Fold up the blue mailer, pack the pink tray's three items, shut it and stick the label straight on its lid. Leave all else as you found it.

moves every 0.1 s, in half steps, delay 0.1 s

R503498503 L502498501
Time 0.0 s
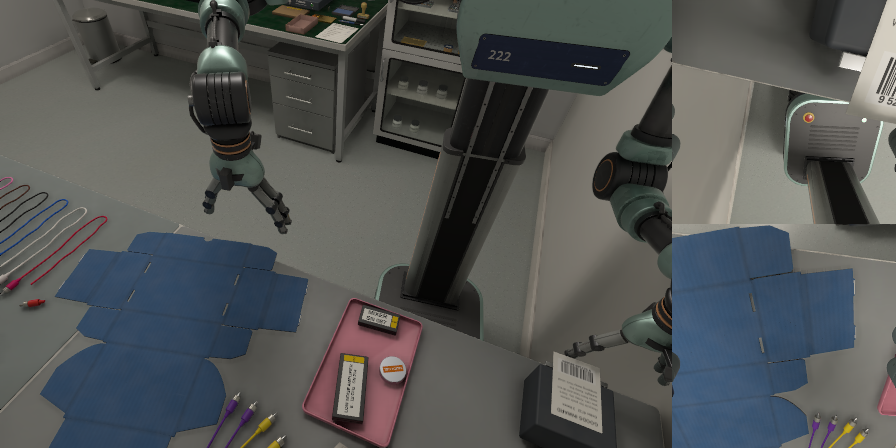C547 R464629378500600500597500474126t500425646i512574647m488574647e460556457 L630664323500600500403500526126t500575645i512426647m488426647e650622398

hold
hold
R501496503
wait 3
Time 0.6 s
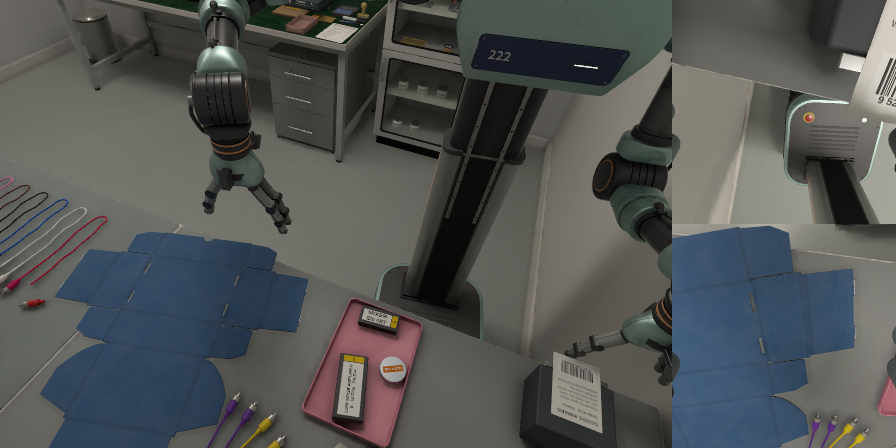C547 R464629378500600500597500474126t500425646i512574647m488574647e460556457 L630664322500600500403500526126t500575645i512426647m488426647e650622398

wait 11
R503498503t500501500i500499500m500499500 L503496503t500499500i500501500m500501500
R508502501t500509500i500491500m500491500 L504484512491500501500t500491500i500509500m500509500
R514508501498498499500t500512500i500488500m500488500 L505468521484502502500t500488500i500512500m500512500
R519516501496498499500t500511499i500489499m500489499 L503454527478508502500t500489500i500511500m500511500
R523520502496498499500t500508499i500490499m500490499 L502450529476518501500t500492500i500511500m500511500
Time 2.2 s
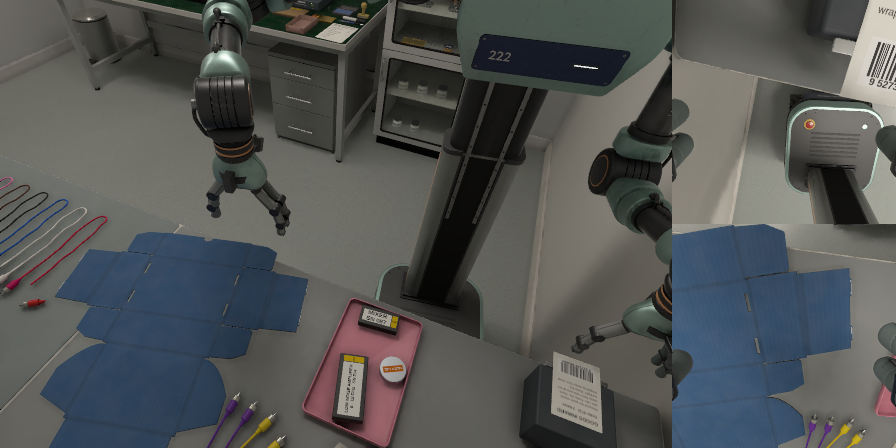C547 R466631378501600499597499475108t500437646i512562647m488562647e461561457 L630658325499600490404502528109t500564646i512438647m488438647e649623405

R526522499495498496500t500506500i500489500m500489500 L498466523482528502500t500494500i500511500m500511500
R525522497497496497500t500506500i500488500m500488500 L496482511491536501500t500494500i500511500m500511500
R528524494497496497500t500506500i500488499m500488499 L495494502498538499500t500494500i500511500m500511500
R528522494497498497500t500507500i500488494m500488494 L496500500499538497500t500493500i500511496m500511496
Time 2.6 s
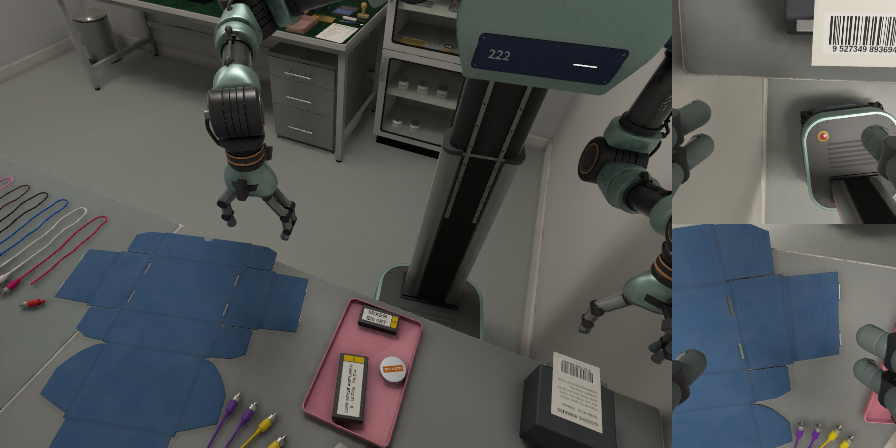C547 R471637377503600497597496477086t500445646i512548646m488548646e465572458 L628653328495598482413505549088t500556646i512451647m488451647e649623411

R528520494497498497500t500508500i500487489m500487489 L495500502499540497500t500492499i500511491m500511491
R527520496497498497500t500509500i500487486m500487486 L494498504499540497500t500492499i500513485m500513485
R529518496495498496500t500509496i500496493m500496493 L494498504498540499500t500491497i500510488m500510488
R529518496495498496500t500509492i500497495m500497495 L494498504498540499500t500491493i500504493m500504493
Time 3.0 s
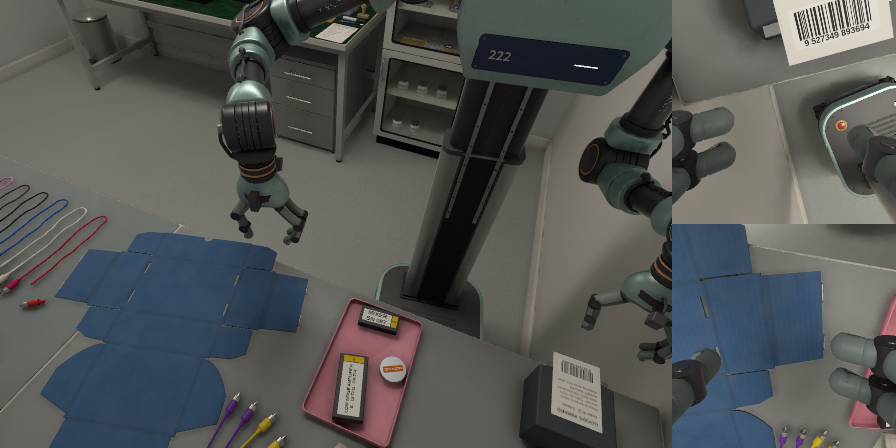C547 R477642375507600494597492479059t500457644i512533633m488533633e470581458 L626653329492598483433507574059t500544644i512468632m488468632e649623411

R530518494t500509488 L496500505498540499500t500491489i500502497m500502497
R531518493496498499500t500510489i500501500m500501500 L495498502496540499500t500490487
R533516491497498497500t500509497i500497498m500497498 L495498502496540499500t500490496i500503499m500503499
R531514493497498497500t500497503i500499499m500499499 L494498504496538499500t500502502i500500501m500500501
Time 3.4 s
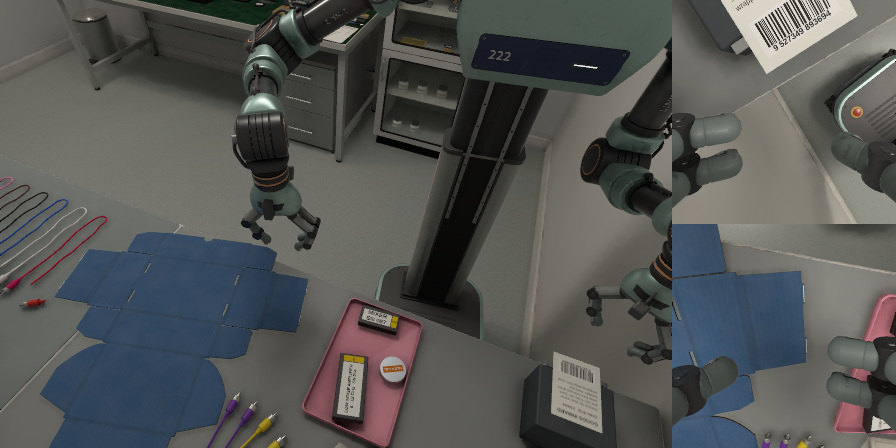C547 R483646374509599492598490480045t500468633i512531631m488531631e475590458 L625653329488598484457509590045t500532633i512470630m488470630e650623411

R531514493495498496500t500499500 L494498504496538499500t500501499i500499500m500499500
R531512493t500502497i500498499m500498499 L494498504496538499500t500498498i500502499m500502499
R533512491497498497500t500510495i500493498m500493498 L497498503496538499500t500490496i500507497m500507497
R533510491497500497500t500501497i500501500m500501500 L497498503496540499500t500499498i500499500m500499500
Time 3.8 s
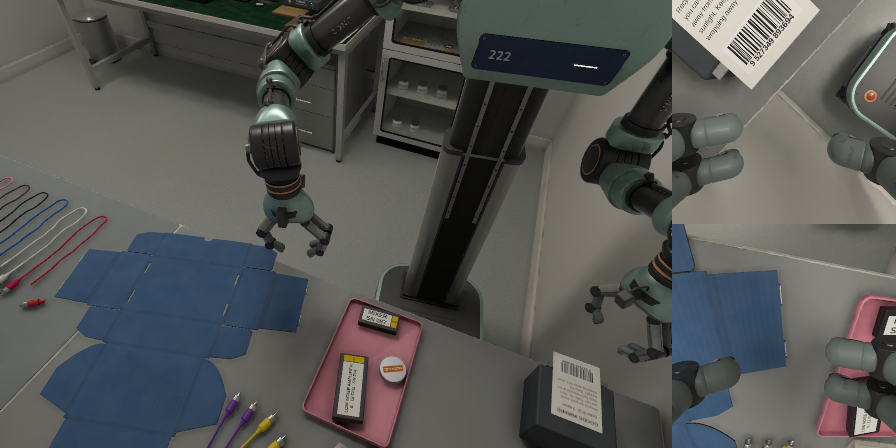C547 R489649372512599489597487482038t500471631i512527629m488527629e482597457 L623653330485598485484512598038t500529631i512473629m488473629e650623411

R533510491494500498500t500498498 L494498504494540500500t500502498
R531510491496500499500 L494498504494538500500
R533510491497500497500 L494498504494538500500
R534508490497500497500 L494496504494538500500
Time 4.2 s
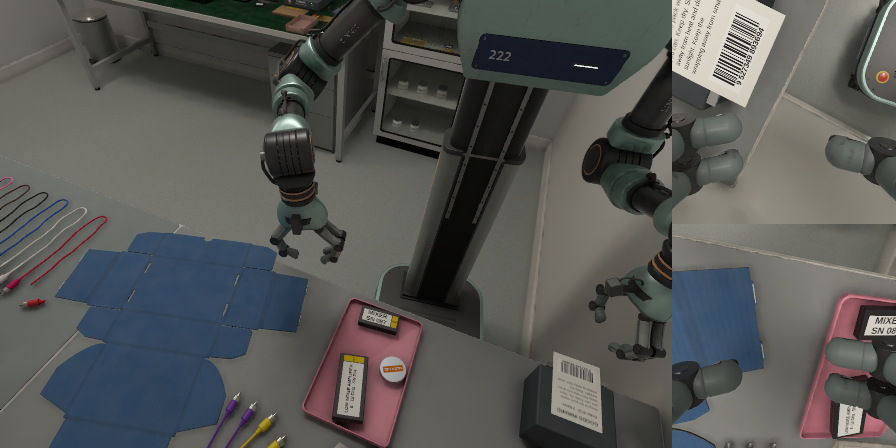C547 R495651370513598487597485482046t500468630i512531630m488531630e489604456 L622653330482597486508516598046t500532630i512469630m488469630e651623411

R534506490497498497500 L494496504494540500500
R534504490497498497500 L494498504494540500500
R534504490497500497500 L495498502494540500500
R534504490495500496500 L495498502494538500500
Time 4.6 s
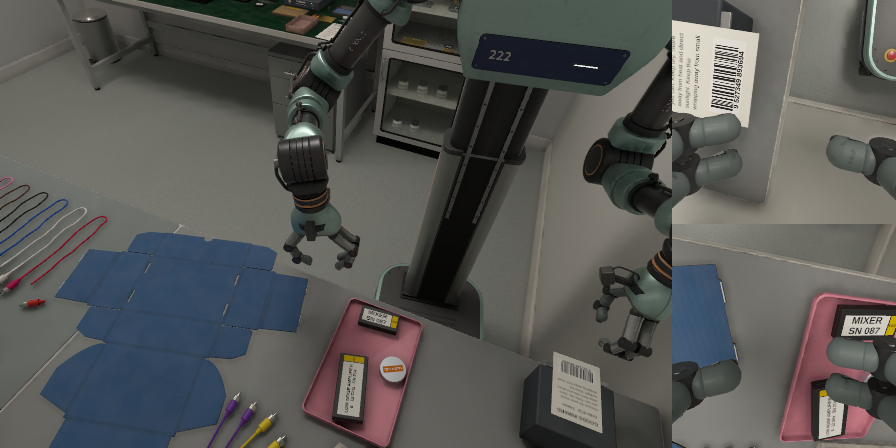C547 R502653367516598485597482483046t500468630i512531630m488531630e496610454 L620653331479597487536520591046t500532630i512469630m488469630e651623411

R534504490 L494496504492538499500
R533504491497502497500 L495496507492538499500
R534502490497502497500 L495496507492538499500
R534500490497500497500 L494496504492540499500
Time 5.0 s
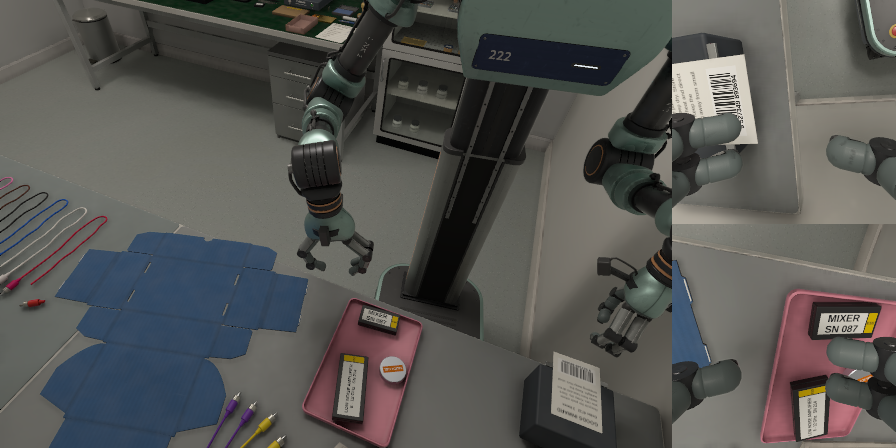C547 R508654365518597483596479483046t500468630i512531630m488531630e504615452 L619652331476596488559524577046t500532630i512469630m488469630e651623411

R535498488497500497500 L494496504491540501500
R534498490497500497500 L494498504491538501500
R534498490497502497500 L494498504491538501500
R534496490497502497500 L494496504491538501500
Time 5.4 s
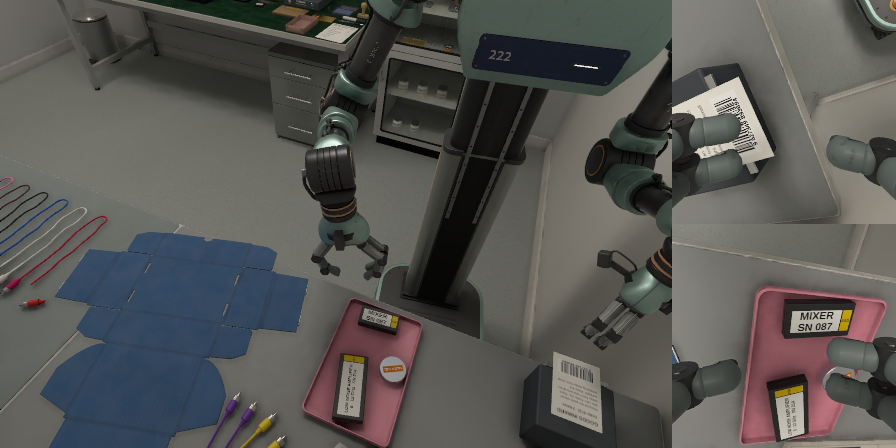C547 R515654362520596481596476483046t500468630i512531630m488531630e513618449 L617652332473596489578529555046t500532630i512469630m488469630e652623411

R534496490497500497500 L494496504491538501500
R534496490497500497500 L494496504489538500500
R533496491498502495500 L494496504489538500500
R533494491 L495496507489538500500
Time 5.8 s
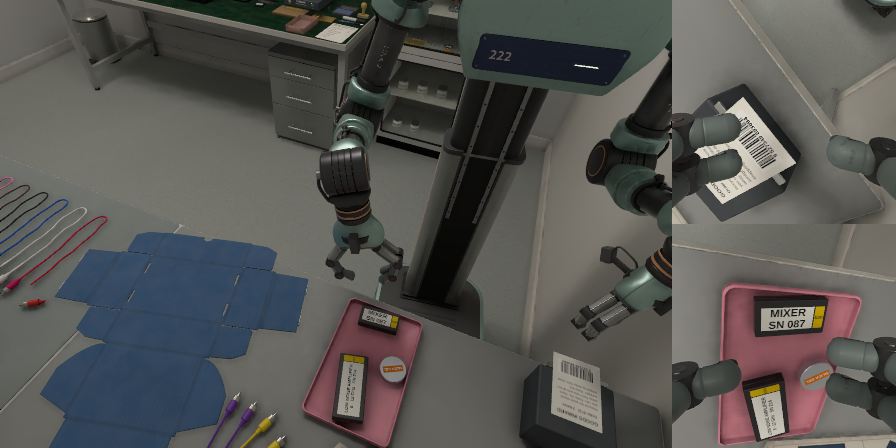C547 R523653359523595479595473483046t500468630i512531630m488531630e521621447 L615651332469595490591532526046t500532630i512469630m488469630e652623410

R533492491499502497500 L495496507489538500500
R534492490497502497500 L493496506489538502500
R534492490498502495500 L494496504489538502500
R534490490 L494496504489538502500
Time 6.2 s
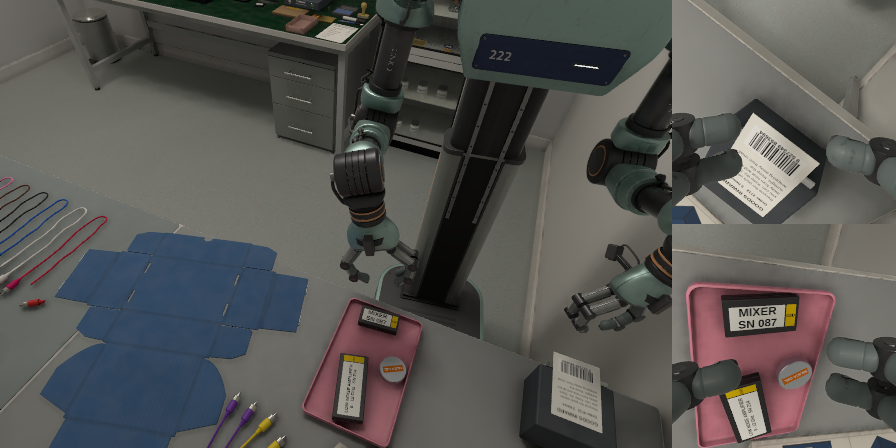C547 R529652357525594477594470482046t500468630i512531630m488531630e530623444 L614651333466594491594534501046t500532630i512469630m488469630e653623411

R531488491500500496500 L494496504489538502500
R531490491498500495500 L494496504489536502500
R526492493497502497500 L496496505491528501500
R519494496 L496496505494520500500
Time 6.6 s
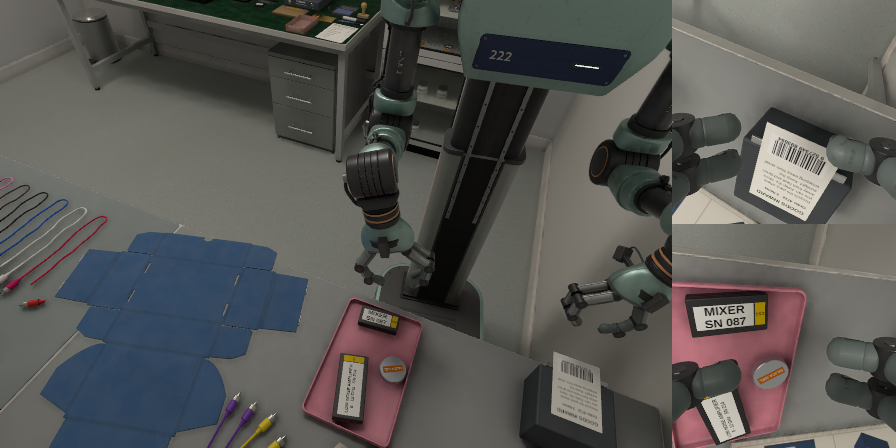C547 R536650355528593476593468481046t500468630i512531630m488531630e538623441 L613650334463593493590534474046t500532630i512469630m488469630e654623410

R511496500 L499496504496512500500
hold
hold
R499498502
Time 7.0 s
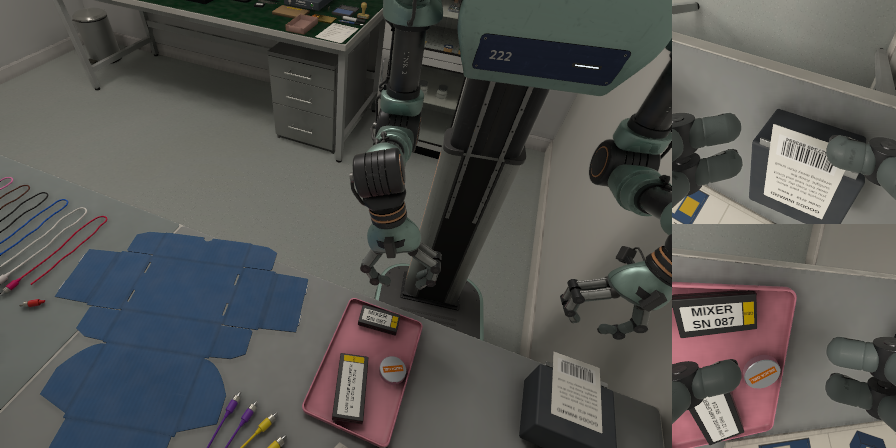C547 R537650354528593476593468481046t500468630i512531630m488531630e541623440 L613650334463593493589533470046t500532630i512469630m488469630e654623410

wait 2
R501498503
R501496503 L500498504
hold
R501498503
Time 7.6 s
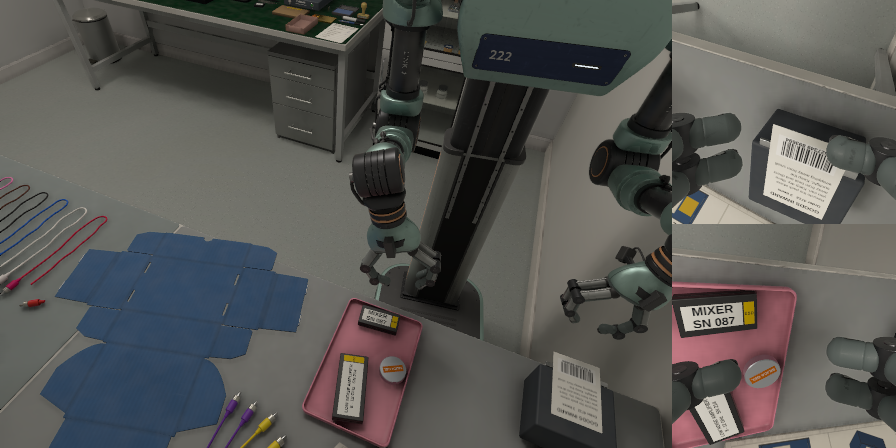C547 R537650354528593476593468481046t500468630i512531630m488531630e541623440 L613650334463593493589533470046t500532630i512469630m488469630e654623410

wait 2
B500499500
B499494501
B498487501
B497480502
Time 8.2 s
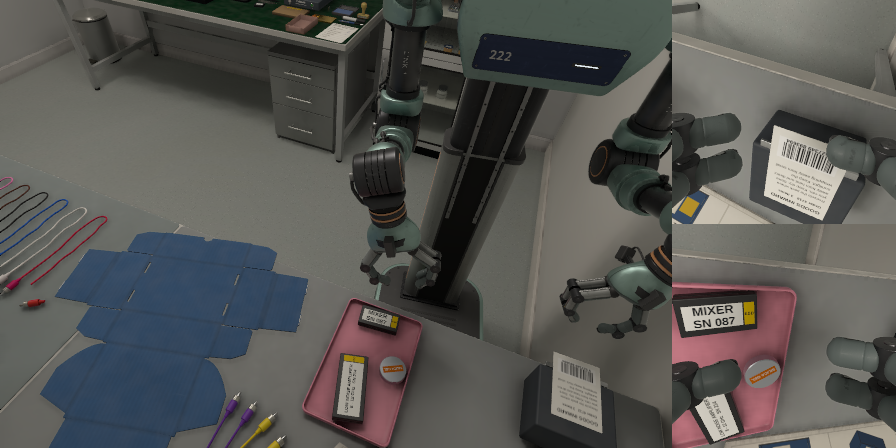C547 R536650355527593476593468481046t500468630i512531630m488531630e539623441 L612650335463593493589534470046t500532630i512469630m488469630e652623411

B497473502
L494496504 B496466503
B495460503
B493454504
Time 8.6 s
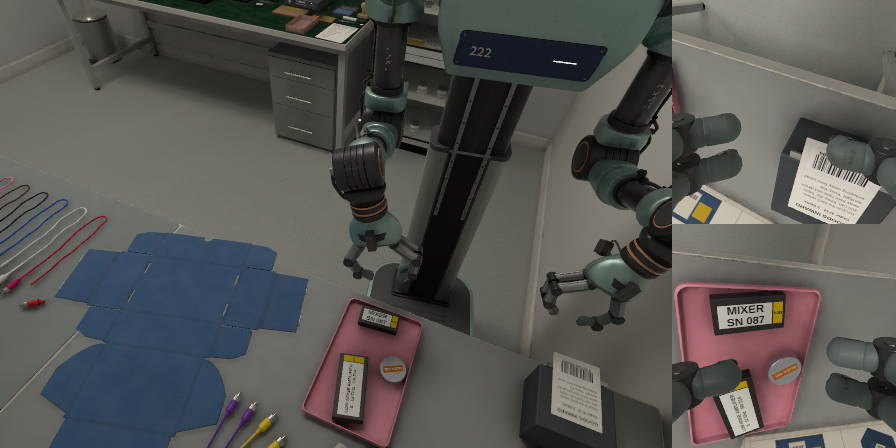C547 R525650359528593476593468482046t500468630i512531630m488531630e526623446 L601650339463593493590534471046t500532630i512469630m488469630e639623417

B493449505
B493445505
B492440505
B491437505
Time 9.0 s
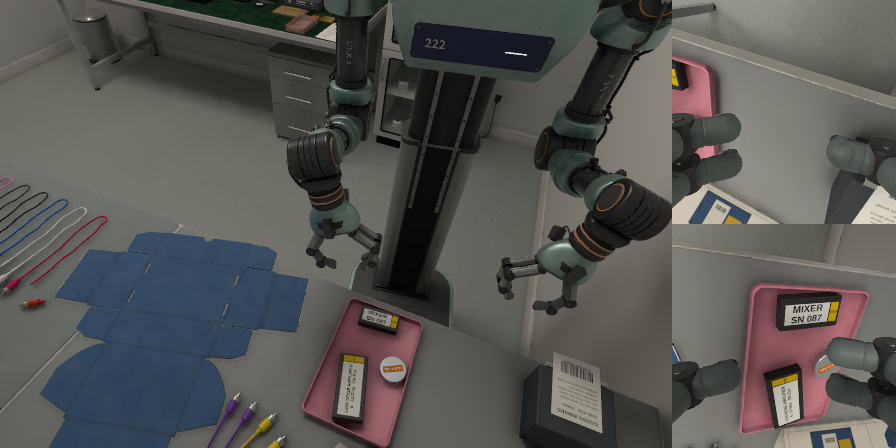C547 R506650366528593476593468483046t500468630i512531630m488531630e505623454 L583650348463593492590534472046t500532630i512469630m488469630e619623426

B491432506
B491429506
B491427507
B490427507
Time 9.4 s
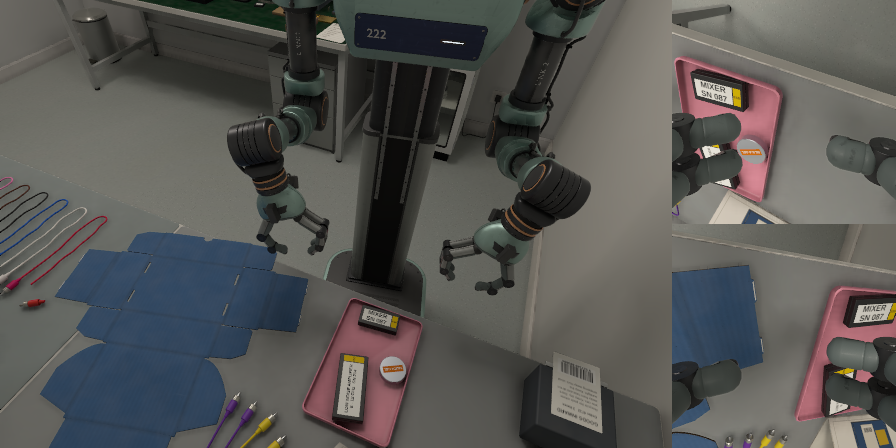C547 R481650376528593477593468485046t500468630i512531630m488531630e478623463 L557650358463593492590534474046t500532630i512469630m488469630e592623437

B490425507
B490423506
B490424506
B490425507
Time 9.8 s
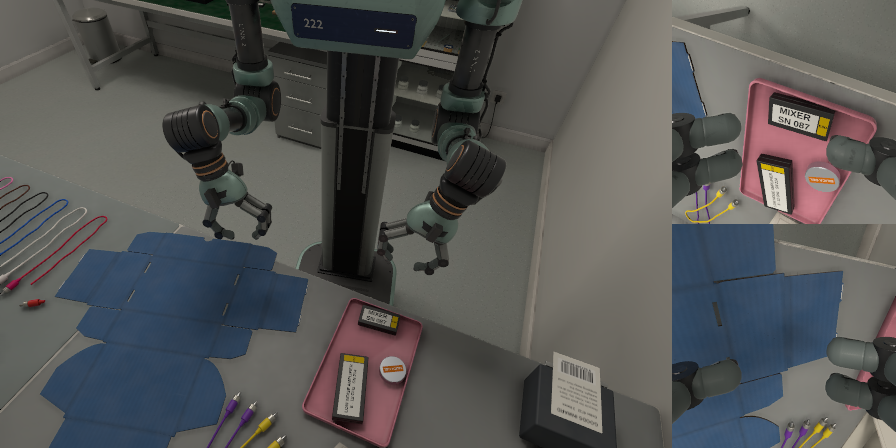C547 R449650386529593478594468487046t500468630i512531630m488531630e448623472 L526650371463593491591534476046t500532630i512469630m488469630e562623449

B491428507
B491430506
B491433506
B491437506
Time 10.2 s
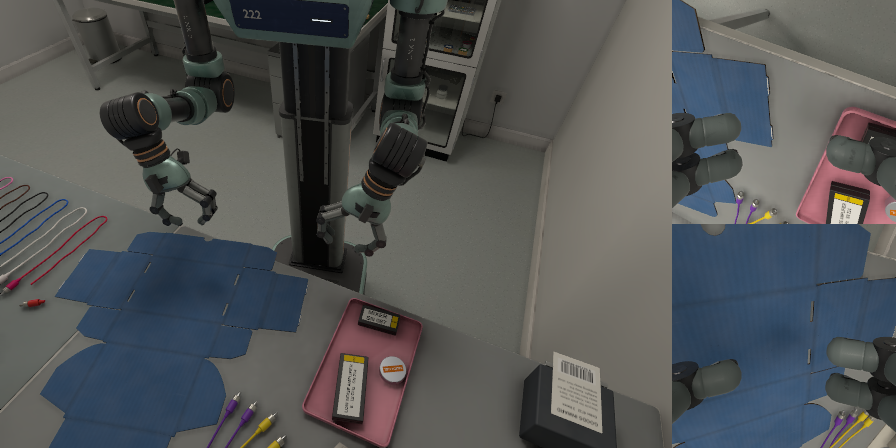C547 R422650395530593478594467489046t500468630i512531630m488531630e420623481 L499650381464593490592533477046t500532630i512469630m488469630e534623460

B492441505
R504498502500500500500 B493444504
R501498503 B494450504
B494455504
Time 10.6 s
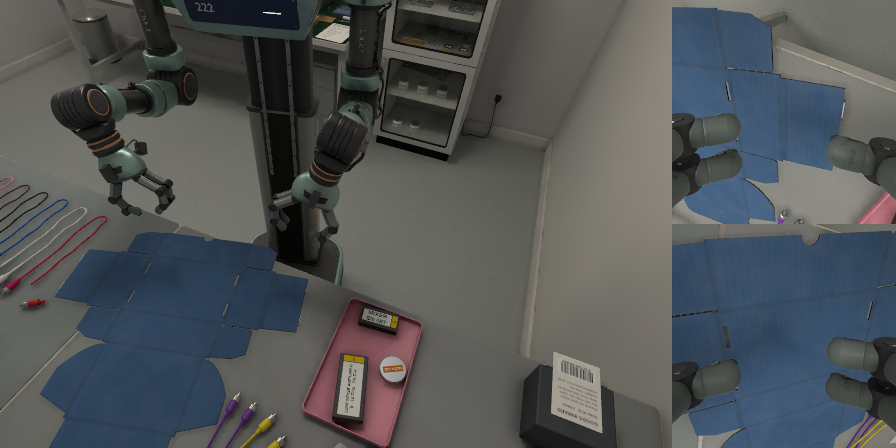C547 R403650401530593478594467490046t500468630i512531630m488531630e397623487 L481650388464593490592533478046t500532630i512469630m488469630e512623468

B495462504
B496467503
B496474502
B497481502
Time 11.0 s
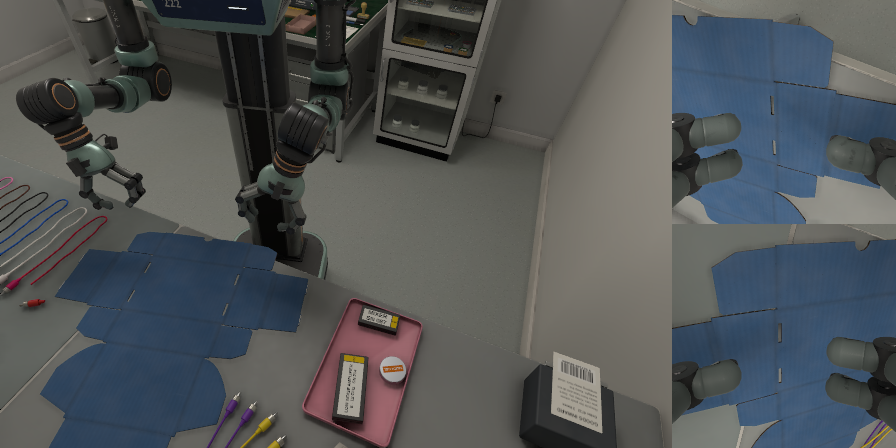C547 R389650405530593479594467491046t500468630i512531630m488531630e383623491 L467650392464593490592533479046t500532630i512469630m488469630e499623472

B498488501
hold
hold
hold
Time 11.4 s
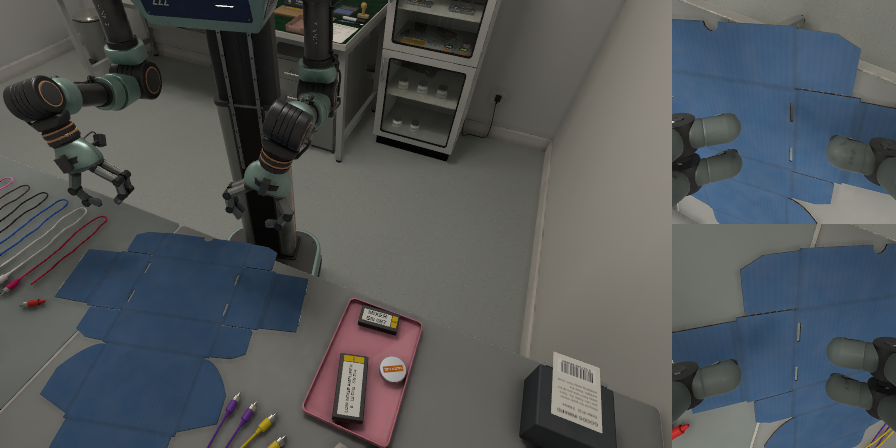C547 R385650406531593479594467491046t500468630i512531630m488531630e380623492 L463650394464593489592533480046t500532630i512469630m488469630e496623473

B500500500 E506500
E527501
E559502
E593504
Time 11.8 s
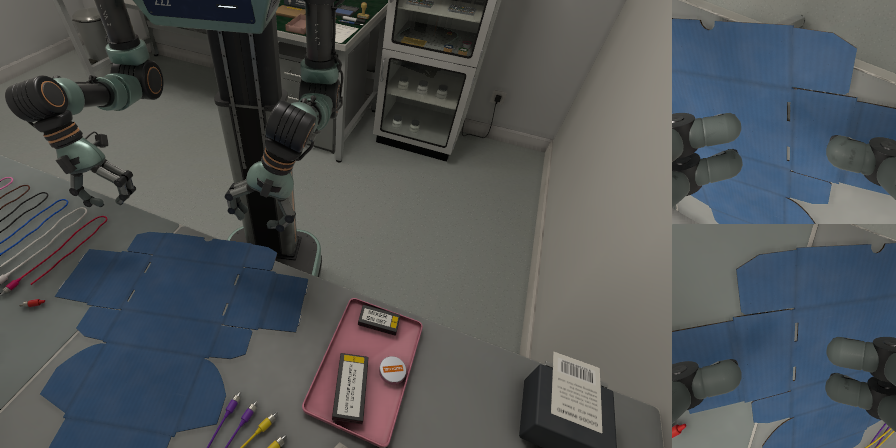C547 R386650406530593479594467491046t500468630i512531630m488531630e381623492 L463650394464593490592534480046t500532630i512469630m488469630e496623473

E621505
E637506
E637506
E622505
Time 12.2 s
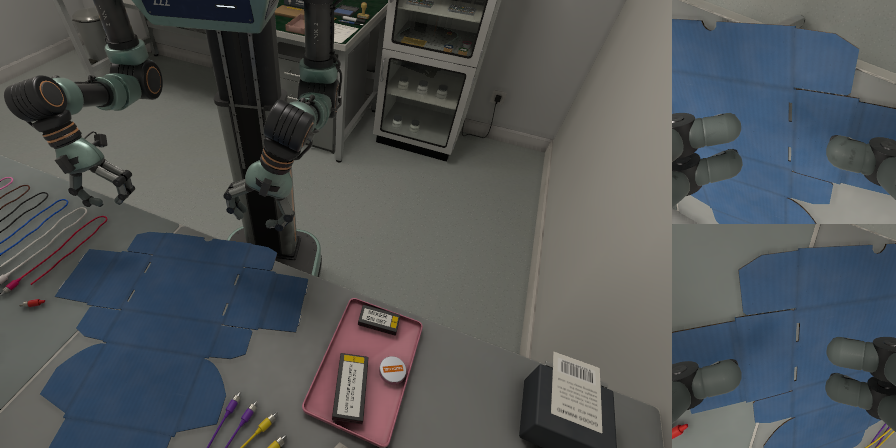C547 R386650406530593479594467491046t500468630i512531630m488531630e380623492 L463650394464593490592533480046t500532630i512469630m488469630e496623473

E592504
E555502
hold
hold
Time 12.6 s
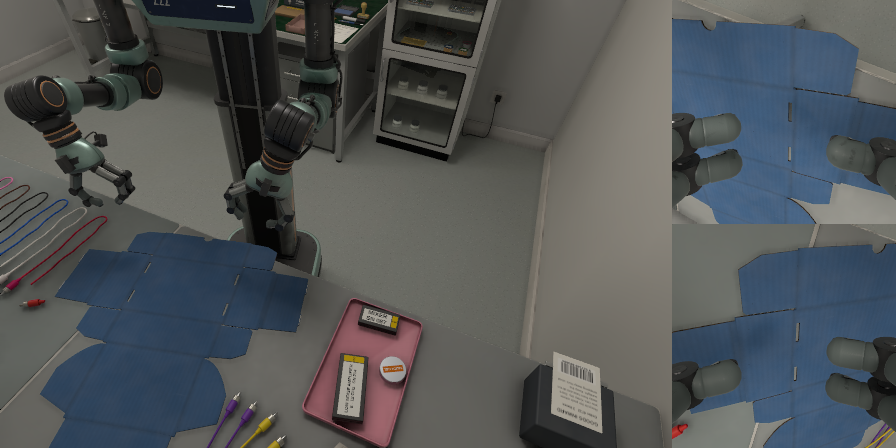C547 R386650406530593479594467491046t500468630i512531630m488531630e380623492 L463650394464593490592533480046t500532630i512469630m488469630e496623473

hold
hold
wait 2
R500500502 L500500502
R500510502e500512500 L500510502e500512500
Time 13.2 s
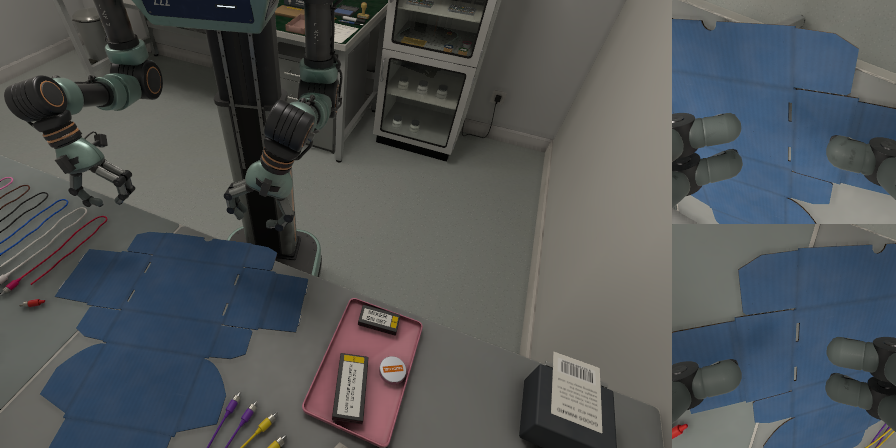C547 R386650406530593479594467491046t500468630i512531630m488531630e380623492 L463650394464593489592534480046t500532630i512469630m488469630e496623473

R500526502e500528500 L500526502e500528500
R500542502e500540500 L500542502e500540500
R500546502e500544502 L500546502e500544502
R500544502e500544500 L500544502e500544500
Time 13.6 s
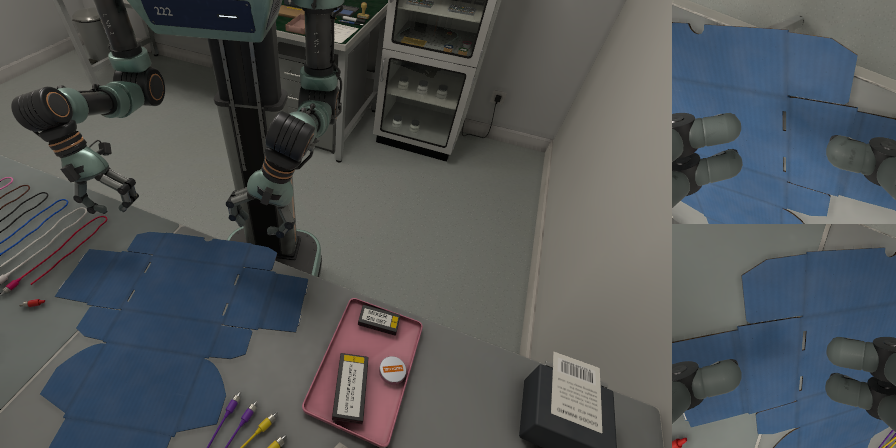C547 R386658406530593479594467491046t500468630i512531630m488531630e380630492 L463658394464593490592533480046t500532630i512469630m488469630e496630474

R500532502e499542496 L500532502e499542496
hold
hold
R500498502 L500498502
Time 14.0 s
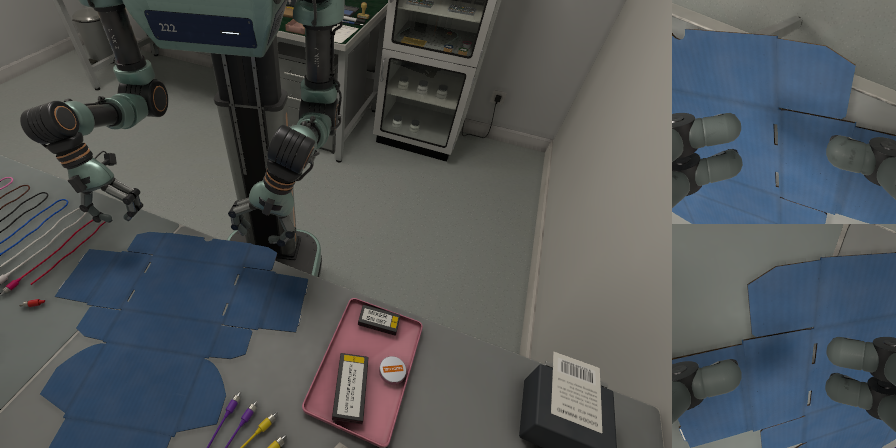C547 R386662406530593479594467491046t500468630i512531630m488531630e380635492 L463662393464593489592534480046t500532630i512469630m488469630e496635473

hold
hold
R504520497509500503500 L502512500503500495500
R507544493517500505500 L503530495509500491500
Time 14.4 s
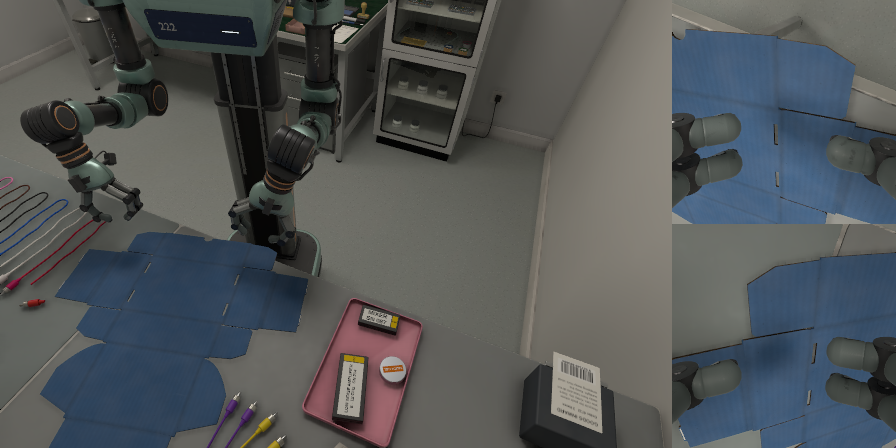C547 R386665406529594482594469490046t500468630i512531630m488531630e381635491 L464664394466594491593532480046t500532630i512469630m488469630e496635473

R514572486525500506500 L505550491516500485500
R518586483532502509500 L508562489519498481500
R514570488525502506500 L508566489519498481500
R505538495515500504500 L509558491518500483500
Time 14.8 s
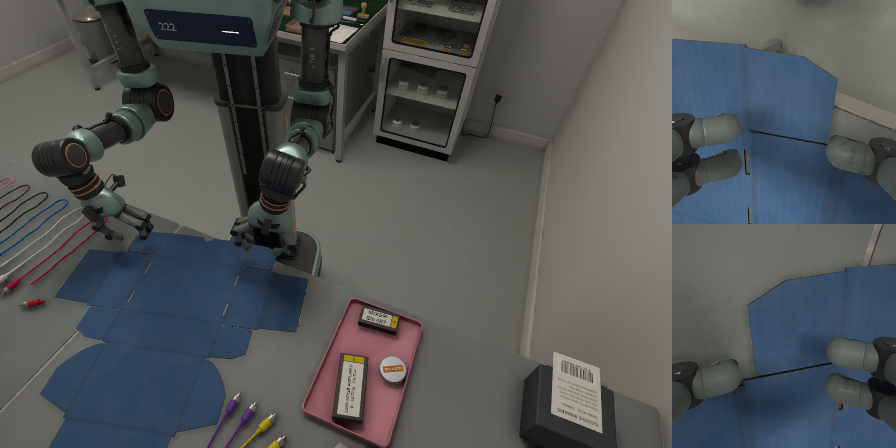C547 R389680403525597500595475484046t500468630i512531630m488531630e388634481 L465677391478597504596523485046t500532630i512469630m488469630e490635467

R500514502 L506540497512500488500
L500520502507500495500
L500506502
R501500504
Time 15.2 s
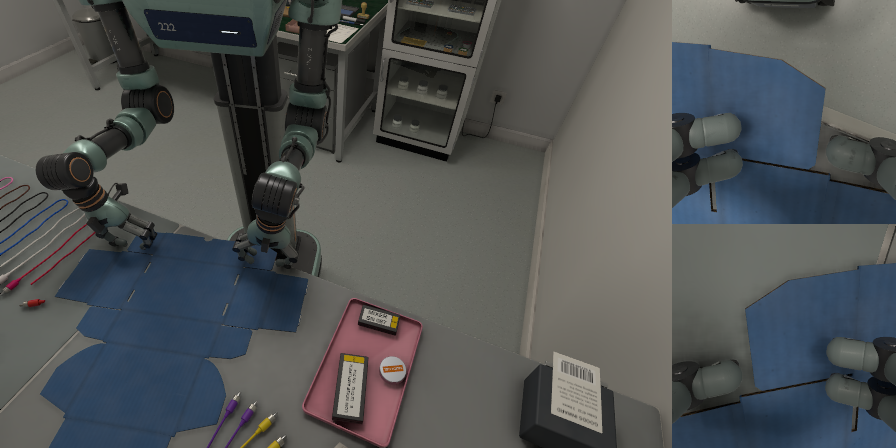C547 R389681403524597502596476484046t500468629i512531630m488531630e388634480 L466681391481598509597520485046t500532630i512469630m488469630e488634464

hold
hold
R500502502 L500500502
L500502502
R500502502
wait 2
R506502501500500498500 L492500503
R512502500499500496500 L486500504500500502500
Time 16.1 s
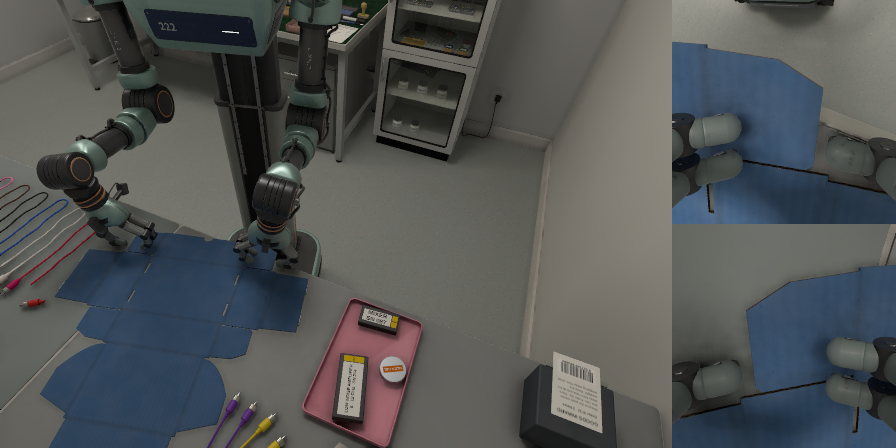C547 R389681403524597502596477484045t500468629i512531630m488531630e388634480 L466682391482598508597519485045t500532629i512469630m488469630e488634464

R516502499 L485500504501500504500
R514500500499500494500 L486498504501500504500
R510492500496500490500 L492490503499498508500
R506482501496500486500t500501501 L494482503500498512500
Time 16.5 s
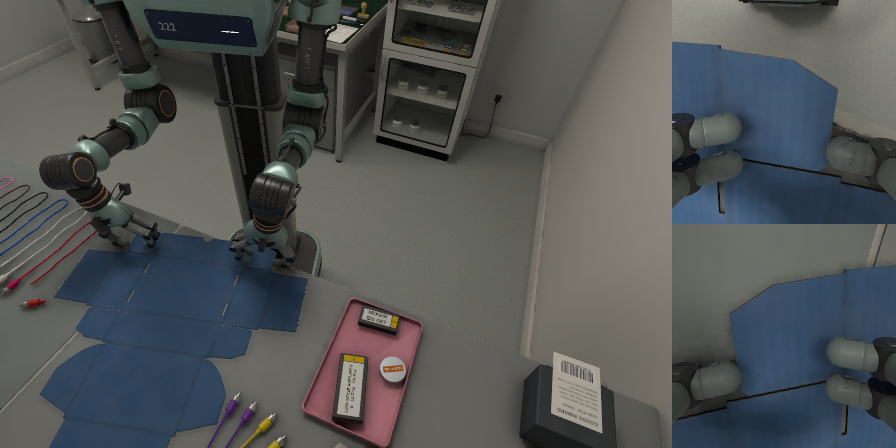C547 R391680403527596501595473484048t500466630i512531630m488531630e389634480 L463681391479597508596522486048t500534630i512469630m488469630e487634464

R506474501494502485500 L496474503499500516500
R506470501493502483500t500503500 L496470503499500518500
R508470501493500481500t500505499 L494470503499500520500t500496499
R508472501493500481500 L490472504499500520500t500495498
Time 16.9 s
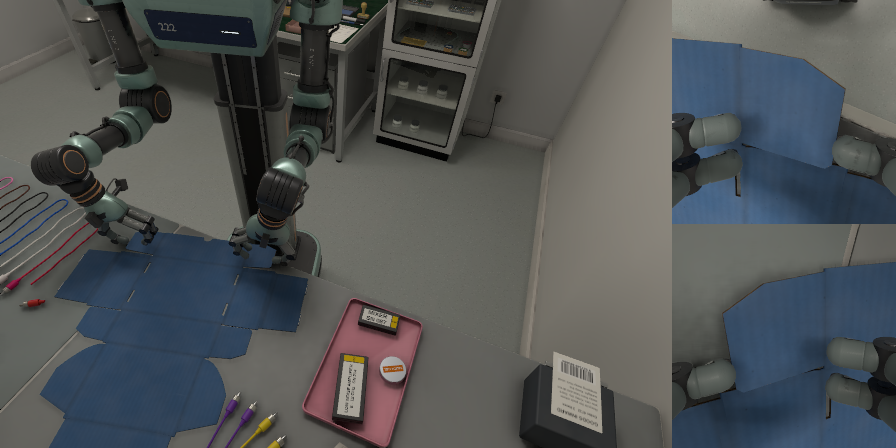C547 R392676403536593497592464484049t500464631i512531630m488531630e383635482 L463676391469595508594531486050t500536630i512469630m488469630e494635464

R512472500493500481500t500506498 L488470504500500524500t500494498
R516472499493500479500t500507498 L486470504501500530500t500493498
R520472499491500471500t500507499 L483472505504500538500t500493499
R524474496492500465500t500507500 L479474505504500540500t500493500
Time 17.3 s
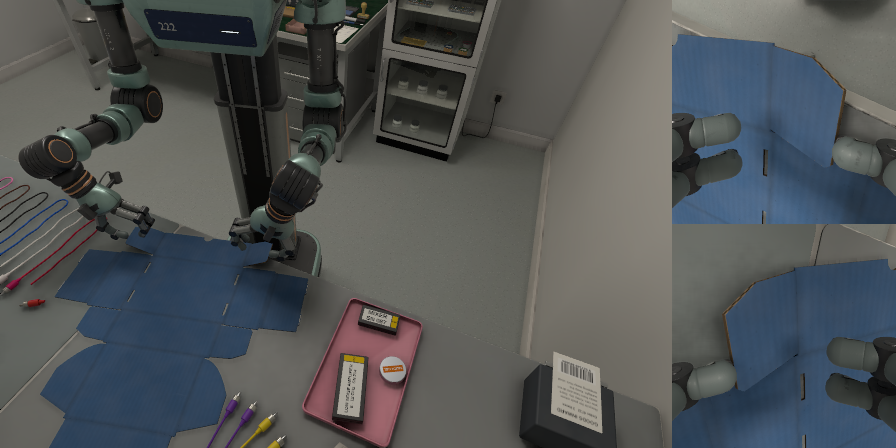C547 R393670403548588493587452486047t500466629i512531630m488531630e376635484 L461670392453588508587547486048t500534628i512469630m488469630e504634464

R530478495494500462500 L471476507506500538500
R534482495497500466500 L467482507507500531500t500497503
R540488494497500478500t500499504 L461490508505500521500t500501504
R541496493498500488500t500501504i500496500m500496500 L461496508t500499504i500504500m500504500
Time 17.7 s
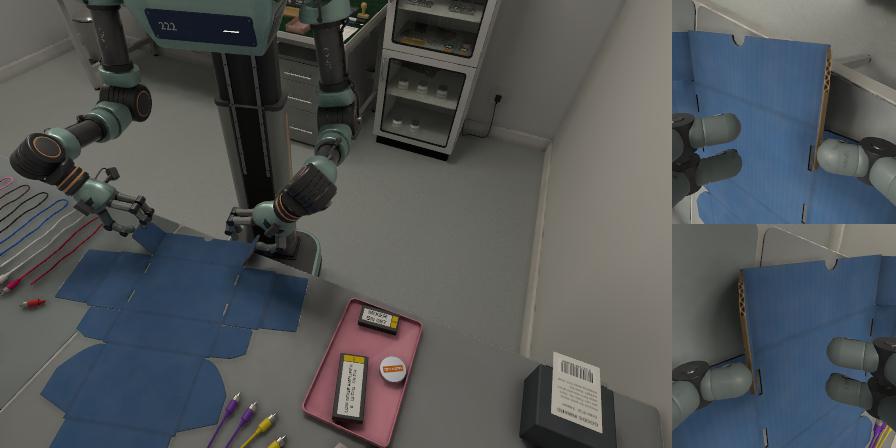C547 R400664401566574489573433488038t500476626i512531630m488531630e372635485 L455664393434574511573567488038t500524626i512469630m488469630e508634463

R538506496t500506503i500488500m500488500 L467508507501500506500t500497503i500512500m500512500
R526510498499500496500t500497500i500488500m500488500 L475510506t500503500
R524508500t500498500i500501500m500501500 L475510508t500502499i500499500m500499500
R530506499t500498499i500505499m500505499 L471504507500500502500t500501499i500495499m500495499
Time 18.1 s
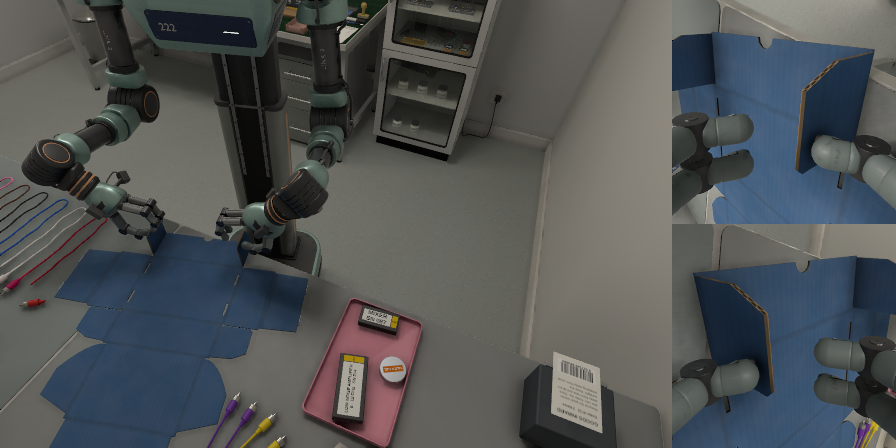C547 R406666400568572489571431488028t500475629i512521630m488521630e379635485 L449666394432572511571569489030t500526629i512479630m488479630e501635465

R536508496500500498500t500505499i500501499m500501499 L465508508501500504500t500494499i500499499m500499499
R538514494499500496500 L462512506
R536520494t500505499i500496500m500496500 L465520508i500503500m500503500
R532524497498500498500t500503499 L467524507500500502500t500497500i500503500m500503500
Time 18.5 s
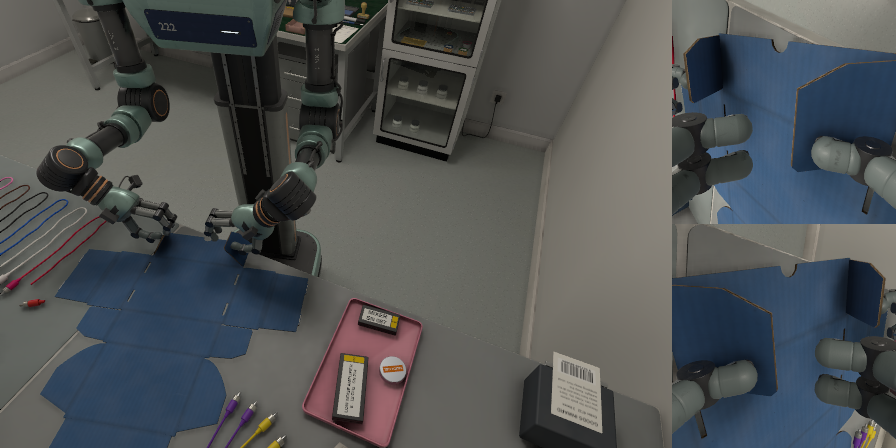C547 R413669399570571489570429489028t500478628i512523630m488523630e386635484 L442669395430571511570570489029t500522628i512476630m488476630e494635466

R524522500500500498500t500503499i500497499m500497499 L475522506t500497500i500503500m500503500
R518518499500500498500t500503499i500497499m500497499 L483518505498500502500t500497499i500503499m500503499
R514514500500500498500t500503499i500497499m500497499 L488514504498500502500t500496499i500503499m500503499
R506508499t500504500i500497500m500497500 L494510503t500496499i500503499m500503499
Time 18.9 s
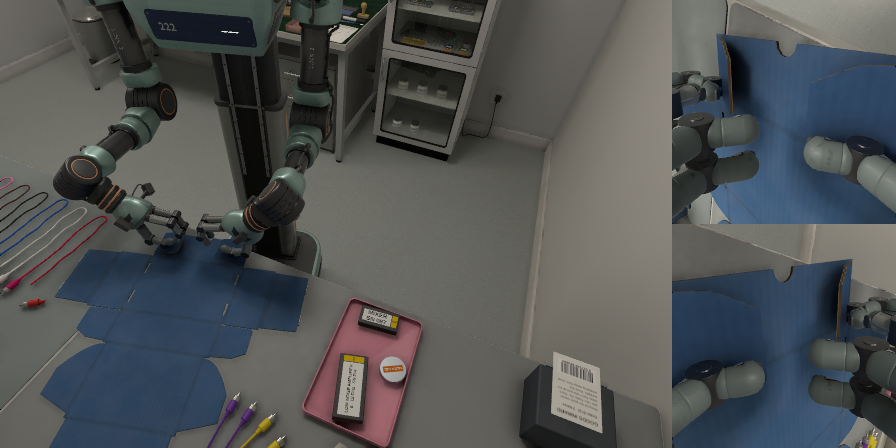C547 R418673399571570489569429489021t500482627i512520629m488520629e389634484 L437673395430570511569571488022t500519627i512479629m488479629e490635468

R488488504t500504500i500497500m500497500 L512488500t500496499i500504499m500504499
R469468507500500502500t500504499i500496499m500496499 L530468497500500498500t500497499i500504499m500504499
R455462509499500504500t500504499i500496499m500496499 L546460495499500496500t500496499i500504499m500504499
R451468510497500505500t500494503i500501502m500501502 L548468494497500496500t500496499i500504499m500504499
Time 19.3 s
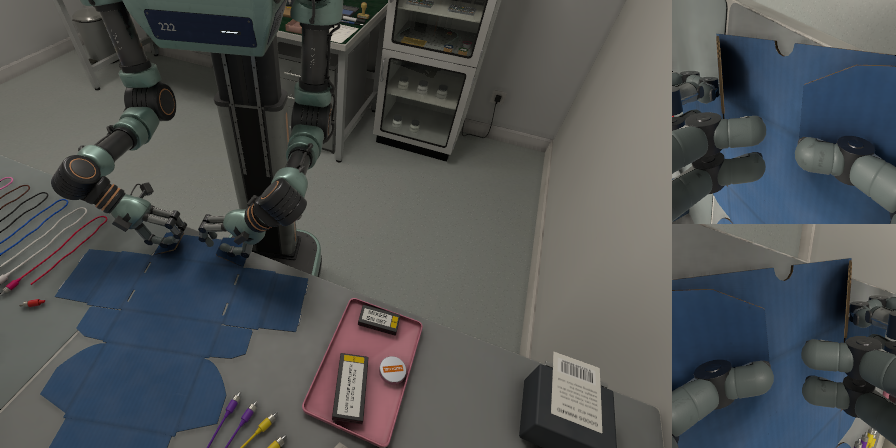C547 R413669399570571489570429489011t500487626i512516628m488516628e385635484 L442669395430571511570570489012t500513626i512484628m488484628e495635467

R459482511487502508500 L540482496485498496500t500506504i500498503m500498503
R473494508476504512500t500494503 L526494500473496496500t500507504
R487500508468504513500t500498501 L517502505465496497500
R491502509466504514500 L511502506461496498500
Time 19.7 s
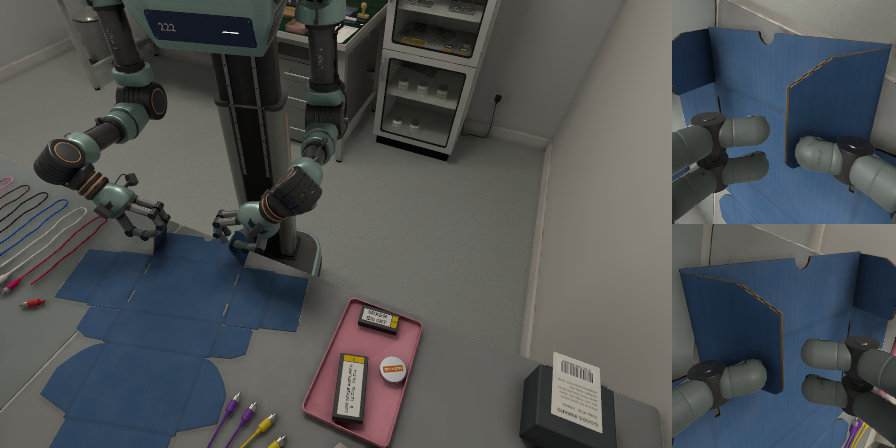C547 R406667400565573479574433496019t500481629i512517631m488517631e382635492 L448667394432573501572567481017t500518629i512483630m488483630e502635473

R495506507466504514500 L509504505461494498500t500501500i500499500m500499500
R495506505466506514500 L507506503463494498500
R495506505466506514500 L507506503463496498500
R493506507466504514500 L505506503463496498500
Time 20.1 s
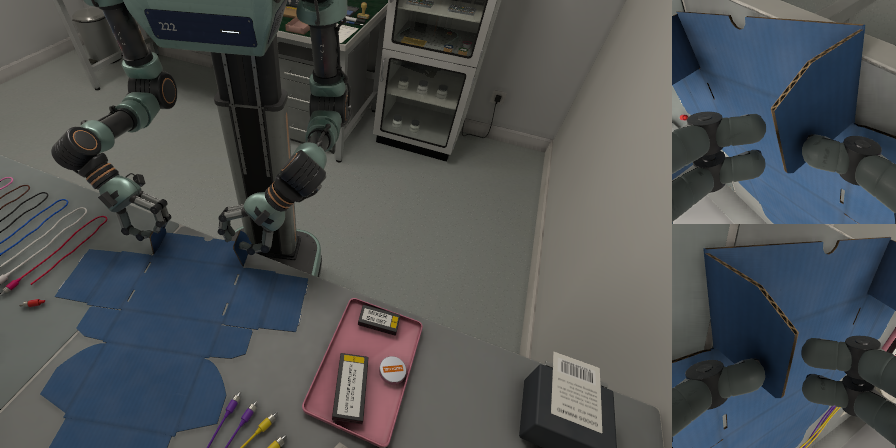C547 R405668401557571459580441509020t500481630i512518631m488518631e387634504 L450668394434572479574559467020t500519629i512482631m488482631e503634485

R493506507464504516500 L507506505463496498500
R495506507464506516500 L507506505463494498500
R495504505466506514500 L507504505463494498500
R495506505468504513500 L507504503463496498500
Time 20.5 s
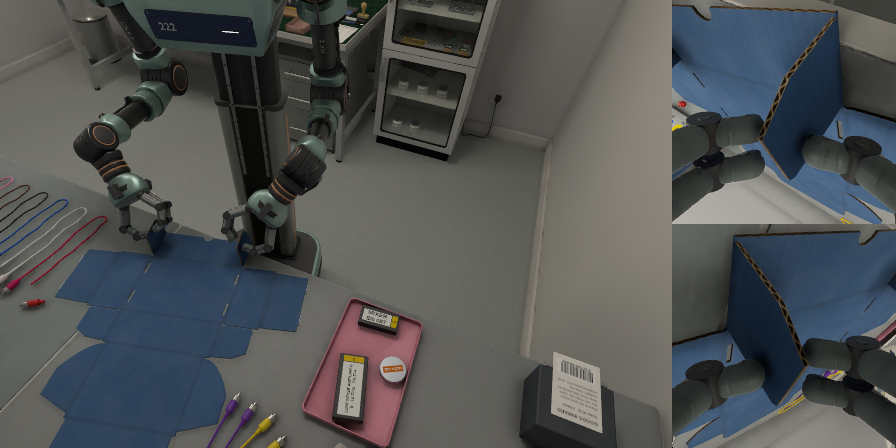C547 R404670401548564440587454519020t500481630i512518631m488518631e392631515 L451670394436564459576547455020t500519629i512482631m488482631e502631498

R495506505466504514500 L507506503463496498500
R495508505466504514500 L507508503465496497500
R495506505471504511500 L505506503469496497500
R495504505481504507500 L504504501477496498500
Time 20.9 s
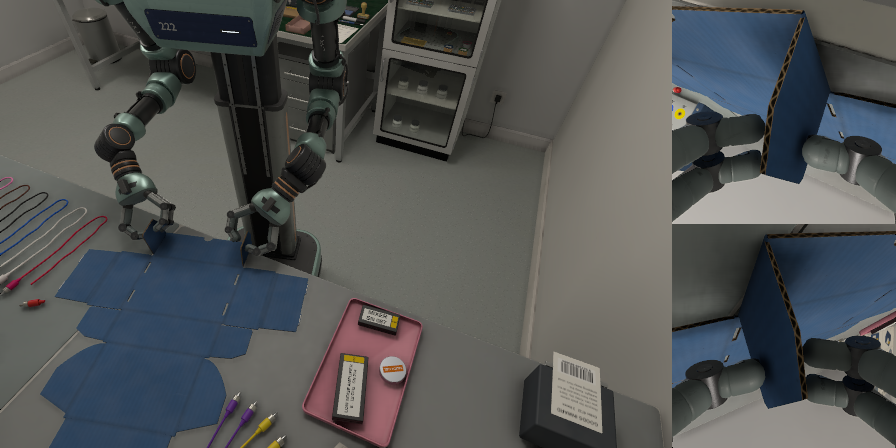C547 R402671402540551424591469527020t500481630i512518631m488518631e395627523 L453671394438552440578531446020t500519629i512482631m488482631e501628506

R498500502490502504500 L502502502488498500500
R500500500
hold
hold
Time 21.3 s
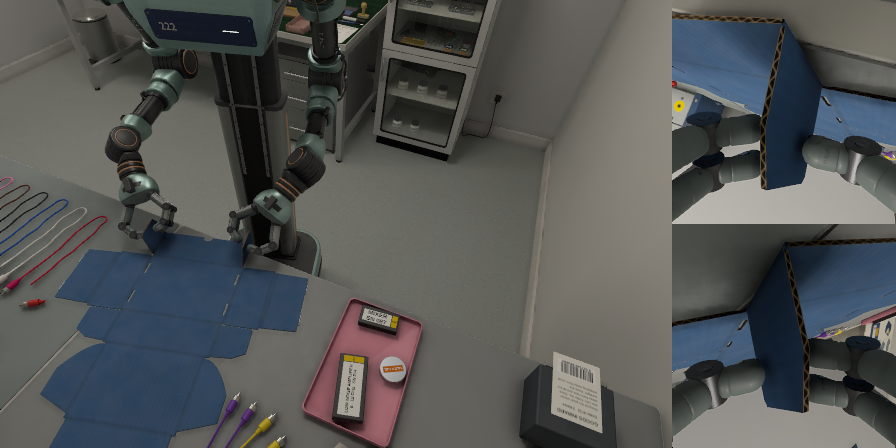C547 R402671402538549421592472527020t500481630i512518631m488518631e395626524 L453671394439548437579528445020t500519629i512482631m488482631e501627508

hold
hold
L498498500
hold
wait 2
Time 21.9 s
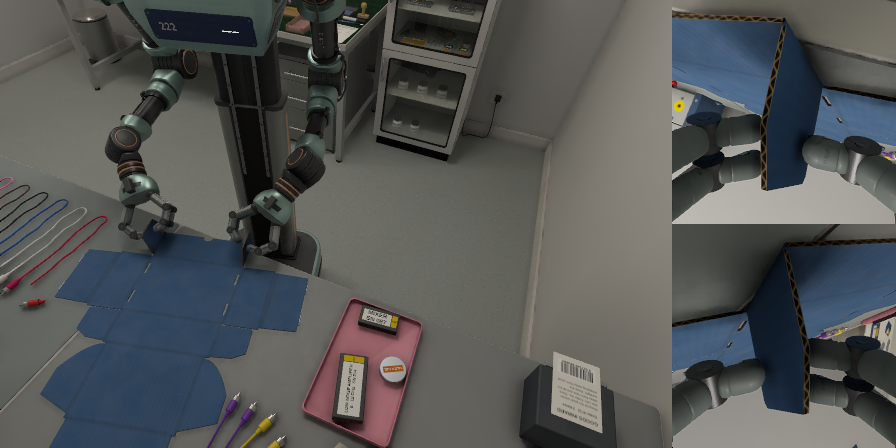C547 R402671402538549421592472527020t500481630i512518631m488518631e395627524 L453671394439548437579528445020t500519629i512482631m488482631e501627507

Rt500506500i500495500m500495500 Lt500495500i500505500m500505500
hold
Rt500505500i500495500m500495500 Lt500495500i500505500m500505500
Rt500504500i500495500m500495500 Lt500497500i500505500m500505500
Ri500495500m500495500 Lt500497500i500505500m500505500
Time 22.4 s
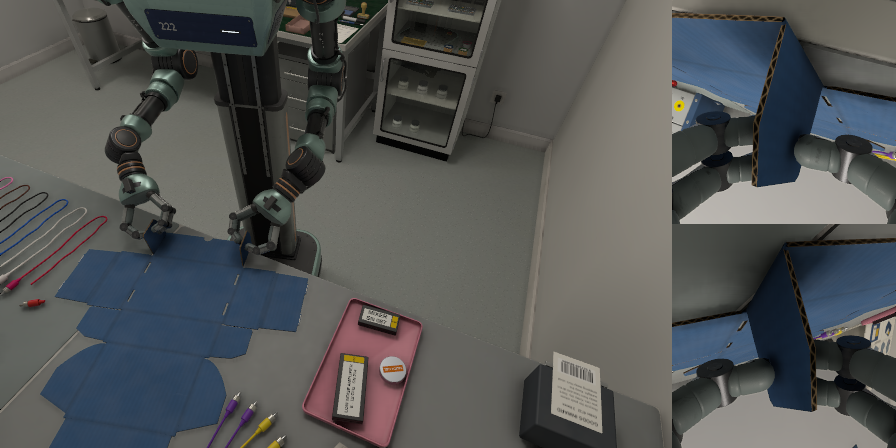C547 R402671402538549421592472527007t500487630i512511631m488511631e395627524 L453671394439548437579528445008t500513630i512488631m488488631e501627507

Rt500503500i500495500m500495500 Lt500497500i500505500m500505500
Rt500499500i500495500m500495500 Lt500496500i500505500m500505500
Rt500502498i500498498m500498498 Lt500500499i500501499m500501499
Rt500507495i500495496m500495496 Lt500496496i500504497m500504497
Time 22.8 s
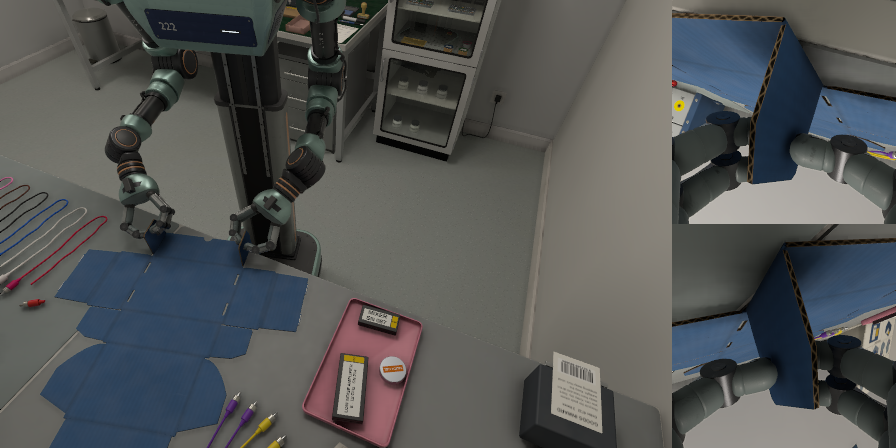C547 R402671402538549421592472527004t500487630i512508631m488508631e395626524 L453671394439548437579528445004t500512630i512491632m488491632e501627507

Rt500512492i500492494m500493495 Lt500491494i500507495m500507495
Rt500512492i500491494m500492495 Lt500488492i500510494m500509494
Rt500513493i500490495m500491495
Lt500488493m500510495
Rt500512493 Li500510494
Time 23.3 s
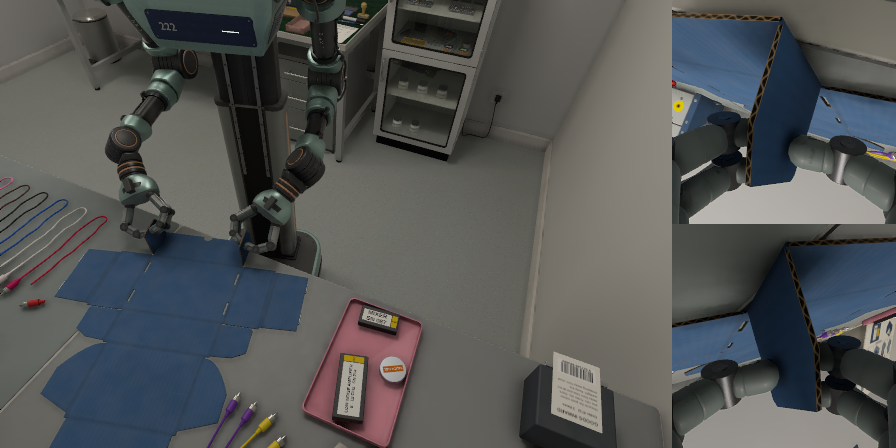C547 R402671402538549421592472527002t500489629i512509631m488508630e395626524 L453671394439548437579528446003t500511629i512491630m488492630e501627508

Ri500490494
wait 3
R500498498504498499500 L497498496506500499500
R499494494516498497500 L497494492518502497500
R498492488528498496500 L496492486528502496500
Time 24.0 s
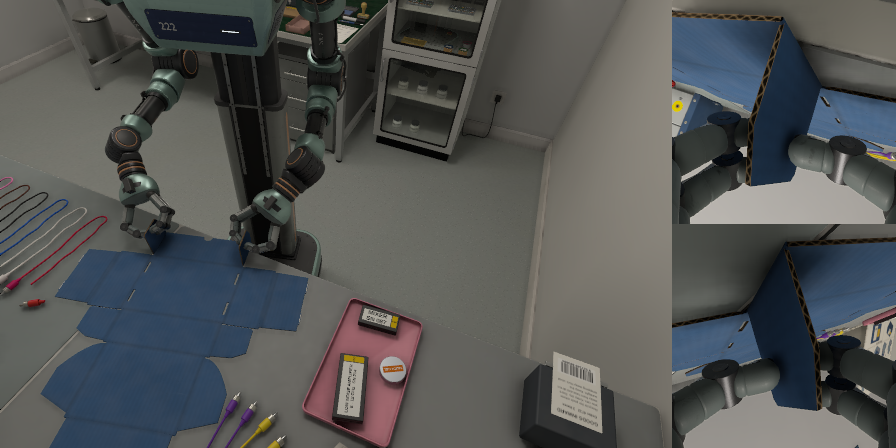C547 R402671402538550423592471526002t500489629i512509631m488508630e395627523 L453671393440551438579529447002t500511629i512492630m488492630e500628506

R495492483536500494500 L493492483534502495500
R493494481538500494500 L491494483538500494500
R491494483537498492500 L491494483540500494500
R491496483537498492500 L491496483540500494500
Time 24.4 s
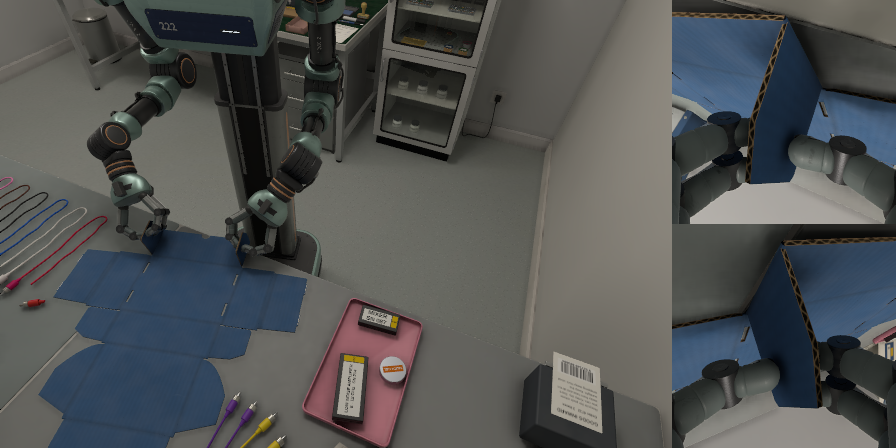C547 R401670399540566437591462518002t500489629i512509631m488508630e393631512 L452670390442566452581538455002t500511628i512492631m488492630e497632495

R491496483540498494500 L489496481540502496500
R493498483540498494500 L489498483540502496500
R493500483540498494500 L491500483541500493500t500490495i500511493m500511494
R493502483539500492500t500510495i500489492m500489494 L489502483541500493500
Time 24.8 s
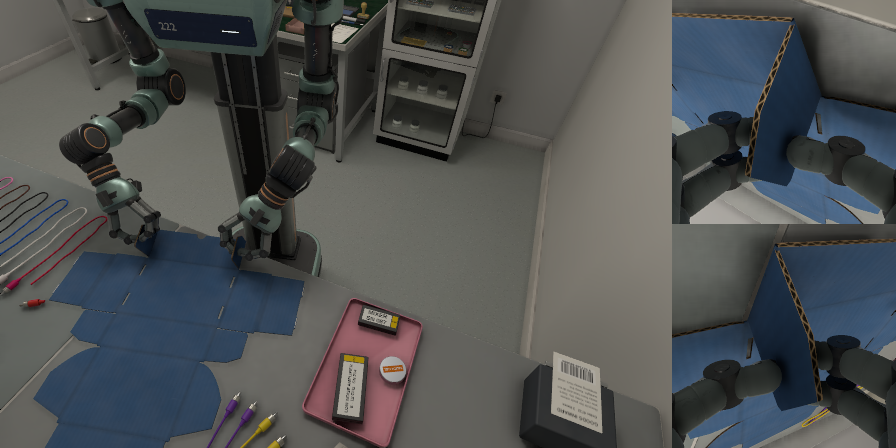C547 R399670395543579457589455507001t500490628i512509631m488509630e388635496 L451670387445579472583545466002t500510628i512492631m488492630e493635479

R494502485539500492500 L489502483540502496500
R494504485540498494500 L488504486540502496500
R494508485540498494500 L487508484542500495500
R492510485537498492500 L488510486538500496500
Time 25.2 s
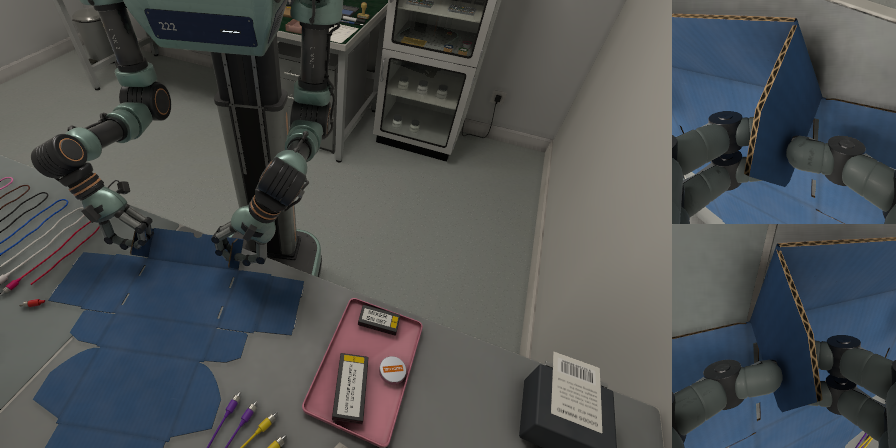C547 R397670392547586480587451493001t500490627i512509631m488509630e382634479 L449670384449586495585549479002t500510627i512492631m488491631e490634462

R492512487533498493500 L488512488534500497500
R493512493525498494500t500509497i500488491 L489512492526500498500t500491497i500511492m500512493
R498510498 L491510497514500500500
hold
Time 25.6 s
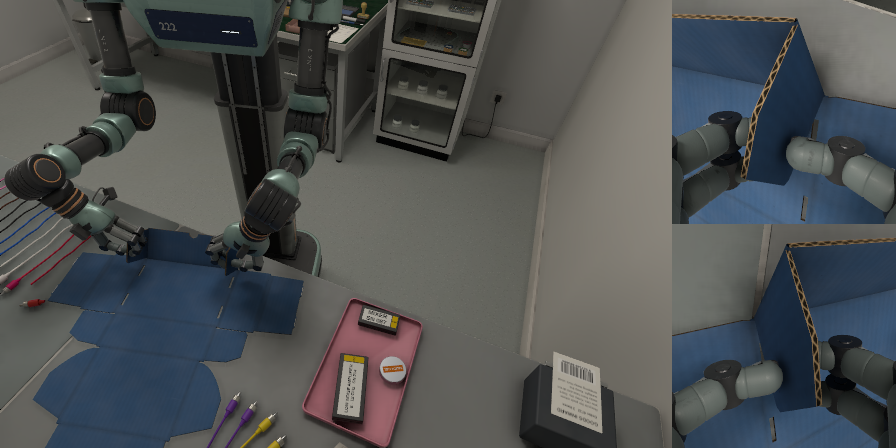C547 R396671389550587498585450483001t500490627i512510631m488508630e378632468 L448671381452587513586549489002t500510627i512492631m488491631e488632451

hold
hold
R501514496496494503500 L489514496498502498500
R502522488493490505500t500507498m500491495 L488522488493506497500t500493499m500512493
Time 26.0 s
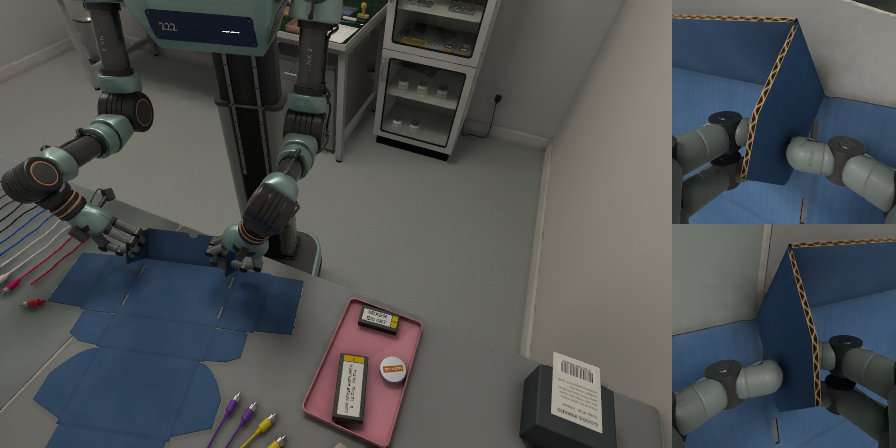C547 R396671389550587498585451483001t500491627i512510631m488508630e379632468 L448671381453587513587549489002t500510627i512492631m488491631e487632451

R501528484487488506500t500506499i500489493m500492496 L485528484488510498500t500495500i500510493m500511493
R501532484483488505500t500505499 L487532484482510501500t500496502i500509494
R502532488485490504500t500504500i500489494 L488532490484510503500t500497503
R501530494488490502500m500492495 L489530494488508504500t500498504i500509495m500511492
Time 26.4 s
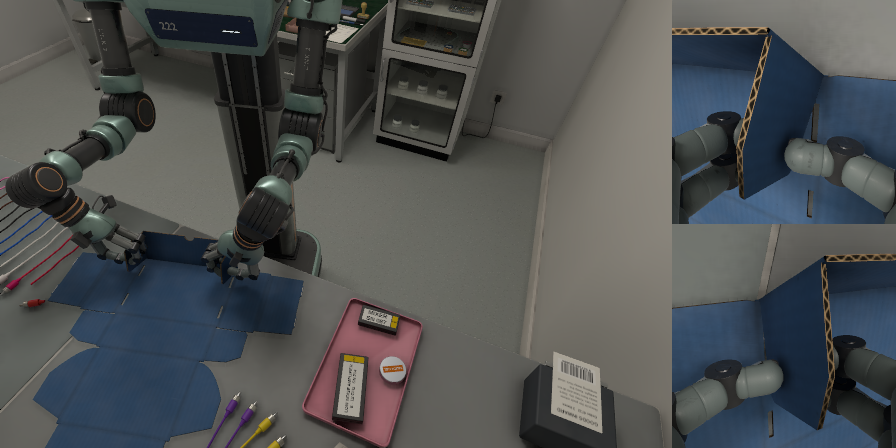C547 R396676384545589493589454494001t500491627i512510630m488509631e381631467 L446675377455589507586546477001t500509626i512491630m488491631e485631450

R501522496492490499500t500503500 L491522497492506503500m500509493
R502518498495492497500 L494518499497506505500
Rt500503500
Rm500492494 Li500508496
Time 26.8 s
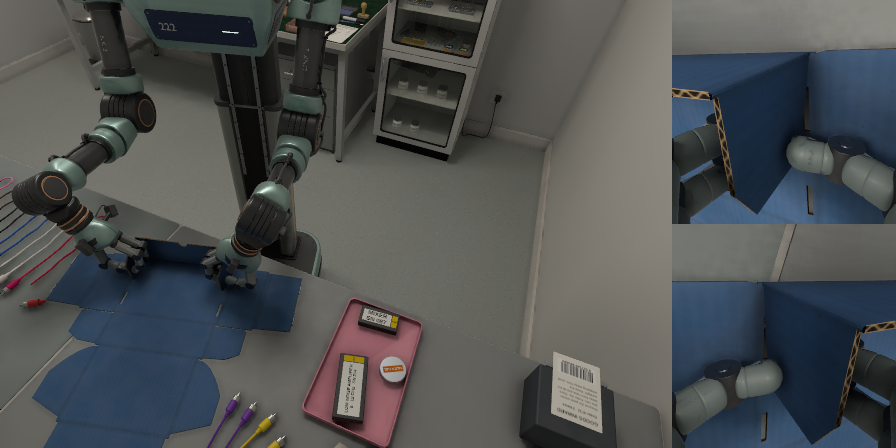C547 R396678383546588493589454499002t500490628i512510629m488509631e381631466 L445678375454588507584546473002t500510628i512491630m488492631e485631450

L499508504
Rt500503501i500491496
Rt500502501i500493497m500494496 L499506504t500498501i500506497m500507495
R499500506494500501500t500501500i500497499m500498498 L499502506496500501500t500499500i500502499m500502498
R500494510488500502500t500499500i500501500m500501500 L500494510490500500500t500501500i500499500m500499500
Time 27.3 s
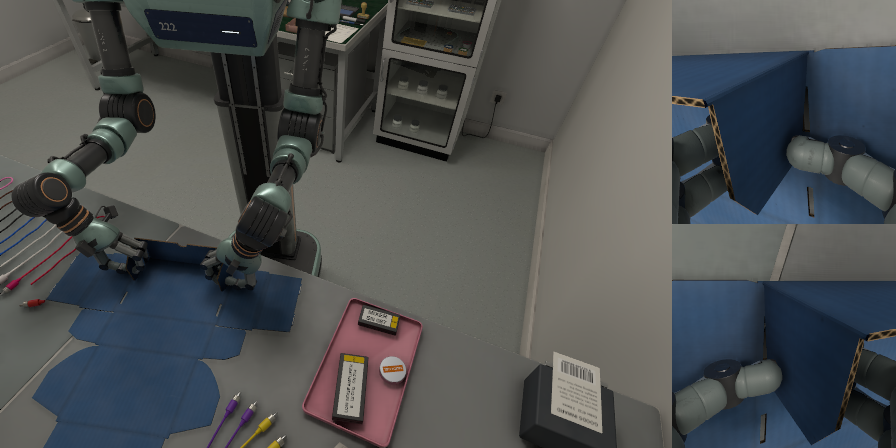C547 R396678383546589491589454500002t500490628i512510630m488509632e381631467 L445678376454589506585546472002t500510627i512491630m488491632e485631450

R503484518483500505500t500498500i500502500m500502500 L501484518482498501500t500502500i500498500m500498500
R504476524479502507500t500496500i500503500m500503500 L504478524478496501500t500504501i500497500m500497500
R502472528479506505500t500495501i500504500m500505500 L507474529478492501500t500505500i500496500m500495500
R500472526483510505500m500505499 L508472527484490501500t500504500m500494499
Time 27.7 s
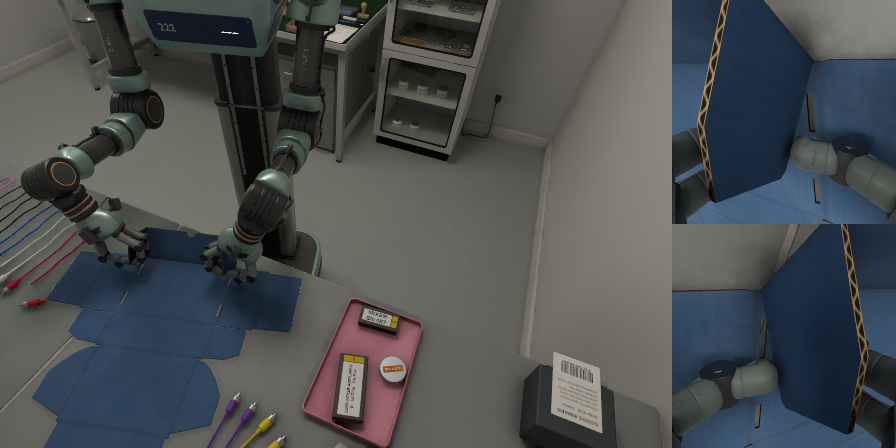C547 R396674387542588480591458503009t500486628i512513630m488512632e385634477 L446674379454588493585542469009t500514628i512488630m488488632e484634461

R497468509490510502500t500489502i500510500m500511499 L505466507490492502500t500511502i500490500m500488499
R492460485496508499500t500497500i500503500m500504499 L503460479496492501500t500504501i500496500m500496499
R479452457500508500500t500491501i500509501m500510500 L506452450500492500500t500510502i500490500m500491500
R464450439502510502500t500488500i500512500m500512500 L514450433504490499500t500512502i500487501m500488500
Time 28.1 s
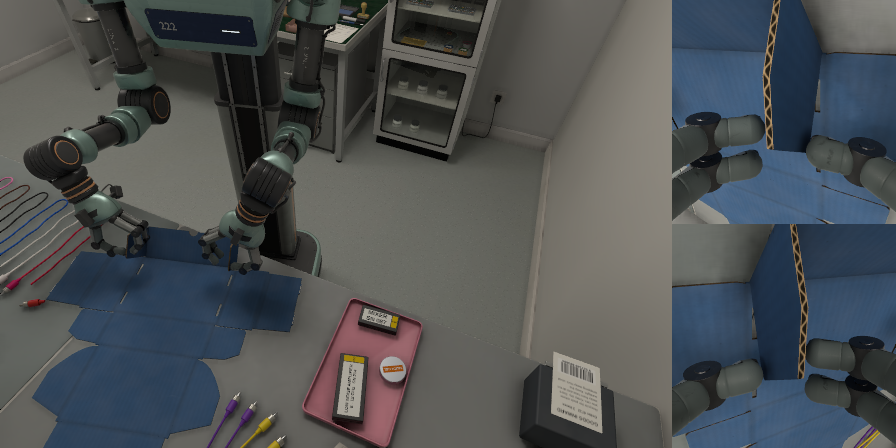C547 R393665383539588473591459498027t500477629i512522631m488522631e384634476 L447664374454588486587541474029t500524630i512479630m488478631e484634460

R450470429505508503500i500511500 L528470419503492495500t500510501m500489500
R440498428507504505500i500507500 L537498413505496493500i500493500
R437520425509502509500 L536520409506498489500t500502500
R446528426512502510500t500499501 L529526412508498487500t500501500
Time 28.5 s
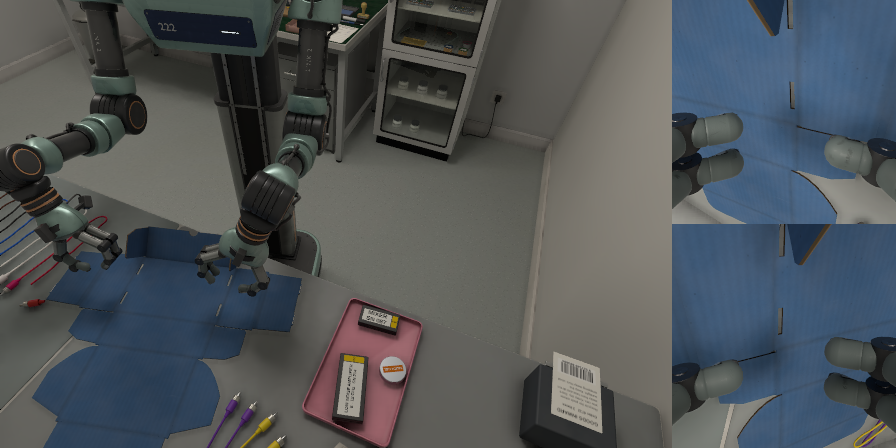C547 R381665367535591477593463493046t500468629i512530631m488531631e374629460 L454665355460591489590537478046t500532630i512469631m488469631e490629441

R466528437511502508500t500500501 L513528429510498486500t500500499
R484522452511502506500t500501500 L502524449508498489500
R496512476507502505500 L496512476
hold
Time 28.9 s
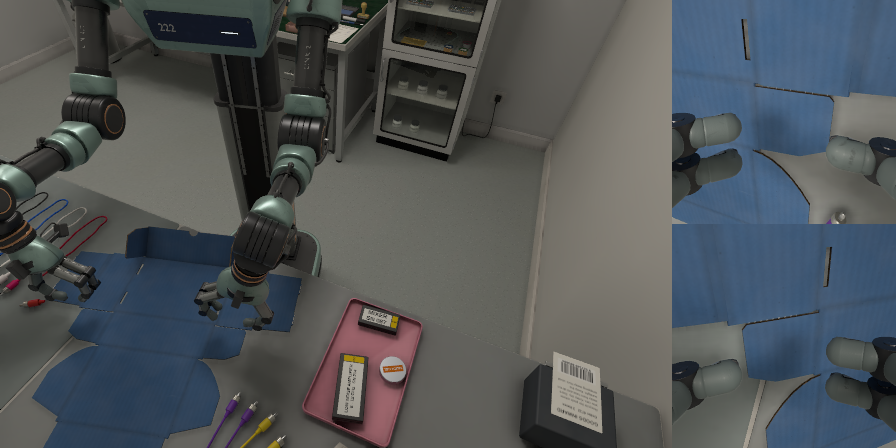C547 R378670358531594484594467489045t500468630i512531631m488531631e372621447 L455670346466594494593532481046t500532629i512469630m488469631e488621429

L501496504
hold
hold
hold
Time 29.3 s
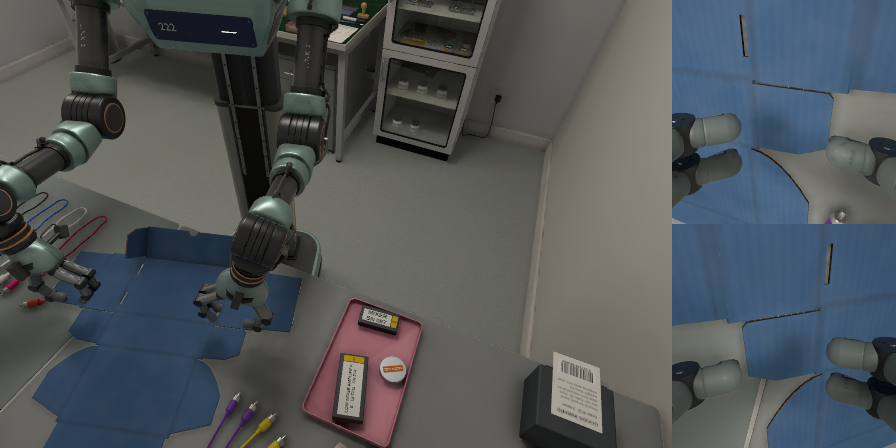C547 R378669359530594483594468489045t500468630i512531631m488531631e372622447 L455669346466594493593532481046t500532629i512469630m488469631e487621429

R500500500
R498498500
hold
R500498502
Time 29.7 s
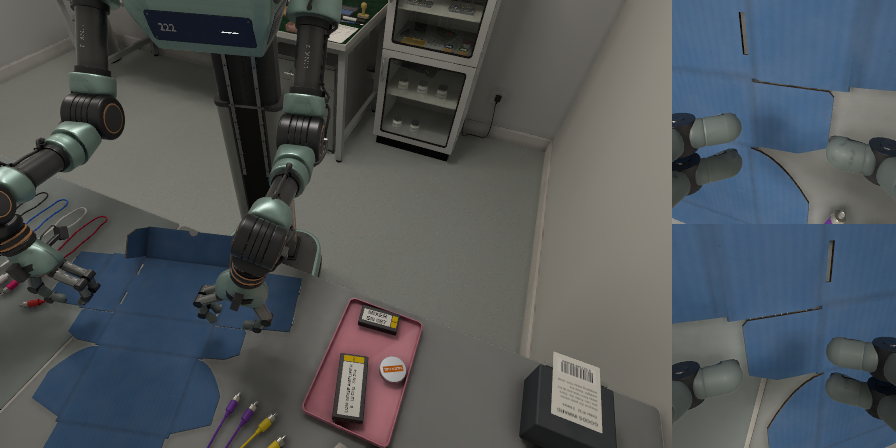C547 R377670358530594483594468489045t500468630i512531631m488531631e372621447 L455669346466594493593532481046t500532629i512469630m488469631e487622429

hold
hold
R502538489508500513500 L499538494504496485500
R505572479514500524500 L498572486506494473500
R505566481511500520500 L496568488506496477500
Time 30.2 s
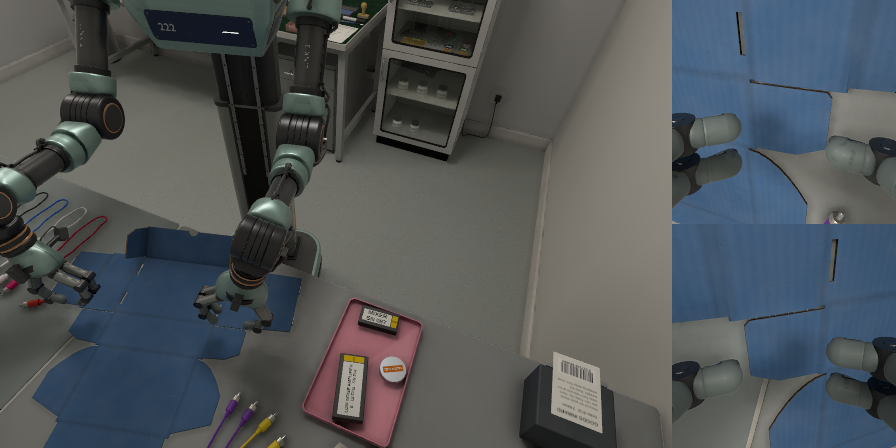C547 R378675357525596487596473488045t500468630i512531631m488531631e375618442 L455675345472596494595526483046t500532629i512469630m488469631e484619426

R503536491506500509500 L499536494
R506510501 L494510503
R515502506500500498500t500499501 L489500508500500502500
R517500503t500498501 L487498506t500501501
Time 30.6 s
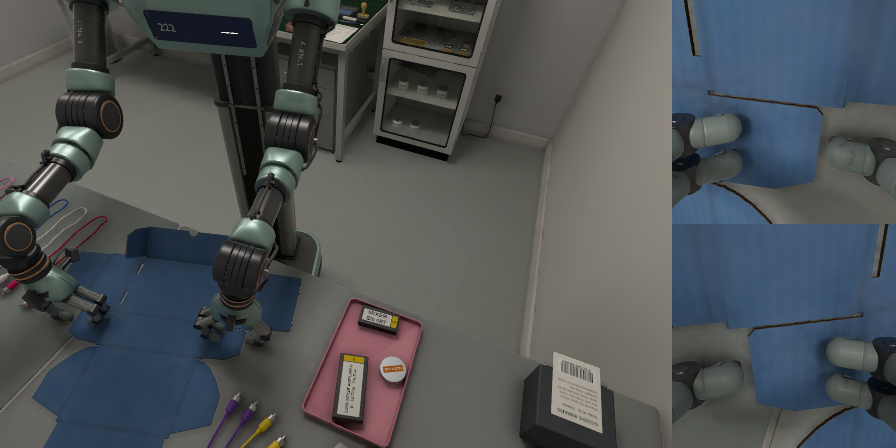C547 R379682355519598490597480487044t500469629i512531631m488531631e376616439 L454682344479598496597520485045t500532629i512469630m488469631e482617424

R512498500499500496500 L488498502501500504500
R508492501501500492500t500499501 L492490501501502508500t500500501
R506482501500500486500 L494480501504502514500
R506474501501498482500t500502501 L496474501506502515500t500497500
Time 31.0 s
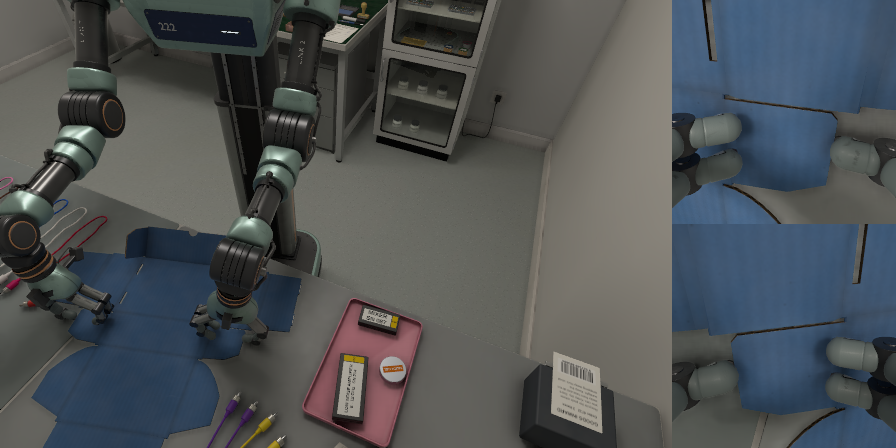C547 R380680355523597491596476487049t500465630i512531631m488531631e376616439 L453680344475597498596525484049t500535630i512469630m488469631e483617424

R506470501501498482500t500503500 L494468503507500517500t500496500
R509468503503500479500t500505500 L493468505507500517500t500495499
R511468502503500479500t500506499 L490468504507500519500
R512468502502498473500t500507498 L486470504508502525500t500493498
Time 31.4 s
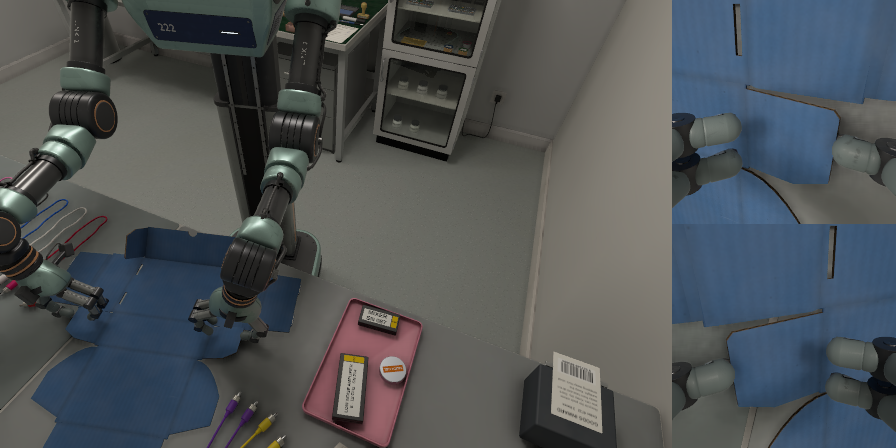C547 R381675354534594492593465487050t500464631i512531631m488531631e372614438 L452675344466594502593534486049t500536631i512469630m488469631e486616422

R516468499499498468500 L485470504511502531500
R522470499498500462500t500508498 L481470505510500535500t500492498
R526472500496500460500 L475472506508500539500
R532476499496500462500t500506500 L469476507506500538500
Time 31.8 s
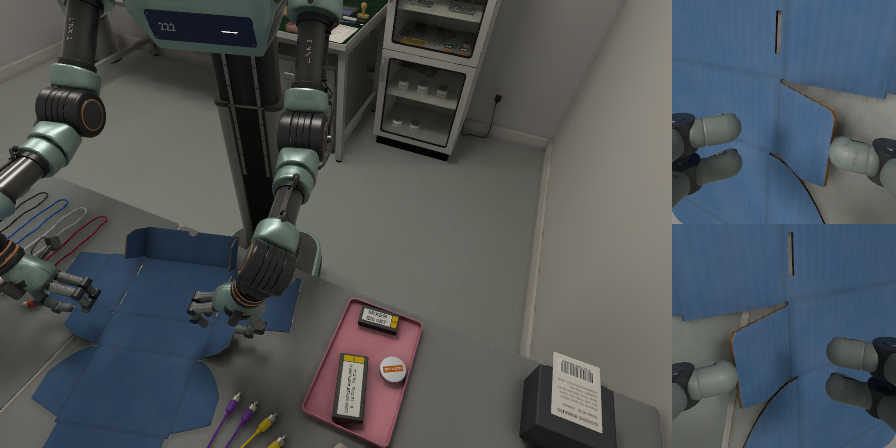C547 R384668354556583491582444488044t500470627i512531631m488531631e366613437 L449667345445583508582556488043t500529627i512469630m488469631e491614419

R538482498495500468500 L467482507505500534500t500498502
R544490497497500478500t500500503 L461490508503500522500t500501503
R544496497498498488500t500502504i500496500m500496500 L459496509502500512500t500498504i500504500m500504500
R536508498t500506504i500488500m500488500 L465506508t500494504i500512500m500512500
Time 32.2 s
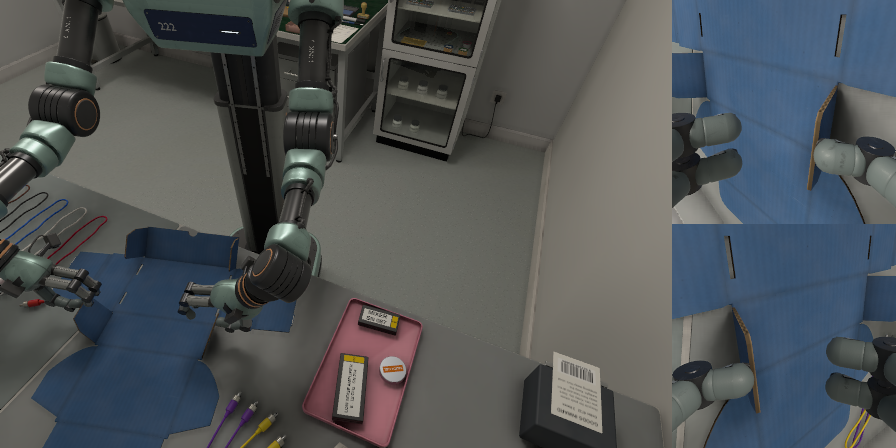C547 R390665353567574490573432489039t500474627i512531631m488531631e366613437 L443665346433574510573568490039t500526627i512469630m488469631e491614419

R526508498499500496500t500496501i500488500m500488500 L477508506t500503501i500512500m500512500
R527506502t500497499i500501499m500501499 L475508508499500504500t500504500i500498500m500499500
R531502501499500496500t500497499i500505499m500505499 L469504509t500503499i500495499m500496499
R536506498 L465506510m500495499
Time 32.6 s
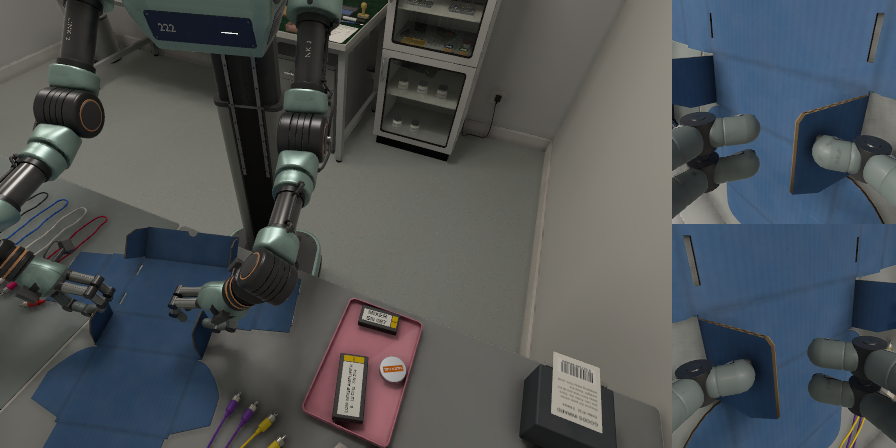C547 R396667352569572490571431490033t500473629i512523630m488523630e369612436 L437667346431572510571570490033t500527629i512476631m488477631e488614419

R538512496499500496500t500506499i500498499m500498499 L462512506500500502500t500494499i500503499m500502499
R536520496m500496499 L464520506m500504499
R532524499498500498500t500505499i500496499m500495499 L469524507500500502500t500495499
R526522500498500498500t500503500i500497500 L475522508500500502500t500497499i500503499m500503499
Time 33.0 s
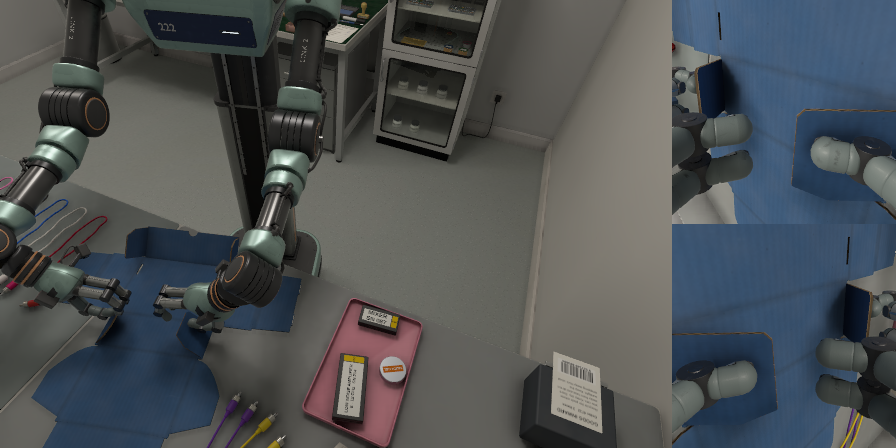C547 R404670351570571490570429490028t500478628i512524629m488524629e373611434 L429670347430571510570570490028t500522628i512477630m488477630e484613419

R520518501t500502500 L483518507501500504500t500497499
R514512502500500498500t500503500i500497500m500498500 L488512504t500497499i500503499m500503499
R507506503t500503499i500497499m500497499 L494506503t500497500i500503500m500503500
R490488504500500500500t500504499i500496499m500496499 L511488502498500498500t500497500i500504500m500504500
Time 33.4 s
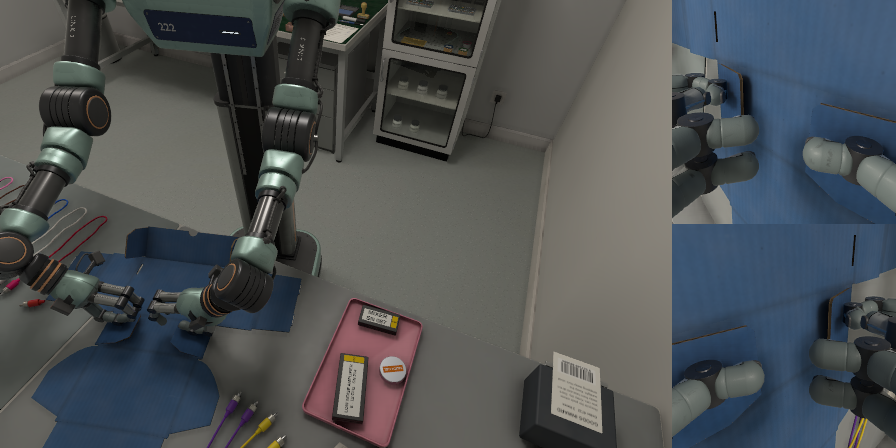C547 R407674351571570490569428490021t500482627i512520629m488520629e374609433 L426674348429570511569572490020t500518627i512480629m488480629e482611417

R473470506500502502500t500504499i500496499m500496499 L528470500t500496499i500504499m500504499
R459464511501500504500t500504499i500496499m500496499 L540464498499500496500t500496499i500504499m500504499
R455468511501500506500i500496500m500496500 L546468497501500496500t500496499i500504499m500504499
R455482507506500511500t500502500 L544484495502500488500t500505503i500499502m500498502
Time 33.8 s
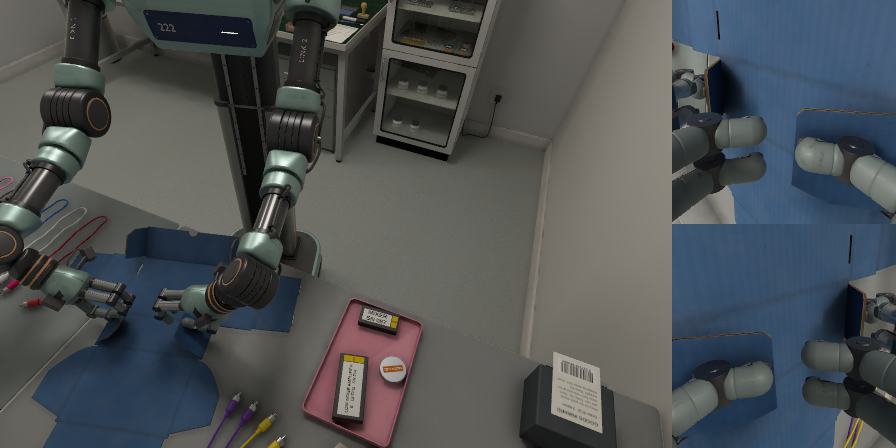C547 R401669351569571490571430490013t500486626i512516628m488516628e371612436 L432669347431571510571570489012t500514626i512484628m488484628e486614419

R458498505511500517500t500494504i500503503m500502503 L541496491505500479500
R465508499514498522500 L533506489506502473500i500497502m500497502
R473514498516498526500i500503502m500503502 L525514490507502470500
R481512497514498524500 L517514493506502475500
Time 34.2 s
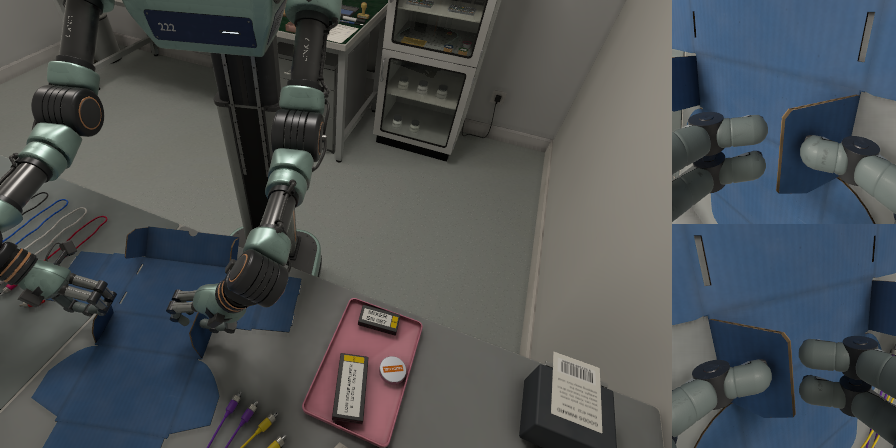C547 R393670352560580496579440485018t500482629i512517630m488517630e370607431 L440669345442580513580559491019t500519629i512483630m488482630e486609415

R488508500509498519500t500499500 L514508496505500481500
R495502505506500509500 L508502501502500489500
R499498504
hold
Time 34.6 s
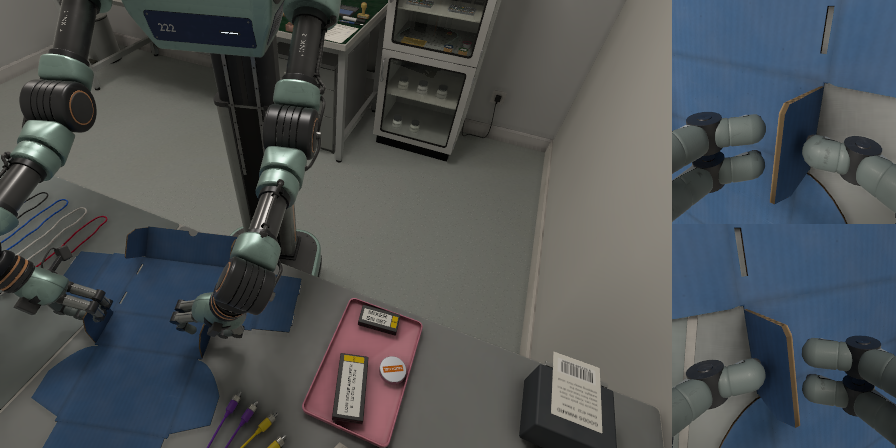C547 R390672351551586502585450482020t500481630i512518631m488518631e371603428 L442671344452586516586550493020t500519629i512482630m488482630e484606412

L499498504
R501496504
hold
L501496506
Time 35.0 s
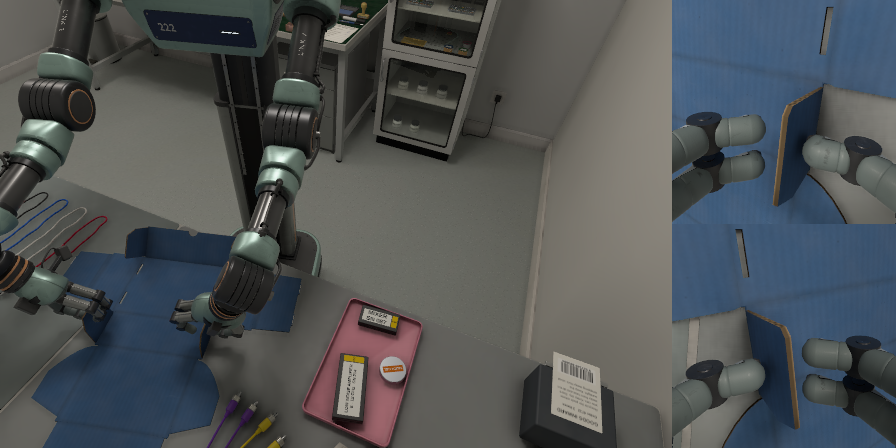C547 R390672351551586502585450482020t500481630i512518631m488518631e371603428 L442671344452586516586550493020t500519629i512482630m488482630e484606412

hold
hold
hold
Rt500505500i500496500m500496500 Lt500495500i500504500m500504500
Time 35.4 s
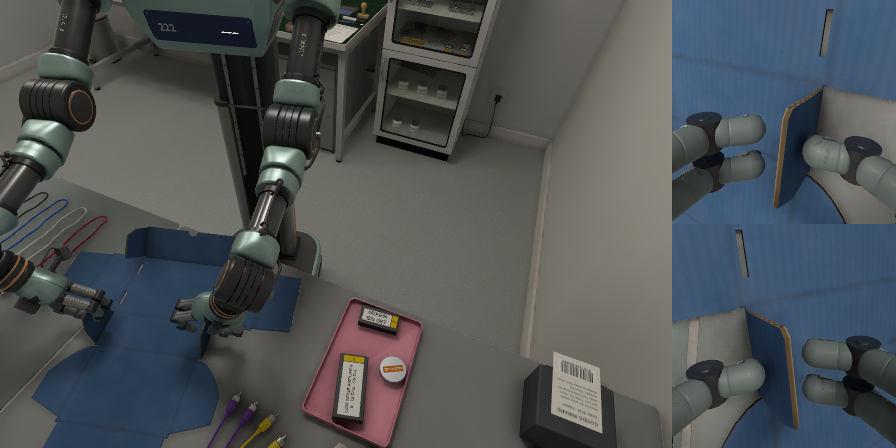C547 R390672351551586502585450482020t500481630i512518631m488518631e371603428 L442671344452586516586550493020t500519629i512482630m488482630e484606412

Ri500495500m500495500 Lt500494500
Rt500505500i500495500m500495500 Li500505500m500505500
Rt500504500i500495500m500495500 Lt500497500i500505500m500505500
Rt500503500i500495500m500495500 Lt500497500i500504500m500505500
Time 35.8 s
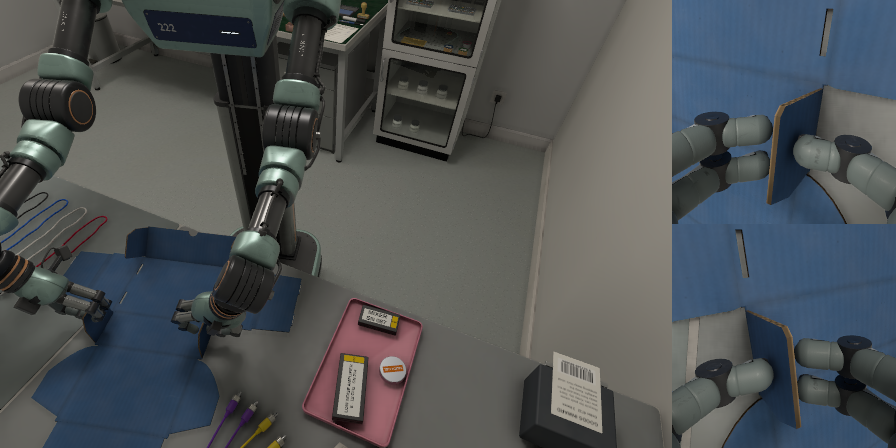C547 R390672351551586502585450482008t500487630i512512631m488512631e371603428 L442671344452586516586550493008t500513629i512488630m488488630e484606412

Rt500503500i500495500m500495500 Lt500497500i500505500m500505500
Rt500504500i500495500m500495500 Lt500497500i500505500m500505500
Rt500500499i500499500m500499500 Lt500501500i500502500m500500501
Rt500505496i500496497m500496497 Lt500496497i500503498m500504498
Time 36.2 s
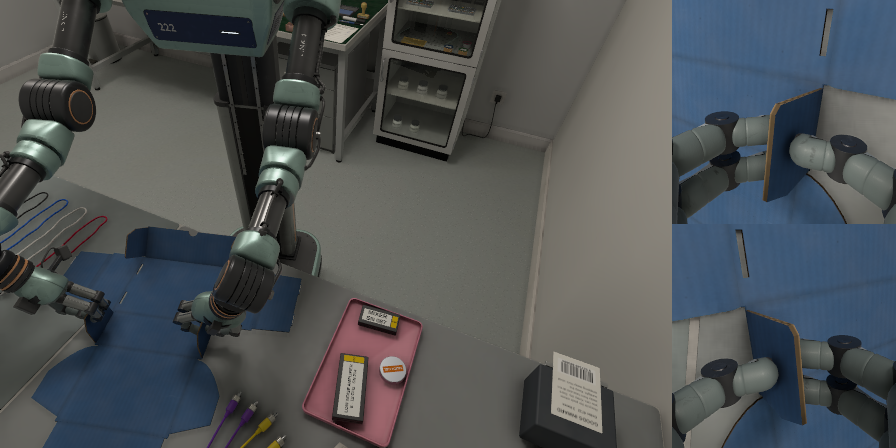C547 R390671351551586502585450482004t500488630i512509632m488509632e370603428 L442671344452586516586550493005t500512630i512491631m488491631e484606412

Rt500510492i500491494m500491494 Lt500490493i500507495m500508495
Rt500514489i500489492m500488492 Lt500486490i500510493m500511492
Rt500514490i500489493m500489493 Lm500510493
Rt500514491i500489494m500489494 Lt500486491i500511494m500511493
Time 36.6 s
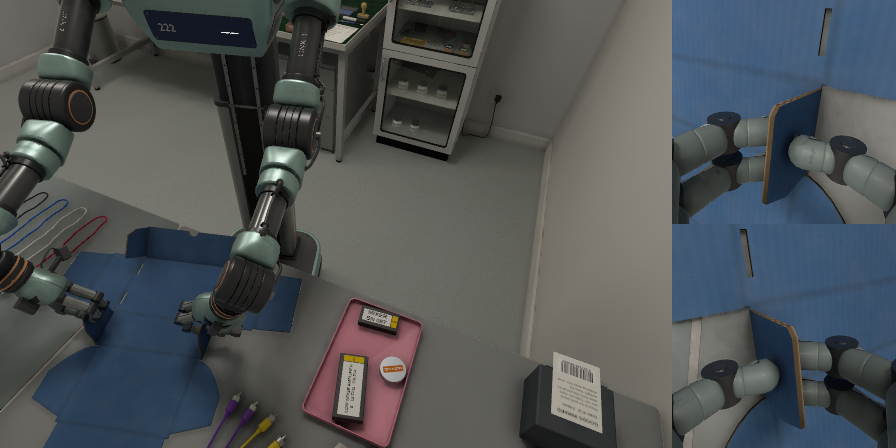C547 R390672351551586502585450482001t500489629i512507630m488507630e370603428 L443671344452586516587549493002t500511628i512492629m488492630e484606412

Lm500511494
hold
hold
R507496503498500498500
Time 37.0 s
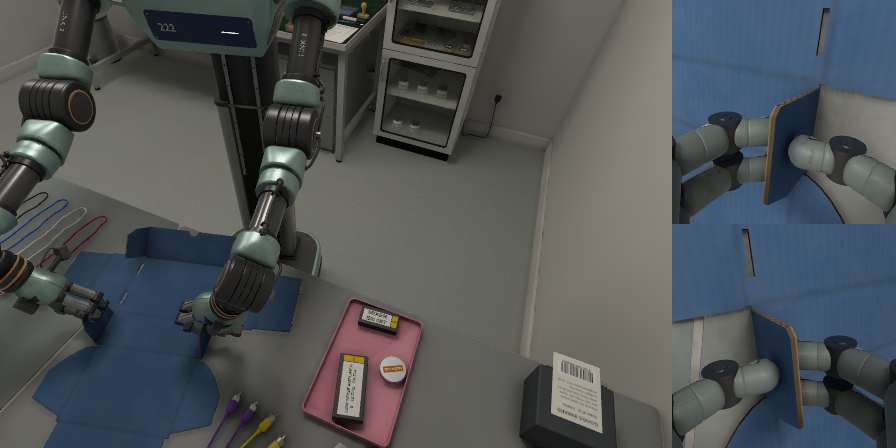C547 R390672351550586502585451482001t500489629i512507630m488507630e370603428 L443671344453587516587549493002t500511629i512492629m488492630e484606412

R507494507490500500500 L497494509490500504500
R506492513480500501500 L498492514481500505500
R507492521470500503500 L498492523471500507500
R508490525464500504500 L498490525465500508500
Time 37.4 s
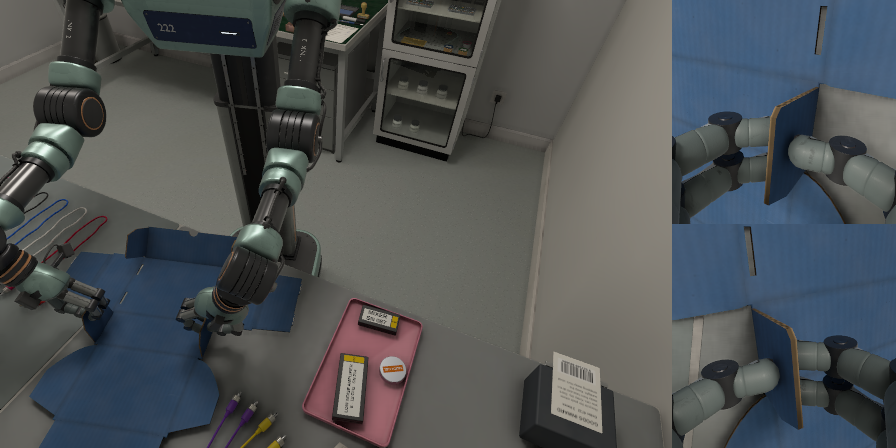C547 R390671352549587491586451488001t500489629i512507630m488507630e372614437 L443671345451587506586549487002t500511629i512492629m488492630e485615421

R510492525460500504500 L498492525463500508500
R510494523460500504500 L498494525461500508500
R509496521460500502500 L498496523459500509500
R507496521460500502500 L498496523461500508500
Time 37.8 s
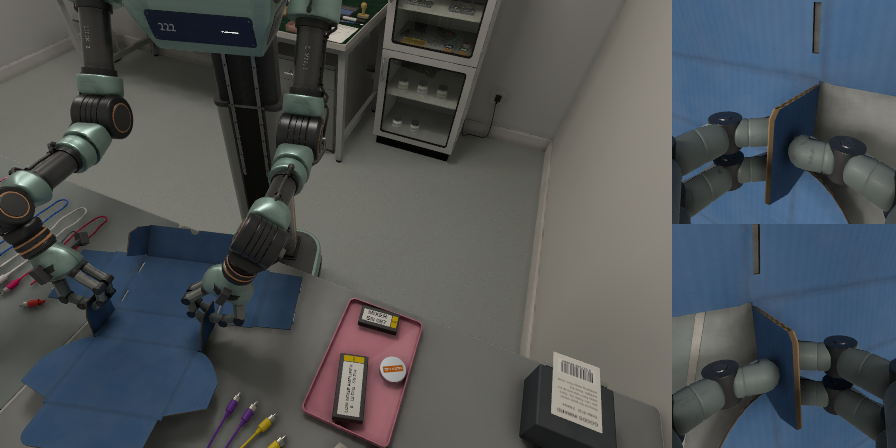C547 R391670356545583468588453501001t500489629i512507630m488507631e376626454 L443669349448583482584547473002t500511628i512492629m488492630e487627438

R508498523458498505500 L498498525461500508500
R508500523460498504500 L498498525461500508500
R508502523460500504500 L500502524461502508500
R508504523458500505500 L499504522459502507500
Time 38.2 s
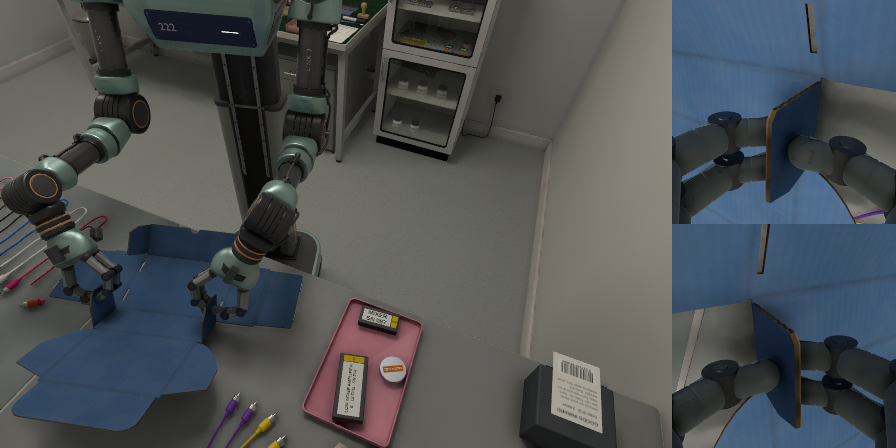C547 R391669360542573446590459514001t500489629i512507630m488507631e379632470 L444669353444573461582542461002t500511628i512492630m488492631e489633454

R508506523460498504500 L499504522459500507500t500487493m500511492
R508508523462498504500m500489492 L499506522461500508500
R507512521464498504500 L499510520465502508500
R507514519470498503500 L499510518470502505500
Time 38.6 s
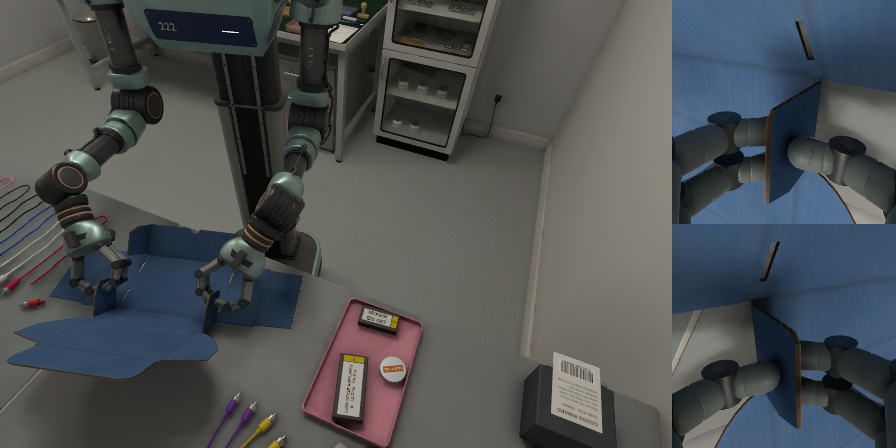C547 R392669364539556427591468525001t500489628i512507630m488507631e381635484 L444670357441556441580532450002t500511628i512492630m488492631e491635468

R504512514482500501500 L500510512482500503500
hold
L496506503498502502500
hold
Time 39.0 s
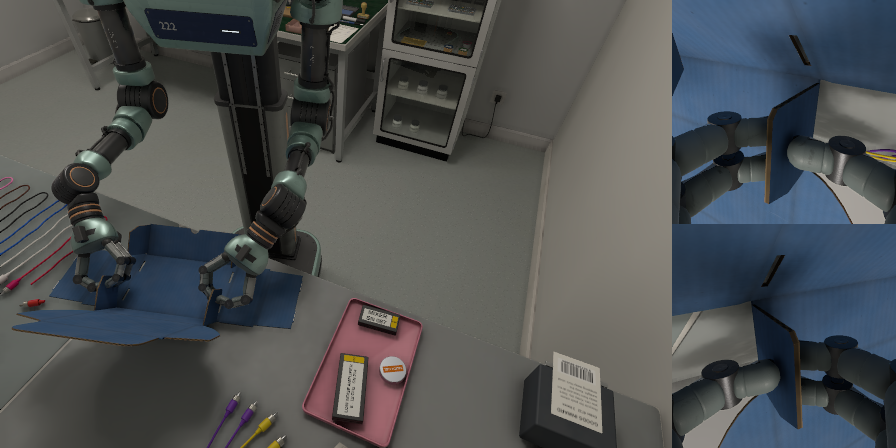C547 R392670365539552424592470526001t500489628i512507630m488507631e382635488 L445670358441552438580529448002t500511628i512492630m488492631e491635472

Lm500512491
R505510505502498500500t500512493i500491495 L497506505504500499500t500488495i500510495m500511492
R508516513512500498500t500511495i500492496m500491493 L496512511514498498500t500490496i500508496m500510493
R509522521524504498500t500509496i500493497m500492494 L497520521524496496500t500491497i500507497m500509494
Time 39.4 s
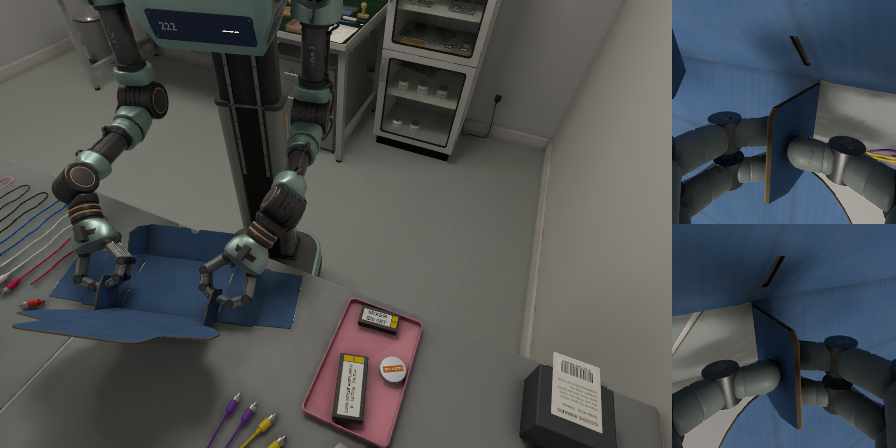C547 R392670366538555426592469524001t500489628i512507630m488507630e382635488 L445670359443556440582531451002t500511628i512492630m488492630e490635472

R510530523532506497500t500508496i500494497m500492495 L498526523529494493500t500492497i500506496m500508494
R509534521536508496500t500508497m500492496 L497530521533492493500t500493497i500506496
R506530515538508496500t500507497m500492496 L496528515536492494500t500494498m500508495
R504528512538508494500t500506498i500495496m500492496 L498526511538492494500
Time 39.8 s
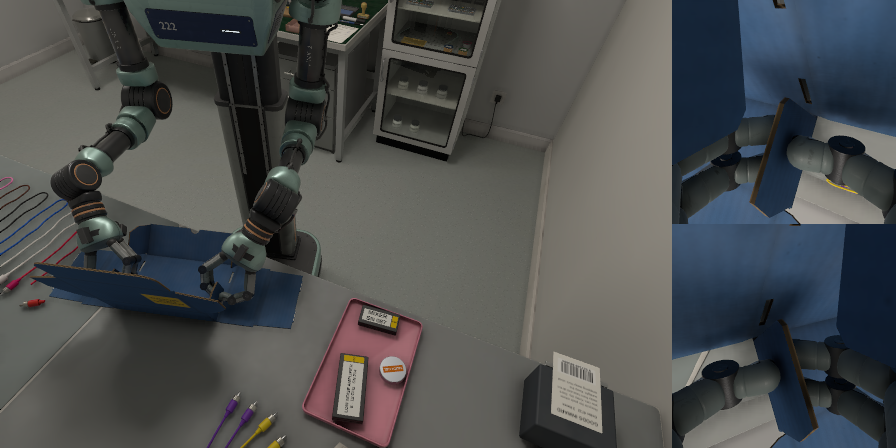C547 R393675370535571439593464511001t500489628i512507631m488508630e385635485 L445675363449570451586536463002t500510628i512492631m488491630e487635471

R504526510538506494500 L497522509538494494500t500495499m500508496
R503522508536504494500m500492496 L499518506536498494500
R501514506524502496500t500505499 L499512504524500498500t500496500
hold
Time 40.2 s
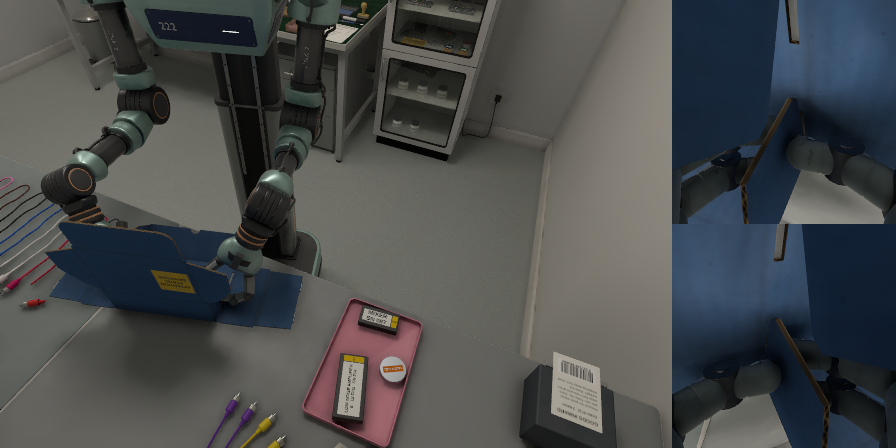C547 R394678371535580451592460502001t500490628i512508631m488509630e385634478 L445678364452580463587539472002t500510628i512492631m488491629e485634464

L501504504504500499500m500507496
hold
hold
R500498500500500500500i500493495
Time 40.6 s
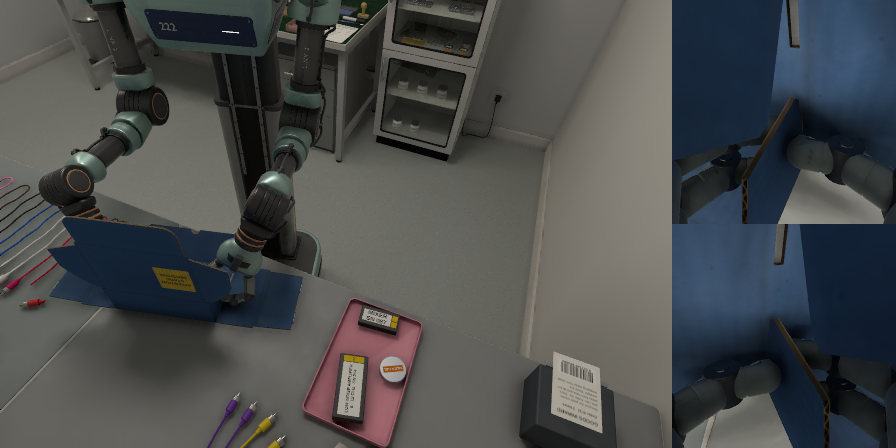C547 R394678371536580452592460502001t500490628i512508631m488509630e385634478 L445678364453581464588539472002t500510628i512492631m488491629e485634463

hold
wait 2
R500498502500500500500
hold
hold
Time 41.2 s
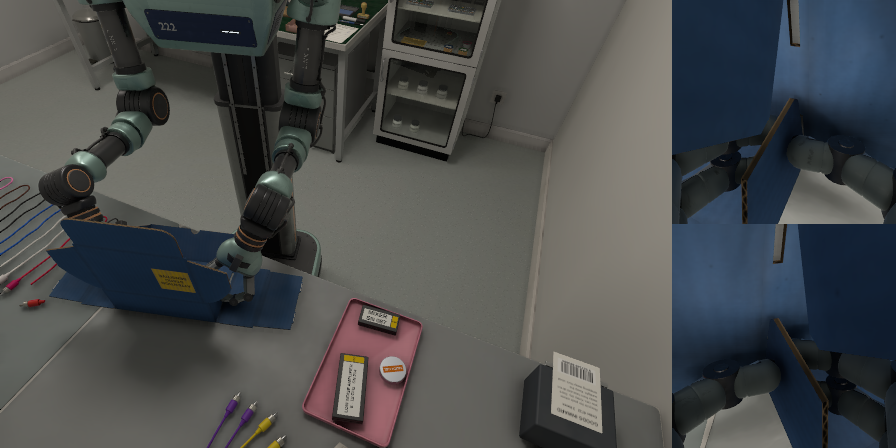C547 R394678371535580452592461502001t500489628i512508631m488508630e386634478 L445678364453581464588539472002t500510628i512492631m488491629e485634463

hold
Rt500504499m500493496 Li500507494m500507497
Rt500502500i500497498m500497499
Rt500499500i500501500m500500501
R500500500t500498500i500502500m500502500
Rt500497500i500503500m500503500
Rt500496500i500504500m500504499
Ri500506500m500505500 Lt500497501
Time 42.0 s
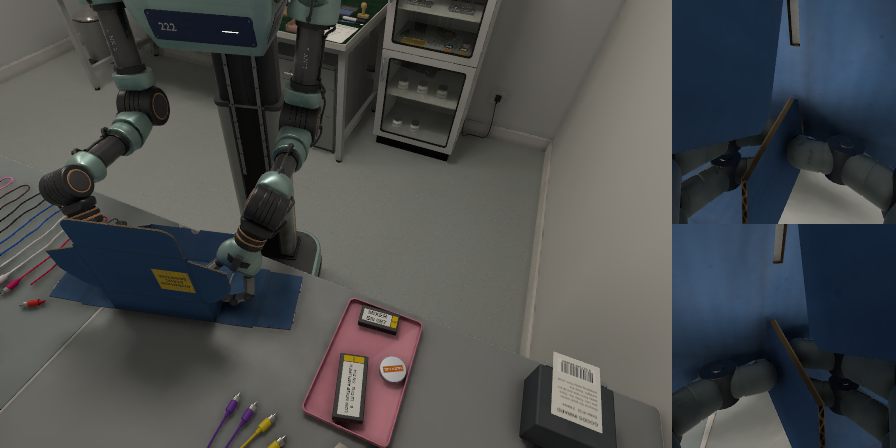C547 R394678371535580452592461502009t500485629i512512631m488512630e386634477 L445678364453581464588539472002t500510628i512492631m488491630e485634463

hold
Ri500503499
Rt500499501
hold
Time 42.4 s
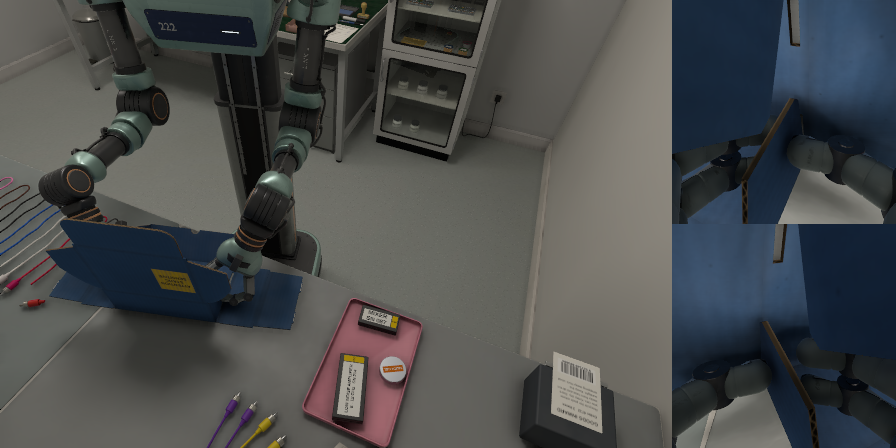C547 R394678371535580452592461502014t500484629i512515631m488515631e385634477 L445678364453581464588539472002t500510629i512492631m488491630e485634463

hold
R500498502
R498486502502500500500 L499506504506500499500
R499470504 L499506504511500494500
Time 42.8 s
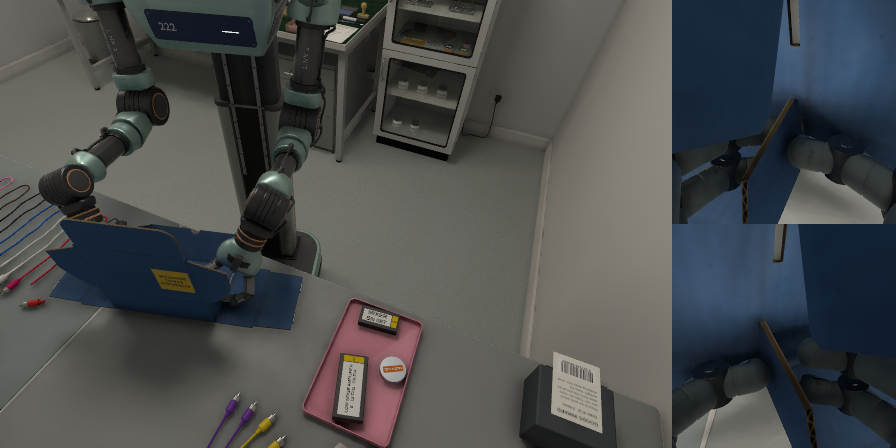C547 R394677371535580452592461501014t500483630i512515630m488515631e385634477 L445678364453581465588539473002t500511629i512492631m488491630e484634463

R497444505505500495500 L498506502515500490500
R497420507509504491500 L498504502517500489500
R495420509516508485500 L499504504517500489500
R496446511523510480500 L499504504517500489500
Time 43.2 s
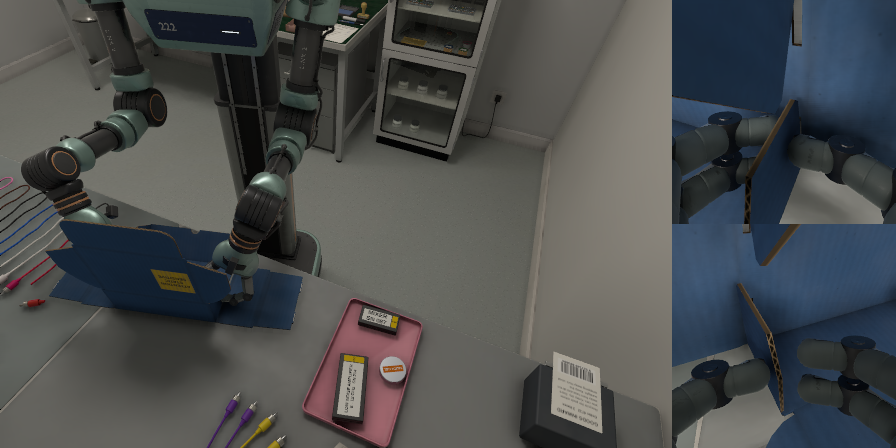C547 R393663372539581456589455496014t500483630i512515630m488515631e384633474 L445678364459587473591535477002t500511629i512492630m488492629e481633458

R498470512527510478500 L499506504513500492500
R498478512528512475500 Lt500496498i500507494m500505498
R498482514528512475500 L499504504504500499500
R498484514528512475500
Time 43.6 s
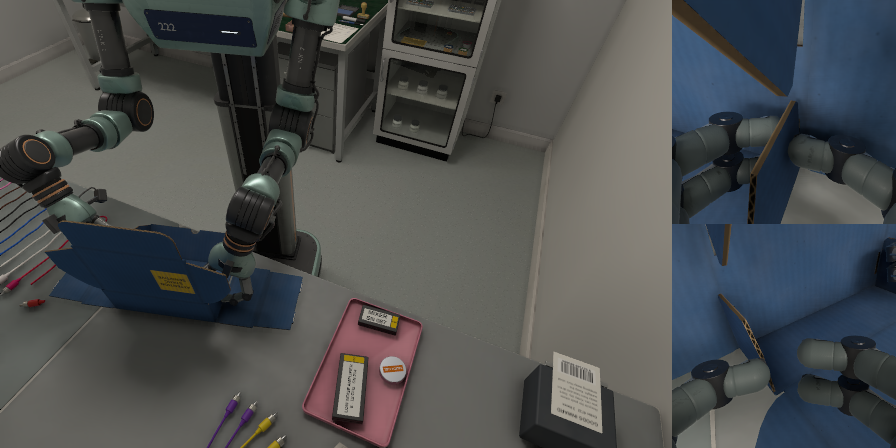C547 R393658375551581470578442477014t500483630i512515630m488515631e376632469 L445678364463590478592533479001t500511629i512493629m488493629e480632455

R498484514528512475500
R498482512528512475500
R498484512528512475500
R498484514527512478500
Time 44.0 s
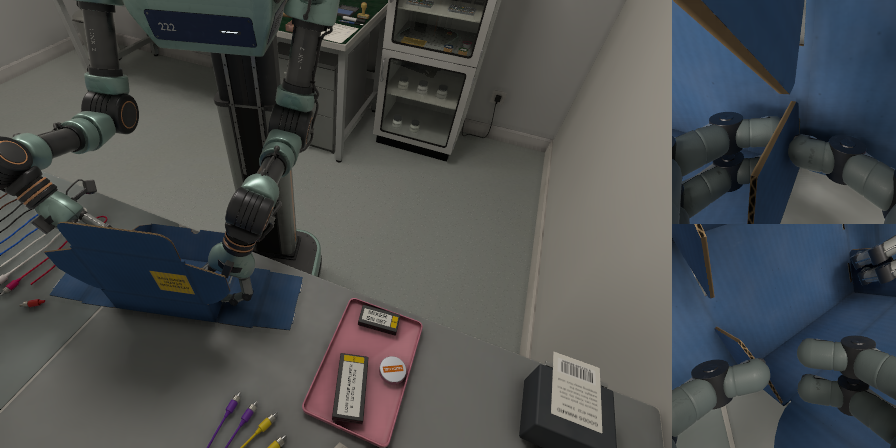C547 R393654378562576481565437458014t500483630i512515630m488515631e369630465 L445678364463590478592533479001t500511629i512493629m488493629e480632455

R498484514529514477500
R498486512528514475500t500501500i500499500m500499500
R502488510528512475500t500506500i500495500m500495500
R502492510527512476500
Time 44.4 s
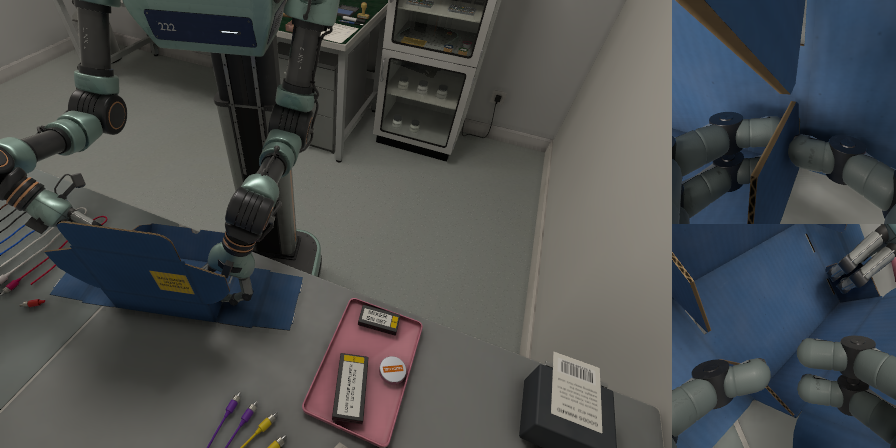C547 R393652380572569489551437441011t500485630i512514631m488514631e364629463 L445678364463590478592533479001t500511629i512493629m488493629e480632455

R505494507527512476500i500495500m500495500
R507496503527512476500t500503500i500495500m500495500 Li500506495m500504499
R508498501527512476500t500503500i500495500m500495500
R508502501528512475500t500504500i500495500m500495500
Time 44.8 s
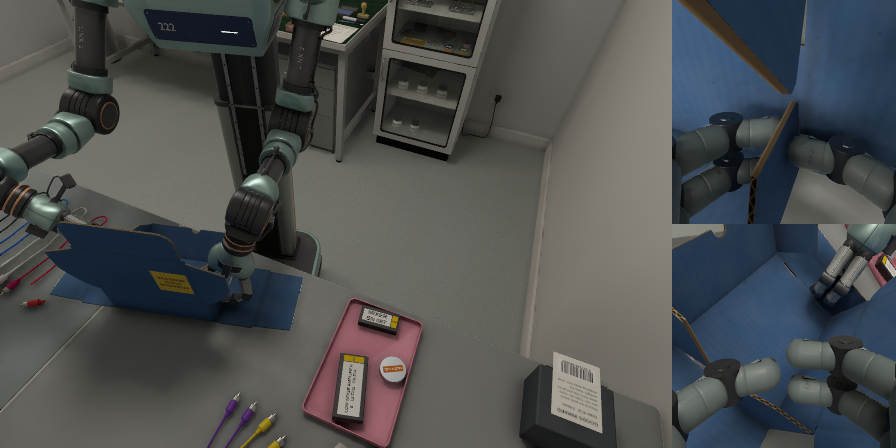C547 R394651381582557494534443426000t500490630i512508631m488508631e361628462 L445678364463590478592533479001t500511629i512493629m488493629e480632455

R510504500528512475500t500504500i500496500
R510502500527512478500t500501499i500499499m500499499
R510502500527514478500t500503498i500497498m500497498
R508502501529514477500t500505496i500495497m500494497
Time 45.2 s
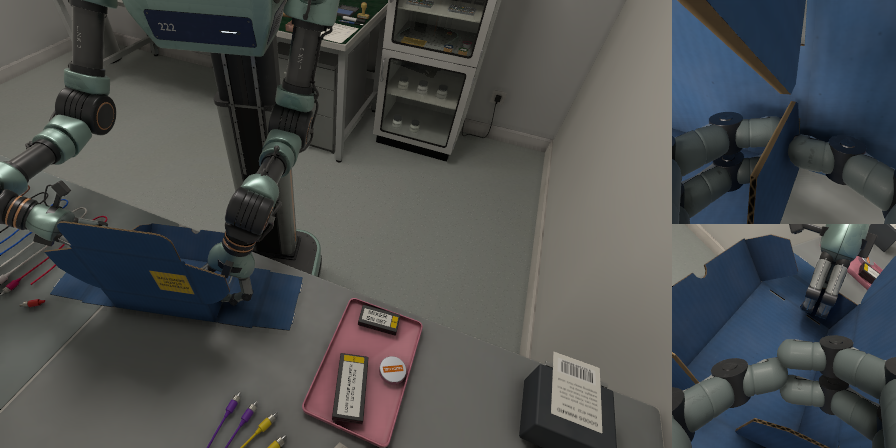C547 R396652380591540496515457411000t500494629i512504630m488504630e360627461 L445678364463590478592533479001t500511629i512493629m488493629e480632455

R509504503528512475500t500506496i500494497m500494497
R511502502527512476500t500503498i500497499m500497499
R510502500527512478500t500500501i500500501m500500501
R510502500527514478500
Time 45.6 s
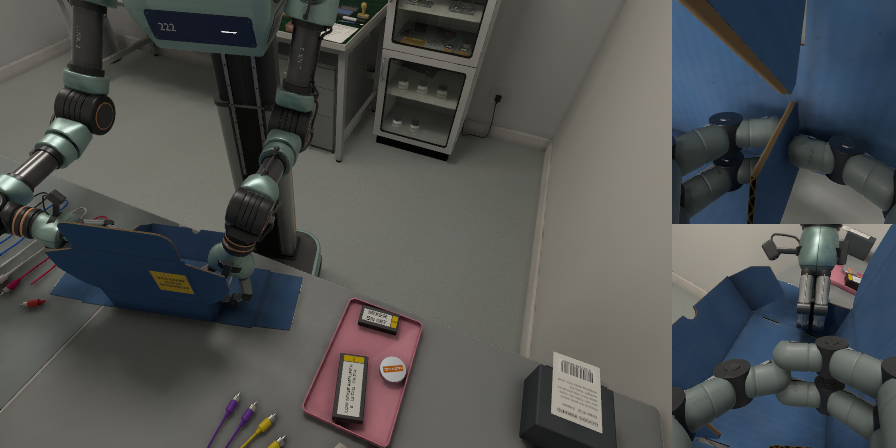C547 R398652380597525495501474403000t500494629i512503630m488503630e360627460 L445678364463590478592533479001t500511629i512493629m488493629e480632455

R511504502528514475500
R513504504528512475500
R512504500527512478500m500500499
R510506500527512478500
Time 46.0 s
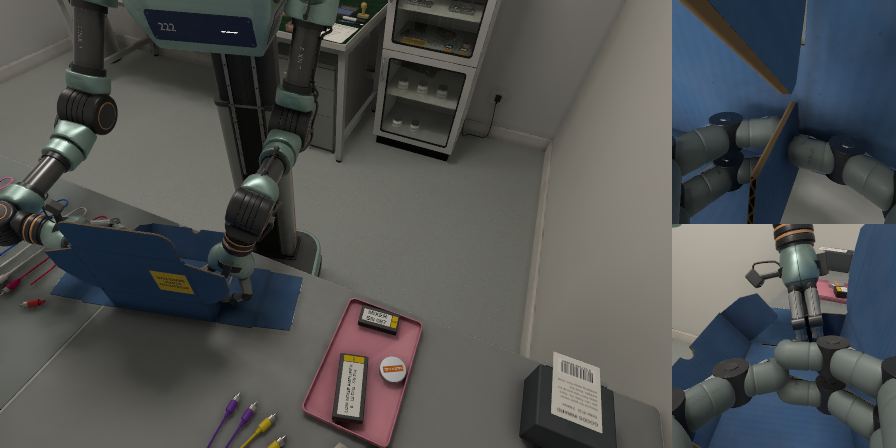C547 R401653380599510489490495401000t500494629i512503630m488503631e361627461 L445678364463590478592533479001t500511629i512493629m488492629e480632455

R508516499527510480500
R505530493526506488500t500501499
R503534491521504493500
R499526496512502498500
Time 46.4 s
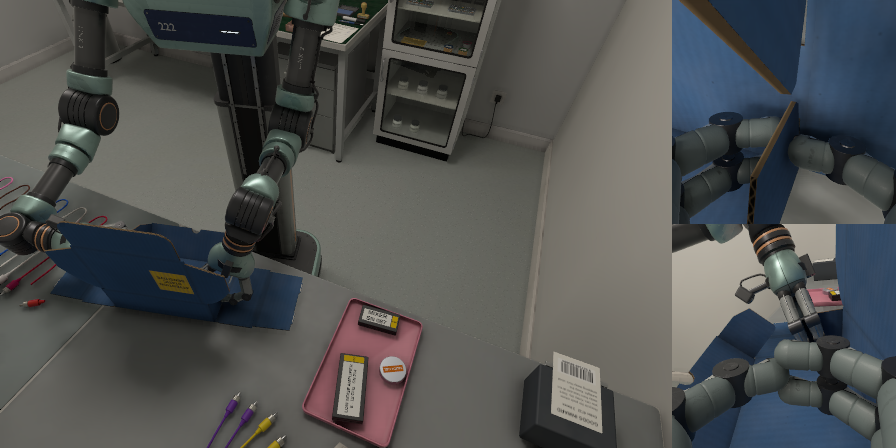C547 R401658379599503486486512402000t500494629i512503630m488504630e362627459 L445678364463590478592533479001t500511629i512493629m488492629e480632455

R500516502506500499500
hold
Rm500499500
hold
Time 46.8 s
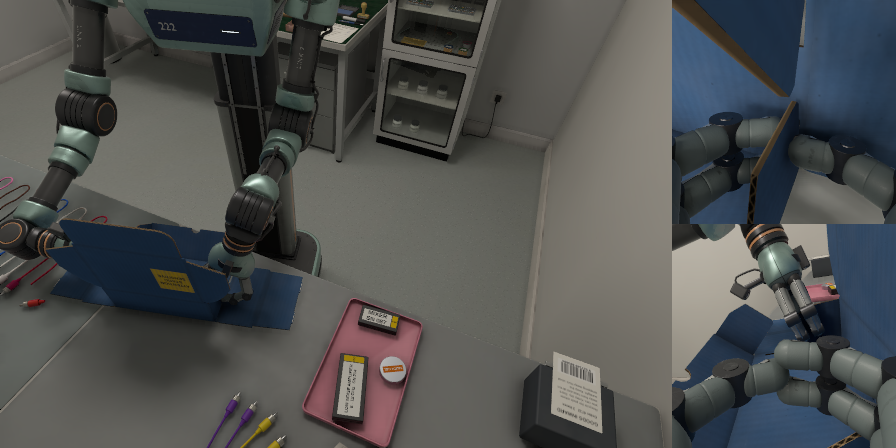C547 R401659379599503486486514402000t500494629i512503630m488503630e362626457 L445678364463590478592533479001t500511629i512493629m488493629e480632455

hold
Lt500495498i500505496
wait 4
Lt500497499i500504498m500503499
Lt500499500i500501500m500501500
Lt500501500i500499500m500499500
Lt500503500i500498500m500498500
Lt500504500i500496499m500496500
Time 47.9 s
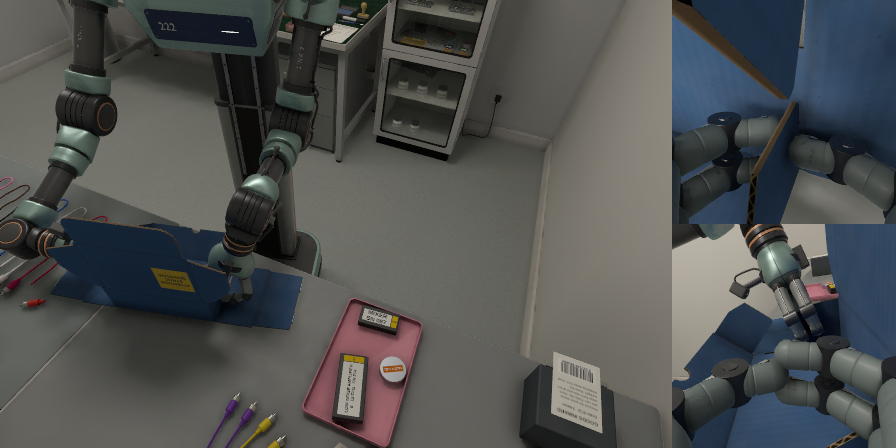C547 R401659379599503486486514402000t500494629i512503630m488502630e362626458 L445679365463590479592533479005t500513629i512491629m488491630e480632455

Lt500506500i500494500m500493500
Lt500506500i500492500m500491500
Li500493501
Li500495501m500496501
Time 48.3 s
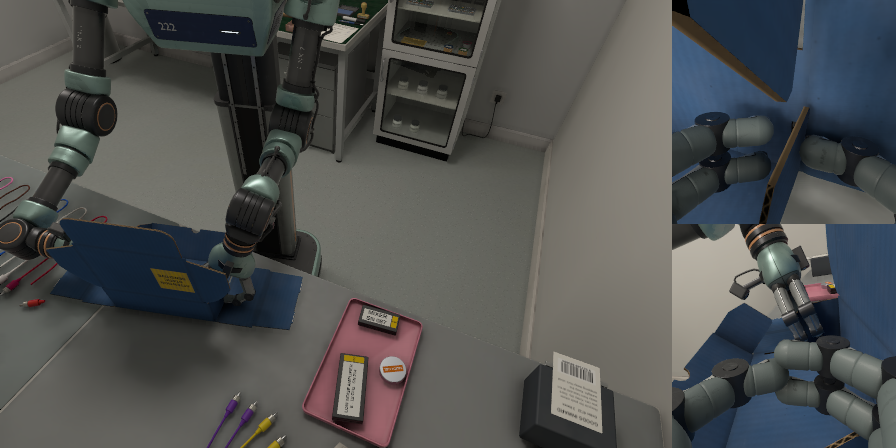C547 R401659379599503486486514402000t500494629i512503630m488502630e362626458 L445679364463590479592533479019t500519629i512483630m488483630e480632455

Lm500498501
hold
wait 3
R501504504502500500500 L504494514500502502500i500501500m500501500
L510480549506504509500
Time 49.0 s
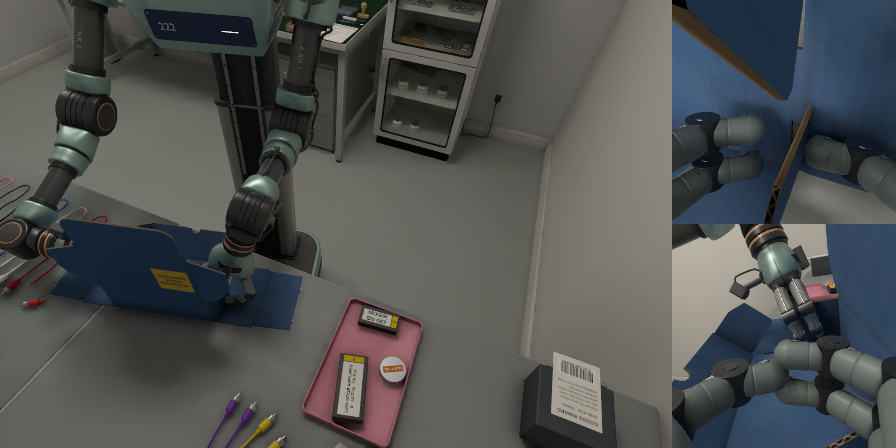C547 R401660379599504486485513402000t500494629i512503630m488502630e362626458 L445678366462590479591534478021t500520629i512482630m488482631e480632456

R499504504504500499500 L516466587509508519500
R499504504506500499500 L518458602512510522500
L516464591511508519500t500495500i500504500m500505500
R498506502506500497500 L508478553506506511500
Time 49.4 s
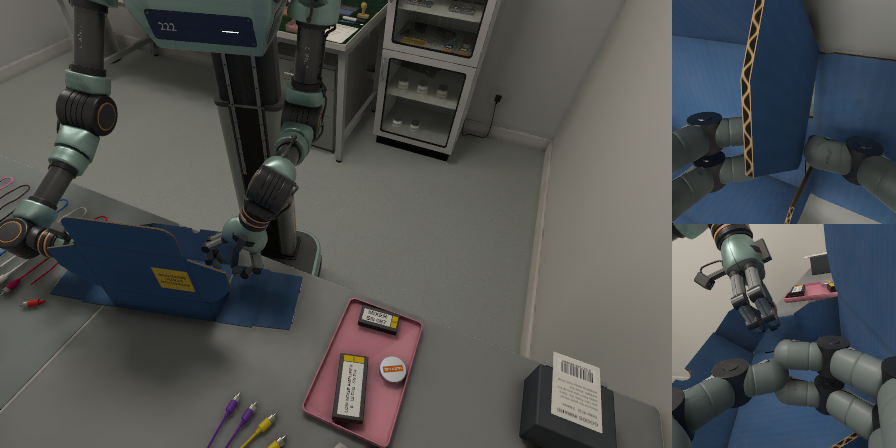C547 R401660379599504486485515402000t500494629i512503630m488502630e362626458 L448670385449585488585547477016t500517629i512484630m488484631e488635468

R498506502506500497500 L503492518503502506500i500504500m500505500
L500500500t500497500i500504500m500505500
Rm500501500 Lt500497500i500504500m500505500
Lt500497500i500504500m500505500
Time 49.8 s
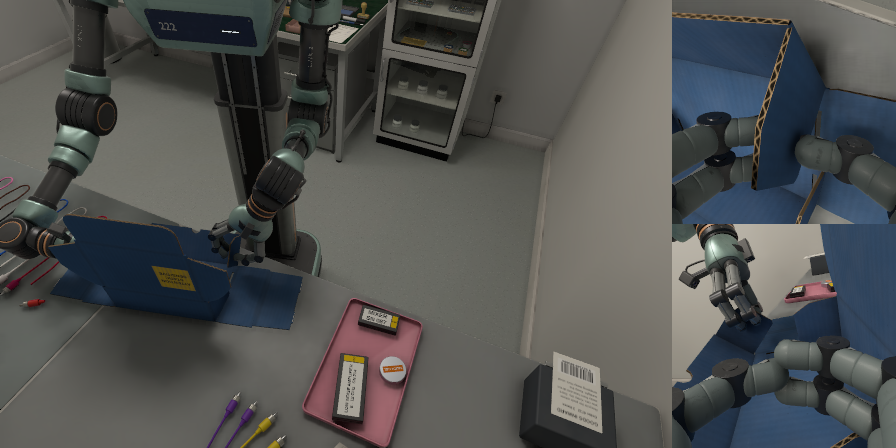C547 R401659379599504486485516402000t500494629i512503630m488502630e362626458 L448670386448585488584549476008t500514629i512488630m488490631e489635470

L500498500t500496500i500504500m500505500
Lt500501500i500504501m500501500
R498506502 L500498500502500500500i500505501
L499500496506500499500t500498498i500501499m500503498
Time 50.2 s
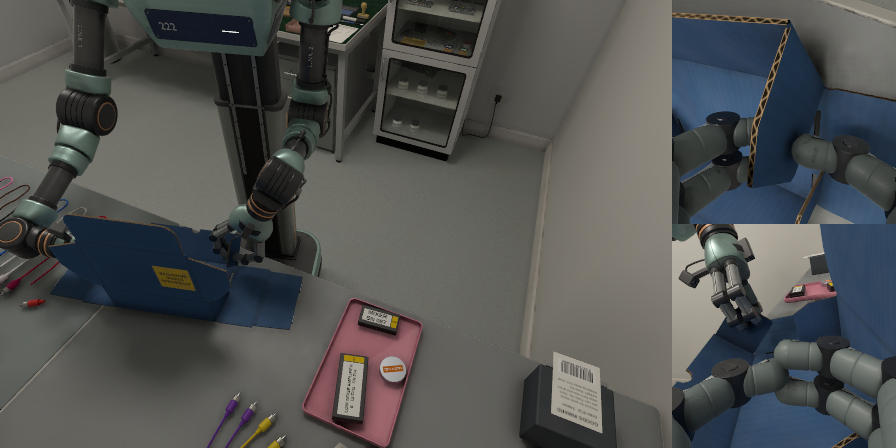C547 R401659379599504486485516402000t500494629i512503630m488502630e362626458 L448670386448585489584549477005t500514630i512492631m488492631e489635470

L499502492514500498500t500494497i500501497m500505497
L498504488524500496500t500491495i500503496m500506496
L496506485532500495500m500506497
L495506481534500495500
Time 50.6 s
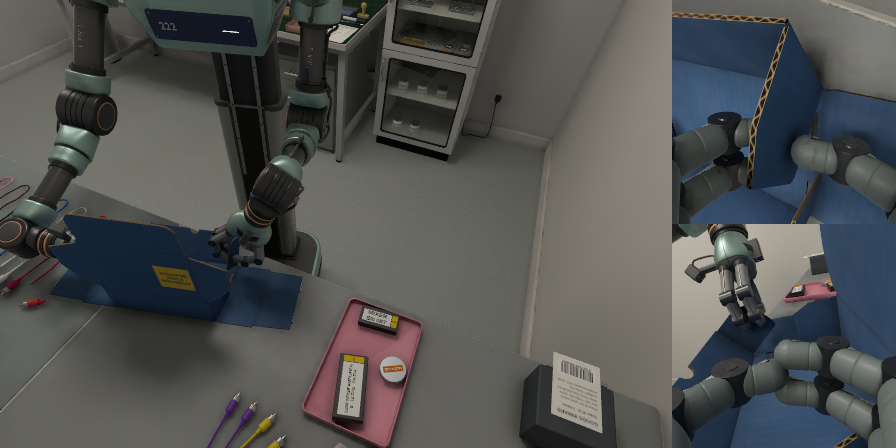C547 R401660379599504486485516402000t500494629i512503630m488502630e362626458 L448671384450587502585549484003t500512629i512492630m488492630e489634460

L496506485530500497500t500493497i500505498
L496502490m500507497
hold
L498500500500500500500
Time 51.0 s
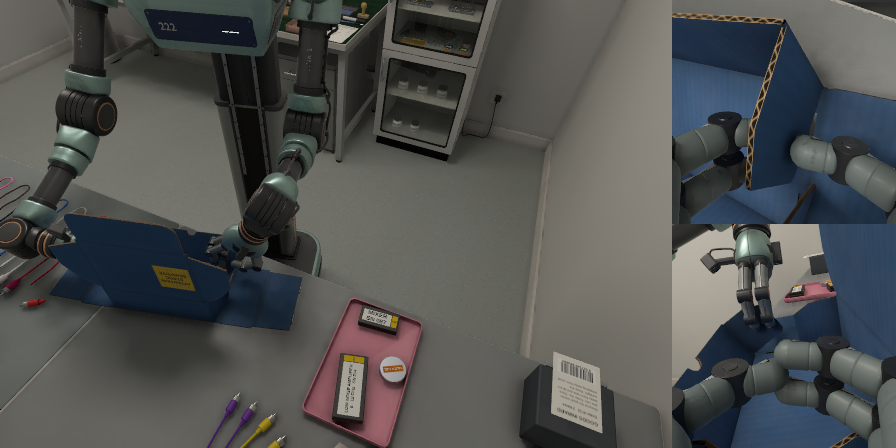C547 R401660379599504485485516402000t500494629i512503630m488502630e362626458 L448672382451586513586550490003t500512629i512492630m488492631e488632452

hold
hold
hold
L495506493496504499500
L493514483491508495500
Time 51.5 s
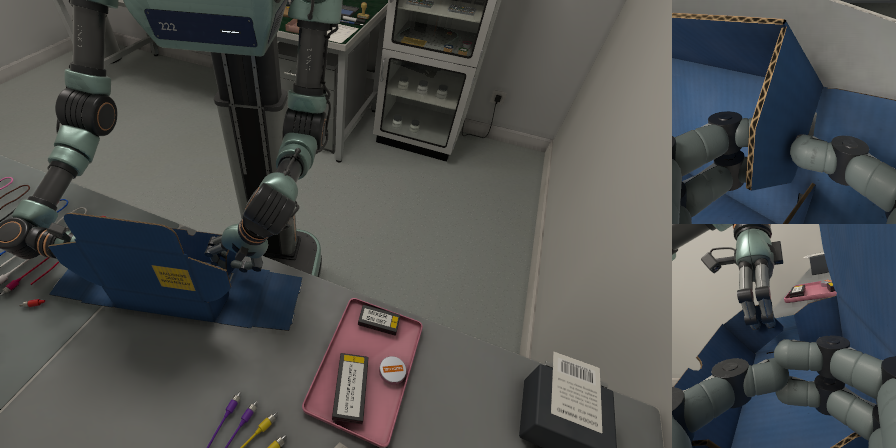C547 R401660379599504486485516402000t500494629i512503630m488502630e362626458 L448672382452587513586549490003t500512629i512492630m488493631e488632451

L491520479485508496500
L491522481482510499500
L492522485484510503500
L492522489488508502500t500495499i500506496m500508494
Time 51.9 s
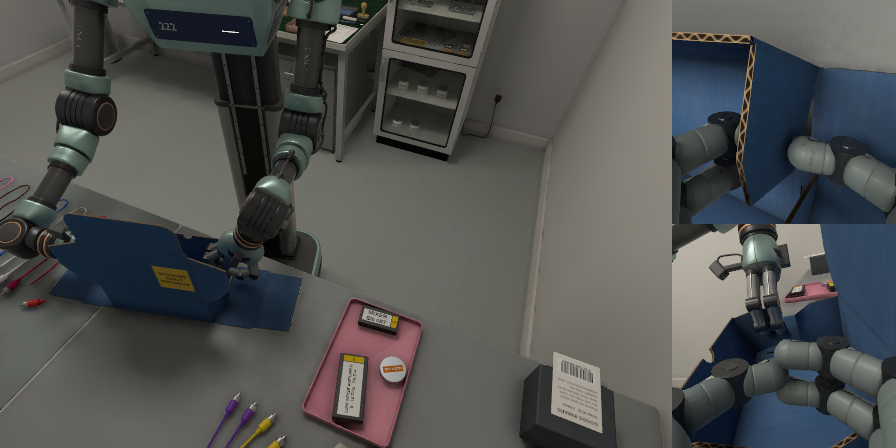C547 R401659379599504486485516402000t500494629i512503630m488503630e362626458 L446675378455589508586546479002t500511627i512492630m488492632e485632451

R501508504498500500500 L495520493492506503500
R501512504492500499500 L495516495496506503500t500497501m500509493
R501514506484500501500
R501516506478500501500
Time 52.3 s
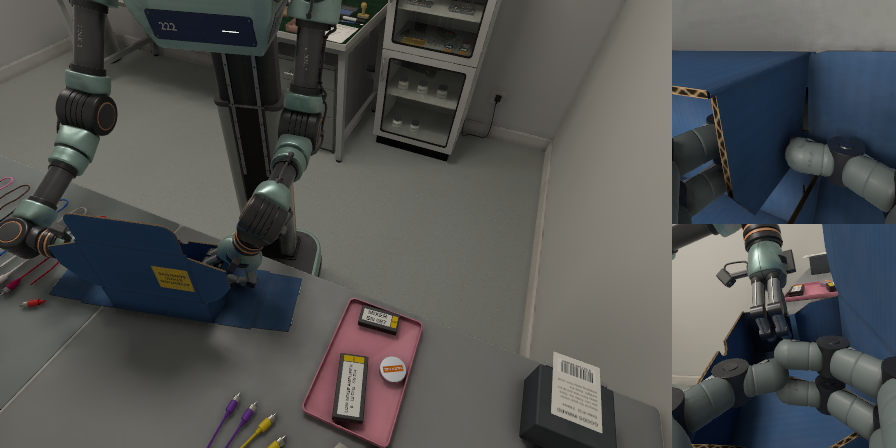C547 R401660379599504485485511402000t500494629i512503630m488503630e362626458 L445678376454588507585546473001t500510626i512491630m488492632e485631450

R501518506474498502500
R499518504474498502500
R499516504480500503500 Lt500498502m500509492
R501514504486500502500
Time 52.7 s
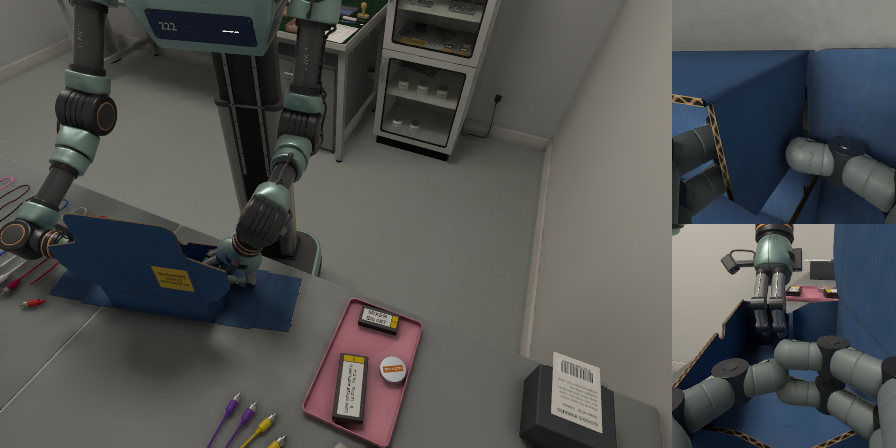C547 R401662379599504485485491401000t500494629i512503630m488503630e362626457 L445678376454589507585546473001t500510626i512491630m488492632e485631450

Rt500504498i500498498m500498498
Rt500506496i500496497m500496497
Ri500495497m500495497
Lt500498503m500510491
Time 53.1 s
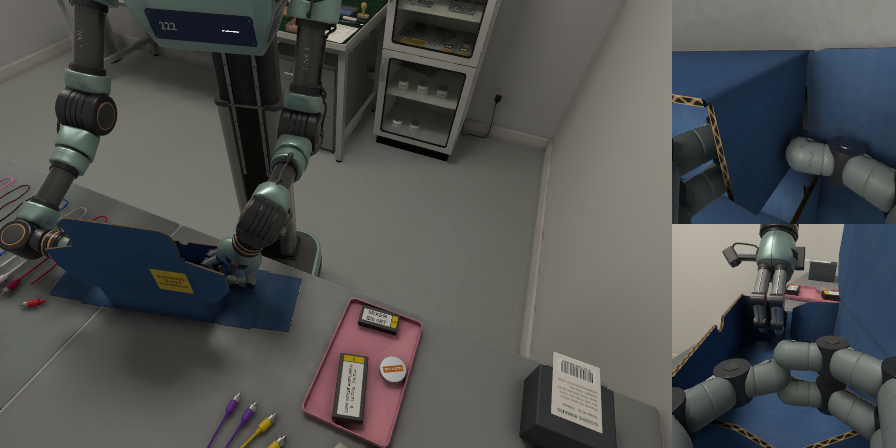C547 R401662380599505485486488402000t500495628i512502629m488503629e362626457 L445678376454589507585546473001t500510626i512491630m488492632e485631450

hold
L500500500500500500500
hold
hold
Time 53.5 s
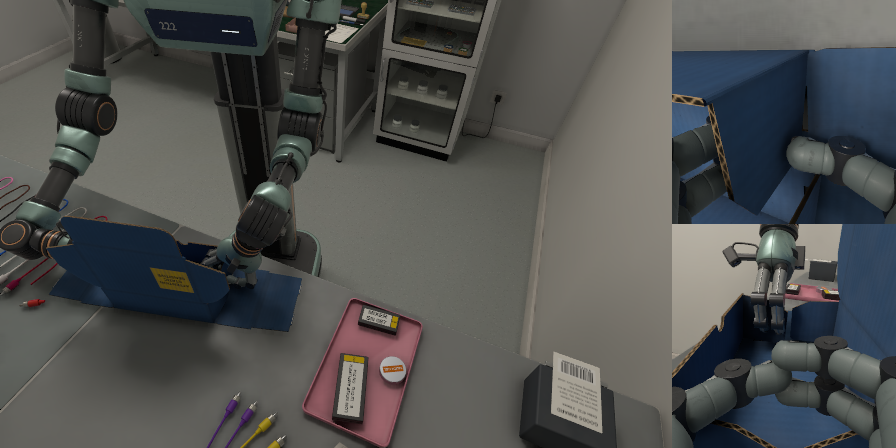C547 R401662379599505485486488402000t500495628i512502629m488502629e362626457 L445678376454589507585546473002t500511627i512491630m488492632e485631450

hold
L500500500500500500500
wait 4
Lt500499501i500503499m500505496
Lt500501500i500500501m500499500
Lt500502500i500498500m500498500
Lt500503500i500497500m500497500
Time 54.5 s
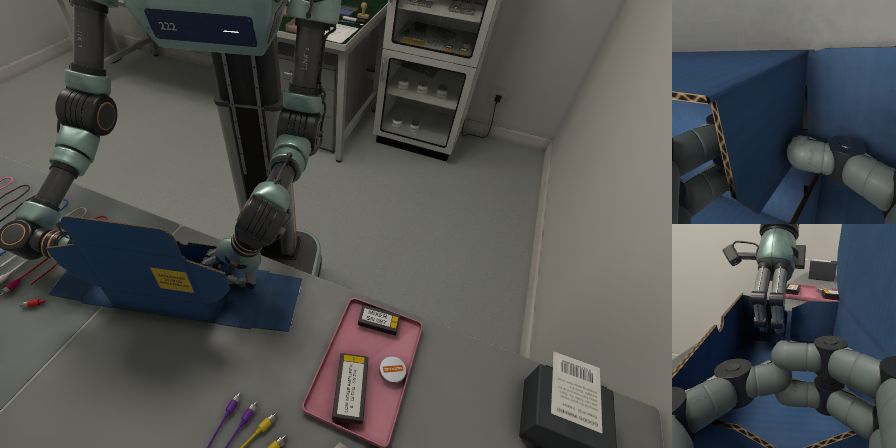C547 R401662379599505485486488402000t500495628i512502629m488502629e362626457 L445678376455589507585545473004t500511628i512491631m488491632e485631450

Lt500504500i500496499m500496499
Lt500508501i500492500m500490499
Lt500506501
Lt500504501
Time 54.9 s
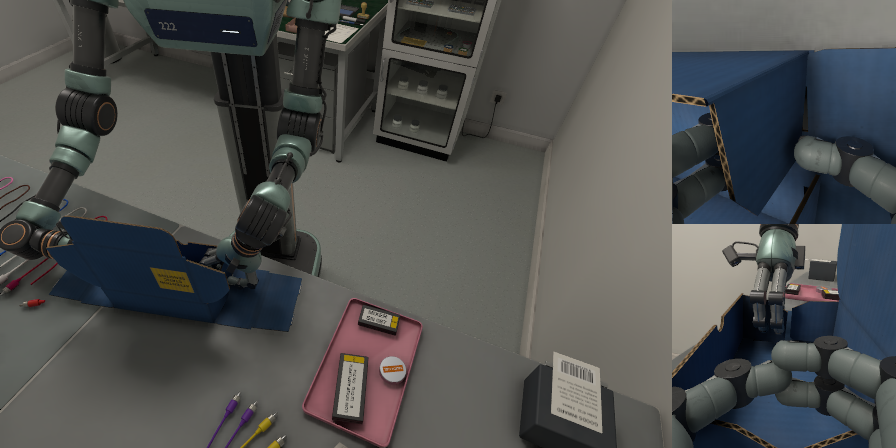C547 R401662379599505485486488402000t500495628i512502629m488502629e362626457 L445678376455589507585546473018t500518628i512484630m488483631e485631450

Lm500498500
hold
Li500499500
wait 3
L500488500500500502500
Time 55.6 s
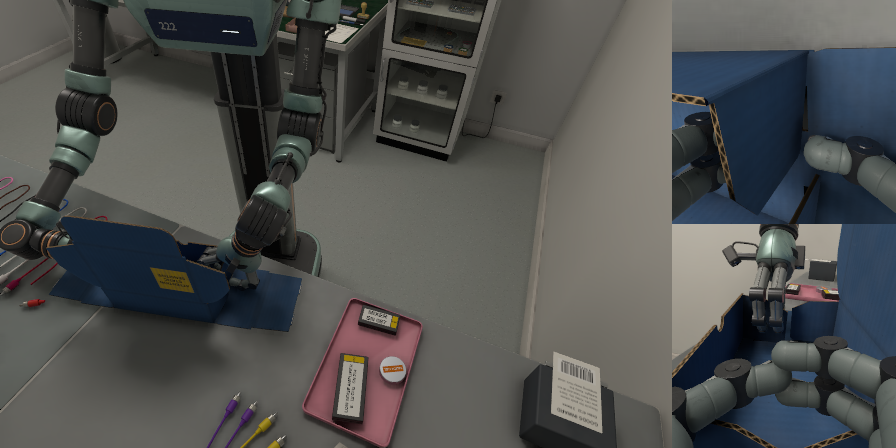C547 R401662379599505485486488402000t500495628i512502629m488502629e362626458 L445678376455589507585546473022t500520629i512481630m488481631e485631450

L500472500499498504500
L504446497498498502500
L510420496498498500500t500501500i500499500
L534426484495494497500t500509500i500491500m500491499
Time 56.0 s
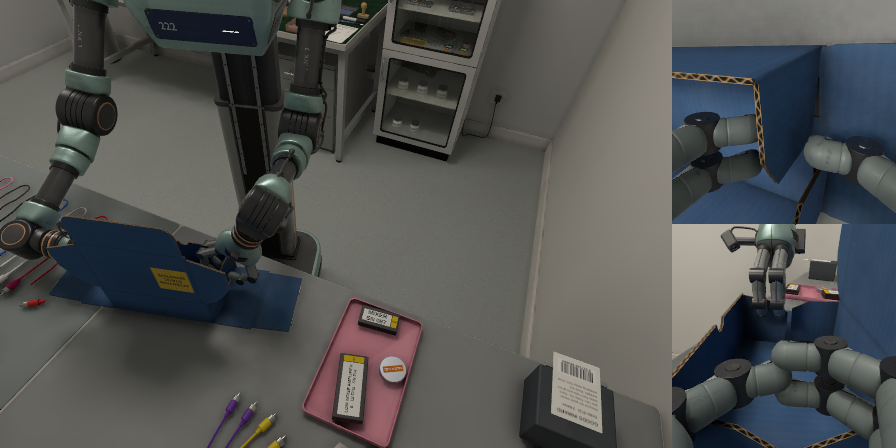C547 R401662379599505485486488402000t500495628i512502629m488502629e362626458 L447665376453588505585546474023t500520629i512480631m488480631e486631449

Ri500497498 L565460474491488495500t500513502i500488500m500488500
L588488466487486494500m500490500
L594506465487486492500
L592520467492488487500t500502500
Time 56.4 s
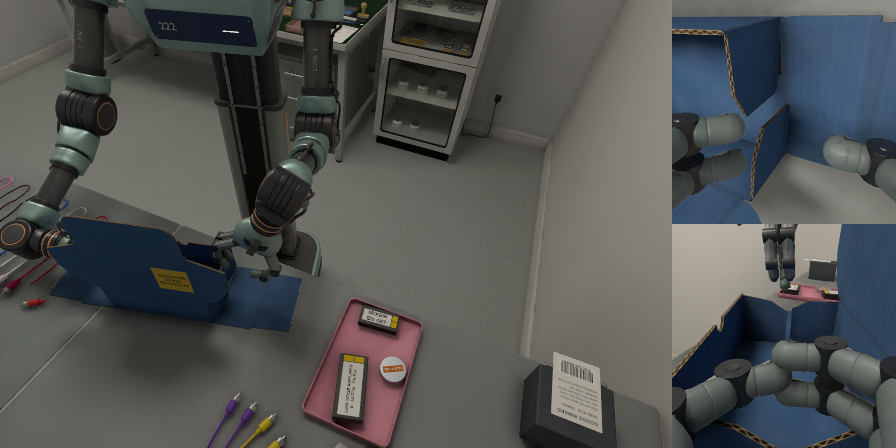C547 R401662379599505485486488402000t500495628i512502629m488502629e362626458 L462663370457590494589541478045t500532631i512470631m488470631e499631448

L591534473499490482500t500500499
L574536482505494479500
L559530487505498481500
L535518492504500487500
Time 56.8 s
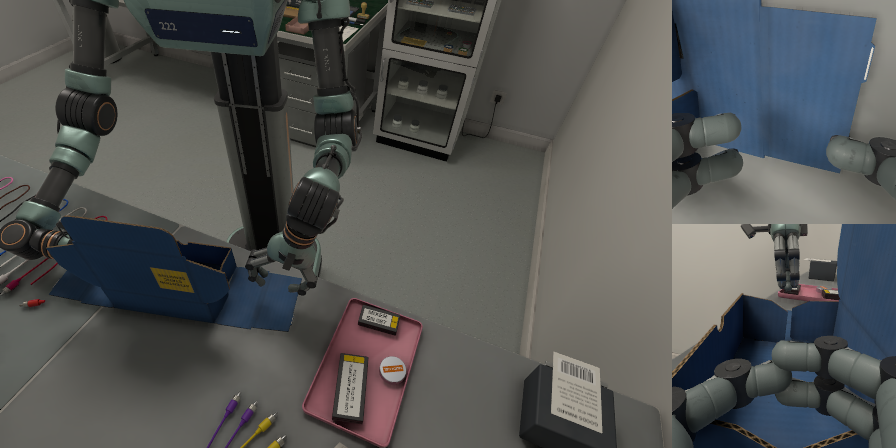C547 R401662379599505485486488402000t500495628i512502629m488502629e362626457 L478670365470595494594529482046t500532630i512469631m488469631e507629446

L514508498
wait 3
L500500500
hold
L499502496
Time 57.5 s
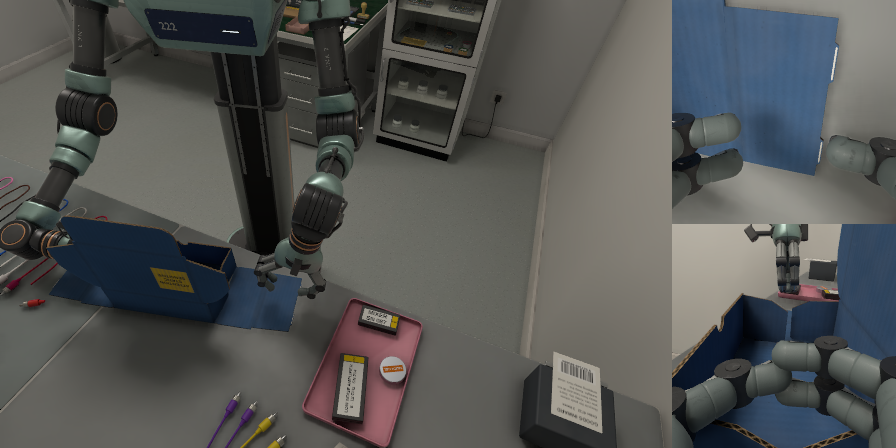C547 R401662379599505485486488402000t500495628i512502629m488502629e362626458 L480671365472596494595527483046t500532630i512469631m488469631e508629445

L499502496
hold
hold
L499536492503500491500
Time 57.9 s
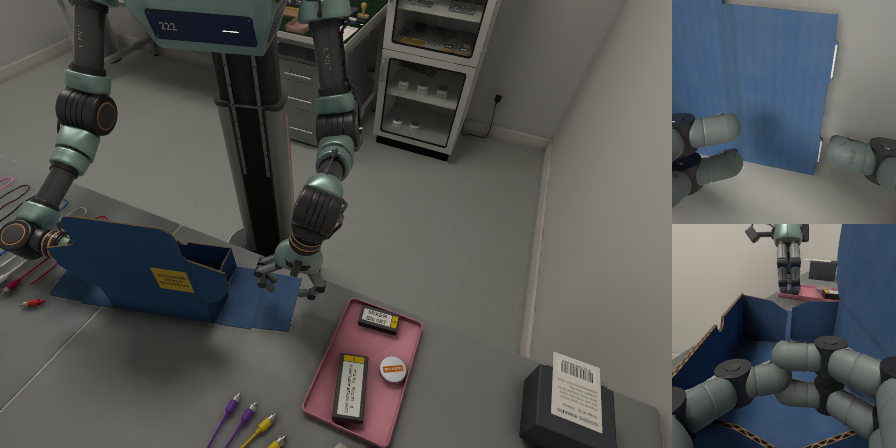C547 R401662379599505485486488402000t500495628i512502629m488502629e362626458 L480671364472596494595527483046t500532630i512469631m488469631e508629445

L496568486505502483500
L494562489506502487500
L495528497503500493500
L494508501
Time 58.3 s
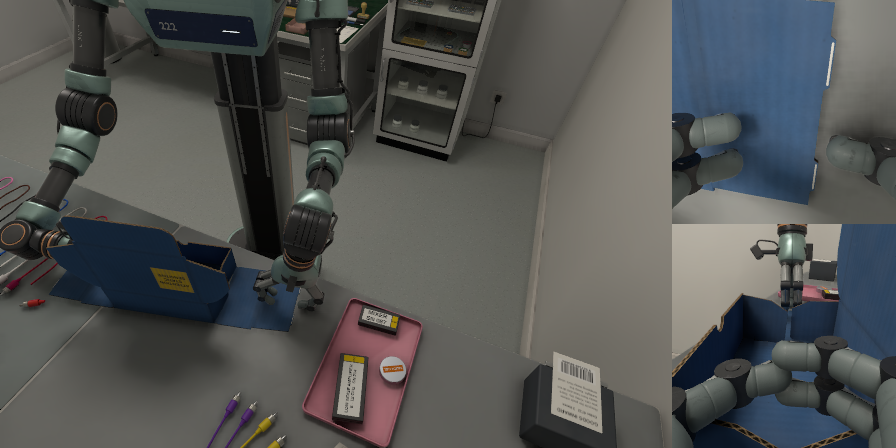C547 R401662379599505485486488402000t500495628i512502629m488502629e362626458 L480681362480598498597520483046t500532629i512469631m488469631e502629442

L488504504500500502500
Rt500504498 L485502504
L485500504501500506500
L490490504503500508500
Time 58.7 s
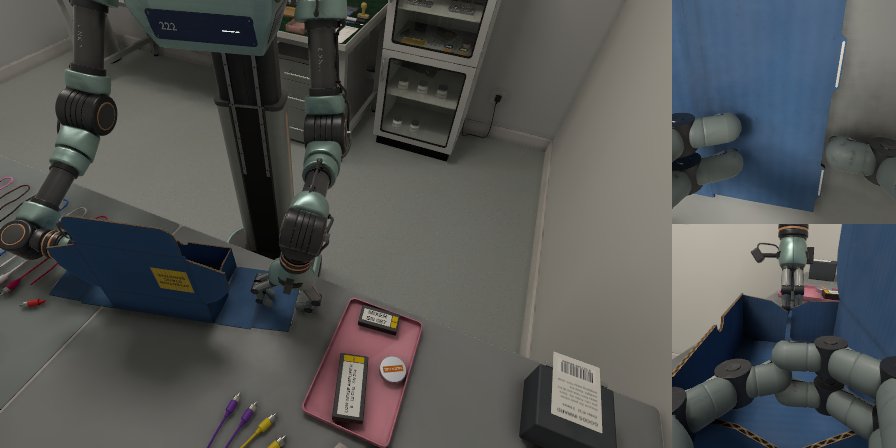C547 R401662379599505485486488402000t500495628i512502629m488502629e362626457 L478681363479598498596520483046t500532629i512469631m488469631e500629442

Rm500497499 L494480503504500512500
L494472503503502516500
Ri500497499 L494470503503502520500t500497499
L492470501503500520500t500496499
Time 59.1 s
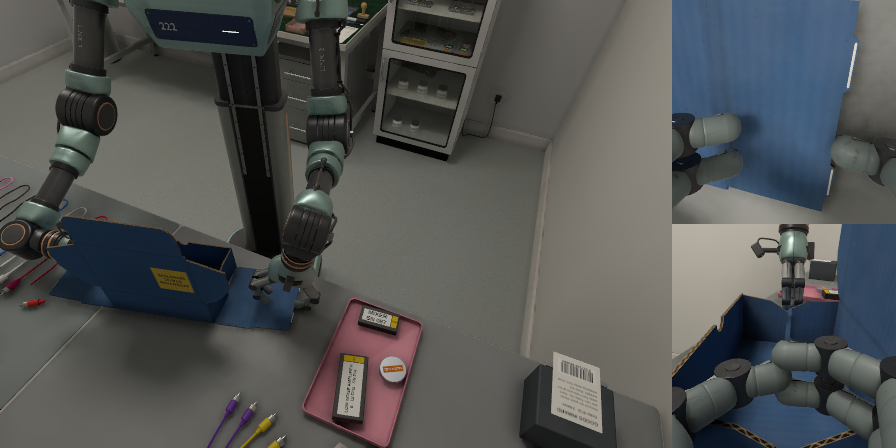C547 R401662379599505485486488402000t500495628i512502629m488502630e362626457 L477677363471596500594528482049t500535630i512469631m488469631e504628442

L488470502503500518500t500495499
Rt500503498m500498498 L483468505502500514500t500494499
Ri500498498 L475468506t500493498
L467470507499502506500
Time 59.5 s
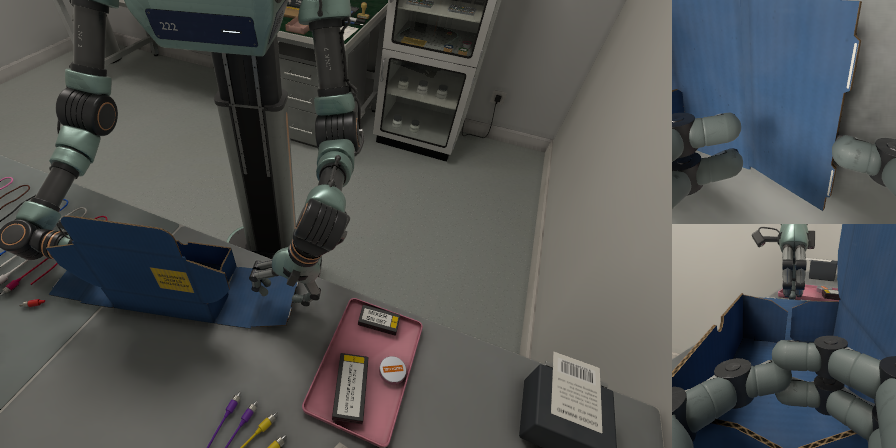C547 R401662379599505485486488402000t500495628i512502630m488502630e362626457 L476671363462592501591538483049t500535630i512469631m488469631e507628441

Rt500504497i500497498m500497498 L461472508497502507500t500493498
Rt500505497 L457476509497500507500t500493499
Ri500496498m500496498 L455480509499500506500
L455486509499500506500t500497502
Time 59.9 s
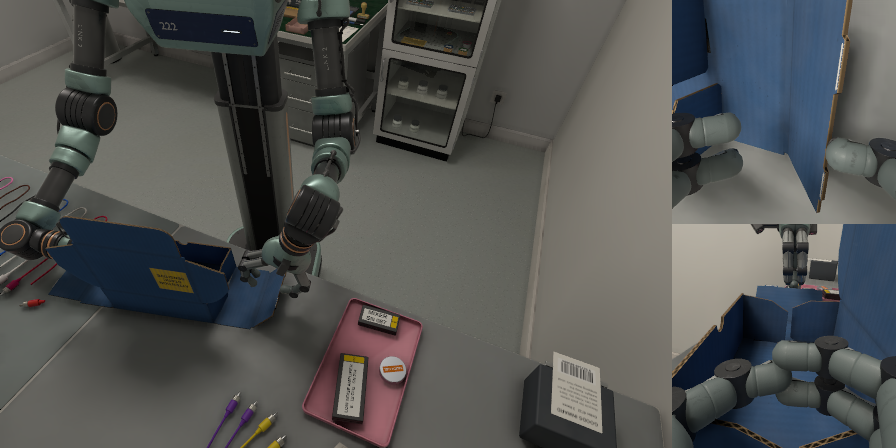C547 R401662379599505485486488402000t500496628i512502629m488502629e362626457 L470665364459591499590540482043t500529627i512469631m488469631e503628441

L457490509499500506500t500499503
Rt500504498 L473496506499500504500t500501504
Ri500497499m500497499 L494500503t500503504
L534502495502500502500t500505503
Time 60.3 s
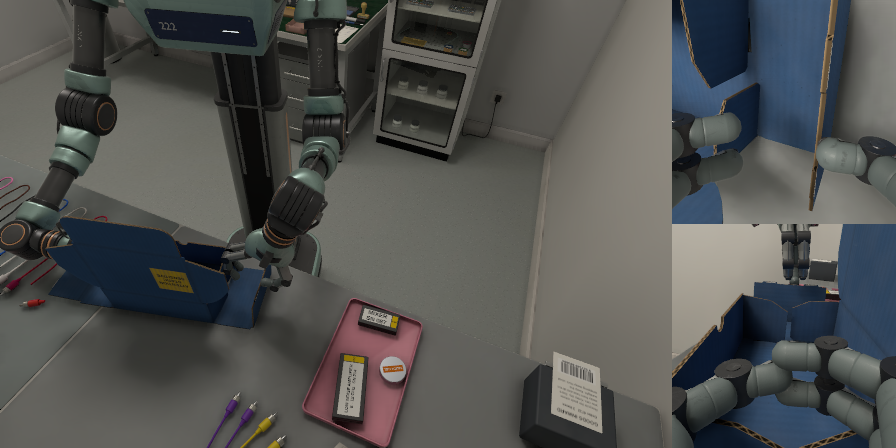C547 R401662379599505485486488402000t500496628i512502629m488502629e362626457 L463663365457590498589542481040t500526628i512469631m488469631e500629442

L567508485506500499500t500506503
Rt500503498i500498498m500498498 L576530484503500493500t500505502
Ri500498499 L565550486500500486500t500502500
L541562493497498482500t500501499
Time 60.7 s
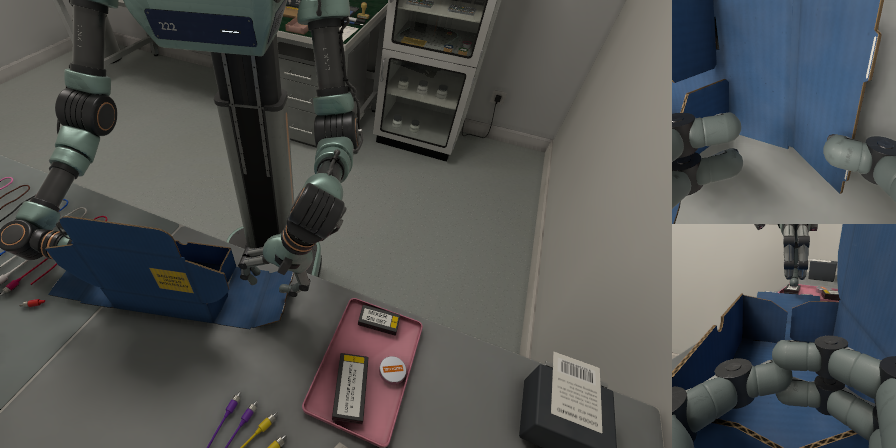C547 R401662379599505485486488402000t500495628i512502630m488503629e362626457 L477669363461592500591538482046t500532631i512469631m488469631e509627440

Rt500504497i500497498m500497498 L522558497497498484500
L508538499498500490500t500500499
hold
Ri500496498m500496498 L500500500
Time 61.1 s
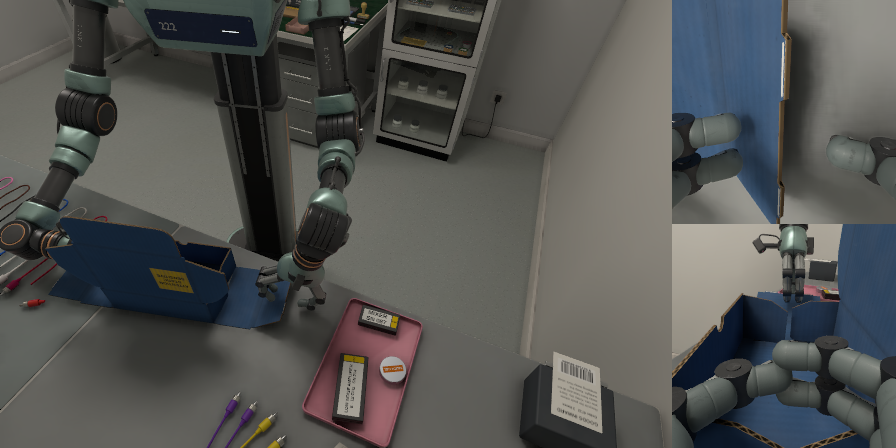C547 R401662379599505485486488402000t500496628i512502629m488503629e362626457 L480677362468595499593531482046t500532630i512469631m488469631e507628441

hold
L498502502500498498500
Rt500504498 L486512502499498494500
L470522505499500492500
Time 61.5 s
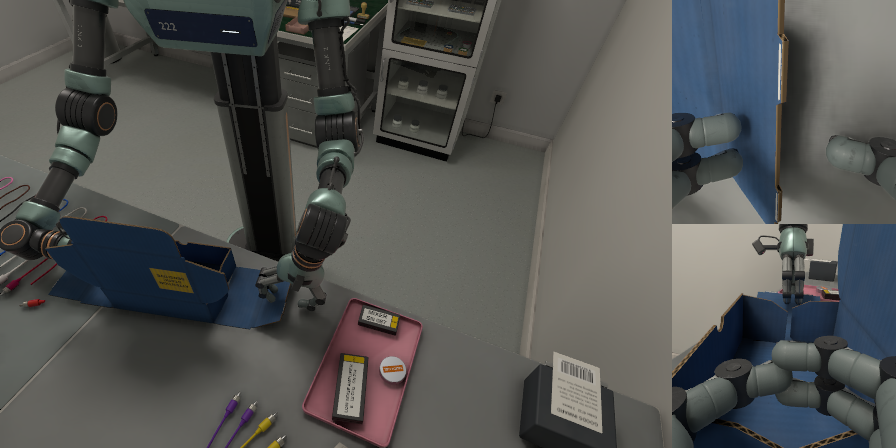C547 R401662379599505485486488402000t500496628i512502629m488502629e362626457 L478679362471596498594529482046t500532630i512469631m488469631e506628442

L451516508500500500500
Ri500497499m500497499 L439500510502500510500
L437484510503502518500
L443474509504502524500
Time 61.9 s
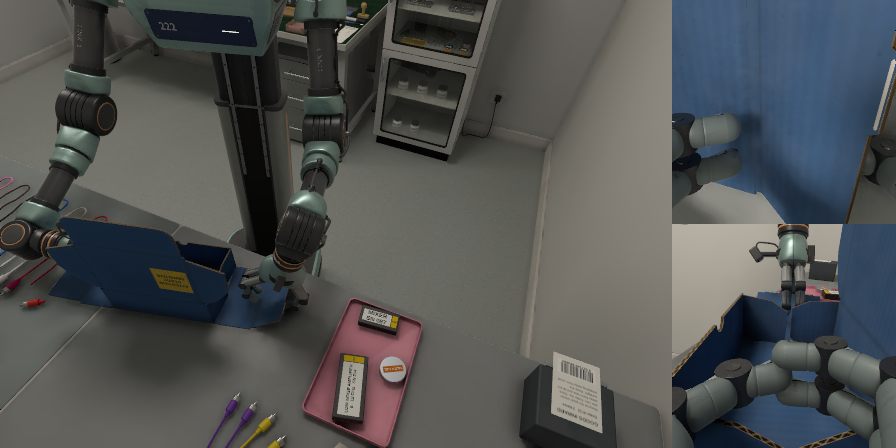C547 R401662379599505485486488402000t500496628i512502630m488502630e362626457 L466678364463593500592536482046t500532630i512469631m488469631e499629443

Rt500503499i500498499m500498499 L457462507505502532500
L466454505506502538500
L474450504506502540500
Rt500503498 L473454506506504540500t500498500
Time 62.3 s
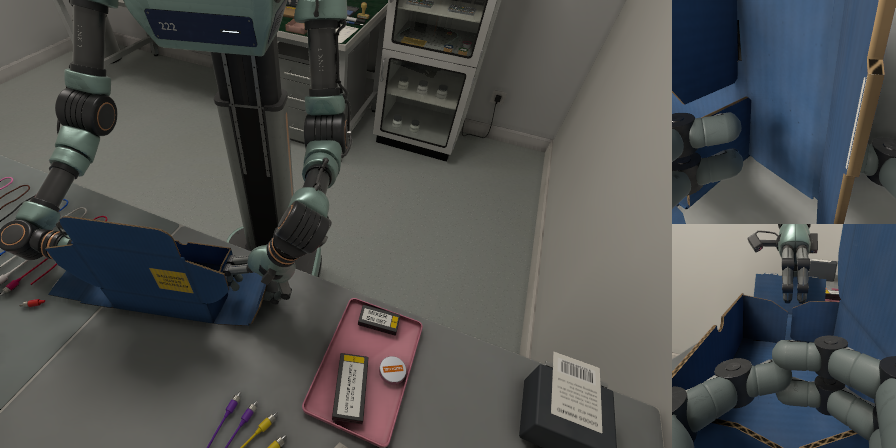C547 R401662379599505485486488402000t500495629i512502630m488503630e362626457 L460670365444583503581555483048t500535630i512469631m488469631e503629442

L463454508506504540500
L451456510508504539500t500496500
L447466510507502531500
L453476509506502523500t500498502
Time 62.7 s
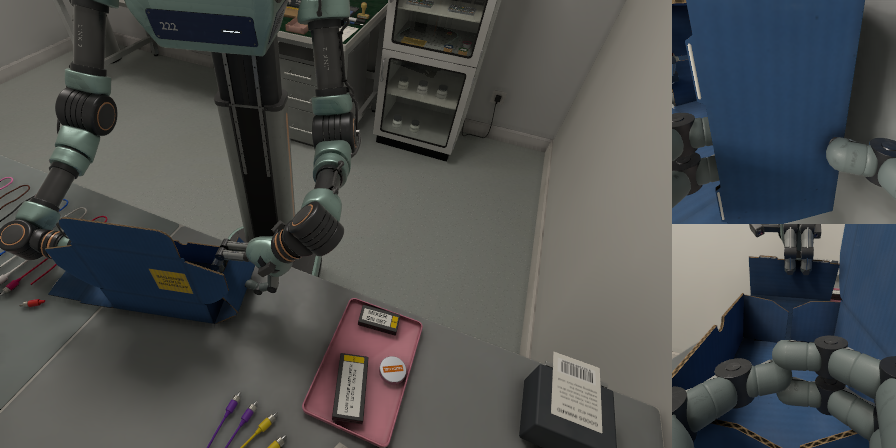C547 R401662379599505485486488402000t500495628i512502630m488503630e362626457 L451659367424565508563576484043t500529627i512469631m488469631e505628441

L488480504502500514500t500501503
L530478495t500503504
L565468490500500500500
L577462488499500496500t500502501
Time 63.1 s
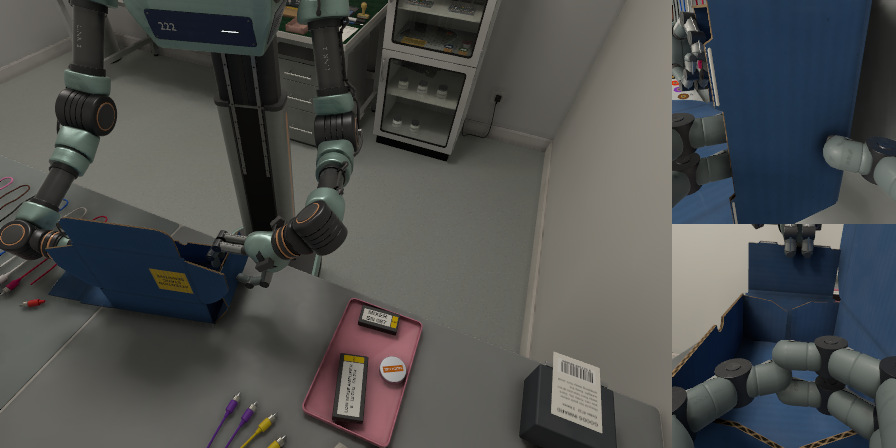C547 R401662379599505485486488402000t500495628i512502630m488503630e362626457 L458653366422563509561578484046t500531631i512469631m488469631e510627440

L583466487499500492500
L586478490498498490500t500501499
L585504497t500500499
L578530504499500496500
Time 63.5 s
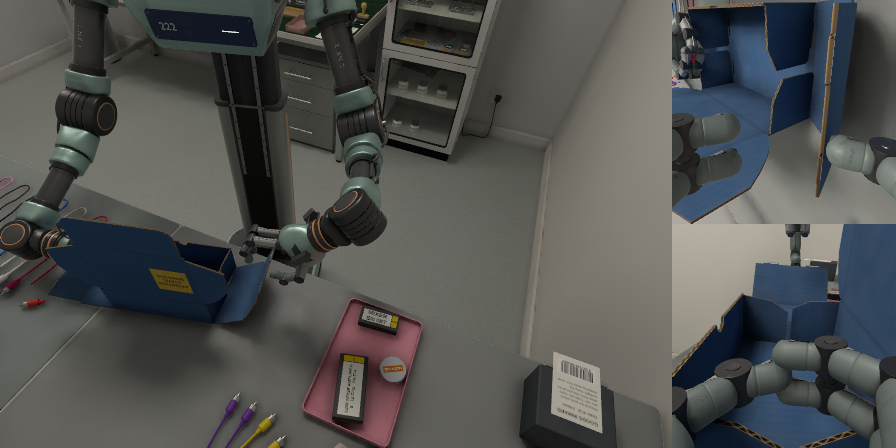C547 R401662379599505485486488402000t500495628i512502630m488503630e362626457 L476651365426566507565574484046t500532630i512469631m488469631e523622439

L563538504
L543530503
L521516503
L506506501
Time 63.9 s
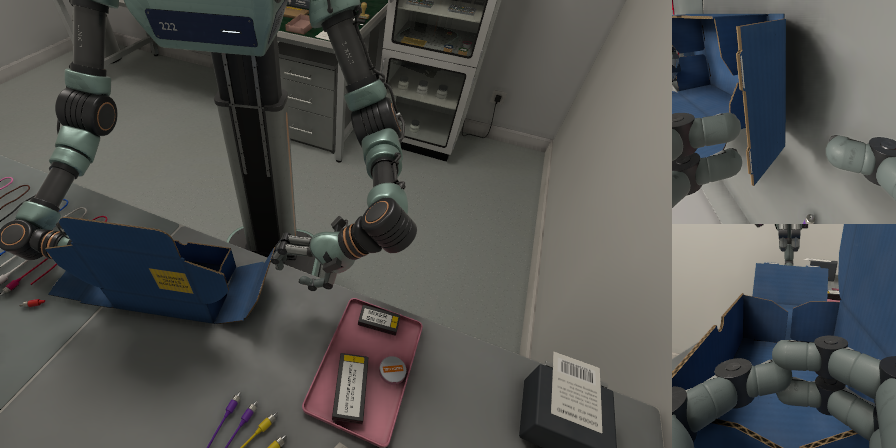C547 R401662379599505485486488402000t500495628i512502630m488503630e362626457 L484657365426567507565574483046t500532630i512469631m488469631e529620440

L500500500
hold
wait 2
L498518500502500502500i500501500m500501500
L494538499503500504500t500496499i500504499m500505498
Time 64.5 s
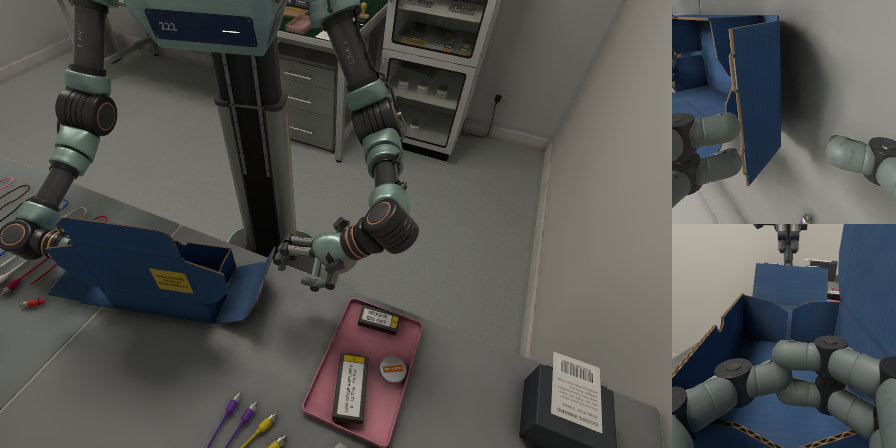C547 R401662379599505485486488402000t500495628i512502630m488503630e362626457 L484658365426567508565574484046t500532630i512469631m488469631e528620440

L483562497501500506500t500500501i500501499m500501499
L469568495499500508500t500499500i500501500m500501500
L444552495502502512500
L422524496502502514500
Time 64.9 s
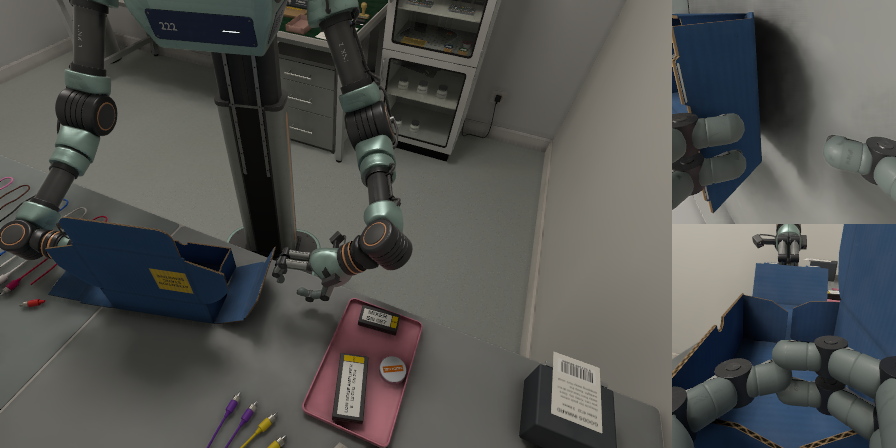C547 R401662379599505485486488402000t500495628i512502630m488503630e362626457 L479669365422563508561578484043t500531630i512471630m488471630e521623438

L411506502503500516500
L412500508503500516500
L423496510502500514500
L437490510502500510500
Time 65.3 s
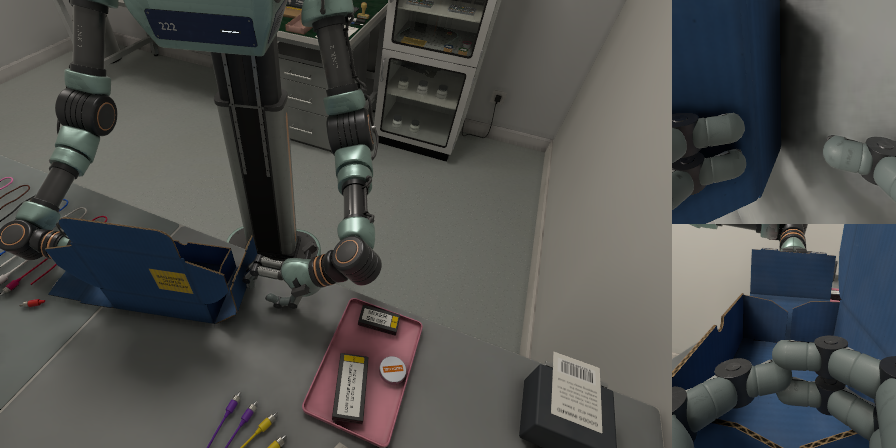C547 R401662379599505485486488402000t500495628i512502630m488503630e362626457 L462671365416553510552584485042t500531630i512471630m488471630e511625437

L447482508501500506500i500500501
L451474508
L455470507499500494500
L457474509498500488500
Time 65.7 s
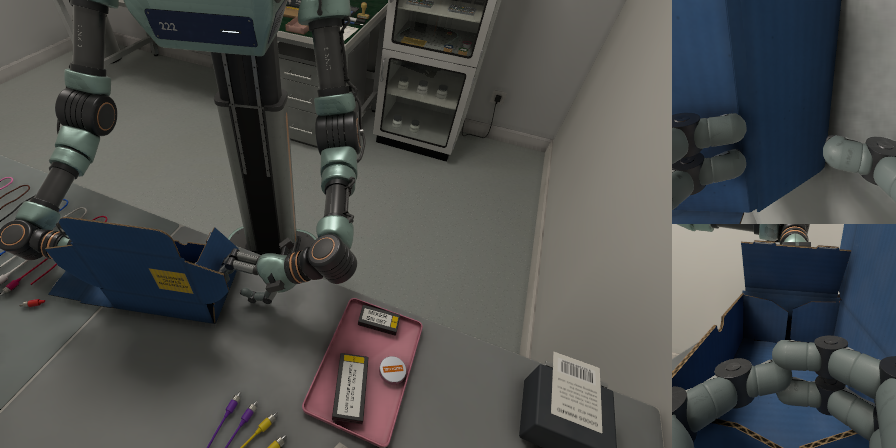C547 R401662379599505485486488402000t500495628i512502630m488503630e362626457 L450666367415551510550586486042t500530630i512472630m488471630e506627440

L460484506497500482500
L466498505496498476500t500495500i500504501m500504500
L476512504495498470500m500505500
L484524503494498464500t500495500i500504501m500505500
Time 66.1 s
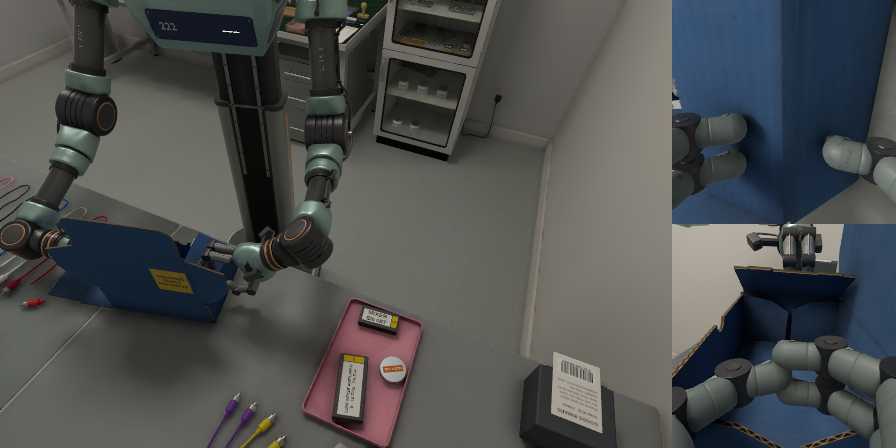C547 R401662379599505485486488402000t500495628i512502630m488503630e362626457 L444664368422562509560578484038t500528630i512474630m488473630e498629442

L488530502494498464500t500502500i500499500m500505500
L488532502495496466500m500505500
L490534502495496466500t500502501i500501500m500500501
L494534501495498466500t500497499i500504499m500502499
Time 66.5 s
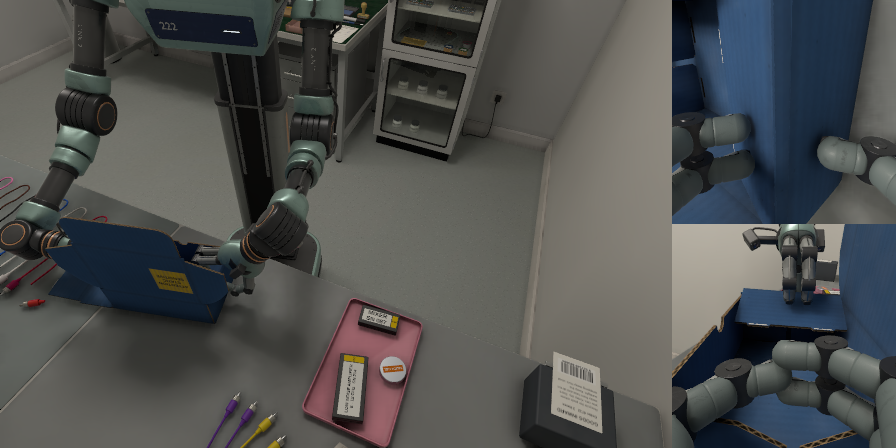C547 R401662379599505485486488402000t500495628i512502630m488503630e362626457 L442670368442581503580558482037t500529629i512474630m488476631e489630444

L496530501489498471500t500496499m500502499
L498528500480498479500t500496499m500503499
L498526502474498488500i500502500
L500522502469498495500t500497500i500502500m500502500
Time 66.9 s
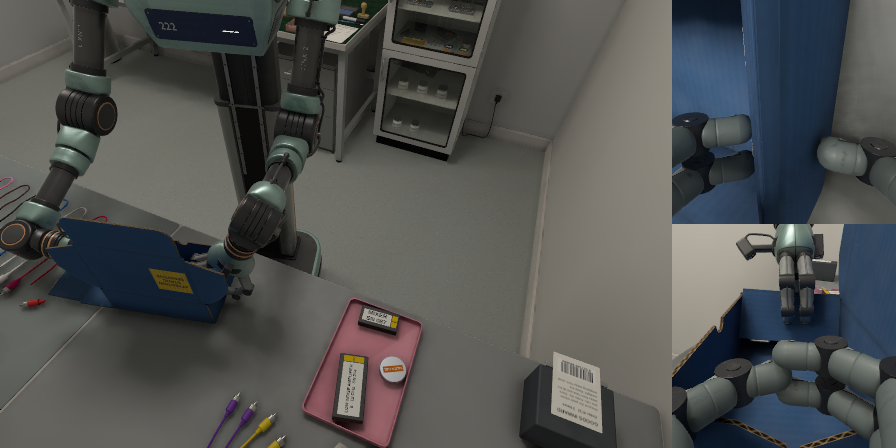C547 R401662379599505485486488402000t500495628i512502630m488503630e362626457 L442675368455589494588543479032t500526628i512476630m488478630e482631450

L500518500465498499500t500497500i500503500m500503500
L502514500466500503500t500496500i500504500
L502510500468502505500t500496500i500504500m500503500
L502508500470502505500t500495499i500505499m500503499
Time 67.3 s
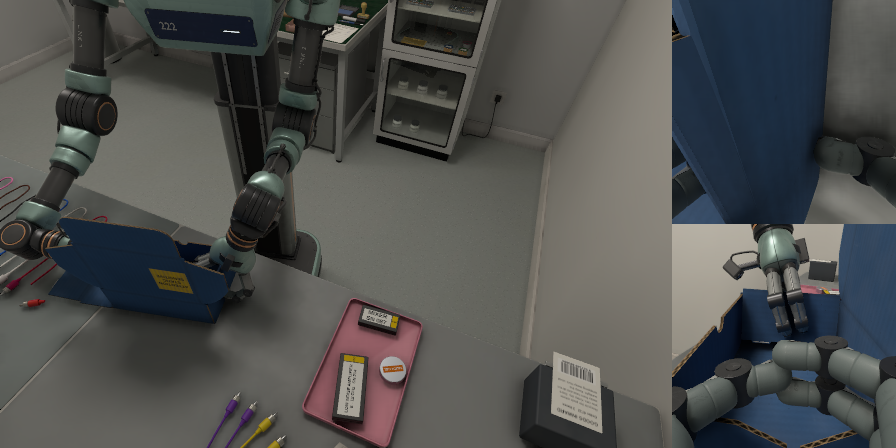C547 R401662379599505485486488402000t500495628i512502630m488503630e362626457 L443677367454584471588537469028t500524628i512478630m488480630e482633462

L502508500478500503500t500495499i500506499m500504499
L502506498486500502500t500495499m500504499
L502504498t500494499i500507499m500505499
L504504497t500494498i500507498m500505498
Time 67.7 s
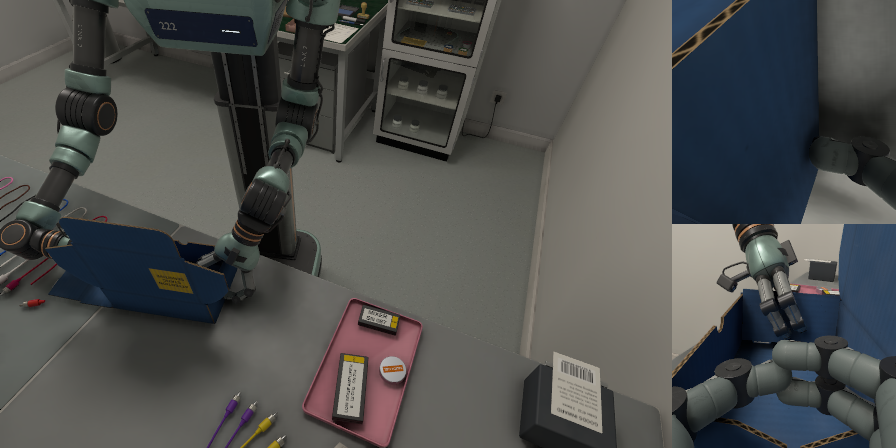C547 R401662379599505485486488402000t500495628i512502630m488503630e362626457 L443678367453580462587535466025t500522628i512479630m488482630e482634467

L504502497t500493498i500508498m500506498
L504502497t500493497i500509497
L506500497t500492497m500507497
Lt500492496i500510497m500508496
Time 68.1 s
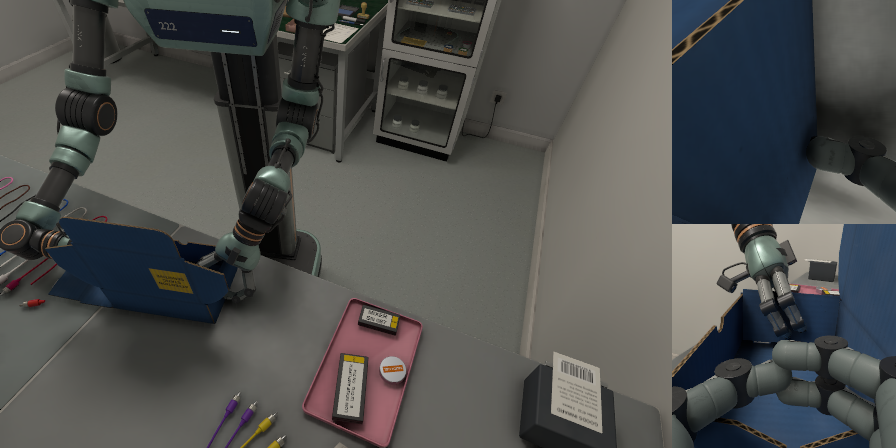C547 R401662379599504485486488402000t500495628i512502630m488503630e362626457 L444678367453580462587535466022t500520628i512480630m488483630e483634467

L505498495t500491496
L507496495498502502500i500511497m500508496
hold
L508498497498500500500t500491495i500511496m500509495
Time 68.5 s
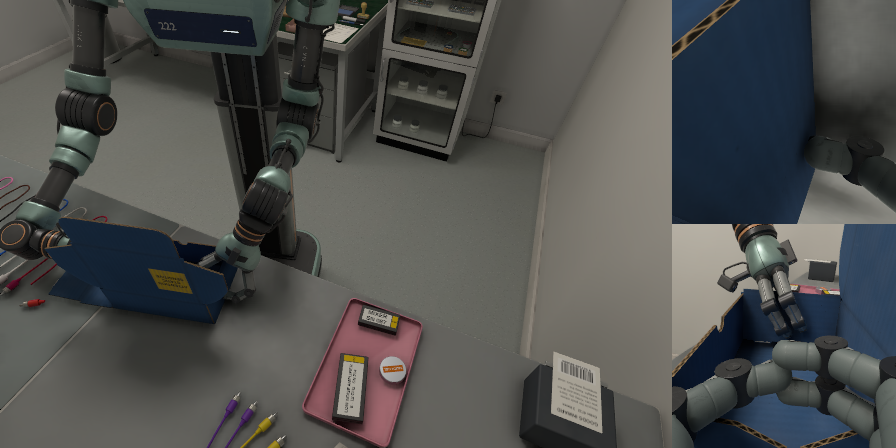C547 R401662379599504485485488402000t500496628i512502630m488503630e362626457 L444677366453579462587535465020t500519628i512481630m488483631e484634467

L506498497492500501500t500489495i500512495m500511495
L506500499484500503500t500489495i500513495
L506500499481500505500t500489494m500511494
L506502499481502505500t500489494m500511494
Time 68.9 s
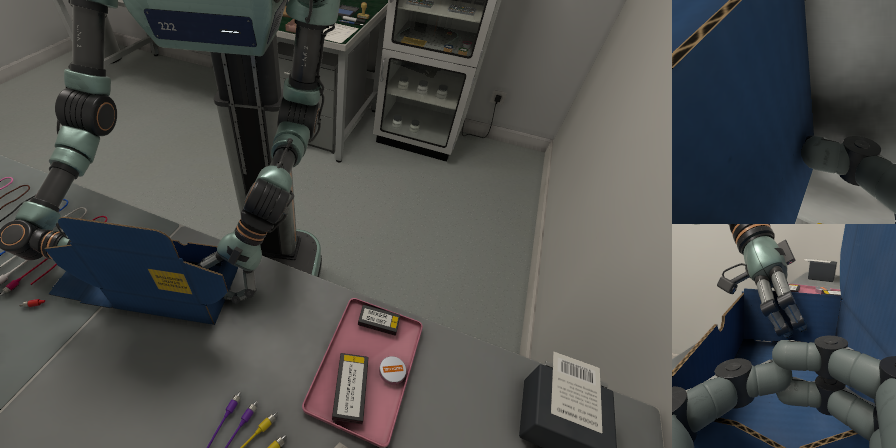C547 R401662379599505485486488402000t500496628i512502630m488503630e362626457 L444677366452575455587533463017t500518628i512483630m488485631e484634471

L504500497486502504500i500512495m500511493
hold
R501512506 Lt500488493i500512494
Li500513494m500512492
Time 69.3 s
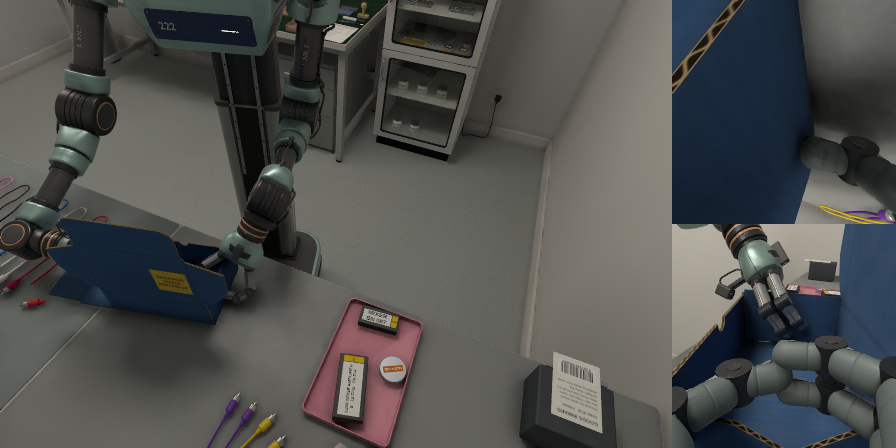C547 R401662379599504485486488402000t500496628i512502630m488503630e362626457 L444677366452574452587532462016t500517628i512483630m488485631e484634472

hold
hold
Lt500487492i500513493
L504506499t500488494i500511495m500511493
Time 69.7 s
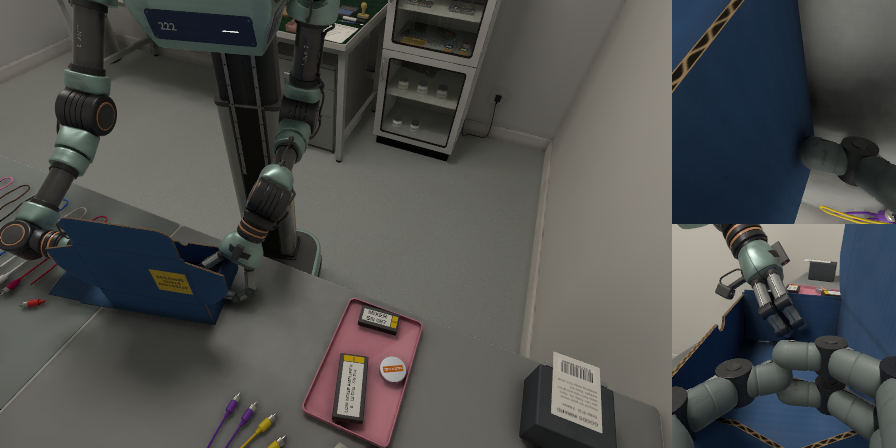C547 R401662379599504485486488402000t500496628i512502630m488503630e362626457 L444677366452574452587531462015t500517628i512484630m488486631e484634472

L504512499t500490495i500510496m500510494
L504518499t500491496i500509496m500509494
L504526499t500492496i500508496m500508494
L504532499t500493497i500507497m500508495
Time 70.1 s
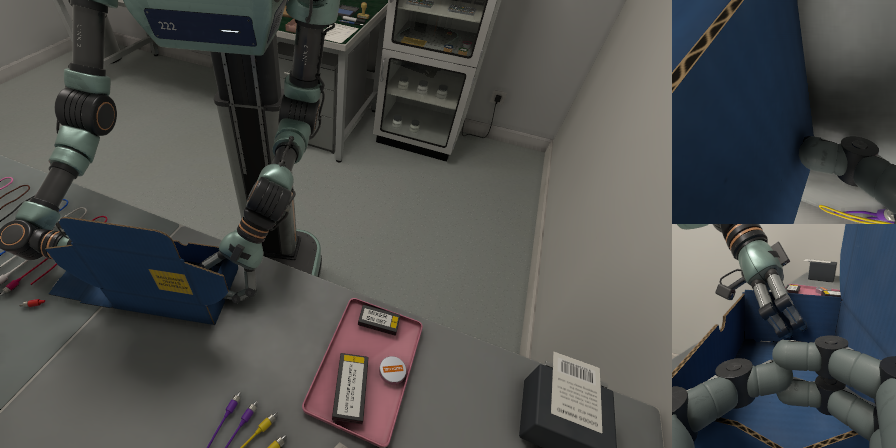C547 R401662379599504485486487402000t500496628i512503630m488503630e362626457 L444678366453574452587531462015t500517627i512484630m488486630e484634472

L504540499m500507496
L504542501t500494498m500506497
hold
Ri500498499 Lt500495499
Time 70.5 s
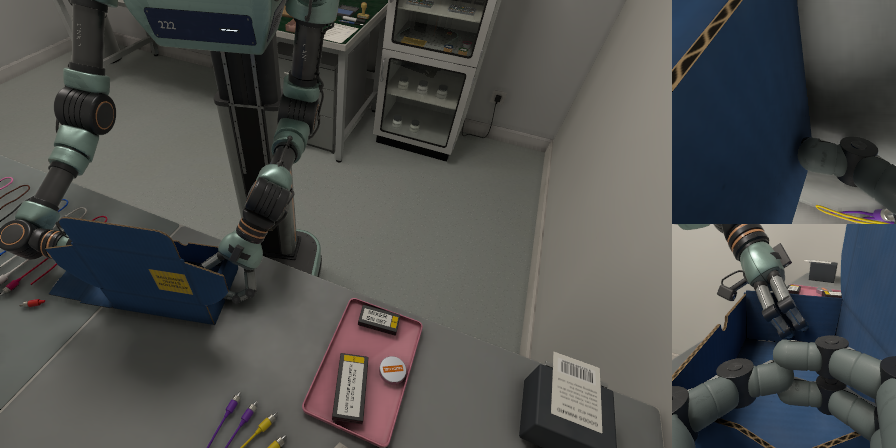C547 R401662380599504485486487402000t500496628i512503630m488503630e362625456 L444678366454574451588530464012t500516626i512486629m488488630e483634472

Li500503499
Lm500503498
hold
Lt500497500i500501500m500502499
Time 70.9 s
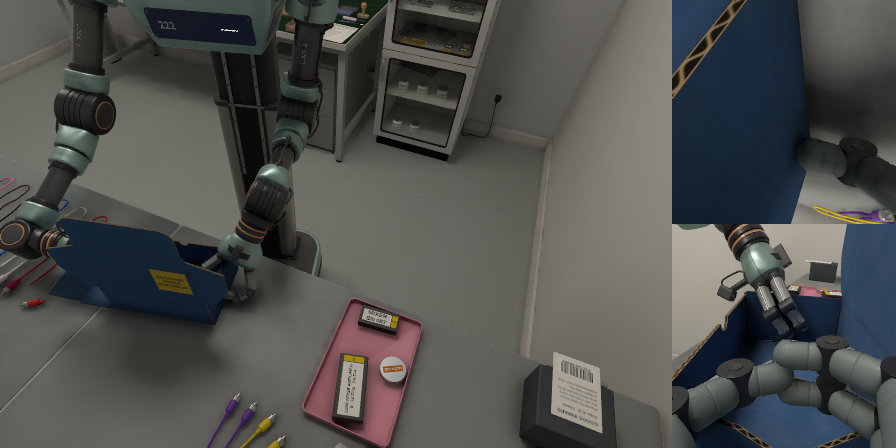C547 R401662380599504485486487402000t500496628i512503630m488503630e362625457 L445678366455575451589530465011t500516626i512488628m488489629e483634472

L502540502t500498500m500501499
Li500500501
Lt500499500m500500499
Lt500499501
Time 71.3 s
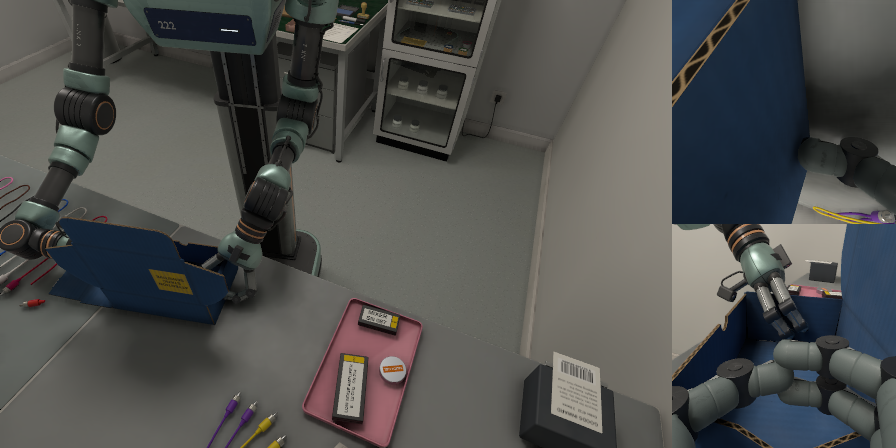C547 R401662380599504485486487402000t500496628i512503630m488503630e362625457 L444679366455575451589530465012t500517626i512487629m488488629e483634472

hold
Li500499500
hold
hold
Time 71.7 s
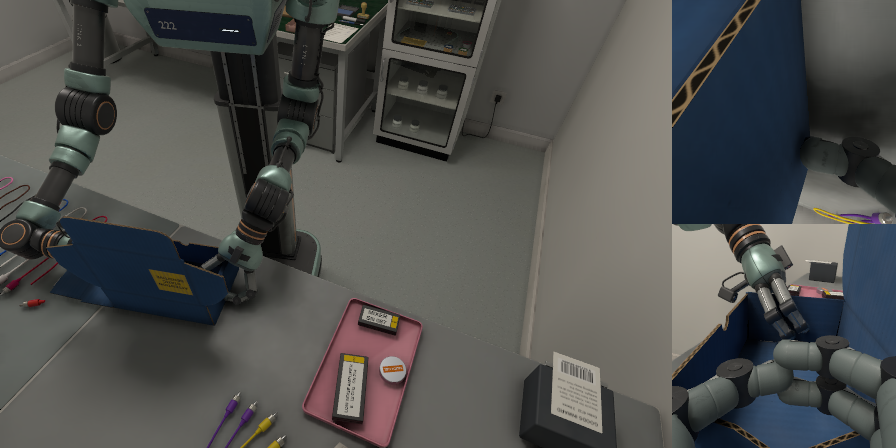C547 R401662380599504485486487402000t500496628i512503630m488503630e362626457 L444679365454575452588531464013t500517627i512487629m488488629e483634471

L505530503t500494498i500503498m500504499
L505526503t500489495i500508496m500508496
L503520504t500486492i500510494m500510494
L503514504i500508495
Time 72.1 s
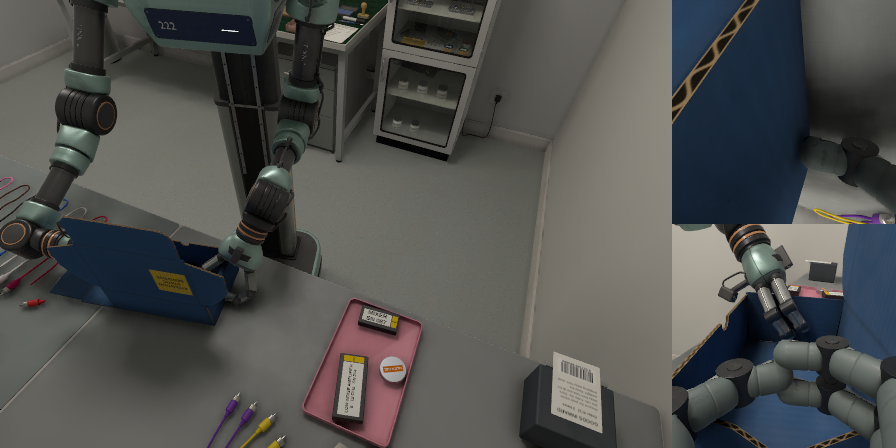C547 R401662380599504485486487402000t500496628i512503630m488503630e362626457 L445679365454575452588531464011t500517628i512489628m488489629e483634471

L503510504
L503504504i500507496m500508495
Ri500497498 L503498504
L501494504
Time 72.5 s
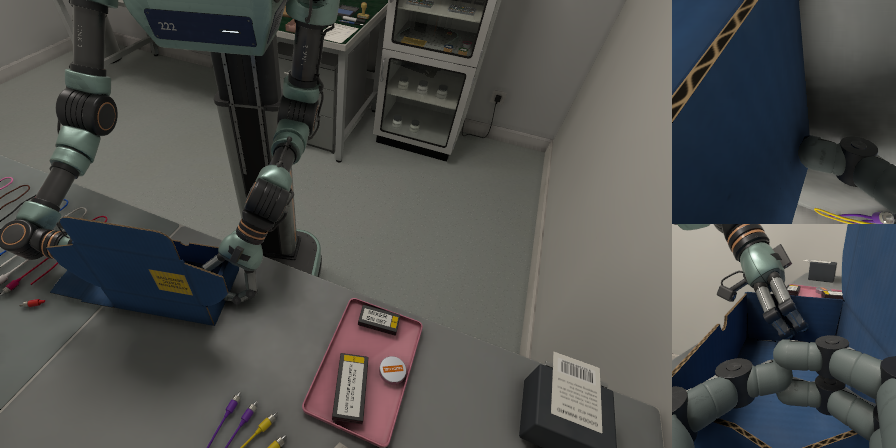C547 R401662379599504485485488402000t500496628i512503630m488503630e362626458 L445678366454575452588530464009t500517628i512491627m488491628e483634472

L500494502493506507500
hold
L500496502
hold
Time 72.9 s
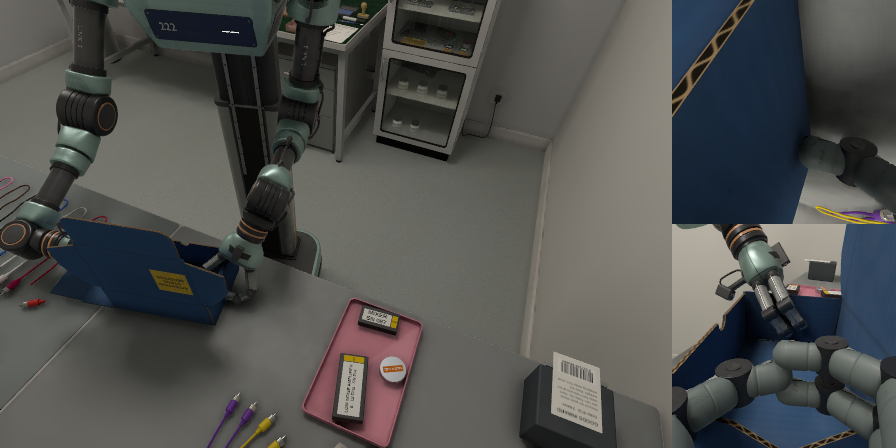C547 R401662379599504485485488402000t500496628i512503630m488502630e362626458 L445678366454574451588530463009t500517628i512491627m488491629e483634473

hold
L500504502t500488492i500504498m500506496
L500510502t500489493i500502499m500504497
L500518502t500491494i500501499m500503497
L500526502t500492495
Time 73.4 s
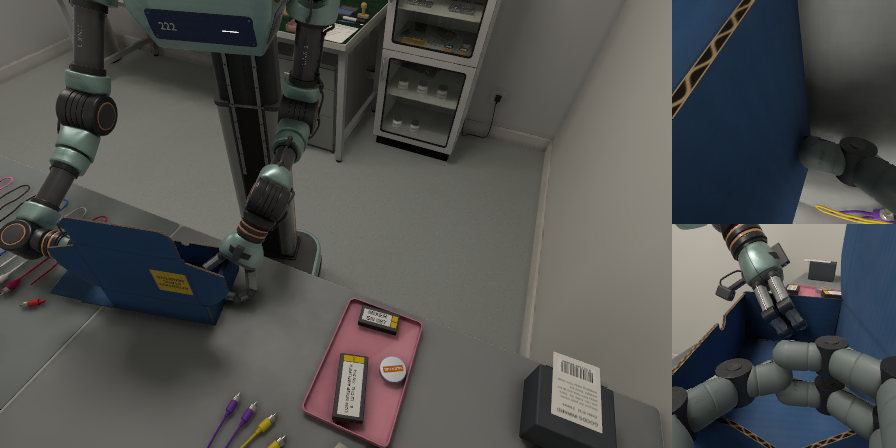C547 R401662379599504485485487402000t500496628i512503630m488502630e362626457 L445678366454574451588530463009t500516628i512490628m488491629e483634473

L500532502t500493496i500501500m500502498
L500538502t500494497i500501500
L501538504
L501538504m500502499
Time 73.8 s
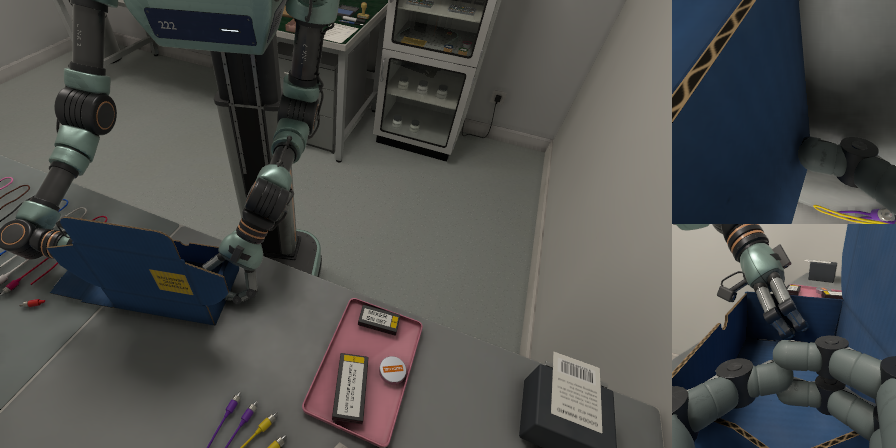C547 R401662380599504485486487402000t500496628i512503630m488503630e362625457 L445678365455574450589530464009t500517627i512490628m488490628e483634472

Lt500495498i500500499
Lm500501499
L501538504t500496499i500499500
L501540504m500501500
L501542504t500497500i500499501m500501500
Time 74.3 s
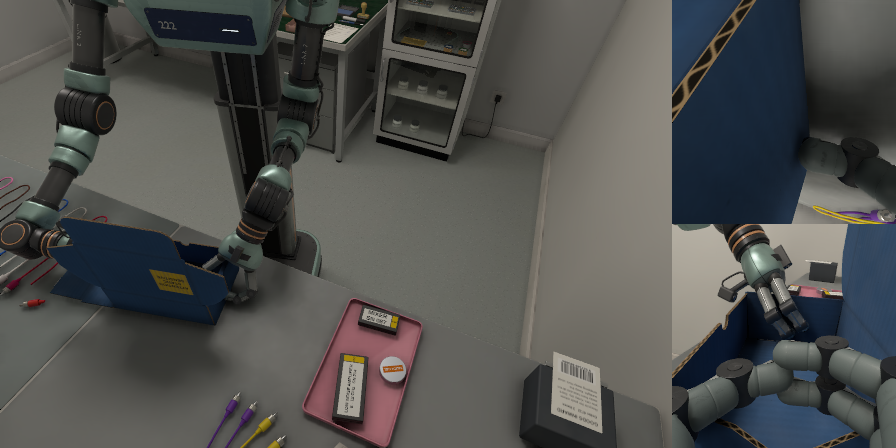C547 R401662380599504485486487402000t500496628i512503630m488503630e362626457 L445679365455574451588530464010t500517627i512489628m488490628e483634472

L501544504i500499501m500499500
Lt500498500
hold
Li500499500
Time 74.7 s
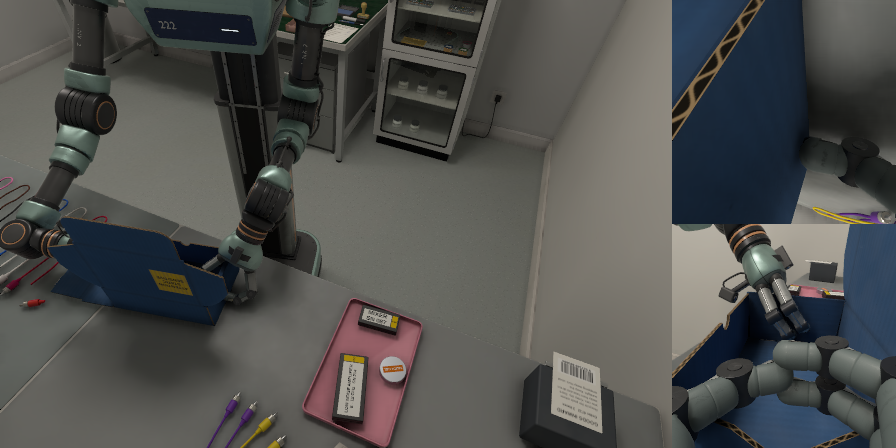C547 R401662380599504485486487402000t500496628i512503630m488503630e362626457 L445679365455575451588530465012t500517627i512488628m488489628e483634471

hold
Lt500498500
L503544506i500499501
L503546506m500499501
L501550506t500499500i500498501
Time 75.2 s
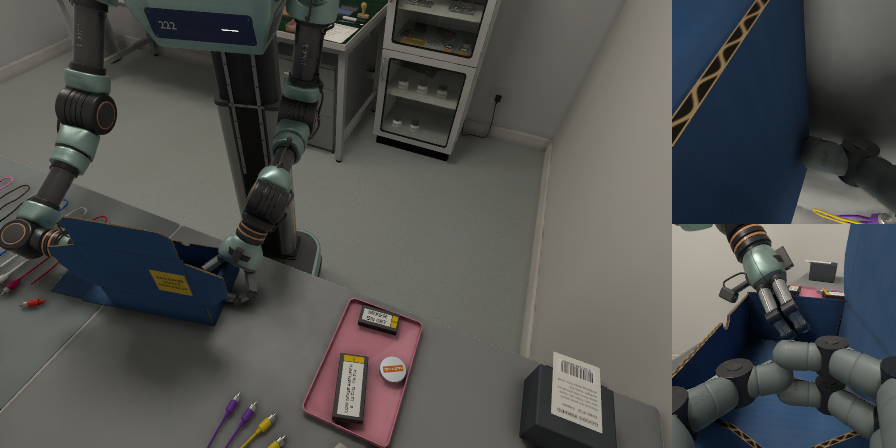C547 R401662380599504485486487402000t500496628i512503630m488503630e362626457 L445679365455575452588531465012t500517627i512487629m488488628e483634471

L501552506
L501554506
L503554506
hold
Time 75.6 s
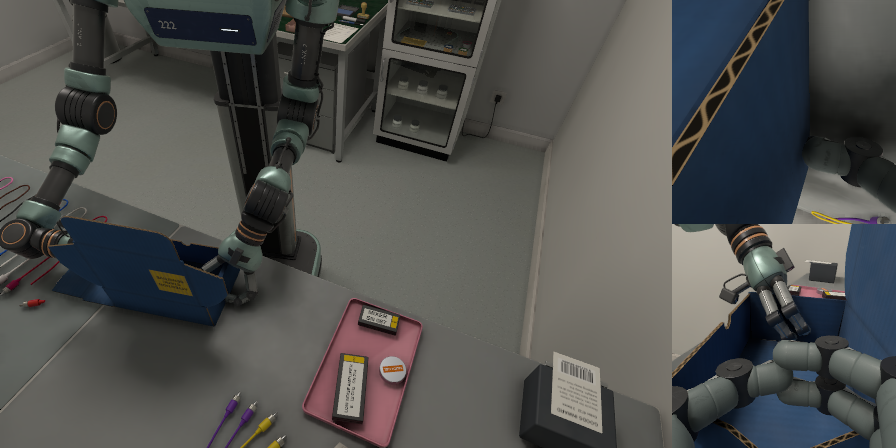C547 R401662380599504485486487402000t500496628i512503630m488503630e362626457 L445680365456576452589530466015t500519628i512487629m488488629e483634471

hold
L503548506
Lt500498500i500499500
L499550506t500499500i500499500
Lt500501500m500499500
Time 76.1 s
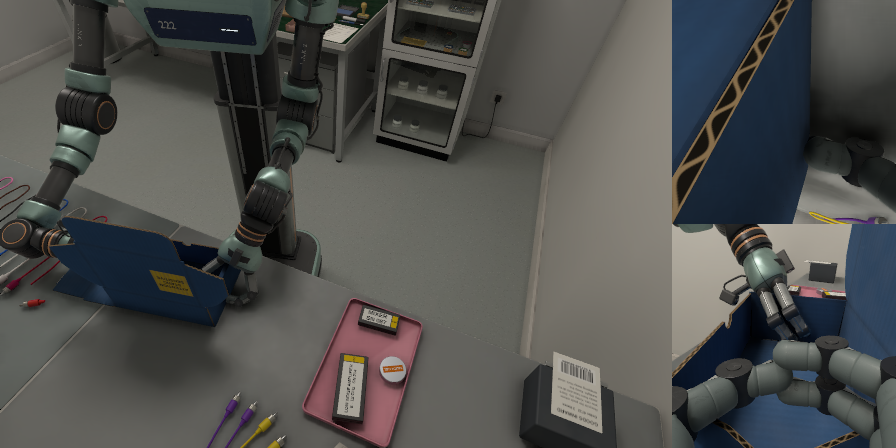C547 R401662380599504485485487402000t500496628i512503630m488503630e362626457 L445681365457576452589529466016t500520628i512487629m488488629e483634471

L497548509t500502500i500497500m500497500
L497548509t500503500i500496500m500496500
hold
L499548508
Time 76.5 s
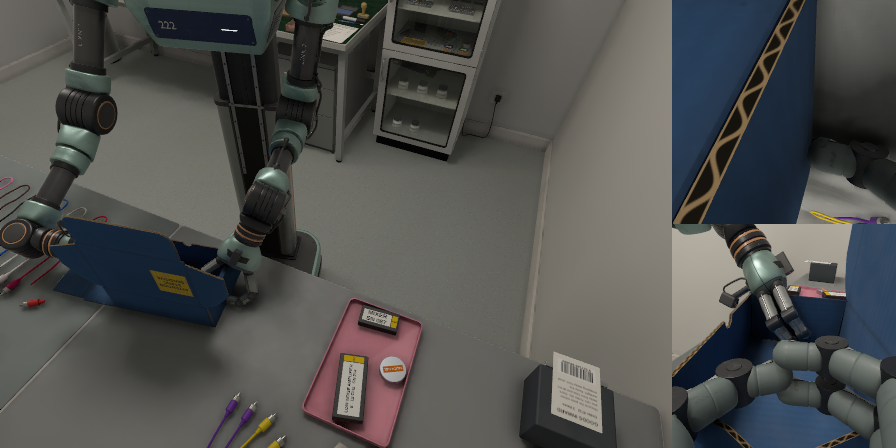C547 R401662380599504485485487402000t500496628i512503630m488503630e362626457 L444681365457575450589528465021t500522626i512484629m488484629e482634471

Lt500502502i500498500
Lt500503502
L501542508t500505503i500496500m500496500
L505522505500514512500t500505504i500495501m500495501
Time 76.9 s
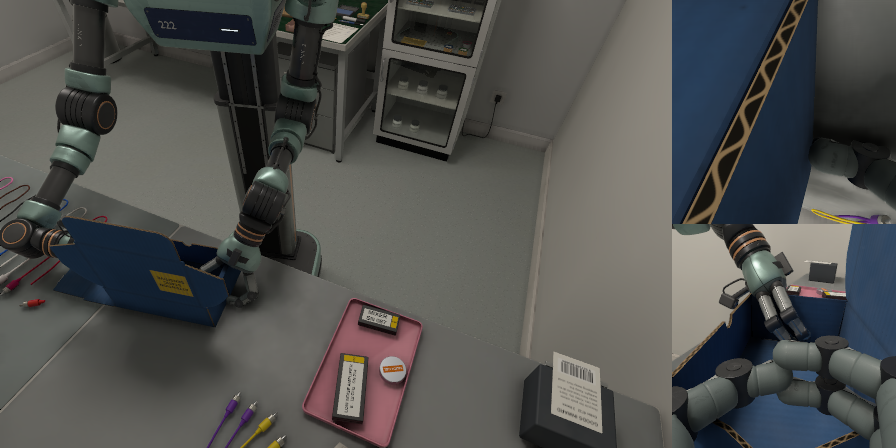C547 R401662380599504485485487402000t500496628i512503630m488503630e362626457 L444681365457575450589528464024t500522627i512481629m488482629e482634472

L507498503502516512500t500506505i500495502
Rt500503498 L510476498502514510500i500496502m500497501
L511460494500512510500i500497501
L508468497t500497499
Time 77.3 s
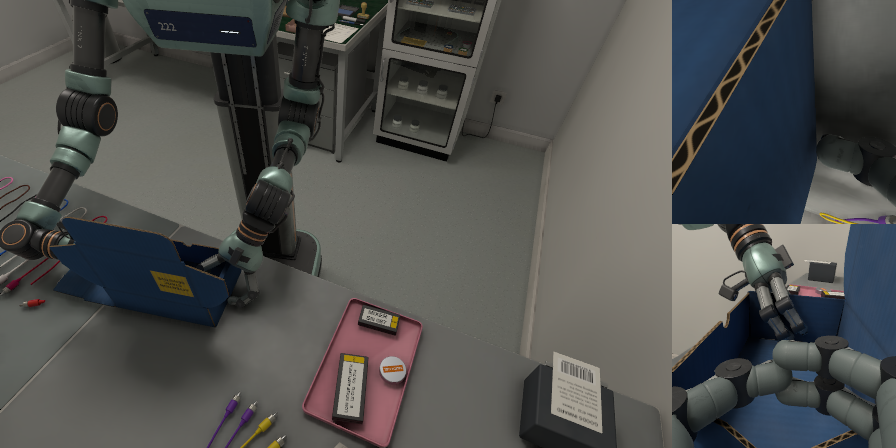C547 R401662380599504485485487402000t500496628i512503630m488502630e362626458 L446675365451575455586532459034t500528631i512475631m488479630e485635470

Li500501499
hold
Lt500498499i500503499
Li500503499
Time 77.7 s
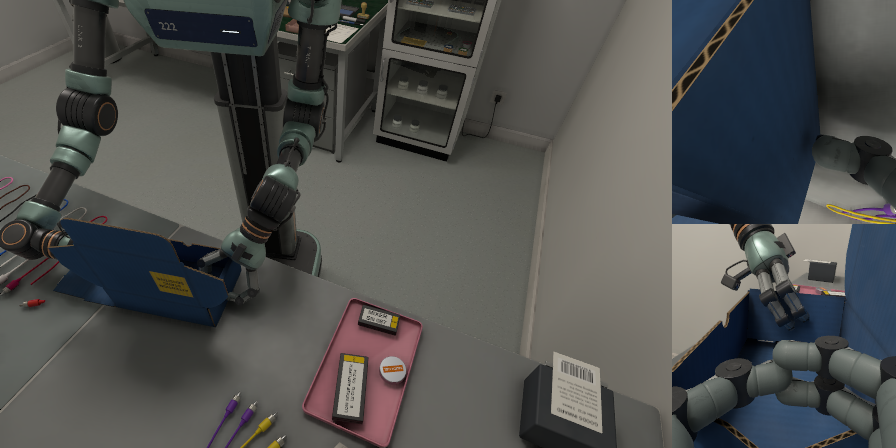C547 R401662380599504485485487402000t500496628i512503630m488502630e362626458 L445674365449574456585533458030t500524630i512475631m488478630e487635469

L502502500i500501499m500501500
L501508496t500496500m500505500
L500520488498504502500
L500522488497504505500t500496500m500505500
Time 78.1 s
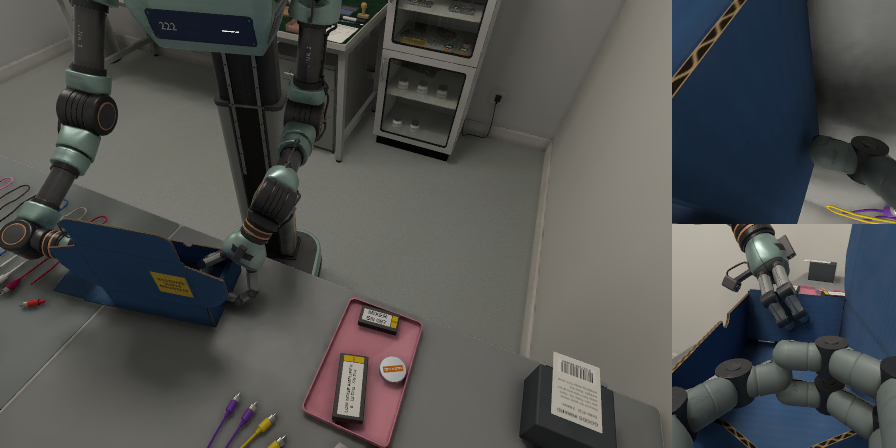C547 R401662380599504485485487402000t500496628i512503630m488502630e362626458 L445676364448573456584533457025t500521629i512476630m488481631e488635468

L503514493495504505500t500497500m500499500
hold
L502504498498502502500t500498500i500500501
L502504498t500502500m500502499
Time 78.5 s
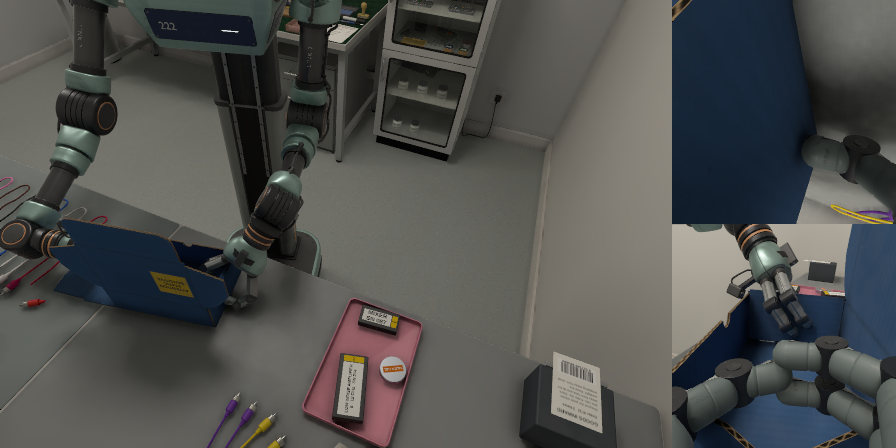C547 R401662380599504485485487402000t500496628i512503630m488502630e362626458 L445677363447572455583534455024t500519629i512475630m488479631e489635468

L502502500t500495497i500507498m500508497
L502500500498502502500t500489493i500512495m500513494
L502500500497504505500t500485490i500515493m500515492
L502498500495504505500i500510496m500511494
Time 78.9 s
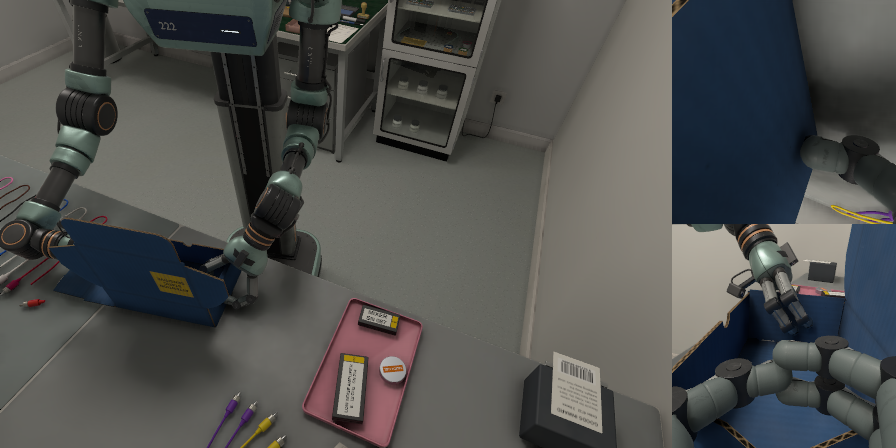C547 R401662380599504485485487402000t500496628i512503630m488502630e362626458 L445677363446571455582534455015t500517628i512483627m488487629e489635468

L502498500493504505500t500484491i500506499m500509496
Li500503501
hold
hold
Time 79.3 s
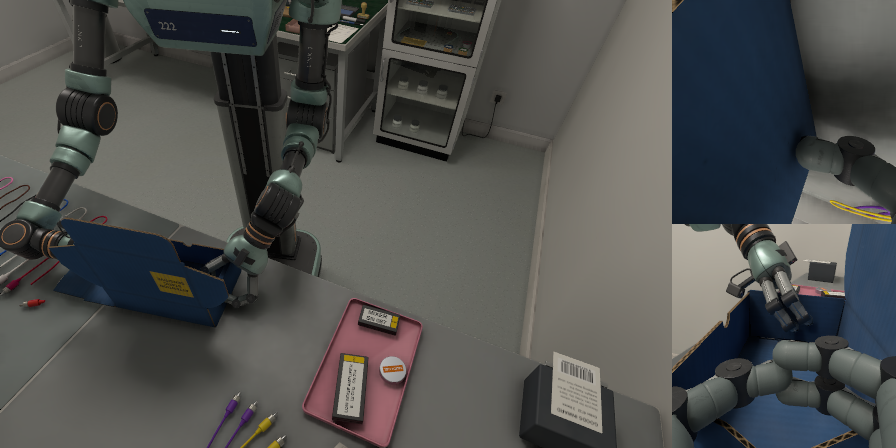C547 R401662380599504485485487402000t500496628i512503630m488502630e362626458 L446676363447571453583533455011t500515628i512485628m488489629e489635468

hold
L498508500495506509500
L498516500493506509500t500489492i500501500m500506496
L498522500493508509500t500490494i500500501m500505497
L500530502t500491495i500500501m500504498
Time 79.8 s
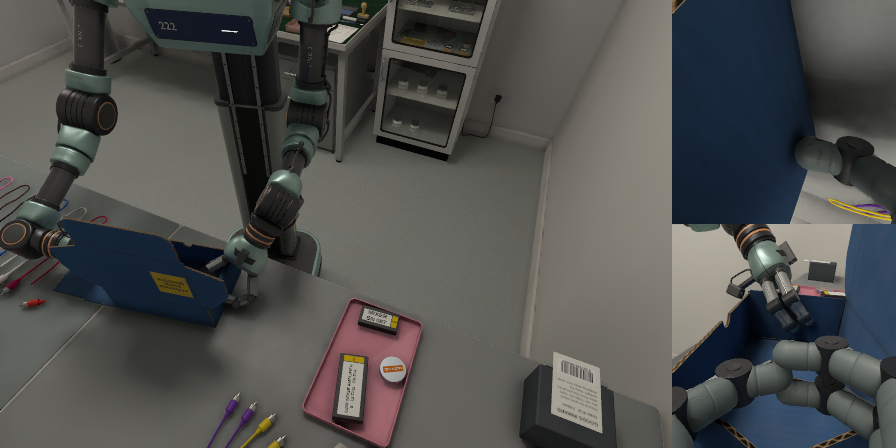C547 R401662380599504485485487402000t500496628i512503630m488503630e362626457 L446676363447570452584533456011t500515628i512484628m488489629e489635469

L500538502493510509500t500492496i500503498m500504497
L500544502t500493496
L500552502491510509500t500493497i500505498
L501558504491512509500i500504500m500504498
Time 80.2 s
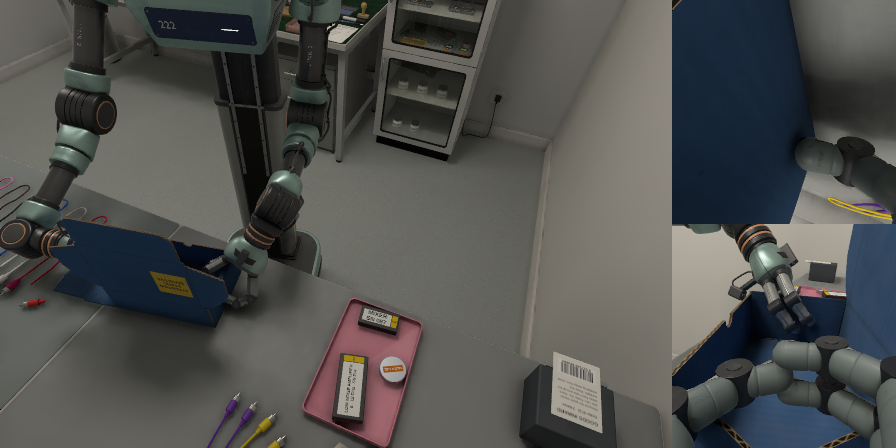C547 R401662380599504485486487402000t500496628i512503630m488503630e362625457 L446677363447570452584533456012t500515626i512483627m488488629e489635468

L501558504t500494498m500503498
hold
Li500504499
hold
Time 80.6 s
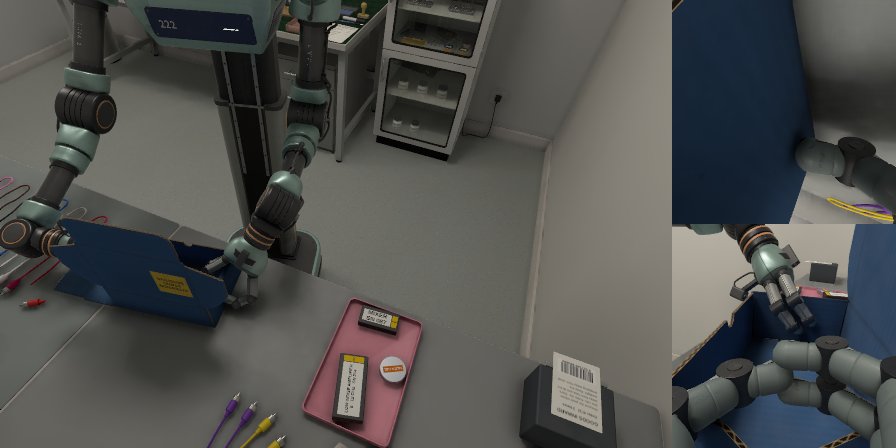C547 R401662381599504485486487402000t500496628i512503630m488503630e362625457 L445677363446569452583534456013t500515626i512482628m488488629e489635468

L501558504t500495499i500503499m500503499
Lt500498500i500501500m500501500
L499560504t500501500i500499500m500499500
Lt500502500i500498500m500498500
Lt500503500i500498500m500497500
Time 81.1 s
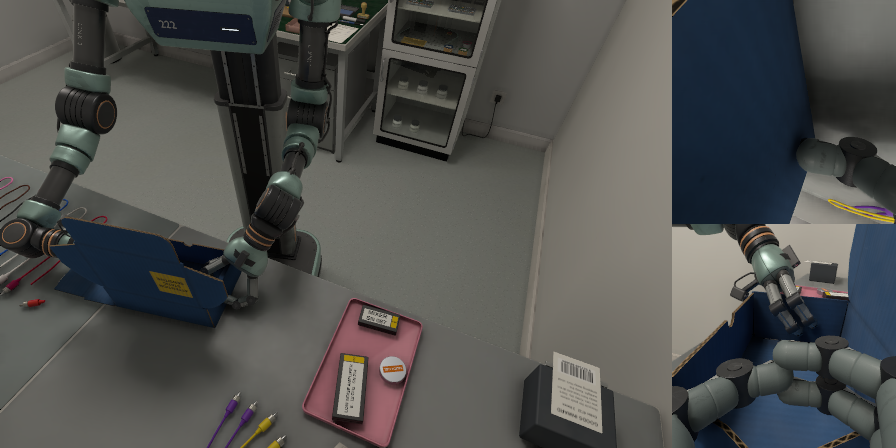C547 R401662381599504485486487402000t500496628i512503630m488503630e362626457 L445677363446570453583534456017t500516626i512478629m488487629e489635467

L497558505
L497558507t500502500i500502500
L497558507
Li500504500
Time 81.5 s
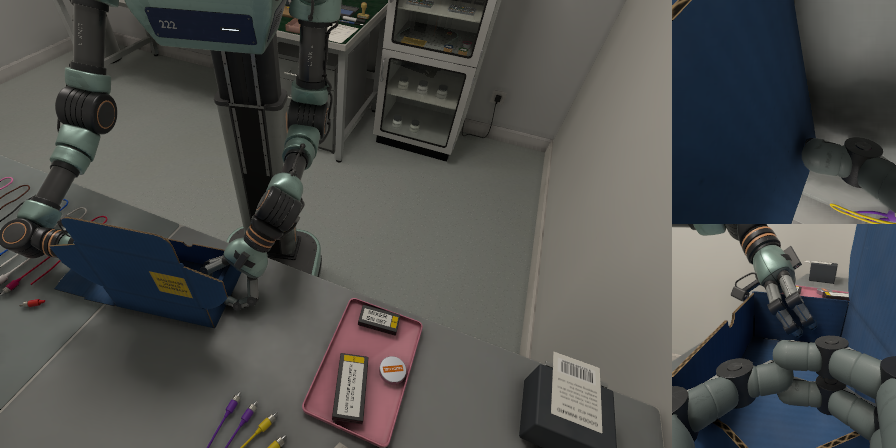C547 R401662381599504485486487402000t500496628i512503630m488503630e362626457 L445677363445570455582535455022t500519626i512475629m488485629e490635466

Li500505500
hold
L499556506t500498504i500499502m500502502
L501548504488506502500t500497504i500498502m500503502
L502540502492506499500i500498501m500504501
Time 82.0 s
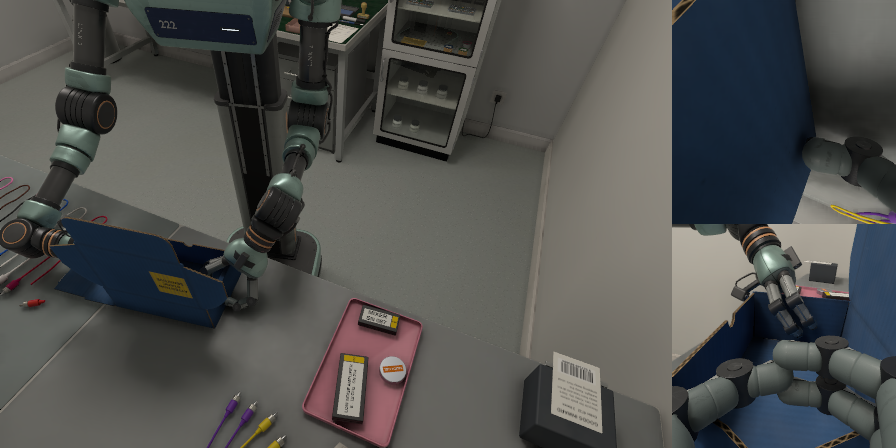C547 R401662381599504485486487402000t500496628i512503630m488503630e362626457 L445678363446571455583535456021t500518629i512473631m488486631e490635466

L500532502493502495500t500497501m500505500
L500526500494498491500t500502500i500501500m500505500
L498520500495496493500t500499498i500503499m500503498
L498514500495498495500
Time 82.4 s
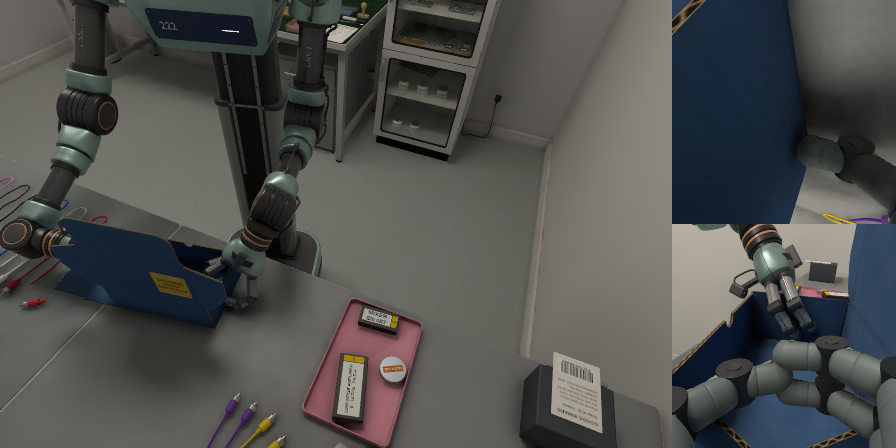C547 R401662380599504485485487402000t500496628i512503630m488502630e362626458 L446678363453576456586530459018t500516629i512473630m488489631e486635466

L498510500
L500506500
L500504500
L500502500t500499500i500501500
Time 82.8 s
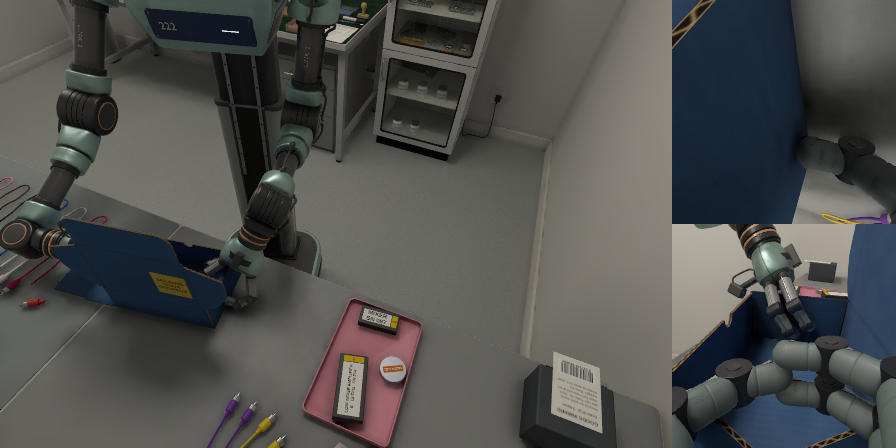C547 R401662380599504485485487402000t500496628i512503630m488502630e362626458 L446678363453576456586529458017t500516628i512475630m488489630e485634467

L500500500
L500498500t500498499i500502499m500503498
Lt500496498i500503499m500504498
Lm500505498
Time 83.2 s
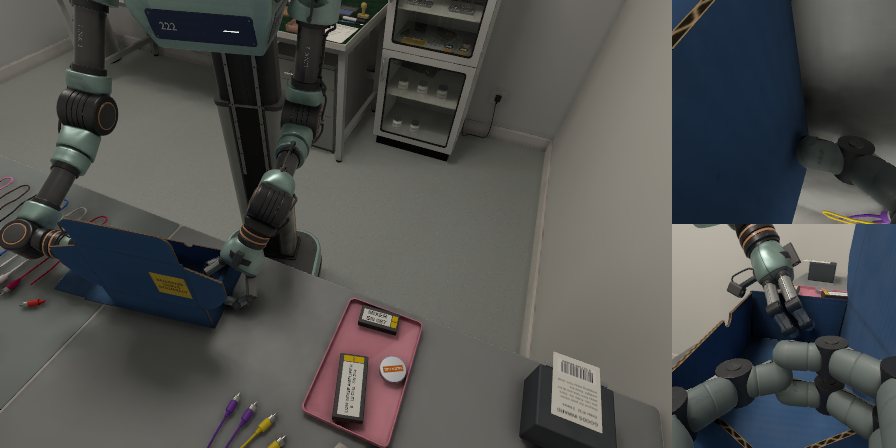C547 R401662380599504485485487402000t500496628i512503630m488502630e362626458 L446678363453576455586528458015t500515628i512476629m488489630e485634467

Lt500495498i500502500m500505498
Lt500494497i500502500m500506497
L498502500500498500500i500502500
L498502500508498497500t500493497i500502500m500507497
L498502500515496492500t500492496i500502500m500508496
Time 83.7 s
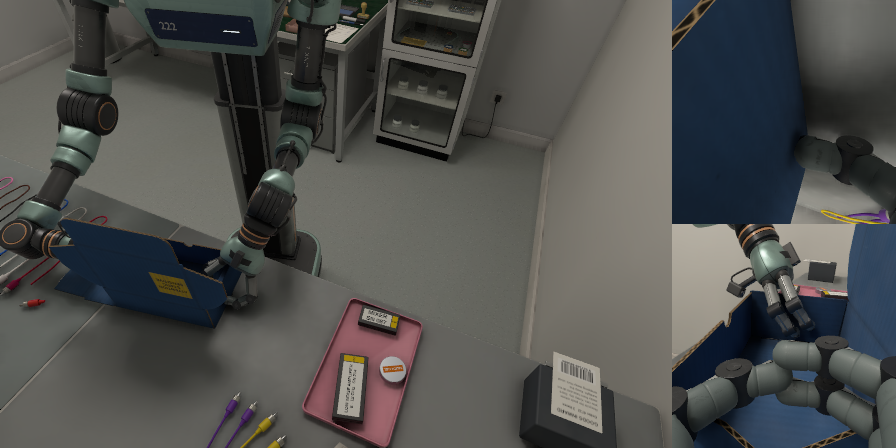C547 R401662380599504485485487402000t500496628i512503630m488502630e362626458 L446678363455577456587528460013t500514628i512479629m488490631e485634467

L498502498513498494500t500492496i500502500m500509496
Lt500492496i500504499
L498502500t500491495m500510495
Lt500490495i500504499m500511495
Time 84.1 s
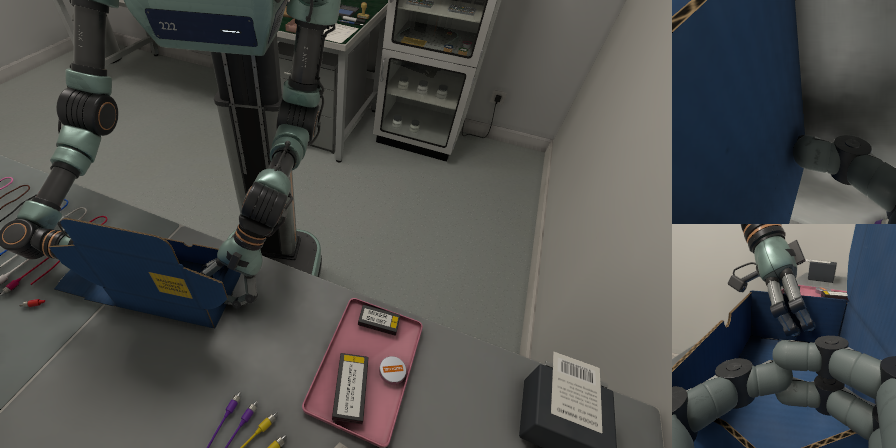C547 R401662380599504485485487402000t500496628i512503630m488502630e362626458 L446678363457581460588528462010t500514629i512483628m488490631e483634464

Li500503499
Lt500489494m500512494
hold
Lt500488493i500502499m500513493
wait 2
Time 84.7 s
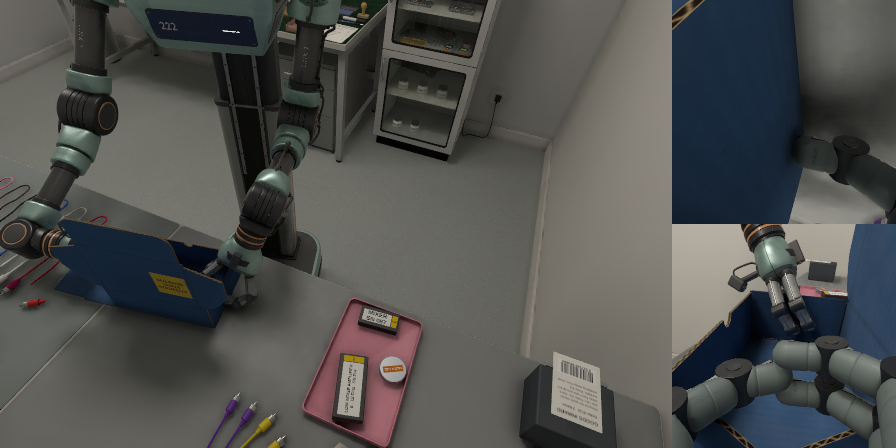C547 R401662380599504485485487402000t500496628i512503630m488502630e362626458 L446678363457581460588527462008t500513629i512486627m488489631e483634465

L496504501496500503500t500487492i500502499m500515492
L496506501493500505500
L496506501493500505500
L496508501492500503500t500486491i500503499m500516491
L496510501494500503500
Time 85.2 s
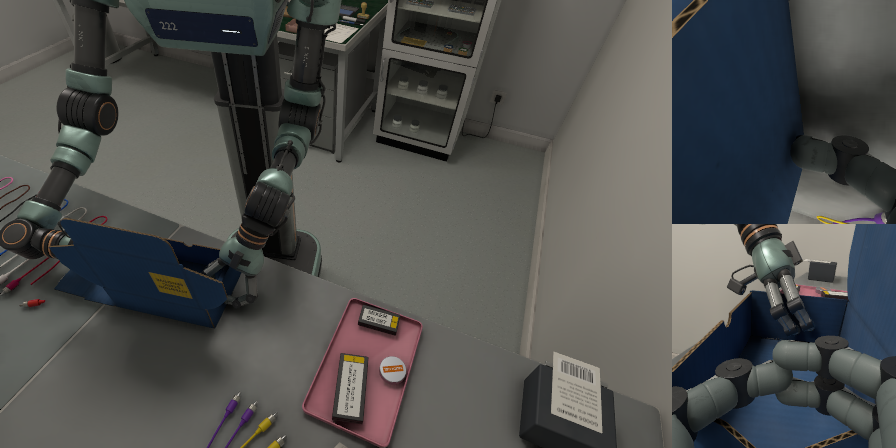C547 R401662380599504485485487402000t500496628i512503630m488502630e362626458 L446678363456578456588527460008t500512628i512486627m488489631e484634467

L496512501496500503500t500486491m500517490
L496514501496500503500
L496516501494500503500t500485490i500504498m500518489
L494518501494502503500
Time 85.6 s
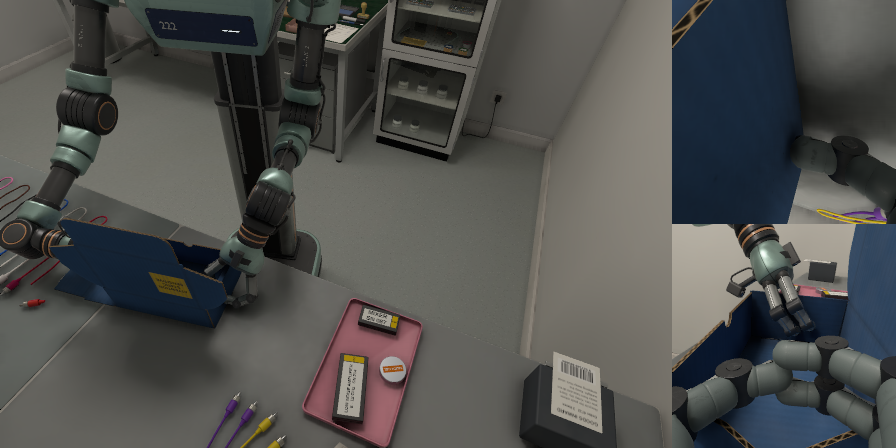C547 R401662380599504485485487402000t500496628i512503630m488502630e362626458 L446678363456577453588526460007t500512628i512486627m488489631e484634468

hold
L496522501495502505500m500517490
L496524501
L496528501
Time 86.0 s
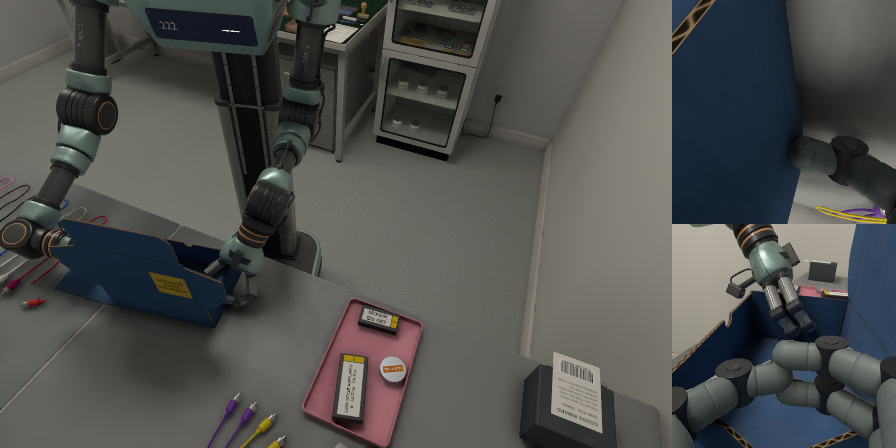C547 R401662380599504485485487402000t500496628i512503630m488502630e362626457 L446678363456576452588525460007t500512628i512486627m488489631e484634469

L494532501
hold
hold
L496538501
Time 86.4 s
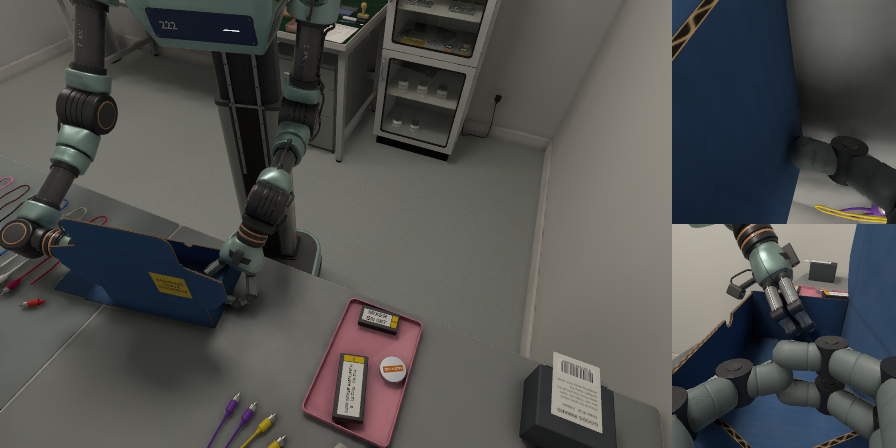C547 R401662380599504485486487402000t500496628i512503630m488503630e362626457 L446678363457576452589525461007t500512627i512486626m488489631e484634468

L496544501
L496550501
L496554503
L496554503
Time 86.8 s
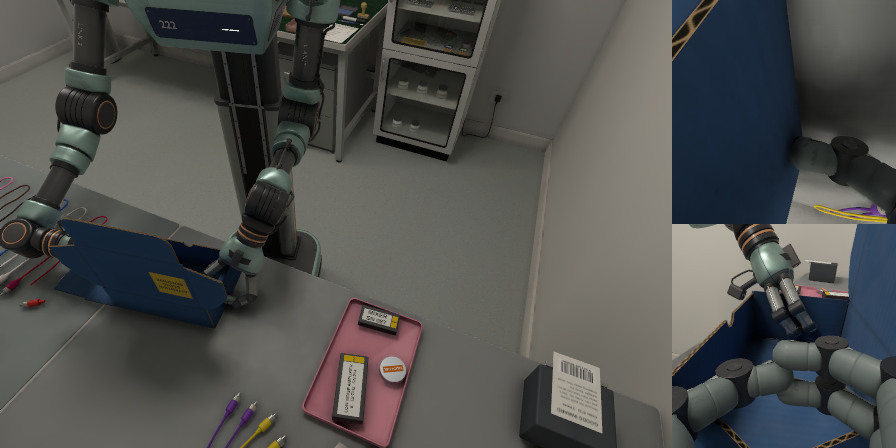C547 R401662380599504485486487402000t500496628i512503630m488503630e362625457 L446678362458576451589525462007t500512627i512487626m488489631e484634468

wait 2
L494554503t500488494i500502500m500515493
L494554503495508507500t500490496i500501501m500514494
Li500500501m500513495
L496556503t500491497i500499501m500512495
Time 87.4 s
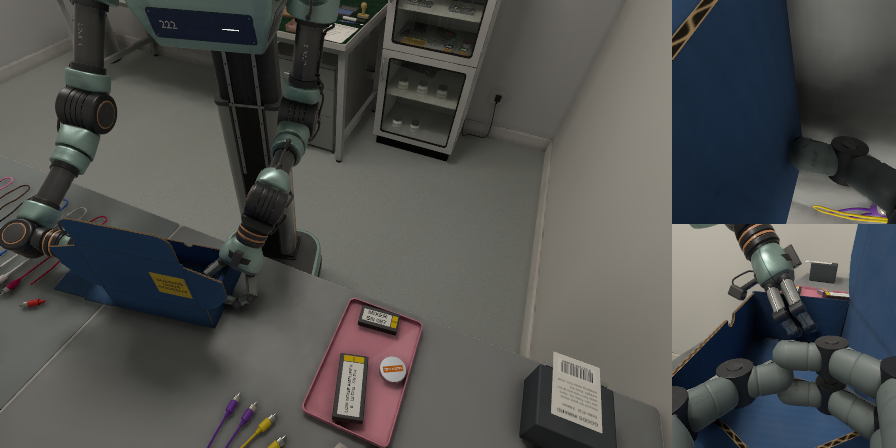C547 R401662380599504485486487402000t500496628i512503630m488503630e362626457 L446678362457576451589525461007t500512626i512486627m488489631e484634468

Lt500492497i500499500
Lt500493498i500499500m500511495
Li500499500
Lm500511496
Lt500494499i500498501m500510496
L496554503493508507500t500495500i500497501m500509497
L494554503491508509500t500496500i500496501m500508497
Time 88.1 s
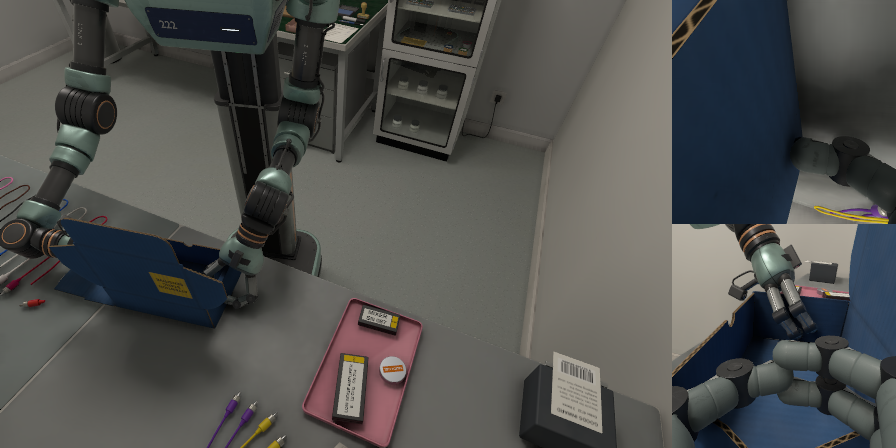C547 R401662380599504485486487402000t500496628i512503630m488503630e362625457 L446679362457576451589525461009t500512626i512484628m488489631e484634468

Lt500497501i500497501m500507498
L494554503493508509500t500497501i500497501
Lt500497501m500506498
L496554503t500497501
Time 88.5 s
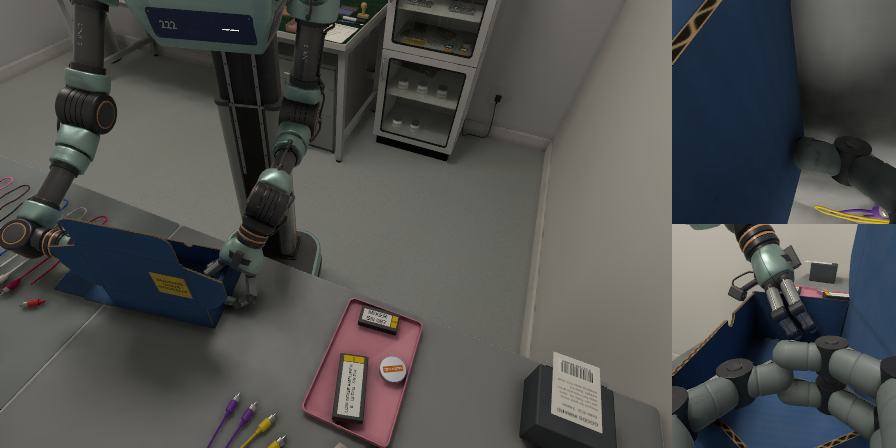C547 R401662380599504485486487402000t500496628i512503630m488503630e362626457 L446679362456576452588527461012t500514627i512480629m488489631e484634468

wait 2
L498546502491508506500t500497500
L498540502490506504500
L498534502490506504500i500499501m500505499
L498530502
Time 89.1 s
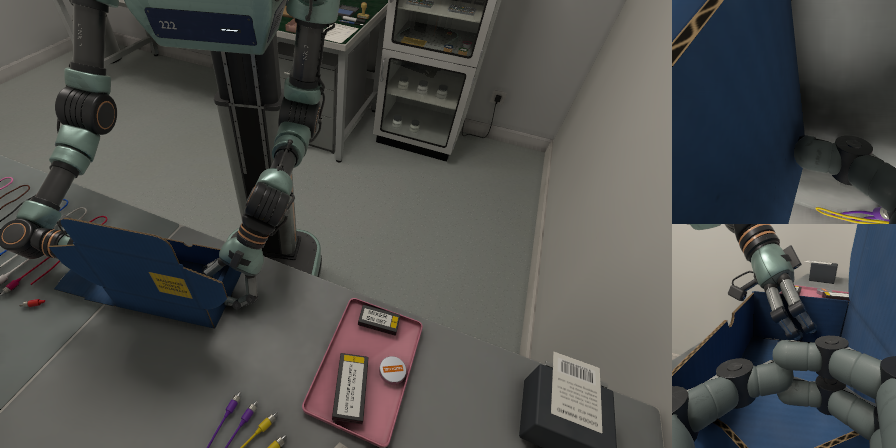C547 R401662380599504485486487402000t500496628i512503630m488503630e362626457 L446679363456576452588526461012t500514628i512480629m488490631e484634468

L498526500493506505500
L500522500495504505500
L500520500
L498516500
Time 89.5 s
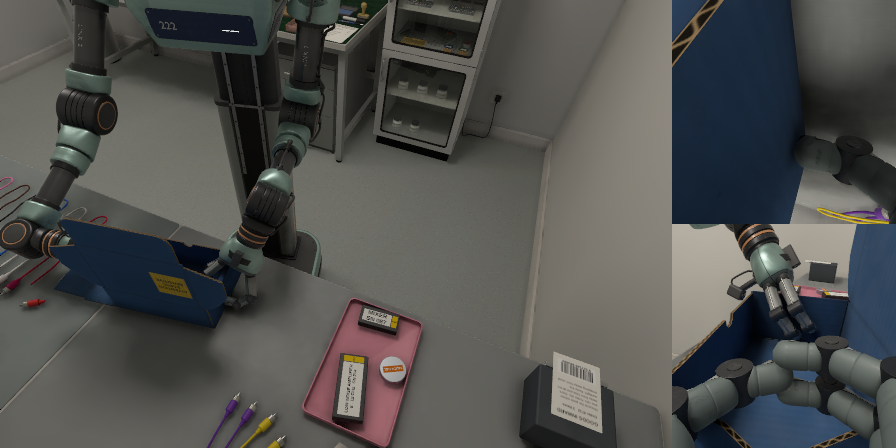C547 R401662380599504485486487402000t500496628i512503630m488503630e362626457 L446679363456576453588527461013t500514629i512480630m488490632e484634468

L500514500494504503500
L500512500
hold
hold
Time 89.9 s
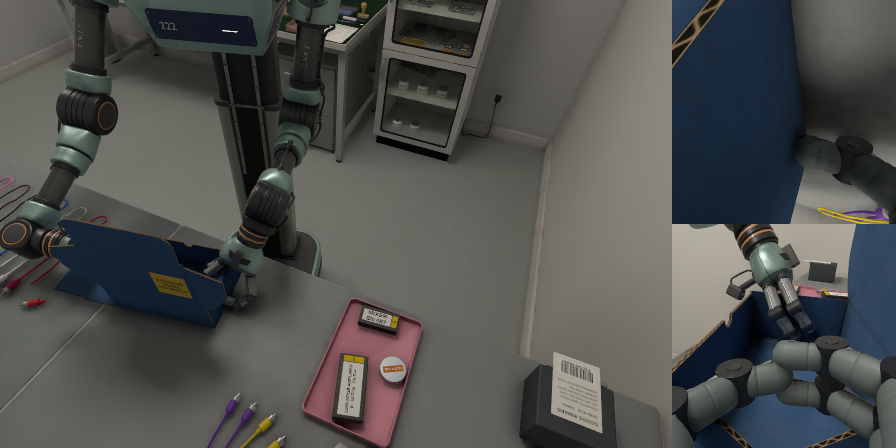C547 R401662380599504485485487402000t500496628i512503630m488502630e362626458 L446678363455576453588526460013t500515629i512479630m488490632e484634468

L500502498500500500500
hold
L500502498
hold
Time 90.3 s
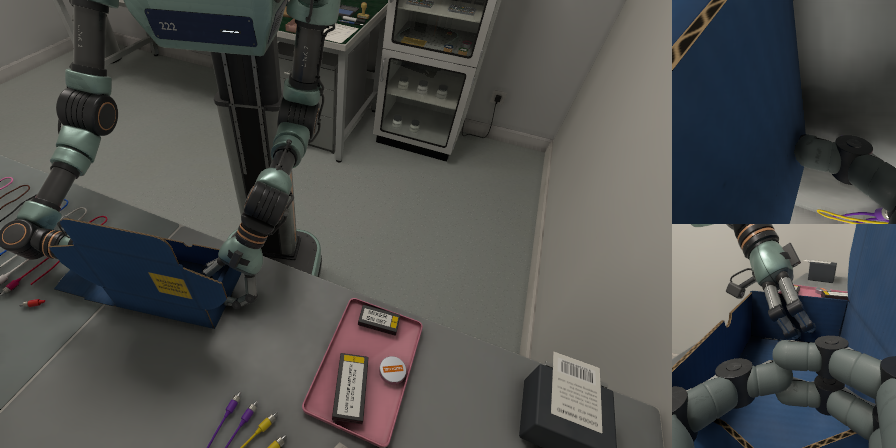C547 R401662380599504485485487402000t500496628i512503630m488502630e362626458 L446678363456577453588526460013t500515629i512479630m488490632e484634468

hold
Lt500498499m500503498
Lt500499500m500501500
Lt500501500i500499500m500499500
Lt500502500i500498500m500498500
Li500498500
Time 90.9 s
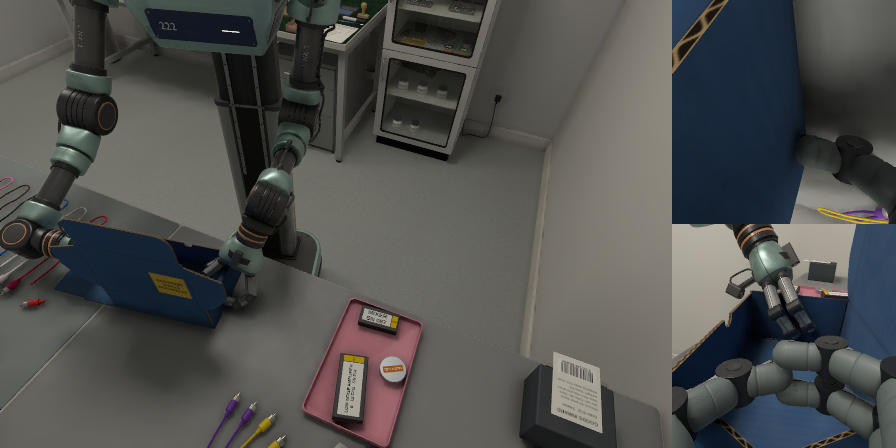C547 R401662380599504485485487402000t500496628i512503630m488502630e362626458 L446678363456576453588526460014t500515630i512479630m488489633e484634468

hold
Li500499500
L500508500498502502500m500501499
L500512500496502503500
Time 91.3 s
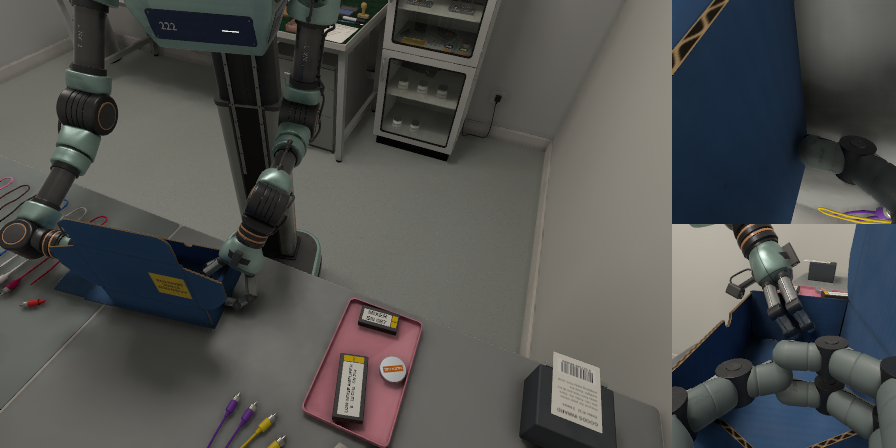C547 R401662380599504485485487402000t500496628i512503630m488502630e362626458 L446678363455576453588527460017t500517630i512477630m488487633e484634468

hold
L502510502
hold
hold
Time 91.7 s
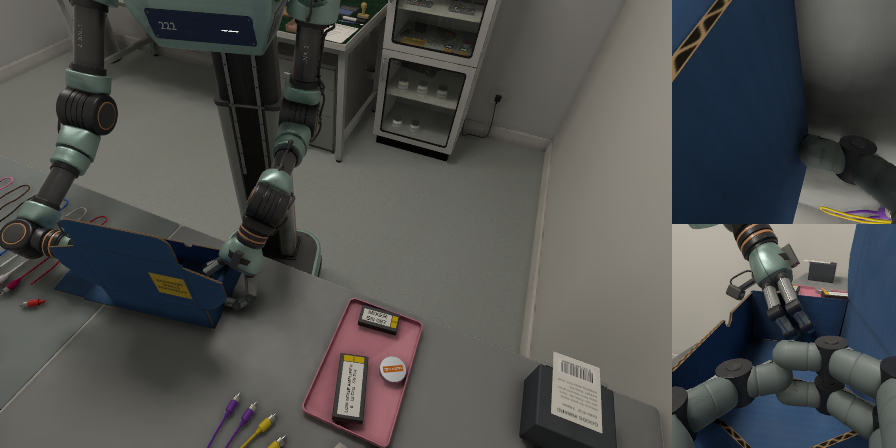C547 R401662380599504485485487402000t500496628i512503630m488502630e362626458 L446678363455576453587527459017t500517630i512477630m488487632e484634468

Lm500502499
L502508500500504500500m500503498
L502504500512508496500t500497498i500503499m500505497
L502502500521510495500t500494497i500505499m500507496
L502502498521506495500t500493496i500505498
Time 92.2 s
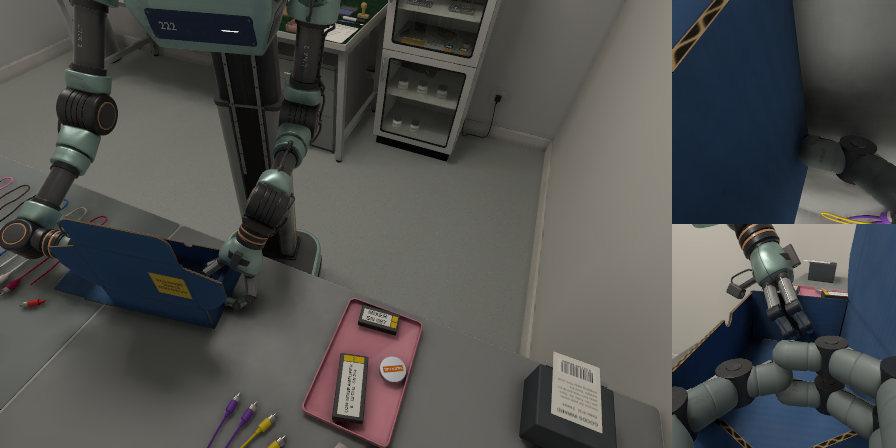C547 R401662380599504485485487402000t500496628i512503630m488502630e362626458 L446679363455579459587527458015t500516629i512478630m488489631e484634464

L500504500517502495500t500496498i500502500m500504499
L498506500510500496500t500498499m500503499
L498506500506500497500i500499501
Lt500499500
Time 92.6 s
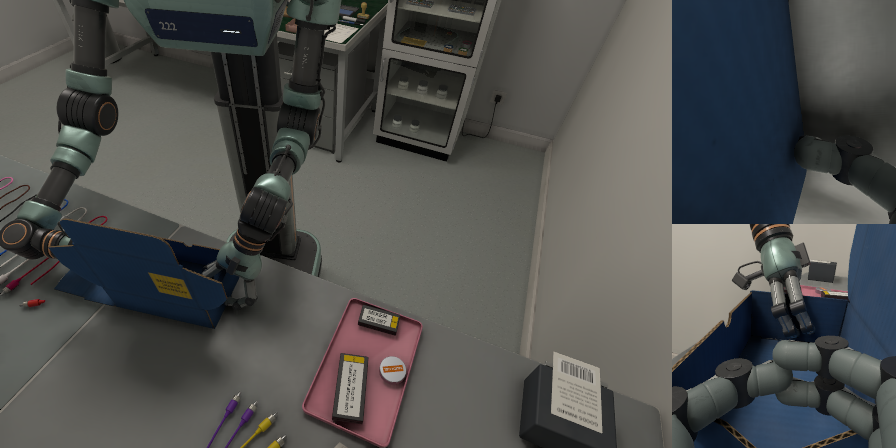C547 R401662380599504485485487402000t500496628i512503630m488502630e362626458 L446679363458585468587529460012t500514628i512481629m488490630e484633459

Li500499500m500503499
hold
L498504500t500494498i500504499m500507497
Lt500489494i500509496m500512494
Lt500486492i500511495m500514492
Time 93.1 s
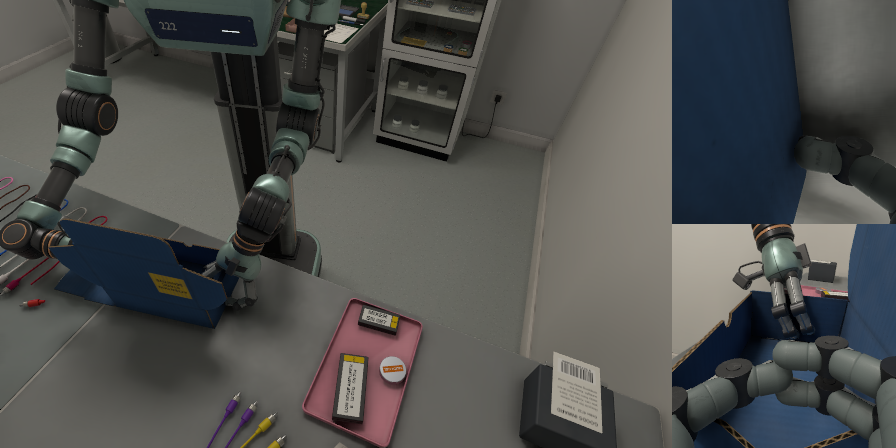C547 R401662380599504485485487402000t500496628i512503630m488502630e362626458 L446679363458585469587529460011t500514628i512482629m488490630e483633459

hold
Lt500485492m500517491
Li500506498
L496502501
L496502501500502502500t500485491m500517490
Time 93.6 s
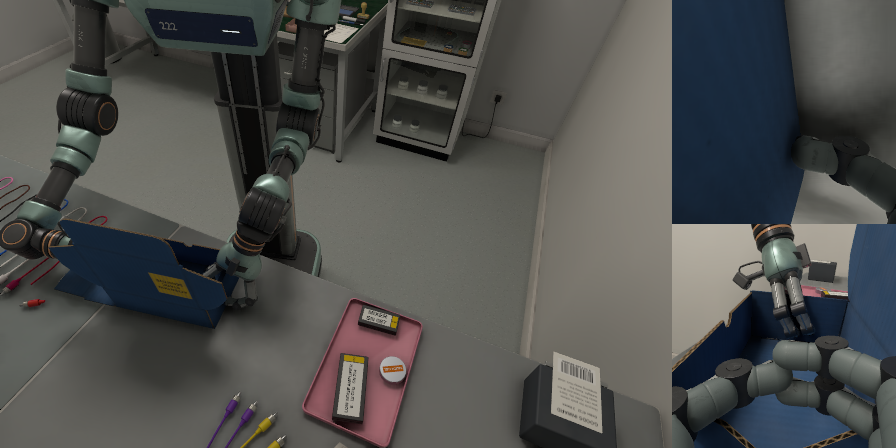C547 R401662380599504485485487402000t500496628i512503630m488502630e362626458 L446679363458585468587528460007t500513628i512487628m488490631e483633459

L496502501496502503500
L496502501495500505500
hold
L496502501498502502500
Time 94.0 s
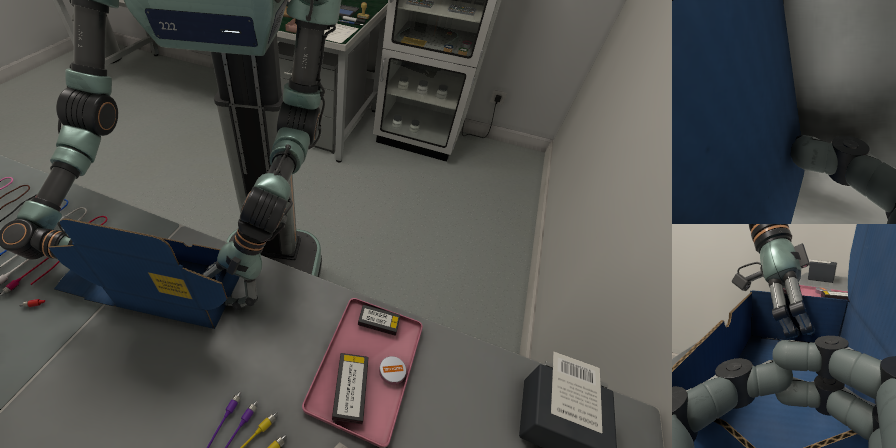C547 R401662380599504485485487402000t500496628i512503630m488502630e362626458 L446679363457584466587528460007t500513628i512487628m488490631e484633461

hold
hold
L496502501488506512500
L496502501477510522500
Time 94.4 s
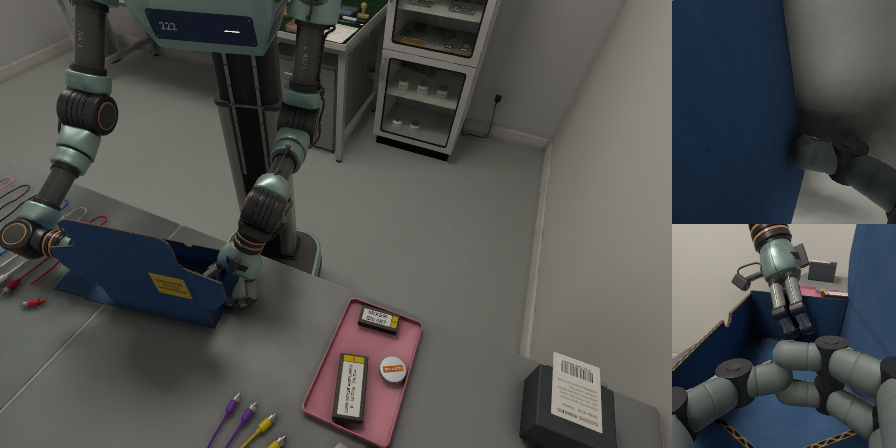C547 R401662380599504485485487402000t500496628i512503630m488502630e362626458 L446679363454581464585529457008t500513629i512487628m488490632e485634461

L496504503472512527500
L498510502472516529500
L500518502475516524500t500482489i500506497
L503524504
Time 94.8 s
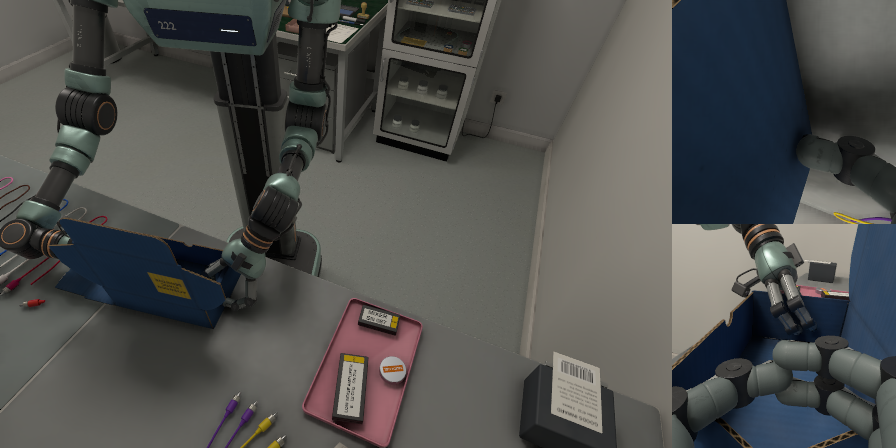C547 R401662380599504485485486402000t500496628i512503630m488502630e362626458 L445677362447573457582532453009t500516630i512487627m488492632e489635465

L503528506484514515500
hold
L503528506
hold
Lt500481488i500505498m500513489
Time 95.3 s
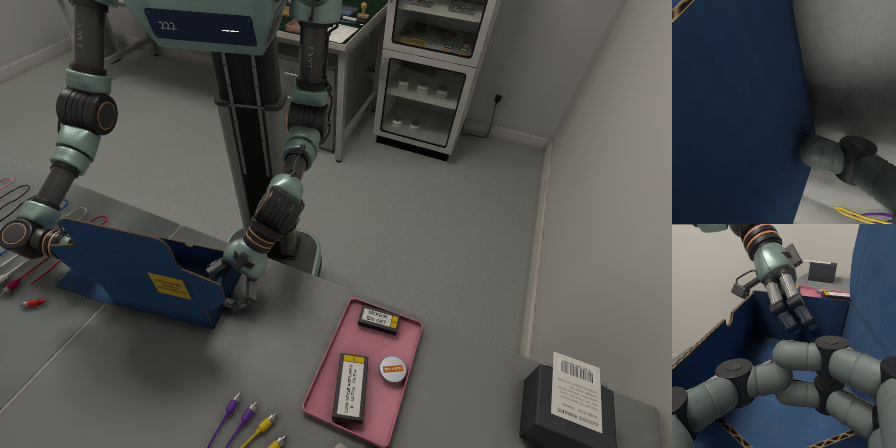C547 R401662380599504485485486402000t500496628i512503630m488502630e362626458 L445677362445571457581534453010t500517630i512488627m488492632e490635465

L503534504t500485491i500502500m500510492
L503540506t500487493i500500501m500508493
L503544506t500489495i500498502m500506495
L501548506t500490496i500499501m500505495
Lt500491497i500500501m500504496
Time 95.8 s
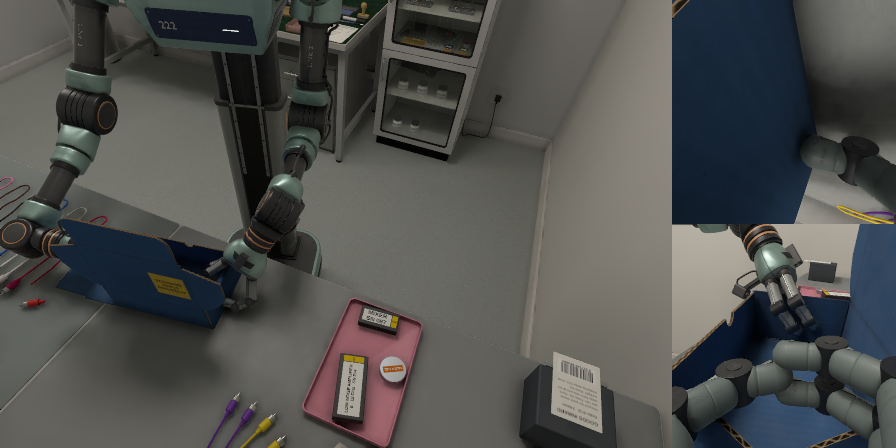C547 R401662380599504485485486402000t500496628i512503630m488502630e362626457 L445677362445571456581534452013t500518629i512484629m488493632e490635465

Li500501500
L503548506487512510500t500492498i500501500m500503497
hold
hold
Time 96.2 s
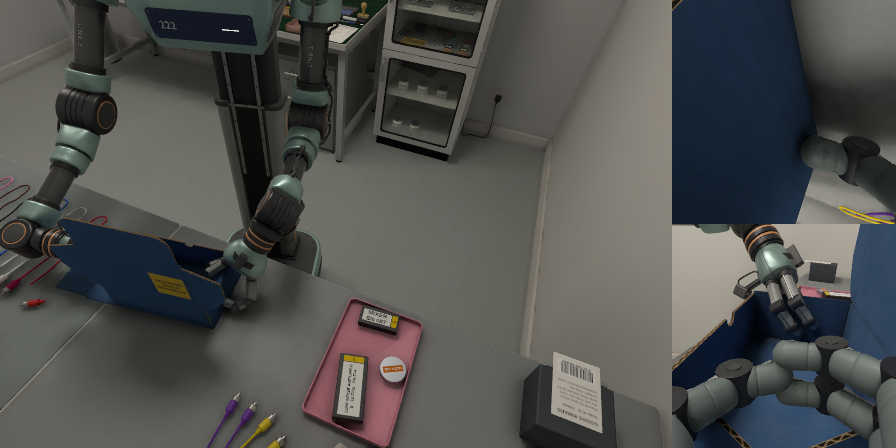C547 R401662380599504485486486402000t500496628i512503630m488502630e362626457 L445677362444571457580534451015t500518629i512480629m488492632e490635464

hold
L499550508t500493499i500503500
L497552509
L495556509
L493556509
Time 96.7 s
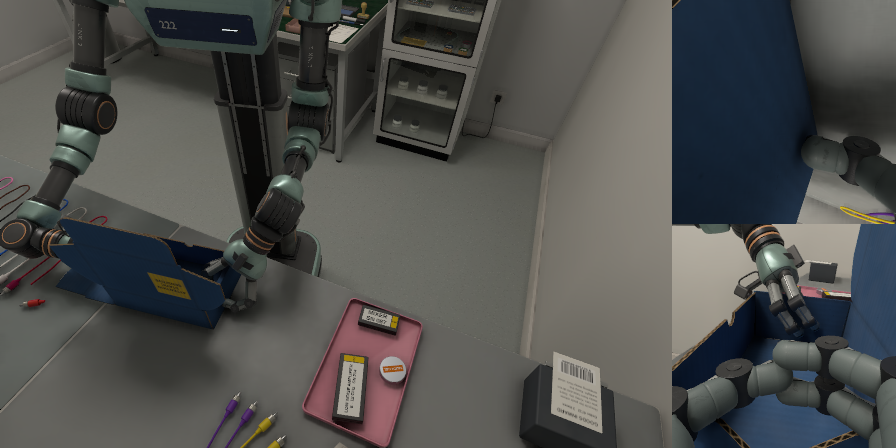C547 R401662380599504485486486402000t500496628i512503630m488502630e362626457 L445677362444571457580533451016t500518629i512480630m488492632e490635464

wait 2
L494558511i500503500m500503498
L492558511t500497500i500501500m500501499
L490558512t500501500i500499500m500499500
L488560512t500502500i500498500m500498500
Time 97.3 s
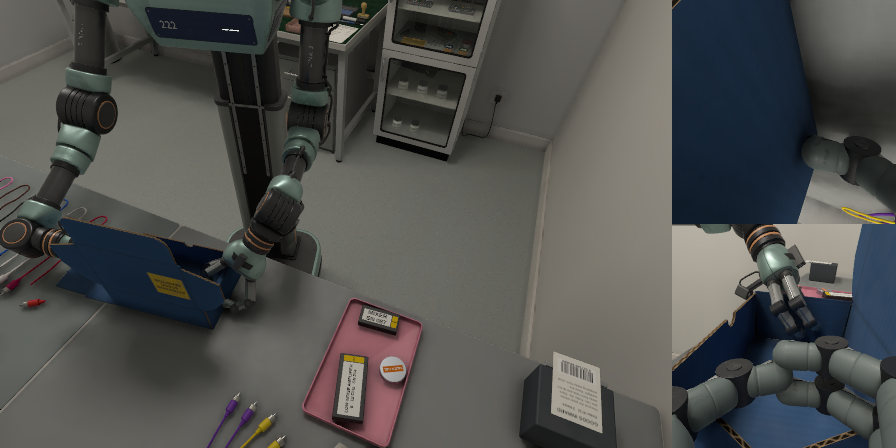C547 R401662381599504485486486402000t500496628i512503630m488502630e362626457 L444677362444571458580533450018t500520628i512478630m488491632e489634464

Lt500503501i500498500m500497500
Lt500502500i500498500m500497500
hold
hold
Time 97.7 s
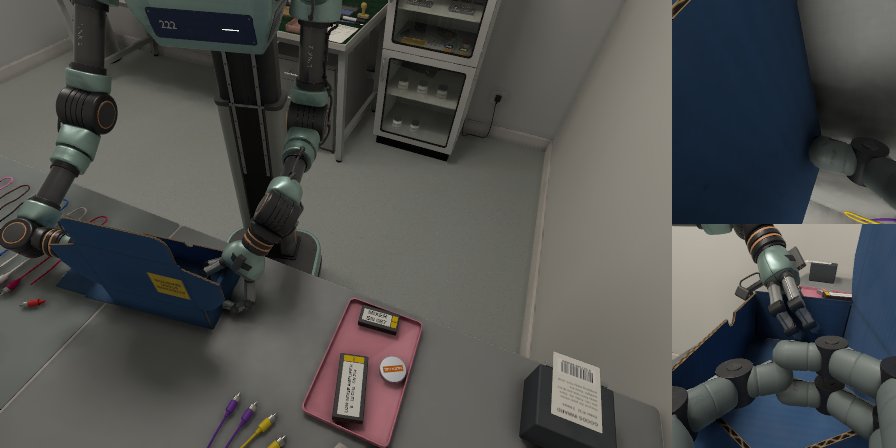C547 R401662381599504485486486402000t500496628i512503630m488502630e362626457 L444678362443571459579535450024t500523629i512474630m488488632e490634463

R501510496t500504498i500497498m500497498 L499548508487504506500t500498501m500506499
R501508496t500507495i500494496m500494496 L503540508488504504500
R503506495t500508495 L505530505488502502500i500500501m500506499
R503504495t500507495 L507522505490502502500t500496498i500503499m500502498
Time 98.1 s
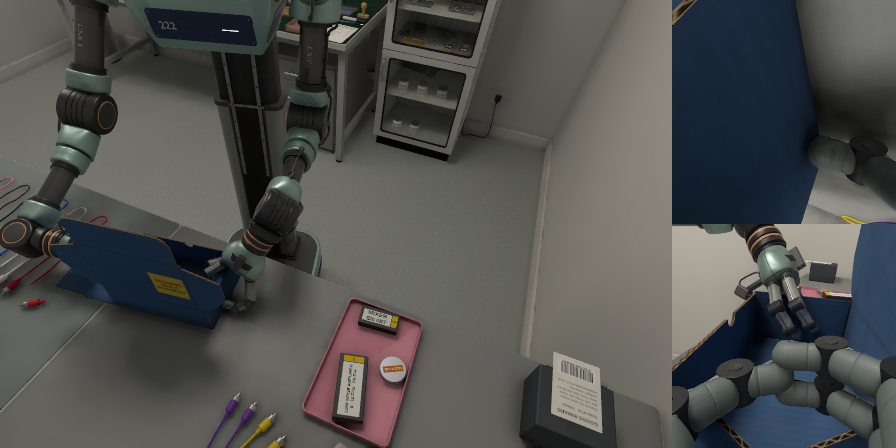C547 R401662380599504485485487402000t500497628i512502629m488502629e362626458 L444678363445573459581533452021t500521629i512473631m488493631e489635464

R504502497t500506496i500495497m500495497 L507514503492500499500t500496498
R504500497m500496497 L509508503495498497500t500497499
L507502503495498497500
R504498499 L505498503496498499500
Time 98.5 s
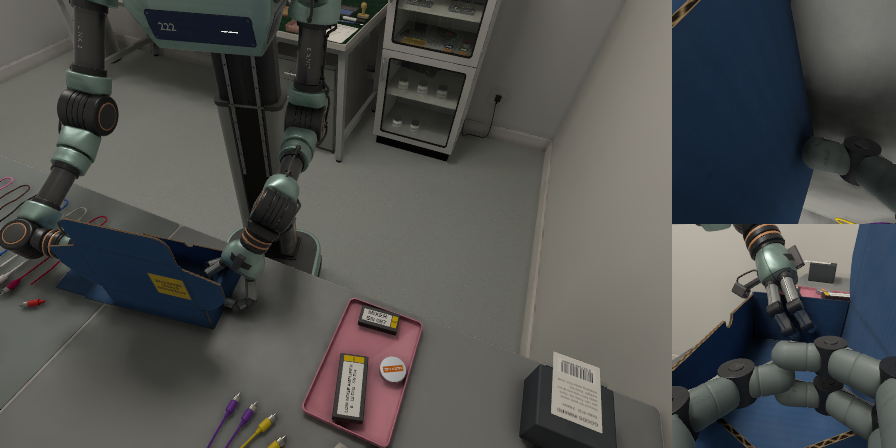C547 R401662379599504485485487402000t500497628i512502629m488502629e362627458 L445678363449576460583531454017t500518628i512476630m488492631e488635465

Rm500495497 Lm500503498
L502498502t500497499i500503500m500505498
Lt500496499
Lt500495498i500504499m500506497
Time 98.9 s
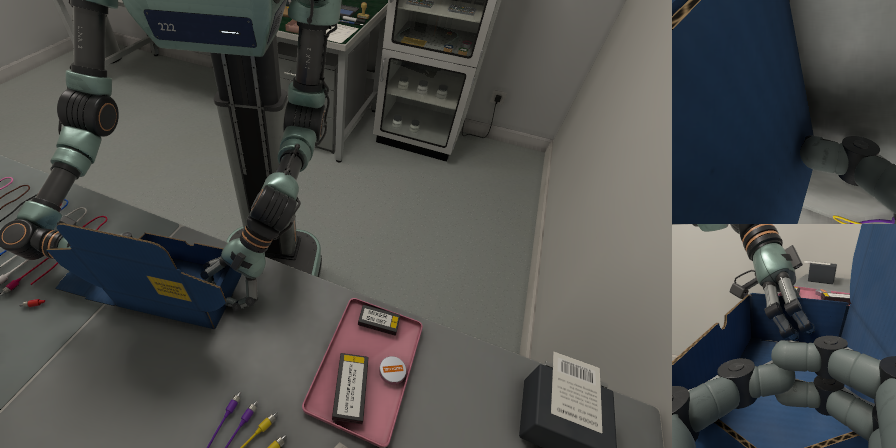C547 R402662379599504485486487402000t500497628i512502629m488502629e362627458 L446678363449576459583530454015t500517628i512478630m488492631e488635466

Lt500495498m500507496
Lt500494498
Lt500494497m500508495
L500506502495504505500t500493497
L500514502493506509500t500493496i500502500m500509495
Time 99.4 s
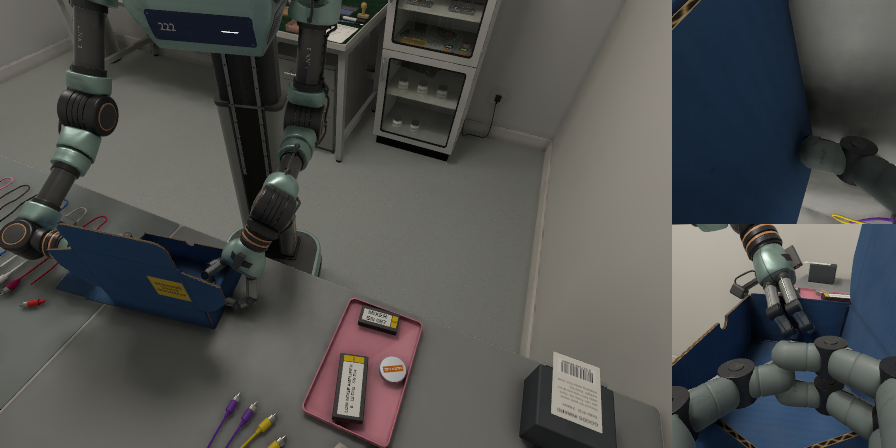C547 R402662379599504485486487402000t500497628i512502629m488502629e362626458 L445678362448574458583530453014t500517629i512480629m488492631e488635466

L501522504493506509500
L501530504493506509500t500492496m500510494
L501536504t500493497i500503499m500508495
R502502498 L501542504
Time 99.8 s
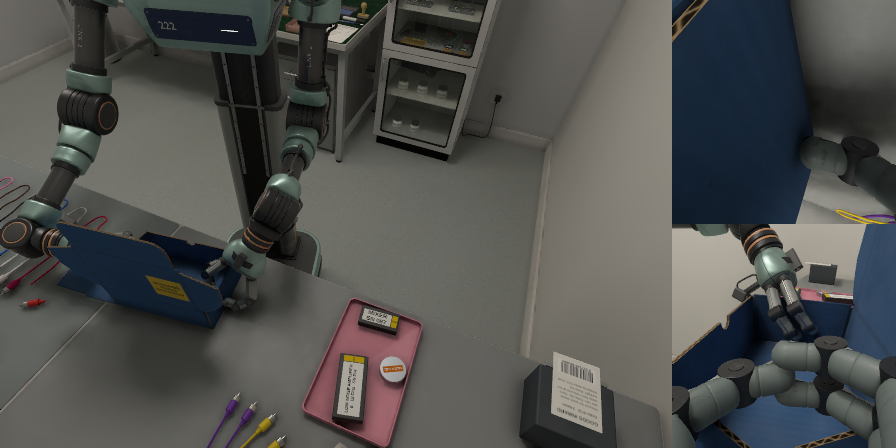C547 R402661380599504485485487402000t500497628i512502629m488502629e362626458 L445678362447573457582532453013t500517628i512481629m488493632e489634465

R502502498500500500500 Lt500494498m500507495
R501504496 Li500502500
Li500501500m500507496
Lt500495499
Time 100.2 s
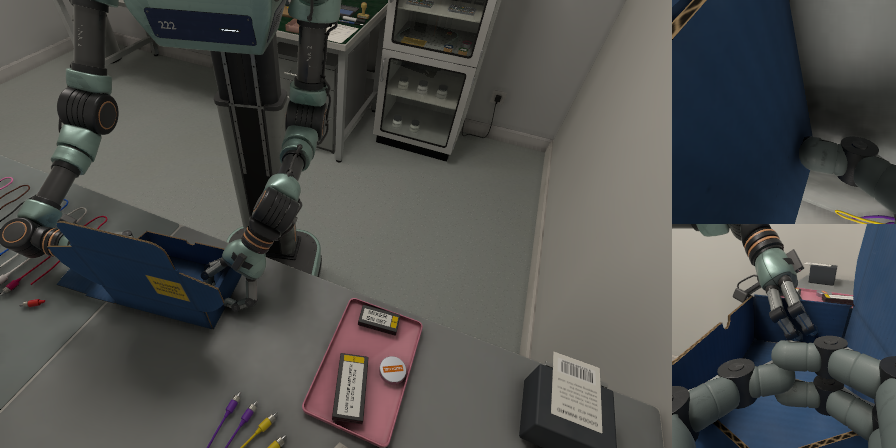C547 R401661380599503485485487402000t500497628i512502629m488502629e362626458 L445678362448573457582531453013t500517627i512481629m488492631e489635465

Lt500496499m500505497
L499542506t500499500i500501500m500502499
L497544507t500501500i500499500m500499500
L497544505t500502500i500498500m500498500
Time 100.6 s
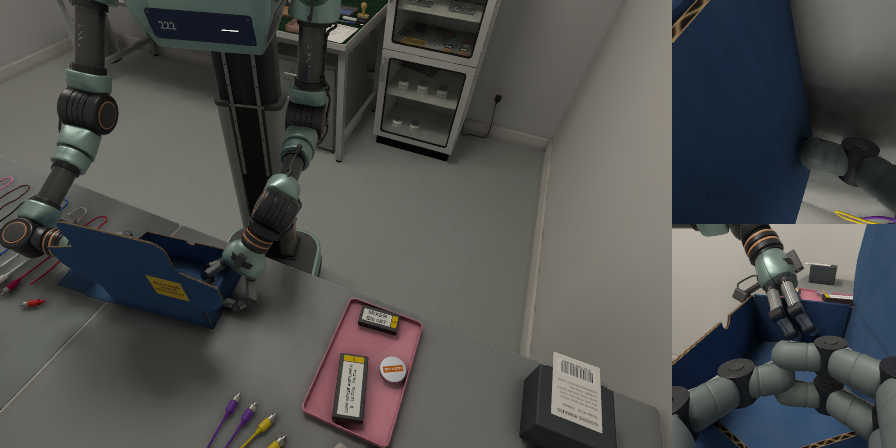C547 R401662380599503485485487402000t500497628i512502629m488502629e362626458 L445679362447573457582532453015t500518627i512480629m488492632e488635465

L499542504t500503500i500497500m500496500
L499542504t500504501i500496500m500495500
Lt500504501i500494501m500487499
Lt500502501i500494501
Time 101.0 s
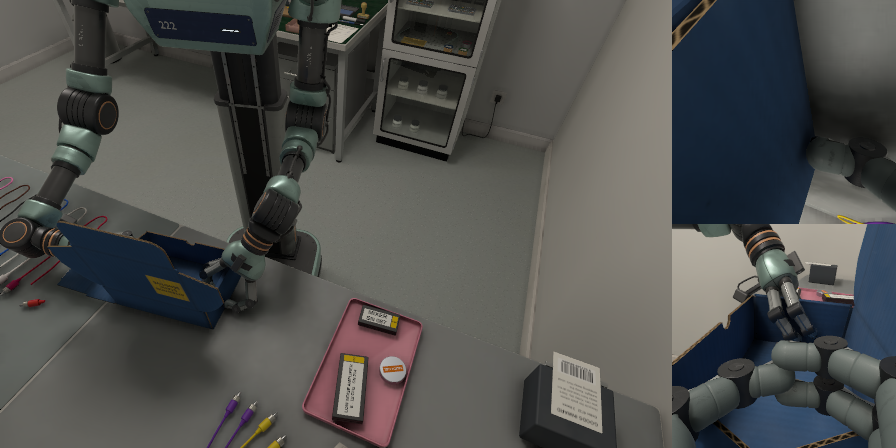C547 R401662380599504485485487402000t500497628i512502629m488502629e362626458 L444679363446573459581533452027t500523628i512474629m488483631e489635464

Lt500501501i500495502
Li500497502m500497500
R503506495 Lt500500501
R505512495
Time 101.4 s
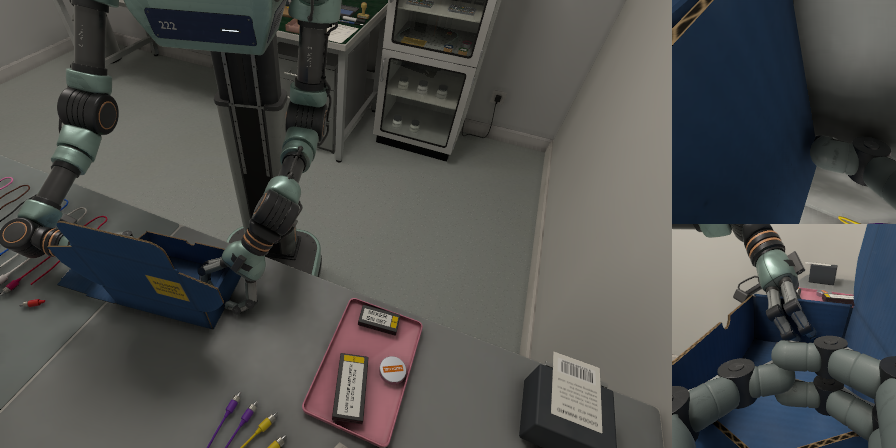C547 R402662380599503485485486402000t500497628i512502629m488502629e362626458 L444679363446573459581533452032t500523629i512469631m488478631e489634464

R513512494 L501540504
R521510493 Li500501500
R529510491 Li500502500
R529508491t500505497m500496498 L501538504
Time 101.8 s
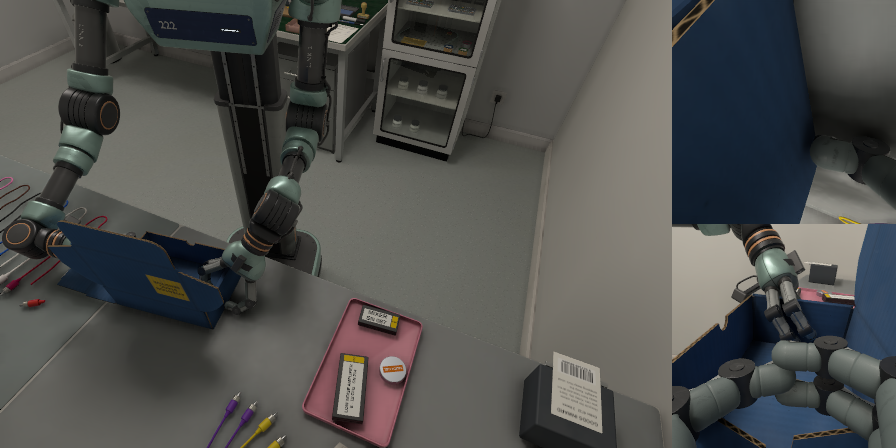C547 R405662379599504485486486402000t500497627i512502629m488502629e364626457 L444679363446573459581533452032t500523629i512469631m488478631e489634464

R521500495 L502526502492502503500i500503499
R512492498t500504497 L504512501494500501500
R506482501504508497500i500496498 L506498499i500503499
R503474506504514499500t500504497m500496498 L506480499494500503500
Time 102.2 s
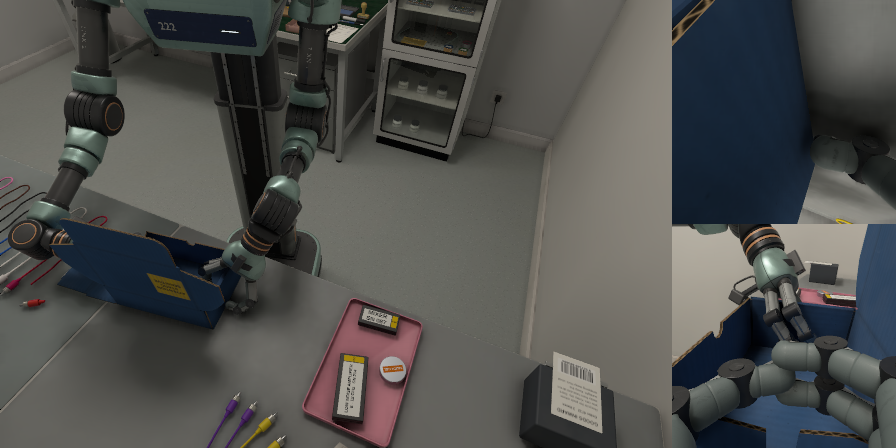C547 R407660379598504481482488402000t500497628i512502629m488502630e366628461 L445678362447574459582532453031t500523629i512472630m488478631e489635465

R490472514497510509500t500496500i500504500m500504500 L507454505502498502500i500502500
R478474518487498520500t500483502i500513500m500513500 L504432515511496502500t500498500i500501500m500503500
R468482517482490525500t500474501i500523501m500523501 L507430517521490503500t500499499i500502500m500502499
R465490512480484527500t500476502 L506440515529486506500t500494496i500506498m500506497
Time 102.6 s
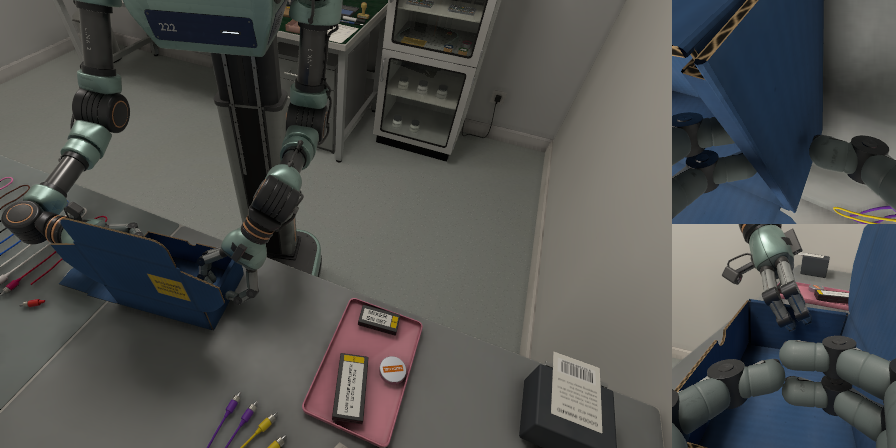C547 R403656382597516482486477404023t500478629i512518630m488517630e363630468 L447666365448578465584538461028t500522629i512474630m488480630e489635463

R467494509480482527500t500485502i500518501m500518501 L508452511532482507500t500498500i500505500m500501500
R469494509480480527500 L508462511534480509500t500498501i500504501m500501501
R469496511480480527500i500506500m500506500 L504474515534480509500i500504501
R469496511480480527500 L501482516532480507500t500502500i500501500
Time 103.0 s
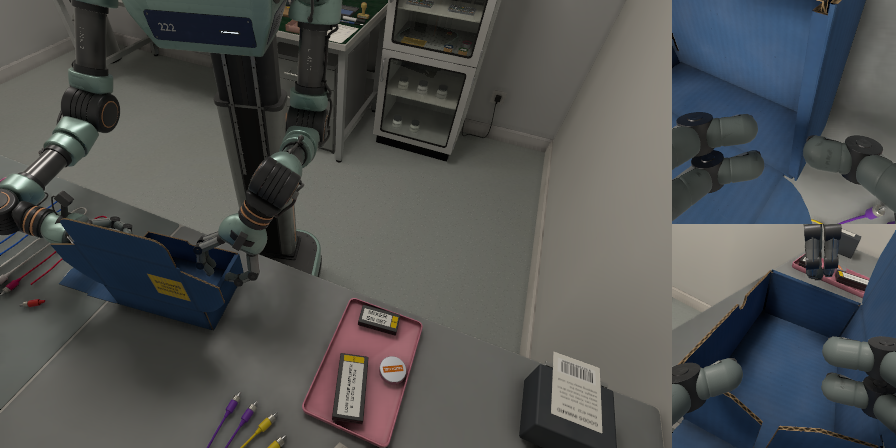C547 R396655383594532491503464407046t500467631i512530631m488530631e359629466 L448659367447581475585549481022t500519629i512479631m488482630e490634457

R469496511478482528500t500500499 L495492517532478507500t500498499i500503499m500504499
R469500509478482528500 L493498517532476507500t500500501i500502500m500501500
R469504509480482529500 L491500518531476505500t500498499i500502499m500502499
R471504509480480529500 L493500517531478505500t500500501i500501501m500498501
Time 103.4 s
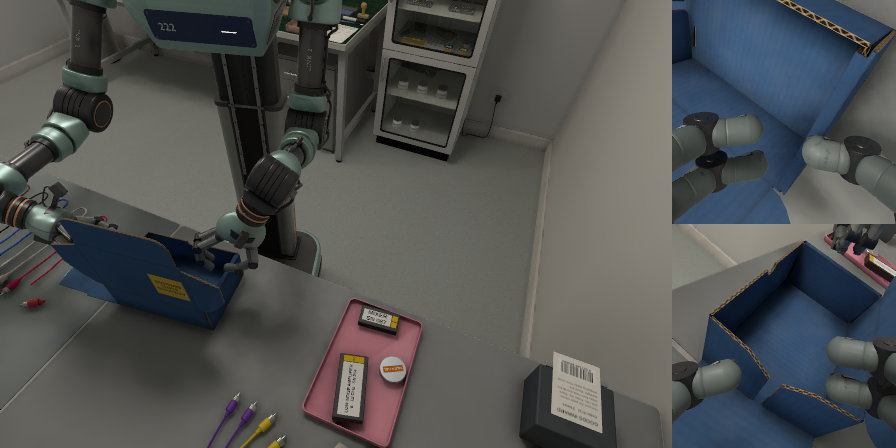C547 R389656385587549497524453415046t500467630i512531631m488531631e356627465 L446658371447584485584554507019t500519629i512481630m488484630e488633455

R471504507480480527500 L493502517531478505500
R471506507480480527500 L493502519532476507500
R471510507480482527500 L493500517532476507500
R471512507480482529500 L493500517531478505500
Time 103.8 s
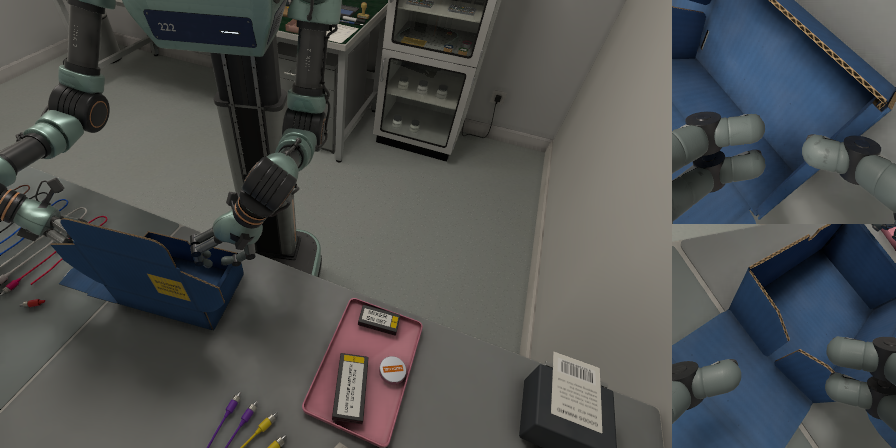C547 R383658386576566500545449427046t500467630i512531631m488531631e355627464 L444659374445583495578553533020t500519630i512482631m488482631e488632453

R471514507480482529500 L493502517531478505500
R472514504480480527500 L491502520532476507500
R472516504480480527500 L493502519532476507500
R472518504480482529500 L493500519531478505500
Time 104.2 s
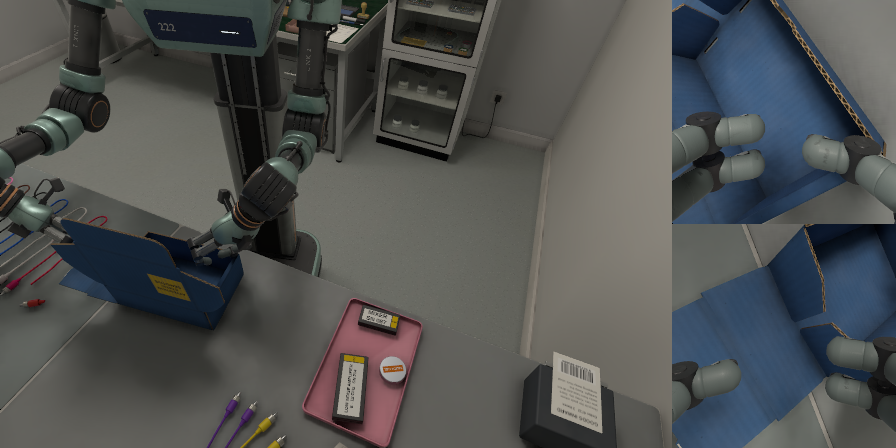C547 R375662387559581499566451444046t500467630i512531631m488531631e355627465 L442659378441581506566545560020t500519630i512482631m488482631e488632452

R472518504480482529500 L495500517531478505500
R470520505478480530500 L493500517531476505500
R470520505478480528500 L493502519532476507500
R472520504480482527500 L493502519532476507500
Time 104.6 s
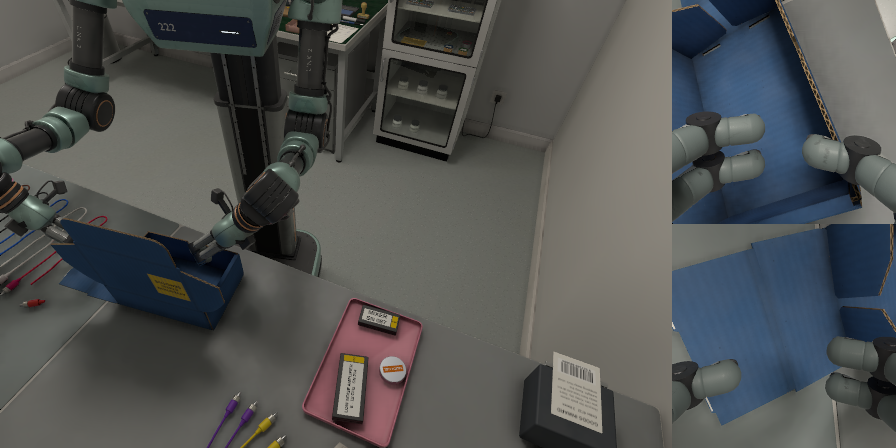C547 R369666387543590493581458459046t500467630i512531631m488531631e357629468 L441659381437577512555533577020t500519630i512482631m488482631e489632451

R472520504480482527500 L493502519531476505500
R474518504480482527500 L493502517529478505500
R479516505483486523500 L493502517530478507500
R483510505489490518500 L493502519532476507500t500497500i500503500m500503500
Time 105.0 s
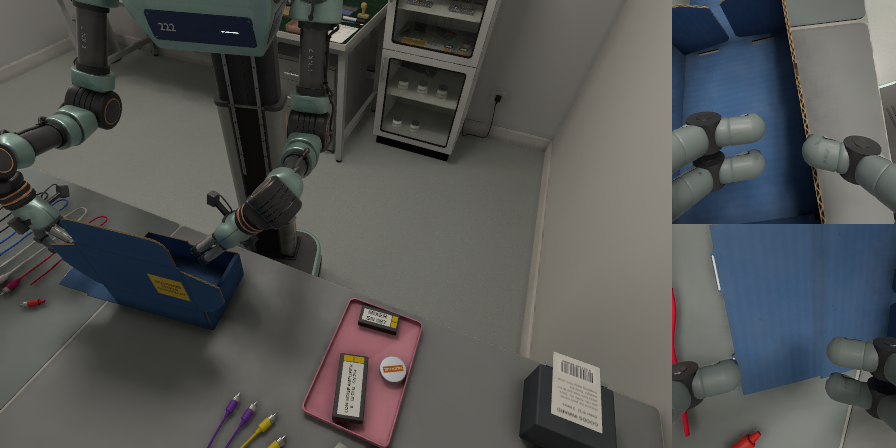C547 R364670387528595485592469474046t500467630i512531631m488531631e359631473 L439660385431570518540516590020t500519630i512482631m488482631e491632452

R490504504493494509500 L491508520529478505500t500497499i500503499m500503499
L487518518525480504500t500498500i500503500m500503500
L480532515517488503500t500497499i500503499m500503499
L478542512t500501500i500501500m500501500
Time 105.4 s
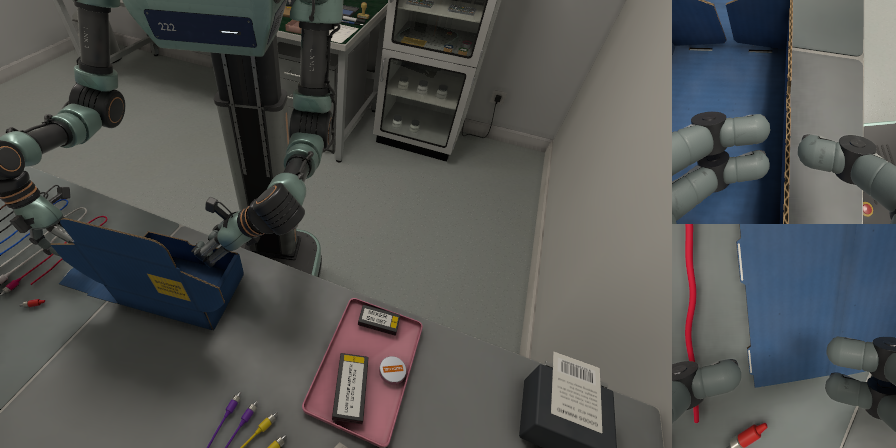C547 R362671388524596483594473478046t500467630i512531631m488531631e359631475 L436664388426565520526500596014t500516629i512485631m488485631e491633455

L479544507t500501500
L483536507t500501500
L490520504
hold
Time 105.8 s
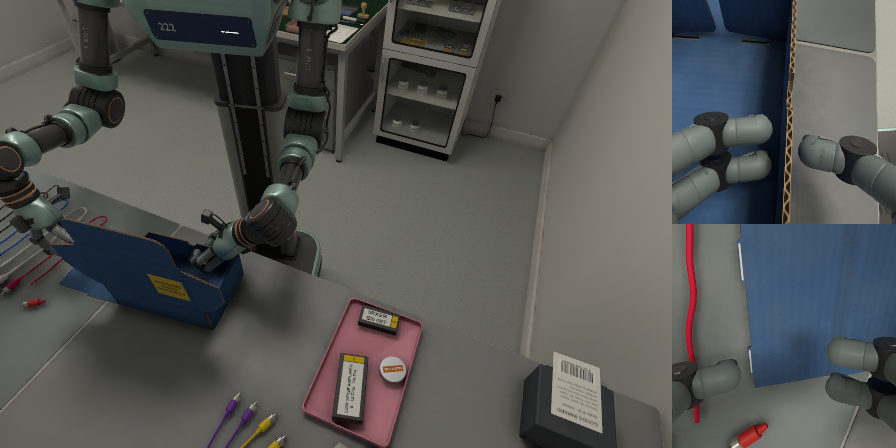C547 R362671388524596483593472478046t500467630i512531631m488531631e359631475 L432671389426565520527500596014t500516629i512485630m488486630e488633456

hold
Lt500496500i500504500m500504500
Lt500495500i500505500m500505500
Li500505500m500505500
Lt500496500i500505500m500505500
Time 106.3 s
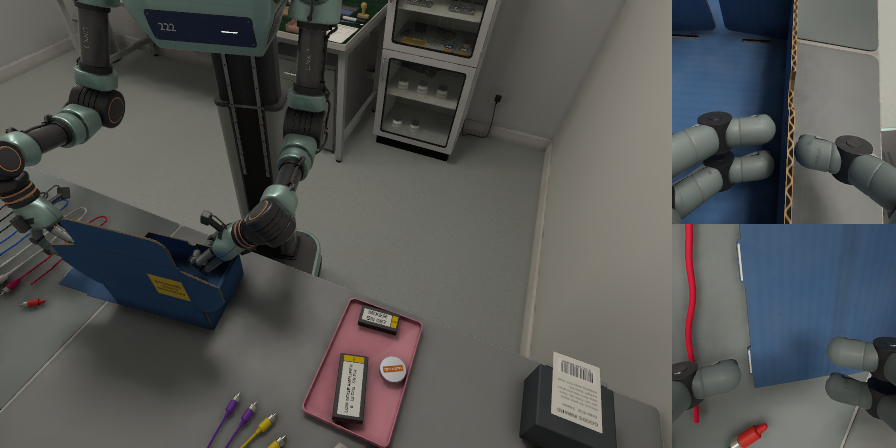C547 R362671388524596483593472478046t500467630i512531631m488531631e359631475 L432671389426565520527500596005t500512629i512490630m488490630e488633456

Lt500497500i500505500m500505500
Lt500497500i500505500m500505500
Lt500499499i500502499m500502499
Lt500492494i500506495m500506495
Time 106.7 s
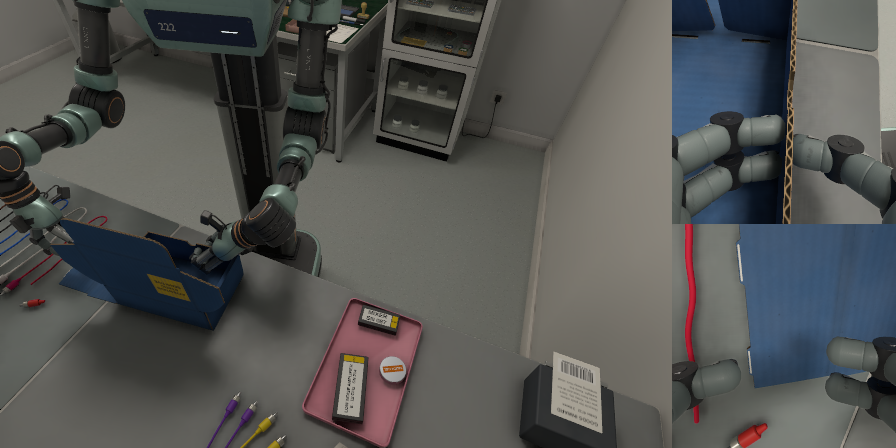C547 R362671388524596483593472478046t500467630i512531631m488531631e359631475 L432671389426565520527500596000t500510630i512494631m488493631e488633456

Lt500486489i500510492m500511491
Lt500485489i500511493m500512492
Lt500485490i500512493m500513492
L503498504
hold
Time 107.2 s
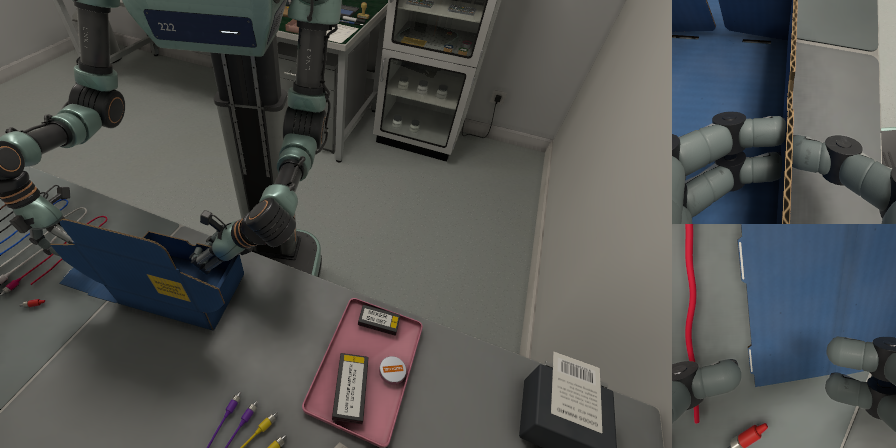C547 R362671388524596483593472478046t500467630i512531631m488531631e359631475 L432671389426565520527500596000t500509628i512494630m488494630e488633456

hold
hold
L500504500
L500508498
hold
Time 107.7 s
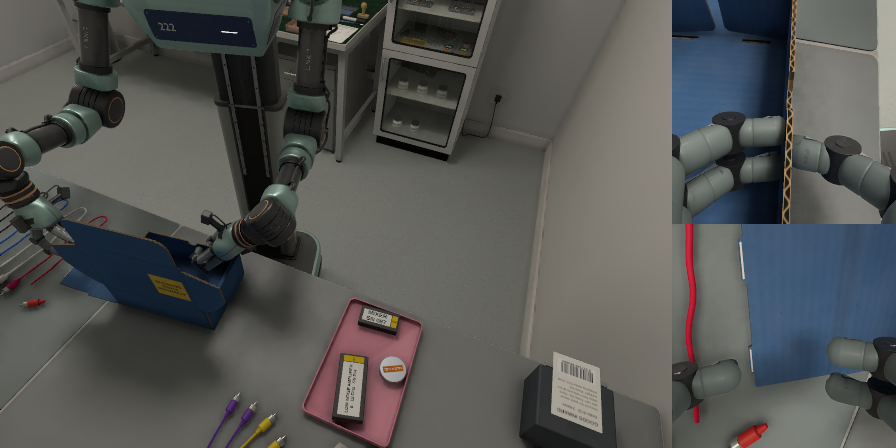C547 R362671388524596483593472478046t500467630i512531631m488531631e359631475 L432671389426564520527501596000t500509628i512494630m488494630e488633456

hold
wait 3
R502498500
hold
hold
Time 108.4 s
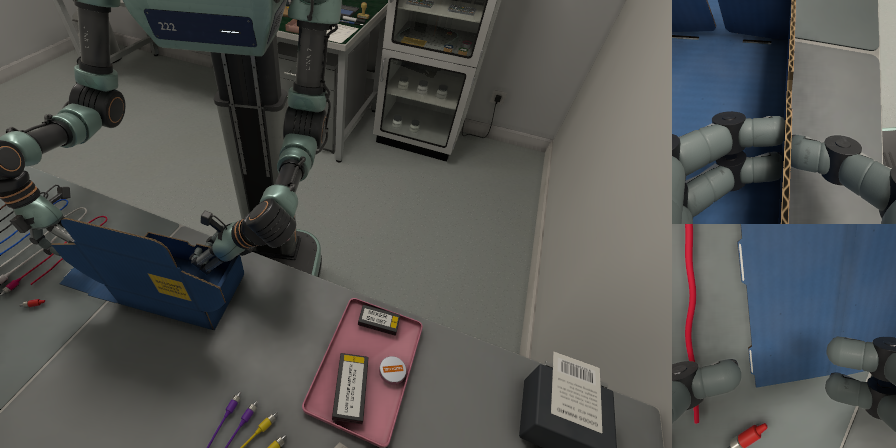C547 R362671388524596483593472478046t500467630i512531631m488531631e360631474 L432671389426564520527501596000t500509628i512494630m488494630e488633456

hold
R502498502 B501503498
B503514494
B506528488
B509542482
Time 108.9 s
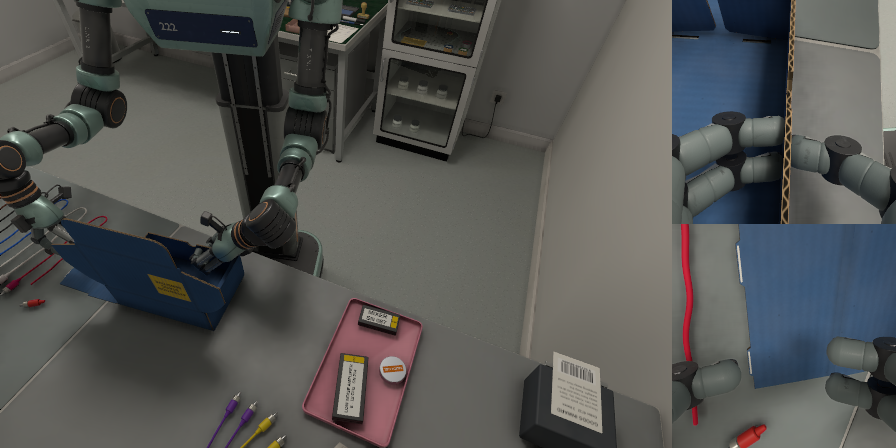C547 R365671387524595483593472475046t500467630i512531631m488531631e364631474 L435671387427565522529501596000t500509628i512494630m488494630e492633453

B512552477
B513559474
B514561473
B512556475
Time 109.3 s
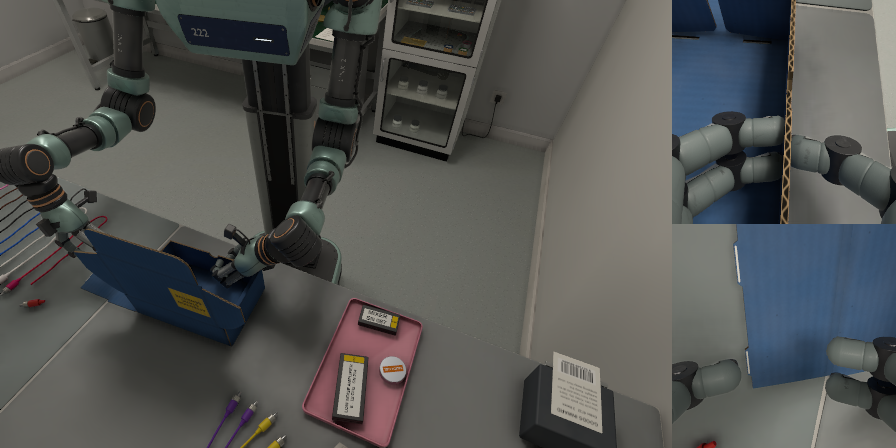C547 R382671383522596481591473469046t500467630i512531631m488531631e385631470 L451671377428564527536501593000t500509628i512494630m488494630e511633440

B511549478
B508537484
B506524489
B502509496
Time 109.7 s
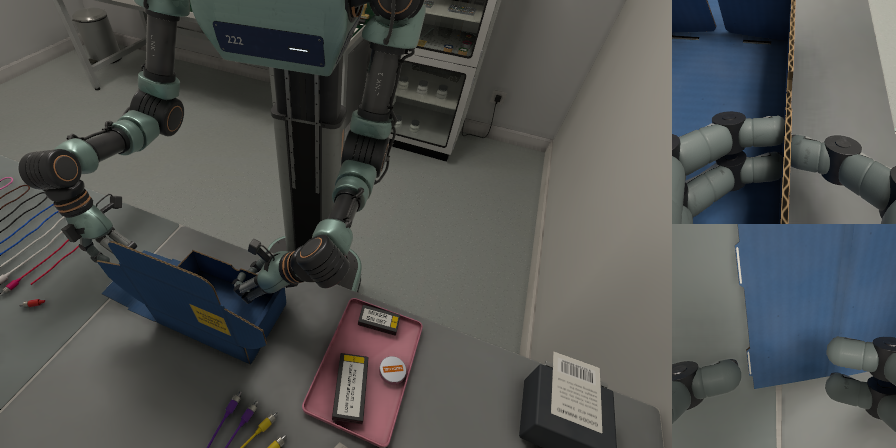C547 R391671380521596480590473465046t500467630i512531631m488531631e399631467 L459671372429564530540501592000t500509628i512494630m488494630e523633430

hold
hold
hold
hold
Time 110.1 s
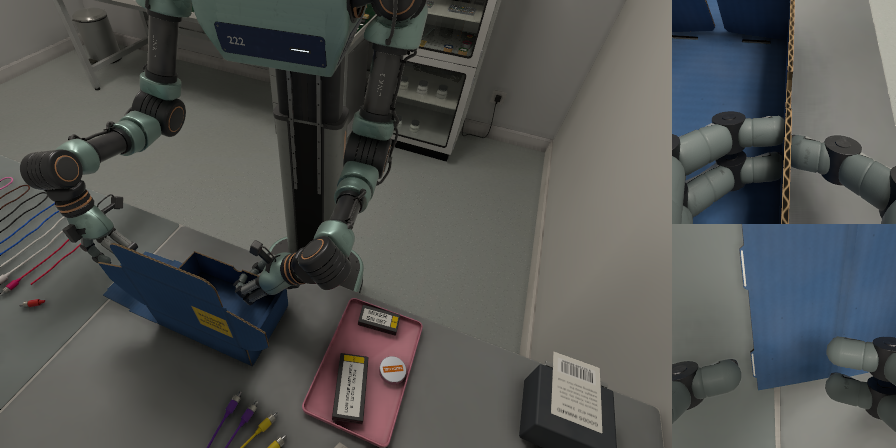C547 R389671381522596480589472465046t500467630i512531631m488531631e399631467 L459671372430565530540501592000t500509628i512494630m488494630e524633430

hold
hold
hold
R502504501501500502500 L501498502500500500500
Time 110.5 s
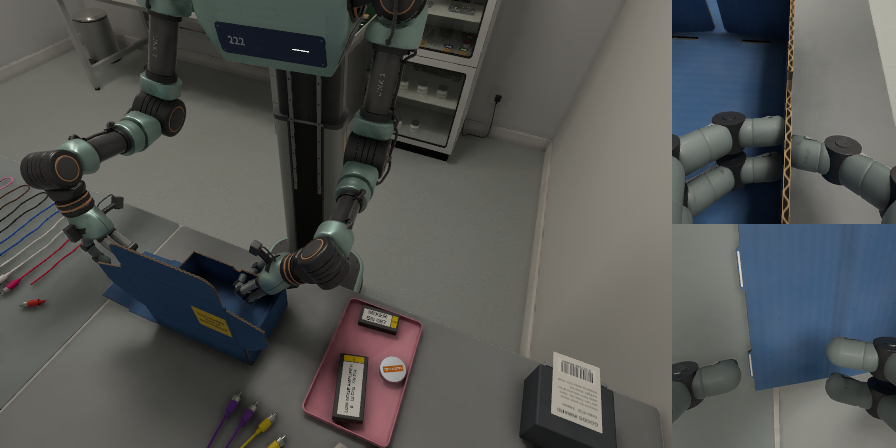C547 R390671380522596480589473465046t500467630i512531631m488531631e399631467 L459671372430564530540501592000t500509628i512494630m488494630e524633430

R506534498508502506500
R510564497516502510500
R510554499513502509500
R506528500
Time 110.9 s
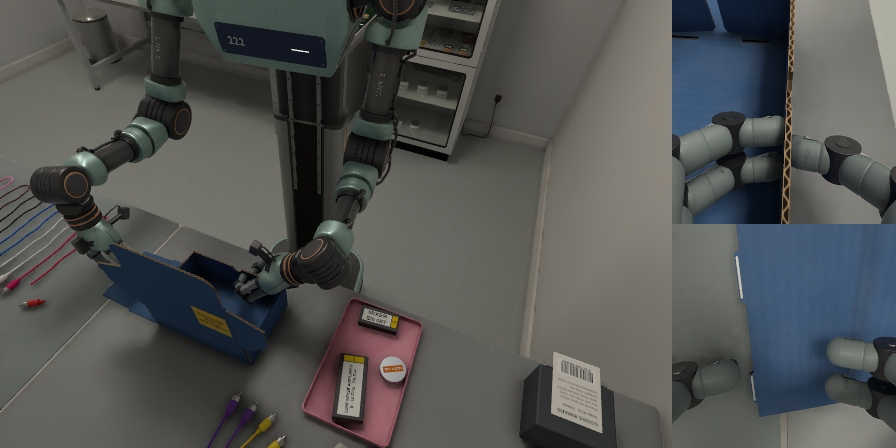C547 R391681380516598488590480462046t500468630i512531631m488531631e405632463 L459671372430564530540500592000t500509628i512494630m488494630e524633430

R506506498
R510502499499500498500
R513500496499500496500 L500500500
R513498496
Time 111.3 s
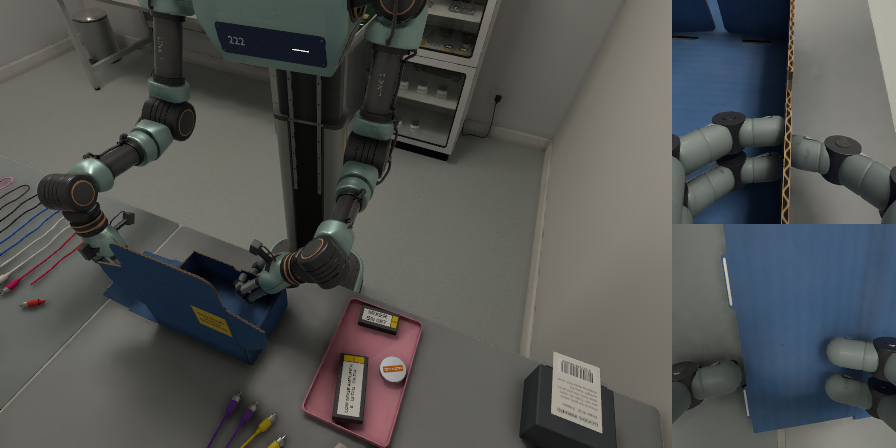C547 R393681379517598487590479462046t500467629i512531631m488531631e406632462 L459671372430564530540501592000t500509628i512494630m488494630e524633430

R510490497496500493500
R508480500494500487500t500501500
R505472503493498485500
R505468503493498483500t500504499
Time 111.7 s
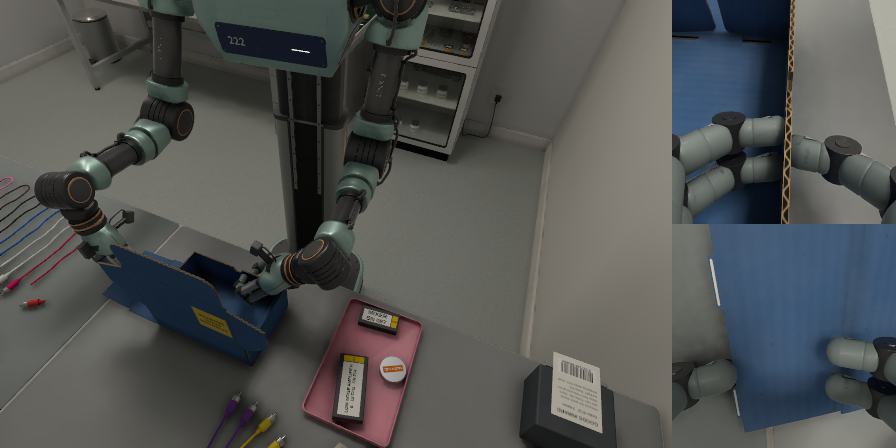C547 R394678379523596485589473463049t500465630i512531631m488531631e404632463 L459671372430564530540501592000t500509628i512494630m488494630e524633430

R508468500493500483500t500505499
R508468498493500483500t500503499
R511468496495500489500t500500499
R515468495496498495500t500499500
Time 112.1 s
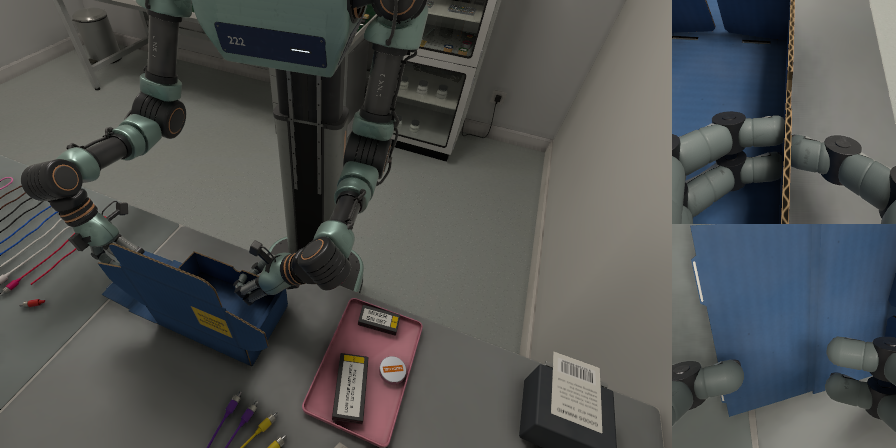C547 R395672378533592480585462464045t500469629i512531631m488531631e399631465 L459671372430564530540501592000t500509628i512494630m488494630e524633430

R523470493495500497500
R528470489495500497500
R530474489495500497500
R532476488
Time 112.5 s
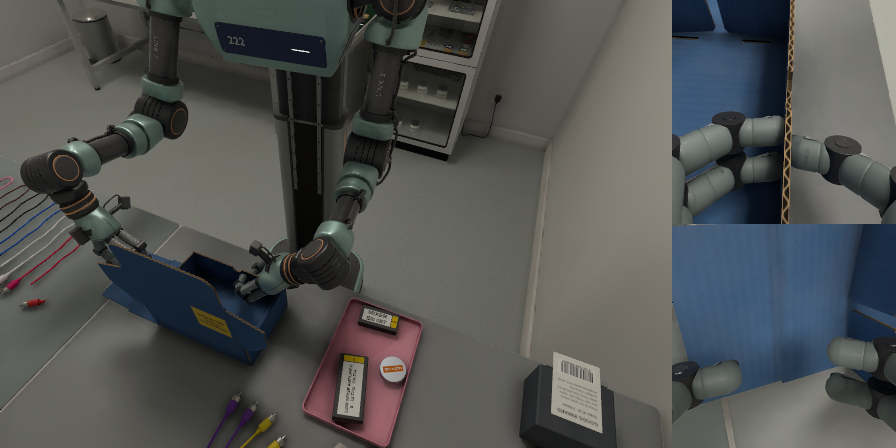C547 R401665375535591477585459466045t500468629i512531631m488531631e402631463 L459671372430564530540501592000t500509628i512494630m488494630e524633430

R534480489495500497500
R534484488
R523490493498500499500
R504496499
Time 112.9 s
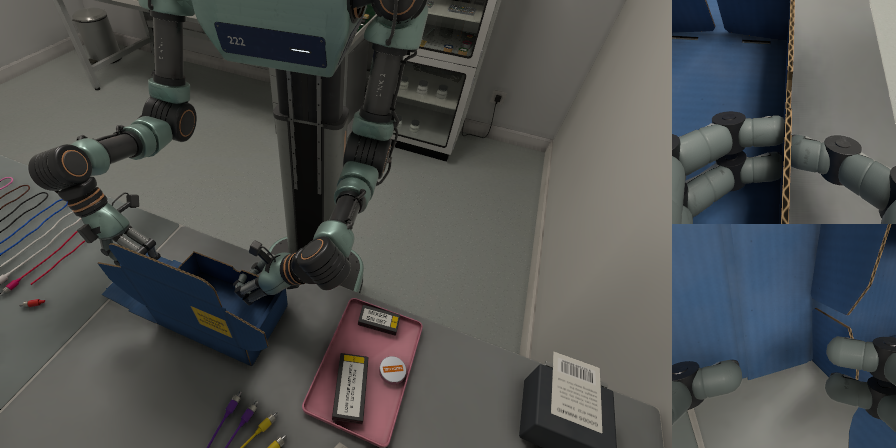C547 R407663373536590475584457467045t500468629i512531631m488531631e408632461 L459671372430564530540501592000t500509628i512494630m488494630e524633430

R467498514502500499500
R435504526504500501500
R425526529506500506500
R439550525507500510500
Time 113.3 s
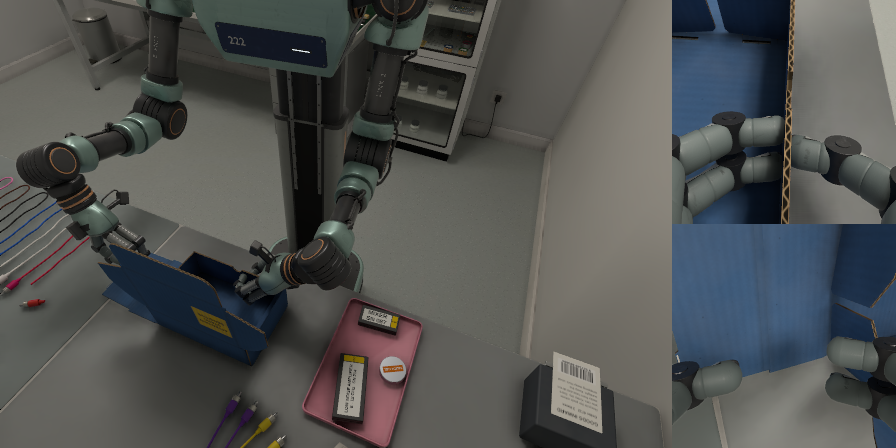C547 R396665377535591477585459466045t500468629i512531631m488531631e398631464 L459671372430564530540501592000t500509628i512494630m488494630e524633430

R462564518509500514500
R480558510507502515500
R495534506504502511500
hold
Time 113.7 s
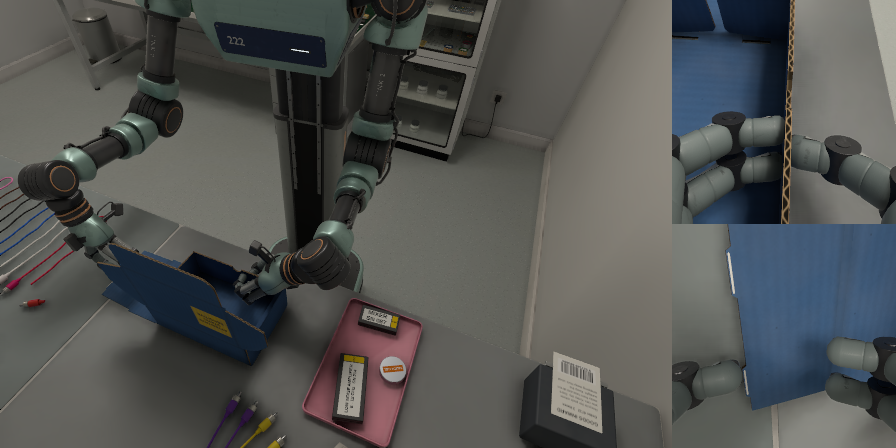C547 R390677380526595482588469464045t500468629i512531631m488531631e399631466 L459671372430564530540501592000t500509628i512494630m488494630e524633430

hold
hold
hold
R509514501504500507500
R515528500508500512500
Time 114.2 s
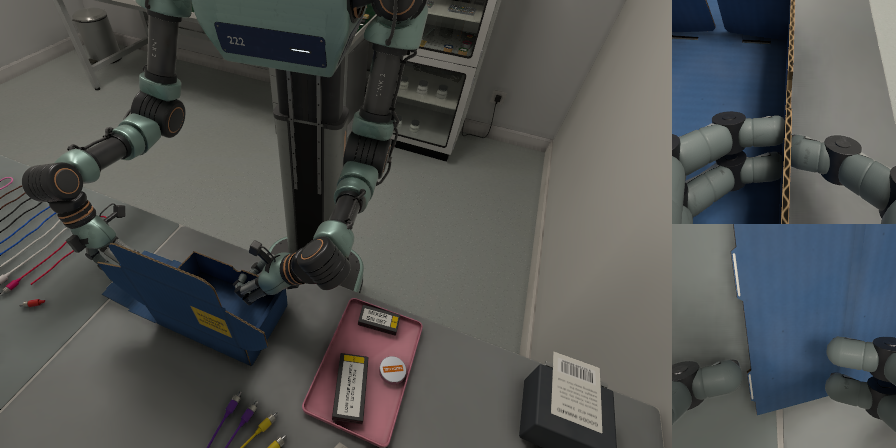C547 R390677380525595482588470463045t500468629i512531631m488531631e400631465 L459671372430564530540501592000t500509628i512494630m488494630e524633430

R518522497507500510500
R515504495
R511492496499500498500
R510482499498500492500
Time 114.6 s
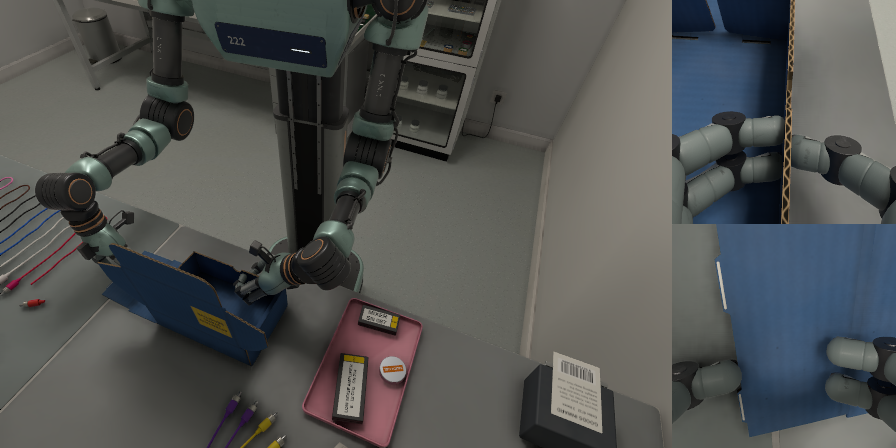C547 R393681379520597486590476462047t500466630i512531631m488531631e405632463 L459671372430564530540501592000t500509628i512494630m488494630e524633430

R508474500495500489500
R506472500494500487500t500504499
R506480500t500505499
R506490498498500494500t500506499
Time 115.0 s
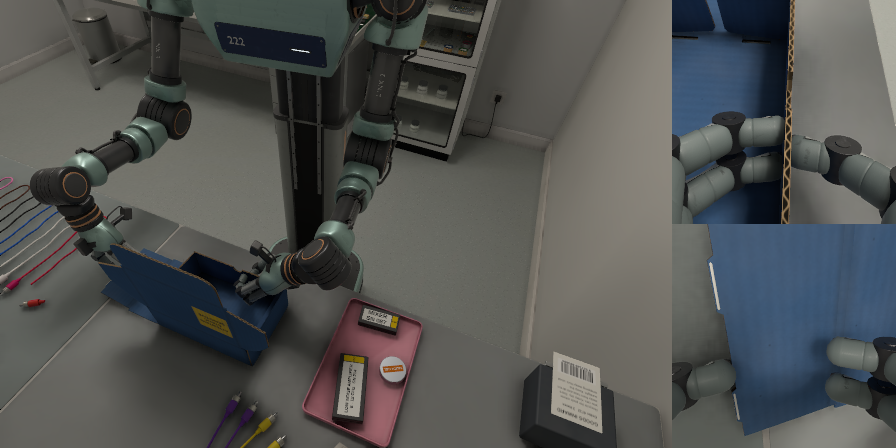C547 R394676379526595483588469463049t500465630i512531631m488531631e402631464 L459671372430565530540501592000t500509628i512494630m488494630e524633430

hold
Rt500507499
R506496500t500507498
R510492499498498494500t500507498
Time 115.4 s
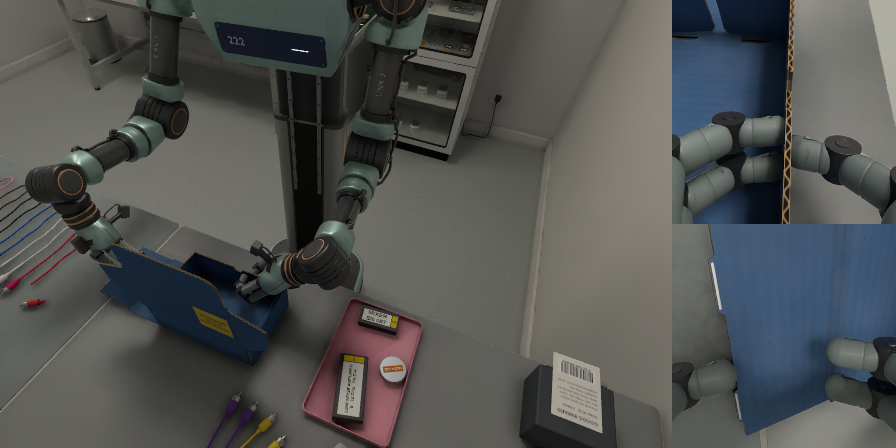C547 R394676379527595483587469463048t500466630i512531631m488531631e402631464 L459671372430565530540500592000t500509628i512494630m488494630e524633430

R514486498495498489500t500507498
R516480497493500485500t500507498
R516476497493500485500
R512482498495500489500
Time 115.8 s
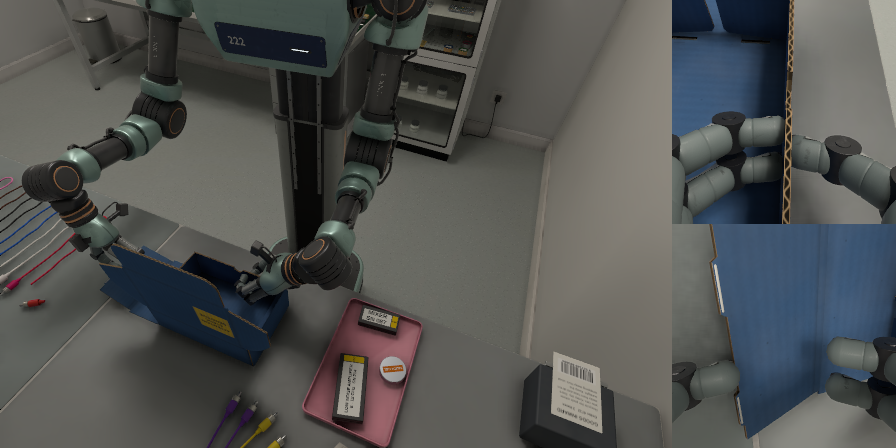C547 R395672378534592480585461465046t500468629i512531631m488531631e399631465 L459671372430565530540500592000t500509628i512494630m488494630e524633430

R510492499
R508500500499500496500
R508500500t500505500
hold
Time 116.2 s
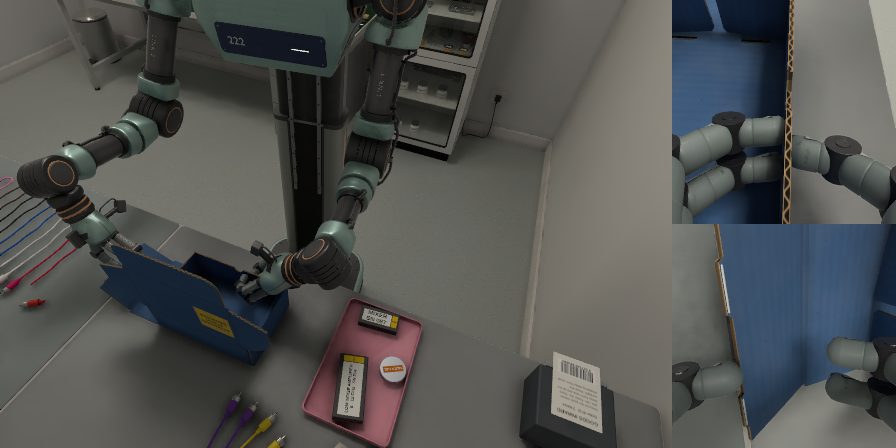C547 R396671378536591479584459465045t500469628i512531631m488531631e398631465 L459671372430565530540500592000t500509628i512494630m488494630e524633430

R508498500t500505501
R514490498t500504501
R522482495498500499500t500504501
R527478492
R531478491496500499500
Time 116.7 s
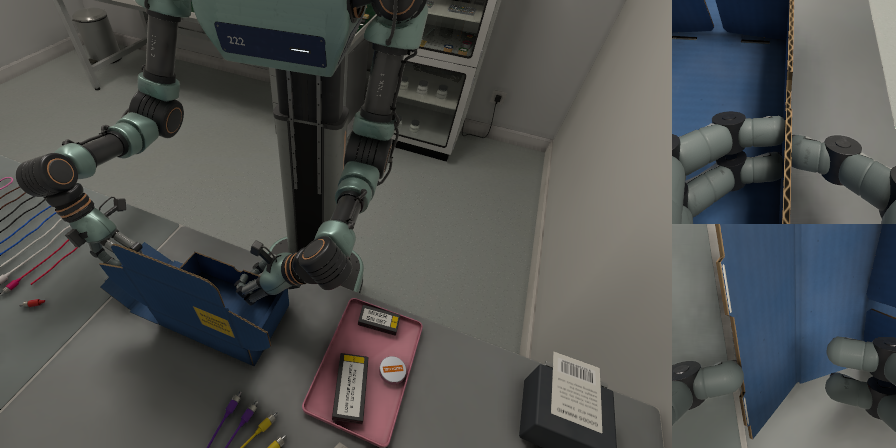C547 R397668377535591478584459466044t500469629i512531631m488531631e400631464 L459671372430565530540500592000t500509628i512494630m488494630e524633430

R534480489t500503501
R536482489495498497500
R534486489t500500502
R533488490495500497500t500499501
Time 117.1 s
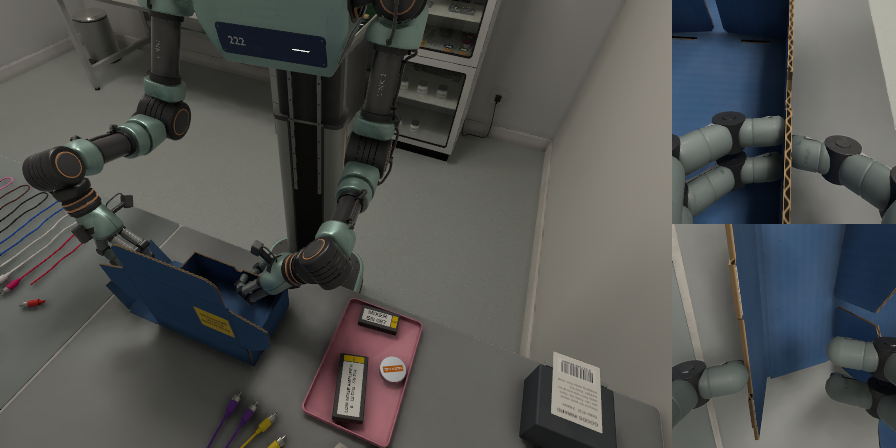C547 R404664375536590476585458467042t500472629i512531631m488531631e405632462 L459671372430564530540500592000t500509628i512494630m488494630e524633430

R521492494t500498501
R504496501500500500500t500498500
R468496512504500499500
R434502524504500501500t500499500
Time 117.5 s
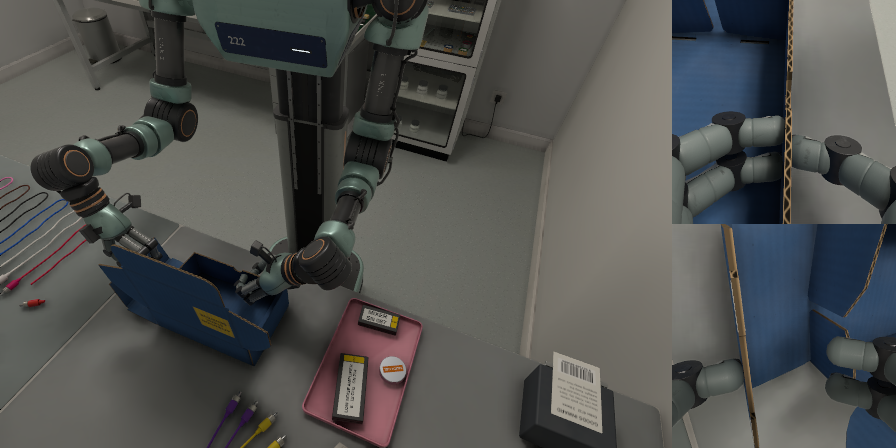C547 R405663374536590476584457467045t500468630i512531631m488531631e405632462 L459671372430564530540500592000t500509628i512494630m488494630e524633430

R425524529506500506500
R437550528508502512500
R462562520509502514500
R480558510507500515500t500500499
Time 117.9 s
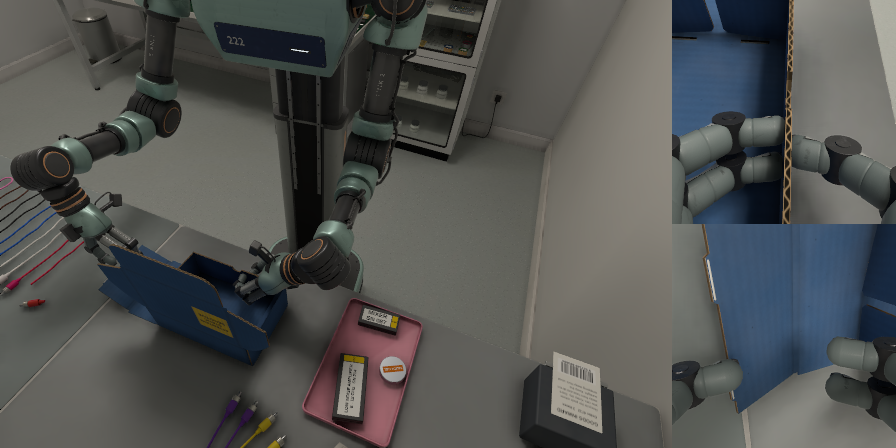C547 R392670379531593480586463465045t500468630i512531631m488531631e397631466 L458671372430564530540500592000t500509628i512494630m488494630e524633430

R495534504504500511500
R499512502
hold
hold
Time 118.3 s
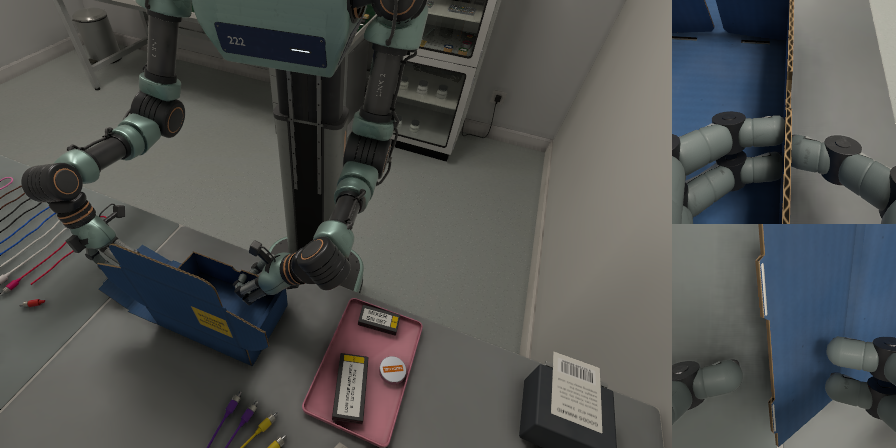C547 R390677380526595482588469464045t500468629i512531631m488531631e399631466 L459671372430564530540501592000t500509628i512494630m488494630e524633430

hold
R502498501
R510506497501500502500
R521518494502500506500
R538518486
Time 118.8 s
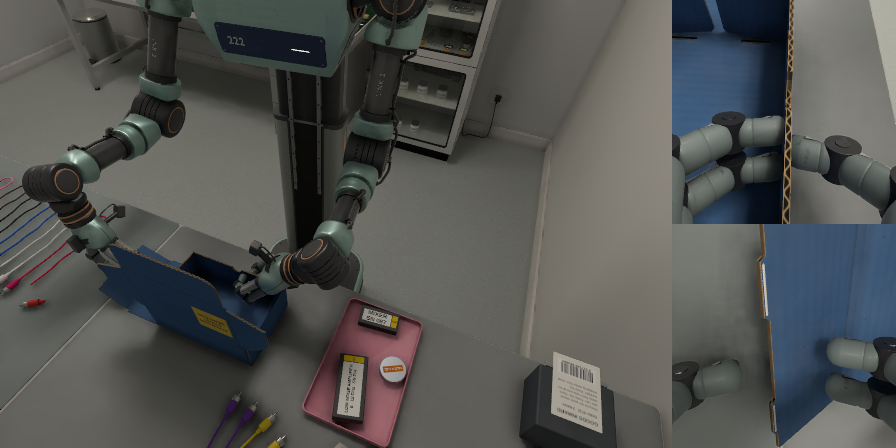C547 R391678379525595482588470464045t500468629i512531631m488531631e402632465 L459671372430564530540501592000t500509628i512494630m488494630e524633430

R554506477499500496500
R561490473494500487500
R558478476492500481500
R545468484488498474500
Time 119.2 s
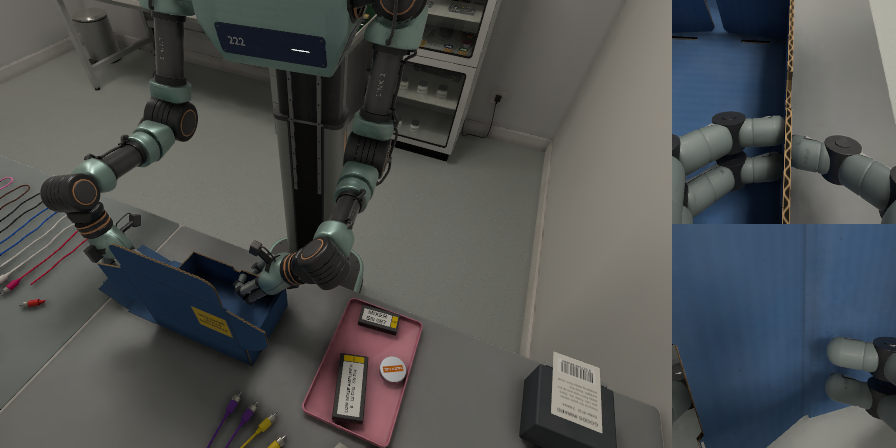C547 R402679374529594480587466464046t500468629i512531631m488531631e409632461 L459671372430564530540501592000t500509628i512494630m488494630e524633430

R536456487486496467500
R527452492485498465500
R524450490483498464500
R531452491483498464500t500502500
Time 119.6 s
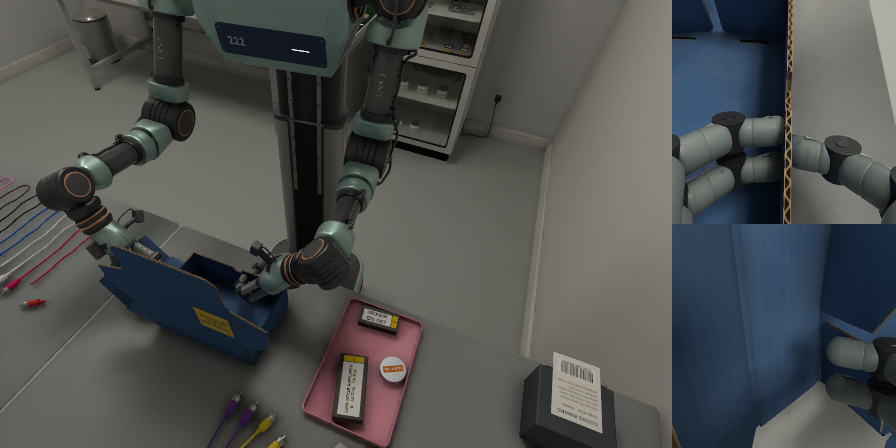C547 R410669371552581471576441471047t500466629i512531631m488531631e403632463 L459671372430564530540500592000t500509628i512494630m488494630e524633430

R540452486484496463500
R543458483486498469500t500503500
R545466482489498476500
R525474492493498483500
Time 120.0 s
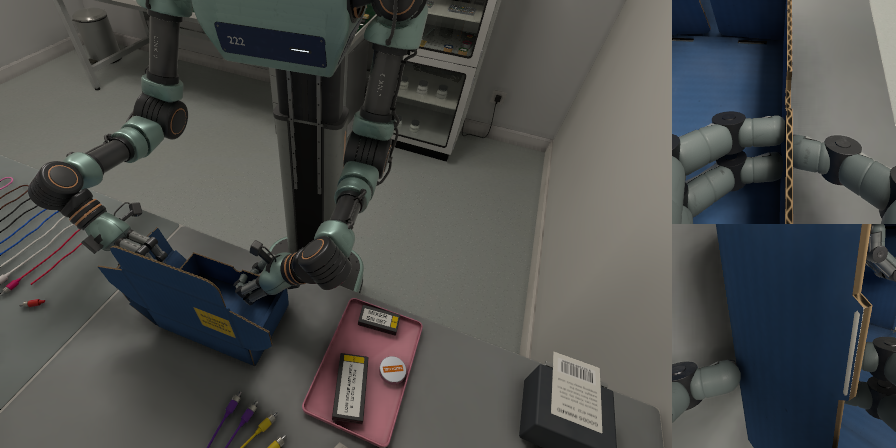C547 R417660368567566465563425478045t500468629i512531631m488531631e402631464 L459671372430564530540501592000t500509628i512494630m488494630e524633430

R488474508
R451468523
R432462531501500504500
R423464536502502508500
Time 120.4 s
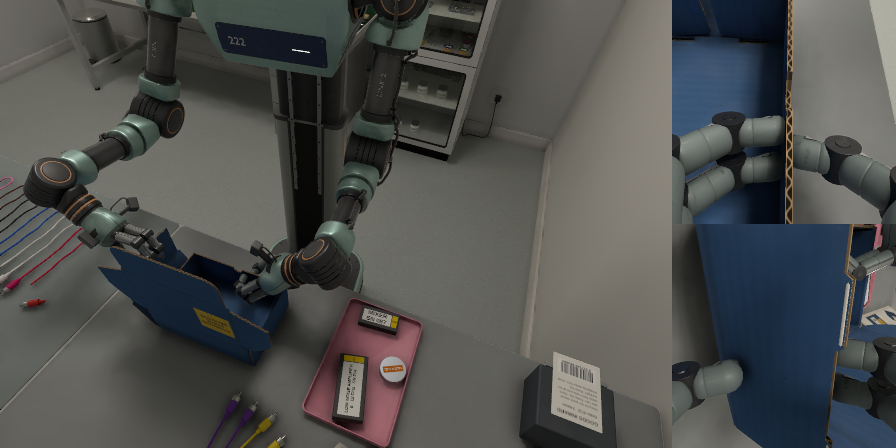C547 R413654370570562465559422480045t500469630i512531631m488531631e393629467 L459671372430564530540501592000t500509628i512494630m488494630e524633430

R422470539503502510500
R426490544504500507500t500499500
R432516546
R443534545501500502500
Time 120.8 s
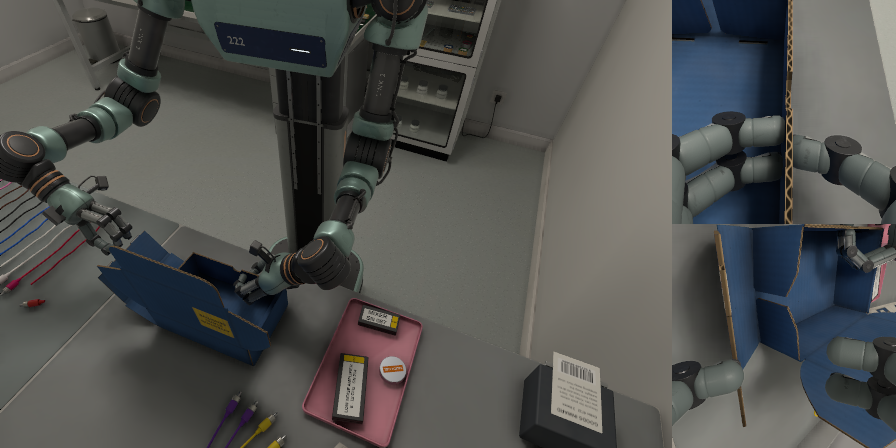C547 R397650378567566466563425478045t500469630i512531631m488531631e379624475 L459671372430564530540501592000t500509628i512494630m488494630e524633430

R457534536
R475522522
R492508509
hold
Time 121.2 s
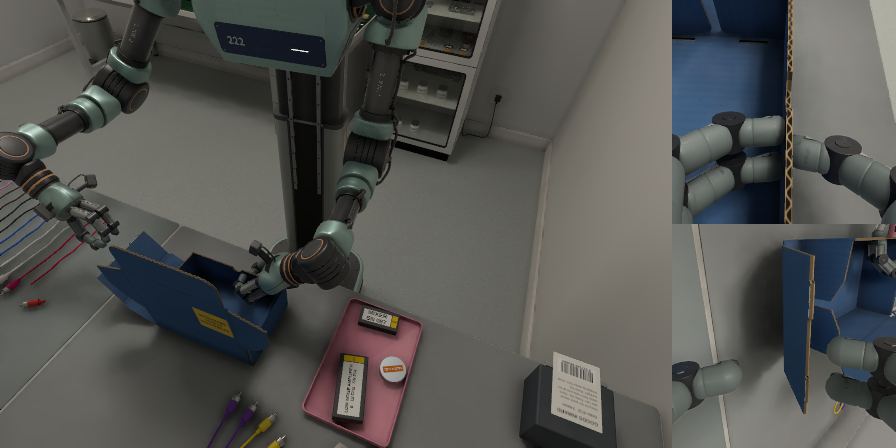C547 R389657384566567466563426478046t500468630i512531631m488531631e375622480 L458671372430564530540501592000t500509628i512494630m488494630e524633430

hold
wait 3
R503498503
hold
hold
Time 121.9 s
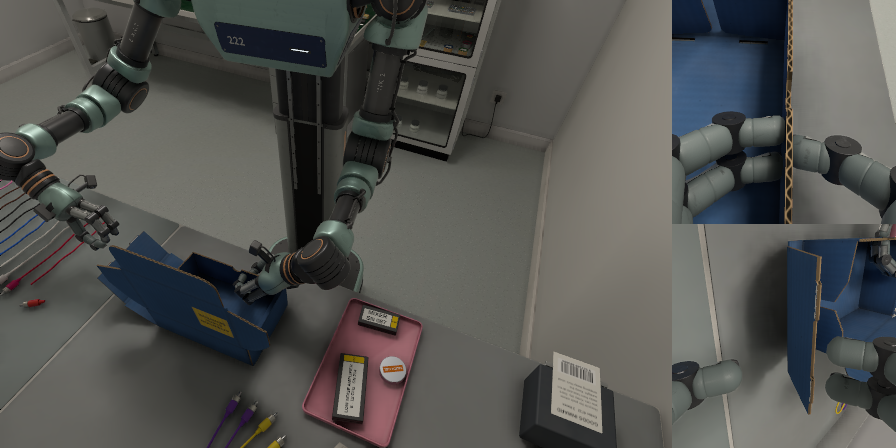C547 R389657385566567466563426478046t500468630i512531631m488531631e375622480 L459671372430564530540501592000t500509628i512494630m488494630e524633430

hold
R503516497t500502500i500498500m500498500
R504536493499498498500
R510558484498496494500
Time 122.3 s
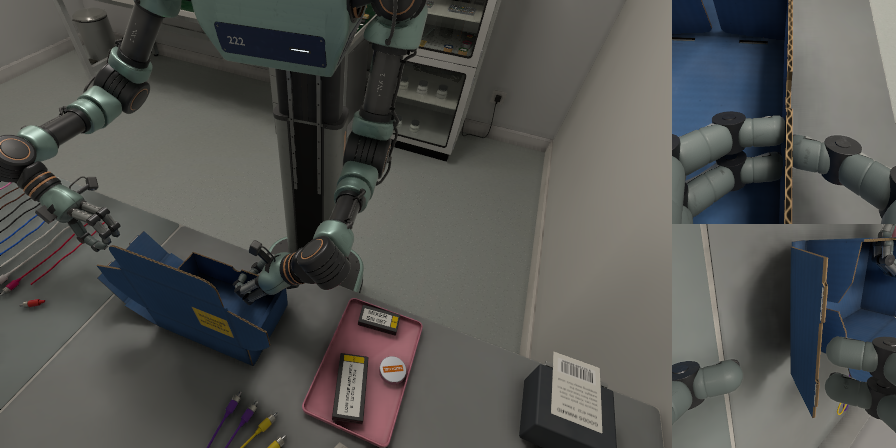C547 R389662383567566466563425479043t500469630i512530631m488530631e377623479 L459671372430564530540501592000t500509628i512494630m488494630e524633430

R521568475495496491500
R545550463495498489500
R566524455494498487500
R578504455493498485500
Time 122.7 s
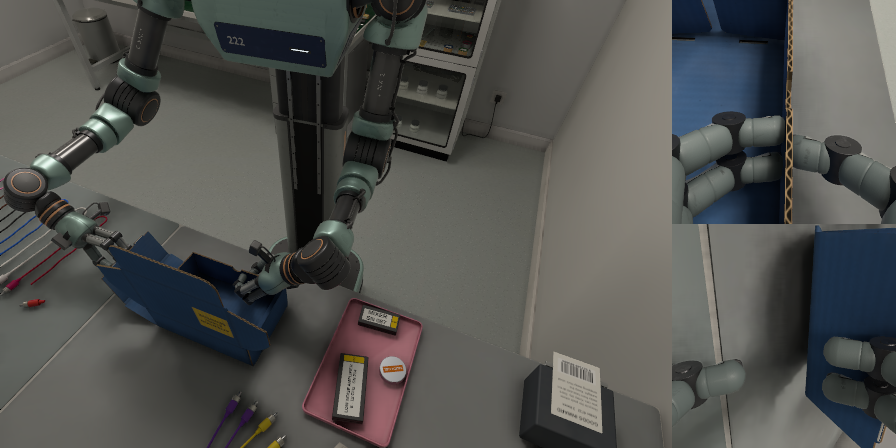C547 R399671375574558465556419483042t500470630i512529631m488529631e386627469 L459671372430564530540501592000t500509628i512494630m488494630e524633430

R582498460493500485500
R574494469494500487500
R559488475495500491500
R547480482
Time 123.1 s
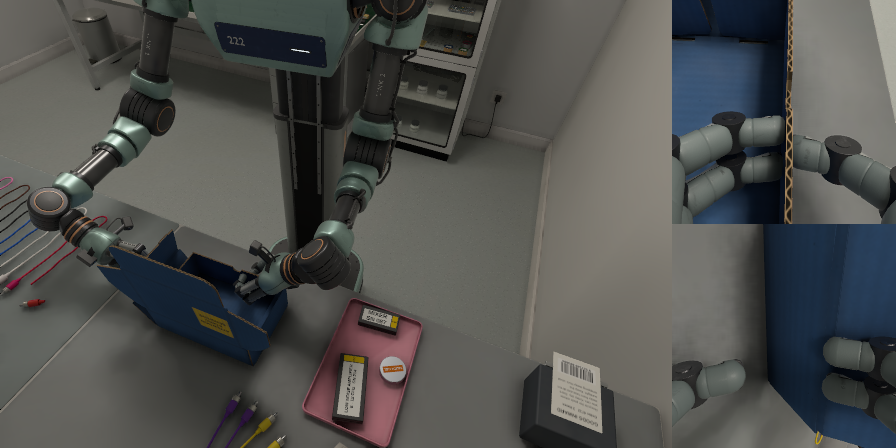C547 R413669369579550464549414487042t500470630i512529630m488529631e395630464 L459671372430564530540501592000t500509628i512494630m488494630e524633430

R545472484
R543468485502500506500 L499498502
R538474486505500511500 L497498503
R532484488507502517500 L495498504
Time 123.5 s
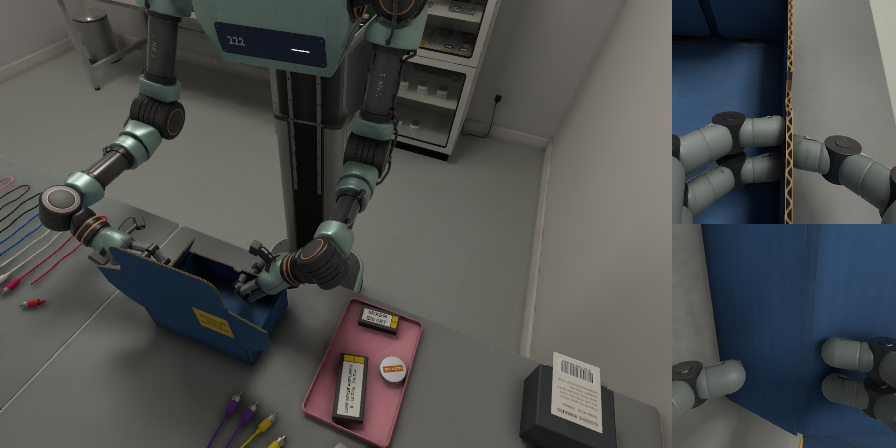C547 R421664366576555465553416484041t500470630i512527630m488529631e402631462 L458671372430564530540501592000t500509628i512494630m488494630e524633430

R526496490508502520500t500504500i500497501m500496500 L495498504
R517510495511502528500t500505500i500496501m500495500 L492498507
R506522500514502533500m500495500 L490498507
R499528502515502535500t500503500i500501502m500495500 L487498506
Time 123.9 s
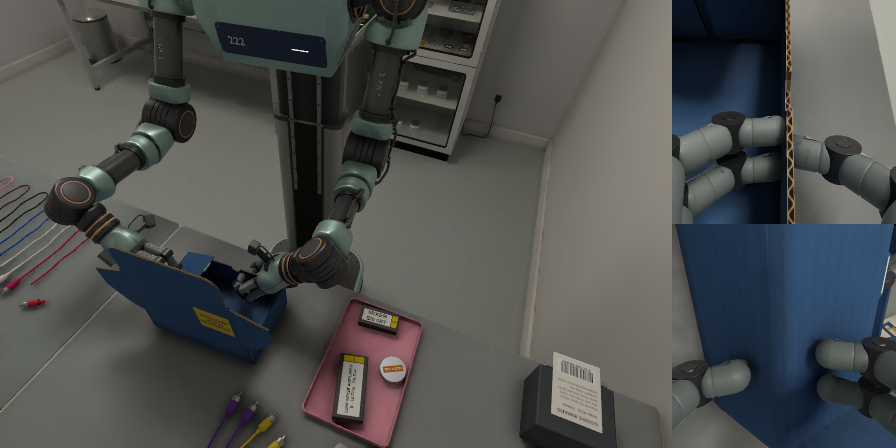C547 R423666364563571469568430477033t500474630i512525629m488524631e409631459 L457671373430564530539500592000t500509628i512494630m488494630e523633431

R495532504514502533500t500498500m500495500 L485498507
R493532504514502531500t500498500i500500501m500499500 L485498507
R494532506512504532500t500501499i500497499m500497499 L487498506
R494528506505504530500t500504499i500496499 L491500505
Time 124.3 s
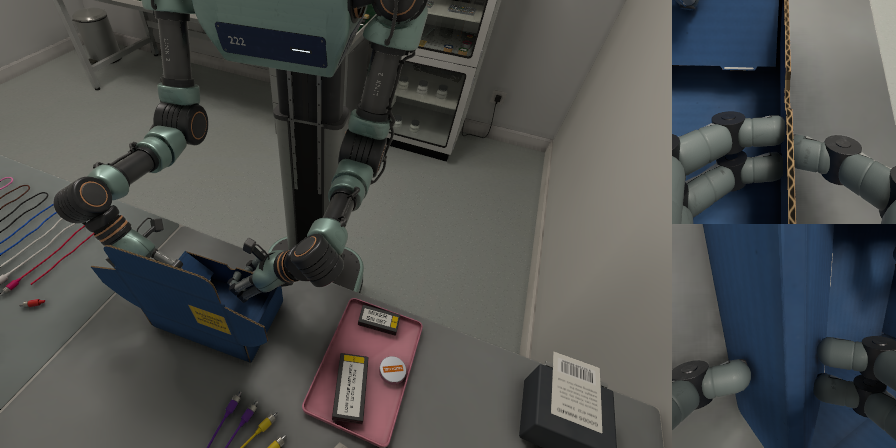C547 R422672365547584474580447471034t500473629i512525631m488524631e417631456 L455671373429564530539500592000t500509628i512494630m488494630e520633432

R496526507496502528500 L495498504
R497524505485502526500m500497500 L495498506
R497522505475502522500t500503499i500497499m500497499
R495518506470502520500t500504499m500496499
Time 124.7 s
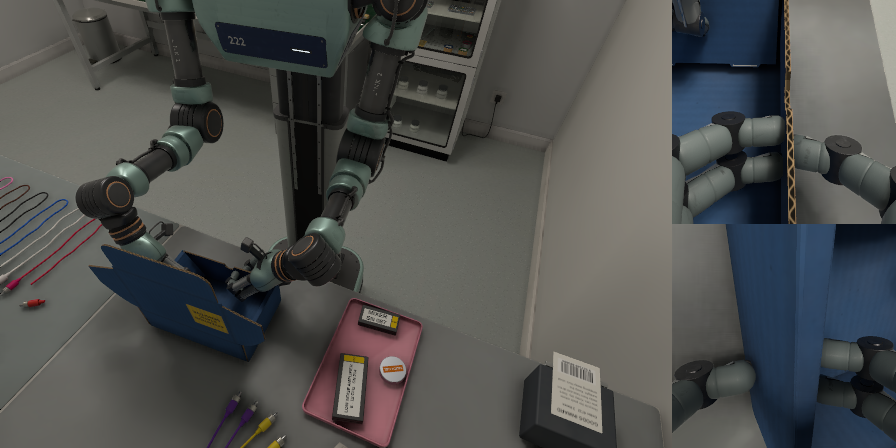C547 R421676365529588462588460475028t500477628i512522630m488521629e426633461 L454671374429564530539500592000t500509629i512494630m488494630e520633432

R495514506469500516500t500504499i500496499
R497510503471500513500t500504500m500496500
R497508503472500513500t500504500i500495500m500496500 L498500501
R497506503480500508500t500504499i500495499m500496499
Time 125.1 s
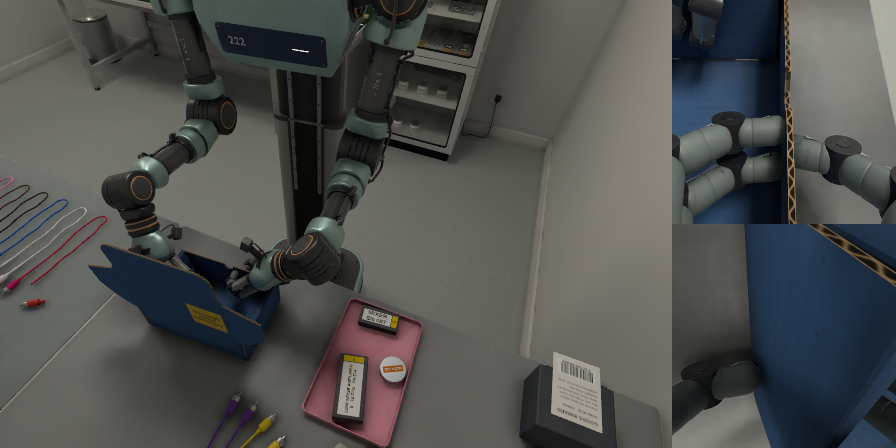C547 R420677365522582447591463481023t500479628i512521629m488518630e431634471 L454671374429564530539500592000t500509629i512494630m488494630e520633432

R497504503487498506500t500505499i500494499m500495499
R495504504t500506498i500493498m500494498
Rt500506498m500493498
R495502504498500501500t500507497i500492497m500493497
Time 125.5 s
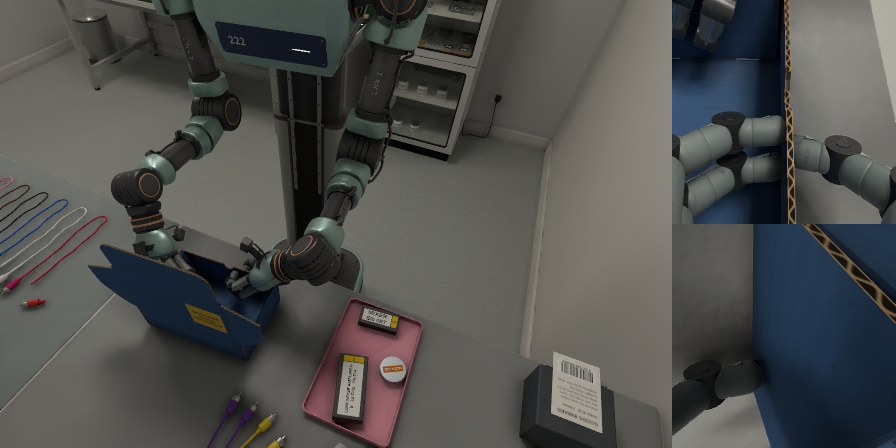C547 R419677365520579443592465483022t500480628i512521630m488518630e432634474 L454671374429564530539501592000t500509629i512494630m488494630e519633432

R495502504i500491498
R493502504t500508497i500491497m500492496
R493500504
Ri500490497m500491496
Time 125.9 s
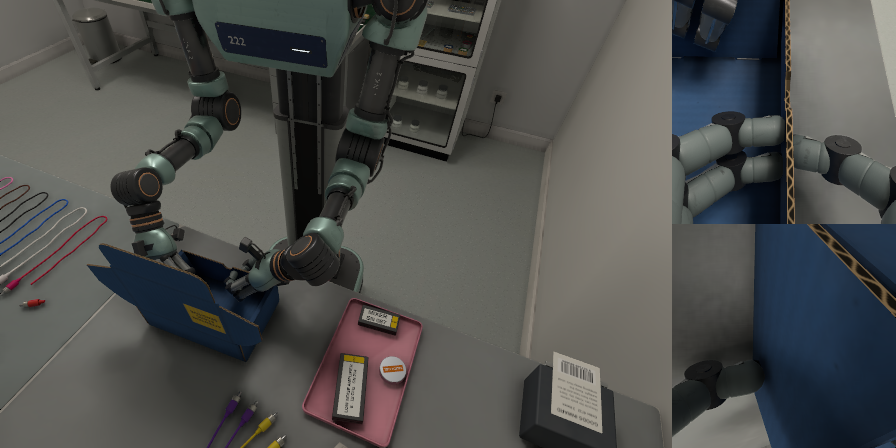C547 R419677365520579442592465483021t500481628i512521630m488518630e432634474 L454671374429564530539501592000t500509629i512494630m488494630e519633432

R492498502
Rt500509496i500488496m500490495
hold
R494500502492498502500
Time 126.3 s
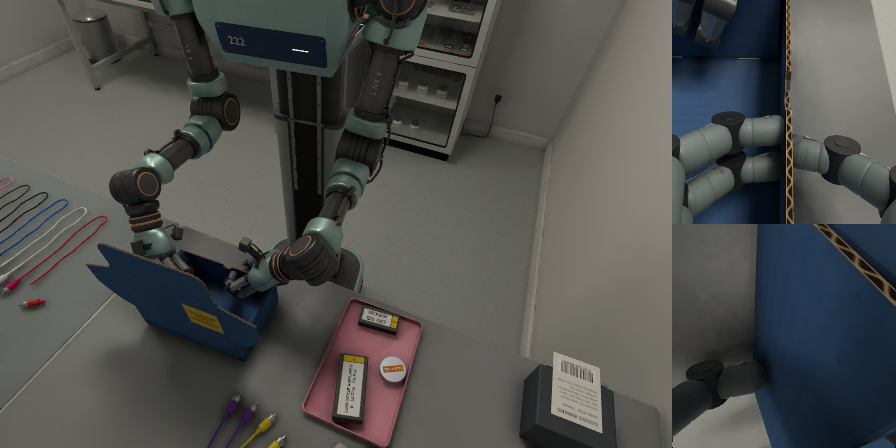C547 R418677365520579442592465483021t500481628i512521631m488518631e431634474 L453671374429564530539501592000t500509629i512494630m488494630e519633432

R494500502485498507500t500510495i500487494m500489494
R494502502481500508500
R496502501481500508500t500510495i500486494m500488493
hold
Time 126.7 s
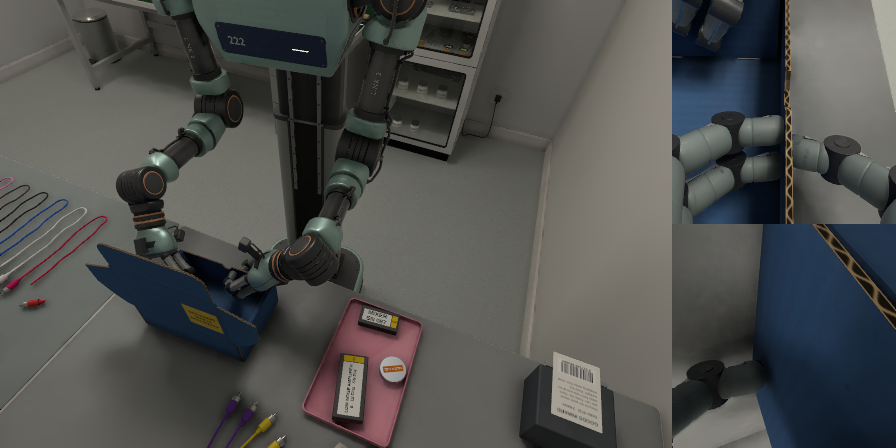C547 R418677365516573434594468487021t500482628i512521630m488518631e433634479 L453671374429564530539501592000t500508629i512493630m488494630e519633432

R495502504494498502500t500511495i500485494m500487492 L505500503
Li500514491
hold
R496502501t500512494i500484493m500486491
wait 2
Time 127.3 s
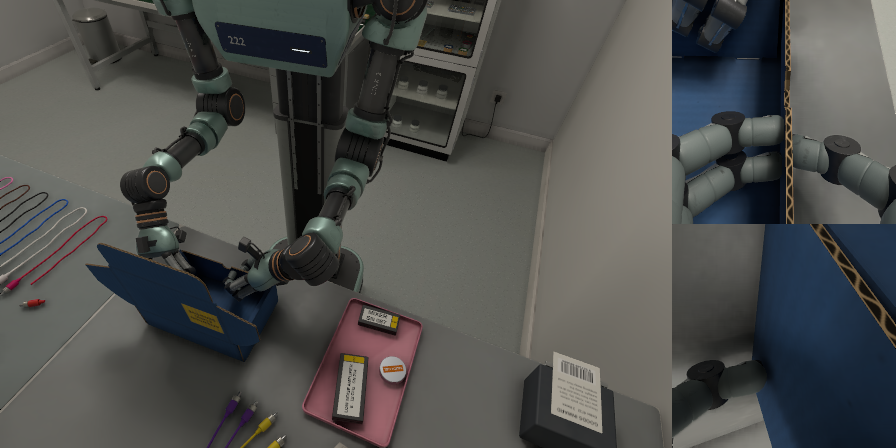C547 R418677365516573433594468487020t500482628i512521630m488518631e434634479 L453671374429564530539501592000t500508629i512493630m488494630e519633432

Rt500513494i500483493m500485491
hold
R497500503
hold
R496500501
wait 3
R496498501m500485490
hold
R496498501
hold
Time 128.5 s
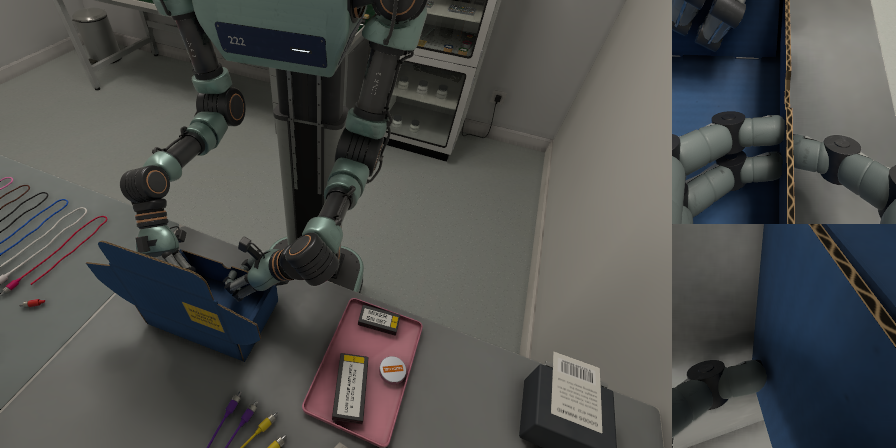C547 R418676365516573433594468487020t500482628i512521630m488517631e434634479 L453671374429564530539501592000t500508629i512494630m488494630e519633432

hold
R496498501
R496496501
hold
R496496501
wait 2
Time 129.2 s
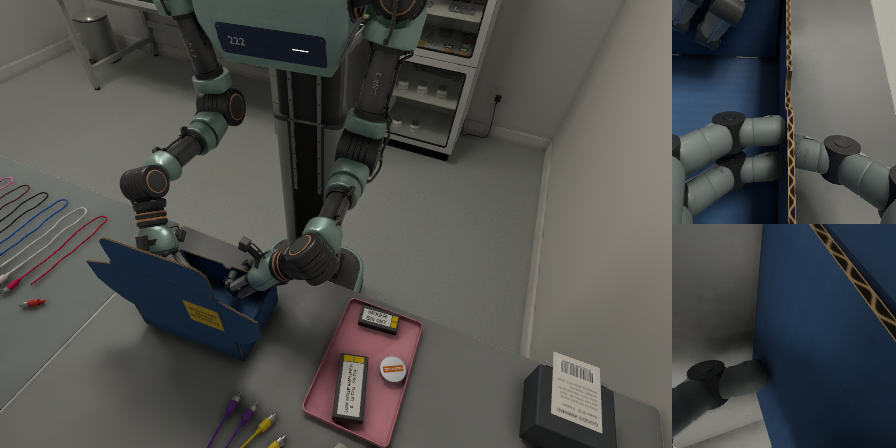C547 R418676365516573433594468487020t500482628i512521630m488517631e434634479 L453671374429564530540501592000t500509629i512494630m488494630e519633432

Rm500485489
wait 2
R497500503503494491500
R497502503511490482500
R494502502515486474500
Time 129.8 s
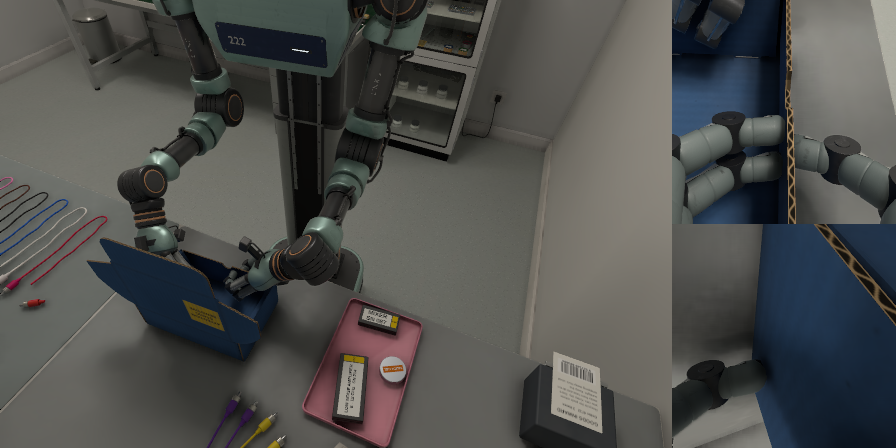C547 R418676365523575438592462488017t500482628i512518630m488516630e430635478 L454671374429564530540501592000t500509629i512494630m488494630e519633432

R496502501515488473500
R496500501515490473500t500511495i500488494
R499498502515490473500t500513495i500488495m500485491
R499496502511492476500t500513495
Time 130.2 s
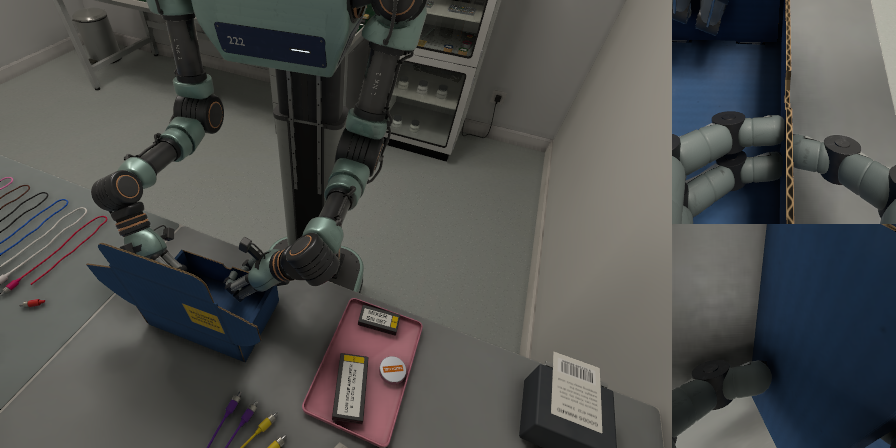C547 R418677365541575448584447490012t500485627i512513629m488514628e418635472 L454671374429564530539501592000t500509629i512494630m488494630e519633432

R501496502508494479500m500485492
R501498502506496486500
Rt500512495i500489493m500484490
hold
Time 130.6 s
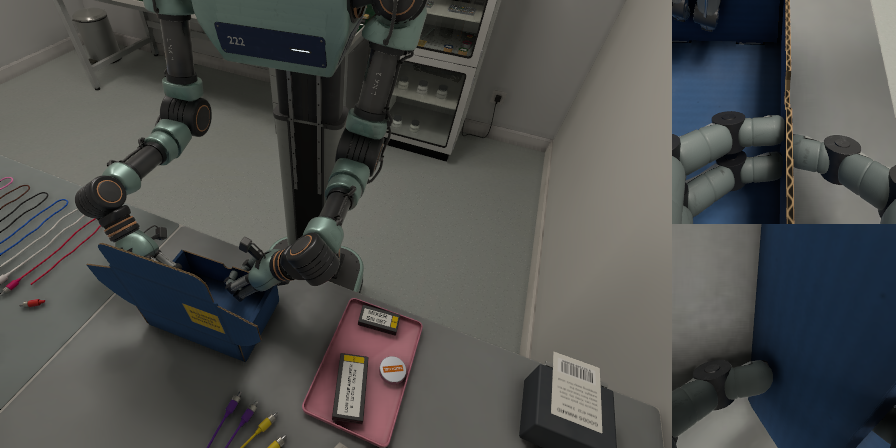C547 R418677365547574452581442490012t500485627i512514631m488515629e414634470 L454671374429564530539501592000t500509629i512494630m488494630e519633432

hold
R502500501492504509500
R502500501486508521500 L502500506
R502502501482510529500
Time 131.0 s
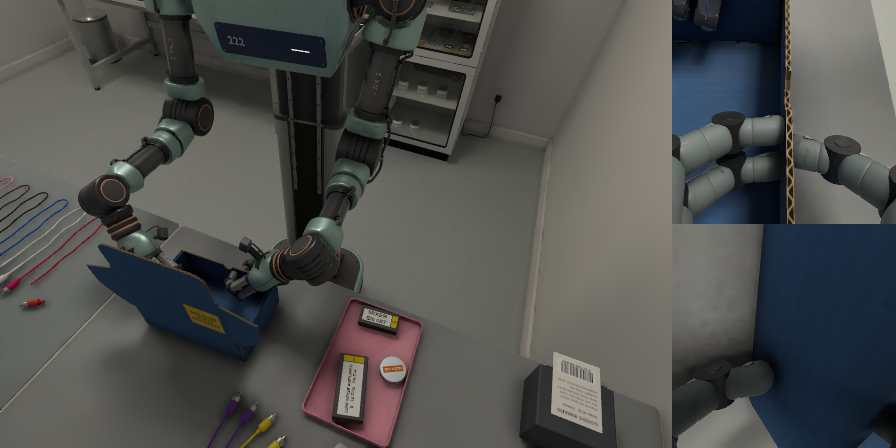C547 R418677365540575447585448491011t500486627i512513630m488514629e418635473 L454671374430564530539501592000t500509629i512494630m488494630e519633432

R502502501482512529500
R501506502481512527500
R500510500480510525500t500510496
R500518500486506515500
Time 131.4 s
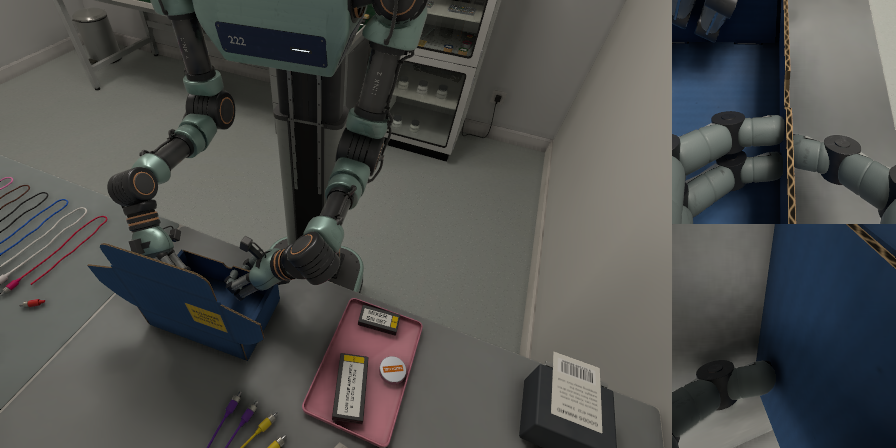C547 R418677365518573434593466489008t500487627i512512628m488512629e430635479 L454671374429564530539500592000t500509629i512493630m488494630e519633432

R501526502
Rt500511493m500488494
R499526502
hold
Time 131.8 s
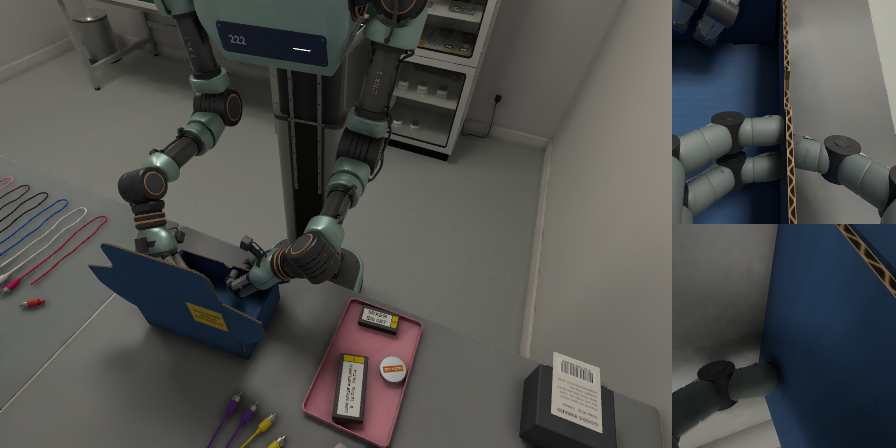C547 R418677365517573433593466488008t500488625i512513628m488513630e431634479 L454671374429564530539501592000t500509629i512493630m488494630e519633432

R501524504496498501500
hold
hold
hold
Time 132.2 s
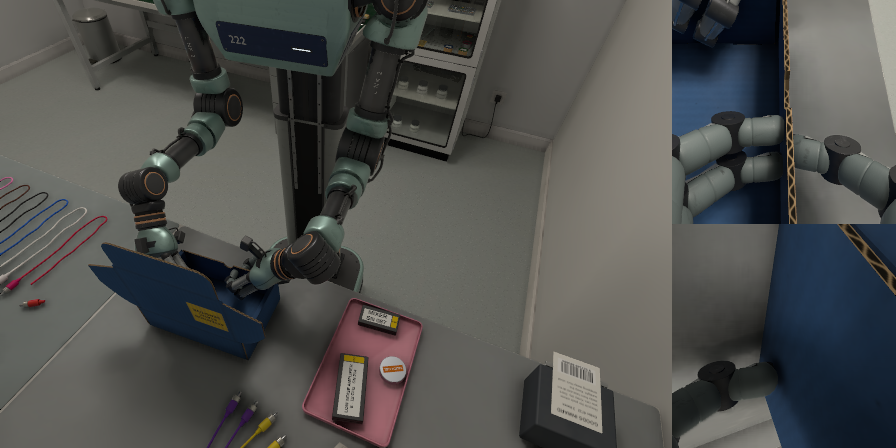C547 R418677365517573433594467488008t500488625i512513628m488513630e432634479 L454671374429564530539501592000t500509629i512493630m488494630e519633432

R501530502t500508496i500492497m500490495
R502536501t500503499i500497499m500496499 Lt500489493i500511493m500510494
R505540503t500499500i500501500m500501500 Lt500496498i500504498m500504498
R505544503t500497501i500502500m500502500 Lt500501500i500499500m500499500
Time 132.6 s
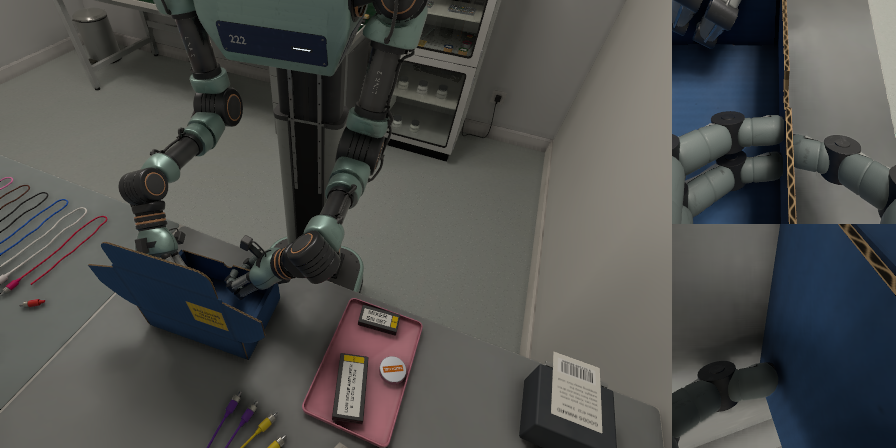C547 R418678364517572433593466487010t500487625i512514628m488514630e432634479 L454671375429564530539501592000t500509629i512493631m488494630e519633432

Rt500496501i500503500m500503500 Lt500502500i500498500m500498500
R503538503t500496501i500503500m500504500 L501498496t500503500i500497500m500497500
R501524502494494502500t500493503i500506501m500507501 L508482493t500504499i500496499m500496499
R500506500494492502500t500492504i500507502 L516460491t500509500i500490500m500489500
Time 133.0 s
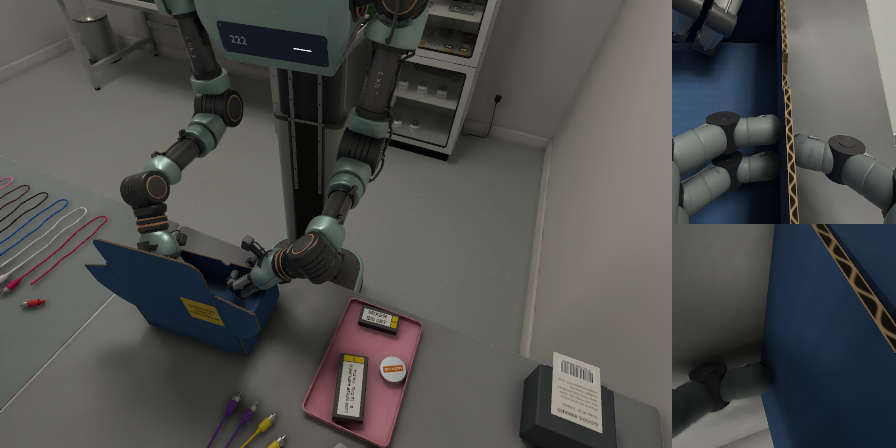C547 R418679364518574435593467487022t500480627i512519629m488519630e432634478 L456669374430564530540500592007t500513629i512489630m488490630e520633432

R499492498494492502500t500494503i500507502 L526446488492506500500t500507500i500492500
R502478499496492501500i500506501m500503500 L531440484485512498500m500494500
R502466501502496499500i500505501 L528452483477518499500
R502456508510498499500i500500501 L523468485472520498500
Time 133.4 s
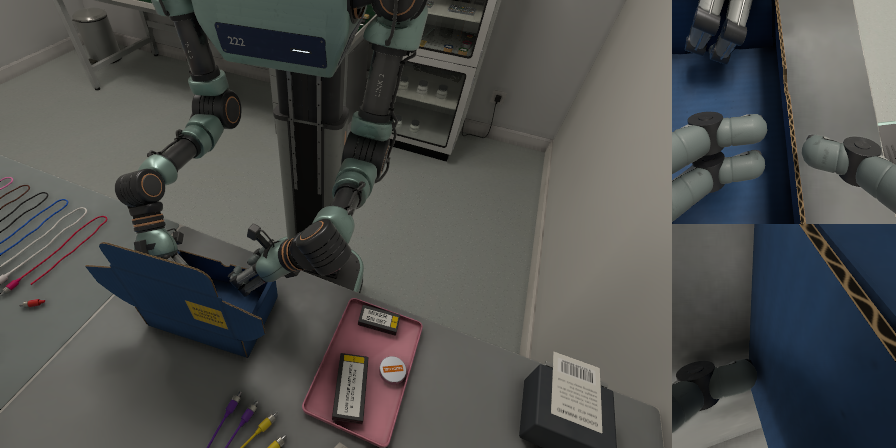C547 R418675364520575437594467490031t500476629i512526631m488523631e432634477 L461659370433569528548511587020t500519629i512482631m488482630e523633429

R500442513522500495500i500497500 L519478486470522499500
R496430516529502493500 L517482486470522499500
R491426517534504494500 L517482486470524499500
R489430520534504496500 L517482486470524499500
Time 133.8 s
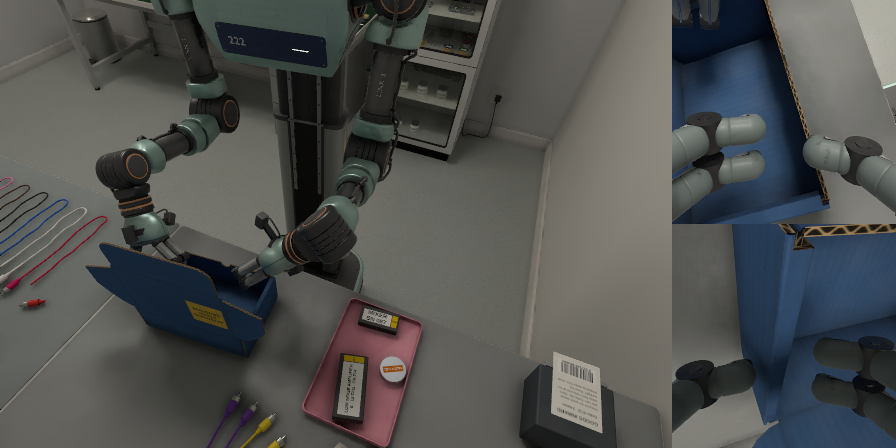C547 R418663367522584451593466483030t500476629i512523631m488523631e431634468 L465656367437574524560526576020t500519629i512482631m488482630e523632427

R491442517528502496500 L517480486470522497500
R493456512520500496500 L517482486472520496500
R495478510512500498500 L514484491477518499500
R497492505 L511490495483514499500
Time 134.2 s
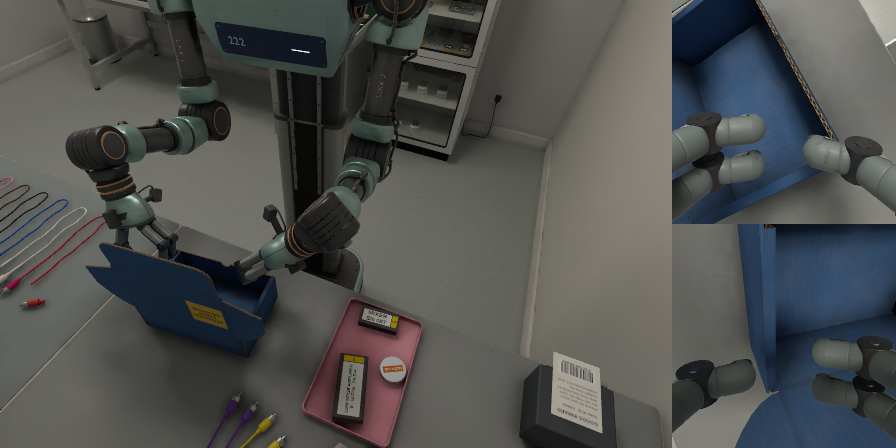C547 R416654370523590464592467477030t500476629i512523631m488523631e427632460 L468652364442579517571539558020t500519629i512482631m488482630e523632426

R501498502 L506494498
hold
L500498500498500501500
hold
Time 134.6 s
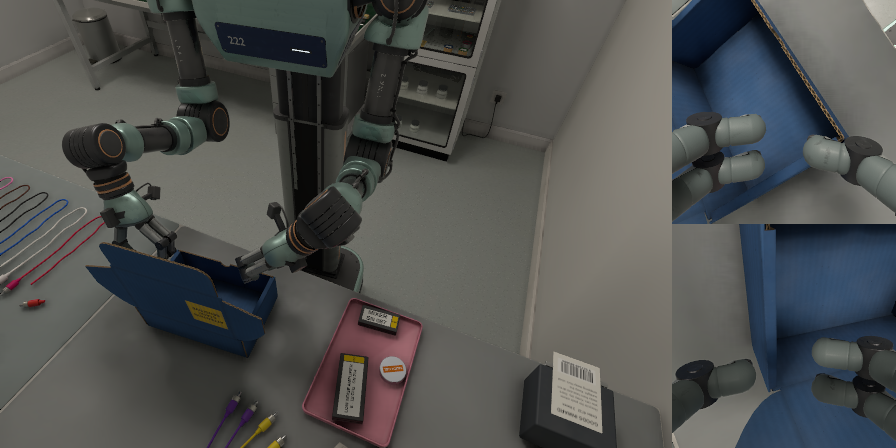C547 R416654370523591465592467477030t500476629i512523631m488523631e427632460 L469652364442580516572541556020t500519629i512482631m488482630e523632426

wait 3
L501498504
R499500502 L500498506
hold
hold
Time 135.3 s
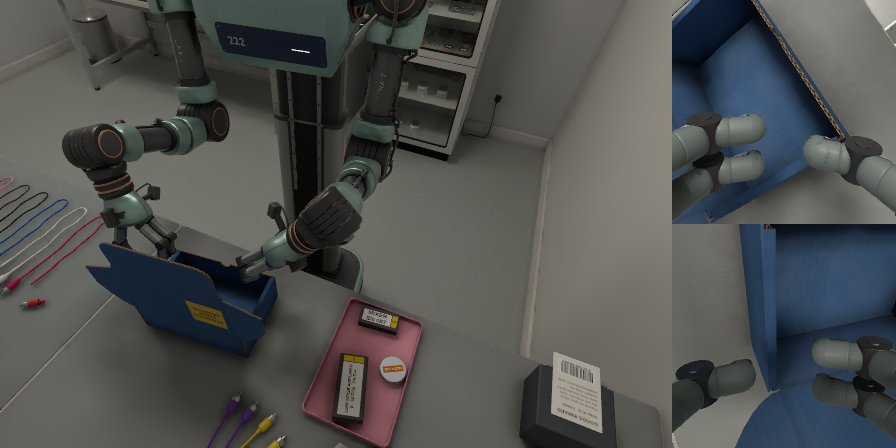C547 R416654370523590464592467477030t500476629i512523631m488523631e427632460 L469652364442580516572541556020t500519629i512482631m488482630e523632426

hold
Lt500502503i500498503m500498503
Lt500513511i500486511m500486511
Lt500531517i500466517m500466517
Lt500544513i500457513m500457513
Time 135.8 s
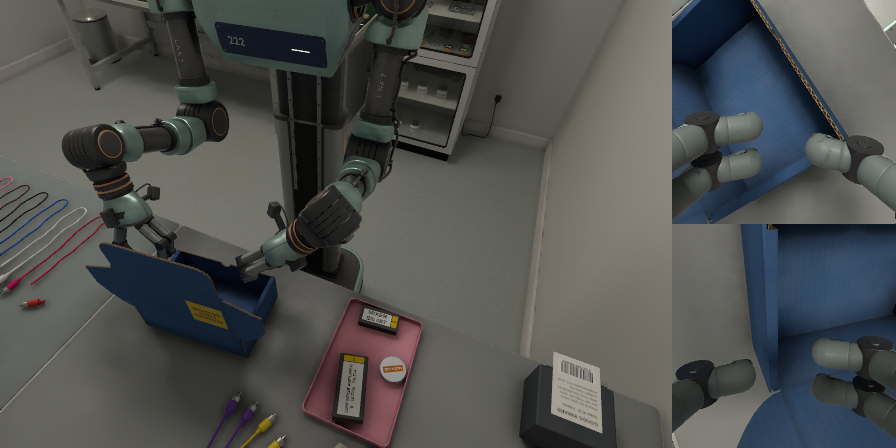C547 R416654370523590464592467477030t500476629i512523631m488523631e427632460 L469652364442580516572541556036t500527637i512474639m488473638e523632426

Lt500541505i500463505m500463505
Lt500524500
Lt500512498i500487498m500487498
hold
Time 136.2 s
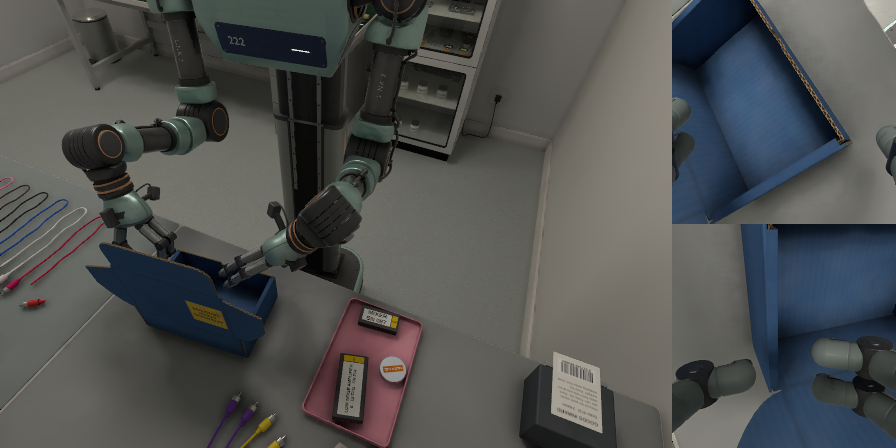C547 R416654370523590464592467477030t500476629i512523631m488523631e427632460 L468652364442580516572541556124t500572647i512431648m488431648e523632426

Li500496499
R499498504499502498500t500497500i500503500m500503500 L510498497499500498500t500492500i500509500m500509500
R497496509500508494500 L524498490497502497500t500488500i500512500m500512500
R493492517502514487500 L547498482493504492500t500489500i500511500m500511500
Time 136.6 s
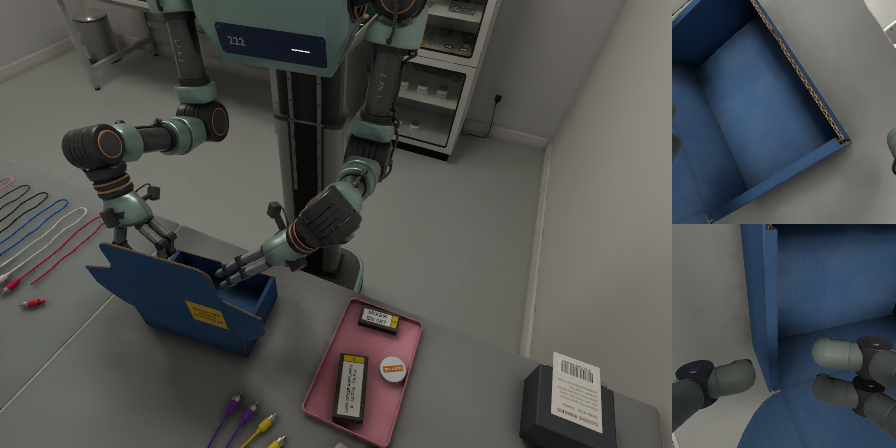C547 R416654370524590464591466476033t500474629i512524631m488524631e426632461 L470652363443581516573540556120t500570646i512432647m488432647e525632425

R489490524503520482500 L567498473488506489500t500492499i500510499m500511499
R485490527504522478500 L578498468488506487500t500494499i500510499m500511499
R485490527503524476500 L582498467487506485500t500494500i500510500m500512500
R485490527503524476500 L582498467489506485500t500494500i500512500m500512500
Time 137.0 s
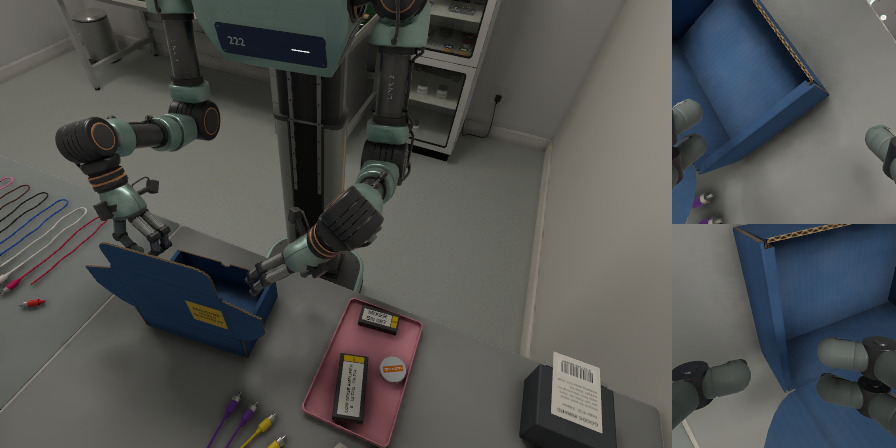C547 R413652375531587462580454461036t500473629i512526631m488526631e416634467 L486652356451587511579538549093t500558646i512447647m488448646e538631420

R485490527504524478500 L582496467489506485500t500493500i500505500m500506500
R485488527504526478500 L582498467491506484500t500492500i500504500m500505500
R485490527503524476500 L580498467491506484500t500491500i500504500
R485490527503524476500 L580498467491506484500t500501500i500503500m500503500
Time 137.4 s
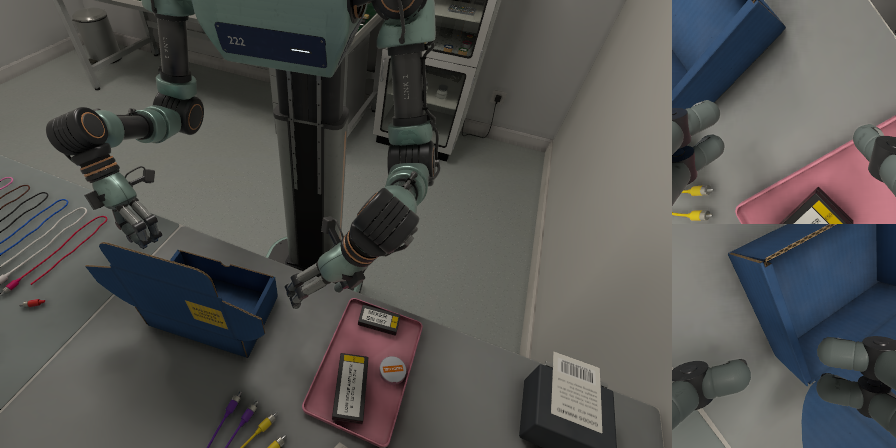C547 R410650380538582458563443446036t500473629i512526631m488526631e404634476 L503652349462592507585532543076t500549646i512454647m488456646e550627415

R485490527504524478500 L580498467489506485500t500491500i500511500m500511500
R485490527504524478500 L581498465489508485500t500497500i500501500m500501500
R487490527503524476500 L582498467489508485500
R485490527503524476500 L582498467489506485500i500497500
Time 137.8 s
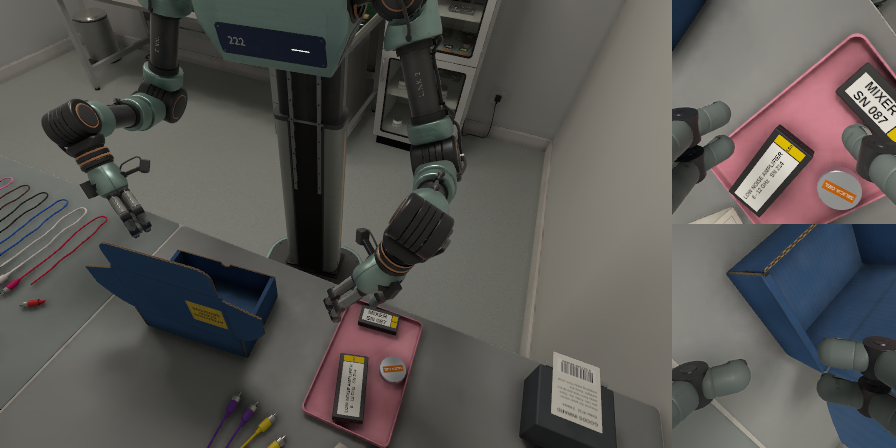C547 R407648385543577453542436435036t500473629i512526631m488526631e392630488 L520652341472596502590525536068t500544646i512459647m488459646e561622411

R485490527504524478500 L580498467489506485500
R486490529504524478500 L578498468489506485500
R488490529503524476500 L578498468487506485500t500499500
R489492524502522479500 L573498471490506486500
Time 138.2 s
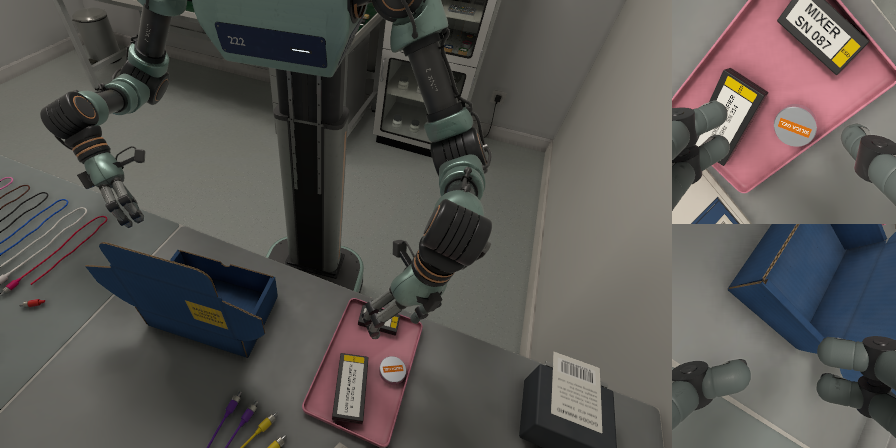C547 R405646390546572448522434429036t500473629i512526631m488526631e379621500 L535652334481598496593519531070t500545646i512458647m488458646e570616409

R491492519502516485500 L556498479493504490500
R494494514501510491500 L535498485494502494500
R496498507501504496500 L517498493
R499500502 L504498501
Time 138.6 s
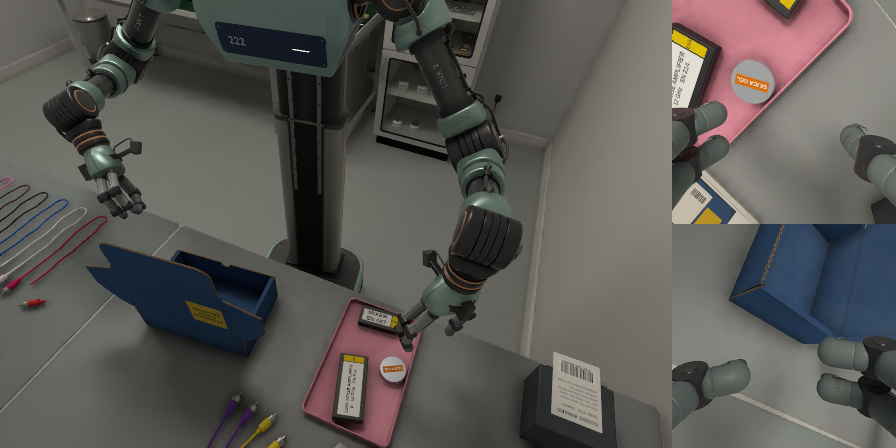C547 R403645393547568444508433426036t500473629i512526631m488526631e372615505 L545652330487599491595515528069t500544646i512458647m488458646e574613409

hold
R501498502
hold
B499499499
B495494490
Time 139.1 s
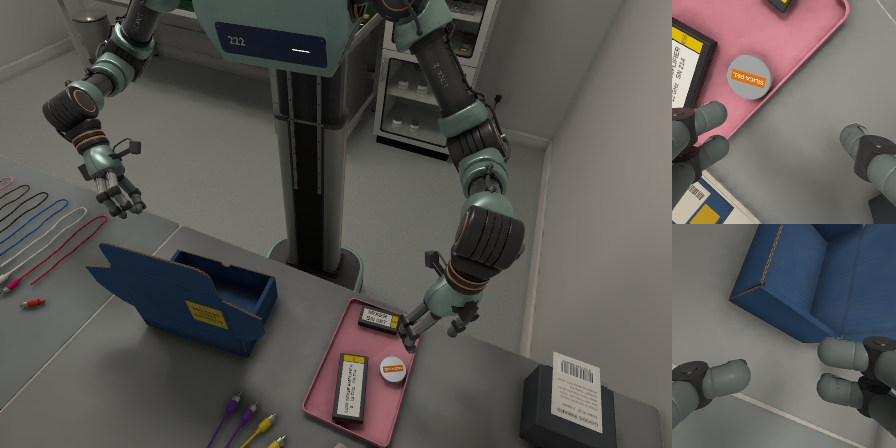C547 R403645393548568444508433426036t500473629i512526631m488526631e372615506 L546652330488599491595514528069t500544646i512458647m488458646e574613409

B486485473
B475475454
B467468442
B464465437
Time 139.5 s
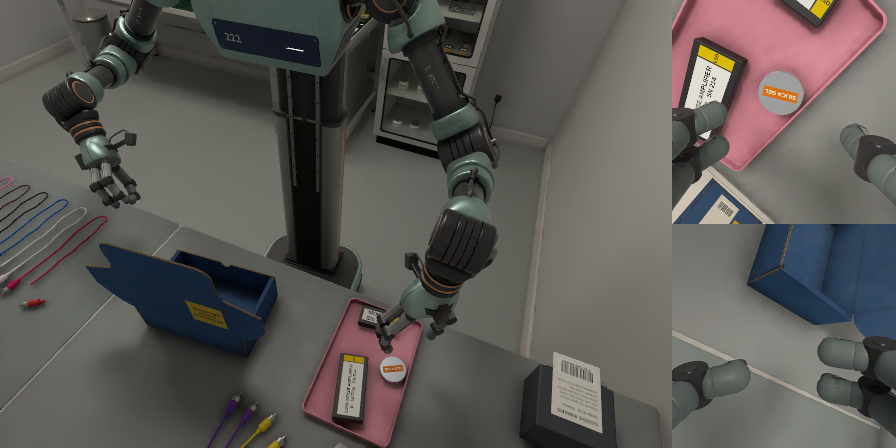C547 R388645413541568439499434425036t500473629i512526631m488526631e370614529 L522652334486599493598515517069t500544646i512458647m488458646e560613410

B464466437
B469471445
L506504494500500500500 B478479460
B489489479
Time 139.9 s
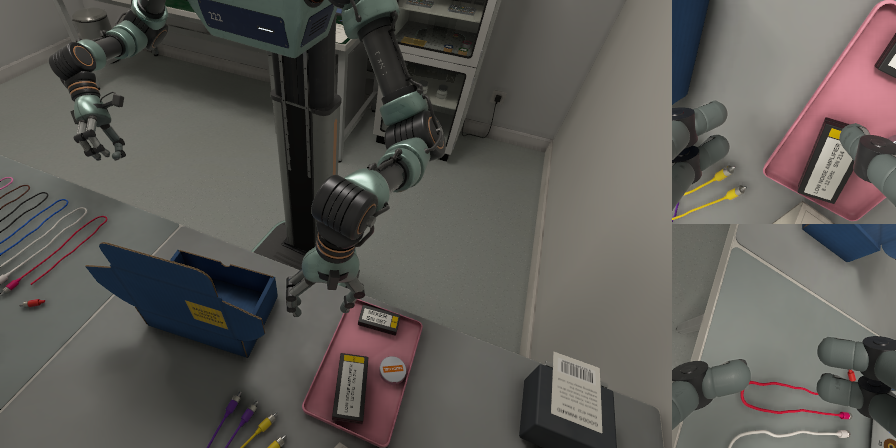C547 R371645447531567433487433427036t500473629i512526631m488526631e372615562 L491651348486599494599514501069t500544646i512458647m488458646e540613415

hold
hold
hold
hold
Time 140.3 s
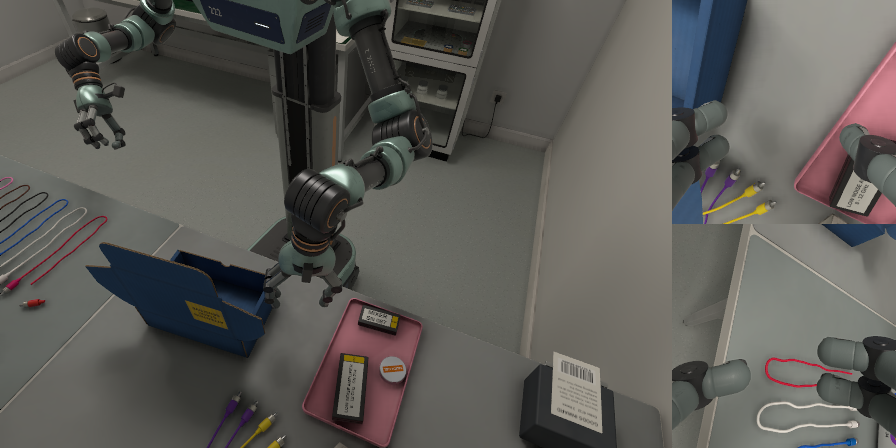C547 R370645447530568433487433427036t500473629i512526631m488526631e372615564 L489652347486599495599514500069t500544646i512458647m488458646e539614415

hold
hold
hold
hold
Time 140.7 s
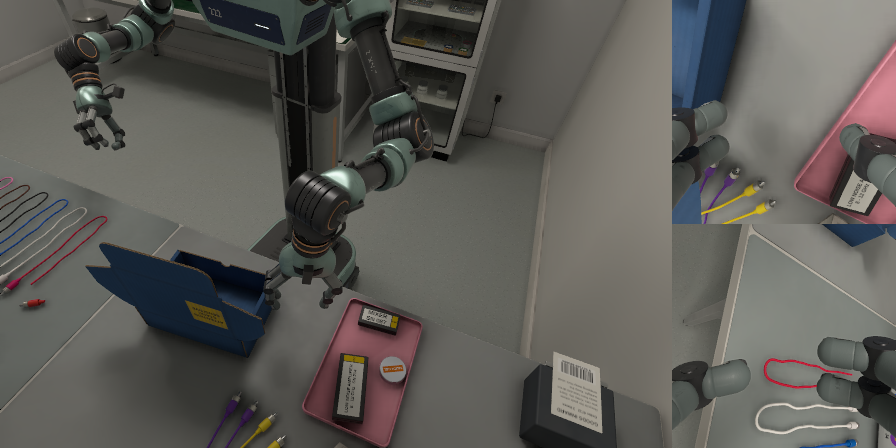C547 R370645448530568433487433427036t500473629i512526631m488526631e372615564 L489651348486599494599514500069t500544646i512458647m488458646e539613415

hold
hold
L516502492496502498500
L535506480492506496500
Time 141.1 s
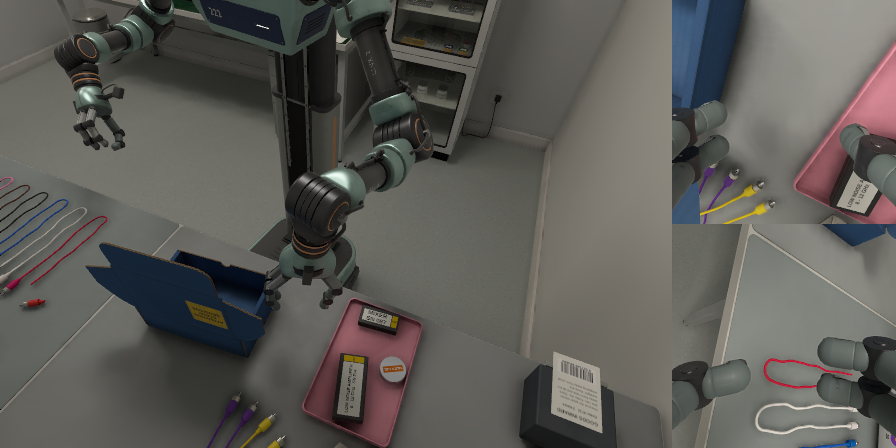C547 R370645448530568433487433427036t500473629i512526631m488526631e372615564 L489652347486599495599514500069t500544646i512458647m488458646e540613415

L557512463490508492500
L572518450486510490500
L579520446485512488500
L576518448486512490500
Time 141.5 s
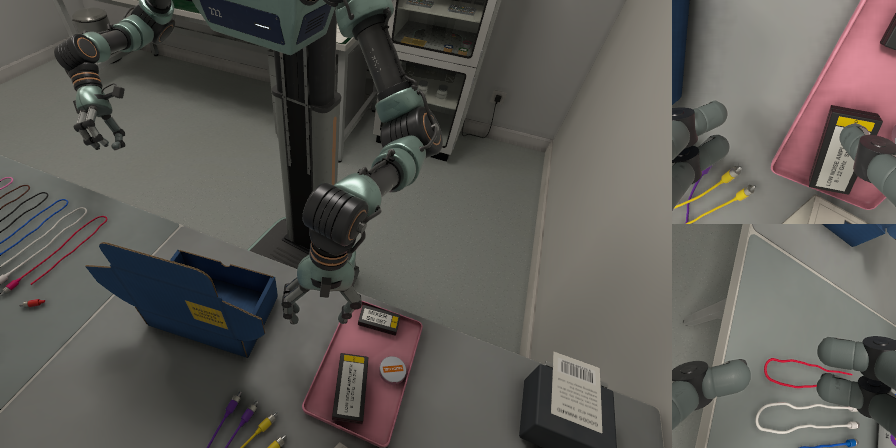C547 R370645448530568433487433427036t500473629i512526631m488526631e372615564 L502655338491599487599508493069t500544646i512458647m488458646e545609414

L561514458487510492500
L545510470488506493500
L525504486
hold
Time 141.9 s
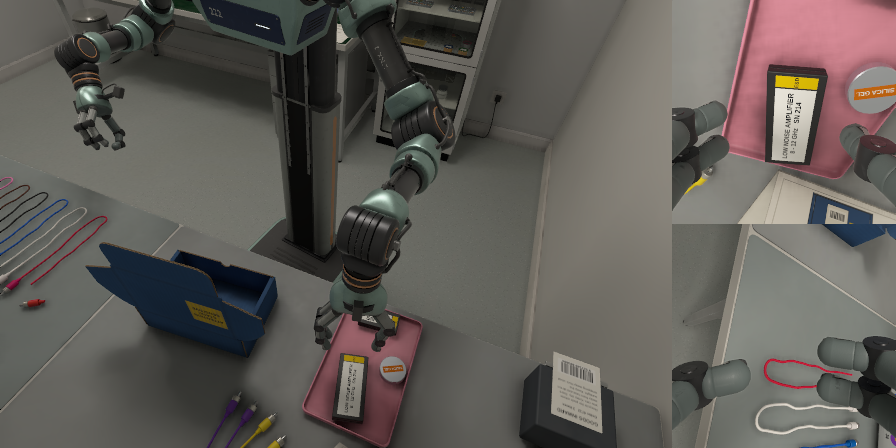C547 R370645448530568433487433427036t500473629i512526631m488526631e372615564 L514658329496598480599501486069t500544646i512458647m488458646e548607414

hold
hold
L499498503500502500500
L500500500
L499514484502500499500
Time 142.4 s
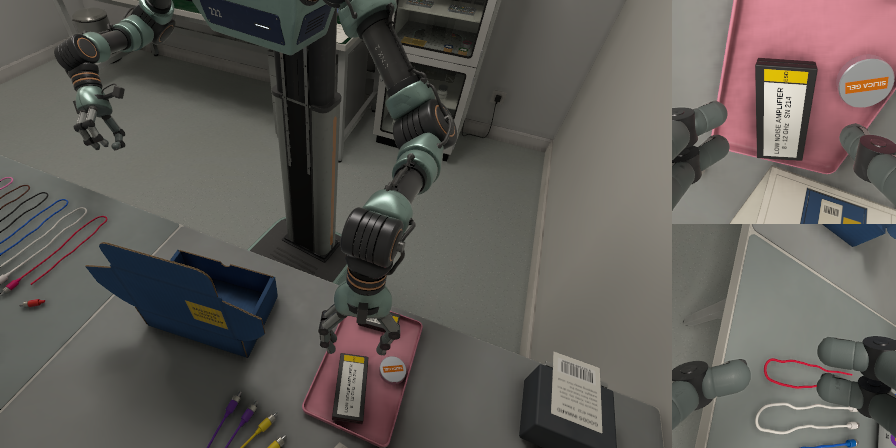C547 R370645448530568433487433427036t500473629i512526631m488526631e372615564 L514659329496598480599501485069t500544646i512458647m488458646e548607414

L495532467503500498500
L491550453506500498500
L491562451506502498500
L494558468503502498500
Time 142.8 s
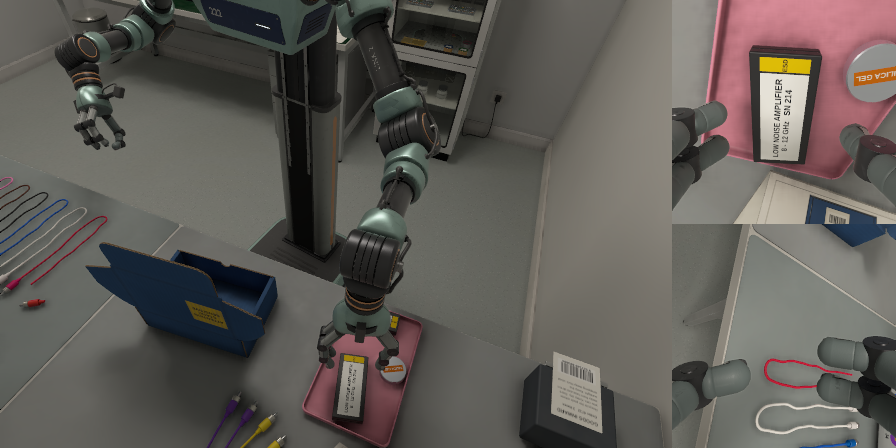C547 R370645448530568433487433427036t500473629i512526631m488526631e372615564 L513667322497599483599501485069t500544646i512458647m488458646e534609407

L498548487
L502532499499500498500
L501522502
L501510502
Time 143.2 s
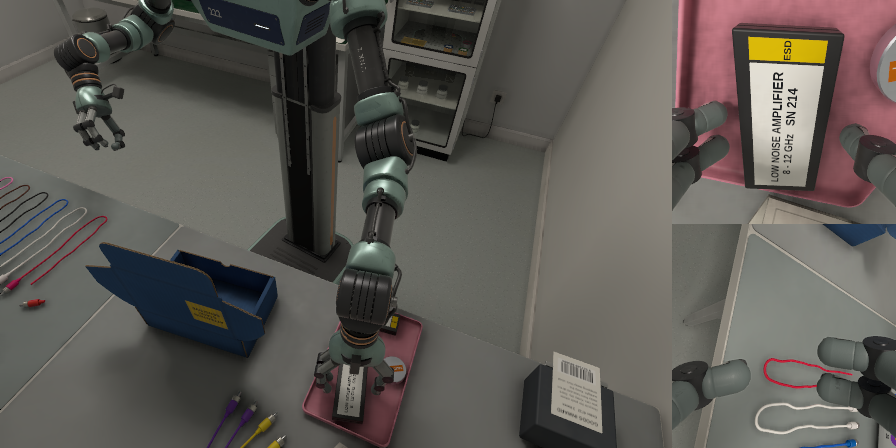C547 R370645448530568433487433427036t500473629i512526631m488526631e372615564 L512676318497599485599500484069t500544646i512458647m488458646e528609405

hold
hold
Lt500496500i500504500m500504500
Lt500488500i500512500m500512500
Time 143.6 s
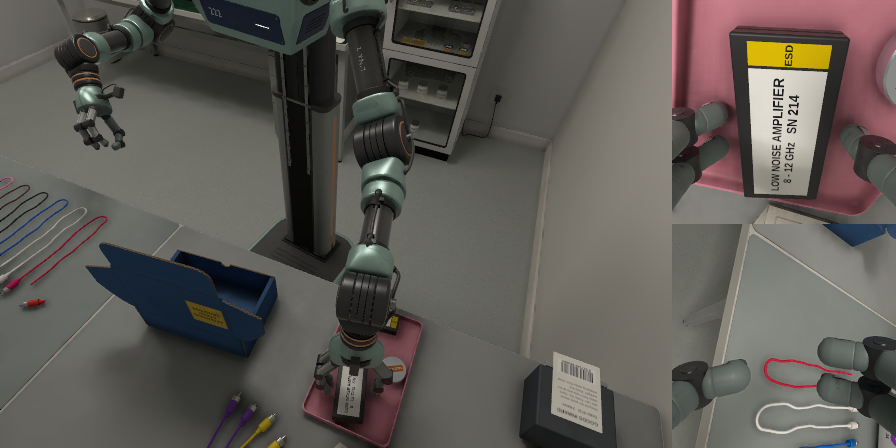C547 R370645448530568433487433427036t500473629i512526631m488526631e372615564 L512677318497599484599500484066t500542646i512459647m488460646e528609405

Lm500512500
Lt500490499i500512500m500510500
Lt500497499i500501500m500502500
Lt500494498i500503499m500504499
Lt500489498i500506499m500507499
Lt500490498
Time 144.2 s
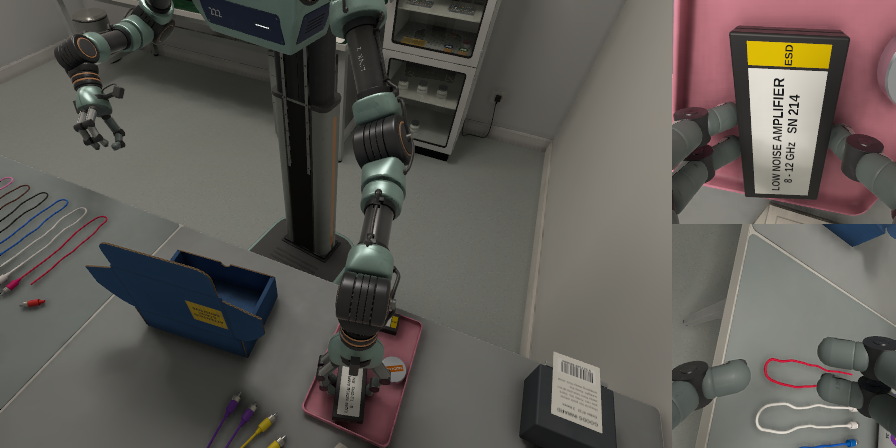C547 R370645448530568433487433427036t500473629i512526631m488526631e372615564 L512677318497599484599500484049t500533645i512466646m488467646e528609405

Lt500489498i500509499m500510498
Lt500489498m500511498
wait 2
L501478502
L501452504
L496422512498502501500
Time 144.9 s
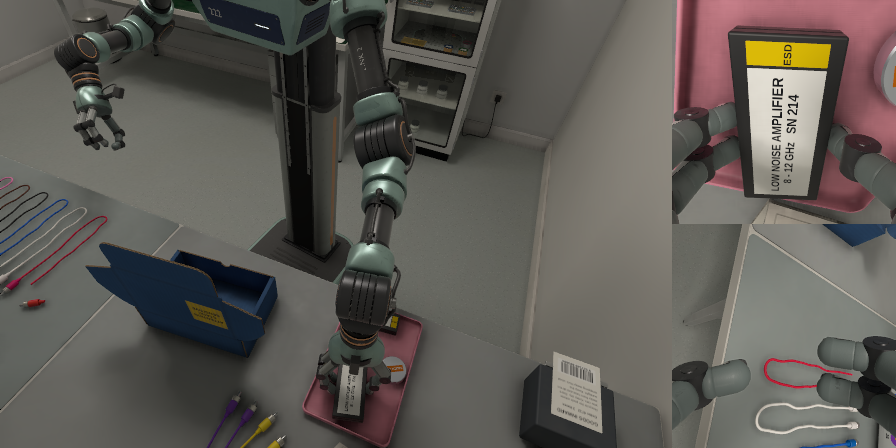C547 R370645448530568433487433427036t500473629i512526631m488526631e372615564 L512671319498599484599500484049t500533645i512467646m488467646e530609406

L489410531498504501500
L476424559497506499500
L463446582496506501500
L450464592497508502500
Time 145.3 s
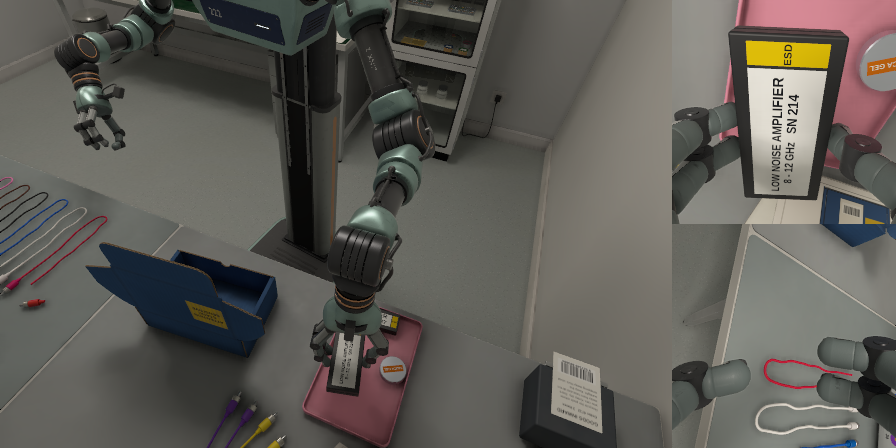C547 R370645448530568433487433427036t500473629i512526631m488526631e372615564 L508658329497598482598500481049t500533645i512467646m488467646e541610412

L443472592497508502500
L432480578498508501500
L417486567498506501500
L403490552498506501500
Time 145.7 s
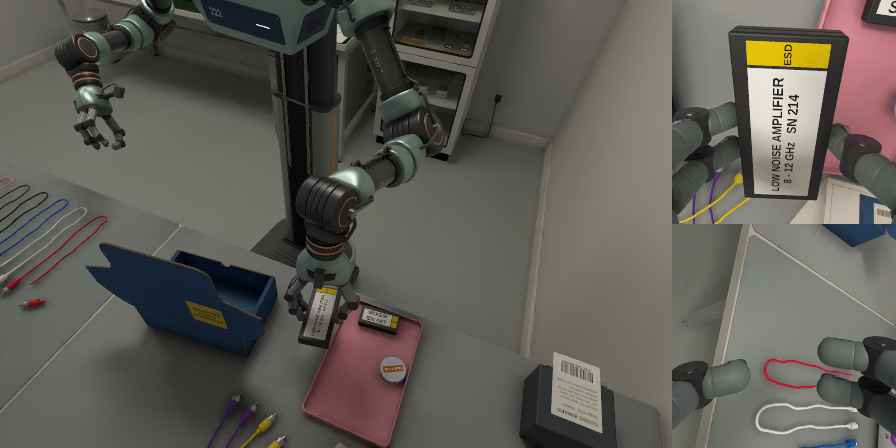C547 R370645448530568433487433427036t500473629i512526631m488526631e372615564 L491654347495598480597500475049t500533645i512467646m488467646e542616420

L399494540498504501500
L395496530498504501500
L394498529498504501500
L395500526498504501500
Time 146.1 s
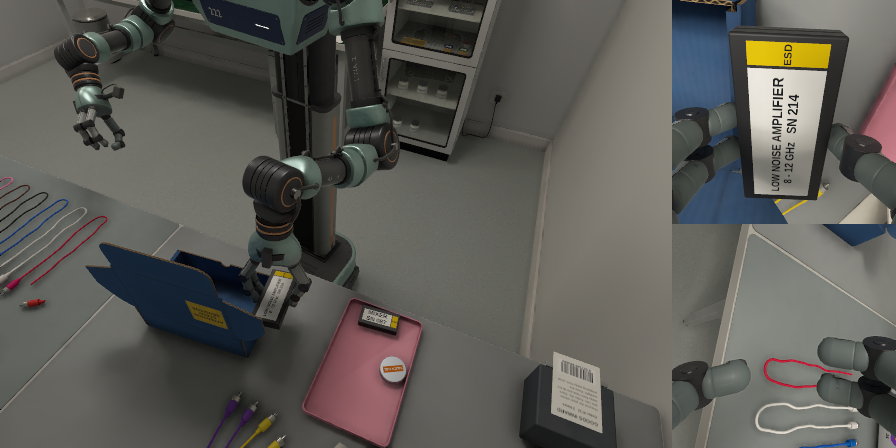C547 R370645448530568433487433427036t500473629i512526631m488526631e372615564 L472654352494598479596500473049t500533645i512467646m488467646e519625425

L393500527498504501500
L395498526498504501500
L398502524498504501500
L419528519504504499500
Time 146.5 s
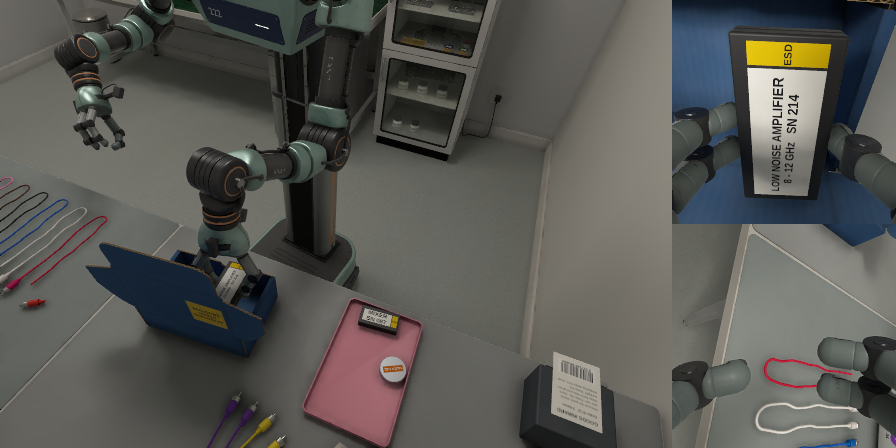C547 R370645448530568433487433427036t500473629i512526631m488526631e372615564 L450654357493597478595500470049t500533645i512467646m488467646e494627431

L444556513512502497500
L471576507512500497500
L493578500506500498500
L503568498
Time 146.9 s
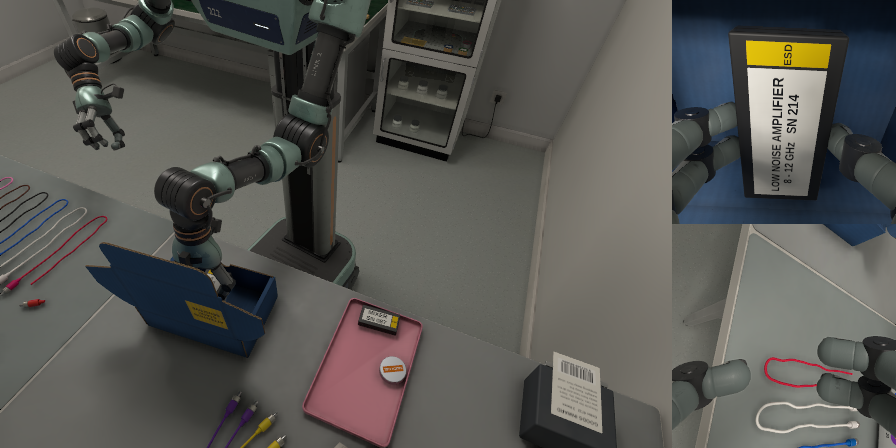C547 R370645448530568433487433427036t500473629i512526631m488526631e372615564 L442669359495599485595500469049t500533645i512467646m488467646e488626433

L502550496
L501532494
L498518494t500491498i500506499m500508498
L499506496t500497500i500502500m500503500
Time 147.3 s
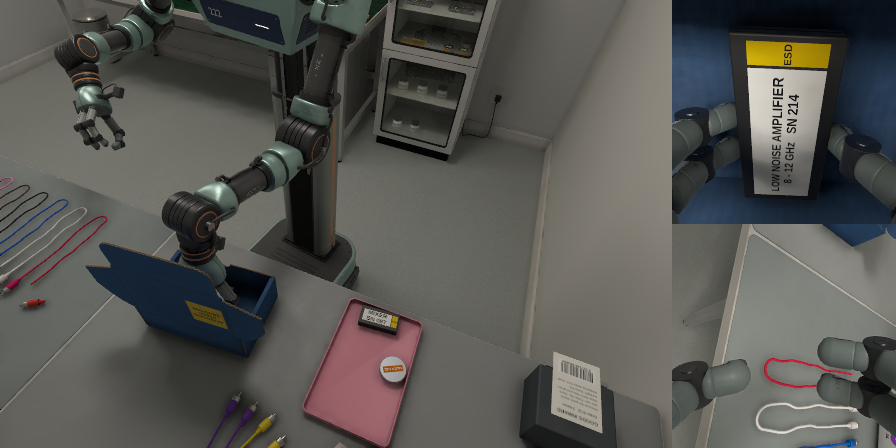C547 R370645448530568433487433427036t500473629i512526631m488526631e372615564 L441677357495599485595500469049t500533645i512467646m488467646e488626432

Lt500501500i500499500m500499500
Lt500502500i500498500m500498500
Lt500503500i500496500m500497500
Lt500504500i500495500m500496500
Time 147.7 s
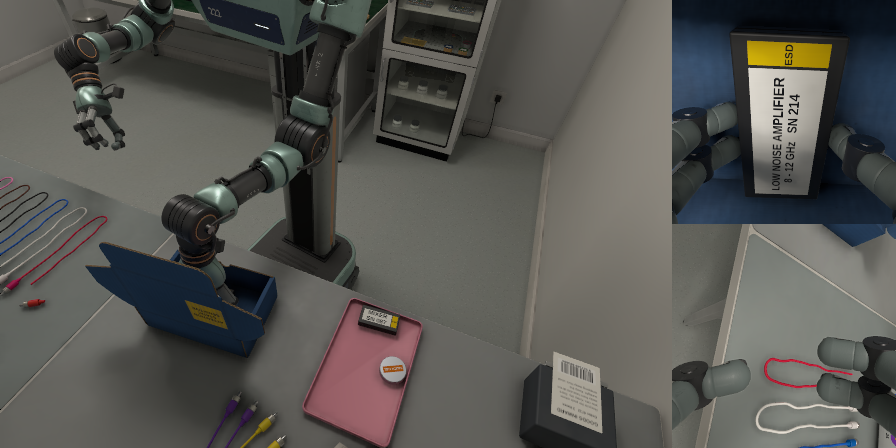C547 R370645448530568433487433427036t500473629i512526631m488526631e372615564 L441677357495599485595500469054t500536646i512465646m488465647e488626432

Lt500506500i500495500m500494500
Lt500504500
Lm500497500
hold
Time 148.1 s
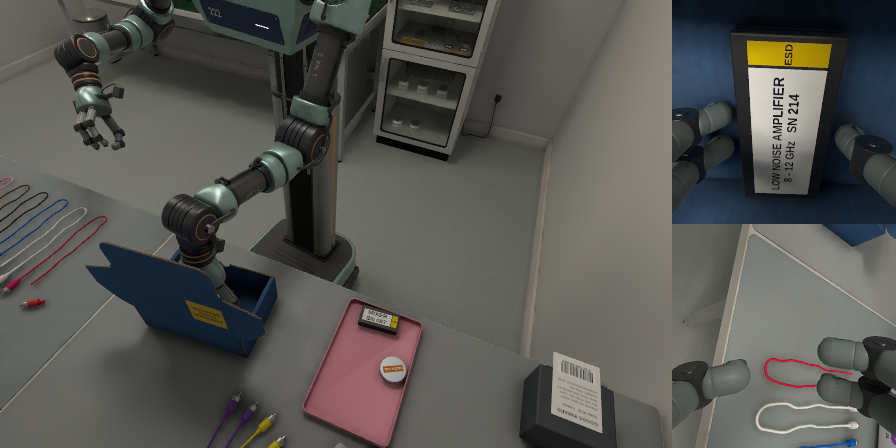C547 R370645448530568433487433427036t500473629i512526631m488526631e372615564 L441677357495599485595500469064t500541646i512460646m488460647e488626432

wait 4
L503498501
hold
hold
L503476501498500501500
L503450501494500502500
L503418501491500504500
L507404503491498504500t500497500i500503500m500503500
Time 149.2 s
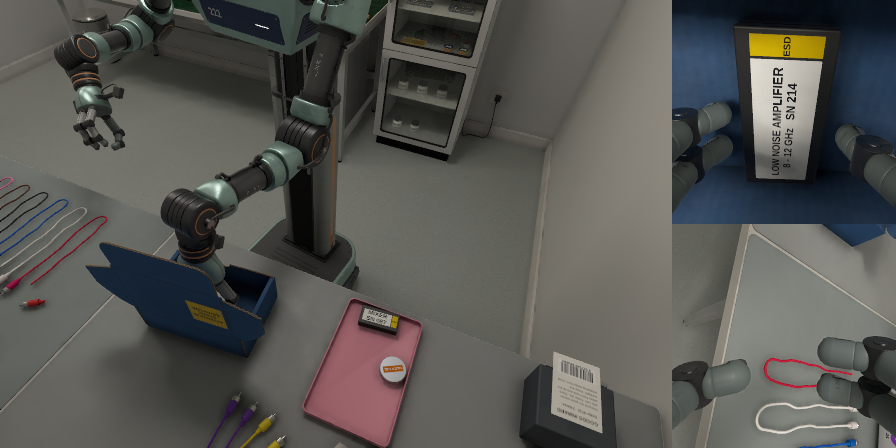C547 R370645448530568433487433427036t500473629i512526631m488526631e372615564 L441671357494598482595500469064t500541646i512460646m488460647e488626433

L527418501492486503500t500496500
L548446500495474503500t500497500
L564476499499466503500t500496499i500503500m500503500
L568492498501464502500t500500499i500501500m500501500
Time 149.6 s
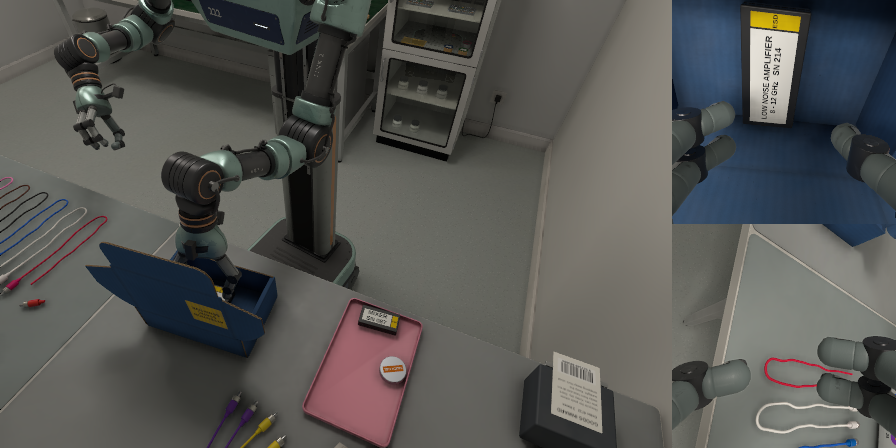C547 R370645448530568433487433427036t500473629i512526631m488526631e372615564 L449656357495597476599502484057t500537646i512463646m488463647e493628433

L571500499501462502500t500501500
L570502497501462502500
L568502498502462503500
L570502497502460503500
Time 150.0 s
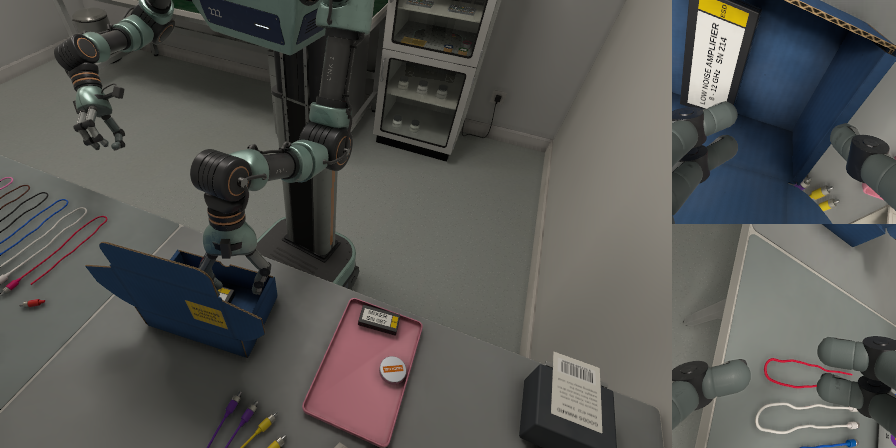C547 R370645448530568433487433427036t500473629i512526631m488526631e372615564 L464656356500597477599503512058t500538645i512463646m488463647e506629431

L570502497501460502500
L571502499503462501500
L569500500501462502500
L568500498502462503500
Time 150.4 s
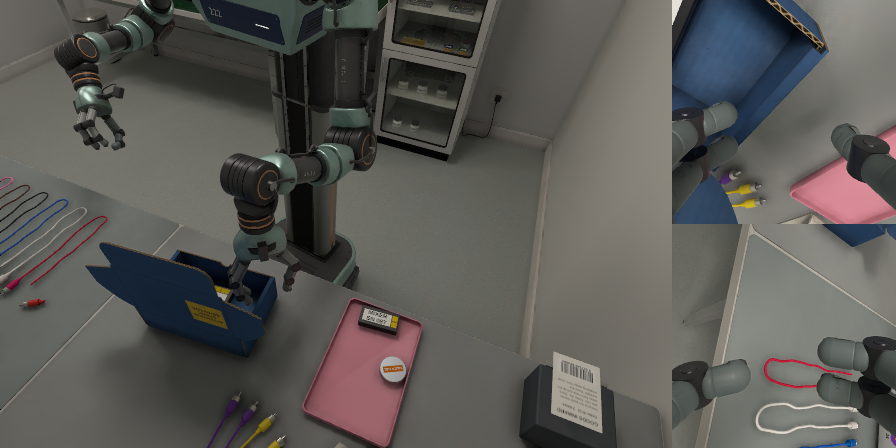C547 R370645448530568433487433427036t500473629i512526631m488526631e372615564 L476657356504598478593504536058t500538645i512463646m488463647e520627428

L568502498502462503500
L569502500501462502500
L568500498501462502500
L568500498502462503500
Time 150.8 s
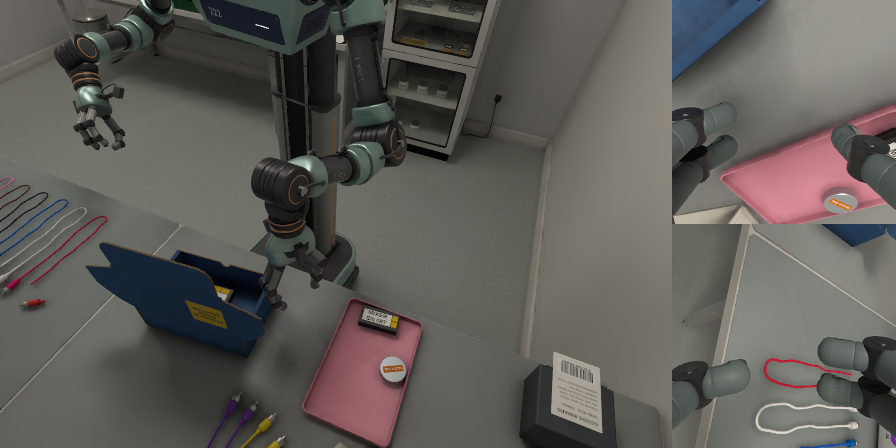C547 R370645448530568433487433427036t500473629i512526631m488526631e372615564 L492657355509598481578505563058t500538645i512463646m488463647e535622426

L568500498502462503500
L569502500501462502500
L571502499501460502500
L568500498502462503500
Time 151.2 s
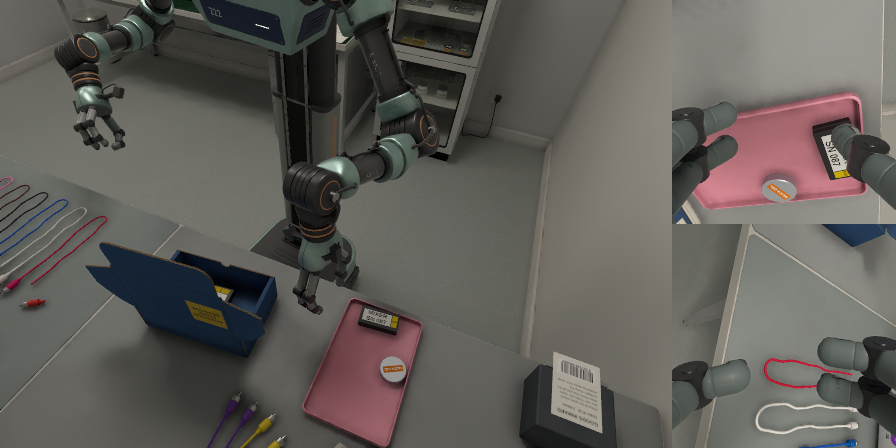C547 R370645448530568433487433427036t500473629i512526631m488526631e372615564 L505658355511598485560506579058t500538645i512463646m488463647e550614424

L568500498502462503500
L567500499501462502500
L553500501501470502500
L539498501501478502500
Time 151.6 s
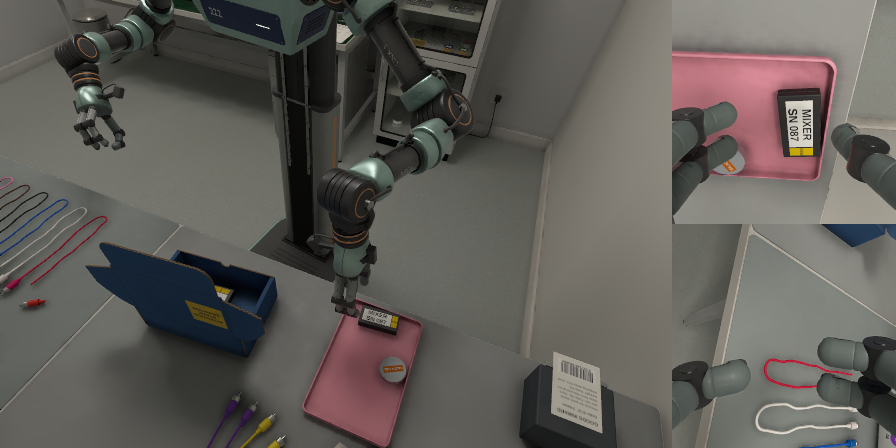C547 R370645448530568433487433427036t500473629i512526631m488526631e372615564 L519658354513599489537505593058t500538645i512463646m488463647e562602423

L522498500500488500500
L508498502500496500500
hold
hold
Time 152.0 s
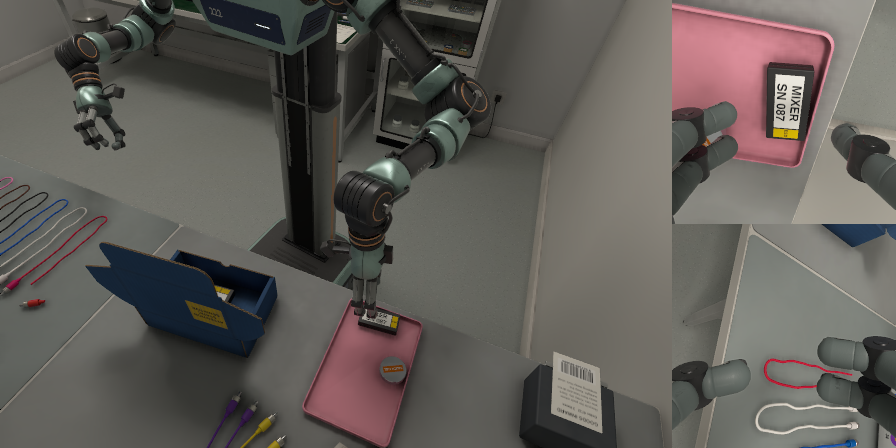C547 R370645448530568433487433427036t500473629i512526631m488526631e372615564 L522658354513599491530505595058t500538645i512463646m488463647e564599422

hold
L501498502
L506508498
L514524493503500498500
L524540489506500498500
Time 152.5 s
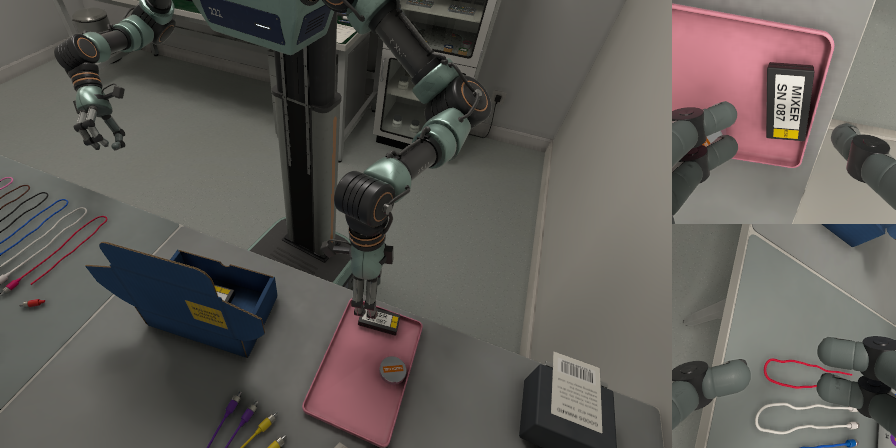C547 R370645448530568433487433427036t500473629i512526631m488526631e372615564 L523660354513599491530505595058t500538645i512463646m488463647e563601422

L527554487506500498500
L522556490506500498500
L511546495
L503534498
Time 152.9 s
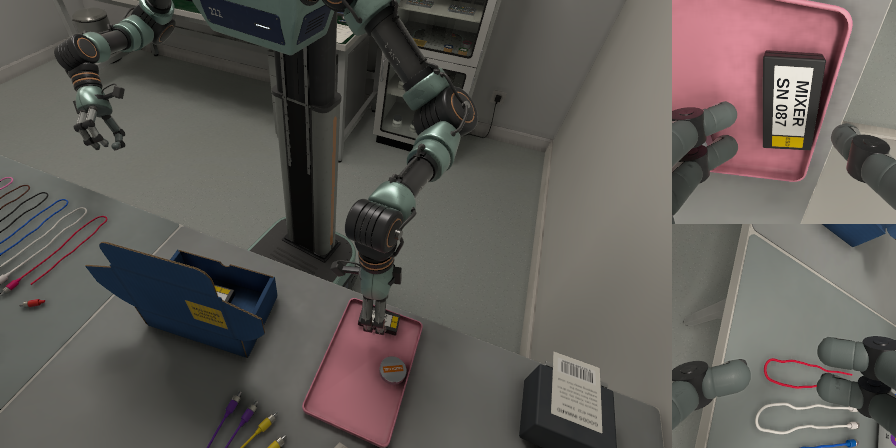C547 R370645448530568433487433427036t500473629i512526631m488526631e372615564 L528672351514599496530499595058t500538645i512463646m488463647e557607423

L498522494
L495512489
L495504482
L494502480
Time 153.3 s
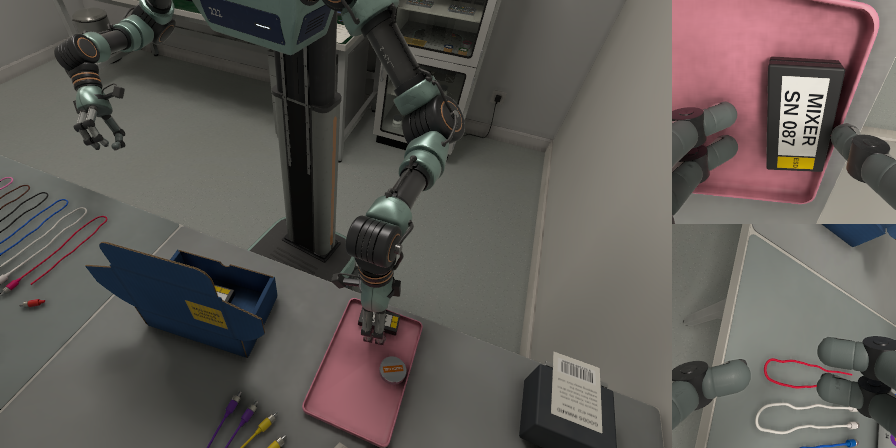C547 R370645448530568433487433427036t500473629i512526631m488526631e372615564 L527675349515599496530500595058t500539646i512463646m488463647e553610423

L493504483t500499500
L493506490
L498508497
L499510498t500497500
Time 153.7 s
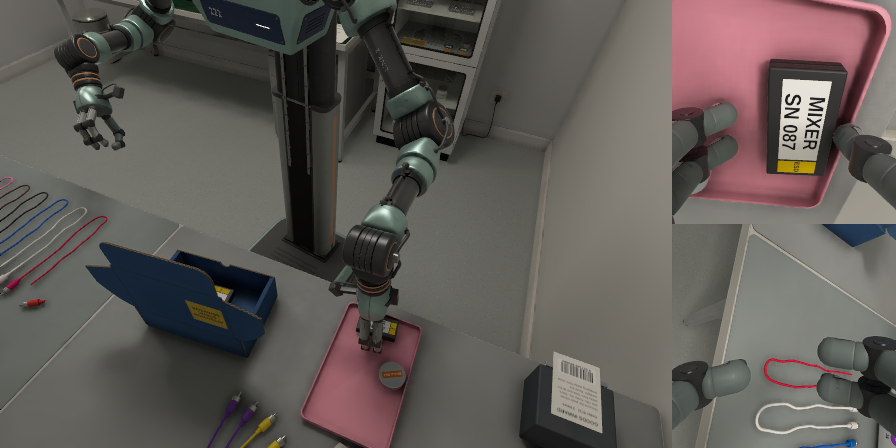C547 R370645448530568433487433427036t500473629i512526631m488526631e372615564 L526676346515599496530499595060t500541646i512463646m488463647e549612421

Lt500496500
Lt500499500i500508500m500508500
Lt500499500i500512500m500512500
Lt500499500i500512500m500512500
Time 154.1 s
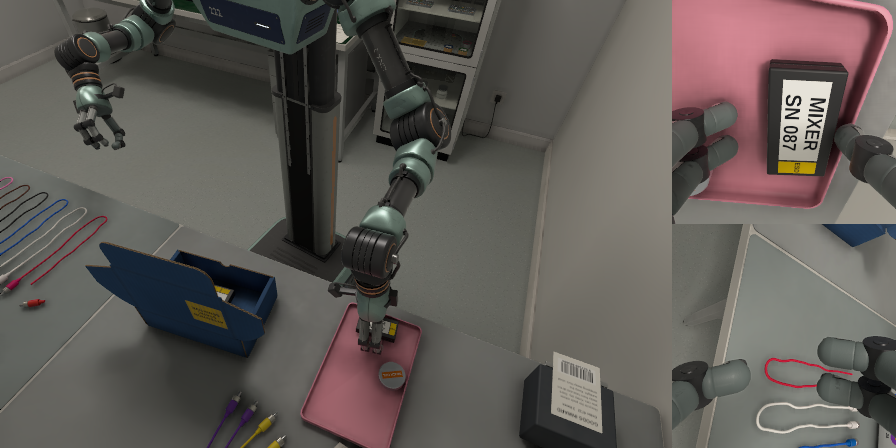C547 R370645448530568433487433427036t500473629i512526631m488526631e372615564 L526676346515599497530499595057t500541645i512467647m488467647e548612421

L501508502t500497500i500499500m500499500
Lt500493500i500498499m500498499
Lt500489500i500500499m500501499
Lt500487499i500504499m500505499
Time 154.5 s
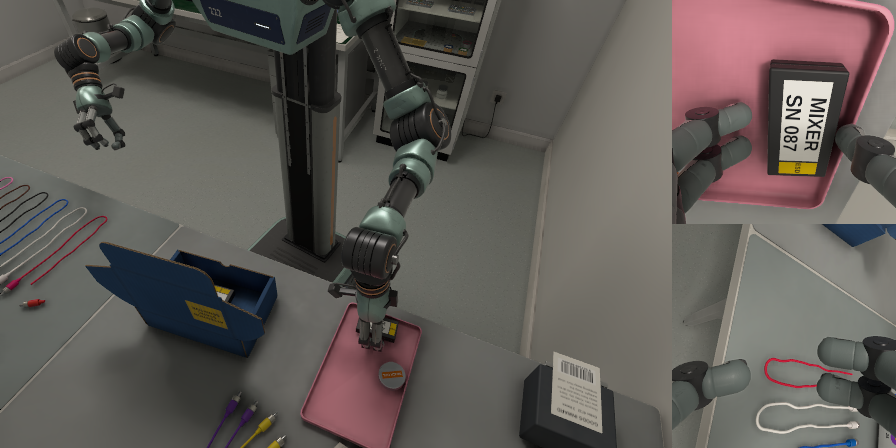C547 R370645448530567433487433427036t500473629i512526631m488526631e372615564 L526676346515599497530498595051t500540645i512472646m488472646e548612421

Li500504499m500504499
Lt500491499
hold
hold
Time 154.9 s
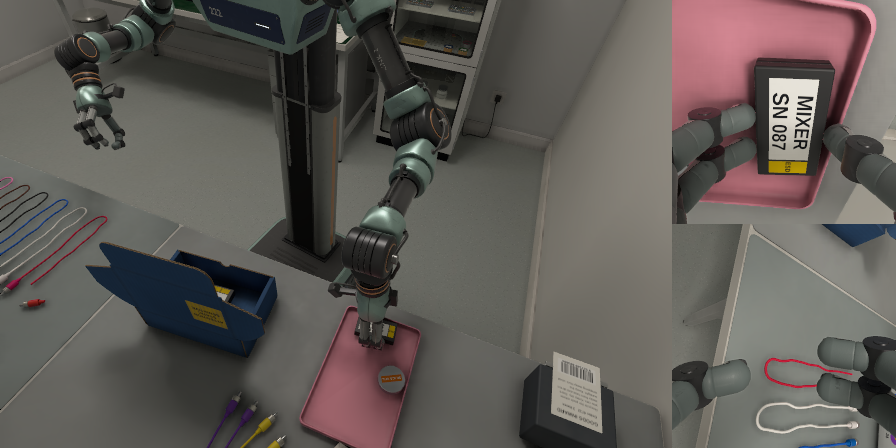C547 R370645448530567433487433427036t500473629i512526631m488526631e372615564 L526676346515599497530499595041t500533644i512475645m488475645e549612421

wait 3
L502484499496504501500
L499458498496510501500
L487432502497518499500t500490498i500507499m500506499
L471420507498526501500t500492499i500507499m500507499
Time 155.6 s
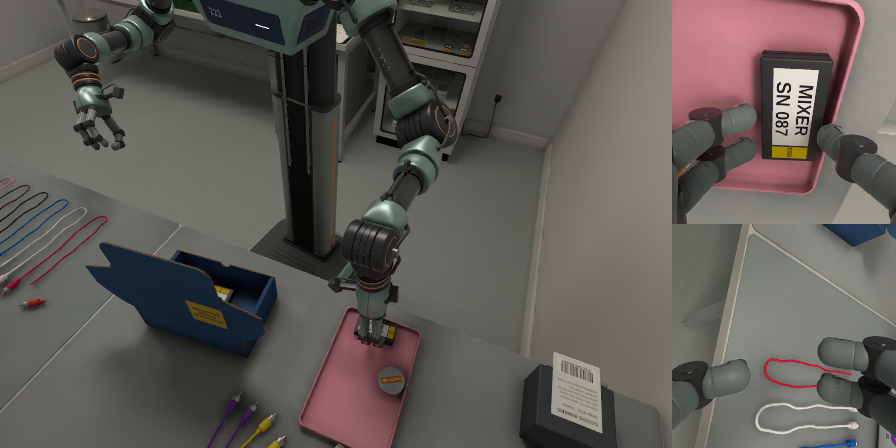C547 R370645448530568433487433427036t500473629i512526631m488526631e372615564 L525669346515599494536500593033t500527644i512477645m488477645e552609420

L454436511497532499500t500501502i500499502m500500502
L463468510497524499500t500500502i500498502m500499502
L482492505500510500500t500501501i500499501m500499501
Lt500500501i500500501m500500501
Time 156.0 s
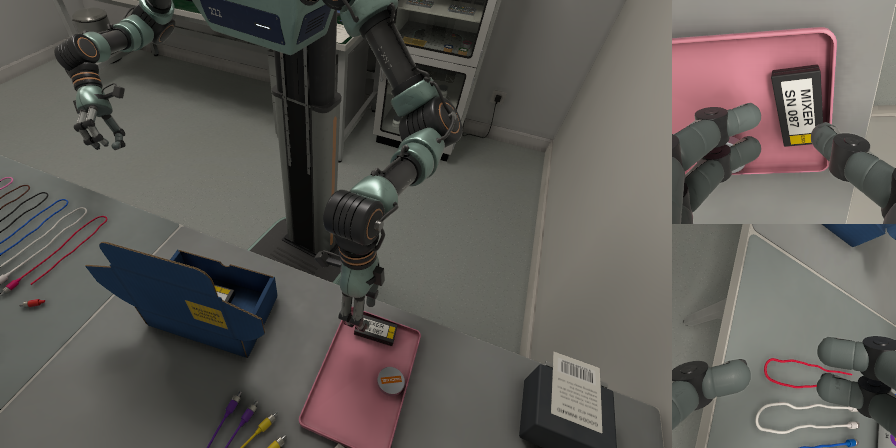C547 R370645448530568433487433427036t500473629i512526631m488526631e372615564 L519661347514599490551501586030t500525645i512478646m488478646e552609420

Lt500499500i500501500m500501500
Lt500494499i500504499m500504499
Lt500498500i500499500m500499500
L499496503500502500500t500506500i500492500m500492500
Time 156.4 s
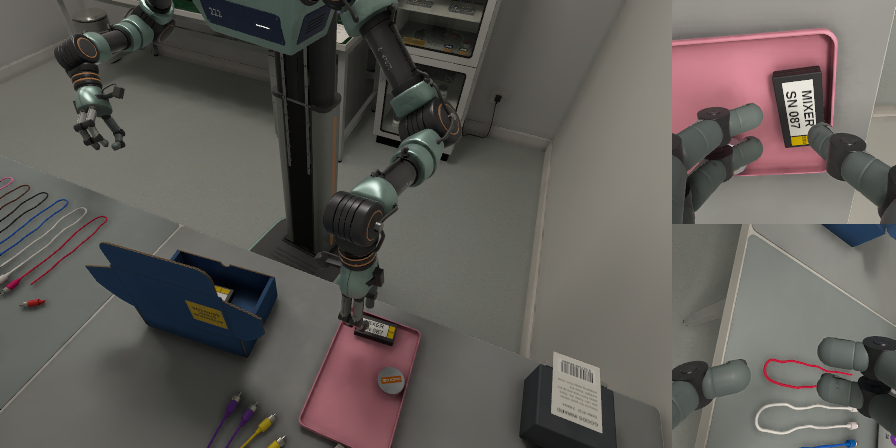C547 R370645448530568433487433427036t500473629i512526631m488526631e372615564 L519661347514599491550501586025t500522645i512480646m488480646e552609420

L502496503500510500500t500517501i500483501m500483501
L504496502500518500500t500523500i500477500m500477500
L508498504499528498500t500526500i500474500m500474500
L508496504497534499500t500520500i500479500m500479500
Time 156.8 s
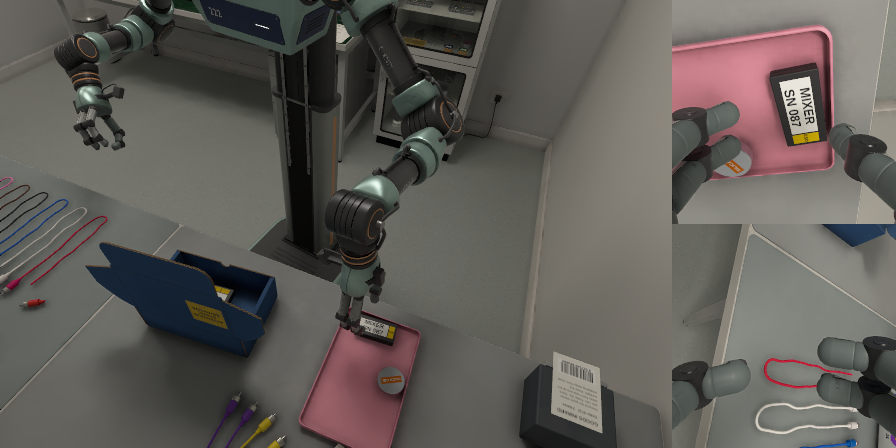C547 R370645448530568433487433427036t500473629i512526631m488526631e372615564 L519661347513599489561501580071t500545646i512457647m488457647e554608420

L511496505497538499500
L508494504498538501500
L508496504500538500500m500498499
L509496503499538498500
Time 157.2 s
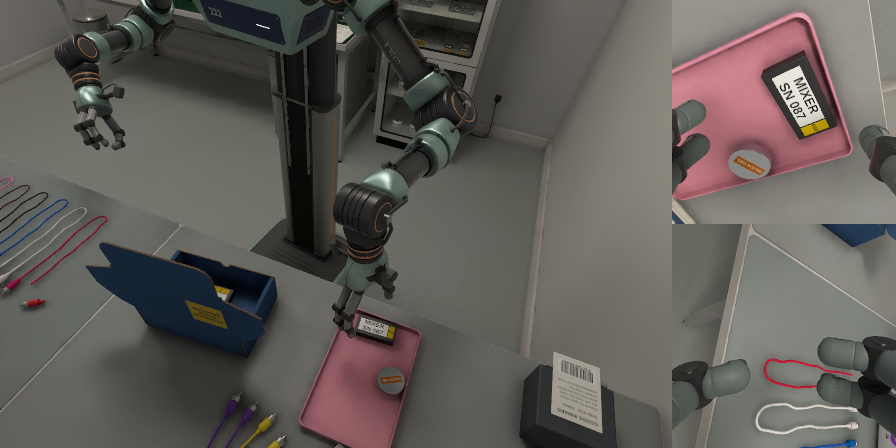C547 R370645448530568433487433427036t500473629i512526631m488526631e372615564 L521660347510598485580501560095t500556646i512444647m488445647e561603422

L509496503499538498500
L508496504500538500500
L509496506498536501500
L511494505497536499500
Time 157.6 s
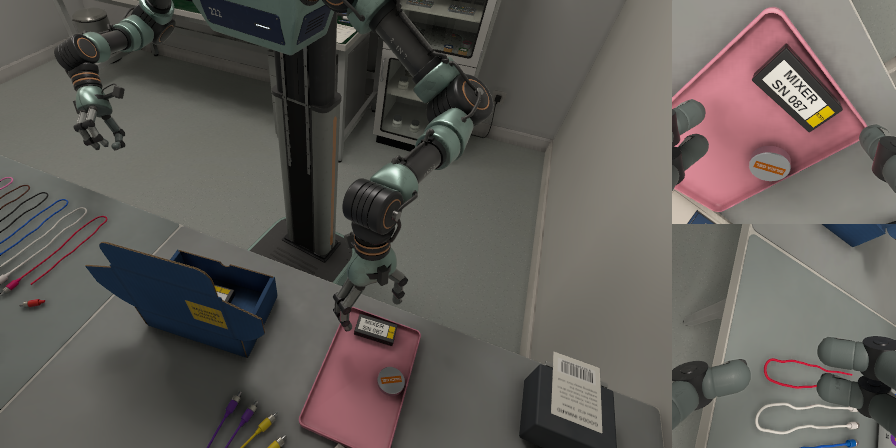C547 R370645448530568433487433427036t500473629i512526631m488526631e372615564 L522660348506598482593501536095t500556646i512444647m488444646e566596422

L509494503499536498500
L509494503500538500500
L509496503500538500500
L508496504498538501500
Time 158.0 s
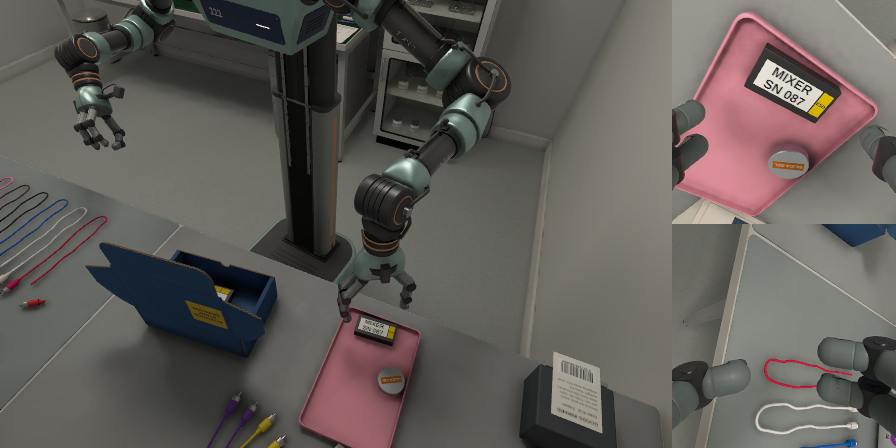C547 R370645448530568433487433427036t500473629i512526631m488526631e372615564 L524659348501598480600501510095t500557646i512444647m488444646e571588422

L508496504497538499500
L509494503499538498500
L508494504500536500500
L508494504500534500500
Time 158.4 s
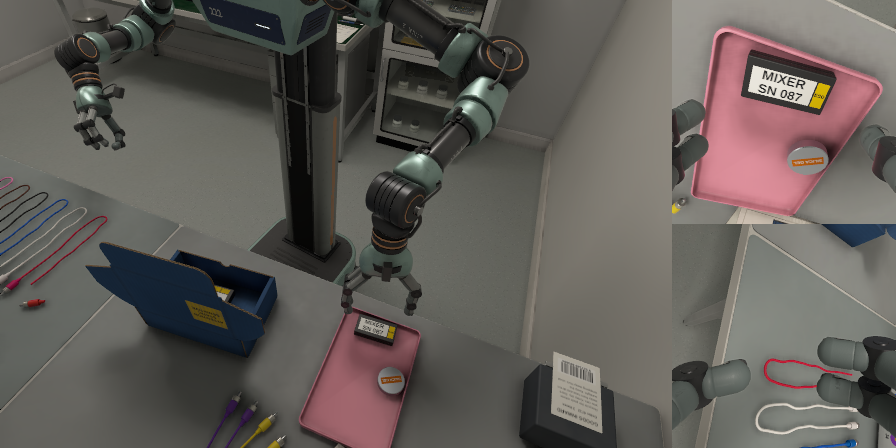C547 R370645448530568433487433427036t500473629i512526631m488526631e372615564 L526658349496598480598500479095t500557646i512444647m488444646e575577420

L508496504499528498500
L507496503499520498500
L504496502498510501500
hold
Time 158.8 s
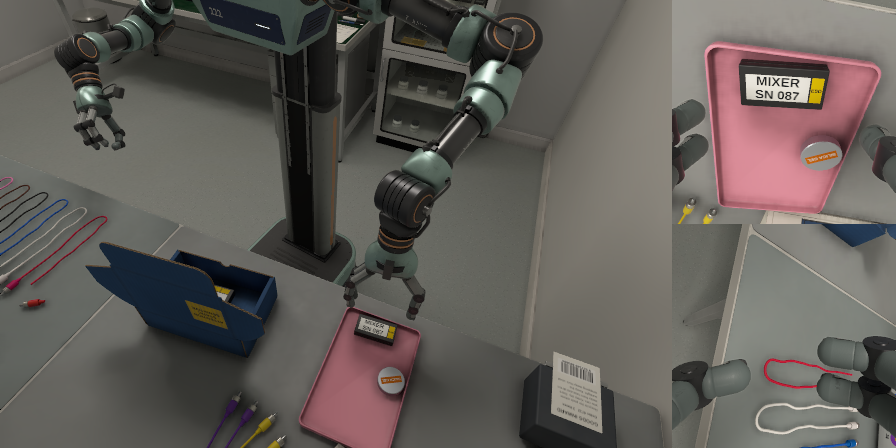C547 R370645448530568433487433427036t500473629i512526631m488526631e372615564 L527658349494598480595500468095t500557646i512444647m488444646e576568417

hold
hold
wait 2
L501498504
hold
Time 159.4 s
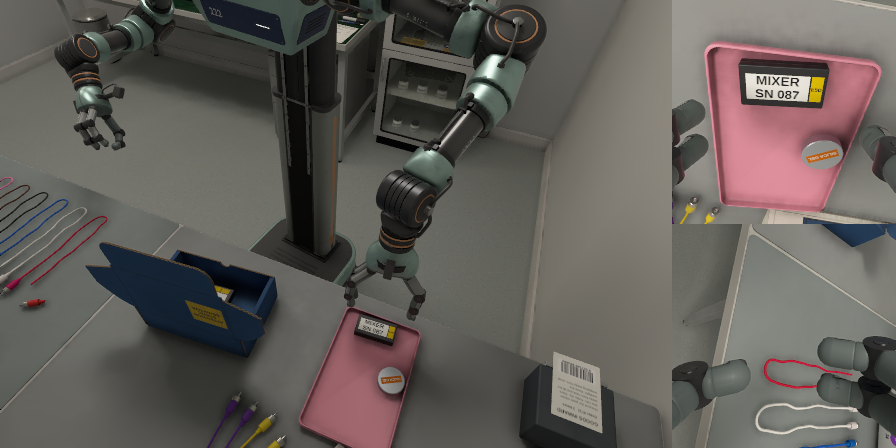C547 R370645448530568433487433427036t500473629i512526631m488526631e372615564 L527658349493598480595500468095t500557646i512444647m488444646e576566416

hold
hold
L502512499502500499500
L499528496505500497500
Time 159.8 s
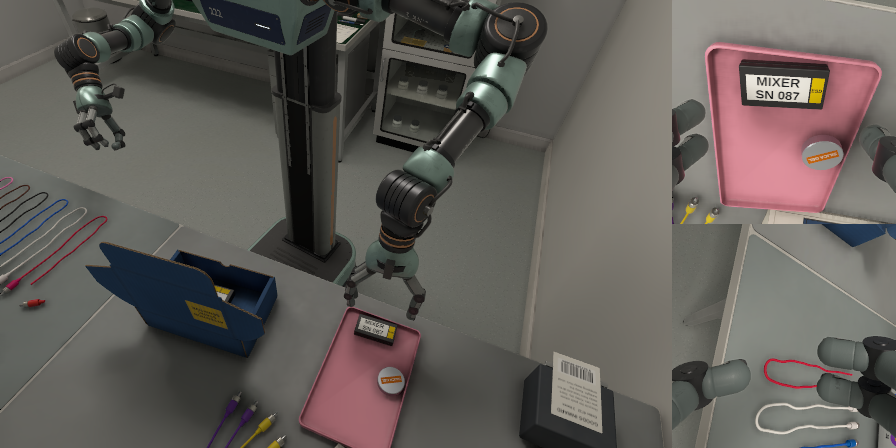C547 R370645448530568433487433427036t500473629i512526631m488526631e372615564 L527659348494598480595499468095t500557646i512444647m488444646e576571418

L495544496506500498500
L496556493506500498500
L497560495
L494552499502500499500
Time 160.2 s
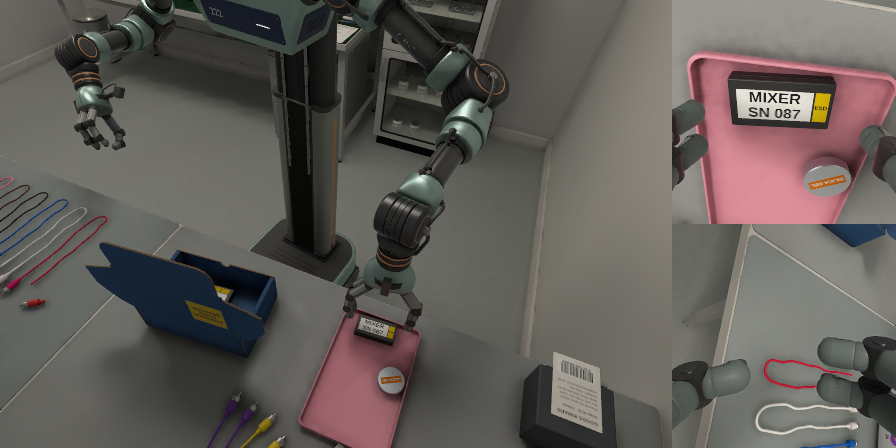C547 R370645448530568433487433427036t500473629i512526631m488526631e372615564 L526670347494599485595501468095t500557646i512444647m488444646e568596424

L498538501
L501526502
L502516503
hold
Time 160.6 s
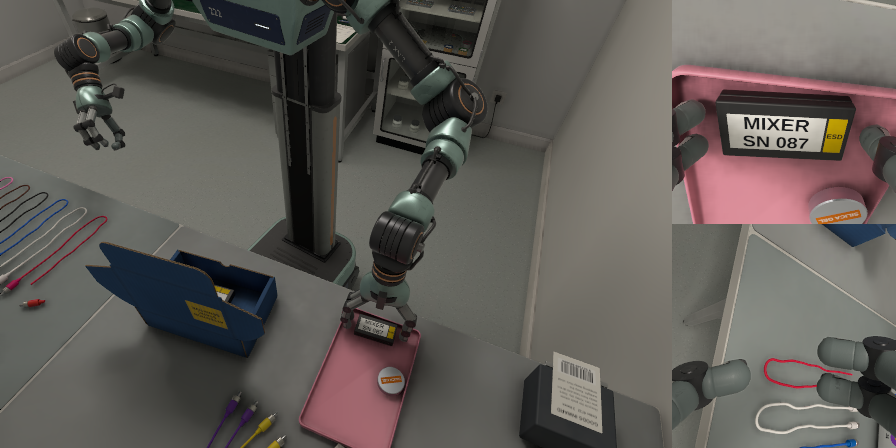C547 R370645448530568433487433427036t500473629i512526631m488526631e372615564 L526677347495599485595500467095t500557646i512444647m488444646e564602426

hold
hold
Lt500491500i500506500m500508501
Lt500487500i500511500m500513501
Li500511500m500512500
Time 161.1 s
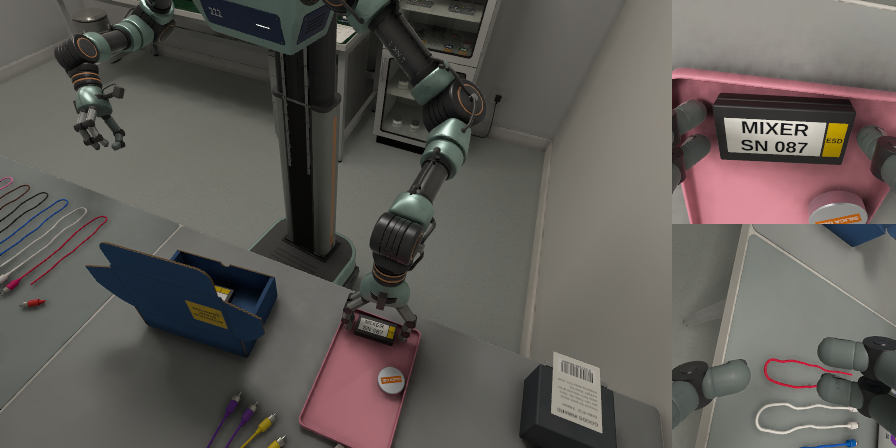C547 R370645448530568433487433427036t500473629i512526631m488526631e372615564 L526677347495599485595500468083t500549646i512448647m488450647e564602426

Li500511500m500504500
Lt500505500i500499500m500501500
Lt500500501i500501500m500504500
Lt500494500i500503500m500507500
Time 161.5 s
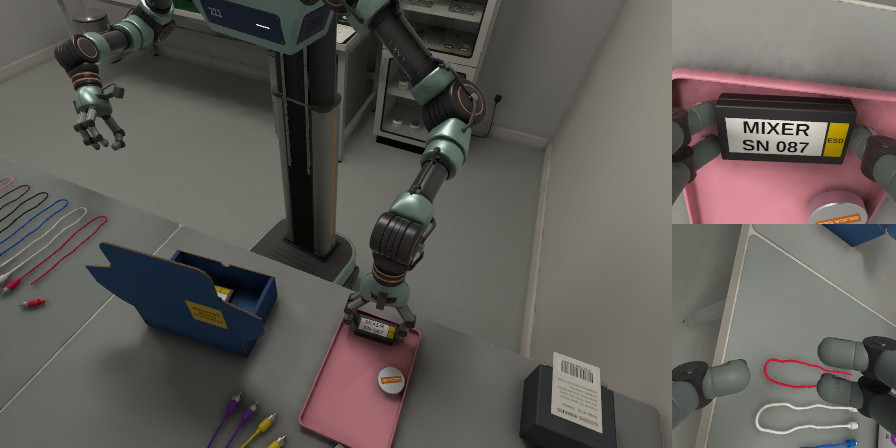C547 R370645448530568433487433427036t500473629i512526631m488526631e372615564 L526677347495599485595500468078t500549646i512453647m488454647e564602426

Li500506500m500507500
Lt500489499i500511500m500511499
hold
Lm500512499
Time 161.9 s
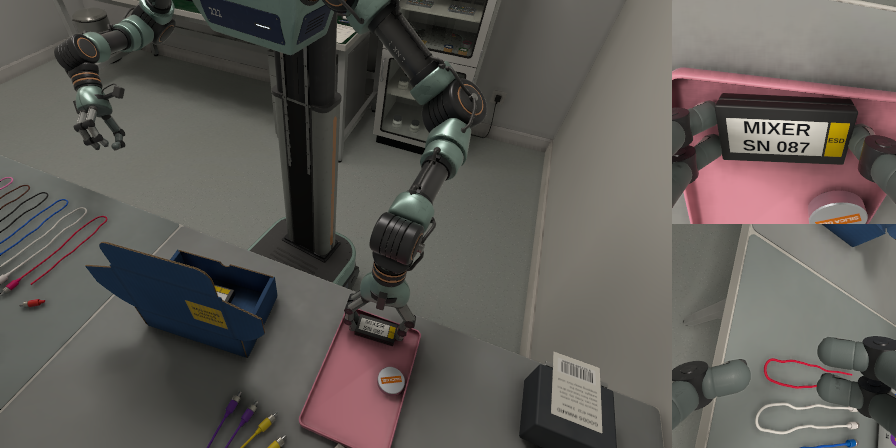C547 R370645448530568433487433427036t500473629i512526631m488526631e372615564 L526677347495599485595500468075t500548646i512455647m488455647e564602426

Lt500489499i500509499
hold
Lm500510499
hold
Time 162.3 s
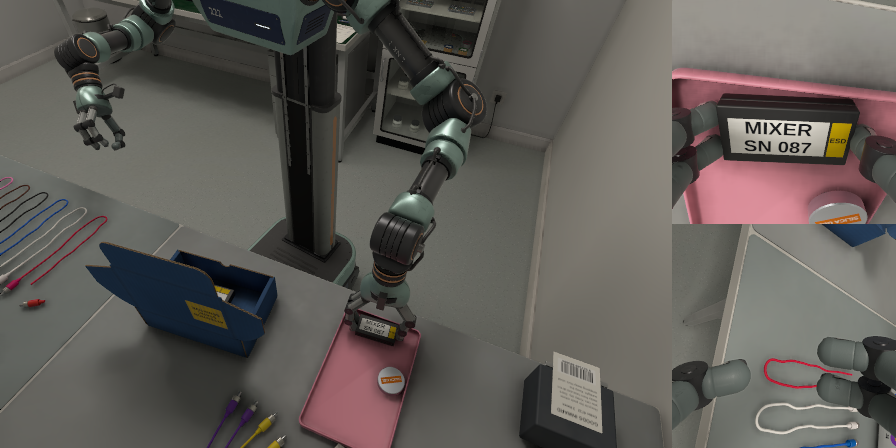C547 R370645448530568433487433427036t500473629i512526631m488526631e372615564 L526677347495599485595500468075t500548646i512456646m488456647e564602426

L500498500
hold
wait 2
L501476502
L497452502
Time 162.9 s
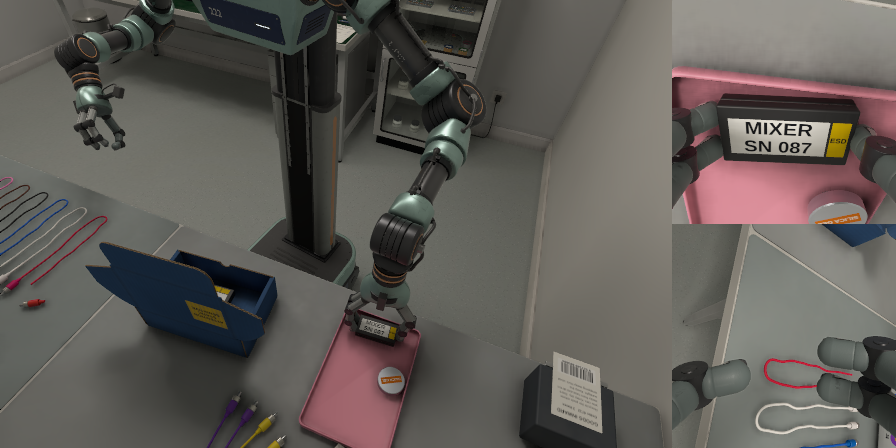C547 R370645448530568433487433427036t500473629i512526631m488526631e372615564 L526676347495599485595500468075t500548646i512456646m488456646e565601425

L483426504
L462416508
L434432512498500501500
L407460515
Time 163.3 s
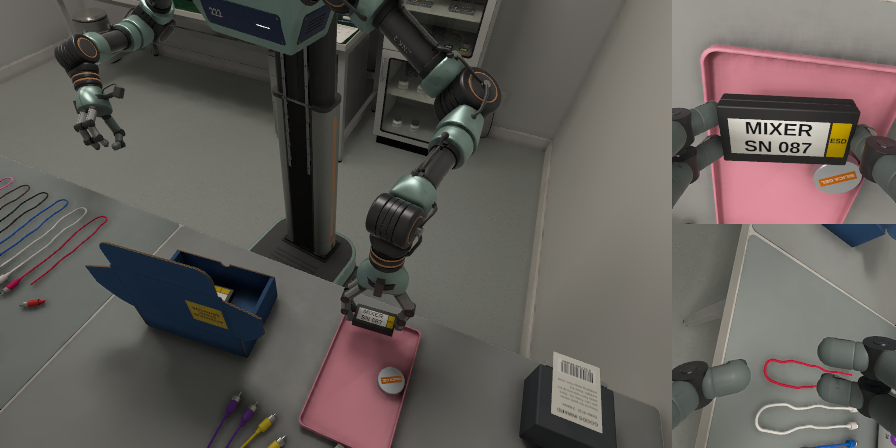C547 R370645448530568433487433427036t500473629i512526631m488526631e372615564 L521662347495599484595500468075t500548646i512456646m488456646e567595422

L391482516497500502500
L387488514496500501500
L390490515
L389488517496498501500
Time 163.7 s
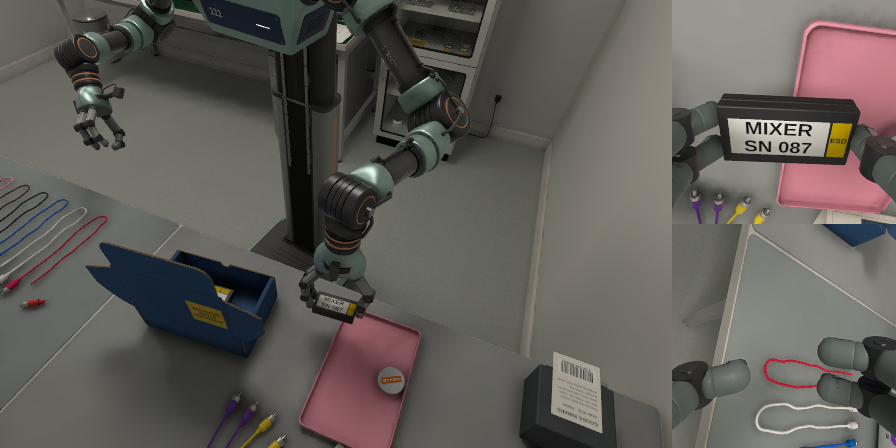C547 R370645448530568433487433427036t500473629i512526631m488526631e372615564 L499659350494598482595500468075t500548646i512456646m488456646e548614423

L389488517
L389488517497500502500
L391490516
L394492517497500502500
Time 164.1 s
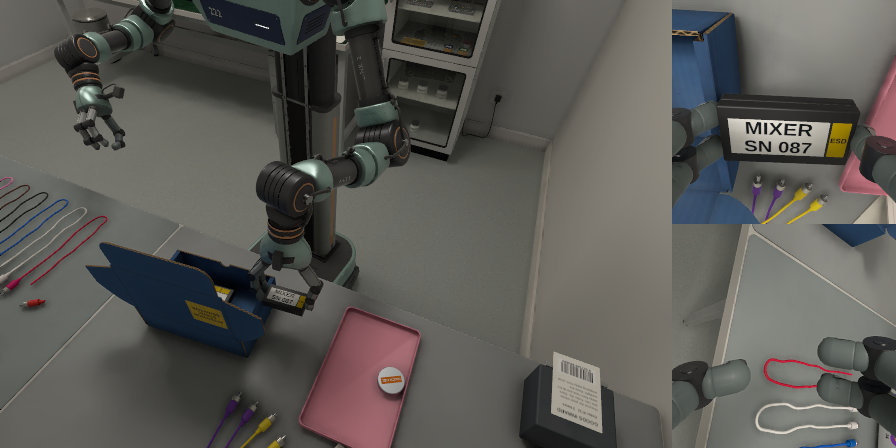C547 R370645448530568433487433427036t500473629i512526631m488526631e372615564 L476657353493598480595500468075t500548646i512456646m488456646e521626426

L391490516
L393490515497498499500
L392492514
L399502514500500500500
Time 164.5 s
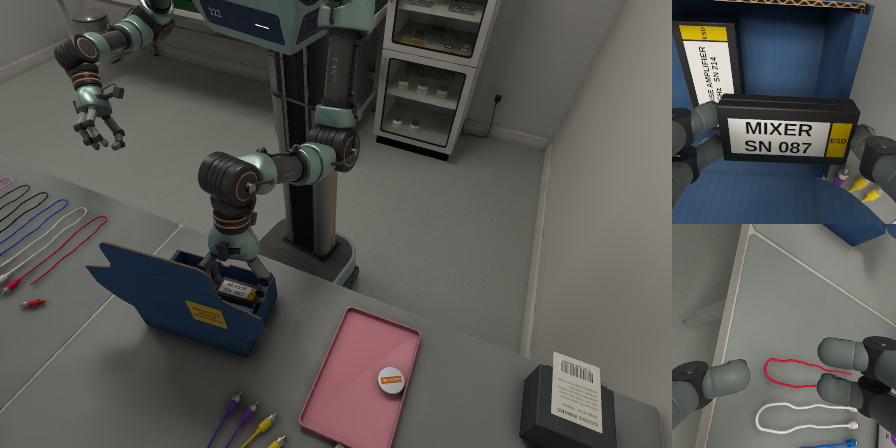C547 R370645448530568433487433427036t500473629i512526631m488526631e372615564 L450655356493597479595500469075t500548646i512456646m488456646e495627431

L434536509506500498500
L473568503512500497500
L497576499511500498500
L504562499
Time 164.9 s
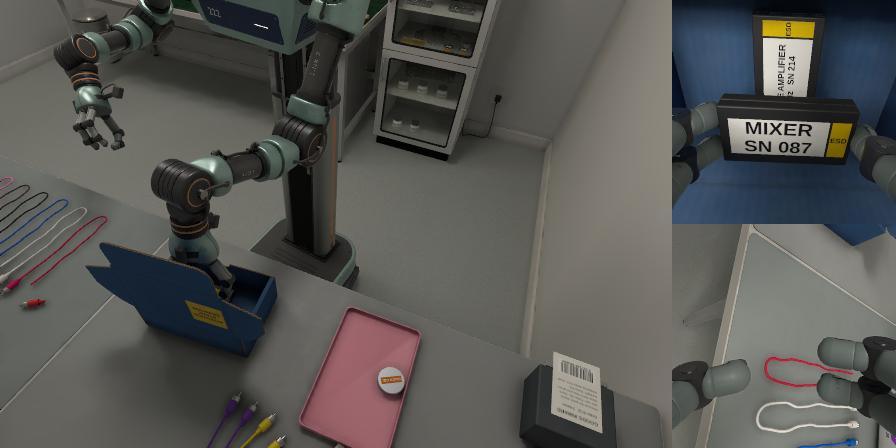C547 R370645448530568433487433427036t500473629i512526631m488526631e372615564 L441666358495599485595500469075t500548646i512456646m488456646e487625431

L506542501
L502522503t500491500i500506500m500507500
L501508502t500497500i500502500m500502500
Lt500501500i500499500m500499500
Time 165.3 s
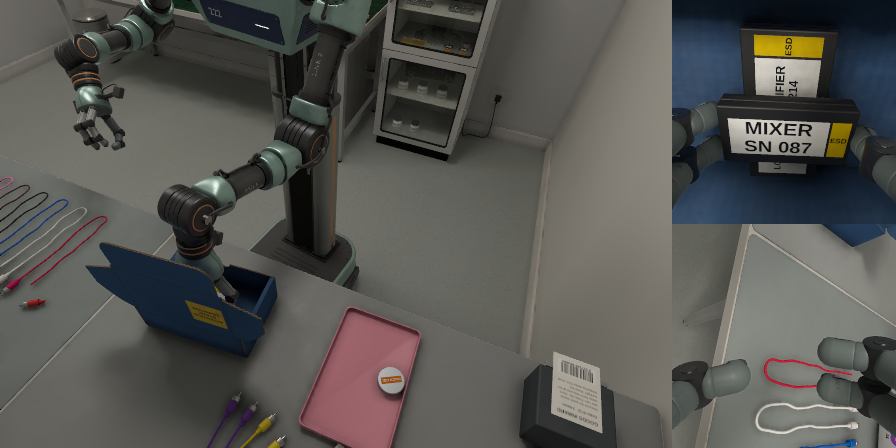C547 R370645448530568433487433427036t500473629i512526631m488526631e372615564 L441673358495599485595500469076t500549646i512455646m488456647e488626432

Lt500502500i500498500m500498500
Lt500503500i500497500m500497500
Lt500504500i500496500m500496500
Lt500505500i500493500m500493500
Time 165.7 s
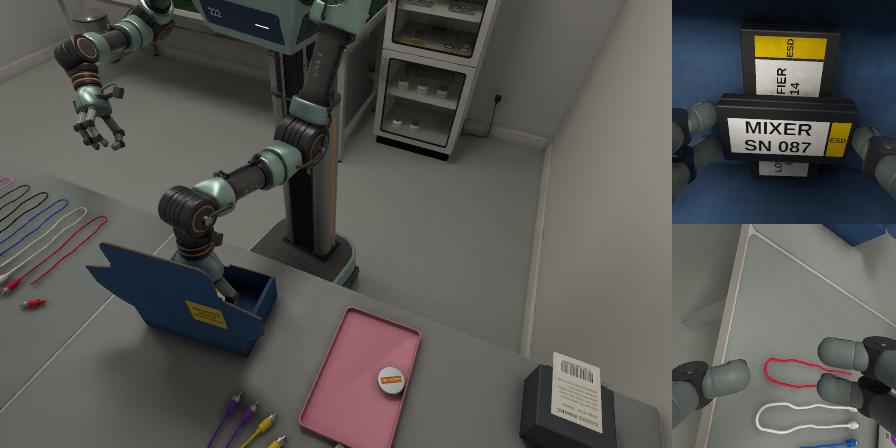C547 R370645448530568433487433427036t500473629i512526631m488526631e372615564 L441673358495599485595500469084t500553646i512452647m488452647e488626432

Lt500503500
hold
hold
hold
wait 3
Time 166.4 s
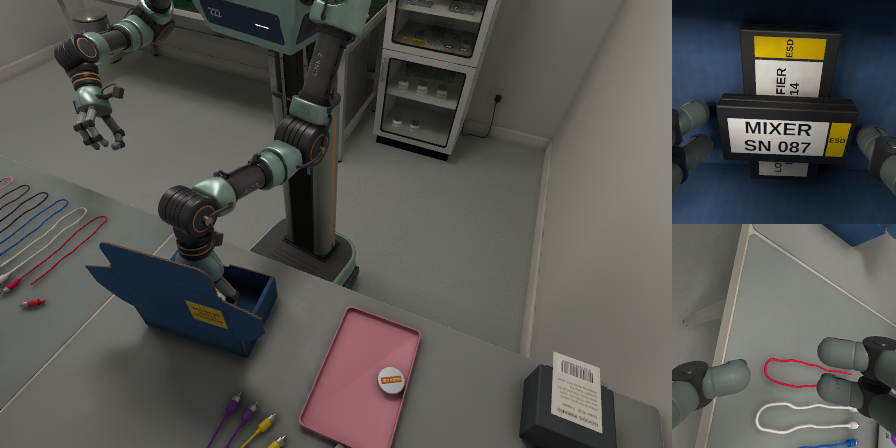C547 R370645448530568433487433427036t500473629i512526631m488526631e372615564 L441673358495599485595500469091t500555646i512447647m488447647e488626432

L501474502497500502500
L504448502494500502500t500493500i500504500m500504500
L513422501489496502500t500487500i500512500m500512500
L529410497488490503500t500495500i500502500m500502500
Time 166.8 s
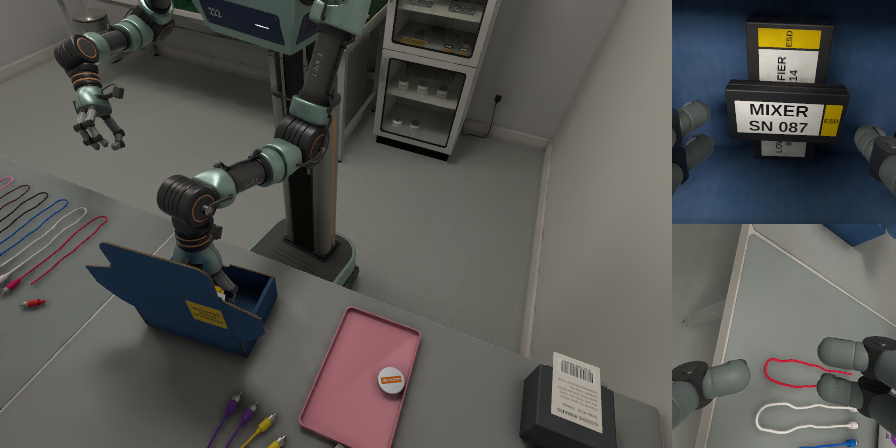C547 R370645448530568433487433427036t500473629i512526631m488526631e372615564 L442664358494598481595500470080t500548646i512451647m488451647e488626433

L564434489492478505500t500501500i500502500m500502500
L596474482498468504500t500496500i500505500m500505500
L617496478501462502500t500501500i500505500m500505500
L619500477504460502500t500500499i500503500m500502500
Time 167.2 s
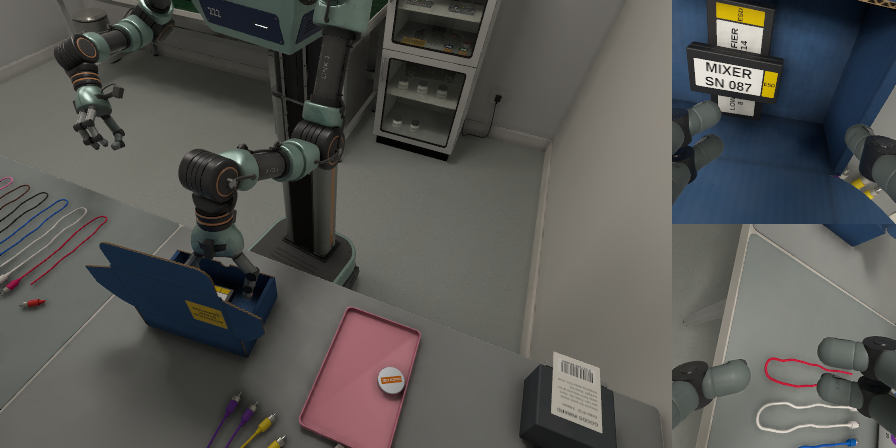C547 R370645448530568433487433427036t500473629i512526631m488526631e372615564 L462655354497597476600501493072t500546646i512457647m488457647e502628430

L617500478502460503500t500498500i500503500m500503500
L614498478502462503500m500502500
L612498477501462502500t500496500i500502500
L611498473501460502500t500496500i500503500m500503500
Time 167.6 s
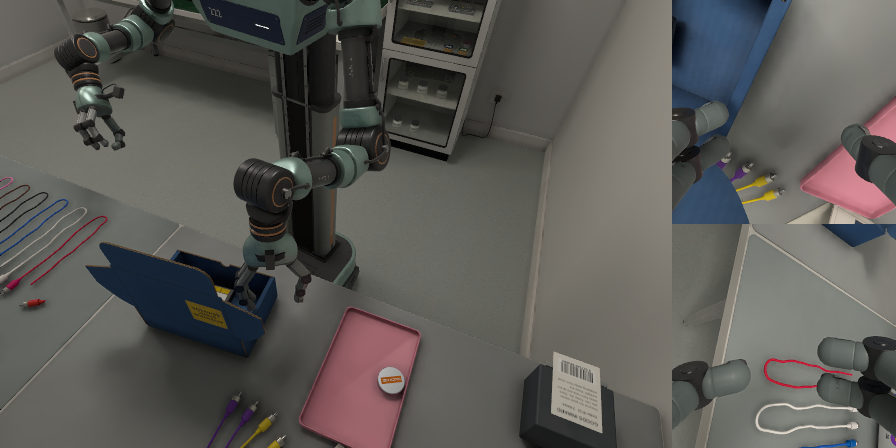C547 R370645448530568433487433427036t500473629i512526631m488526631e372615564 L483655349501597477598503518068t500544646i512459647m488458647e527624424

L606500469502460503500t500498500i500501500m500501500
L597502462502460503500
L590504458503460501500i500499500
L584504452501460502500
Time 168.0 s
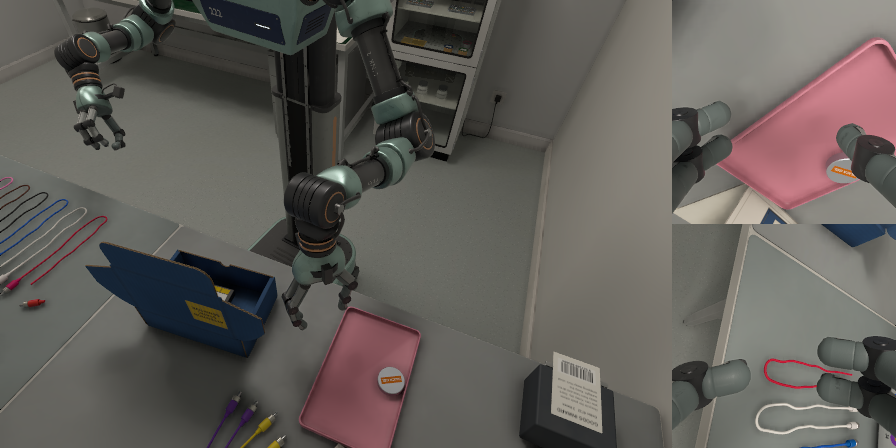C547 R370645448530568433487433427036t500473629i512526631m488526631e372615564 L504656342506598480589504545065t500542646i512460647m488460647e543614419

L577502450501460502500
L573504447501460502500
L569504445501462502500
L569504448501462502500
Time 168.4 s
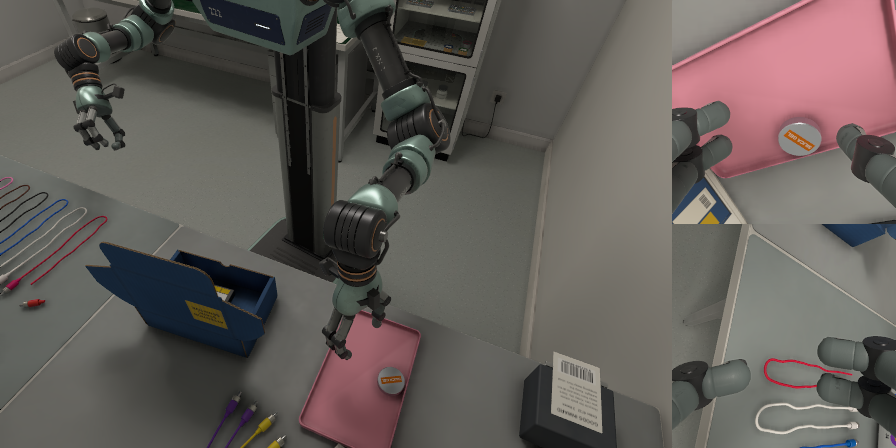C547 R370645448530568433487433427036t500473629i512526631m488526631e372615564 L521657329510598484570505571065t500542646i512459647m488460647e545608413

L557504455501468502500
L541502471501478502500
L522500486498488501500
hold
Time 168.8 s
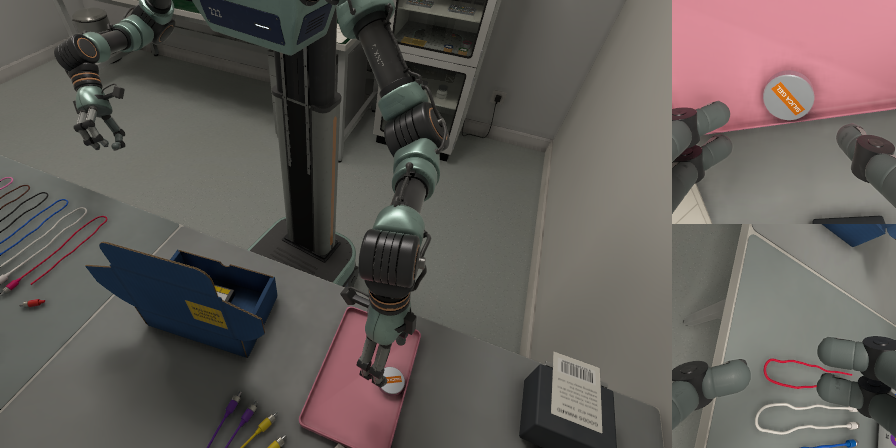C547 R370645448530568433487433427036t500473629i512526631m488526631e372615564 L528658323511598486559505581065t500542646i512459647m488460647e543604408

hold
hold
L503518498503500498500
L508540495505500497500
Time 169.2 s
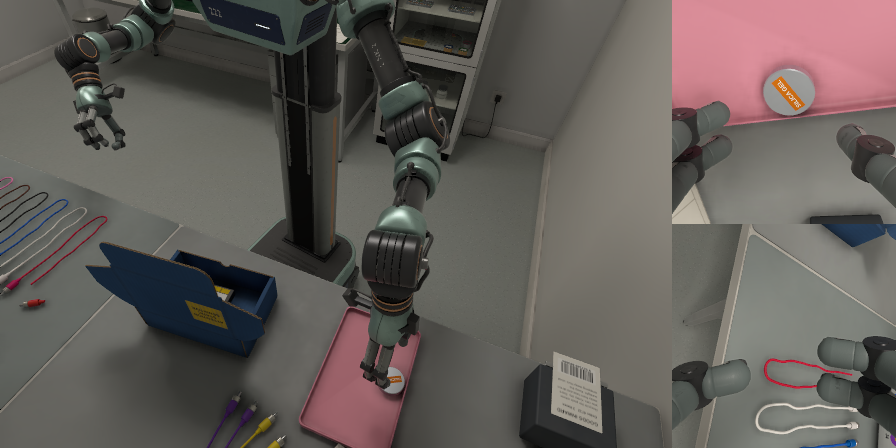C547 R370645448530568433487433427036t500473629i512526631m488526631e372615564 L529661323512599487559504581065t500542646i512459647m488460647e542605408

L508558495506500498500
L509562496506500498500
L507556500
L503542501
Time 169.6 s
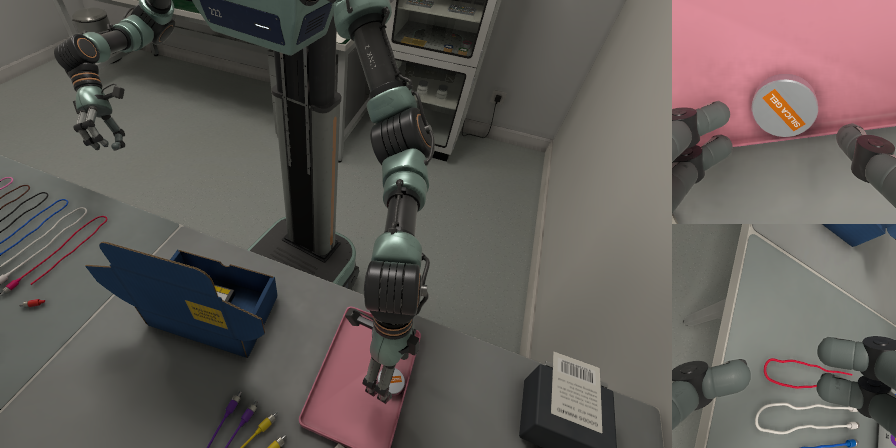C547 R370645448530568433487433427036t500473629i512526631m488526631e372615564 L531672321512599491559500581065t500542646i512459647m488460647e535606405

L501528502
L499518503
L501508502
hold
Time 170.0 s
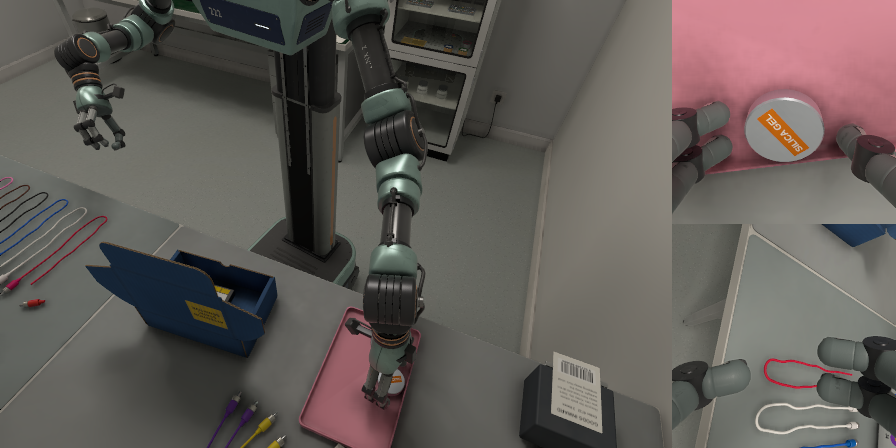C547 R370645448530568433487433427036t500473629i512526631m488526631e372615564 L531677321512599491559500581065t500542646i512459647m488460647e533607405

hold
Lt500496500i500504500m500504500
Lt500488500i500512500m500512500
Lt500488500i500512500m500512500
Lt500493500i500507500m500507500
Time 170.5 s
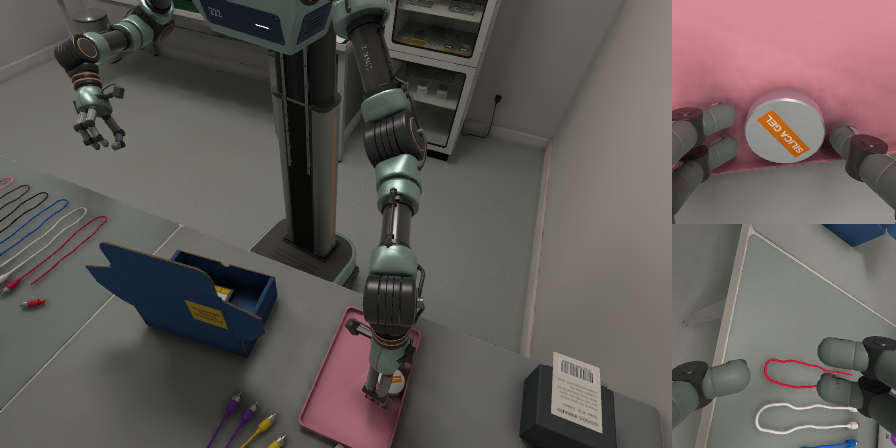C547 R370645448530568433487433427036t500473629i512526631m488526631e372615564 L531677321512599491559500581048t500533646i512468647m488468647e533607405

Lt500496499i500503499m500503499
Lt500492498i500505499m500506499
Lt500488497i500508498m500509498
Lt500489497
Li500509498m500510498
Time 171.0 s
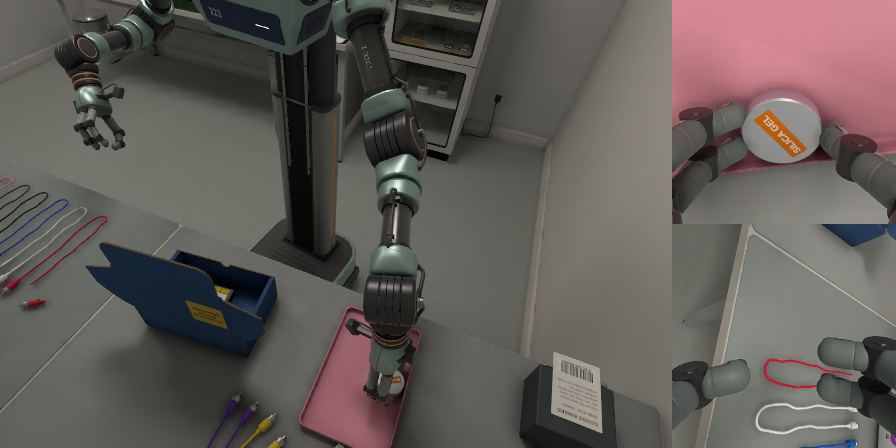C547 R370645448530568433487433427036t500473629i512526631m488526631e372615564 L531677321513599491559500581043t500530645i512470646m488470647e533607405

Li500509499
hold
hold
L499474503500504500500
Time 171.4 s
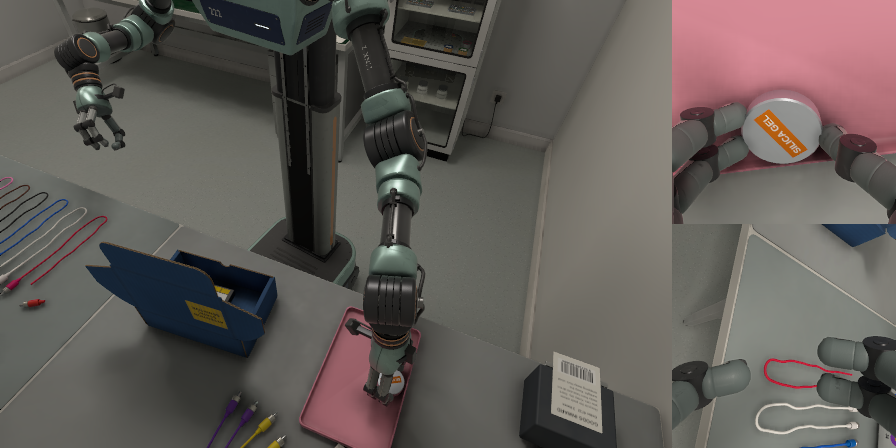C547 R370645448530568433487433427036t500473629i512526631m488526631e372615564 L531677321512599491559500581043t500530645i512470647m488470647e533607405

L498450504500508500500
L489422512499518498500
L474414526497526499500
L455430541497534499500
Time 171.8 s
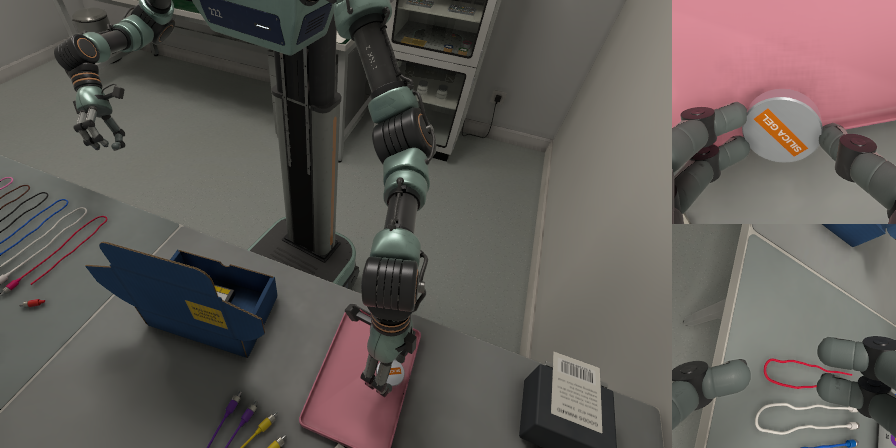C547 R370645448530568433487433427036t500473629i512526631m488526631e372615564 L528663323512599488568501573042t500530645i512470647m488471646e540606408

L440458551497536499500
L430474558499540498500
L430480558499540498500
L427482557498540501500
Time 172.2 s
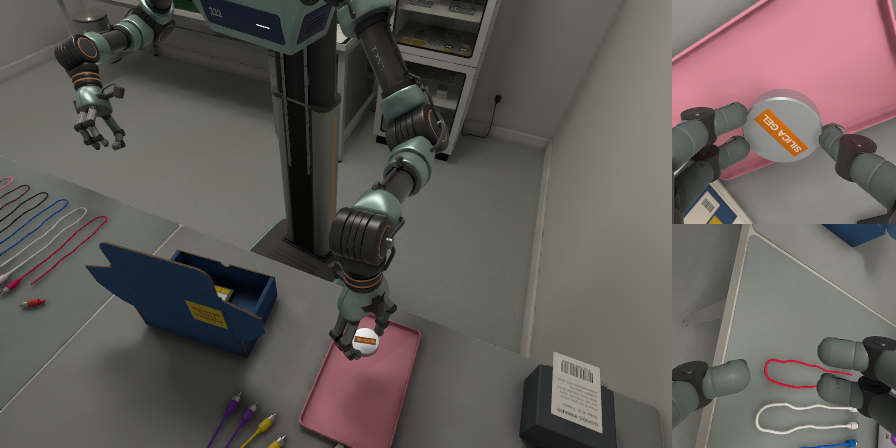C547 R370645448530568433487433427036t500473629i512526631m488526631e372615564 L514657334509598483586501552042t500530645i512470647m488471646e545609414

L424484555498540501500
L417486552497540499500
L408488549497540499500
L399490543499538498500
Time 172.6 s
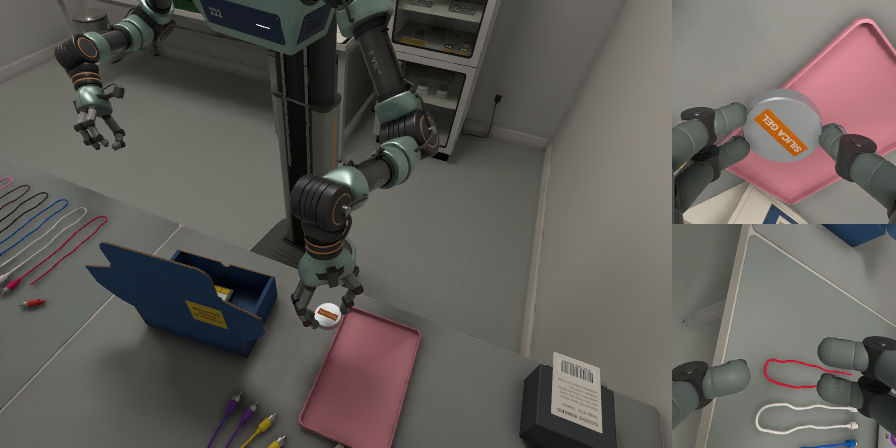C547 R370645448530568433487433427036t500473629i512526631m488526631e372615564 L497654345504598479597501525042t500530645i512470647m488471646e540616420

L391492538499536498500
L388496530498534501500
L388500526498532501500
L389500525497532499500
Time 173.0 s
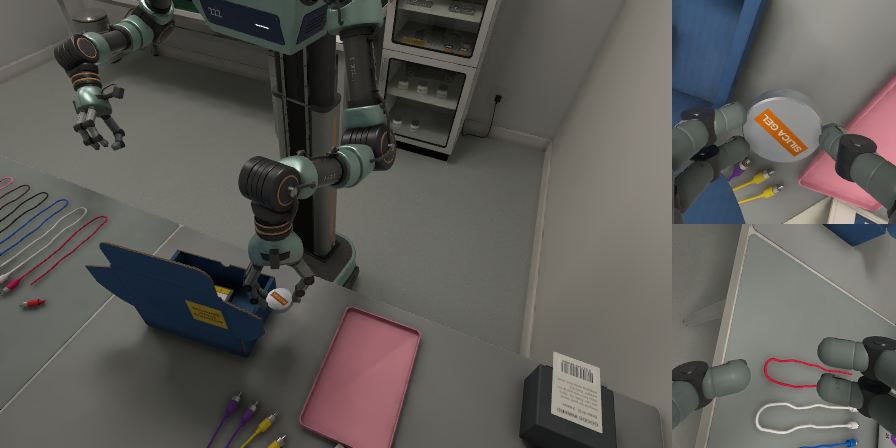C547 R370645448530568433487433427036t500473629i512526631m488526631e372615564 L473654351499598478600501500042t500530645i512470647m488471646e517626425

L389500525497532499500
L388500523497532499500
L390504522499530498500
L412520519506524498500
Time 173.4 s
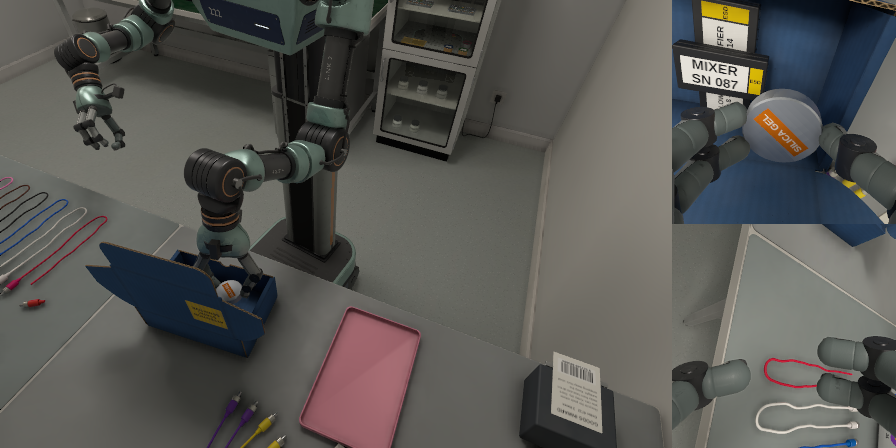C547 R370645448530568433487433427036t500473629i512526631m488526631e372615564 L447655356495597478597500475042t500530645i512470647m488471646e494627431

L437540513514518496500
L468558506512510497500
L491562501
L504548502
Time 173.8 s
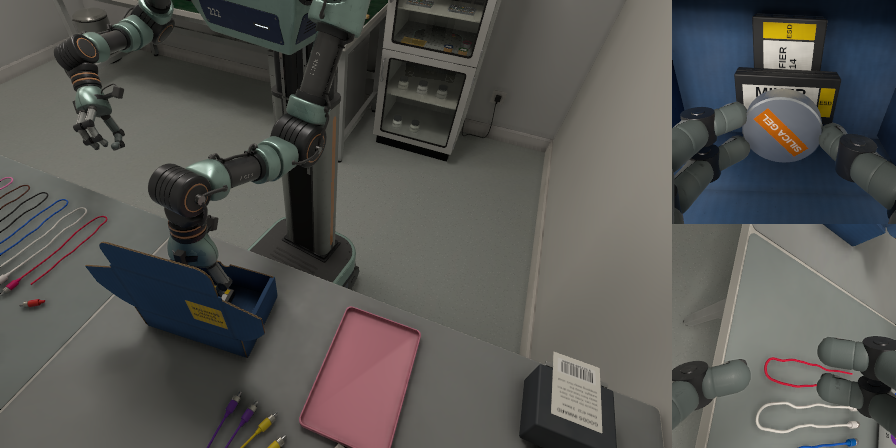C547 R370645448530568433487433427036t500473629i512526631m488526631e372615564 L441665358496599485595499469042t500530645i512470647m488471646e486625431

L506526501t500492499i500507499m500506499
Lt500497500i500502500m500502500
Lt500501500i500499500m500499500
Lt500502500i500498500m500498500
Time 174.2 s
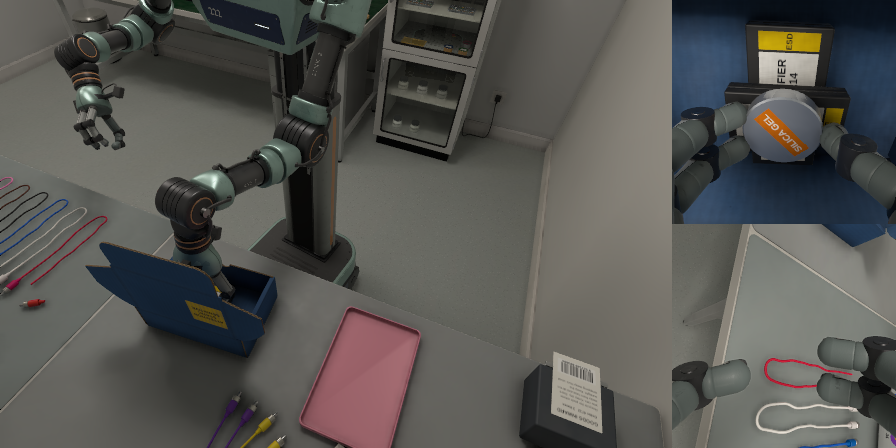C547 R370645448530568433487433427036t500473629i512526631m488526631e372615564 L441668358495599485595500469045t500532646i512469647m488470647e487626432

Lt500503500i500496500m500497500
L503500501t500504500i500495500m500496500
Lt500506500i500494500m500493500
Li500495500
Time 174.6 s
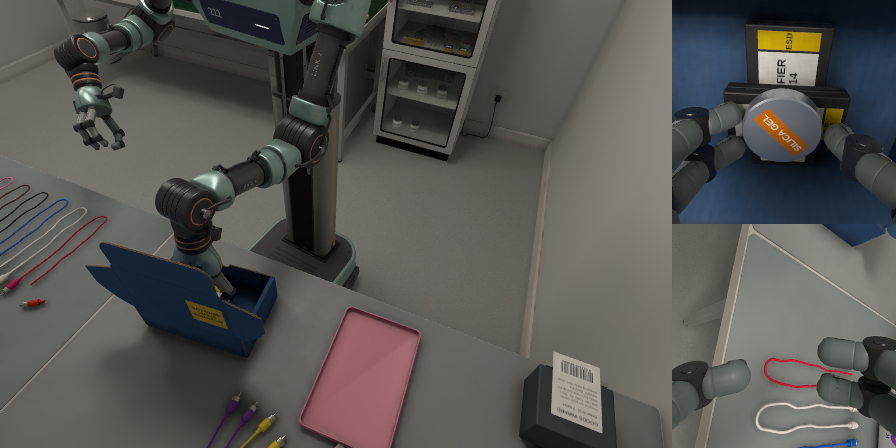C547 R370645448530568433487433427036t500473629i512526631m488526631e372615564 L441669358495599485595500469055t500537646i512464647m488465647e487626432

Lt500504500i500495500
Li500498500
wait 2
Lm500499500
Lt500505501i500495501m500494501
Lt500513503i500484503m500483503
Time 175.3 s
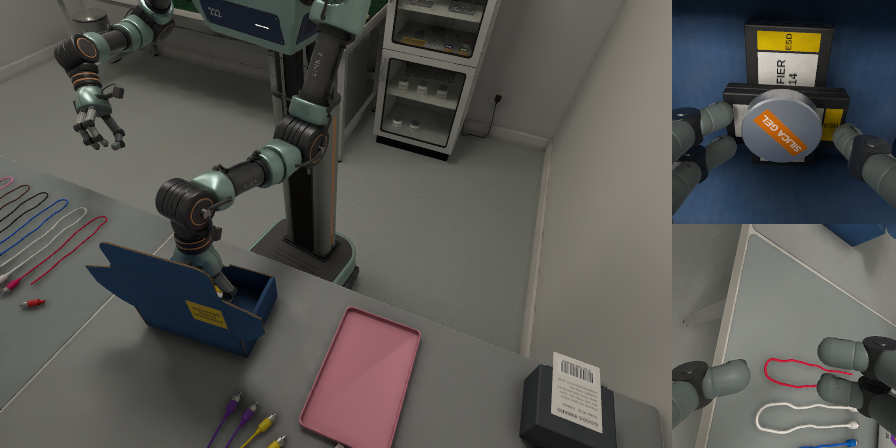C547 R370645448530568433487433427036t500473629i512526631m488526631e372615564 L441669358495599485595500469063t500541646i512460647m488461647e487626432

Lt500528501i500477501m500472501
Lt500527500i500471499m500473499
Lt500522497i500479497m500481497
Lt500510498m500490498
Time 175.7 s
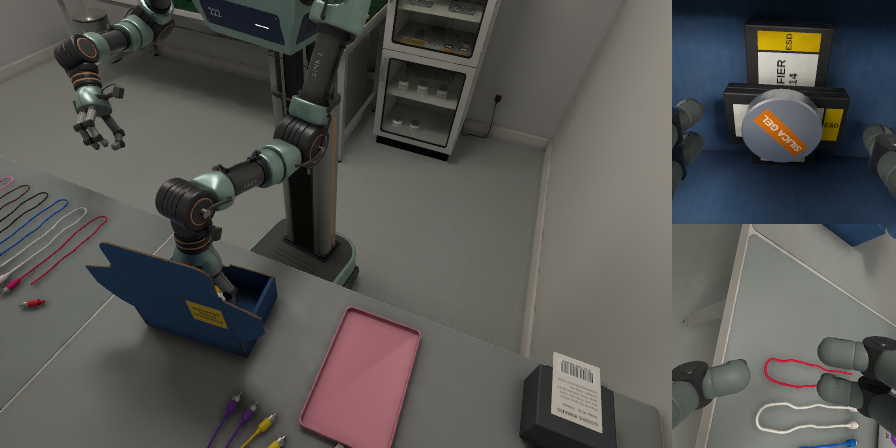C547 R370645448530568433487433427036t500473629i512526631m488526631e372615564 L441669358495599485595500469118t500568648i512433648m488433648e487626432

Lt500505499
Lt500502499
Rt500506500i500496500m500496500 L501494502t500496500i500504500m500504500
R499494496499500496500i500495500m500495500 L503476505t500488500i500512500m500512500
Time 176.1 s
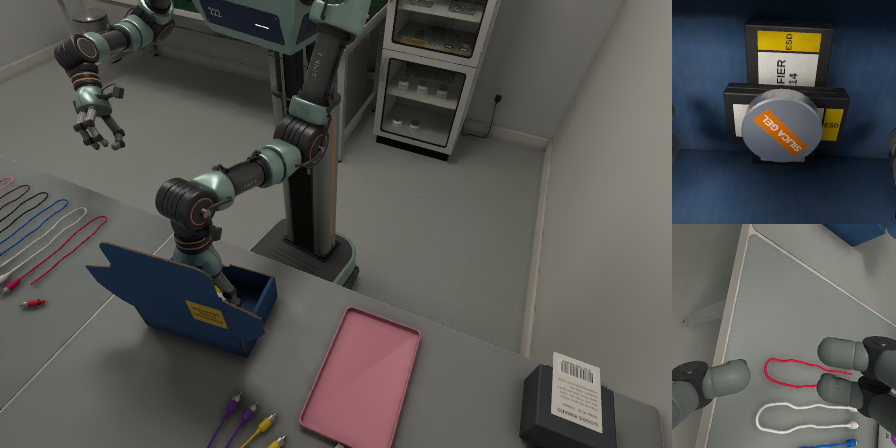C547 R370645448530568433487433427036t500473629i512526631m488526631e372615564 L441669358495599485595500469126t500575646i512426646m488426647e487626432

R499490491501502490500i500495500m500495500 L504454509501500502500t500489500i500512500m500511500
R495486484499504484500t500503499i500497499m500498499 L505434516503494505500t500490499i500511499m500510499
R494484480498504479500t500499500i500498500m500498500 L505426518507486510500t500493499i500511499m500510499
R492482477500504478500t500501499i500496499m500497499 L503438519511480517500t500494500i500512500m500511500
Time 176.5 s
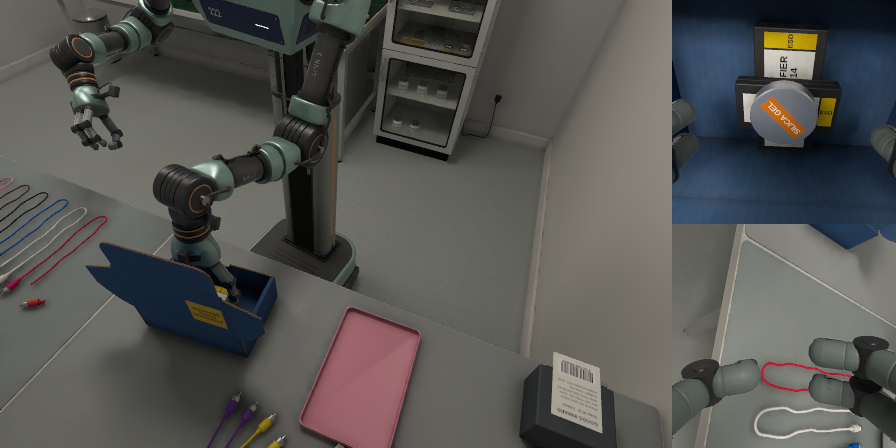C547 R369643445535565432480434427024t500479629i512521630m488521630e371616560 L442659360493599486596503472103t500561646i512442646m488440647e487625431

R494482476500504478500t500506496i500493497m500492497 L501462516514474522500t500494500i500513500m500512500
R494482476499504477500t500501500i500499500m500499500 L500478512514472522500t500493500i500513495m500512498
R495482477499504477500i500502501m500502501 L500482512517472522500t500492499i500513490m500512493
R495482477499504477500i500504502m500504502 L499484510519474521500t500492500i500513485m500513487
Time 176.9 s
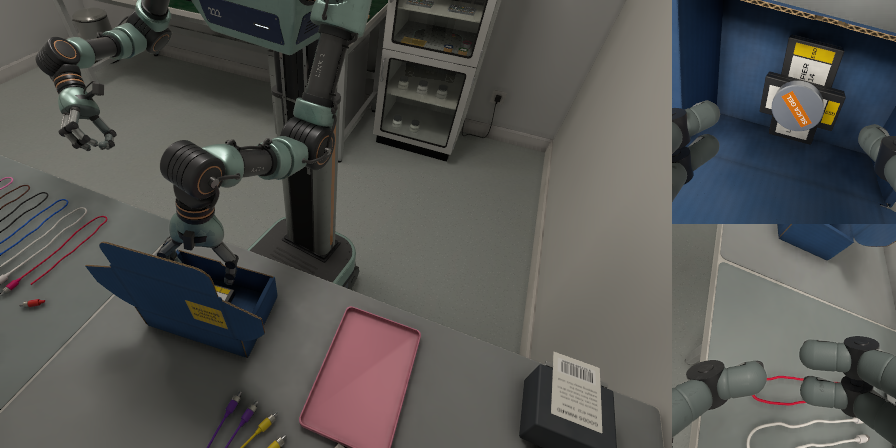C547 R368640440543558431467439428018t500481628i512517629m488517629e370619553 L441651363481598492598518491079t500553646i512458644m488455645e493626428

R495482477499504477500t500498501 L499484510521474517500t500491498i500511489m500512487
R492482477499504477500 L499484510523474516500t500491494i500510494m500511491
R493482478500504478500 L498486508524476515500t500490490i500510498m500510496
R493482478500504478500 L500486507526476514500t500489487i500505500m500509499
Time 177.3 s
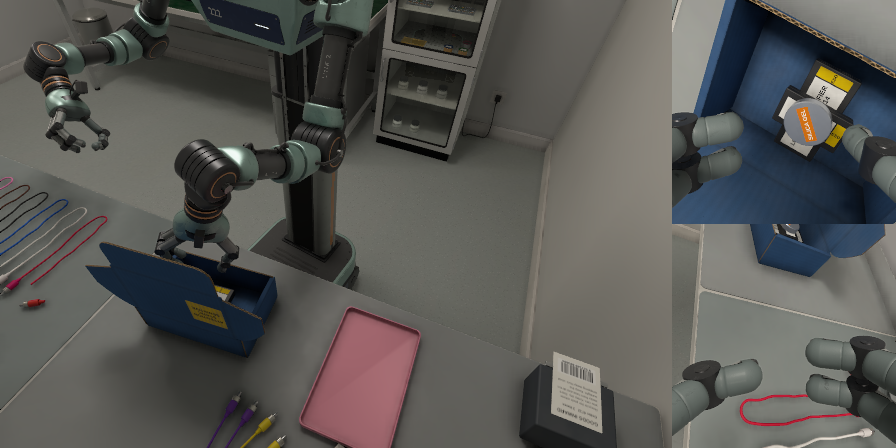C547 R366636435550550429455445429023t500479629i512520631m488520631e370621547 L440648365469595502594530513053t500542642i512473631m488471631e499625424

R495482477499504477500 L499484510529476515500t500489490i500505500
R495482477499504477500 L499486510528476513500t500491494i500504500m500505500
R493482478500504478500 L499486510528478513500t500493498
R493482478502504477500 L499486510528476513500t500494500
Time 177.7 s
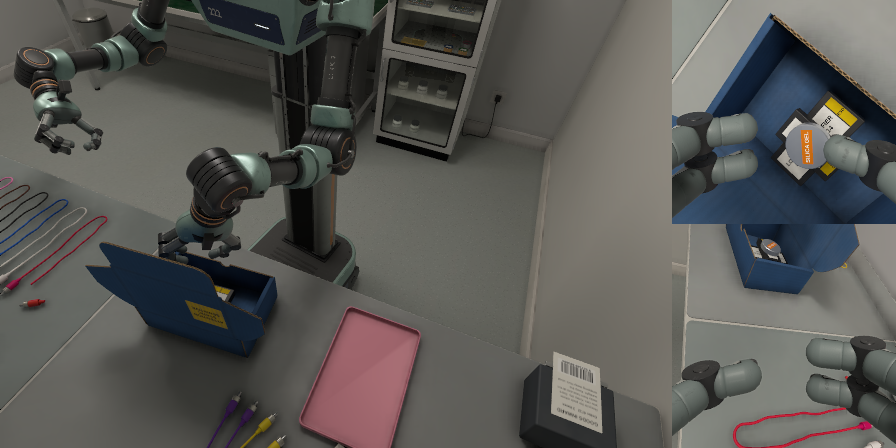C547 R364632430556540428444454431024t500479629i512520631m488520631e369623540 L439645367458589516586534538031t500528629i512480631m488479631e504623420

R493482478501504476500 L499486510528476513500t500493500
R495484477499504477500 L499488510527476511500t500496499i500501499m500501499
R494484476499504477500 L499486510527476511500t500498500i500499500m500500499
R493482478500504478500 L499486510525476512500t500500499i500501499m500501499
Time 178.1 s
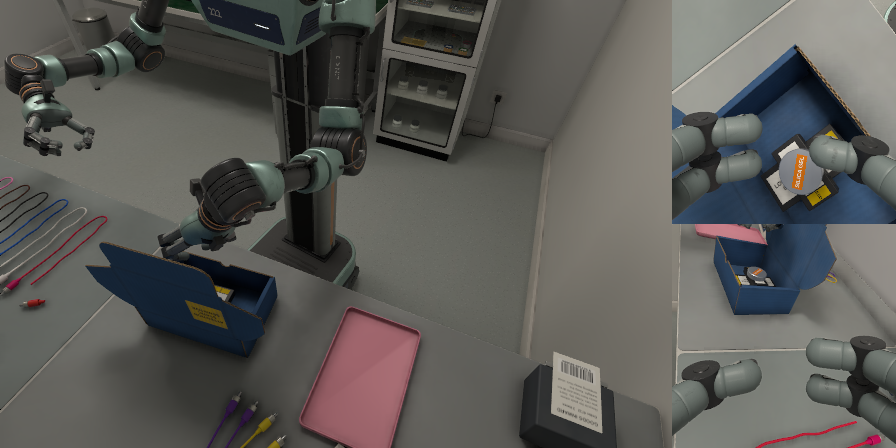C547 R363629425560531427436464432024t500479629i512520631m488520631e370624534 L438642369448582523576532556024t500522629i512480630m488480630e509622418

R493482478500504478500 L499486510525476512500t500499500i500500501m500499500
R493482478499504477500 L498486511527476511500
R495484477499504477500 L498486511528476513500
R495484477499506477500 L498488511527476511500
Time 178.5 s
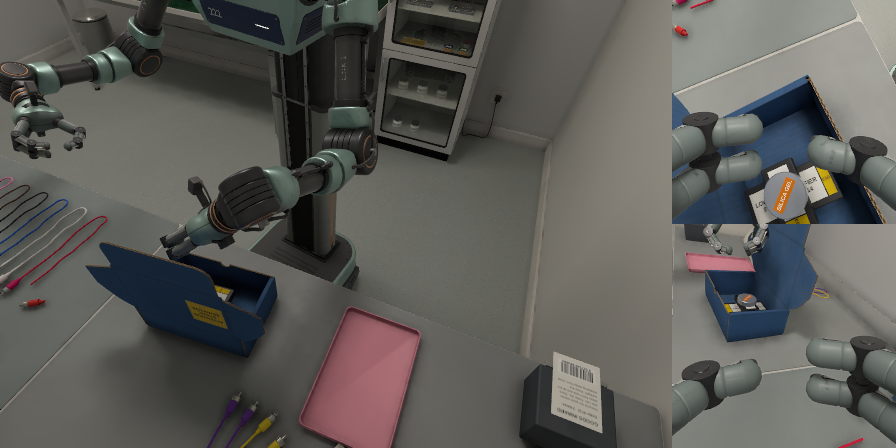C547 R361625419563519425428477434024t500479629i512520631m488520631e370624528 L437639371436571528560524576024t500521629i512480631m488480630e516622419

R493482478500506478500 L500486512527476511500
R493482478500504478500 L500486512527474511500
R494482480499504477500 L499486513525474512500
R496484479499504477500 L499488513525476512500
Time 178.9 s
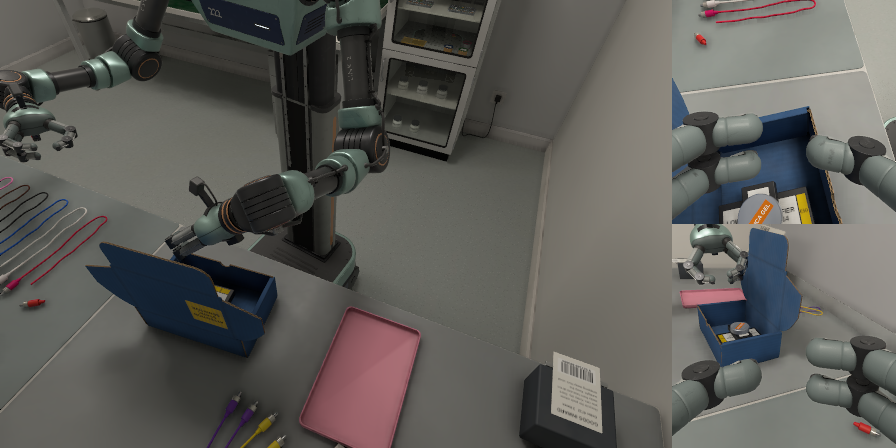C547 R360622415563511423424487436024t500479629i512520631m488520631e370624523 L437637373426562528545514588024t500521629i512480631m488480630e522623421

R496484479500504478500 L499488513527476511500
R495486482501504483500 L499488510523480509500
R497488488498502487500 L498490508514486507500
L499494506508492504500
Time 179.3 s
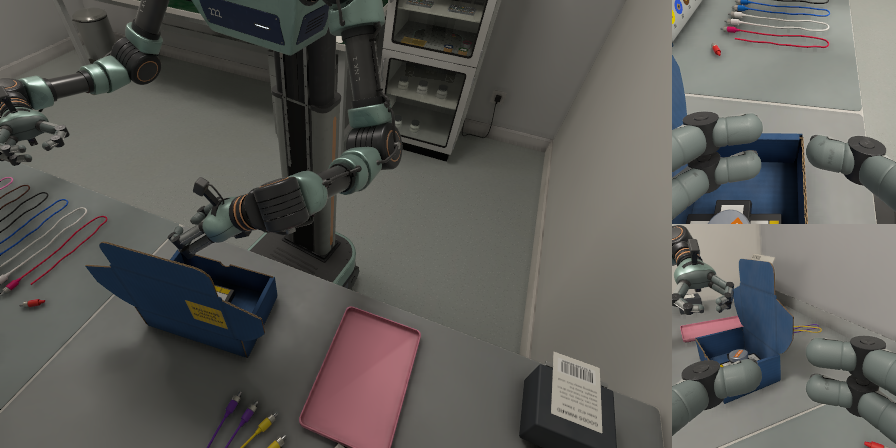C547 R358619410562501421421499438024t500479629i512520631m488520631e371624519 L436634375418551525530501596024t500521629i512480631m488480630e528624424

R500498500
R499498503500502500500
hold
hold
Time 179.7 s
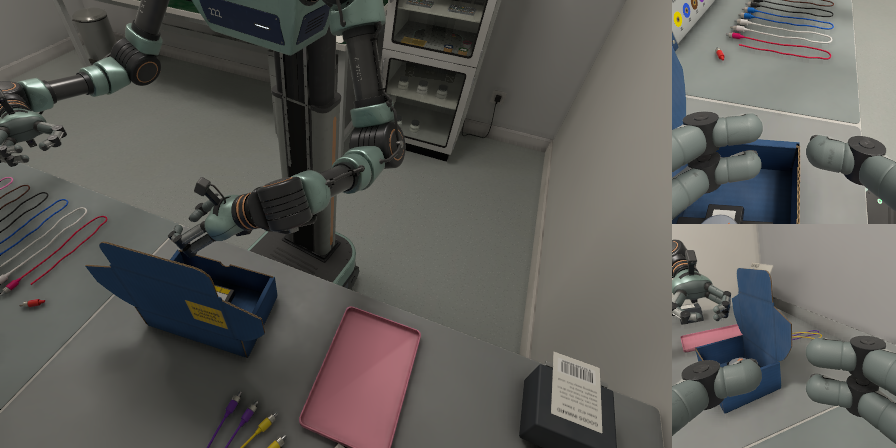C547 R358619410561500421421500439024t500479629i512520631m488520631e371624519 L436634375417550525528499596024t500521629i512480631m488480630e528624425

R501498502 B500501501
B504505510
B510513527
B516523545
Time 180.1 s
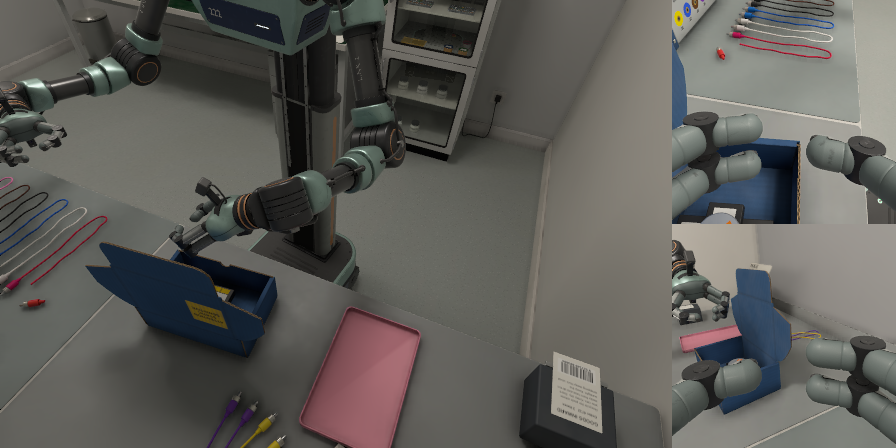C547 R360619407562499422422500438024t500479629i512520631m488520631e372624513 L438633374417550523526500596024t500521629i512480631m488480630e532624424

B519530557
B522534563
B521533563
B519529556
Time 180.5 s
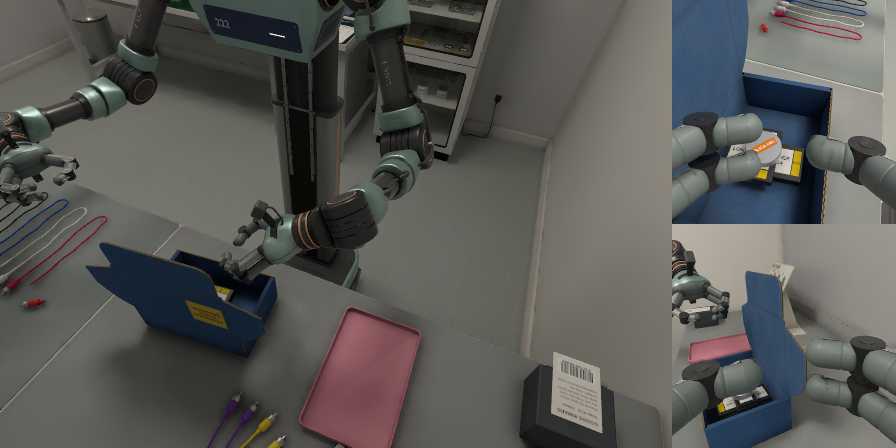C547 R386619375575500433433500425024t500479629i512520631m488520631e380624482 L468634355414550509510499599024t500521629i512480631m488480630e553624422

B513521541
B507510522
hold
hold
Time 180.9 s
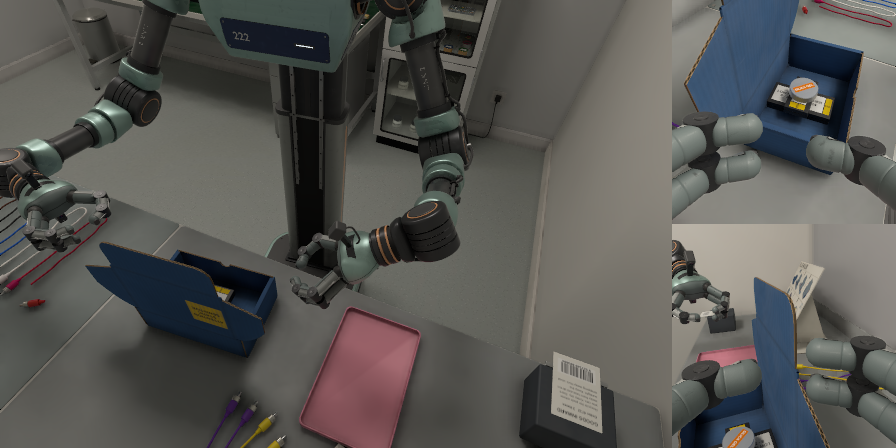C547 R405619359581500441441500419024t500479629i512520631m488520631e385624469 L489634348413549500500499600024t500521629i512480631m488480630e562624423

hold
hold
L507502496
hold
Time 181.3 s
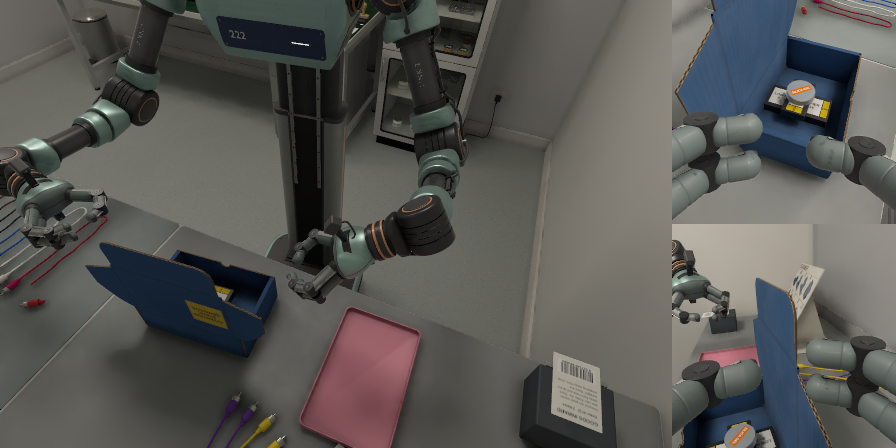C547 R402619361581500441441500419024t500479629i512520631m488520631e385624469 L487634349413550500500500600024t500521629i512480631m488480630e562624423

hold
hold
hold
hold
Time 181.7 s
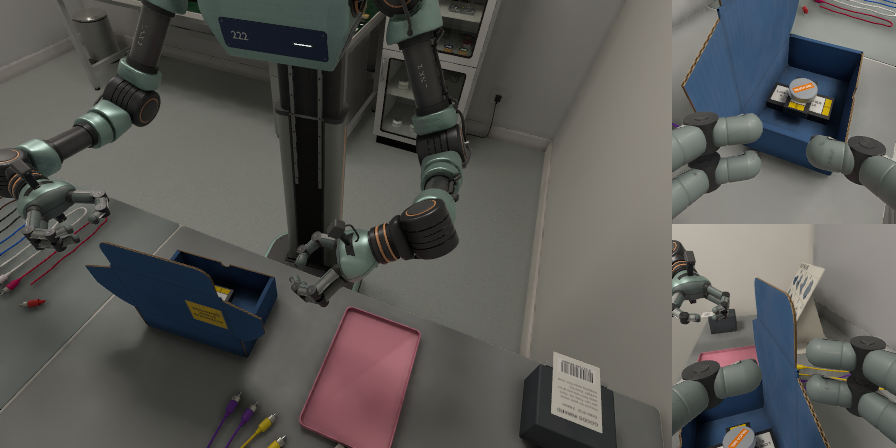C547 R403619360581500441441500419024t500479629i512520631m488520631e385624469 L487634349413550500500500600024t500521629i512480631m488480630e562624423

R510498484500496500500 L494500481500506500500
R521498466500494500500t500503500i500497500m500497500 L485500458499512498500
R535498450500492500500t500504499i500498499m500498499 L475502432499518496500
R543500449500492500500t500503500i500497500m500498500 L467504420499522496500t500497500i500503499m500503500
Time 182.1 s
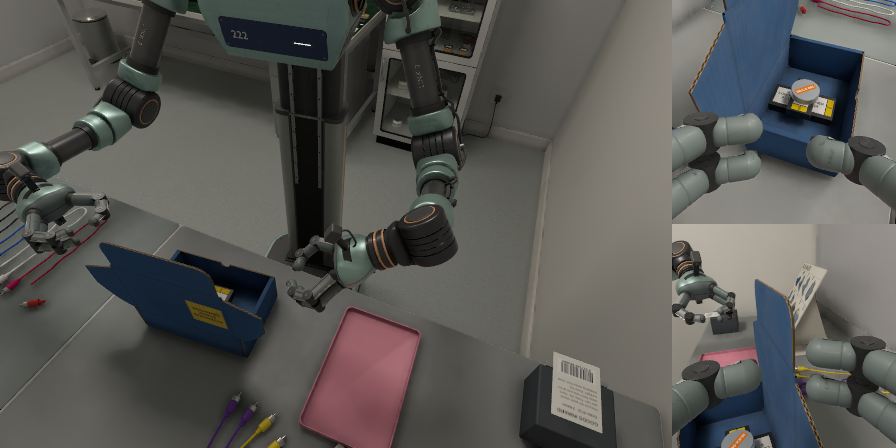C547 R406619356583500444444500417021t500480629i512519631m488519631e388623461 L485634343414550505506500600024t500521629i512480631m488480630e553622413

R551498462t500502499i500498499m500498499 L459506427499522496500m500502500
R552496478t500500501i500499500m500499500 L455510442499520496500t500498500
R545494491t500501499i500498499m500498499 L453518475499512496500t500498499i500502499m500502499
R534496494t500499501i500500501m500500501 L454524506t500494497i500505498m500505498
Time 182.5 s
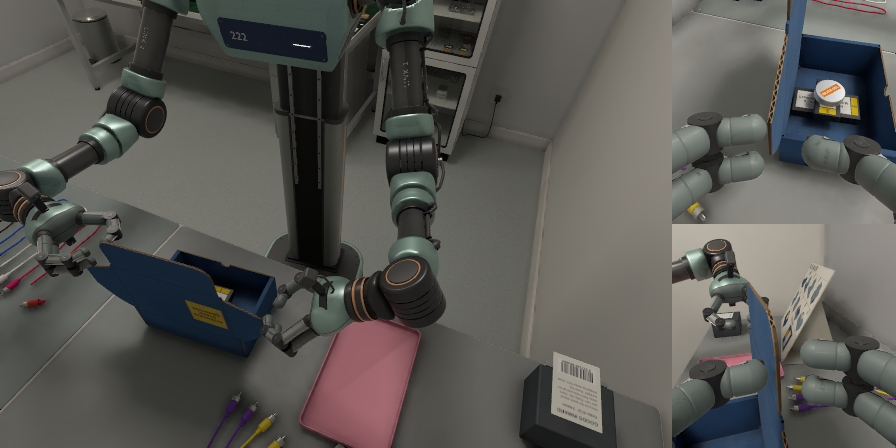C547 R416619348584499446446500416017t500482629i512517630m488517630e395624454 L477637329416552518521500598019t500518629i512483630m488482630e537612397

R520496498 L461526516t500501500i500501500m500501500
L473520514t500502501i500499501m500500501
L485510507t500503502
hold
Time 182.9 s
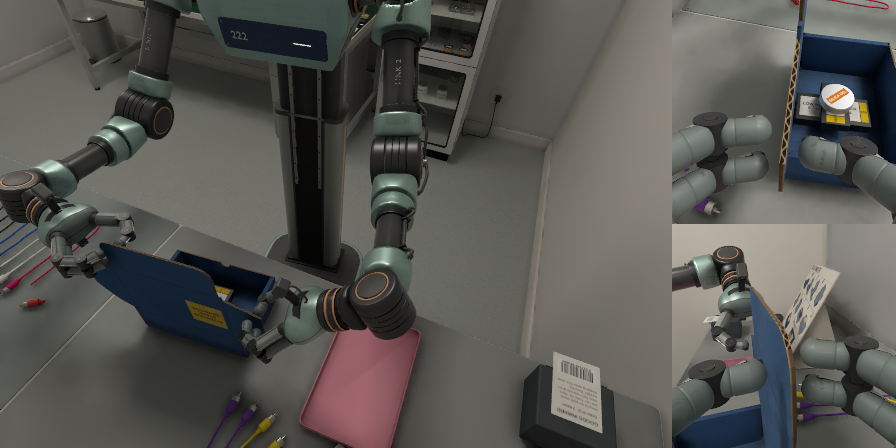C547 R419619347584500446446500416018t500482630i512517631m488517631e397624454 L469642331417553518521500598017t500518629i512484630m488484630e533614399

L499498502
Rt500504500i500496500m500496500 Lt500496500i500503500m500503500
Rt500505500i500495500m500495500 Lt500494500i500505500m500504500
Rt500505500i500494500m500495500 Lm500505500
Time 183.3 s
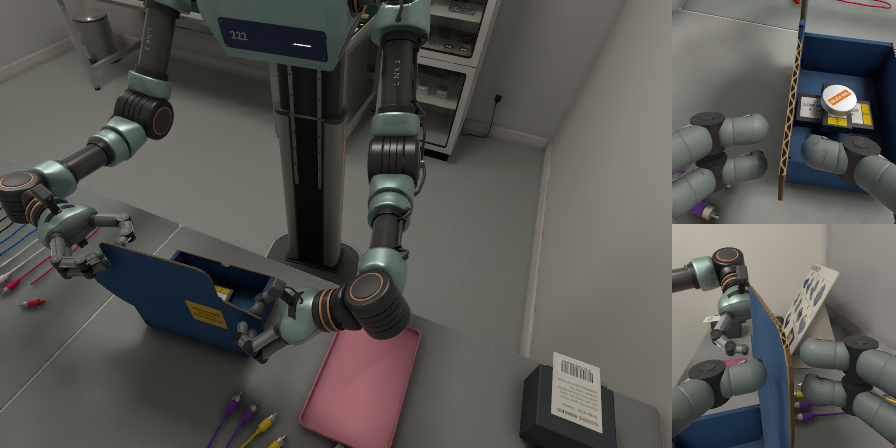C547 R419619347584500446446500416012t500485630i512514631m488514631e397624454 L469642331417553518521500598012t500515629i512486630m488485630e533614399

Rt500504500i500494500m500495500 Lt500496500i500505500m500504500
Rt500503500i500494500m500495500 Lt500497500i500505500m500505500
Rt500503500i500494500m500495500 Lt500497500i500505500m500505500
Rt500504500i500495500m500495500 Lt500496500i500505500m500505500
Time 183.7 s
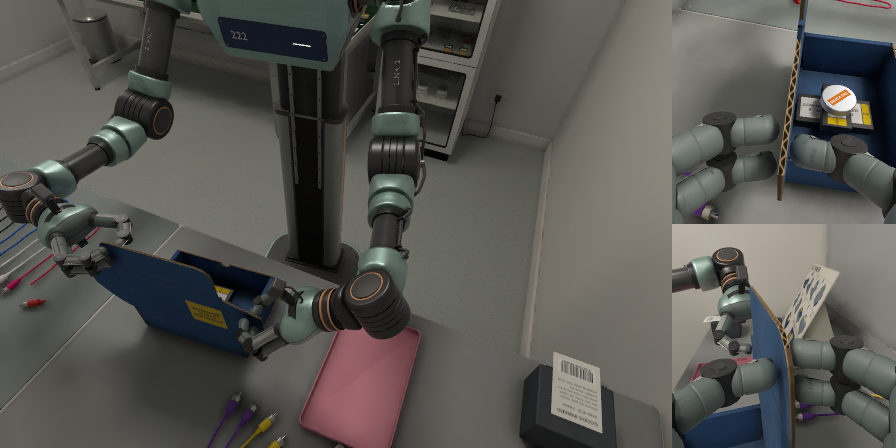C547 R419619347584500446446500416002t500489630i512508631m488509631e397624454 L469642331417553518521500598002t500511630i512492631m488491630e533614399

Rt500502500i500499500m500495500 Lt500501500i500504500m500505500
Rt500505496i500495496m500496497 Lt500499498i500502499m500502499
Rt500511491i500490492m500491493 Lt500492494i500506496m500506496
Rt500516487i500485490m500487490 Lt500485489i500510492m500510492
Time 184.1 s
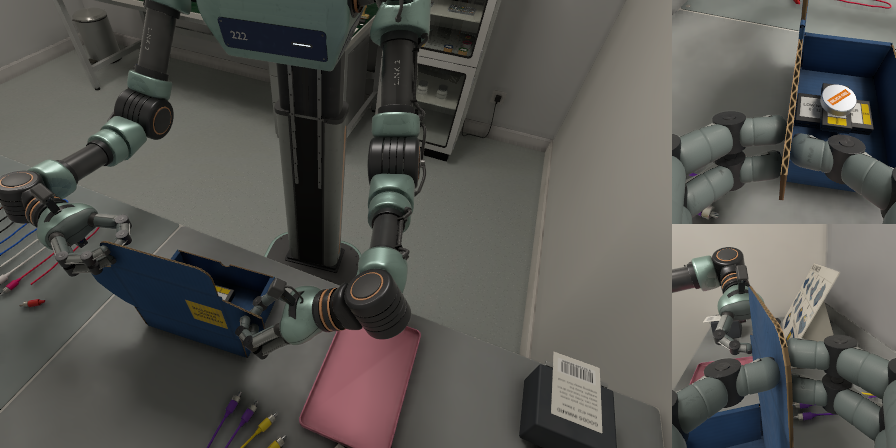C547 R419619347584500446446500416000t500490630i512507631m488506631e397624454 L469642331417553518521500598000t500510629i512494630m488493630e533614399

Ri500486491 Lt500484489i500511492m500511492
Rt500516488i500485491m500487492 Lt500484489i500513492m500512492
Lm500512493
hold
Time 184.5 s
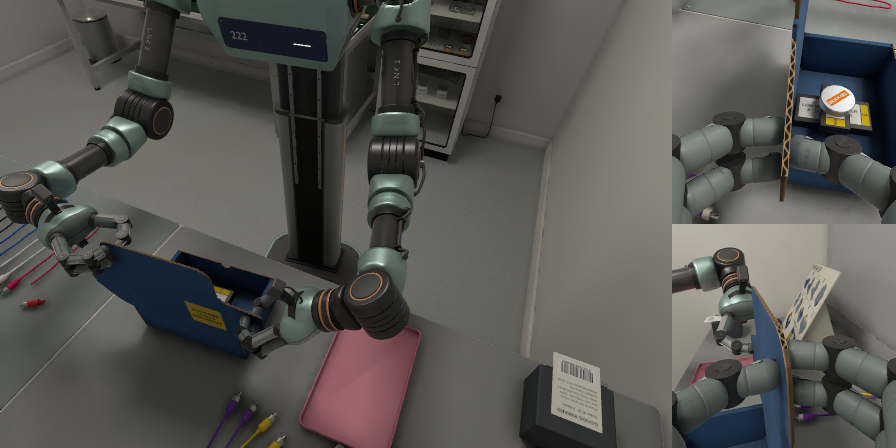C547 R419619347585500447447500415000t500490629i512506631m488506630e397624453 L469642331417553518521500598000t500509629i512494630m488494630e533614399

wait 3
R501498502494500506500
R501498504485500511500
R502498508476502516500
R503500511468502520500
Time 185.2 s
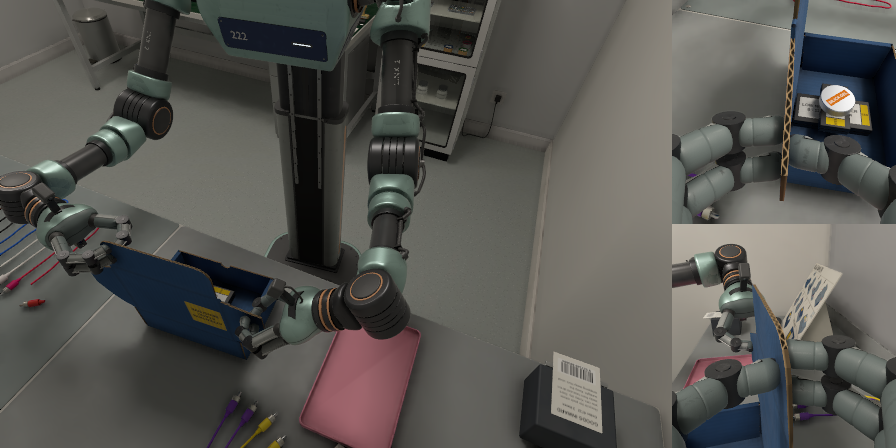C547 R419619347585500447447492415000t500490629i512506631m488506630e397624454 L469642331417553518521500598000t500508629i512494630m488494630e533614399

R505500515465502523500
R503502516465502523500
R503504516463502524500
R505504515463500524500
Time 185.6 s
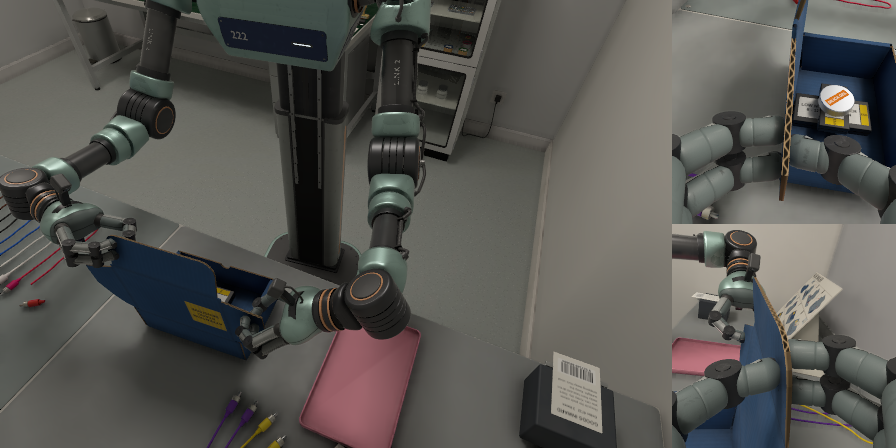C547 R420619350585500447451461422000t500490630i512507631m488505631e398625457 L469642331417553518521500598000t500509629i512494630m488494630e533614399

R505506515465500523500
R504508513465502523500
R502508514463502524500
R502510514463502524500
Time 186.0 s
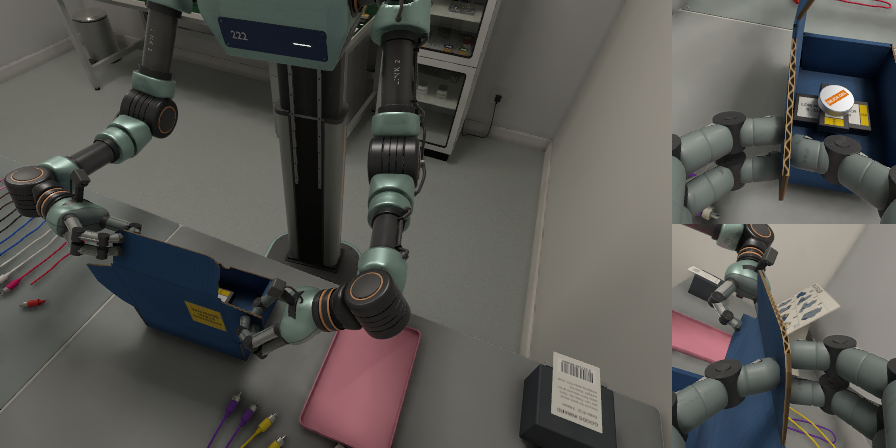C547 R421620353585500447459436435000t500490630i512506630m488505631e398627459 L469642331417553518521500598000t500509629i512494630m488494630e533614399

R502510512463502524500
R502512512463502524500
R501512510465502523500t500517486i500486492
R501512510465502523500
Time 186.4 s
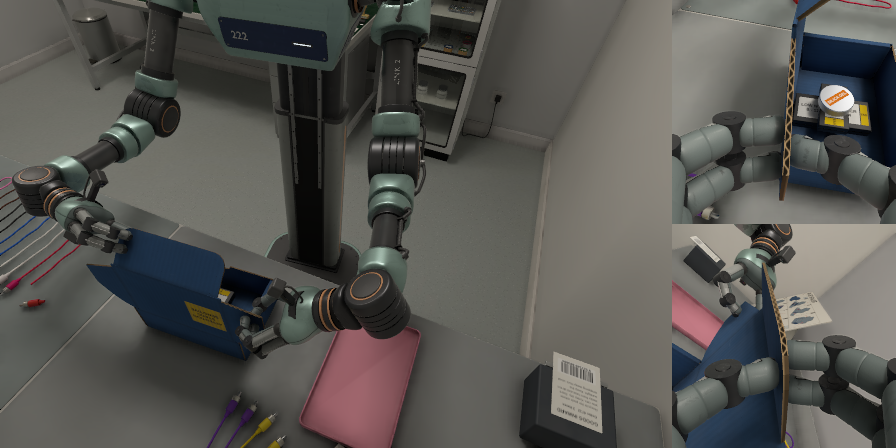C547 R422622355585500447470418451000t500490630i512506630m488505631e399628461 L469642331417553518521500598000t500508629i512494630m488494630e533614399

R501512510465502521500
R500512508463502522500i500487494
R500512508465502523500
R500512506465502523500
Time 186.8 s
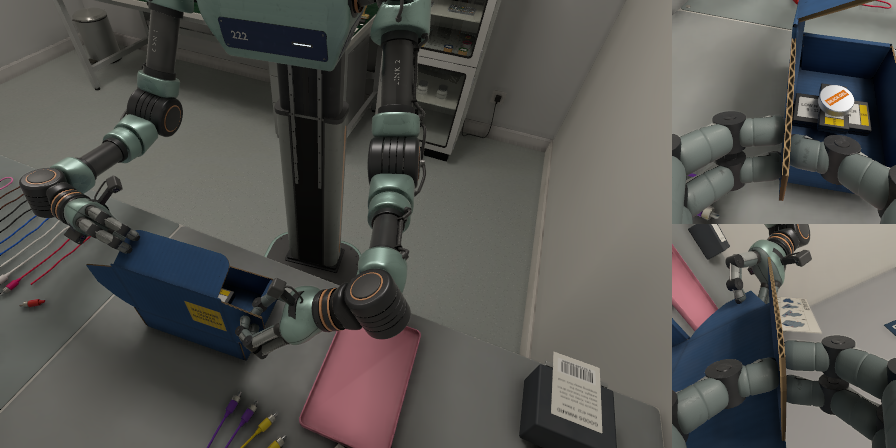C547 R423625356585500447483405474000t500490630i512506629m488505631e399628463 L469642331417553518521500598000t500509629i512494630m488494630e532614399

R500514506465502523500
R499514504463500524500
R499514504465500521500
R499514502465502521500
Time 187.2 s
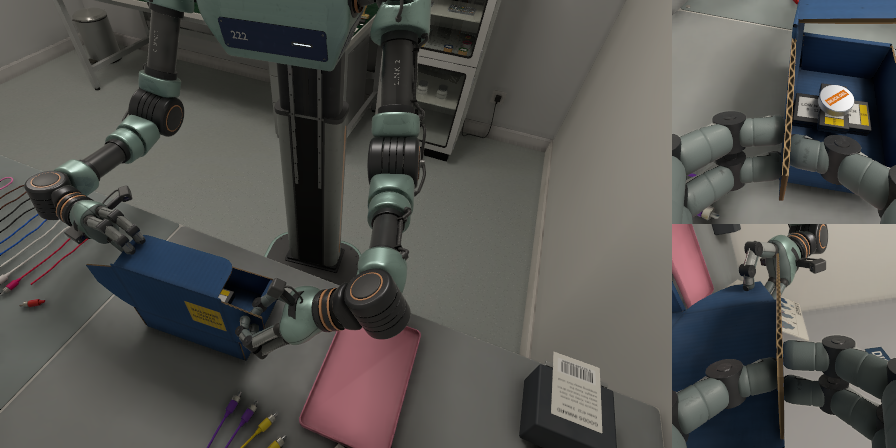C547 R423628357585500447499400498000t500491630i512506630m488505631e400629463 L469642331417553518521500598000t500509629i512494630m488494630e533614399

R499514502465502523500
R498514501463502524500
R498514501465502523500
R498514499465502523500
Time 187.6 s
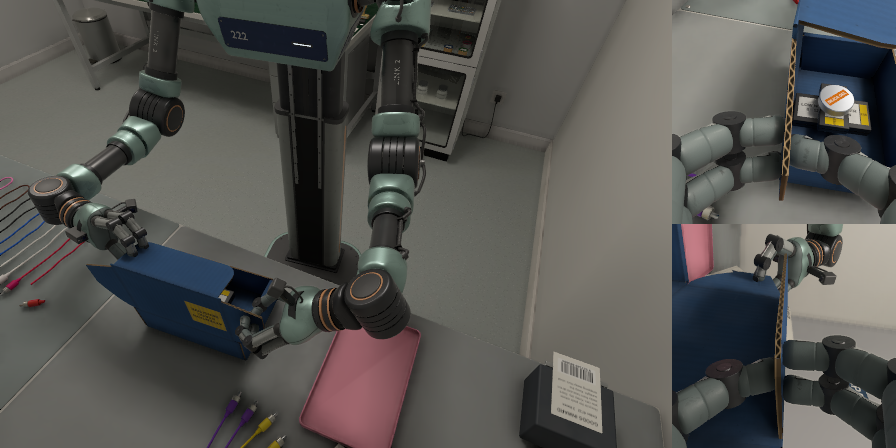C547 R423631357585499447514404523000t500490630i512506630m488505631e400629463 L469642331417553518521500598000t500509629i512494630m488494630e533614399

R498514499465500523500i500487494m500488490
R497512497465500523500 Lt500485489i500514491m500513491
R497512497465502523500
R497510497469502522500t500513490i500490496m500490493
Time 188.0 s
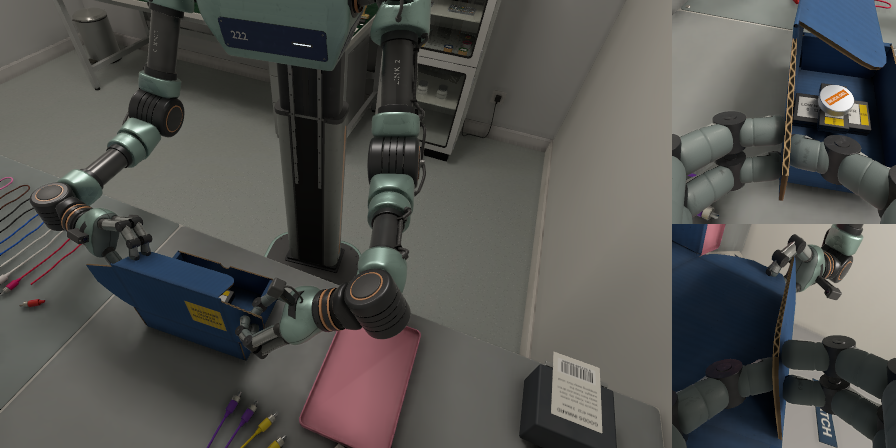C547 R422634356585499447530418548000t500490630i512506630m488505631e400628462 L469642331417553518521500598000t500509629i512494630m488494630e533614399

R498502501490502509500t500505497i500496499m500496498
R499494504511502495500t500499500i500501500m500501500
R500490506526500484500t500498499i500502500m500502500
R502488508532500480500t500497499i500503500m500503500
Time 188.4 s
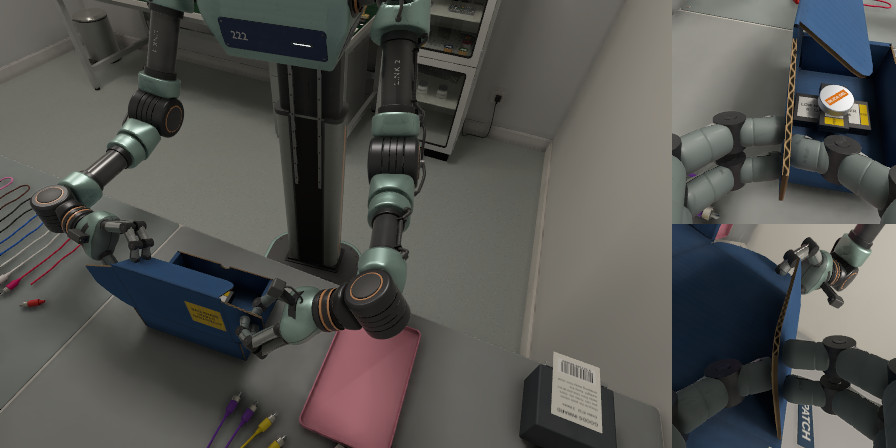C547 R422634356584500446529416546001t500489630i512508631m488507631e400628462 L469642331417553518521500598000t500509629i512494630m488494630e533614399

R502486508535500479500t500496499i500503499m500504499
R504486505535500479500t500489500i500512499m500514499
R504486505535500477500t500491500i500514499m500514499
R504486505535500477500i500513499m500509500
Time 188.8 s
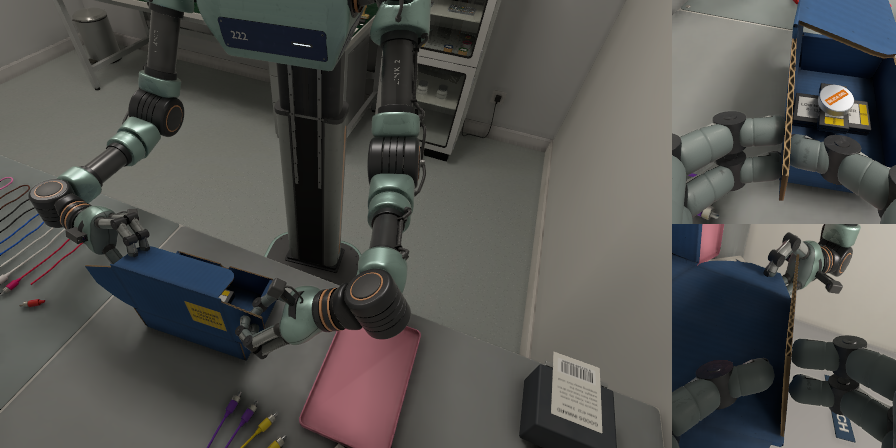C547 R422632357584501446517405525017t500481630i512516630m488515630e400629463 L469642331417553518521500598000t500509629i512494630m488494630e533614399

R501486504533500478500i500508500
R501484504532500480500
R501488502519500486500
Ri500499500
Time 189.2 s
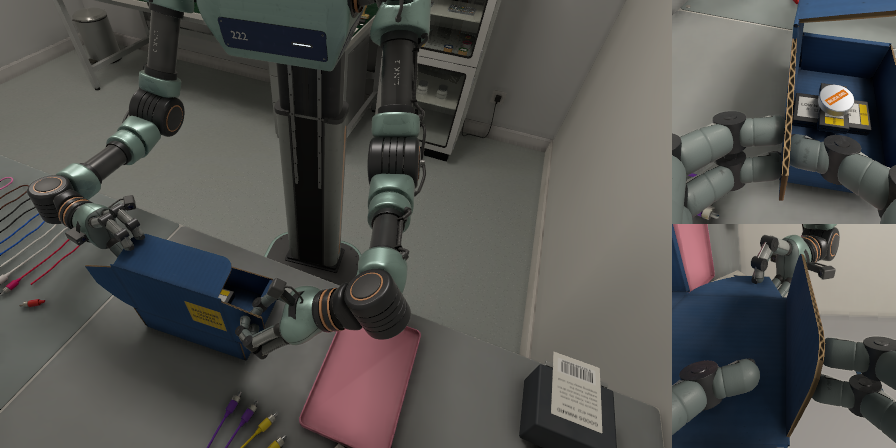C547 R423629357584500446502400503029t500478630i512527630m488521630e400629464 L469642331417553518521500598000t500509629i512494630m488494630e533614399

R501498502500500500500i500498500
Ri500497500
Ri500496500
Ri500495500
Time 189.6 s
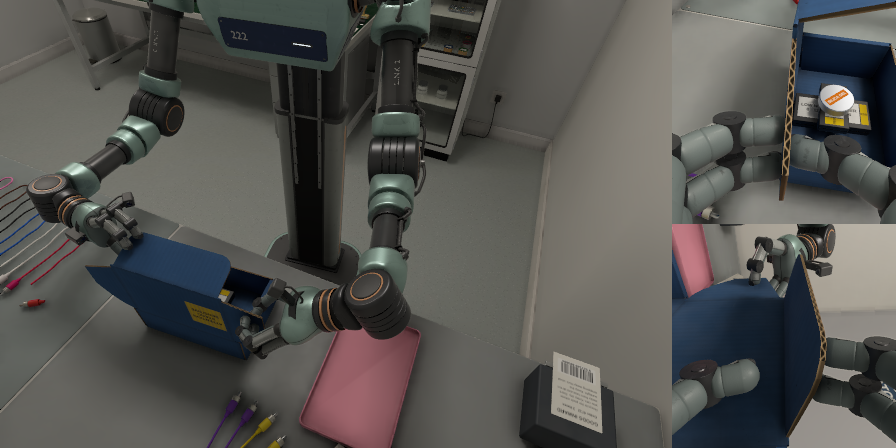C547 R423629357584500446501400502028t500478630i512526630m488521630e400629464 L469642331417553518521500598000t500509629i512494630m488494630e533614399

Rt500499500m500501500
R491494505508500493500i500497500
R478492509519500488500
R466488512526500484500i500498500
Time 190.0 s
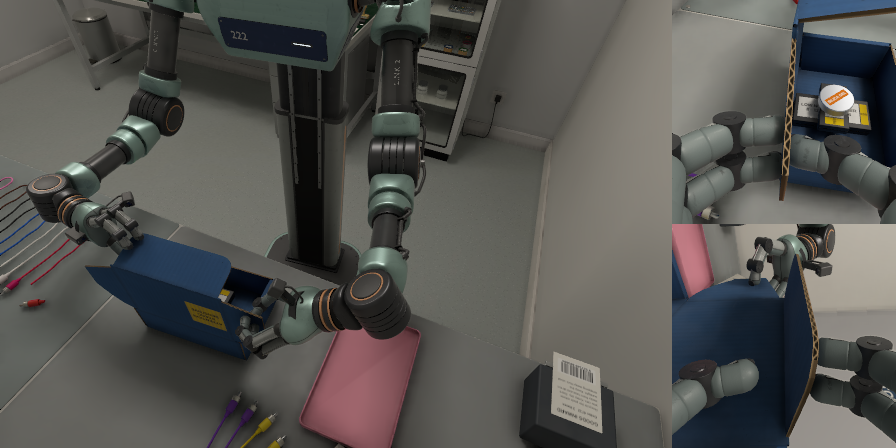C547 R421629358584500446497400495028t500477630i512522631m488522631e398629464 L469642331417553518521500598000t500509629i512494630m488494630e533614399

R462486513528500481500t500502500i500497500m500498500
R464488511532502482500t500502499i500499499
R467492510533502484500t500504498i500498499m500497499
R470498505534502488500t500500499i500499500m500499500
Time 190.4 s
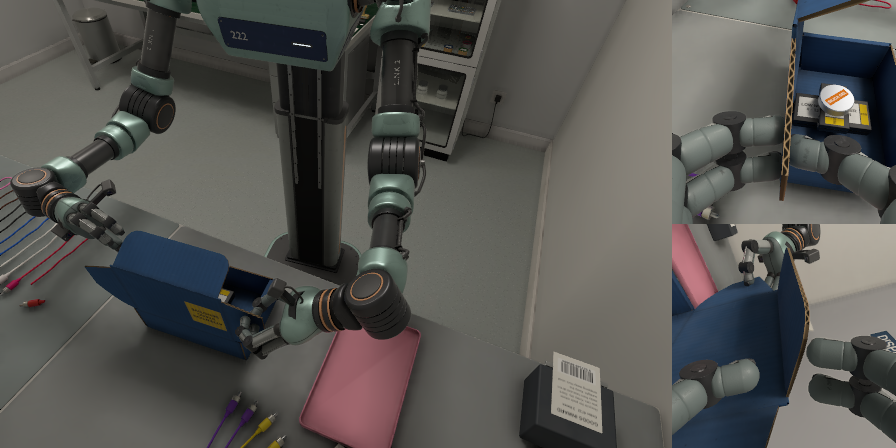C547 R413627359584502446485405473024t500479629i512520630m488520630e392627466 L469642331417553518521500598000t500509629i512494630m488494630e533614399

R475504501535504491500t500501500i500498500m500499500
R479506498538504493500t500499502i500501501m500500501
R480506498538504493500t500500501
R480506496538504495500
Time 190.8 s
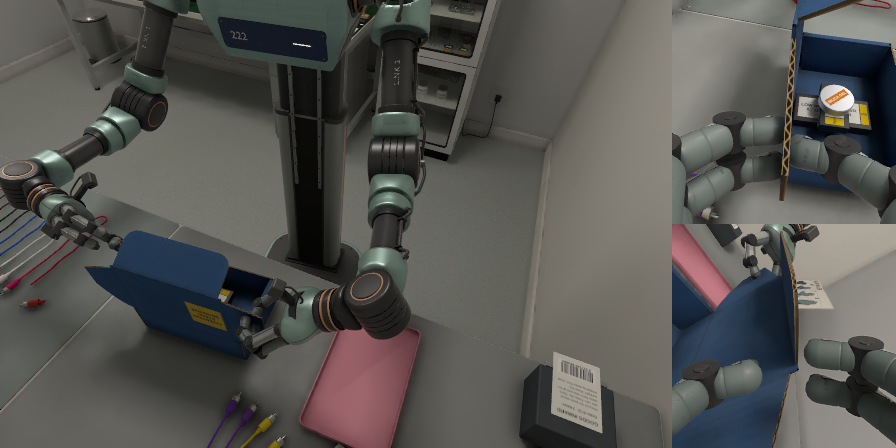C547 R408629359583511445478416450023t500479630i512520630m488520631e389625465 L469642331417553518521500598000t500509629i512494630m488494630e533614399

R480506496536504495500
R480506496536504495500
R480506498536504495500
R480508498538504495500
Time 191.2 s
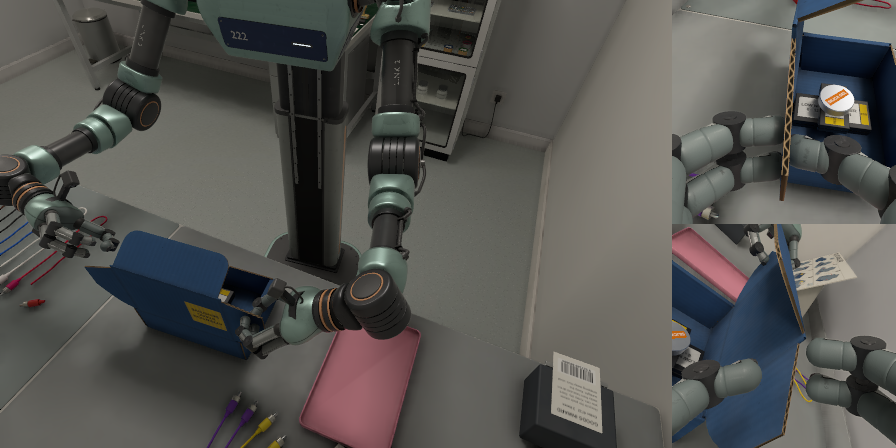C547 R404631358582522447474433431024t500479630i512520631m488520631e386623462 L469642331417553518521500598000t500509629i512494630m488494630e533614399

R480506498538504495500
R480506496536504495500
R480506496536504495500
R480508496536504495500
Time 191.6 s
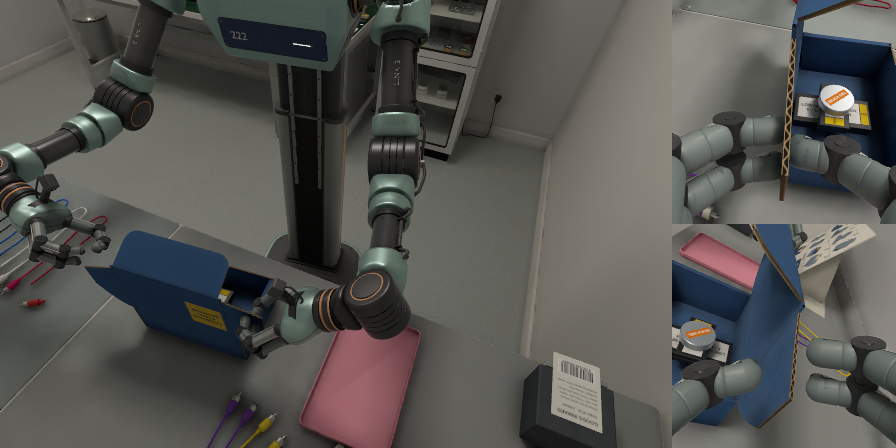C547 R399633356582533453469455416024t500479630i512520631m488520631e384620457 L469642331417553518521500598000t500509629i512494630m488494630e533614399

R480508496536506495500t500503500i500497500m500497500
R490510495537506497500t500502499i500499499m500498499
R503514495535506498500t500501500i500498500m500498500
R520520492535508500500i500499500m500499500
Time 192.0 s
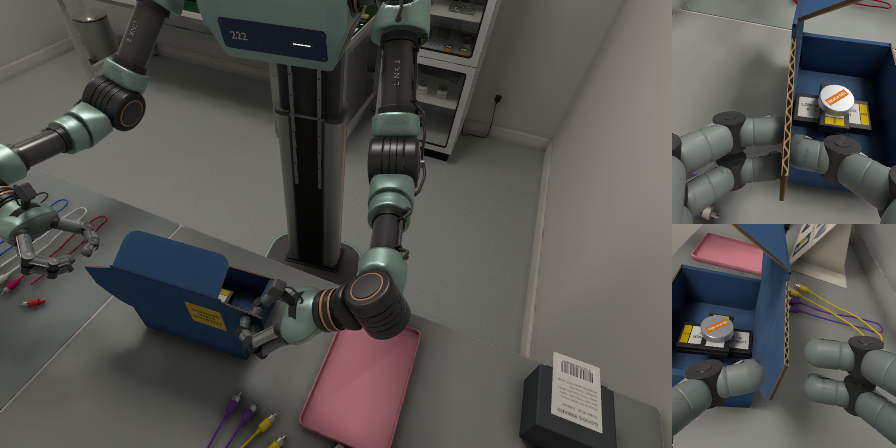C547 R397635355581541458466476409020t500481629i512519630m488518631e383616452 L469642331417553518521500598000t500509629i512494630m488494630e533614399

R533526490537510504500
R535524491529510506500t500501499m500498499
R529518493522508504500t500501500i500499500m500499500
R516510497513504502500
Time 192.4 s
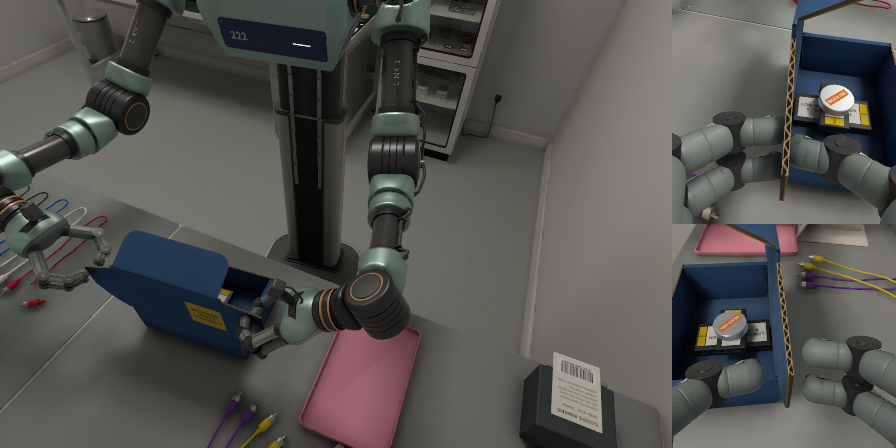C547 R402641353578551464459497409019t500481629i512518630m488517630e389617448 L469642331417553518521500598000t500509629i512494630m488494630e533614399

Rm500501500
hold
Rt500502500i500498500m500497500
Rt500505500i500495500m500495500
hold
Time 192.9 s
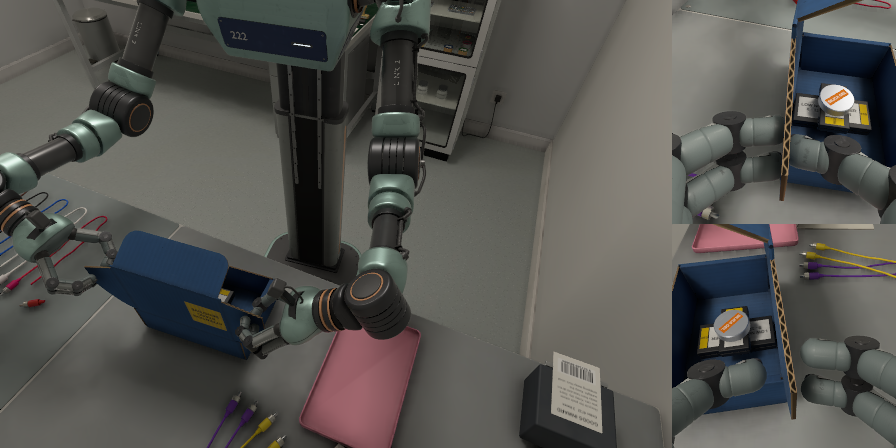C547 R404642353577553465459500409014t500484629i512515630m488515631e389617447 L469642331417553518521500598000t500509629i512494630m488494630e533614399

Rt500504500i500495500m500495500
Rt500503500i500495500m500495500
Rt500503500i500495500m500495500
Rt500504500i500495500m500495500
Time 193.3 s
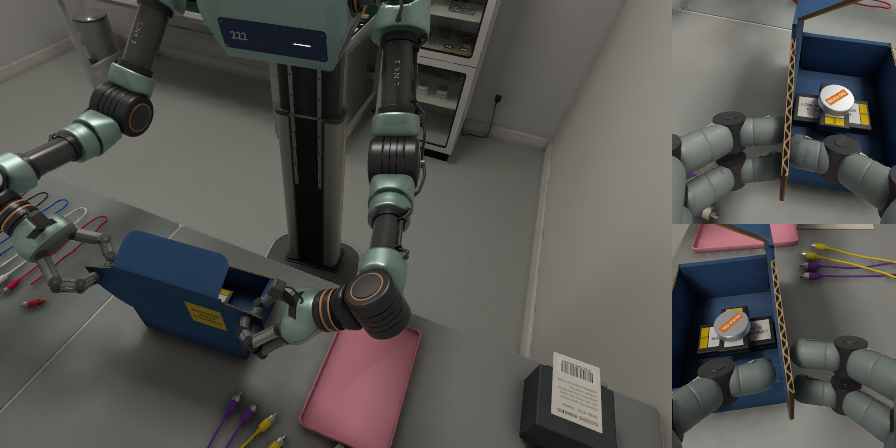C547 R404642353577553465459500409005t500488630i512510631m488510631e389617447 L469642331417553518521500598000t500509629i512494630m488494630e533614399

Rt500504500i500495500m500500499
Rt500504500i500496500m500501500
Rt500500499i500499499m500498499
Rt500502497i500498497m500495498
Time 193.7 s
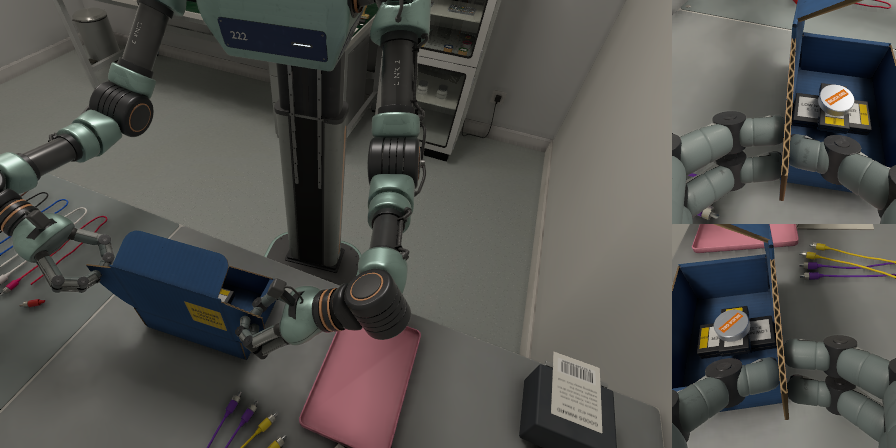C547 R403642353577553465459500409000t500491630i512507631m488509631e389617447 L469642331417553518521500598000t500509629i512494630m488494630e533614399

Rt500503496i500496496m500494497
Ri500497498m500496498
Rt500504498i500497499m500496499
hold
R501496504
Ri500496498m500496498
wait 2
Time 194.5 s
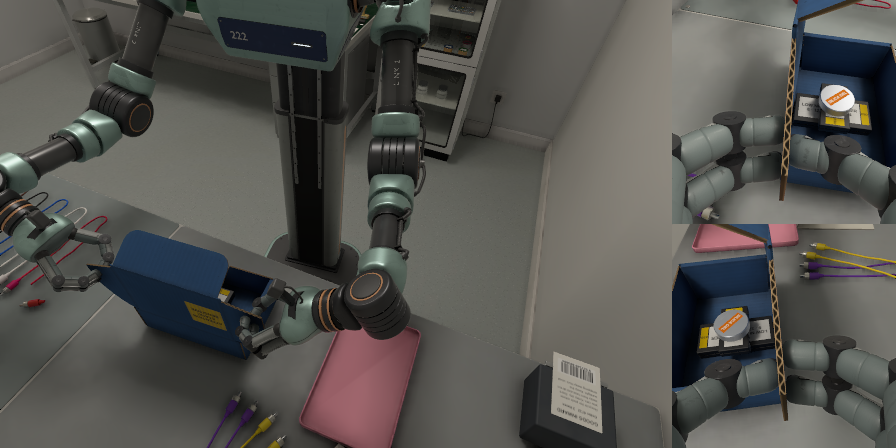C547 R404642353577553465459500409000t500490629i512506630m488506630e389617447 L469642331417553518521500598000t500509629i512494630m488494630e533614399

R504496507499506498500 L504498505501496502500t500487491i500513491m500512492
R508496512499514496500 L505498511501490504500t500490494i500511493m500510494
R510498520497522497500 L506498519501480502500t500492495i500509494m500508495
R513498523497528497500 L503498524499472502500t500493496i500508495m500507496
R518498524497532497500 L500498529499468504500t500494497i500507496m500506497
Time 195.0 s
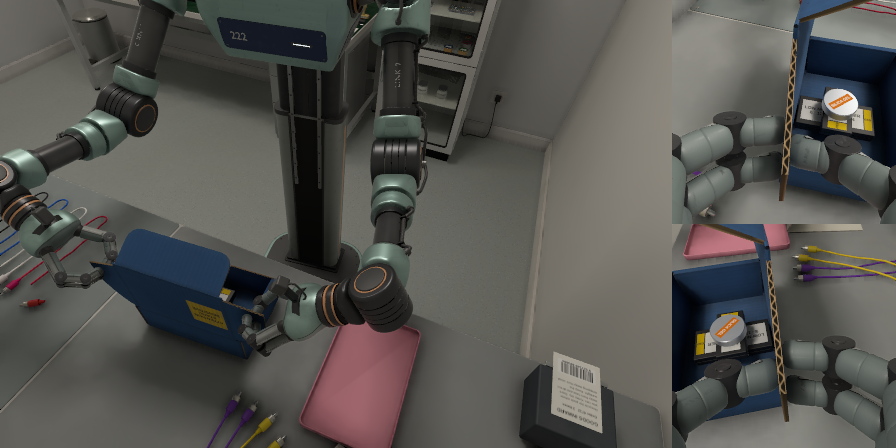C547 R405642356572551454446500416000t500490629i512506630m488507630e390623457 L470642333415552508509500600000t500509629i512494630m488493630e537620407

R522498523496536495500 L497500532500464506500t500495497i500506496
R525498522496538495500 L493500533500462508500t500495498m500505497
R529500519494538494500 L489500533500462508500t500496498
R527498515494532494500 L488500529500468508500i500506497m500504498
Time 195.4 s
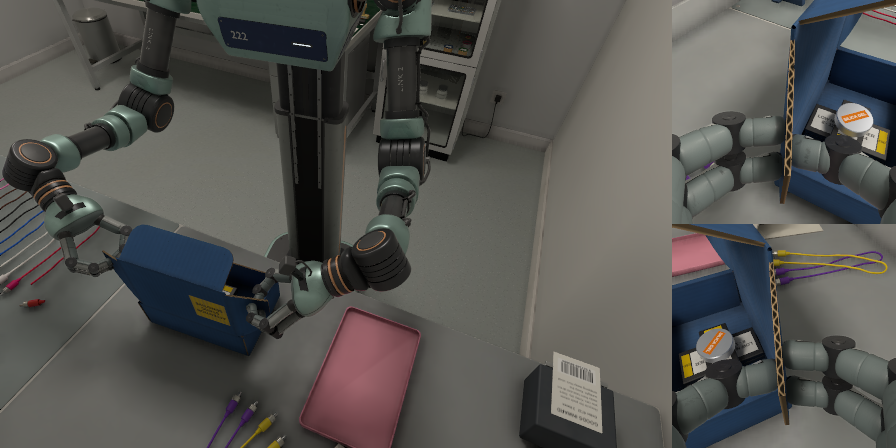C547 R408642360559548435426500432000t500491628i512507630m488506630e396630473 L470642338414548485483500599000t500509629i512493630m488493629e542629423

R524498510494524495500 L486500523498476507500i500506497
R522500504495520497500 L485502519498480507500
R520500502494520495500 L484502517498480507500t500496498m500503499
R520502504494520495500 L486502517498480507500
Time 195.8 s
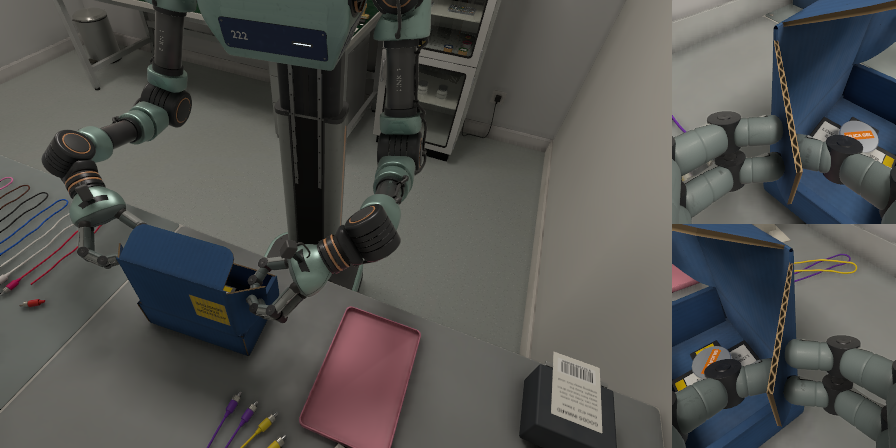C547 R411642361550544426417500444001t500490629i512509631m488507630e403633481 L468642341415544472468500595001t500510630i512491630m488493629e541633434

R520502504495518497500 L486502517497482505500
R520502504495518497500 L486502515497482505500
R520502502493520498500 L484504515497482505500
R524504503491524497500 L482506518494476508500
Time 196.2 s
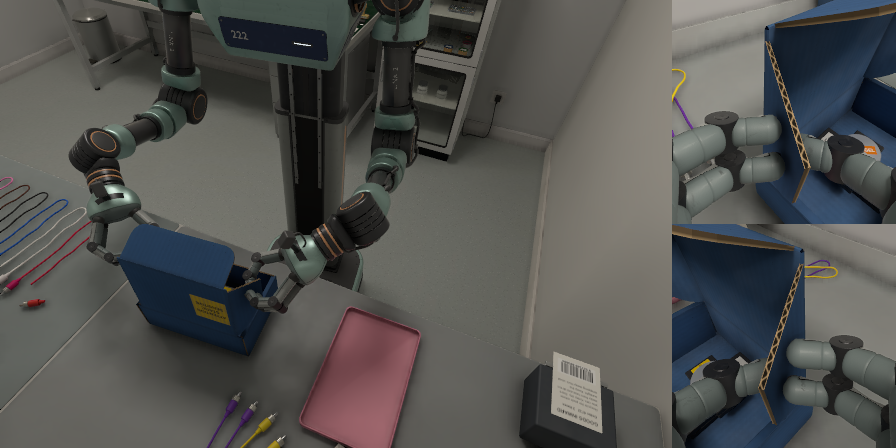C547 R414642362538540416409500458002t500489630i512510631m488507630e413635487 L467642344419540457453500589002t500511631i512490631m488493630e538635444

R528508504486528496500 L481508520491472513500
R530510508479528494500 L482512524487472519500
R524514511477524494500t500507495i500491497m500497499 L487514525485476519500
R519518515485516498500 L492520523491484511500
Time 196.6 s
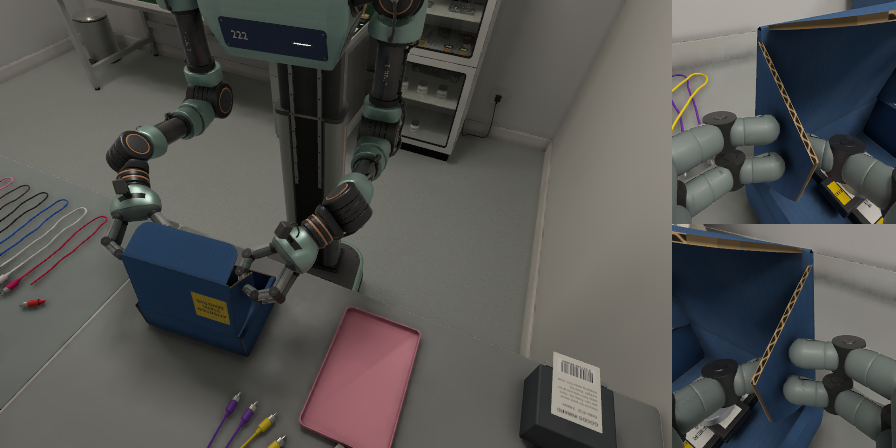C547 R418644364522526406403501477004t500488631i512511631m488507630e430634494 L465644348425526439437499577004t500512632i512489631m488493630e530635460

R515522516 L496524522497492503500t500493495m500502500
R513526517500500500500 L501528523
R512532517 L501534523
R512536517 L502536520
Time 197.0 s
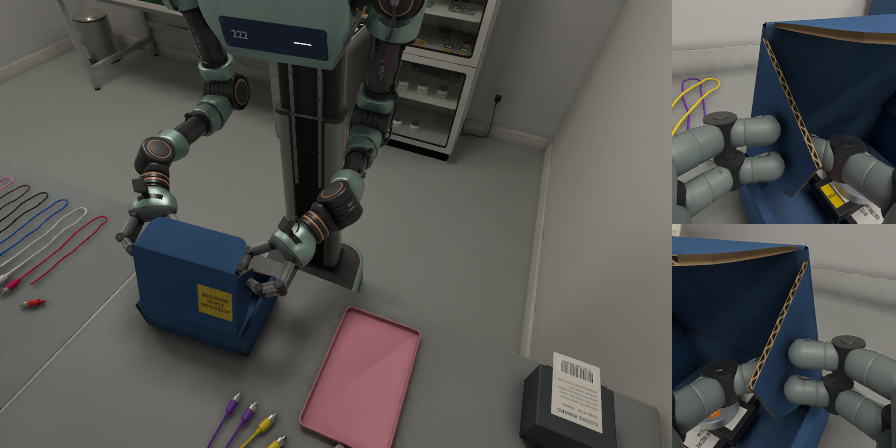C547 R420647368518523405402501481004t500488631i512510630m488507631e435633499 L465647352427523435433499575004t500512632i512490630m488493630e529634467

R511536515 L501536518
R508534514 L503536516
R506534513 L502536512t500492494i500508499
R505534509t500508494i500493499m500497499 L503536510
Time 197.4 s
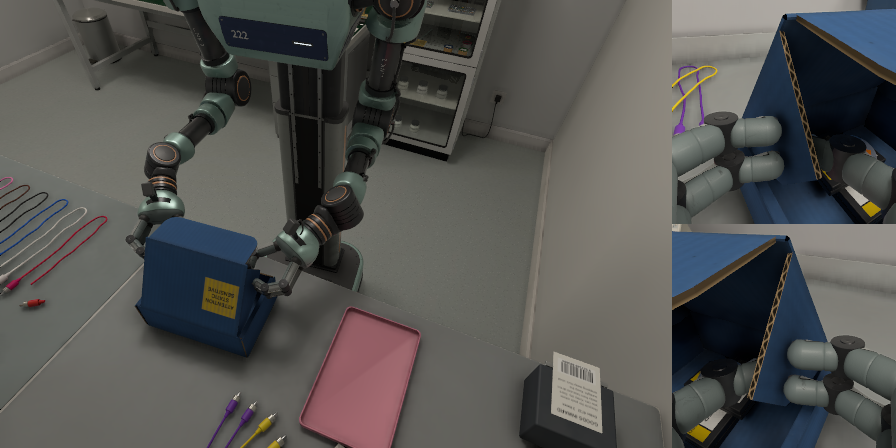C547 R421654372519523405402501481003t500488631i512510629m488507631e435633502 L467654356427523435434499575003t500512631i512491629m488493631e531634469

R502532508 L502534508
R503522503 L502524506
R502510501
Li500506500m500503498
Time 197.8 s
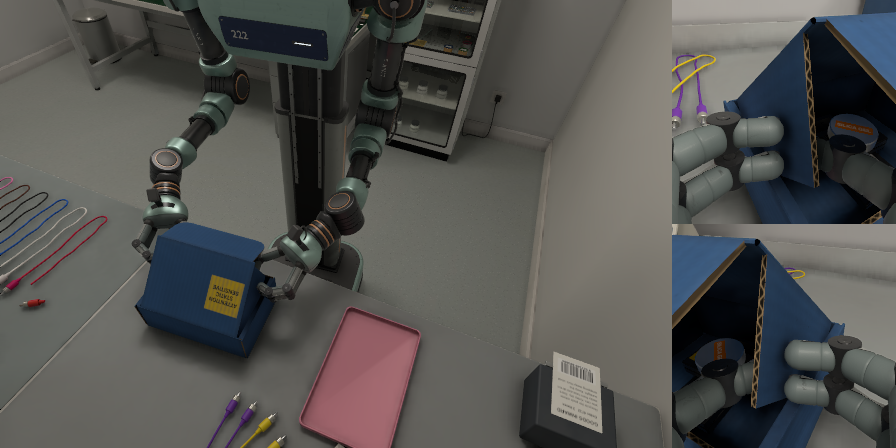C547 R420658373519523405402501481003t500488631i512509629m488507631e434633503 L468658356427523436434499575003t500512631i512491629m488493631e532634470

hold
R504504499t500507495i500496500m500497499 Lt500491493m500504498
Rt500502499i500498500m500499500 Lt500490492
Rt500499500i500501500m500501500 L498506501i500507499
Rt500498500i500502500m500502500
R503504497501500502500t500496499i500503500m500504500 Li500506500
R501502498t500495499i500504500m500505500
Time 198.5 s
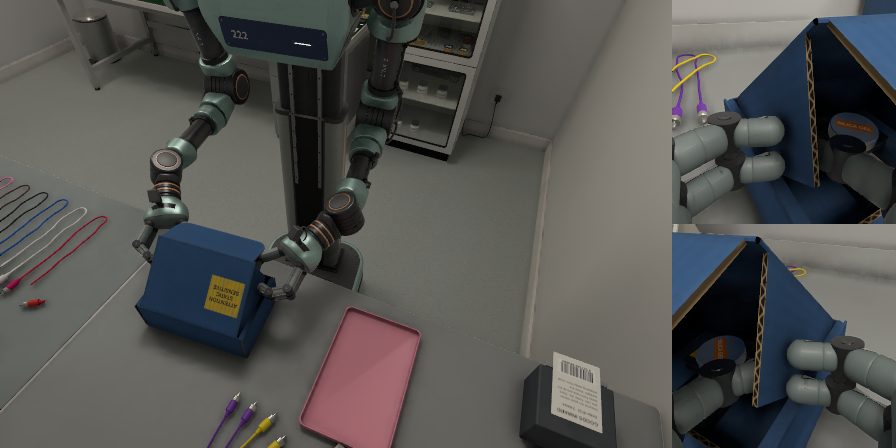C547 R421659373519524405402500481007t500485631i512511629m488509631e434633503 L468658356427523435433499575002t500512631i512492629m488493630e532634470

Rt500497499i500506501m500506500
Rt500500499i500504501
Ri500501501m500502499
hold
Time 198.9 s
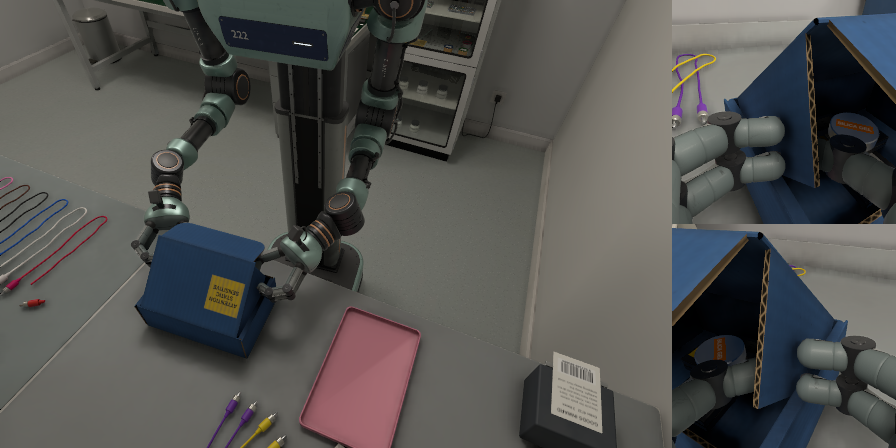C547 R421659372519524405402500481014t500484630i512515631m488515630e434633503 L468658356427523435433499575002t500512631i512492629m488493630e532634470

Lt500489491
hold
R501498502
R501496510
R502494520t500496500i500504500m500504500 Li500505501
R508490541500496500500t500488500i500513500m500513500
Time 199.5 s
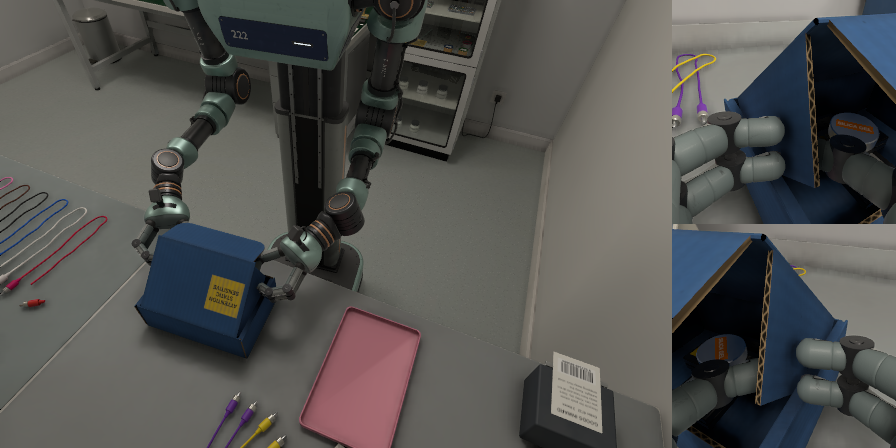C547 R421658375519524405402500481018t500481630i512517631m488517630e434632505 L468658356427523435433499575002t500512631i512492630m488493630e532634470

R509486558500490500500t500482503i500520505m500520505
R492482555502484501500t500482510i500525516m500525516
R470478540505480503500t500474515i500527515m500527515
R459476531507476502500t500472512i500525509m500525509
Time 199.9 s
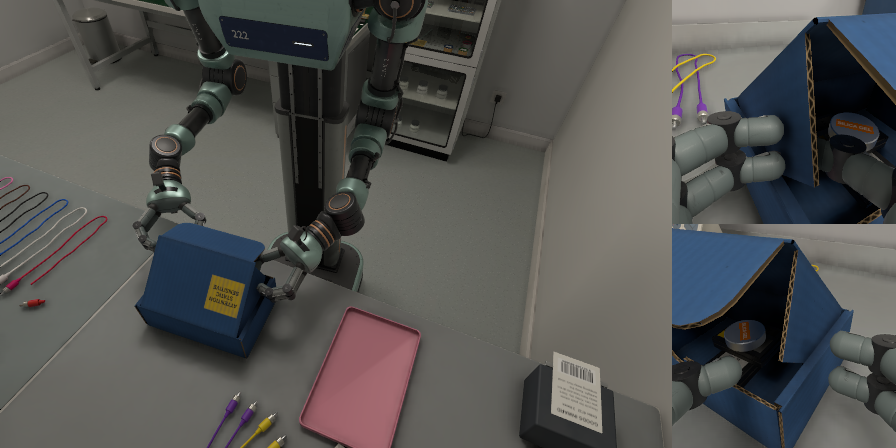C547 R420655385528526408404499471067t500460640i512544645m488544644e425631515 L468658356427523435433499575003t500512631i512491630m488493630e532634470

R460476527506476500500t500472505i500525502m500526502
R467476521509476502500t500481502i500516501m500516501
R474476512509478502500t500487499i500513499m500513499
R481476506511478501500
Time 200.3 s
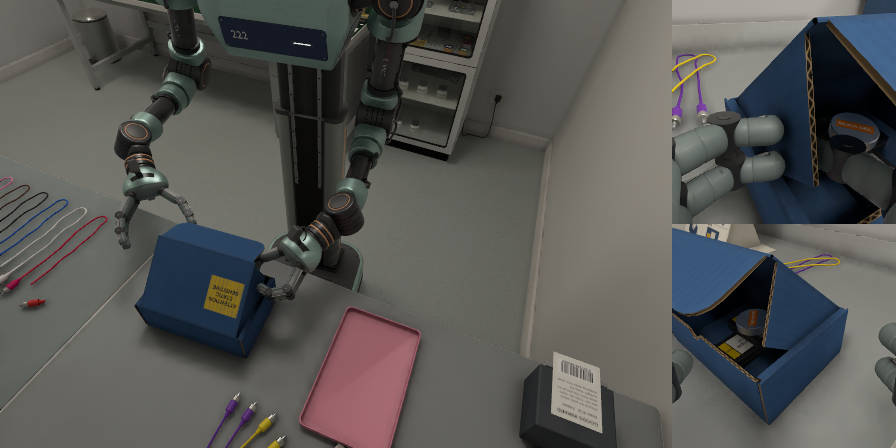C547 R412650389544533417412501453123t500429646i512570647m488570647e402628517 L468658356427523435433499575002t500512631i512491630m488493630e532634470

R486478502511478501500
R489478499511478501500
R493478496511478501500t500499500 Lt500488490i500504501
R494478494513478500500
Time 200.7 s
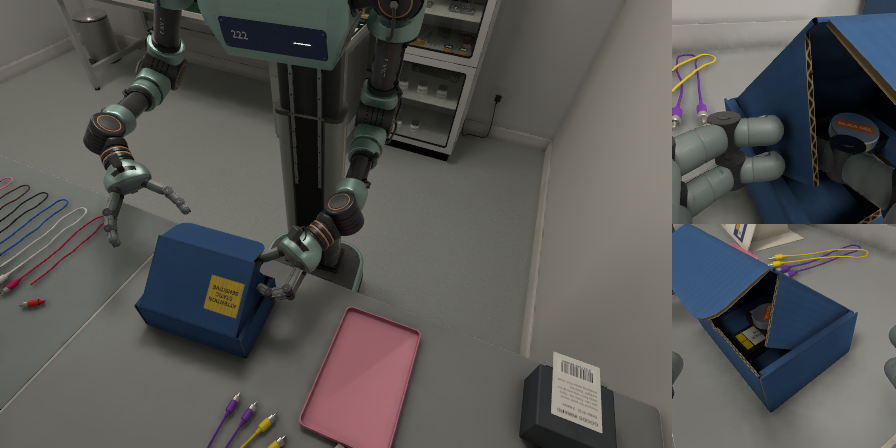C547 R411646389555539426419505442126t500427645i512572647m488572646e389625511 L468658356427523435433499575002t500512631i512491630m488493630e532634470

R495476491513478502500
R497478490513480502500
R499478490513480500500
R501478489513478500500
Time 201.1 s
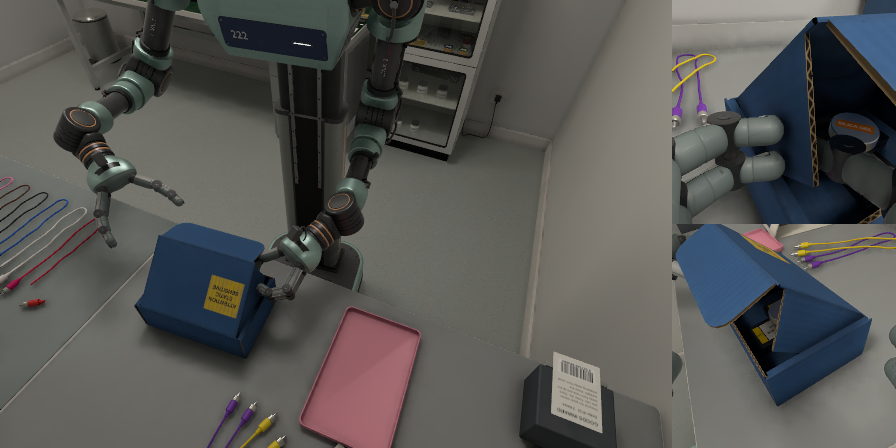C547 R410642388565545439428510431126t500427645i512572647m488572646e383625501 L468658356427524435433499575002t500512631i512491630m488493630e532634470

R500478487513478500500
R504480484513478502500
R506482484513478502500
R509486483513480502500
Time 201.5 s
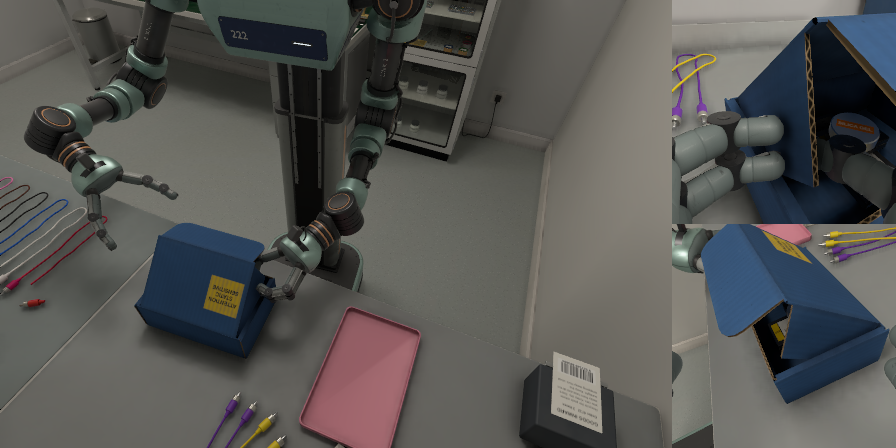C547 R410638385573551455440516422126t500427645i512572647m488572646e383626487 L468658356427524435433499575002t500512631i512491630m488493630e532634470

R513488481513480500500
R519492480513480500500
R526494475513478502500
R536502468513478502500
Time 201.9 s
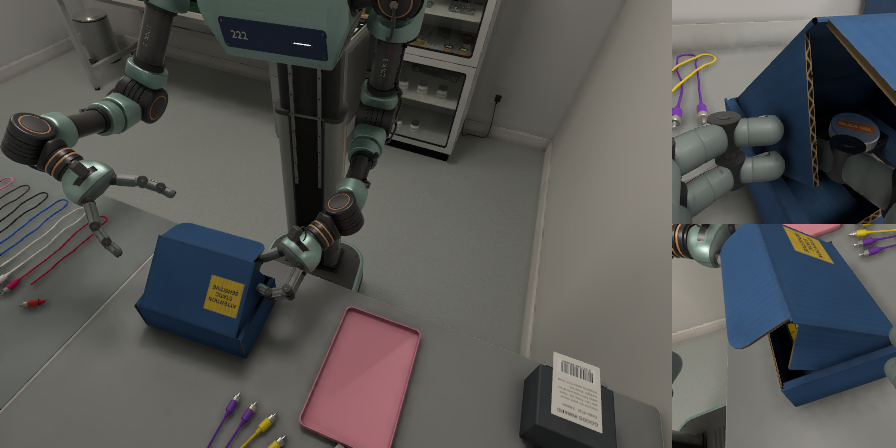C547 R414637381579555471452524415126t500427645i512572647m488572646e389627471 L468658356427524435433499575002t500512631i512491630m488493630e532634470

R545510463513480502500
R553516461513480500500
R553516461511480501500
R546512467509484502500
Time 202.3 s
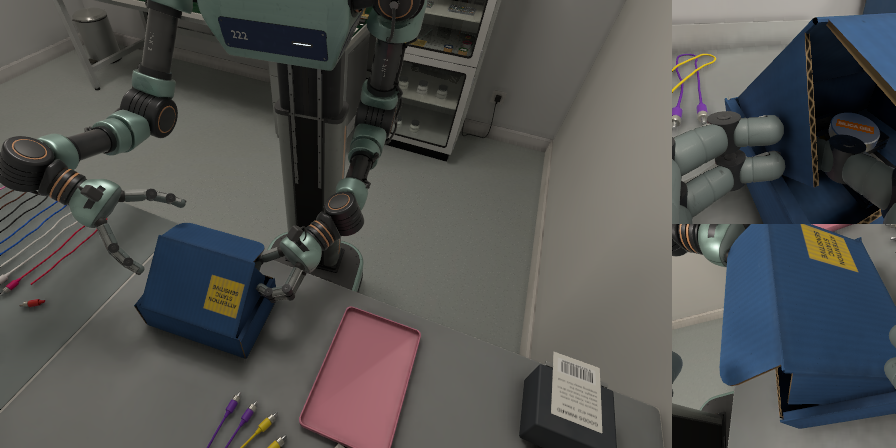C547 R424640373582557488466532412126t500427645i512572647m488572646e401625453 L468658356427524435433499575002t500512631i512491630m488493630e532634470

R533508478507490502500 Lm500503499
R520504490504494501500
hold
hold
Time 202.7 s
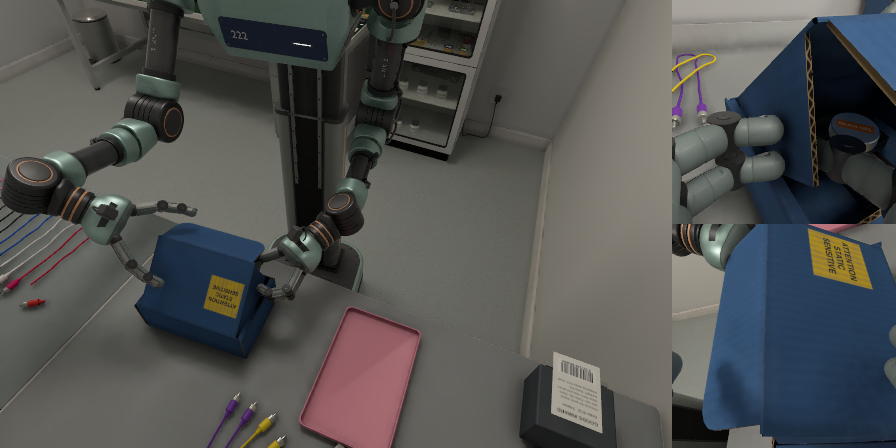C547 R429641370582557495470535411126t500427645i512572647m488572646e405623447 L468658356427524435433499575002t500512631i512491630m488493630e532634470

hold
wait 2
R498500501
hold
R500500500
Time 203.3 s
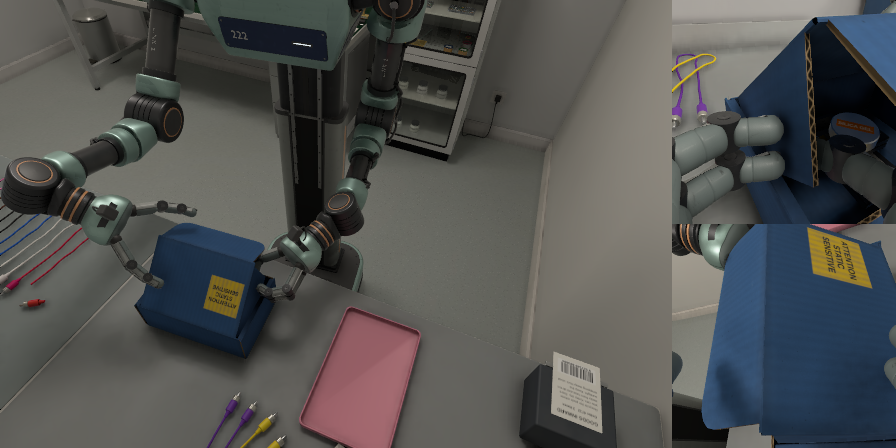C547 R429642370582557495470535411126t500427645i512572647m488572646e404623448 L468658356427524435433499575002t500512631i512491630m488493631e532634470

hold
hold
R503508497498500501500t500505500i500496500m500495500 Lt500487488i500506500
R506518494t500506500i500495500m500494500 Lt500482484i500510498m500508496
R508524491496502501500t500504500i500497500m500498500 Lt500479481i500513496m500511494
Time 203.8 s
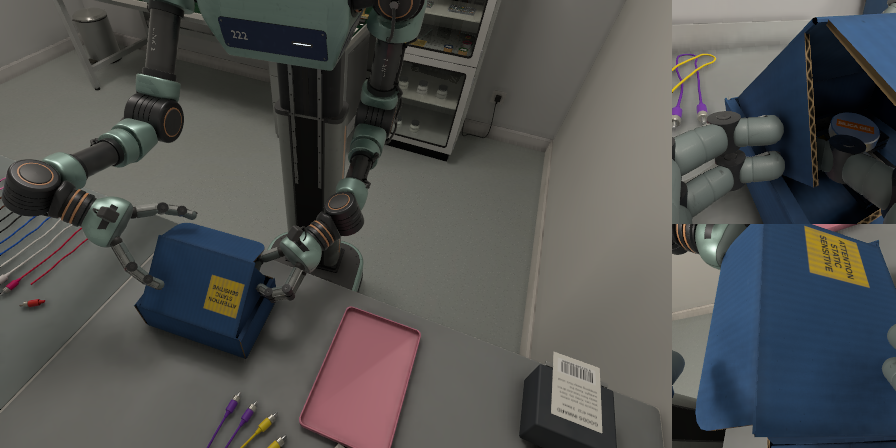C547 R429644369582558494470534411119t500431645i512568647m488567646e405623447 L468658356427524435433499575002t500512631i512491630m488493630e532634470

R508522491t500506502i500495502m500495502
R505518496495500504500t500501500i500497500m500497500
R502510501493500504500t500502501i500498501m500497501 Lt500484487i500510497m500508496
R502506501492500502500t500504501i500498500m500497500 Lt500494496i500504499m500503499
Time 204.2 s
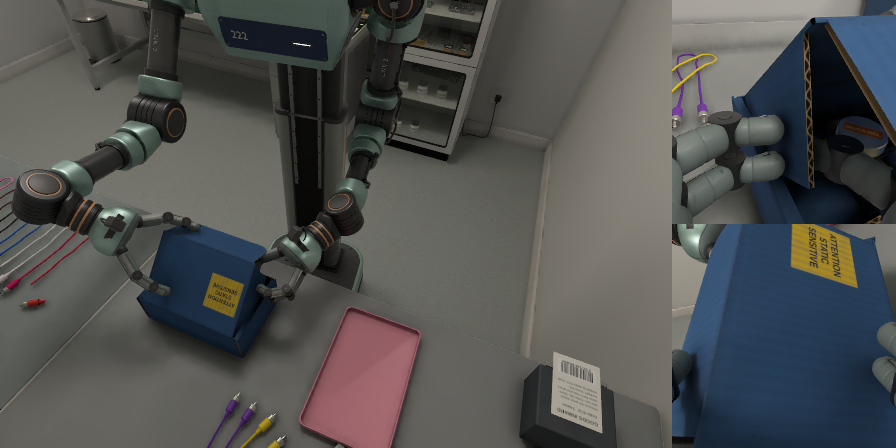C547 R430648368580559491469530410114t500433646i512564648m488564647e406623448 L468658356428524435433499574001t500511631i512492631m488493631e532634470

Rt500505501i500497500m500497500 Lt500501500i500499500m500499500
Rt500505501m500497500 Lt500503500i500498500m500498500
Rt500506501i500496500m500496500 Lt500504500i500497500m500497500
Rt500508501i500496501m500496501 Lt500504500i500496500m500496500
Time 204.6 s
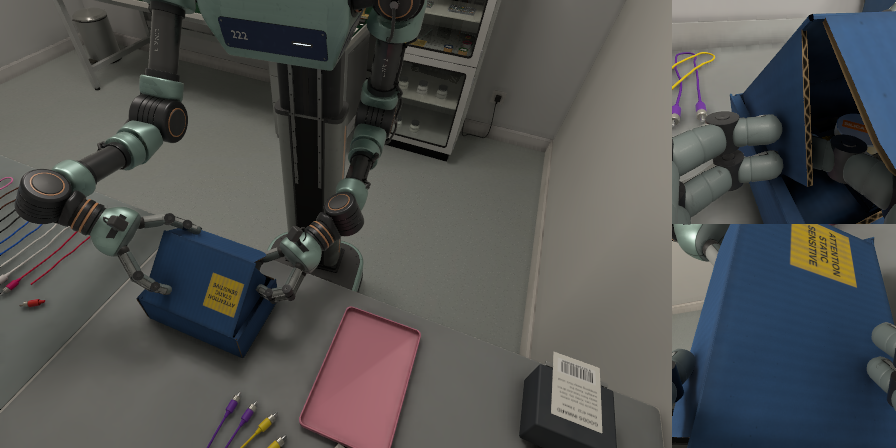C547 R430648368580559491469529409106t500437647i512560648m488559647e407624448 L467659356427524436434499575007t500515631i512489631m488491631e532634470

Rt500500499i500503499m500503499 Lt500504499i500495500m500494500
R501498502i500504499 Lt500502499
Rt500496499 Lt500500499
Rt500498499 Lt500499499m500498500
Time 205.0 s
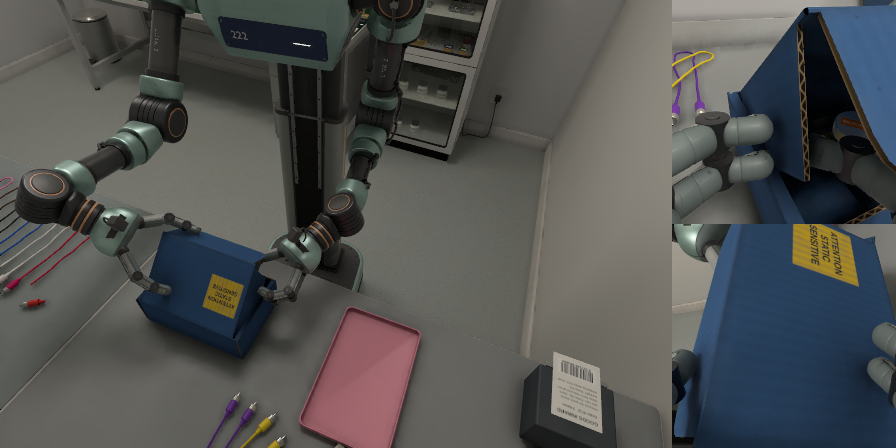C547 R430648367580559491469529409110t500435645i512563647m488562647e407624448 L467659356427524436434500575014t500517630i512485631m488486631e532634470

hold
hold
L502498506
L511494524500502500500
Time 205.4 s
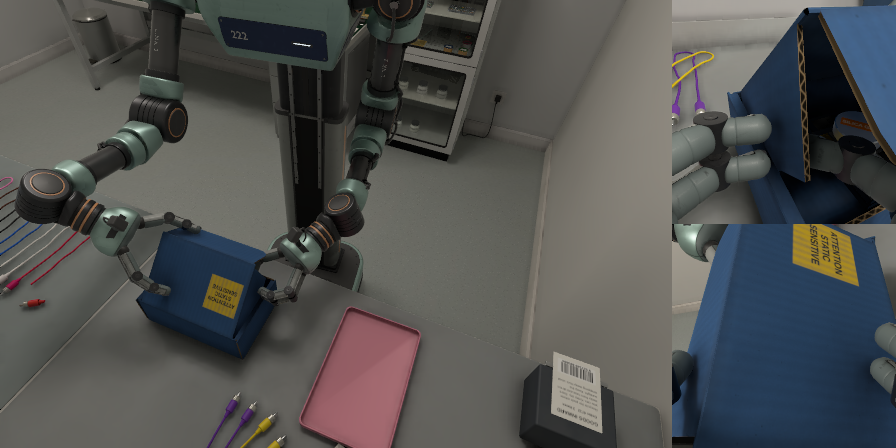C547 R430648367580559491469529409111t500434645i512563647m488563646e407624448 L468659357427524436434500575014t500516630i512485631m488485631e532634470

Rt500501500 L526486544500506500500
L548476548501514498500
Rt500503501i500497500m500497500 L566466539503522495500
R502502499495500504500t500507502m500496501 L567446520506530492500
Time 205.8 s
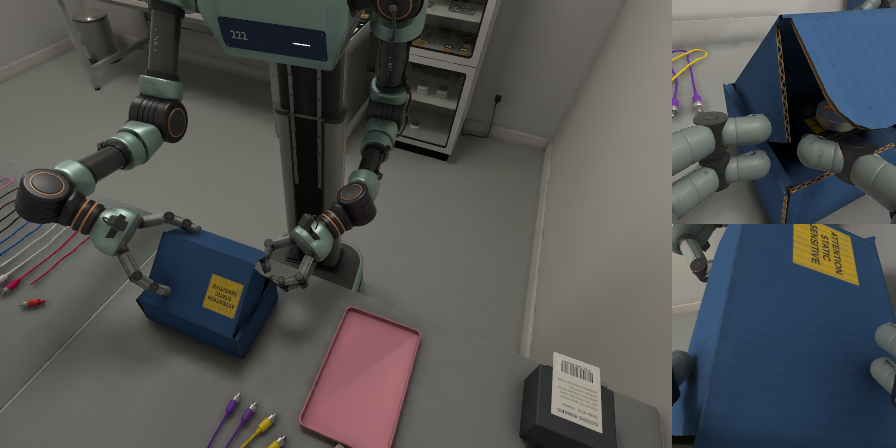C547 R430648368580559491469528409109t500435645i512562647m488561646e407624448 L478654366421528446444500583014t500516630i512485631m488485631e546632474

R501506498489500505500t500514502i500492501m500491501 L552426499507534488500
R501508498487500504500t500523502i500486502m500484502 L517408480506534486500
R498510499487500504500t500524501i500484502m500483502 L486402473508532485500
R498510499487500504500t500529499i500480501m500479501 L446424479507530483500
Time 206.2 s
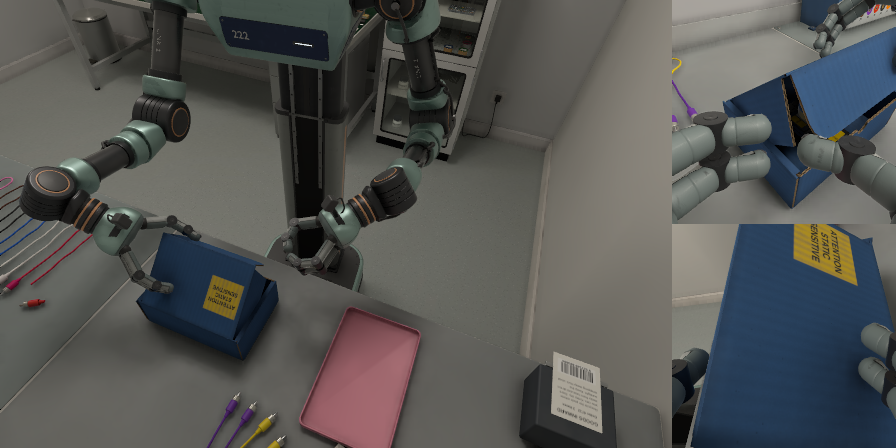C547 R430649367578561485468518407079t500453647i512547649m488552648e407625451 L480636362414539467465500594014t500516630i512485631m488485631e565629455

R498512501487500504500 L416456486504528484500
R499512502485502505500t500522495i500485497m500475497 L394486495502526487500
R499514502485502505500t500515495i500490497m500475496 L389500500503524489500
R499510504491500505500t500509497m500480497 L398504502503522489500
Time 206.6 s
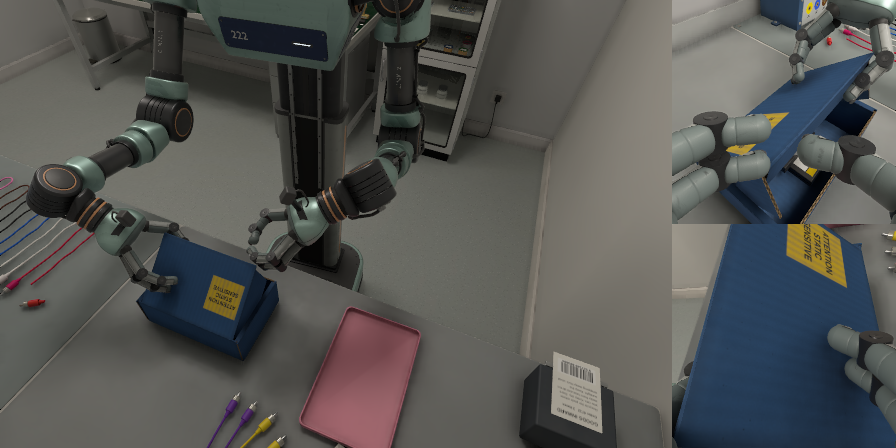C547 R430651366576561478467507406051t500469645i512531647m488544647e408627454 L461633361413546482480500598014t500516630i512485631m488485631e535635443

R499510504t500502499i500500499m500489498 L421506501502518491500
R502514508493500504500t500500501i500502501m500498501 L453516504
R503522511485500505500t500498501i500504501m500503501 L485528505
R504524513479500506500t500499501i500504501m500505501 L502538508
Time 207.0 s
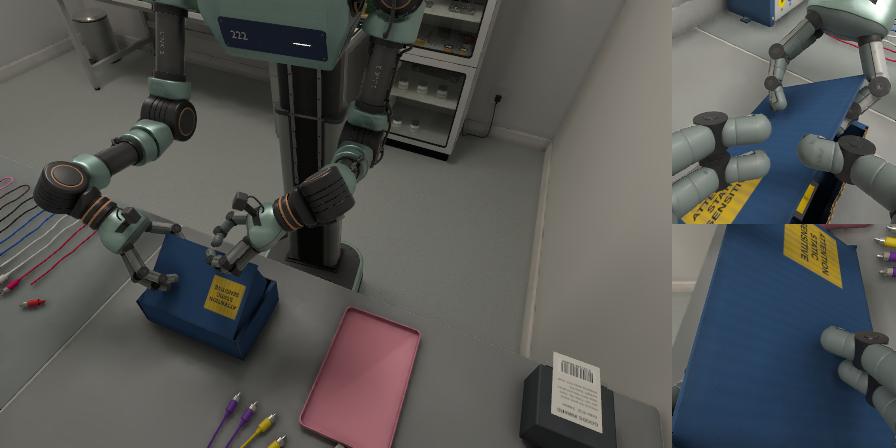C547 R430653367574561472467496406057t500465646i512532647m488546647e410629458 L450638362414550489488500599014t500516630i512485631m488485631e521633441

R503524511481500508500t500503500i500501500m500500501 L504542505500500500500
R503524510483500507500t500502500i500501500m500499500 L504550505
R502522508487500506500t500499500i500504501m500502500 L503550503
R502518508t500489501i500512501m500506500 L504548505
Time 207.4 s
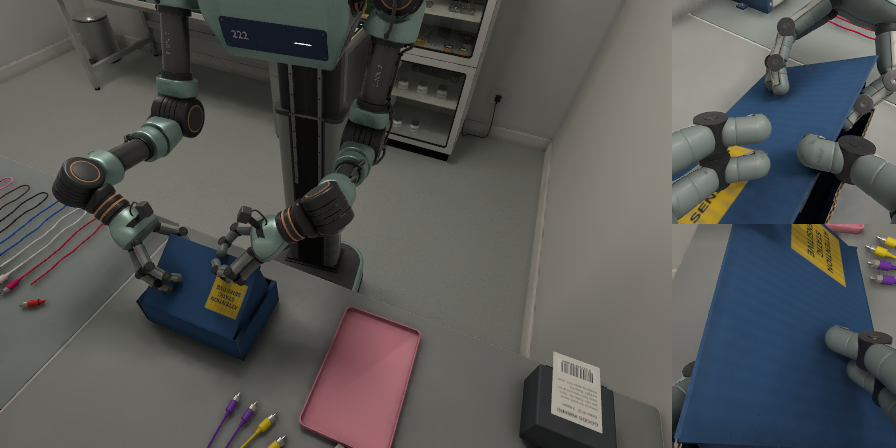C547 R431656369571561464468482407064t500461646i512535648m488549647e412631465 L451648363414550490488500599014t500516630i512485631m488485631e522634444

R502510508t500489500i500511500m500504500 L502542508
R499488511515500493500t500480498i500518499m500512499 L502530508
R494464516528500489500t500481497i500515499m500511499 L502518508
R474440516534500488500t500483497m500507499
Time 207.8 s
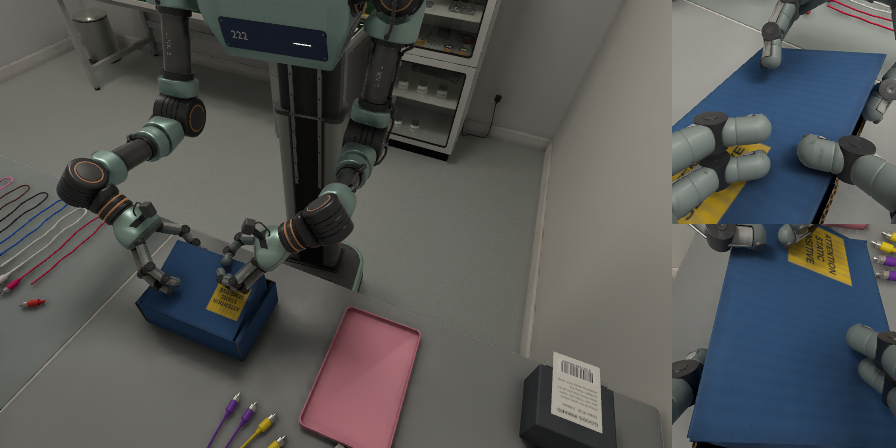C547 R430654371573561469467492406097t500442645i512552647m488560647e411631464 L451653364414550490488500599014t500516630i512485631m488485631e524634446

R457432515528500489500t500497500m500499500
R464454511517500495500t500504501i500503499m500496500
R485480507
Rt500503501i500501500
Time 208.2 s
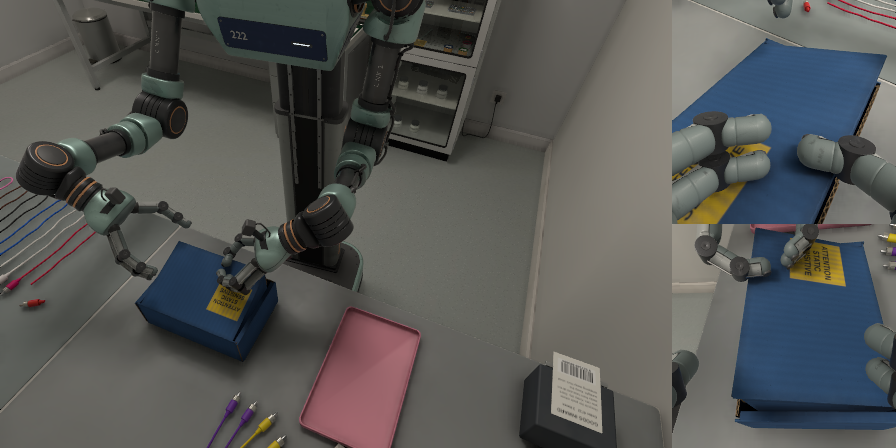C547 R424645373576562478467507406101t500440645i512558646m488558646e403628460 L451653364414550490488500599014t500516630i512485631m488485631e524634446

hold
L502500501
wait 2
R503498503
hold
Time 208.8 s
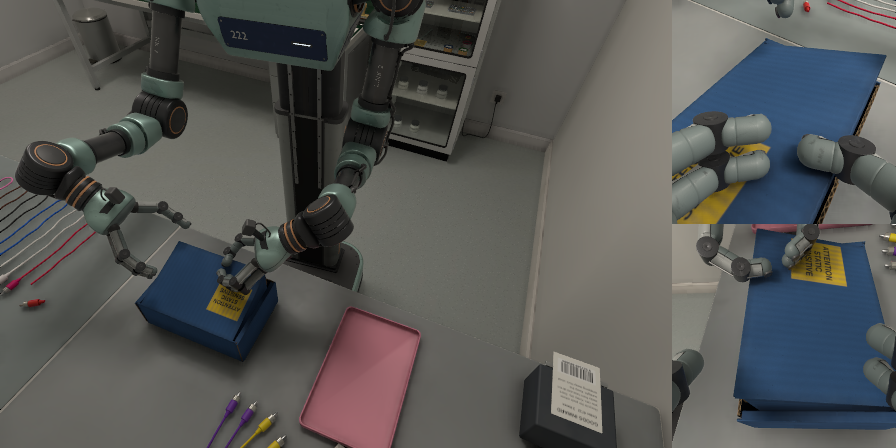C547 R424645373576562478467507406100t500441646i512558647m488558646e403628460 L451653364414550490488500599014t500516630i512485631m488485631e524634446

hold
hold
L503508503500502500500
L505516503500504500500m500501500
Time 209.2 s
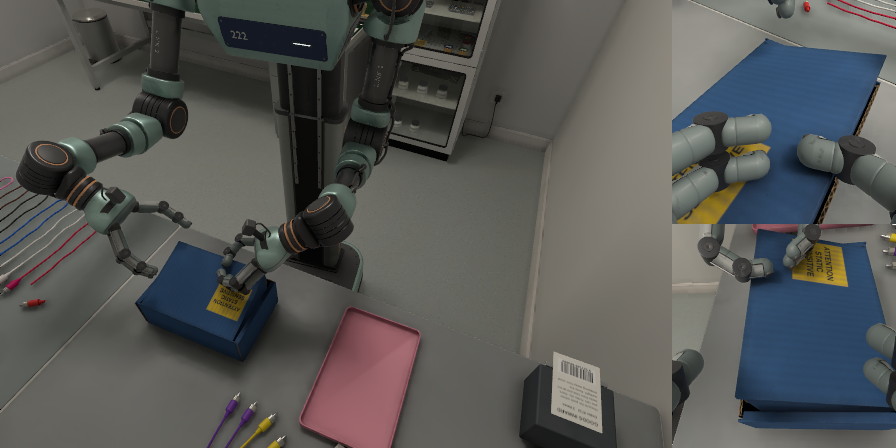C547 R424645373576562478467507406100t500441646i512558647m488558646e403628460 L451654364414550490489500599014t500516630i512485631m488485631e524634446

L505524503500506500500
L507528502500508500500
L505528503m500500499
L505522503
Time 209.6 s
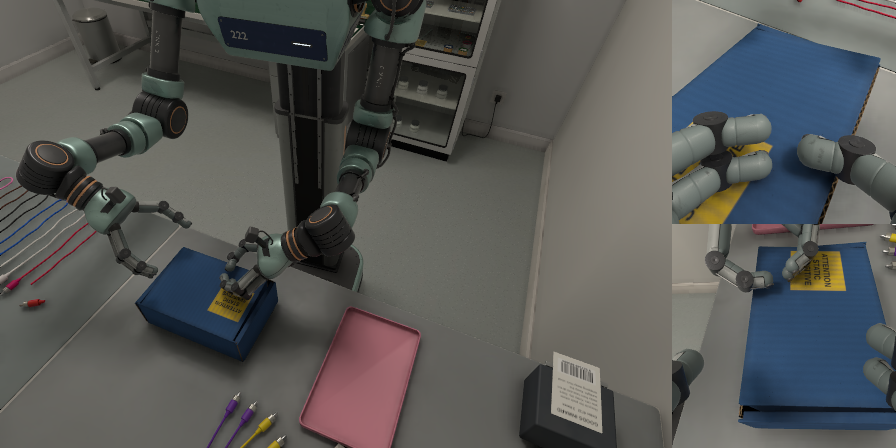C547 R424645373576562478467507406100t500441646i512558647m488558646e403628460 L452660365413550494493500600013t500516630i512485631m488486630e525634444

L503516503m500499500
L503512503
Lm500499501
L505496503m500499501
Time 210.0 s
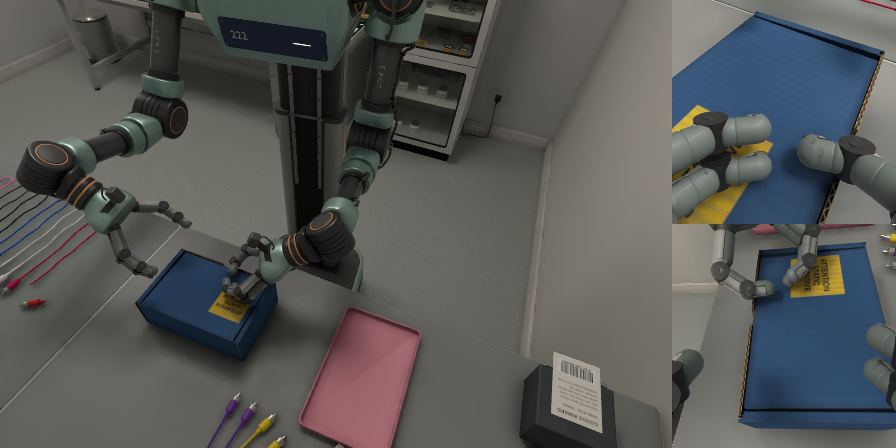C547 R424645373576562478467507406100t500441646i512558647m488558646e403628460 L452661365413550494493501600014t500516630i512485631m488486630e526634445

L516466504502500499500
L530434501m500499501
R502498501 L553424503
L568434504
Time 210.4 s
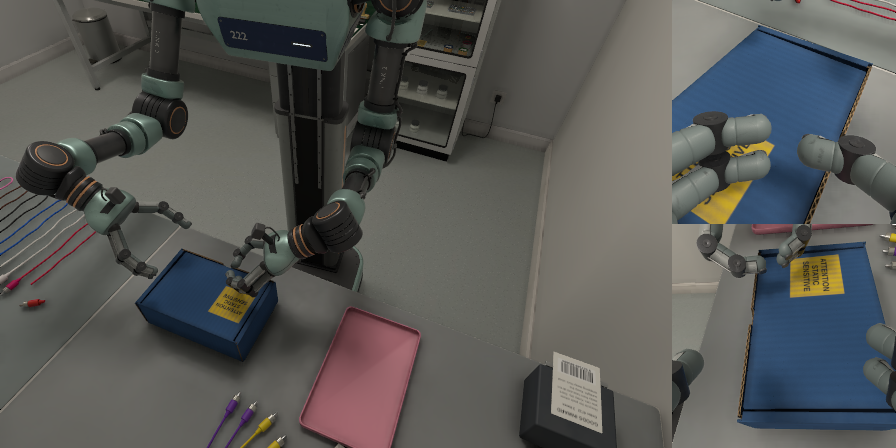C547 R424645373576561478467507406100t500441646i512558647m488558646e403628460 L460650365414550494493500600014t500516630i512485631m488485631e531635444

L552460505
L520482502
L501496502
hold
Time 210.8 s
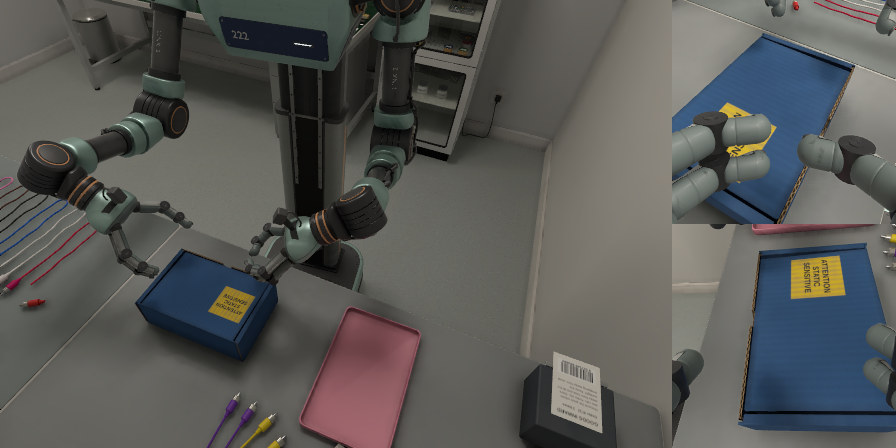C547 R425645373576562478467507406100t500441646i512558647m488558646e403628460 L465646365414550494493500600014t500516630i512485631m488485631e539634443

hold
hold
Rt500499500i500501500m500501500
Rt500495501i500505501m500505501
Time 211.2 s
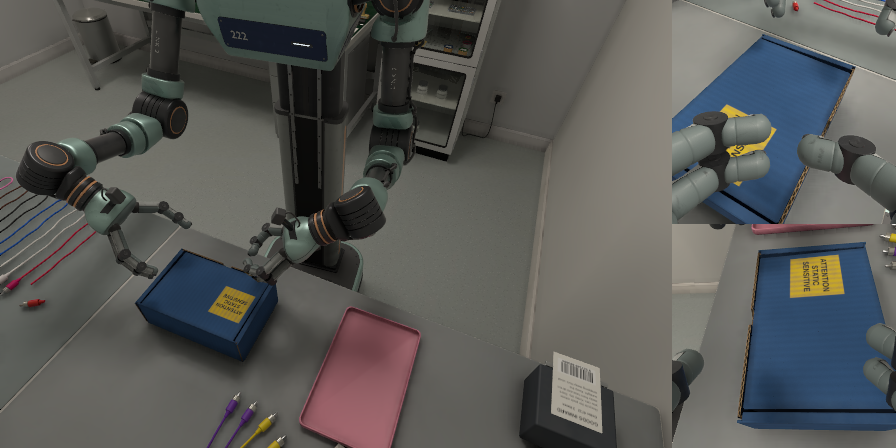C547 R425645373576562478467507406100t500440646i512558647m488558646e403628460 L464646365414550494493500600014t500516630i512485631m488485631e539634443

Rt500490501i500511501m500510501
Rt500488500i500513500m500513500
Rt500493500i500510499m500510499
Rt500494499
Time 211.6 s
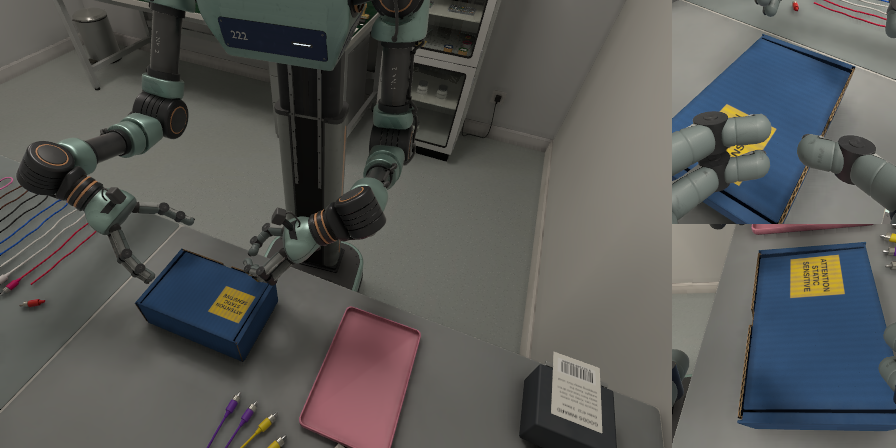C547 R424645373576562478467507406126t500428646i512573647m488573646e403628460 L464646365414550494493500600014t500516630i512485631m488485631e539634443

Rm500502500
hold
hold
R498496499497502503500t500509500i500492500m500490500 L501496510t500498499i500502499m500502499
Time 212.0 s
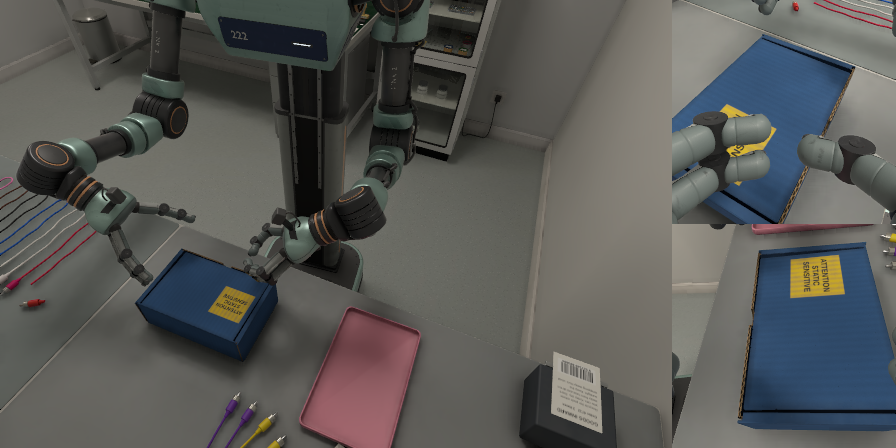C547 R424645373576562478467507406126t500425645i512573647m488574647e403628460 L464646365414550494493500600014t500516630i512485631m488485631e539634443

R492494494492504507500t500512500i500488500m500488500 L499494519499498502500t500494496i500505497m500505497
R488492489486508508500t500511500i500489500m500489500 L499494525499496504500t500498499i500502499m500502499
R485490486481512512500t500508500i500489500m500489500 L500494527t500494497i500505498m500505498
R485490484479512515500t500507500i500489500m500489500 L499494525499496502500t500500502i500501501m500501501
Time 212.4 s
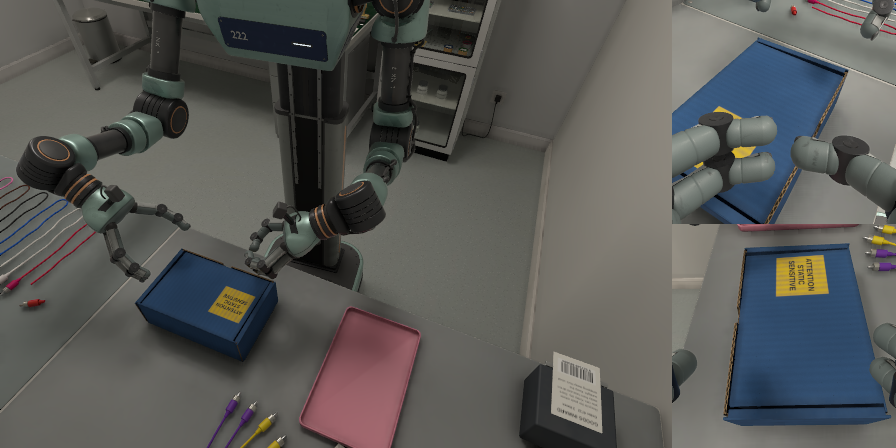C547 R422644370569564466461494408101t500439646i512558647m488558647e403629462 L464645370413548492491500600005t500511627i512489629m488489629e539635448

R484492482479512515500t500506500i500489500m500489500 L499494523499496502500t500498500i500502500m500502500
R483492480479512515500t500506500i500489500m500489500 L499494525501496504500t500502503i500499502m500500502
R484490482479512515500t500507500i500489500m500489500 L497494526501498504500t500498499i500502499m500502499
R485490484481512514500t500508500i500489500m500489500 L497494526499498502500t500501501i500499501m500499501
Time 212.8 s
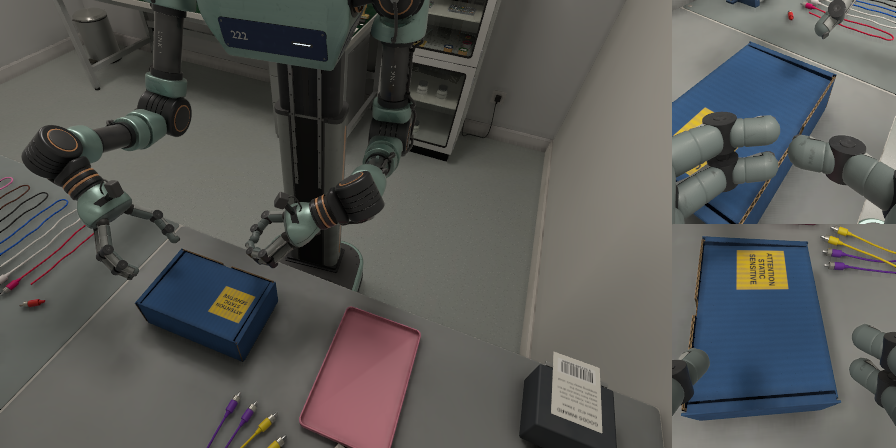C547 R418643366560565454456479413083t500446646i512546647m488546647e404630465 L464645374412546490489500599004t500511629i512490630m488490630e539635454

R484492482479512515500t500508500i500489500m500489500 L499494525499498502500
R484494482479512515500t500509500i500488500m500488500 L499494523499496502500i500499501m500499501
R484494482479512515500t500509500i500488500m500488500 L499494523501496504500
R484494482481512514500t500509500i500488500m500488500 L499494525499496504500
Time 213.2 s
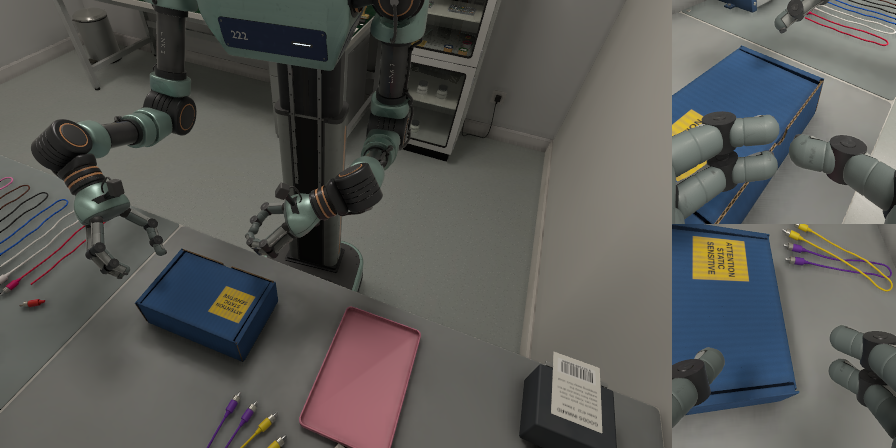C547 R414641361549563440452462421058t500457646i512532647m488532647e406632469 L463644379411545488486500599006t500512629i512489630m488489630e538635460

R484494482479512515500t500511500i500488500m500488500 L499494525
R485494484479512515500t500512500i500494500m500494500 L499494525499498502500
R485496484479512515500t500513500i500495500m500495500 L499494523501498504500
R484498482481512514500t500512500 L498496515501498502500
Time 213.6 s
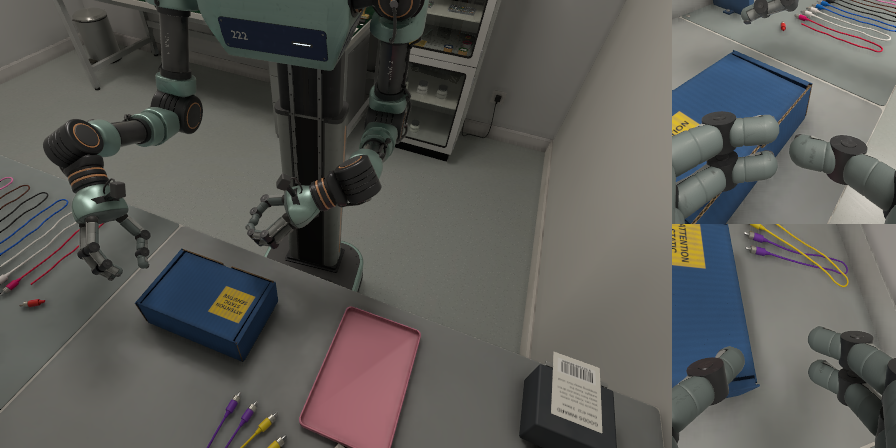C547 R411641357537558427450446432035t500470646i512522647m488522647e410633472 L463643384411543486484500599006t500512629i512489630m488489631e537634467

R486498481479512515500t500507498i500492498m500492498 L500498506
R486500481479512515500t500504500i500499500m500499500
R484502482481512514500t500502500
R484502482481512514500
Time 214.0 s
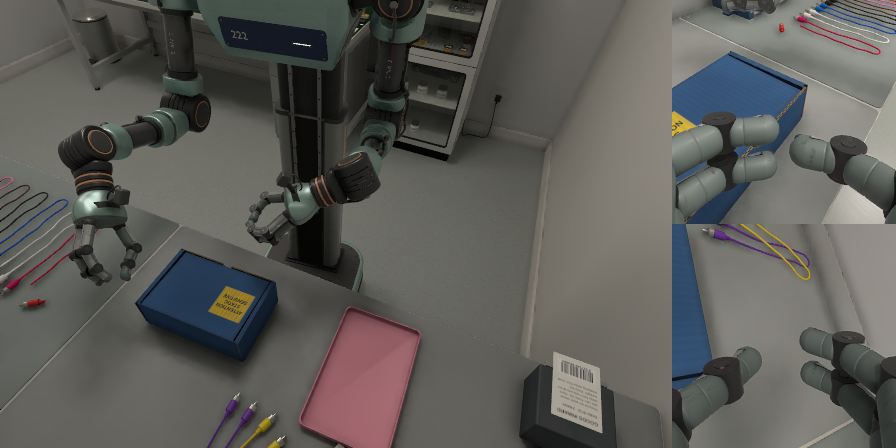C547 R407641352525550417452432444024t500478646i512519647m488519647e414634474 L463643384411543485484500599006t500512629i512489630m488489631e537634467

R484502482479512515500i500501500m500501500
R484502482479512515500
R484502482479512515500
R484502482479512515500
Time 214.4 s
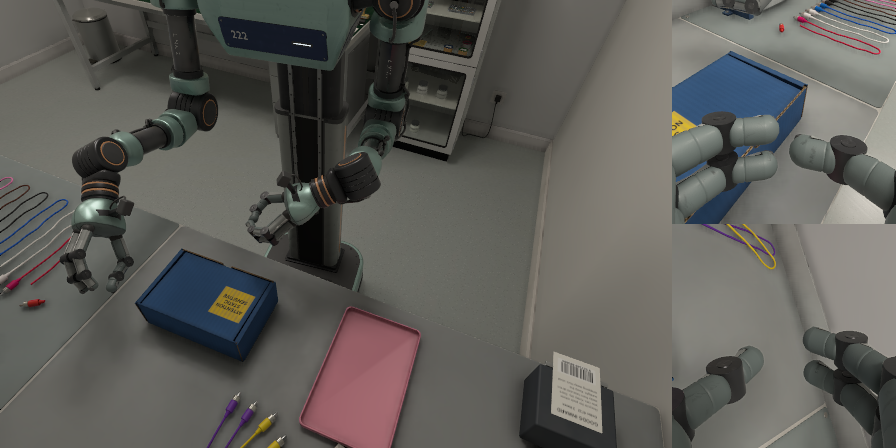C547 R403641347512538408456419461024t500479646i512520647m488520647e418634476 L463643384411543486484500599006t500512629i512489630m488489631e537634467

R484504482479512515500
R484504482479514515500
R486502481481512514500
R489500485485510511500
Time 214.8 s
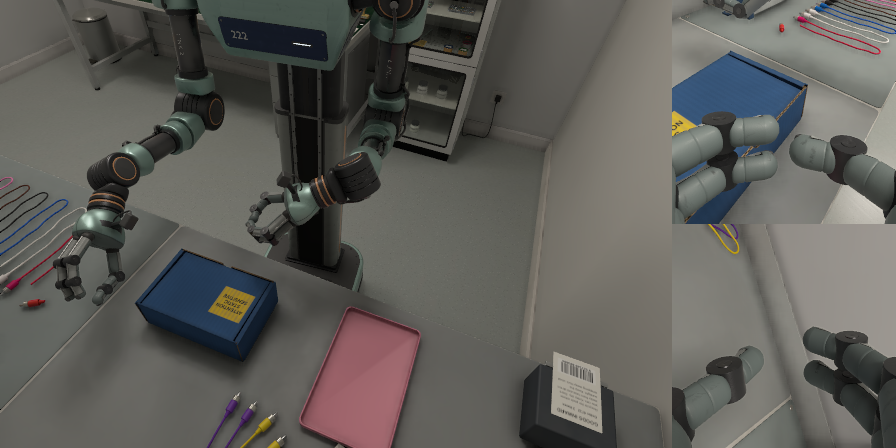C547 R399642343501526403462411476024t500479646i512520647m488520647e422634476 L463643384411543486484500599006t500512629i512489630m488489631e537634467

R490500488488508508500
R494500495493504504500
hold
hold
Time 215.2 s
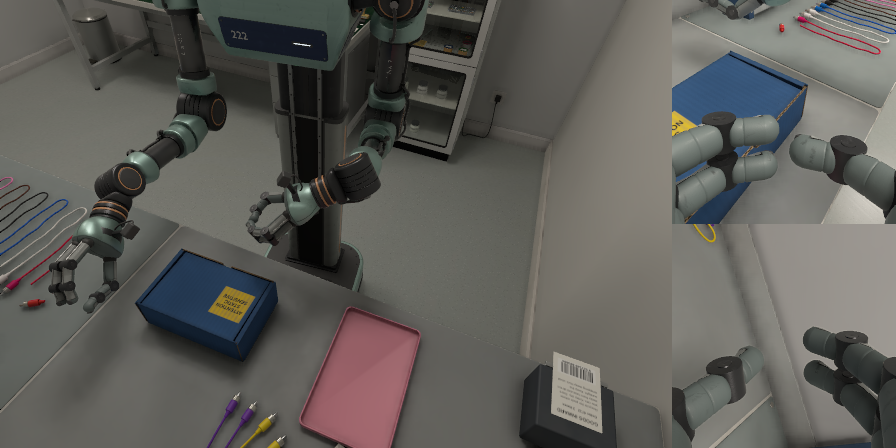C547 R398642342497521402464409481024t500479646i512520647m488520647e423634475 L463643384411543486484500599006t500512629i512489630m488489631e537634467

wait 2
B500502502
B499509508
B498518516
B497528525
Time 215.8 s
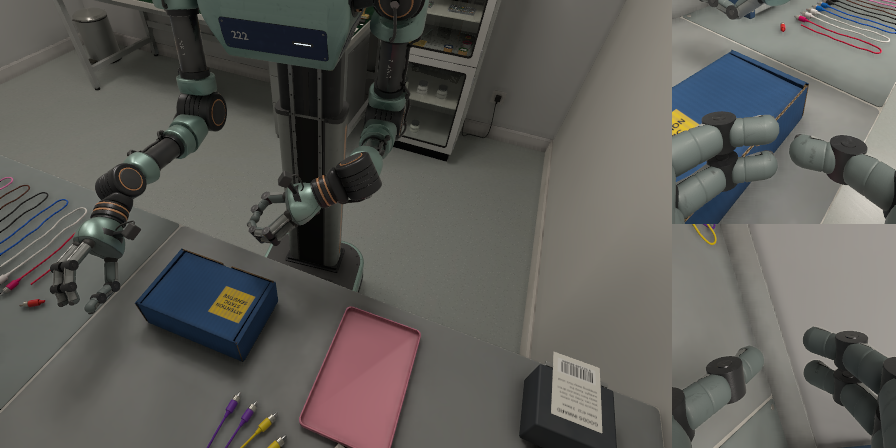C547 R403643340500521402463409480024t500479646i512520647m488520647e426634473 L467643383411543483482500598006t500512629i512489630m488489631e541634468

B497538533
B495546541
B494553547
B493560554
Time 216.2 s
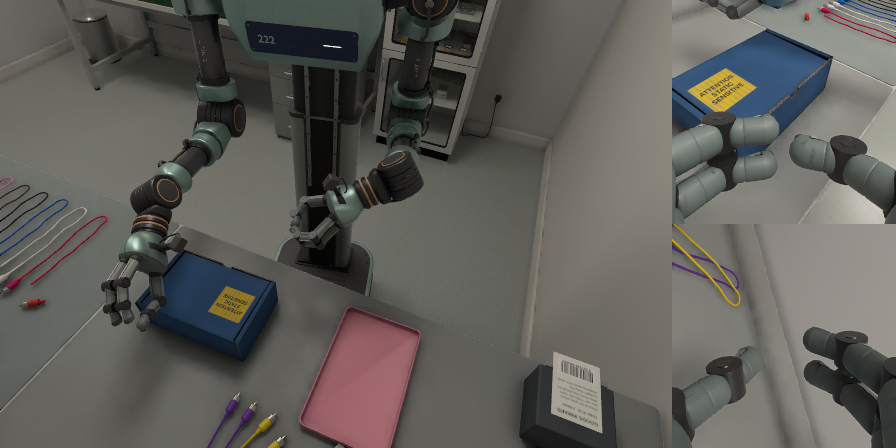C547 R434642330509522403466409477024t500479646i512520647m488520647e446634464 L493643379413543475473500596006t500512629i512489630m488489631e561634472

B492565558
B491568560
B491570562
B490572564
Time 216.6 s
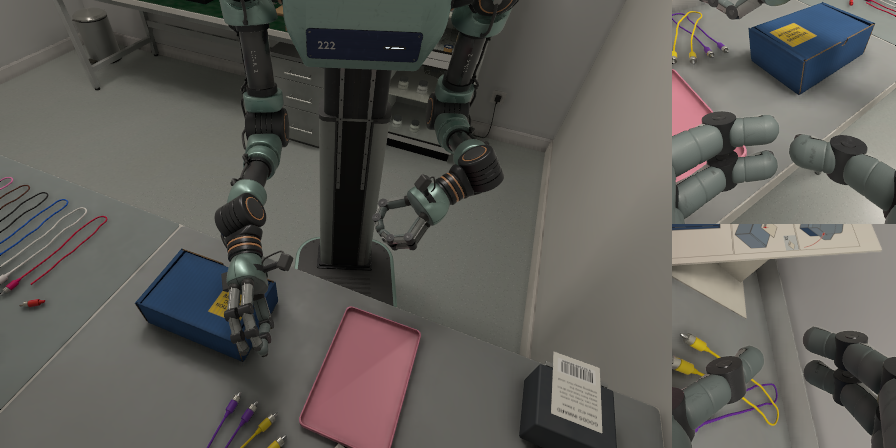C547 R489642320525522406470409471024t500479646i512520647m488520647e479634454 L539643379418543461457500590006t500512629i512489630m488489631e590634482

B490570564
B491569563
B492566560
B492563556
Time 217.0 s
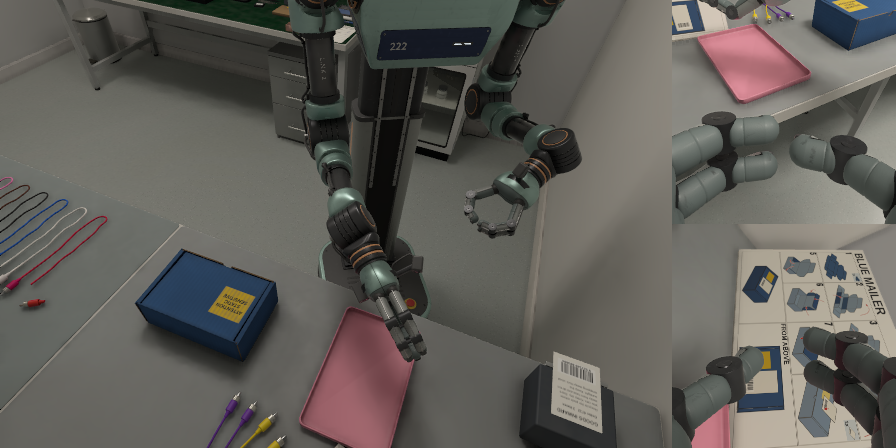C547 R548642321542521412476409467024t500479646i512520647m488520647e514634450 L587643388427542447441500581006t500512629i512489630m488489631e618634498

B492557551
B494549544
B496541537
B497532529
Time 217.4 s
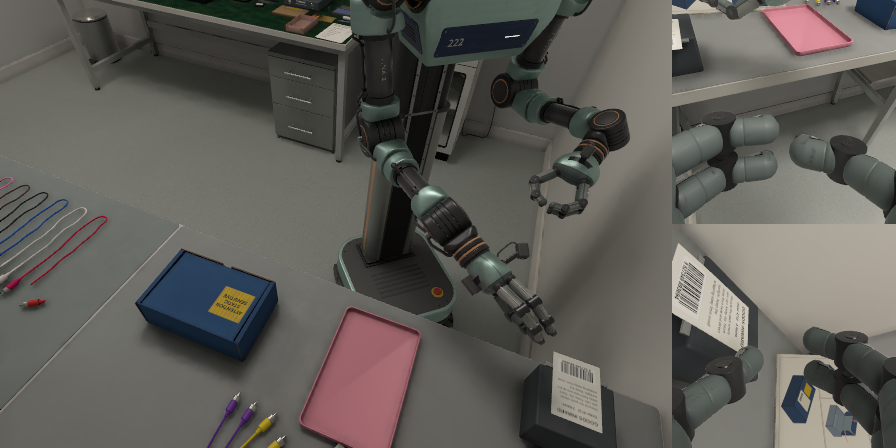C547 R595642329554522418481409464024t500479646i512520647m488520647e540634452 L624643401435542437430500572006t500512629i512489630m488489631e637634513

R491500497500500500500 B498523521
B499514513
hold
R497498501
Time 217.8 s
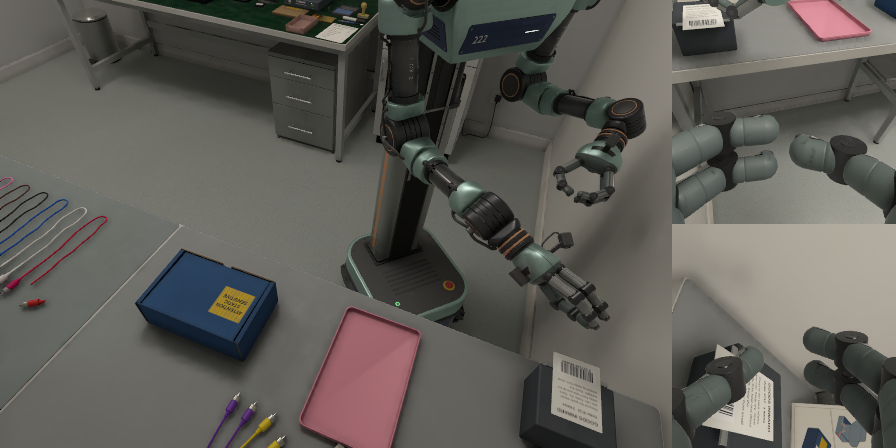C547 R612642333558522421484409463024t500479646i512520647m488520647e548634453 L636643407439542433426500568006t500512629i512489630m488489631e642634518

hold
hold
hold
hold
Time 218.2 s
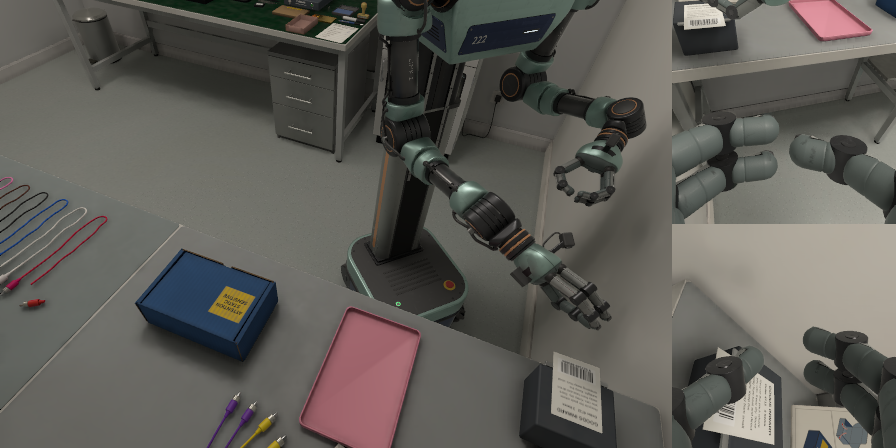C547 R611642333558522422483409463024t500479646i512520647m488520647e548634453 L635643406439543433426500568006t500512629i512489630m488489631e642634517

R502512501495500502500
R501530498487500506500
R501542496483500506500
R502546494482498508500
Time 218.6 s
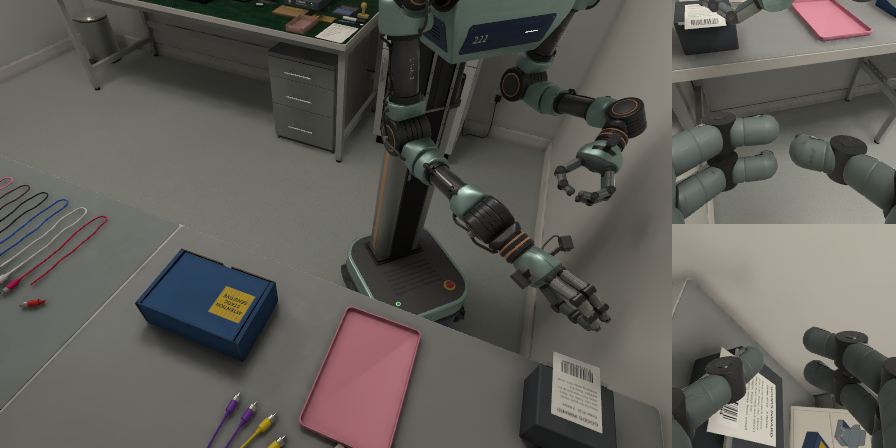C547 R611646332558518420486406468024t500479646i512520647m488520647e548634453 L636643406439543433426500568006t500512629i512489630m488489631e642634518

R502544494482500508500
R501538496484500507500
R501534498487500506500
R499528497487500506500
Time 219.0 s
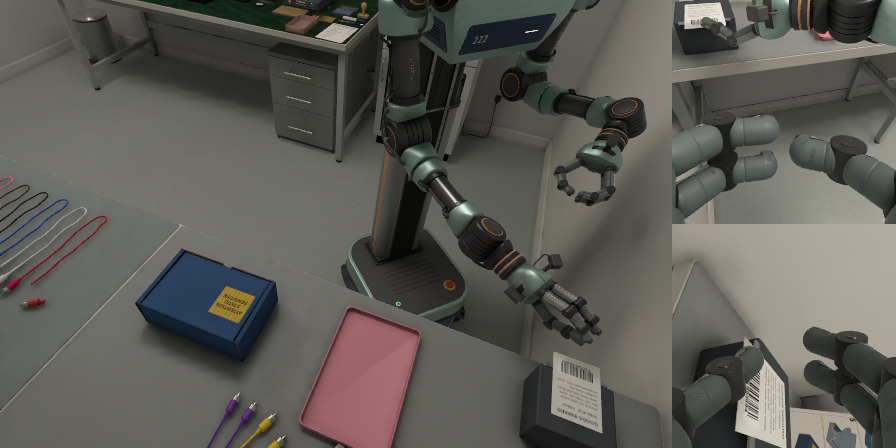C547 R612656331557511419491402480024t500479646i512520647m488520647e548634451 L636643406439543433426500568006t500512629i512489630m488489631e642634518

R500528496487500506500t500503499i500498499m500498499
R500526494487500506500t500507498i500495499m500495499
R496524488487500506500t500503499i500498499m500498499
R491516475487500506500t500505498i500496499m500496499
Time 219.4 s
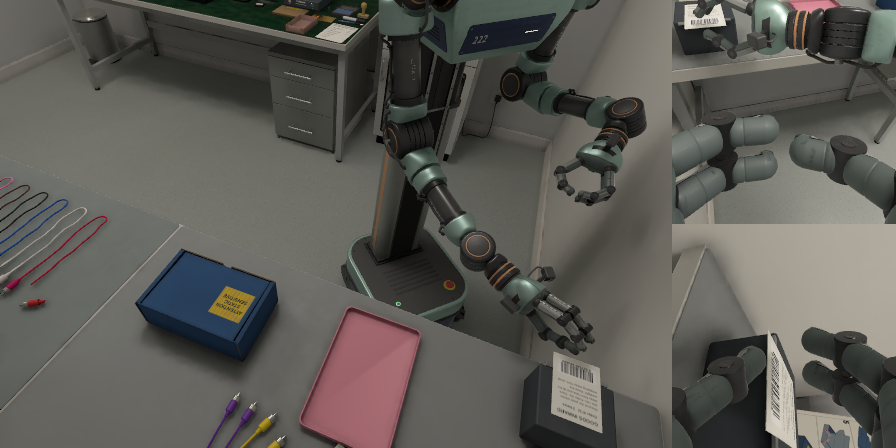C547 R612661330557507418494401487017t500483644i512517646m488517646e549633447 L636643406439543433426500568006t500512629i512489630m488489631e642634518

R485508466489500506500t500498501i500501501m500501501
R486502471491500505500
R490500481495500502500
R494498493
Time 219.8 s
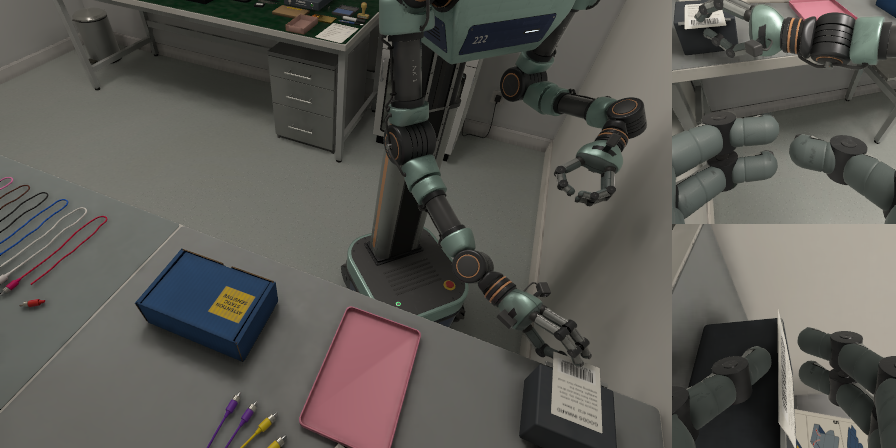C547 R609664323557503418498400495018t500482645i512517647m488517647e548632440 L636643406439543433426500568006t500512629i512489630m488489631e642634518

hold
hold
Rt500504500i500495500m500495500
hold
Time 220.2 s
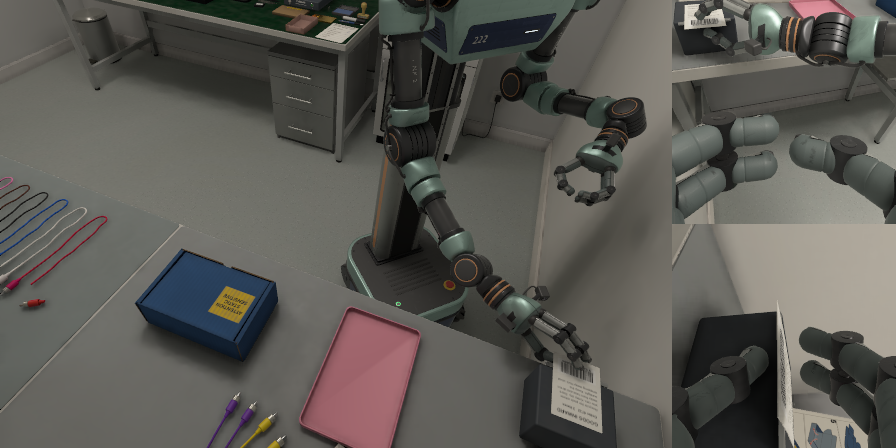C547 R609663323557503418498400495019t500482645i512517647m488518647e548632439 L636643406439543433426500568006t500512629i512489630m488489631e642634518

Rt500505500i500495500m500495500
Rt500504500i500494500m500494500
Rt500504500i500495500m500495500
Rt500504500i500494500m500494500
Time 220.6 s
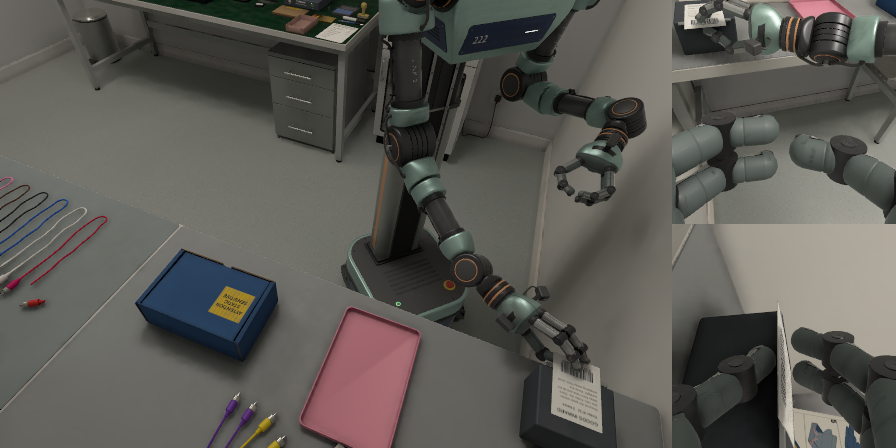C547 R609663323557503418498400495005t500488645i512510647m488510647e548632439 L636643406439543433426500568006t500512629i512489630m488489631e642634518

Rt500504501i500494500m500494500
Rt500504501
Rt500503500i500499500m500499500
Rt500504498i500496498m500496498
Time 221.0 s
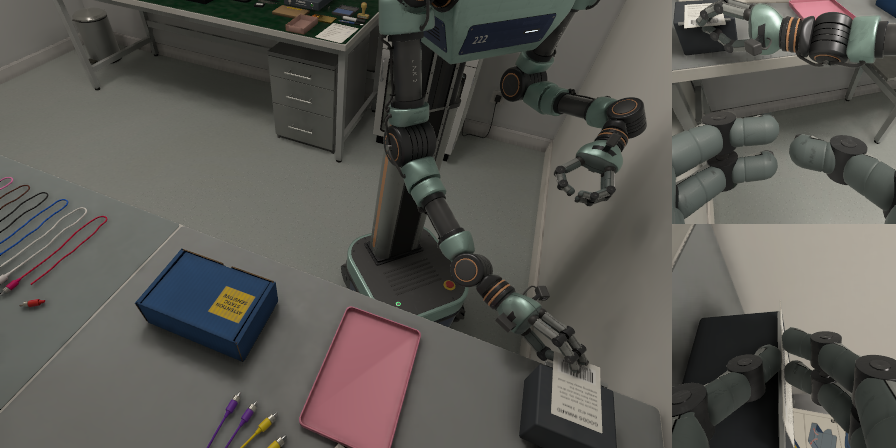C547 R609663323557503418498400495000t500491647i512507648m488507648e548632440 L635643406439543433426500568006t500512629i512489630m488489631e642634518

Rt500508495i500492496m500492496
Rt500511494i500490495m500490495
hold
R499498502t500512495i500490496
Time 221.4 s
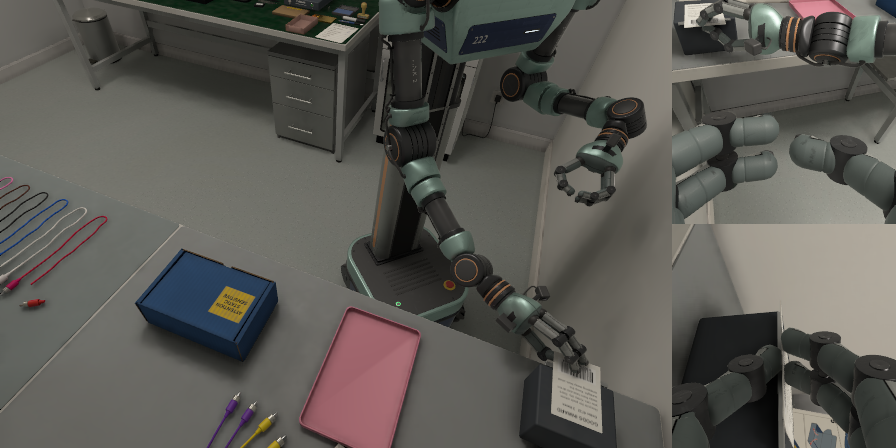C547 R609663323557503418498400495000t500492645i512505647m488505647e548632439 L636643406439543433426500568006t500512629i512489630m488489631e642634518

Rm500491496
Rt500511495
hold
hold
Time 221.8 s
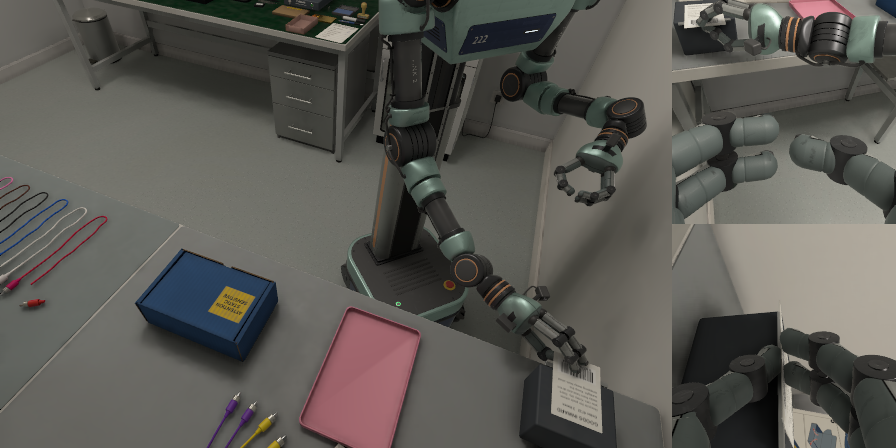C547 R609663323557503418498400495000t500492645i512505647m488505646e548632439 L636643406439543433426500568006t500512629i512489630m488489631e642634518

hold
R497498501
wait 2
R500488504505500498500
R502478507510500495500
R502468511513500494500
R502464516513500494500
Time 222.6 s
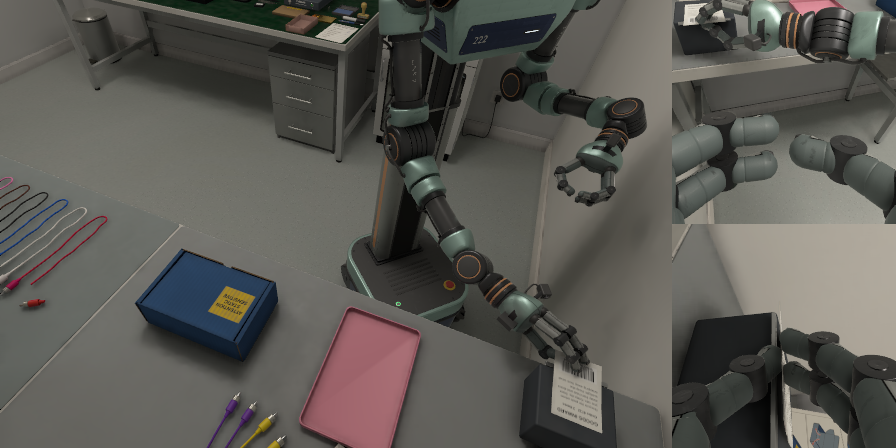C547 R609661323557506418496401490000t500492645i512505647m488505646e547632442 L635643406439543433426500568006t500512629i512489630m488489631e642634518

R505464515511500494500
R506466513510500495500
R507464516510500495500
R507462520510498495500
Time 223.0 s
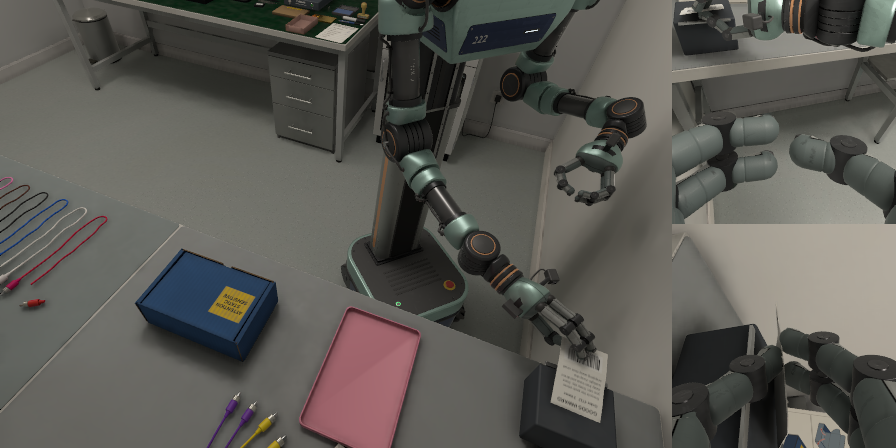C547 R611653326557511419492402481000t500492645i512505647m488505646e547633447 L636643406439543433426500568006t500512629i512489630m488489631e642634518

R510458530510496495500
R514448542513490494500
R518450559515484495500
R522460571516476498500
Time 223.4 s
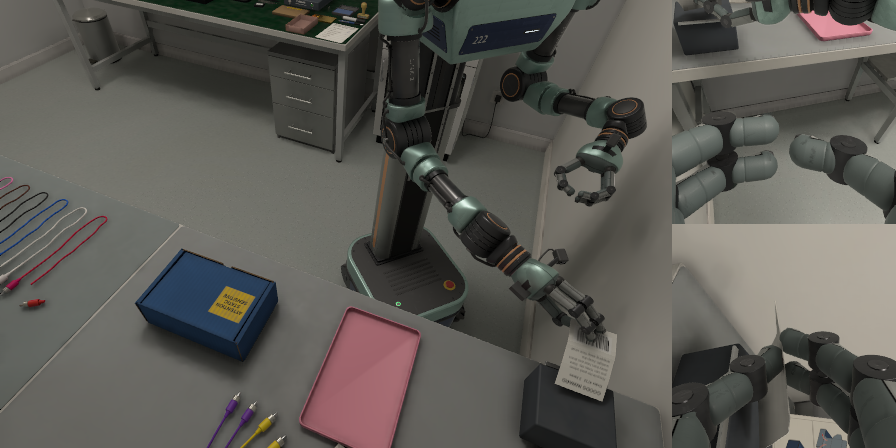C547 R614644335563516424491404472000t500492645i512505647m488505646e547634453 L636643406439543433426500568006t500512629i512489630m488489631e642634518

R523476578515470500500
R525488579511464498500
R524496576510462497500
R524498576509462499500
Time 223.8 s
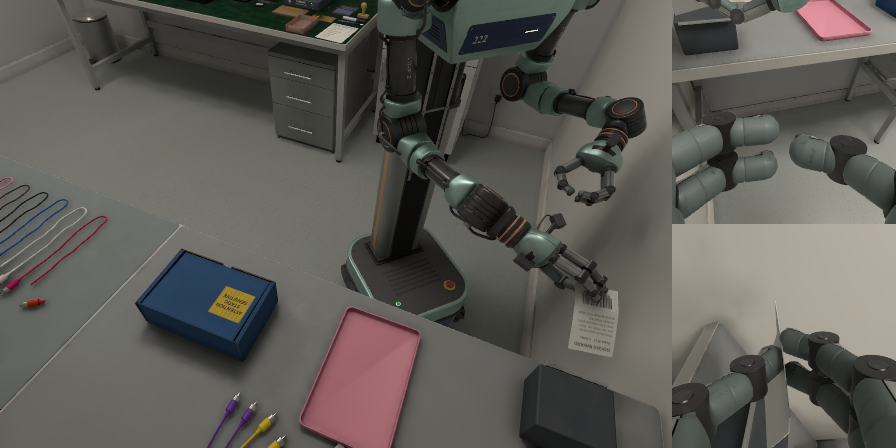C547 R618641349577522439497407463000t500492645i512505647m488505646e545635459 L636643406439542433426500568006t500512629i512489630m488489631e642634517

R523500578511462500500
R525498579511462500500
R526498577509462499500
R525498574509464499500
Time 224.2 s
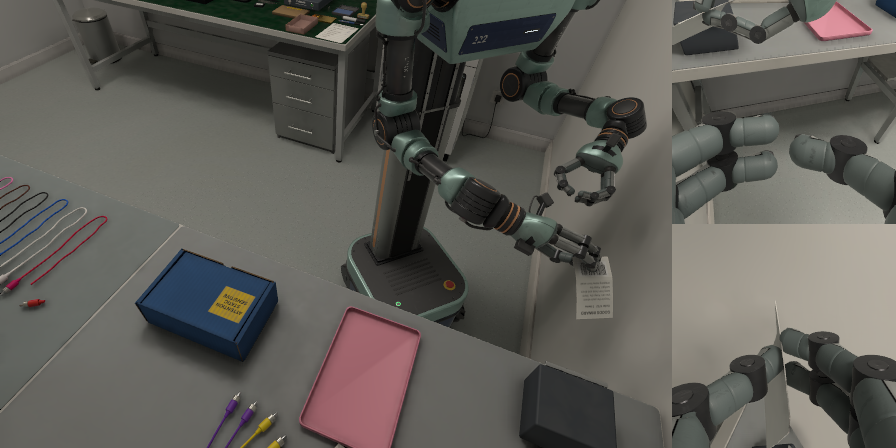C547 R625641367591525466509411456000t500492645i512505647m488505646e543635461 L636643406439543433426500568006t500512629i512489630m488489631e642634517

R522500569509466499500
R518498554509474499500
R511498537504482500500
hold
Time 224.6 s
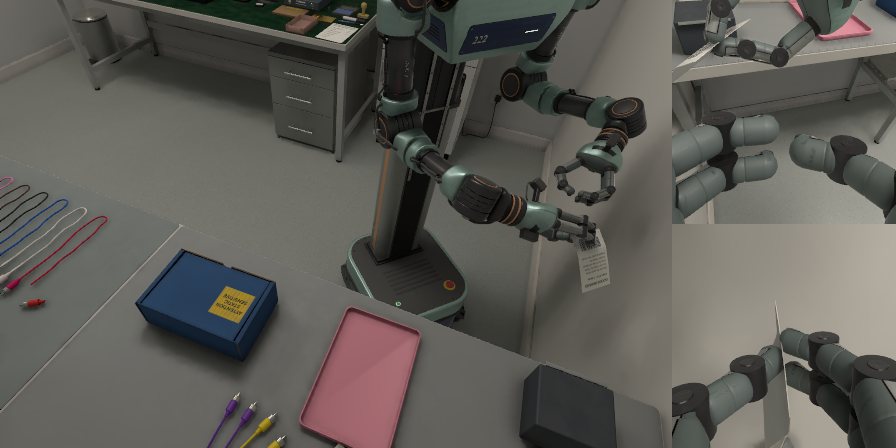C547 R628641378595526484516413453000t500492645i512505647m488505646e545635462 L636643406439543433426500568006t500512629i512489630m488489631e642634517

R500498506500496500500
hold
hold
B500498498
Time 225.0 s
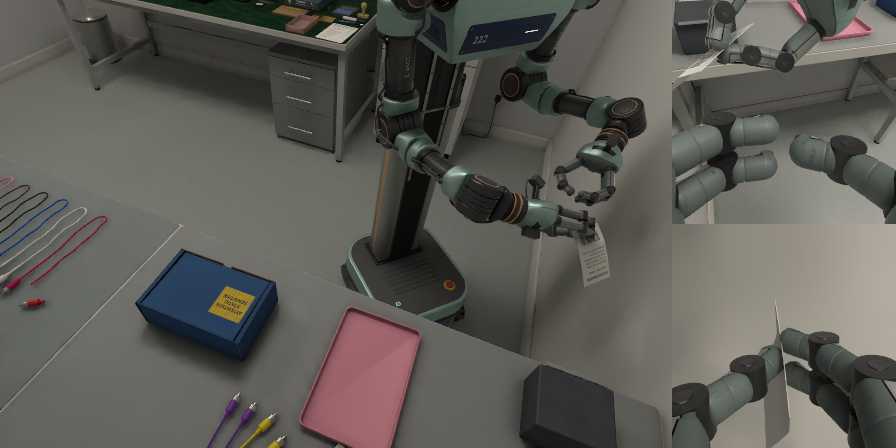C547 R629641380596526487518413454000t500492645i512505647m488505646e545635461 L636643406439543433426500568006t500512629i512489630m488489631e642634517

B501492492
B502483483
B503472473
B504462464
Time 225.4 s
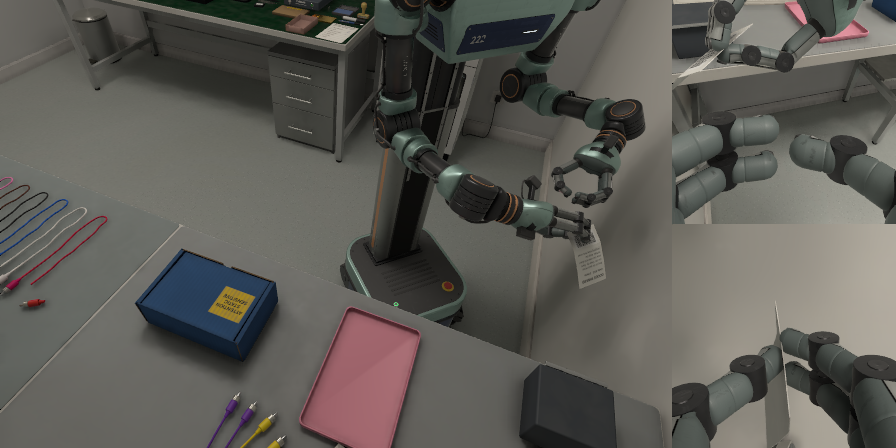C547 R619641375595527483516413453000t500492645i512505647m488505646e538635460 L627643402436542436430500571006t500512629i512489630m488489631e637634512

B505454456
B506446448
B505440442
B505435436
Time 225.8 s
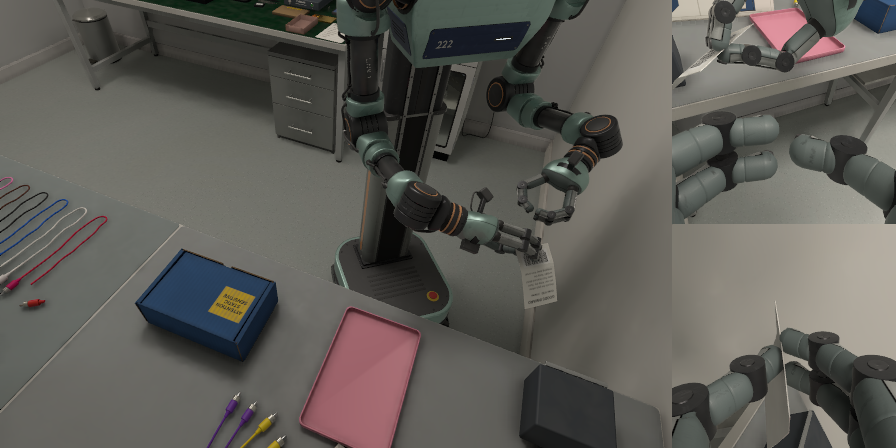C547 R580641362591527469509413451000t500492645i512505647m488505646e513635458 L592643387427542446440500580006t500512629i512489630m488489631e619634495

B505433434
B505430431
B505427428
B505428429
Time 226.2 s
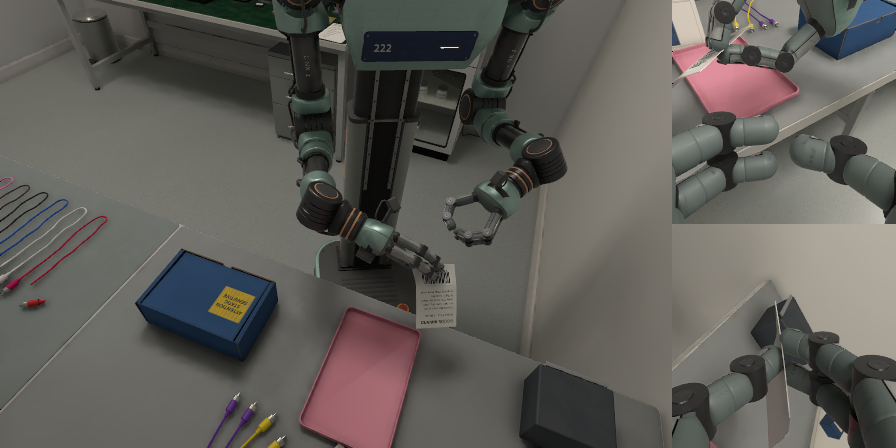C547 R534641355585527454500413450000t500492645i512505647m488505646e480635462 L550643378419542459455500589006t500512629i512489630m488489631e592634478

B506430431
B505434436
B505441442
B505445445
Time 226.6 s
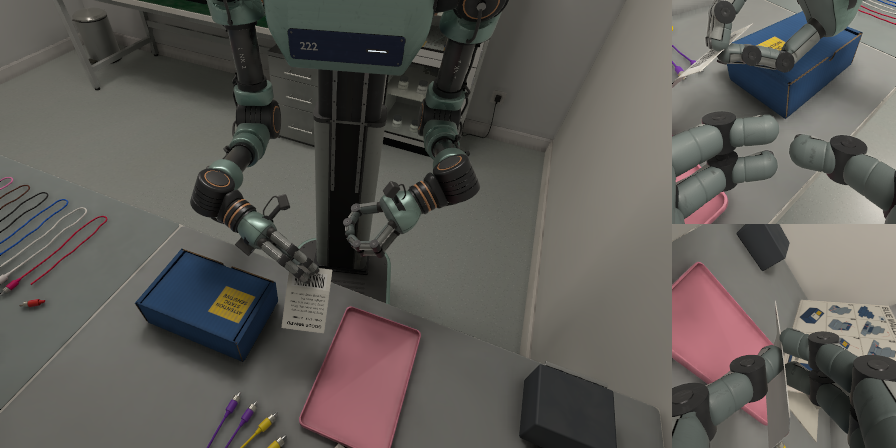C547 R474641357573526437490413451000t500492645i512505647m488505646e449635472 L494643376412543478475500597006t500512629i512489630m488489631e561634466

B504454454
B504460460
B503469470
B503479480
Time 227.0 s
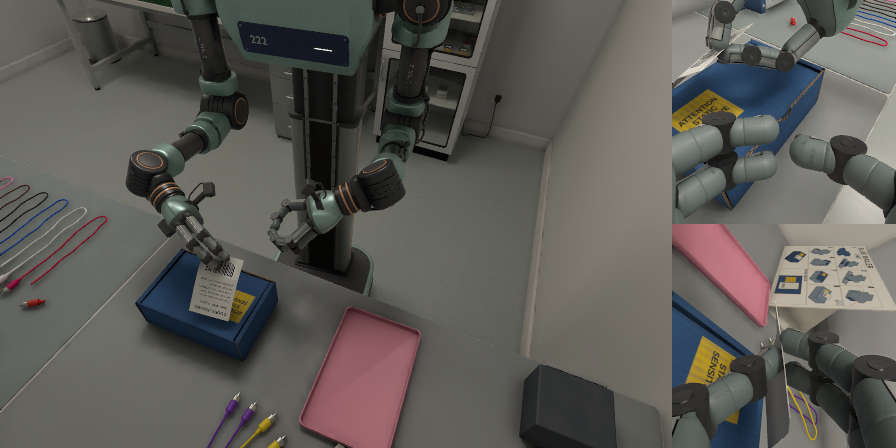C547 R446641364566526429484413453000t500492645i512505647m488505646e432635481 L468643380410543487486500599006t500512629i512489630m488489631e543634461

B501490490
hold
hold
hold
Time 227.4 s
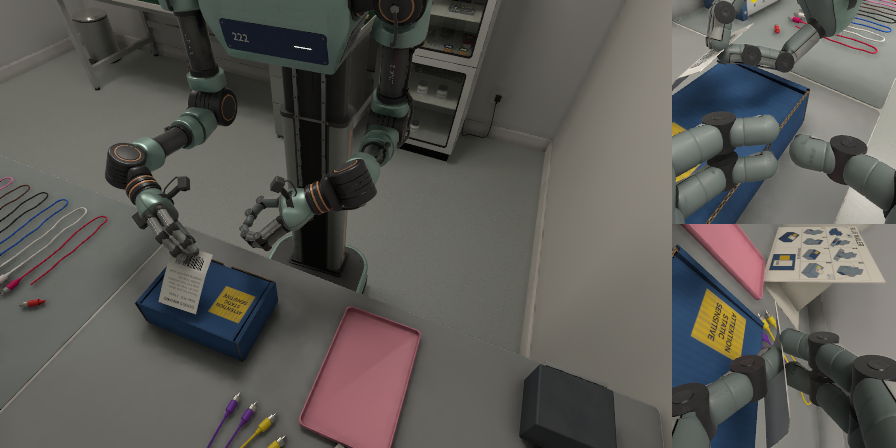C547 R439641366564526428483413453000t500492645i512505647m488505646e429635482 L462643381410543490489500599006t500512629i512489630m488489631e540634461

hold
Ri500490495m500492497
hold
hold
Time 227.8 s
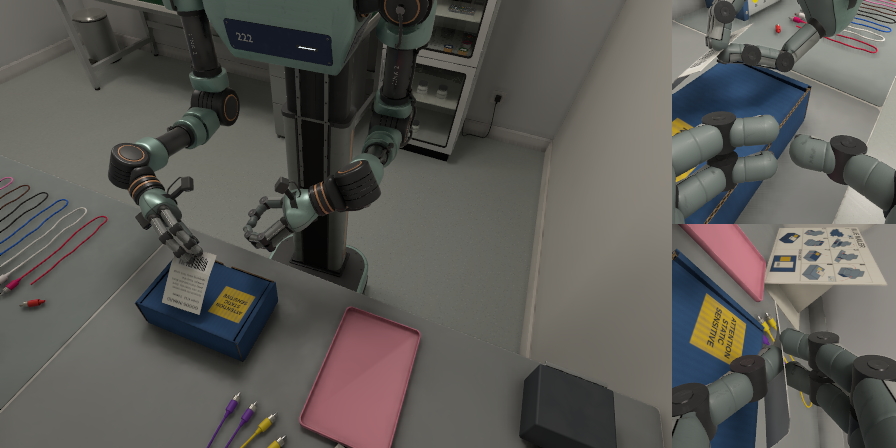C547 R439641365564526428483413453000t500492645i512505647m488505647e429635482 L461643381410543490489500599006t500512629i512489630m488489631e540634461

hold
L503498501
R500500506500502500500 L499498498492504503500
R498502511500504500500 L497498492485508505500
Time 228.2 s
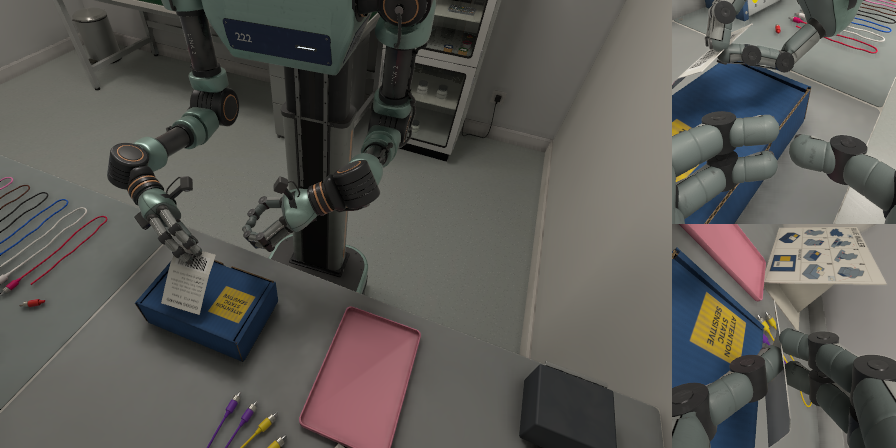C547 R439641365564527428483413453000t500492645i512505646m488505647e429635482 L462643381410542490489500599006t500512629i512489630m488489631e540634460

R497502516502508499500 L497496484477512506500
R496502518502508499500 L497496480471514508500
R497510516502506499500 L496494478467516509500
R497514510504504499500 L495496480467518509500
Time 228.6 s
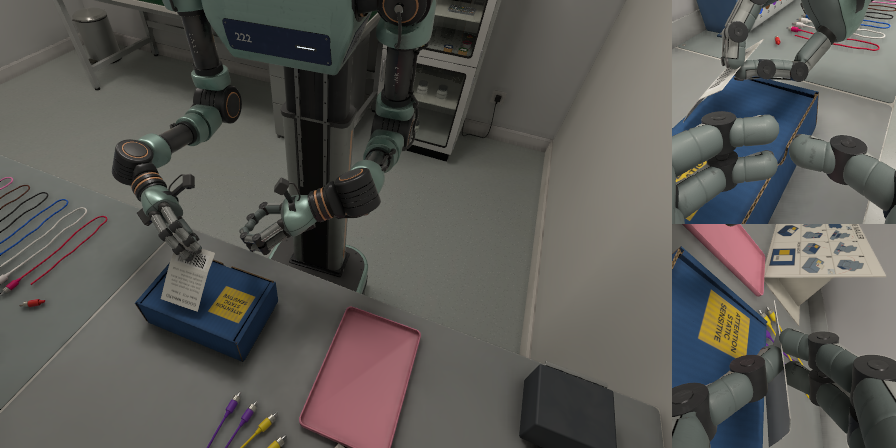C547 R438642368560527425481414453000t500492645i512505646m488505647e431635487 L461642377407536491497518598006t500512629i512489630m488489631e543635455

R499518503 L495496479467518509500
R497520499503502497500 L495496479465516510500
R499520498503500497500 L495494479465516510500
R500520500504500499500 L495494479465516510500
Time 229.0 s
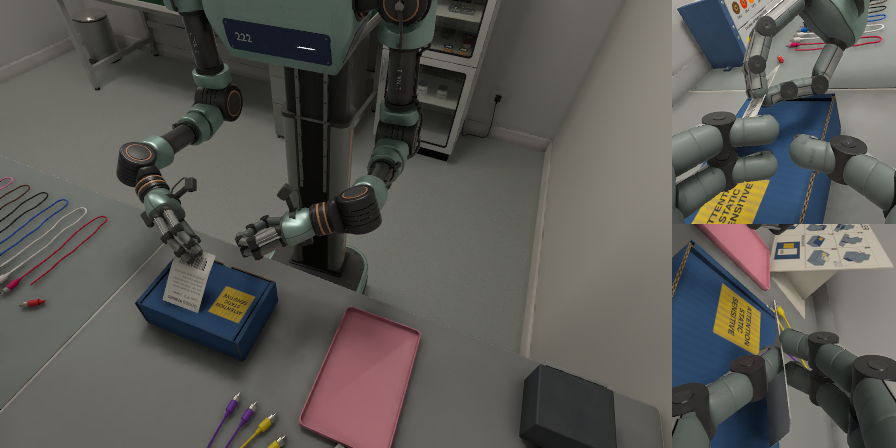C547 R438647368560528425478416451000t500492645i512505646m488505647e430635487 L459641372404526496508544590006t500512629i512489630m488489631e543635449

R500518500 L496496478467518509500
R500518500 L496496478467518509500
R500516500 L495494479465518510500
R501510502 L495494479467516509500
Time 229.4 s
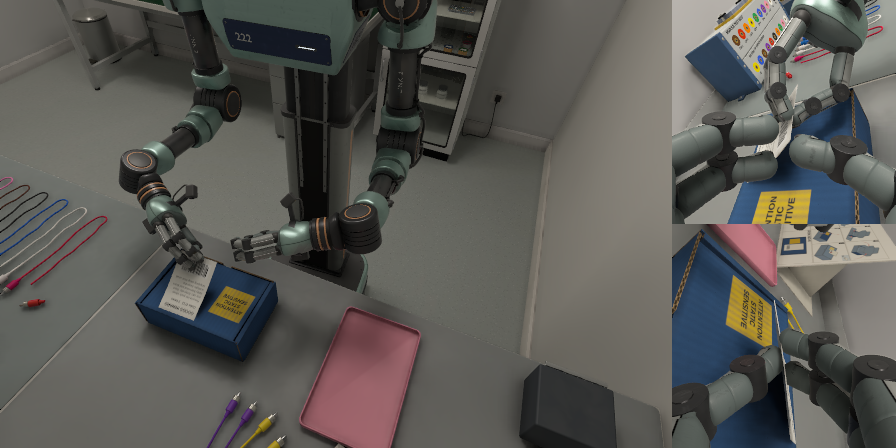C547 R438651368560529425478416450000t500492645i512505646m488505647e430635487 L458640367402519503515564575006t500512629i512489630m488489631e543635440

R499504503 L495494479467516509500
L495496479467516509500
L495496479467518509500
L495494479465518510500
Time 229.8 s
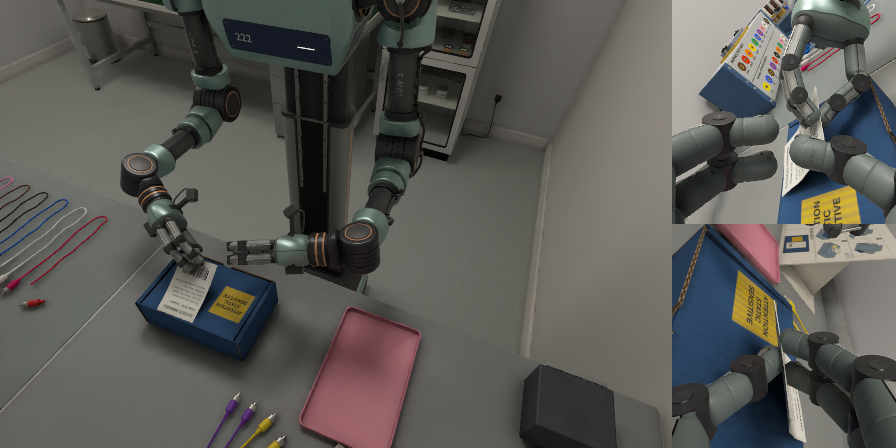C547 R437652368560529425478416450000t500492645i512505646m488505647e430635487 L457640363402514511518581556006t500512629i512489630m488489631e541634431

L494494477465518510500
L494494477465516510500
L495494479467516509500
R501498504 L493494479467516509500
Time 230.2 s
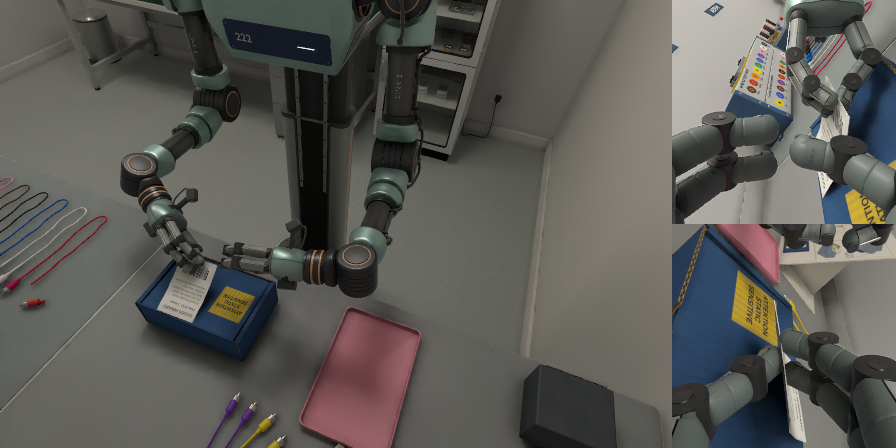C547 R437652368559529425478416450000t500492645i512505646m488505647e430635487 L456639358403510520517593532006t500512629i512489630m488489631e537631422

L490494478467518509500
L487494475467518508500
L477494470467516508500
L461494467469514509500
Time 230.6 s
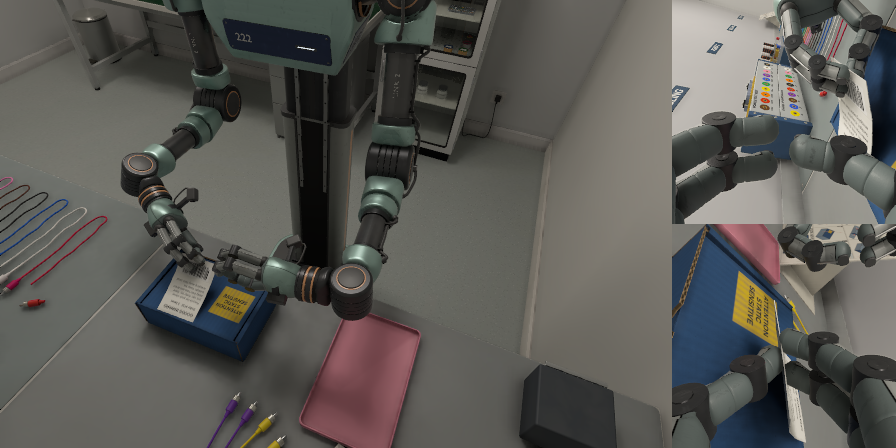C547 R438652368559529425478416450000t500492645i512505646m488505647e430635487 L454638353405510529513599510006t500512629i512489630m488489631e532627411

L431496472479510505500
L406500480490506501500
L393504504
L397510528
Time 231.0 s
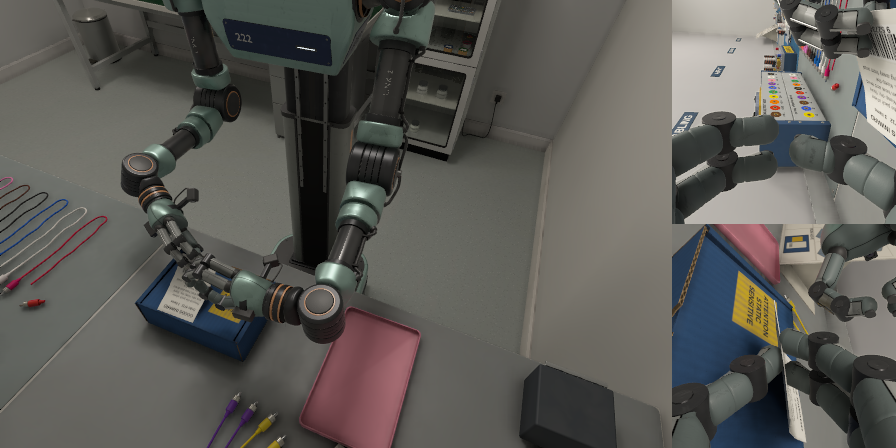C547 R438652368559529425478416450000t500492645i512505646m488505647e430635487 L438638347407510534510599497006t500512629i512489630m488489631e518619402

L416526538
L434536536498498501500
L461540522
L488534508
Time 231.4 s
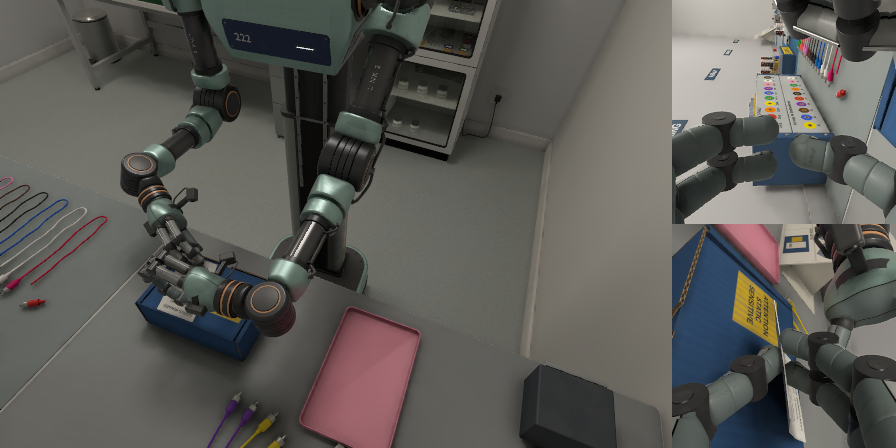C547 R438652368560529425478416450000t500492645i512505646m488505647e430635487 L421644354406510534509600496006t500512629i512489630m488489631e509617404

L503528501
L503526501
L503520501
L503520503
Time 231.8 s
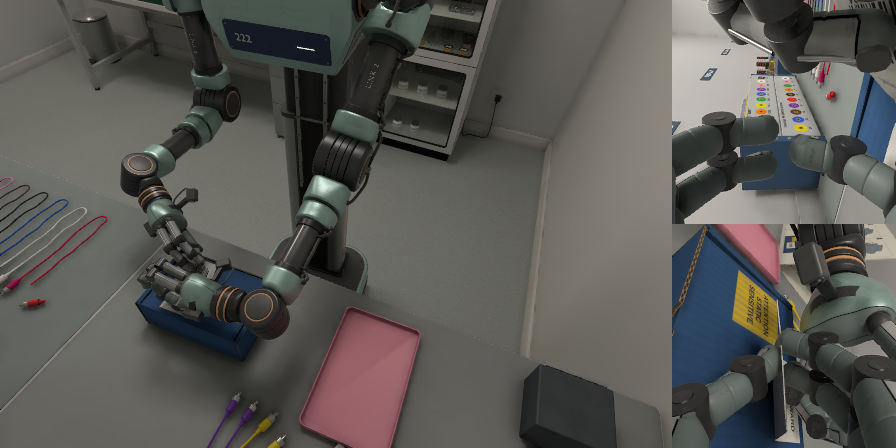C547 R438652368559529425478416450000t500492645i512505647m488504647e430635487 L421649354406510533509599496003t500509629i512489630m488489631e508615402

Lt500503501
Lt500505501
Lt500507502
Lt500508502
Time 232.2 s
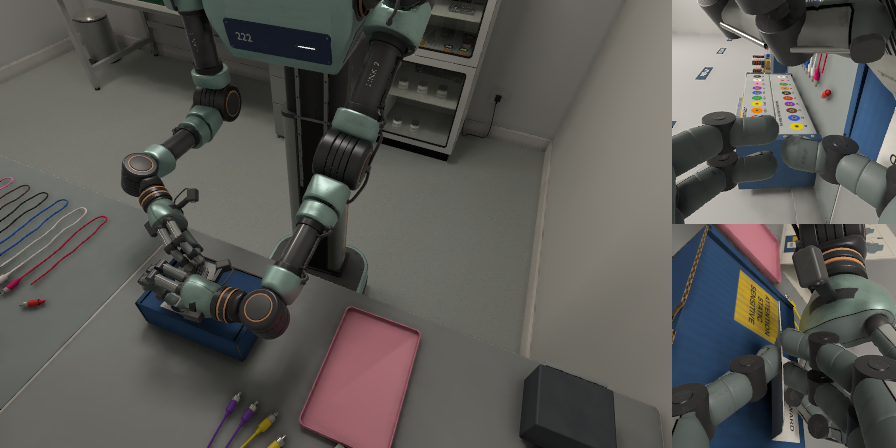C547 R438652368559529425478416450000t500492645i512505647m488504647e430635487 L421650354406512533511599496001t500507628i512489630m488489631e508615402

R500500500 L504514505t500509502
Lt500509502
Lt500510502
hold
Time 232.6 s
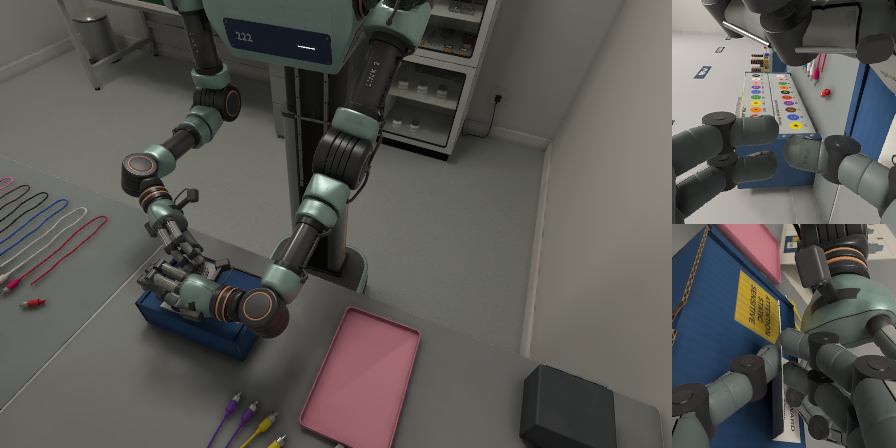C547 R438652368559529425478416450000t500492645i512505647m488504647e430635487 L420650354406512533512599496003t500509629i512489630m488489631e508615402

R499500498 Lt500510502
hold
Lt500510502
hold
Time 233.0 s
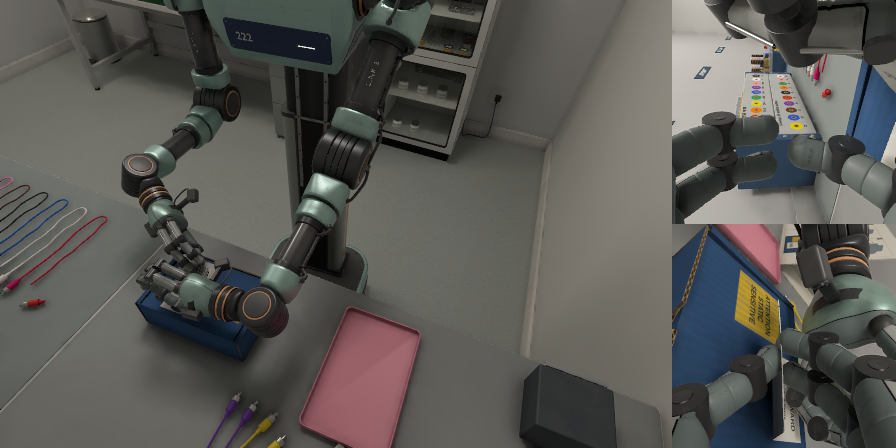C547 R438652368560529425478416450000t500492645i512505647m488504647e430635487 L420650354406512533512599495005t500511629i512489630m488489631e508615402

Ri500491496 Lt500509502
Rt500505497i500496498m500497498 Lt500509502
Rt500499500i500501500m500501500
Rt500498500i500502500m500502500
Rt500497500i500503500m500503500
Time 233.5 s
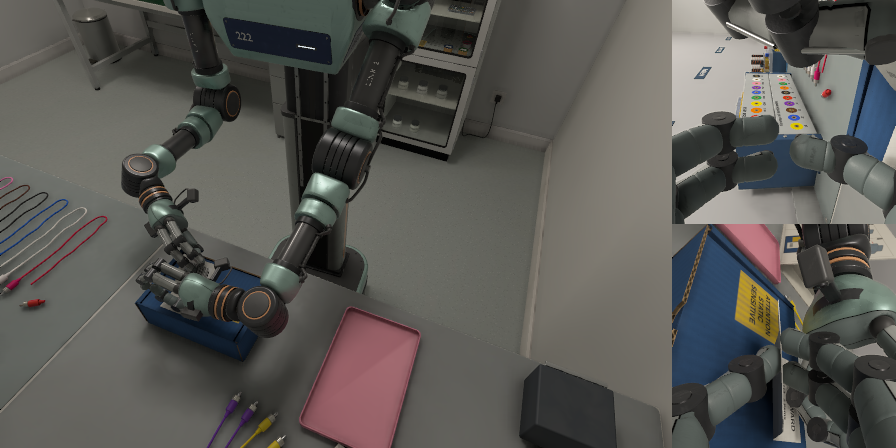C547 R438652368560529425478416451000t500491645i512506647m488505647e430635487 L420650354406512533512599495006t500512630i512489630m488489631e508615402

Rt500496500i500504500m500504500
Rt500493500i500507500m500508500
Rt500493500
hold
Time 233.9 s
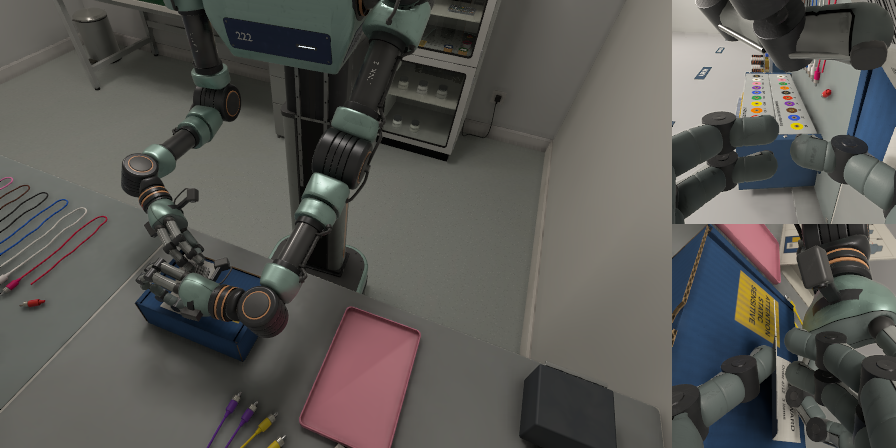C547 R438652369560529425478416451011t500484645i512512647m488512646e430635487 L420650354406512533511599495006t500512630i512489630m488489631e508615401

Rt500497500
Rt500498500
Rt500499500
hold
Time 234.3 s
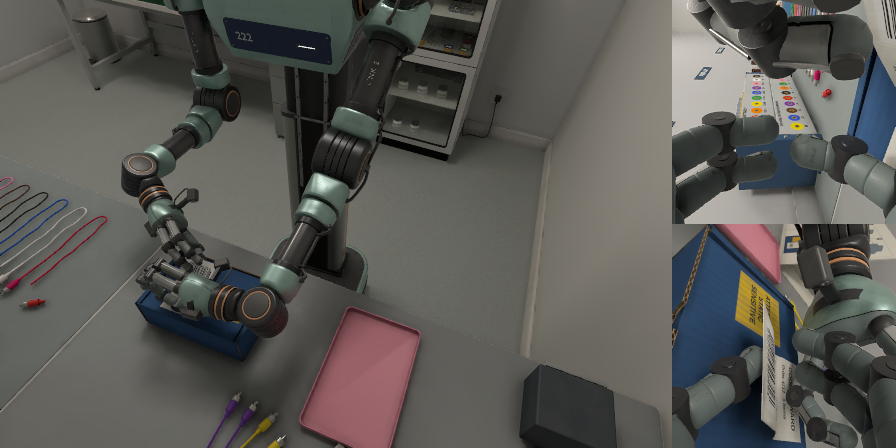C547 R438652369560529425478416450015t500481645i512514647m488514647e430635487 L420650354406512533511599495006t500512630i512489630m488489631e508615401

R501498502t500501500 Lt500508501
R502494506
R504492511t500502500
R505492520498500501500t500503500
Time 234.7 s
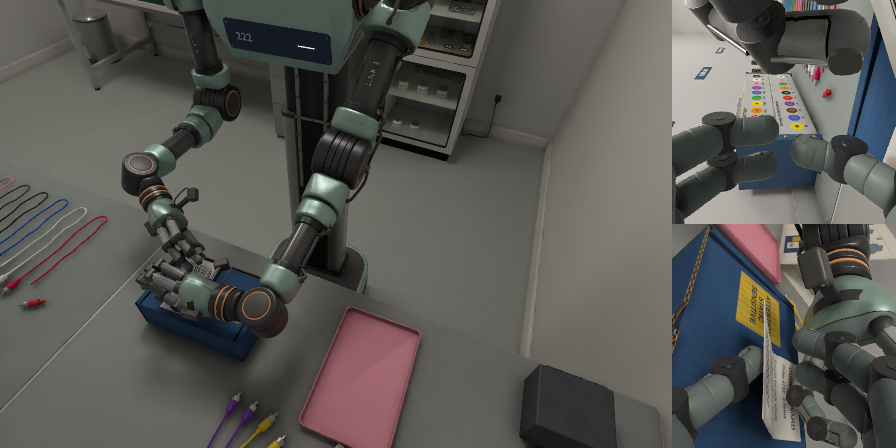C547 R437652369559529425478416451017t500479646i512514647m488514647e430635488 L420650354406512533512599496006t500512629i512489630m488489631e508615402

R508490533494498502500t500505499
R509488550492498501500t500506498
R511502566492500503500t500506498
R513522578492500503500
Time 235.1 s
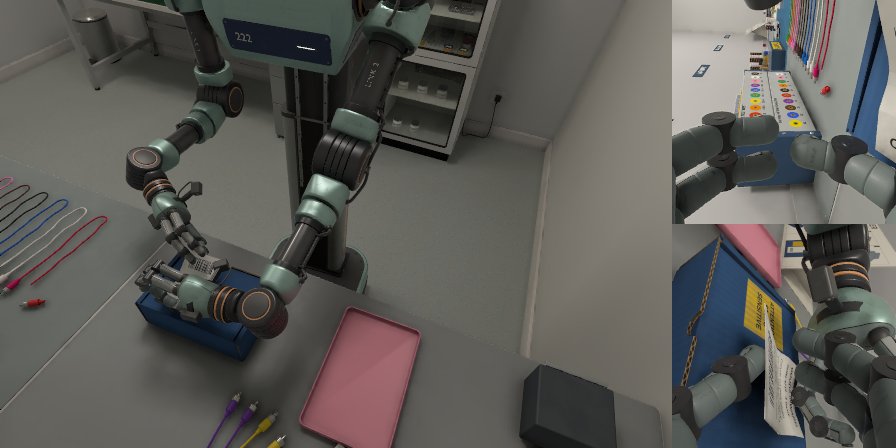C547 R439651378559527423480413455012t500484645i512514647m488514647e432634497 L420650354406513533512599495007t500513630i512489630m488489631e508615401

R514550565494500502500t500502499 Lt500507501
R517580541496500501500
R518582515t500500499 Lt500506501
R515568505t500499500
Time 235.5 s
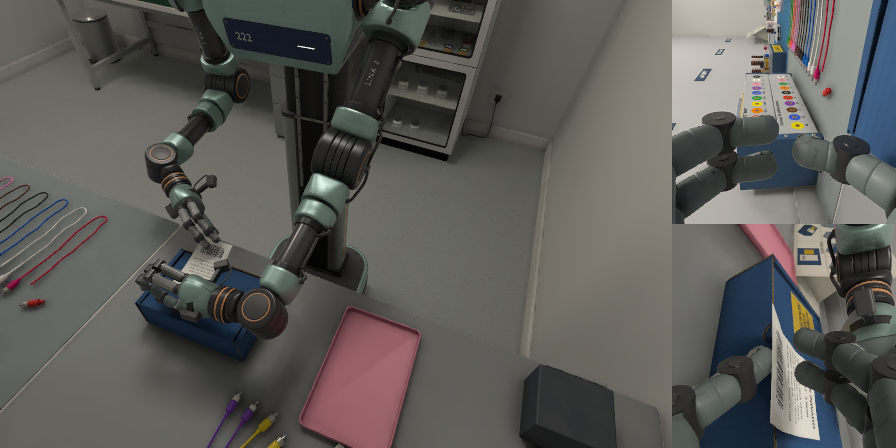C547 R442665388558525423481412457011t500487644i512514647m488515647e434632506 L420649354407513533511599494007t500513630i512489630m488489631e508614401

R510542503t500498501
R504528501i500499499m500493498 Lt500505501
Rt500504499i500496499m500491497
Rt500506498i500495498m500494498
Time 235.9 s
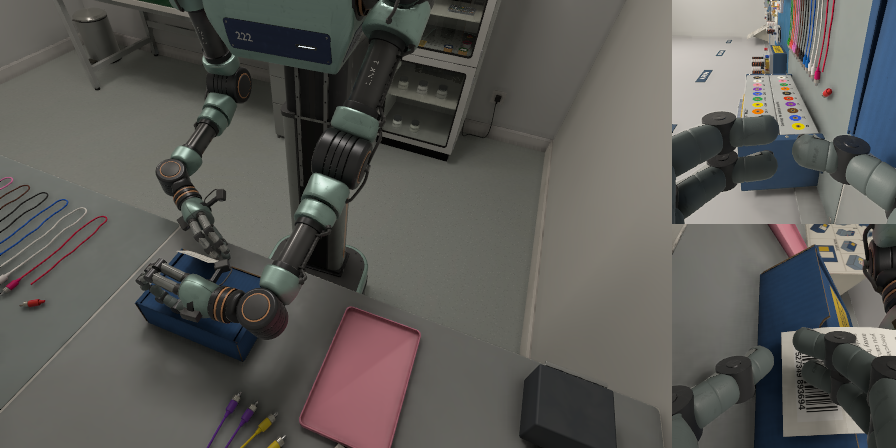C547 R443670388558525422481411458012t500485645i512513646m488516647e435633505 L420650354407512533511599494007t500513630i512489630m488489631e508614401

Rt500499500i500501500m500501500
Rt500497501i500503501m500501501
R499500498m500501501
R501500496 Lt500505501
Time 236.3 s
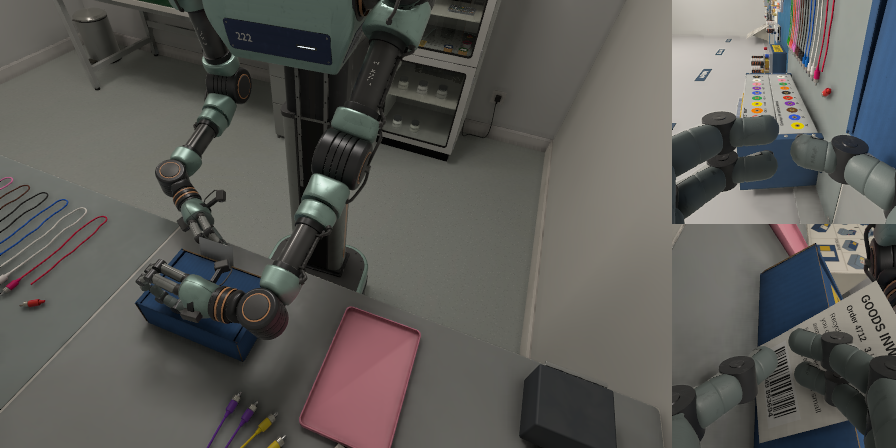C547 R443670388558525423481412457010t500486645i512513646m488515646e435633505 L420650354407513533511599494006t500513629i512489630m488489631e508614401

hold
hold
L507516508
L511504507
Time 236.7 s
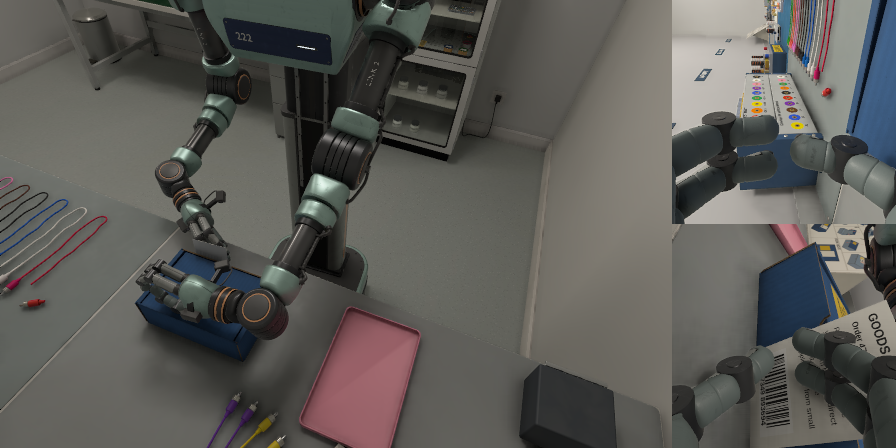C547 R443670388558525423481412457011t500485645i512513646m488514646e435633504 L420650354407513533511599494006t500512629i512489630m488489631e508614401

L517492507507500502500t500510501i500495500m500495500
L530482506516496498500t500518502i500489500m500489500
L541474507525494493500t500517501
L543478512530492489500t500506499
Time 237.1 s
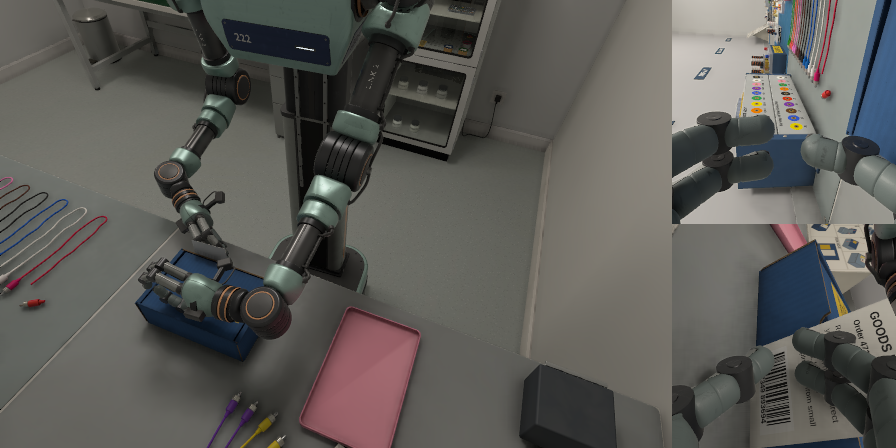C547 R443671387558525423481412457011t500485645i512513646m488514646e435633505 L425647354406512532514599504030t500528631i512481630m488481631e512620406

L541488515533492486500t500497498
L537496514533490486500t500494499
L536498513533492486500
L535500515533492486500
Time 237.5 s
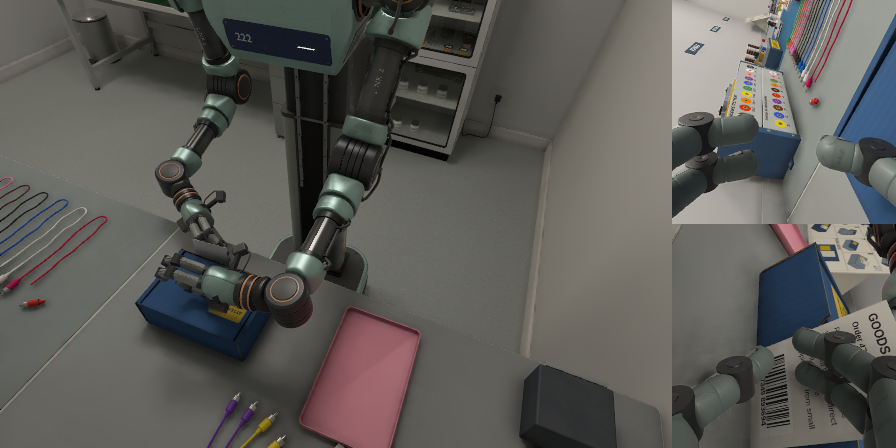C547 R443670388558525423481412457011t500485645i512513646m488514646e435633505 L432645356406515529523594525030t500525630i512478631m488478631e517625413

L535500515533492486500t500499500
L532502518534490484500
L528502520533492484500
L527506522533492484500
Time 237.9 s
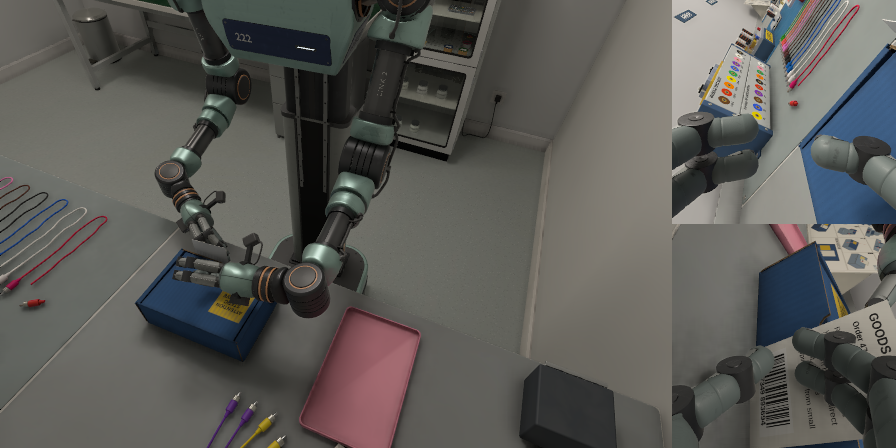C547 R443670387558525423481412457011t500485645i512513646m488514646e435633505 L439646359406518527530582549028t500524630i512478631m488478631e522629418

L526506520533492484500
L525508523534490484500
L521508524533490486500
L520510527533492486500
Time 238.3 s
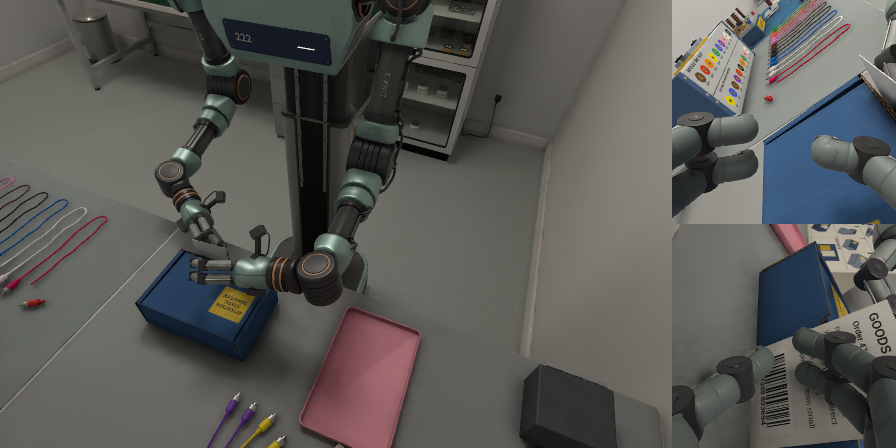C547 R443670387558525423481412457011t500485645i512513646m488514646e435633504 L444648364406523526535564568028t500524630i512478631m488478631e526631424

L520510527533492484500
L518512527533492484500
L516514528533492484500
L514512529533492484500
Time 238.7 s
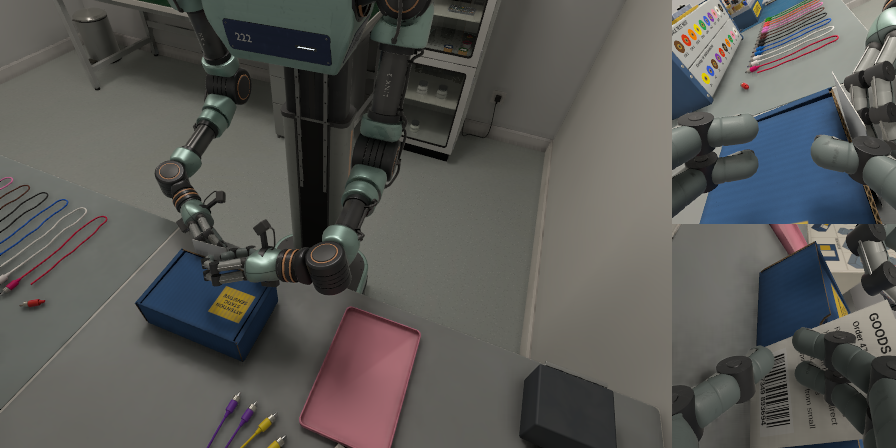C547 R443670387558525423481412457011t500485645i512513646m488514646e435633504 L448651369407527526536542584028t500524630i512478631m488478631e529633429

L514512529533492484500
L516514528533492484500
L516512526533492486500
L512510523528492488500
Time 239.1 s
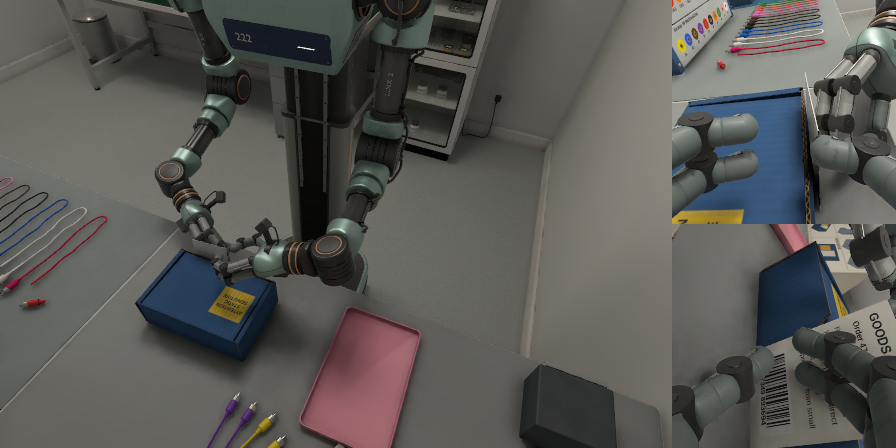C547 R443671388558525423481412457011t500485645i512513646m488514646e435633504 L451654374409531528534517593028t500524630i512478631m488478631e531634434

L509506518518494491500
L506504511509498495500
hold
hold
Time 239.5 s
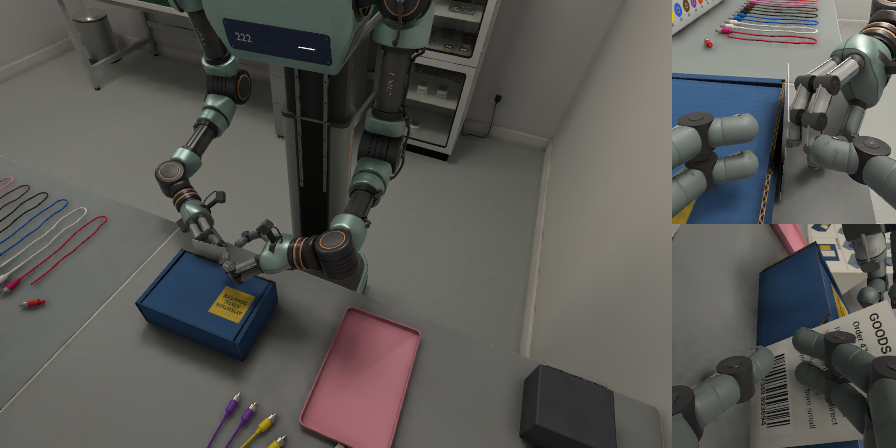C547 R443670388558525423481412457011t500485645i512513646m488514646e435633504 L453655377410533528531504595028t500524630i512478631m488478631e532634436

L498498501500500500500
hold
L499498503t500496500i500504500m500504500
L492504507499500503500t500495500i500505500m500505500
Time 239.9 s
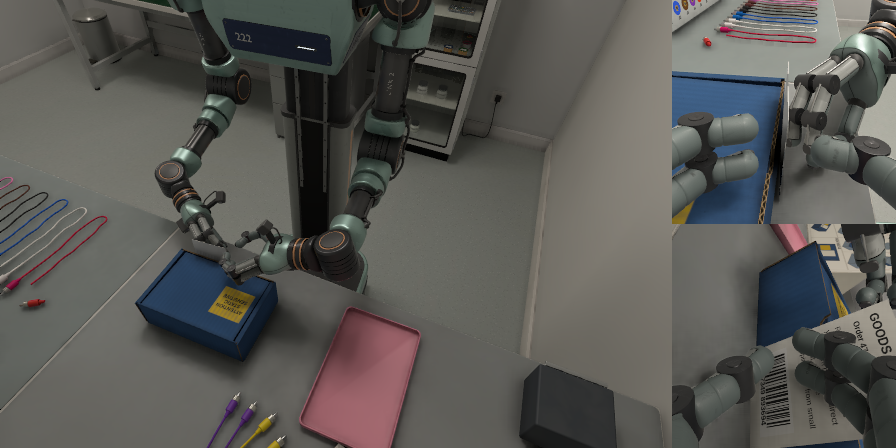C547 R443671387558525423481412457011t500485645i512513646m488514646e435633504 L453655377410533529531503595028t500523630i512478631m488478631e532634436

L482510510i500505500m500505500
L473512514499500503500t500497500
L465512515499500503500t500500499i500501499m500501499
L463510515t500499500i500501500m500501500
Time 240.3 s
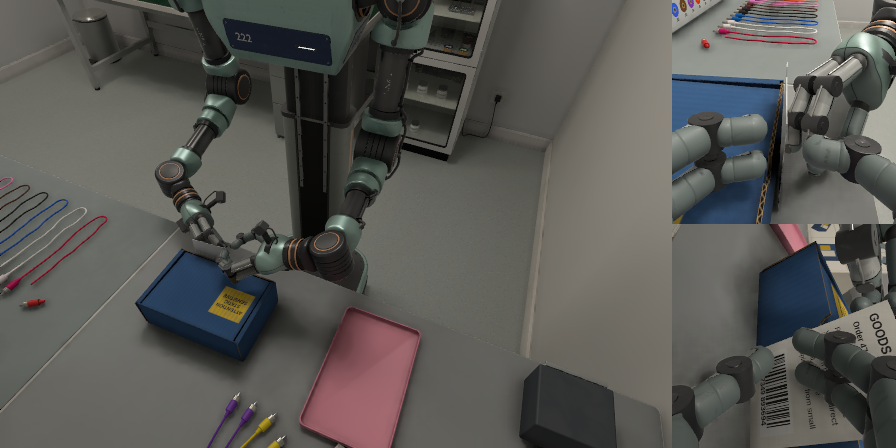C547 R443671387558525423481412457011t500485645i512513646m488514646e435633504 L447658380409531528531505595018t500518629i512483630m488483630e527634438

L466506512t500500499i500501500m500501500
L474504509t500499499i500502500m500502500
L482502509t500499500i500501500m500501500
Li500500501m500499500
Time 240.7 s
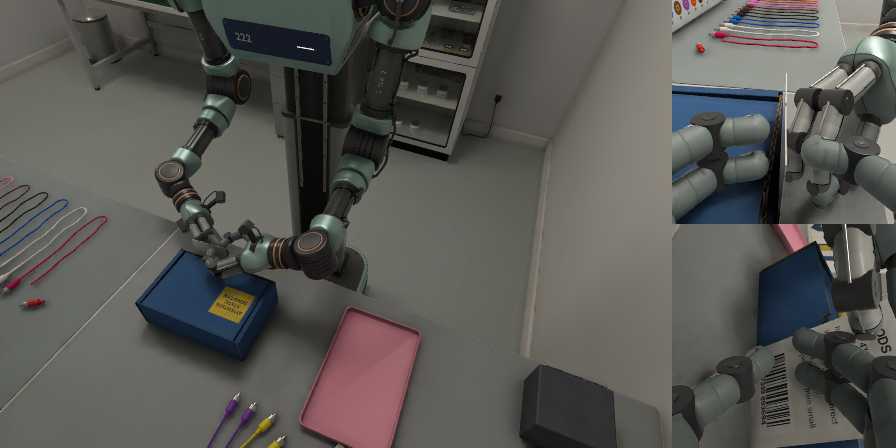C547 R443671388558525423481412457011t500485645i512513646m488514646e435633504 L442659381409531528531505595016t500518629i512485630m488485630e522634439

hold
L501498502i500499500m500499500
Lt500495500i500505499m500505500
Lm500505500
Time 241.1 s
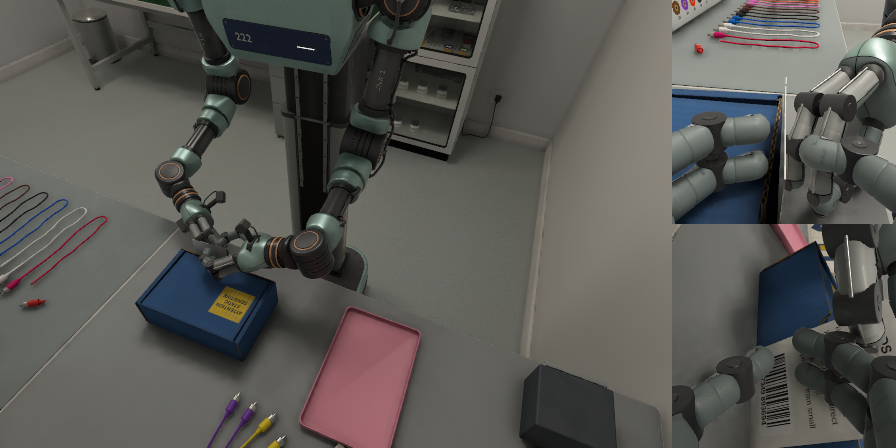C547 R443671388558525423481412457011t500485645i512513646m488514646e435633504 L441659382409531528531505595014t500516629i512485631m488485630e522634439

Li500505500m500505500
Lt500497500i500505500m500505500
Lt500497500i500505500m500505500
Lt500497500i500505500m500505500
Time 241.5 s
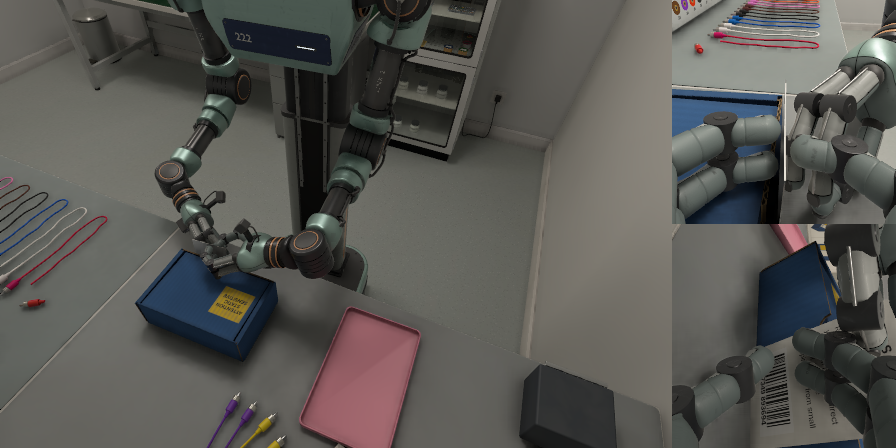C547 R443671388558525423481412457011t500485645i512513646m488514646e435633504 L441659382409531528531505595003t500511629i512491630m488491630e522634439

Lt500496500i500505500m500505500
Lt500496500i500503500
Lt500500499i500500499m500500499
Lt500499498i500501498m500501498
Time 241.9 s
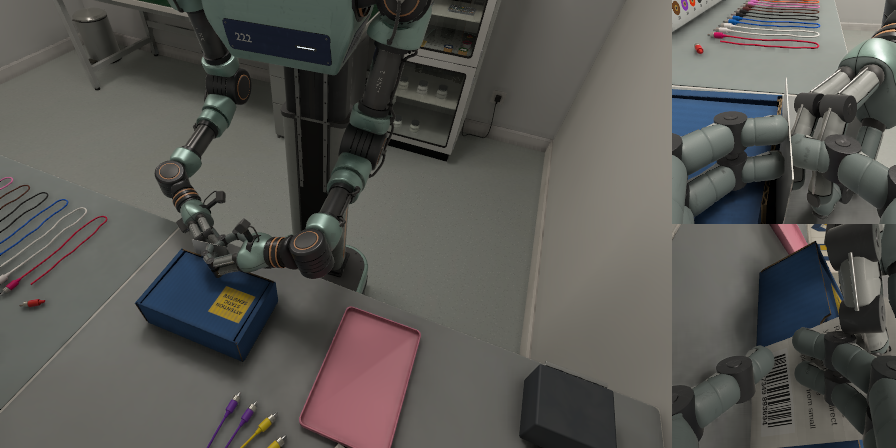C547 R443671388558525423481412457011t500485645i512513646m488514646e435633504 L441659382409531528531505595000t500509629i512494630m488494631e522634439

hold
Lt500498499i500502499m500502499
Li500502500
hold
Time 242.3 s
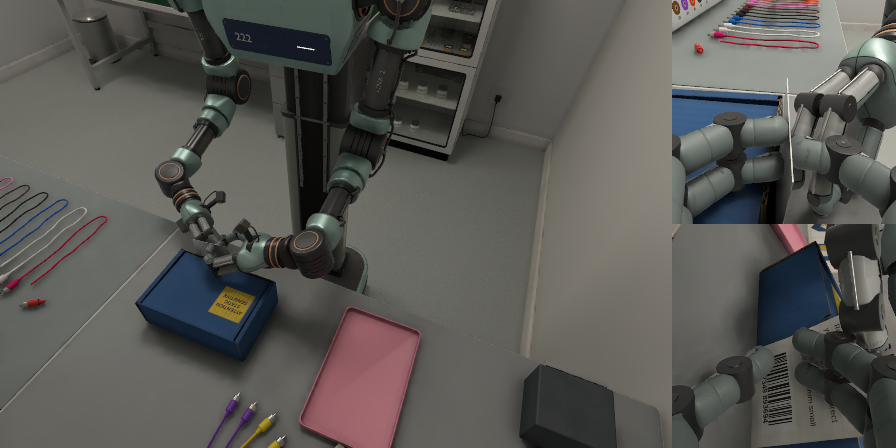C547 R443671388558525423481412457011t500485645i512513646m488514646e435633504 L441659382409531528531505595000t500509629i512495630m488494630e522634439

hold
hold
R499496515i500499500 L503490503
R495492529501500497500t500503499i500497499m500497499 L503478503
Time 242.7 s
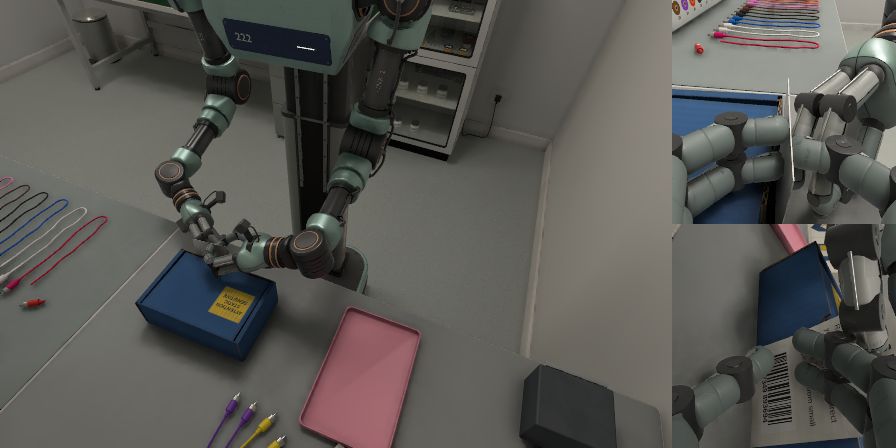C547 R443670389558525423481412457011t500485645i512513646m488514646e435632505 L441658382409531528531505595000t500509629i512495630m488494630e522634439

R489480536510502492500t500507497i500494498m500494498 L506456504504500499500
R486468533520506484500t500511496i500492497m500491497 L506436504506500498500
R482460521524510479500t500497502i500501501m500502501 L508422504508502497500
R482462510528510477500t500499501i500500501m500500501 L508416497508504497500
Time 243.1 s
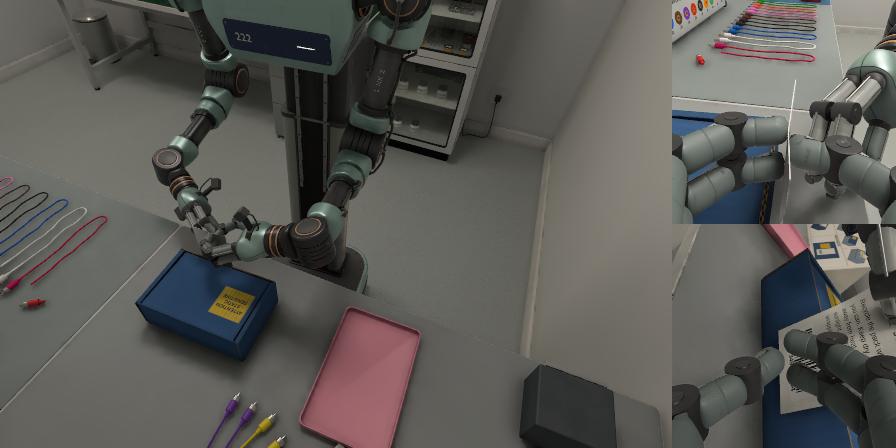C547 R440665394558528424471420448000t500492643i512507645m488508645e432631512 L442647382410531530531501595000t500509629i512495630m488494630e521634440

R482462504528510477500t500497503i500503502m500502502 L504422488514504497500
R482462502528510477500t500501500i500499500m500499500 L500436477521504495500
R481466500528510477500t500499501i500501500m500500501 L495468462528504490500
R480468497530510477500 L489496451532504489500
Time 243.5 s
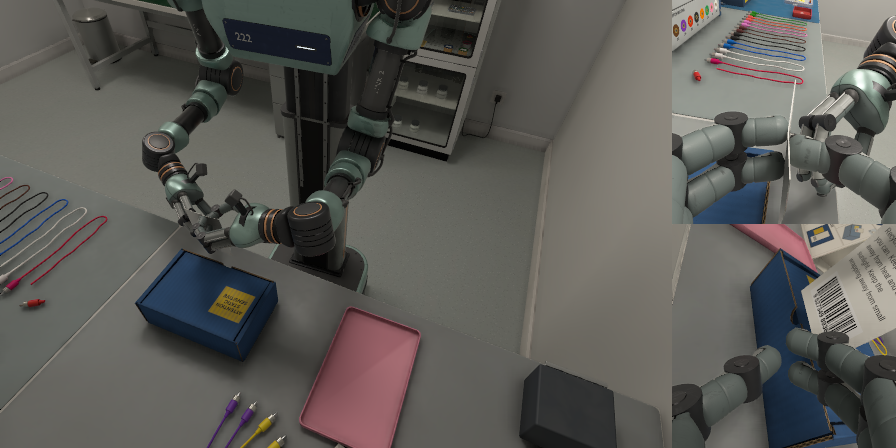C547 R436657395558535426453441435003t500489645i512509646m488510647e427631513 L442635376413531538534483593000t500509629i512495630m488494630e520632430

R479472488529510475500i500501501 L486512448534506488500
R477478478527510475500 L486516450534504488500
R474486469528510477500 L490512459528504488500
R474490463528510477500 L494508470520502491500
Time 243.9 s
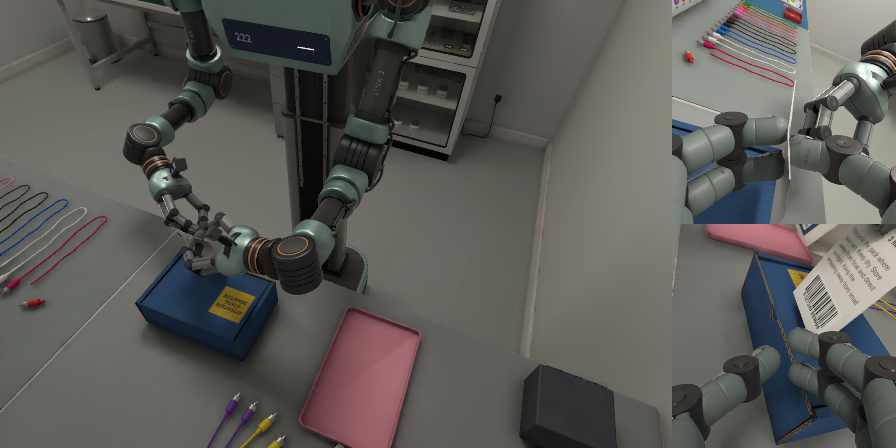C547 R430653389559540430440464428004t500489645i512510647m488510647e420632508 L439638366417528548535460585000t500509629i512495630m488494630e517626414

R478494468523508481500 L497502484
R485496476516506486500
R492498490 L501498504500500500500
R499498498
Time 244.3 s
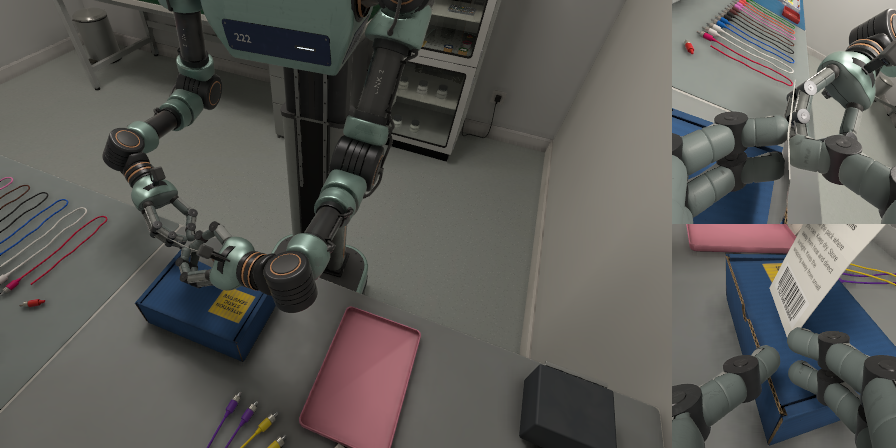C547 R427653385560542432435477428004t500489645i512510647m488510647e415634501 L439638365417528548534457584000t500509629i512495630m488494630e516624411

hold
hold
hold
hold
hold
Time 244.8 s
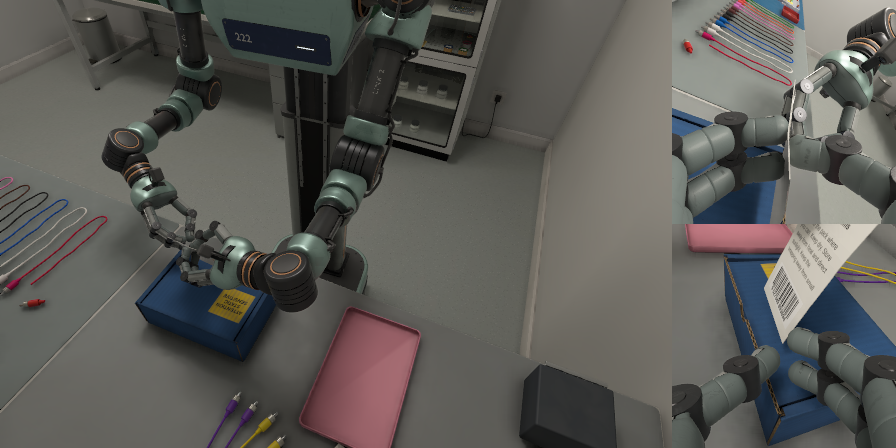C547 R428653385560542432435476428004t500489645i512510647m488510647e415634501 L439638365417528548534457584000t500509629i512495630m488494630e516624411

R503498503
hold
hold
hold
L501504497506496498500
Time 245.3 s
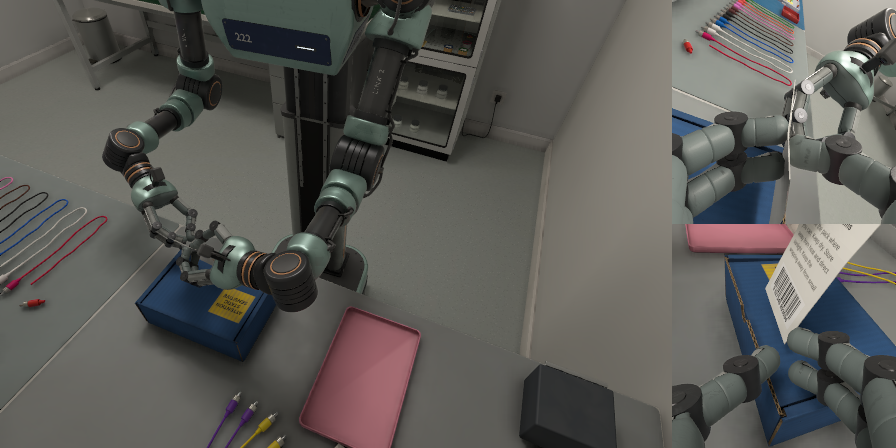C547 R428653385560542432435476428004t500489645i512510647m488510647e416634501 L439638365417528548534457584000t500509629i512495630m488494630e516624411

L499510496513492493500
L498520494519490489500
L497526491523488488500
L495526485516490492500
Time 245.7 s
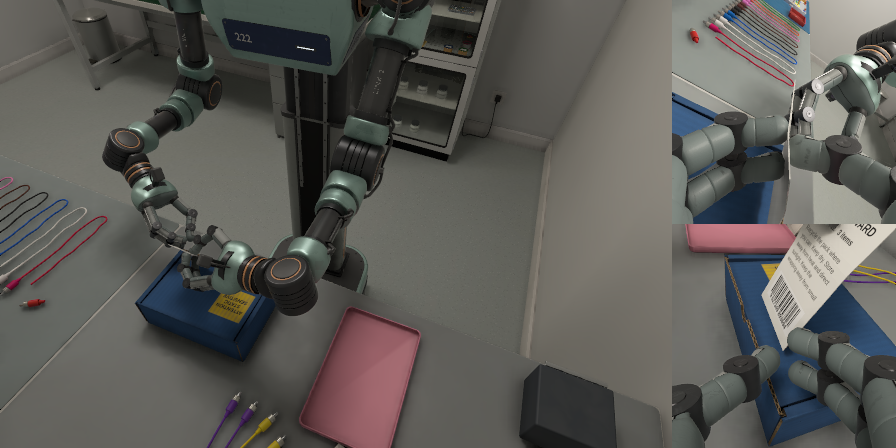C547 R428653385560542432435476428004t500489645i512510647m488510647e416634501 L438643363415527546524444579000t500509629i512495630m488494630e517624410

L494524483
L493522481492498503500
R504500501 L493522479483498506500
R516500492 L494524483479500507500
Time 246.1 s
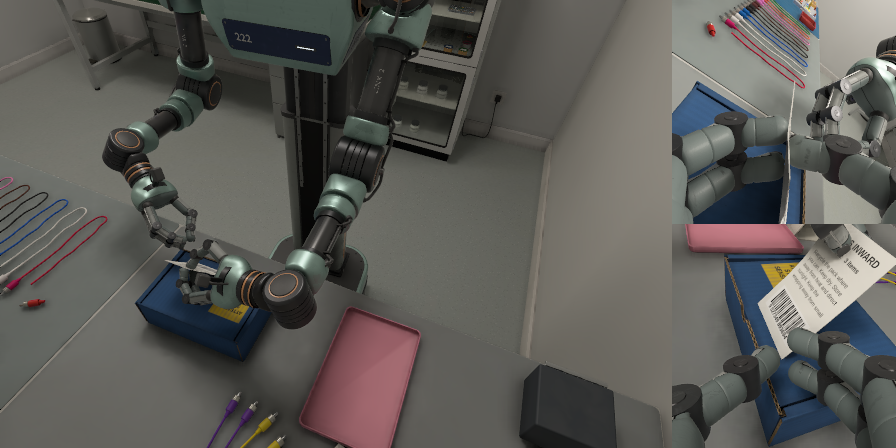C547 R428653385560542432435476428004t500489645i512510647m488510647e416634501 L436647359414528543524447581000t500509629i512495630m488494630e516622407

R531504479 L495526485479500507500
R552506462 L495526487481500507500
R564510454 L499524492483500506500
R559516456 L501518496487500505500
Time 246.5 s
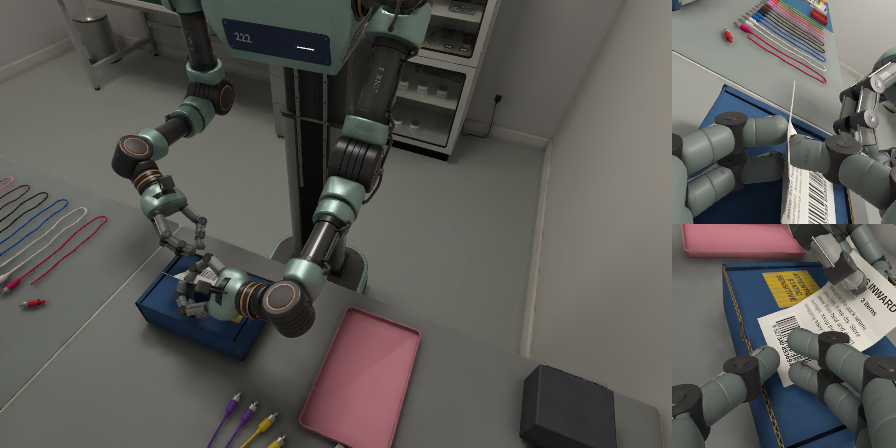C547 R439655376560542432435476428004t500489645i512510647m488510647e429635492 L435654356413529539527461588000t500509629i512495630m488494630e515620405

R540522469 L501512497491500503500i500502498m500501500
R520524484 L498506501
R508524493
R501518497
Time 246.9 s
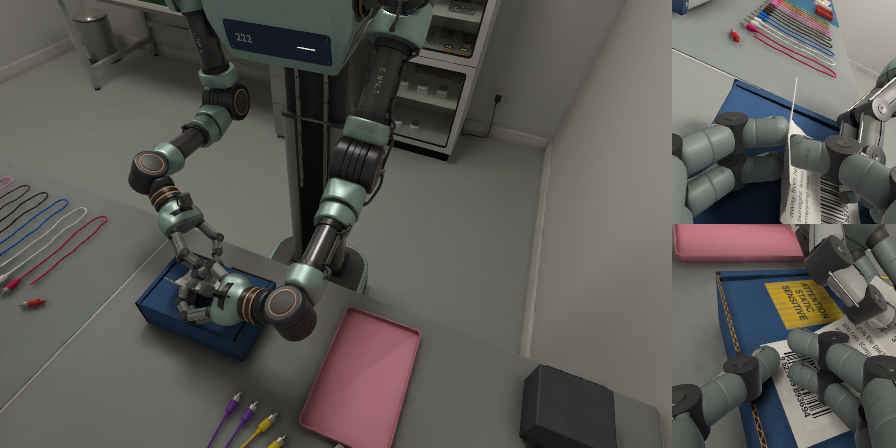C547 R443660373560541432435476428004t500489645i512510647m488509646e436634487 L435655355413529539527464589000t500509629i512495629m488494630e515620405

R502516499
Rm500501500
hold
Rm500501501
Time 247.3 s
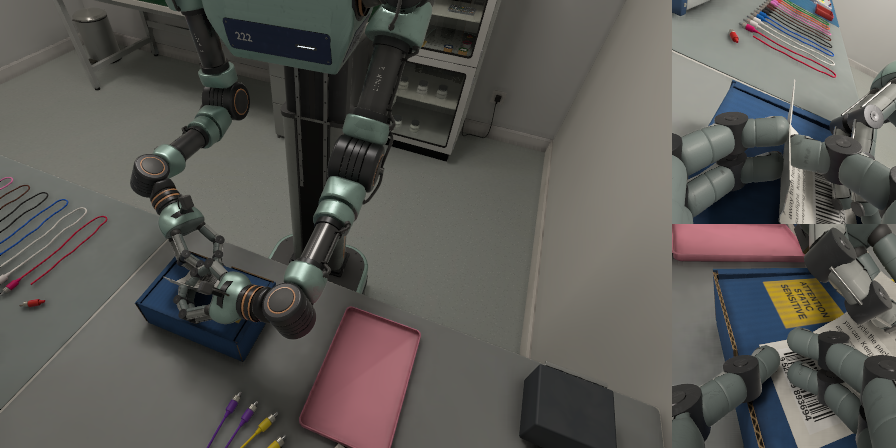C547 R443660372560541431435475428004t500489645i512510647m488509645e435634487 L435655356413529539527464589000t500509629i512495630m488494630e515620405

hold
Rm500502502
hold
Lt500499500i500501500
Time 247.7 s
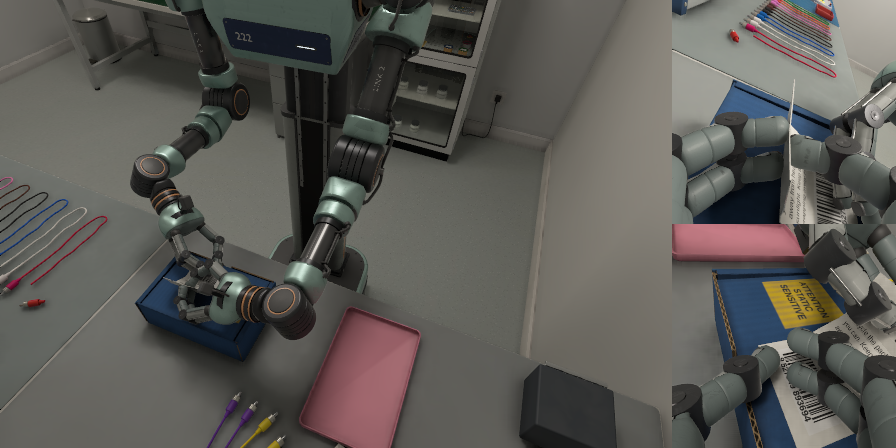C547 R443660372560541431435475428004t500489645i512510647m488509645e435634487 L435655356413529539527464589000t500509629i512495630m488494630e515620405

Rm500502502 L503498501t500501500i500501500m500501500
Rm500503503 L503496503t500502500i500498500m500498500
Lt500503500i500497500m500497500
L499496498t500504500i500495500m500496500
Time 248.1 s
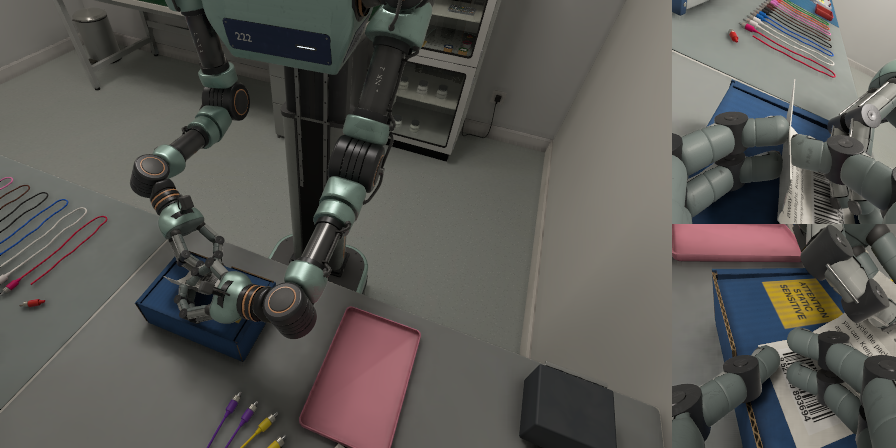C547 R443660372560541431435475428004t500489645i512510647m488509646e435634487 L435655356413529539527464589002t500512629i512493630m488491631e516620405

L497492492t500505500i500491500m500493500
L495486487i500491500m500493500
Rm500504503 L494484483i500492500m500496500
L495488487i500497500
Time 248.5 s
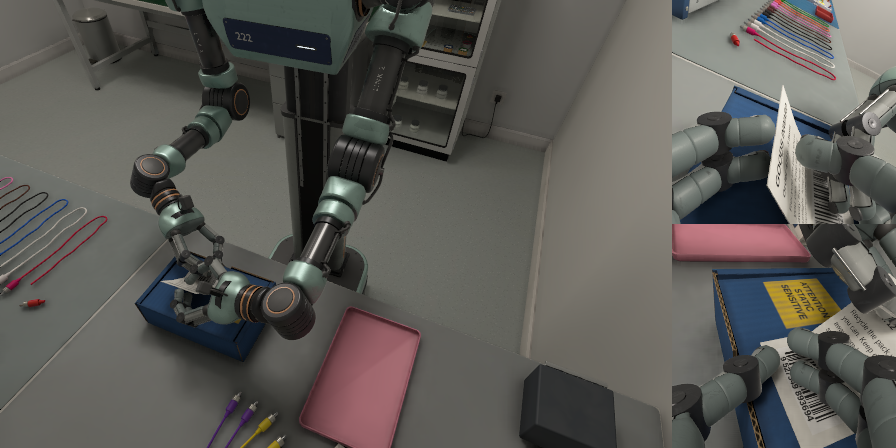C547 R443660372560541431435475428006t500489645i512510647m488513648e436634487 L434652353413529539527464589014t500516629i512484630m488485631e515619403

Li500500501
Rm500499500
Rm500498499 Li500501500
Rm500497499
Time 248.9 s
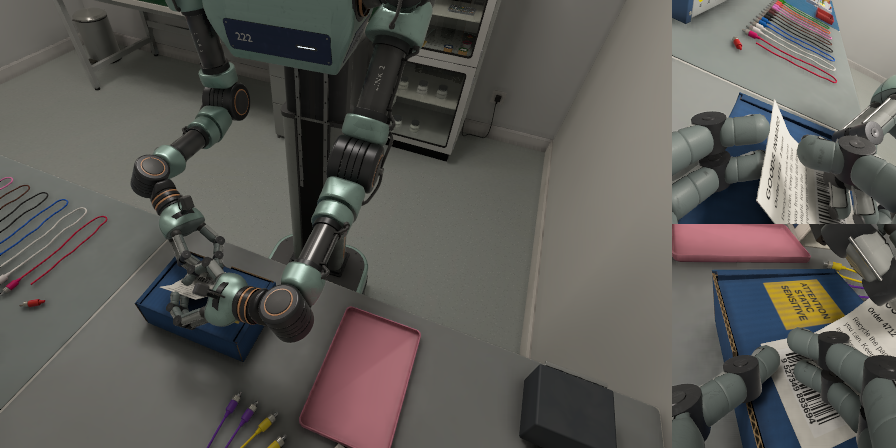C547 R443660372560541431435475428006t500489645i512510647m488514648e436634487 L434652353413529539527464589014t500516629i512484631m488485631e515618402

hold
Rm500496498
Rm500495498 L497500499
Rm500494498
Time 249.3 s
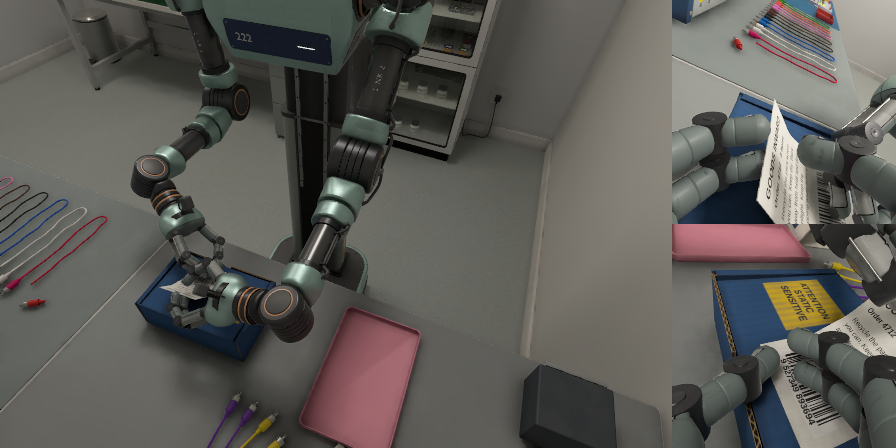C547 R443660372560541431435475428006t500489645i512510647m488513648e436634487 L434652353413529539527464589014t500516629i512485630m488485631e514618402

R498514505
Rm500493498
Rm500493498
Rm500493498
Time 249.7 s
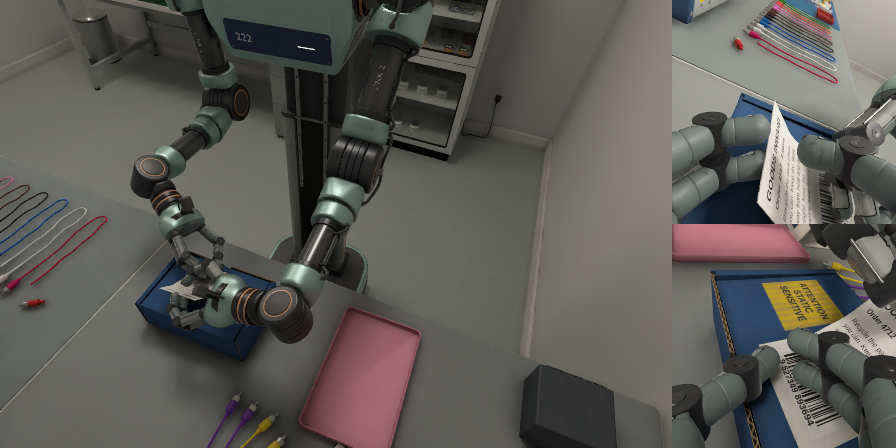C547 R443660372560541431435475428005t500489645i512510647m488513647e436634486 L434652353413529539527464589014t500516629i512485630m488485631e514618402

Rm500492497 L497498499
L496494495
Rm500491497 L494490489498500501500
L492486488
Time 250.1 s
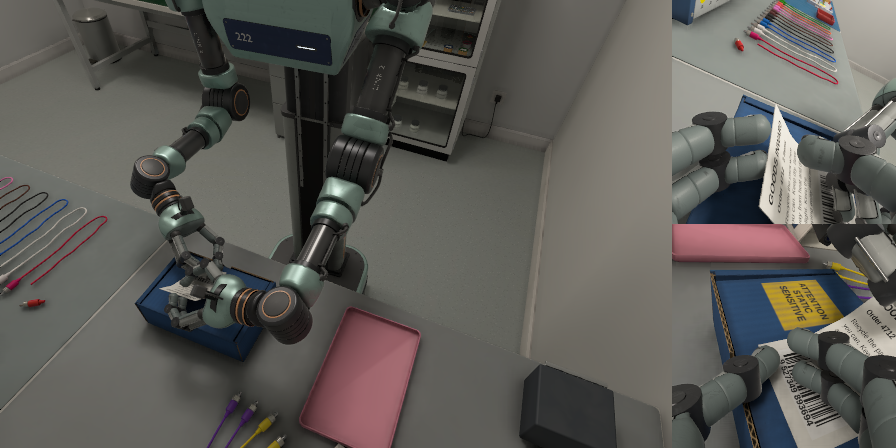C547 R443660372560540431435475428005t500489645i512510647m488512647e436634486 L433651351412529538527465589014t500516629i512485630m488485631e514617401

Rm500491497 L491480486492500503500
Rm500490497 L491476486487500507500
L492476488487500507500
Rm500490497 L493480492489500504500
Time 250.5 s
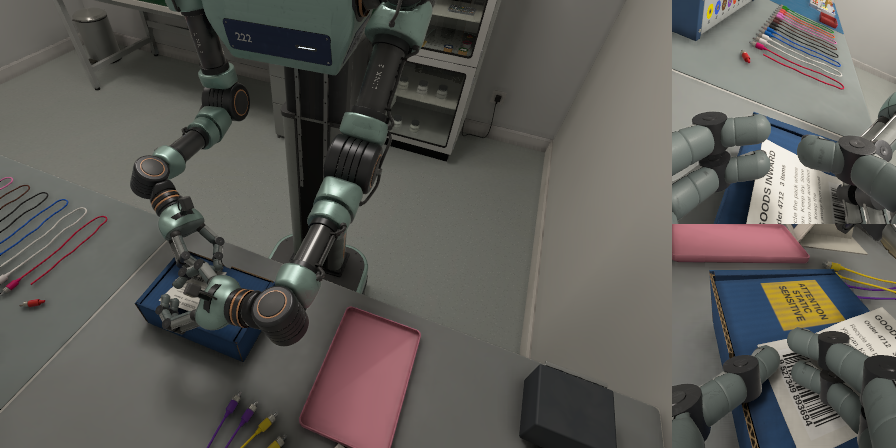C547 R443660371560540431435475428005t500489645i512510647m488512647e436634486 L431647348411529537529472592014t500516629i512485630m488485631e513615399

L497488497
Rm500490496
Rm500489496
hold
L501500502498500501500t500496500i500504500m500504500
L499498504493500505500t500499500i500501500m500501500
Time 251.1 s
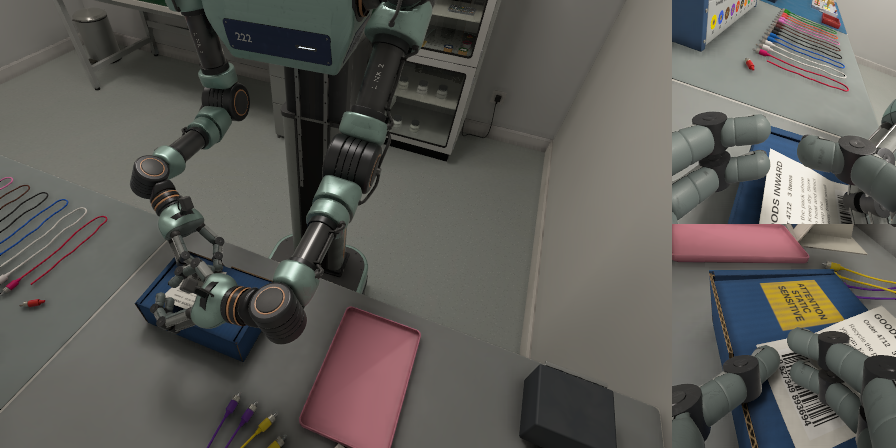C547 R443660371560540431435475428005t500489645i512510647m488511647e435634486 L431646348411529536529474592014t500516629i512485630m488485631e513616400

Rm500489495 L498498505486502507500t500498499i500502499m500502499
L496496508474504511500t500501500i500501500m500501500
L495496510467506514500t500499499i500502499m500502499
L496496512464508517500t500498501i500502501m500502501
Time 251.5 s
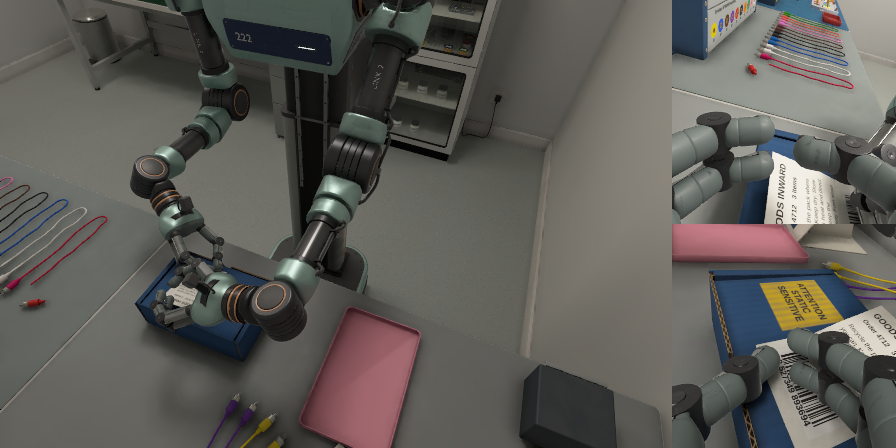C547 R443660371560540431435475428004t500489645i512510647m488510647e435634486 L430645349410528533532492594009t500514629i512487630m488488630e513618403

L496496512466508516500t500499500i500501500m500501500
L496496514466508516500t500499501i500501501
Rm500489495 L494496513464508517500t500499499i500501499m500502499
L494496513464508517500t500501500i500500501m500501500
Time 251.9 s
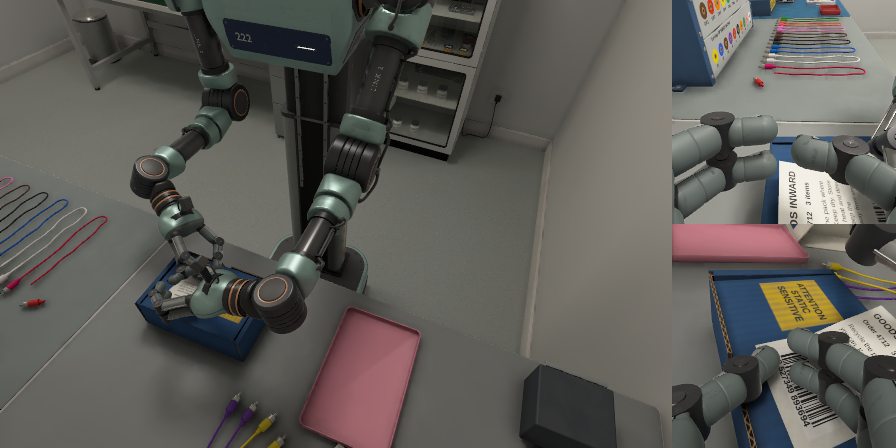C547 R443660371560540431435475428004t500489645i512510647m488511647e435634486 L430645351409526532537520591006t500512629i512489630m488489630e513620406

L495496510464508517500t500500501i500501500m500500501
Rm500488495 L496496512464506517500t500500501m500499500
L496496512464506517500
L496496512464508517500
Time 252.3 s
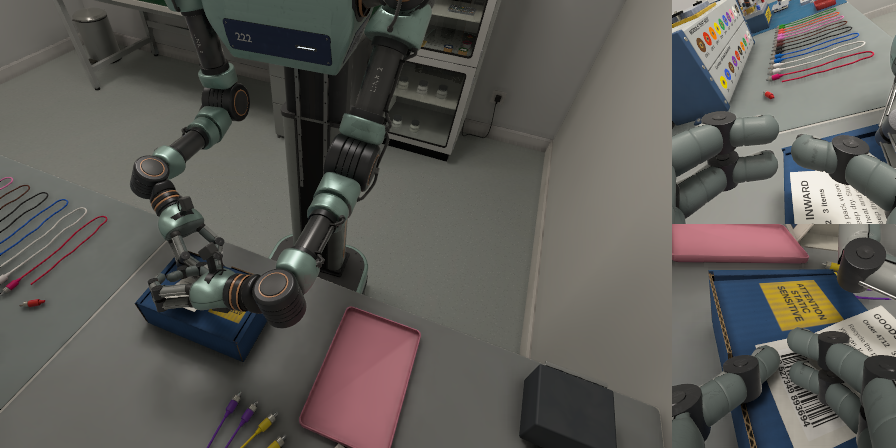C547 R443660371560540431435475428004t500489645i512510647m488510646e435634486 L428644354407522530537548580006t500513630i512489631m488489630e513622409

L496496512466508516500
L496496512466508516500
L496496512464508517500
L495496510464508517500
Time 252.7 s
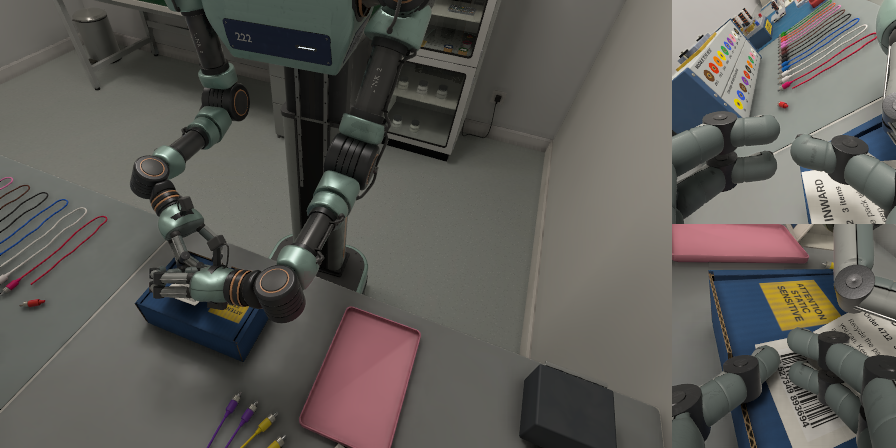C547 R443660371560540431435475428004t500489645i512510647m488510646e435634486 L428643356406519530534570562006t500512630i512489631m488489630e513623411

L493496511464506517500
L494496513464506517500
L496496512464508517500
L495496510465508515500
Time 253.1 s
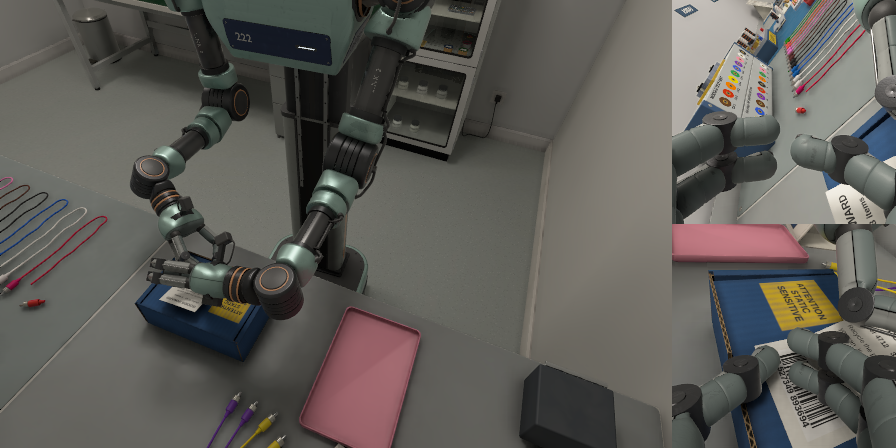C547 R443660371560540431435475428004t500489645i512510647m488510646e435634486 L427643358406515530527588540006t500512630i512489631m488489630e513624413

L495496510465506515500
Rm500488496 L496496512464506517500
L496498512464508517500
L496502512464508517500
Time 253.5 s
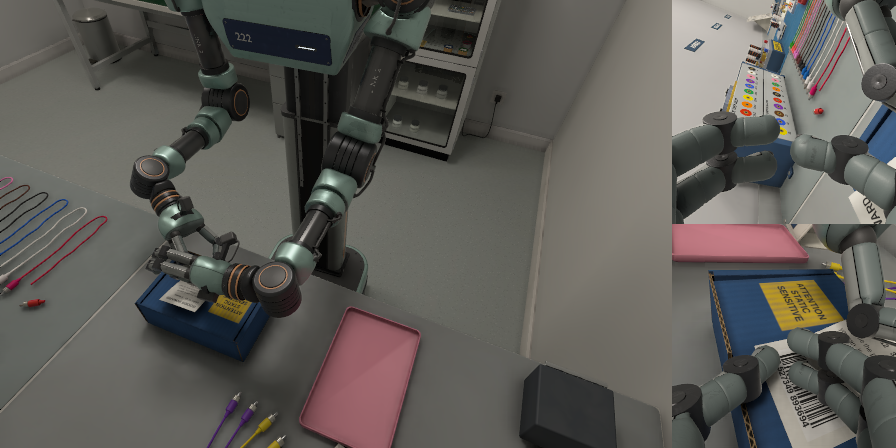C547 R443660371560540431435475428004t500489645i512510647m488510647e435634486 L426642360406513531519597517006t500512630i512489631m488489630e512624414

L495508510467508516500
L499520509478504510500
L500530506489502504500
L502536506
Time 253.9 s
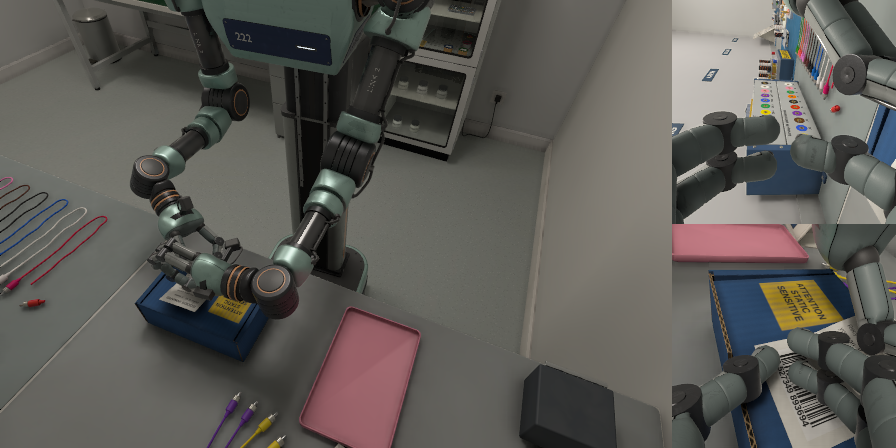C547 R443660371560540431435475428004t500489645i512510647m488510647e435634486 L425645362406510533510599497006t500512630i512489631m488489630e512624414

Rm500489495 L501530502
L497520491
L492516477
L488512466
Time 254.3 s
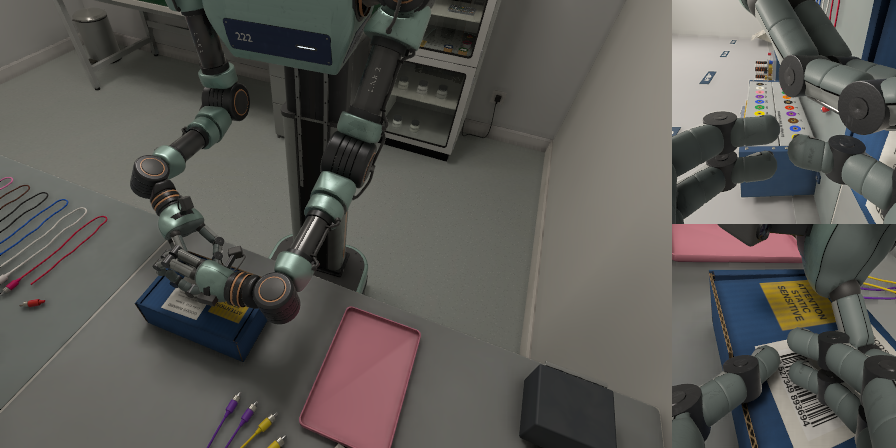C547 R443660372560541431435474428004t500489645i512510647m488511647e435634486 L425650361406511533510599496004t500510629i512489631m488489630e511622410

L487510464
L489510470t500504501
L494510477t500505501
L497510486t500506501
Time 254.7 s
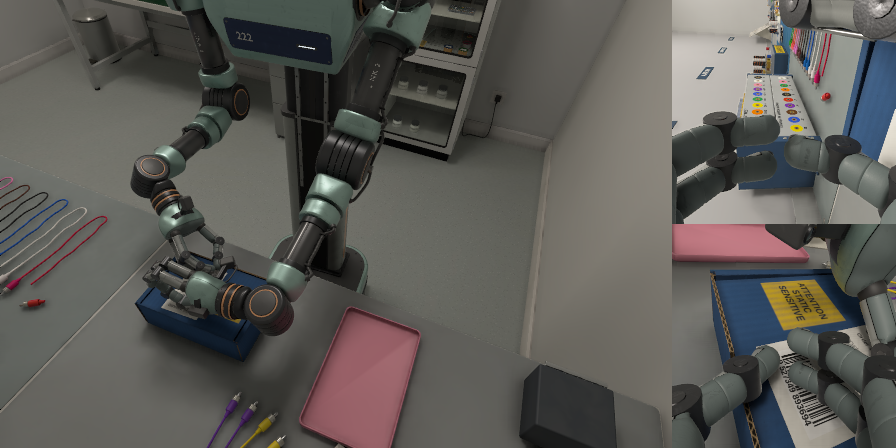C547 R443660372560541431435474428004t500489645i512510647m488510647e435634486 L422650355406511533511599497003t500509629i512489631m488489630e509615402

hold
Lt500507502
Lt500507502
R500514506 Lt500508502
R500506506
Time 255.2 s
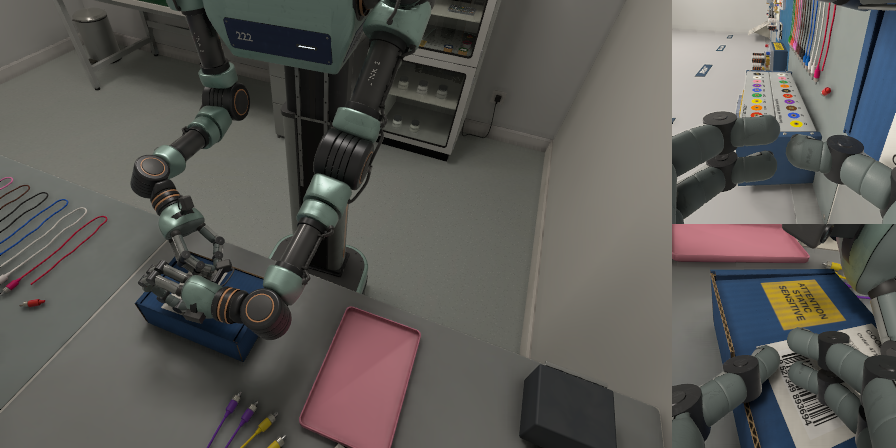C547 R443660372560541431435474428004t500489645i512510647m488510647e435634486 L421650353406512532511599497004t500510629i512489631m488489630e509615401

R500496511t500496500i500504500m500493495 L504512501
R500482517498498505500m500495496 Lt500507501
R502472523489496512500m500503499
R505480532481494519500m500509503
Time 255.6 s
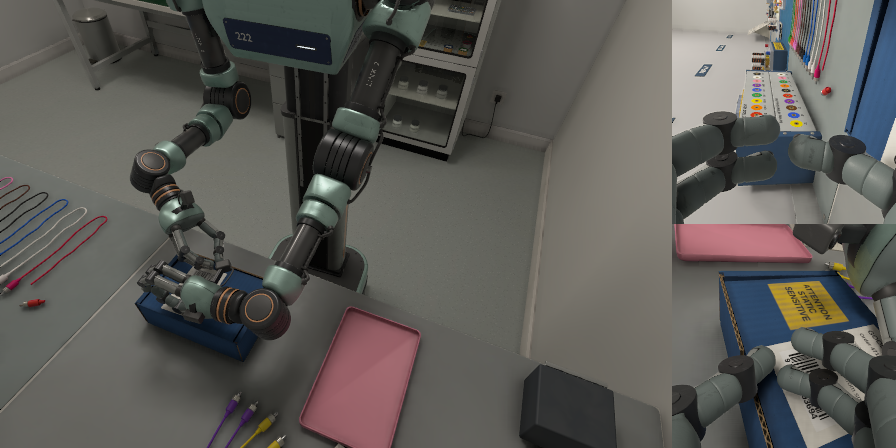C547 R443656376559541431438468428007t500485645i512514647m488505642e437634489 L421650353406512532512599497005t500512629i512489631m488489630e509615401

R507494538476492523500m500510504 Lt500507502
R507502538475492524500
R506504536475492524500m500504502 Lt500507502
R506508534473492526500
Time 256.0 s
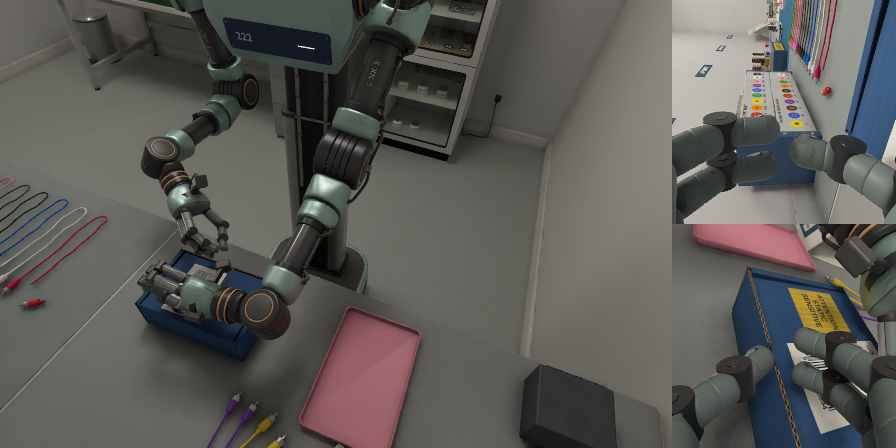C547 R445656383556539427448448432012t500485645i512514647m488513646e441632499 L421649353406512532511599496006t500512630i512489631m488489630e509615401

R507514531473492526500 Lt500507501
R504520522475492524500
R502530516473492525500
R498538507473492525500 L514514497
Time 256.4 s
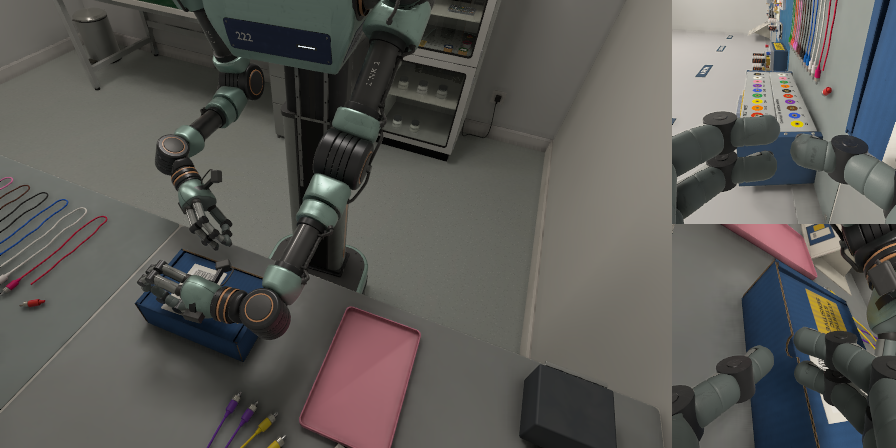C547 R445660389554534423464427442012t500485645i512514647m488514647e443630507 L421649353406512532511599496006t500513630i512489631m488489630e509614401

R496544501475492526500 L522514496
R495546491477492525500 L534514494t500506501
R497542484478494523500 L545514501
R500526483486496514500 L547514524503502501500
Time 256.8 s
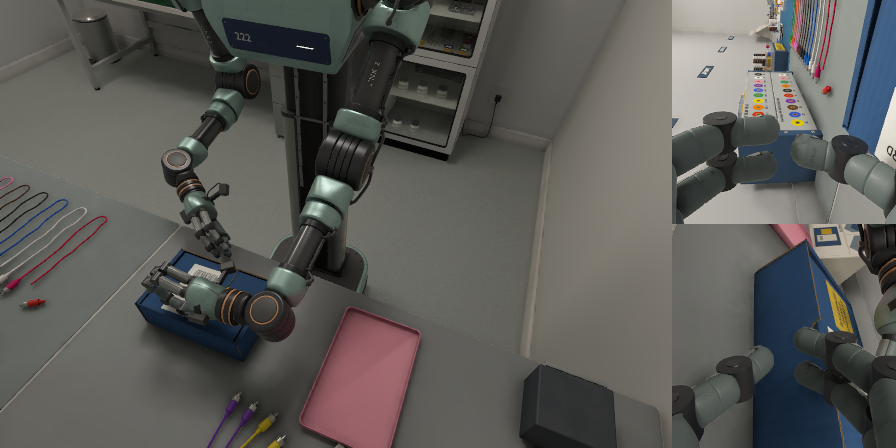C547 R444670387552529420481412456012t500485645i512514647m488514647e440631506 L426649353406511533511599495006t500513630i512489631m488489630e511616401

R502510487 L541514549503504501500
R502498493 L534514566503506501500
L530516574t500505500
R500498500 L528516573505504502500
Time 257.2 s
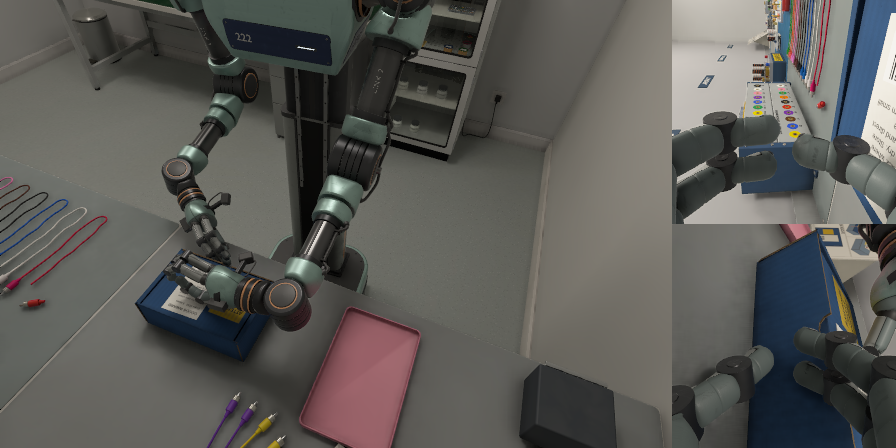C547 R444670386552529420482412457012t500485645i512514647m488514647e440632504 L432650364407512535511599493007t500513630i512489631m488489630e516625413

L522512569505504502500t500504500
L501494538507504502500t500504501
L478480504
L460484472t500501501
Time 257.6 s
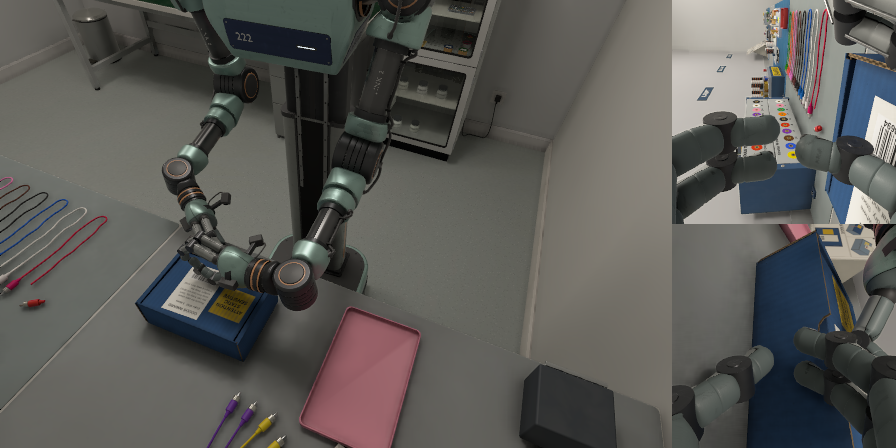C547 R444670385552529420482412456012t500485645i512514647m488514647e440632504 L432648370408512538511599495010t500517630i512489631m488489630e516628420

L458504464t500497500
L478518491501502502500t500496499
L502520525t500496499
L519516553500502500500
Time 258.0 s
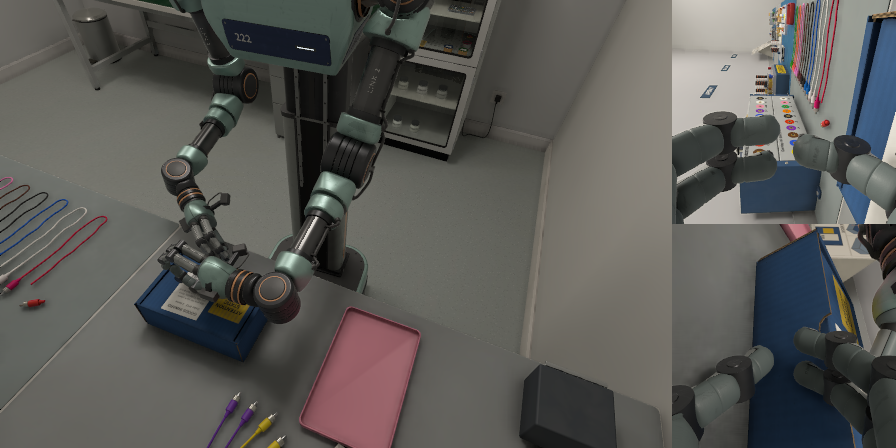C547 R444670385552529420482412456012t500485645i512514647m488513646e440632504 L427650368408511539509599495004t500510629i512489631m488489630e513625415

L521510558502504499500
L503490527502498499500
L479470482503490501500t500503501
L459470438503482501500
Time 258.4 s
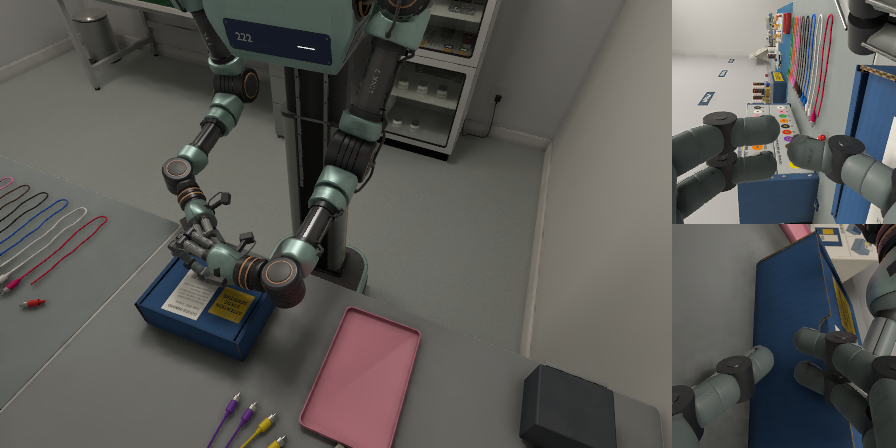C547 R444670385552529420482412456012t500485645i512514647m488514647e440632504 L427648371408511537510599495005t500512629i512489631m488489630e513627421

L449486416501476502500
L454506423500476500500
L465516444500482500500
L486520486500496500500
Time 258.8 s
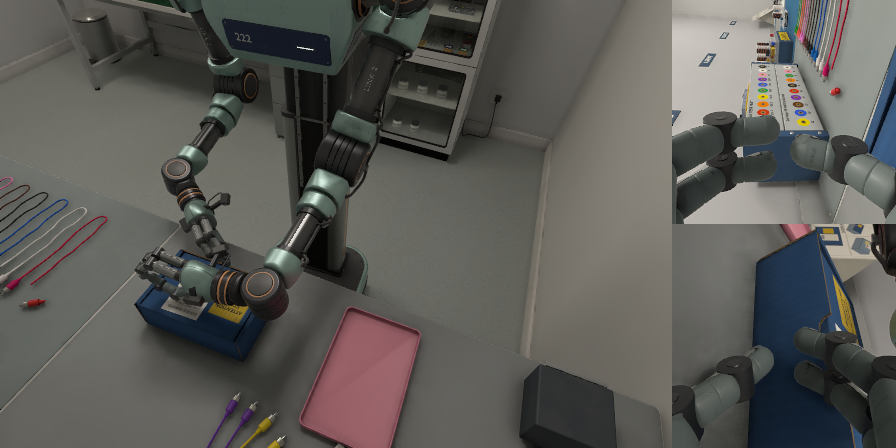C547 R444670385552529420482412456012t500485645i512514647m488514647e440632504 L417649355403510523510599498006t500512630i512489631m488489630e508621411

L506520523500512500500
L517514549500522500500
L524514562500528500500t500501500
L525512565502532499500
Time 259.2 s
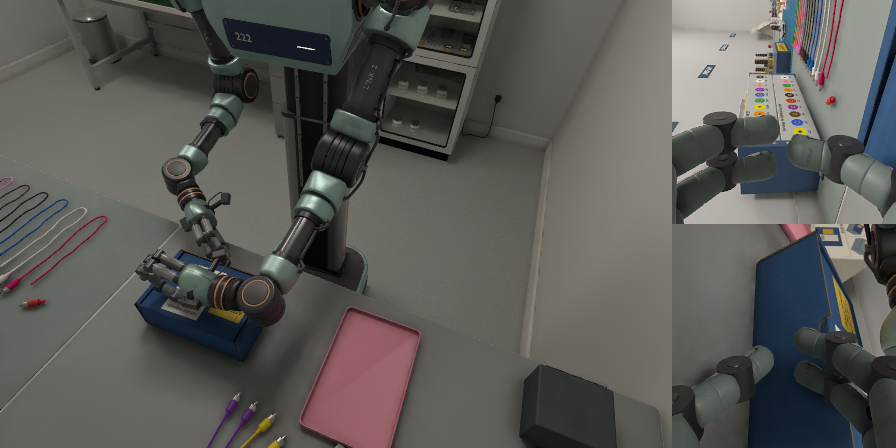C547 R444670386552529420482412456012t500485645i512514647m488514647e440632504 L420650364408511538510599495003t500510629i512489631m488489630e508620409

L525512565502534499500
L528512568503534501500t500504501
L530512566504534501500
L526510556504530501500t500505501
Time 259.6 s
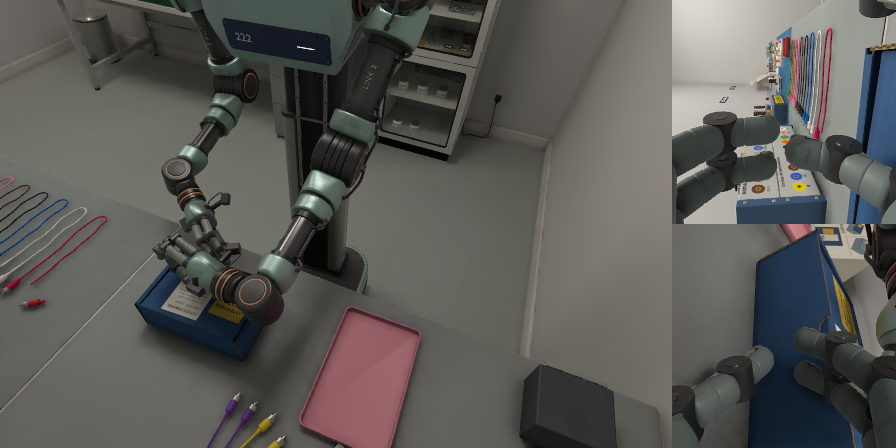C547 R444671385552529420482412456012t500485645i512514647m488514647e440632504 L424650375418512556509599492003t500509629i512489631m488489630e507620409

L520510544504522501500
L513510529504512501500t500506501
hold
Lt500506501
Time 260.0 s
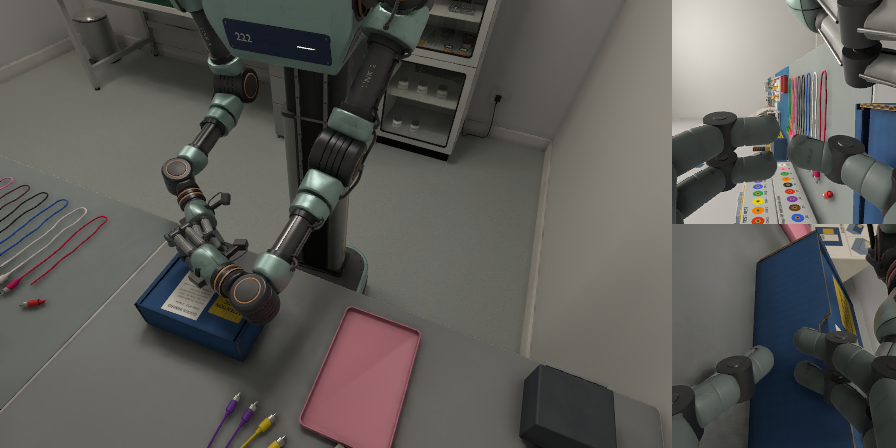C547 R444670385552529420482412456012t500485645i512514647m488514647e440632504 L426650380424512564508599490005t500511629i512489631m488489630e506619409

hold
L507512508506498500500
L517512500506486500500
L529512492507472502500
L541512483505464502500
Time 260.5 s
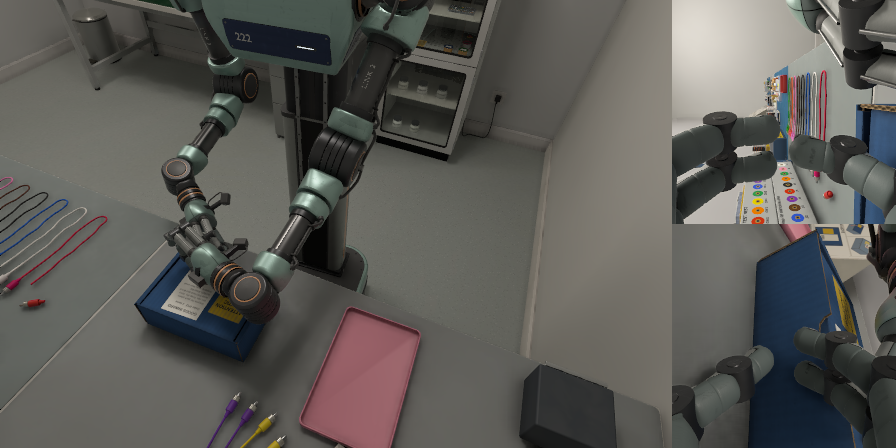C547 R444671386552529420482412456012t500485645i512514647m488514647e440632504 L427650379419512557509599492005t500511629i512489631m488489630e509623414

L544512480504466501500t500506502
L543512478504470501500
L538512482504478501500
L529510487504486501500
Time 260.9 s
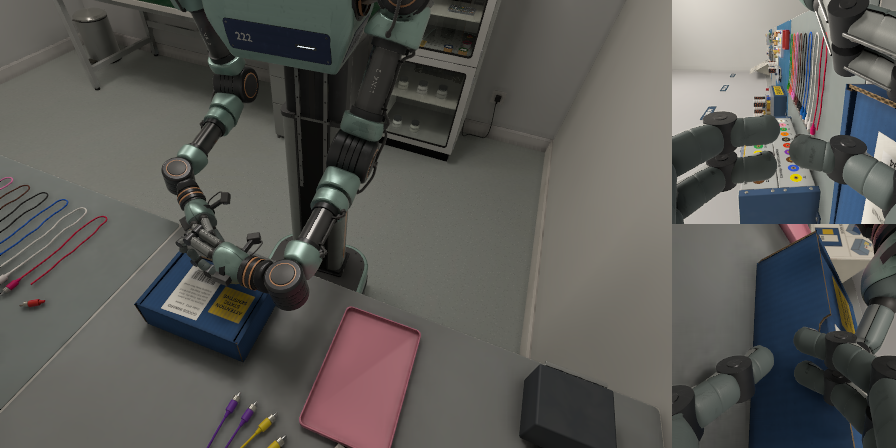C547 R444670386552529420482412457012t500485645i512514647m488514647e440632504 L433650375409511541509599494006t500512630i512489631m488489630e517629423

L516506490
L489490476503494501500
L461474456503490501500
L434472441501484502500
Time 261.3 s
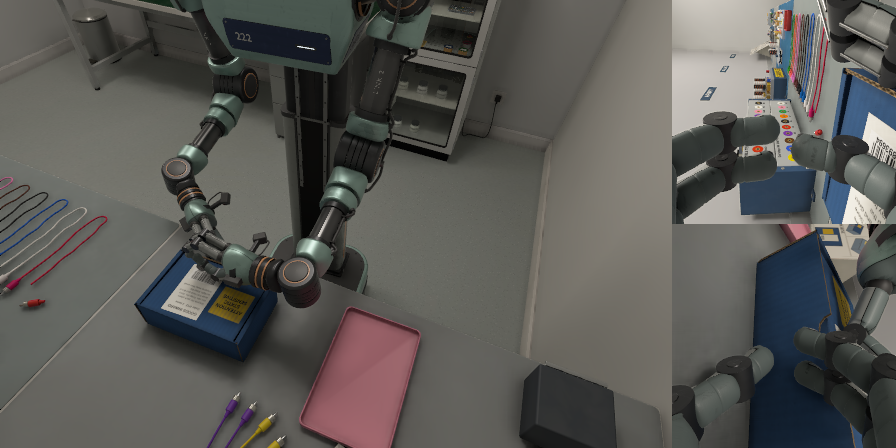C547 R444670386552529420482412456012t500485645i512514647m488514647e440632504 L433649370407511535510599496009t500516631i512489631m488489630e516628421

L424486436500482500500t500497499
L428494441500482500500t500496499
L440500451498484501500t500496499
L465516474498490501500
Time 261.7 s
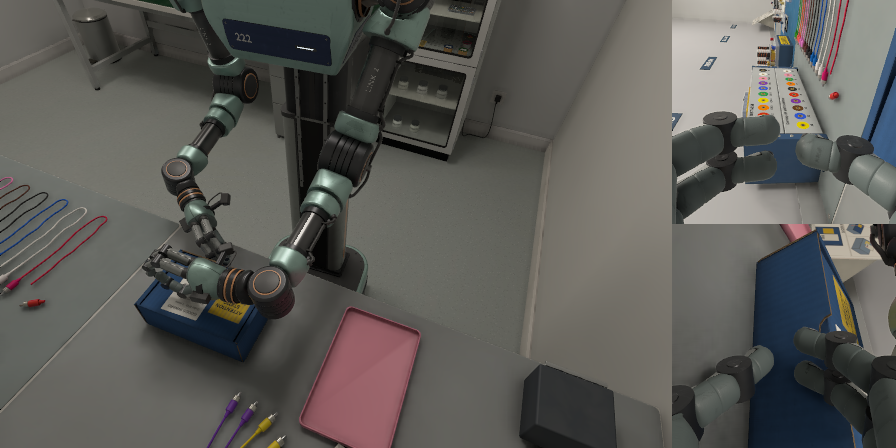C547 R444671385552529420482412456012t500485645i512514647m488514647e440632504 L418646357404510525510599498008t500514630i512489631m488489630e508621411

L486530490
L504526499
L514514497
L526512495502504499500
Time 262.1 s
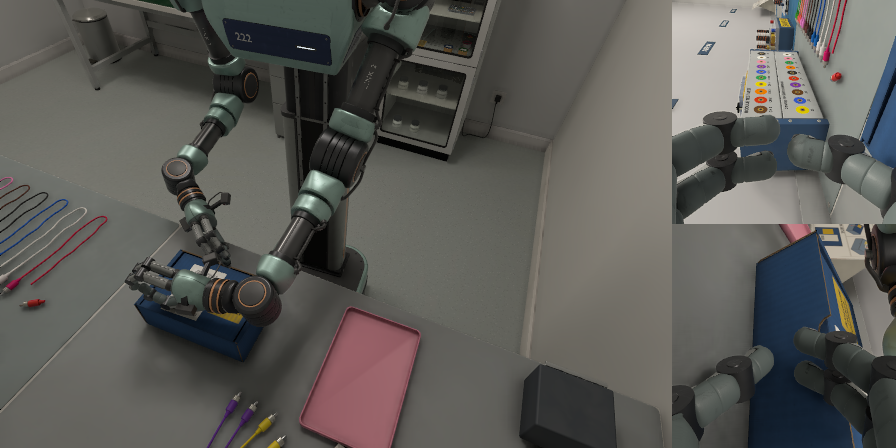C547 R444670386552529420482412456012t500485645i512514647m488514647e440632504 L415650354403510521510600497003t500509629i512490631m488489630e507619408

L537512491502506499500t500504501
L533510491t500505501
L520510497500502500500t500506501
Lt500507501
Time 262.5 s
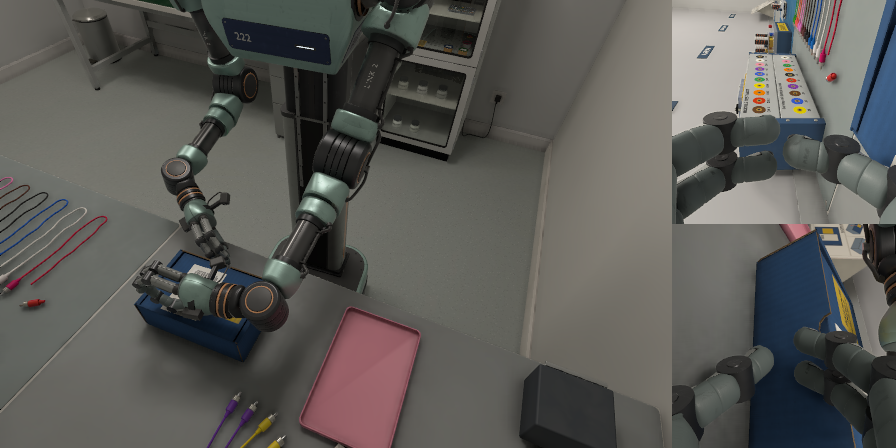C547 R444670386552529420482412456012t500485645i512514647m488514647e440632504 L419650352403510524510599497002t500508629i512490631m488489630e509618406

hold
R501498504 L513508502t500508501
R503492516 L530486500500504500500t500508502
R503480533t500496500i500504500m500504500 L551462501499508496500t500512501i500496500m500496500
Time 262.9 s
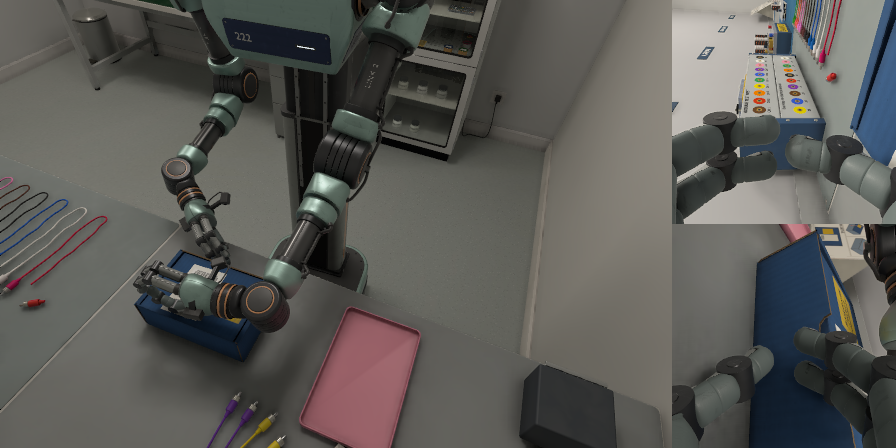C547 R444670387552529420482412456012t500485645i512514647m488514647e440631505 L421649352404511525511599497007t500513629i512490631m488489630e510619406

R492462549t500487500i500512500m500513500 L578450504493508487500t500517500i500487500m500488500
R478446559t500480500i500520500m500520500 L599454510486508479500t500517500i500481500m500481500
R465438557t500481500i500520500m500520500 L611466514482508472500t500515506i500477508m500478508
R455436548 L610474512481508471500t500510507i500484507m500483508
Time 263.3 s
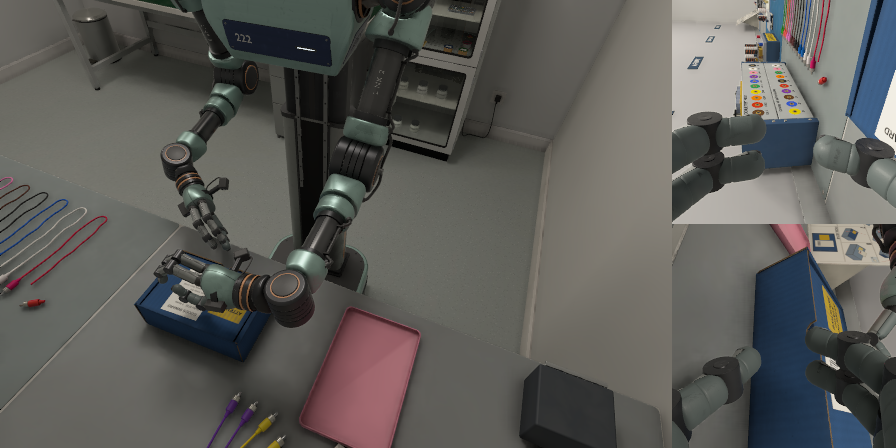C547 R440660397552529420483412456047t500467646i512531647m488531647e436628518 L440641353408526528524596488044t500533631i512472633m488472633e521625411

R451436541t500494500 L609478508480508469500i500490506
R452438538 L606480507481508471500
R463448532 L587482505485506476500
R473460526 L566486506490504482500
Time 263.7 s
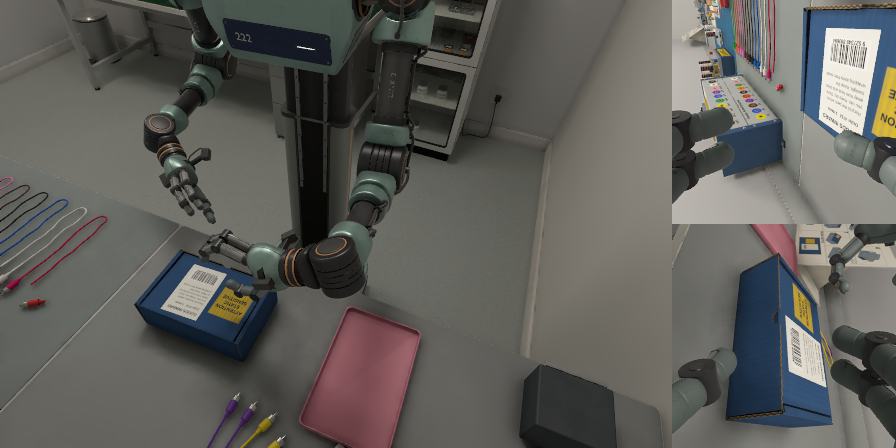C547 R430648405553530420483412456059t500461646i512538647m488538647e416623529 L461637354417549527543587474059t500538637i512462639m488462638e535627412

R486480515 L534492505495502491500
R496492506 Lt500501501
hold
hold
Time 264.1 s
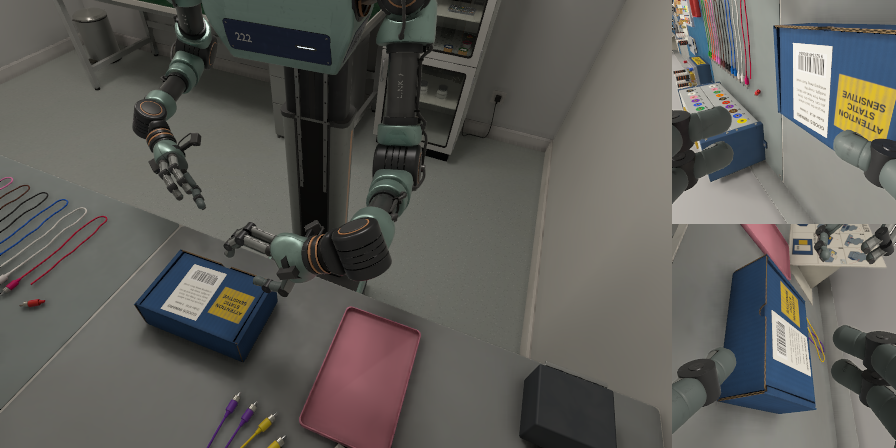C547 R429645407552529420482412456059t500461646i512538647m488538647e410620532 L466637355419553527546584472060t500539638i512462639m488462638e538627412

L501498502
hold
hold
hold
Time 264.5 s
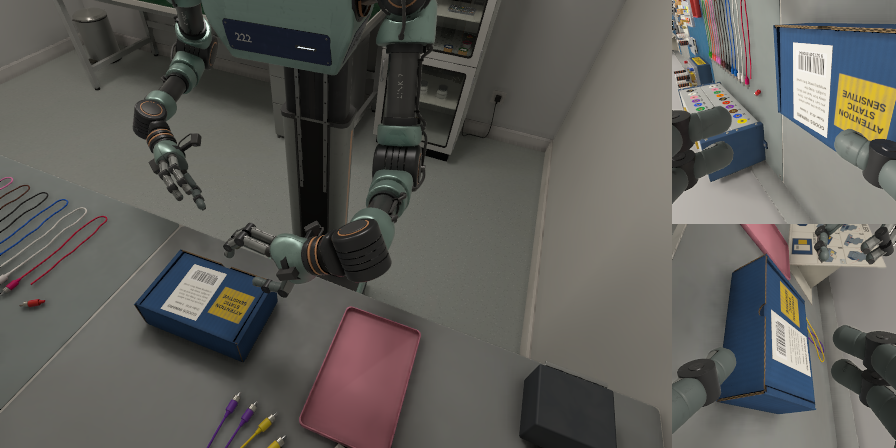C547 R429645407552529420482412456059t500461646i512538647m488538647e410620532 L466637355419552527546585472060t500539638i512462639m488462638e538627412

hold
hold
hold
hold
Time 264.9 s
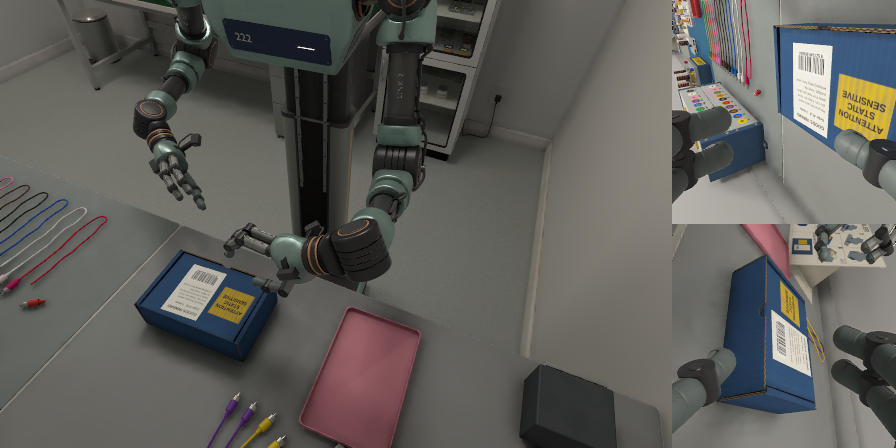C547 R429646407552529420482412456059t500461646i512538647m488538647e410620532 L466637355419552527546585472060t500539638i512462639m488462638e538627412

done
